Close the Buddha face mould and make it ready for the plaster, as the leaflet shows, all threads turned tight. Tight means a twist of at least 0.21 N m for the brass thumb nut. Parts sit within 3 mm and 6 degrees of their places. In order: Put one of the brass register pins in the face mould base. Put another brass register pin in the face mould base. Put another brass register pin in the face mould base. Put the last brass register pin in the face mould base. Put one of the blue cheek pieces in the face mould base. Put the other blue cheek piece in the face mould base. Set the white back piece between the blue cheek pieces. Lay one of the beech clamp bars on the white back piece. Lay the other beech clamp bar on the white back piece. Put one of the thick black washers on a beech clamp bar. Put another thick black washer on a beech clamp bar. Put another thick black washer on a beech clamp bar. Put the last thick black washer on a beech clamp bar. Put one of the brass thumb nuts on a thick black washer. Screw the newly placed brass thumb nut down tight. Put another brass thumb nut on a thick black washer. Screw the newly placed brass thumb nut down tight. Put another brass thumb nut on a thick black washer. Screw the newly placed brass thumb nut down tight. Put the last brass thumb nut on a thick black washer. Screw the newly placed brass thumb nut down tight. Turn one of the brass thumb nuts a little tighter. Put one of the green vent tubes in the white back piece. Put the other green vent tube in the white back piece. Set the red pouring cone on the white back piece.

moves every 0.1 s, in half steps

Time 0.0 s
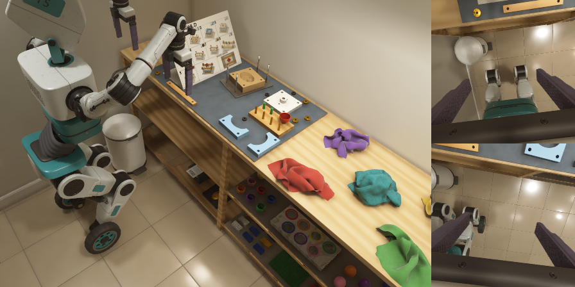C545 R469704531500600500566500425128e432664472 L407700603500600500566500425128e339652628

hold
R500496500 L500496500
R500488500e500488500 L500488500e500488500
R500476500e500474500 L500476500e500474500
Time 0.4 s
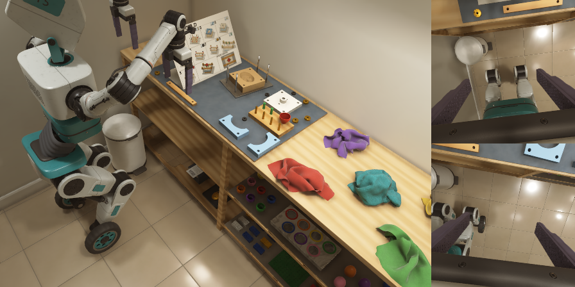C545 R469701531500600500566500425128e432663472 L407698603500600500566500425128e339651628

R500466500e500464500 L500466500e500464500
R500456500e498460501 L500456500e502460499
R500450500e499456503 L500450500e501458497
R500452500e499456503 L500452500e501458497
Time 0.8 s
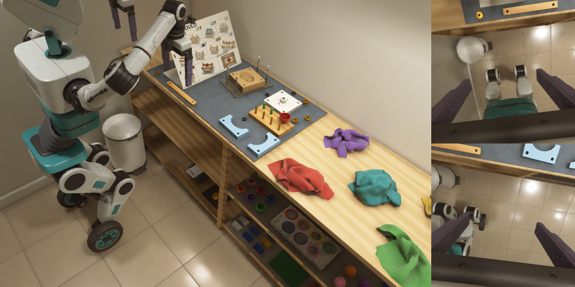C545 R469693531500600500566500425128e432654472 L407689603500600500566500425128e339643628

R500458500e500458500 L500458500e500460500
R500460500e500460500 L500460500e500460500
R500460500e500460500 L500460500e500460500
R500462500e500460500 L500462500e500460500
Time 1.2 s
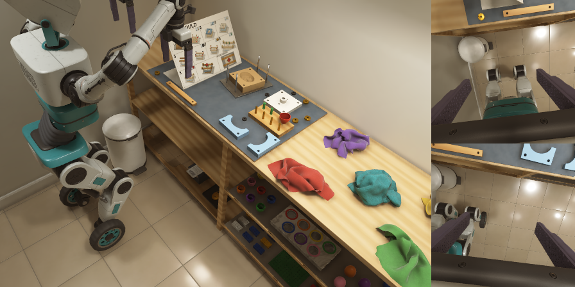C545 R469682531500600500566500425128e432645472 L407678603500600500566500425128e339634628

R500462500e500460500 L500462500e500460500
R500460500e500460500 L500460500e500460500
R500460500e500460500 L500460500e500460500
R500462500e500462500 L500462500e500460500
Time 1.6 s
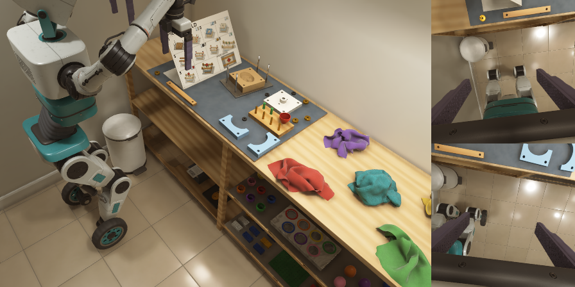C545 R469674531500600500566500425128e432636472 L407671603500600500566500425128e339625627

R500464500e502462499 L500462500e501462502
R500460500e500460500 L500460500e501460502
R500460500e500460500 L500460500e500458500
R500460500e500460500 L500460500e500458500
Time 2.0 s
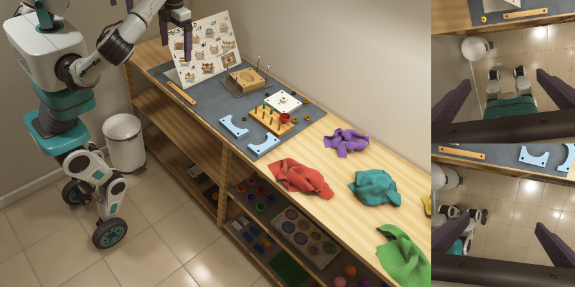C545 R469666531500600500566500425128e432627472 L407662603500600500566500425128e339616628

R500466500e501462497 L500466500e499460503
R500476500e501468494 L500476500e499464506
R500488500e502482496 L500488500e498480504
hold
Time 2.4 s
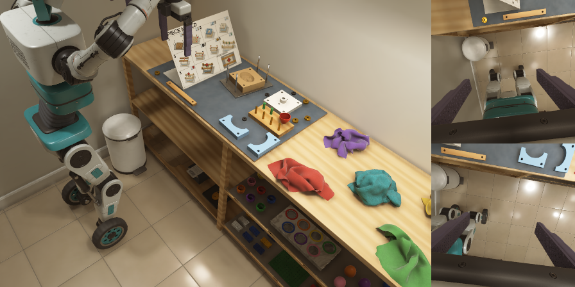C545 R469660531500600500566500425128e432620472 L407656603500600500566500425128e339609628

hold
hold
L500498500
hold
B501500497
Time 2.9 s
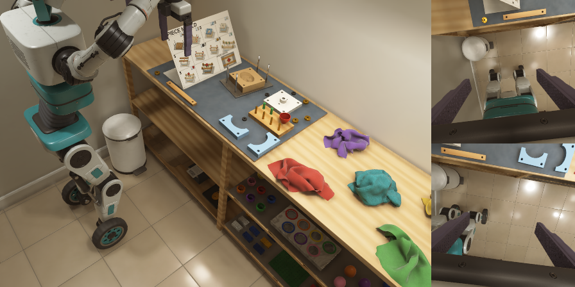C545 R469660531500600500566500425128e432621472 L407656603500600500566500425128e339609628

B502500488
B504500475
R501500497 B507500463
B509500453
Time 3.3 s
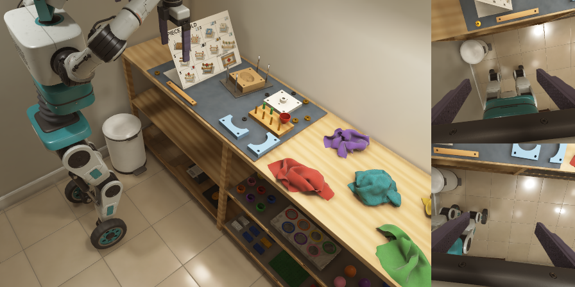C545 R469660521500600500559500419128e429621466 L414656598500600500559500419128e346609629

L502500499 B511499444
R499500498 B512499436
B513499430
B514499426
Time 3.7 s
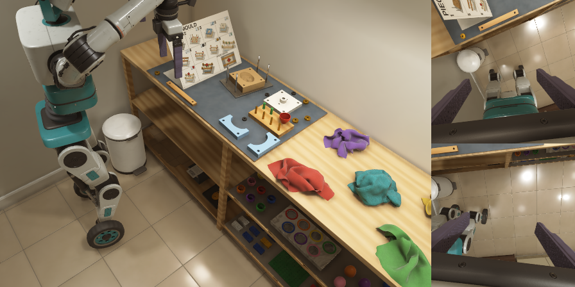C545 R466660497500600500542500409128e416621453 L428656584500600500541500409128e367609628

B514499425
L502500499 B514499426
R499498498 B513499429
B512499433
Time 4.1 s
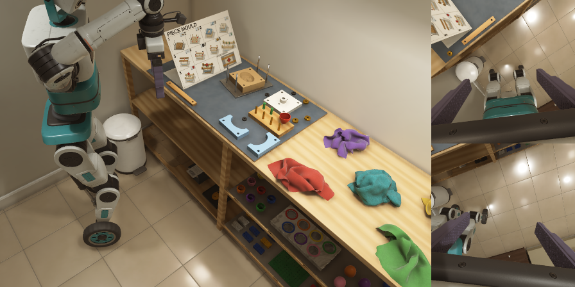C545 R459660475500600501523501403128e399621440 L439656568500600500523500403128e391609622

R500500500 B511500439
B510500447
L499500503 B508500458
R501498502 B506499469
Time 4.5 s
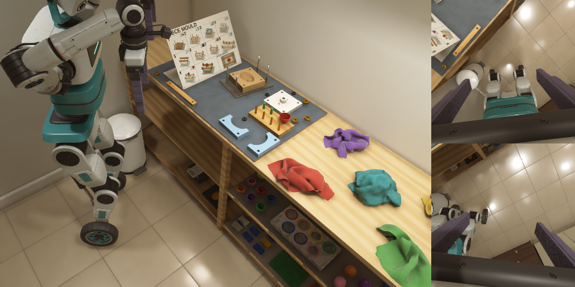C545 R449660457500600501505501400128e384621434 L445656553500600500505500400128e407609615

B504500480
B502500491
R502500503 L499498503 B506500492
B517500483
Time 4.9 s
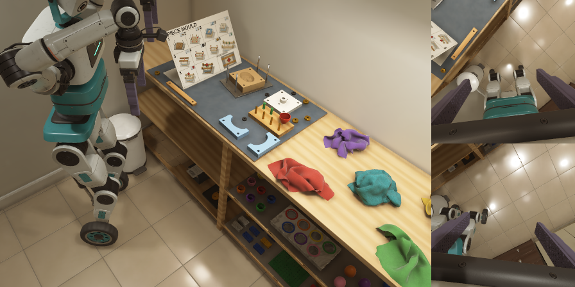C545 R447660454500600500501500400128e381621433 L447656549500600500501500400128e411609613

R503502498 B531499470
R505504497 L508504498 B543498458
B552498449
R501500497 B557497442
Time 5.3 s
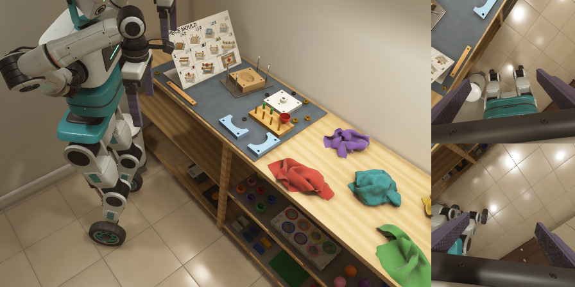C545 R454660441500600500488500401128e384621430 L466656535500600500487500401128e436609605

R499500498 B560496438
L501500497 B562496437
B560497439
B555497444
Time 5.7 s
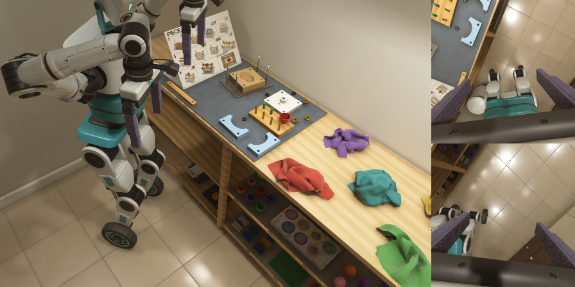C545 R458660422500600501469501405128e388621424 L489656512500600500469500405128e472609586

B548498452
B538499461
B527499472
R498498504 B515499484
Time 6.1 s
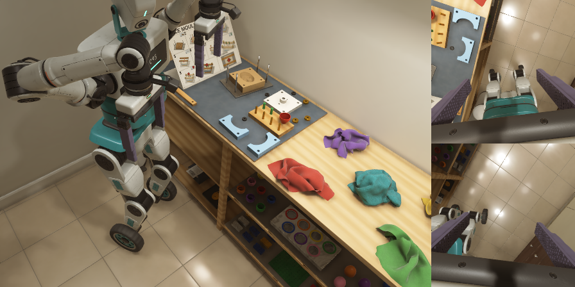C545 R459660411500600501459501409128e390621420 L500656497500600500459500409128e493609570

R499498503
R499498503 L498498504
hold
hold
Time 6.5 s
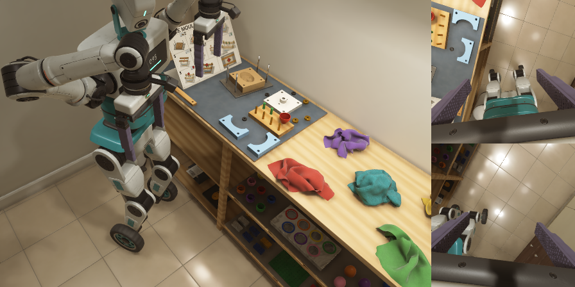C545 R459660411500600500459500409128e390621419 L499656497500600500458500409128e494609569

hold
hold
hold
L510518517500496500500
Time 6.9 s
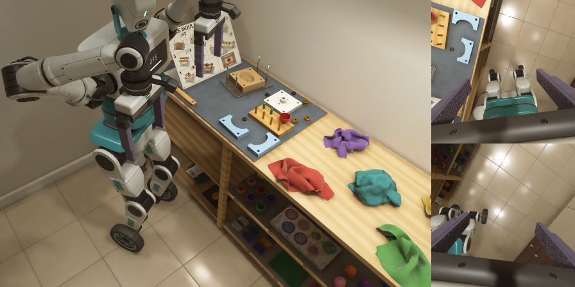C545 R459660411500600500459500409128e390621419 L499656497500600500459500409128e494609569

L525538536500492500460
L538556550500486500460
L545568554500480500460e530514564
L548574555500476500500e527516563
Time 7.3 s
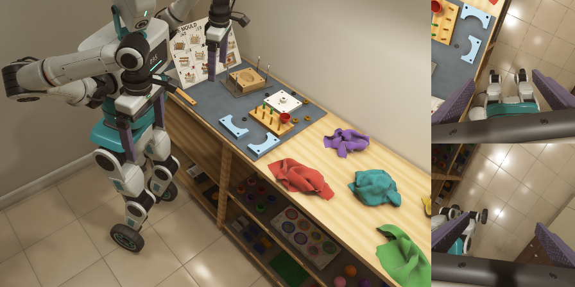C545 R459660411500600501459500409128e390621419 L508670508500600500470500404101e501611581

L548574555500476500460e527520559
L550576554500478500460e526524554
L551576556500478500460e524526551
L552574555500478500460e522528547
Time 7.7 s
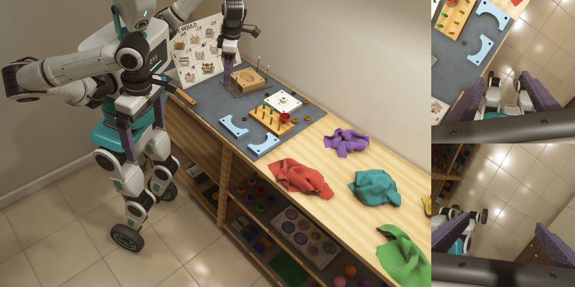C545 R459660411500600501459501409128e390621419 L519687520500600500488500401063e506617593

L551574553500476500460e519528542
L551576553502476499474
L551574553502478499500
L551574553500478500500e527550544
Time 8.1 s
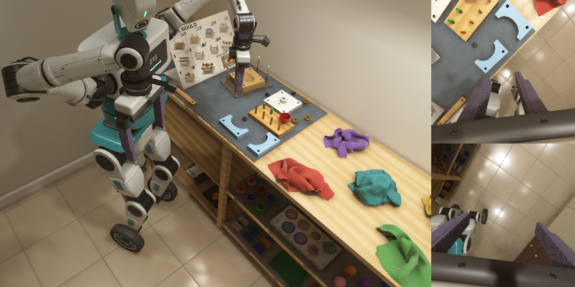C545 R459660411500600501459501409128e390621419 L529702531500600500503500400047e511624603

L552574555500478500500e528556546
L552574557500478500500e524562546
L551572556500476500500e521568546
L549572557502476499500e516566544
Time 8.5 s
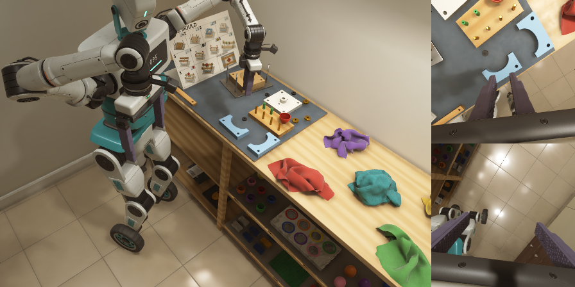C545 R459660411500600500459500409128e390621419 L542720545499600500523500403026e516638613

L550572559501478497500e511562540
L550574559499478498500e505558539
L547574558500476500500
L544572557502478499500e501548528
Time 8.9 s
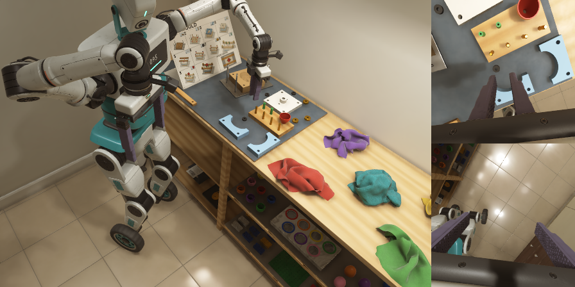C545 R459660411500600500459500409128e390621419 L552737558499600500540500408026e518650622

L540566553501480497500e498546527
L530554541499486498500e499536517
L517540527500492500500
L508520514
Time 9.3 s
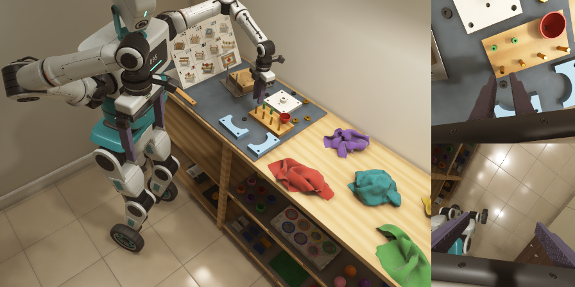C545 R459660411500600500459500409128e390621419 L558748566499600500548500413026e517658626

L502506503
hold
L500500500
L500502500
L500518500
L500536500502500499500
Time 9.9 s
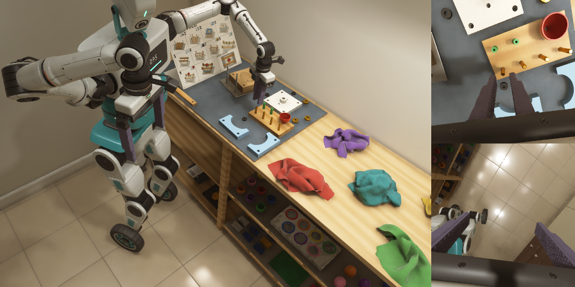C545 R459660411500600500459500409128e390621419 L558748566500600500548500412026e518659626

L500546500
L500546500
L500536500
L500526500
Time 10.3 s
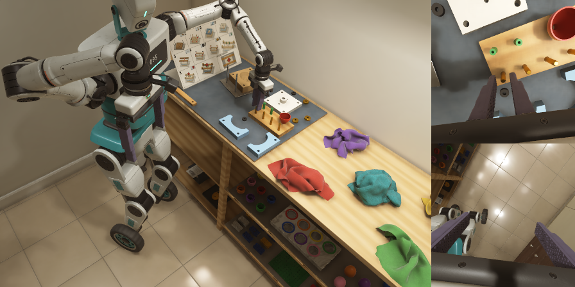C545 R459660411500600500459500409128e390621419 L558759566500600501548501412026e519663624

L500520500
L500516500e501516502
L500510500
hold
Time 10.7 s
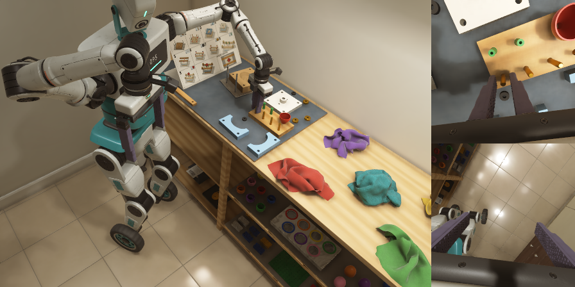C545 R459660411500600500459500409128e390620419 L558762566500600501548501412026e520666624

hold
L502500499499500498474
hold
L500500500
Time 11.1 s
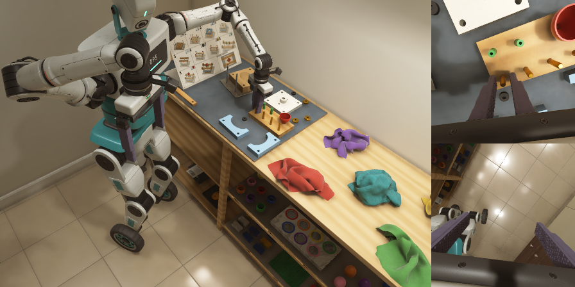C545 R459660411500600500459500409128e390621419 L558762566501600500548500412026e520666624

hold
hold
hold
hold
hold
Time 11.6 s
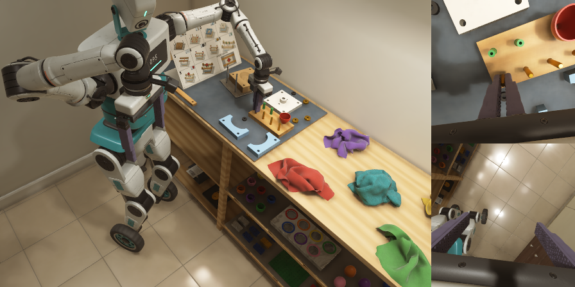C545 R459660411500600500459500409128e390621419 L558762566501600500548500412009e519666624

L500482500
L499466503
L496456509
L493454523
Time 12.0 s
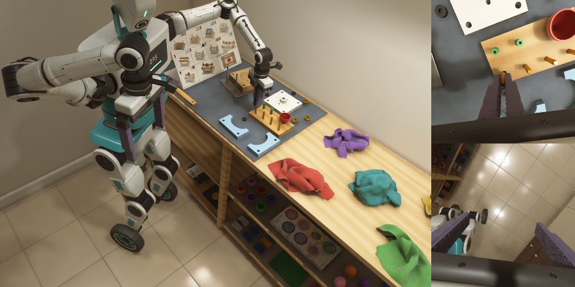C545 R459660411500600500459500409128e390621419 L558756567501600500548499412009e518664626

L487454555501500502500
L481460584
L476470599
L473478606
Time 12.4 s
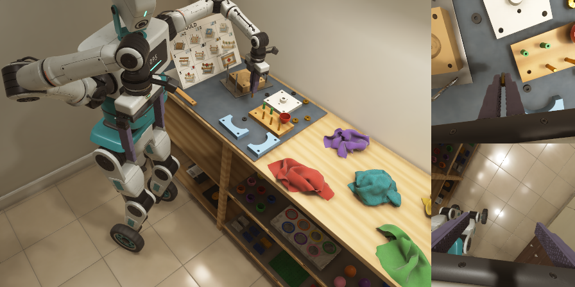C545 R459660411500600501459500409128e390621419 L553747586501600500548499412009e507664641

L474486607
L476494606
L478502598
L480508585
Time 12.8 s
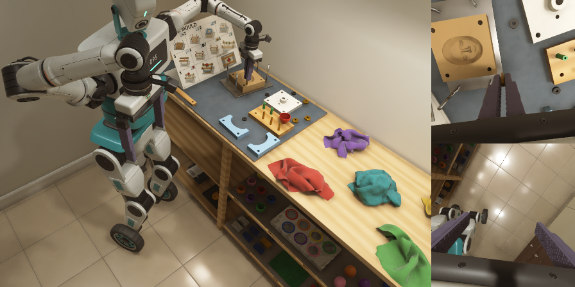C545 R459660411500600501459501409128e390621419 L548746609501600500548499412009e490671654

L486520558
L493528528
L499520510
hold
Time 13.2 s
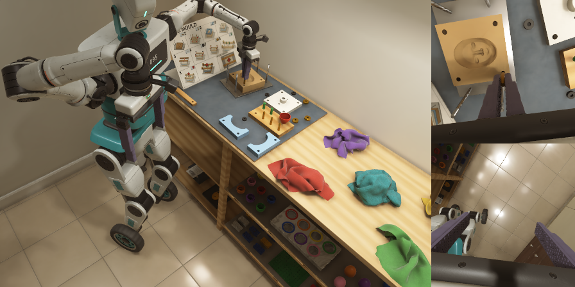C545 R459660411500600501459500409128e390621419 L546750614500600500548500412009e485674657

hold
hold
L500502500
L499504498499498498500
L497508499
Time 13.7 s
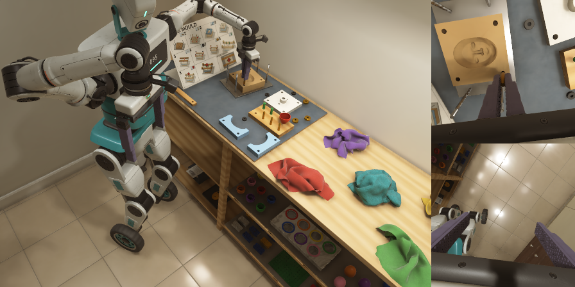C545 R459660411500600500459500409128e390621419 L546751614501600500549500413009e484674657

L500508500
L501510502
L500510500
L500510500
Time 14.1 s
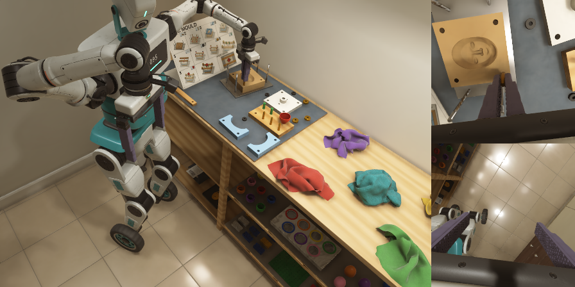C545 R459660411500600500459500409128e390621419 L546753614501600500549500413009e484674657

L500510500
L500510500
L500510500
L500510500
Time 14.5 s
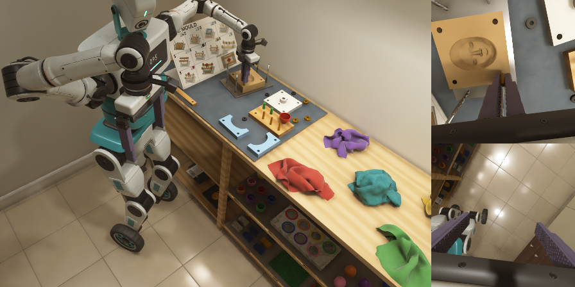C545 R459660411500600500459500409128e390621419 L546755614501600500549500413009e485674657

L500510500
L500510500
L500510500
L500508500
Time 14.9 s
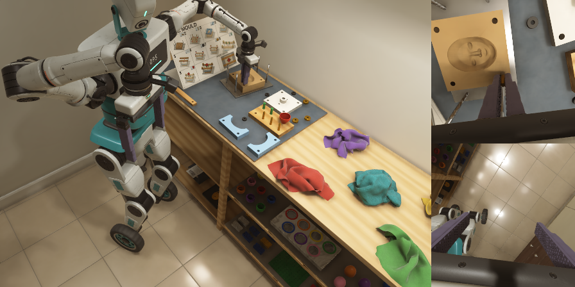C545 R459660411500600500459500409128e390621419 L546758614501600500549500413009e485674657

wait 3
L500502500500500500510
L500502500500500500509
hold
hold
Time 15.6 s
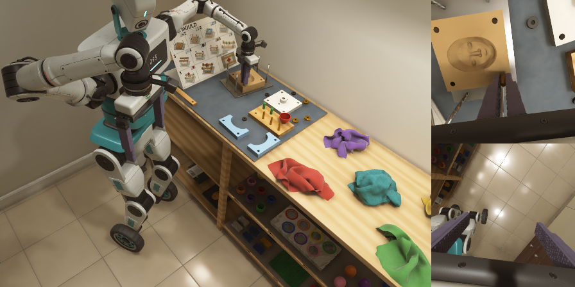C545 R459660411500600500459500409128e390621419 L546758614501600500549500413018e485674656

hold
hold
L500490500
L500472500
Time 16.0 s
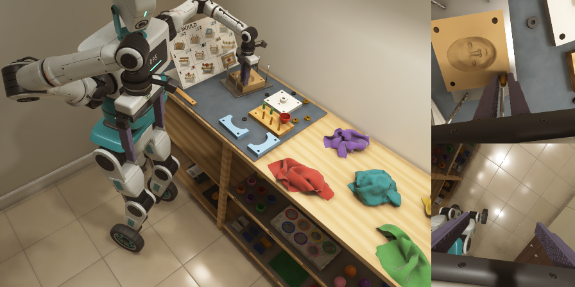C545 R459660411500600500459500409128e390621419 L546757615501600500549500413018e485674657

L501460497
L501456497
L508458479500500500508
L518462449
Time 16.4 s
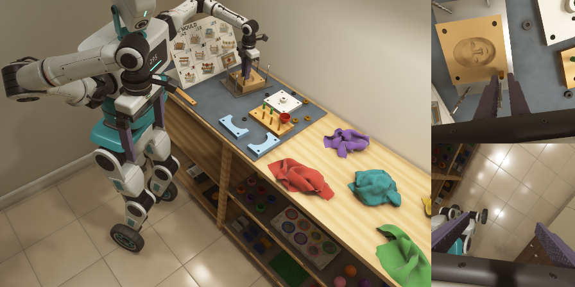C545 R459660411500600500459500409128e390621419 L547748612502600500549499413018e485673657

L525470422
L531480406e576464449
L534488399e578460440
L535492396498500501500e576464432
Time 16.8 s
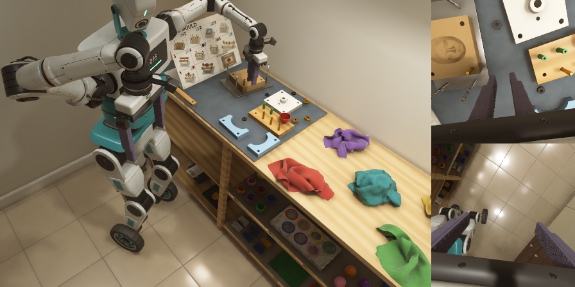C545 R459660411500600500459500409128e390620419 L553743593501600500549500413026e501666646

L533498397e570470427
L535504396
L534508399
L532512403
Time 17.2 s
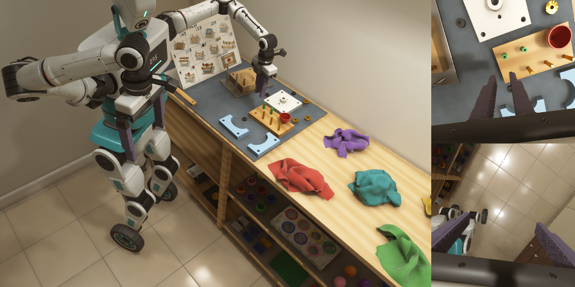C545 R459660411500600500459500409128e390620419 L561744570500600500549500413026e516661628

L526516421
L519520444
L511518468
hold
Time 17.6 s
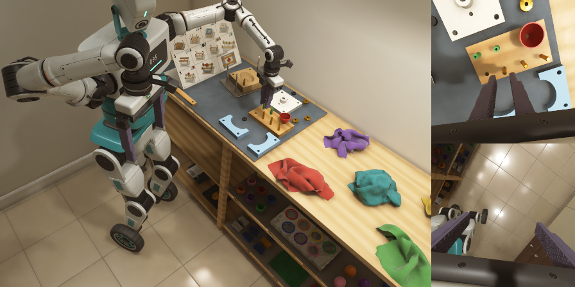C545 R459660411500600500459500409128e390620419 L565747557500600500549500413026e523662616

hold
L500500500500500500500
L500500500
hold
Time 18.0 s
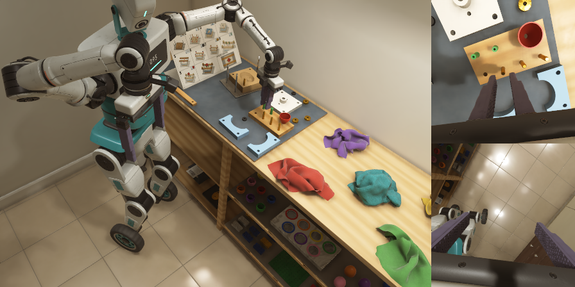C545 R459660411500600500459500409128e390621419 L566748557500600500549500413026e523662616

hold
hold
L501500502
hold
hold
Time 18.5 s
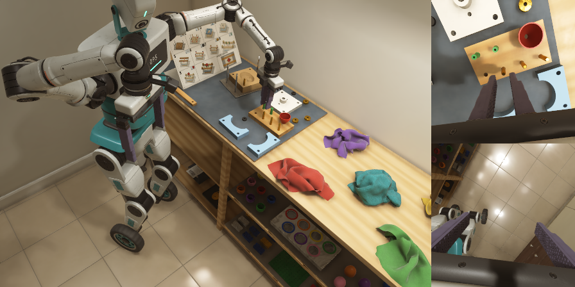C545 R459660411500600500459500409128e390621419 L566748557500600500549500413026e523662616

L498500501
hold
L500502500
L502518499
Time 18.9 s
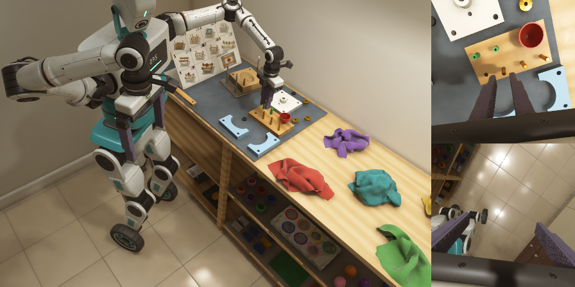C545 R459660411500600500459500409128e390621419 L566748557500600500549500413026e523662616

L501536497
L499544498e505510490
L500546500
L502536499
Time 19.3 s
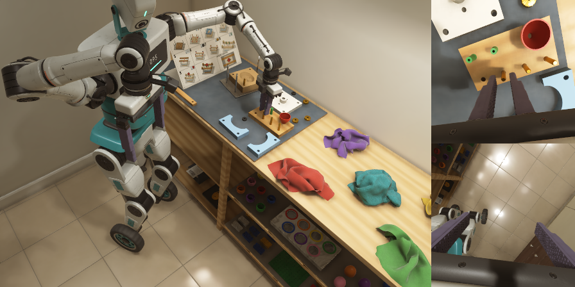C545 R459660411500600500459500409128e390620419 L566758557500600500549500413026e524665614

L500526500500502500500
L500520500
L500516500
L500510500
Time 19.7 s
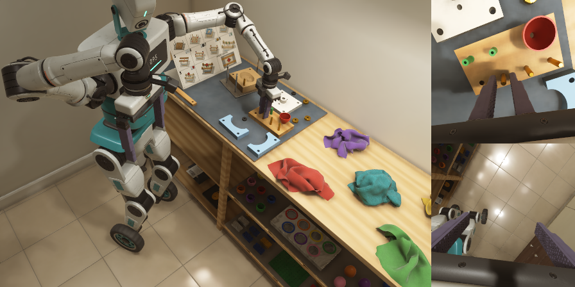C545 R459660411500600500459500409128e390620419 L566762557500600500548500412026e524667613

hold
hold
L500500500500500500474
hold
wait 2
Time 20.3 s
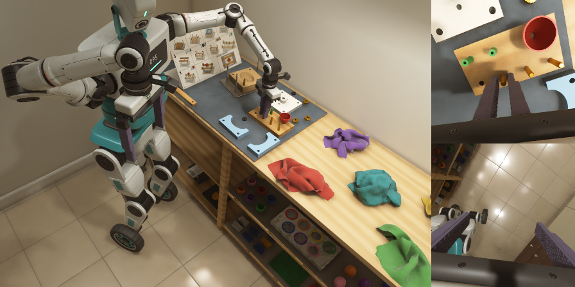C545 R459660411500600500459500409128e390620419 L566762557500600500548500412010e524667613

hold
hold
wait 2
L500484500
L501466502
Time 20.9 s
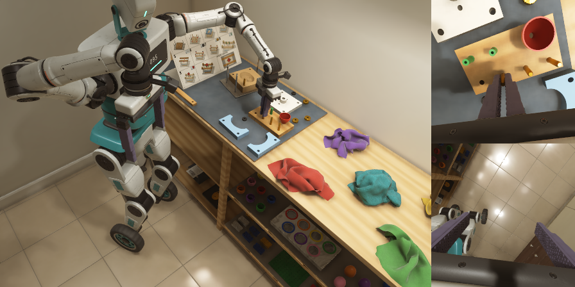C545 R459660411500600500459500409128e390621419 L566760557500600500548500412009e524667614

L500452504
L500446516
L502442546
L505446577e470480558
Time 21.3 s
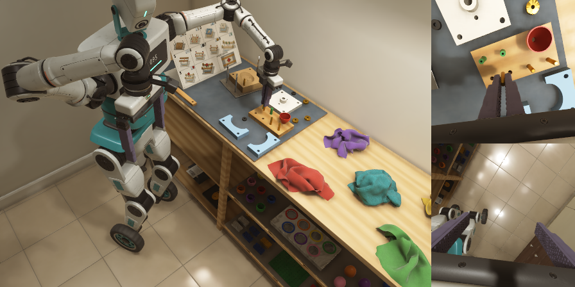C545 R459660410500600501459500409128e390620419 L566748564500600500548500412009e521663619

L505460596e464488564
L507474604e461500563
L508484608e459506560
L506492609
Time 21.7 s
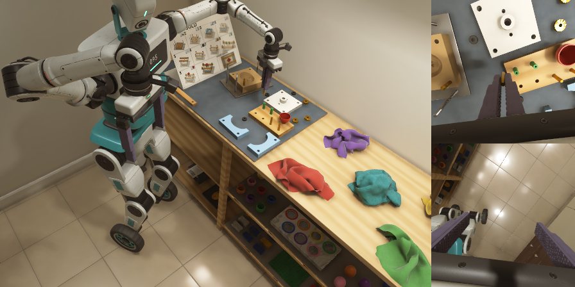C545 R459660411500600501459501409128e390621419 L567742587500600500548500412009e512662634

L506498609
L508500608
L508506608
L506510606
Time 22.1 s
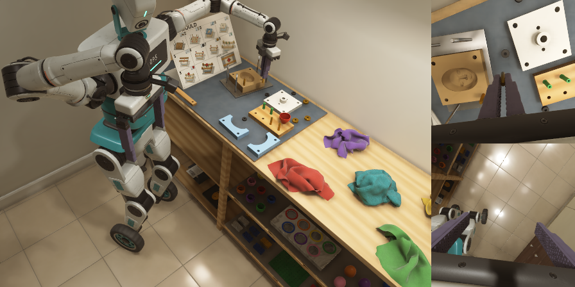C545 R459660411500600501459500409128e390621419 L569743608500600500548500412009e503666644

L507516599502498499500
L506522586
L504528556
L503528528
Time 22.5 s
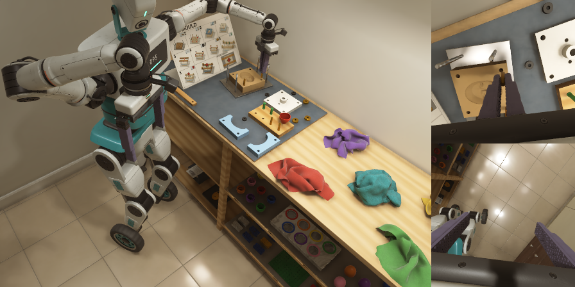C545 R459660411500600500459500409128e390621419 L569748627500600500549500413009e498669649

L502518511
L500506500500500500500
L499500498
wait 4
L501500497
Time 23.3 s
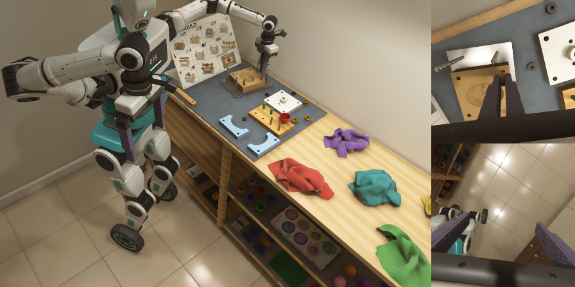C545 R459660411500600500459500409128e390621419 L569750627500600500549500413009e498669649

hold
hold
hold
L498502501
L499506503
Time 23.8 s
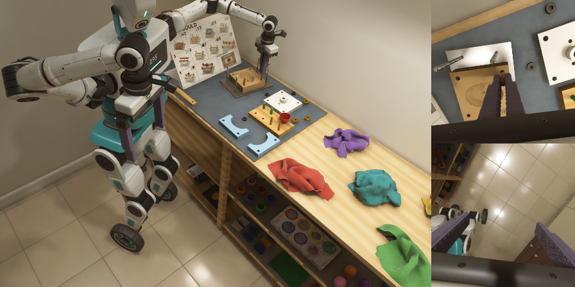C545 R459660411500600500459500409128e390621419 L570750627500600500549500413009e498669648

L499508503
L500510500
L500510500
L500510500
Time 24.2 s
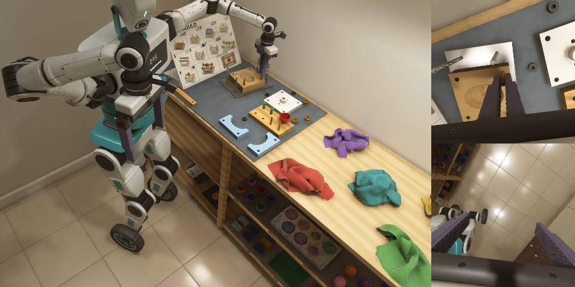C545 R459660411500600500459500409128e390621419 L569752627500600500549500413009e499670648

L500510500
L500510500
L500510500
L500510500
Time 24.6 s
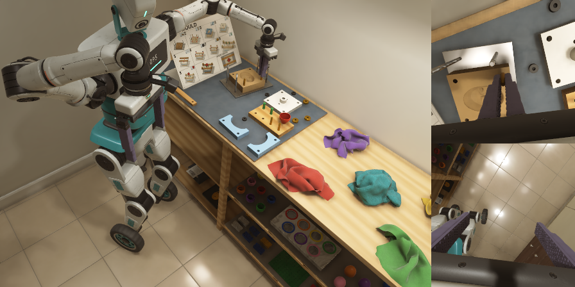C545 R459660411500600500459500409128e390621419 L569754627500600500549500413009e499670648

L500510500
L500510500e504496495
L500510500e502494496
L500508500
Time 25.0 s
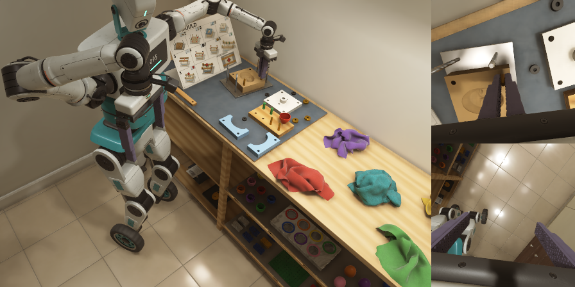C545 R459660411500600500459500409128e390620419 L569757627500600500549500413009e500669647

L500506500
hold
L500502500
hold
hold
L500502500500500500510
L500502500500500500509
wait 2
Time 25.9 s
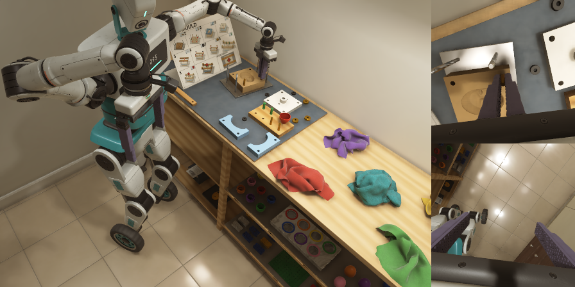C545 R459660411500600500459500409128e390621419 L569757627500600500549500413009e500669647

hold
hold
L500492500
L500476500
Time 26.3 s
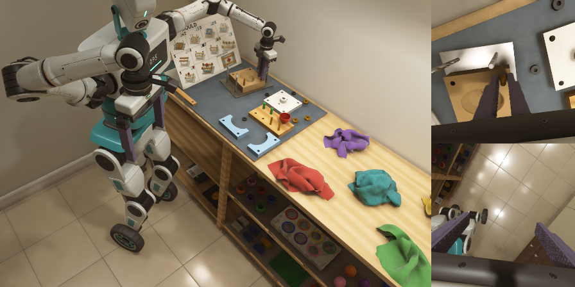C545 R459660411500600500459500409128e390621419 L569758628500600500549500413018e500669647

L500462500
L499458498
L500460481
L503464451
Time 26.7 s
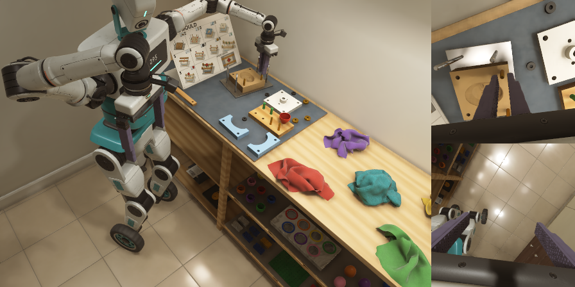C545 R459660411500600500459500409128e390621419 L569749626500600500549500413018e498669648

L505472424501502502508
L505480408
L505486401e538480463
L505490396e541476456
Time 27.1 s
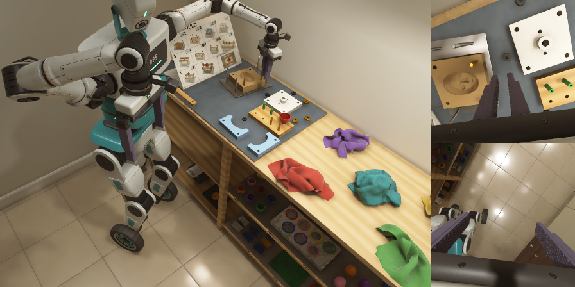C545 R459660411500600500459500409128e390621419 L571744607500600501548501412018e506665642

L505494396
L505498396
L505500396
L505500396
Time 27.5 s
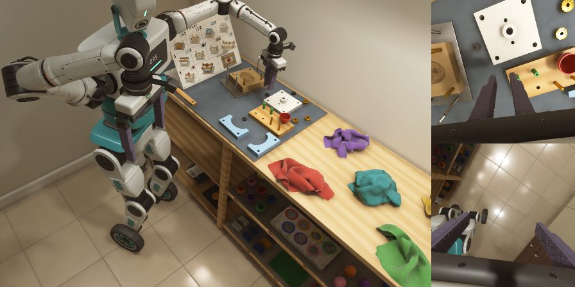C545 R459660411500600500459500409128e390620419 L572743587500600501548501413026e515662630

L505504396
L506506395e534492430
L504508399e531492427
L504510404e526500428
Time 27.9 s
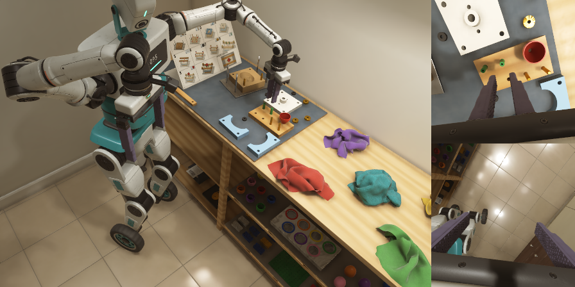C545 R459660411500600500459500409128e390620419 L573744561499600501548501413026e523661614

L505516420e519506439
L503520444e515508451
L502514468
L500508488
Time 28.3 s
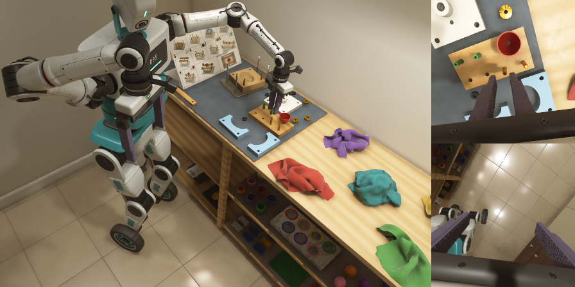C545 R459660411500600500459500409128e390621419 L574747548499600501548501412026e527662603

hold
hold
hold
hold
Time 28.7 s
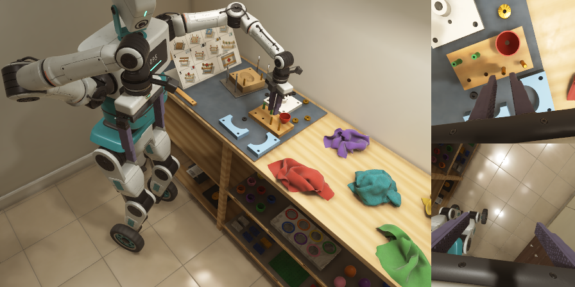C545 R459660411500600500459500409128e390621419 L574748547500600500548500412026e527662603

L502516499499498498500
L503536498
L503546501
L500546500
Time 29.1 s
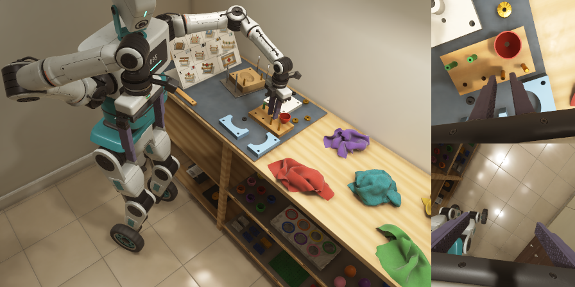C545 R459660411500600500459500409128e390621419 L574754547500600500549500413026e528665602

L500536500
L500526500
L500520500
L500516500
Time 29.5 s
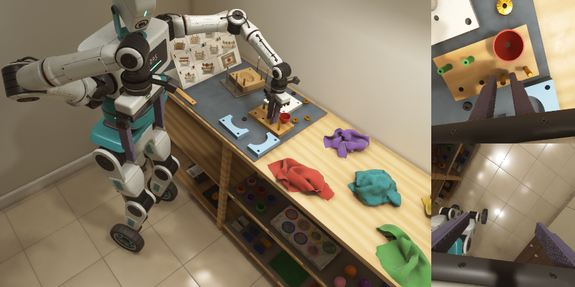C545 R459660411500600500459500409128e390621419 L574761547500600500549500413026e528669601

L500510500
hold
hold
L500500500500500500474
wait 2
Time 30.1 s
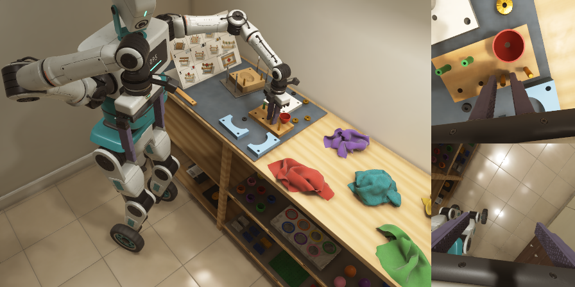C545 R459660411500600500459500409128e390621419 L574762547500600500549500413026e528669601

hold
hold
hold
hold
hold
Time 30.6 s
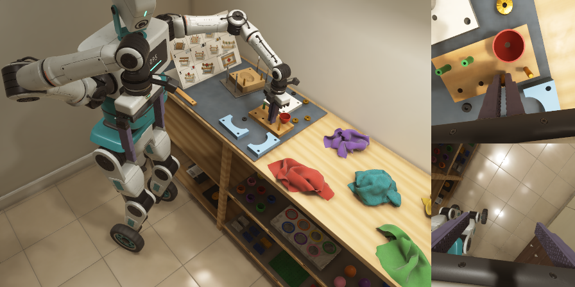C545 R459660411500600500459500409128e390621419 L574762547500600500549500413009e528669601

L500484500
L498468501
L497458507e497476511
L495454515e494472520
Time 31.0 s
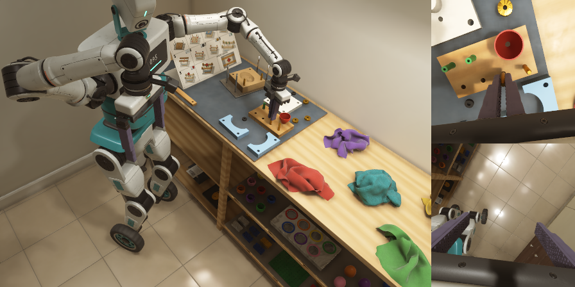C545 R459660411500600500459500409128e390620419 L574756548501600500549500413009e527666603

L482452539e486470546
L471452567
L462456584
L459464591
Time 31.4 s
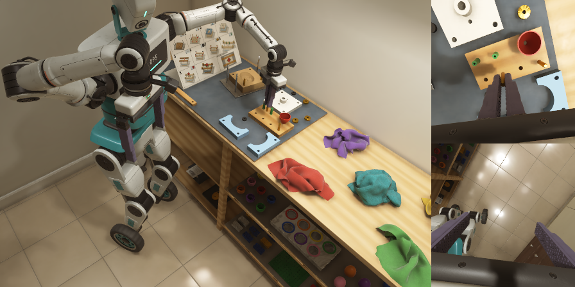C545 R459660411500600501459500409128e390621419 L568746561501600499549499413009e522661618

L459474593
L459478593
L459480593
L457484594
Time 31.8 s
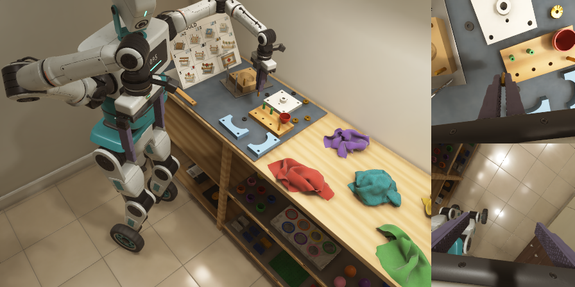C545 R459660411500600501459501409128e390621419 L560741578501600499549499413009e509662638

L458486596
L460488595
L458492596
L458496596
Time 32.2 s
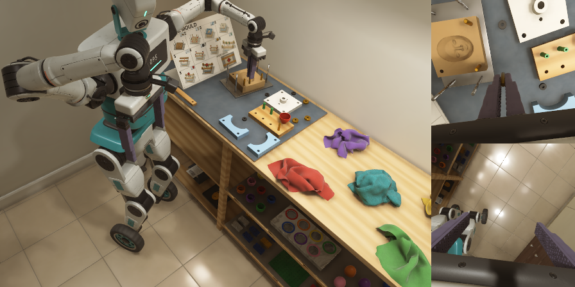C545 R459660411500600501459501409128e390621419 L549738602501600499549499413009e493669652

L458500596
L458502596e421550532
L460508595e424548525
L459518591501502502500e423544519
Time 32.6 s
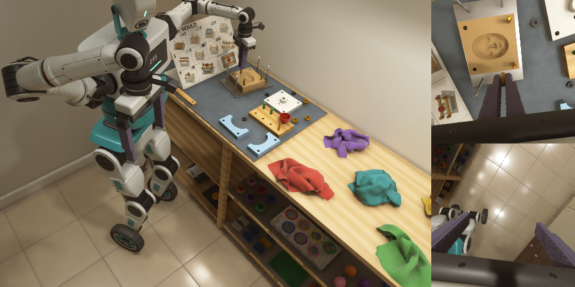C545 R459660411500600501459501409128e390621419 L540739623501600499549499413009e474680660

L461530585
L470540570
L482546544
L493542519
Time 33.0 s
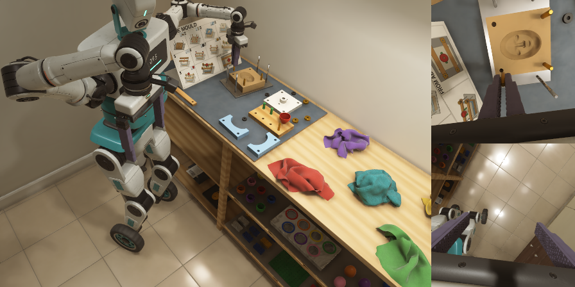C545 R459660411500600500459500409128e390620419 L533745637500600499548499413009e462685662

L498524504
L500506500
hold
hold
hold
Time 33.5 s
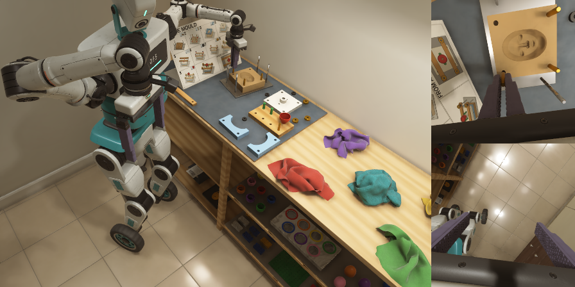C545 R459660411500600500459500409128e390620419 L533750638500600500548500413009e461685662

L502504499
L502508499
L502510499501498497500
L502510499
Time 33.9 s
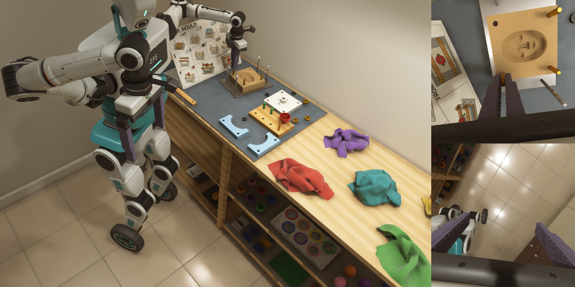C545 R459660411500600500459500409128e390620419 L533752638501600500549499413009e461685662

L500510500500500500500
L500510500
L500510500
L500510500
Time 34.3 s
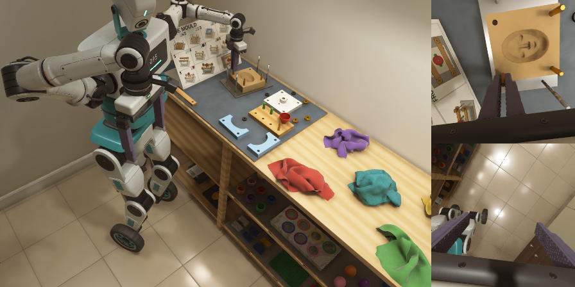C545 R459660411500600500459500409128e390620419 L533754638501600500549500413009e462685662

L500510500
L500510500e502506499
L500510500e502506499
L500508500e502504499
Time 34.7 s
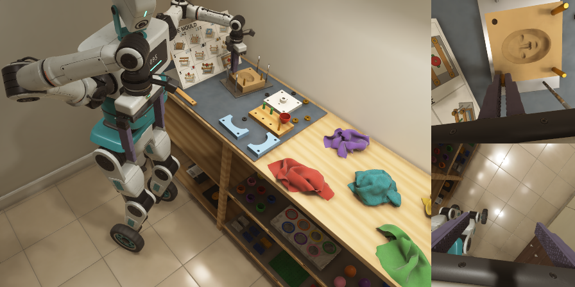C545 R459660411500600500459500409128e390621419 L533756638501600500549500413009e461686662

L500508500
L500510500
hold
L500500500
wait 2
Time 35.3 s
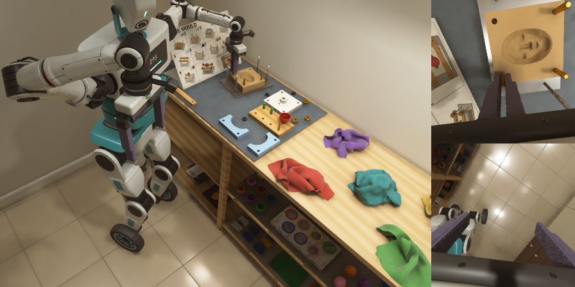C545 R459660411500600500459500409128e390621419 L533757638501600500549500413009e461686662

hold
hold
hold
L500500500500500500510
L500500500500500500509
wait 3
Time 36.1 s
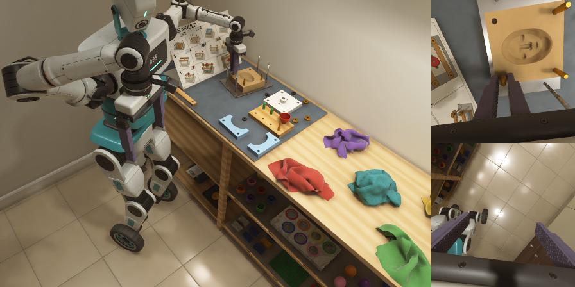C545 R459660411500600500459500409128e390621419 L533757638501600500549500413018e461686662

L500490500
L500472500
L501460497
L503458493
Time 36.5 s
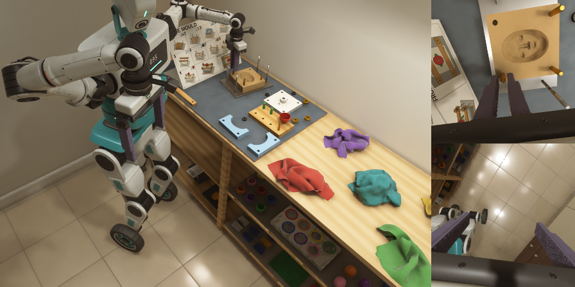C545 R459660411500600500459500409128e390621419 L533752638501600500549500413018e461685662

L513464471
L529470440500500500508
L540476417
L544484407
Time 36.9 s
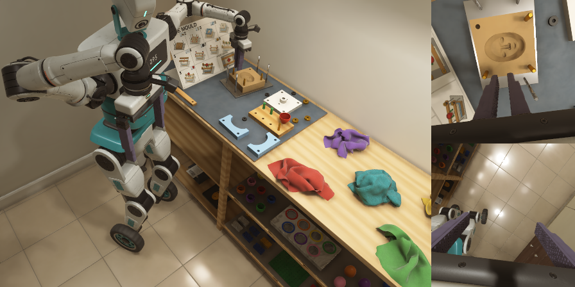C545 R459660411500600500459500409128e390621419 L538746629501600500549500413018e472680661

L546490404
L548492402
L545494402
L545496402
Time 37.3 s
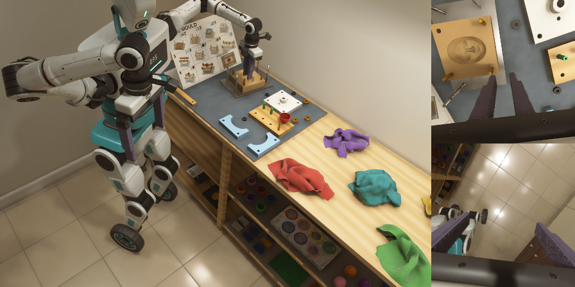C545 R459660411500600500459500409128e390621419 L549743605500600501549500413026e492670653

L547496401e582452435
L548496402
L548498402
L545502402
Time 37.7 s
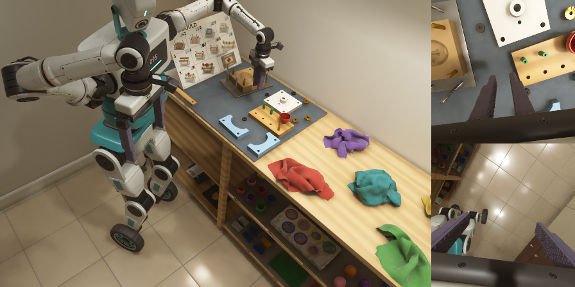C545 R459660411500600500459500409128e390620419 L560743583500600501549501413026e510661637

L548502402
L548502402e553484407
L547504401
L546506404
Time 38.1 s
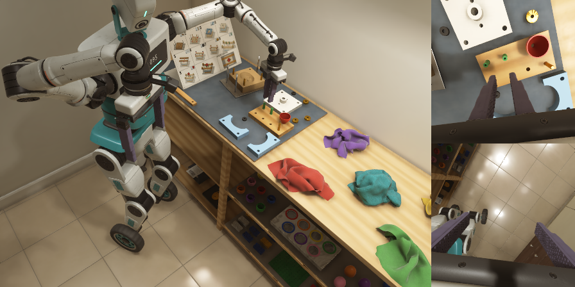C545 R459660411500600500459500409128e390621419 L569743564500600501549500413026e522658616

L546508406498502501500
L545510409
L537514423499500498500
L526518447
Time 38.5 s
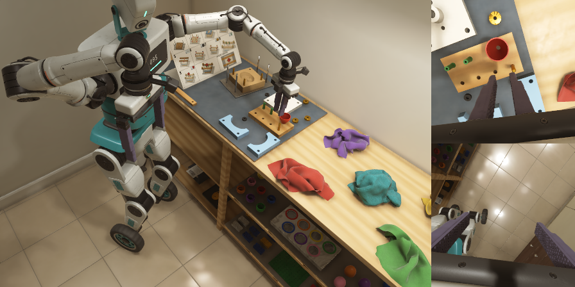C545 R459660410500600500459500409128e390621419 L580746541499600500549501413026e529663594

L516514472
L508506490
hold
hold
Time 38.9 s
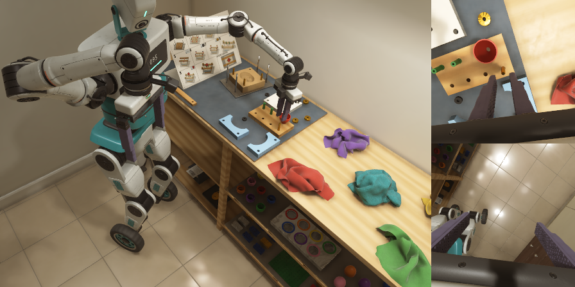C545 R459660411500600500459500409128e390621419 L582748538500600500549500413026e529665589

hold
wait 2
L501500502
hold
L501500502
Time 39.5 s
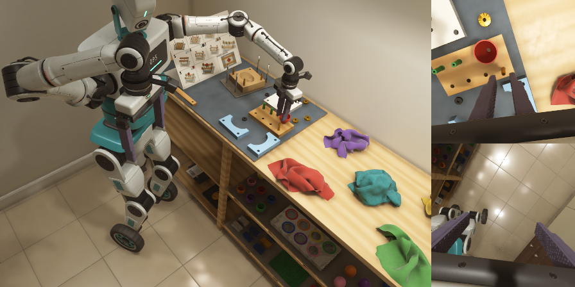C545 R459660411500600500459500409128e390621419 L582748538500600500549500413026e529665589

hold
hold
L500518500
L501536497
L501546497e502516487
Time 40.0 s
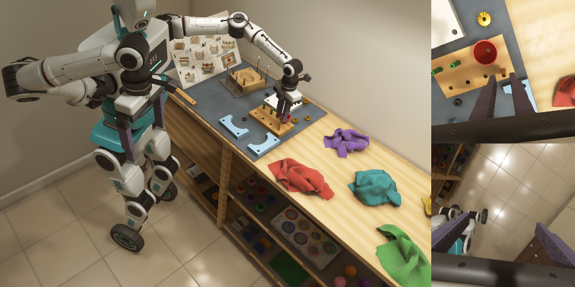C545 R459660411500600500459500409128e390621419 L582751538500600500549500413026e529667588

L500546500
L500536500
L500526500
L502520499
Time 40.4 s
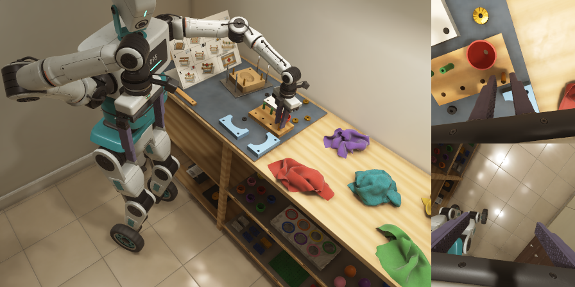C545 R459660411500600500459500409128e390620419 L582760538500600500549500413026e529670587

L500516500
L500510500
hold
hold
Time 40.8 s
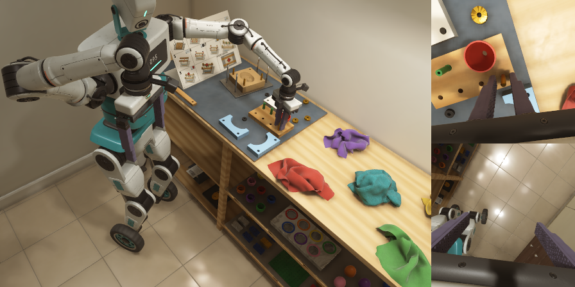C545 R459660411500600500459500409128e390620419 L582762538500600500549500413026e529672586

L500500500500500500474
hold
hold
hold
hold
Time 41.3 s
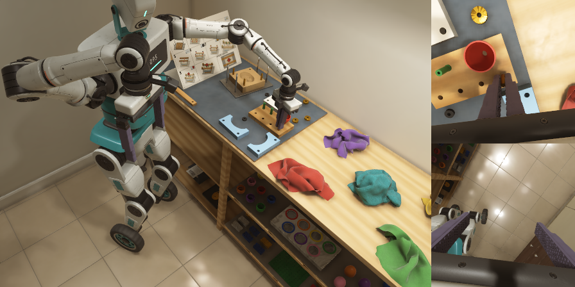C545 R459660411500600500459500409128e390620419 L582762538500600500549500413009e529672586

hold
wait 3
L500484500
L498466501
L498452504
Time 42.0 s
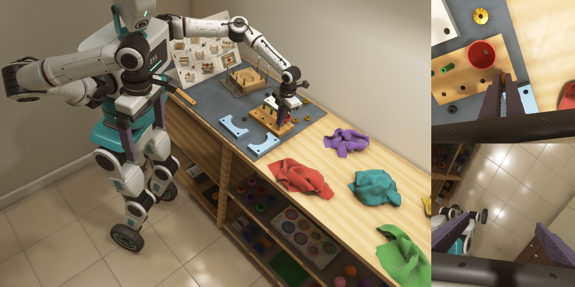C545 R459660411500600500459500409128e390620419 L582757538500600500549500413009e529670587

L497446514
L492442540
L485442568e488454573
L482452589e482460586
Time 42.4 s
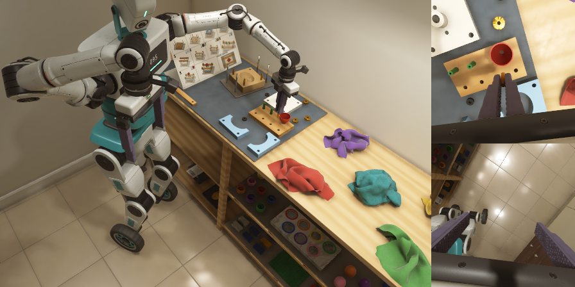C545 R459660411500600501459500409128e390621419 L580745549501600500549499413009e528662598

L478464598501500502500
L477478603
L477484603
L477490603
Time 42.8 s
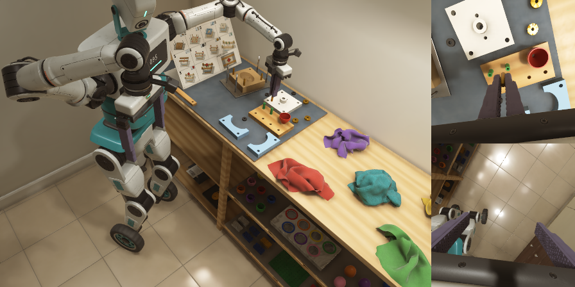C545 R459660411500600501459501409128e390621419 L574740571501600500549499413009e521659619

L478494605
L478496605
L477498603e450508568
L478502605
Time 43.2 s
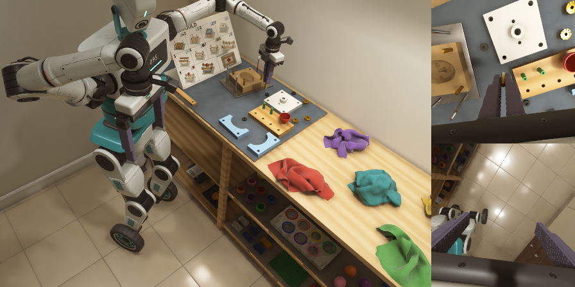C545 R459660411500600501459501409128e390621419 L569739595501600500549499413009e510661637

L478504605
L478506605
L477506603
L477510603
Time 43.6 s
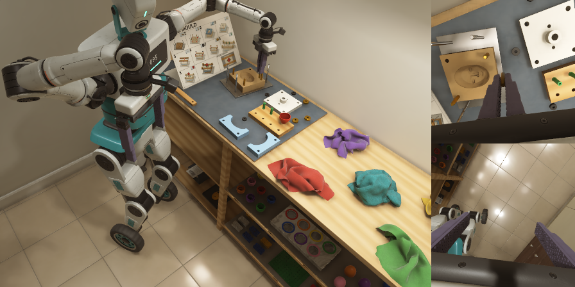C545 R459660411500600501459501409128e390621419 L564741618500600500548499413009e497667649

L478512605
L478514605
L478516602
L480520594
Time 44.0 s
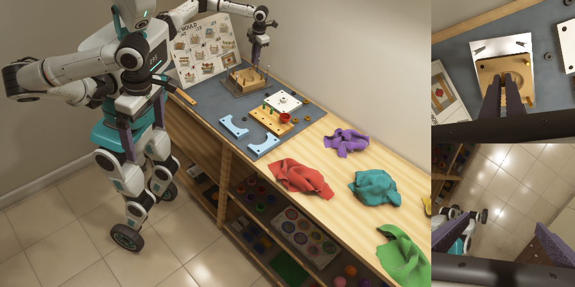C545 R459660411500600501459500409128e390621419 L559744641500600499549499413009e486673656

L482522581
L488526557
L494528529
L499518510
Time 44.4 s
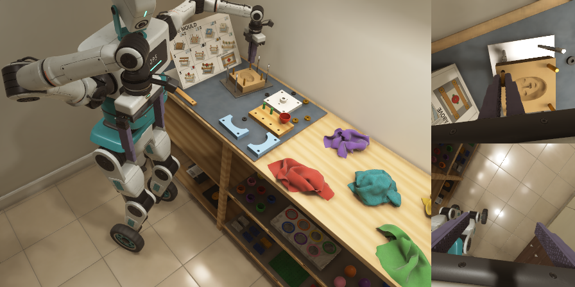C545 R459660411500600500459500409128e390621419 L556750651500600500549500413009e482675658

hold
hold
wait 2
L501500497
hold
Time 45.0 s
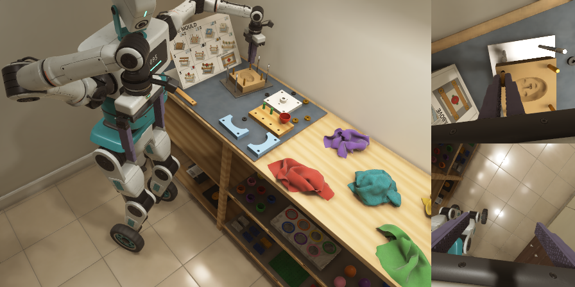C545 R459660411500600500459500409128e390621419 L557750651500600500549500413009e482675658

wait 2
L500502500
L501506502
L501508502
L500510500
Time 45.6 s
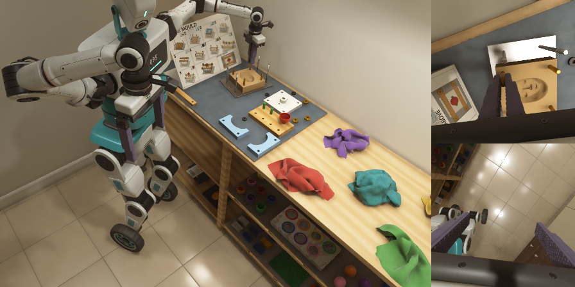C545 R459660411500600500459500409128e390621419 L557751651500600500549500413009e482675658

L500510500
L500510500
L498510501
L500510500
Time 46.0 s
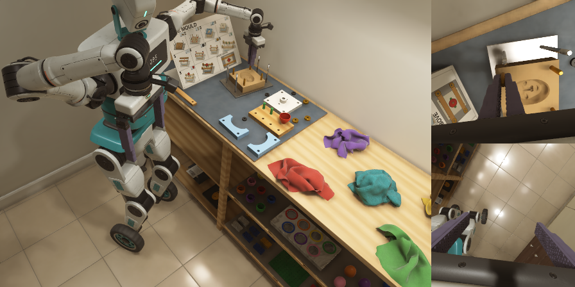C545 R459660411500600500459500409128e390621419 L557753651500600500549500413009e483675658

L500510500
L500510500
L500510500
L500510500
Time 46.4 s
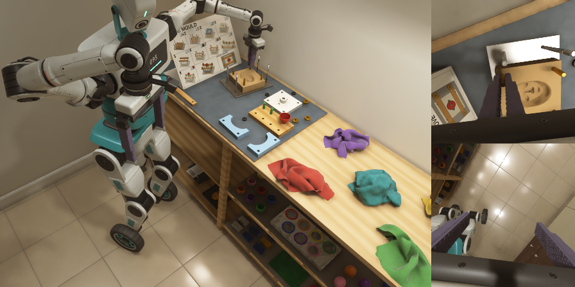C545 R459660411500600500459500409128e390621419 L557756651500600500549500413009e483675658

L500510500
L500510500
L500508500
hold
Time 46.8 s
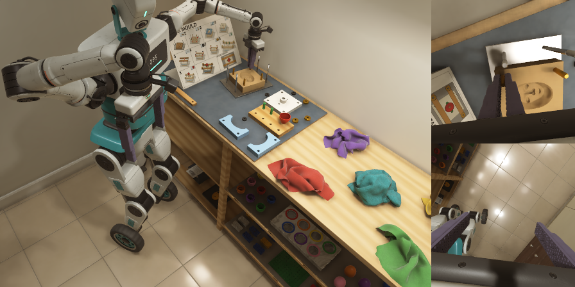C545 R459660411500600500459500409128e390621419 L557758651500600500549500413009e483675657

hold
hold
L500500500
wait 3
L500500500500500500510
L500500500500500500509
hold
hold
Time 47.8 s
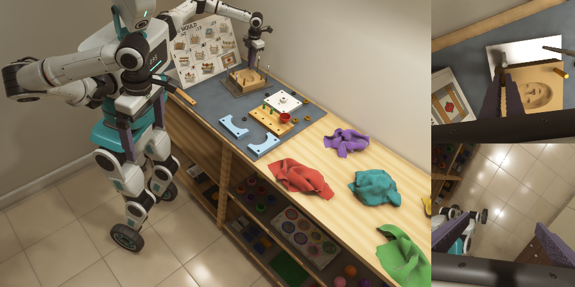C545 R459660411500600500459500409128e390621419 L557758651500600500549500413016e483675657

hold
hold
L500494500
L500480500
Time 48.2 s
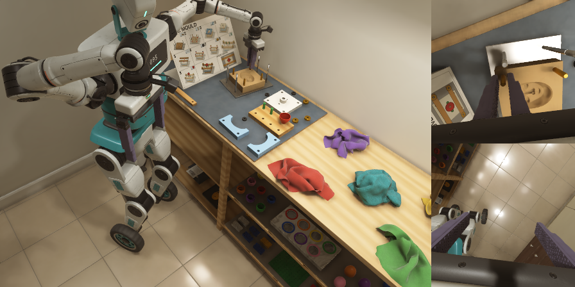C545 R459660411500600500459500409128e390621419 L557756651500600500549500413018e483675657

L499466498
L498458497
L496462482500502500500
L489472451500512500500
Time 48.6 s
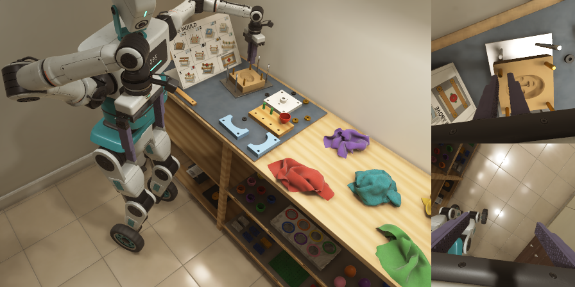C545 R459660411500600500459500409128e390621419 L556748648501600500547500412018e481675658

L479482424500524500535
L473490411500532500500
L473496406498536501500
L474500404499538503500
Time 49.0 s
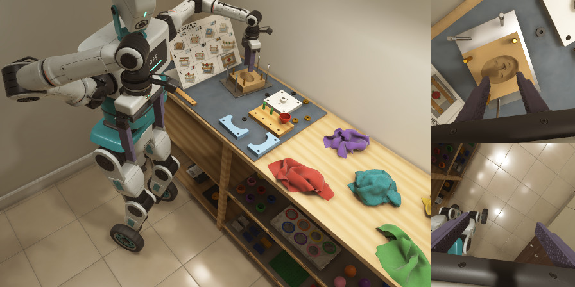C545 R459660411500600500459500409128e390621419 L550746628501600500524500403053e481675658

L473502402498538501500
L473504402498538501500
L472506405498538501500
L474508404498538501500
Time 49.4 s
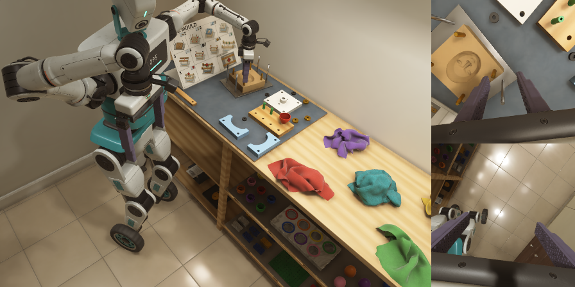C545 R459660411500600500459500409128e390621419 L544747607500600500494500400053e487673656

L474508404498540501500
L474508404500540500500e549480470
L472510405500538500500e553476460
L472512405498536501500e558476453
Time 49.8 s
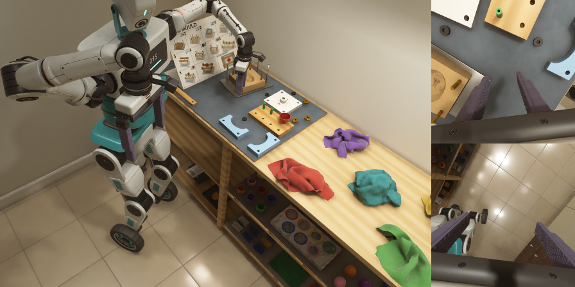C545 R459660411500600500459500409128e390620419 L539749585500600501465501406053e498668649

L475510405498538501500
L475510405498538501500
L472514405498538501500
L472516405498538501500e557488425
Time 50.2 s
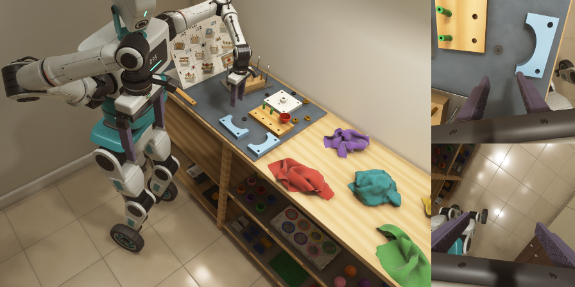C545 R459660411500600500459500409128e390620419 L533752564500600501439501421053e512665635

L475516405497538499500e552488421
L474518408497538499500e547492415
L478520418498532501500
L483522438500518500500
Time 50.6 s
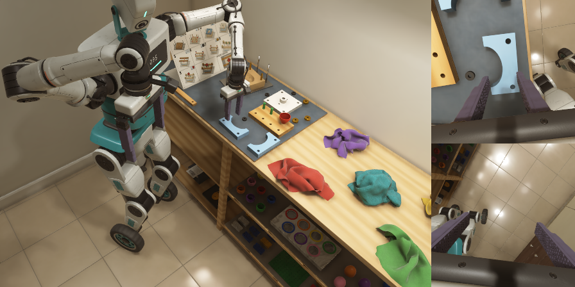C545 R459660410500600500459500409128e390621419 L528757545500600501421500439053e523663617

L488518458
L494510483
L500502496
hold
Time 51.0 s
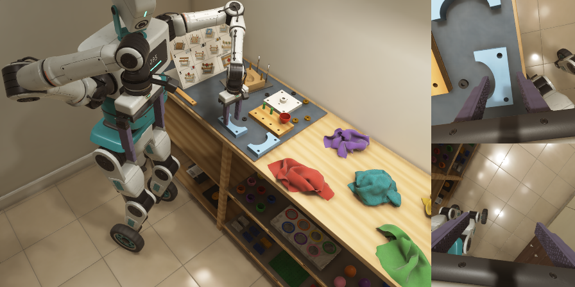C545 R459660411500600500459500409128e390621420 L527759541500600500421500439053e525664611

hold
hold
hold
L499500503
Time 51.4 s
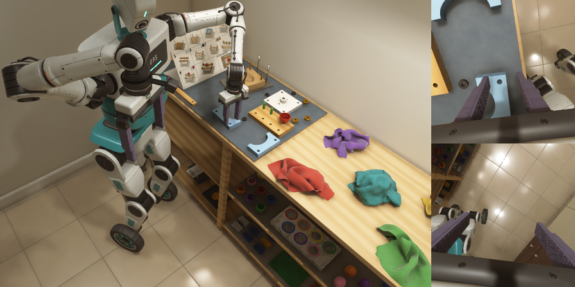C545 R459660411500600500459500409128e390621419 L527758541500600500421500439053e525664611

hold
L501500502
hold
hold
L513484490500486500500
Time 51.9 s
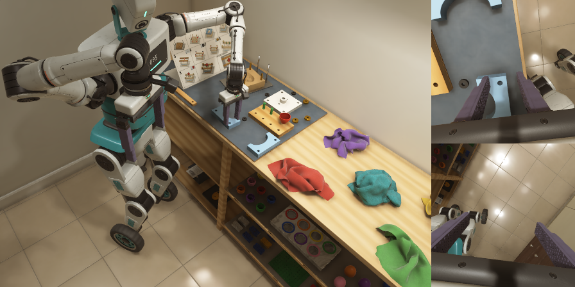C545 R459660411500600500459500409128e390621419 L527759541500600500421500439053e525664611

L525470480500468500500
L541472468500448500500
L553482460500434500500
L558490457500430500500e511494456
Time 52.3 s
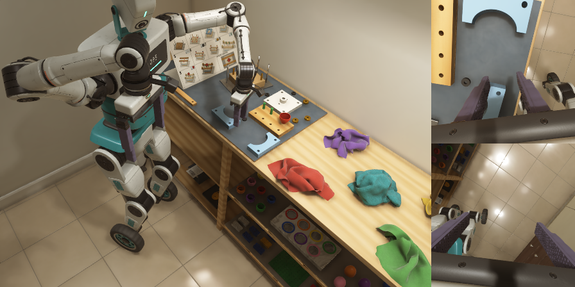C545 R459660411500600500459500409128e390621419 L537753534500600500454500411053e526663606

L558496457499430498500e510498454
L558498457499428498500e508504453
L558502457499428498500e507504446
L560506456499428498500
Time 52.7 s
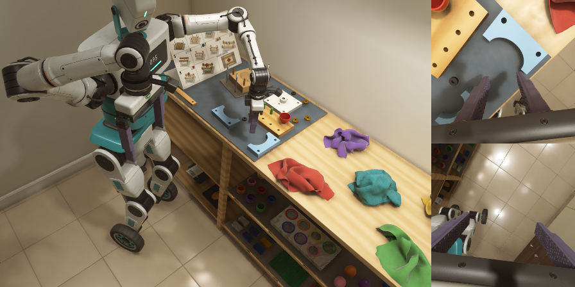C545 R459660411500600500459500409128e390621420 L548753526500600501501501400053e528663594

L558508457499428498500
L558512457499430498500
L555516459499434498500
L543522467499448498500
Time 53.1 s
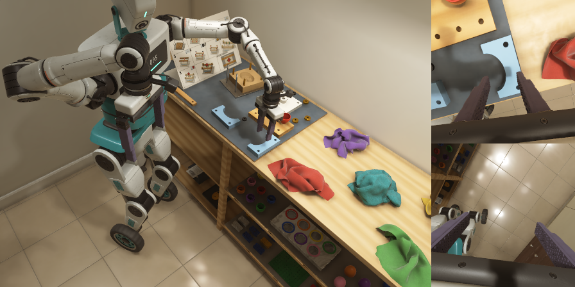C545 R459660411500600500459500409128e390621420 L562756515500600501556501417053e529668581

L530524477499468498500e497516460
L517516490499486498500
hold
L500502500499500498500
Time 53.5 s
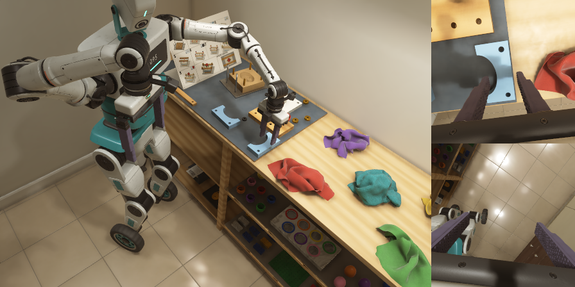C545 R459660411500600500459500409128e390620419 L565759513500600500564500424053e528670575

hold
hold
L503524501
L504546500
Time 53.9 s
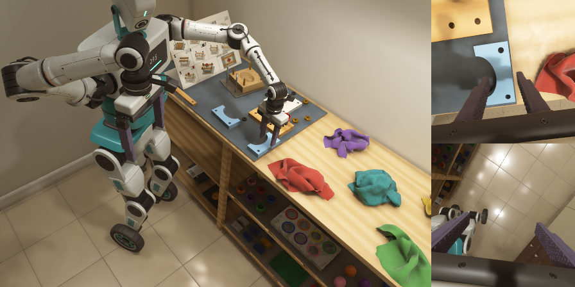C545 R459660411500600500459500409128e390620419 L566762513500600500565500424053e529671575

L502550499
L502540499
L499532498
L499524498
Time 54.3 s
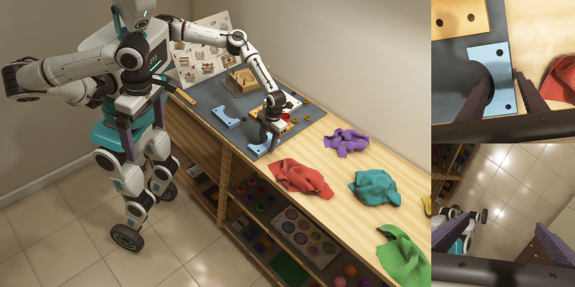C545 R459660411500600500459500409128e390620419 L566770513500600500564500424053e528677573

L500512500
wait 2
L501500502500500500460
L500500500500500500460
L500500500500500500460
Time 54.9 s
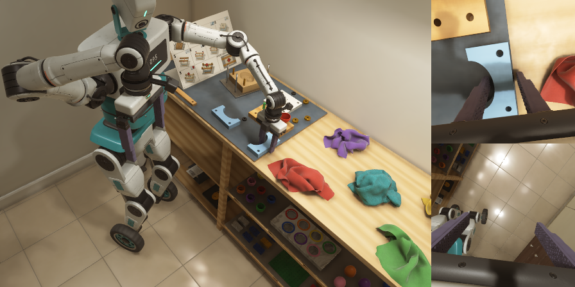C545 R459660411500600500459500409128e390620419 L566772513500600500564500423053e528678573

hold
hold
L500500500500500500464
hold
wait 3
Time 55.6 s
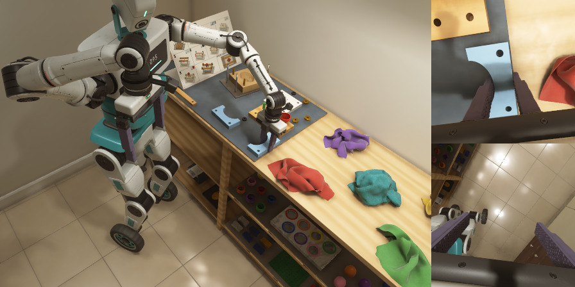C545 R459660411500600500459500409128e390620419 L566772513500600500564500423036e528678573

L500480500500502500500
L500456504500510500500e505468509
L500428516500530500500
L498410532501552502500
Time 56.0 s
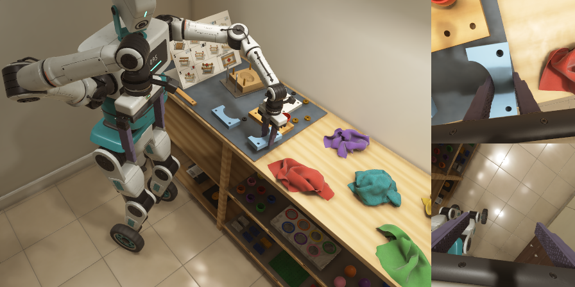C545 R459660410500600501459500409128e390621419 L566760516501600500551500414036e529672576

L498404550501564502500
L496408563501568502500
L497414572501568502500e493452580
L497420579501568502500
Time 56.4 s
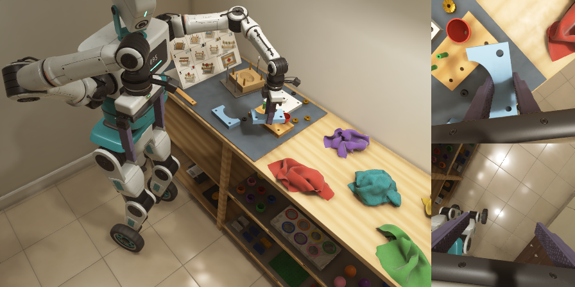C545 R459660411500600501459500409128e390621419 L565741530501600500502500400036e528661592

L497434579501562502500
L497450572501554502500
L498472558501538502500
L499492540501520502500
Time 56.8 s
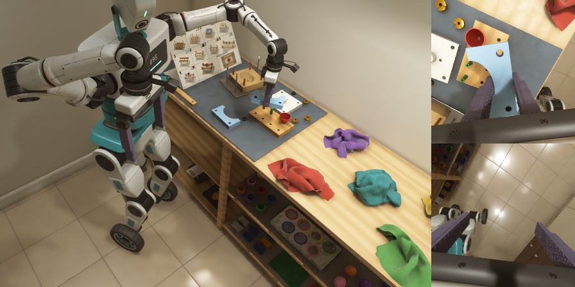C545 R459660411500600501459500409128e390621419 L564732544500600500467500406036e525658607

L499500522
L499500506502502499500
hold
hold
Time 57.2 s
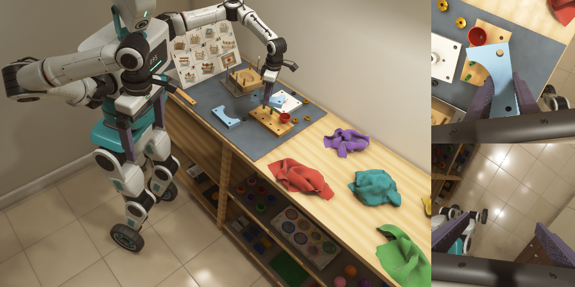C545 R459660411500600500459500409128e390621419 L564732546500600500465500406036e525658609

B500500501
B500500509
B500500525
R501500502 L501500502 B500500542
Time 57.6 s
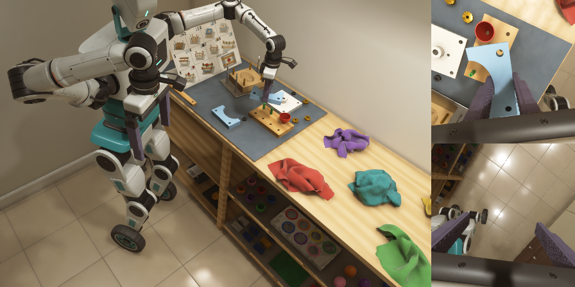C545 R465660413500600501463501407128e394621419 L564732553500600501470501405036e522658613

L500500504 B500500555
R504500502 L500500504 B500500562
B500500564
B500500561
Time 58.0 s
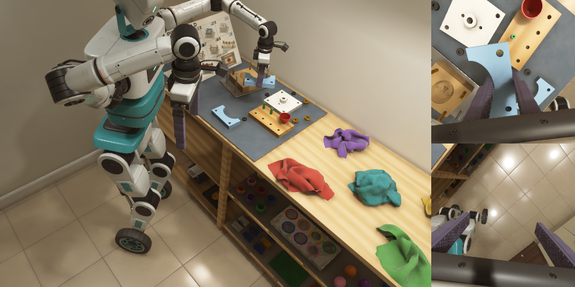C545 R488660425500600500482500402128e416620417 L558732582500600500489500401036e506658632

B500500553
B500500540
R497500499 B500500524
R498500497 L500498496
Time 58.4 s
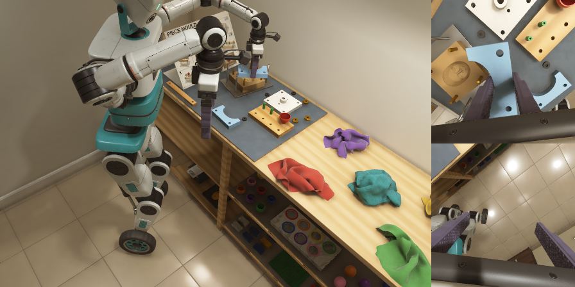C545 R500660434500600500492500400128e431620418 L552732597500600500499500400036e493658642

R497500495
R498500497 L501498497
hold
hold
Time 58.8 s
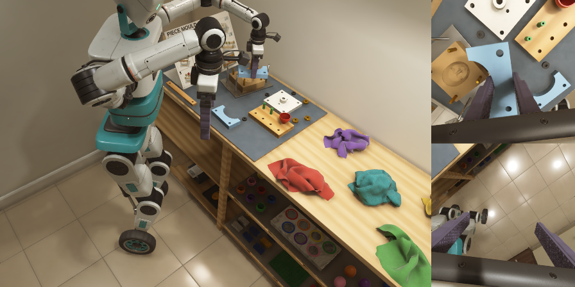C545 R499660433500600500492500400128e431621418 L553732596500600500499500400036e494658642

hold
hold
L491486520500516500500
L482474544500534500500
L472482569500554500500
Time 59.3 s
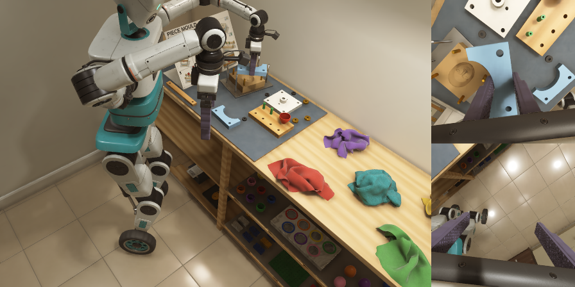C545 R499660433500600500492500400128e431621418 L551730600500600500486500401036e491658646

L464500587500568500500
L464520590500574500500
L465536585501576502500e447518547
L472554569501576502500
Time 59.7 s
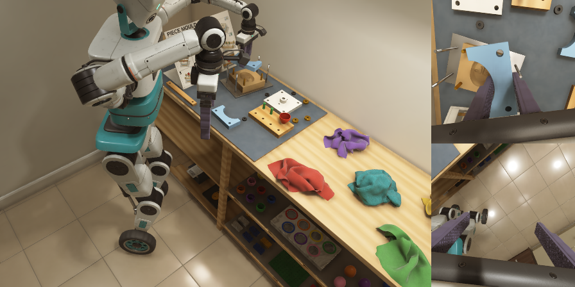C545 R499660433500600500492500400128e431621418 L544732617501600500442500418036e478662658

L479568550500570500500
L489564528500548500500
L496548509500522500500
L499526503502508499500
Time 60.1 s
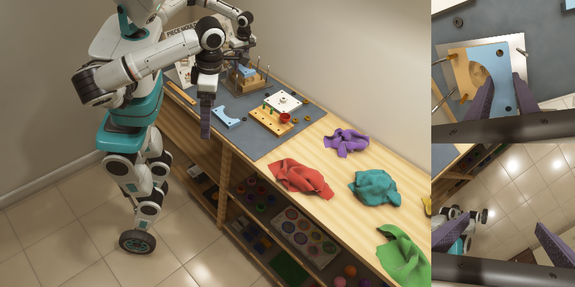C545 R499660433500600500492500400128e431621418 L540747626500600499413499451036e474667661

hold
hold
hold
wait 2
L501498497
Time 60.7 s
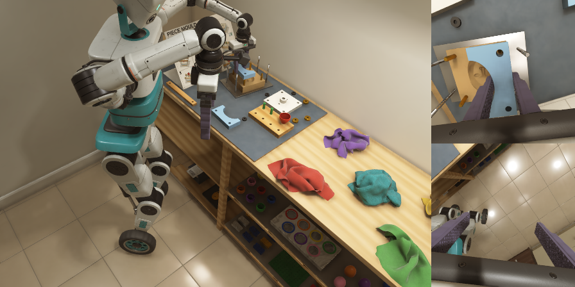C545 R499660433500600500492500400128e431621418 L540748626500600500412500452036e474667661

hold
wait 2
L500500500
L500504500500498500500
L500508500
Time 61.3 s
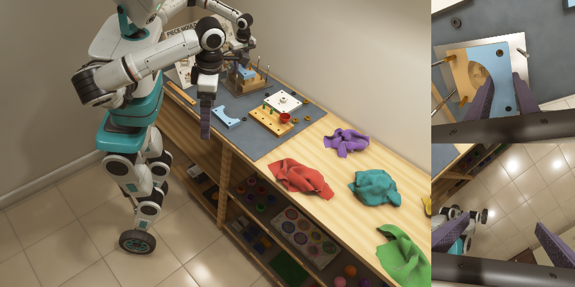C545 R499660433500600500492500400128e431621418 L540748626500600500413500452036e475667661

L500508500
L500508500
L498510501
L498510501
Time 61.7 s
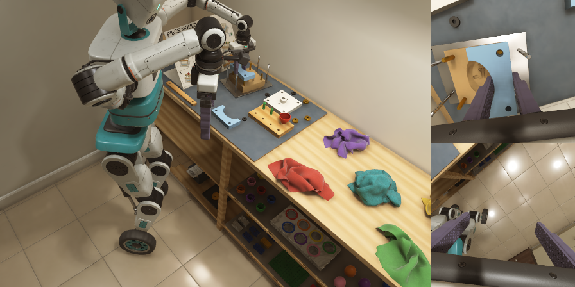C545 R499660433500600500492500400128e431621418 L540751626500600500413500451036e475668661

L500508500
L500508500
L500510500
L500510500
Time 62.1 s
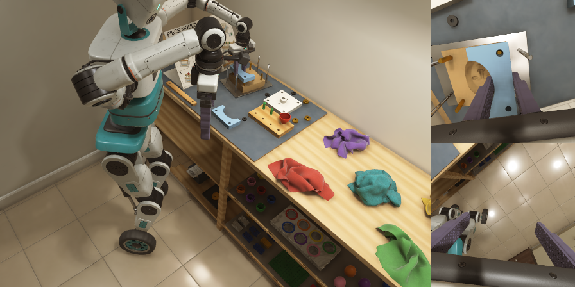C545 R499660433500600500492500400128e431621418 L540753626500600500413500451036e475669661

L500508500
L500508500
L500508500
L500508500
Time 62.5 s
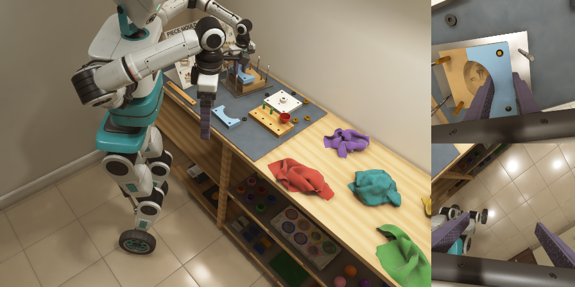C545 R499660433500600500492500400128e431621418 L540755626500600500413500451036e475670661

L500508500
L500510500
L500510500
L499508498e503498498
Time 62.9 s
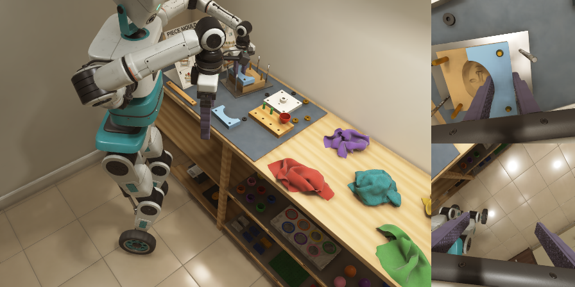C545 R499660433500600500492500400128e431621418 L540758626500600500413500451036e476670661

L499508498e502498499
L500508500e502500499
L500510500e502502499
L500506500e502502499
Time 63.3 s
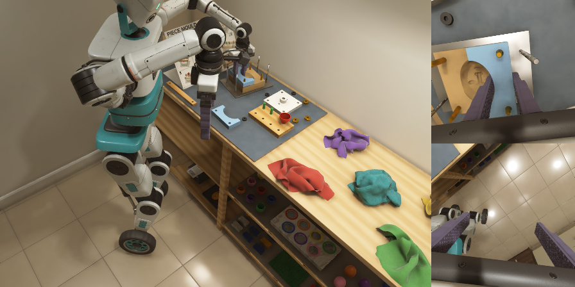C545 R499660433500600500492500400128e431620418 L540760626500600500413500451036e476670660

hold
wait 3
L500502500500500500510
L500502500500500500508
hold
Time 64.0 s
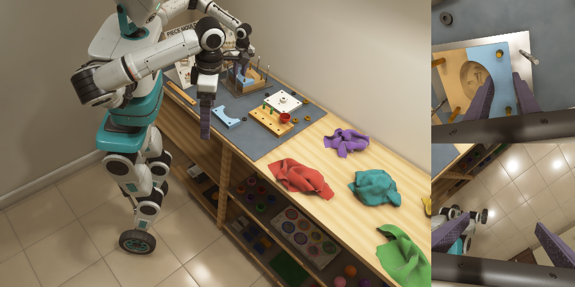C545 R499660433500600500492500400128e431620418 L540760626500600500413500451046e476670660

hold
L500498500
L500482500
L500466500
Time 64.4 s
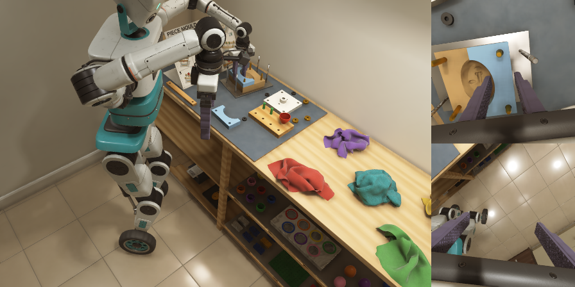C545 R499660433500600500492500400128e431620418 L540759626500600500413500451044e476670660

L499454498
L497446495500502500509
L485434483500508500500
L468426468500512500500e484474508
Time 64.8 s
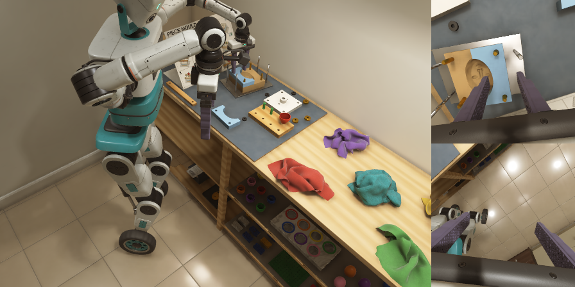C545 R499660433500600500492500400128e431620418 L537744623501600499411500455053e474667662

L451440450500514500500
L437464435501514502500
L432486431499514503500
L431500430498516501500
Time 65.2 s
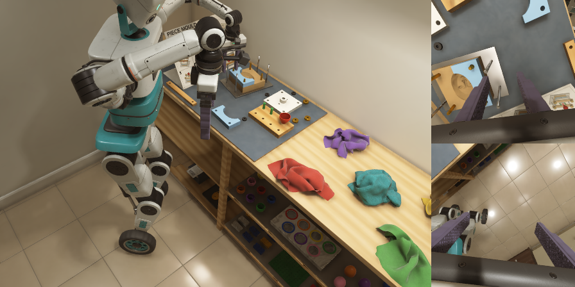C545 R499660433500600500492500400128e431621418 L526737611501600500407501463053e471664663

L430514428498516501500
L432522427499514503500
L433528429499514503500
L434532430498516501500e531496478
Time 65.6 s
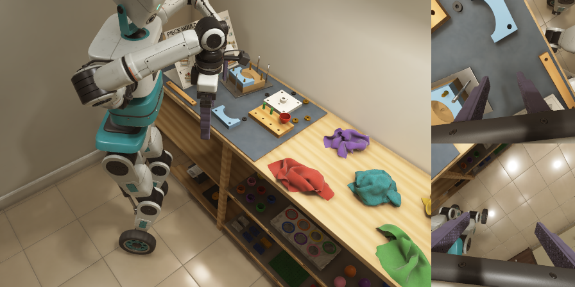C545 R499660433500600500492500400128e431621418 L511742596500600500403500474053e475665661

L435538432498516501500
L437542435500514500500
L442548439500514500500
L450548449498512501500
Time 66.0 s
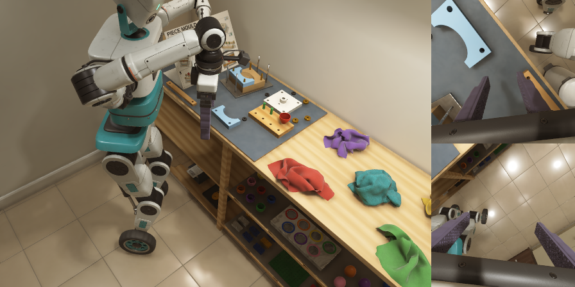C545 R499660433500600500492500400128e431621418 L497751581501600501401501486053e485666653

L465542465498508501500
L479534480498504501500
L491520489
L498506497
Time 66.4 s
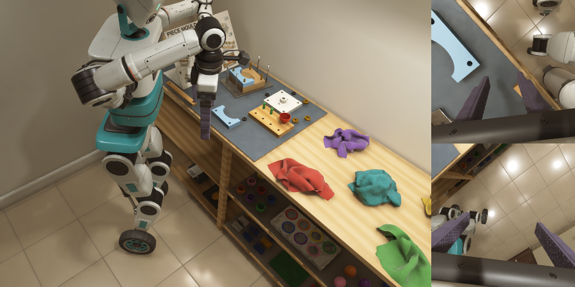C545 R499660433500600500492500400128e431621418 L492759576500600500401500489053e490670648

hold
hold
L515486491500492500500
L531476481500482500500
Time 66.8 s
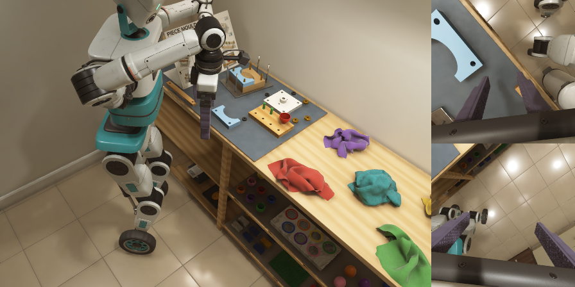C545 R499660433500600500492500400128e431621418 L494756574500600499401500485053e491670648

L545478470501474502500
L554486462500470500500e530488461
L560494461500466500500e530492458
L562500460500466500500e529500456
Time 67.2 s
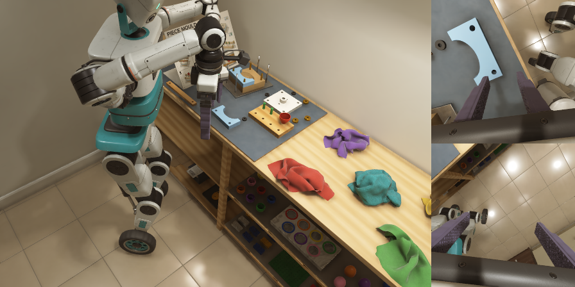C545 R499660433500600500492500400128e431620418 L504754567500600500406500465053e497667640

L559506459500466500500e528506454
L556512461499468498500e522508463
L543520471499474498500
L527522483499484498500
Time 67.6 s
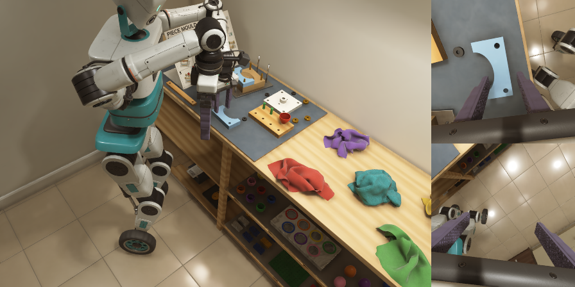C545 R499660433500600500492500400128e431621418 L517757559499600500418500443053e502670631

L515512491499492498500
L503506498
hold
hold
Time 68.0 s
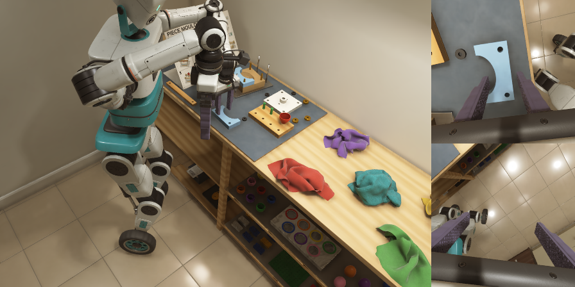C545 R499660433500600500492500400128e431621418 L518759558500600500419500441053e503671629

hold
hold
L502524499
L502546499
L500550500
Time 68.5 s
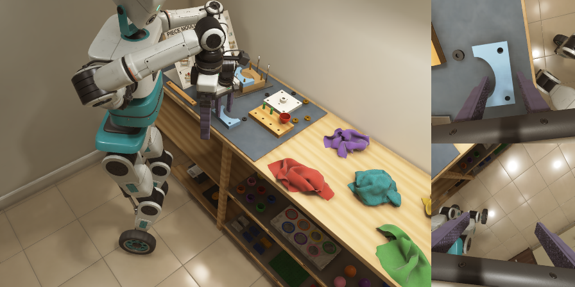C545 R499660433500600500492500400128e431621418 L518764558500600500419500441053e503673628

L500542500
L500532500
L500522500
L500512500
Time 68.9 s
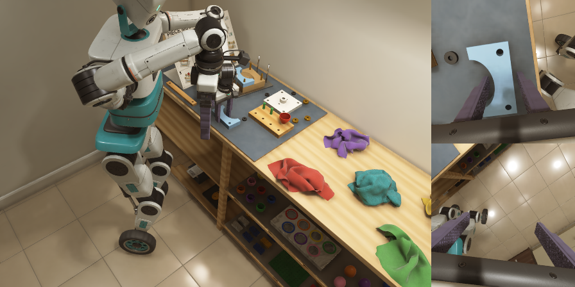C545 R499660433500600500492500400128e431621418 L518771558500600500419500441053e504678627

hold
hold
L500500500500500500460
L500500500500500500460
L500500500500500500460
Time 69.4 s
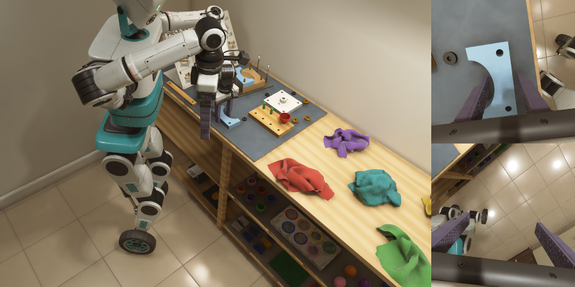C545 R499660433500600500492500400128e431621418 L518772558500600500419500441052e504678627

L500500500500500500460
L500500500500500500464
hold
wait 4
L501480502
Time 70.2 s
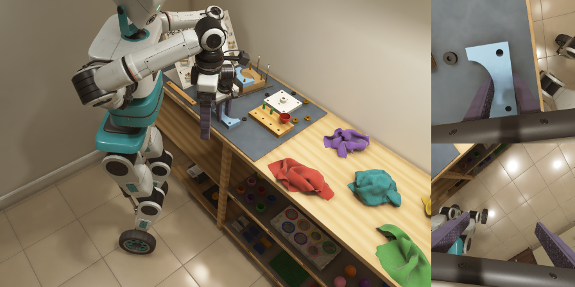C545 R499660433500600500492500400128e431621418 L518771559500600500419500441036e504678627

L504458507500496500500e496474509
L514442522500472500500e490464525
L522436540500446500500e484466538
L530442552500434500500e477470542
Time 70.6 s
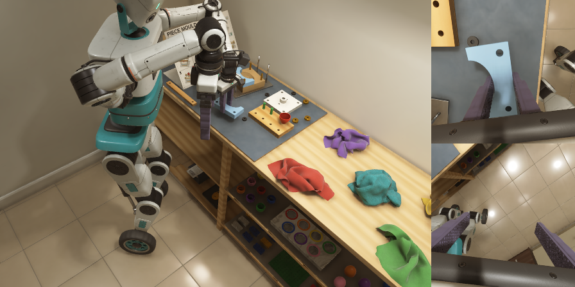C545 R499660433500600500492500400128e431620418 L522759565500600500439500421036e501671633

L533448557500428500500
L535454561501426502500
L537456564501428502500
L535460565500428500500
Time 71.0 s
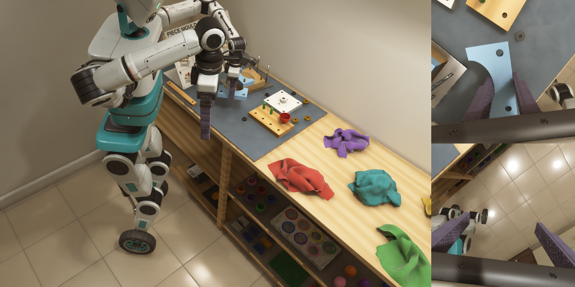C545 R499660433500600500492500400128e431620418 L529749579500600500490500400036e495667642

L536464567502428499500
L539468568502428499500e475482527
L539470568502428499500
L540472569500428500500
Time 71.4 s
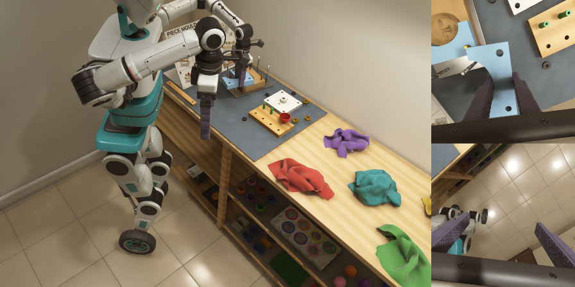C545 R499660433500600500492500400128e431621418 L537743592500600500539500408036e489664649

L540472569500428500500
L538476570502428499500
L538480570502428499500
L541482571500428500500e491494508
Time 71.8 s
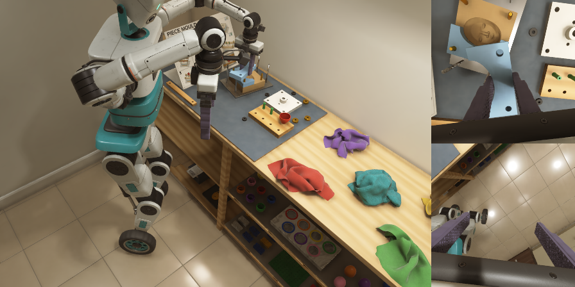C545 R499660433500600500492500400128e431621418 L546737609500600500586500448036e485664653

L542484573500428500500e497490502
L540490574502428499500e500496500
L539496572502428499500e505502497
L541504571502428499500e507502493
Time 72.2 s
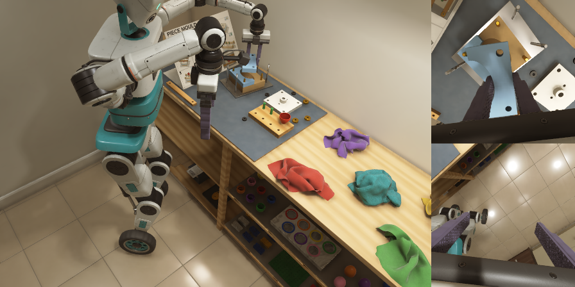C545 R499660433500600500492500400128e431621418 L555735626499600500600501502036e485663653

L540514569502430499500e510504489
L534532563502434499500
L529546551502442499500
L518548529502466499500
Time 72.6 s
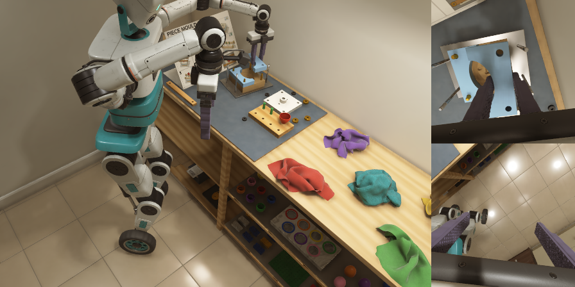C545 R499660433500600500492500400128e431621418 L562742638499600500589501545036e488666650

L506542510
L501524502
hold
L499500498500500500500
hold
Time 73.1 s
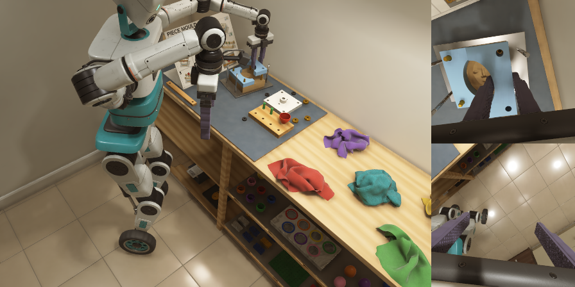C545 R499660433500600500492500400128e431621418 L563748639500600501587500549036e489669649

hold
L499502498
L499506498
L500508500
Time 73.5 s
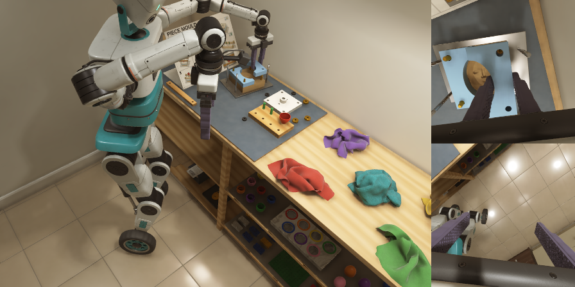C545 R499660433500600500492500400128e431621418 L562749639500600501587500549036e489669649

L500508500
L500508500
L500508500
L500508500
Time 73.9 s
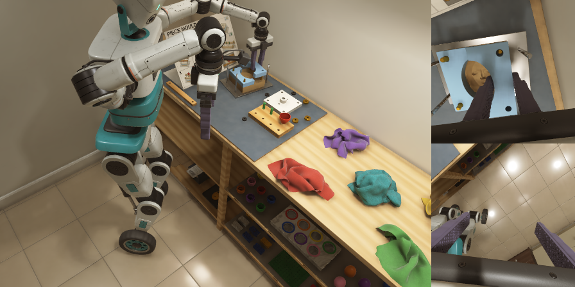C545 R499660433500600500492500400128e431621418 L563751639500600501587500549036e489670649

L500508500
L500508500
L500510500
L499510498
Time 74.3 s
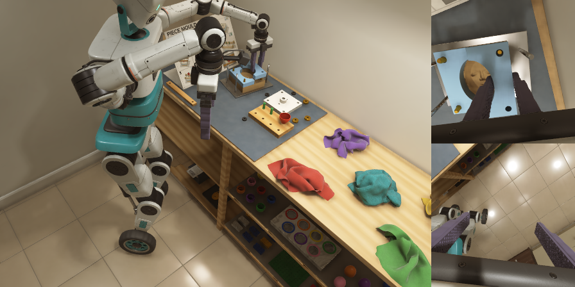C545 R499660433500600500492500400128e431621418 L563754639500600501587500549036e490671649

L499508498
L500508500
L500508500
L500508500
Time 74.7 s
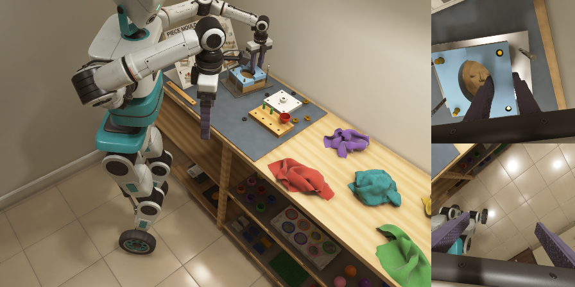C545 R499660433500600500492500400128e431621418 L562756639500600500587500549036e490672649

L500508500
L500508500
L500508500
L500510500
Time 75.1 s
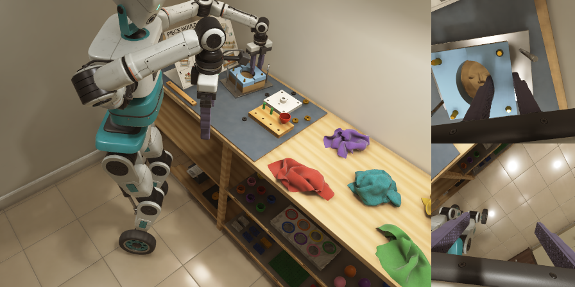C545 R499660433500600500492500400128e431621418 L563758639500600500587500549036e490673648

L500510500
L500508500
L500508500
hold
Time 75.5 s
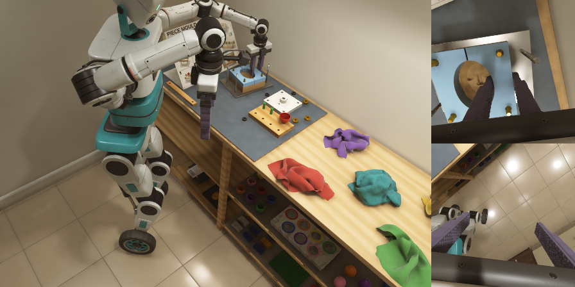C545 R499660433500600500492500400128e431621418 L563760639500600500587500549036e490674648

hold
hold
L500502500500500500510
L500502500500500500508
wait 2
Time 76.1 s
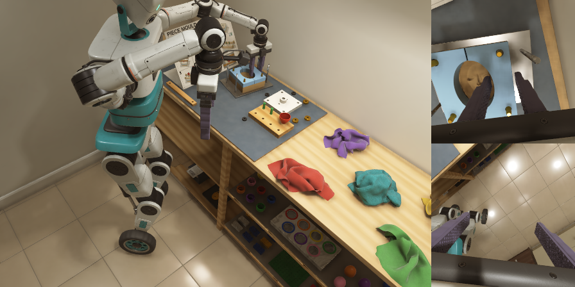C545 R499660433500600500492500400128e431621418 L563760639500600500587500549046e490674648

L500492500
L500474500e498482504
L502454499499504498500
L502442496499512498500
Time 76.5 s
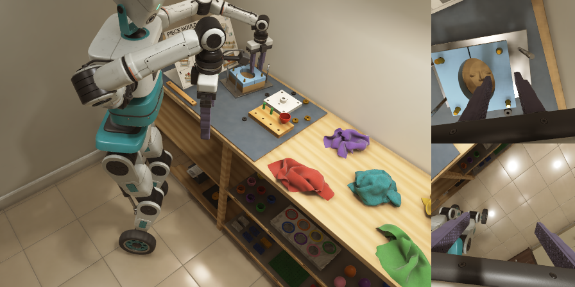C545 R499660433500600500492500400128e431621418 L563753639501600500589499546044e490671649

L507434489501528497508
L518426472503552493500
L531432455505570492500
L541450437507574493500e526474465
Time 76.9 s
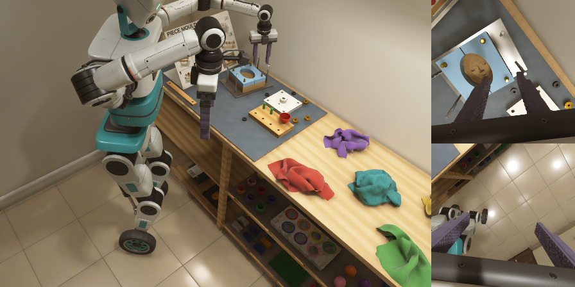C545 R499660433500600500492500400128e431621418 L568738631506600501600494506052e490666648

L548474426507574493500
L551492419509574492500
L551510419510574494500
L552518421512574493500
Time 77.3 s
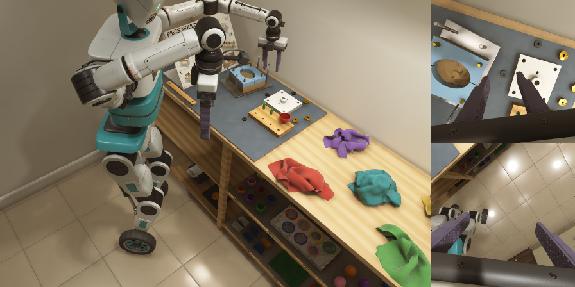C545 R499660433500600500492500400128e431621418 L579738614512599504586491450052e499665636

L552528424512572493500
L550534425514572492500e532514434
L546542430516572492500
L545546435516570492500
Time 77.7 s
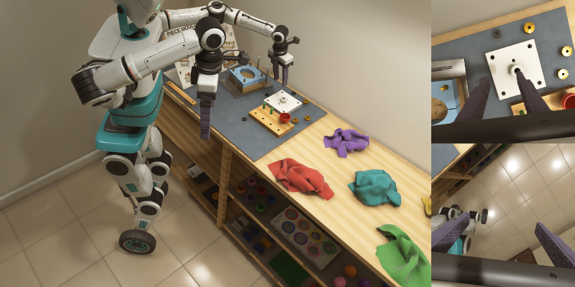C545 R499660433500600500492500400128e431621418 L590746598519598506547496412052e506669621

L536548448513558494500
L524544467509536495500
L513530483503516498500
L505512492
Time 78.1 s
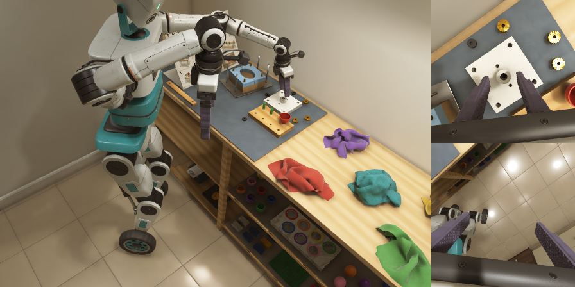C545 R499660433500600500492500400128e431621418 L595754591523597506524500403052e509676611

hold
L499500503
hold
hold
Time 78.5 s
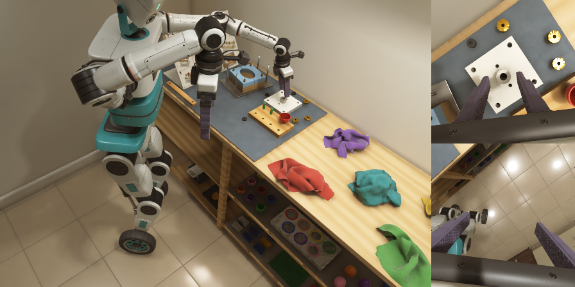C545 R499660433500600500492500400128e431621418 L594754591523597506525500403052e509676611

hold
L502522499501500497500
L503544501
L501548502
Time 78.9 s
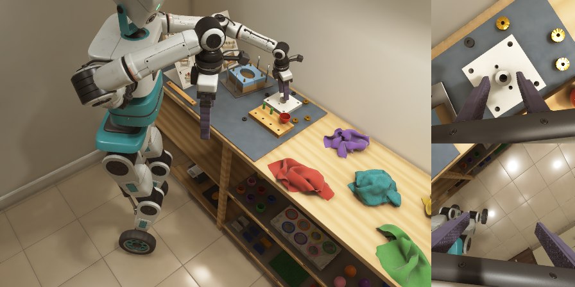C545 R499660433500600500492500400128e431621418 L595759591524597506525500403052e509678610

L502538499
L499530498
L500522500
L501512502
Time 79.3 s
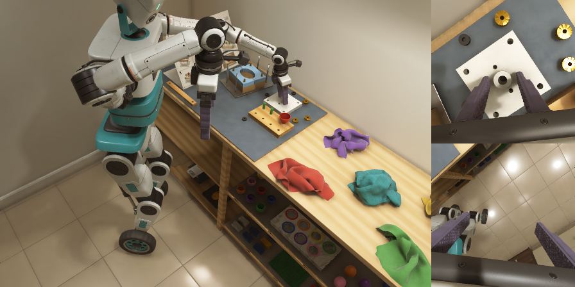C545 R499660433500600500492500400128e431621418 L595766591524597506525500403052e509683608

L500504500
hold
L500500500500500500460
L501500502500500500460
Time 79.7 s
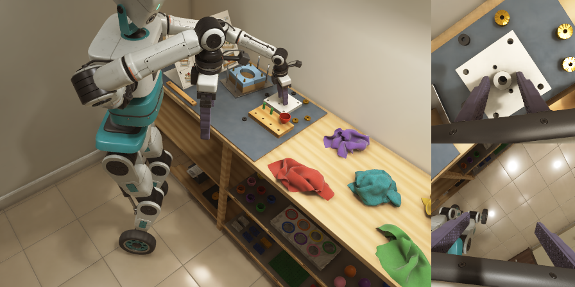C545 R499660433500600500492500400128e431621418 L595766591524597506525500403052e509683608

L500500500500500500460
hold
hold
L500500500500500500464
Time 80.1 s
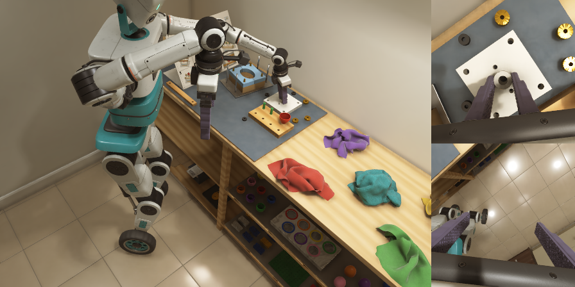C545 R499660433500600500492500400128e431621418 L595766591524597506525500403034e509683608

L500500500
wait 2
L500478500
L498452501
L495422508500504500500e498448534
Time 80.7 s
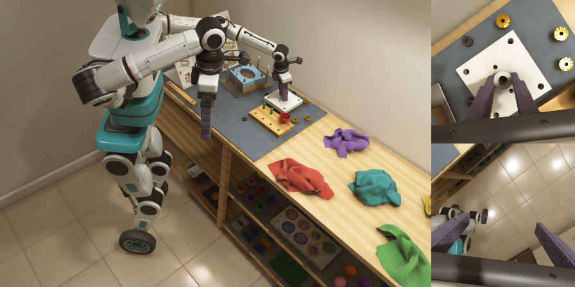C545 R499660433500600500492500400128e431621418 L594760591524597506524500403034e509680610

L485404514500506500500e494434551
L473400526499506498500
L461408536500508500500
L451420546500508500500
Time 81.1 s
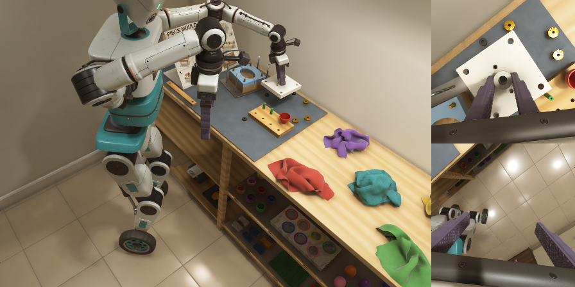C545 R499660433500600501492500400128e431621418 L589742597525597505519500402034e505667625

L443434556498508501500
L435450563498506501500
L429464567501506502500
L426478571501508502500e432490581
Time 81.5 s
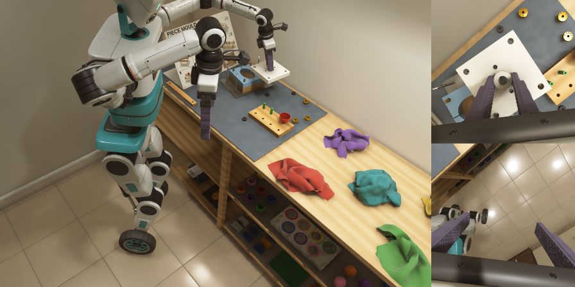C545 R499660433500600501492500400128e431621418 L575731610525597504514500401034e493662644

L426488571498508501500e426498578
L426504571498508501500e423506570
L428518570500506500500
L435534563501506502500
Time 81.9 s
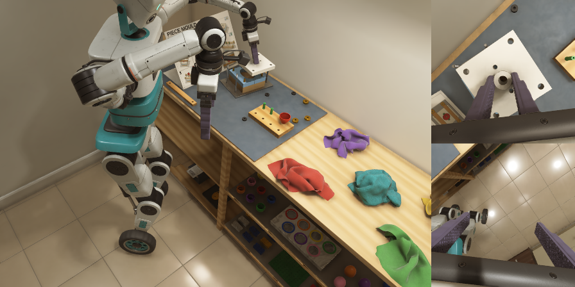C545 R499660433500600500492500400128e431621418 L557733627525597502508500400034e476663660

L447544551501506502500
L468546529
L487538510
L497522502
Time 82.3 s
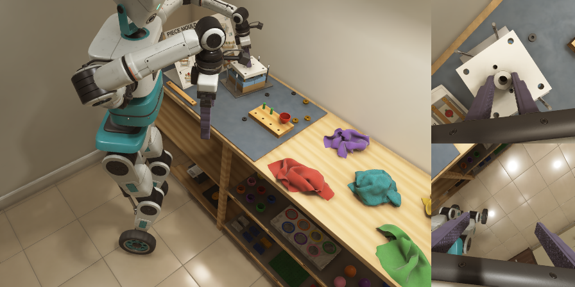C545 R499660433500600500492500400128e431621418 L551742633525597501506500400034e468667665

hold
hold
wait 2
L500500500
L498504501
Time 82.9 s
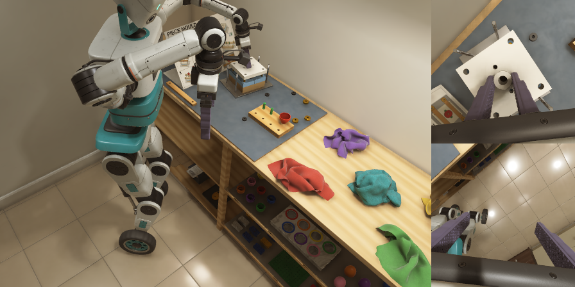C545 R499660433500600500492500400128e431621418 L551743633525597501506500400034e468668665

L497506499
L499506498499500498500
L500506500
L498506501
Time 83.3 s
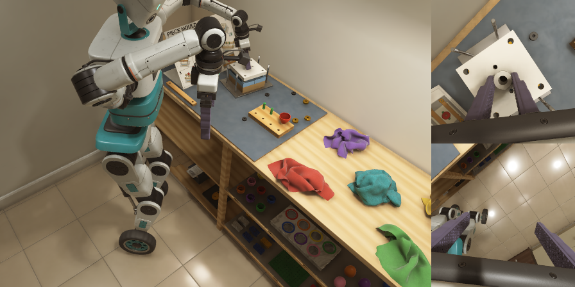C545 R499660433500600500492500400128e431621418 L551745633525597501506499400034e468668665

L500506500
L500508500
L499508498
L499506498
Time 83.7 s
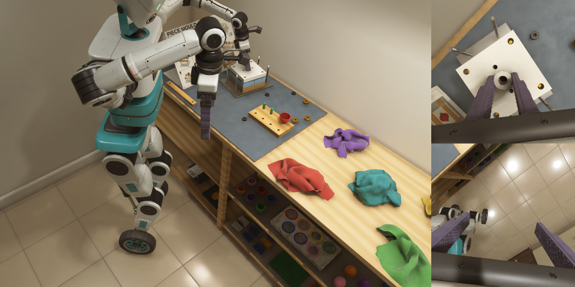C545 R499660433500600500492500400128e431621418 L551748633525597501506500400034e468669665

L499506498
L500506500
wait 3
L500502500500500500510
L500502500500500500509
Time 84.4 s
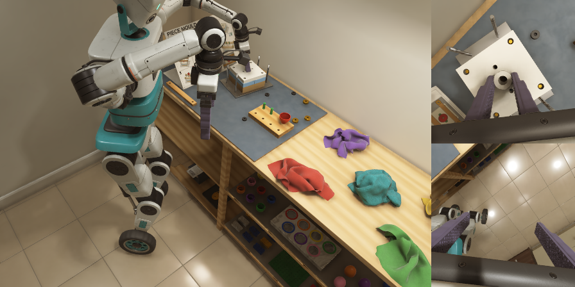C545 R499660433500600500492500400128e431621418 L551749633525597501506500400034e468669665

hold
hold
hold
hold
hold
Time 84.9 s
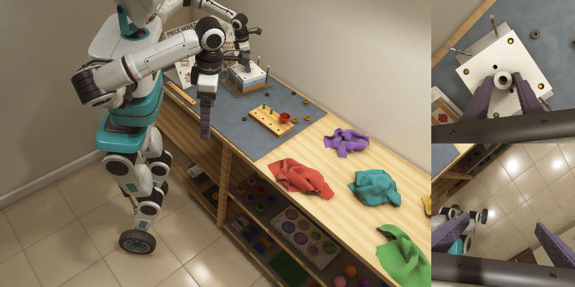C545 R499660433500600500492500400128e431621418 L551749633525597501506500400043e468669665

hold
L500490500
L500472500
L491460496500502500500
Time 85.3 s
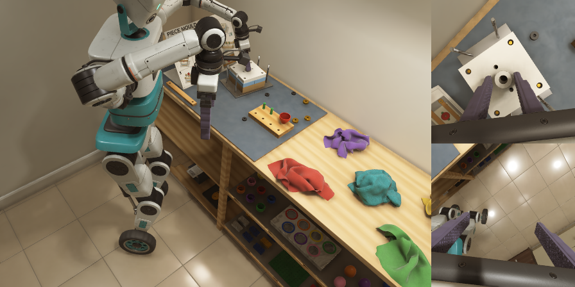C545 R499660433500600500492500400128e431621418 L551745633525597501506500400043e468669665

L477456489502506503500
L453462477507514507500e490486504
L426476463513522513500e489486505
L409490455515528517500e492490502
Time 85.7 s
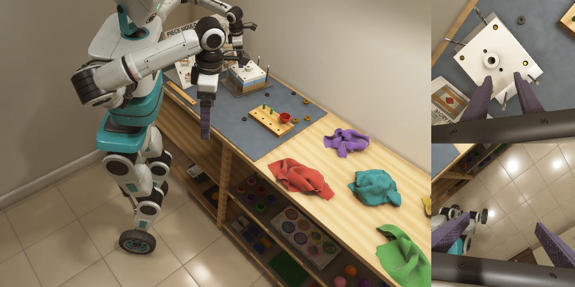C545 R499660433500600500492500400128e431620418 L538738626519598505492507401043e465666666

L404502454514532519500
L404508454514532522500
L404514454512530523500
L402518452510532524500
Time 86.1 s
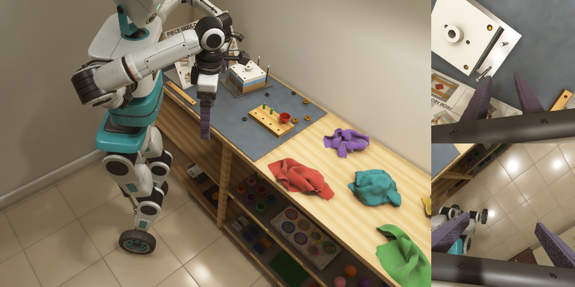C545 R499660433500600500492500400128e431621418 L517740616506599512468513406043e465666666

L404520454509532523500
L405524455509530523500
L405528455507530524500e541494475
L406530454506532525500
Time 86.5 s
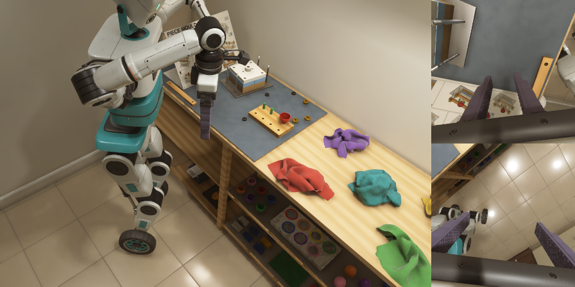C545 R499660433500600500492500400128e431621418 L496745606493598519444512418043e472665662

L409532455506530525500
L411540458504528526500
L419546460503528524500
L436546469501522521500
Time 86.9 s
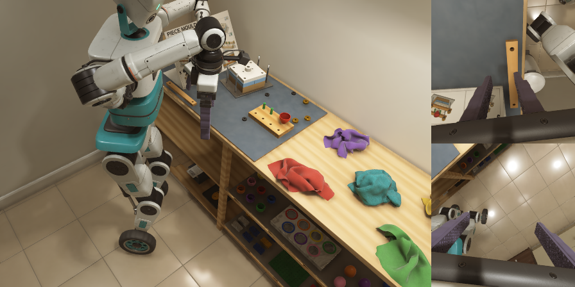C545 R499660433500600500492500400128e431621418 L478755597481595525426503433043e485668653

L462542481500512512500
L483532492
L493514497498500501500
hold
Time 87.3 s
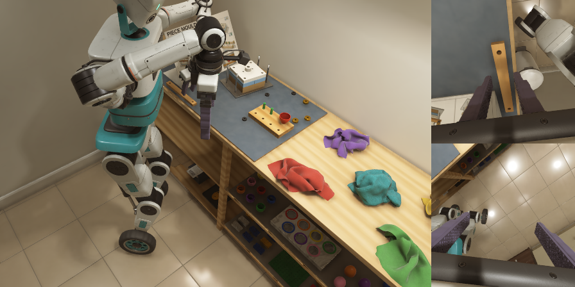C545 R499660433500600500492500400128e431621418 L474760595478594526424500435043e490673649

hold
hold
L502520499e504506495
L503540498e510512489
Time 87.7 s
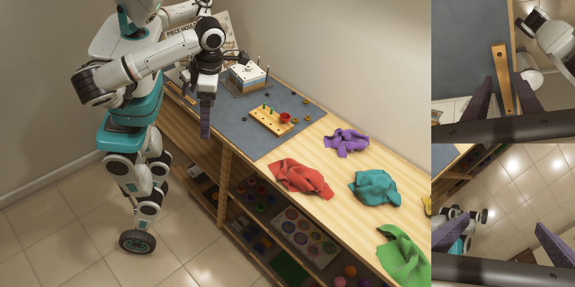C545 R499660433500600500492500400128e431621418 L474763595478594526424500435043e490673648

L502542499
L502534499
L500526500
L500520500
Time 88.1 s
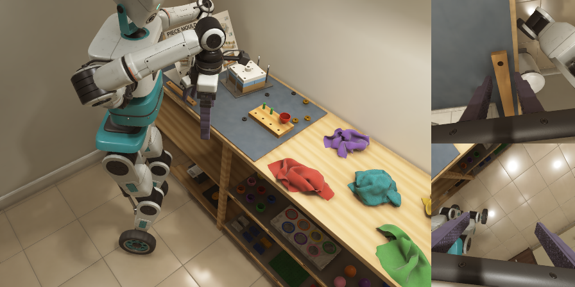C545 R499660433500600500492500400128e431621418 L475769595478594526424500435043e492677646

L500510500
hold
L500500500
L500500500500502500460
L500500500500500500460
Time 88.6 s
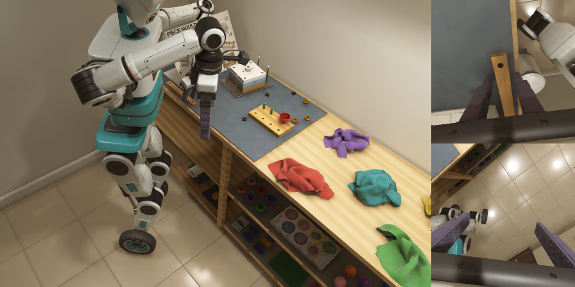C545 R499660433500600500492500400128e431621418 L475771595478594526424500436043e492677646

L500500500500500500460
hold
L500500500500500500460
hold
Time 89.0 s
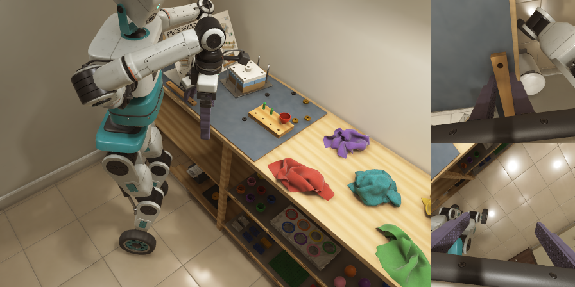C545 R499660433500600500492500400128e431621418 L475771595478594526424500435025e492678646

hold
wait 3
L500478496
L503456486
L516446457
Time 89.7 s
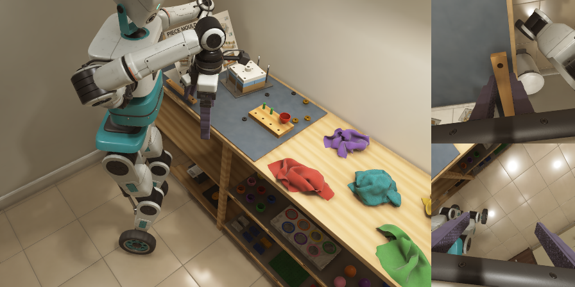C545 R499660433500600500492500400128e431621418 L475766593479594525424500435025e492675646

L530444430
L546446422
L557450432498504501500
L568444473494520499500e509464480
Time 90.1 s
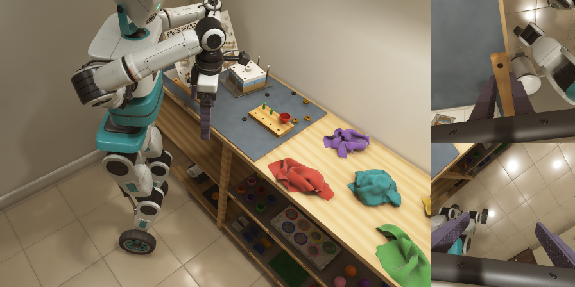C545 R499660433500600500492500400128e431621418 L486753577479594526421499438025e501670633

L573438516489540497500e482456525
L572438549486558497500e459458560
L568440569489568497500
L564444581491572496500
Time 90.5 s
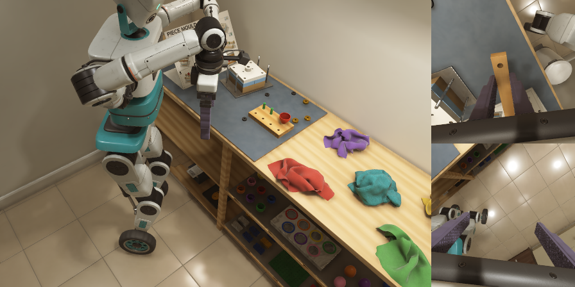C545 R499660433500600500492500400128e431621418 L500741587490597523404497472025e493662644

L561448584494574494500
L560452590499574494500
L561456592501574494500
L561462592503574493500
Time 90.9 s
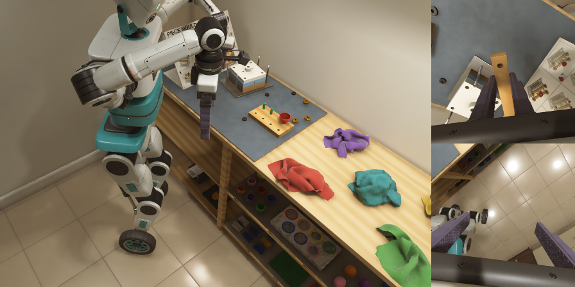C545 R499660433500600501492501400128e431621418 L514730606507598520404501528025e475661660

L562470593505574492500
L564480597509572492500
L563496595514570492500
L553526575514562492500
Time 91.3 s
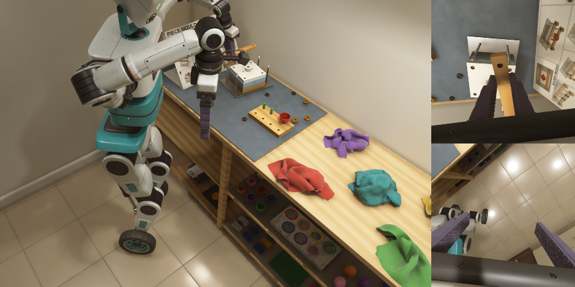C545 R499660433500600501492501400128e431621418 L527725627522596517433502574025e459666669

L540552553512548493500
L522558529507528496500
L508550509
L501530502
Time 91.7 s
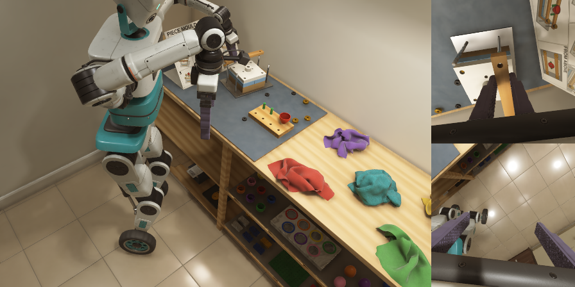C545 R499660433500600500492500400128e431621418 L532737635529594516452500588025e454670671

hold
hold
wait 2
L502504499501500497500
L502508499
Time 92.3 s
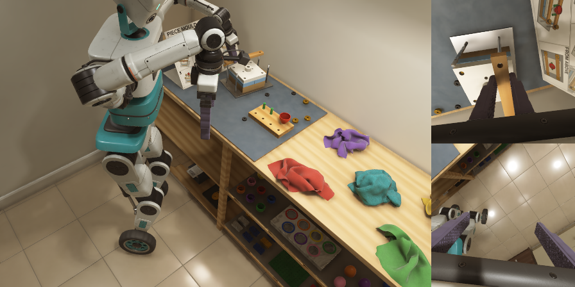C545 R499660433500600500492500400128e431621418 L533738635530594516452500588025e454670671

L499510498
L499510498
L500510500
L500508500
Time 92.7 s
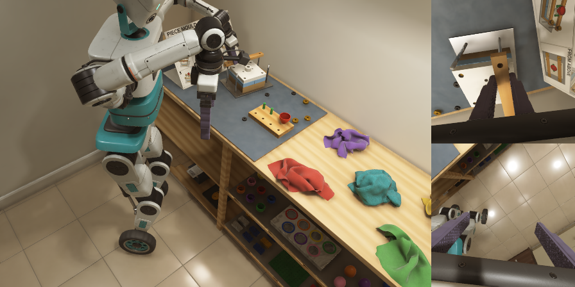C545 R499660433500600500492500400128e431621418 L533740635530594516452500588025e454670671

L500508500
L500510500
L500510500
L500510500
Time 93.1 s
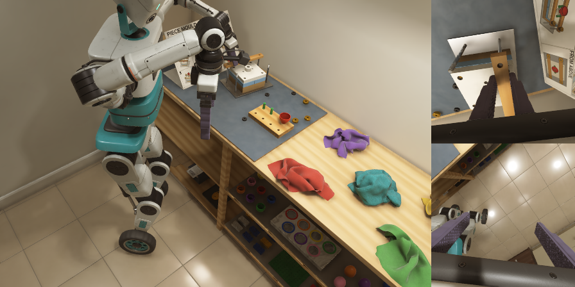C545 R499660433500600500492500400128e431621418 L533742635530594516452500588025e454671671

L500510500
L500510500
L500510500
L500510500
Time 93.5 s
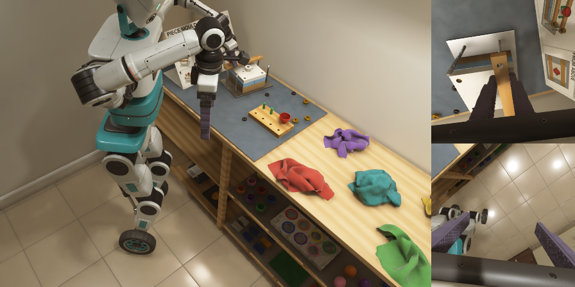C545 R499660433500600500492500400128e431621418 L533745635530594516452500588025e454671671

L500508500
L500510500
L500510500
L500510500
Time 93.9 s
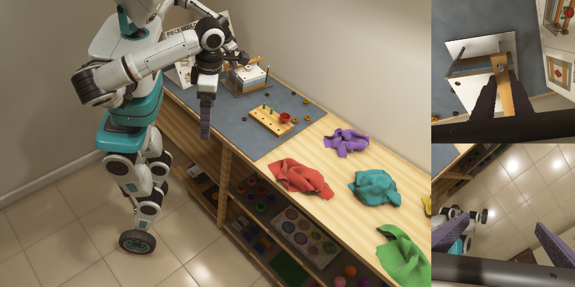C545 R499660433500600500492500400128e431621418 L533747635530594516452500587025e454671670

L500510500
L500508500
L500504500
L500502500
hold
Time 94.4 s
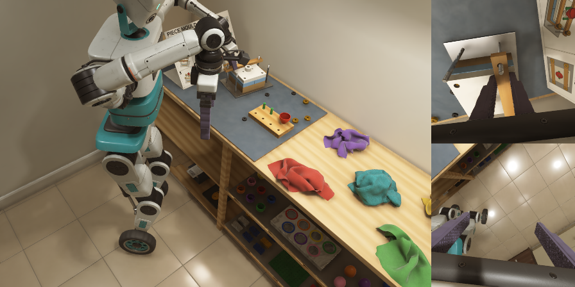C545 R499660433500600500492500400128e431621418 L533748635530594517452500588025e455672670

hold
L500502500500500500510
L500502500500500500509
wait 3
L500500500
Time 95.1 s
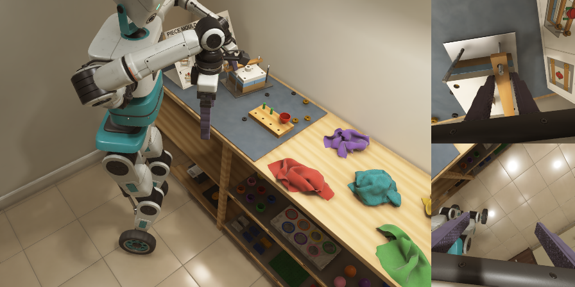C545 R499660433500600500492500400128e431621418 L533749635530594517452500588034e455672670

L500490500
L500470500
L498444508
L495418522
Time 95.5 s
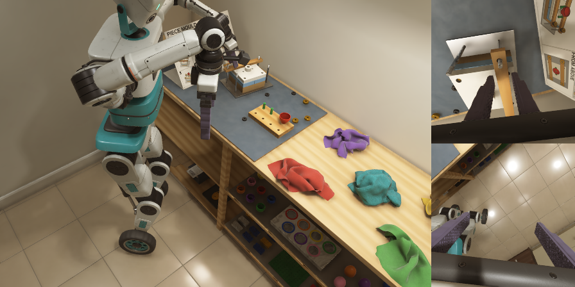C545 R499660433500600500492500400128e431621418 L532742636530594517452500588034e453671671

L489404540
L482400558
L473404571
L467412576
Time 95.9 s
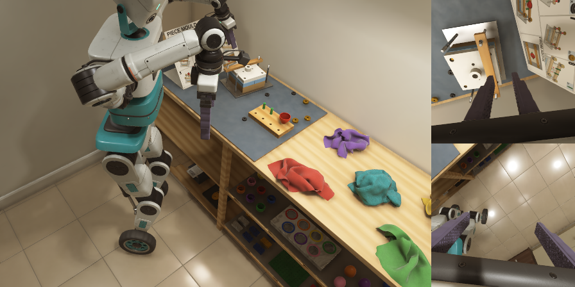C545 R499660433500600500492500400128e431621418 L528720647531594516452501588034e443671673

L460420583e454516505
Re500504500 L453428588e457524503
L444436588e458526500
L437444588e460524499
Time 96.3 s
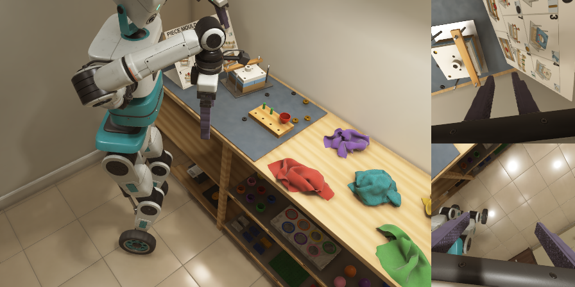C545 R499660433500600500492500400128e431621418 L518704666531594516452501588034e433676673

L428454586
L423466585e453514496
L426478574498492501500e447500495
L435486559493478500500e452492494
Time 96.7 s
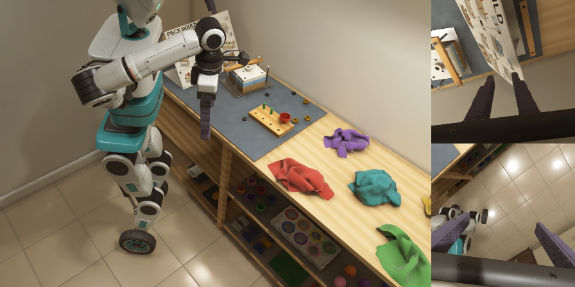C545 R499660433500600500492500400128e431621418 L501696684530594515450502587034e422679672

L447494547487460498500e456482494
L453500538482440497500e451472493
L454504533479430496500e450460491
Re502500499 L455506530477428497500e449454486
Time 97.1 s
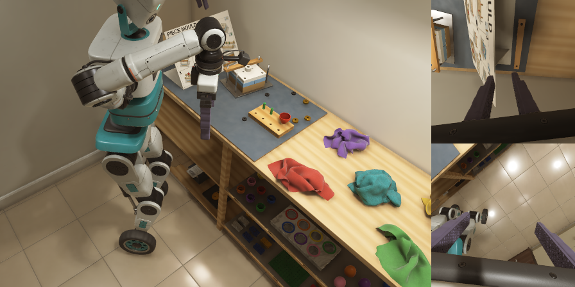C545 R499660433500600500492500400128e431621418 L491695692527595514424512564034e411673670

L455510530477428497500e452444483
L454514528480428498500e451440478
L456516527482428497500e459454478
L456520524482426497500e476480487
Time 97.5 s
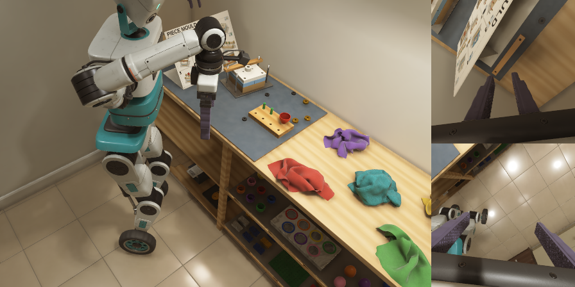C545 R499660433500600500492500400128e431621418 L480698699521597512402521505034e401662666

L458526523481426500500
L461532521483426499500
L465538519484426500500
L470542516485426502500
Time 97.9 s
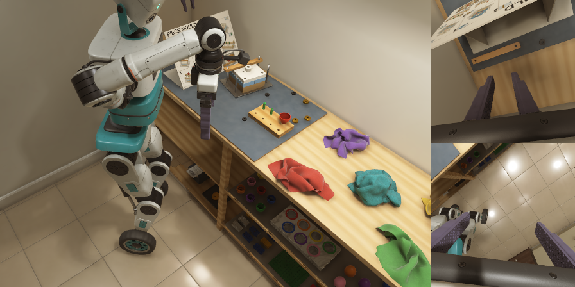C545 R499660433500600500492500400128e431621418 L472704703517598509413519455034e397661664

L476546515487426501500
L483550510487426501500
L490552506488426503500
L499552503490426504500
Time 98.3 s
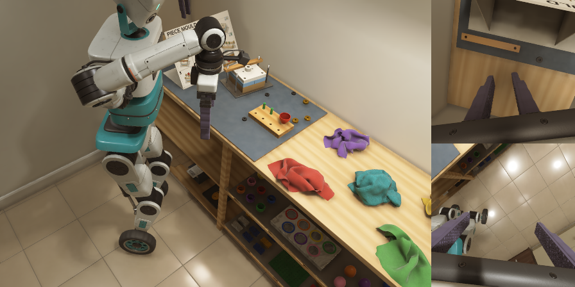C545 R499660433500600500492500400128e431621418 L467716706510599506458510410034e397661664

L506552501490426504500
L512552500490426504500e524508513
L515552498491424505500
L518550496493424504500
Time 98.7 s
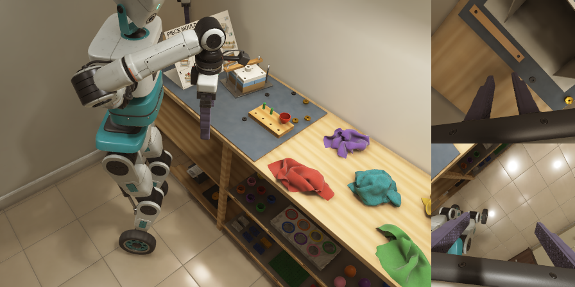C545 R499660433500600500492500400128e431621418 L469728706504600503514502401034e401661666

L518548496493424504500
L521546496496426505500
L527556495498442504500
L538574493499470503500
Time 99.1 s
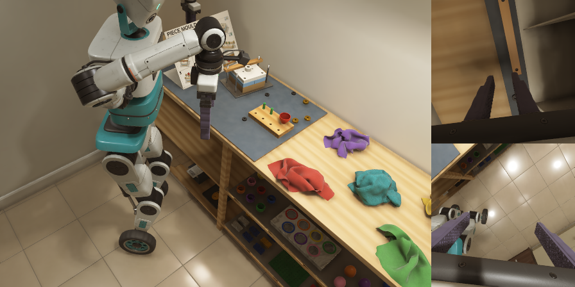C545 R499660433500600500492500400128e431621418 L474739705500600500562500421034e409662669

L535564495
L515530498
L502504499
hold
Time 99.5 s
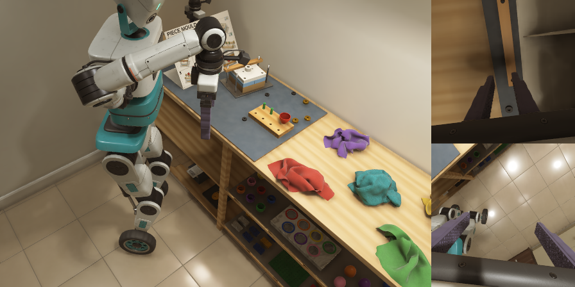C545 R499660433500600500492500400128e431621418 L479748704499600500565501424034e414663671

hold
L506514494499500498500
L511528487
L511542484
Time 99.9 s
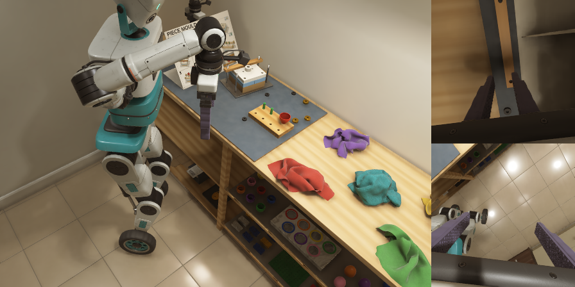C545 R499660433500600500492500400128e431621418 L480751703500600500565500424034e415664671

L511552484
L509548488e511510503
L506534494e506510501
L502516499
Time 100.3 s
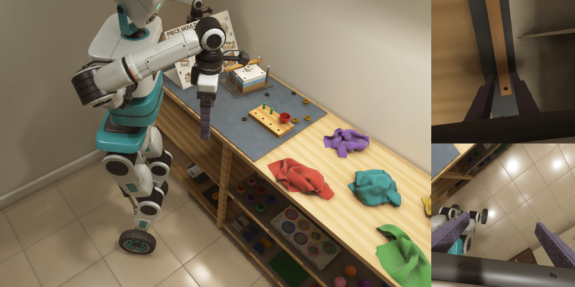C545 R499660433500600500492500400128e431621418 L482760700500600500565500424034e418666672

hold
hold
L501520497499502498500
L501540497
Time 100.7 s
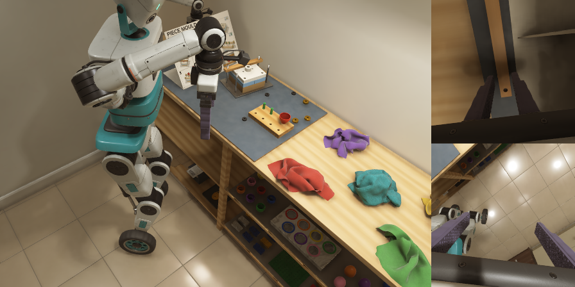C545 R499660433500600500492500400128e431621418 L482763700500600500564499424034e418666672

L499542498
L498532501
L500524500
L500520500
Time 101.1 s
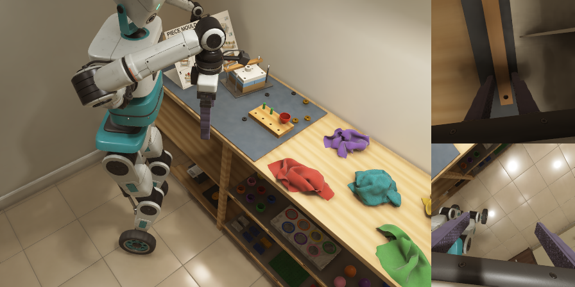C545 R499660433500600500492500400128e431621418 L482770700501600499564499423034e421667673

hold
L500502500
hold
L500500500502500499466
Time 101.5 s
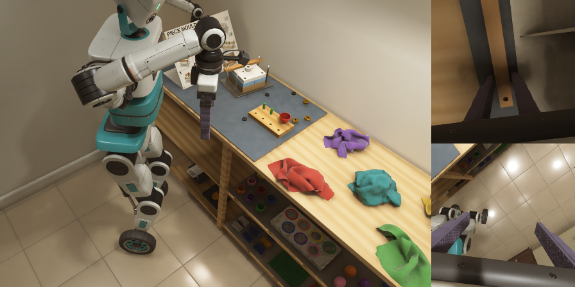C545 R499660433500600500492500400128e431621418 L482772700501600499564499423034e422667673

hold
hold
hold
hold
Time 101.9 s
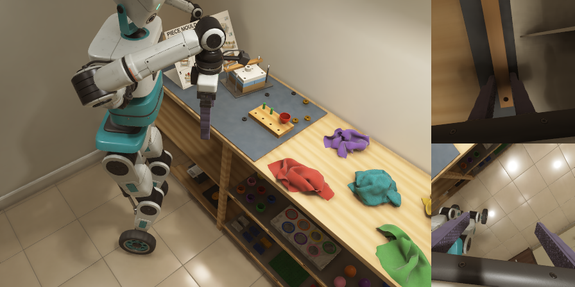C545 R499660433500600500492500400128e431621418 L482772700501600500564499423026e422667673

hold
hold
hold
L498476504
L494450509
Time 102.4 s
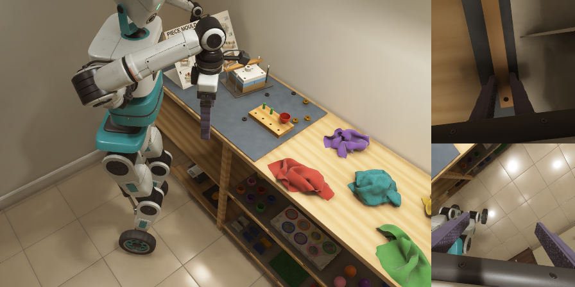C545 R499660433500600500492500400128e431621418 L482770700501600500564499423025e421667672

L485424514
L481406519498502501500
L481398519e467492492
L483398518500504500500e469494491
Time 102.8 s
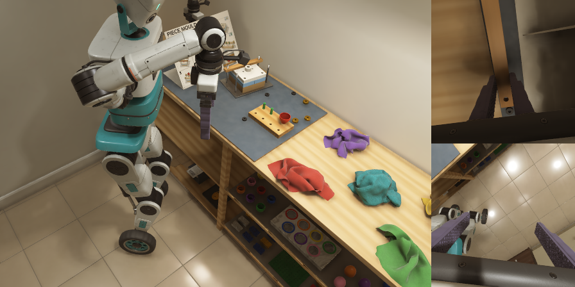C545 R499660433500600500492500400128e431621418 L478747704501600500563499423025e413664671

L485398514502504499500e473488491
L487396510502504496500e472486489
L493396507509502488500e457492484
L498402504514502477500e444496478
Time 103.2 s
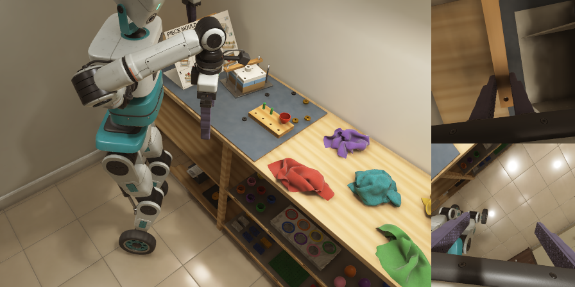C545 R499660433500600500492500400128e431621418 L475727706506600503561499421025e405662668

L504410500517502471500
L509416495518502468500
L515418486518504468500
L520418479516504469500
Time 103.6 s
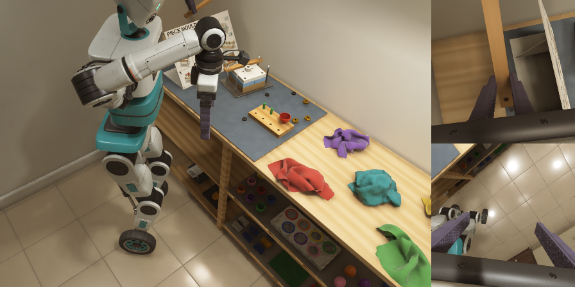C545 R499660433500600500492500400128e431621418 L477706704532593519559496419025e392662661

L528418462514502473500
L537420445509504476500
L545436428501506483500
L549456416494506490500
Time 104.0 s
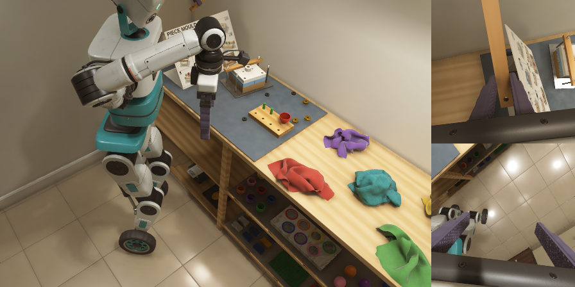C545 R499660433500600500492500400128e431621418 L486690691546586522556491417025e388662658

L555476410490506492500
L558492408487508494500e535502523
L557506406486508497500e542506526
L558514408485508498500e545498524
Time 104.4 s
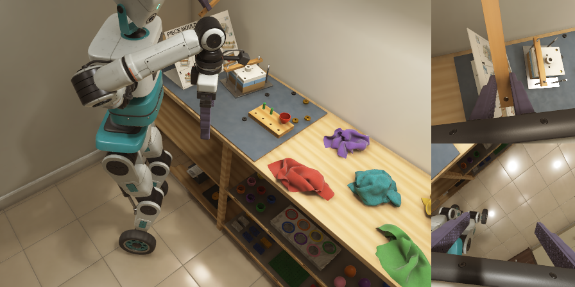C545 R499660433500600500492500400128e431621418 L499689670550586512551482416025e395662663

L558524408483508499500e550498524
L558530411484508500500
L557536413485508507500
L555540414485508509500
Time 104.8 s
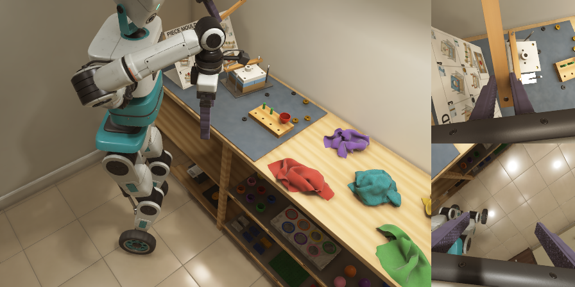C545 R499660433500600500492500400128e431621418 L512696651547588499547474416025e409661669

L553546418487506513500
L551550422490506518500
L550554425495506522500
L552558428497506525500
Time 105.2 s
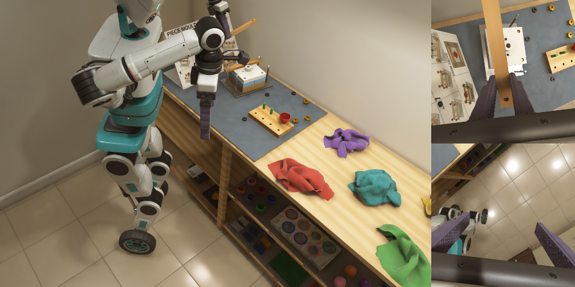C545 R499660433500600500492500400128e431621418 L523708634533594491548475416025e434666673

L551560434502504527500
L548564437506504529500e642558464
L549568442510504527500
L551570450511504526500
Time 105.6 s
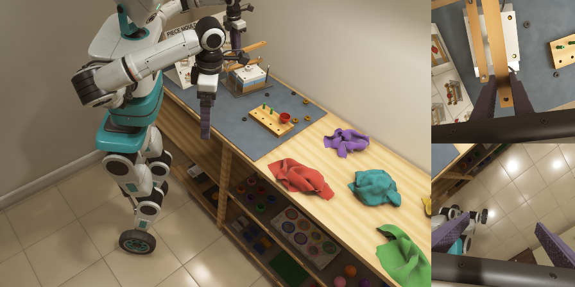C545 R499660433500600500492500400128e431621418 L534722620510599494549490413025e465678666

L549574461511502522500
L546572472508502514500
L534560486506502506500
L518544498
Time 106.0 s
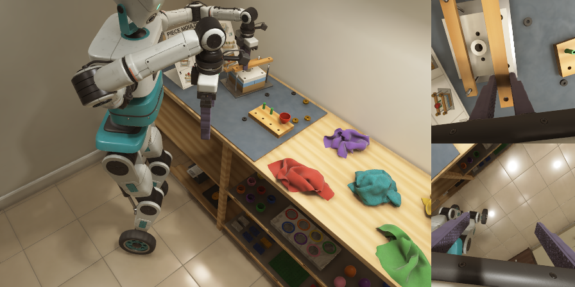C545 R499660433500600500492500400128e431621418 L543737615500600500549500413025e481686655

L508522502
hold
L500500500
hold
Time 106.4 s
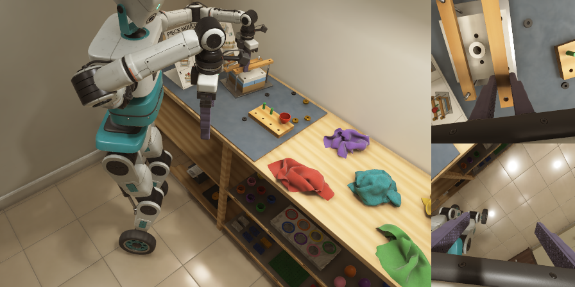C545 R499660433500600500492500400128e431621418 L543739616501600500549500413025e481687655

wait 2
L501502502
L501506502
L500508500
L500508500
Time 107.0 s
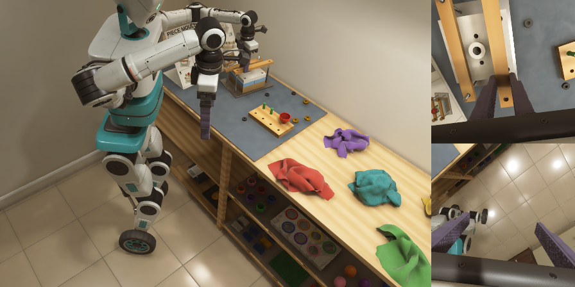C545 R499660433500600500492500400128e431621418 L543740616501600500549499413025e481687655

L500510500
L500510500
L500510500
L500508500
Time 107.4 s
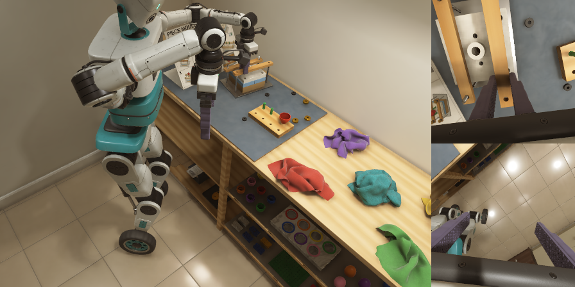C545 R499660433500600500492500400128e431621418 L543742616501600500548500413025e480688655

L500508500
L500510500
L500510500
L500510500
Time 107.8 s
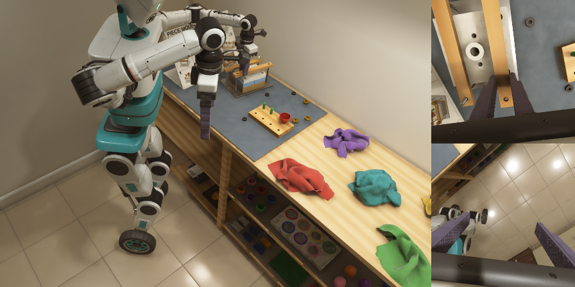C545 R499660433500600500492500400128e431621418 L543744616501600500548499413025e480689655

L502510499
L502510499
L500510500
L500510500
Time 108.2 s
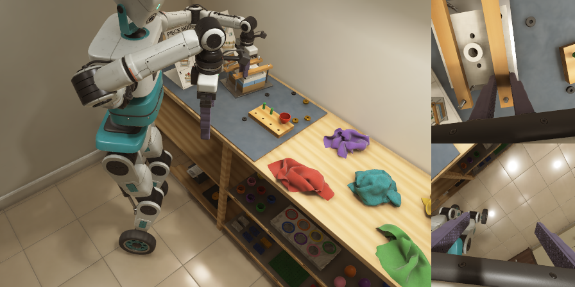C545 R499660433500600500492500400128e431621418 L544747616501600500548499413025e480689655

L500510500
L500510500
L500510500
L500508500
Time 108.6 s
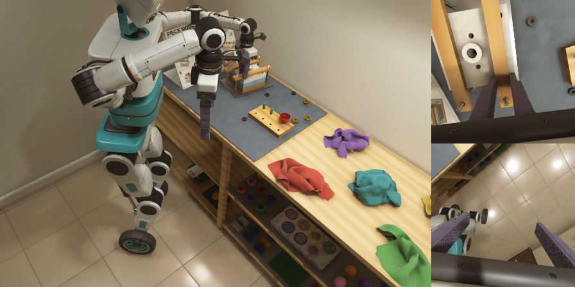C545 R499660433500600500492500400128e431621418 L544749616501600500549500413025e480690655

L500506500
hold
L500502500500502500500
hold
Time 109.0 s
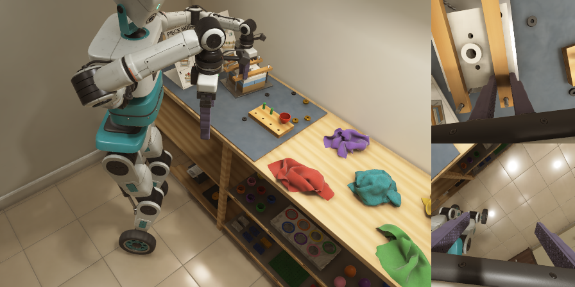C545 R499660433500600500492500400128e431621418 L544749616501600500548500412025e479690655

L500502500500500500500
L500502500500500500510
L500502500500500500509
hold
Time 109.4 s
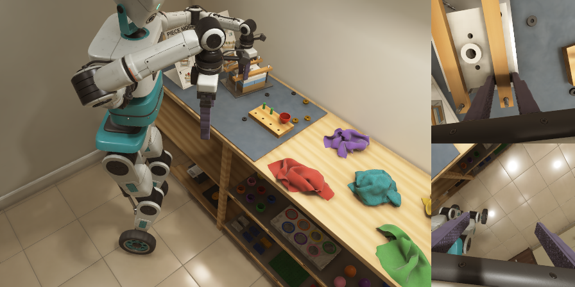C545 R499660433500600500492500400128e431621418 L544750616501600500548500412035e479690655

hold
L498490501
L498474501
L495458515
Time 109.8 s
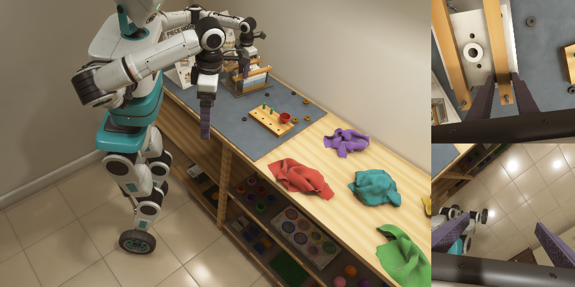C545 R499660433500600500492500400128e431621418 L543746616501600500548500412034e479690655

L484448535499500498500
L477440554497500495500
L468432566495500491500
L464430571495500489500
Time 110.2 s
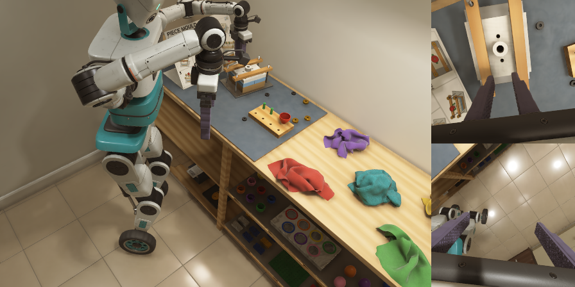C545 R499660433500600500492500400128e431621418 L539734627505600498548496412034e470683663

L461434571495500484500
L461436571496500482500
L458436573497500480500
L456438574497500480500
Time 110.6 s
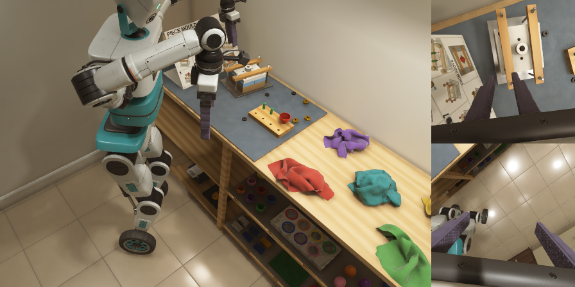C545 R499660433500600501492500400128e431621418 L530719643520598495547487413034e449673672

L456438574499498479500
L453442576503498482500e393458502
L449444578507498484500
L447448577509498488500
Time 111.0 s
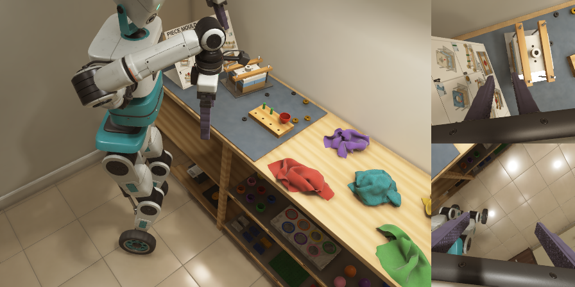C545 R499660433500600500492500400128e431621418 L517705662535594499545482413034e424662673

L442452578511498491500
L439458580512498493500
L434462580512498497500
L429470579512498500500
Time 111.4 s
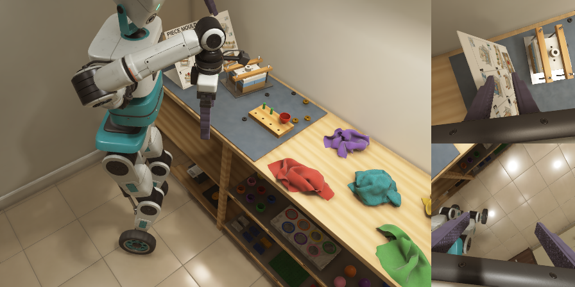C545 R499660433500600500492500400128e431621418 L503695679539592507545487412034e407658668

L423478578513496502500e444500478
L417492572512496504500
L414508567510498505500
L414528555509498506500
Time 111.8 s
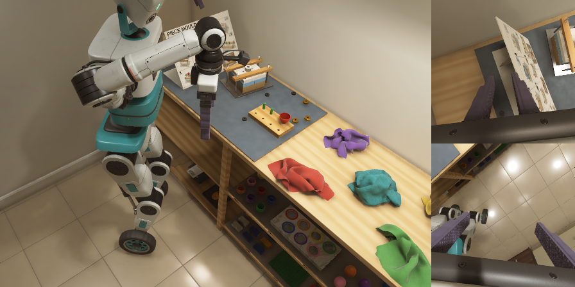C545 R499660433500600500492500400128e431621418 L487694693537592514547495412034e394659662

L415550541506498510500
L420568523500498516500
L429582506494498520500
L436592492490498525500
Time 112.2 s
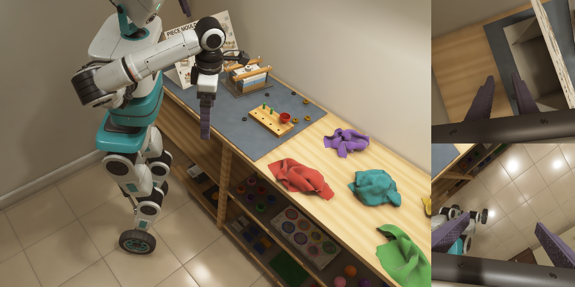C545 R499660433500600500492500400128e431621418 L468711698525596514548500413034e385661656

L444596481487500529500
L451598474486500530500e510500508
L458600470484500528500e518504515
L465600465488500522500e511506510
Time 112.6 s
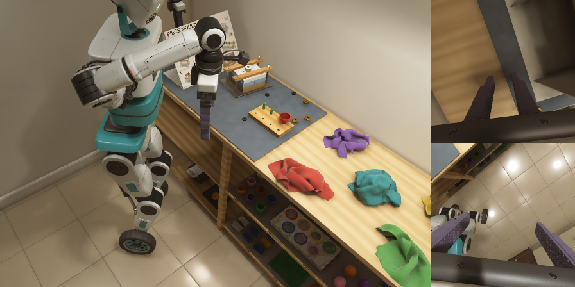C545 R499660433500600500492500400128e431621418 L457734692504600503548500412034e386661657

L470598462492500514500
L474594462
L480590463498498501500
L486576469e493514497
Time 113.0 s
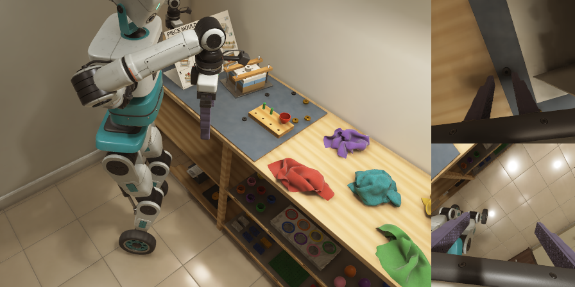C545 R499660433500600500492500400128e431621417 L452752684500600500549500413034e386662657

L491556477500500500500e501514502
L495536484e501510502
L497524488
L498516492
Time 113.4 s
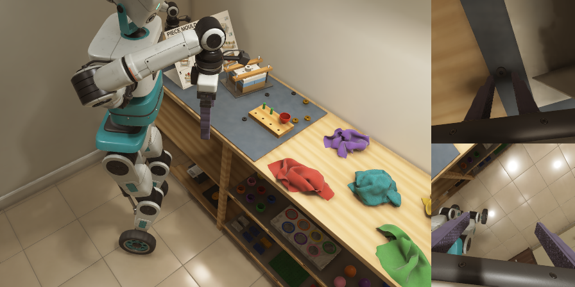C545 R499660433500600500492500400128e431621417 L451762680500600500549500413034e386665657

L498506497
hold
hold
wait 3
L499502503
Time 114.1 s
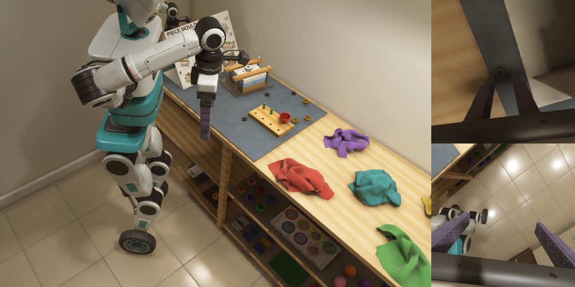C545 R499660433500600500492500400128e431621417 L451763680500600500549500413034e386665657

hold
hold
hold
L503516505
L504534510
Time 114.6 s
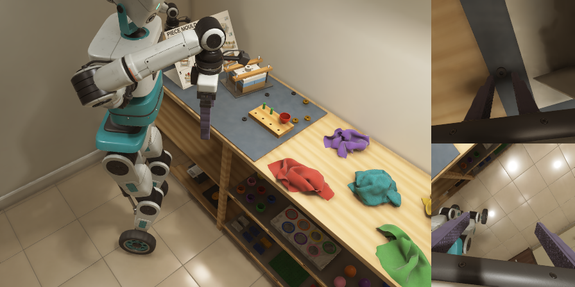C545 R499660433500600500492500400128e431621417 L451764681500600500549500413034e386665658

L502536508
L502528503
L500522500
L500518500
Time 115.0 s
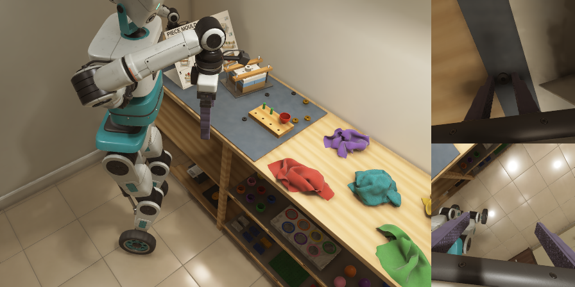C545 R499660433500600500492500400128e431621417 L451771682500600500549500413034e389667660

L500510500
hold
hold
L500500500500500500466
hold
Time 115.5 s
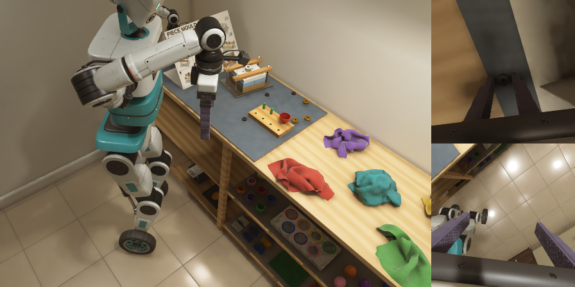C545 R499660433500600500492500400128e431621417 L451772682500600500549500413034e389667660

hold
hold
hold
hold
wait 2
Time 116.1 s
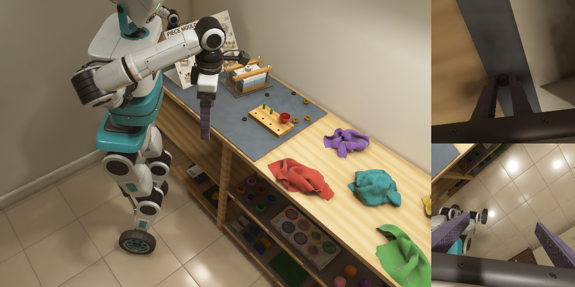C545 R499660433500600500492500400128e431621417 L451772682500600500549500413022e390667660

L501480502e495502496
L504460507501500497500e487496489
L508438516502498492500e481490484
L514420527503498489500e473488479
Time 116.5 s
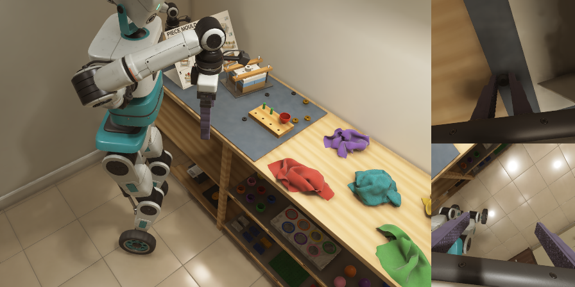C545 R499660433500600500492500400128e431621418 L453762684504600501549499413022e386666658

L516412530503496486500e472490477
L519410531505496485500e476494480
L522406531505496485500
L521406530504496483500
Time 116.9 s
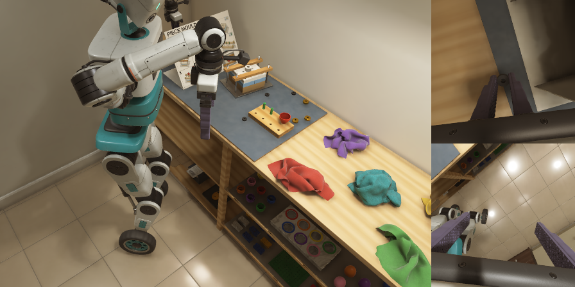C545 R499660433500600500492500400128e431621417 L457741691515599505552497414022e381664653

L522406529504496483500
L524406528505496485500
L525406525505496485500
L524406523504496483500e499498498
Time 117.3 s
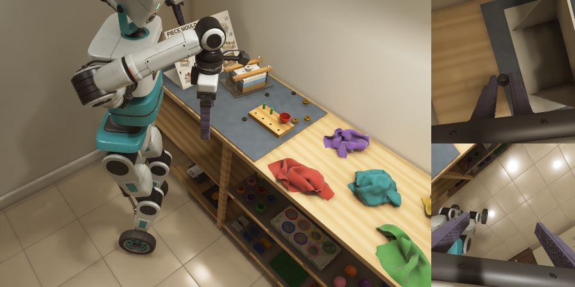C545 R499660433500600500492500400128e431621417 L462720697526596509554493416022e380661652

L524404523504498483500e505500504
L524404523504498483500e511502510
L522410521502496485500e514514515
L519416519503496486500e518512517
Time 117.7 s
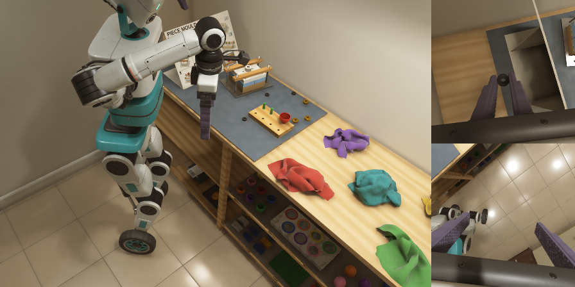C545 R499660433500600500492500400128e431621418 L467699702538592512554489417022e382662654

L517434516503498489500
L512456512
L506478506501500497500
hold
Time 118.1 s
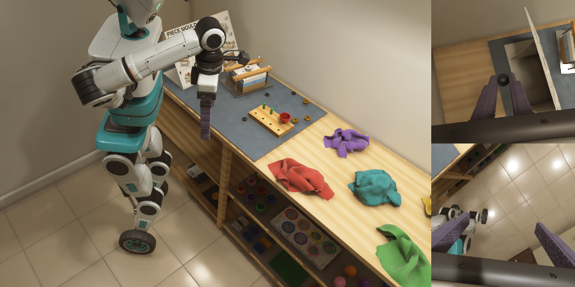C545 R499660433500600500492500400128e431621418 L469691703541590513554488417022e384661656

L500500500
L500500500
B500500499
B500500494
B500500485
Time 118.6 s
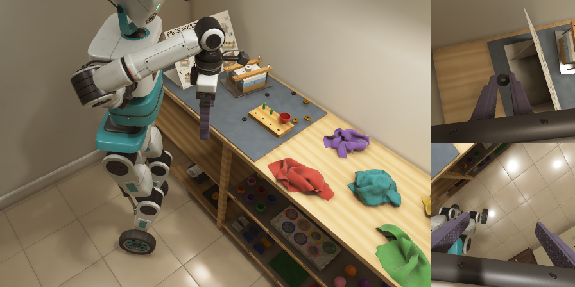C545 R498660432500600500491500400128e430621417 L470691703542590513554488417022e385662656

B500500473
R499500498 L502500499 B500500462
L503500498 B500500453
B500500444
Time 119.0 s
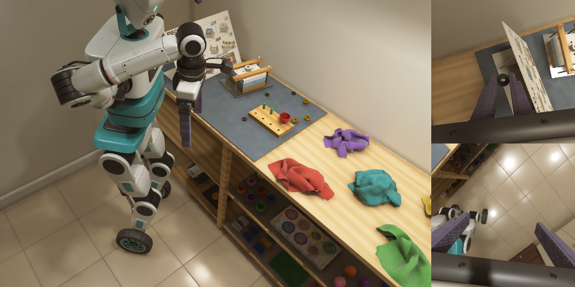C545 R486660424500600500480500402128e417621416 L488691696543590509544487411022e398662659

R499500498 B500500437
L502500499 B500500431
B500500427
R498500501 B500500424
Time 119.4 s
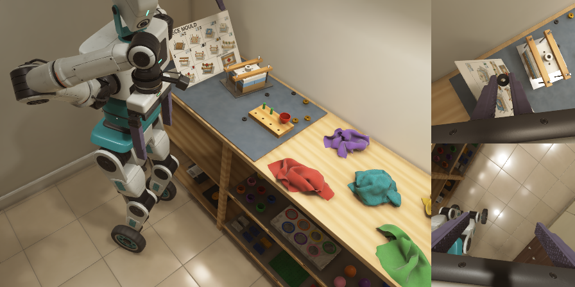C545 R461660411500600501460501408128e392621419 L520691677543590500525488404022e424661660

B500500424
B500500424
B500500426
B500500430
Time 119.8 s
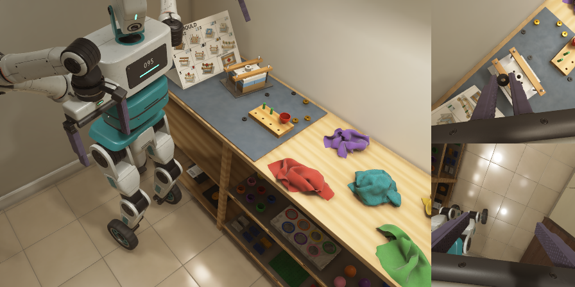C545 R430660404500600501440501420128e365621427 L550691649542590490502488401022e453661654

B500500436
B500500443
B500500451
R502500499 L499500503 B500500460
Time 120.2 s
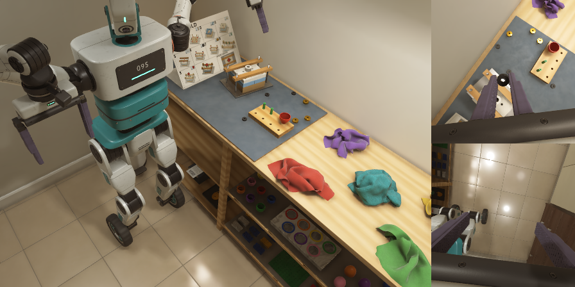C545 R406660404500600500427501432128e346621438 L567691623540590482484488402022e473661645

B500500470
B500500481
R503500501 B500500492
L499500503 B505500498
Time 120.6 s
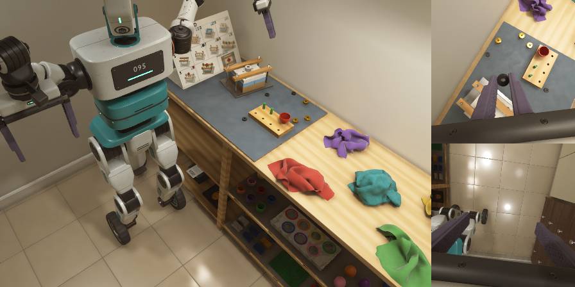C545 R398660404500600500422501437128e340621443 L573691613538590480478488403022e480661641

B514500500
B525500500
B536500500
B545500500
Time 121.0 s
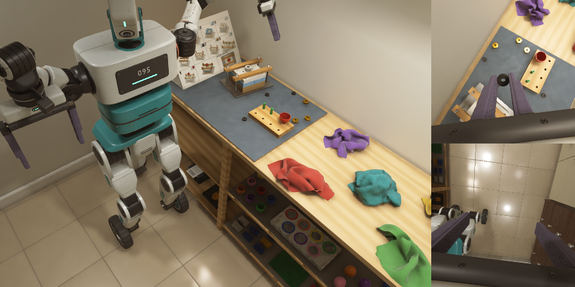C545 R403660399500600500422500437128e346621435 L577691608539590479478487403022e486662634

B552500500
B558500500
B563500499
B565500499
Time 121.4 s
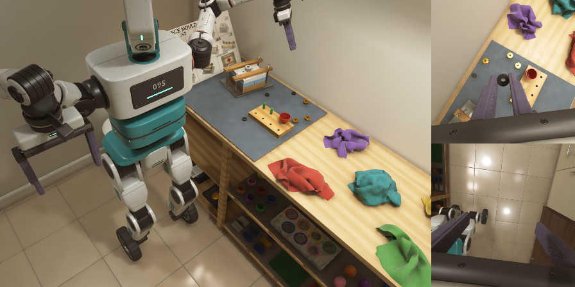C545 R418660380500600500422500437128e362621415 L592691589539590479478487403022e502662614

B565500500
B563500500
B560500500
B556500500
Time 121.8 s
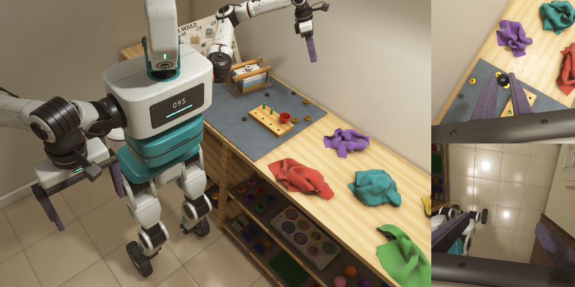C545 R438660355500600500422500437128e380621393 L613691564538590480478488403022e520662592

B549500500
B541500499
B532500499
B521500500
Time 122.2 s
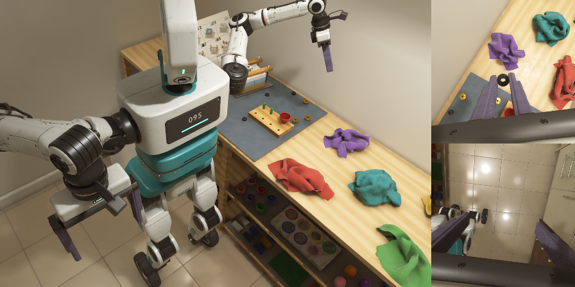C545 R450660340500600501422500437128e392621379 L625691549538590480477488403022e532661577

B510500500
B502500504
B500500514
B500500528
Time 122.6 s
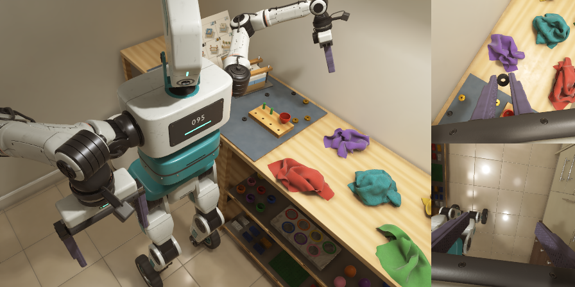C545 R453660338500600500423500436128e395621375 L625691550539590480479488403022e532661576

R503500498 L500500500 B500500541
L499500503500498500500 B500500552
R501500502 B501500561
B501500567
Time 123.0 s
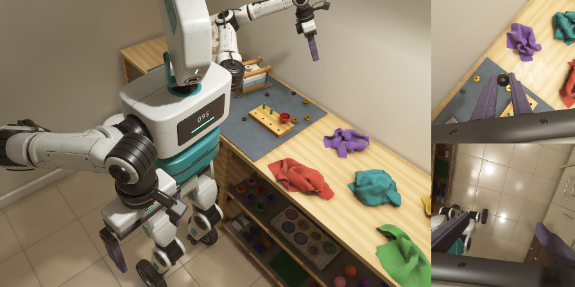C545 R474660337500600500434500425128e411621365 L610691573542590487495488401022e514661585

L500500500 B500500571
B500500572
R501498502 B500500571
B500500567
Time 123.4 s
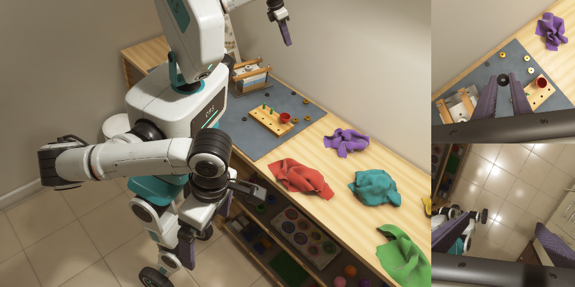C545 R504660342500600500452500412128e436621355 L584691602544590496517487402022e488662592

B500500560
R497500499 B500500550
B500500538
L502500499 B500500526
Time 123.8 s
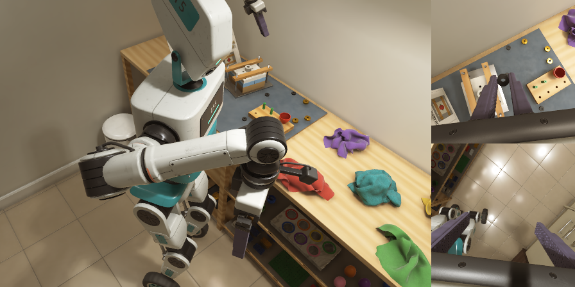C545 R524660349500600500467500406128e454621351 L562691618544590503532487406022e469662593

B500500513
R499500498 L503500498
hold
hold
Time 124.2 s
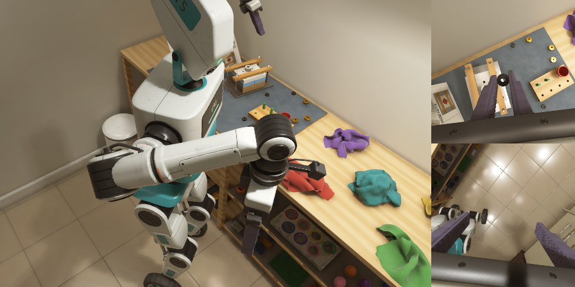C545 R526660350500600500469500405128e457621351 L560691620543590504534488407022e466661593

hold
L481514507500498504500
L459530513499498510500
L440556518496496517500
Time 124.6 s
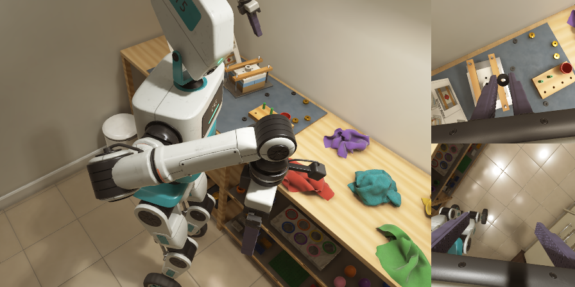C545 R526660350500600500469500405128e457621351 L555694622540592504536489407022e464662592

L433578520495494522500
L429588522495492526500
L429590522496492528500
L430592520496494528500
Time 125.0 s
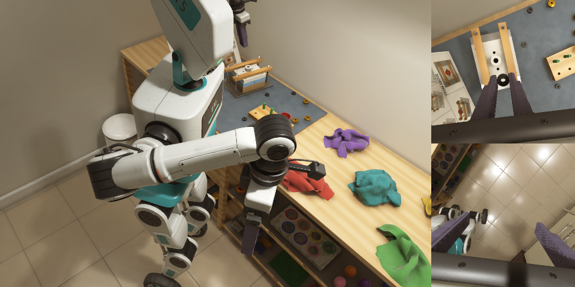C545 R526660350500600500469500405128e457621351 L540713626523597502542492410022e460663590

L433592520496492528500
L439588519498492527500
L448584515499494524500
L466568509499496514500
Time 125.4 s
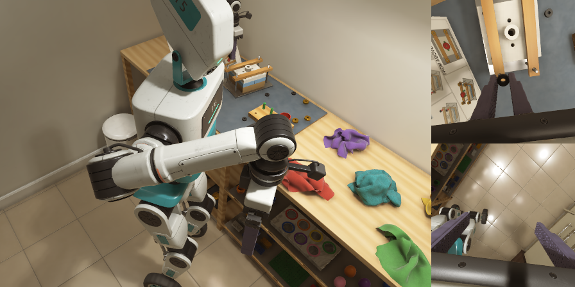C545 R526660350500600501469500405128e457621351 L526732630503600500548499412022e461663591

L484548505501498506500
L494524501501500502500
hold
L500500500
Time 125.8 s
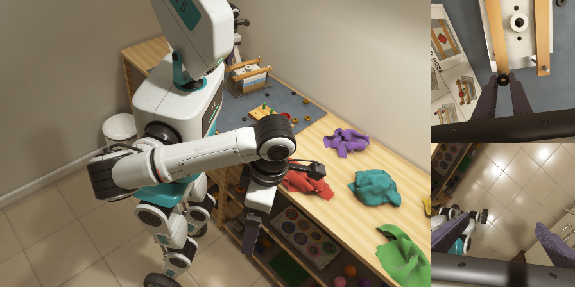C545 R526660350500600500469500405128e457621351 L524739631500600500548500413022e461665591

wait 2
L503504501
L503508501
L503508501
L500508500
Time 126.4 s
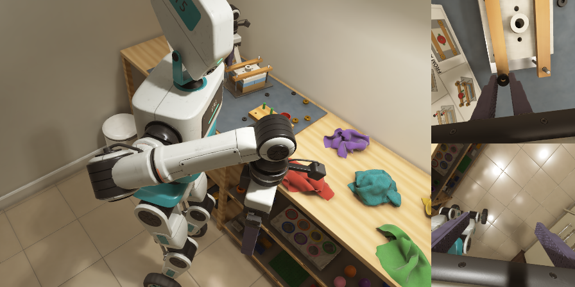C545 R526660350500600500469500405128e457621351 L525740631500600500548500413022e461665591

L500510500
L500510500
L500510500e497512499
L500510500
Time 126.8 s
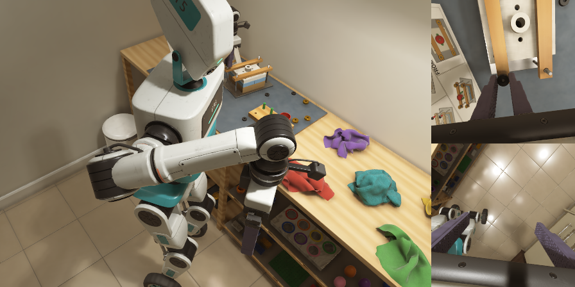C545 R526660350500600500469500405128e457621351 L524742631500600500548500412022e461667591

L500510500
L500510500
L500510500
L500508500
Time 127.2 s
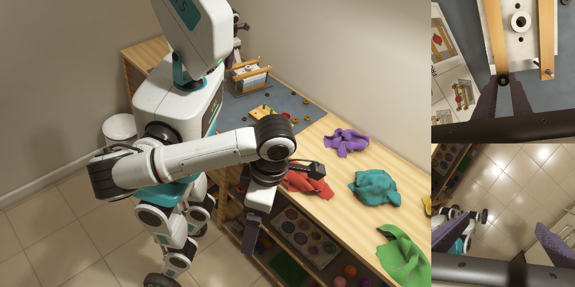C545 R526660350500600500469500405128e457621351 L524745631500600500548500413022e461668591

L500508500
L500508500
L500506500
hold
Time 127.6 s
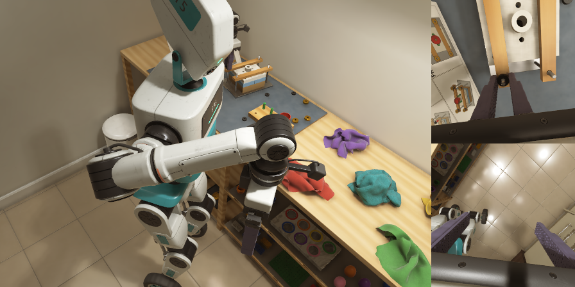C545 R526660350500600500469500405128e457621351 L524746631500600500548500413022e461668591

hold
L500502500500500500510
hold
hold
hold
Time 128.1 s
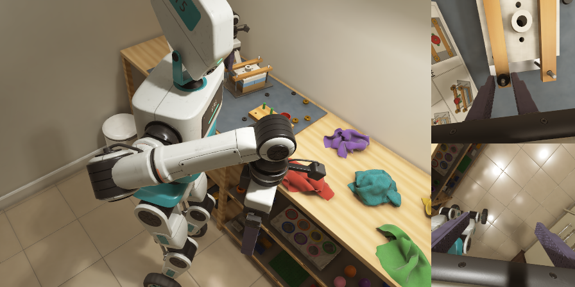C545 R526660350500600500469500405128e457621351 L524747631500600500548500413032e461668591

L502488499
L503470498
L518458491500500500507
L547454481
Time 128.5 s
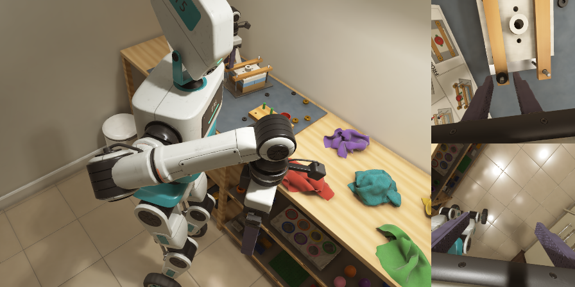C545 R526660350500600500469500405128e457621351 L525742630500600500549500413040e462666592

L573464469
L590482463
L595500460e569508528
L597512459
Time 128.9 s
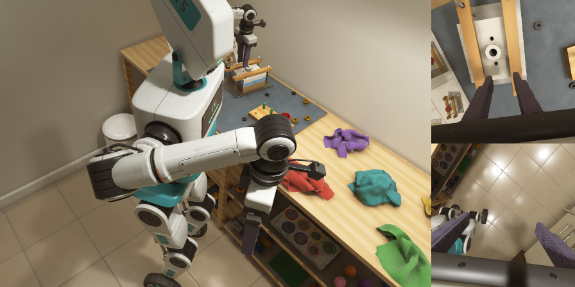C545 R526660350500600500469500405128e457621351 L545736622500600500548500412039e474665597

L595522460
L594532461
L589544465
L582556466
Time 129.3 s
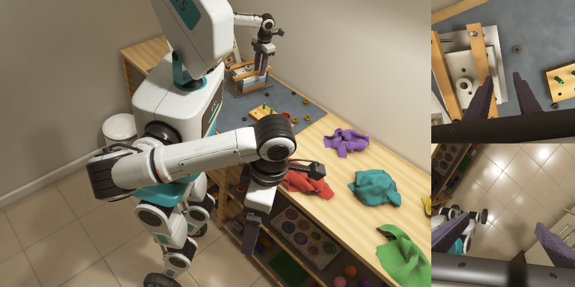C545 R526660350500600500469500405128e457621351 L565743614499600500548500413039e492667601

L569566472
L553572479
L532566487
L515552493e521512499
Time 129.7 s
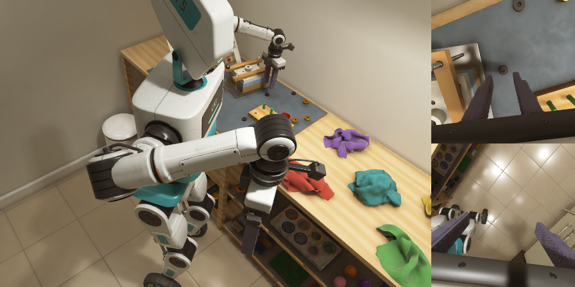C545 R526660350500600500469500405128e457621351 L577758609499600500548500412039e506669601

L503532498
L502512499
hold
hold
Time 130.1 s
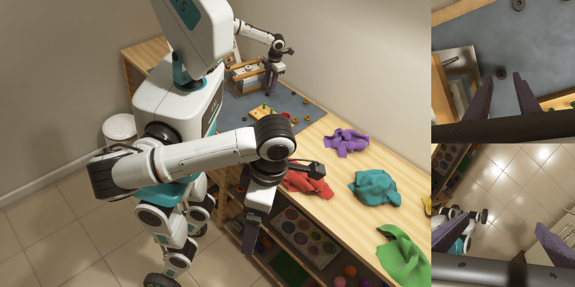C545 R526660350500600500469500405128e457621351 L578763609500600500548500413039e508670601

L498518504
L494534506500498500500
L495536503
L498528501
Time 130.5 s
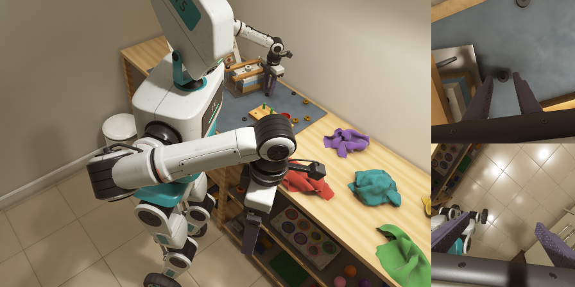C545 R526660350500600500469500405128e457621351 L577768610500600500549500413039e509670601

L500522500
L500518500
L500512500
hold
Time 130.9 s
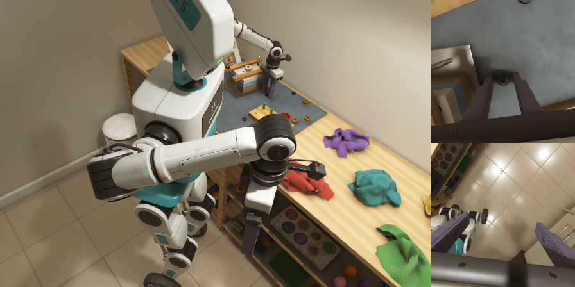C545 R526660350500600500469500405128e457621351 L577772609500600500549500413039e511670601

hold
L500498500500500500461
hold
L500500500
hold
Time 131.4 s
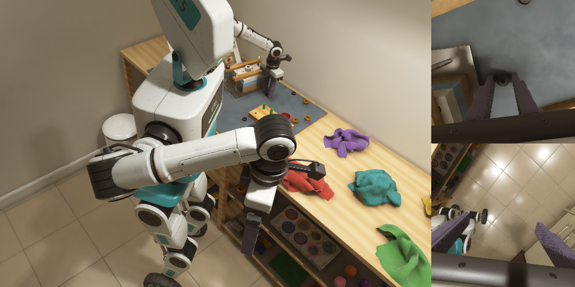C545 R526660350500600500469500405128e457621351 L577772609500600500549500413024e511670601

hold
hold
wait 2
L500478500
L499454503
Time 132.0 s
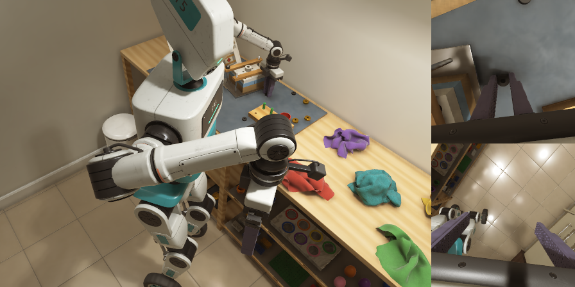C545 R526660350500600500469500405128e457621351 L577771609500600500549500413023e510670601

L500430512
L501412521
L502406534
L500410547e494504501
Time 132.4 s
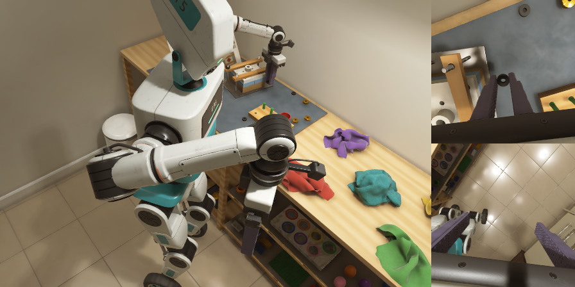C545 R526660350500600500469500405128e457621351 L578752614500600500549500413023e505669601

L502418560500502500500
L503430571
L503452573
L503474566
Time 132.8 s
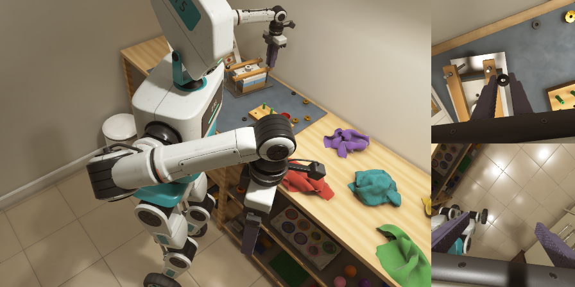C545 R526660350500600500469500405128e457621351 L578737629501600499549499413023e508669601

L503502543
L502520522
L501518509
hold
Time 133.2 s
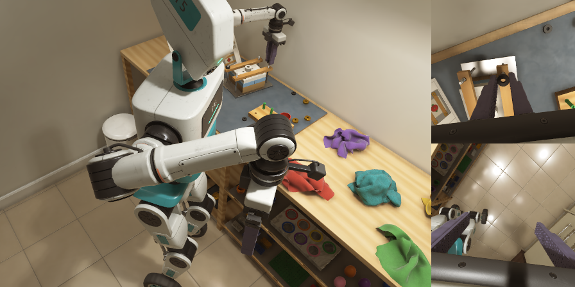C545 R526660350500600500469500405128e457621351 L578739635500600500548500413023e511669601

hold
hold
L502502499
L503506501
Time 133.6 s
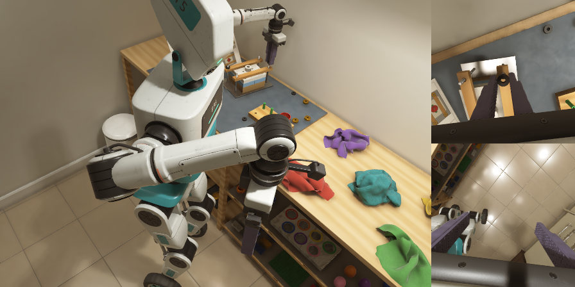C545 R526660350500600500469500405128e457621351 L578739635501600500548500413023e511669601

L501508502
L500510500
L499510498
L500510500
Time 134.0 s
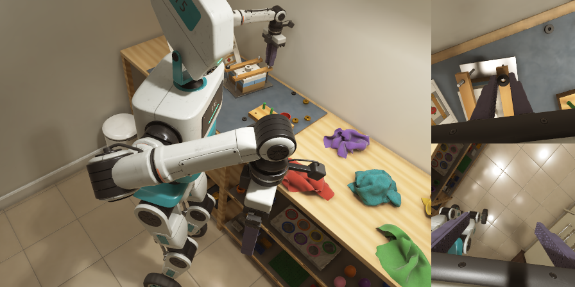C545 R526660350500600500469500405128e457621351 L578742635500600500548500413023e511669601

L500510500
L500510500
L500508500
L500508500
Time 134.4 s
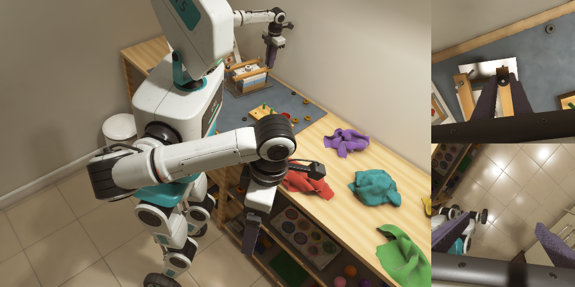C545 R526660350500600500469500405128e457621351 L578744635500600500549500413023e511670601

L500510500
L500510500
L500510500
L500510500
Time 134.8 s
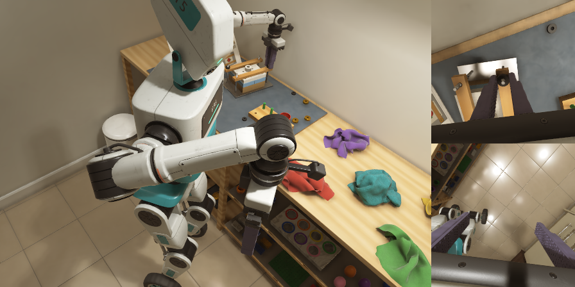C545 R526660350500600500469500405128e457621351 L578746635500600500549500413023e511670601

L500508500
hold
hold
hold
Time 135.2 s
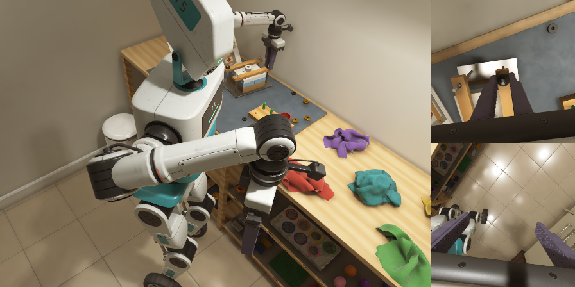C545 R526660350500600500469500405128e457621351 L578746635500600500548500413023e512670601

L500500500498500501510
L500500500498500501509
hold
hold
L500498500
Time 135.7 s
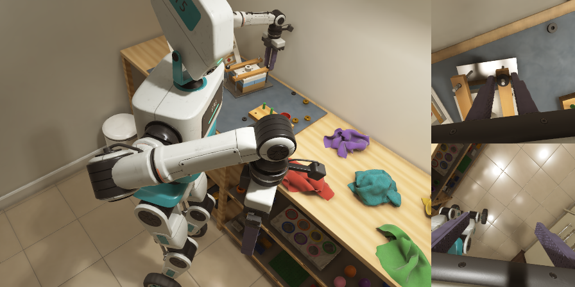C545 R526660350500600500469500405128e457621351 L578746635500600499548500413032e512670601

L499482498
L496466490500498500507
L484466466
L471476438
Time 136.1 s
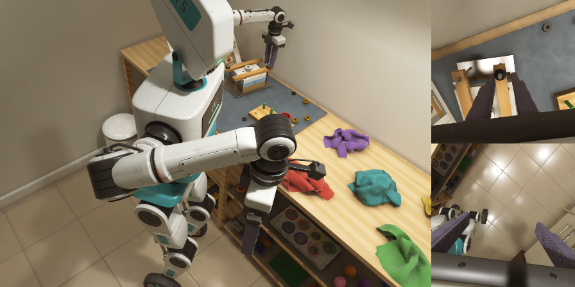C545 R526660350500600500469500405128e457621351 L577741631500600500549500413032e508669601

L462492418e432496504
L457506407e433502501
L456518401
L456524401
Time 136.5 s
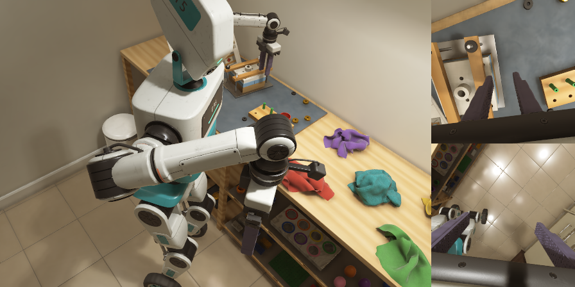C545 R526660350500600500469500405128e457621351 L568741612501600501549500413039e494668601

L454528402498500501500
L455530403
L457532402e469502495
L458534404
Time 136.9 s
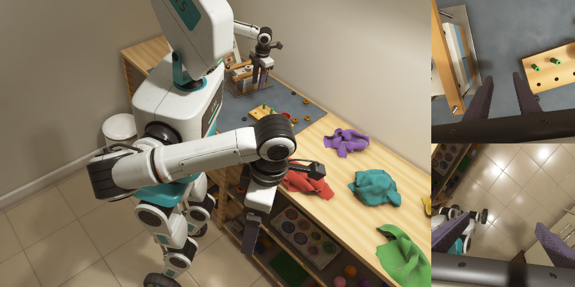C545 R526660350500600500469500405128e457621351 L558748591500600501549501413039e485667600

L459536406
L457540407e493500500
L459542410
L464540419
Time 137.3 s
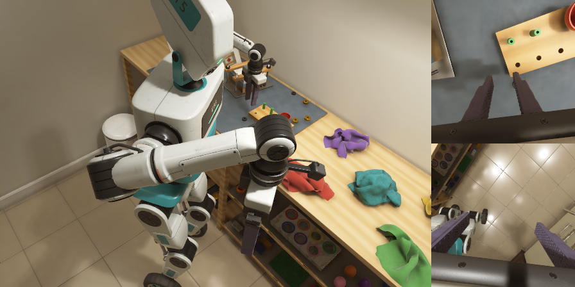C545 R526660350500600500469500405128e457621351 L550756570500600501549501413039e484666600

L472536440
L481530462
L490518480
hold
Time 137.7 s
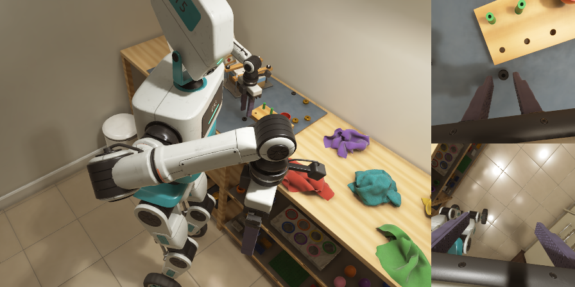C545 R526660350500600500469500405128e457621351 L545763561500600500549500413039e489666601

hold
hold
L498518501
L496536500500502500500e511508503
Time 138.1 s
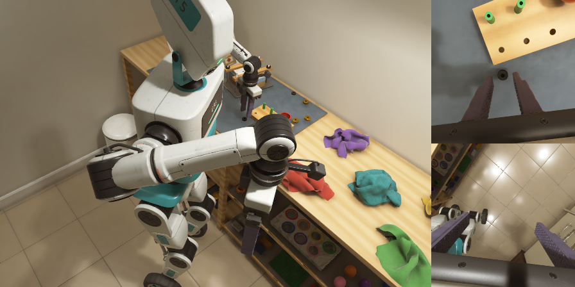C545 R526660350500600500469500405128e457621351 L545763560500600500549500413039e489666601

L497536499
L500528500
L500522500
L500518500
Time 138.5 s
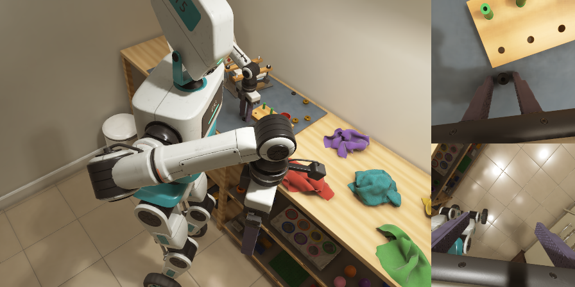C545 R526660350500600500469500405128e457621351 L545771560500600500548500413039e493667601

L500510500
hold
hold
L500500500500500500461
hold
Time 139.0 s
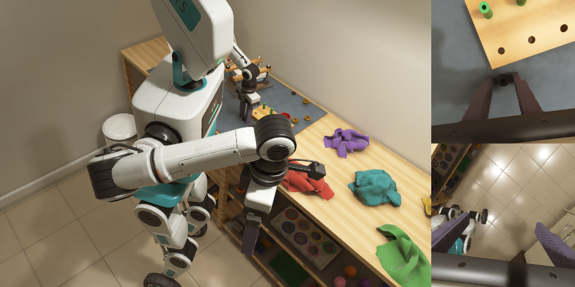C545 R526660350500600500469500405128e457621351 L545772560500600500548500413039e494668601

hold
hold
hold
hold
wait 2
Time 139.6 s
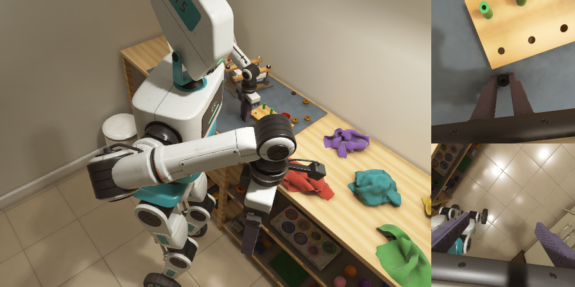C545 R526660350500600500469500405128e457621351 L545772560500600500548500412023e494668601

L499480506
L498456515
L492440540
L488432564e419482482
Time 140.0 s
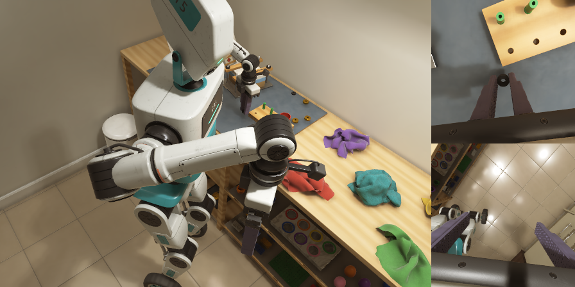C545 R526660350500600500469500405128e457621351 L543762567500600500548500413023e485665600

L487432578e418486477
L485436587e429486476
L484438589e439486477
L484442592e457490479
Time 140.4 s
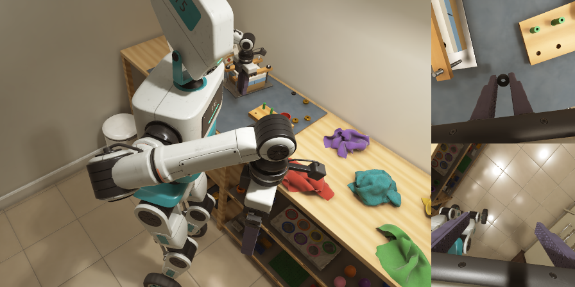C545 R526660350500600500469500405128e457621351 L540749583500600500548499412023e469662594

L485446594e469490484
L486450595e477494489
L484460589
L487472578
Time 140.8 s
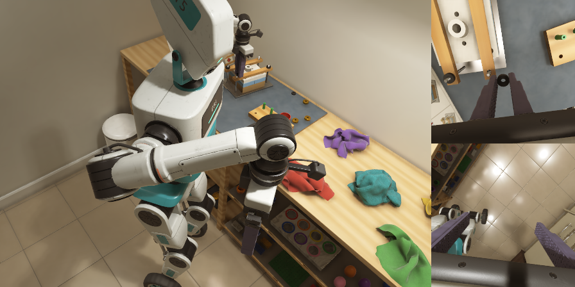C545 R526660350500600500469500405128e457621351 L536738606500600499548499412023e463660592

L490494553
L496514528
L500514512
L499506503
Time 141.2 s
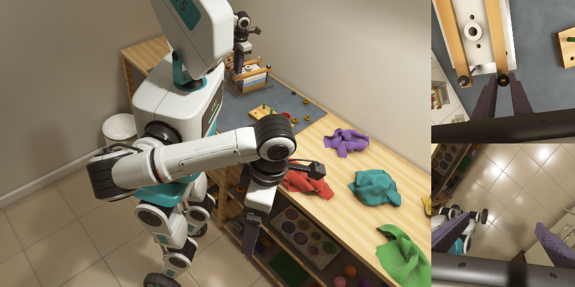C545 R526660350500600500469500405128e457621351 L535739611500600500548500412023e464660592

L500500500500498500500
hold
L500500500
L500504500
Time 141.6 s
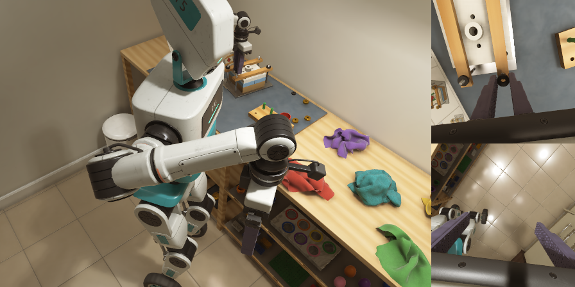C545 R526660350500600500469500405128e457621351 L535739611500600500549500413023e464660592

L501508497
L501510497
L500510500
L500510500
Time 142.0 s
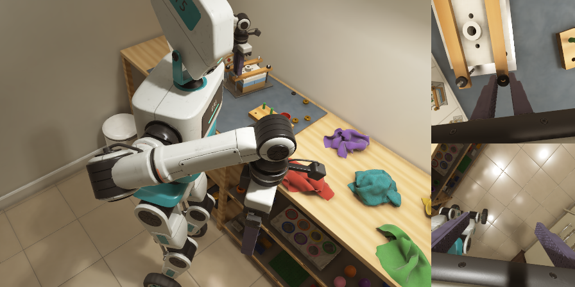C545 R526660350500600500469500405128e457621351 L535741611500600500549500413023e464661592

L500510500
L500508500
L500508500
L500510500
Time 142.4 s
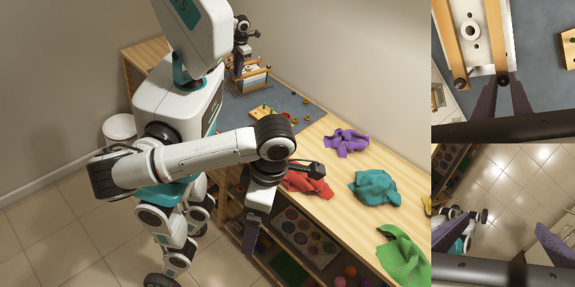C545 R526660350500600500469500405128e457621351 L536743611500600500549500413023e464661592

L500510500
L498510501
L500510500
L500510500
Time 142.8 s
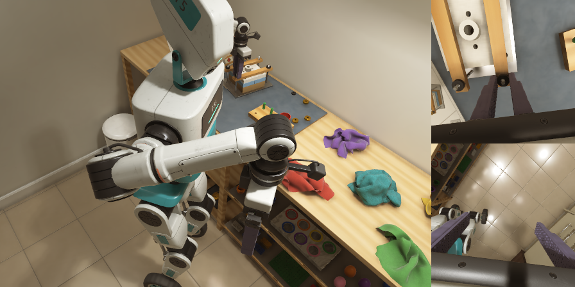C545 R526660350500600500469500405128e457621351 L536745611500600500549500413023e465661593

L500508500
L500504500
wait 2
L500500500500500500510
L500500500500500500509
hold
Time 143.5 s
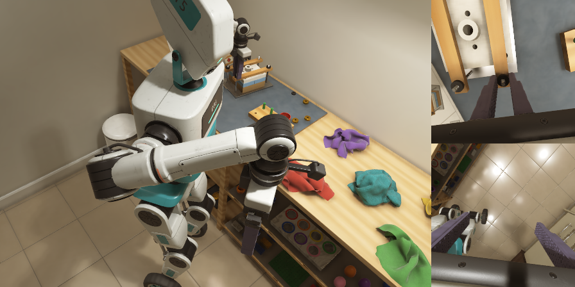C545 R526660350500600500469500405128e457621351 L535746611500600500549500413023e465662593

hold
hold
hold
L500492500
L503476501
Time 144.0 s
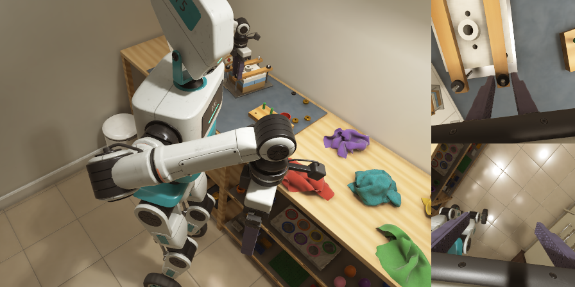C545 R526660350500600500469500405128e457621351 L536746611500600500549500413032e465661593

L523470500e513498506
L555478502501500497500e539504518
L581492502502500496507e563508527
L596504504502500496500e579510529
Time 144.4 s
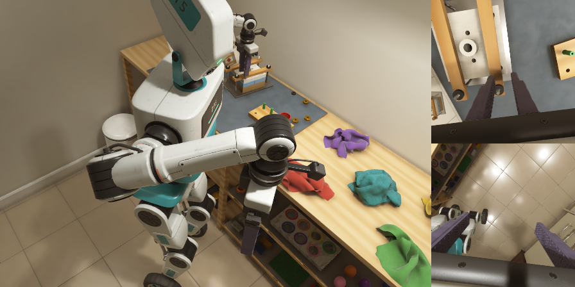C545 R526660350500600500469500405128e457621351 L546741611501600501549500413032e472662596

L604510505502500496500e589516527
L605516503503500493500e588518521
L605520503503500493500e588514514
L603522503503500493500e590516508
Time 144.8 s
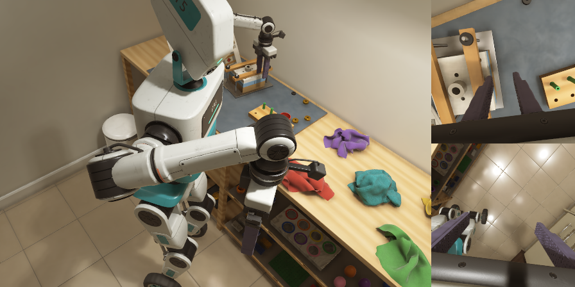C545 R526660350500600500469500405128e457621351 L569744613505600502549499413039e493665601

L603524503504500495500e588520502
L604528505505500492500
L604530505505500492500
L601534504504500495500
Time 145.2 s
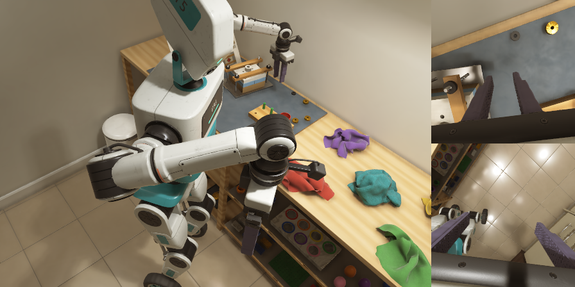C545 R526660350500600500469500405128e457621351 L589749613508600504549499413039e513669600

L596536504504500495500
L589540504505500492500
L571540506
L545536505502500496500
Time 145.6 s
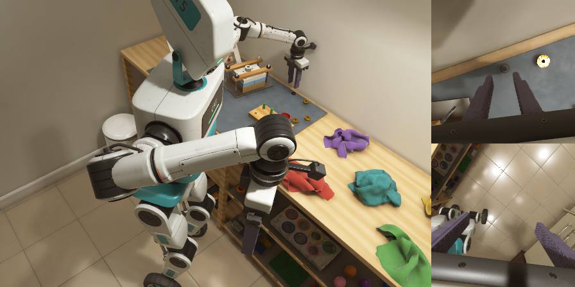C545 R526660350500600500469500405128e457621351 L611759614511599506549499413039e532674594

L524528504
hold
hold
hold
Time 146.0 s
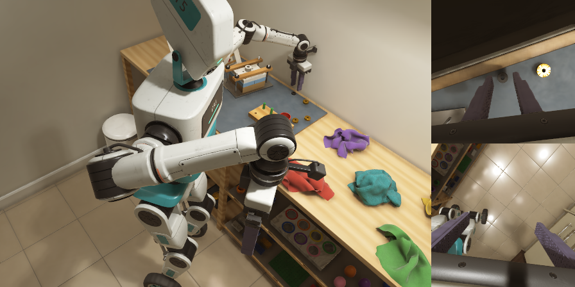C545 R526660350500600500469500405128e457621351 L614762614512599506549500413039e536675592

hold
L499518503502500499500
L500536504
L499538503
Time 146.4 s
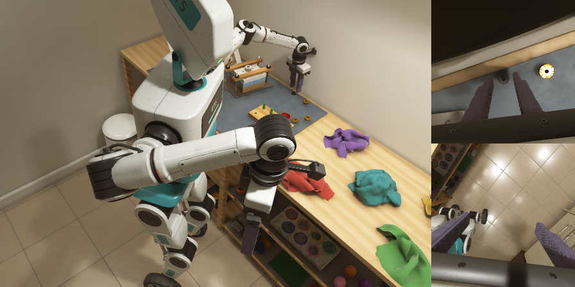C545 R526660350500600500469500405128e457621351 L614766615513599507549500413039e537676592

L500530500
L500522500
L500518500
L500510500
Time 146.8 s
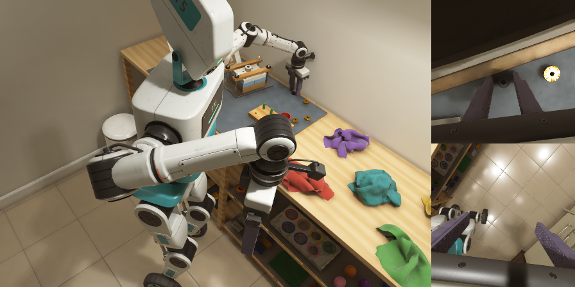C545 R526660350500600500469500405128e457621351 L614772615513599507549500413039e538678591

hold
hold
L500500500500500500461
L500500500
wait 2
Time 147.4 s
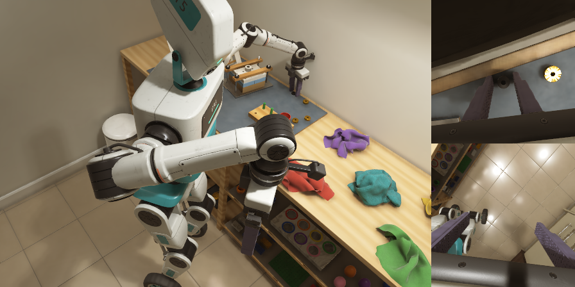C545 R526660350500600500469500405128e457621351 L614772615513599507549500413036e538678591

hold
hold
hold
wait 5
L499480498
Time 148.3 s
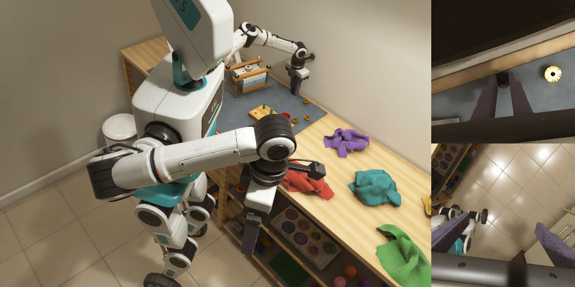C545 R526660350500600500469500405128e457621351 L614772615512599507549500413022e538678591

L496458500
L485438509
L472424519
L457422529
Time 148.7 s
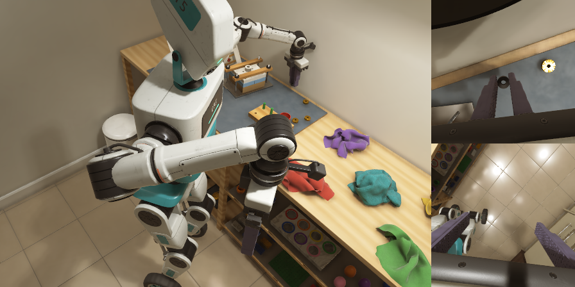C545 R526660350500600500469500405128e457621351 L611759617513599507549500413022e531674595

L446428538
L438438545
L436446549e442490519
L434452552e443496514
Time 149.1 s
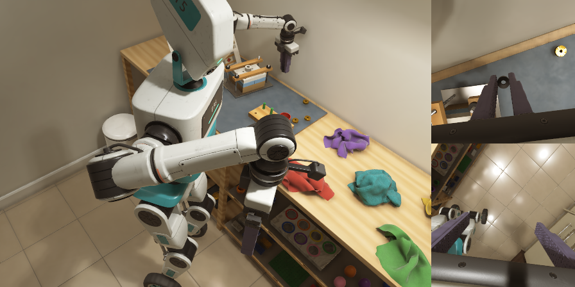C545 R526660350500600500469500405128e457621351 L596743628513599507549500413022e518670599

L431458556e445494510
L430464562501502502500e453494508
L432470565
L433476567500500500500
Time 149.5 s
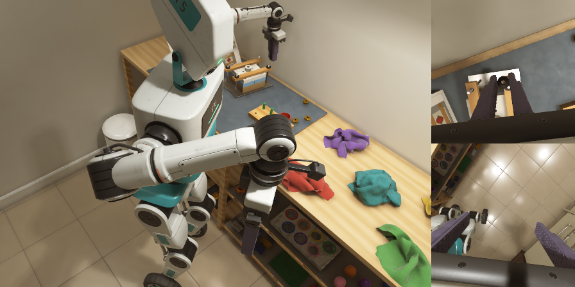C545 R526660350500600500469500405128e457621351 L581736641513599507548500412022e507669601

L436482567
L443494563
L454508554
L473522533
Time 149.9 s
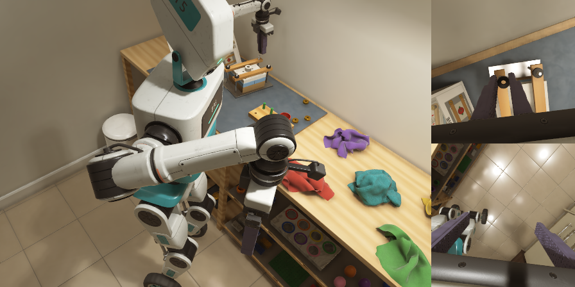C545 R526660350500600500469500405128e457621351 L569736654513599507548499413022e502668601

L489528513
L498518504
hold
L500500500
hold
L500502500
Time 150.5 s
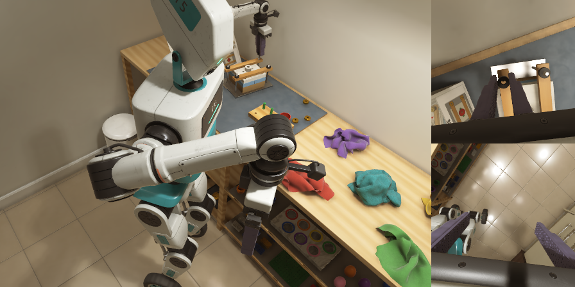C545 R526660350500600500469500405128e457621351 L568739655513599507548500413022e502669601

L501506502
L501508502
L501508502
L500510500
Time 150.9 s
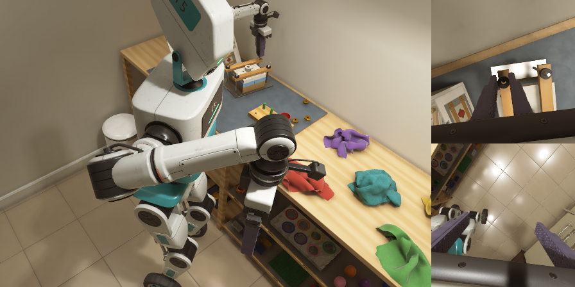C545 R526660350500600500469500405128e457621351 L568740655513599507549500413022e503669601

L500510500
L500510500
L502510499
L502508499
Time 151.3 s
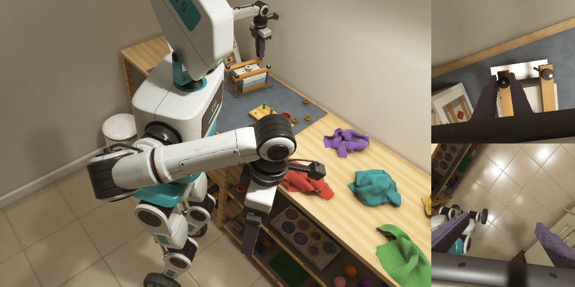C545 R526660350500600500469500405128e457621351 L568743655513599507549500413022e503670601

L500508500
L500510500
L500510500
L500510500
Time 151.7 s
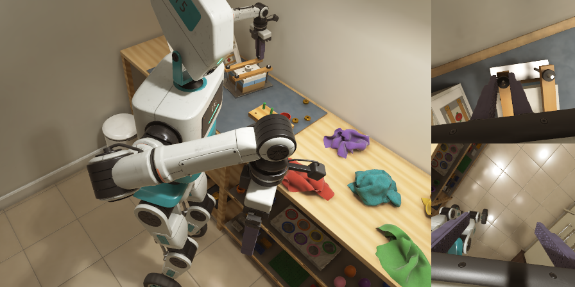C545 R526660350500600500469500405128e457621351 L568745655513599507549500413022e503670601

L500510500
L500508500
hold
hold
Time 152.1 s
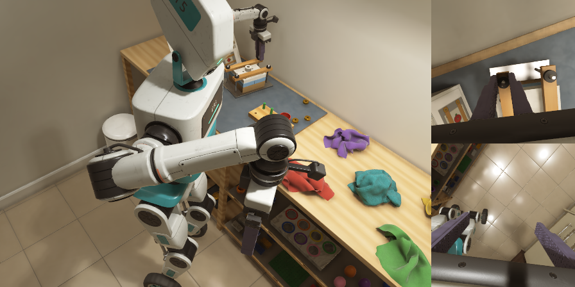C545 R526660350500600500469500405128e457621351 L568746655513599507548500413022e503670601

hold
hold
L500502500500498500510
hold
hold
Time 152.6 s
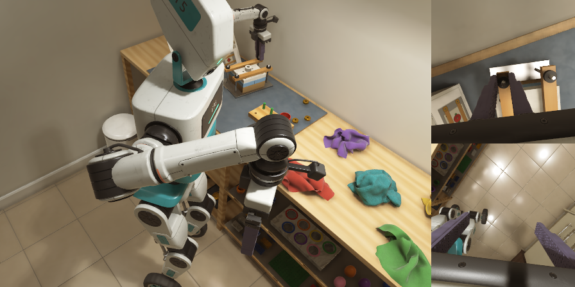C545 R526660350500600500469500405128e457621351 L568746655513599507549500413022e503670601

hold
hold
hold
L500496500
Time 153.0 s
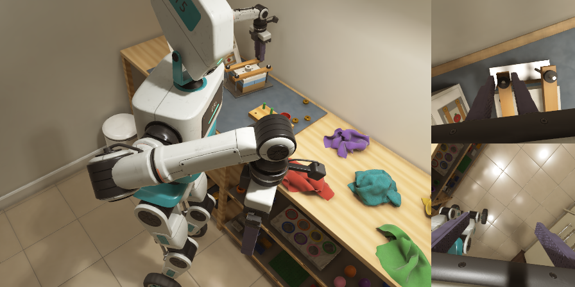C545 R526660350500600500469500405128e457621351 L568746655513599507549500413032e503670601

L502478499
L506462494498500501513
L525458473498494501500
L548466447497488502500
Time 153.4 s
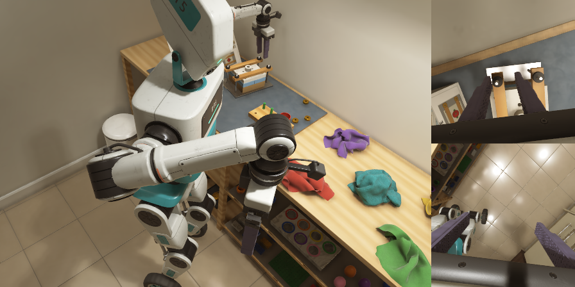C545 R526660350500600500469500405128e457621351 L572739651512599507552499415045e504669601

L563484431496484505500
L572502423496482505500
L576516421495480503500
L574522422495480503500
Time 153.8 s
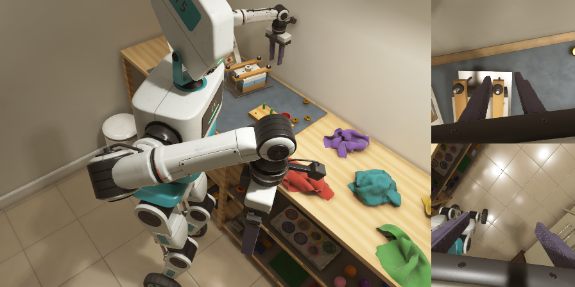C545 R526660350500600500469500405128e457621351 L586739636509599505562499422045e513669600

L573526420496480505500
L573528420496480505500
L572532423495480503500
L571536424495480503500
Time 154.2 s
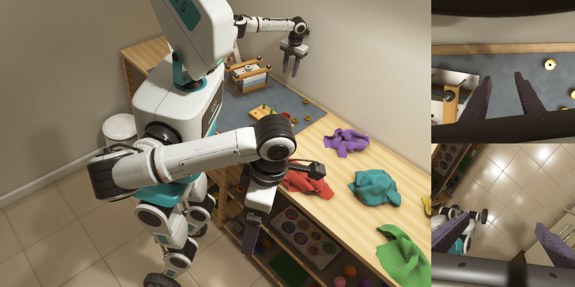C545 R526660350500600500469500405128e457621351 L604746617504600502575499434045e527672596

L571538424497482502500
L570540427498482504500e574514460
L565542430498482504500
L562540434497482502500
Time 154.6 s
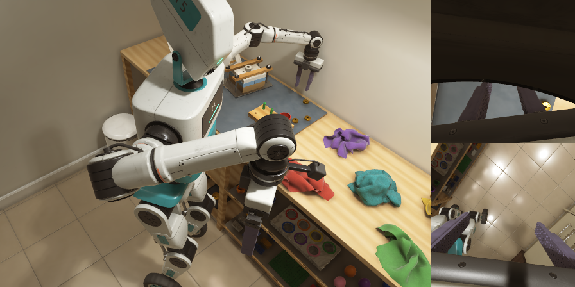C545 R526660350500600500469500405128e457621351 L618754603501600501583500444045e544676587

L545540451498488501500
L531532470500494500500
L513518487
L504506495
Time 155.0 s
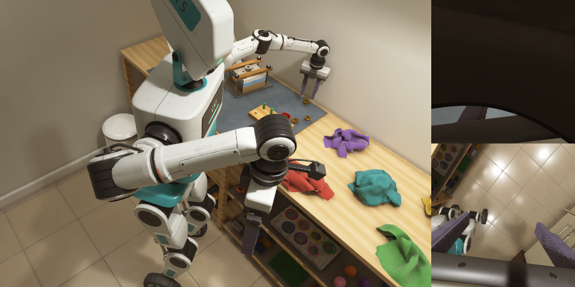C545 R526660350500600500469500405128e457621351 L625761595500600500586500449045e553679580

hold
hold
hold
hold
L501520502
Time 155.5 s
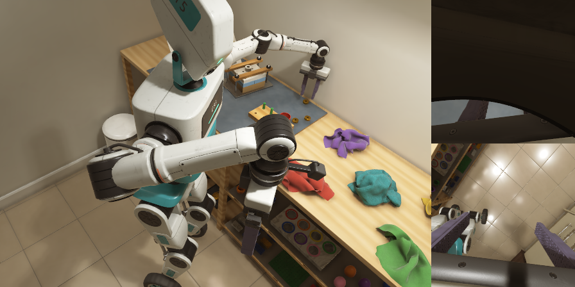C545 R526660350500600500469500405128e457621351 L625761595500600500586500449045e553679580

L502540503
L503542501
L502534499
L500526500
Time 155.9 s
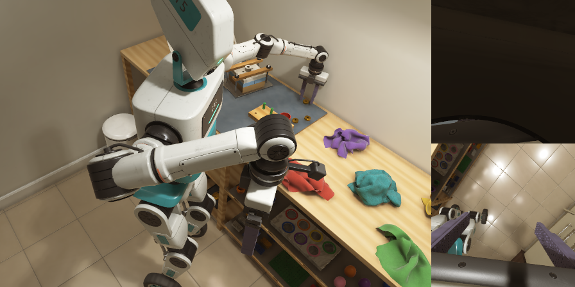C545 R526660350500600500469500405128e457621351 L625769595500600500586500449045e555683577

L500520500
L500512500
hold
hold
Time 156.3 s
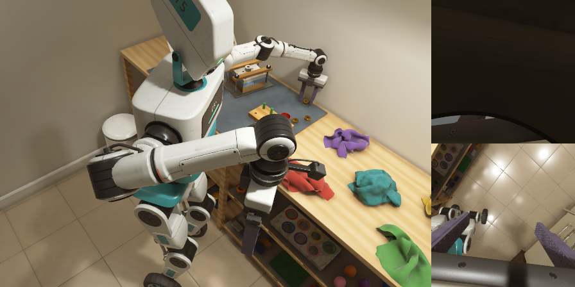C545 R526660350500600500469500405128e457621351 L625772595500600500586500449045e555685576

L500498500500500500460
L501500502500500500460
L501500502500500500460
hold
hold
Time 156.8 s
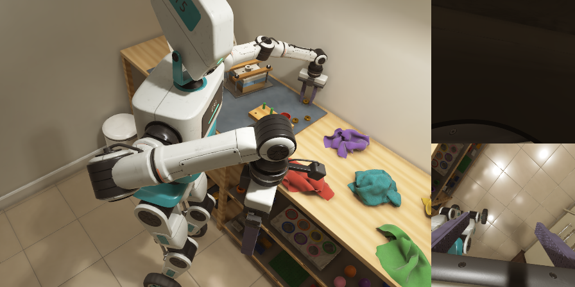C545 R526660350500600500469500405128e457621351 L626772595500600500586500449029e556685576

L499500498500500500471
hold
hold
hold
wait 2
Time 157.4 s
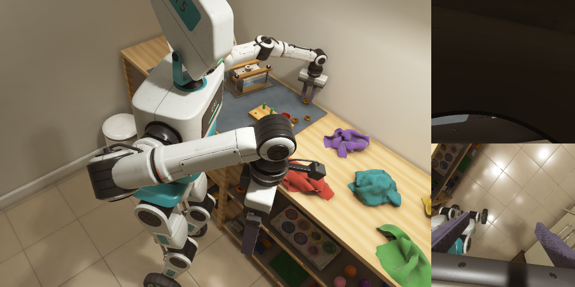C545 R526660350500600500469500405128e457621351 L625772595500600500586500449029e555685576

L495482503
L487462506
L467452508500490500500
L449452512500476500500
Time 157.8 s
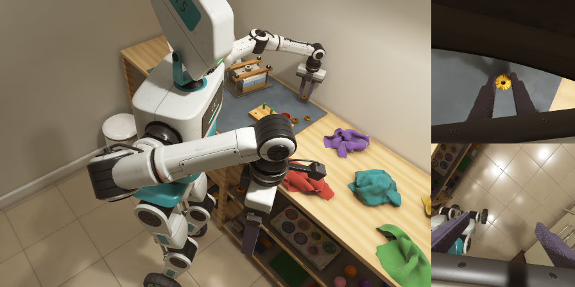C545 R526660350500600500469500405128e457621351 L620764597500600501589500454029e550681583

L443456518498456501500
L444462520498436501500
L447466521498428501500
L446466523498428501500
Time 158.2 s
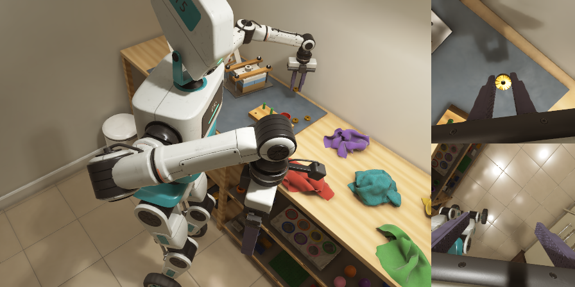C545 R526660350500600500469500405128e457621351 L610757600500600501600500493029e536675592

L447466528498428501500
L448466530498428501500
L450468533498428501500
L452470536500428500500
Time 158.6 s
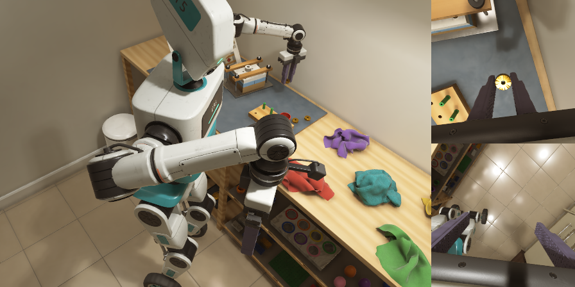C545 R526660350500600500469500405128e457621351 L597748608500600500585500553029e524671598

L454470540500428500500e456492516
L455470542498428501500e461496512
L457470545498428501500e466498509
L459472548501428502500
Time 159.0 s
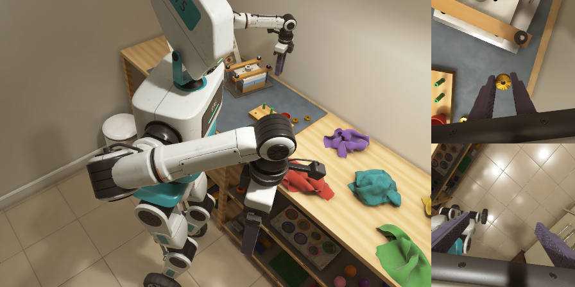C545 R526660350500600500469500405128e457621351 L588743616500600499550500586029e515670600

L464474552501428502500
L468476555500432500500
L470480558500454500500
L473484559500478500500
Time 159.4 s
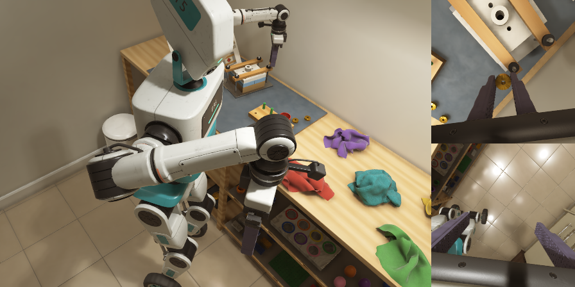C545 R526660350500600500469500405128e457621351 L580737630500600499504501600029e511669601

L482500544501492502500
L491516524503498501500
L498514508
L499504503
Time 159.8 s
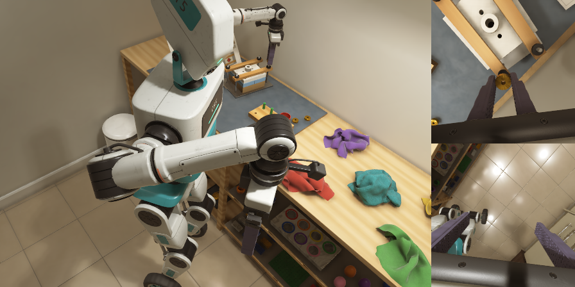C545 R526660350500600500469500405128e457621351 L578739635500600500502500600029e511669601

hold
hold
L500502500
L500504500
L499508498
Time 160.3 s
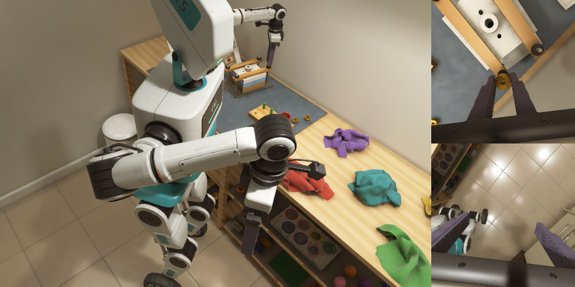C545 R526660350500600500469500405128e457621351 L578739635500600500502500600029e511669601

L499510498
L500510500
L501508502
L500508500
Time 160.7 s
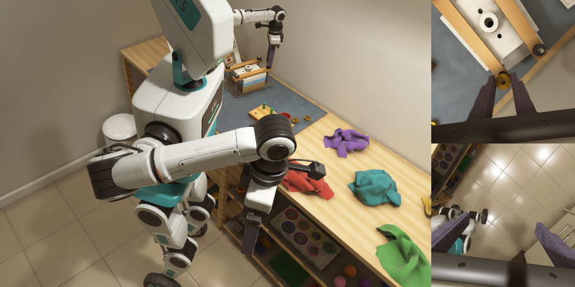C545 R526660350500600500469500405128e457621351 L578741635500600500502500600029e511669601

L500510500
L500510500
L500506500
hold
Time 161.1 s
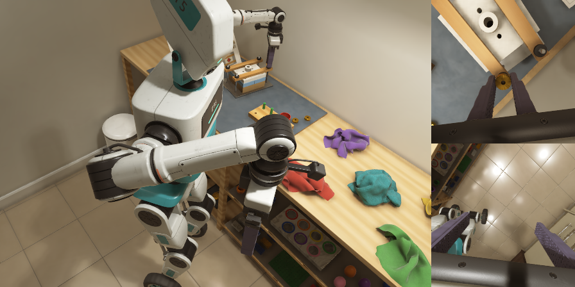C545 R526660350500600500469500405128e457621351 L578743635500600500502500600029e511669601

hold
L500504500500546500500
L500504500500594500500
L500504500500610500500
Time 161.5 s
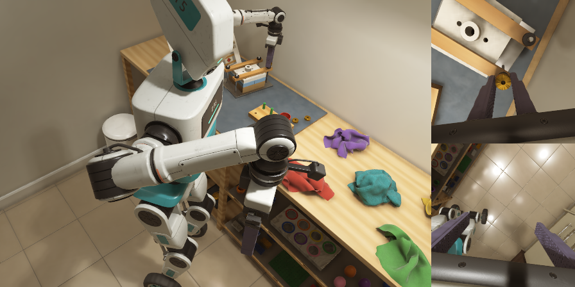C545 R526660350500600500469500405128e457621351 L578743635500600500545500589029e511669601

L499504498500610500500
L499504498500610500500
L499504498499612503500e503510501
L499504498499612503500
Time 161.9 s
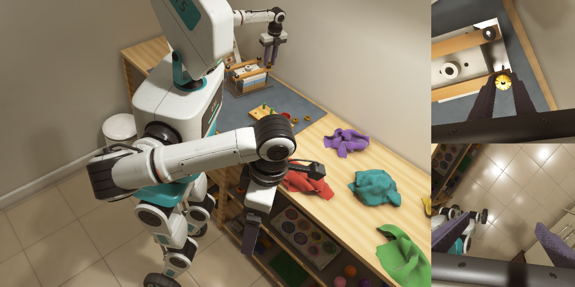C545 R526660350500600500469500405128e457621351 L578743635500600500593500537029e511669601

L499504498501610502500
L498504497501610502500
L496504498499612503500
L496504498499612503500
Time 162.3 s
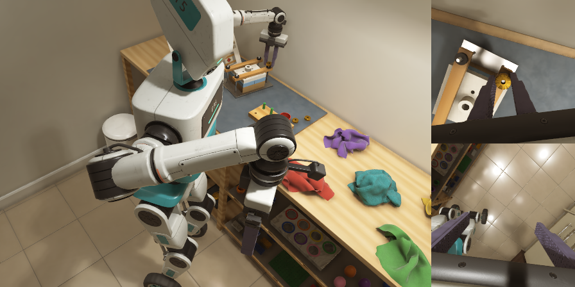C545 R526660350500600500469500405128e457621351 L578743635500600501584500446028e511669601

L497504499501612502500
L497504499501612502500
L497504499501610502500
L497504499501610502500e498506501
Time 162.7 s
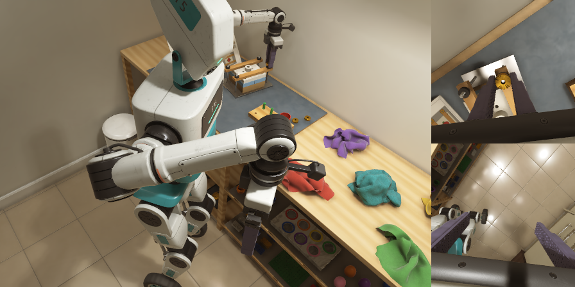C545 R526660350500600500469500405128e457621351 L578743635501600500517500401028e511669601

L497504499501610502500
L497504499501612502500
L496504500503612501500
L496504500503610501500
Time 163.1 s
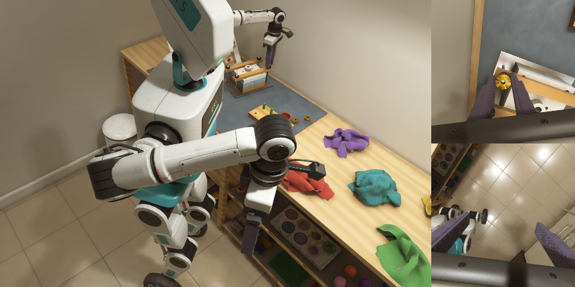C545 R526660350500600500469500405128e457621351 L578743635501600500438501422028e511669601

L497504499501610502500
L498502501501612502500
L498502501501612502500
L498502501501610502500e498508501
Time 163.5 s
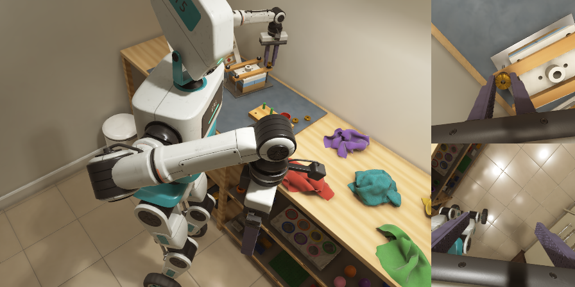C545 R526660350500600500469500405128e457621351 L578743635501600500400501495028e511669601

L498502501500602500500
L498502501500564500500
hold
hold
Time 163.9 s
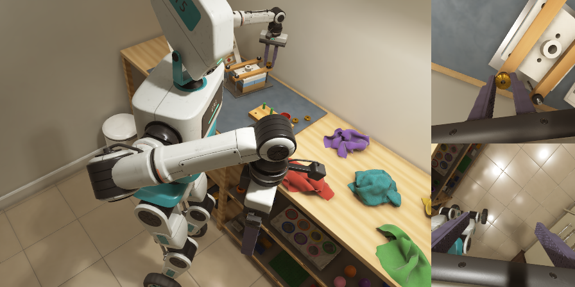C545 R526660350500600500469500405128e457621351 L578743635501600500406501533028e511670601

hold
L498504501500500500510
L498504501500500500509
hold
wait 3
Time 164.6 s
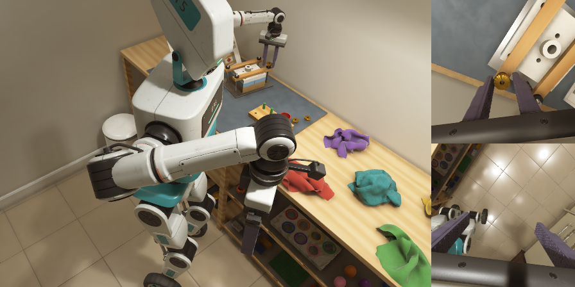C545 R526660350500600500469500405128e457621351 L578744635500600500406501533037e511670601

L502498499500474500500
L500498500500428500500
L500500500500396500500
L500500500500388500500
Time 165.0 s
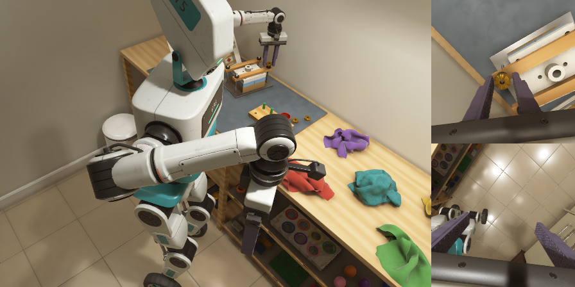C545 R526660350500600500469500405128e457621351 L578744635501600500401501486037e511670601

L502498499500386500500
L500498500500386500500
L500500500500386500500e501504502
L500500500500386500500
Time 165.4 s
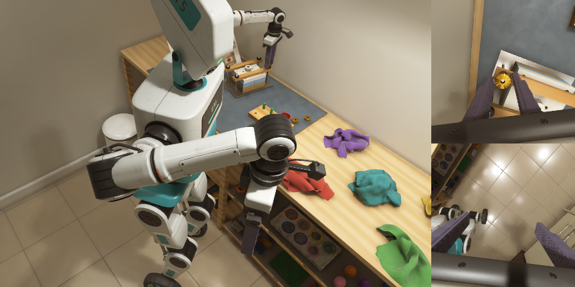C545 R526660350500600500469500405128e457621351 L578743635500600501456501410037e511669601

L502500499500386500500
L502500499498386501500
L500500500498386501500
L498500501500386500500
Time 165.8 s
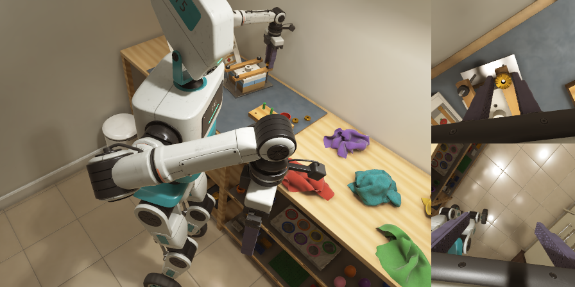C545 R526660350500600500469500405128e457621351 L578743635500600500531500405037e512669601

L500500500500386500500e497502499
L500500500500386500500
L502500499500386500500
L502498499500386500500
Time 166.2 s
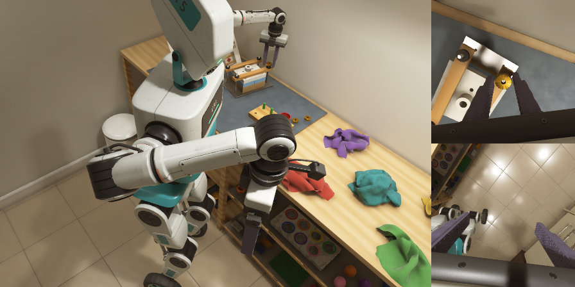C545 R526660350500600500469500405128e457621351 L578743635499600500593501462037e512669601

L500498500500386500500
L500500500500386500500e498506501
L502500499499386498500
L502500499499386498500
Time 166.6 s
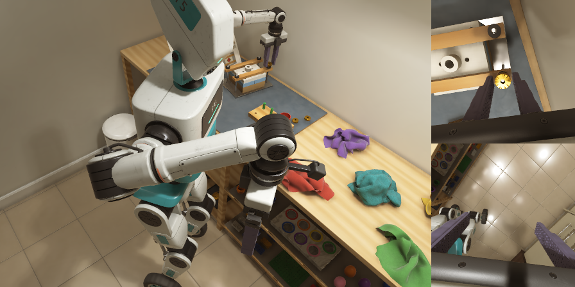C545 R526660350500600500469500405128e457621351 L578743635500600499583500556037e512670601

L498500501500386500500
L500500500500386500500
L502500499500386500500
L500500500500386500500
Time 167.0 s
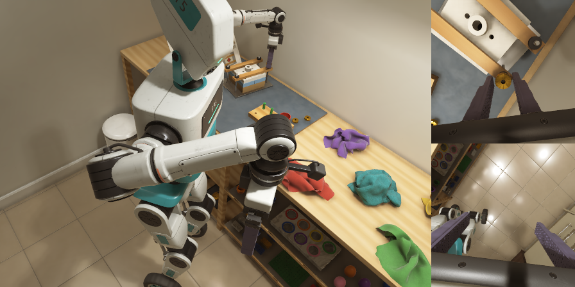C545 R526660350500600500469500405128e457621351 L578743635500600499510501599037e512669601

L500498500500412500463
L500498500500458500500
L500500500
hold
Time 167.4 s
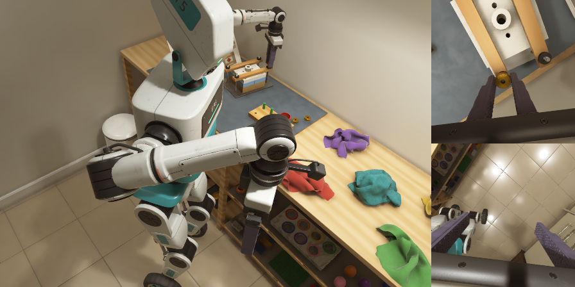C545 R526660350500600500469500405128e457621351 L578743635500600500481500598029e512668601

hold
hold
L500502500500526500500
L500502500500572500500
L500502500500604500500e498510501
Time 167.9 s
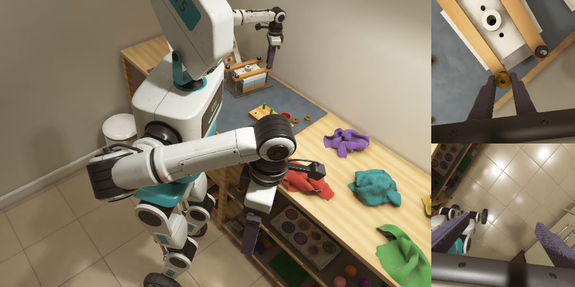C545 R526660350500600500469500405128e457621351 L578743635500600500496500600029e512668601

L500502500500614500500
L500502500500614500500
L500502500500614500500
L500502500500614500500
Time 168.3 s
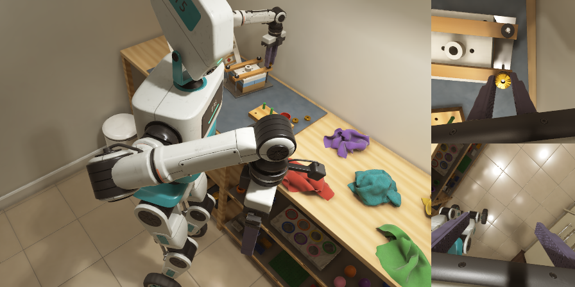C545 R526660350500600500469500405128e457621351 L578743635500600500580501560029e512669601

L500502500500614500500
L500502500500614500500
L500502500500614500500
L501502502500614500500
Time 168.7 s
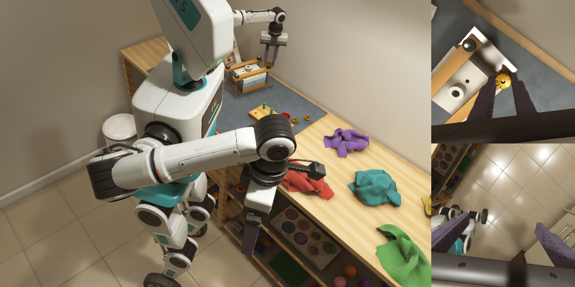C545 R526660350500600500469500405128e457621351 L578743635499600500597501477029e512669601

L501502502500614500500
L501502502500614500500e496506500
L501502502500614500500
L501502502500614500500
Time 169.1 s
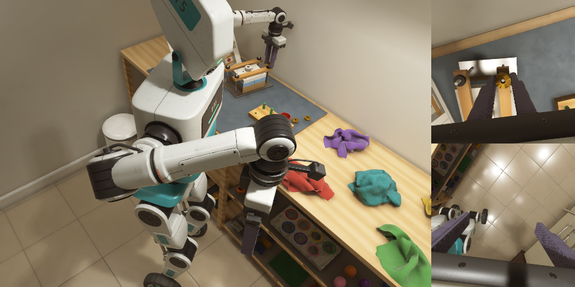C545 R526660350500600500469500405128e457621351 L578743635499600500545500411029e512670601

L501502502500614500500
L502502499499614498500
L502502499499614498500
L502502499500616500500
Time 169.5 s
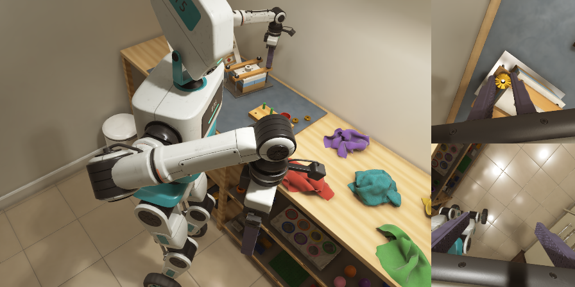C545 R526660350500600500469500405128e457621351 L578743635500600500461500408029e511669601

L502502499500614500500e498506501
L502502499500614500500
L502502499499614498500
L502502499499614498500
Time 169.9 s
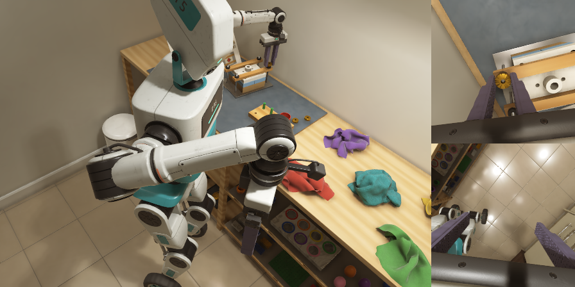C545 R526660350500600500469500405128e457621351 L578743635500600500404500471029e511670601

L502502499500614500500
L502502499500588500500
L502502499500542500500
hold
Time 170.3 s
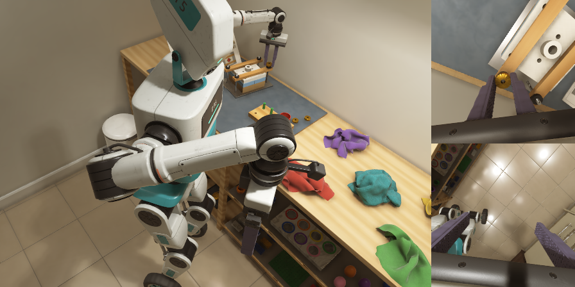C545 R526660350500600500469500405128e457621351 L578743635500600500405500532029e512669601

hold
L500502500500500500510
L500502500500500500508
hold
hold
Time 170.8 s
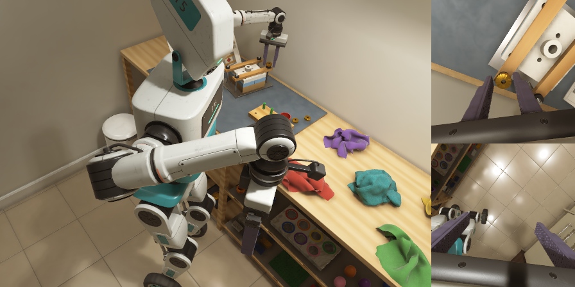C545 R526660350500600500469500405128e457621351 L578743635500600500405500533037e511669601

L500500500500492500500
L500500500500452500500
L500500500500408500500e498506501
L500500500500390500500
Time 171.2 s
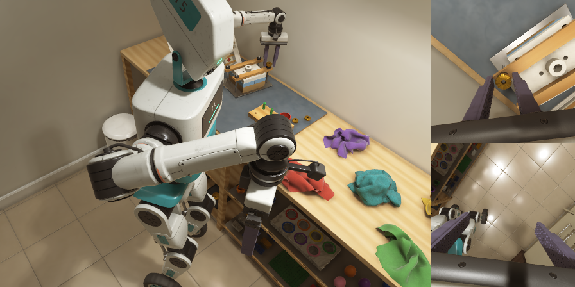C545 R526660350500600500469500405128e457621351 L578743635500600500400500497037e511670601

L498500501500386500500
L498500501500386500500
L500498500500386500500
L500500500500386500500
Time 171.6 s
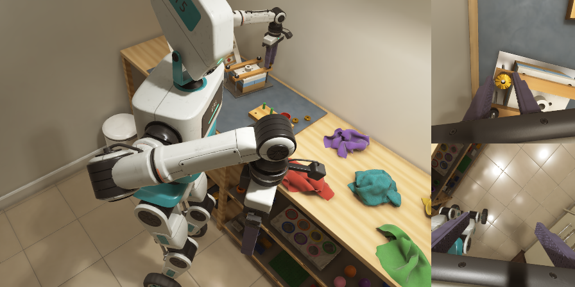C545 R526660350500600500469500405128e457621351 L578743635500600500447500415037e511669601

L500500500500386500500
L500500500500386500500
L500500500500386500500e501506502
L500500500500386500500
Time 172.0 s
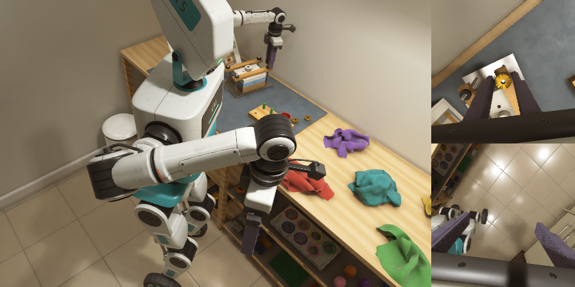C545 R526660350500600500469500405128e457621351 L578743635500600501531501405037e511669601

L500500500500386500500
L500500500500386500500
L500500500500386500500
L500500500499386498500
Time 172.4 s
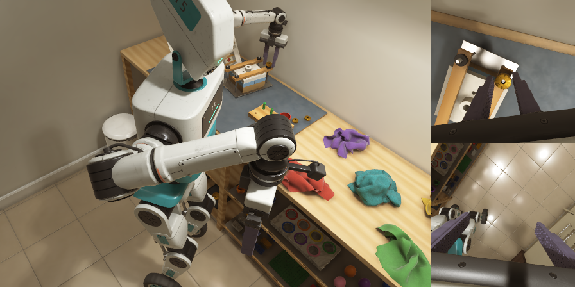C545 R526660350500600500469500405128e457621351 L578743635499600500593501462037e512669601

L502500499499386498500
L500500500500386500500
L500500500500388500500e498506501
L499500498500388500500
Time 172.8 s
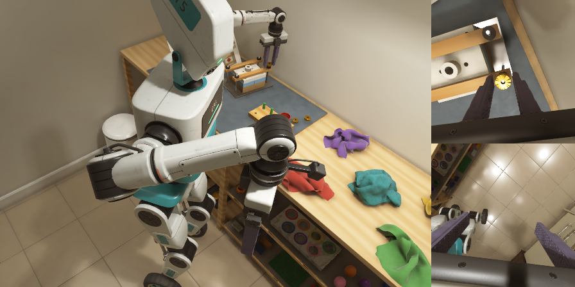C545 R526660350500600500469500405128e457621351 L578743635500600500589500546037e512669601

L500500500500386500500
L500500500500386500500
L502500499499386498500
L500500500500386500500
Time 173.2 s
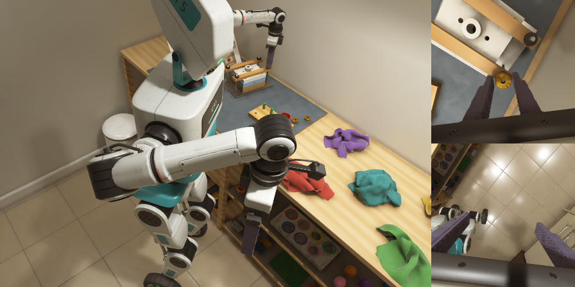C545 R526660350500600500469500405128e457621351 L578743635500600500532500595037e512669601

L500500500500394500463
L500500500500434500500
hold
hold
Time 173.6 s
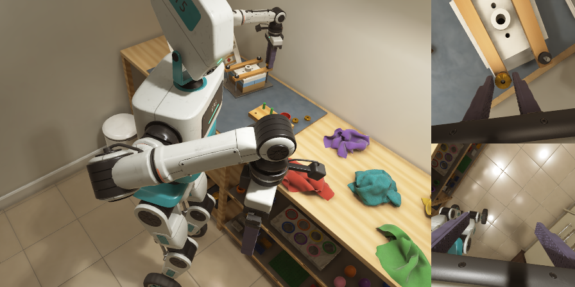C545 R526660350500600500469500405128e457621351 L578743635500600500481500598030e512668601

L500500500500500500500
hold
L500500500500508500500
L500500500500548500500
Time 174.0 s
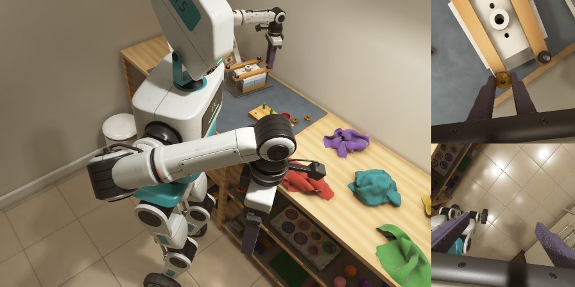C545 R526660350500600500469500405128e457621351 L578743635500600500489500599029e512668601

L500500500500592500500e498508501
L500500500500610500500
L500500500500614500500
L500500500500614500500
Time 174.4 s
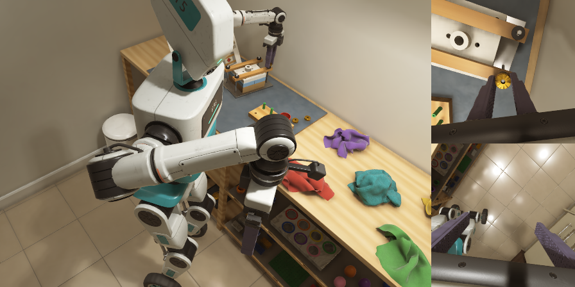C545 R526660350500600500469500405128e457621351 L578743635500600500566500575029e512669601

L500500500500614500500
L500500500500614500500
L500500500500614500500
L500500500500614500500
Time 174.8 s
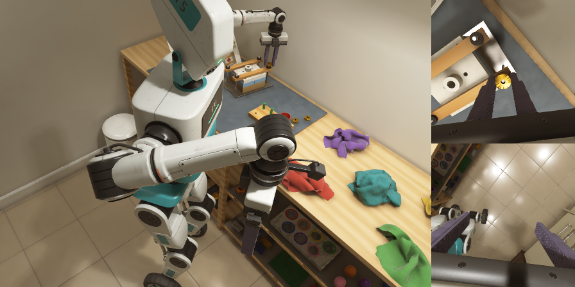C545 R526660350500600500469500405128e457621351 L578743635500600500600500509029e512669601

L500500500500614500500
L500500500500614500500e499508503
L500500500500614500500
L500500500500614500500
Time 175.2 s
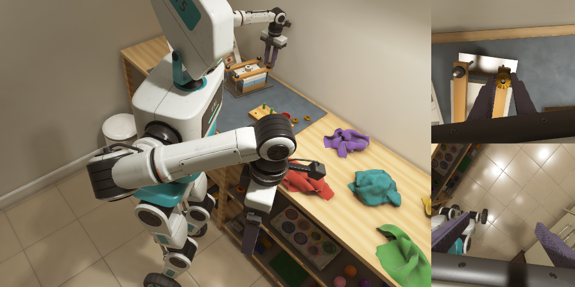C545 R526660350500600500469500405128e457621351 L578743635500600500571501430029e511670601

L500500500500614500500
L500500500500614500500
L500500500500614500500
L500500500500614500500
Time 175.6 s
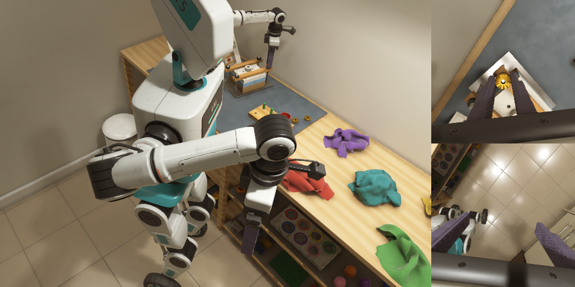C545 R526660350500600500469500405128e457621351 L578743635500600500492500400029e511669601

L500500500500614500500
L502500499500614500500e498508501
L502500499500614500500
L502500499500616500500
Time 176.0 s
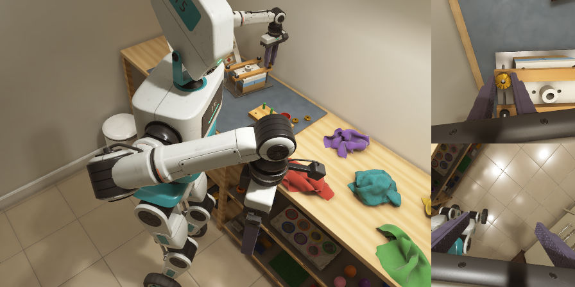C545 R526660350500600500469500405128e457621351 L578744635500600500413500452029e511670601

L500500500500616500500
L500500500500614500500
L500500500500606500500
L502500499500566500500
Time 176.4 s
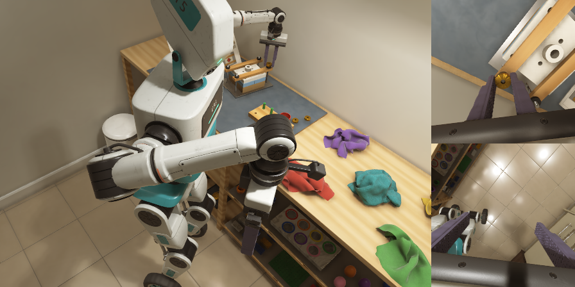C545 R526660350500600500469500405128e457621351 L578744635500600500403500524029e511670601

L502500499500522500500
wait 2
L500500500500500500510
L500500500500500500508
hold
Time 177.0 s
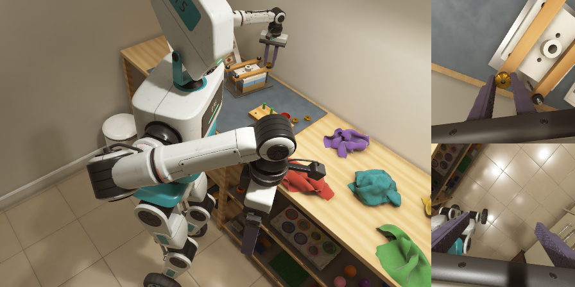C545 R526660350500600500469500405128e457621351 L578744635500600500406500533035e511670601

hold
hold
hold
L500500500500474500500
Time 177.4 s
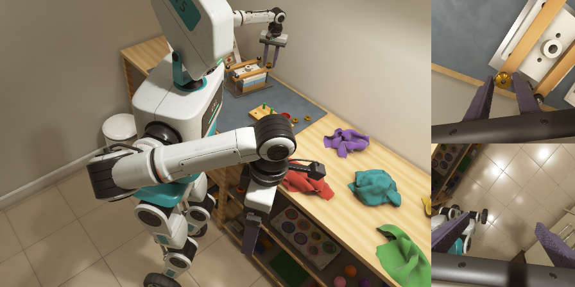C545 R526660350500600500469500405128e457621351 L578744635500600500405500531037e511670601

L500500500500428500500
L500500500500396500500
L500500500500386500500e497508502
L500500500500386500500
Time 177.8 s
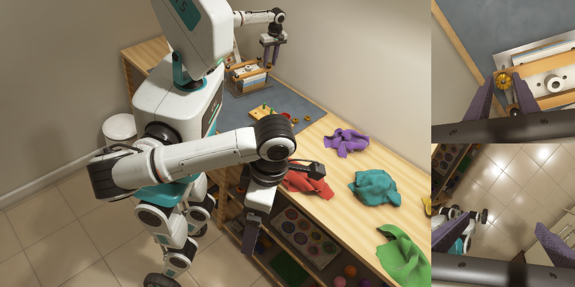C545 R526660350500600500469500405128e457621351 L578744635501600500411501455037e511670601

L500500500500386500500
L498500501500386500500
L498500501500386500500
L500500500500386500500
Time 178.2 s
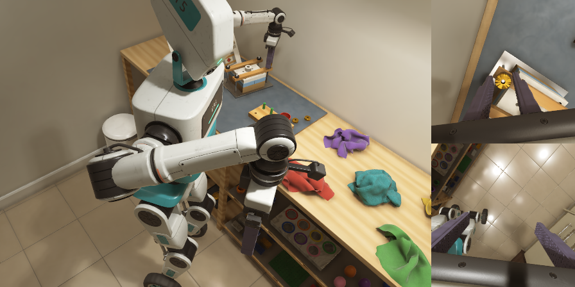C545 R526660350500600500469500405128e457621351 L578744635500600501477501403037e511670601

L500500500500386500500
L500500500498386501500
L500500500498386501500
L500500500500386500500
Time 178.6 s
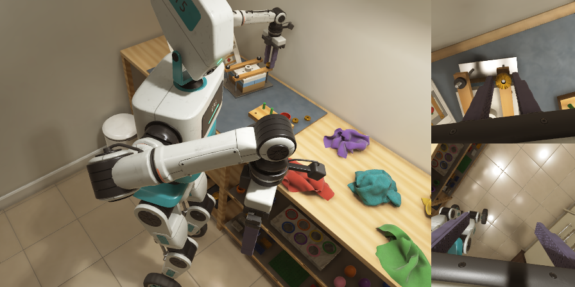C545 R526660350500600500469500405128e457621351 L578744635499600500550500414037e512669601

L502500499500386500500e498506501
L499500498500386500500
L502500499500386500500
L500500500500386500500
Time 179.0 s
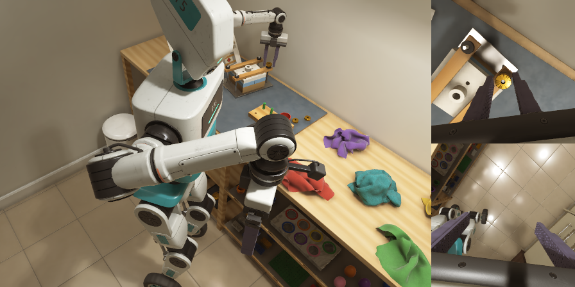C545 R526660350500600500469500405128e457621351 L578744635499600500600501494037e512669601

L500500500500386500500
L500500500500386500500
L500500500500386500500
L500500500500386500500
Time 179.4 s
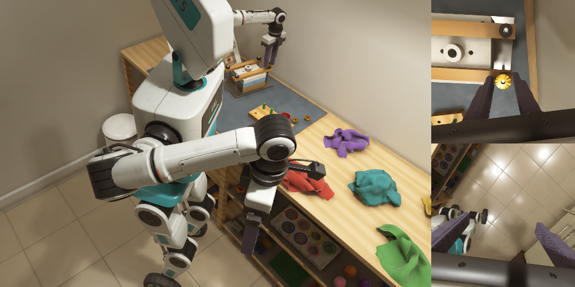C545 R526660350500600500469500405128e457621351 L578744635499600500576501565037e512669600

L500500500502386499500e494504501
L500500500502386499500
L500500500500386500500
L500500500500412500463
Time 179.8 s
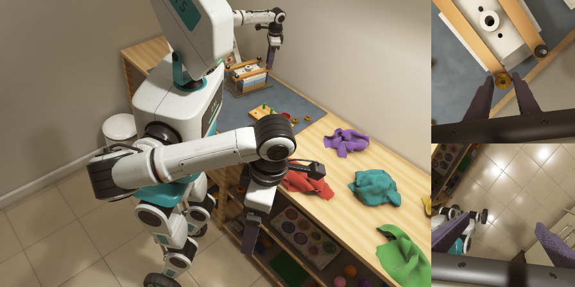C545 R526660350500600500469500405128e457621351 L578744635500600500491500600037e512669601

L502500499500458500500
L500500500
hold
hold
hold
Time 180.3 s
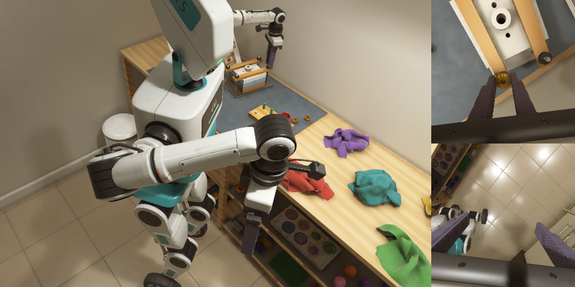C545 R526660350500600500469500405128e457621351 L578744635500600500481500598028e512669601

L500500500500526500500
L500500500500572500500
L500500500500604500500
L500500500500614500500
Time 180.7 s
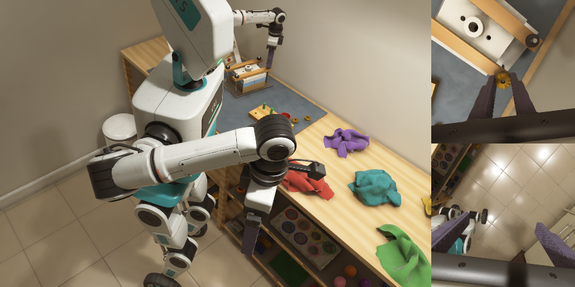C545 R526660350500600500469500405128e457621351 L578744635500600500538500593028e512669601

L500500500500614500500
L500500500500614500500e497510502
L500500500500614500500
L500500500500614500500
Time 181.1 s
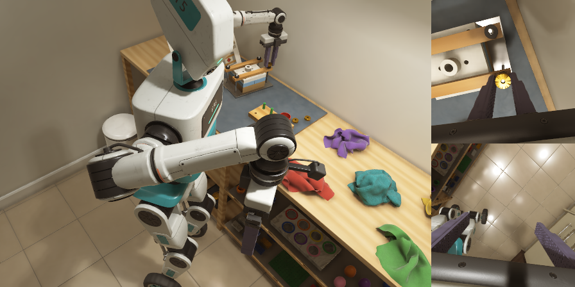C545 R526660350500600500469500405128e457621351 L578744635500600500595500531028e512670601

L500500500500614500500
L501500502500614500500
L501500502500614500500
L501500502500614500500
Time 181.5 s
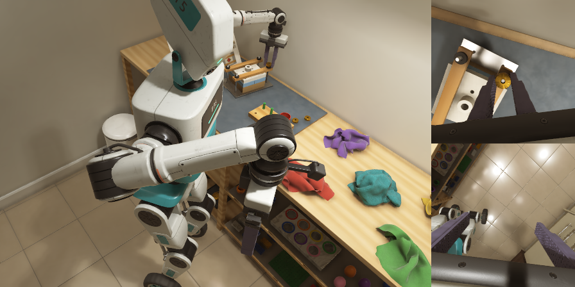C545 R526660350500600500469500405128e457621351 L578744635500600500585500447028e511669601

L501500502500614500500
L501500502500614500500
L501500502500614500500
L503500501500614500500e501508502
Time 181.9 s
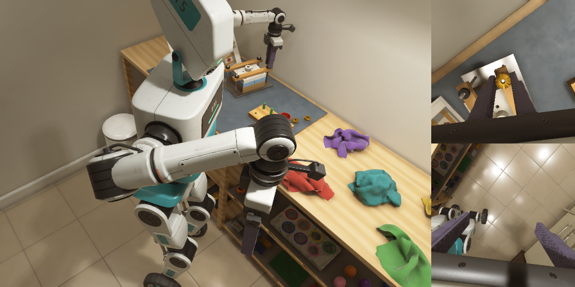C545 R526660350500600500469500405128e457621351 L578744635500600500514500401028e511669601

L503500501500614500500
L503500501500614500500
L502500499500614500500
L502500499500614500500
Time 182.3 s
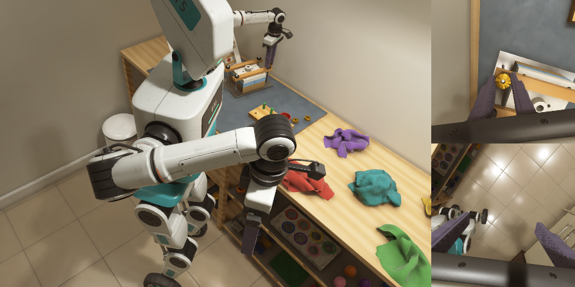C545 R526660350500600500469500405128e457621351 L578744635500600500433500426028e511670601

L502500499500614500500
L502500499500614500500
L502500499500614500500
L502500499500616500500e498506501
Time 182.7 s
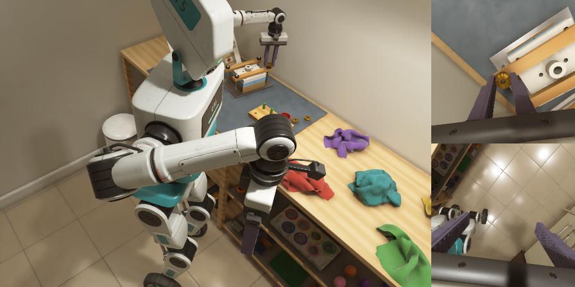C545 R526660350500600500469500405128e457621351 L578744635500600500400500504028e511669601

L502500499500590500500
L501500497500542500500
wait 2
L499500498500500500510
L499500498500500500509
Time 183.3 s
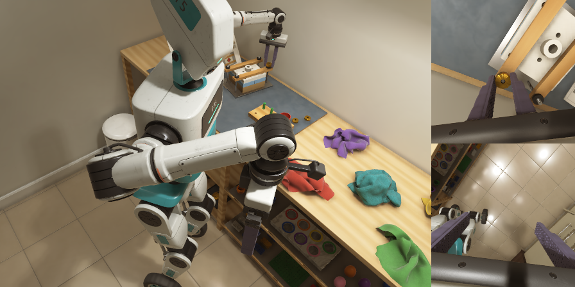C545 R526660350500600500469500405128e457621351 L578744635500600500406500533028e511670601

hold
hold
L500500500500490500500
L499502503500452500500
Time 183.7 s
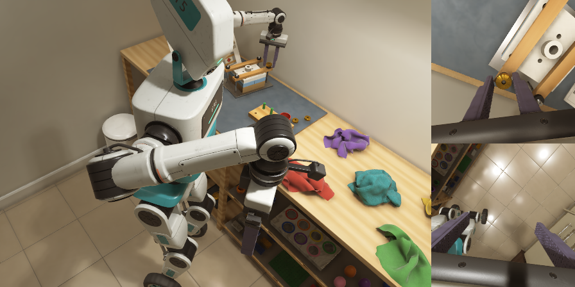C545 R526660350500600500469500405128e457621351 L578744635500600500405500531037e511670601

L499502503500412500500
L500500500500396500500
L500498500500392500500
L500500500500392500500
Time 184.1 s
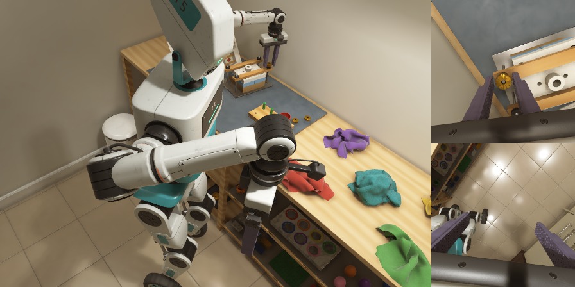C545 R526660350500600500469500405128e457621351 L578744635500600500405500469037e511669601

L500500500500392500500
L500500500500390500500e498506501
L498500501500390500500
L500500500500392500500
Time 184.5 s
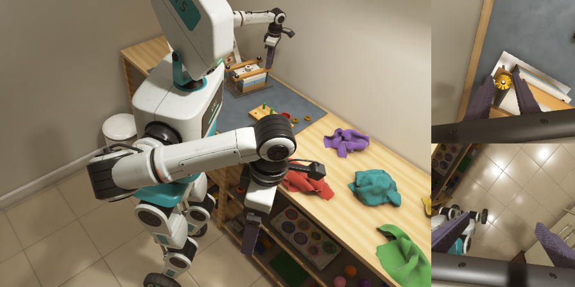C545 R526660350500600500469500405128e457621351 L578744635500600501470501405037e511670601

L500500500500392500500
L500500500500392500500
L500500500498392501500
L500500500499392498500
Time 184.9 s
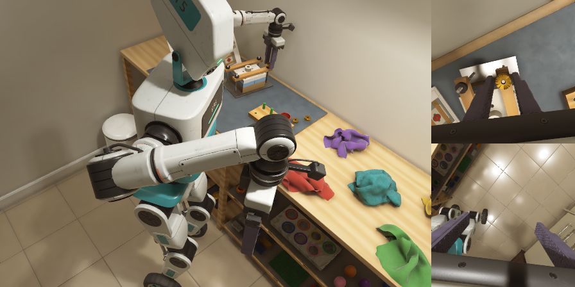C545 R526660350500600500469500405128e457621351 L578744635500600500550501413037e512669601

L499500498500392500500
L499500498500392500500e501504502
L502500499500392500500
L500500500500392500500
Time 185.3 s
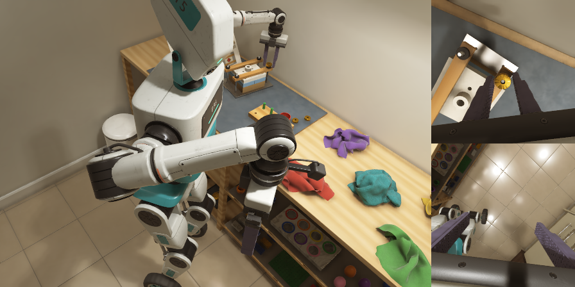C545 R526660350500600500469500405128e457621351 L578744635499600500597501478037e512669601

L500500500500392500500
L500500500499392498500
L500500500499392498500
L500500500500390500500
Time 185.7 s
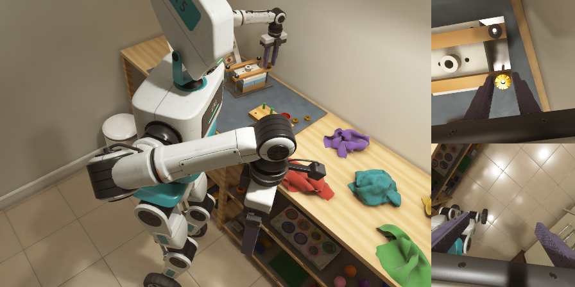C545 R526660350500600500469500405128e457621351 L578744635500600500588500548037e512669601

L500500500500398500463e498504501
L500500500500438500500
hold
L500500500500498500500
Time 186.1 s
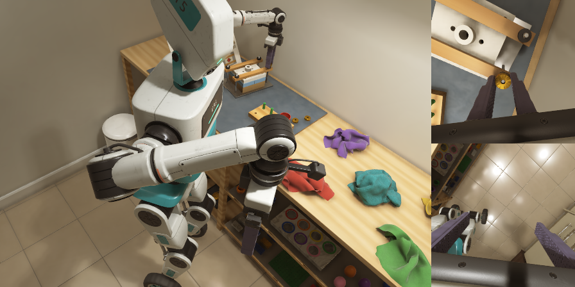C545 R526660350500600500469500405128e457621351 L578744635500600499546501589029e512669601

hold
hold
L500500500500508500500
L500500500500546500500
L500500500500586500500
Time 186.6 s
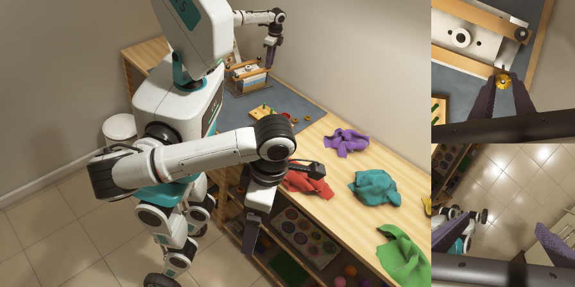C545 R526660350500600500469500405128e457621351 L578744635500600500559501581029e512669601

L500500500500604500500
L500500500500608500500
L500500500500610500500
L500500500500610500500
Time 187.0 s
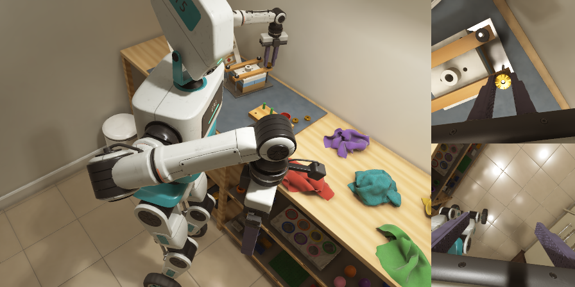C545 R526660350500600500469500405128e457621351 L578744635499600500597501523029e512669601

L500500500500608500500e498506501
L500500500500608500500
L500500500500608500500
L500500500500608500500
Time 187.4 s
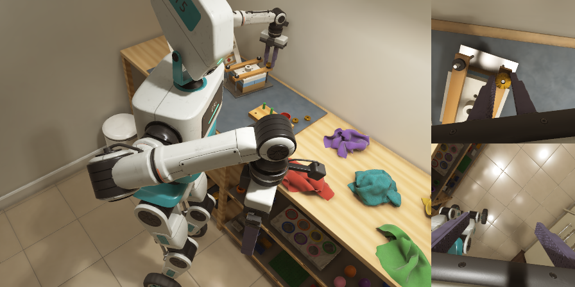C545 R526660350500600500469500405128e457621351 L578744635499600500583501444029e512669601

L500500500500608500500
L500500500500610500500
L500500500500610500500
L500500500500608500500e499506503
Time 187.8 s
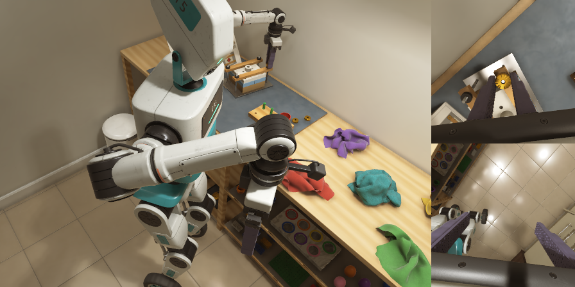C545 R526660350500600500469500405128e457621351 L578744635500600500514501401029e512669601

L500500500500608500500
L500500500500608500500
L500500500500608500500
L500500500500608500500
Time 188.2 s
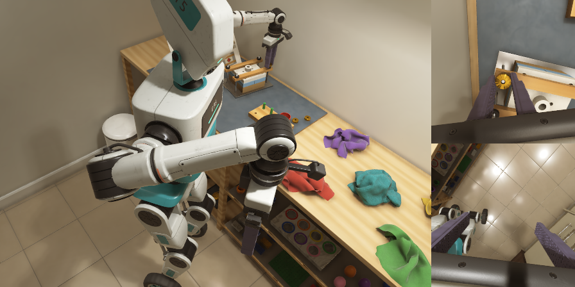C545 R526660350500600500469500405128e457621351 L578744635500600500429500430029e511670601

L500500500500610500500
L500500500500610500500
L500500500500608500500e498506501
L500500500500600500500
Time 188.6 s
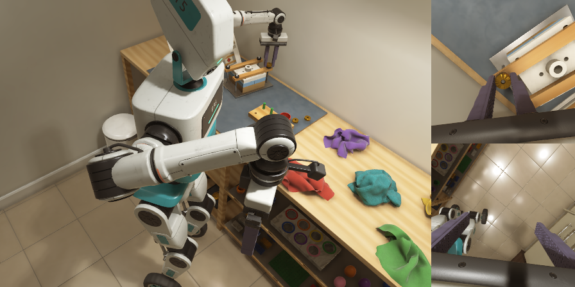C545 R526660350500600500469500405128e457621351 L578744635500600500400500495029e511670601

L500500500500562500500
L500500500500522500500
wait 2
L500500500500500500510
L500500500500500500509
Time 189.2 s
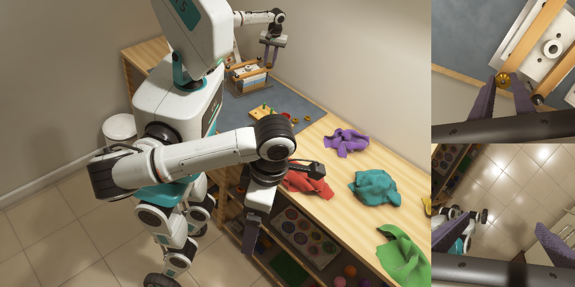C545 R526660350500600500469500405128e457621351 L578744635500600500406500533029e511670601

hold
hold
L500498500
L500484500
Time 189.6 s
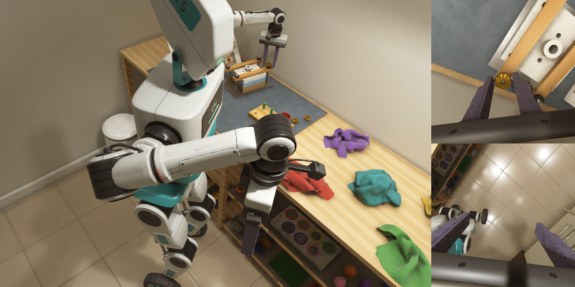C545 R526660350500600500469500405128e457621351 L578744635500600500406500533038e511670601

L499464498500498500507
L492448498501490494500
L485438498503480489500
L476434496502474485500
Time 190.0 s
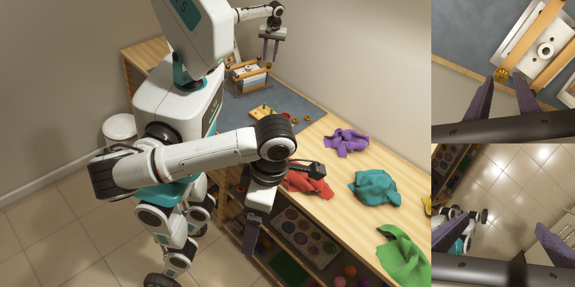C545 R526660350500600500469500405128e457621351 L576733635505600502403504525045e505669601

L471434494503470482500e426500501
L468436494502470480500e423506498
L467436492499470479500
L464438491497470480500
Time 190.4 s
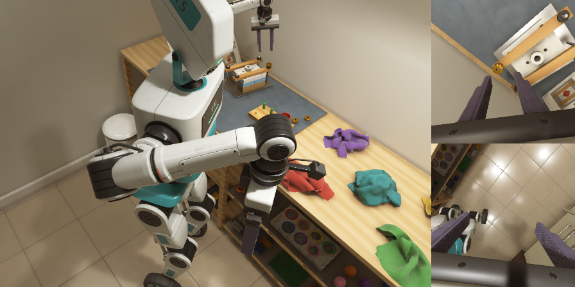C545 R526660350500600500469500405128e457621351 L570719633519598506402519503045e489669601

L463440492497470480500
L463440492496470482500
L463438492495472480500
L461440491494472478500
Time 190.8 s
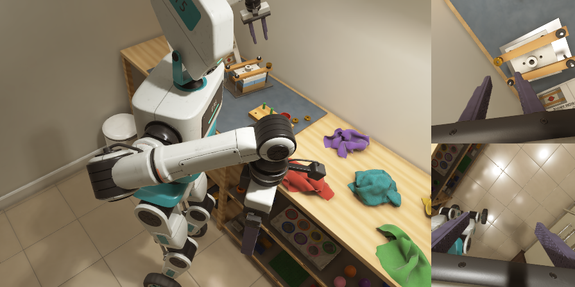C545 R526660350500600500469500405128e457621351 L561705631532594510408534480045e475670598

L460444492495472480500
L464454491495480484500
L470466493495488491500e478508490
L483484496498494497500
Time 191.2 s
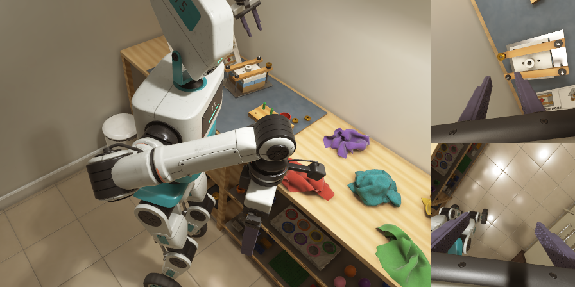C545 R526660350500600500469500405128e457621351 L553694629542590513417544465045e466672594

L497496499
hold
hold
hold
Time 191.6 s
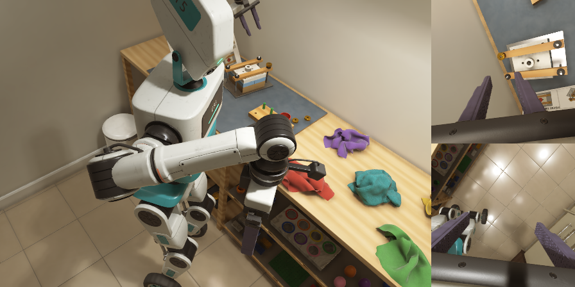C545 R526660350500600500469500405128e457621351 L553694629542590514418544464045e466672594

B500500508
B500500523
R501500502 L497500502 B500500539
B500500552
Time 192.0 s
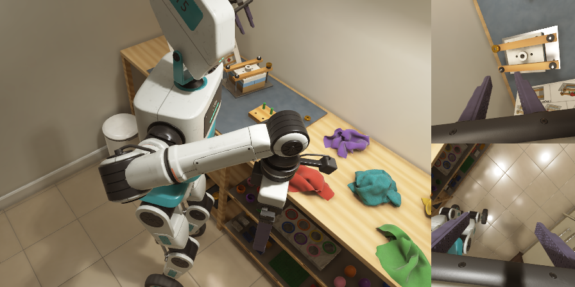C545 R534660354500600501475501403128e465621350 L542694634541590516420544459045e458672593

R501500502 B500500562
L498500501 B500500567
R503500501 B500500568
B500500565
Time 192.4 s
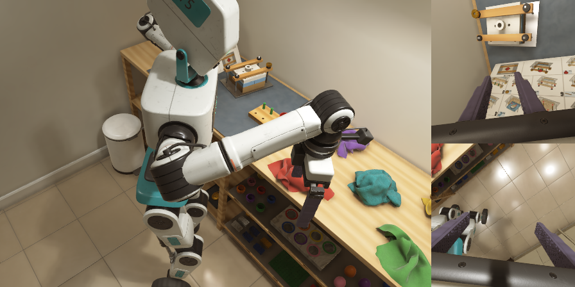C545 R556660369500600500495500400128e489621352 L507694646537590524430544444045e433672588

R500500500 B500500558
B500500546
R499500498 L502500499 B500500532
R499500498 B500500517
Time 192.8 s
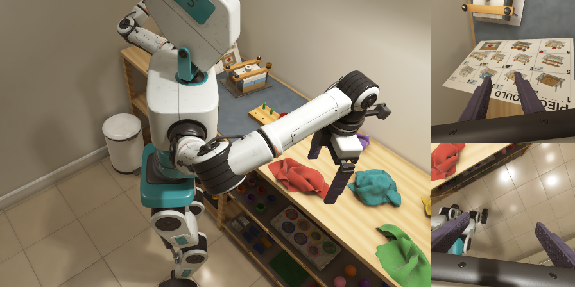C545 R570660383500600500510500400128e506621357 L481694650533590529439544434045e416672582

R499500498 L502500499
R498500497 L504500500
hold
L500500500
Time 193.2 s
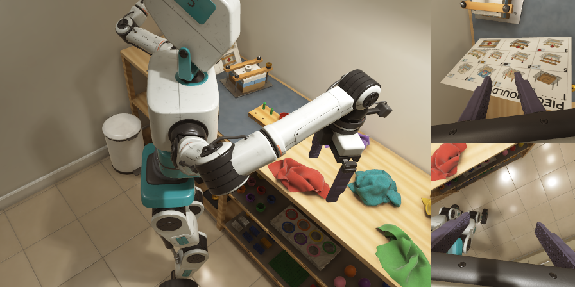C545 R571660384500600500510500401128e507621356 L481694650533590530440544434045e416672582

hold
hold
L498498501
L489486509
L475476520
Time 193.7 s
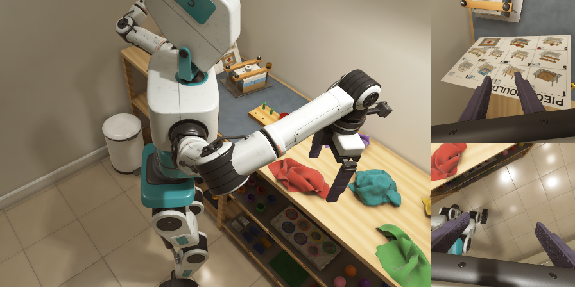C545 R571660384500600500510500401128e507621356 L479692651533590530440544434045e416672582

L454482540497496499500
L433496555493492500500
L421510562489488502500
L419522564487482501500
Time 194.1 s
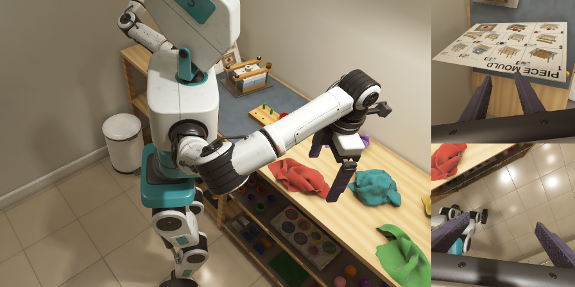C545 R571660384500600500510500401128e507621356 L464692663531592525445539427045e418668584

L422534560487480501500
L422542557487480501500
L423550554486478504500
L427558549486478504500
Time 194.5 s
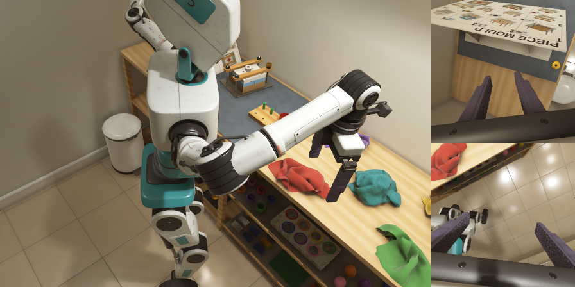C545 R571660384500600500510501401128e507621356 L447702675528594518457529415045e425665591

L430568538487478506500
L434578526487478506500
L443586507487478506500
L454590486487478506500
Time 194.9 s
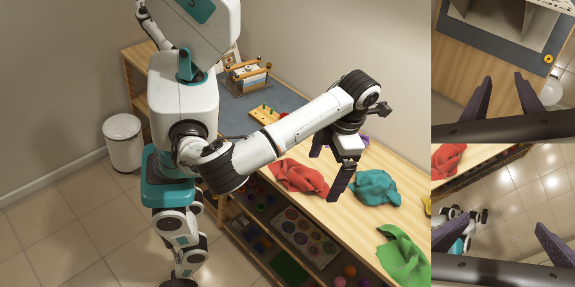C545 R571660384500600500510500401128e507621356 L434719678523597512471519406045e434666598

L465588463487478506500
L477582444487478506500
L487576428487480506500
L494572422487480506500e439544439
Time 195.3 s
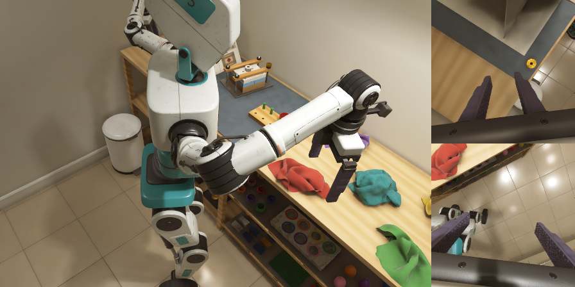C545 R571660384500600500510500401128e507621356 L429738665517598506486509401045e422679588

L499570418487478506500e449542440
L500570423486480504500e463538448
L501572441489486502500e478536460
L503570458
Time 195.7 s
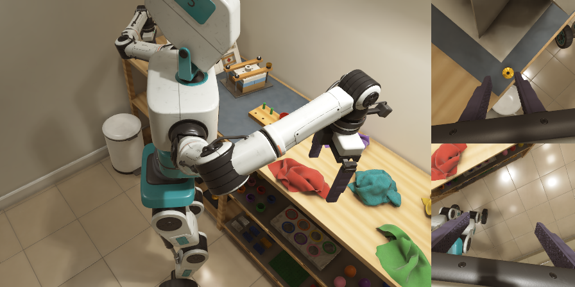C545 R571660384500600500510500401128e507621356 L430754650514599500498501400045e413688576

L501556476497498499500
L498536489
L499518498500500500500
hold
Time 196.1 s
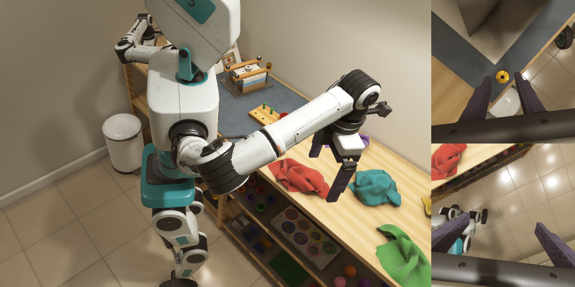C545 R571660384500600500510500401128e507621356 L430761648514599500499500400045e413692573

hold
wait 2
L504520502
L505540504
L503542505
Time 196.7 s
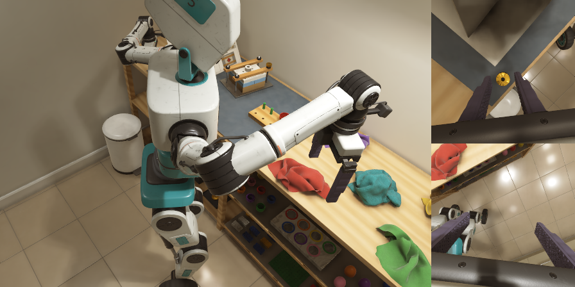C545 R571660384500600500510500401128e507621356 L430764648514599500499500400045e414694574

L501534502
L500526500
L499522498
hold
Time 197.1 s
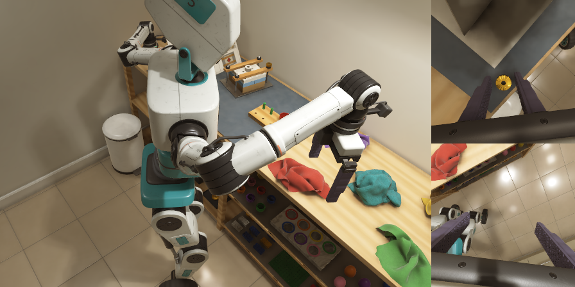C545 R571660384500600500510500401128e507621356 L431771648514599500499500400045e415697574

L500504500
hold
L500500500500500500460
L500500500500500500460
L500500500500500500460
hold
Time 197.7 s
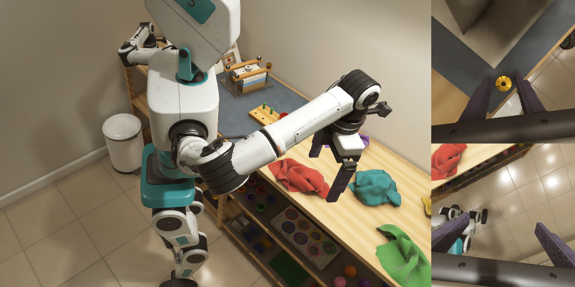C545 R571660384500600500510500401128e507621356 L431772648514599500499500400035e415697574

hold
L500500500500500500471
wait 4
L499482506
L499462514
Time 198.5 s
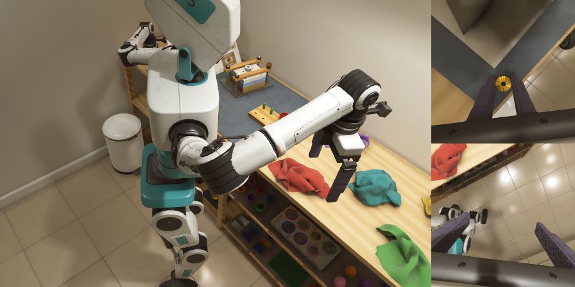C545 R571660384500600500510500401128e507621356 L430770649514599500499500400029e415697574

L501442532
L500426547
L503416555
L504412556501498502500
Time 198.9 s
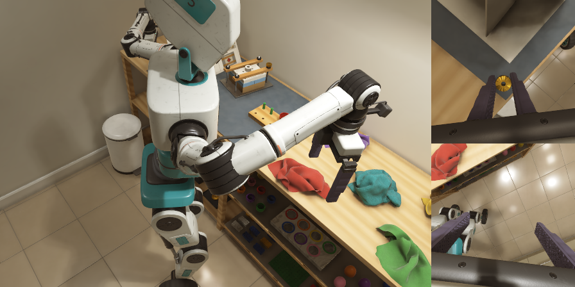C545 R571660384500600500510500401128e507621356 L430757657515599500499500400029e419688583

L506410555501494502500
L509408553501488502500
L512410551507480503500
L516410549514474503500
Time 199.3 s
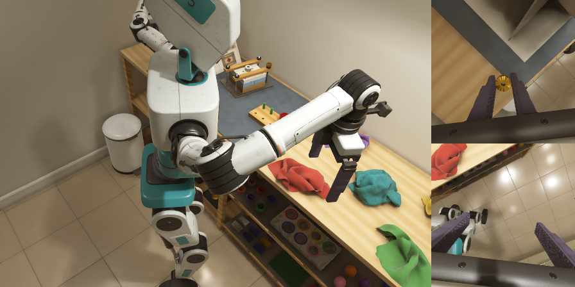C545 R571660384500600500510500401128e507621356 L432737668514599501506500400029e428676593

L518412548522472501500
L520414544524472497500
L525416536523472495500
L532416530524474493500
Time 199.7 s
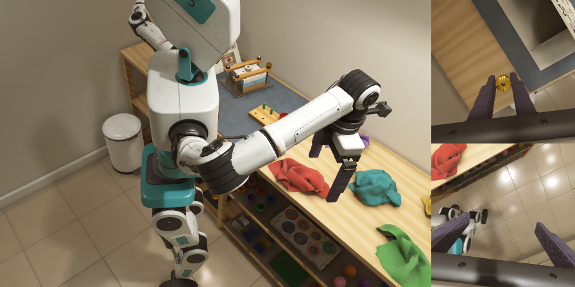C545 R571660384500600500510500401128e507621356 L437715679512597521529517406029e427670592

L543414521522474489500
L552416508518474487500
L565424488509474485500
L576438470502474485500
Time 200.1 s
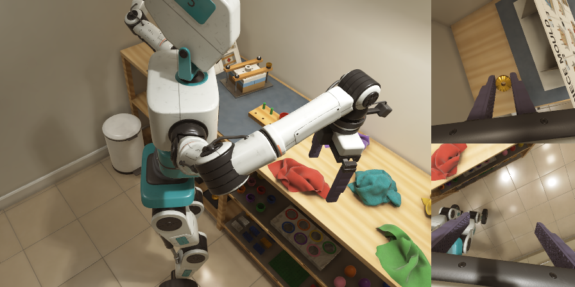C545 R571660384500600500510500401128e507621356 L447699682514592536547526415029e424667590

L580460451496474482500
L580480435492476479500
L576500425489476478500
L573516420486476481500
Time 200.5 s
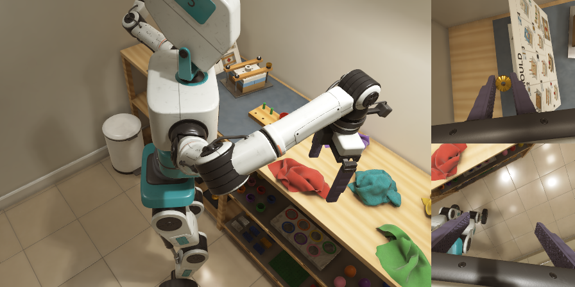C545 R571660384500600500510500401128e507621356 L464691670519591537565517426029e421670588

L568530419484478482500
L561540416481478484500
L554548415477476486500
L549554416477476489500
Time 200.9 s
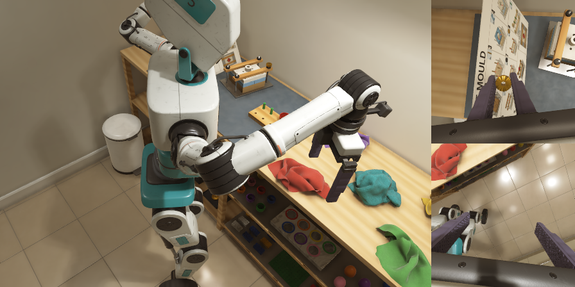C545 R571660384500600500510500401128e507621356 L480699650524592530581498441029e418676584

L545560416475476494500
L539566418474474500500
L532570422473474505500e505510504
L525572426473474510500e508508509
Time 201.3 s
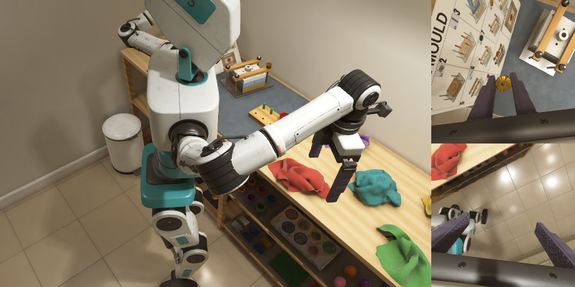C545 R571660384500600500510500401128e507621356 L489713632520596517591488460029e417679583

L519574432475474513500
L514574435479474515500
L510578435482474516500
L506584440485474514500e511498510
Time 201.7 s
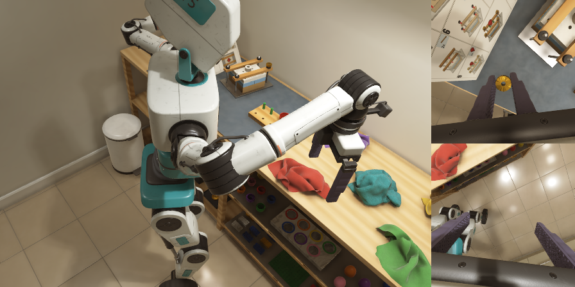C545 R571660384500600500510500401128e507621357 L492731617507600504598494480029e420677586

L502588445490472511500e508506505
L499588452495472508500e499508498
L495580461498482504500e494506494
L491568470e492508491
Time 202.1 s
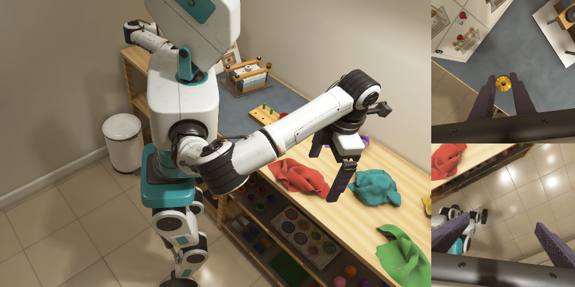C545 R571660384500600500510500401128e507621356 L492750607500600500600500499029e420678586

L493548481499498498500
L495528489
L497512495
L499502498
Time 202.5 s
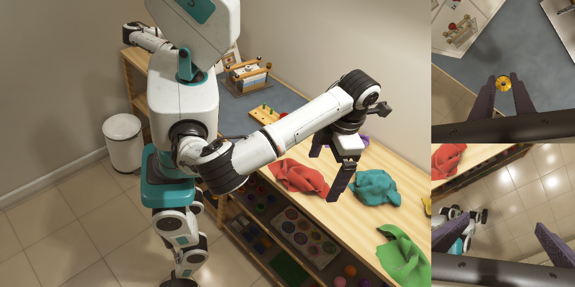C545 R571660384500600500510500401128e507621356 L491757604501600500600499500029e419679585

hold
L500500500
B500500499
B500500490
B500500473
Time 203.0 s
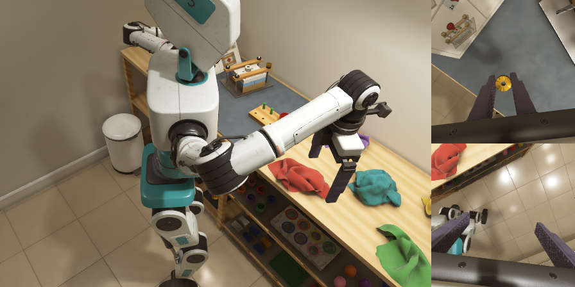C545 R570660383500600500509500400128e505621356 L493757603501600500600499499029e420679585

R499500498 L502498499 B500500456
R498500497 B500500445
B500500440
L500500500 B500500441
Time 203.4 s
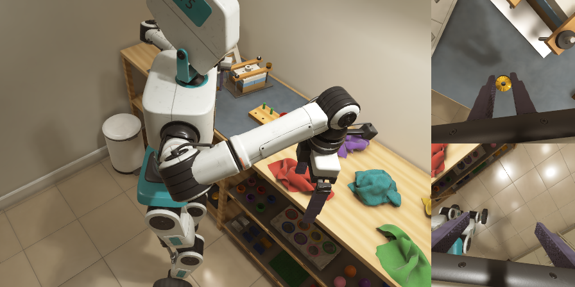C545 R554660368500600500494500400128e487621351 L513757598500600500599500483029e439679592

B500500449
B500500463
B500500481
R501500502 L498500501
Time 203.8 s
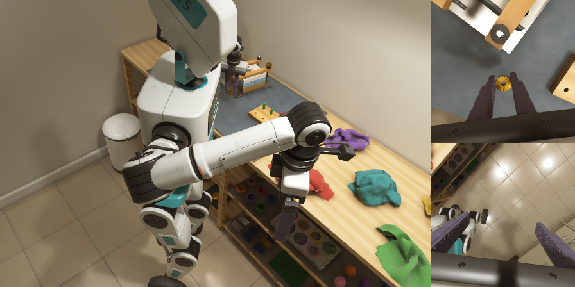C545 R542660358500600501482501402128e472621350 L528757592500600500596500472029e454679595

hold
R501500502
hold
hold
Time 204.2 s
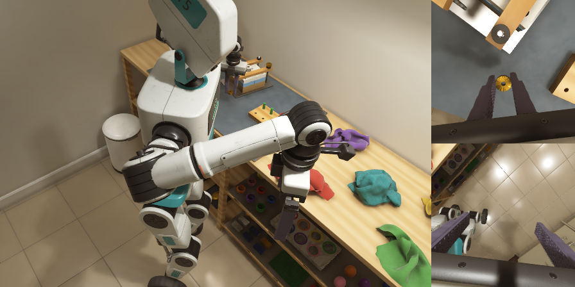C545 R542660359500600500482500402128e473621350 L528757592500600499596499472029e453679594

L500482500501482502500
L499462503502462503500
L501452506500446504500e508498505
L502450508501436506500e514502508
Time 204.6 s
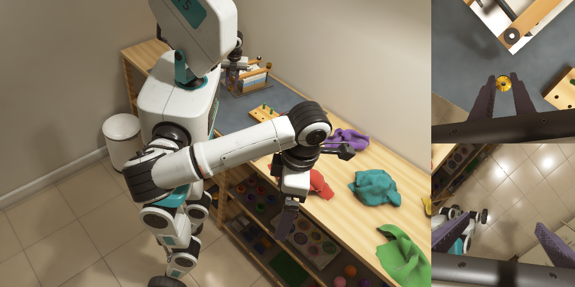C545 R542660359500600500482500402128e473621350 L528752592499600500600501491029e454678595

L503450512504430507500e518500510
L506452517506428506500e523498511
L508456525506428506500e527490514
L513462532508428505500e528468516
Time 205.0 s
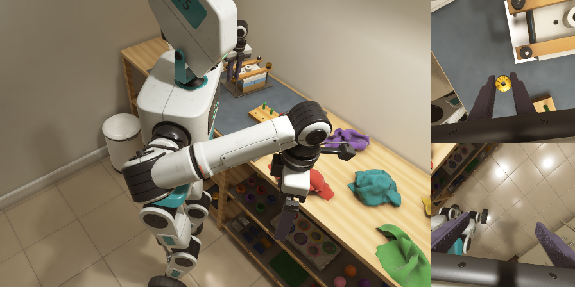C545 R542660359500600500482500402128e473621350 L529740597493600502587505550029e458678597

L514470538508428505500
L516478544508430505500e530470514
L518490548509430504500e532468511
L518502545511434503500
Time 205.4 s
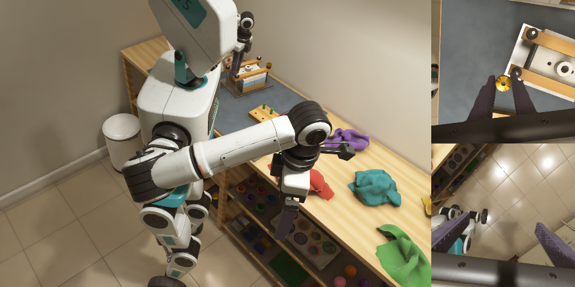C545 R542660359500600500482500402128e473621350 L532735605489599502554504584029e465670600

L513514532508456502500
L507522519506480501500
L502518508
L501506502502498499500
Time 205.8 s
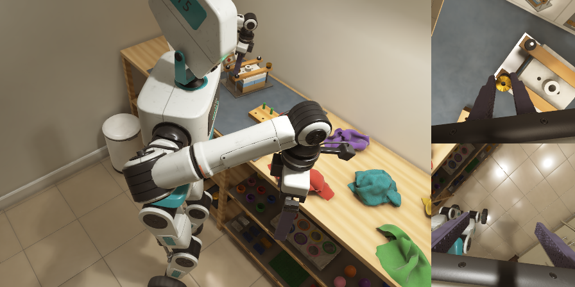C545 R542660359500600500482500402128e473621351 L534739611486599504528500596029e469669602

hold
hold
L500500500
L498504501
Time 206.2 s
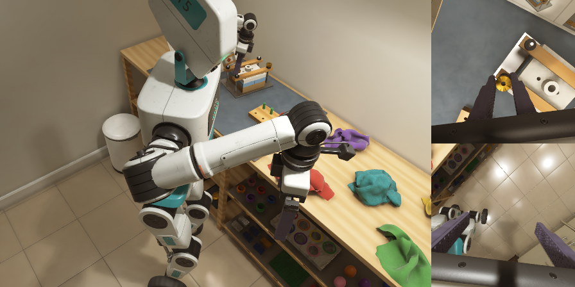C545 R542660359500600500482500402128e473621351 L534739611487599504527500596029e468669601

L499508503
L499508503
L500510500498500501500
L500510500
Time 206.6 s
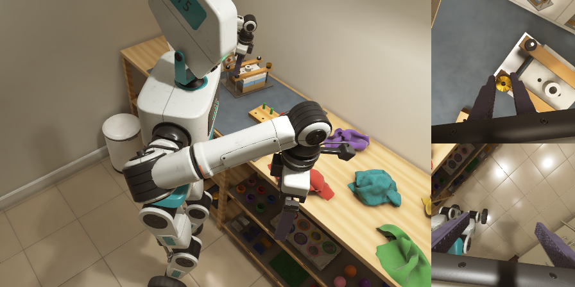C545 R542660359500600500482500402128e473621351 L534741611486599503527501596029e469669602

L500510500
L500510500
L500508500
L500504500
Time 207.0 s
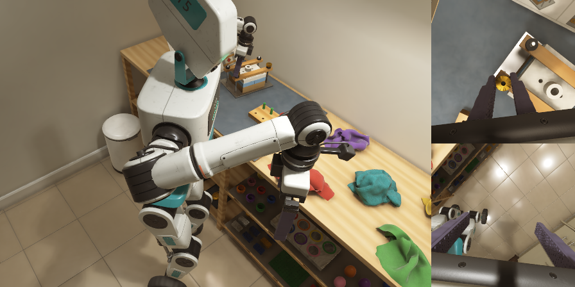C545 R542660359500600500482500402128e473621351 L534743611486599503527501596028e469669602

hold
hold
L500502500500500500510
hold
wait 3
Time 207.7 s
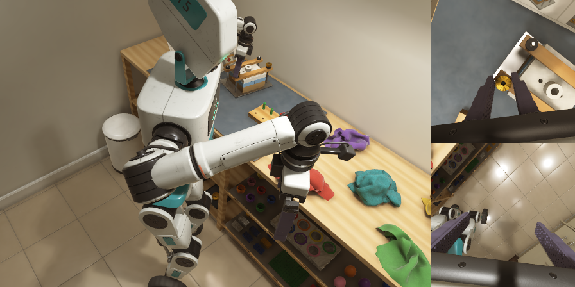C545 R542660359500600500482500402128e473621351 L534743611486599503527501596038e469669602

hold
L500500500499500498500
L500500500500496496500
L502500499499494491500
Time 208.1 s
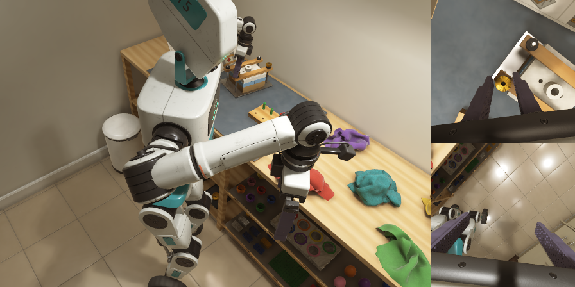C545 R542660359500600500482500402128e473621351 L534743611488599503526500597038e468669601

L504498500497492488500
L504498500497490488500
L506500499497490488500
L503500498498492489500
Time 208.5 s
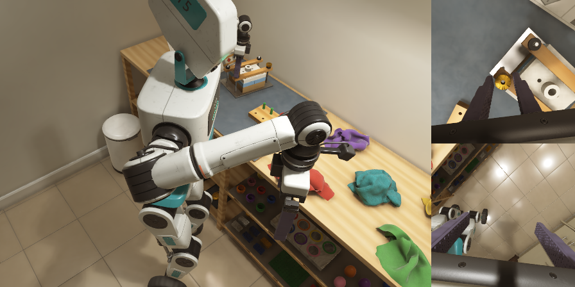C545 R542660359500600500482500402128e473621351 L535743611497600501519500598038e463670600

L502498499499496494500
hold
L500500500499500498500
Le497508499
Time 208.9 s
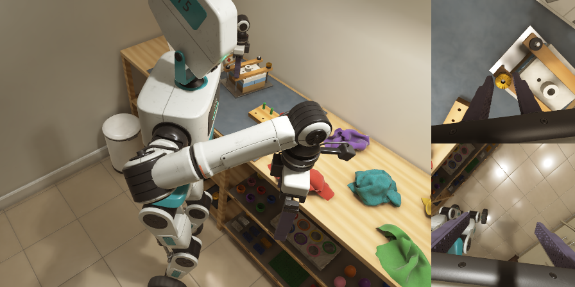C545 R542660359500600500482500402128e473621351 L535743611500600500518500598038e461671599

L500500500
hold
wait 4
L498500501
hold
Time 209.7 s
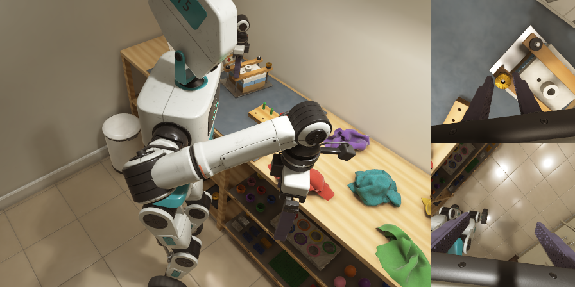C545 R542660359500600500482500402128e473621350 L535743611500600500518500598038e461672599

hold
hold
L502500499
L502500499501500502462
hold
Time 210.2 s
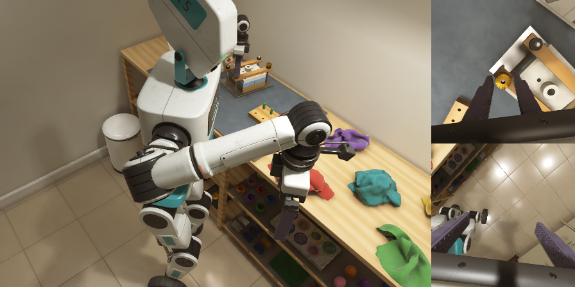C545 R542660359500600500482500402128e473621350 L535743611499600500518500598035e461671599

hold
hold
L500500500500508500500
L500500500500548500500
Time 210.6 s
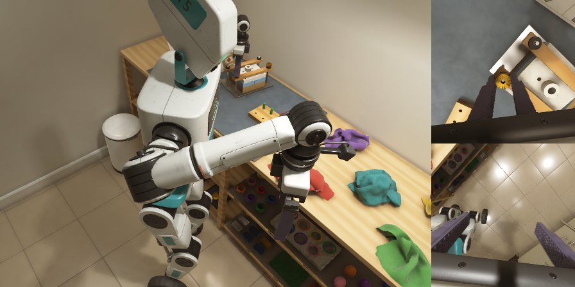C545 R542660359500600500482500402128e473621350 L535743611499600500525500597028e462671599

L500502500500592500500e497502502
L500502500500612500500
L500502500500616500500e497500499
L500502500500616500500
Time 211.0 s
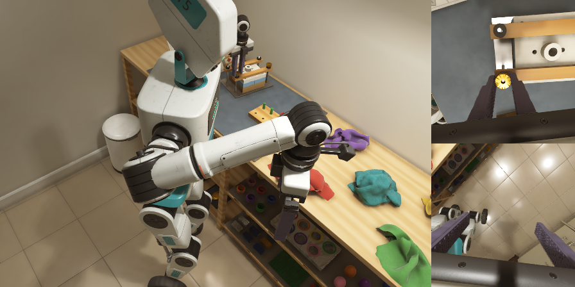C545 R542660359500600500482500402128e473621350 L535743611500600500589500546028e461671599

L500502500500616500500e498502501
L500502500500616500500
L500502500500618500500e500500500
L500502500500618500500
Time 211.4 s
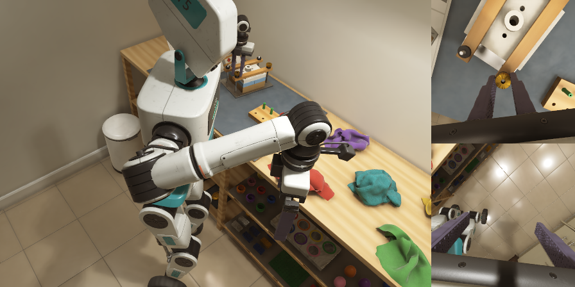C545 R542660359500600500482500402128e473621350 L535743611500600500591500459028e461671599

L500502500500616500500e500500500
L500502500500616500500
L500502500500616500500e500502500
L500502500500616500500
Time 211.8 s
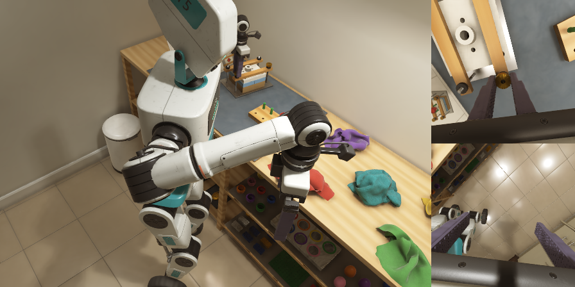C545 R542660359500600500482500402128e473621350 L535743611500600500526500403028e461671599

L500502500500616500500e501504502
L500502500500616500500
L500502500500616500500
L500502500500616500500e503498501
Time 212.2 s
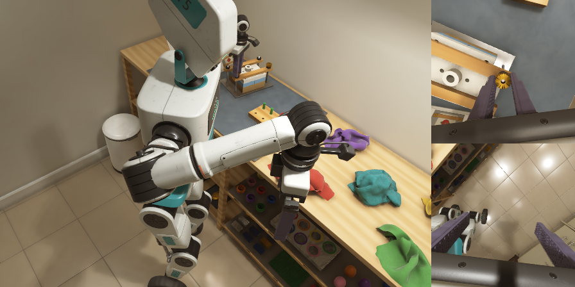C545 R542660359500600500482500402128e473621350 L535743611500600500442500419028e461670599

L500502500500618500500
L500502500500618500500e498506501
L500502500500616500500
L500502500500616500500
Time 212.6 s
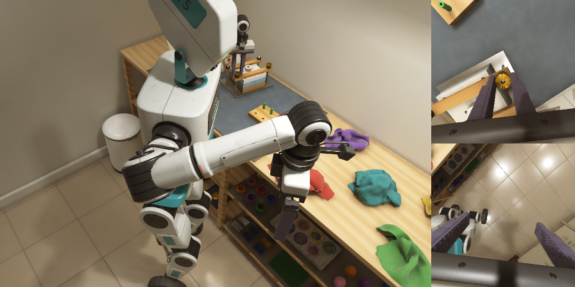C545 R542660359500600500482500402128e473621350 L535743611500600500400500494028e461671599

L500502500500616500500e500498500
L500502500500616500500
L500502500500616500500e498504501
L500502500500616500500
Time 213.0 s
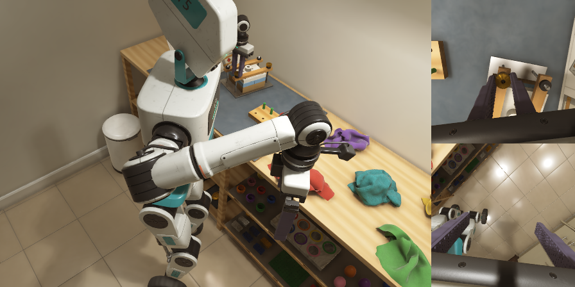C545 R542660359500600500482500402128e473621350 L535743611500600500433500574028e462671599

L500502500500608500500e497502499
L500502500500568500500
hold
hold
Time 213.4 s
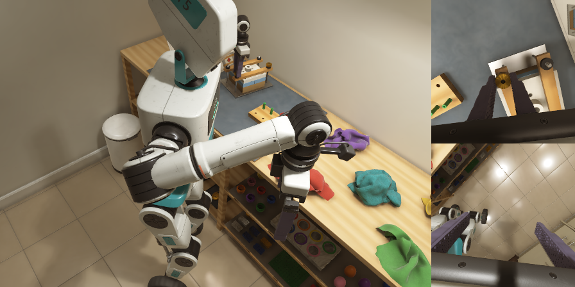C545 R542660359500600500482500402128e473621350 L535743611499600500468500595028e462671599

L500502500500500500500
hold
L500502500500500500510
L500502500500500500509
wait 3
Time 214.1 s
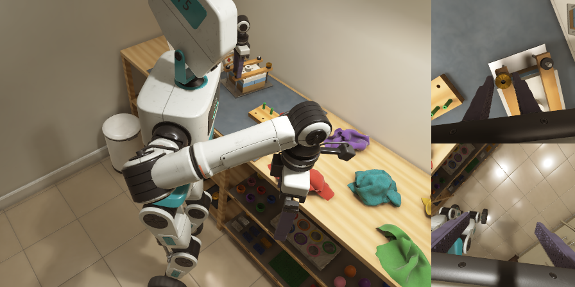C545 R542660359500600500482500402128e473621350 L535743611499600500469500595037e462671599

L500500500
L500498500500490500500
L500498500500448500500
L500500500500406500500e497500499
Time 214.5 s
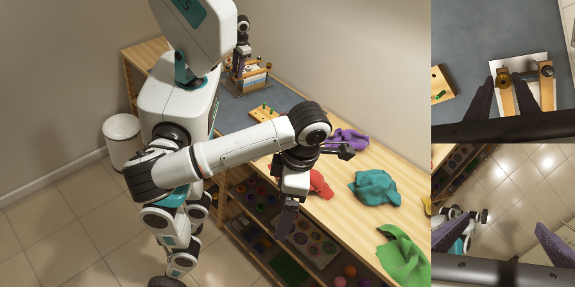C545 R542660359500600500482500402128e473621350 L535743611499600500453500588037e462670599

L500500500500386500500
L500500500500382500500e497500499
L500500500500382500500
L500500500500384500500e497502499
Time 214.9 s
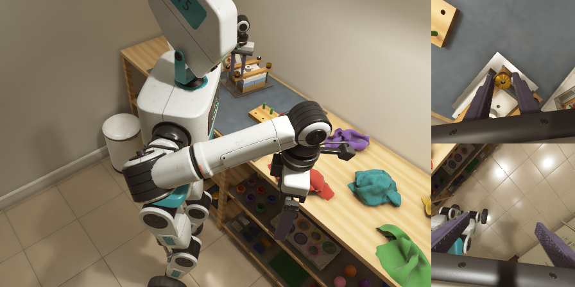C545 R542660359500600500482500402128e473621350 L535743611500600499400500509037e461670599

L500500500500384500500
L500500500500382500500e500502500
L500500500500382500500
L500500500500384500500e500502500
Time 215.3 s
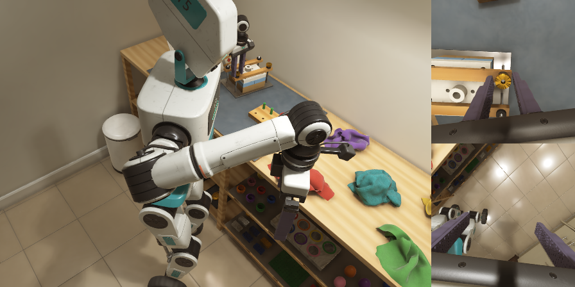C545 R542660359500600500482500402128e473621350 L535743611501600500423500436037e461670599

L500500500500384500500
L500500500500382500500e501508502
L500500500498382501500
L500500500500382500500
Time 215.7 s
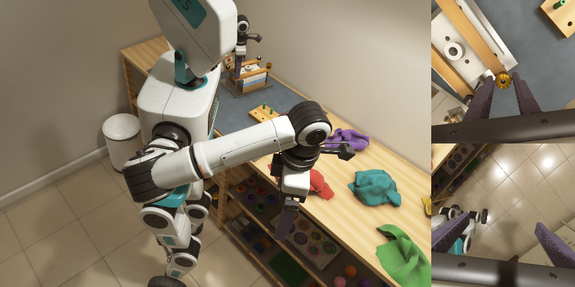C545 R542660359500600500482500402128e473621350 L535743611500600500514500401037e461671599

L500500500500382500500e503498501
L500500500500384500500
L500500500500384500500e501506502
L500500500500382500500
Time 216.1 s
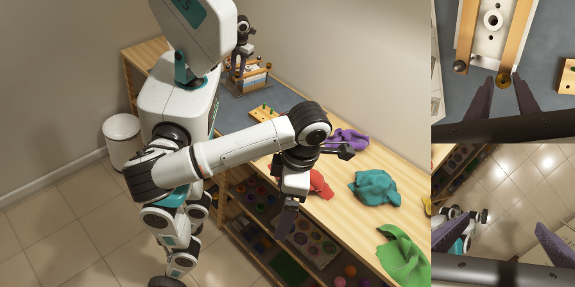C545 R542660359500600500482500402128e473621350 L535743611500600501586500449037e461671599

L500500500500382500500e498504501
L500500500499384498500
L502500499499384498500
L500500500500382500500e501502502
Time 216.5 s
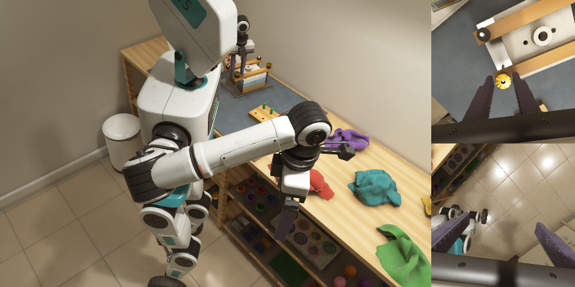C545 R542660359500600500482500402128e473621350 L535743611500600500594500535037e461671599

L500500500500382500500
L500500500500382500500e501504502
L500500500500382500500
L500500500500392500463e501502502
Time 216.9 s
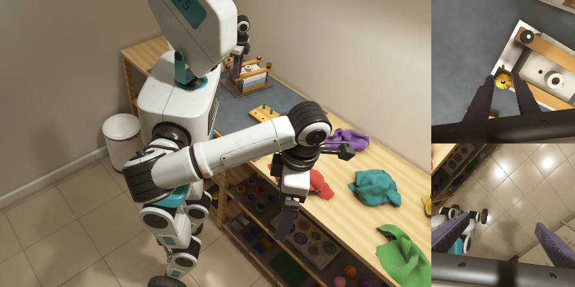C545 R542660359500600500482500402128e473621350 L535743611499600500541500591037e462671599

L500500500500434500500
L500500500499476498500
hold
hold
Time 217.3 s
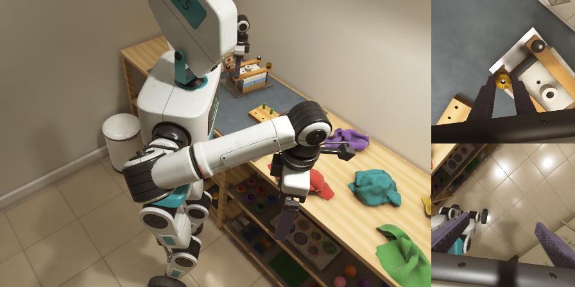C545 R542660359500600500482500402128e473621350 L535743611500600500512500599029e461672599

hold
L500500500500510500500
L500500500500550500500
L500500500500594500500e501500502
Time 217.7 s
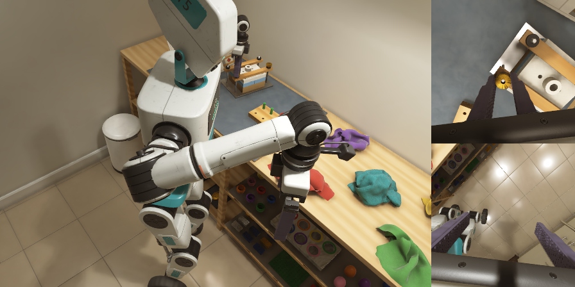C545 R542660359500600500482500402128e473621350 L535743611500600500537500593029e461671599

L500500500500614500500
L500500500500618500500e499502503
L500500500502618499500
L500500500502618499500e500500500
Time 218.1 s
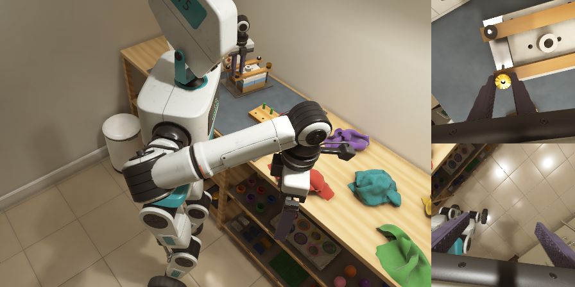C545 R542660359500600500482500402128e473621350 L535743611500600500596500529029e461671599

L500500500500618500500
L500500500500618500500e498502501
L500500500500618500500
L500500500500618500500
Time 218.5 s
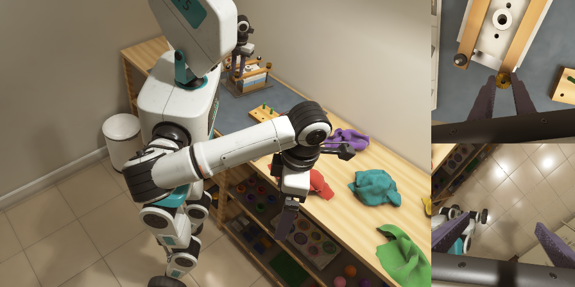C545 R542660359500600500482500402128e473621350 L535743611500600500582500442029e461671599

L500500500500616500500e498502501
L500500500500616500500
L500500500500618500500
L500500500500618500500e500498500
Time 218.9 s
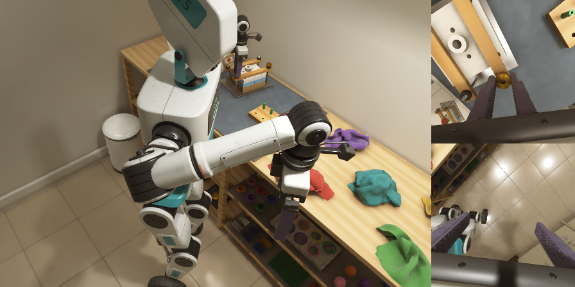C545 R542660359500600500482500402128e473621350 L535743611500600500506500400029e461670599

L500500500500618500500
L500500500500618500500e496506500
L500500500500618500500
L500500500500618500500
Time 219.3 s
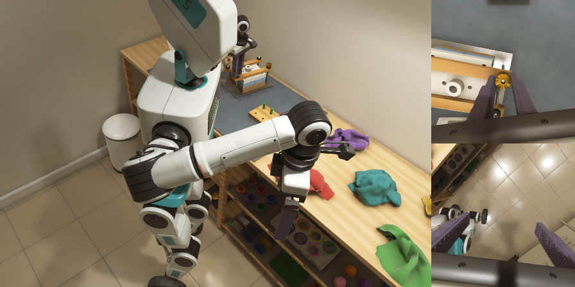C545 R542660359500600500482500402128e473621350 L535743611500600500434500425029e461671599

L500500500500618500500e500500500
L500500500500618500500
L500500500500618500500e497502499
L500500500500616500500
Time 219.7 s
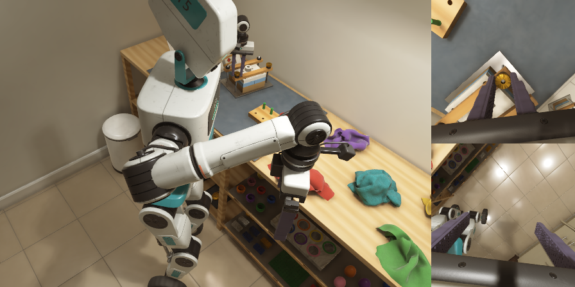C545 R542660359500600500482500402128e473621350 L535743611500600500401500517029e461670599

L500500500500616500500e500500500
L500500500500618500500
L500500500500618500500e500502500
L500500500500610500500
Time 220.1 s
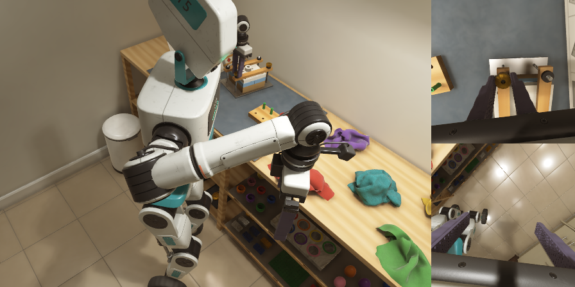C545 R542660359500600500482500402128e473621351 L535743611500600500451500587029e461670599

L500500500500568500500
L500500500500524500500
hold
hold
L500500500500500500510
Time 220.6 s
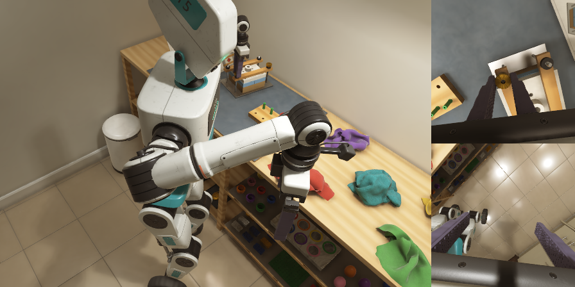C545 R542660359500600500482500402128e473621351 L535743611500600500469500595029e461670599

L500500500500500500508
hold
hold
L500500500500492500500
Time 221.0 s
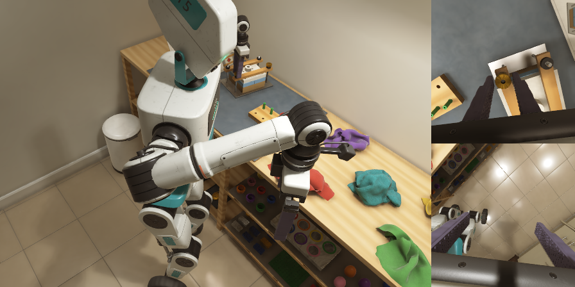C545 R542660359500600500482500402128e473621351 L535743611500600500470500595037e461670599

L500500500500452500500e498506501
L500500500500412500500
L500502500500394500500
L500502500500392500500e500504500
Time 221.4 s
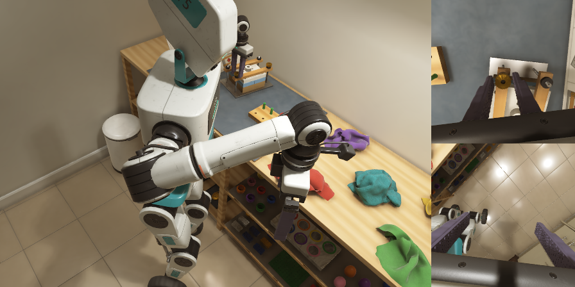C545 R542660359500600500482500402128e473621350 L535743611500600500431500572037e461670599

L500500500500392500500
L500498500500390500500e500504500
L500498500500390500500
L500500500500392500500
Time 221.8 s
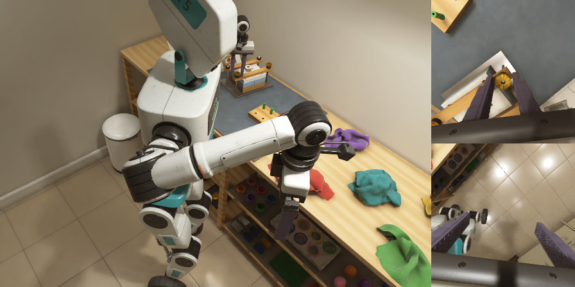C545 R542660359500600500482500402128e473621350 L535743611500600500401500487037e461671599

L500500500500392500500e498504501
L500500500500390500500
L500502500500390500500
L500500500500392500500e500502500
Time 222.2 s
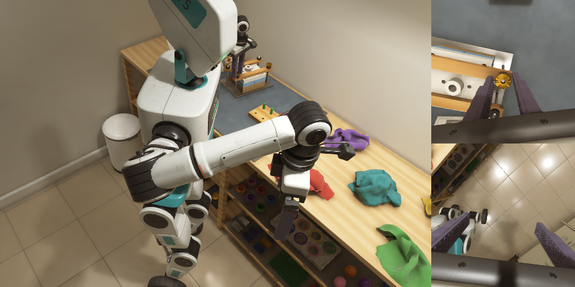C545 R542660359500600500482500402128e473621350 L535744611500600500444500417037e461670599

L502498499500392500500
L500500500500390500500e498506501
L500500500500390500500
L500500500500392500500
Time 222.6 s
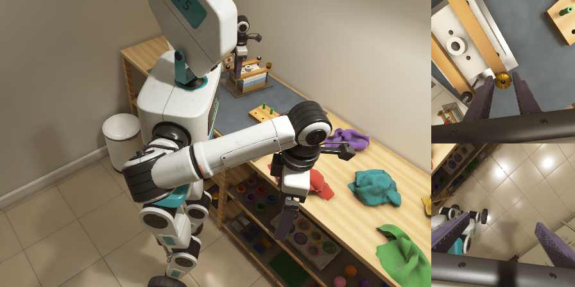C545 R542660359500600500482500402128e473621350 L535743611500600501524501403037e461671599

L500500500500392500500e498502501
L500500500499390498500
L500500500499390498500
L500500500498392501500e501502502
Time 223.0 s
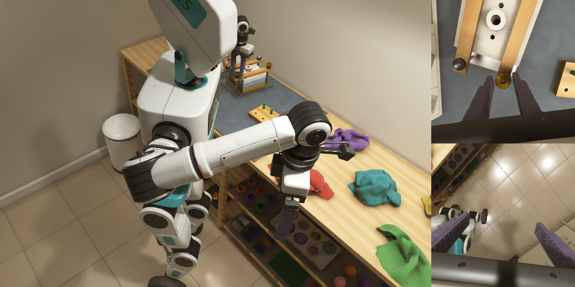C545 R542660359500600500482500402128e473621350 L535743611500600501588500452037e461671599

L500500500498392501500
L500500500500390500500e498504501
L500500500500390500500
L500500500500392500500e498502501
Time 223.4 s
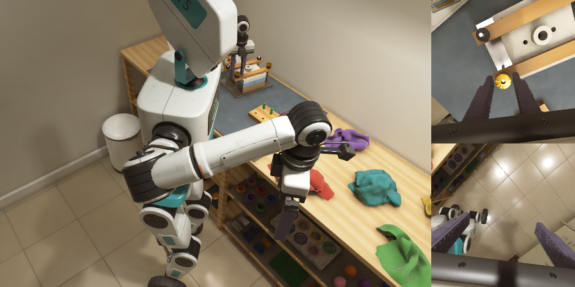C545 R542660359500600500482500402128e473621350 L535743611500600500597500523037e461671599

L500500500500392500500
L500500500500390500500e501502502
L500500500500390500500
L500500500500398500463e500502500
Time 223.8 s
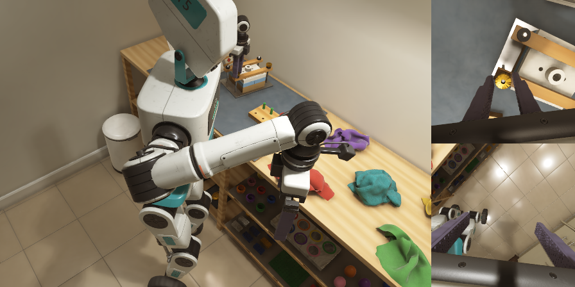C545 R542660359500600500482500402128e473621350 L535743611500600500539500592037e461671599

L500500500500438500500
L500500500502480499500
hold
L500500500500500500500
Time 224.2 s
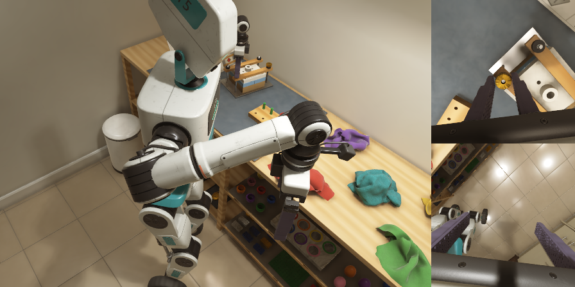C545 R542660359500600500482500402128e473621350 L535743611500600500512500599029e461672599

hold
L500500500500508500500
L500500500500550500500
L500500500500594500500e499502503
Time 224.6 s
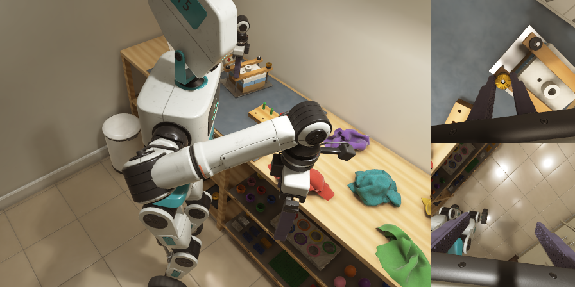C545 R542660359500600500482500402128e473621350 L535743611500600500528500596029e461671599

L500500500500614500500
L500500500500618500500e501502502
L500500500500618500500
L500500500500618500500e501500502
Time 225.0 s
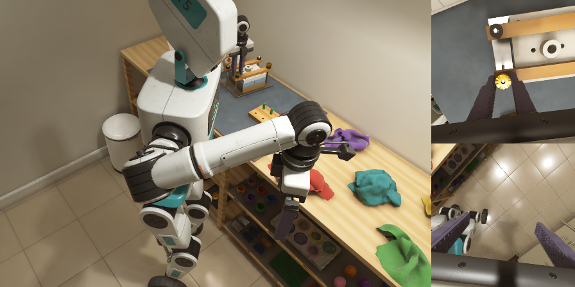C545 R542660359500600500482500402128e473621350 L535743611500600500592500539029e461671599

L500500500500618500500
L500500500500618500500e500500500
L499500498500616500500
L499500498500616500500e501504502
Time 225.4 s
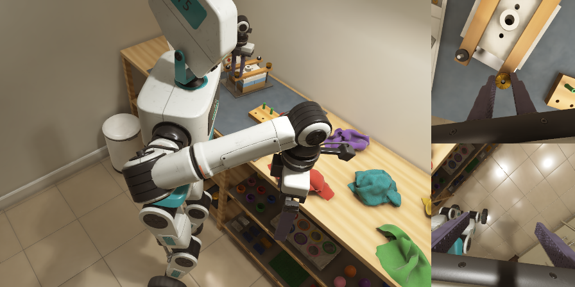C545 R542660359500600500482500402128e473621350 L535743611500600500588500453029e461671599

L499500498500618500500
L500500500500618500500
L500500500500618500500e498502501
L500500500500618500500
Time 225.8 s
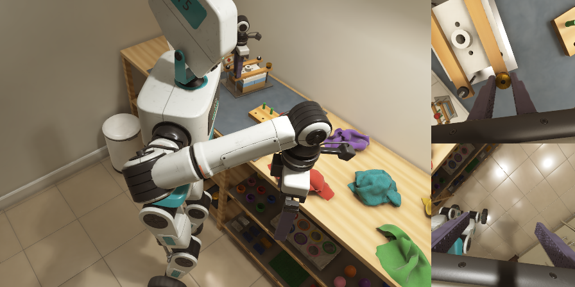C545 R542660359500600500482500402128e473621350 L535743611500600500529500404029e461671599

L500500500500618500500
L500500500500618500500e498502501
L500500500502618499500
L500500500502618499500
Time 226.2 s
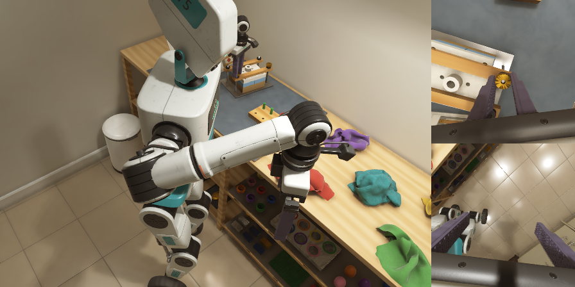C545 R542660359500600500482500402128e473621350 L535744611500600500434500425029e461671599

L500500500500618500500e500498500
L500500500500618500500
L500500500500616500500e498504501
L500500500500616500500
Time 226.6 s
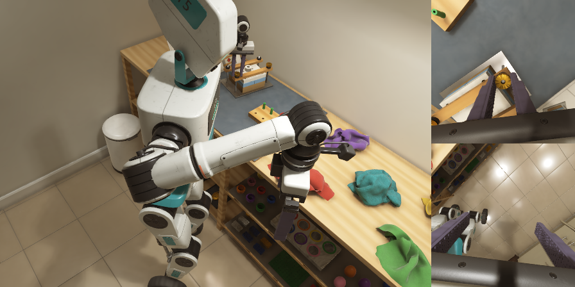C545 R542660359500600500482500402128e473621350 L535744611500600500400500505029e461671599

L500500500500618500500e500500500
L500500500500618500500
L500500500500618500500e500502500
L500500500500610500500
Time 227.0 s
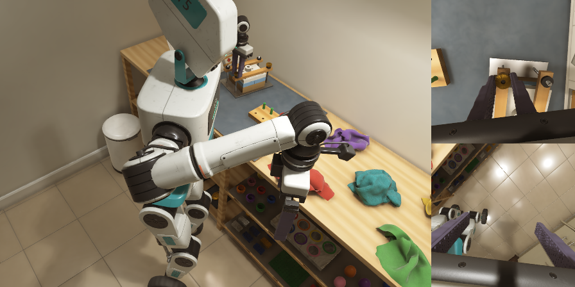C545 R542660359500600500482500402128e473621350 L535744611500600500433500574029e461670599

L500500500500568500500
L500500500500524500500
hold
hold
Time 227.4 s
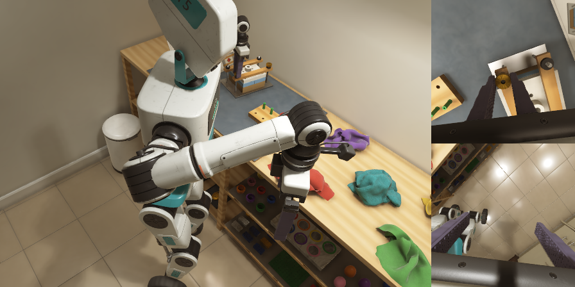C545 R542660359500600500482500402128e473621350 L535744611500600500469500595029e461670599

L500500500500498500510
L500500500500498500508
L500500500500500500500
hold
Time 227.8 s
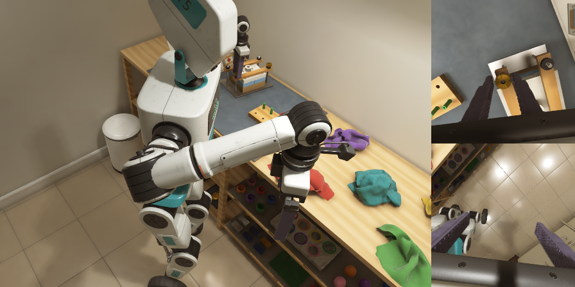C545 R542660359500600500482500402128e473621350 L535744611500600500469500595039e461670599

L500500500500492500500
L500500500500450500500e500504500
L500500500500406500500
L500500500500386500500e500502500
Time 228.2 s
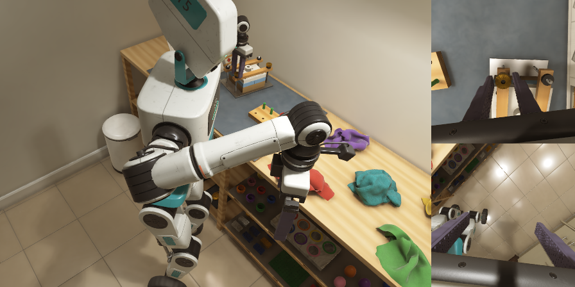C545 R542660359500600500482500402128e473621350 L535744611500600500428500570037e462670599

L500500500500382500500
L500500500500382500500e496506500
L500500500500382500500
L500502500500382500500
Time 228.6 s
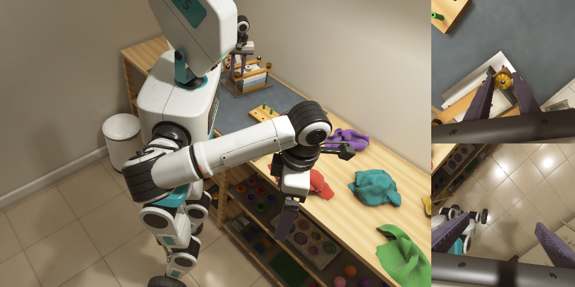C545 R542660359500600500482500402128e473621350 L535744611500600500400500498037e461671599

L500502500500384500500e500502500
L500498500500384500500
L500498500500382500500e500502500
L500500500500382500500
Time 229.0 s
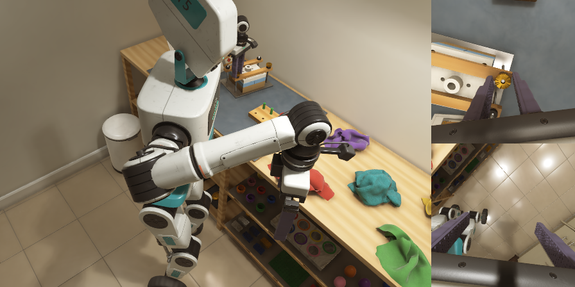C545 R542660359500600500482500402128e473621350 L535744611500600500449500414037e461671599

L500502500500382500500e498506501
L500500500500382500500
L500500500500384500500
L502500499498384501500e504502502
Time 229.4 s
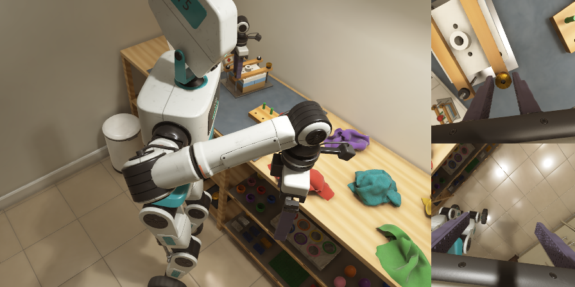C545 R542660359500600500482500402128e473621350 L535744611500600501524501403037e461670599

L502500499498382501500
L500500500500382500500e498504501
L498500501500382500500
L500500500500382500500e496502500
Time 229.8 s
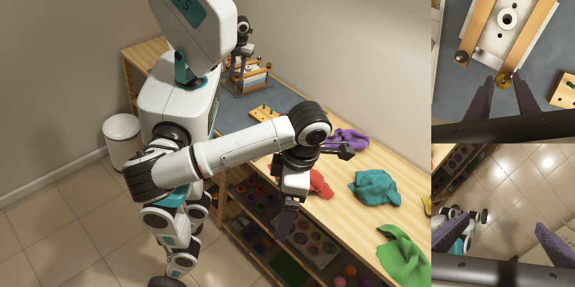C545 R542660359500600500482500402128e473621350 L535744611500600500591500459037e461671599

L500500500500382500500
L500500500500384500500e498502501
L500500500500384500500
L500500500500382500500e498504501
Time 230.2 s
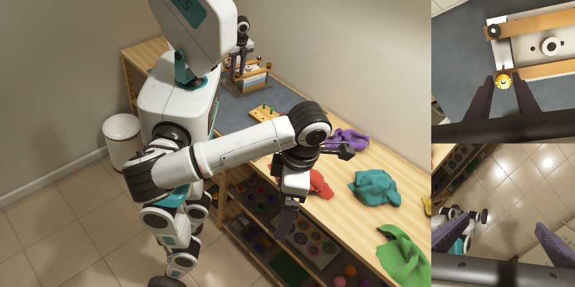C545 R542660359500600500482500402128e473621350 L535744611499600500589500545037e462671599

L500500500500382500500
L500500500500382500500e498502501
L500500500502390499463
L500500500502432499500
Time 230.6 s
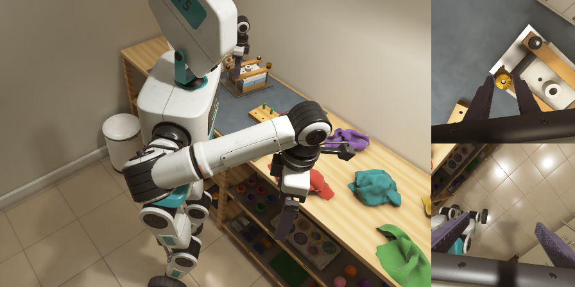C545 R542660359500600500482500402128e473621350 L535744611500600500522500598037e461671599

hold
hold
L500500500500500500500
hold
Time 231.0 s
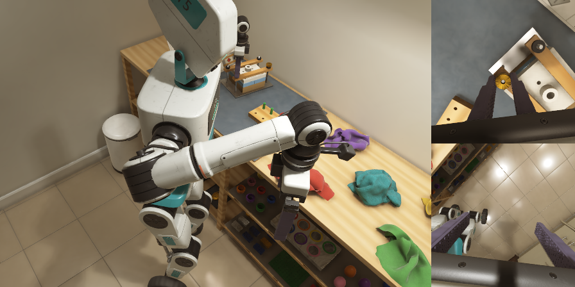C545 R542660359500600500482500402128e473621350 L535744611500600500512500599028e461671599

L500500500498508501500
L500500500498550501500e501504502
L500500500500594500500
L500500500500614500500e498502501
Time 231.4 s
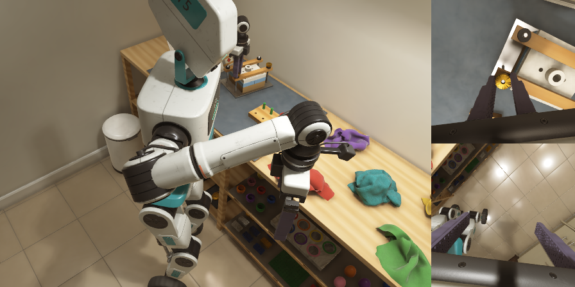C545 R542660359500600500482500402128e473621350 L535744611500600500557500582028e461671599

L500500500500618500500
L500500500500618500500e501502502
L500500500500618500500
L500500500500618500500e500500500
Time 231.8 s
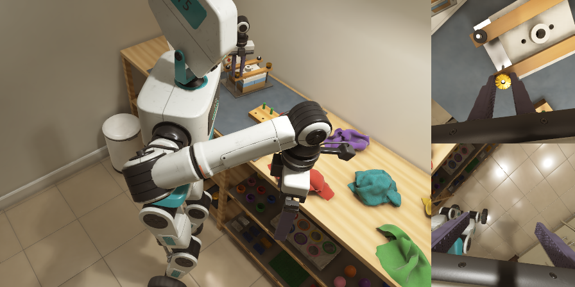C545 R542660359500600500482500402128e473621350 L535744611500600500598500518028e461671599

L500500500500618500500
L500500500500618500500e501502502
L500500500500616500500
L500500500500616500500
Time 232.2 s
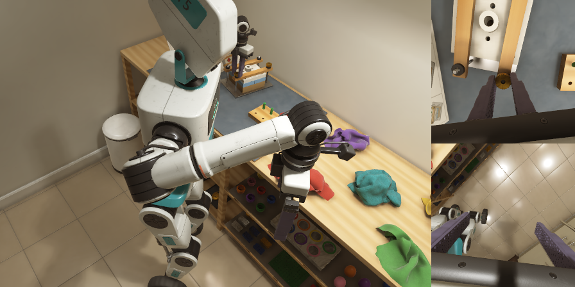C545 R542660359500600500482500402128e473621350 L535744611500600500575500434028e461671599

L500500500500618500500e498502501
L500500500500618500500
L500500500500618500500e500500500
L500500500500618500500
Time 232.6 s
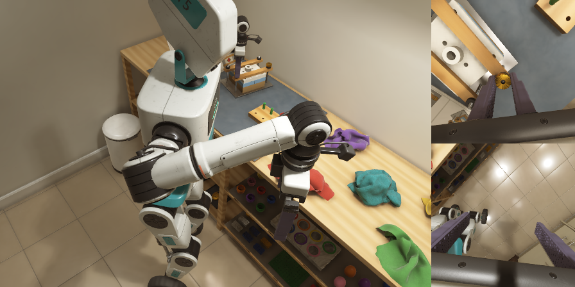C545 R542660359500600500482500402128e473621350 L535744611500600500484500401028e461671599

L500500500500618500500e500498500
L500500500500618500500
L500500500500618500500e498504501
L500500500500618500500
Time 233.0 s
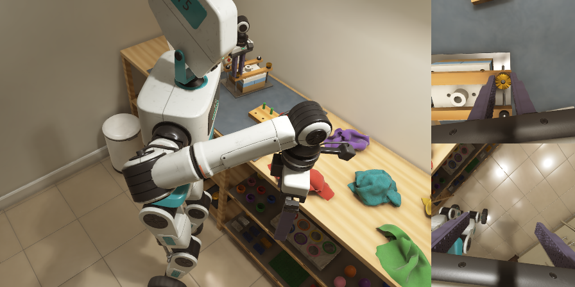C545 R542660359500600500482500402128e473621350 L535744611500600500413500451028e461671599

L500500500500618500500e500500500
L500500500500618500500
L500500500500616500500e500498500
L500500500500616500500
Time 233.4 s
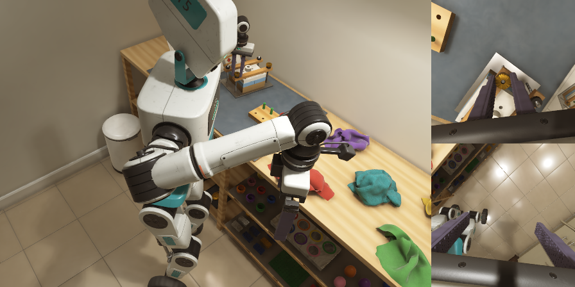C545 R542660359500600500482500402128e473621350 L535744611500600500407500538028e462670599

L500500500500618500500e498502501
L500500500500618500500
L500500500500610500500e497504499
L500500500500568500500
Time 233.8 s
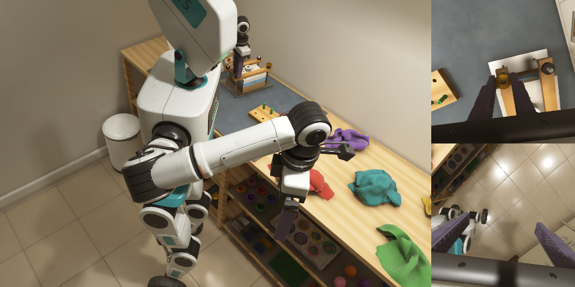C545 R542660359500600500482500402128e473621350 L535744611499600500465500594028e462670599

L500500500500524500500
hold
hold
L500500500500500500510
L500500500500500500509
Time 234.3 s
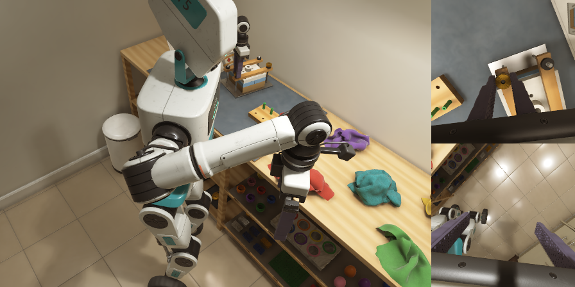C545 R542660359500600500482500402128e473621350 L535744611499600500469500595028e462671599

hold
hold
L500500500500490500500
L500500500500450500500
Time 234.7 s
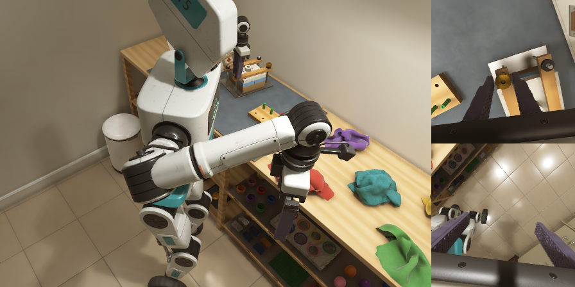C545 R542660359500600500482500402128e473621350 L535744611499600500466500594037e462671599

L500500500500406500500
L500500500500386500500e497500499
L502500499500384500500
L500500500500384500500e497504499
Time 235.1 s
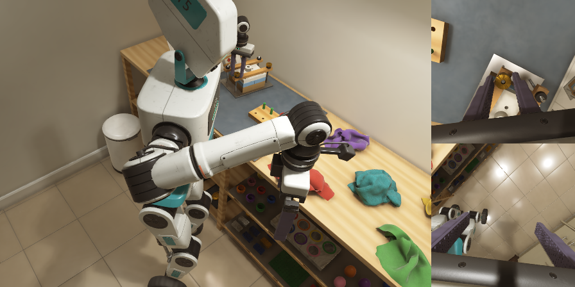C545 R542660359500600500482500402128e473621350 L535744611500600500405500532037e462670599

L500500500500382500500
L500500500500382500500e497502499
L500500500500384500500
L500500500500384500500e500502500
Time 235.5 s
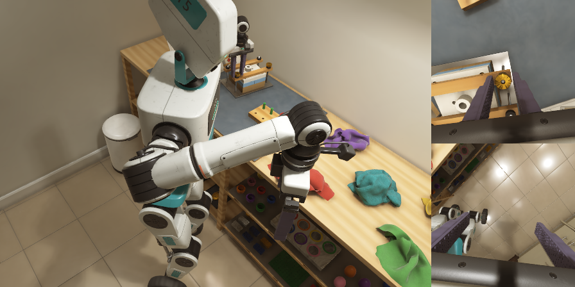C545 R542660359500600500482500402128e473621350 L535744611500600500416500446037e461670599

L500500500500382500500
L500500500500382500500e498506501
L500500500500384500500
L500500500500384500500e500502500
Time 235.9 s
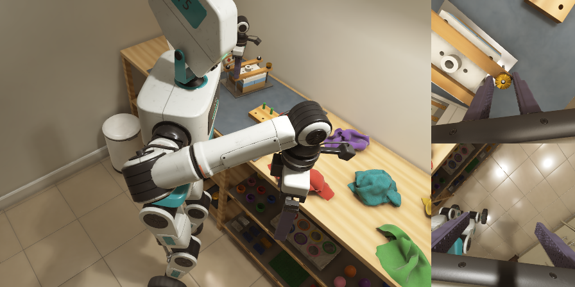C545 R542660359500600500482500402128e473621350 L535744611501600500490500401037e461671599

L500500500498384501500
L500500500500384500500e501504502
L500500500500382500500
L500500500500382500500
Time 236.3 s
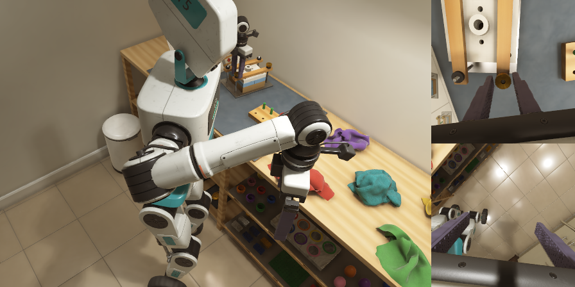C545 R542660359500600500482500402128e473621350 L535744611500600500571500430037e461671599

L500500500500384500500e501502502
L500500500500384500500
L499500498499382498500e500504500
L500500500499382498500
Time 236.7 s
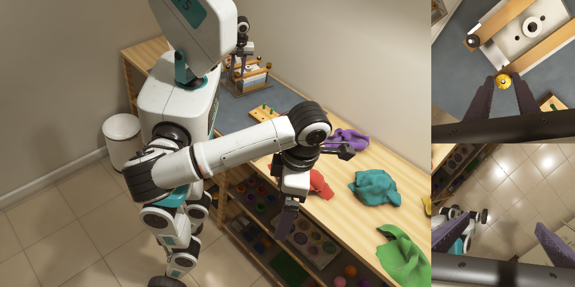C545 R542660359500600500482500402128e473621350 L535744611500600501599500512037e461671599

L500500500500384500500e498502501
L500500500500384500500
L502500499500382500500e501504502
L500500500500382500500
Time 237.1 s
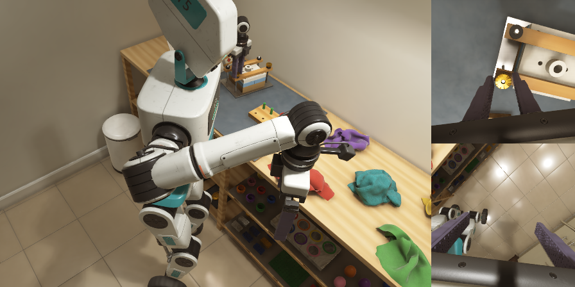C545 R542660359500600500482500402128e473621350 L535744611499600500562500578037e461671599

L500500500499392498463e500504500
L500500500499434498500
L500500500500476500500
hold
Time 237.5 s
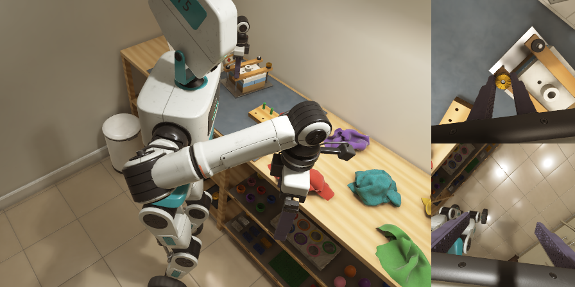C545 R542660359500600500482500402128e473621351 L535744611500600500514500599029e461672599

hold
hold
L500500500500510500500
L500500500500550500500
L500500500500590500500e501500502
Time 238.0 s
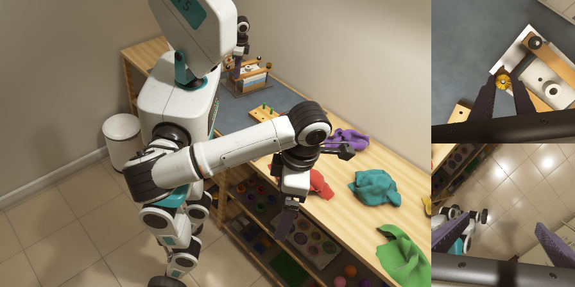C545 R542660359500600500482500402128e473621351 L535744611500600500530500595029e461671599

L500500500500610500500
L500500500500614500500e501500502
L500500500500614500500
L500500500500614500500e501502502
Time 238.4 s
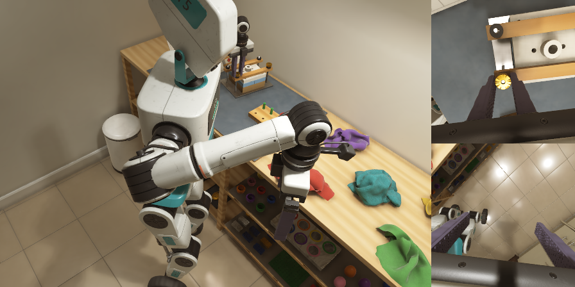C545 R542660359500600500482500402128e473621350 L535744611500600500592500540029e461671599

L500500500500612500500
L500500500500612500500e500498500
L500500500500614500500
L500500500500614500500e501504502
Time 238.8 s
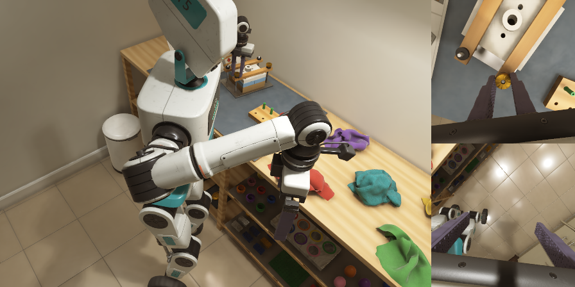C545 R542660359500600500482500402128e473621350 L535744611500600500590500456028e461671599

L500500500500614500500
L500500500500616500500
L499498498500616500500e500500500
L500498500500616500500
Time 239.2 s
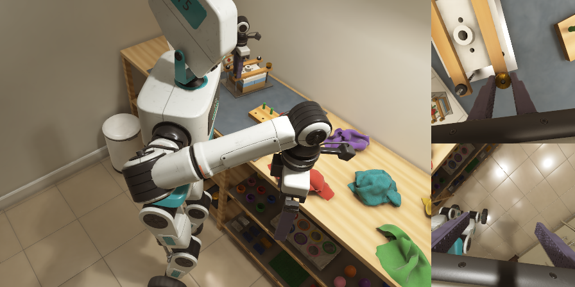C545 R542660359500600500482500402128e473621350 L535744611500600500526500403030e461671599

L502500499500616500500e498504501
L500500500500616500500
L500500500500616500500
L500500500500616500500e500498500
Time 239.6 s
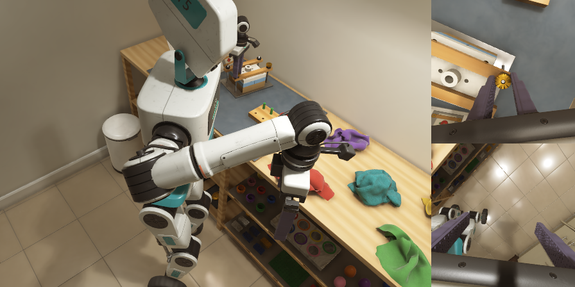C545 R542660359500600500482500402128e473621350 L535744611500600500442500418030e461670599

L500500500500616500500
L500500500500616500500e496506500
L500500500500616500500
L500500500500614500500
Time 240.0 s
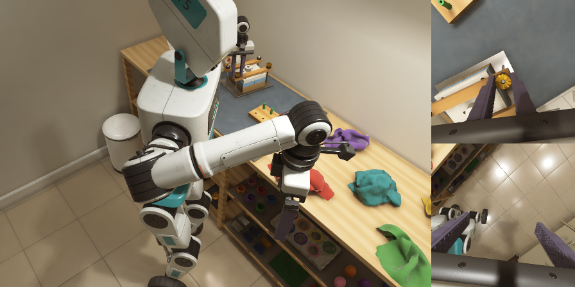C545 R542660359500600500482500402128e473621350 L535744611500600500400500492029e461671599

L500500500500614500500e500500500
L500500500500616500500
L500500500500614500500e500502500
L500500500500606500500
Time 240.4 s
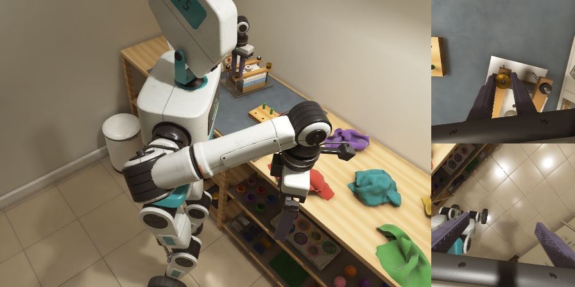C545 R542660359500600500482500402128e473621350 L535744611500600500422500562030e461670599

L500500500500568500500
L500500500500524500500
hold
hold
L500500500500500500509
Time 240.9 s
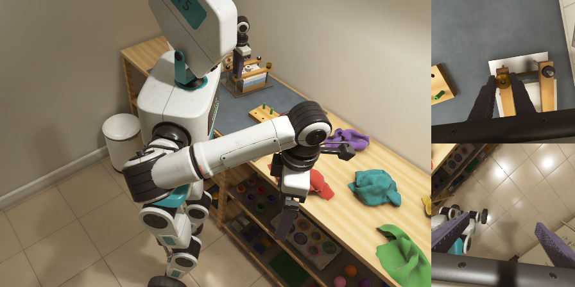C545 R542660359500600500482500402128e473621350 L535744611500600500453500588028e461670599

hold
hold
hold
L500490500
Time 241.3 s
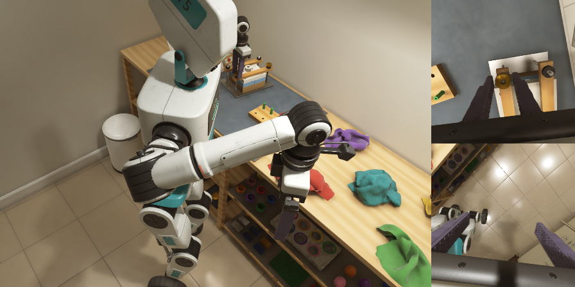C545 R542660359500600500482500402128e473621350 L535744611500600500453500588037e461670599

L500474500
L503466501500488500500
L510468505500468500500e512500504
L518476510498448501500e517506508
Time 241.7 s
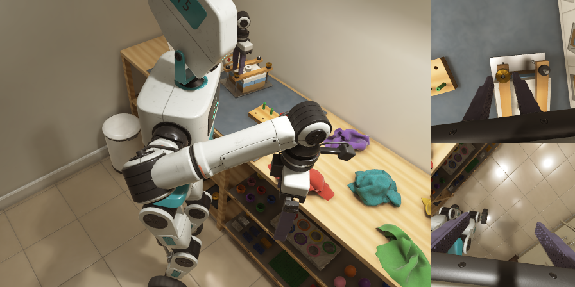C545 R542660359500600500482500402128e473621350 L536738611500600500443500582037e462669599

L521486511498434501500
L521490511500428500505
L521492511500428500500
L521492511500426500500
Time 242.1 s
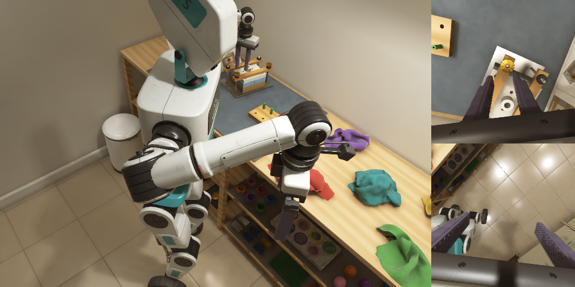C545 R542660359500600500482500402128e473620350 L540735614500600499412500548037e467669601

L522496512500426500500e523504507
L522496512500426500500e523508507
L523496511502426499500
L523496511503426501500
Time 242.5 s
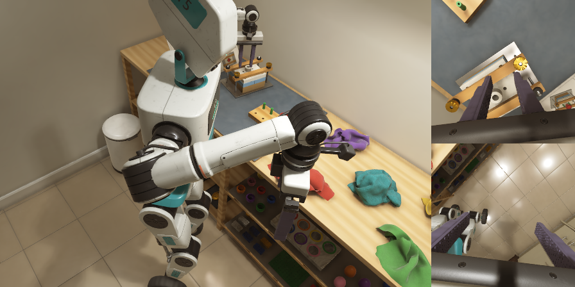C545 R542660359500600500482500402128e473621350 L546734617500600500401500486042e472669603

L522498512500426500500
L522498512500426500500
L522498512500426500500
L523498511500426500500e524504504
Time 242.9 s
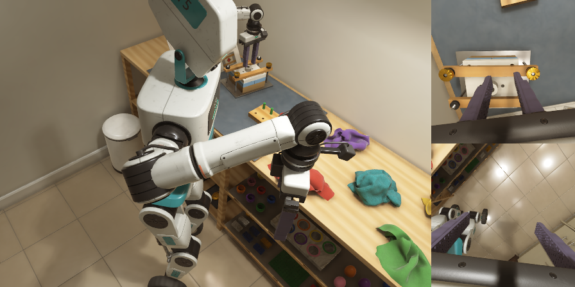C545 R542660359500600500482500402128e473621350 L551733619500600500424500435042e477668604

L523500511500426500500e524506504
L522500512500426500500e524506504
L522500512500428500500
L522500512500426500500
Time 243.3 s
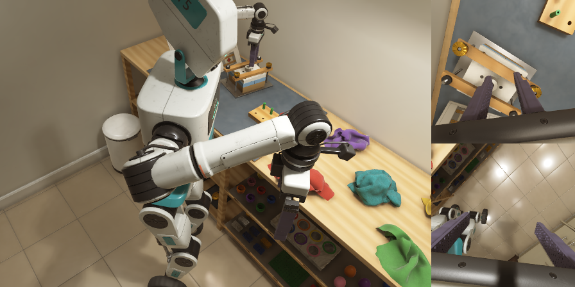C545 R542660359500600500482500402128e473621350 L556733622500600499471500404042e483669605

L523500511500426500500
L522500512502426499500
L522502512502426499500
L522502512500426500500
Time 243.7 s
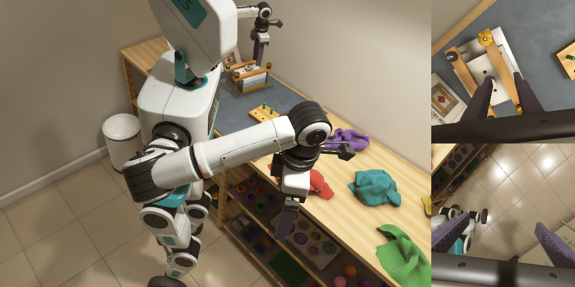C545 R542660359500600500482500402128e473621350 L560733625500600500527500404042e488669605

L524502513500426500500
L523502511500426500500
L522502512500426500500e526506500
L522502512500428500500e526510500
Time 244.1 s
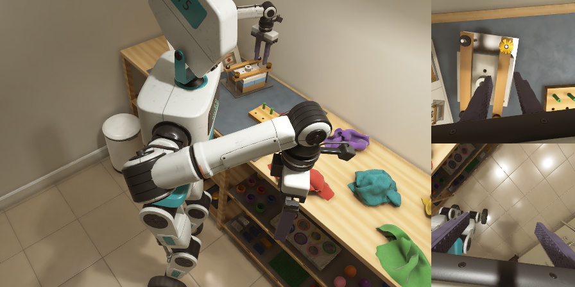C545 R542660359500600500482500402128e473621350 L566734628500600500575500434042e494669605

L522504512500428500500
L522504512500426500500
L522504512502426499500
L523504511502426499500
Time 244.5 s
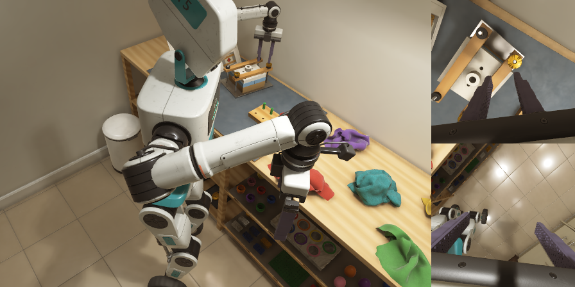C545 R542660359500600500482500402128e473621350 L570735631500600500599500484042e500670605

L523506511500426500500
L522506512500426500500
L521508511500426500500
L521512511502436499500
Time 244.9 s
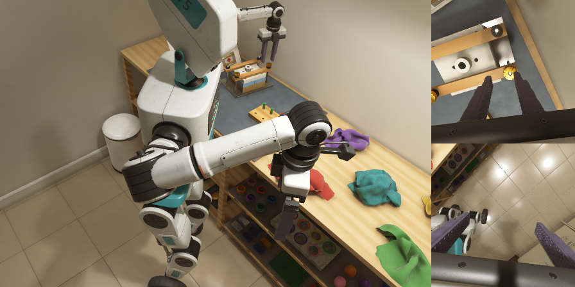C545 R542660359500600500482500402128e473621350 L575736633500600500594500534042e506671604

L521516511502452499500
L512514509500472500500
L505506504500490500500
hold
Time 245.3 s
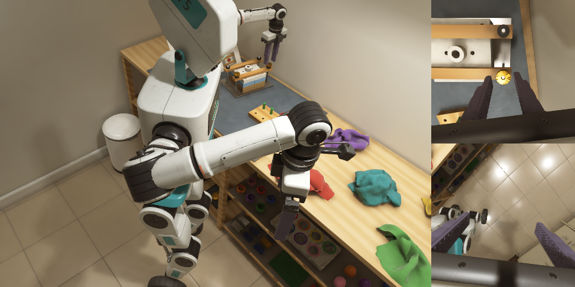C545 R542660359500600500482500402128e473621350 L578739635500600500579501561042e510671603

L500500500
hold
L500506500
L500516500
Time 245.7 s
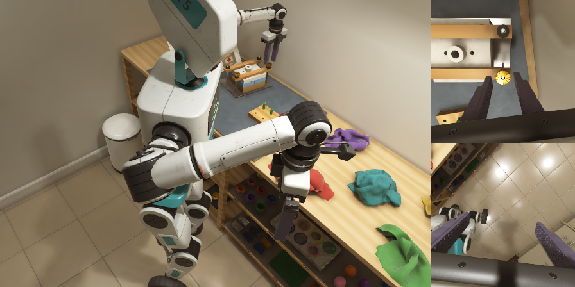C545 R542660359500600500482500402128e473621350 L578739635500600500579500561042e510671603

L500524500
L500524500
L500516500500500500460
L500506500500500500460
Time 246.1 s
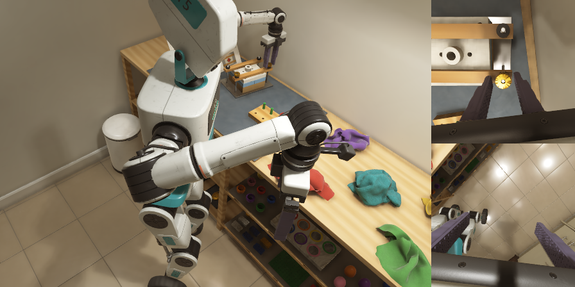C545 R542660359500600500482500402128e473621350 L578744635500600500579500561042e510672603

L500500500500500500460
hold
L500500500500500500466
hold
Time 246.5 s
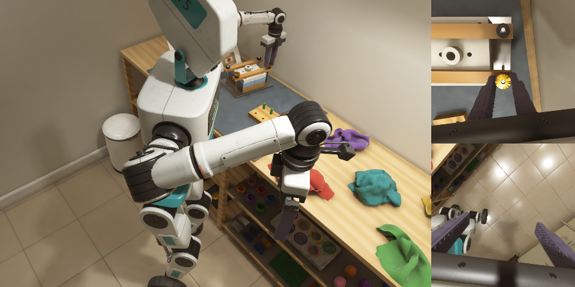C545 R542660359500600500482500402128e473621350 L578744635500600500579500561029e510672603

L500500500500524500500
L502500499500570500500
L502500499500602500500
L500500500500612500500
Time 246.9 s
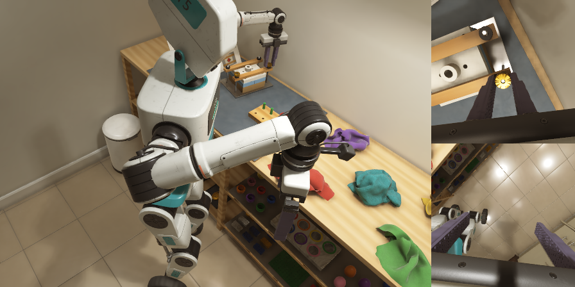C545 R542660359500600500482500402128e473621350 L578744635500600500598500520029e510672603

L500500500499612498500
L500500500500612500500
L500500500502614499500
L501500502500614500500
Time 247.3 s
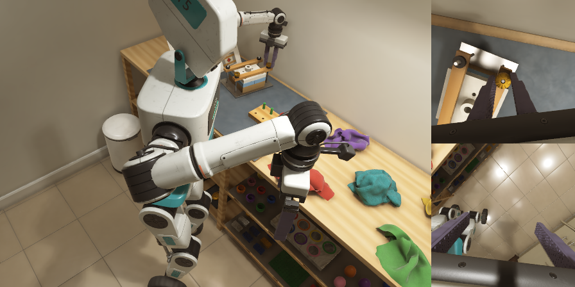C545 R542660359500600500482500402128e473621350 L578744635500600500580500440028e510672603

L502500499500612500500
L500500500500612500500
L502500499500614500500
L500500500500614500500
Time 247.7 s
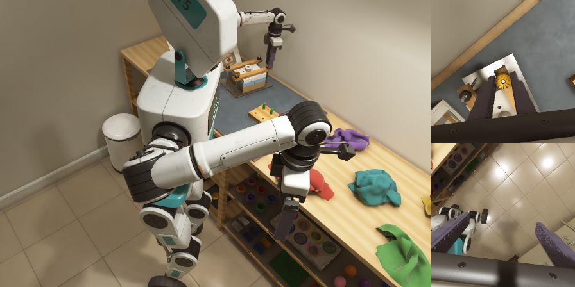C545 R542660359500600500482500402128e473621350 L578744635500600500519500402029e510672603

L499500498500614500500
L500500500500612500500
L500500500500612500500
L500500500500614500500
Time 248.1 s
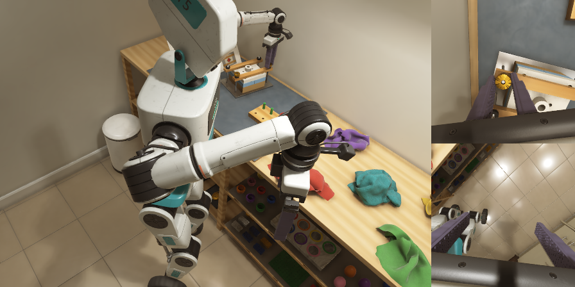C545 R542660359500600500482500402128e473621350 L578744635500600500438500421030e510672603

L500500500500588500500
L500500500500540500500
L500500500500512500500
hold
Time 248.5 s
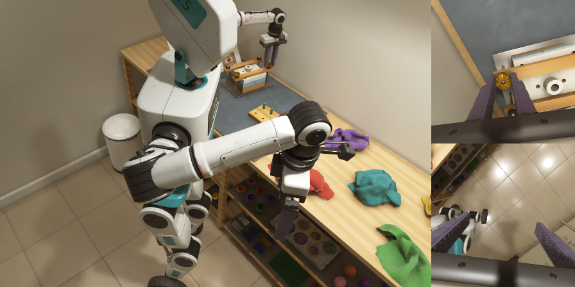C545 R542660359500600500482500402128e473621350 L578744635500600500408500461029e510672603

hold
L500500500500500500510
L500500500500500500509
hold
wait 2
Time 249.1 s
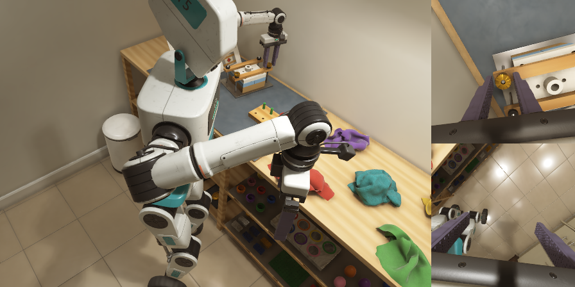C545 R542660359500600500482500402128e473621350 L578744635500600500408500461039e510672603

hold
L500490500
L500474500
L504466488500492500500
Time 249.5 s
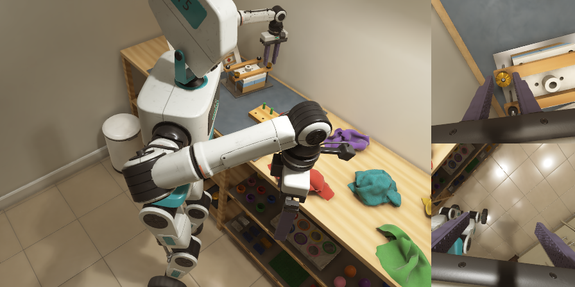C545 R542660359500600500482500402128e473621350 L578740634500600500408500460038e510671603

L511470465500480500500
L518482445500460500507
L524494432500440500500
L527504425498430501500
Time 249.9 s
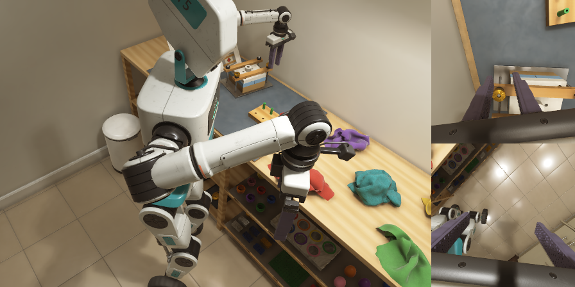C545 R542660359500600500482500402128e473621350 L583737622500600500428500431038e509671603

L527508422498426501500
L527510422498424501500
L527512422500426500500
L527514425500426500500
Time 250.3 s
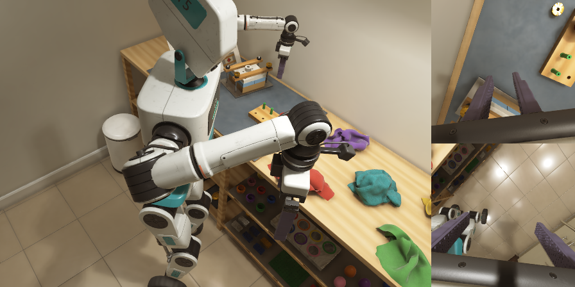C545 R542660359500600500482500402128e473621350 L589740605500600501476501403038e513672602

L527514425497424499500
L527516425497424499500
L527518425499426498500
L527520425500426500500
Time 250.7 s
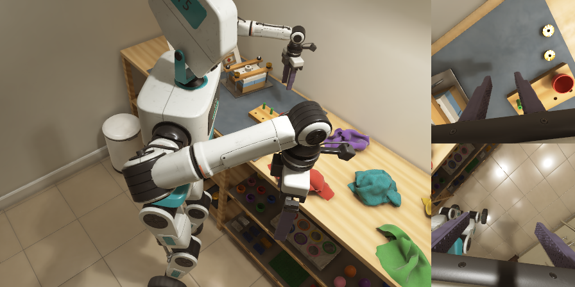C545 R542660359500600500482500402128e473621350 L595743588500600501533500405045e520675600

L527520425498426501500
L527520425497426499500e536510483
L525522426499424498500e541508479
L526524428500424500500
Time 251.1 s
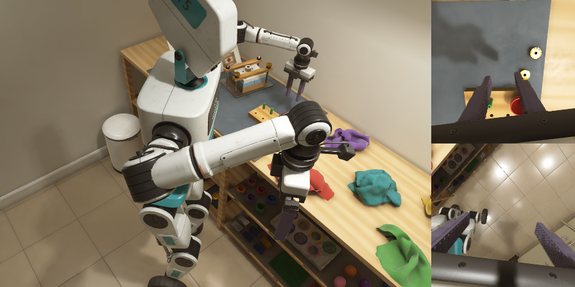C545 R542660359500600500482500402128e473621350 L600747574500600500574500433045e528678596

L526526428500426500500
L522528437499440498500
L516528453499464498500
L508520471500484500500
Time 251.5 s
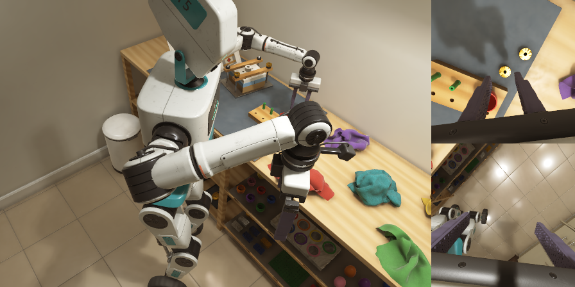C545 R542660359500600500482500402128e473621350 L605753560500600500595500470045e536682591

L504510488500494500500
hold
hold
hold
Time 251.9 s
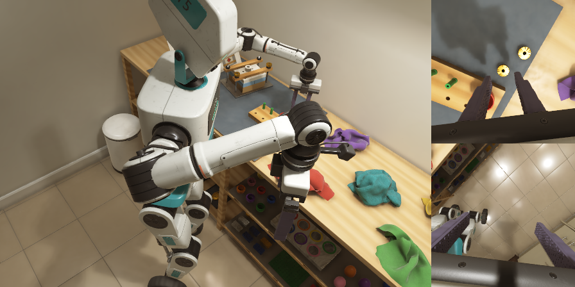C545 R542660359500600500482500402128e473621350 L606755558500600500596500473045e537683590

L500520500
L500542500498502501500
L500554500
L501554502
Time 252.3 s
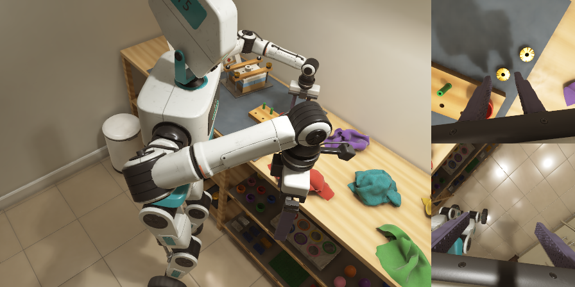C545 R542660359500600500482500402128e473621350 L606762558500600500596500472045e538685589

L501546502
L500534500
L500524500
L500518500
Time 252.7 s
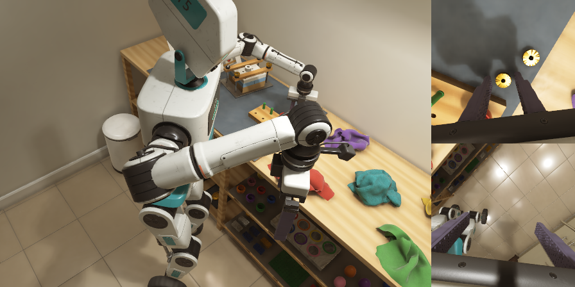C545 R542660359500600500482500402128e473621350 L606770559500600500596500472045e538688588

L500510500
L500504500
hold
L500500500500500500460
L500500500500500500460
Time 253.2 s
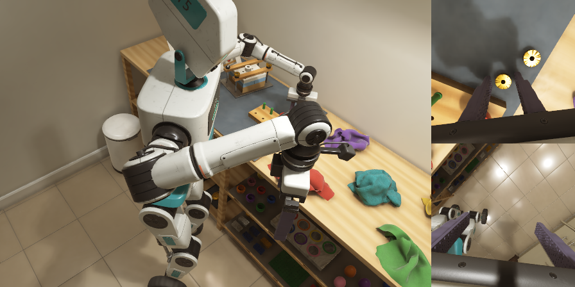C545 R542660359500600500482500402128e473621350 L606772559500600500596500472045e538688588

L500500500500500500460
hold
L500498500500500500467
hold
hold
L500500500
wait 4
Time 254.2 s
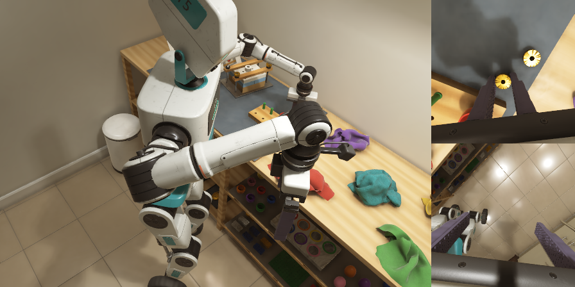C545 R542660359500600500482500402128e473621350 L606772559500600500596500472029e538688588

L498480504
L496460512500496500500
L487446536499480498500
L475440562500462500500
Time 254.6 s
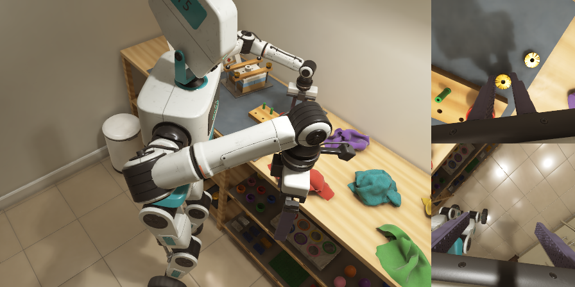C545 R542660359500600500482500402128e473621350 L604765562500600500598500479029e535685591

L467438581500452500500
L463444593500446500500
L462450596498442501500
L461454597499442503500
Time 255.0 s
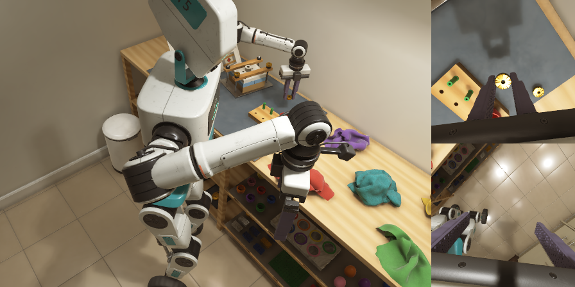C545 R542660359500600500482500402128e473621350 L596752582501600499598499519029e523678599

L462458598501442502500
L461460601501442502500
L459462602500444500500
L459464602502444499500
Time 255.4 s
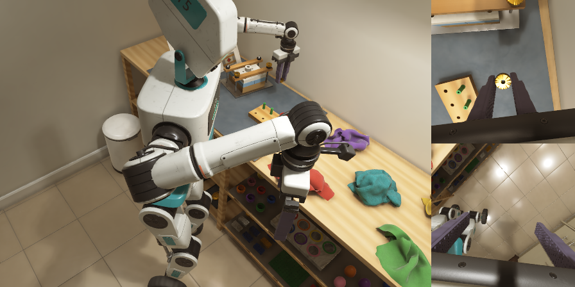C545 R542660359500600500482500402128e473621350 L589744601500600499583500555029e512673603

L459466602502442499500
L459468602500442500500
L460472604501444502500
L460476604501444502500
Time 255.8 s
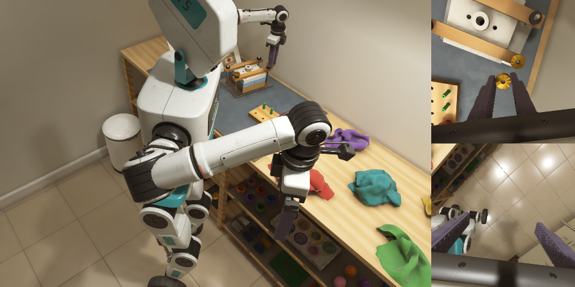C545 R542660359500600500482500402128e473621350 L578736627500600499547500588029e507670604

L460482604502444499500
L459488602503446501500
L465500589503456501500
L473512571503468501500
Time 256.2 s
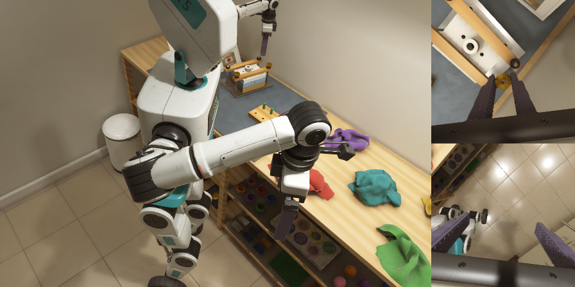C545 R542660359500600500482500402128e473621350 L570733646501600499512501599029e510671603

L485524544503484501500
L495530519
L499522506
hold
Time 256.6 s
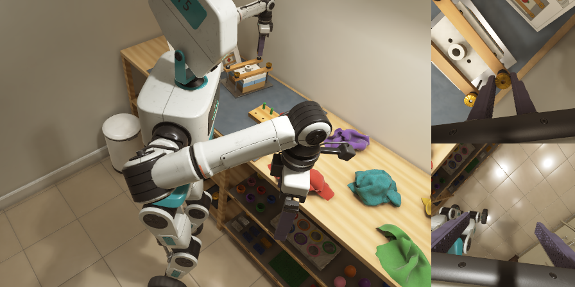C545 R542660359500600500482500402128e473621350 L567738655500600500501500600029e512672603

hold
hold
hold
L500504500
L500508500
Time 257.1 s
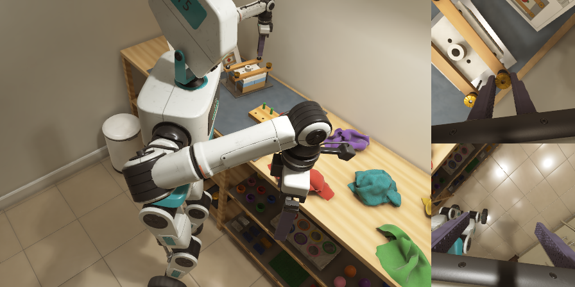C545 R542660359500600500482500402128e473621350 L567739655500600500501500600029e512672603

L502510499497500499500
L502510499
L502510499500500500500
L500510500
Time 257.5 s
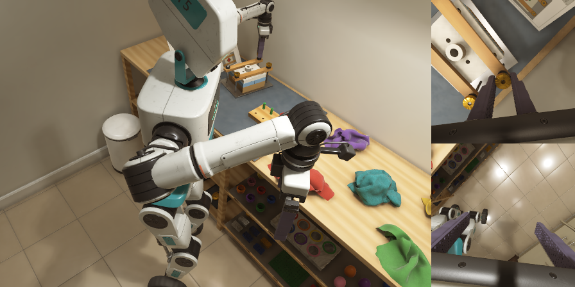C545 R542660359500600500482500402128e473621350 L567741654501600499501501600029e513673602

L500508500
L500508500
L500506500
hold
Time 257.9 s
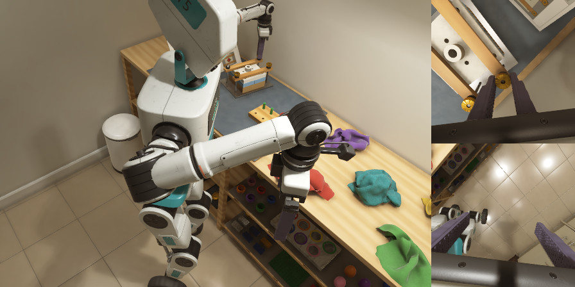C545 R542660359500600500482500402128e473621350 L567743654500600500501500600029e513673602

hold
L500502500500546500500
L500502500500592500500
L500502500500608500500
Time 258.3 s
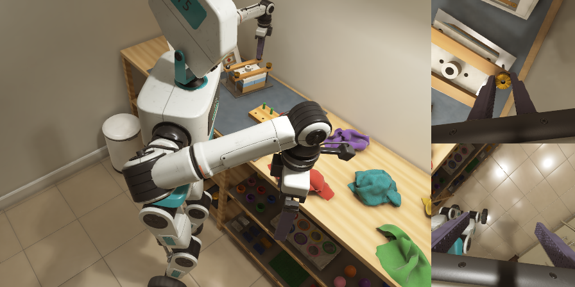C545 R542660359500600500482500402128e473621350 L567743654500600499535500594029e513673602

L500502500502608499500
L500502500502608499500
L500502500500610500500
L500502500500610500500
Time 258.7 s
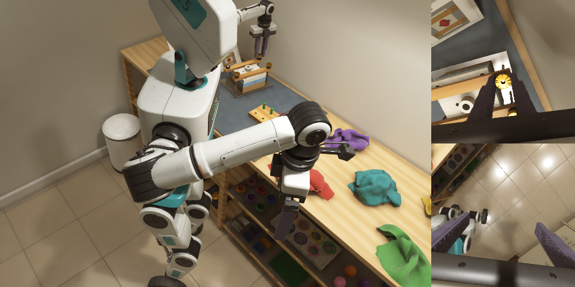C545 R542660359500600500482500402128e473621350 L567743654500600500596500528029e513673602

L500502500500608500500
L500502500500608500500
L500502500502608499500
L500502500502608499500
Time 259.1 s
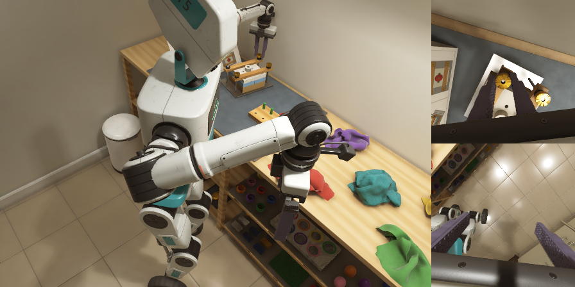C545 R542660359500600500482500402128e473621350 L567743654501600500585499448029e513673603

L500502500501608502500
L500502500501608502500
L500502500500608500500
L500502500500608500500
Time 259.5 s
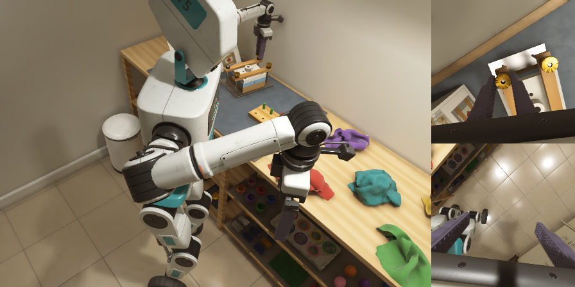C545 R542660359500600500482500402128e473621350 L567743654500600500520500402029e513673602

L500502500502610499500
L500502500502610499500
L500502500503608501500
L500502500501608502500
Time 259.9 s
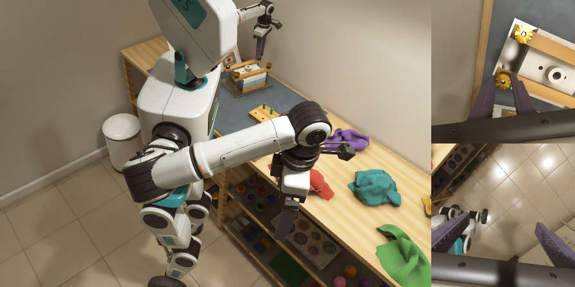C545 R542660359500600500482500402128e473621350 L567743654501600500449501414029e512673603

L500502500500608500500
L500502500500608500500
L500502500500602500500
L500502500500562500500
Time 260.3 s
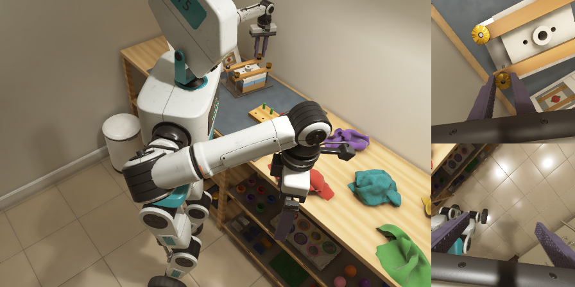C545 R542660359500600500482500402128e473621350 L567743654500600500403500477029e513673602

L500502500500522500500
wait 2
L500502500500498500510
L500502500500498500509
hold
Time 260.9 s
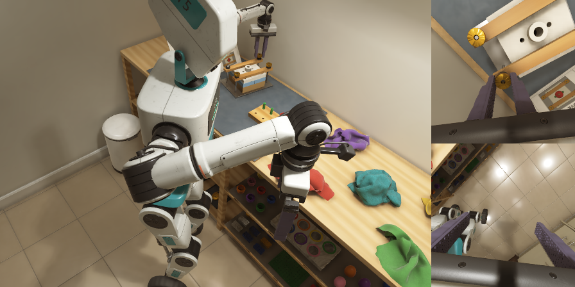C545 R542660359500600500482500402128e473621350 L567743654500600500401500486029e513673602

hold
L501500502500492500500
L500500500500454500500
L500500500500412500500
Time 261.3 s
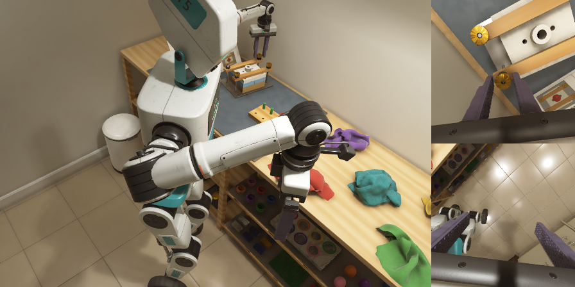C545 R542660359500600500482500402128e473621350 L567743654500600500404500472038e513673602

L498498501500392500500
L500498500500390500500
L500500500500390500500
L500500500500390500500
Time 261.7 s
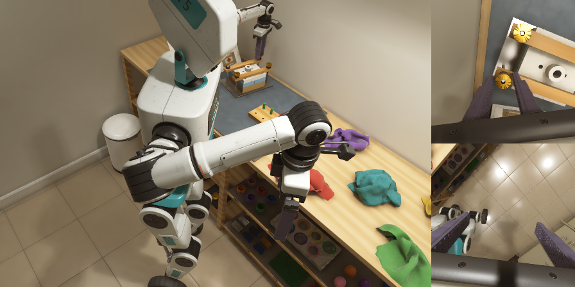C545 R542660359500600500482500402128e473621350 L567743654500600500456500410038e512673603

L500500500500390500500
L500500500500390500500
L500498500498390501500
L500500500498390501500
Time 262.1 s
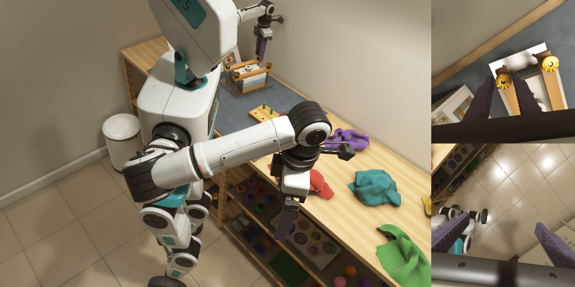C545 R542660359500600500482500402128e473621350 L567743655500600501528501404038e513674602

L502500499500390500500
L497500499500390500500
L498498501499390498500
L500500500500390500500
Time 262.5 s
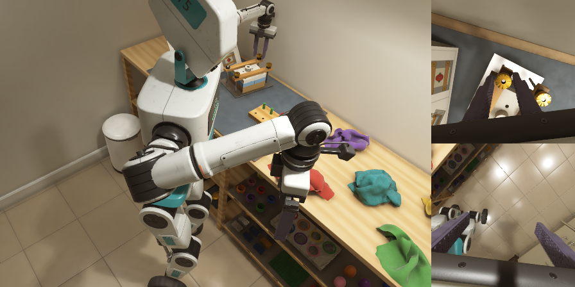C545 R542660359500600500482500402128e473621350 L567743655500600500594500467038e513674602

L502500499500390500500
L500500500500390500500
L498498501500390500500
L500500500500392500500
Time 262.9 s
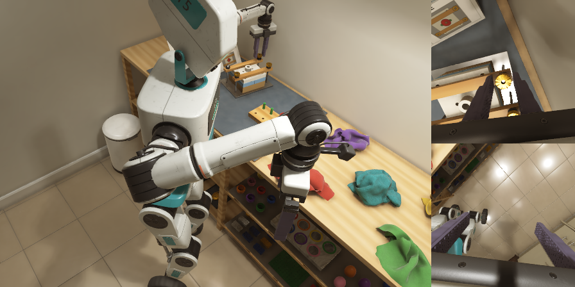C545 R542660359500600500482500402128e473621350 L567743655500600500588500548038e513674602

L502500499500390500500
L500500500500390500500
L500500500500390500500
L500500500500398500463
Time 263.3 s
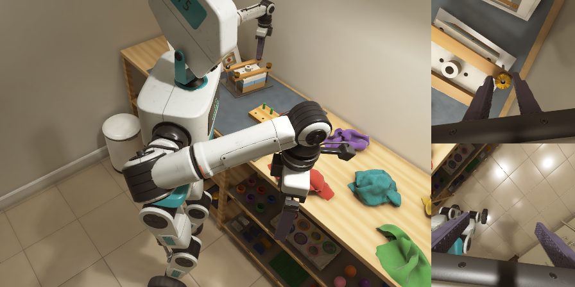C545 R542660359500600500482500402128e473621350 L567743655500600500533500595038e513674602

L500500500500438500500
L500500500500478500500
hold
hold
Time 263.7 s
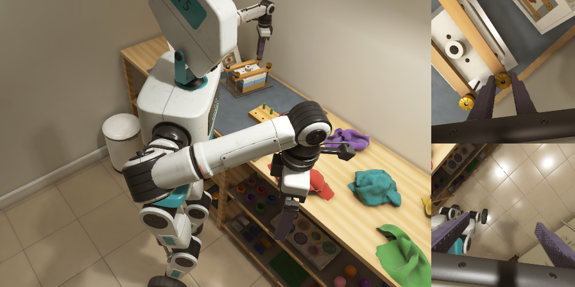C545 R542660359500600500482500402128e473621350 L567743654500600500494500600029e514674602

hold
L500500500500508500500
L500500500500548500500
L500500500500588500500
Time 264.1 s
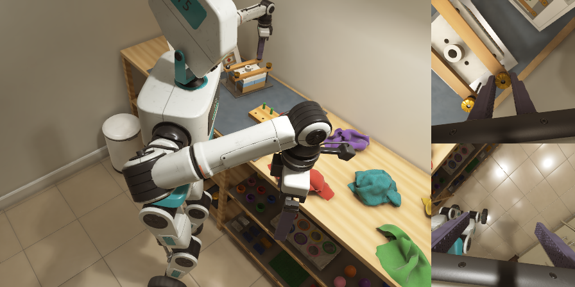C545 R542660359500600500482500402128e473621350 L567743654499600500510500600029e514674602

L500500500500606500500
L500500500499610498500
L500500500499610498500
L500500500500610500500
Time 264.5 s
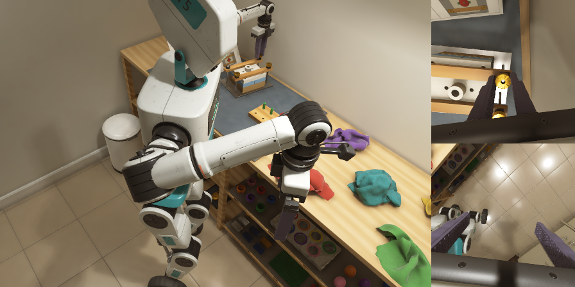C545 R542660359500600500482500402128e473621350 L567743654500600500580500560029e513674602

L500500500501610502500
L500500500500610500500
L500500500500610500500
L500500500500610500500
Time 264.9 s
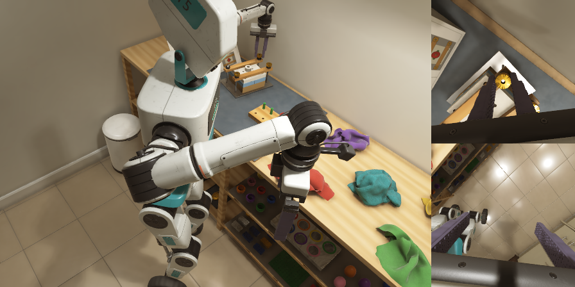C545 R542660359500600500482500402128e473621350 L567743654500600500598500481028e513674602

L500500500500610500500
L500500500500610500500
L500500500500610500500
L500500500500610500500
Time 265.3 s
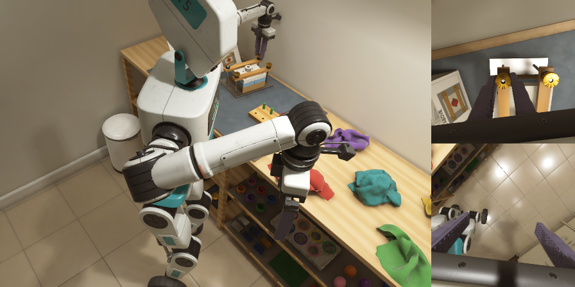C545 R542660359500600500482500402128e473621350 L567743654500600500551500414028e513674602

L500500500500610500500
L500500500500610500500
L500500500500610500500
L500500500500610500500
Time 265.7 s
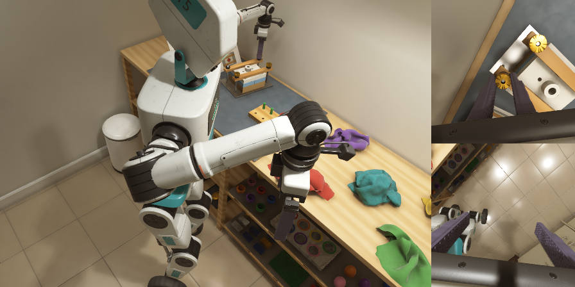C545 R542660359500600500482500402128e473621350 L567743654500600500470500405028e513674602

L500500500500610500500
L500500500500610500500
L500500500500610500500
L500500500500602500500
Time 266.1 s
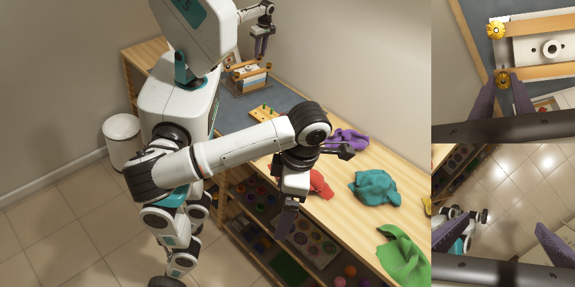C545 R542660359500600500482500402128e473621350 L567743654500600500414500450028e513674602

L500500500500562500500
L500500500500522500500
hold
hold
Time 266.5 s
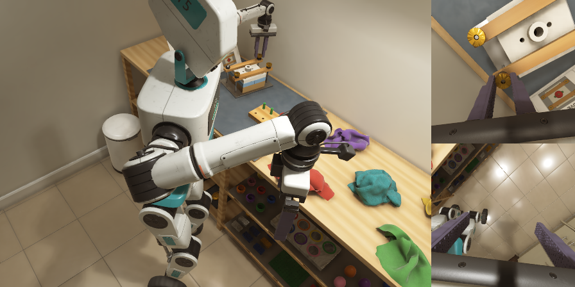C545 R542660359500600500482500402128e473621350 L567743654500600500401500486028e513674602

L500500500500500500510
L500500500500500500509
hold
hold
L500500500500492500500
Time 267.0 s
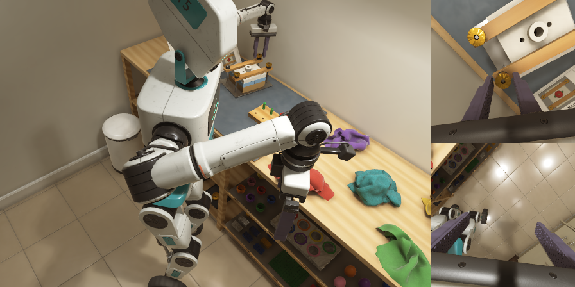C545 R542660359500600500482500402128e473621350 L567743654500600500401500486038e513674602

L500500500500452500500
L500500500500412500500
L500500500500394500500
L500500500500390500500
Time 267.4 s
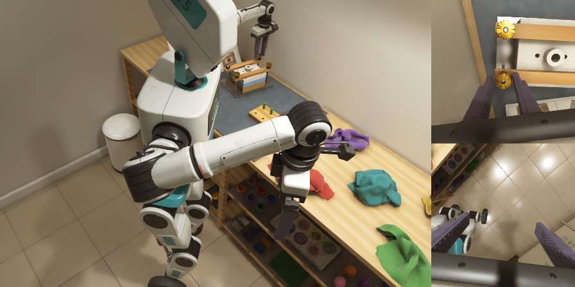C545 R542660359500600500482500402128e473621350 L567743655500600500431500428037e513674602

L500500500500390500500
L500500500500390500500
L500500500500390500500
L499500498500392500500
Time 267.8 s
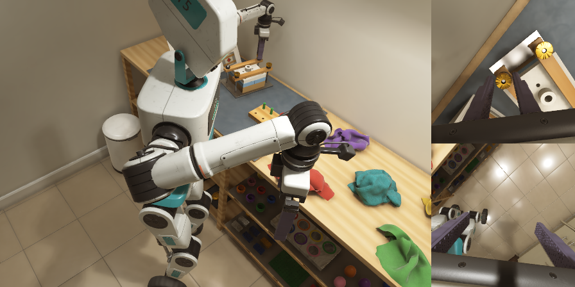C545 R542660359500600500482500402128e473621350 L567743655500600501497501400037e513674602

L499500498500392500500
L500500500500390500500
L500500500499390498500
L500500500499390498500
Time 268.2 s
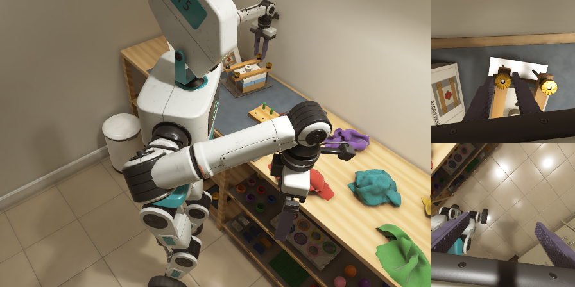C545 R542660359500600500482500402128e473621350 L567743655500600500579500439037e513674602

L498500501500390500500
L500500500500390500500
L500500500500392500500
L500500500500392500500
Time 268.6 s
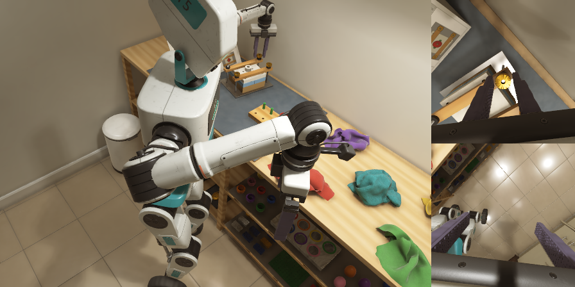C545 R542660359500600500482500402128e473621350 L567743655500600500600500507037e513674602

L500500500500390500500
L500500500499390498500
L502500499499390498500
L500500500500390500500
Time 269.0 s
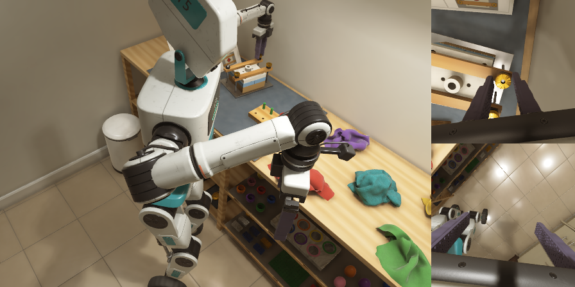C545 R542660359500600500482500402128e473621350 L567743654500600500552500585037e513675602

L500500500500390500500
L500500500500398500463
L500500500500438500500
L500500500500480500500
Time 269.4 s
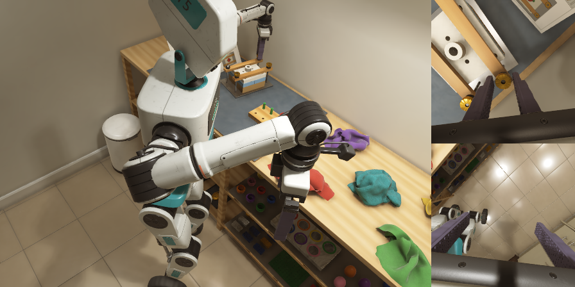C545 R542660359500600500482500402128e473621350 L567743654500600500497500600037e513675602

hold
L500498500500500500500
hold
L500500500500508500500
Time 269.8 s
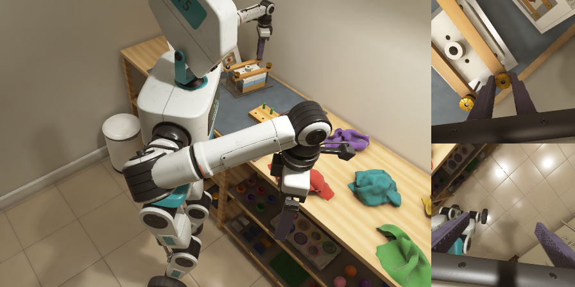C545 R542660359500600500482500402128e473621350 L567743654500600500495500600029e513675602

L500500500500546500500
L500500500500588500500
L500500500500606500500
L500500500500610500500
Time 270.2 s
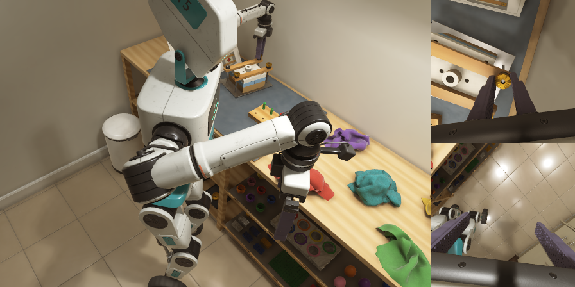C545 R542660359500600500482500402128e473621350 L567743654500600500558500582029e513675602

L500500500500610500500
L500500500500610500500
L500500500500610500500
L500500500500610500500
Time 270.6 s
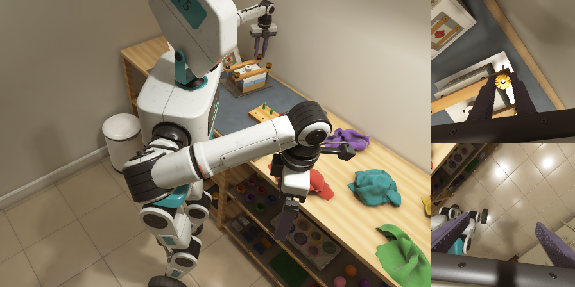C545 R542660359500600500482500402128e473621350 L567743655500600500599500511029e513675602

L500500500500610500500
L500500500500610500500
L500500500500610500500
L500500500500610500500
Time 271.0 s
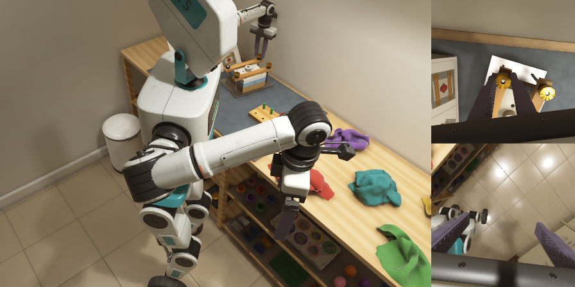C545 R542660359500600500482500402128e473621350 L567743655500600500581500442029e513675602

L500500500500610500500
L500500500500610500500
L500500500500610500500
L500500500500610500500
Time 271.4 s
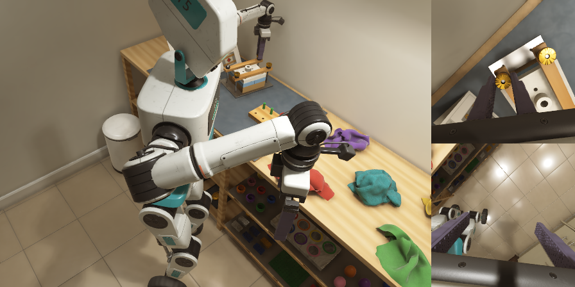C545 R542660359500600500482500402128e473621350 L567743654500600500500500400029e513675602

L500500500500610500500
L500500500500610500500
L500500500500610500500
L500500500500610500500
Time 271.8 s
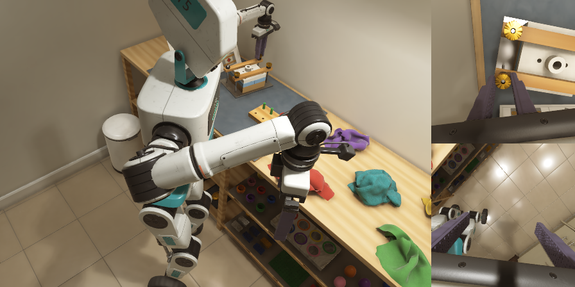C545 R542660359500600500482500402128e473621350 L567743654500600500425500433029e513674602

L500500500500610500500
L500500500500602500500
L500500500500562500500
L500500500500522500500
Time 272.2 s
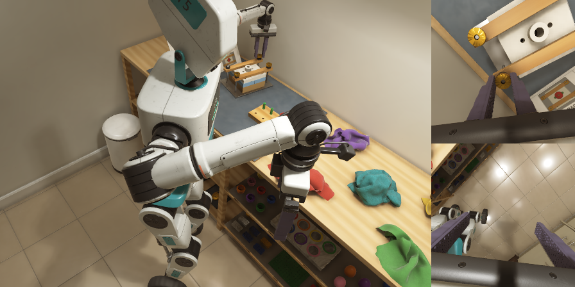C545 R542660359500600500482500402128e473621350 L567743654500600500401500486029e513674602

hold
hold
L500500500500500500510
L500500500500500500508
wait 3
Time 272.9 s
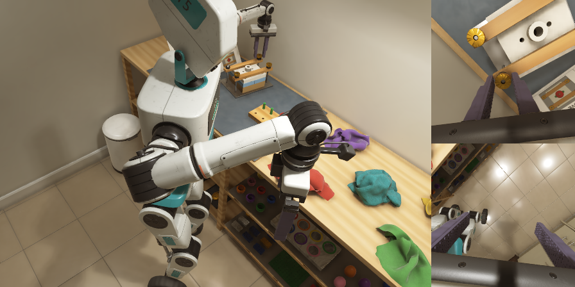C545 R542660359500600500482500402128e473621350 L567743654500600500401500487037e513674602

hold
L500500500500492500500
L500500500500452500500
L500500500500412500500
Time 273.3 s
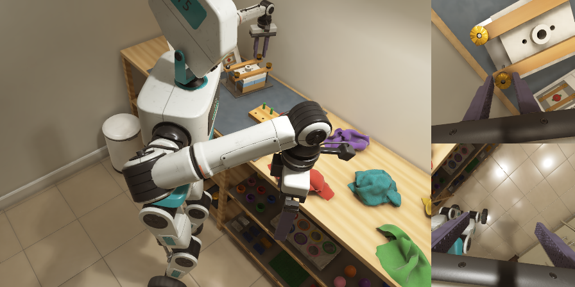C545 R542660359500600500482500402128e473621350 L567743654500600500404500472037e513674602

L500500500500394500500
L500500500500390500500
L500500500500390500500
L500500500500390500500
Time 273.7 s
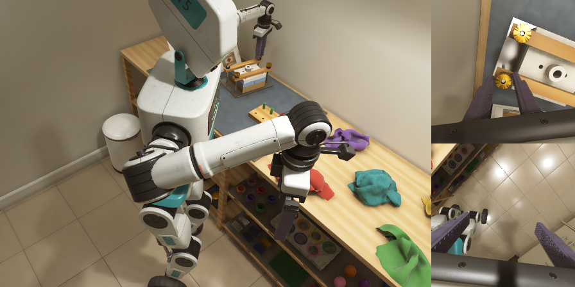C545 R542660359500600500482500402128e473621350 L567743654500600500456501410037e512674603

L500500500500390500500
L498500501500390500500
L498500501500390500500
L499500498500390500500
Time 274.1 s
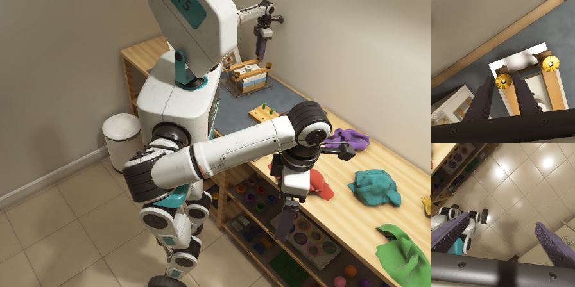C545 R542660359500600500482500402128e473621350 L567743655500600501537501407037e513675602

L499500498499390498500
L500500500499390498500
L500500500498390501500
L502500499498392501500
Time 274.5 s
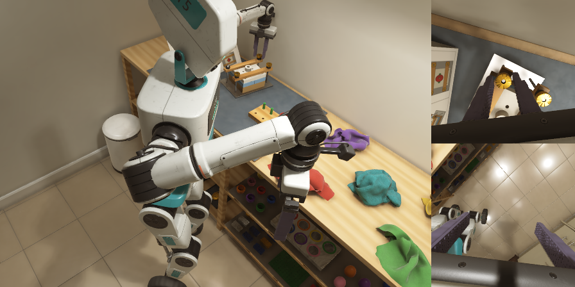C545 R542660359500600500482500402128e473621350 L567743655500600500594500466037e513675602

L502500499500392500500
L498500501500390500500
L498500501500390500500
L500500500500390500500
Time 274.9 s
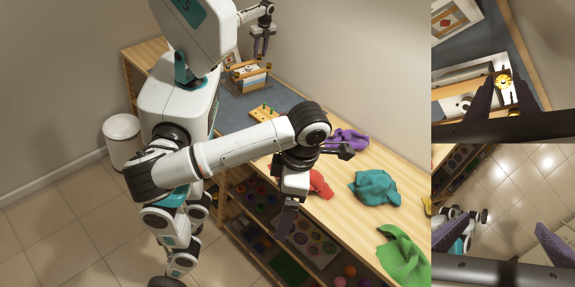C545 R542660359500600500482500402128e473621350 L567743655500600500593500538037e514676602

L502500499500390500500
L500500500500390500500
L500500500500390500500
L500500500500398500463
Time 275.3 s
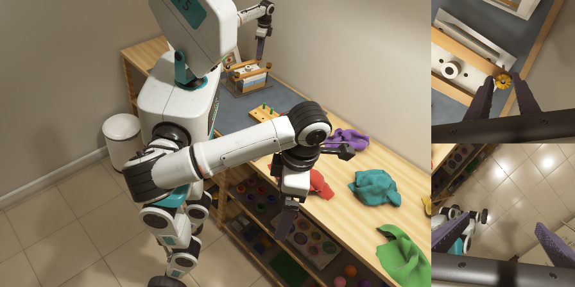C545 R542660359500600500482500402128e473621350 L567743654500600499523501597037e514676602

L500500500500438500500
L500500500502478499500
hold
hold
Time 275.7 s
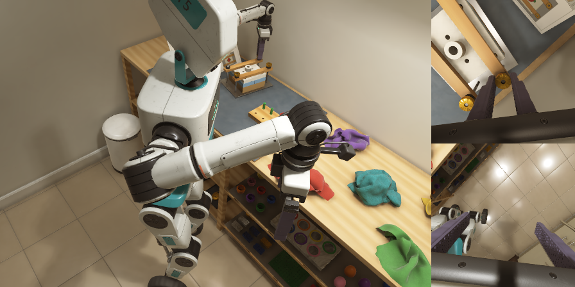C545 R542660359500600500482500402128e473621350 L567743654500600500495500600029e512675603

hold
L500500500498508501500
L500500500498548501500
L500500500500590500500
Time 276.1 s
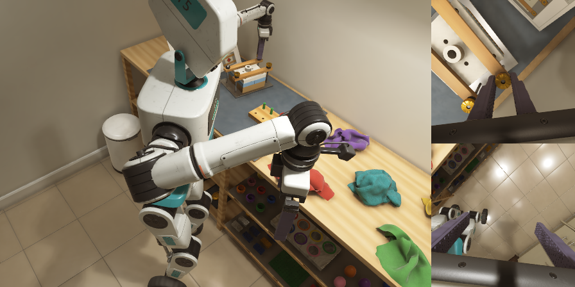C545 R542660359500600500482500402128e473621350 L567743654500600500510500599029e514676602

L500500500500606500500
L500500500500608500500
L500500500500610500500
L500500500500610500500
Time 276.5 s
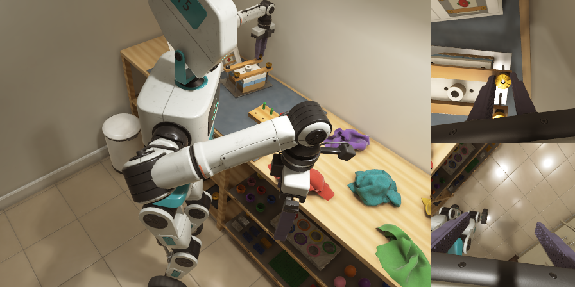C545 R542660359500600500482500402128e473621350 L567743655500600500573500568029e513676602

L500500500500610500500
L500500500500610500500
L500500500500610500500
L500500500500610500500
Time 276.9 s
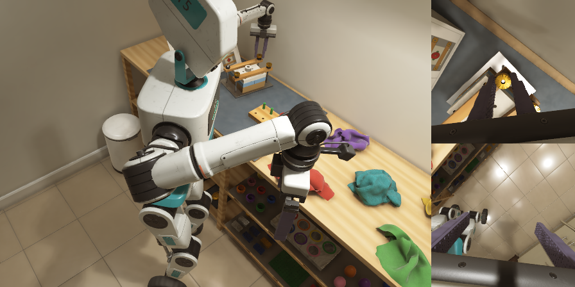C545 R542660359500600500482500402128e473621350 L567744655500600500598500480029e513676602

L500500500500610500500
L500500500500610500500
L500500500500610500500
L500500500500610500500
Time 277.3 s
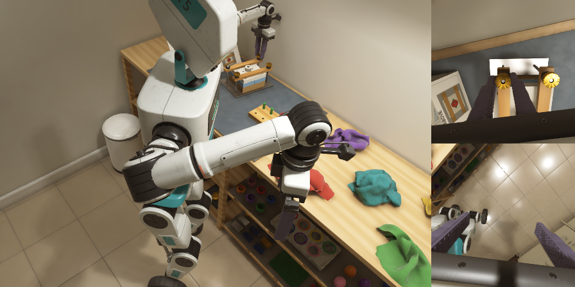C545 R542660359500600500482500402128e473621350 L567744654500600500550500414029e513675602

L500500500500610500500
L500500500500610500500
L500500500500610500500
L500500500500610500500
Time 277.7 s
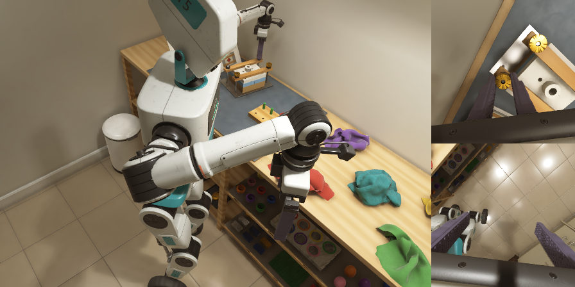C545 R542660359500600500482500402128e473621350 L567744654500600500469500405029e513675602

L500500500500610500500
L500500500500610500500
L500500500500610500500
L500500500500602500500
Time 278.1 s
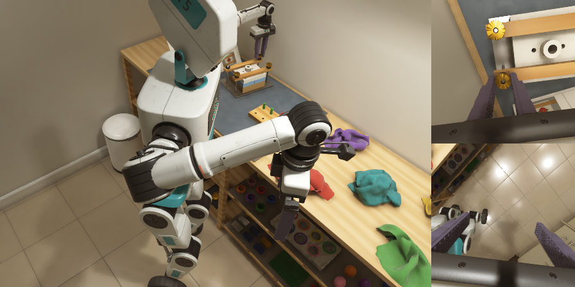C545 R542660359500600500482500402128e473621350 L567744654500600500409500460029e513676602

L500500500500564500500
hold
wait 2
L500500500500500500510
L500500500500500500508
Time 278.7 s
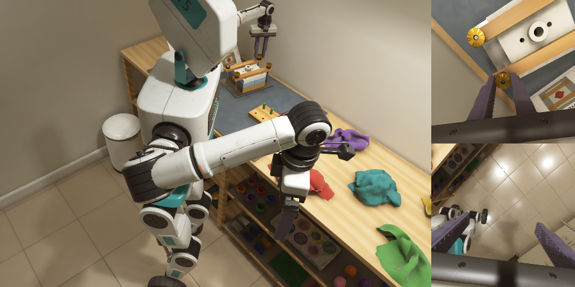C545 R542660359500600500482500402128e473621350 L567744654500600500401500487029e513676602

hold
hold
hold
hold
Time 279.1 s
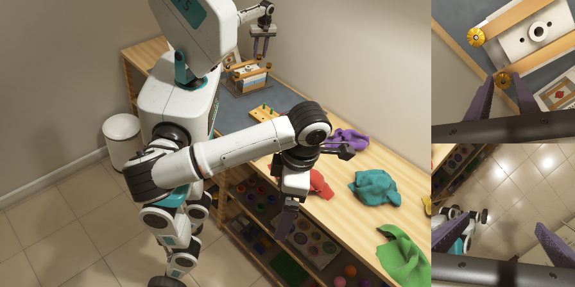C545 R542660359500600500482500402128e473621350 L567744654500600500401500487037e513676602

L500500500500476500500
L500500500500430500500
L500500500500400500500
L500500500500392500500
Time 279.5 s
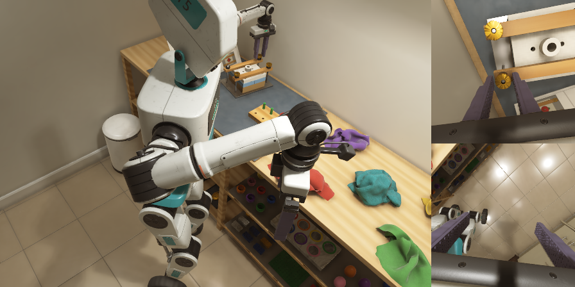C545 R542660359500600500482500402128e473621350 L567744654500600500417500445037e513676602

L498500501500390500500
L498500501500390500500
L500500500500390500500
L500500500500390500500
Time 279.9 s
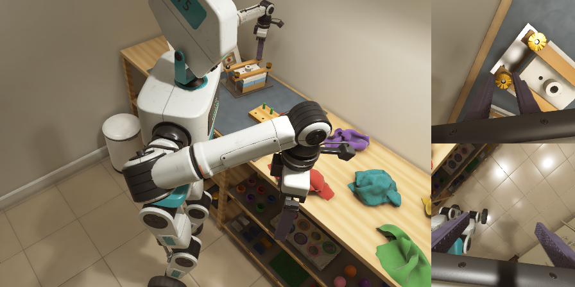C545 R542660359500600500482500402128e473621350 L567744655500600501486501401037e512675602

L499500498498390501500
L499500498498390501500
L502500499500390500500
L500500500500390500500
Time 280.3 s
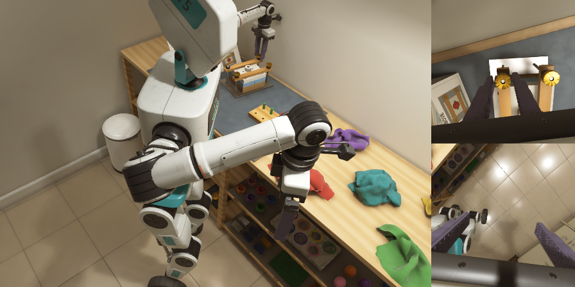C545 R542660359500600500482500402128e473621350 L567744654500600500564500424037e513677602

L498500501500390500500
L500500500500390500500
L500500500500390500500
L500500500500390500500
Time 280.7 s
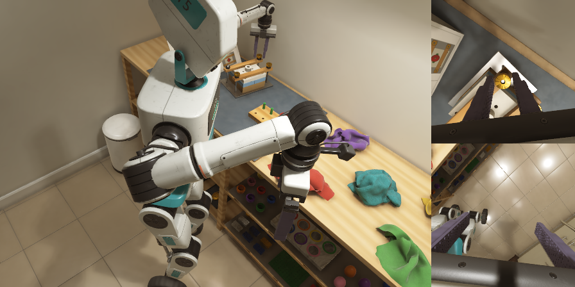C545 R542660359500600500482500402128e473621350 L567744655500600500600500497037e513677602

L500500500500390500500
L500500500500392500500
L500502500500392500500
L500502500500390500500
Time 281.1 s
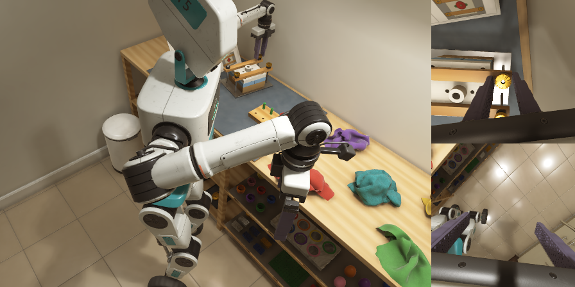C545 R542660359500600500482500402128e473621350 L567744655499600500569501572037e514678602

L500500500500390500500e497488502
L502498499502390499500
L500498500502414499463
L500500500499460498500
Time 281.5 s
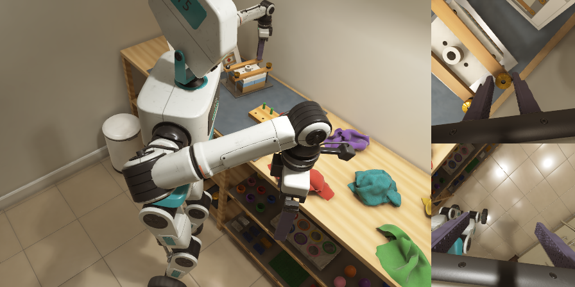C545 R542660359500600500482500402128e473621350 L567744654499600500505500600037e513676602

hold
L500500500500500500500
L500500500
hold
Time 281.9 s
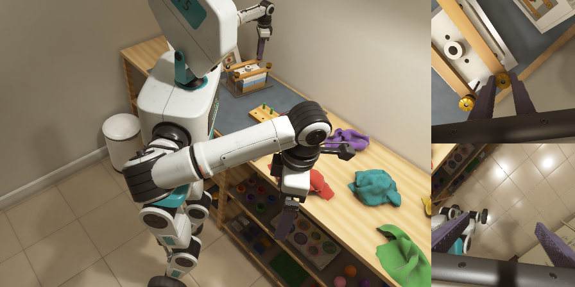C545 R542660359500600500482500402128e473621350 L567744654500600500495500600028e513676602

L500500500500526500500
L500500500500570500500
L500500500500600500500
L500500500500608500500
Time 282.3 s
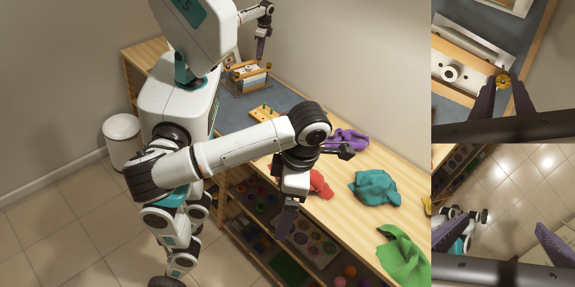C545 R542660359500600500482500402128e473621350 L567744654500600500540500592028e513676602

L500500500500610500500
L500500500500610500500
L500500500500610500500
L500500500500610500500
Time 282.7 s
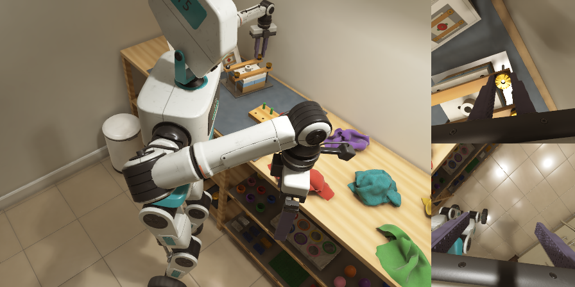C545 R542660359500600500482500402128e473621350 L567744654500600500598500522028e514676602

L500500500500610500500
L500500500500610500500
L500500500500610500500
L500500500500610500500
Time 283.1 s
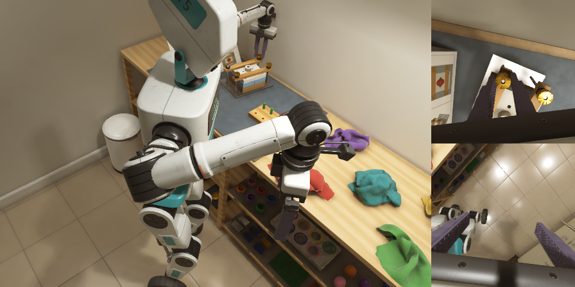C545 R542660359500600500482500402128e473621350 L567744654500600500581500442028e514676602

L500500500500610500500
L500500500500610500500
L500500500500610500500
L500500500500610500500
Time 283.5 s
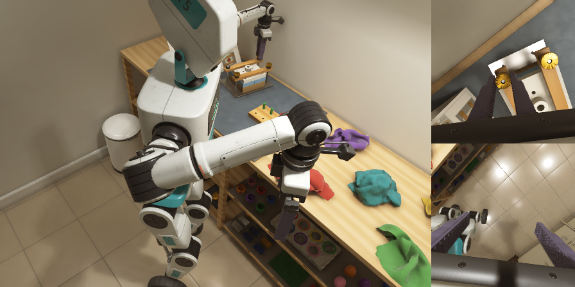C545 R542660359500600500482500402128e473621350 L567744654500600500511500401028e513676602

L500500500500610500500
L500500500500610500500
L500500500500610500500
L500500500500610500500
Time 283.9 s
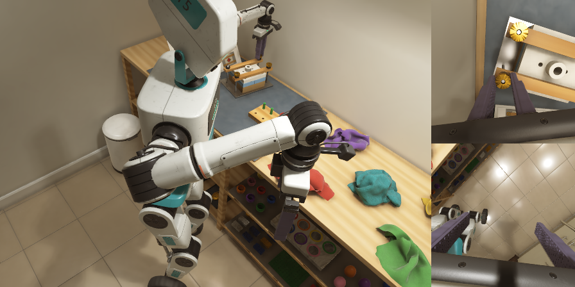C545 R542660359500600500482500402128e473621350 L567744654500600500433500426028e513676602

L500500500500610500500
L500500500500610500500
L500500500500584500500
L500500500500540500500
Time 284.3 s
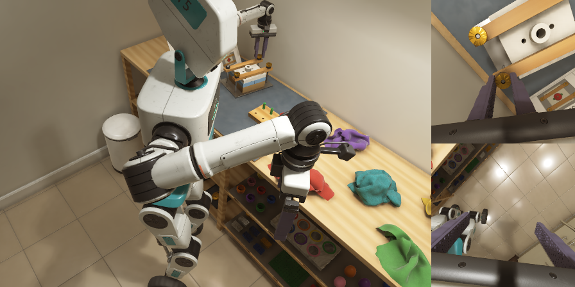C545 R542660359500600500482500402128e473621350 L567744654500600500401500485028e513675602

hold
hold
L500500500500500500510
L500500500500500500509
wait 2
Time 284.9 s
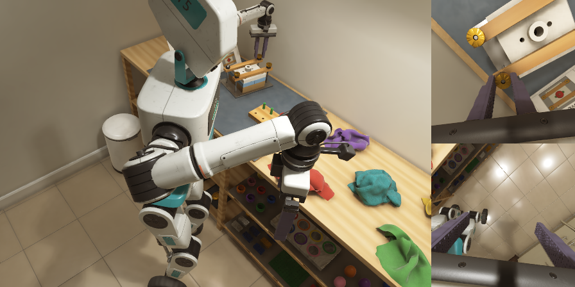C545 R542660359500600500482500402128e473621350 L567744654500600500401500487037e513675602

hold
hold
L500500500500492500500
L500500500500450500500
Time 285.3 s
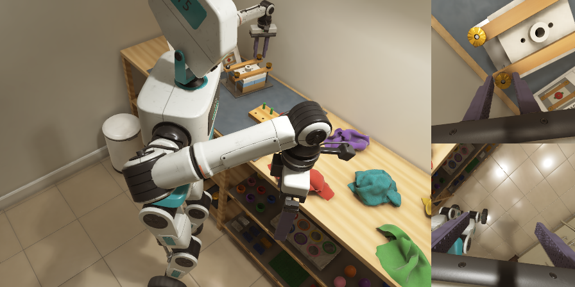C545 R542660359500600500482500402128e473621350 L567744654500600500402500479037e513675602

L500500500500406500500
L500502500500386500500
L500502500500382500500
L500500500500384500500
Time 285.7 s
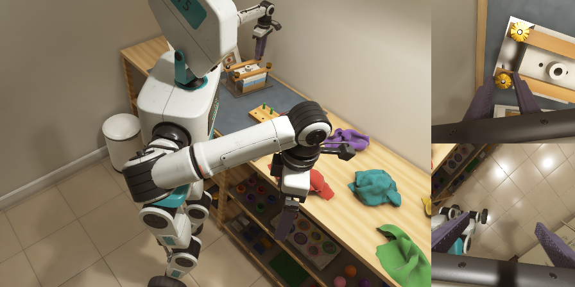C545 R542660359500600500482500402128e473621350 L567744655500600500442500418037e513676602

L500498500499384498500
L500500500500382500500
L500500500500382500500
L500502500500384500500
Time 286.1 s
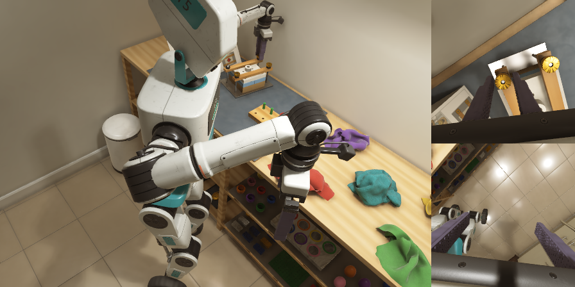C545 R542660359500600500482500402128e473621350 L567744654500600500528500404037e513676602

L498498501500392500463
L499500498500432500500
L500500500500476500500
L500500500
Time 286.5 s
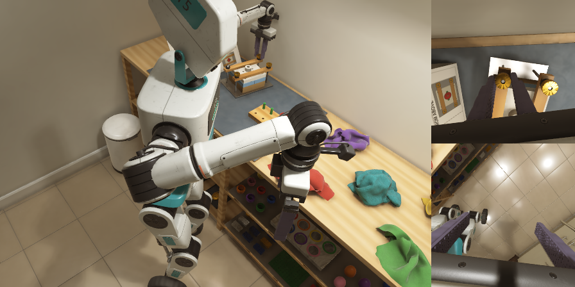C545 R542660359500600500482500402128e473621350 L567744654500600500572500431029e513676602

hold
hold
L500500500500510500500
L500500500500550500500
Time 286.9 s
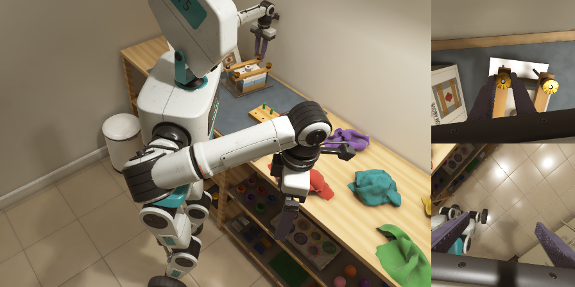C545 R542660359500600500482500402128e473621350 L567744654500600500566500425029e513676602

L500500500500594500500
L500500500500614500500
L500500500500618500500
L500500500500618500500
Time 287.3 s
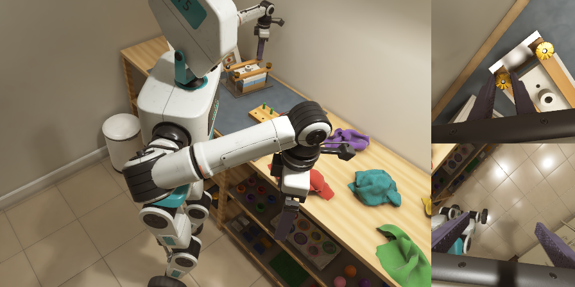C545 R542660359500600500482500402128e473621350 L567744654500600500498500400029e513676602

L500500500500616500500
L500500500500616500500
L500500500500618500500
L500500500500618500500
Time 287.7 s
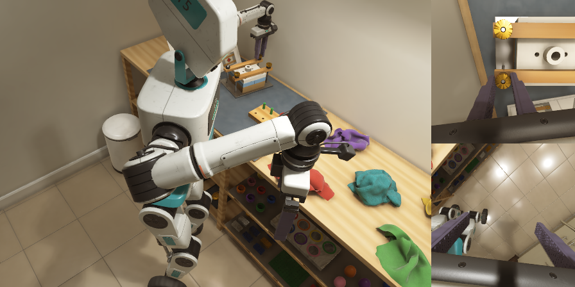C545 R542660359500600500482500402128e473621350 L567744654500600500414500448029e513676602

L500500500500610500500
L500500500500568500500
hold
L500500500500504500500
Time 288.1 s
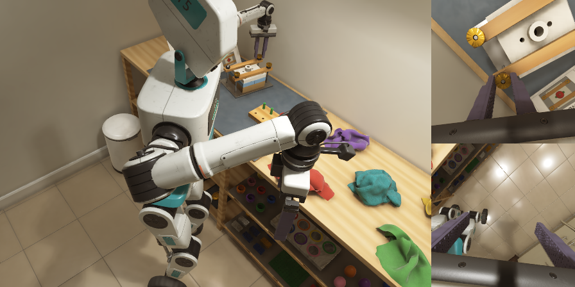C545 R542660359500600500482500402128e473621350 L567744654500600500401500487029e513676602

hold
hold
L500500500500500500510
L500500500500500500509
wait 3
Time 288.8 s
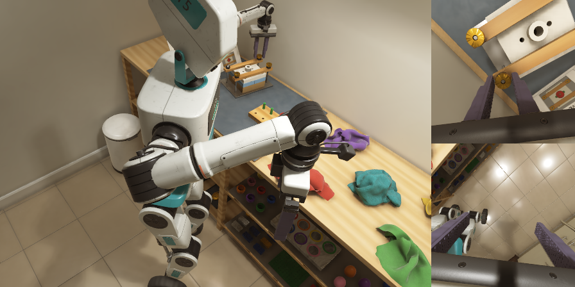C545 R542660359500600500482500402128e473621350 L567744654500600500401500488039e513676602

hold
L500498500
L500482500
L502466496500498500500
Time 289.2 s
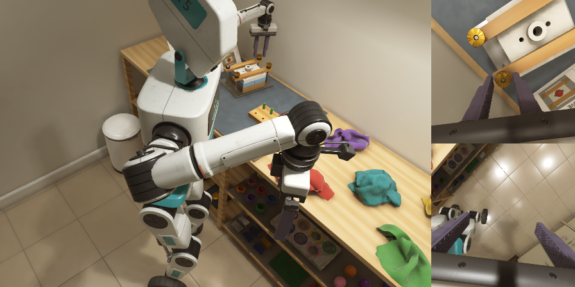C545 R542660359500600500482500402128e473621350 L567741654500600500401500487038e513676602

L512462481500488500500
L523468460500474500507
L531482443500454500500
L536496433500436500500
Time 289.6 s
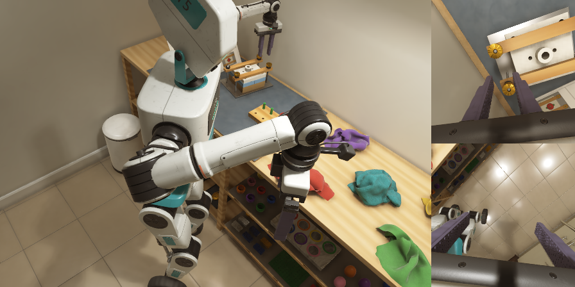C545 R542660359500600500482500402128e473621350 L573736645500600501408500462038e510669603

L539504429497426499500
L542506430497424499500
L542510430499426498500
L542514430500426500500
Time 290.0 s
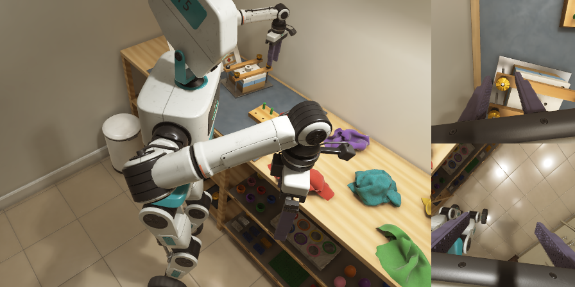C545 R542660359500600500482500402128e473621350 L581737631500600501437501422045e511671603

L540514431498424501500e525550492
L542516430497424499500e526544489
L540516431499426498500
L540518431500426500500
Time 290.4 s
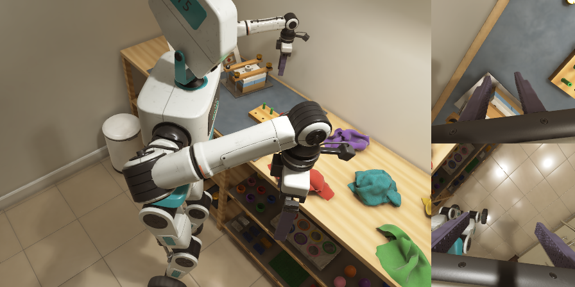C545 R542660359500600500482500402128e473621350 L591741614500600501497501400045e517681601

L539518434498426501500
L538520432498426501500
L540520431500426500500
L540520431500426500500
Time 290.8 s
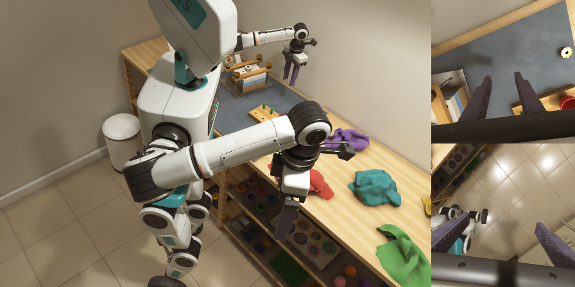C545 R542660359500600500482500402128e473621351 L600745599499600501551501414045e526691595

L539522434499424498500
L539524434499424498500
L538524432500426500500
L541524433500426500500
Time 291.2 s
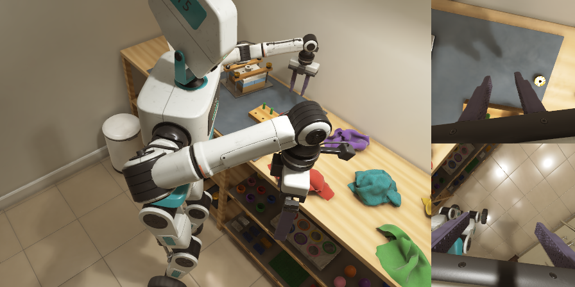C545 R542660359500600500482500402128e473621351 L609750584499600500590501455045e535699587

L539524434500426500500
L537526435500426500500
L537528435499426498500
L537530438501432497500
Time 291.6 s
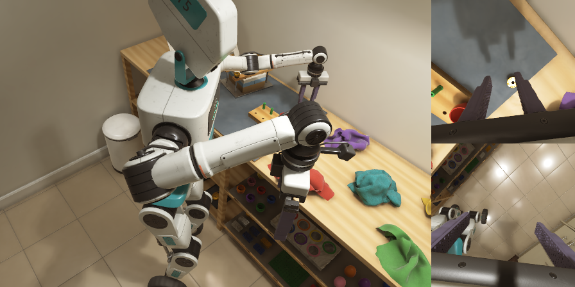C545 R542660359500600500482500402128e473621351 L616755571499600500600501504045e544705576

L530530449502456499500
L522526463500480500500
L513516483
L502506496
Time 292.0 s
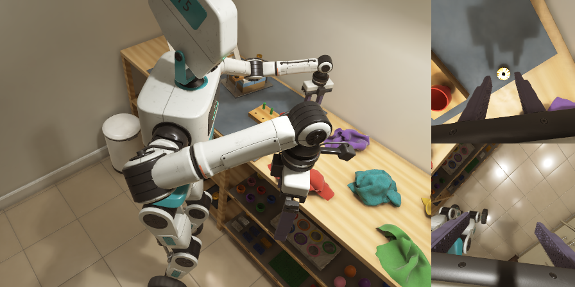C545 R542660359500600500482500402128e473621351 L621761563499600500597501525045e548707568

hold
hold
L503522501
L503542501499502498500
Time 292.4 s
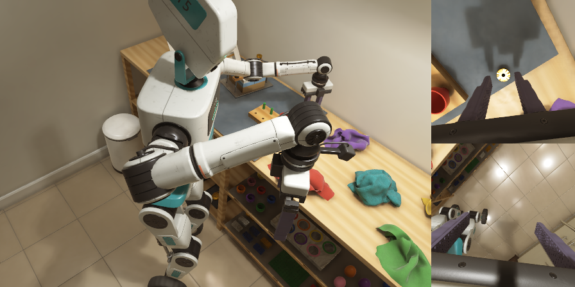C545 R542660359500600500482500402128e473621350 L622763563500600500597500525045e548708568

L500544500
L500532500
L500526500e496502500
L500520500
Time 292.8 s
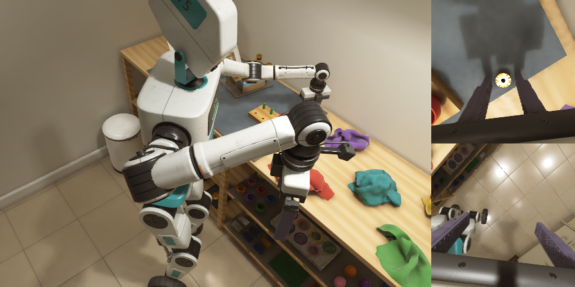C545 R542660359500600500482500402128e473621350 L621771563500600500597500524045e547710568

L501510502
L502504499
hold
L500500500500500500460
L498500501500500500460
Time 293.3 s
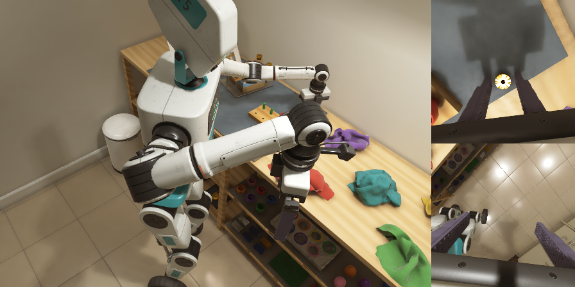C545 R542660359500600500482500402128e473621350 L622772563500600500597500524045e547710568

L500500500500500500460
L500498500500500500460
L500498500500500500490
L500500500500500500490
L500500500500500500490
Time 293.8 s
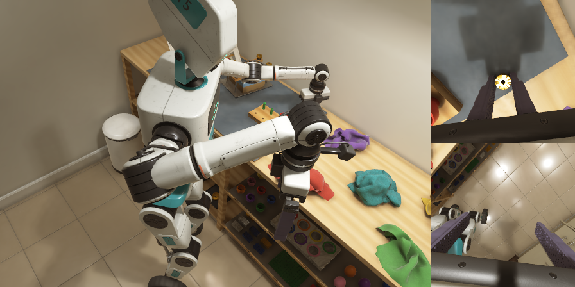C545 R542660359500600500482500402128e473621350 L622772563500600500597500524029e547710568

hold
hold
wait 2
L493482504
L484464512500498500500
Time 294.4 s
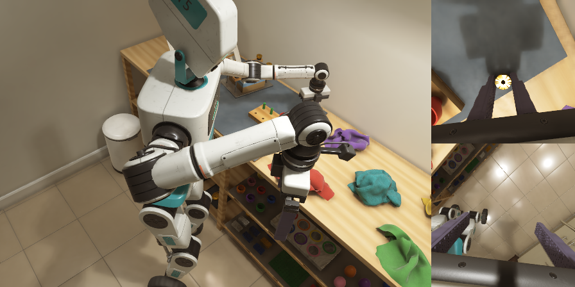C545 R542660359500600500482500402128e473621350 L621769564501600500597500524029e546710568

L459454530500488500500
L434452545500476500500
L421454555500468500500e433492571
L416458558499464503500e428472577
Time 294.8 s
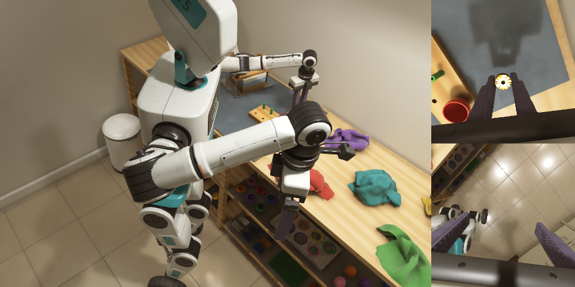C545 R542660359500600501482500402128e473621350 L609760572502600501592498539029e535709581

L413462560498462504500e421452581
L413464560498464501500e416448573
L421468555498468501500e422448557
L429472548499470503500e432464539
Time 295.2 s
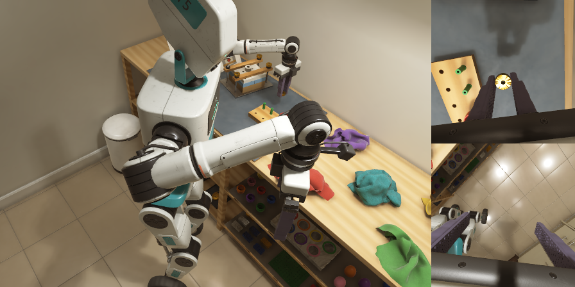C545 R542660359500600501482500402128e473621350 L588752587501600500577499564029e516698596

L432474546499470503500e437486524
L429474548499470503500e438514510
L424474551499470503500e437522504
L418474557499466503500e432514504
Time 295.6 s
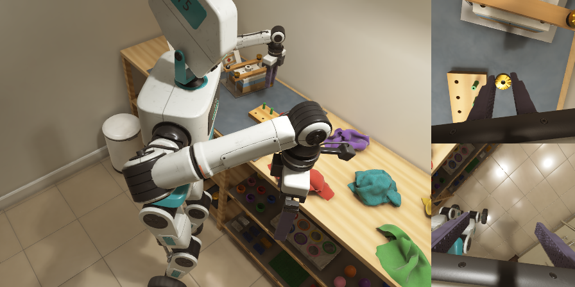C545 R542660359500600501482501402128e473621350 L573746597501600500560500580029e502700599

L414472562501464502500e428504504
L410474564501464502500e425496504
L409476565501462502500e426490501
L409476565499462503500e432492497
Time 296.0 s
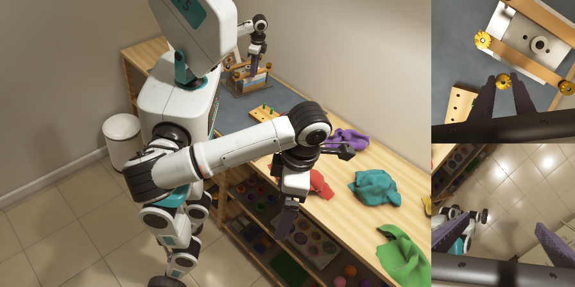C545 R542660359500600501482500402128e473621350 L553740611501600500536500593029e485700600

L409476563499462503500e436490495
L408480564502462503500e438494491
L409484565501464502500e442492489
L414490562501470502500e448494487
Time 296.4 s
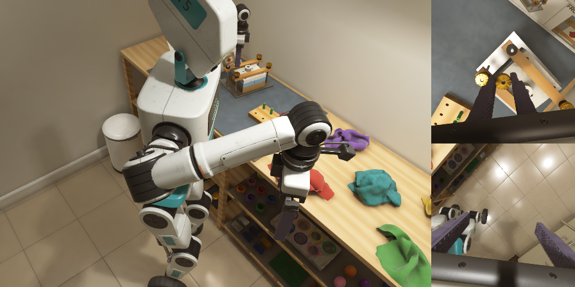C545 R542660359500600501482500402128e473621350 L533735624501600500510500600029e471699597

L426498552501476502500e457496487
L451514535501486502500
L475526517
L490520506
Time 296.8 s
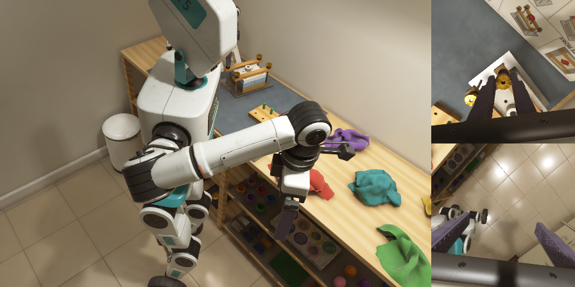C545 R542660359500600500482500402128e473621350 L524739631500600500501500600029e465699595

hold
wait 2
L502502499
L502506499499500498500
L500510500
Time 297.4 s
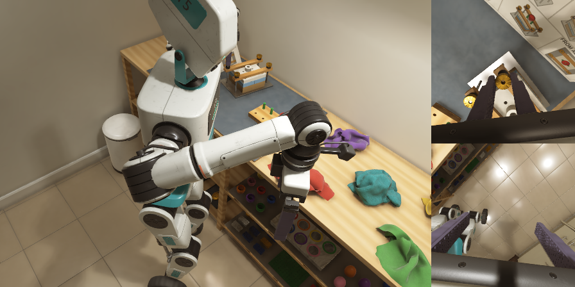C545 R542660359500600500482500402128e473621350 L524739631501600500501500600029e464700594

L499510498
L499510498
L500510500
L500510500
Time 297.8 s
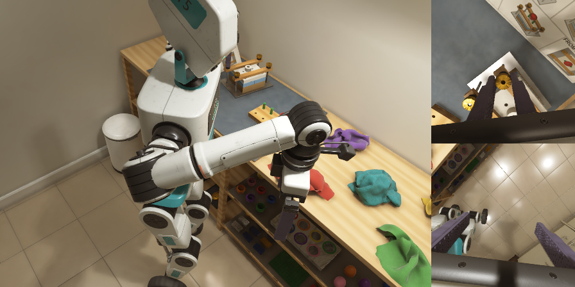C545 R542660359500600500482500402128e473621350 L524742630501600500501500600029e464701594

L500508500
L500506500
hold
hold
hold
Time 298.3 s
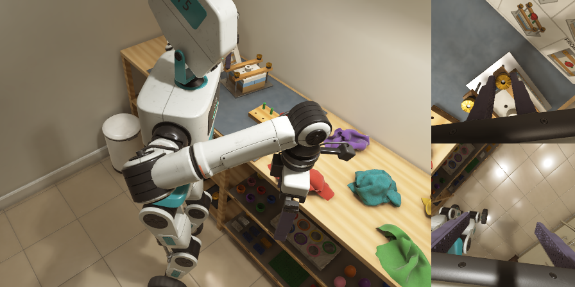C545 R542660359500600500482500402128e473621350 L524743631501600500501500600029e463701594

Le495488503
Le487474506
Le484464508
Le485462507
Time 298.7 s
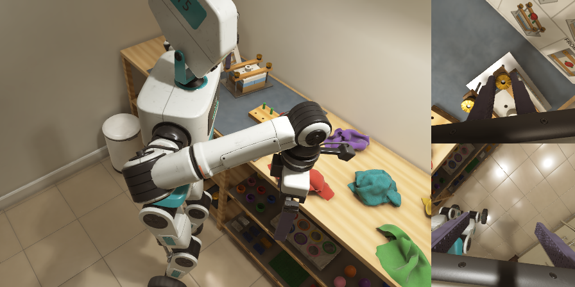C545 R542660359500600500482500402128e473621350 L524743631501600500501500600029e461696595

Le489468505
hold
hold
hold
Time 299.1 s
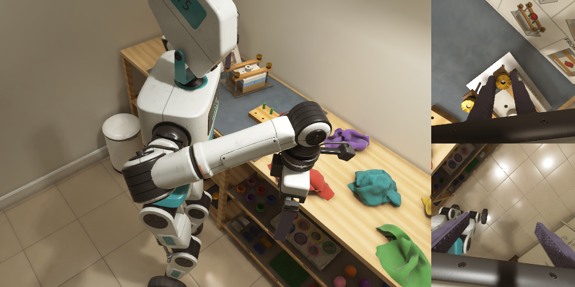C545 R542660359500600500482500402128e473621350 L524743631501600500501500600029e460692595

L502502499500548500500e514532496
L502502499500596500500e517542494
L502502499500612500500e512526497
L500502500500612500500
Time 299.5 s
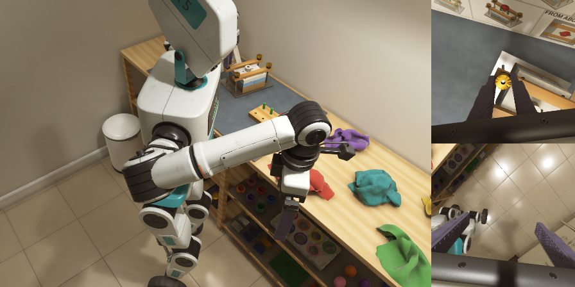C545 R542660359500600500482500402128e473621350 L524743631501600500555500584029e462698594

L500502500500612500500e500498500
L500502500500614500500e502502499
L501502497500612500500
L499502498502612499500e502504499
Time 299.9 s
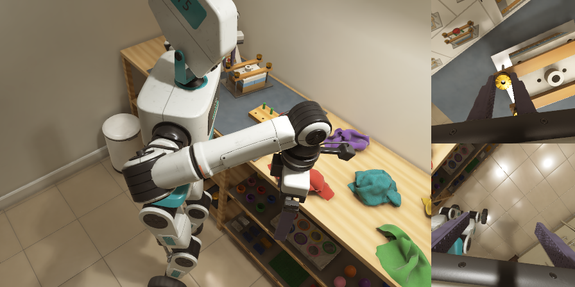C545 R542660359500600500482500402128e473621350 L524743631500600500599500513029e462697595

L499502498502612499500
L499502498500612500500
L499502498501612502500e503504501
L499502498501612502500
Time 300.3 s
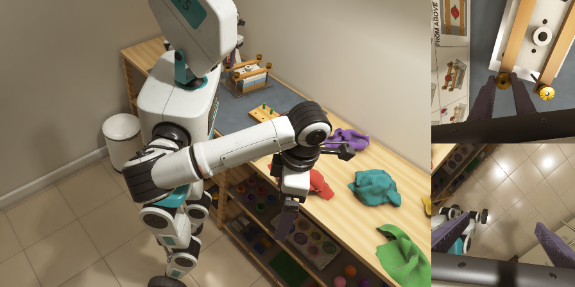C545 R542660359500600500482500402128e473621350 L524743631501600500575500434029e462697594

L499502498500612500500e500502500
L499502498500612500500e502504499
L497502499501612502500
L497502499503612501500e499502498
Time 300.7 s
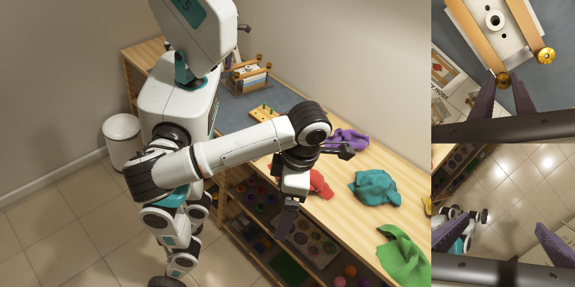C545 R542660359500600500482500402128e473621350 L524743631501600500499500400029e462697595

L498502501503612501500
L498502501501612502500e497498499
L498502501500612500500e501508497
L498502501502612499500
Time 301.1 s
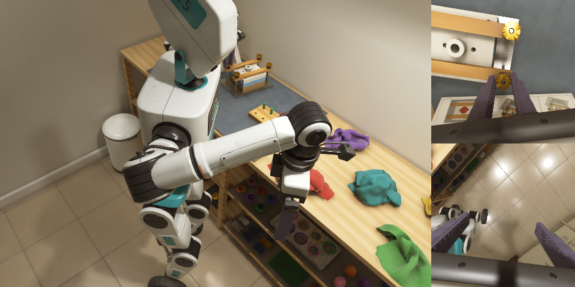C545 R542660359500600500482500402128e473621350 L524743631501600500431500428029e462698594

L498502501502612499500e497500499
L498502501502612499500e502506499
L500502500502612499500
L500502500502612499500
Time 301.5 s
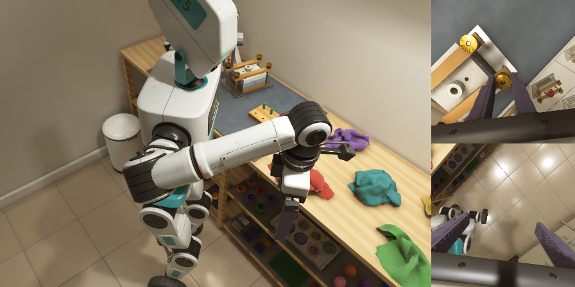C545 R542660359500600500482500402128e473621350 L524743630501600500401501516029e462697594

L500502500502612499500e499502498
L500502500502604499500
L500502500500564500500
L500502500500522500500
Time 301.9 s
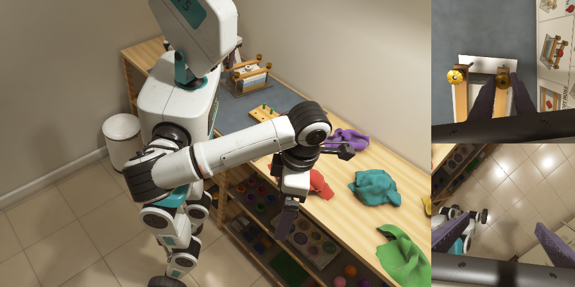C545 R542660359500600500482500402128e473621350 L524743631501600500433501574029e461696594

hold
hold
hold
Le497488502
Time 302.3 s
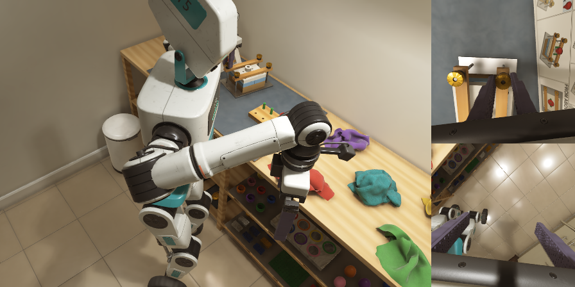C545 R542660359500600500482500402128e473621350 L524743631501600500436501577029e461696594

Le490476504
Le491474505
hold
hold
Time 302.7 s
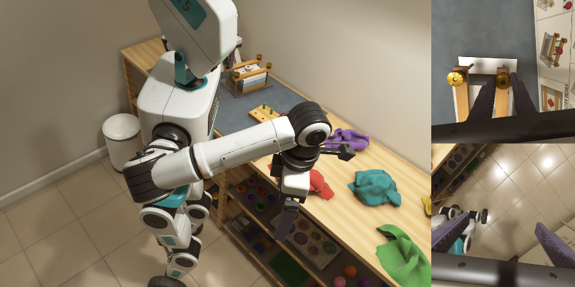C545 R542660359500600500482500402128e473621350 L524743631501600500436501577029e459692595

L500502500500500500510
L500502500500500500508
hold
hold
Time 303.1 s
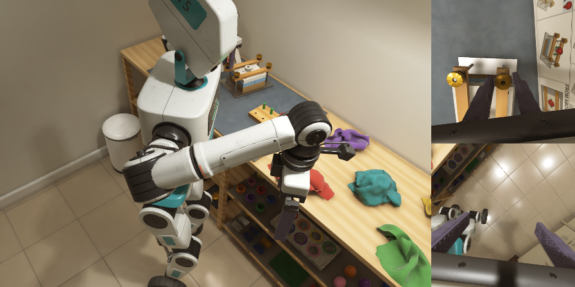C545 R542660359500600500482500402128e473621350 L524744631501600500436501577037e459692595

hold
L501498502500468500500e510524496
L501498502500420500500
L500500500500392500500
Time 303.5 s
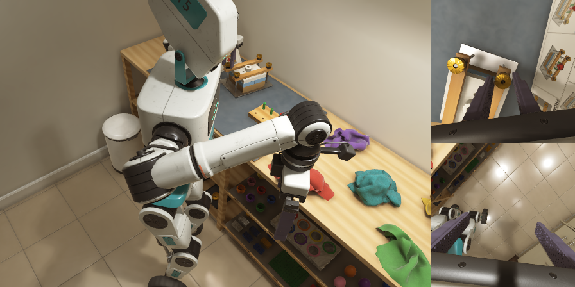C545 R542660359500600500482500402128e473621350 L524743631501600500417501555037e461696595

L500500500500384500500
L500500500498382501500
L500500500498382501500
L500500500500384500500e510516496
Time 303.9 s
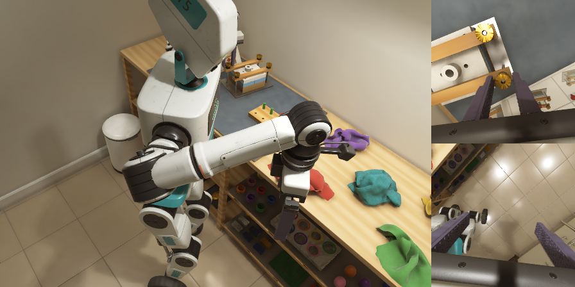C545 R542660359500600500482500402128e473621350 L524743631501600500405501470037e464701594

L499500498500384500500
L500500500500382500500
L500500500498382501500e513514499
L500500500498384501500e499494503
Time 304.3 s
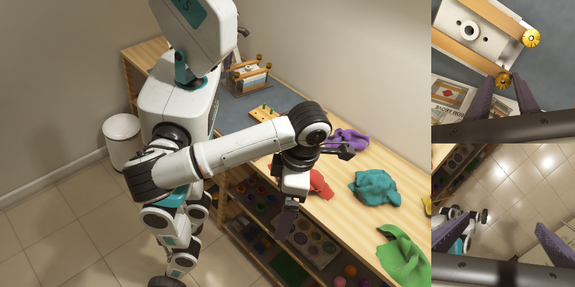C545 R542660359500600500482500402128e473621350 L524743631500600500475500403037e466705593

L500498500500384500500e501496502
L500498500500384500500e506508499
L500500500500382500500e506508499
L500500500500382500500e503502501
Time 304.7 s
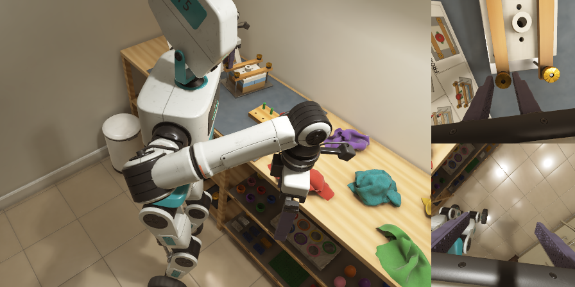C545 R542660359500600500482500402128e473621350 L524743631500600501560501420037e466706593

L500500500499384498500e501498502
L500500500499384498500e501498502
L500500500498382501500e501498502
L500500500498382501500e501498502
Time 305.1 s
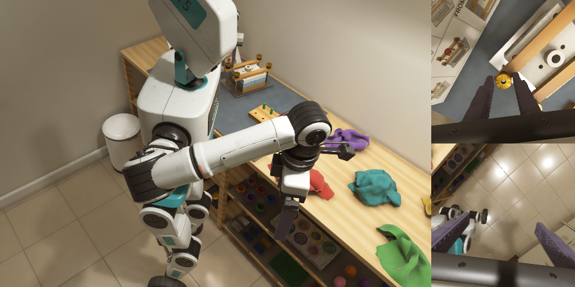C545 R542660359500600500482500402128e473621350 L524743631499600500600501497037e467705593

L500500500500384500500e500498500
L500498500500384500500e499500498
L500500500500382500500e500500500
L500500500500382500500e497500499
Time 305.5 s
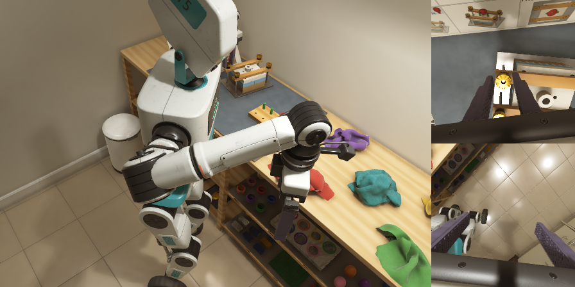C545 R542660359500600500482500402128e473621350 L524743631499600500565501576037e467705593

L500500500500384500500e497500499
L500500500502384499500e499502498
L500500500500382500463e499502498
L502498499500414500500
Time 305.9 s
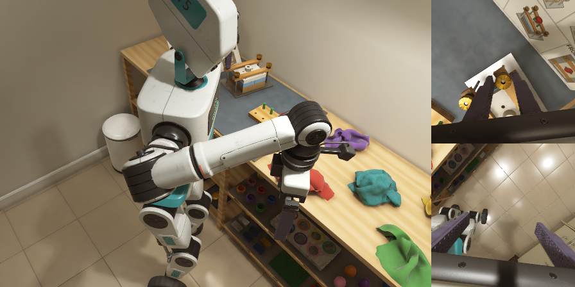C545 R542660359500600500482500402128e473621350 L524743631500600499484501599037e467705593

L502498499500462500500e500500500
L500500500
hold
hold
hold
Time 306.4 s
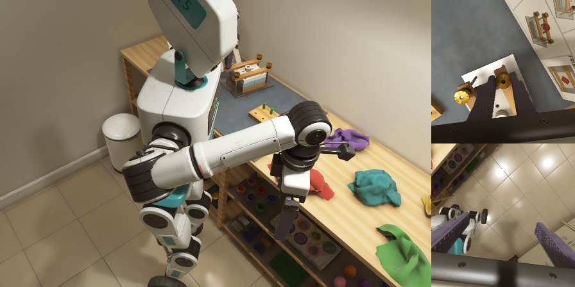C545 R542660359500600500482500402128e473621350 L524743631500600500476500597029e467705593

L500500500500532500500
L500500500500580500500
L500500500500608500500e483474506
L500500500500616500500
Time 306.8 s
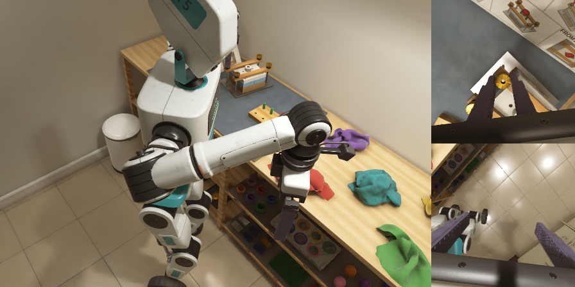C545 R542660359500600500482500402128e473621350 L524743631500600500526500597029e465702594

L500500500500618500500
L500500500500618500500e486476504
L500500500500618500500
L500500500500618500500e497498499
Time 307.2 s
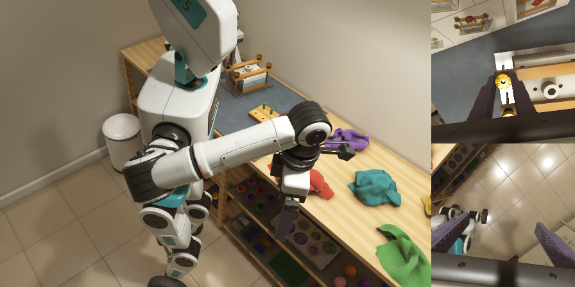C545 R542660359500600500482500402128e473621350 L524743631500600500592500539029e462697595

L499500498500618500500
L499500498500618500500e500500500
L499500498500618500500e502504499
L499500498500616500500
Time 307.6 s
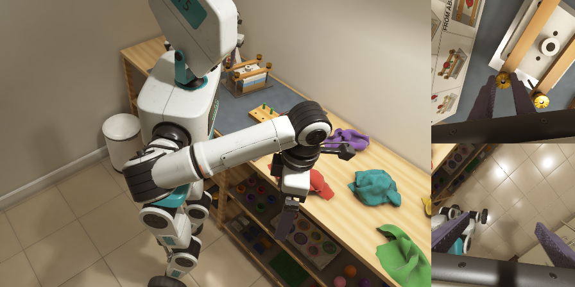C545 R542660359500600500482500402128e473621350 L524743631500600500588500452029e462697595

L499500498500616500500e503502501
L499500498500618500500
L499500498500618500500e497498499
L498500501501618502500e502504499
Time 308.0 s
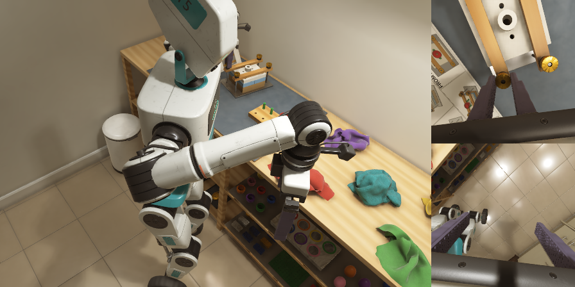C545 R542660359500600500482500402128e473621350 L524743631500600500518500402029e462697595

L498500501501618502500
L498500501501618502500e500502500
L498500501500618500500
L500500500500616500500e497496499
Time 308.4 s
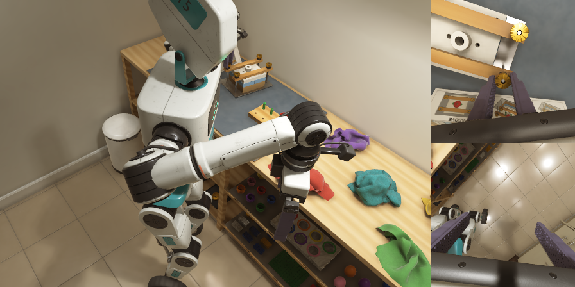C545 R542660359500600500482500402128e473621350 L524743631500600500434500425029e462697595

L500500500500616500500e501506497
L500502500500618500500
L498500501502618499500e499504498
L498502501502618499500e501508497
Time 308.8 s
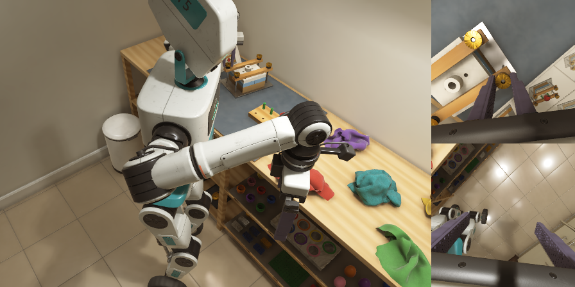C545 R542660359500600500482500402128e473621350 L524743631500600500400500505029e462697594

L500502500500618500500
L500502500500616500500
L500502500500586500500
L500500500500540500500
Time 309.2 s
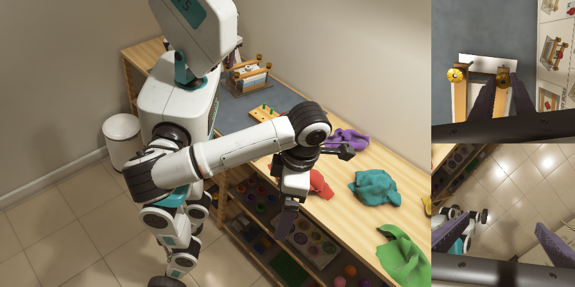C545 R542660359500600500482500402128e473621350 L524743631500600500434500575029e461695595

hold
hold
hold
Le495484503
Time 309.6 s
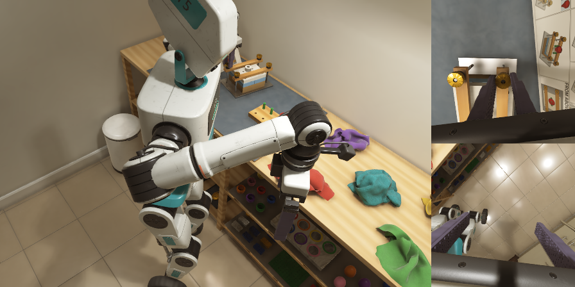C545 R542660359500600500482500402128e473621350 L524743631500600500438500578029e461695595

Le490476504
hold
hold
hold
L500500500500500500510
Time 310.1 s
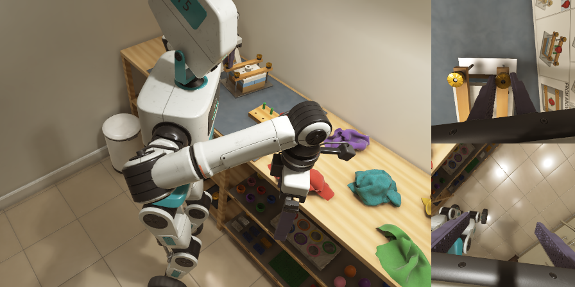C545 R542660359500600500482500402128e473621350 L524743631501600500437500578029e460692595

L500500500500500500509
hold
hold
L500500500500484500500e506514499
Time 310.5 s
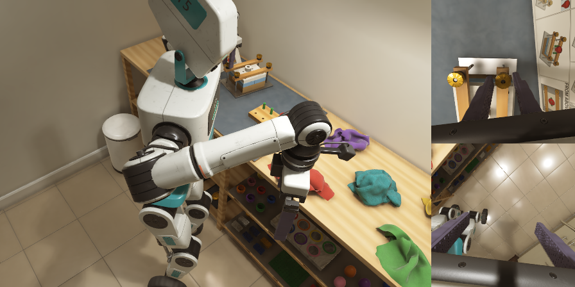C545 R542660359500600500482500402128e473621350 L524743631501600500436500577038e460692595

L500500500500440500500e513534494
L500502500500400500500
L500502500500386500500
L500500500500384500500
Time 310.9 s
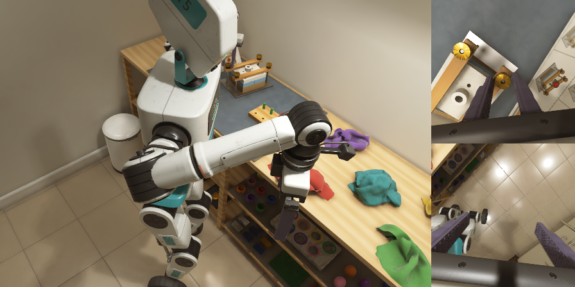C545 R542660359500600500482500402128e473621350 L524743631501600500403501525038e462699594

L500500500500382500500e511516498
L500500500498382501500
L500500500498382501500e511514498
L500500500500382500500
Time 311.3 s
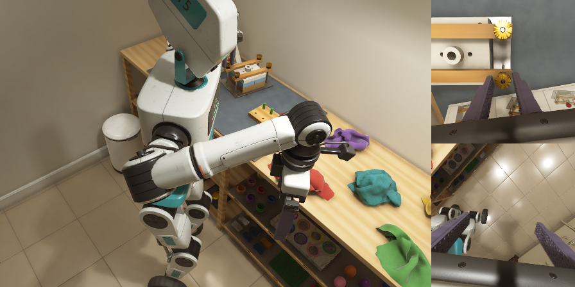C545 R542660359500600500482500402128e473621350 L524743631500600500420500440038e464703593

L500500500500384500500e512516497
L500500500500384500500e501498502
L500500500500382500500
L500500500500382500500e501496502
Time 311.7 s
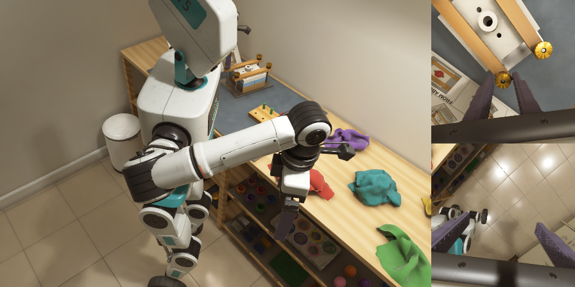C545 R542660359500600500482500402128e473621350 L524743631500600501509501400038e466705593

L500500500498382501500e501496502
L498500501498382501500
L500500500500384500500e506510499
L500500500500384500500e498498501
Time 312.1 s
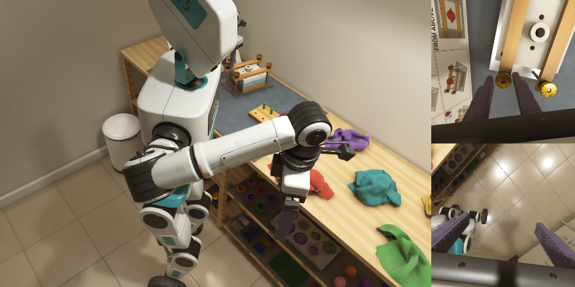C545 R542660359500600500482500402128e473621350 L524743631499600500583501445038e467706593

L500498500500382500500e498498501
L500500500500382500500e500500500
L500500500500382500500e500500500
L502500499499382498500e500500500
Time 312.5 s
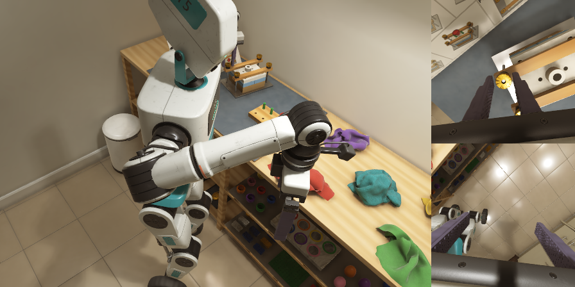C545 R542660359500600500482500402128e473621350 L524743631499600500595501531038e467705593

L502500499499384498500e499500498
L500500500500384500500e499500498
L500500500500382500500e500502500
L500500500500382500500e500502500
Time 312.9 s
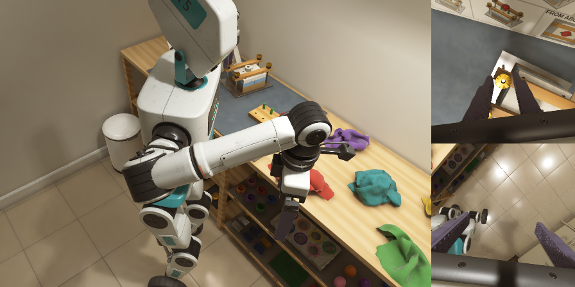C545 R542660359500600500482500402128e473621350 L524743631500600499545500589038e467705593

L500500500500382500500e499502498
L500500500500398500463e499500498
L500502500500442500500
hold
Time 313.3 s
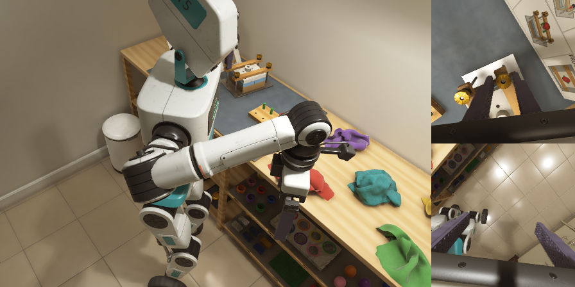C545 R542660359500600500482500402128e473621350 L524743631500600500476500597032e467706593

L500500500
hold
hold
L500498500500514500500
L500500500500560500500
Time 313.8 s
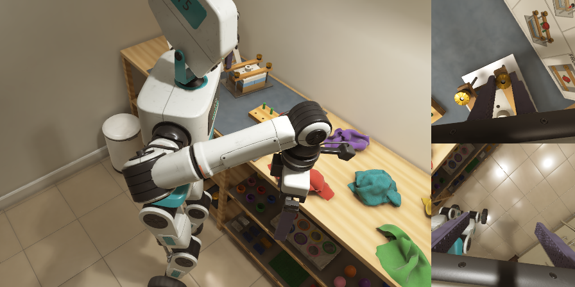C545 R542660359500600500482500402128e473621350 L524743631500600500481500598028e467706593

L500500500500600500500e484474508
L500500500500614500500
L500500500500618500500
L500500500500618500500e486474504
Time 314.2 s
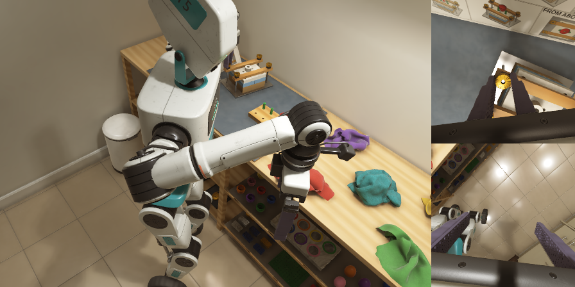C545 R542660359500600500482500402128e473621350 L524743631500600500549500587028e464700594

L500500500500618500500
L500500500500618500500e497490502
L499500498500618500500
L499500498500618500500
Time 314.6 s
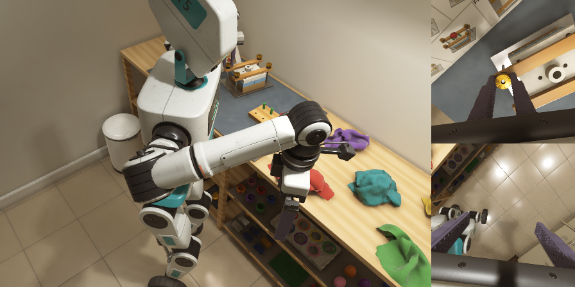C545 R542660359500600500482500402128e473621350 L524743631500600500600500504028e462697595

L499500498500618500500e501508497
L499500498500616500500
L499500498500616500500e500502500
L499500498500618500500e499504498
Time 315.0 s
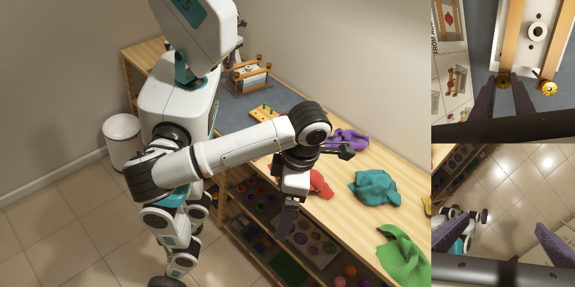C545 R542660359500600500482500402128e473621350 L524743631500600500566500425028e462697595

L499500498500618500500
L497500499500618500500e502504499
L497500499500618500500
L498500501500618500500e497498499
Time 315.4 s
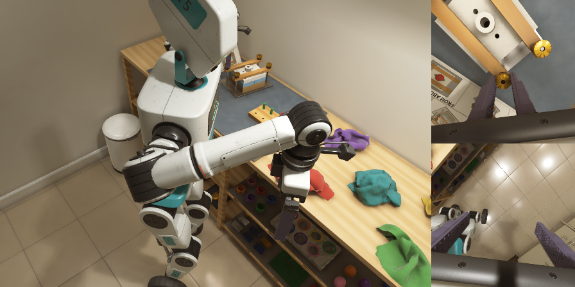C545 R542660359500600500482500402128e473621350 L524743631500600500481500402028e462697594

L498500501500618500500e502504499
L498500501500616500500
L498500501500616500500e500502500
L498500501500618500500
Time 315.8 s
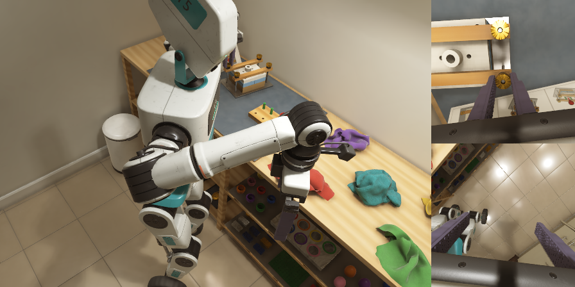C545 R542660359500600500482500402128e473621350 L524743631500600500417500444028e462697594

L498500501502618499500e497496499
L498500501502618499500e501506497
L500500500502618499500
L500500500500618500500
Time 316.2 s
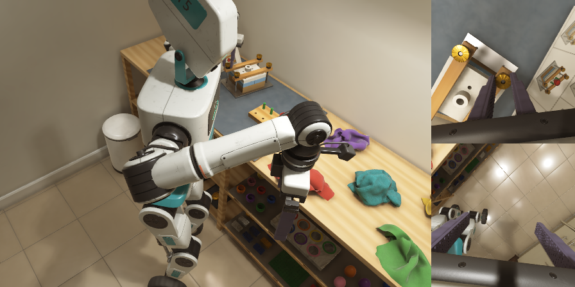C545 R542660359500600500482500402128e473621350 L524744631500600500408500540028e462697594

L500500500500602500500
L500500500500558500500
hold
hold
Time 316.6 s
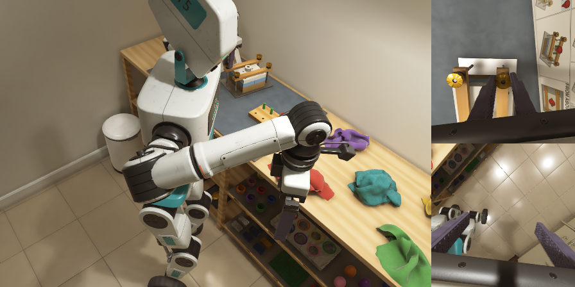C545 R542660359500600500482500402128e473621350 L524744631500600500438500578028e461695595

hold
Le496492500
Le492482502
hold
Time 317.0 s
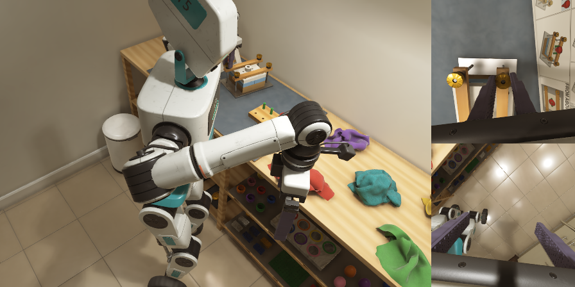C545 R542660359500600500482500402128e473621350 L524744631500600500438500578028e460693595

hold
hold
L500500500500500500510
L500500500500500500509
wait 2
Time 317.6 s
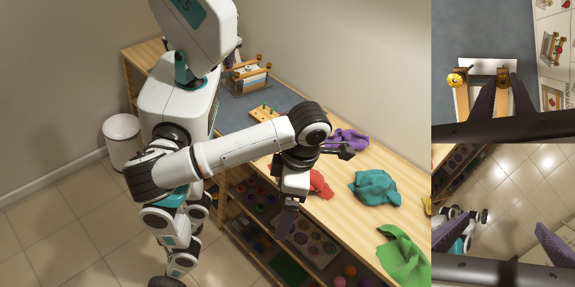C545 R542660359500600500482500402128e473621350 L524744631500600500437500578031e460692595

hold
hold
L500500500500482500500e505514497
L500500500500436500500e510532494
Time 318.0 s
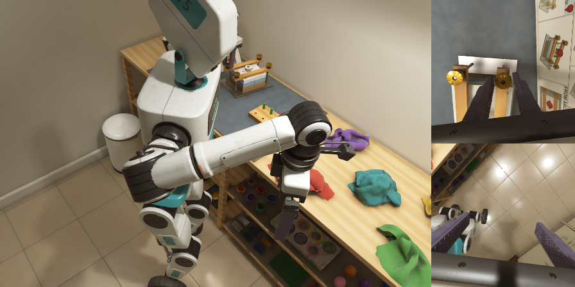C545 R542660359500600500482500402128e473621350 L524743631500600500428500570037e460694595

L501500502500398500500
L500500500500384500500
L500500500500382500500
L500500500500382500500e510518496
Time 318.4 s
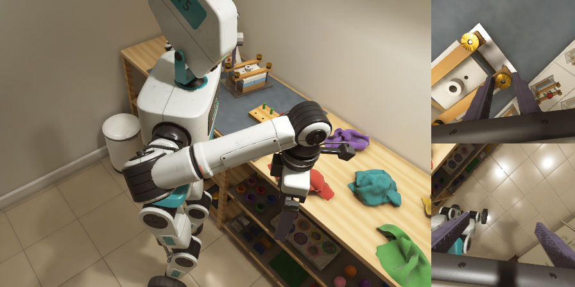C545 R542660359500600500482500402128e473621350 L524743631501600500401501489037e463700594

L500500500500384500500
L500500500500384500500e510516496
L500500500498382501500
L500500500498382501500e512516497
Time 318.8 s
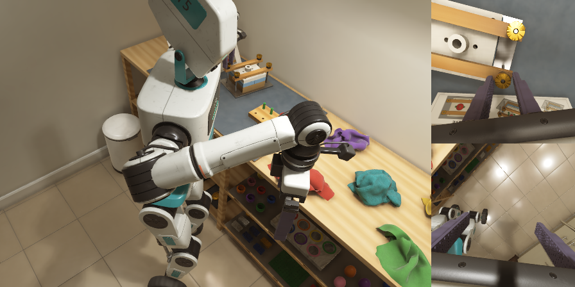C545 R542660359500600500482500402128e473621350 L524743631500600500446500416037e465704593

L500500500500384500500e501498502
L498500501501384502500e498496501
L500500500500382500500e499494503
L502500499500382500500
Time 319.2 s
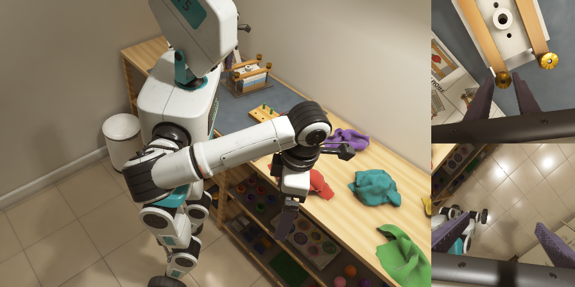C545 R542660359500600500482500402128e473621350 L524744631500600501532501405037e465704593

L500500500500382500500e501498502
L500500500500382500500e500498500
L498500501500384500500e498496501
L500500500499384498500e502504499
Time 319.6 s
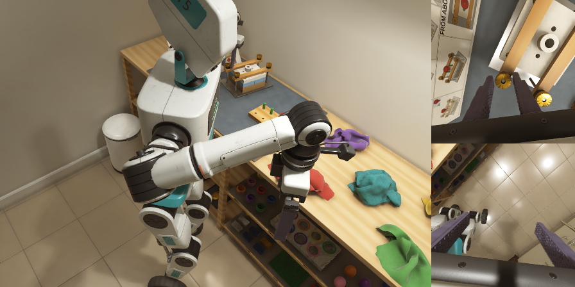C545 R542660359500600500482500402128e473621350 L524744631499600500594501466037e466704593

L500500500499382498500e506510499
L500500500500382500500e506508499
L500500500500382500500e502504499
L502500499500382500500e500500500
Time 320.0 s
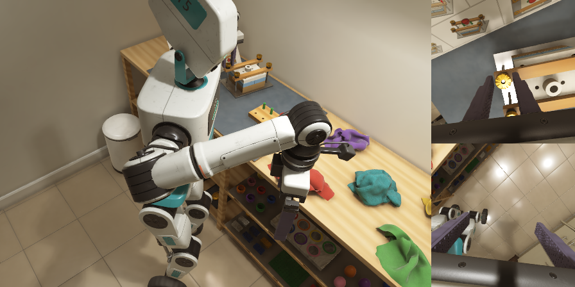C545 R542660359500600500482500402128e473621350 L524744631500600500585500553037e467706593

L500500500500384500500e500500500
L500500500500384500500e499500498
L500500500499382498500e499502498
L500500500499382498500e499502498
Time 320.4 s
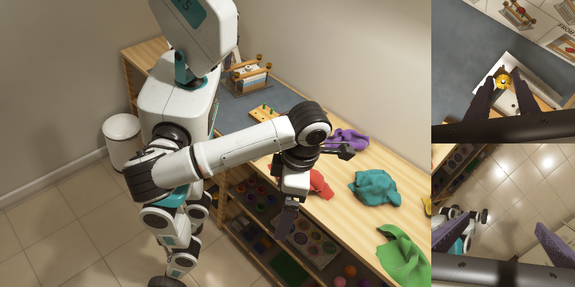C545 R542660359500600500482500402128e473621350 L524744631500600499512501599037e467706593

L500500500500402500463e499502498
L500500500500448500500
L500500500500484500500
hold
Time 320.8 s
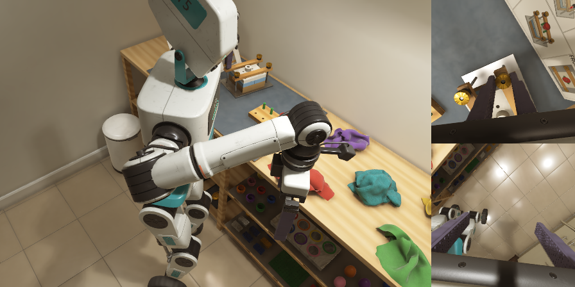C545 R542660359500600500482500402128e473621350 L524744631500600499477501597029e467706592

hold
hold
L500500500500520500500
L500500500500566500500
L500500500500602500500e484472508
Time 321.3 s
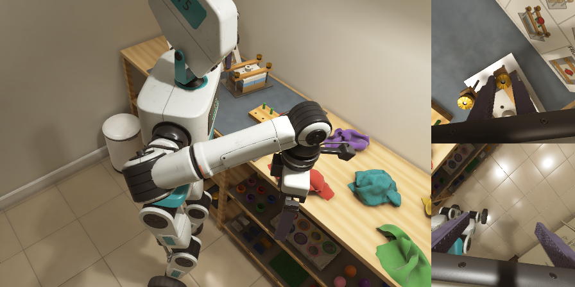C545 R542660359500600500482500402128e473621350 L524744631500600499490501599029e466705593

L500500500500616500500
L500500500502618499500
L500500500502618499500e487474506
L500500500500616500500
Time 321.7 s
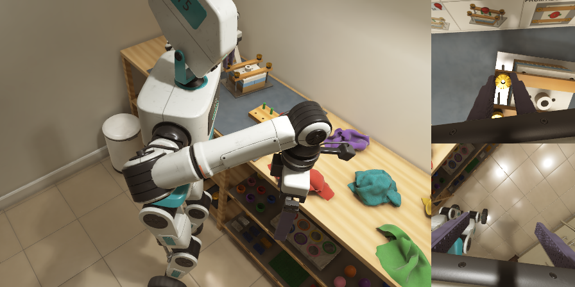C545 R542660359500600500482500402128e473621350 L524744631500600500578500563029e463699594

L500500500500616500500
L499500498500618500500e500500500
L499500498500618500500
L499500498500618500500e502504499
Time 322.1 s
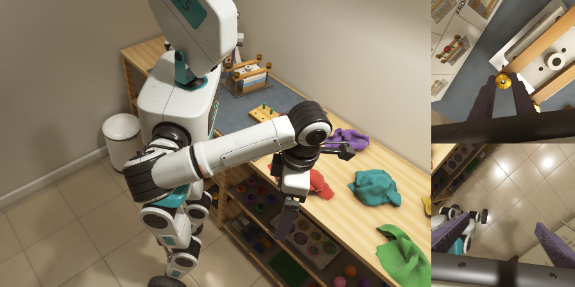C545 R542660359500600500482500402128e473621350 L524744631500600500600500490029e462697595

L499500498500618500500
L499500498500618500500e499504498
L499500498500618500500e502506499
L499500498500618500500
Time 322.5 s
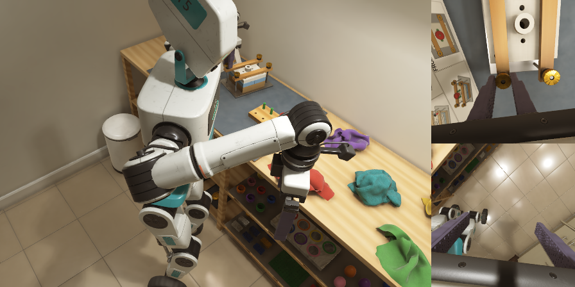C545 R542660359500600500482500402128e473621350 L524744631500600500544500410029e462698595

L498500501500618500500e499502498
L498500501500618500500
L498500501500616500500e497500499
L498500501500616500500e499504498
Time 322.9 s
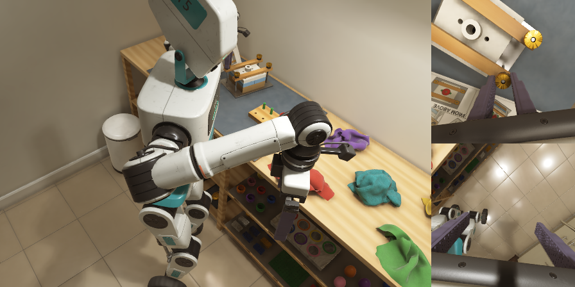C545 R542660359500600500482500402128e473621350 L524744631500600500468500405029e462697594

L498500501500618500500
L500500500502618499500e499504498
L498500501502618499500
L500500500500618500500e497498499
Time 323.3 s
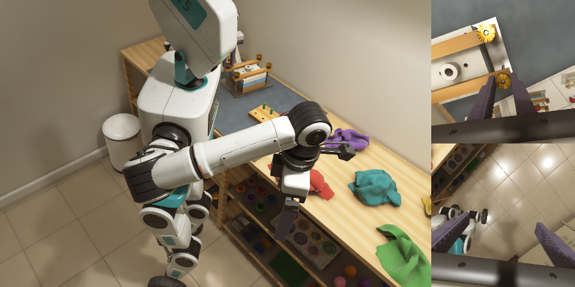C545 R542660359500600500482500402128e473621350 L524744631500600500403500477029e462697594

L500500500500618500500e501506497
L500500500500618500500
L500500500502618499500
L500500500502598499500
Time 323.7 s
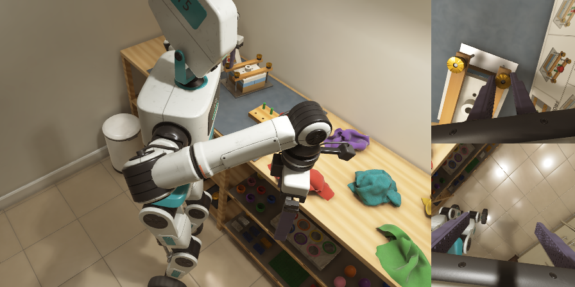C545 R542660359500600500482500402128e473621350 L524744631500600500422500562029e461696595

L500500500500552500500
hold
L500500500500502500500
hold
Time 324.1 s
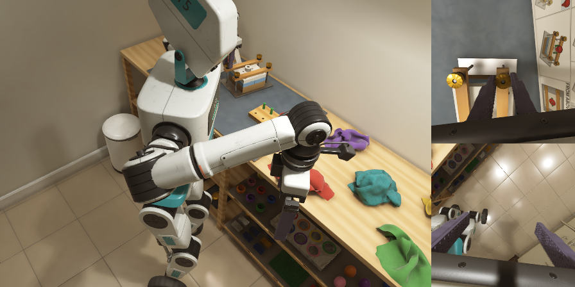C545 R542660359500600500482500402128e473621350 L524744631500600500438500579029e461695595

hold
hold
Le495484503
hold
Le497486502
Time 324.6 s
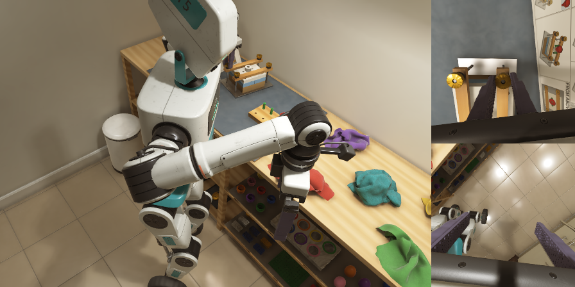C545 R542660359500600500482500402128e473621350 L524744631500600500438500579029e460693595

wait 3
L500500500500500500510
L500500500500500500508
hold
hold
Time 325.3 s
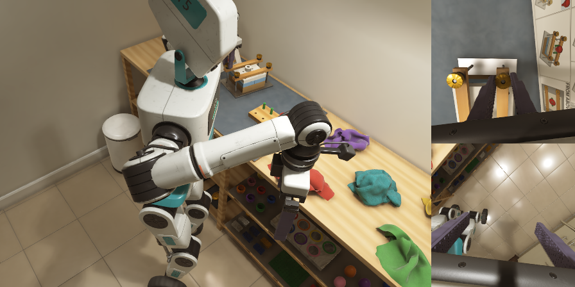C545 R542660359500600500482500402128e473621350 L524744631500600500438500579029e459692595

hold
hold
L500500500500494500500
L500500500500456500500e511532495
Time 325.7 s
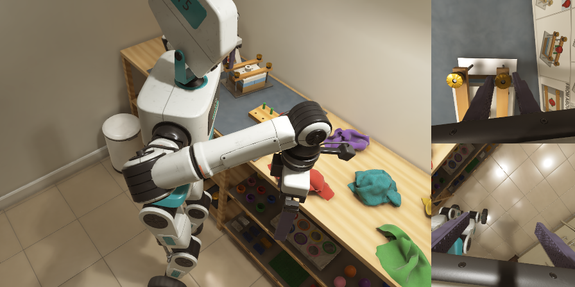C545 R542660359500600500482500402128e473621350 L524744631500600500438500578037e460692595

L500500500500410500500
L500500500500386500500
L500500500500382500500
L500500500500382500500
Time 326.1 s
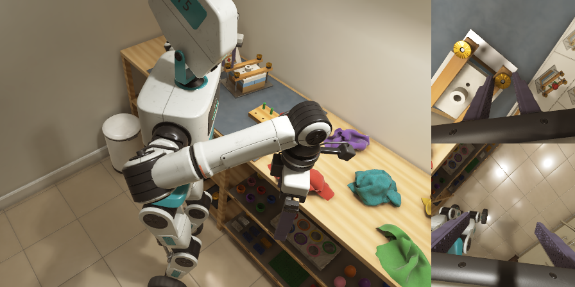C545 R542660359500600500482500402128e473621350 L524744631501600500401501510037e462700594

L500500500498382501500e511514498
L500502500498384501500
L500500500500384500500
L500500500500382500500e511518495
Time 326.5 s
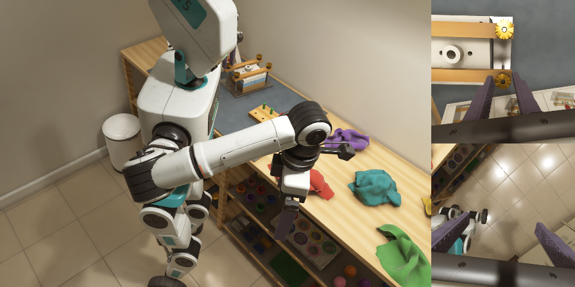C545 R542660359500600500482500402128e473621350 L524744631500600500430500429037e465704593

L500500500500382500500e503502501
L500500500500382500500e499496503
L500498500500382500500e501496502
L500500500500384500500e503498501
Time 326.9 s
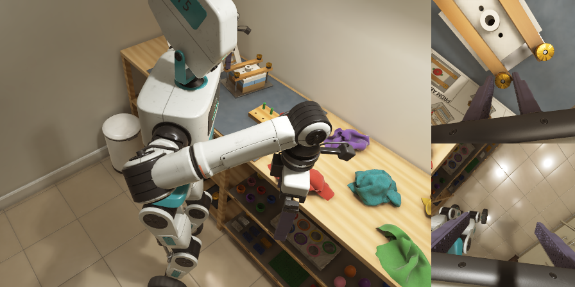C545 R542660359500600500482500402128e473621350 L524744631500600501513501401037e465704593

L500502500500384500500e501498502
L500500500500382500500e501500502
L500498500500382500500e503500501
L500500500499382498500e503502501
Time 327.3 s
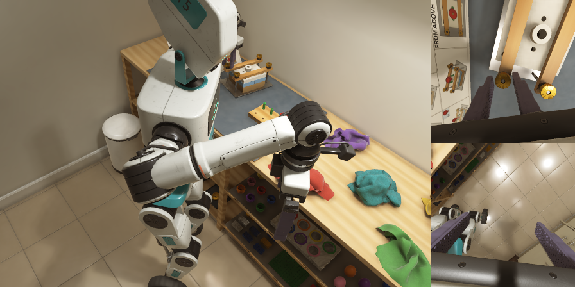C545 R542660359500600500482500402128e473621350 L524744631499600501579501439037e466704593

L500502500499382498500e496496500
L500500500500382500500e500500500
L500498500500384500500e501498502
L500500500499384498500e502502499
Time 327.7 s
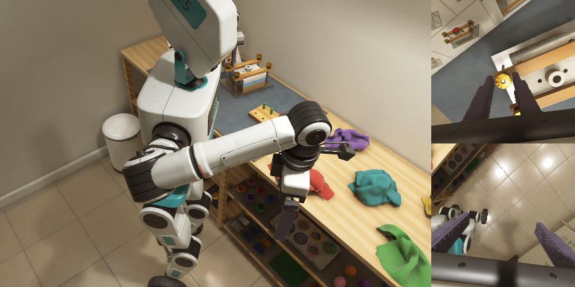C545 R542660359500600500482500402128e473621350 L524744631499600500594500534037e466704593

L500500500499382498500e497498499
L500500500500382500500e502502499
L500500500500382500500e500500500
L502500499500382500500e502504499
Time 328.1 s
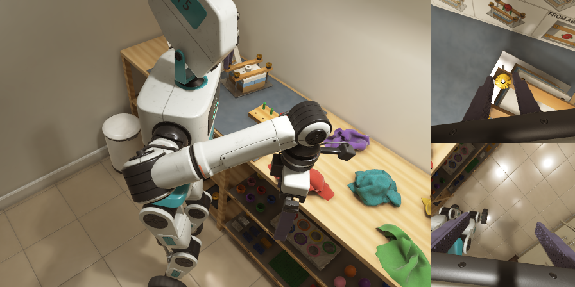C545 R542660359500600500482500402128e473621350 L524744631500600500531500595037e466704593

L500500500500388500463
L500500500500428500500e507512496
L500502500500474500500
hold
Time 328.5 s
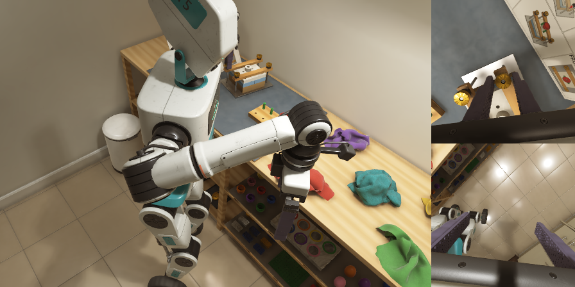C545 R542660359500600500482500402128e473621350 L524744631500600500477500597037e467706592

L500500500
hold
hold
hold
L500498500500506500500
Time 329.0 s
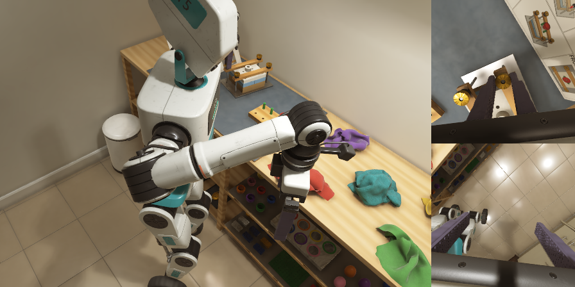C545 R542660359500600500482500402128e473621350 L524744631500600500477500597029e467706592

L500498500500546500500
L500498500500592500500
L500498500500612500500e484472508
L500498500500616500500
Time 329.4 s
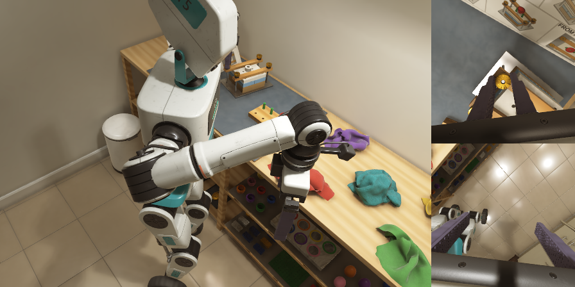C545 R542660359500600500482500402128e473621350 L524744631500600500534500594029e465702593

L500498500500618500500
L500498500500618500500e487474506
L500498500500618500500
L500498500500618500500e498496501
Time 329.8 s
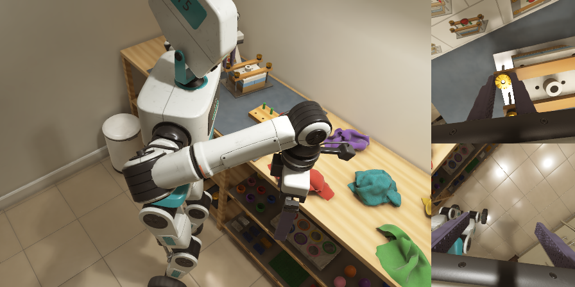C545 R542660359500600500482500402128e473621350 L524744631500600500595500532029e462697595

L500498500500618500500
L500498500500616500500e500500500
L500498500500616500500e502502499
L500498500500618500500
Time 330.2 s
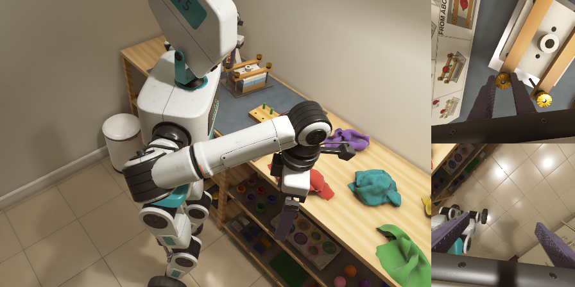C545 R542660359500600500482500402128e473621350 L524744631500600500590500456029e462698594

L500498500500618500500e500502500
L500498500500618500500
L500498500500618500500e497498499
L500498500500618500500e501506497
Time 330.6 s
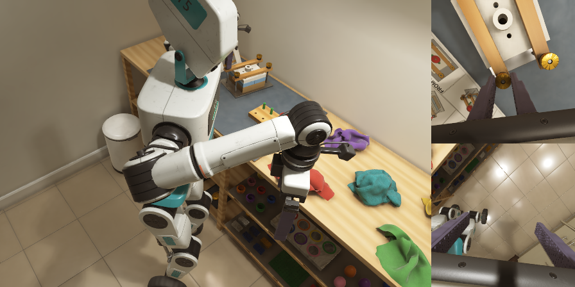C545 R542660359500600500482500402128e473621350 L524744631500600500510500401029e462697595

L500498500500618500500
L500498500500620500500e499504498
L500498500500620500500
L500498500500618500500e500500500
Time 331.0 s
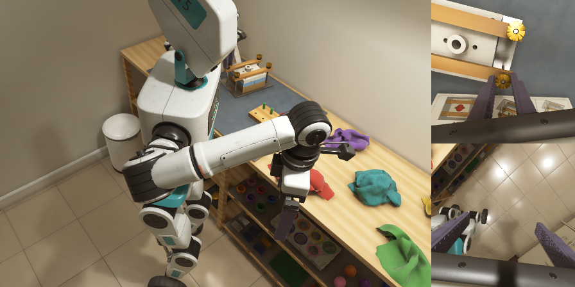C545 R542660359500600500482500402128e473621350 L524744631500600500428500430029e462697594

L498498501500618500500e502504499
L500498500502620499500
L500498500502620499500e499502498
L500498500500620500500
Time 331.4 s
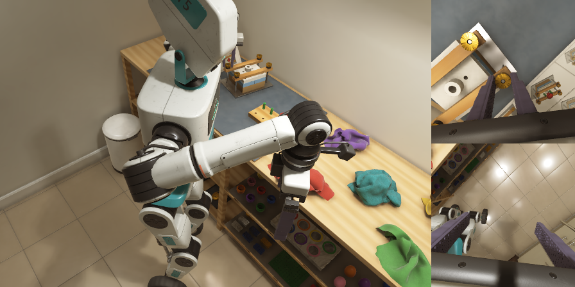C545 R542660359500600500482500402128e473621350 L524744631500600500401500512030e462698594

L500500500500620500500
L499500498500614500500
L499500498500574500500
L500500500500528500500
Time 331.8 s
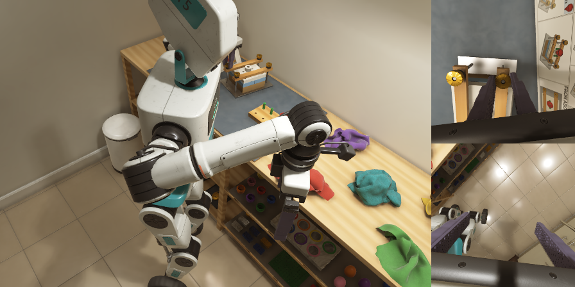C545 R542660359500600500482500402128e473621350 L524744631500600500434500575029e461695595

hold
hold
L500500500500498500510
hold
hold
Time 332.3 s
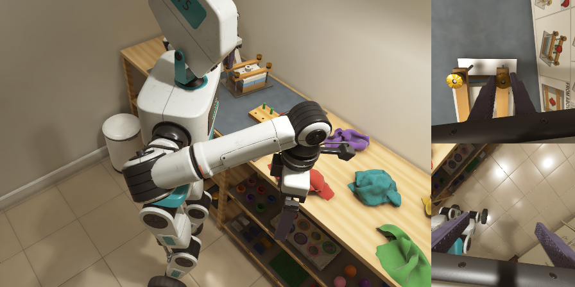C545 R542660359500600500482500402128e473621350 L524744631500600500438500579034e461695595

hold
L500498500
L500484500
L501468502500498500500
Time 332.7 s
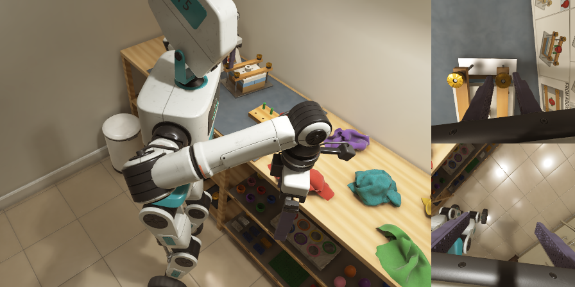C545 R542660359500600500482500402128e473621350 L524742631500600500438500578038e461694595

L507466503500482500500
L513472506500460500500
L518480510500442500500
L518488510500432500504
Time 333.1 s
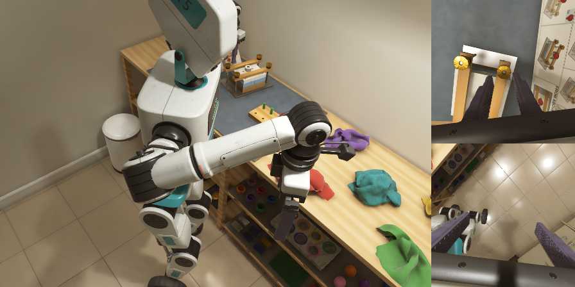C545 R542660359500600500482500402128e473621350 L527736632500600500419500559038e465693597

L521492511500428500500
L521492511500426500500
L521494511500426500500
L519496512500428500500
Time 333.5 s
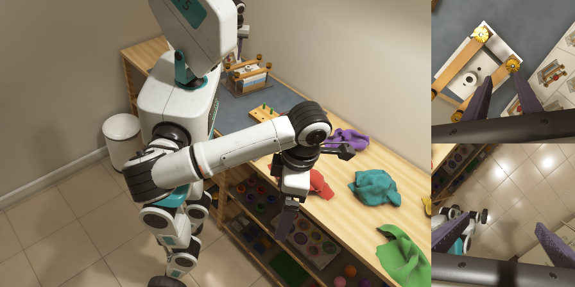C545 R542660359500600500482500402128e473621350 L531734634500600500400500506042e471694599

L519496512500428500500
L521496511500426500500
L521496511500426500500e523496507
L522496512500428500500e521490508
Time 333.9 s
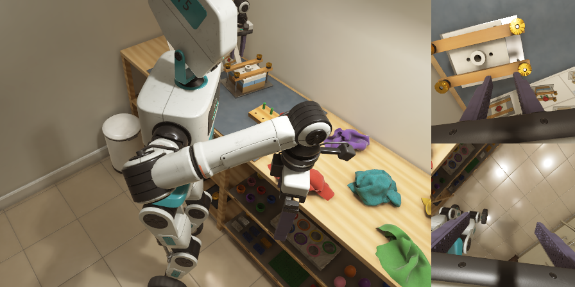C545 R542660359500600500482500402128e473621350 L536733637500600500412500452042e476694600

L522498512500428500500
L523498511502426499500
L521500511503426501500
L521500511500426500500
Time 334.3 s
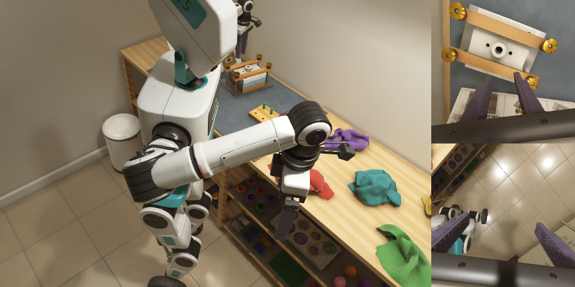C545 R542660359500600500482500402128e473621350 L540733640500600501451501413042e482693601

L521500511500426500500
L522498512500428500500
L522500512500428500500
L521500511500426500500e521490504
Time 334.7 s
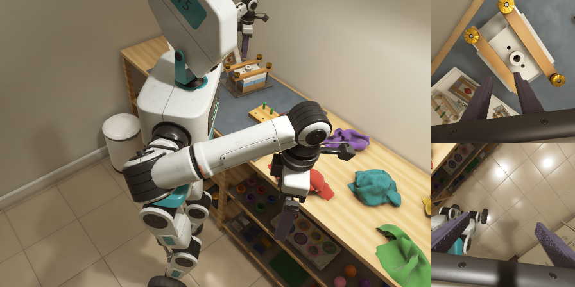C545 R542660359500600500482500402128e473621350 L545733642500600500506500400042e488693602

L521500511500426500500e518488503
L521500511500428500500e521488504
L522502512502428499500
L522502512502426499500
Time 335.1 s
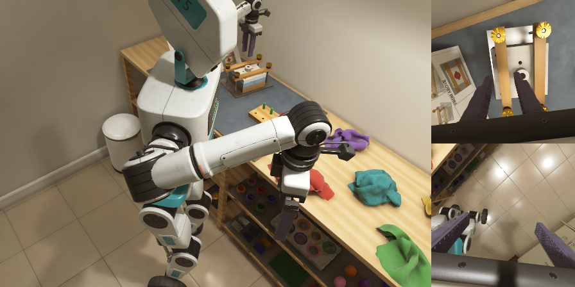C545 R542660359500600500482500402128e473621350 L550733645500600500558500419042e492690603

L521502511500426500500
L521502511500428500500
L522502512500428500500
L521502511500426500500
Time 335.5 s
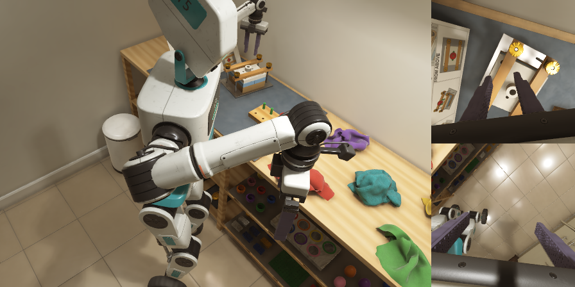C545 R542660359500600500482500402128e473621350 L554734647499600500590501456042e498688603

L522502510502426499500e515480502
L523502511502428499500
L521504511500428500500
L521504511499426498500
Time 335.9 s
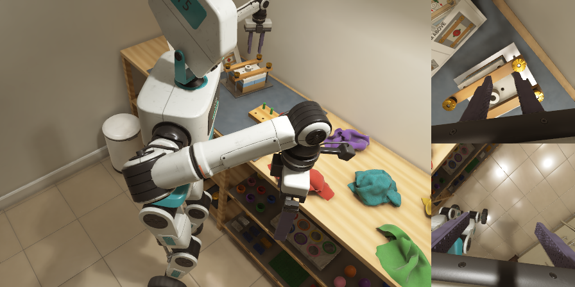C545 R542660359500600500482500402128e473621350 L559734650499600500598501518042e503683604

L522504512501426497500
L521506511502428499500
L521506511500428500500
L521508511500428500500
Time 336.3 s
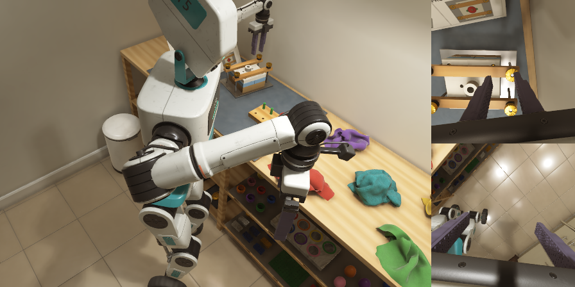C545 R542660359500600500482500402128e473621350 L564736652499600499574501568042e508677604

L521512511500442500500
L518516510502462499500
L511510507501480497500
L505504504
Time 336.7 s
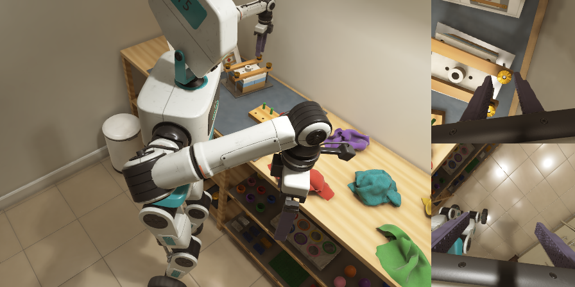C545 R542660359500600500482500402128e473621350 L567738654499600500549500587042e513670602

hold
hold
L502512499
L502524499501500502500
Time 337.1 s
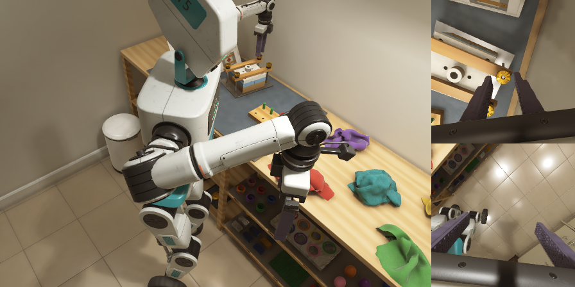C545 R542660359500600500482500402128e473621350 L567739654500600499548500588042e513669602

L499526503
L501520502502500499460
L500512500499500498460
L500504500500500500460
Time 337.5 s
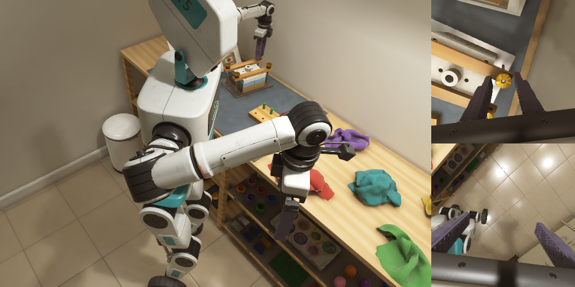C545 R542660359500600500482500402128e473621350 L567744654500600500548500588042e514670602

hold
hold
L500500500500500500471
L500500500500508500500
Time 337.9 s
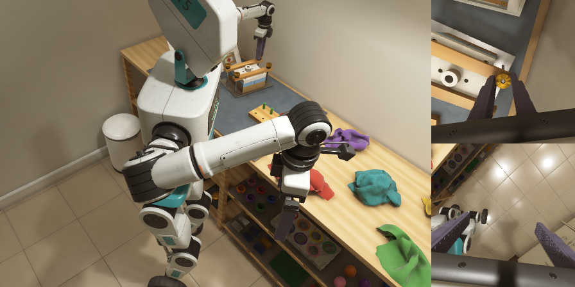C545 R542660359500600500482500402128e473621350 L567744654500600500548500588028e514670602

L500500500500546500500
L500500500500588500500
L500500500500608500500
L500500500500612500500
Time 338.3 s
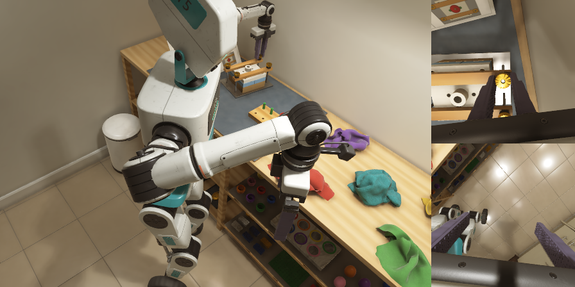C545 R542660359500600500482500402128e473621350 L567744654500600500582500558028e513670602

L500500500500612500500
L500500500500612500500
L501500502500614500500
L501500502500614500500
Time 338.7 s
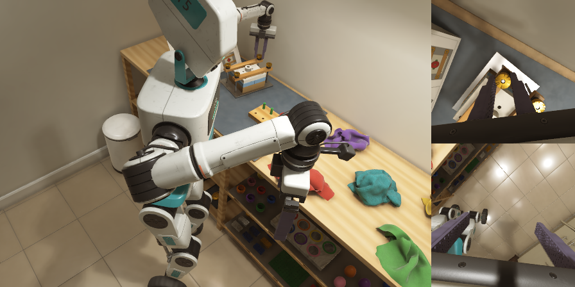C545 R542660359500600500482500402128e473621350 L567744654500600500594500467028e513670602

L503500501500612500500
L502500499500614500500
L502500499500616500500
L500500500500614500500
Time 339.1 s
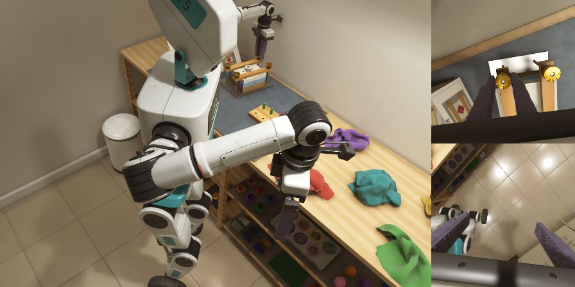C545 R542660359500600500482500402128e473621350 L567744655500600500537500407030e514669602

L500500500500612500500
L500500500500612500500
L500500500500614500500
L500500500500606500500
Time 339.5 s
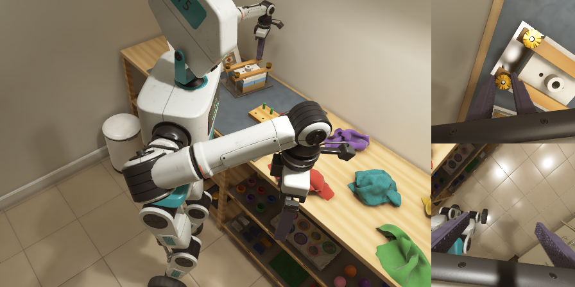C545 R542660359500600500482500402128e473621350 L567744654500600500455500411029e514669602

L500500500500566500500
hold
hold
hold
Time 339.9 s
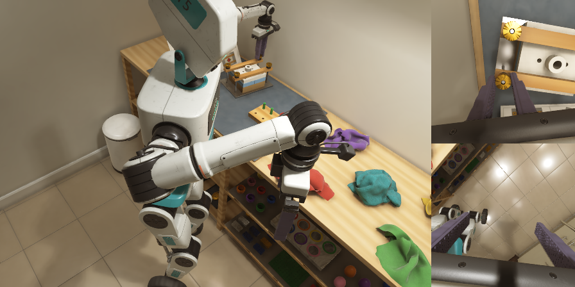C545 R542660359500600500482500402128e473621350 L567744654500600500431500427029e514669602

L498500501500502500510
L498500501500502500508
hold
hold
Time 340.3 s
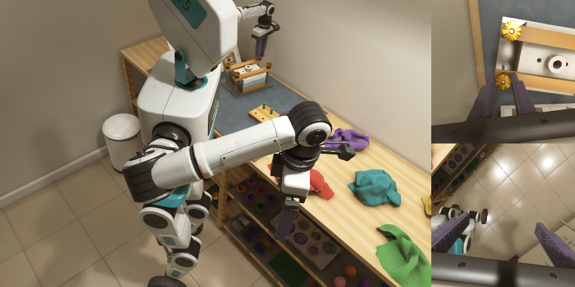C545 R542660359500600500482500402128e473621350 L567744654500600500431500428035e514669602

hold
hold
L502492499
L502476499
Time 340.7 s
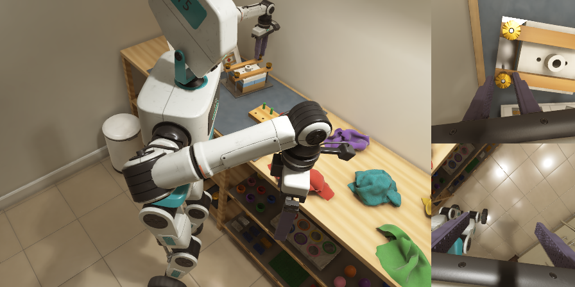C545 R542660359500600500482500402128e473621350 L567743654500600500431500428037e514669602

L499468487499496498500
L499470468500492500500
L502480442500480500491e462570507
L502488415500462500500e459576502
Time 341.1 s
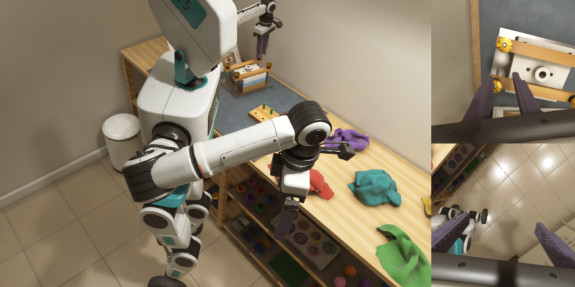C545 R542660359500600500482500402128e473621350 L568737645501600500440500420037e507679603

L498498398501450502500e462576495
L499504391500446500500e465560493
L501510387498444501500e467530497
L500514385497444502500e471512499
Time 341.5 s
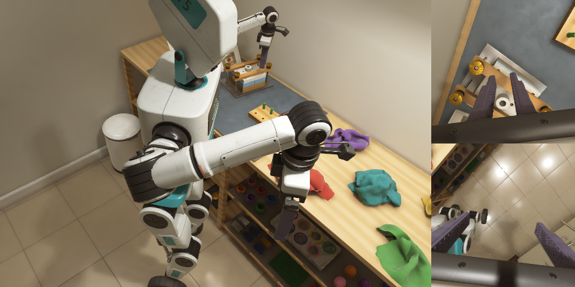C545 R542660359500600500482500402128e473621350 L568738621501600502477502403028e499692602

L500518385496446500500e475500501
L500520385496446500500e484502500
L497522384496444500500e494506499
L500526385496444500500
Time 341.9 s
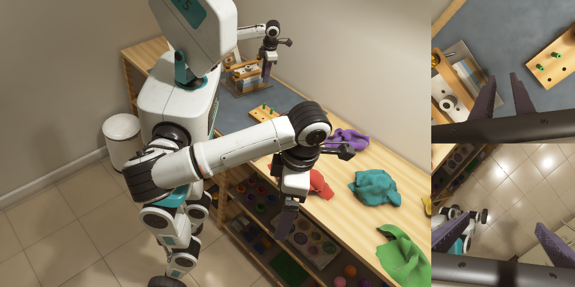C545 R542660359500600500482500402128e473621350 L568742597501600501518501402028e495693602

L500528392496448500500
L500528404497454499500
L499528421497464499500
L499526444496480500500
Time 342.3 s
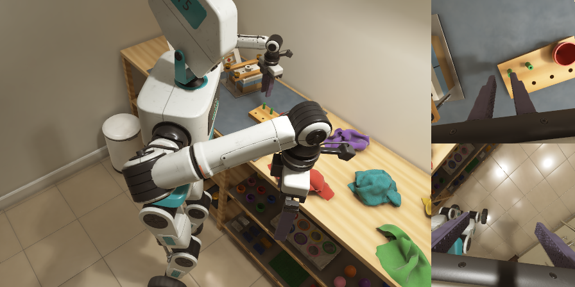C545 R542660359500600500482500402128e473621350 L569747580501600502546501411028e498692602

L499520468
L499510487498498501500
L500504496
hold
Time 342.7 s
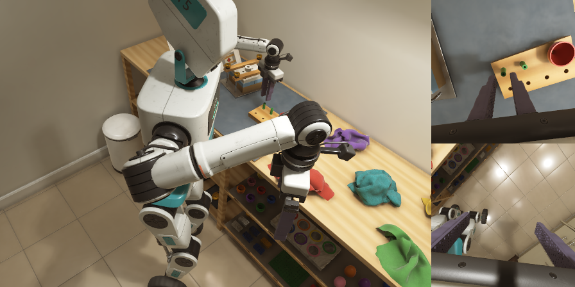C545 R542660359500600500482500402128e473621350 L569750575500600501549501413028e499691602

hold
L500520500497500499500
L499540498e493504500
L499542498
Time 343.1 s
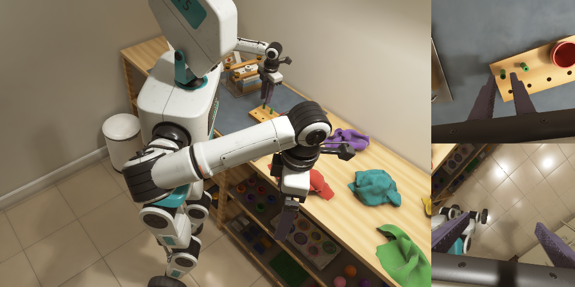C545 R542660359500600500482500402128e473621350 L568755575500600499549499413028e498692602

L500534500
L500526500
L500520500
L500512500
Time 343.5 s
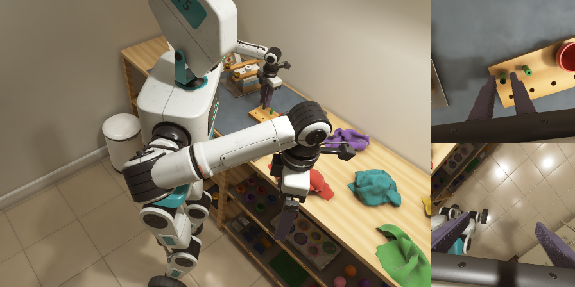C545 R542660359500600500482500402128e473621350 L569761575500600500549500413028e498692602

hold
hold
L500500500500500500472
hold
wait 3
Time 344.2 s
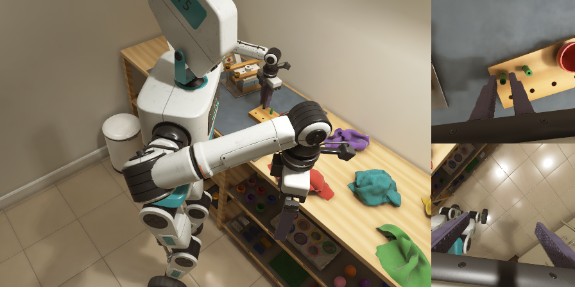C545 R542660359500600500482500402128e473621350 L569761575500600499549499413014e498692602

hold
hold
hold
L500484500
L500468500
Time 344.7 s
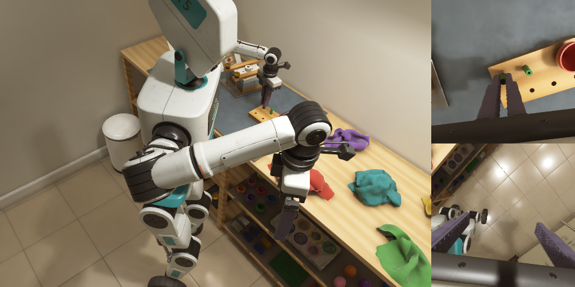C545 R542660359500600500482500402128e473621350 L569760575500600500549499413011e498692602

L498460504
L494456513
L484450535
L473446559e469518495
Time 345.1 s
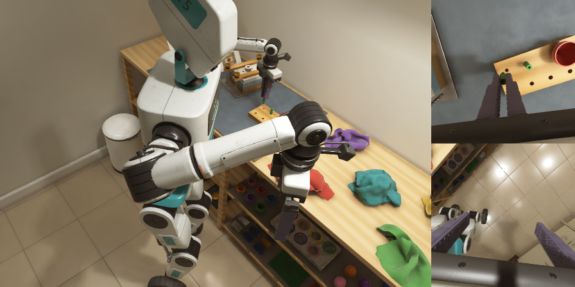C545 R542660359500600500482500402128e473621350 L567750579501600499549499413011e496695602

L468450574e462506500
L465454580e464490503
L465458585e467488504
L466460586e477496500
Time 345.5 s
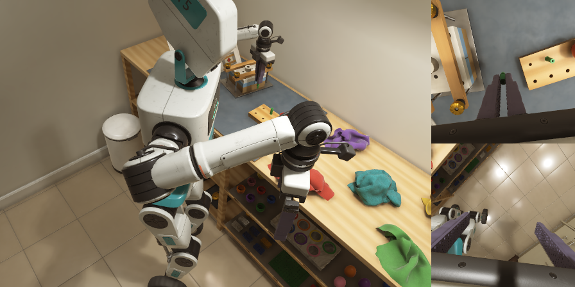C545 R542660359500600501482500402128e473621350 L559739596501600499549498413011e487695602

L464466587e480502498
L463470589
L461478590
L463486589
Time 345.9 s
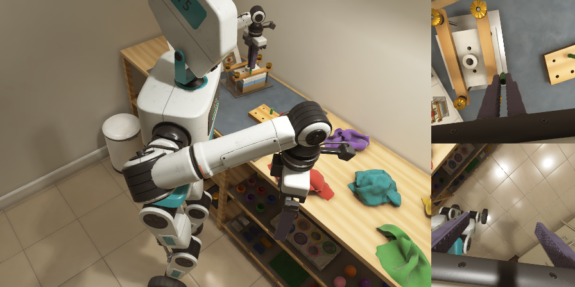C545 R542660359500600501482500402128e473621350 L552733613501600498549498413011e483696601

L467502581e487492501
L472516566e484492500
L485528540
L494534518
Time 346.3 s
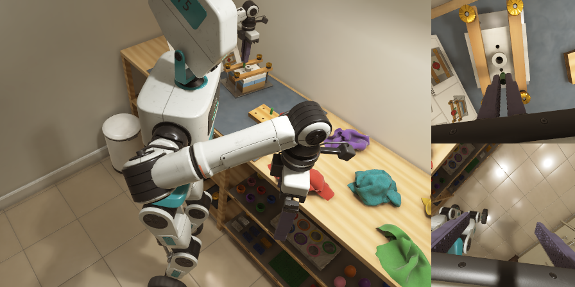C545 R542660359500600500482500402128e473621350 L545735629500600499549499413011e481695601

L500524504
hold
L500500500
hold
hold
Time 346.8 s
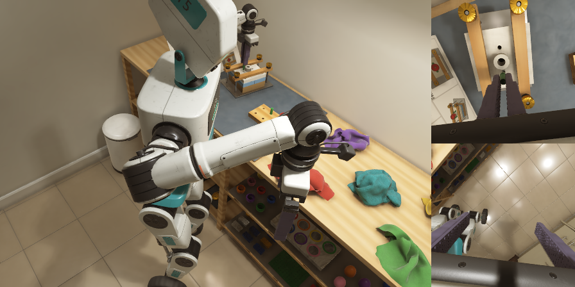C545 R542660359500600500482500402128e473621350 L545738629500600500549499413011e480696601

L499504498
L499508498
L500510500
L500510500
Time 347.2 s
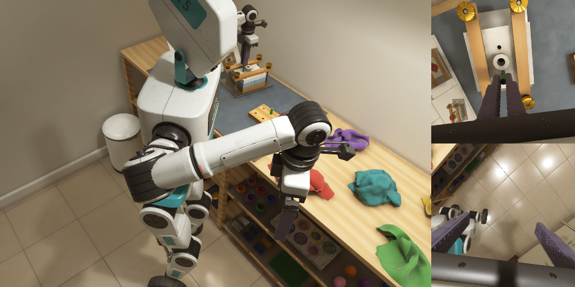C545 R542660359500600500482500402128e473621350 L545740629500600499549499413011e480696600

L500510500
L500510500
L500510500
L500510500
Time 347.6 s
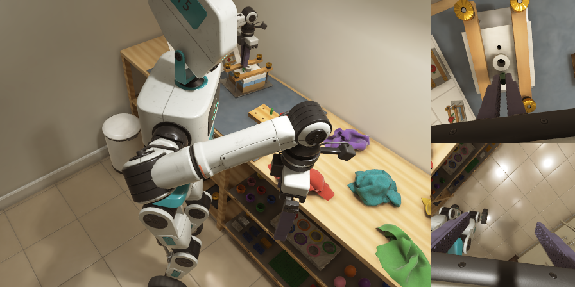C545 R542660359500600500482500402128e473621350 L545742629500600499549499413011e479697600

L500510500
L500510500
L500510500
L500510500
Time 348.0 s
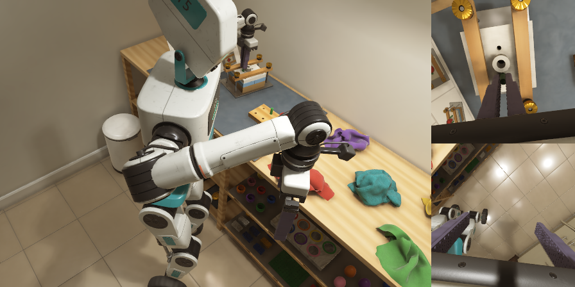C545 R542660359500600500482500402128e473621350 L545744629500600499549499413011e479698600

L500506500
hold
hold
Le494490501
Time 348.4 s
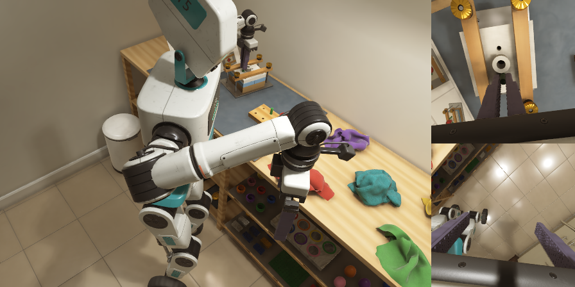C545 R542660359500600500482500402128e473621350 L545745629500600500549499413011e479698600

Le490476506
Le486466508
Le489462509
Le490466506
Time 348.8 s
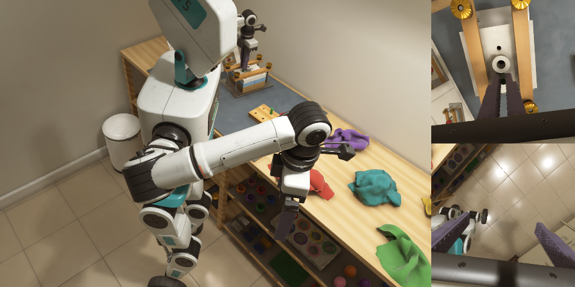C545 R542660359500600500482500402128e473621350 L545745629500600500549500413011e476691601

L500502500e491468505
Le493474504
hold
hold
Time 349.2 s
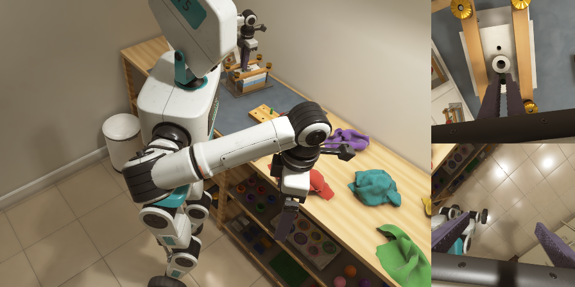C545 R542660359500600500482500402128e473621350 L545745629500600500549499413011e475686602

hold
L500502500500500500510
L500502500500500500509
hold
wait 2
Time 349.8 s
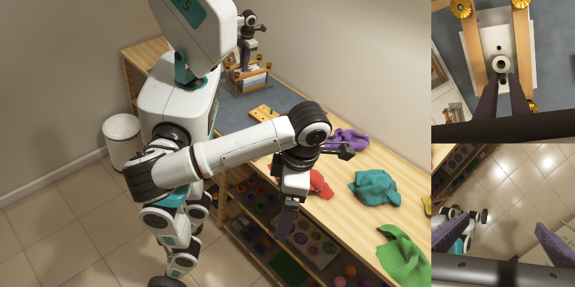C545 R542660359500600500482500402128e473621350 L545745629500600500549500413020e475686602

hold
L502494499
L502478499e506512499
L504468495e511520498
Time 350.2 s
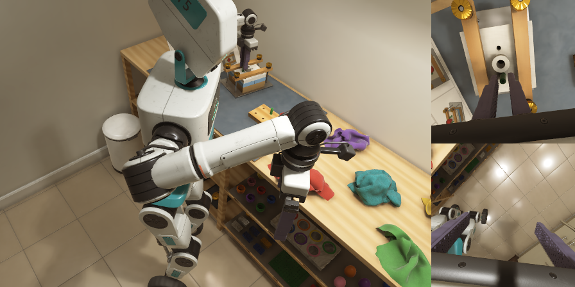C545 R542660359500600500482500402128e473621350 L545743629500600499549499413020e476687602

L508468483e513518499
L518472461500500500508e520524497
L531482436e527526498
L540496419
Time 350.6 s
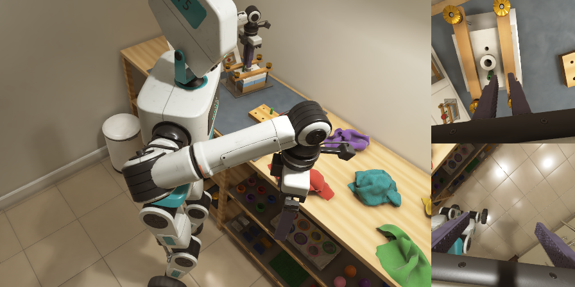C545 R542660359500600500482500402128e473621350 L549737621501600500549499413023e480692601

L543504413
L543508410
L544510412
L544514412
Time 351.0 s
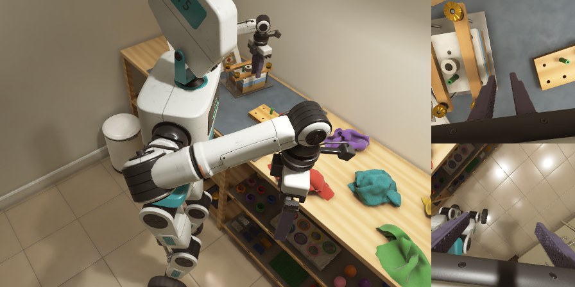C545 R542660359500600500482500402128e473621350 L557738604500600500549500413028e486691603

L544518412
L542518411
L543520413
L543524413
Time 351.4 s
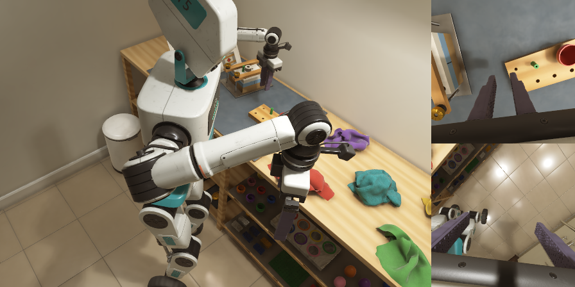C545 R542660359500600500482500402128e473621350 L568743582500600500549500413028e497684604

L540528419
L534528432
L525526452
L514522470
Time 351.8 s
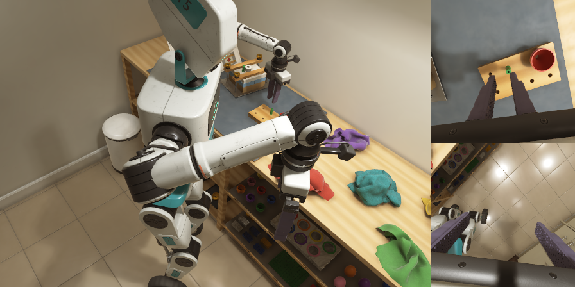C545 R542660359500600500482500402128e473621350 L575748568500600501549501413028e510673603

L508512486
hold
L500502500500500500500
hold
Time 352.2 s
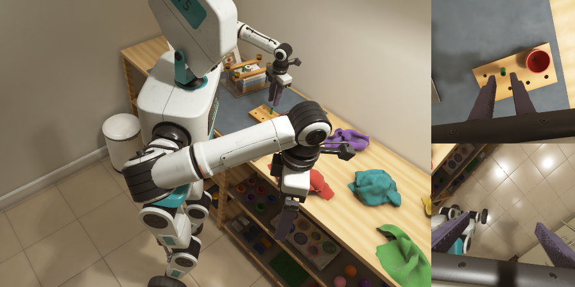C545 R542660359500600500482500402128e473621350 L576750566500600500549500413028e512672603

hold
L501520502
L501540502
L502542499
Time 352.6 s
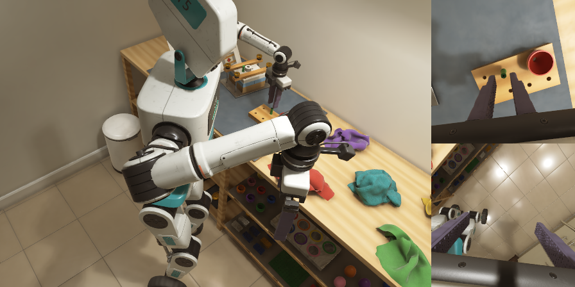C545 R542660359500600500482500402128e473621350 L576755566500600500549500413028e513671602

L502532499
L500526500
L500520500
L500512500
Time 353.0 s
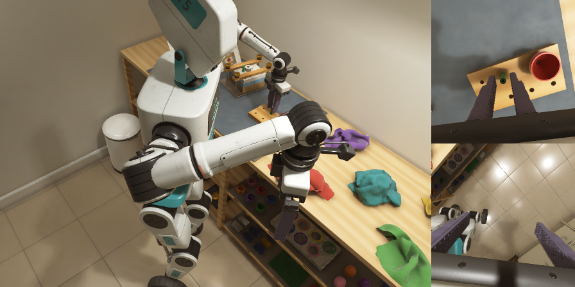C545 R542660359500600500482500402128e473621350 L577760566500600500549500413028e515670602

hold
hold
L500498500500500500472
hold
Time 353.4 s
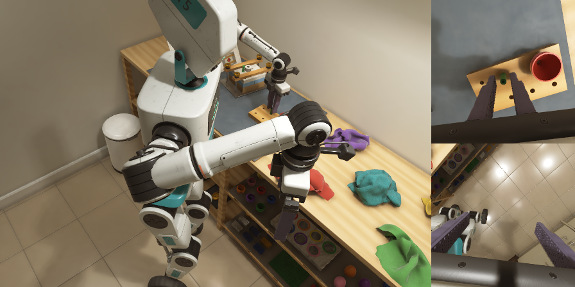C545 R542660359500600500482500402128e473621350 L577761566500600500549500413025e515670602

L500500500
hold
hold
hold
L500486500
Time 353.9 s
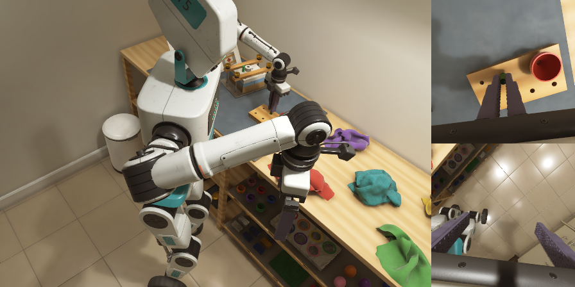C545 R542660359500600500482500402128e473621350 L576761566500600500549500413011e515670602

L500470500
L499458506
L497452514
L491448539
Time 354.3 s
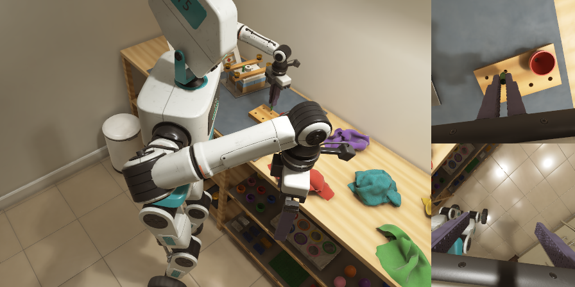C545 R542660359500600500482500402128e473621350 L576751568501600500549500413011e511673603

L483446564e450556507
L479452581
L476460587
L475466593
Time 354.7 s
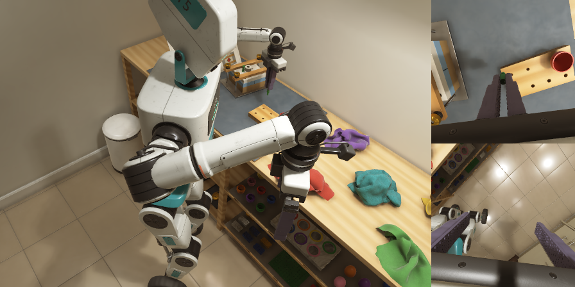C545 R542660359500600501482500402128e473621350 L571741586501600499549499413011e500686604

L474470596
L475474597
L475476597
L476480599e488500500
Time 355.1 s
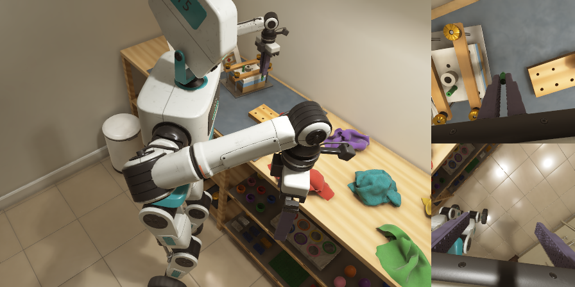C545 R542660359500600501482500402128e473621350 L565735607501600499549499413011e494692603

L476484599e491496501
L475488600e497492502
L475494597
L479502588
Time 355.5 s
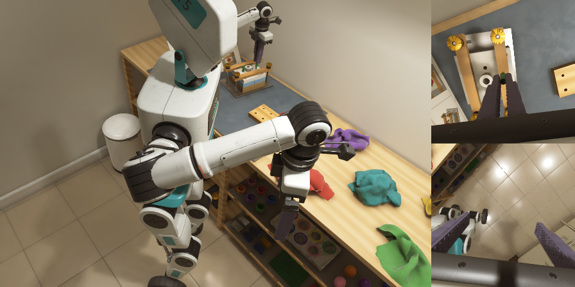C545 R542660359500600500482500402128e473621350 L560733625500600499549499413011e493691603

L482512574
L489522547
L496528524
L500518507
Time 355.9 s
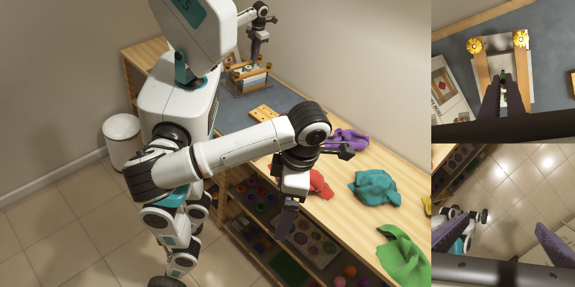C545 R542660359500600500482500402128e473621350 L558737636500600500549500413011e493690603

L501506502
hold
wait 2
L500504500
L498506501
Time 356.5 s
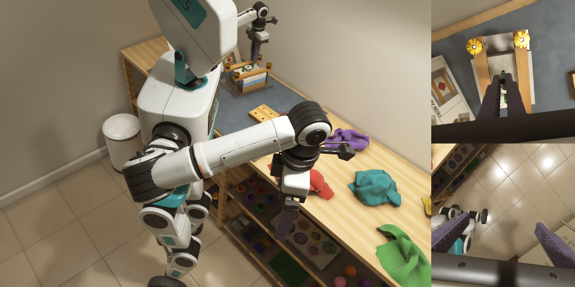C545 R542660359500600500482500402128e473621350 L558738636500600500549500413011e493691603

L498508501
L500510500
L502512499
L500510500
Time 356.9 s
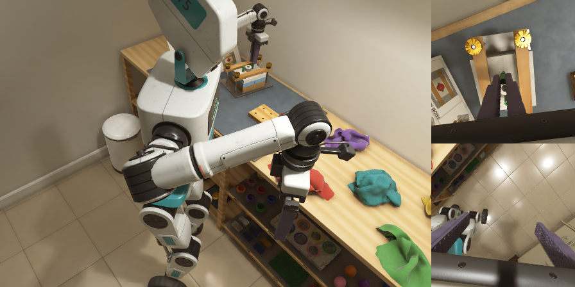C545 R542660359500600500482500402128e473621350 L557740636500600500549500413011e493691603

L500510500
L500510500
L500512500
L500512500
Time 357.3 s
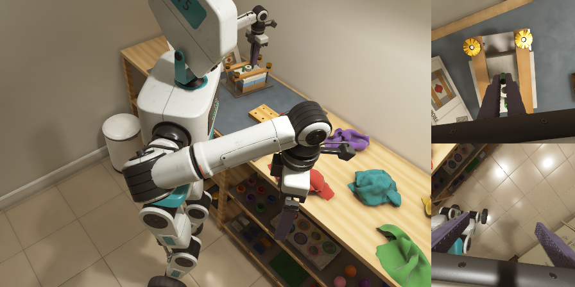C545 R542660359500600500482500402128e473621350 L557743636500600500549500413011e492692603

L500510500
L500508500
L500506500
hold
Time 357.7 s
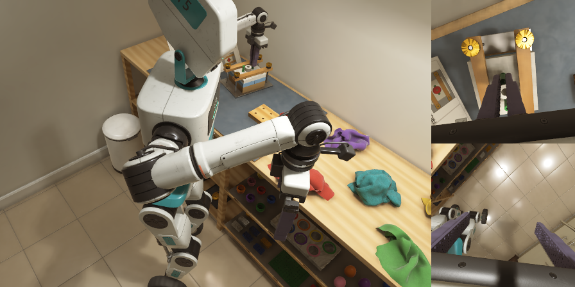C545 R542660359500600500482500402128e473621350 L557745636500600500549500413011e492693602

hold
Le497494502
Le493484504
Le491476505
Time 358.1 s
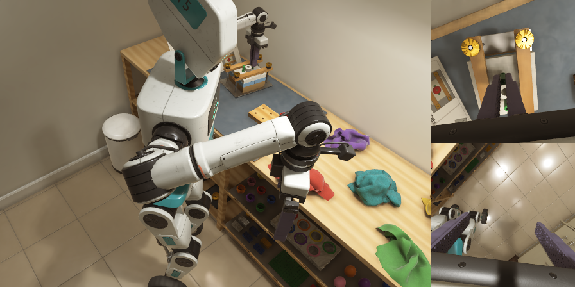C545 R542660359500600500482500402128e473621350 L558745636500600500549500413011e491691603

Le491474505
Le491474505
Le494472506
Le496474505
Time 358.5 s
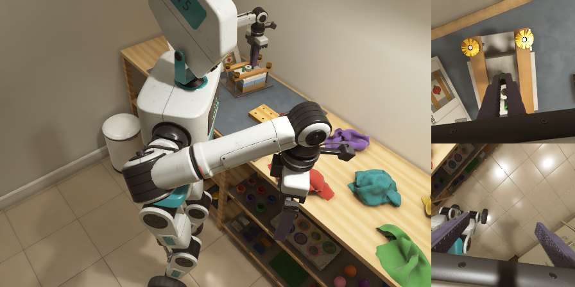C545 R542660359500600500482500402128e473621350 L557745636500600500549500413011e490685604

Le495476503
hold
hold
hold
L500502500500500500510
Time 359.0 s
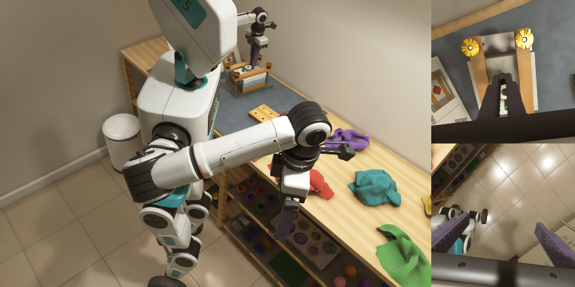C545 R542660359500600500482500402128e473621350 L557745636500600500549500413011e489682605

L500502500500500500509
hold
hold
L500492500
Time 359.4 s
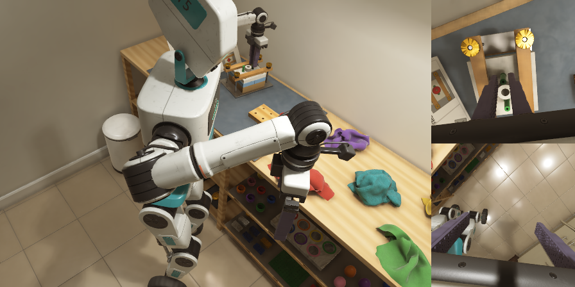C545 R542660359500600500482500402128e473621350 L557745636500600500549500413021e489682605

L500476500
L505466490e506510499
L512466467e510524496
L521476443500500500540e511528495
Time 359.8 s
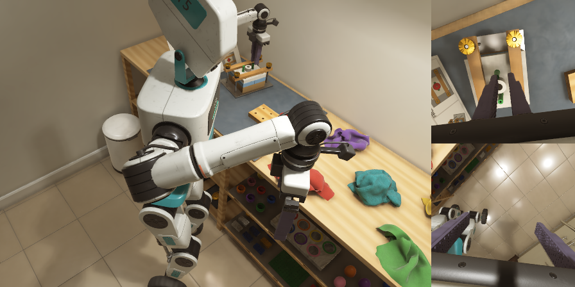C545 R542660359500600500482500402128e473621350 L559738631501600500549500413020e490685604

L530486418500500500540e512518497
L535494404498500501540e516504500
L535500401498500501540
L537504400498500501539
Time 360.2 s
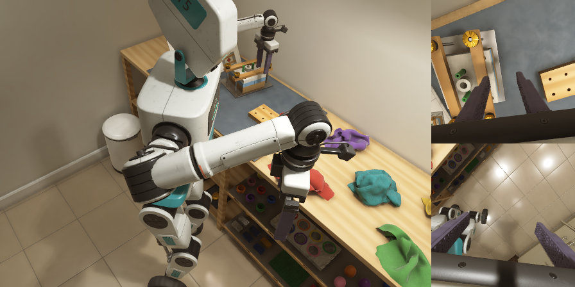C545 R542660359500600500482500402128e473621350 L567737611500600501549501413060e493686604

L537508400
L539508399
L537510400
L536514398
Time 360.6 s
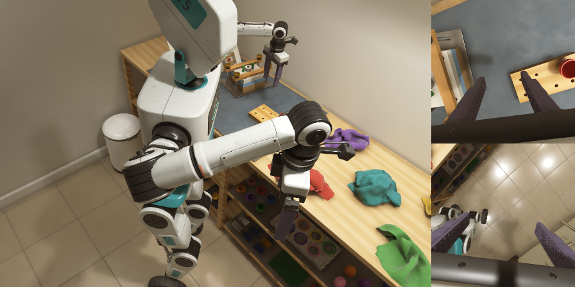C545 R542660359500600500482500402128e473621350 L575739589499600501549501413069e501681604

L536516398
L537516400
L537518400
L537520400
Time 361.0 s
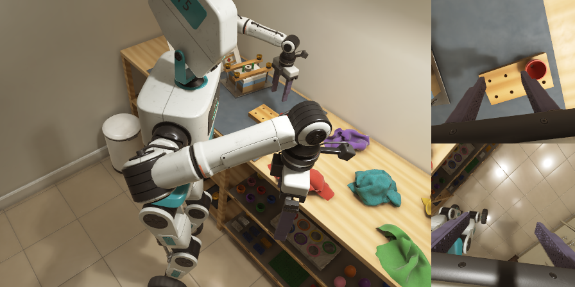C545 R542660359500600500482500402128e473621350 L583743567499600501549501413069e515668602

L536522405e576436463
L531526420e570442457
L523526441e552458463
L514520466e532476476
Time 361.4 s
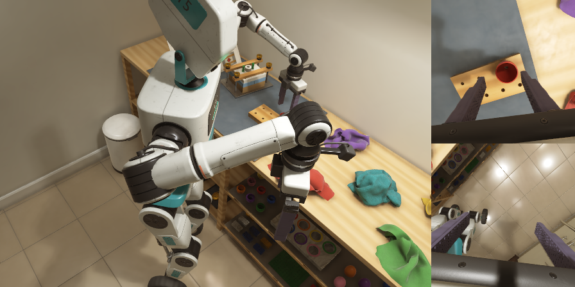C545 R542660359500600500482500402128e473621350 L589748552499600501549501413069e531656593

L505510485
L502502496
hold
hold
hold
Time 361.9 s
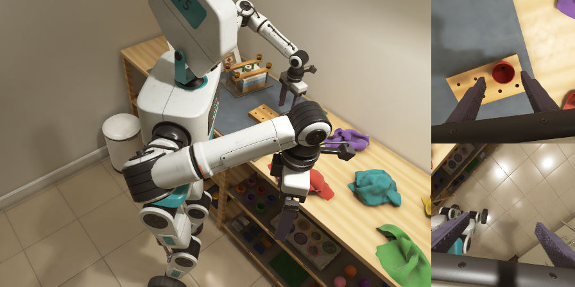C545 R542660359500600500482500402128e473621350 L590749551500600500549500413069e533654592

L502522499e509496492
L502542499e518490484
L501544502
L501536502
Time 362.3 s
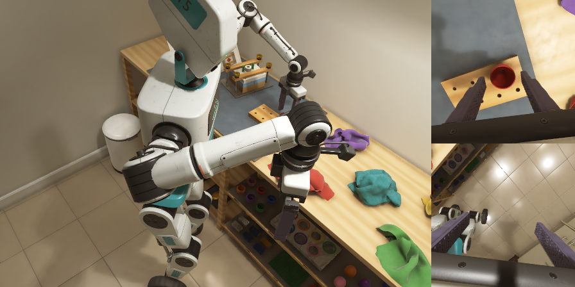C545 R542660359500600500482500402128e473621350 L590754551500600500549500413069e536653589

L500528500
L500520500e509496492
L500510500
hold
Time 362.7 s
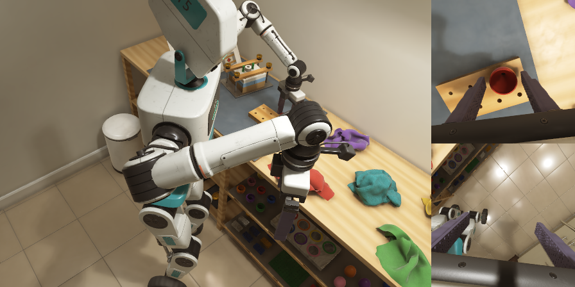C545 R542660359500600500482500402128e473621350 L590760551500600500549500413069e538653588

L500500500
L500500500502500499460
L500500500502500499460
L500500500500502500460
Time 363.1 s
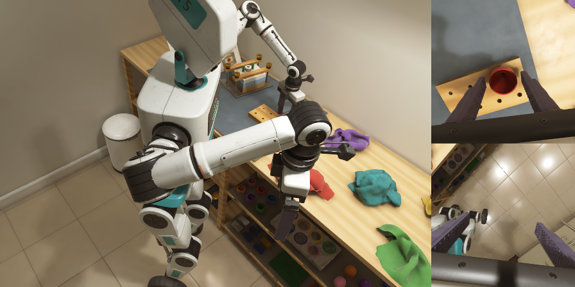C545 R542660359500600500482500402128e473621350 L590760551500600501549500413068e538653588

hold
L500500500500500500460
L500500500500500500490
L502500499500500500490
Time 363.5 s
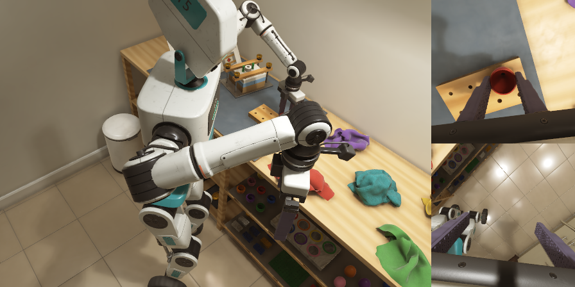C545 R542660359500600500482500402128e473621350 L590760551500600500548500412048e538653588

L500500500500500500490
L500500500500500500490
hold
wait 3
L500484500
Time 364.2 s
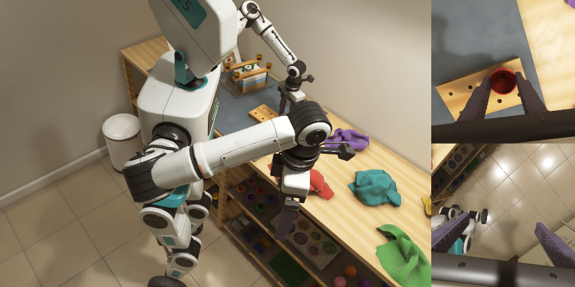C545 R542660359500600500482500402128e473621350 L590760551500600500548500412048e538653588

L500468500
L495460508
L491458520
L479458546
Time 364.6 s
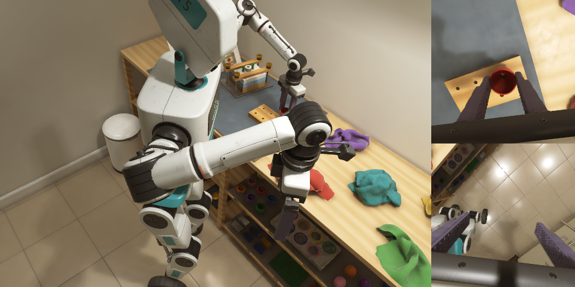C545 R542660359500600500482500402128e473621350 L589752553501600500548500412048e533652591

L468456571
L461460585
L458464589
L458468589e419644529
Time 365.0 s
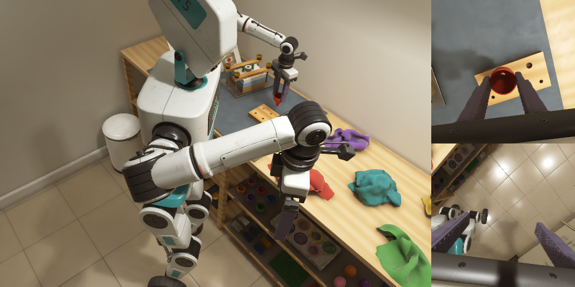C545 R542660359500600501482501402128e473621350 L581743570501600499548499412048e513668602

L458472592e436636506
L454476596504498502500e447596495
L454476596e456544497
L454476596e454512502
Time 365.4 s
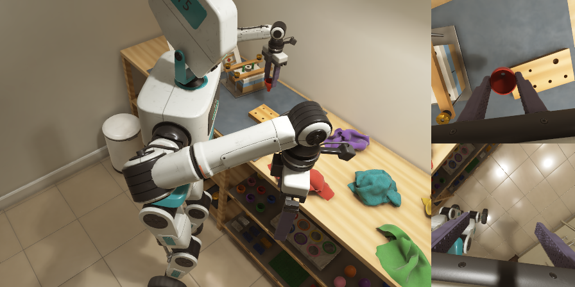C545 R542660359500600501482501402128e473621350 L573737587501600499549498413048e500691602

L455476595e458496505
L456478597e461488505
L456478597e469492503
L456480597
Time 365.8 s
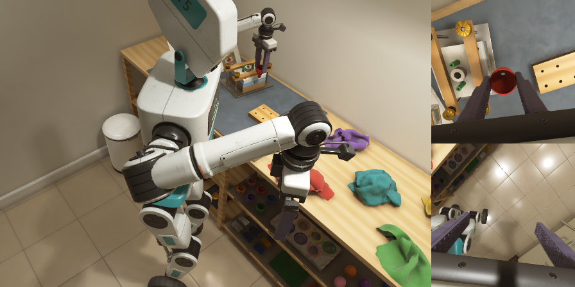C545 R542660359500600501482501402128e473621350 L562732610501600499549499413048e491691603

L458482596
L458488589
L465496577
L477510554
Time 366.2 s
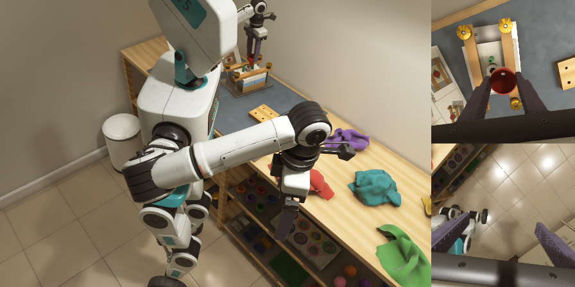C545 R542660359500600500482500402128e473621350 L553729629501600499549499413048e489692603

L487520529
L494514513
L500504504
hold
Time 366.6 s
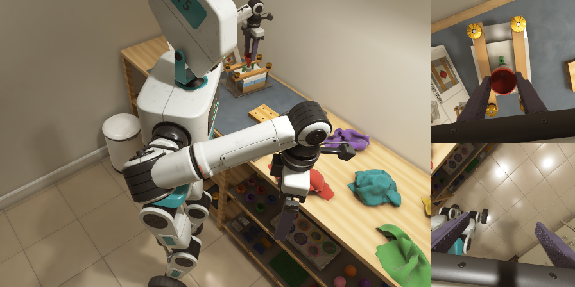C545 R542660359500600500482500402128e473621350 L551732633500600500549500413048e488692602

hold
L500500500
L499502498
L499506498
L500510500
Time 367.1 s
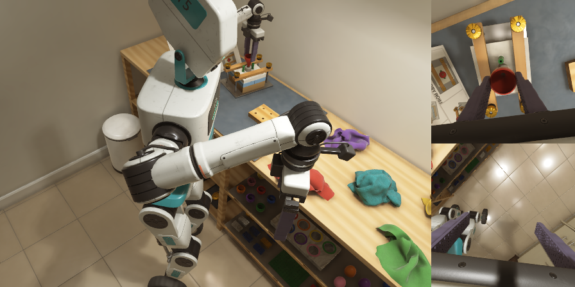C545 R542660359500600500482500402128e473621350 L551733633500600500549500413048e488693602

L498510501
L498510501
L500512500
L502512499
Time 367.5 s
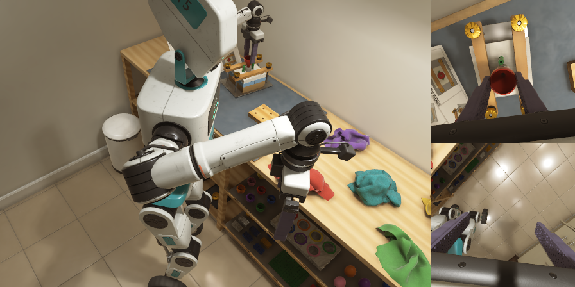C545 R542660359500600500482500402128e473621350 L551736633500600500549500413048e487694602

L500510500
L500510500
L500510500
L500510500e494496501
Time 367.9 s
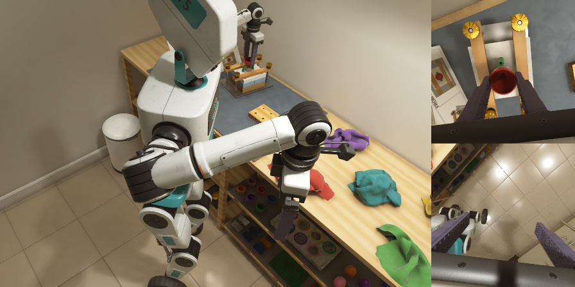C545 R542660359500600500482500402128e473621350 L551738633500600500549500413048e487694602

L500510500
hold
hold
L500502500500500500513
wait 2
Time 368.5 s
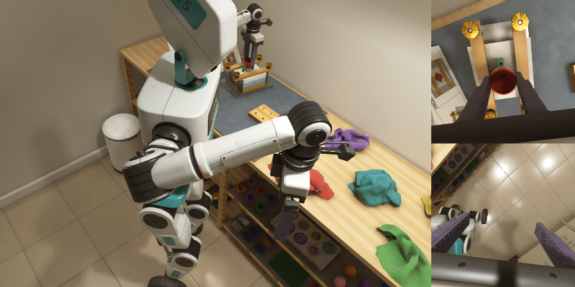C545 R542660359500600500482500402128e473621350 L551739633500600500549500413048e486694602

hold
hold
hold
L500496500
L500484500
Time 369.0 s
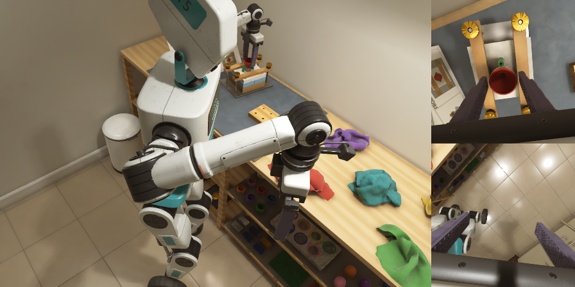C545 R542660359500600500482500402128e473621350 L551739633500600500549500413061e486694602

L499470498
L495458489
L490454473
L482458448e475484501
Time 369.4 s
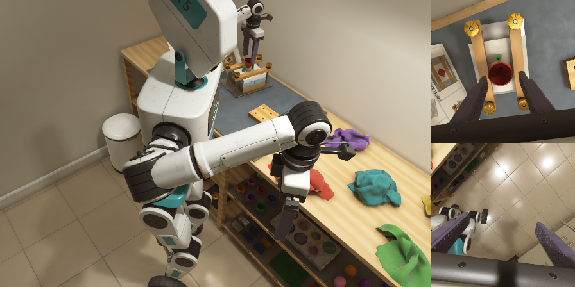C545 R542660359500600500482500402128e473621350 L550730630501600501549500413061e487693602

L471466426e450468503
L467474415e448474499
L466480410e453482496
L467486408e459484495
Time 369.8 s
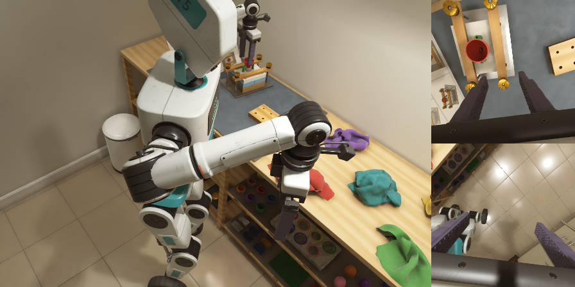C545 R542660359500600500482500402128e473621350 L544724612501600502549501413061e476688602

L467492408e465492493
L468498414e474500492
L471504422e481502493
L478512441e484508493
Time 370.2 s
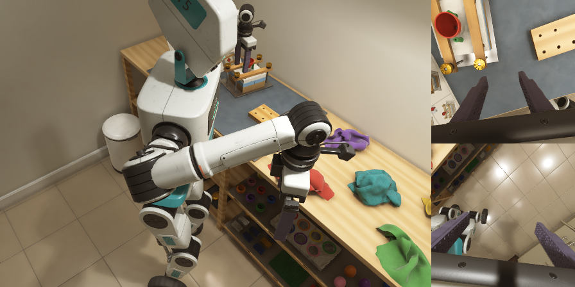C545 R542660359500600500482500402128e473621350 L537723593501600502549501413061e469688600

L486518462e489516493
L495512480e498514497
L499504494
hold
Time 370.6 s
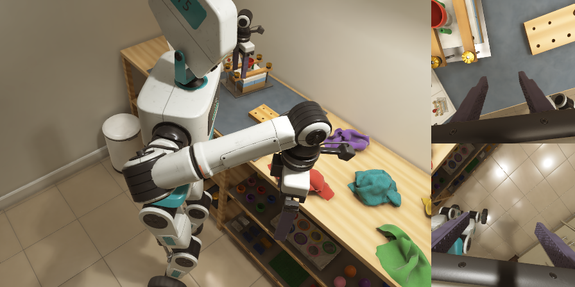C545 R542660359500600500482500402128e473621350 L535726588500600501549501413061e468690599

L500500500498500501500
hold
hold
hold
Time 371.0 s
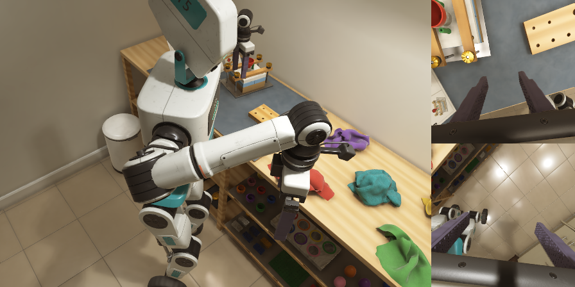C545 R542660359500600500482500402128e473621350 L535726588500600500549500413061e468690599

hold
hold
hold
hold
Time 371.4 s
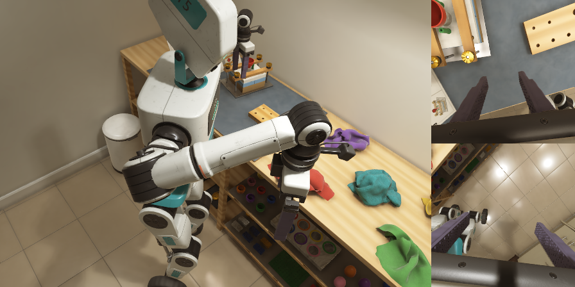C545 R542660359500600500482500402128e473621350 L535726588500600500549500413061e468690599

hold
hold
hold
hold
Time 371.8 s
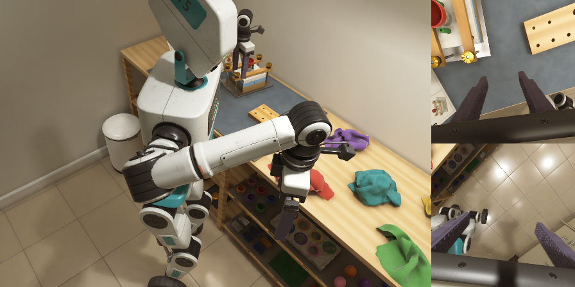C545 R542660359500600500482500402128e473621350 L535726588500600500549500413061e468690599

done
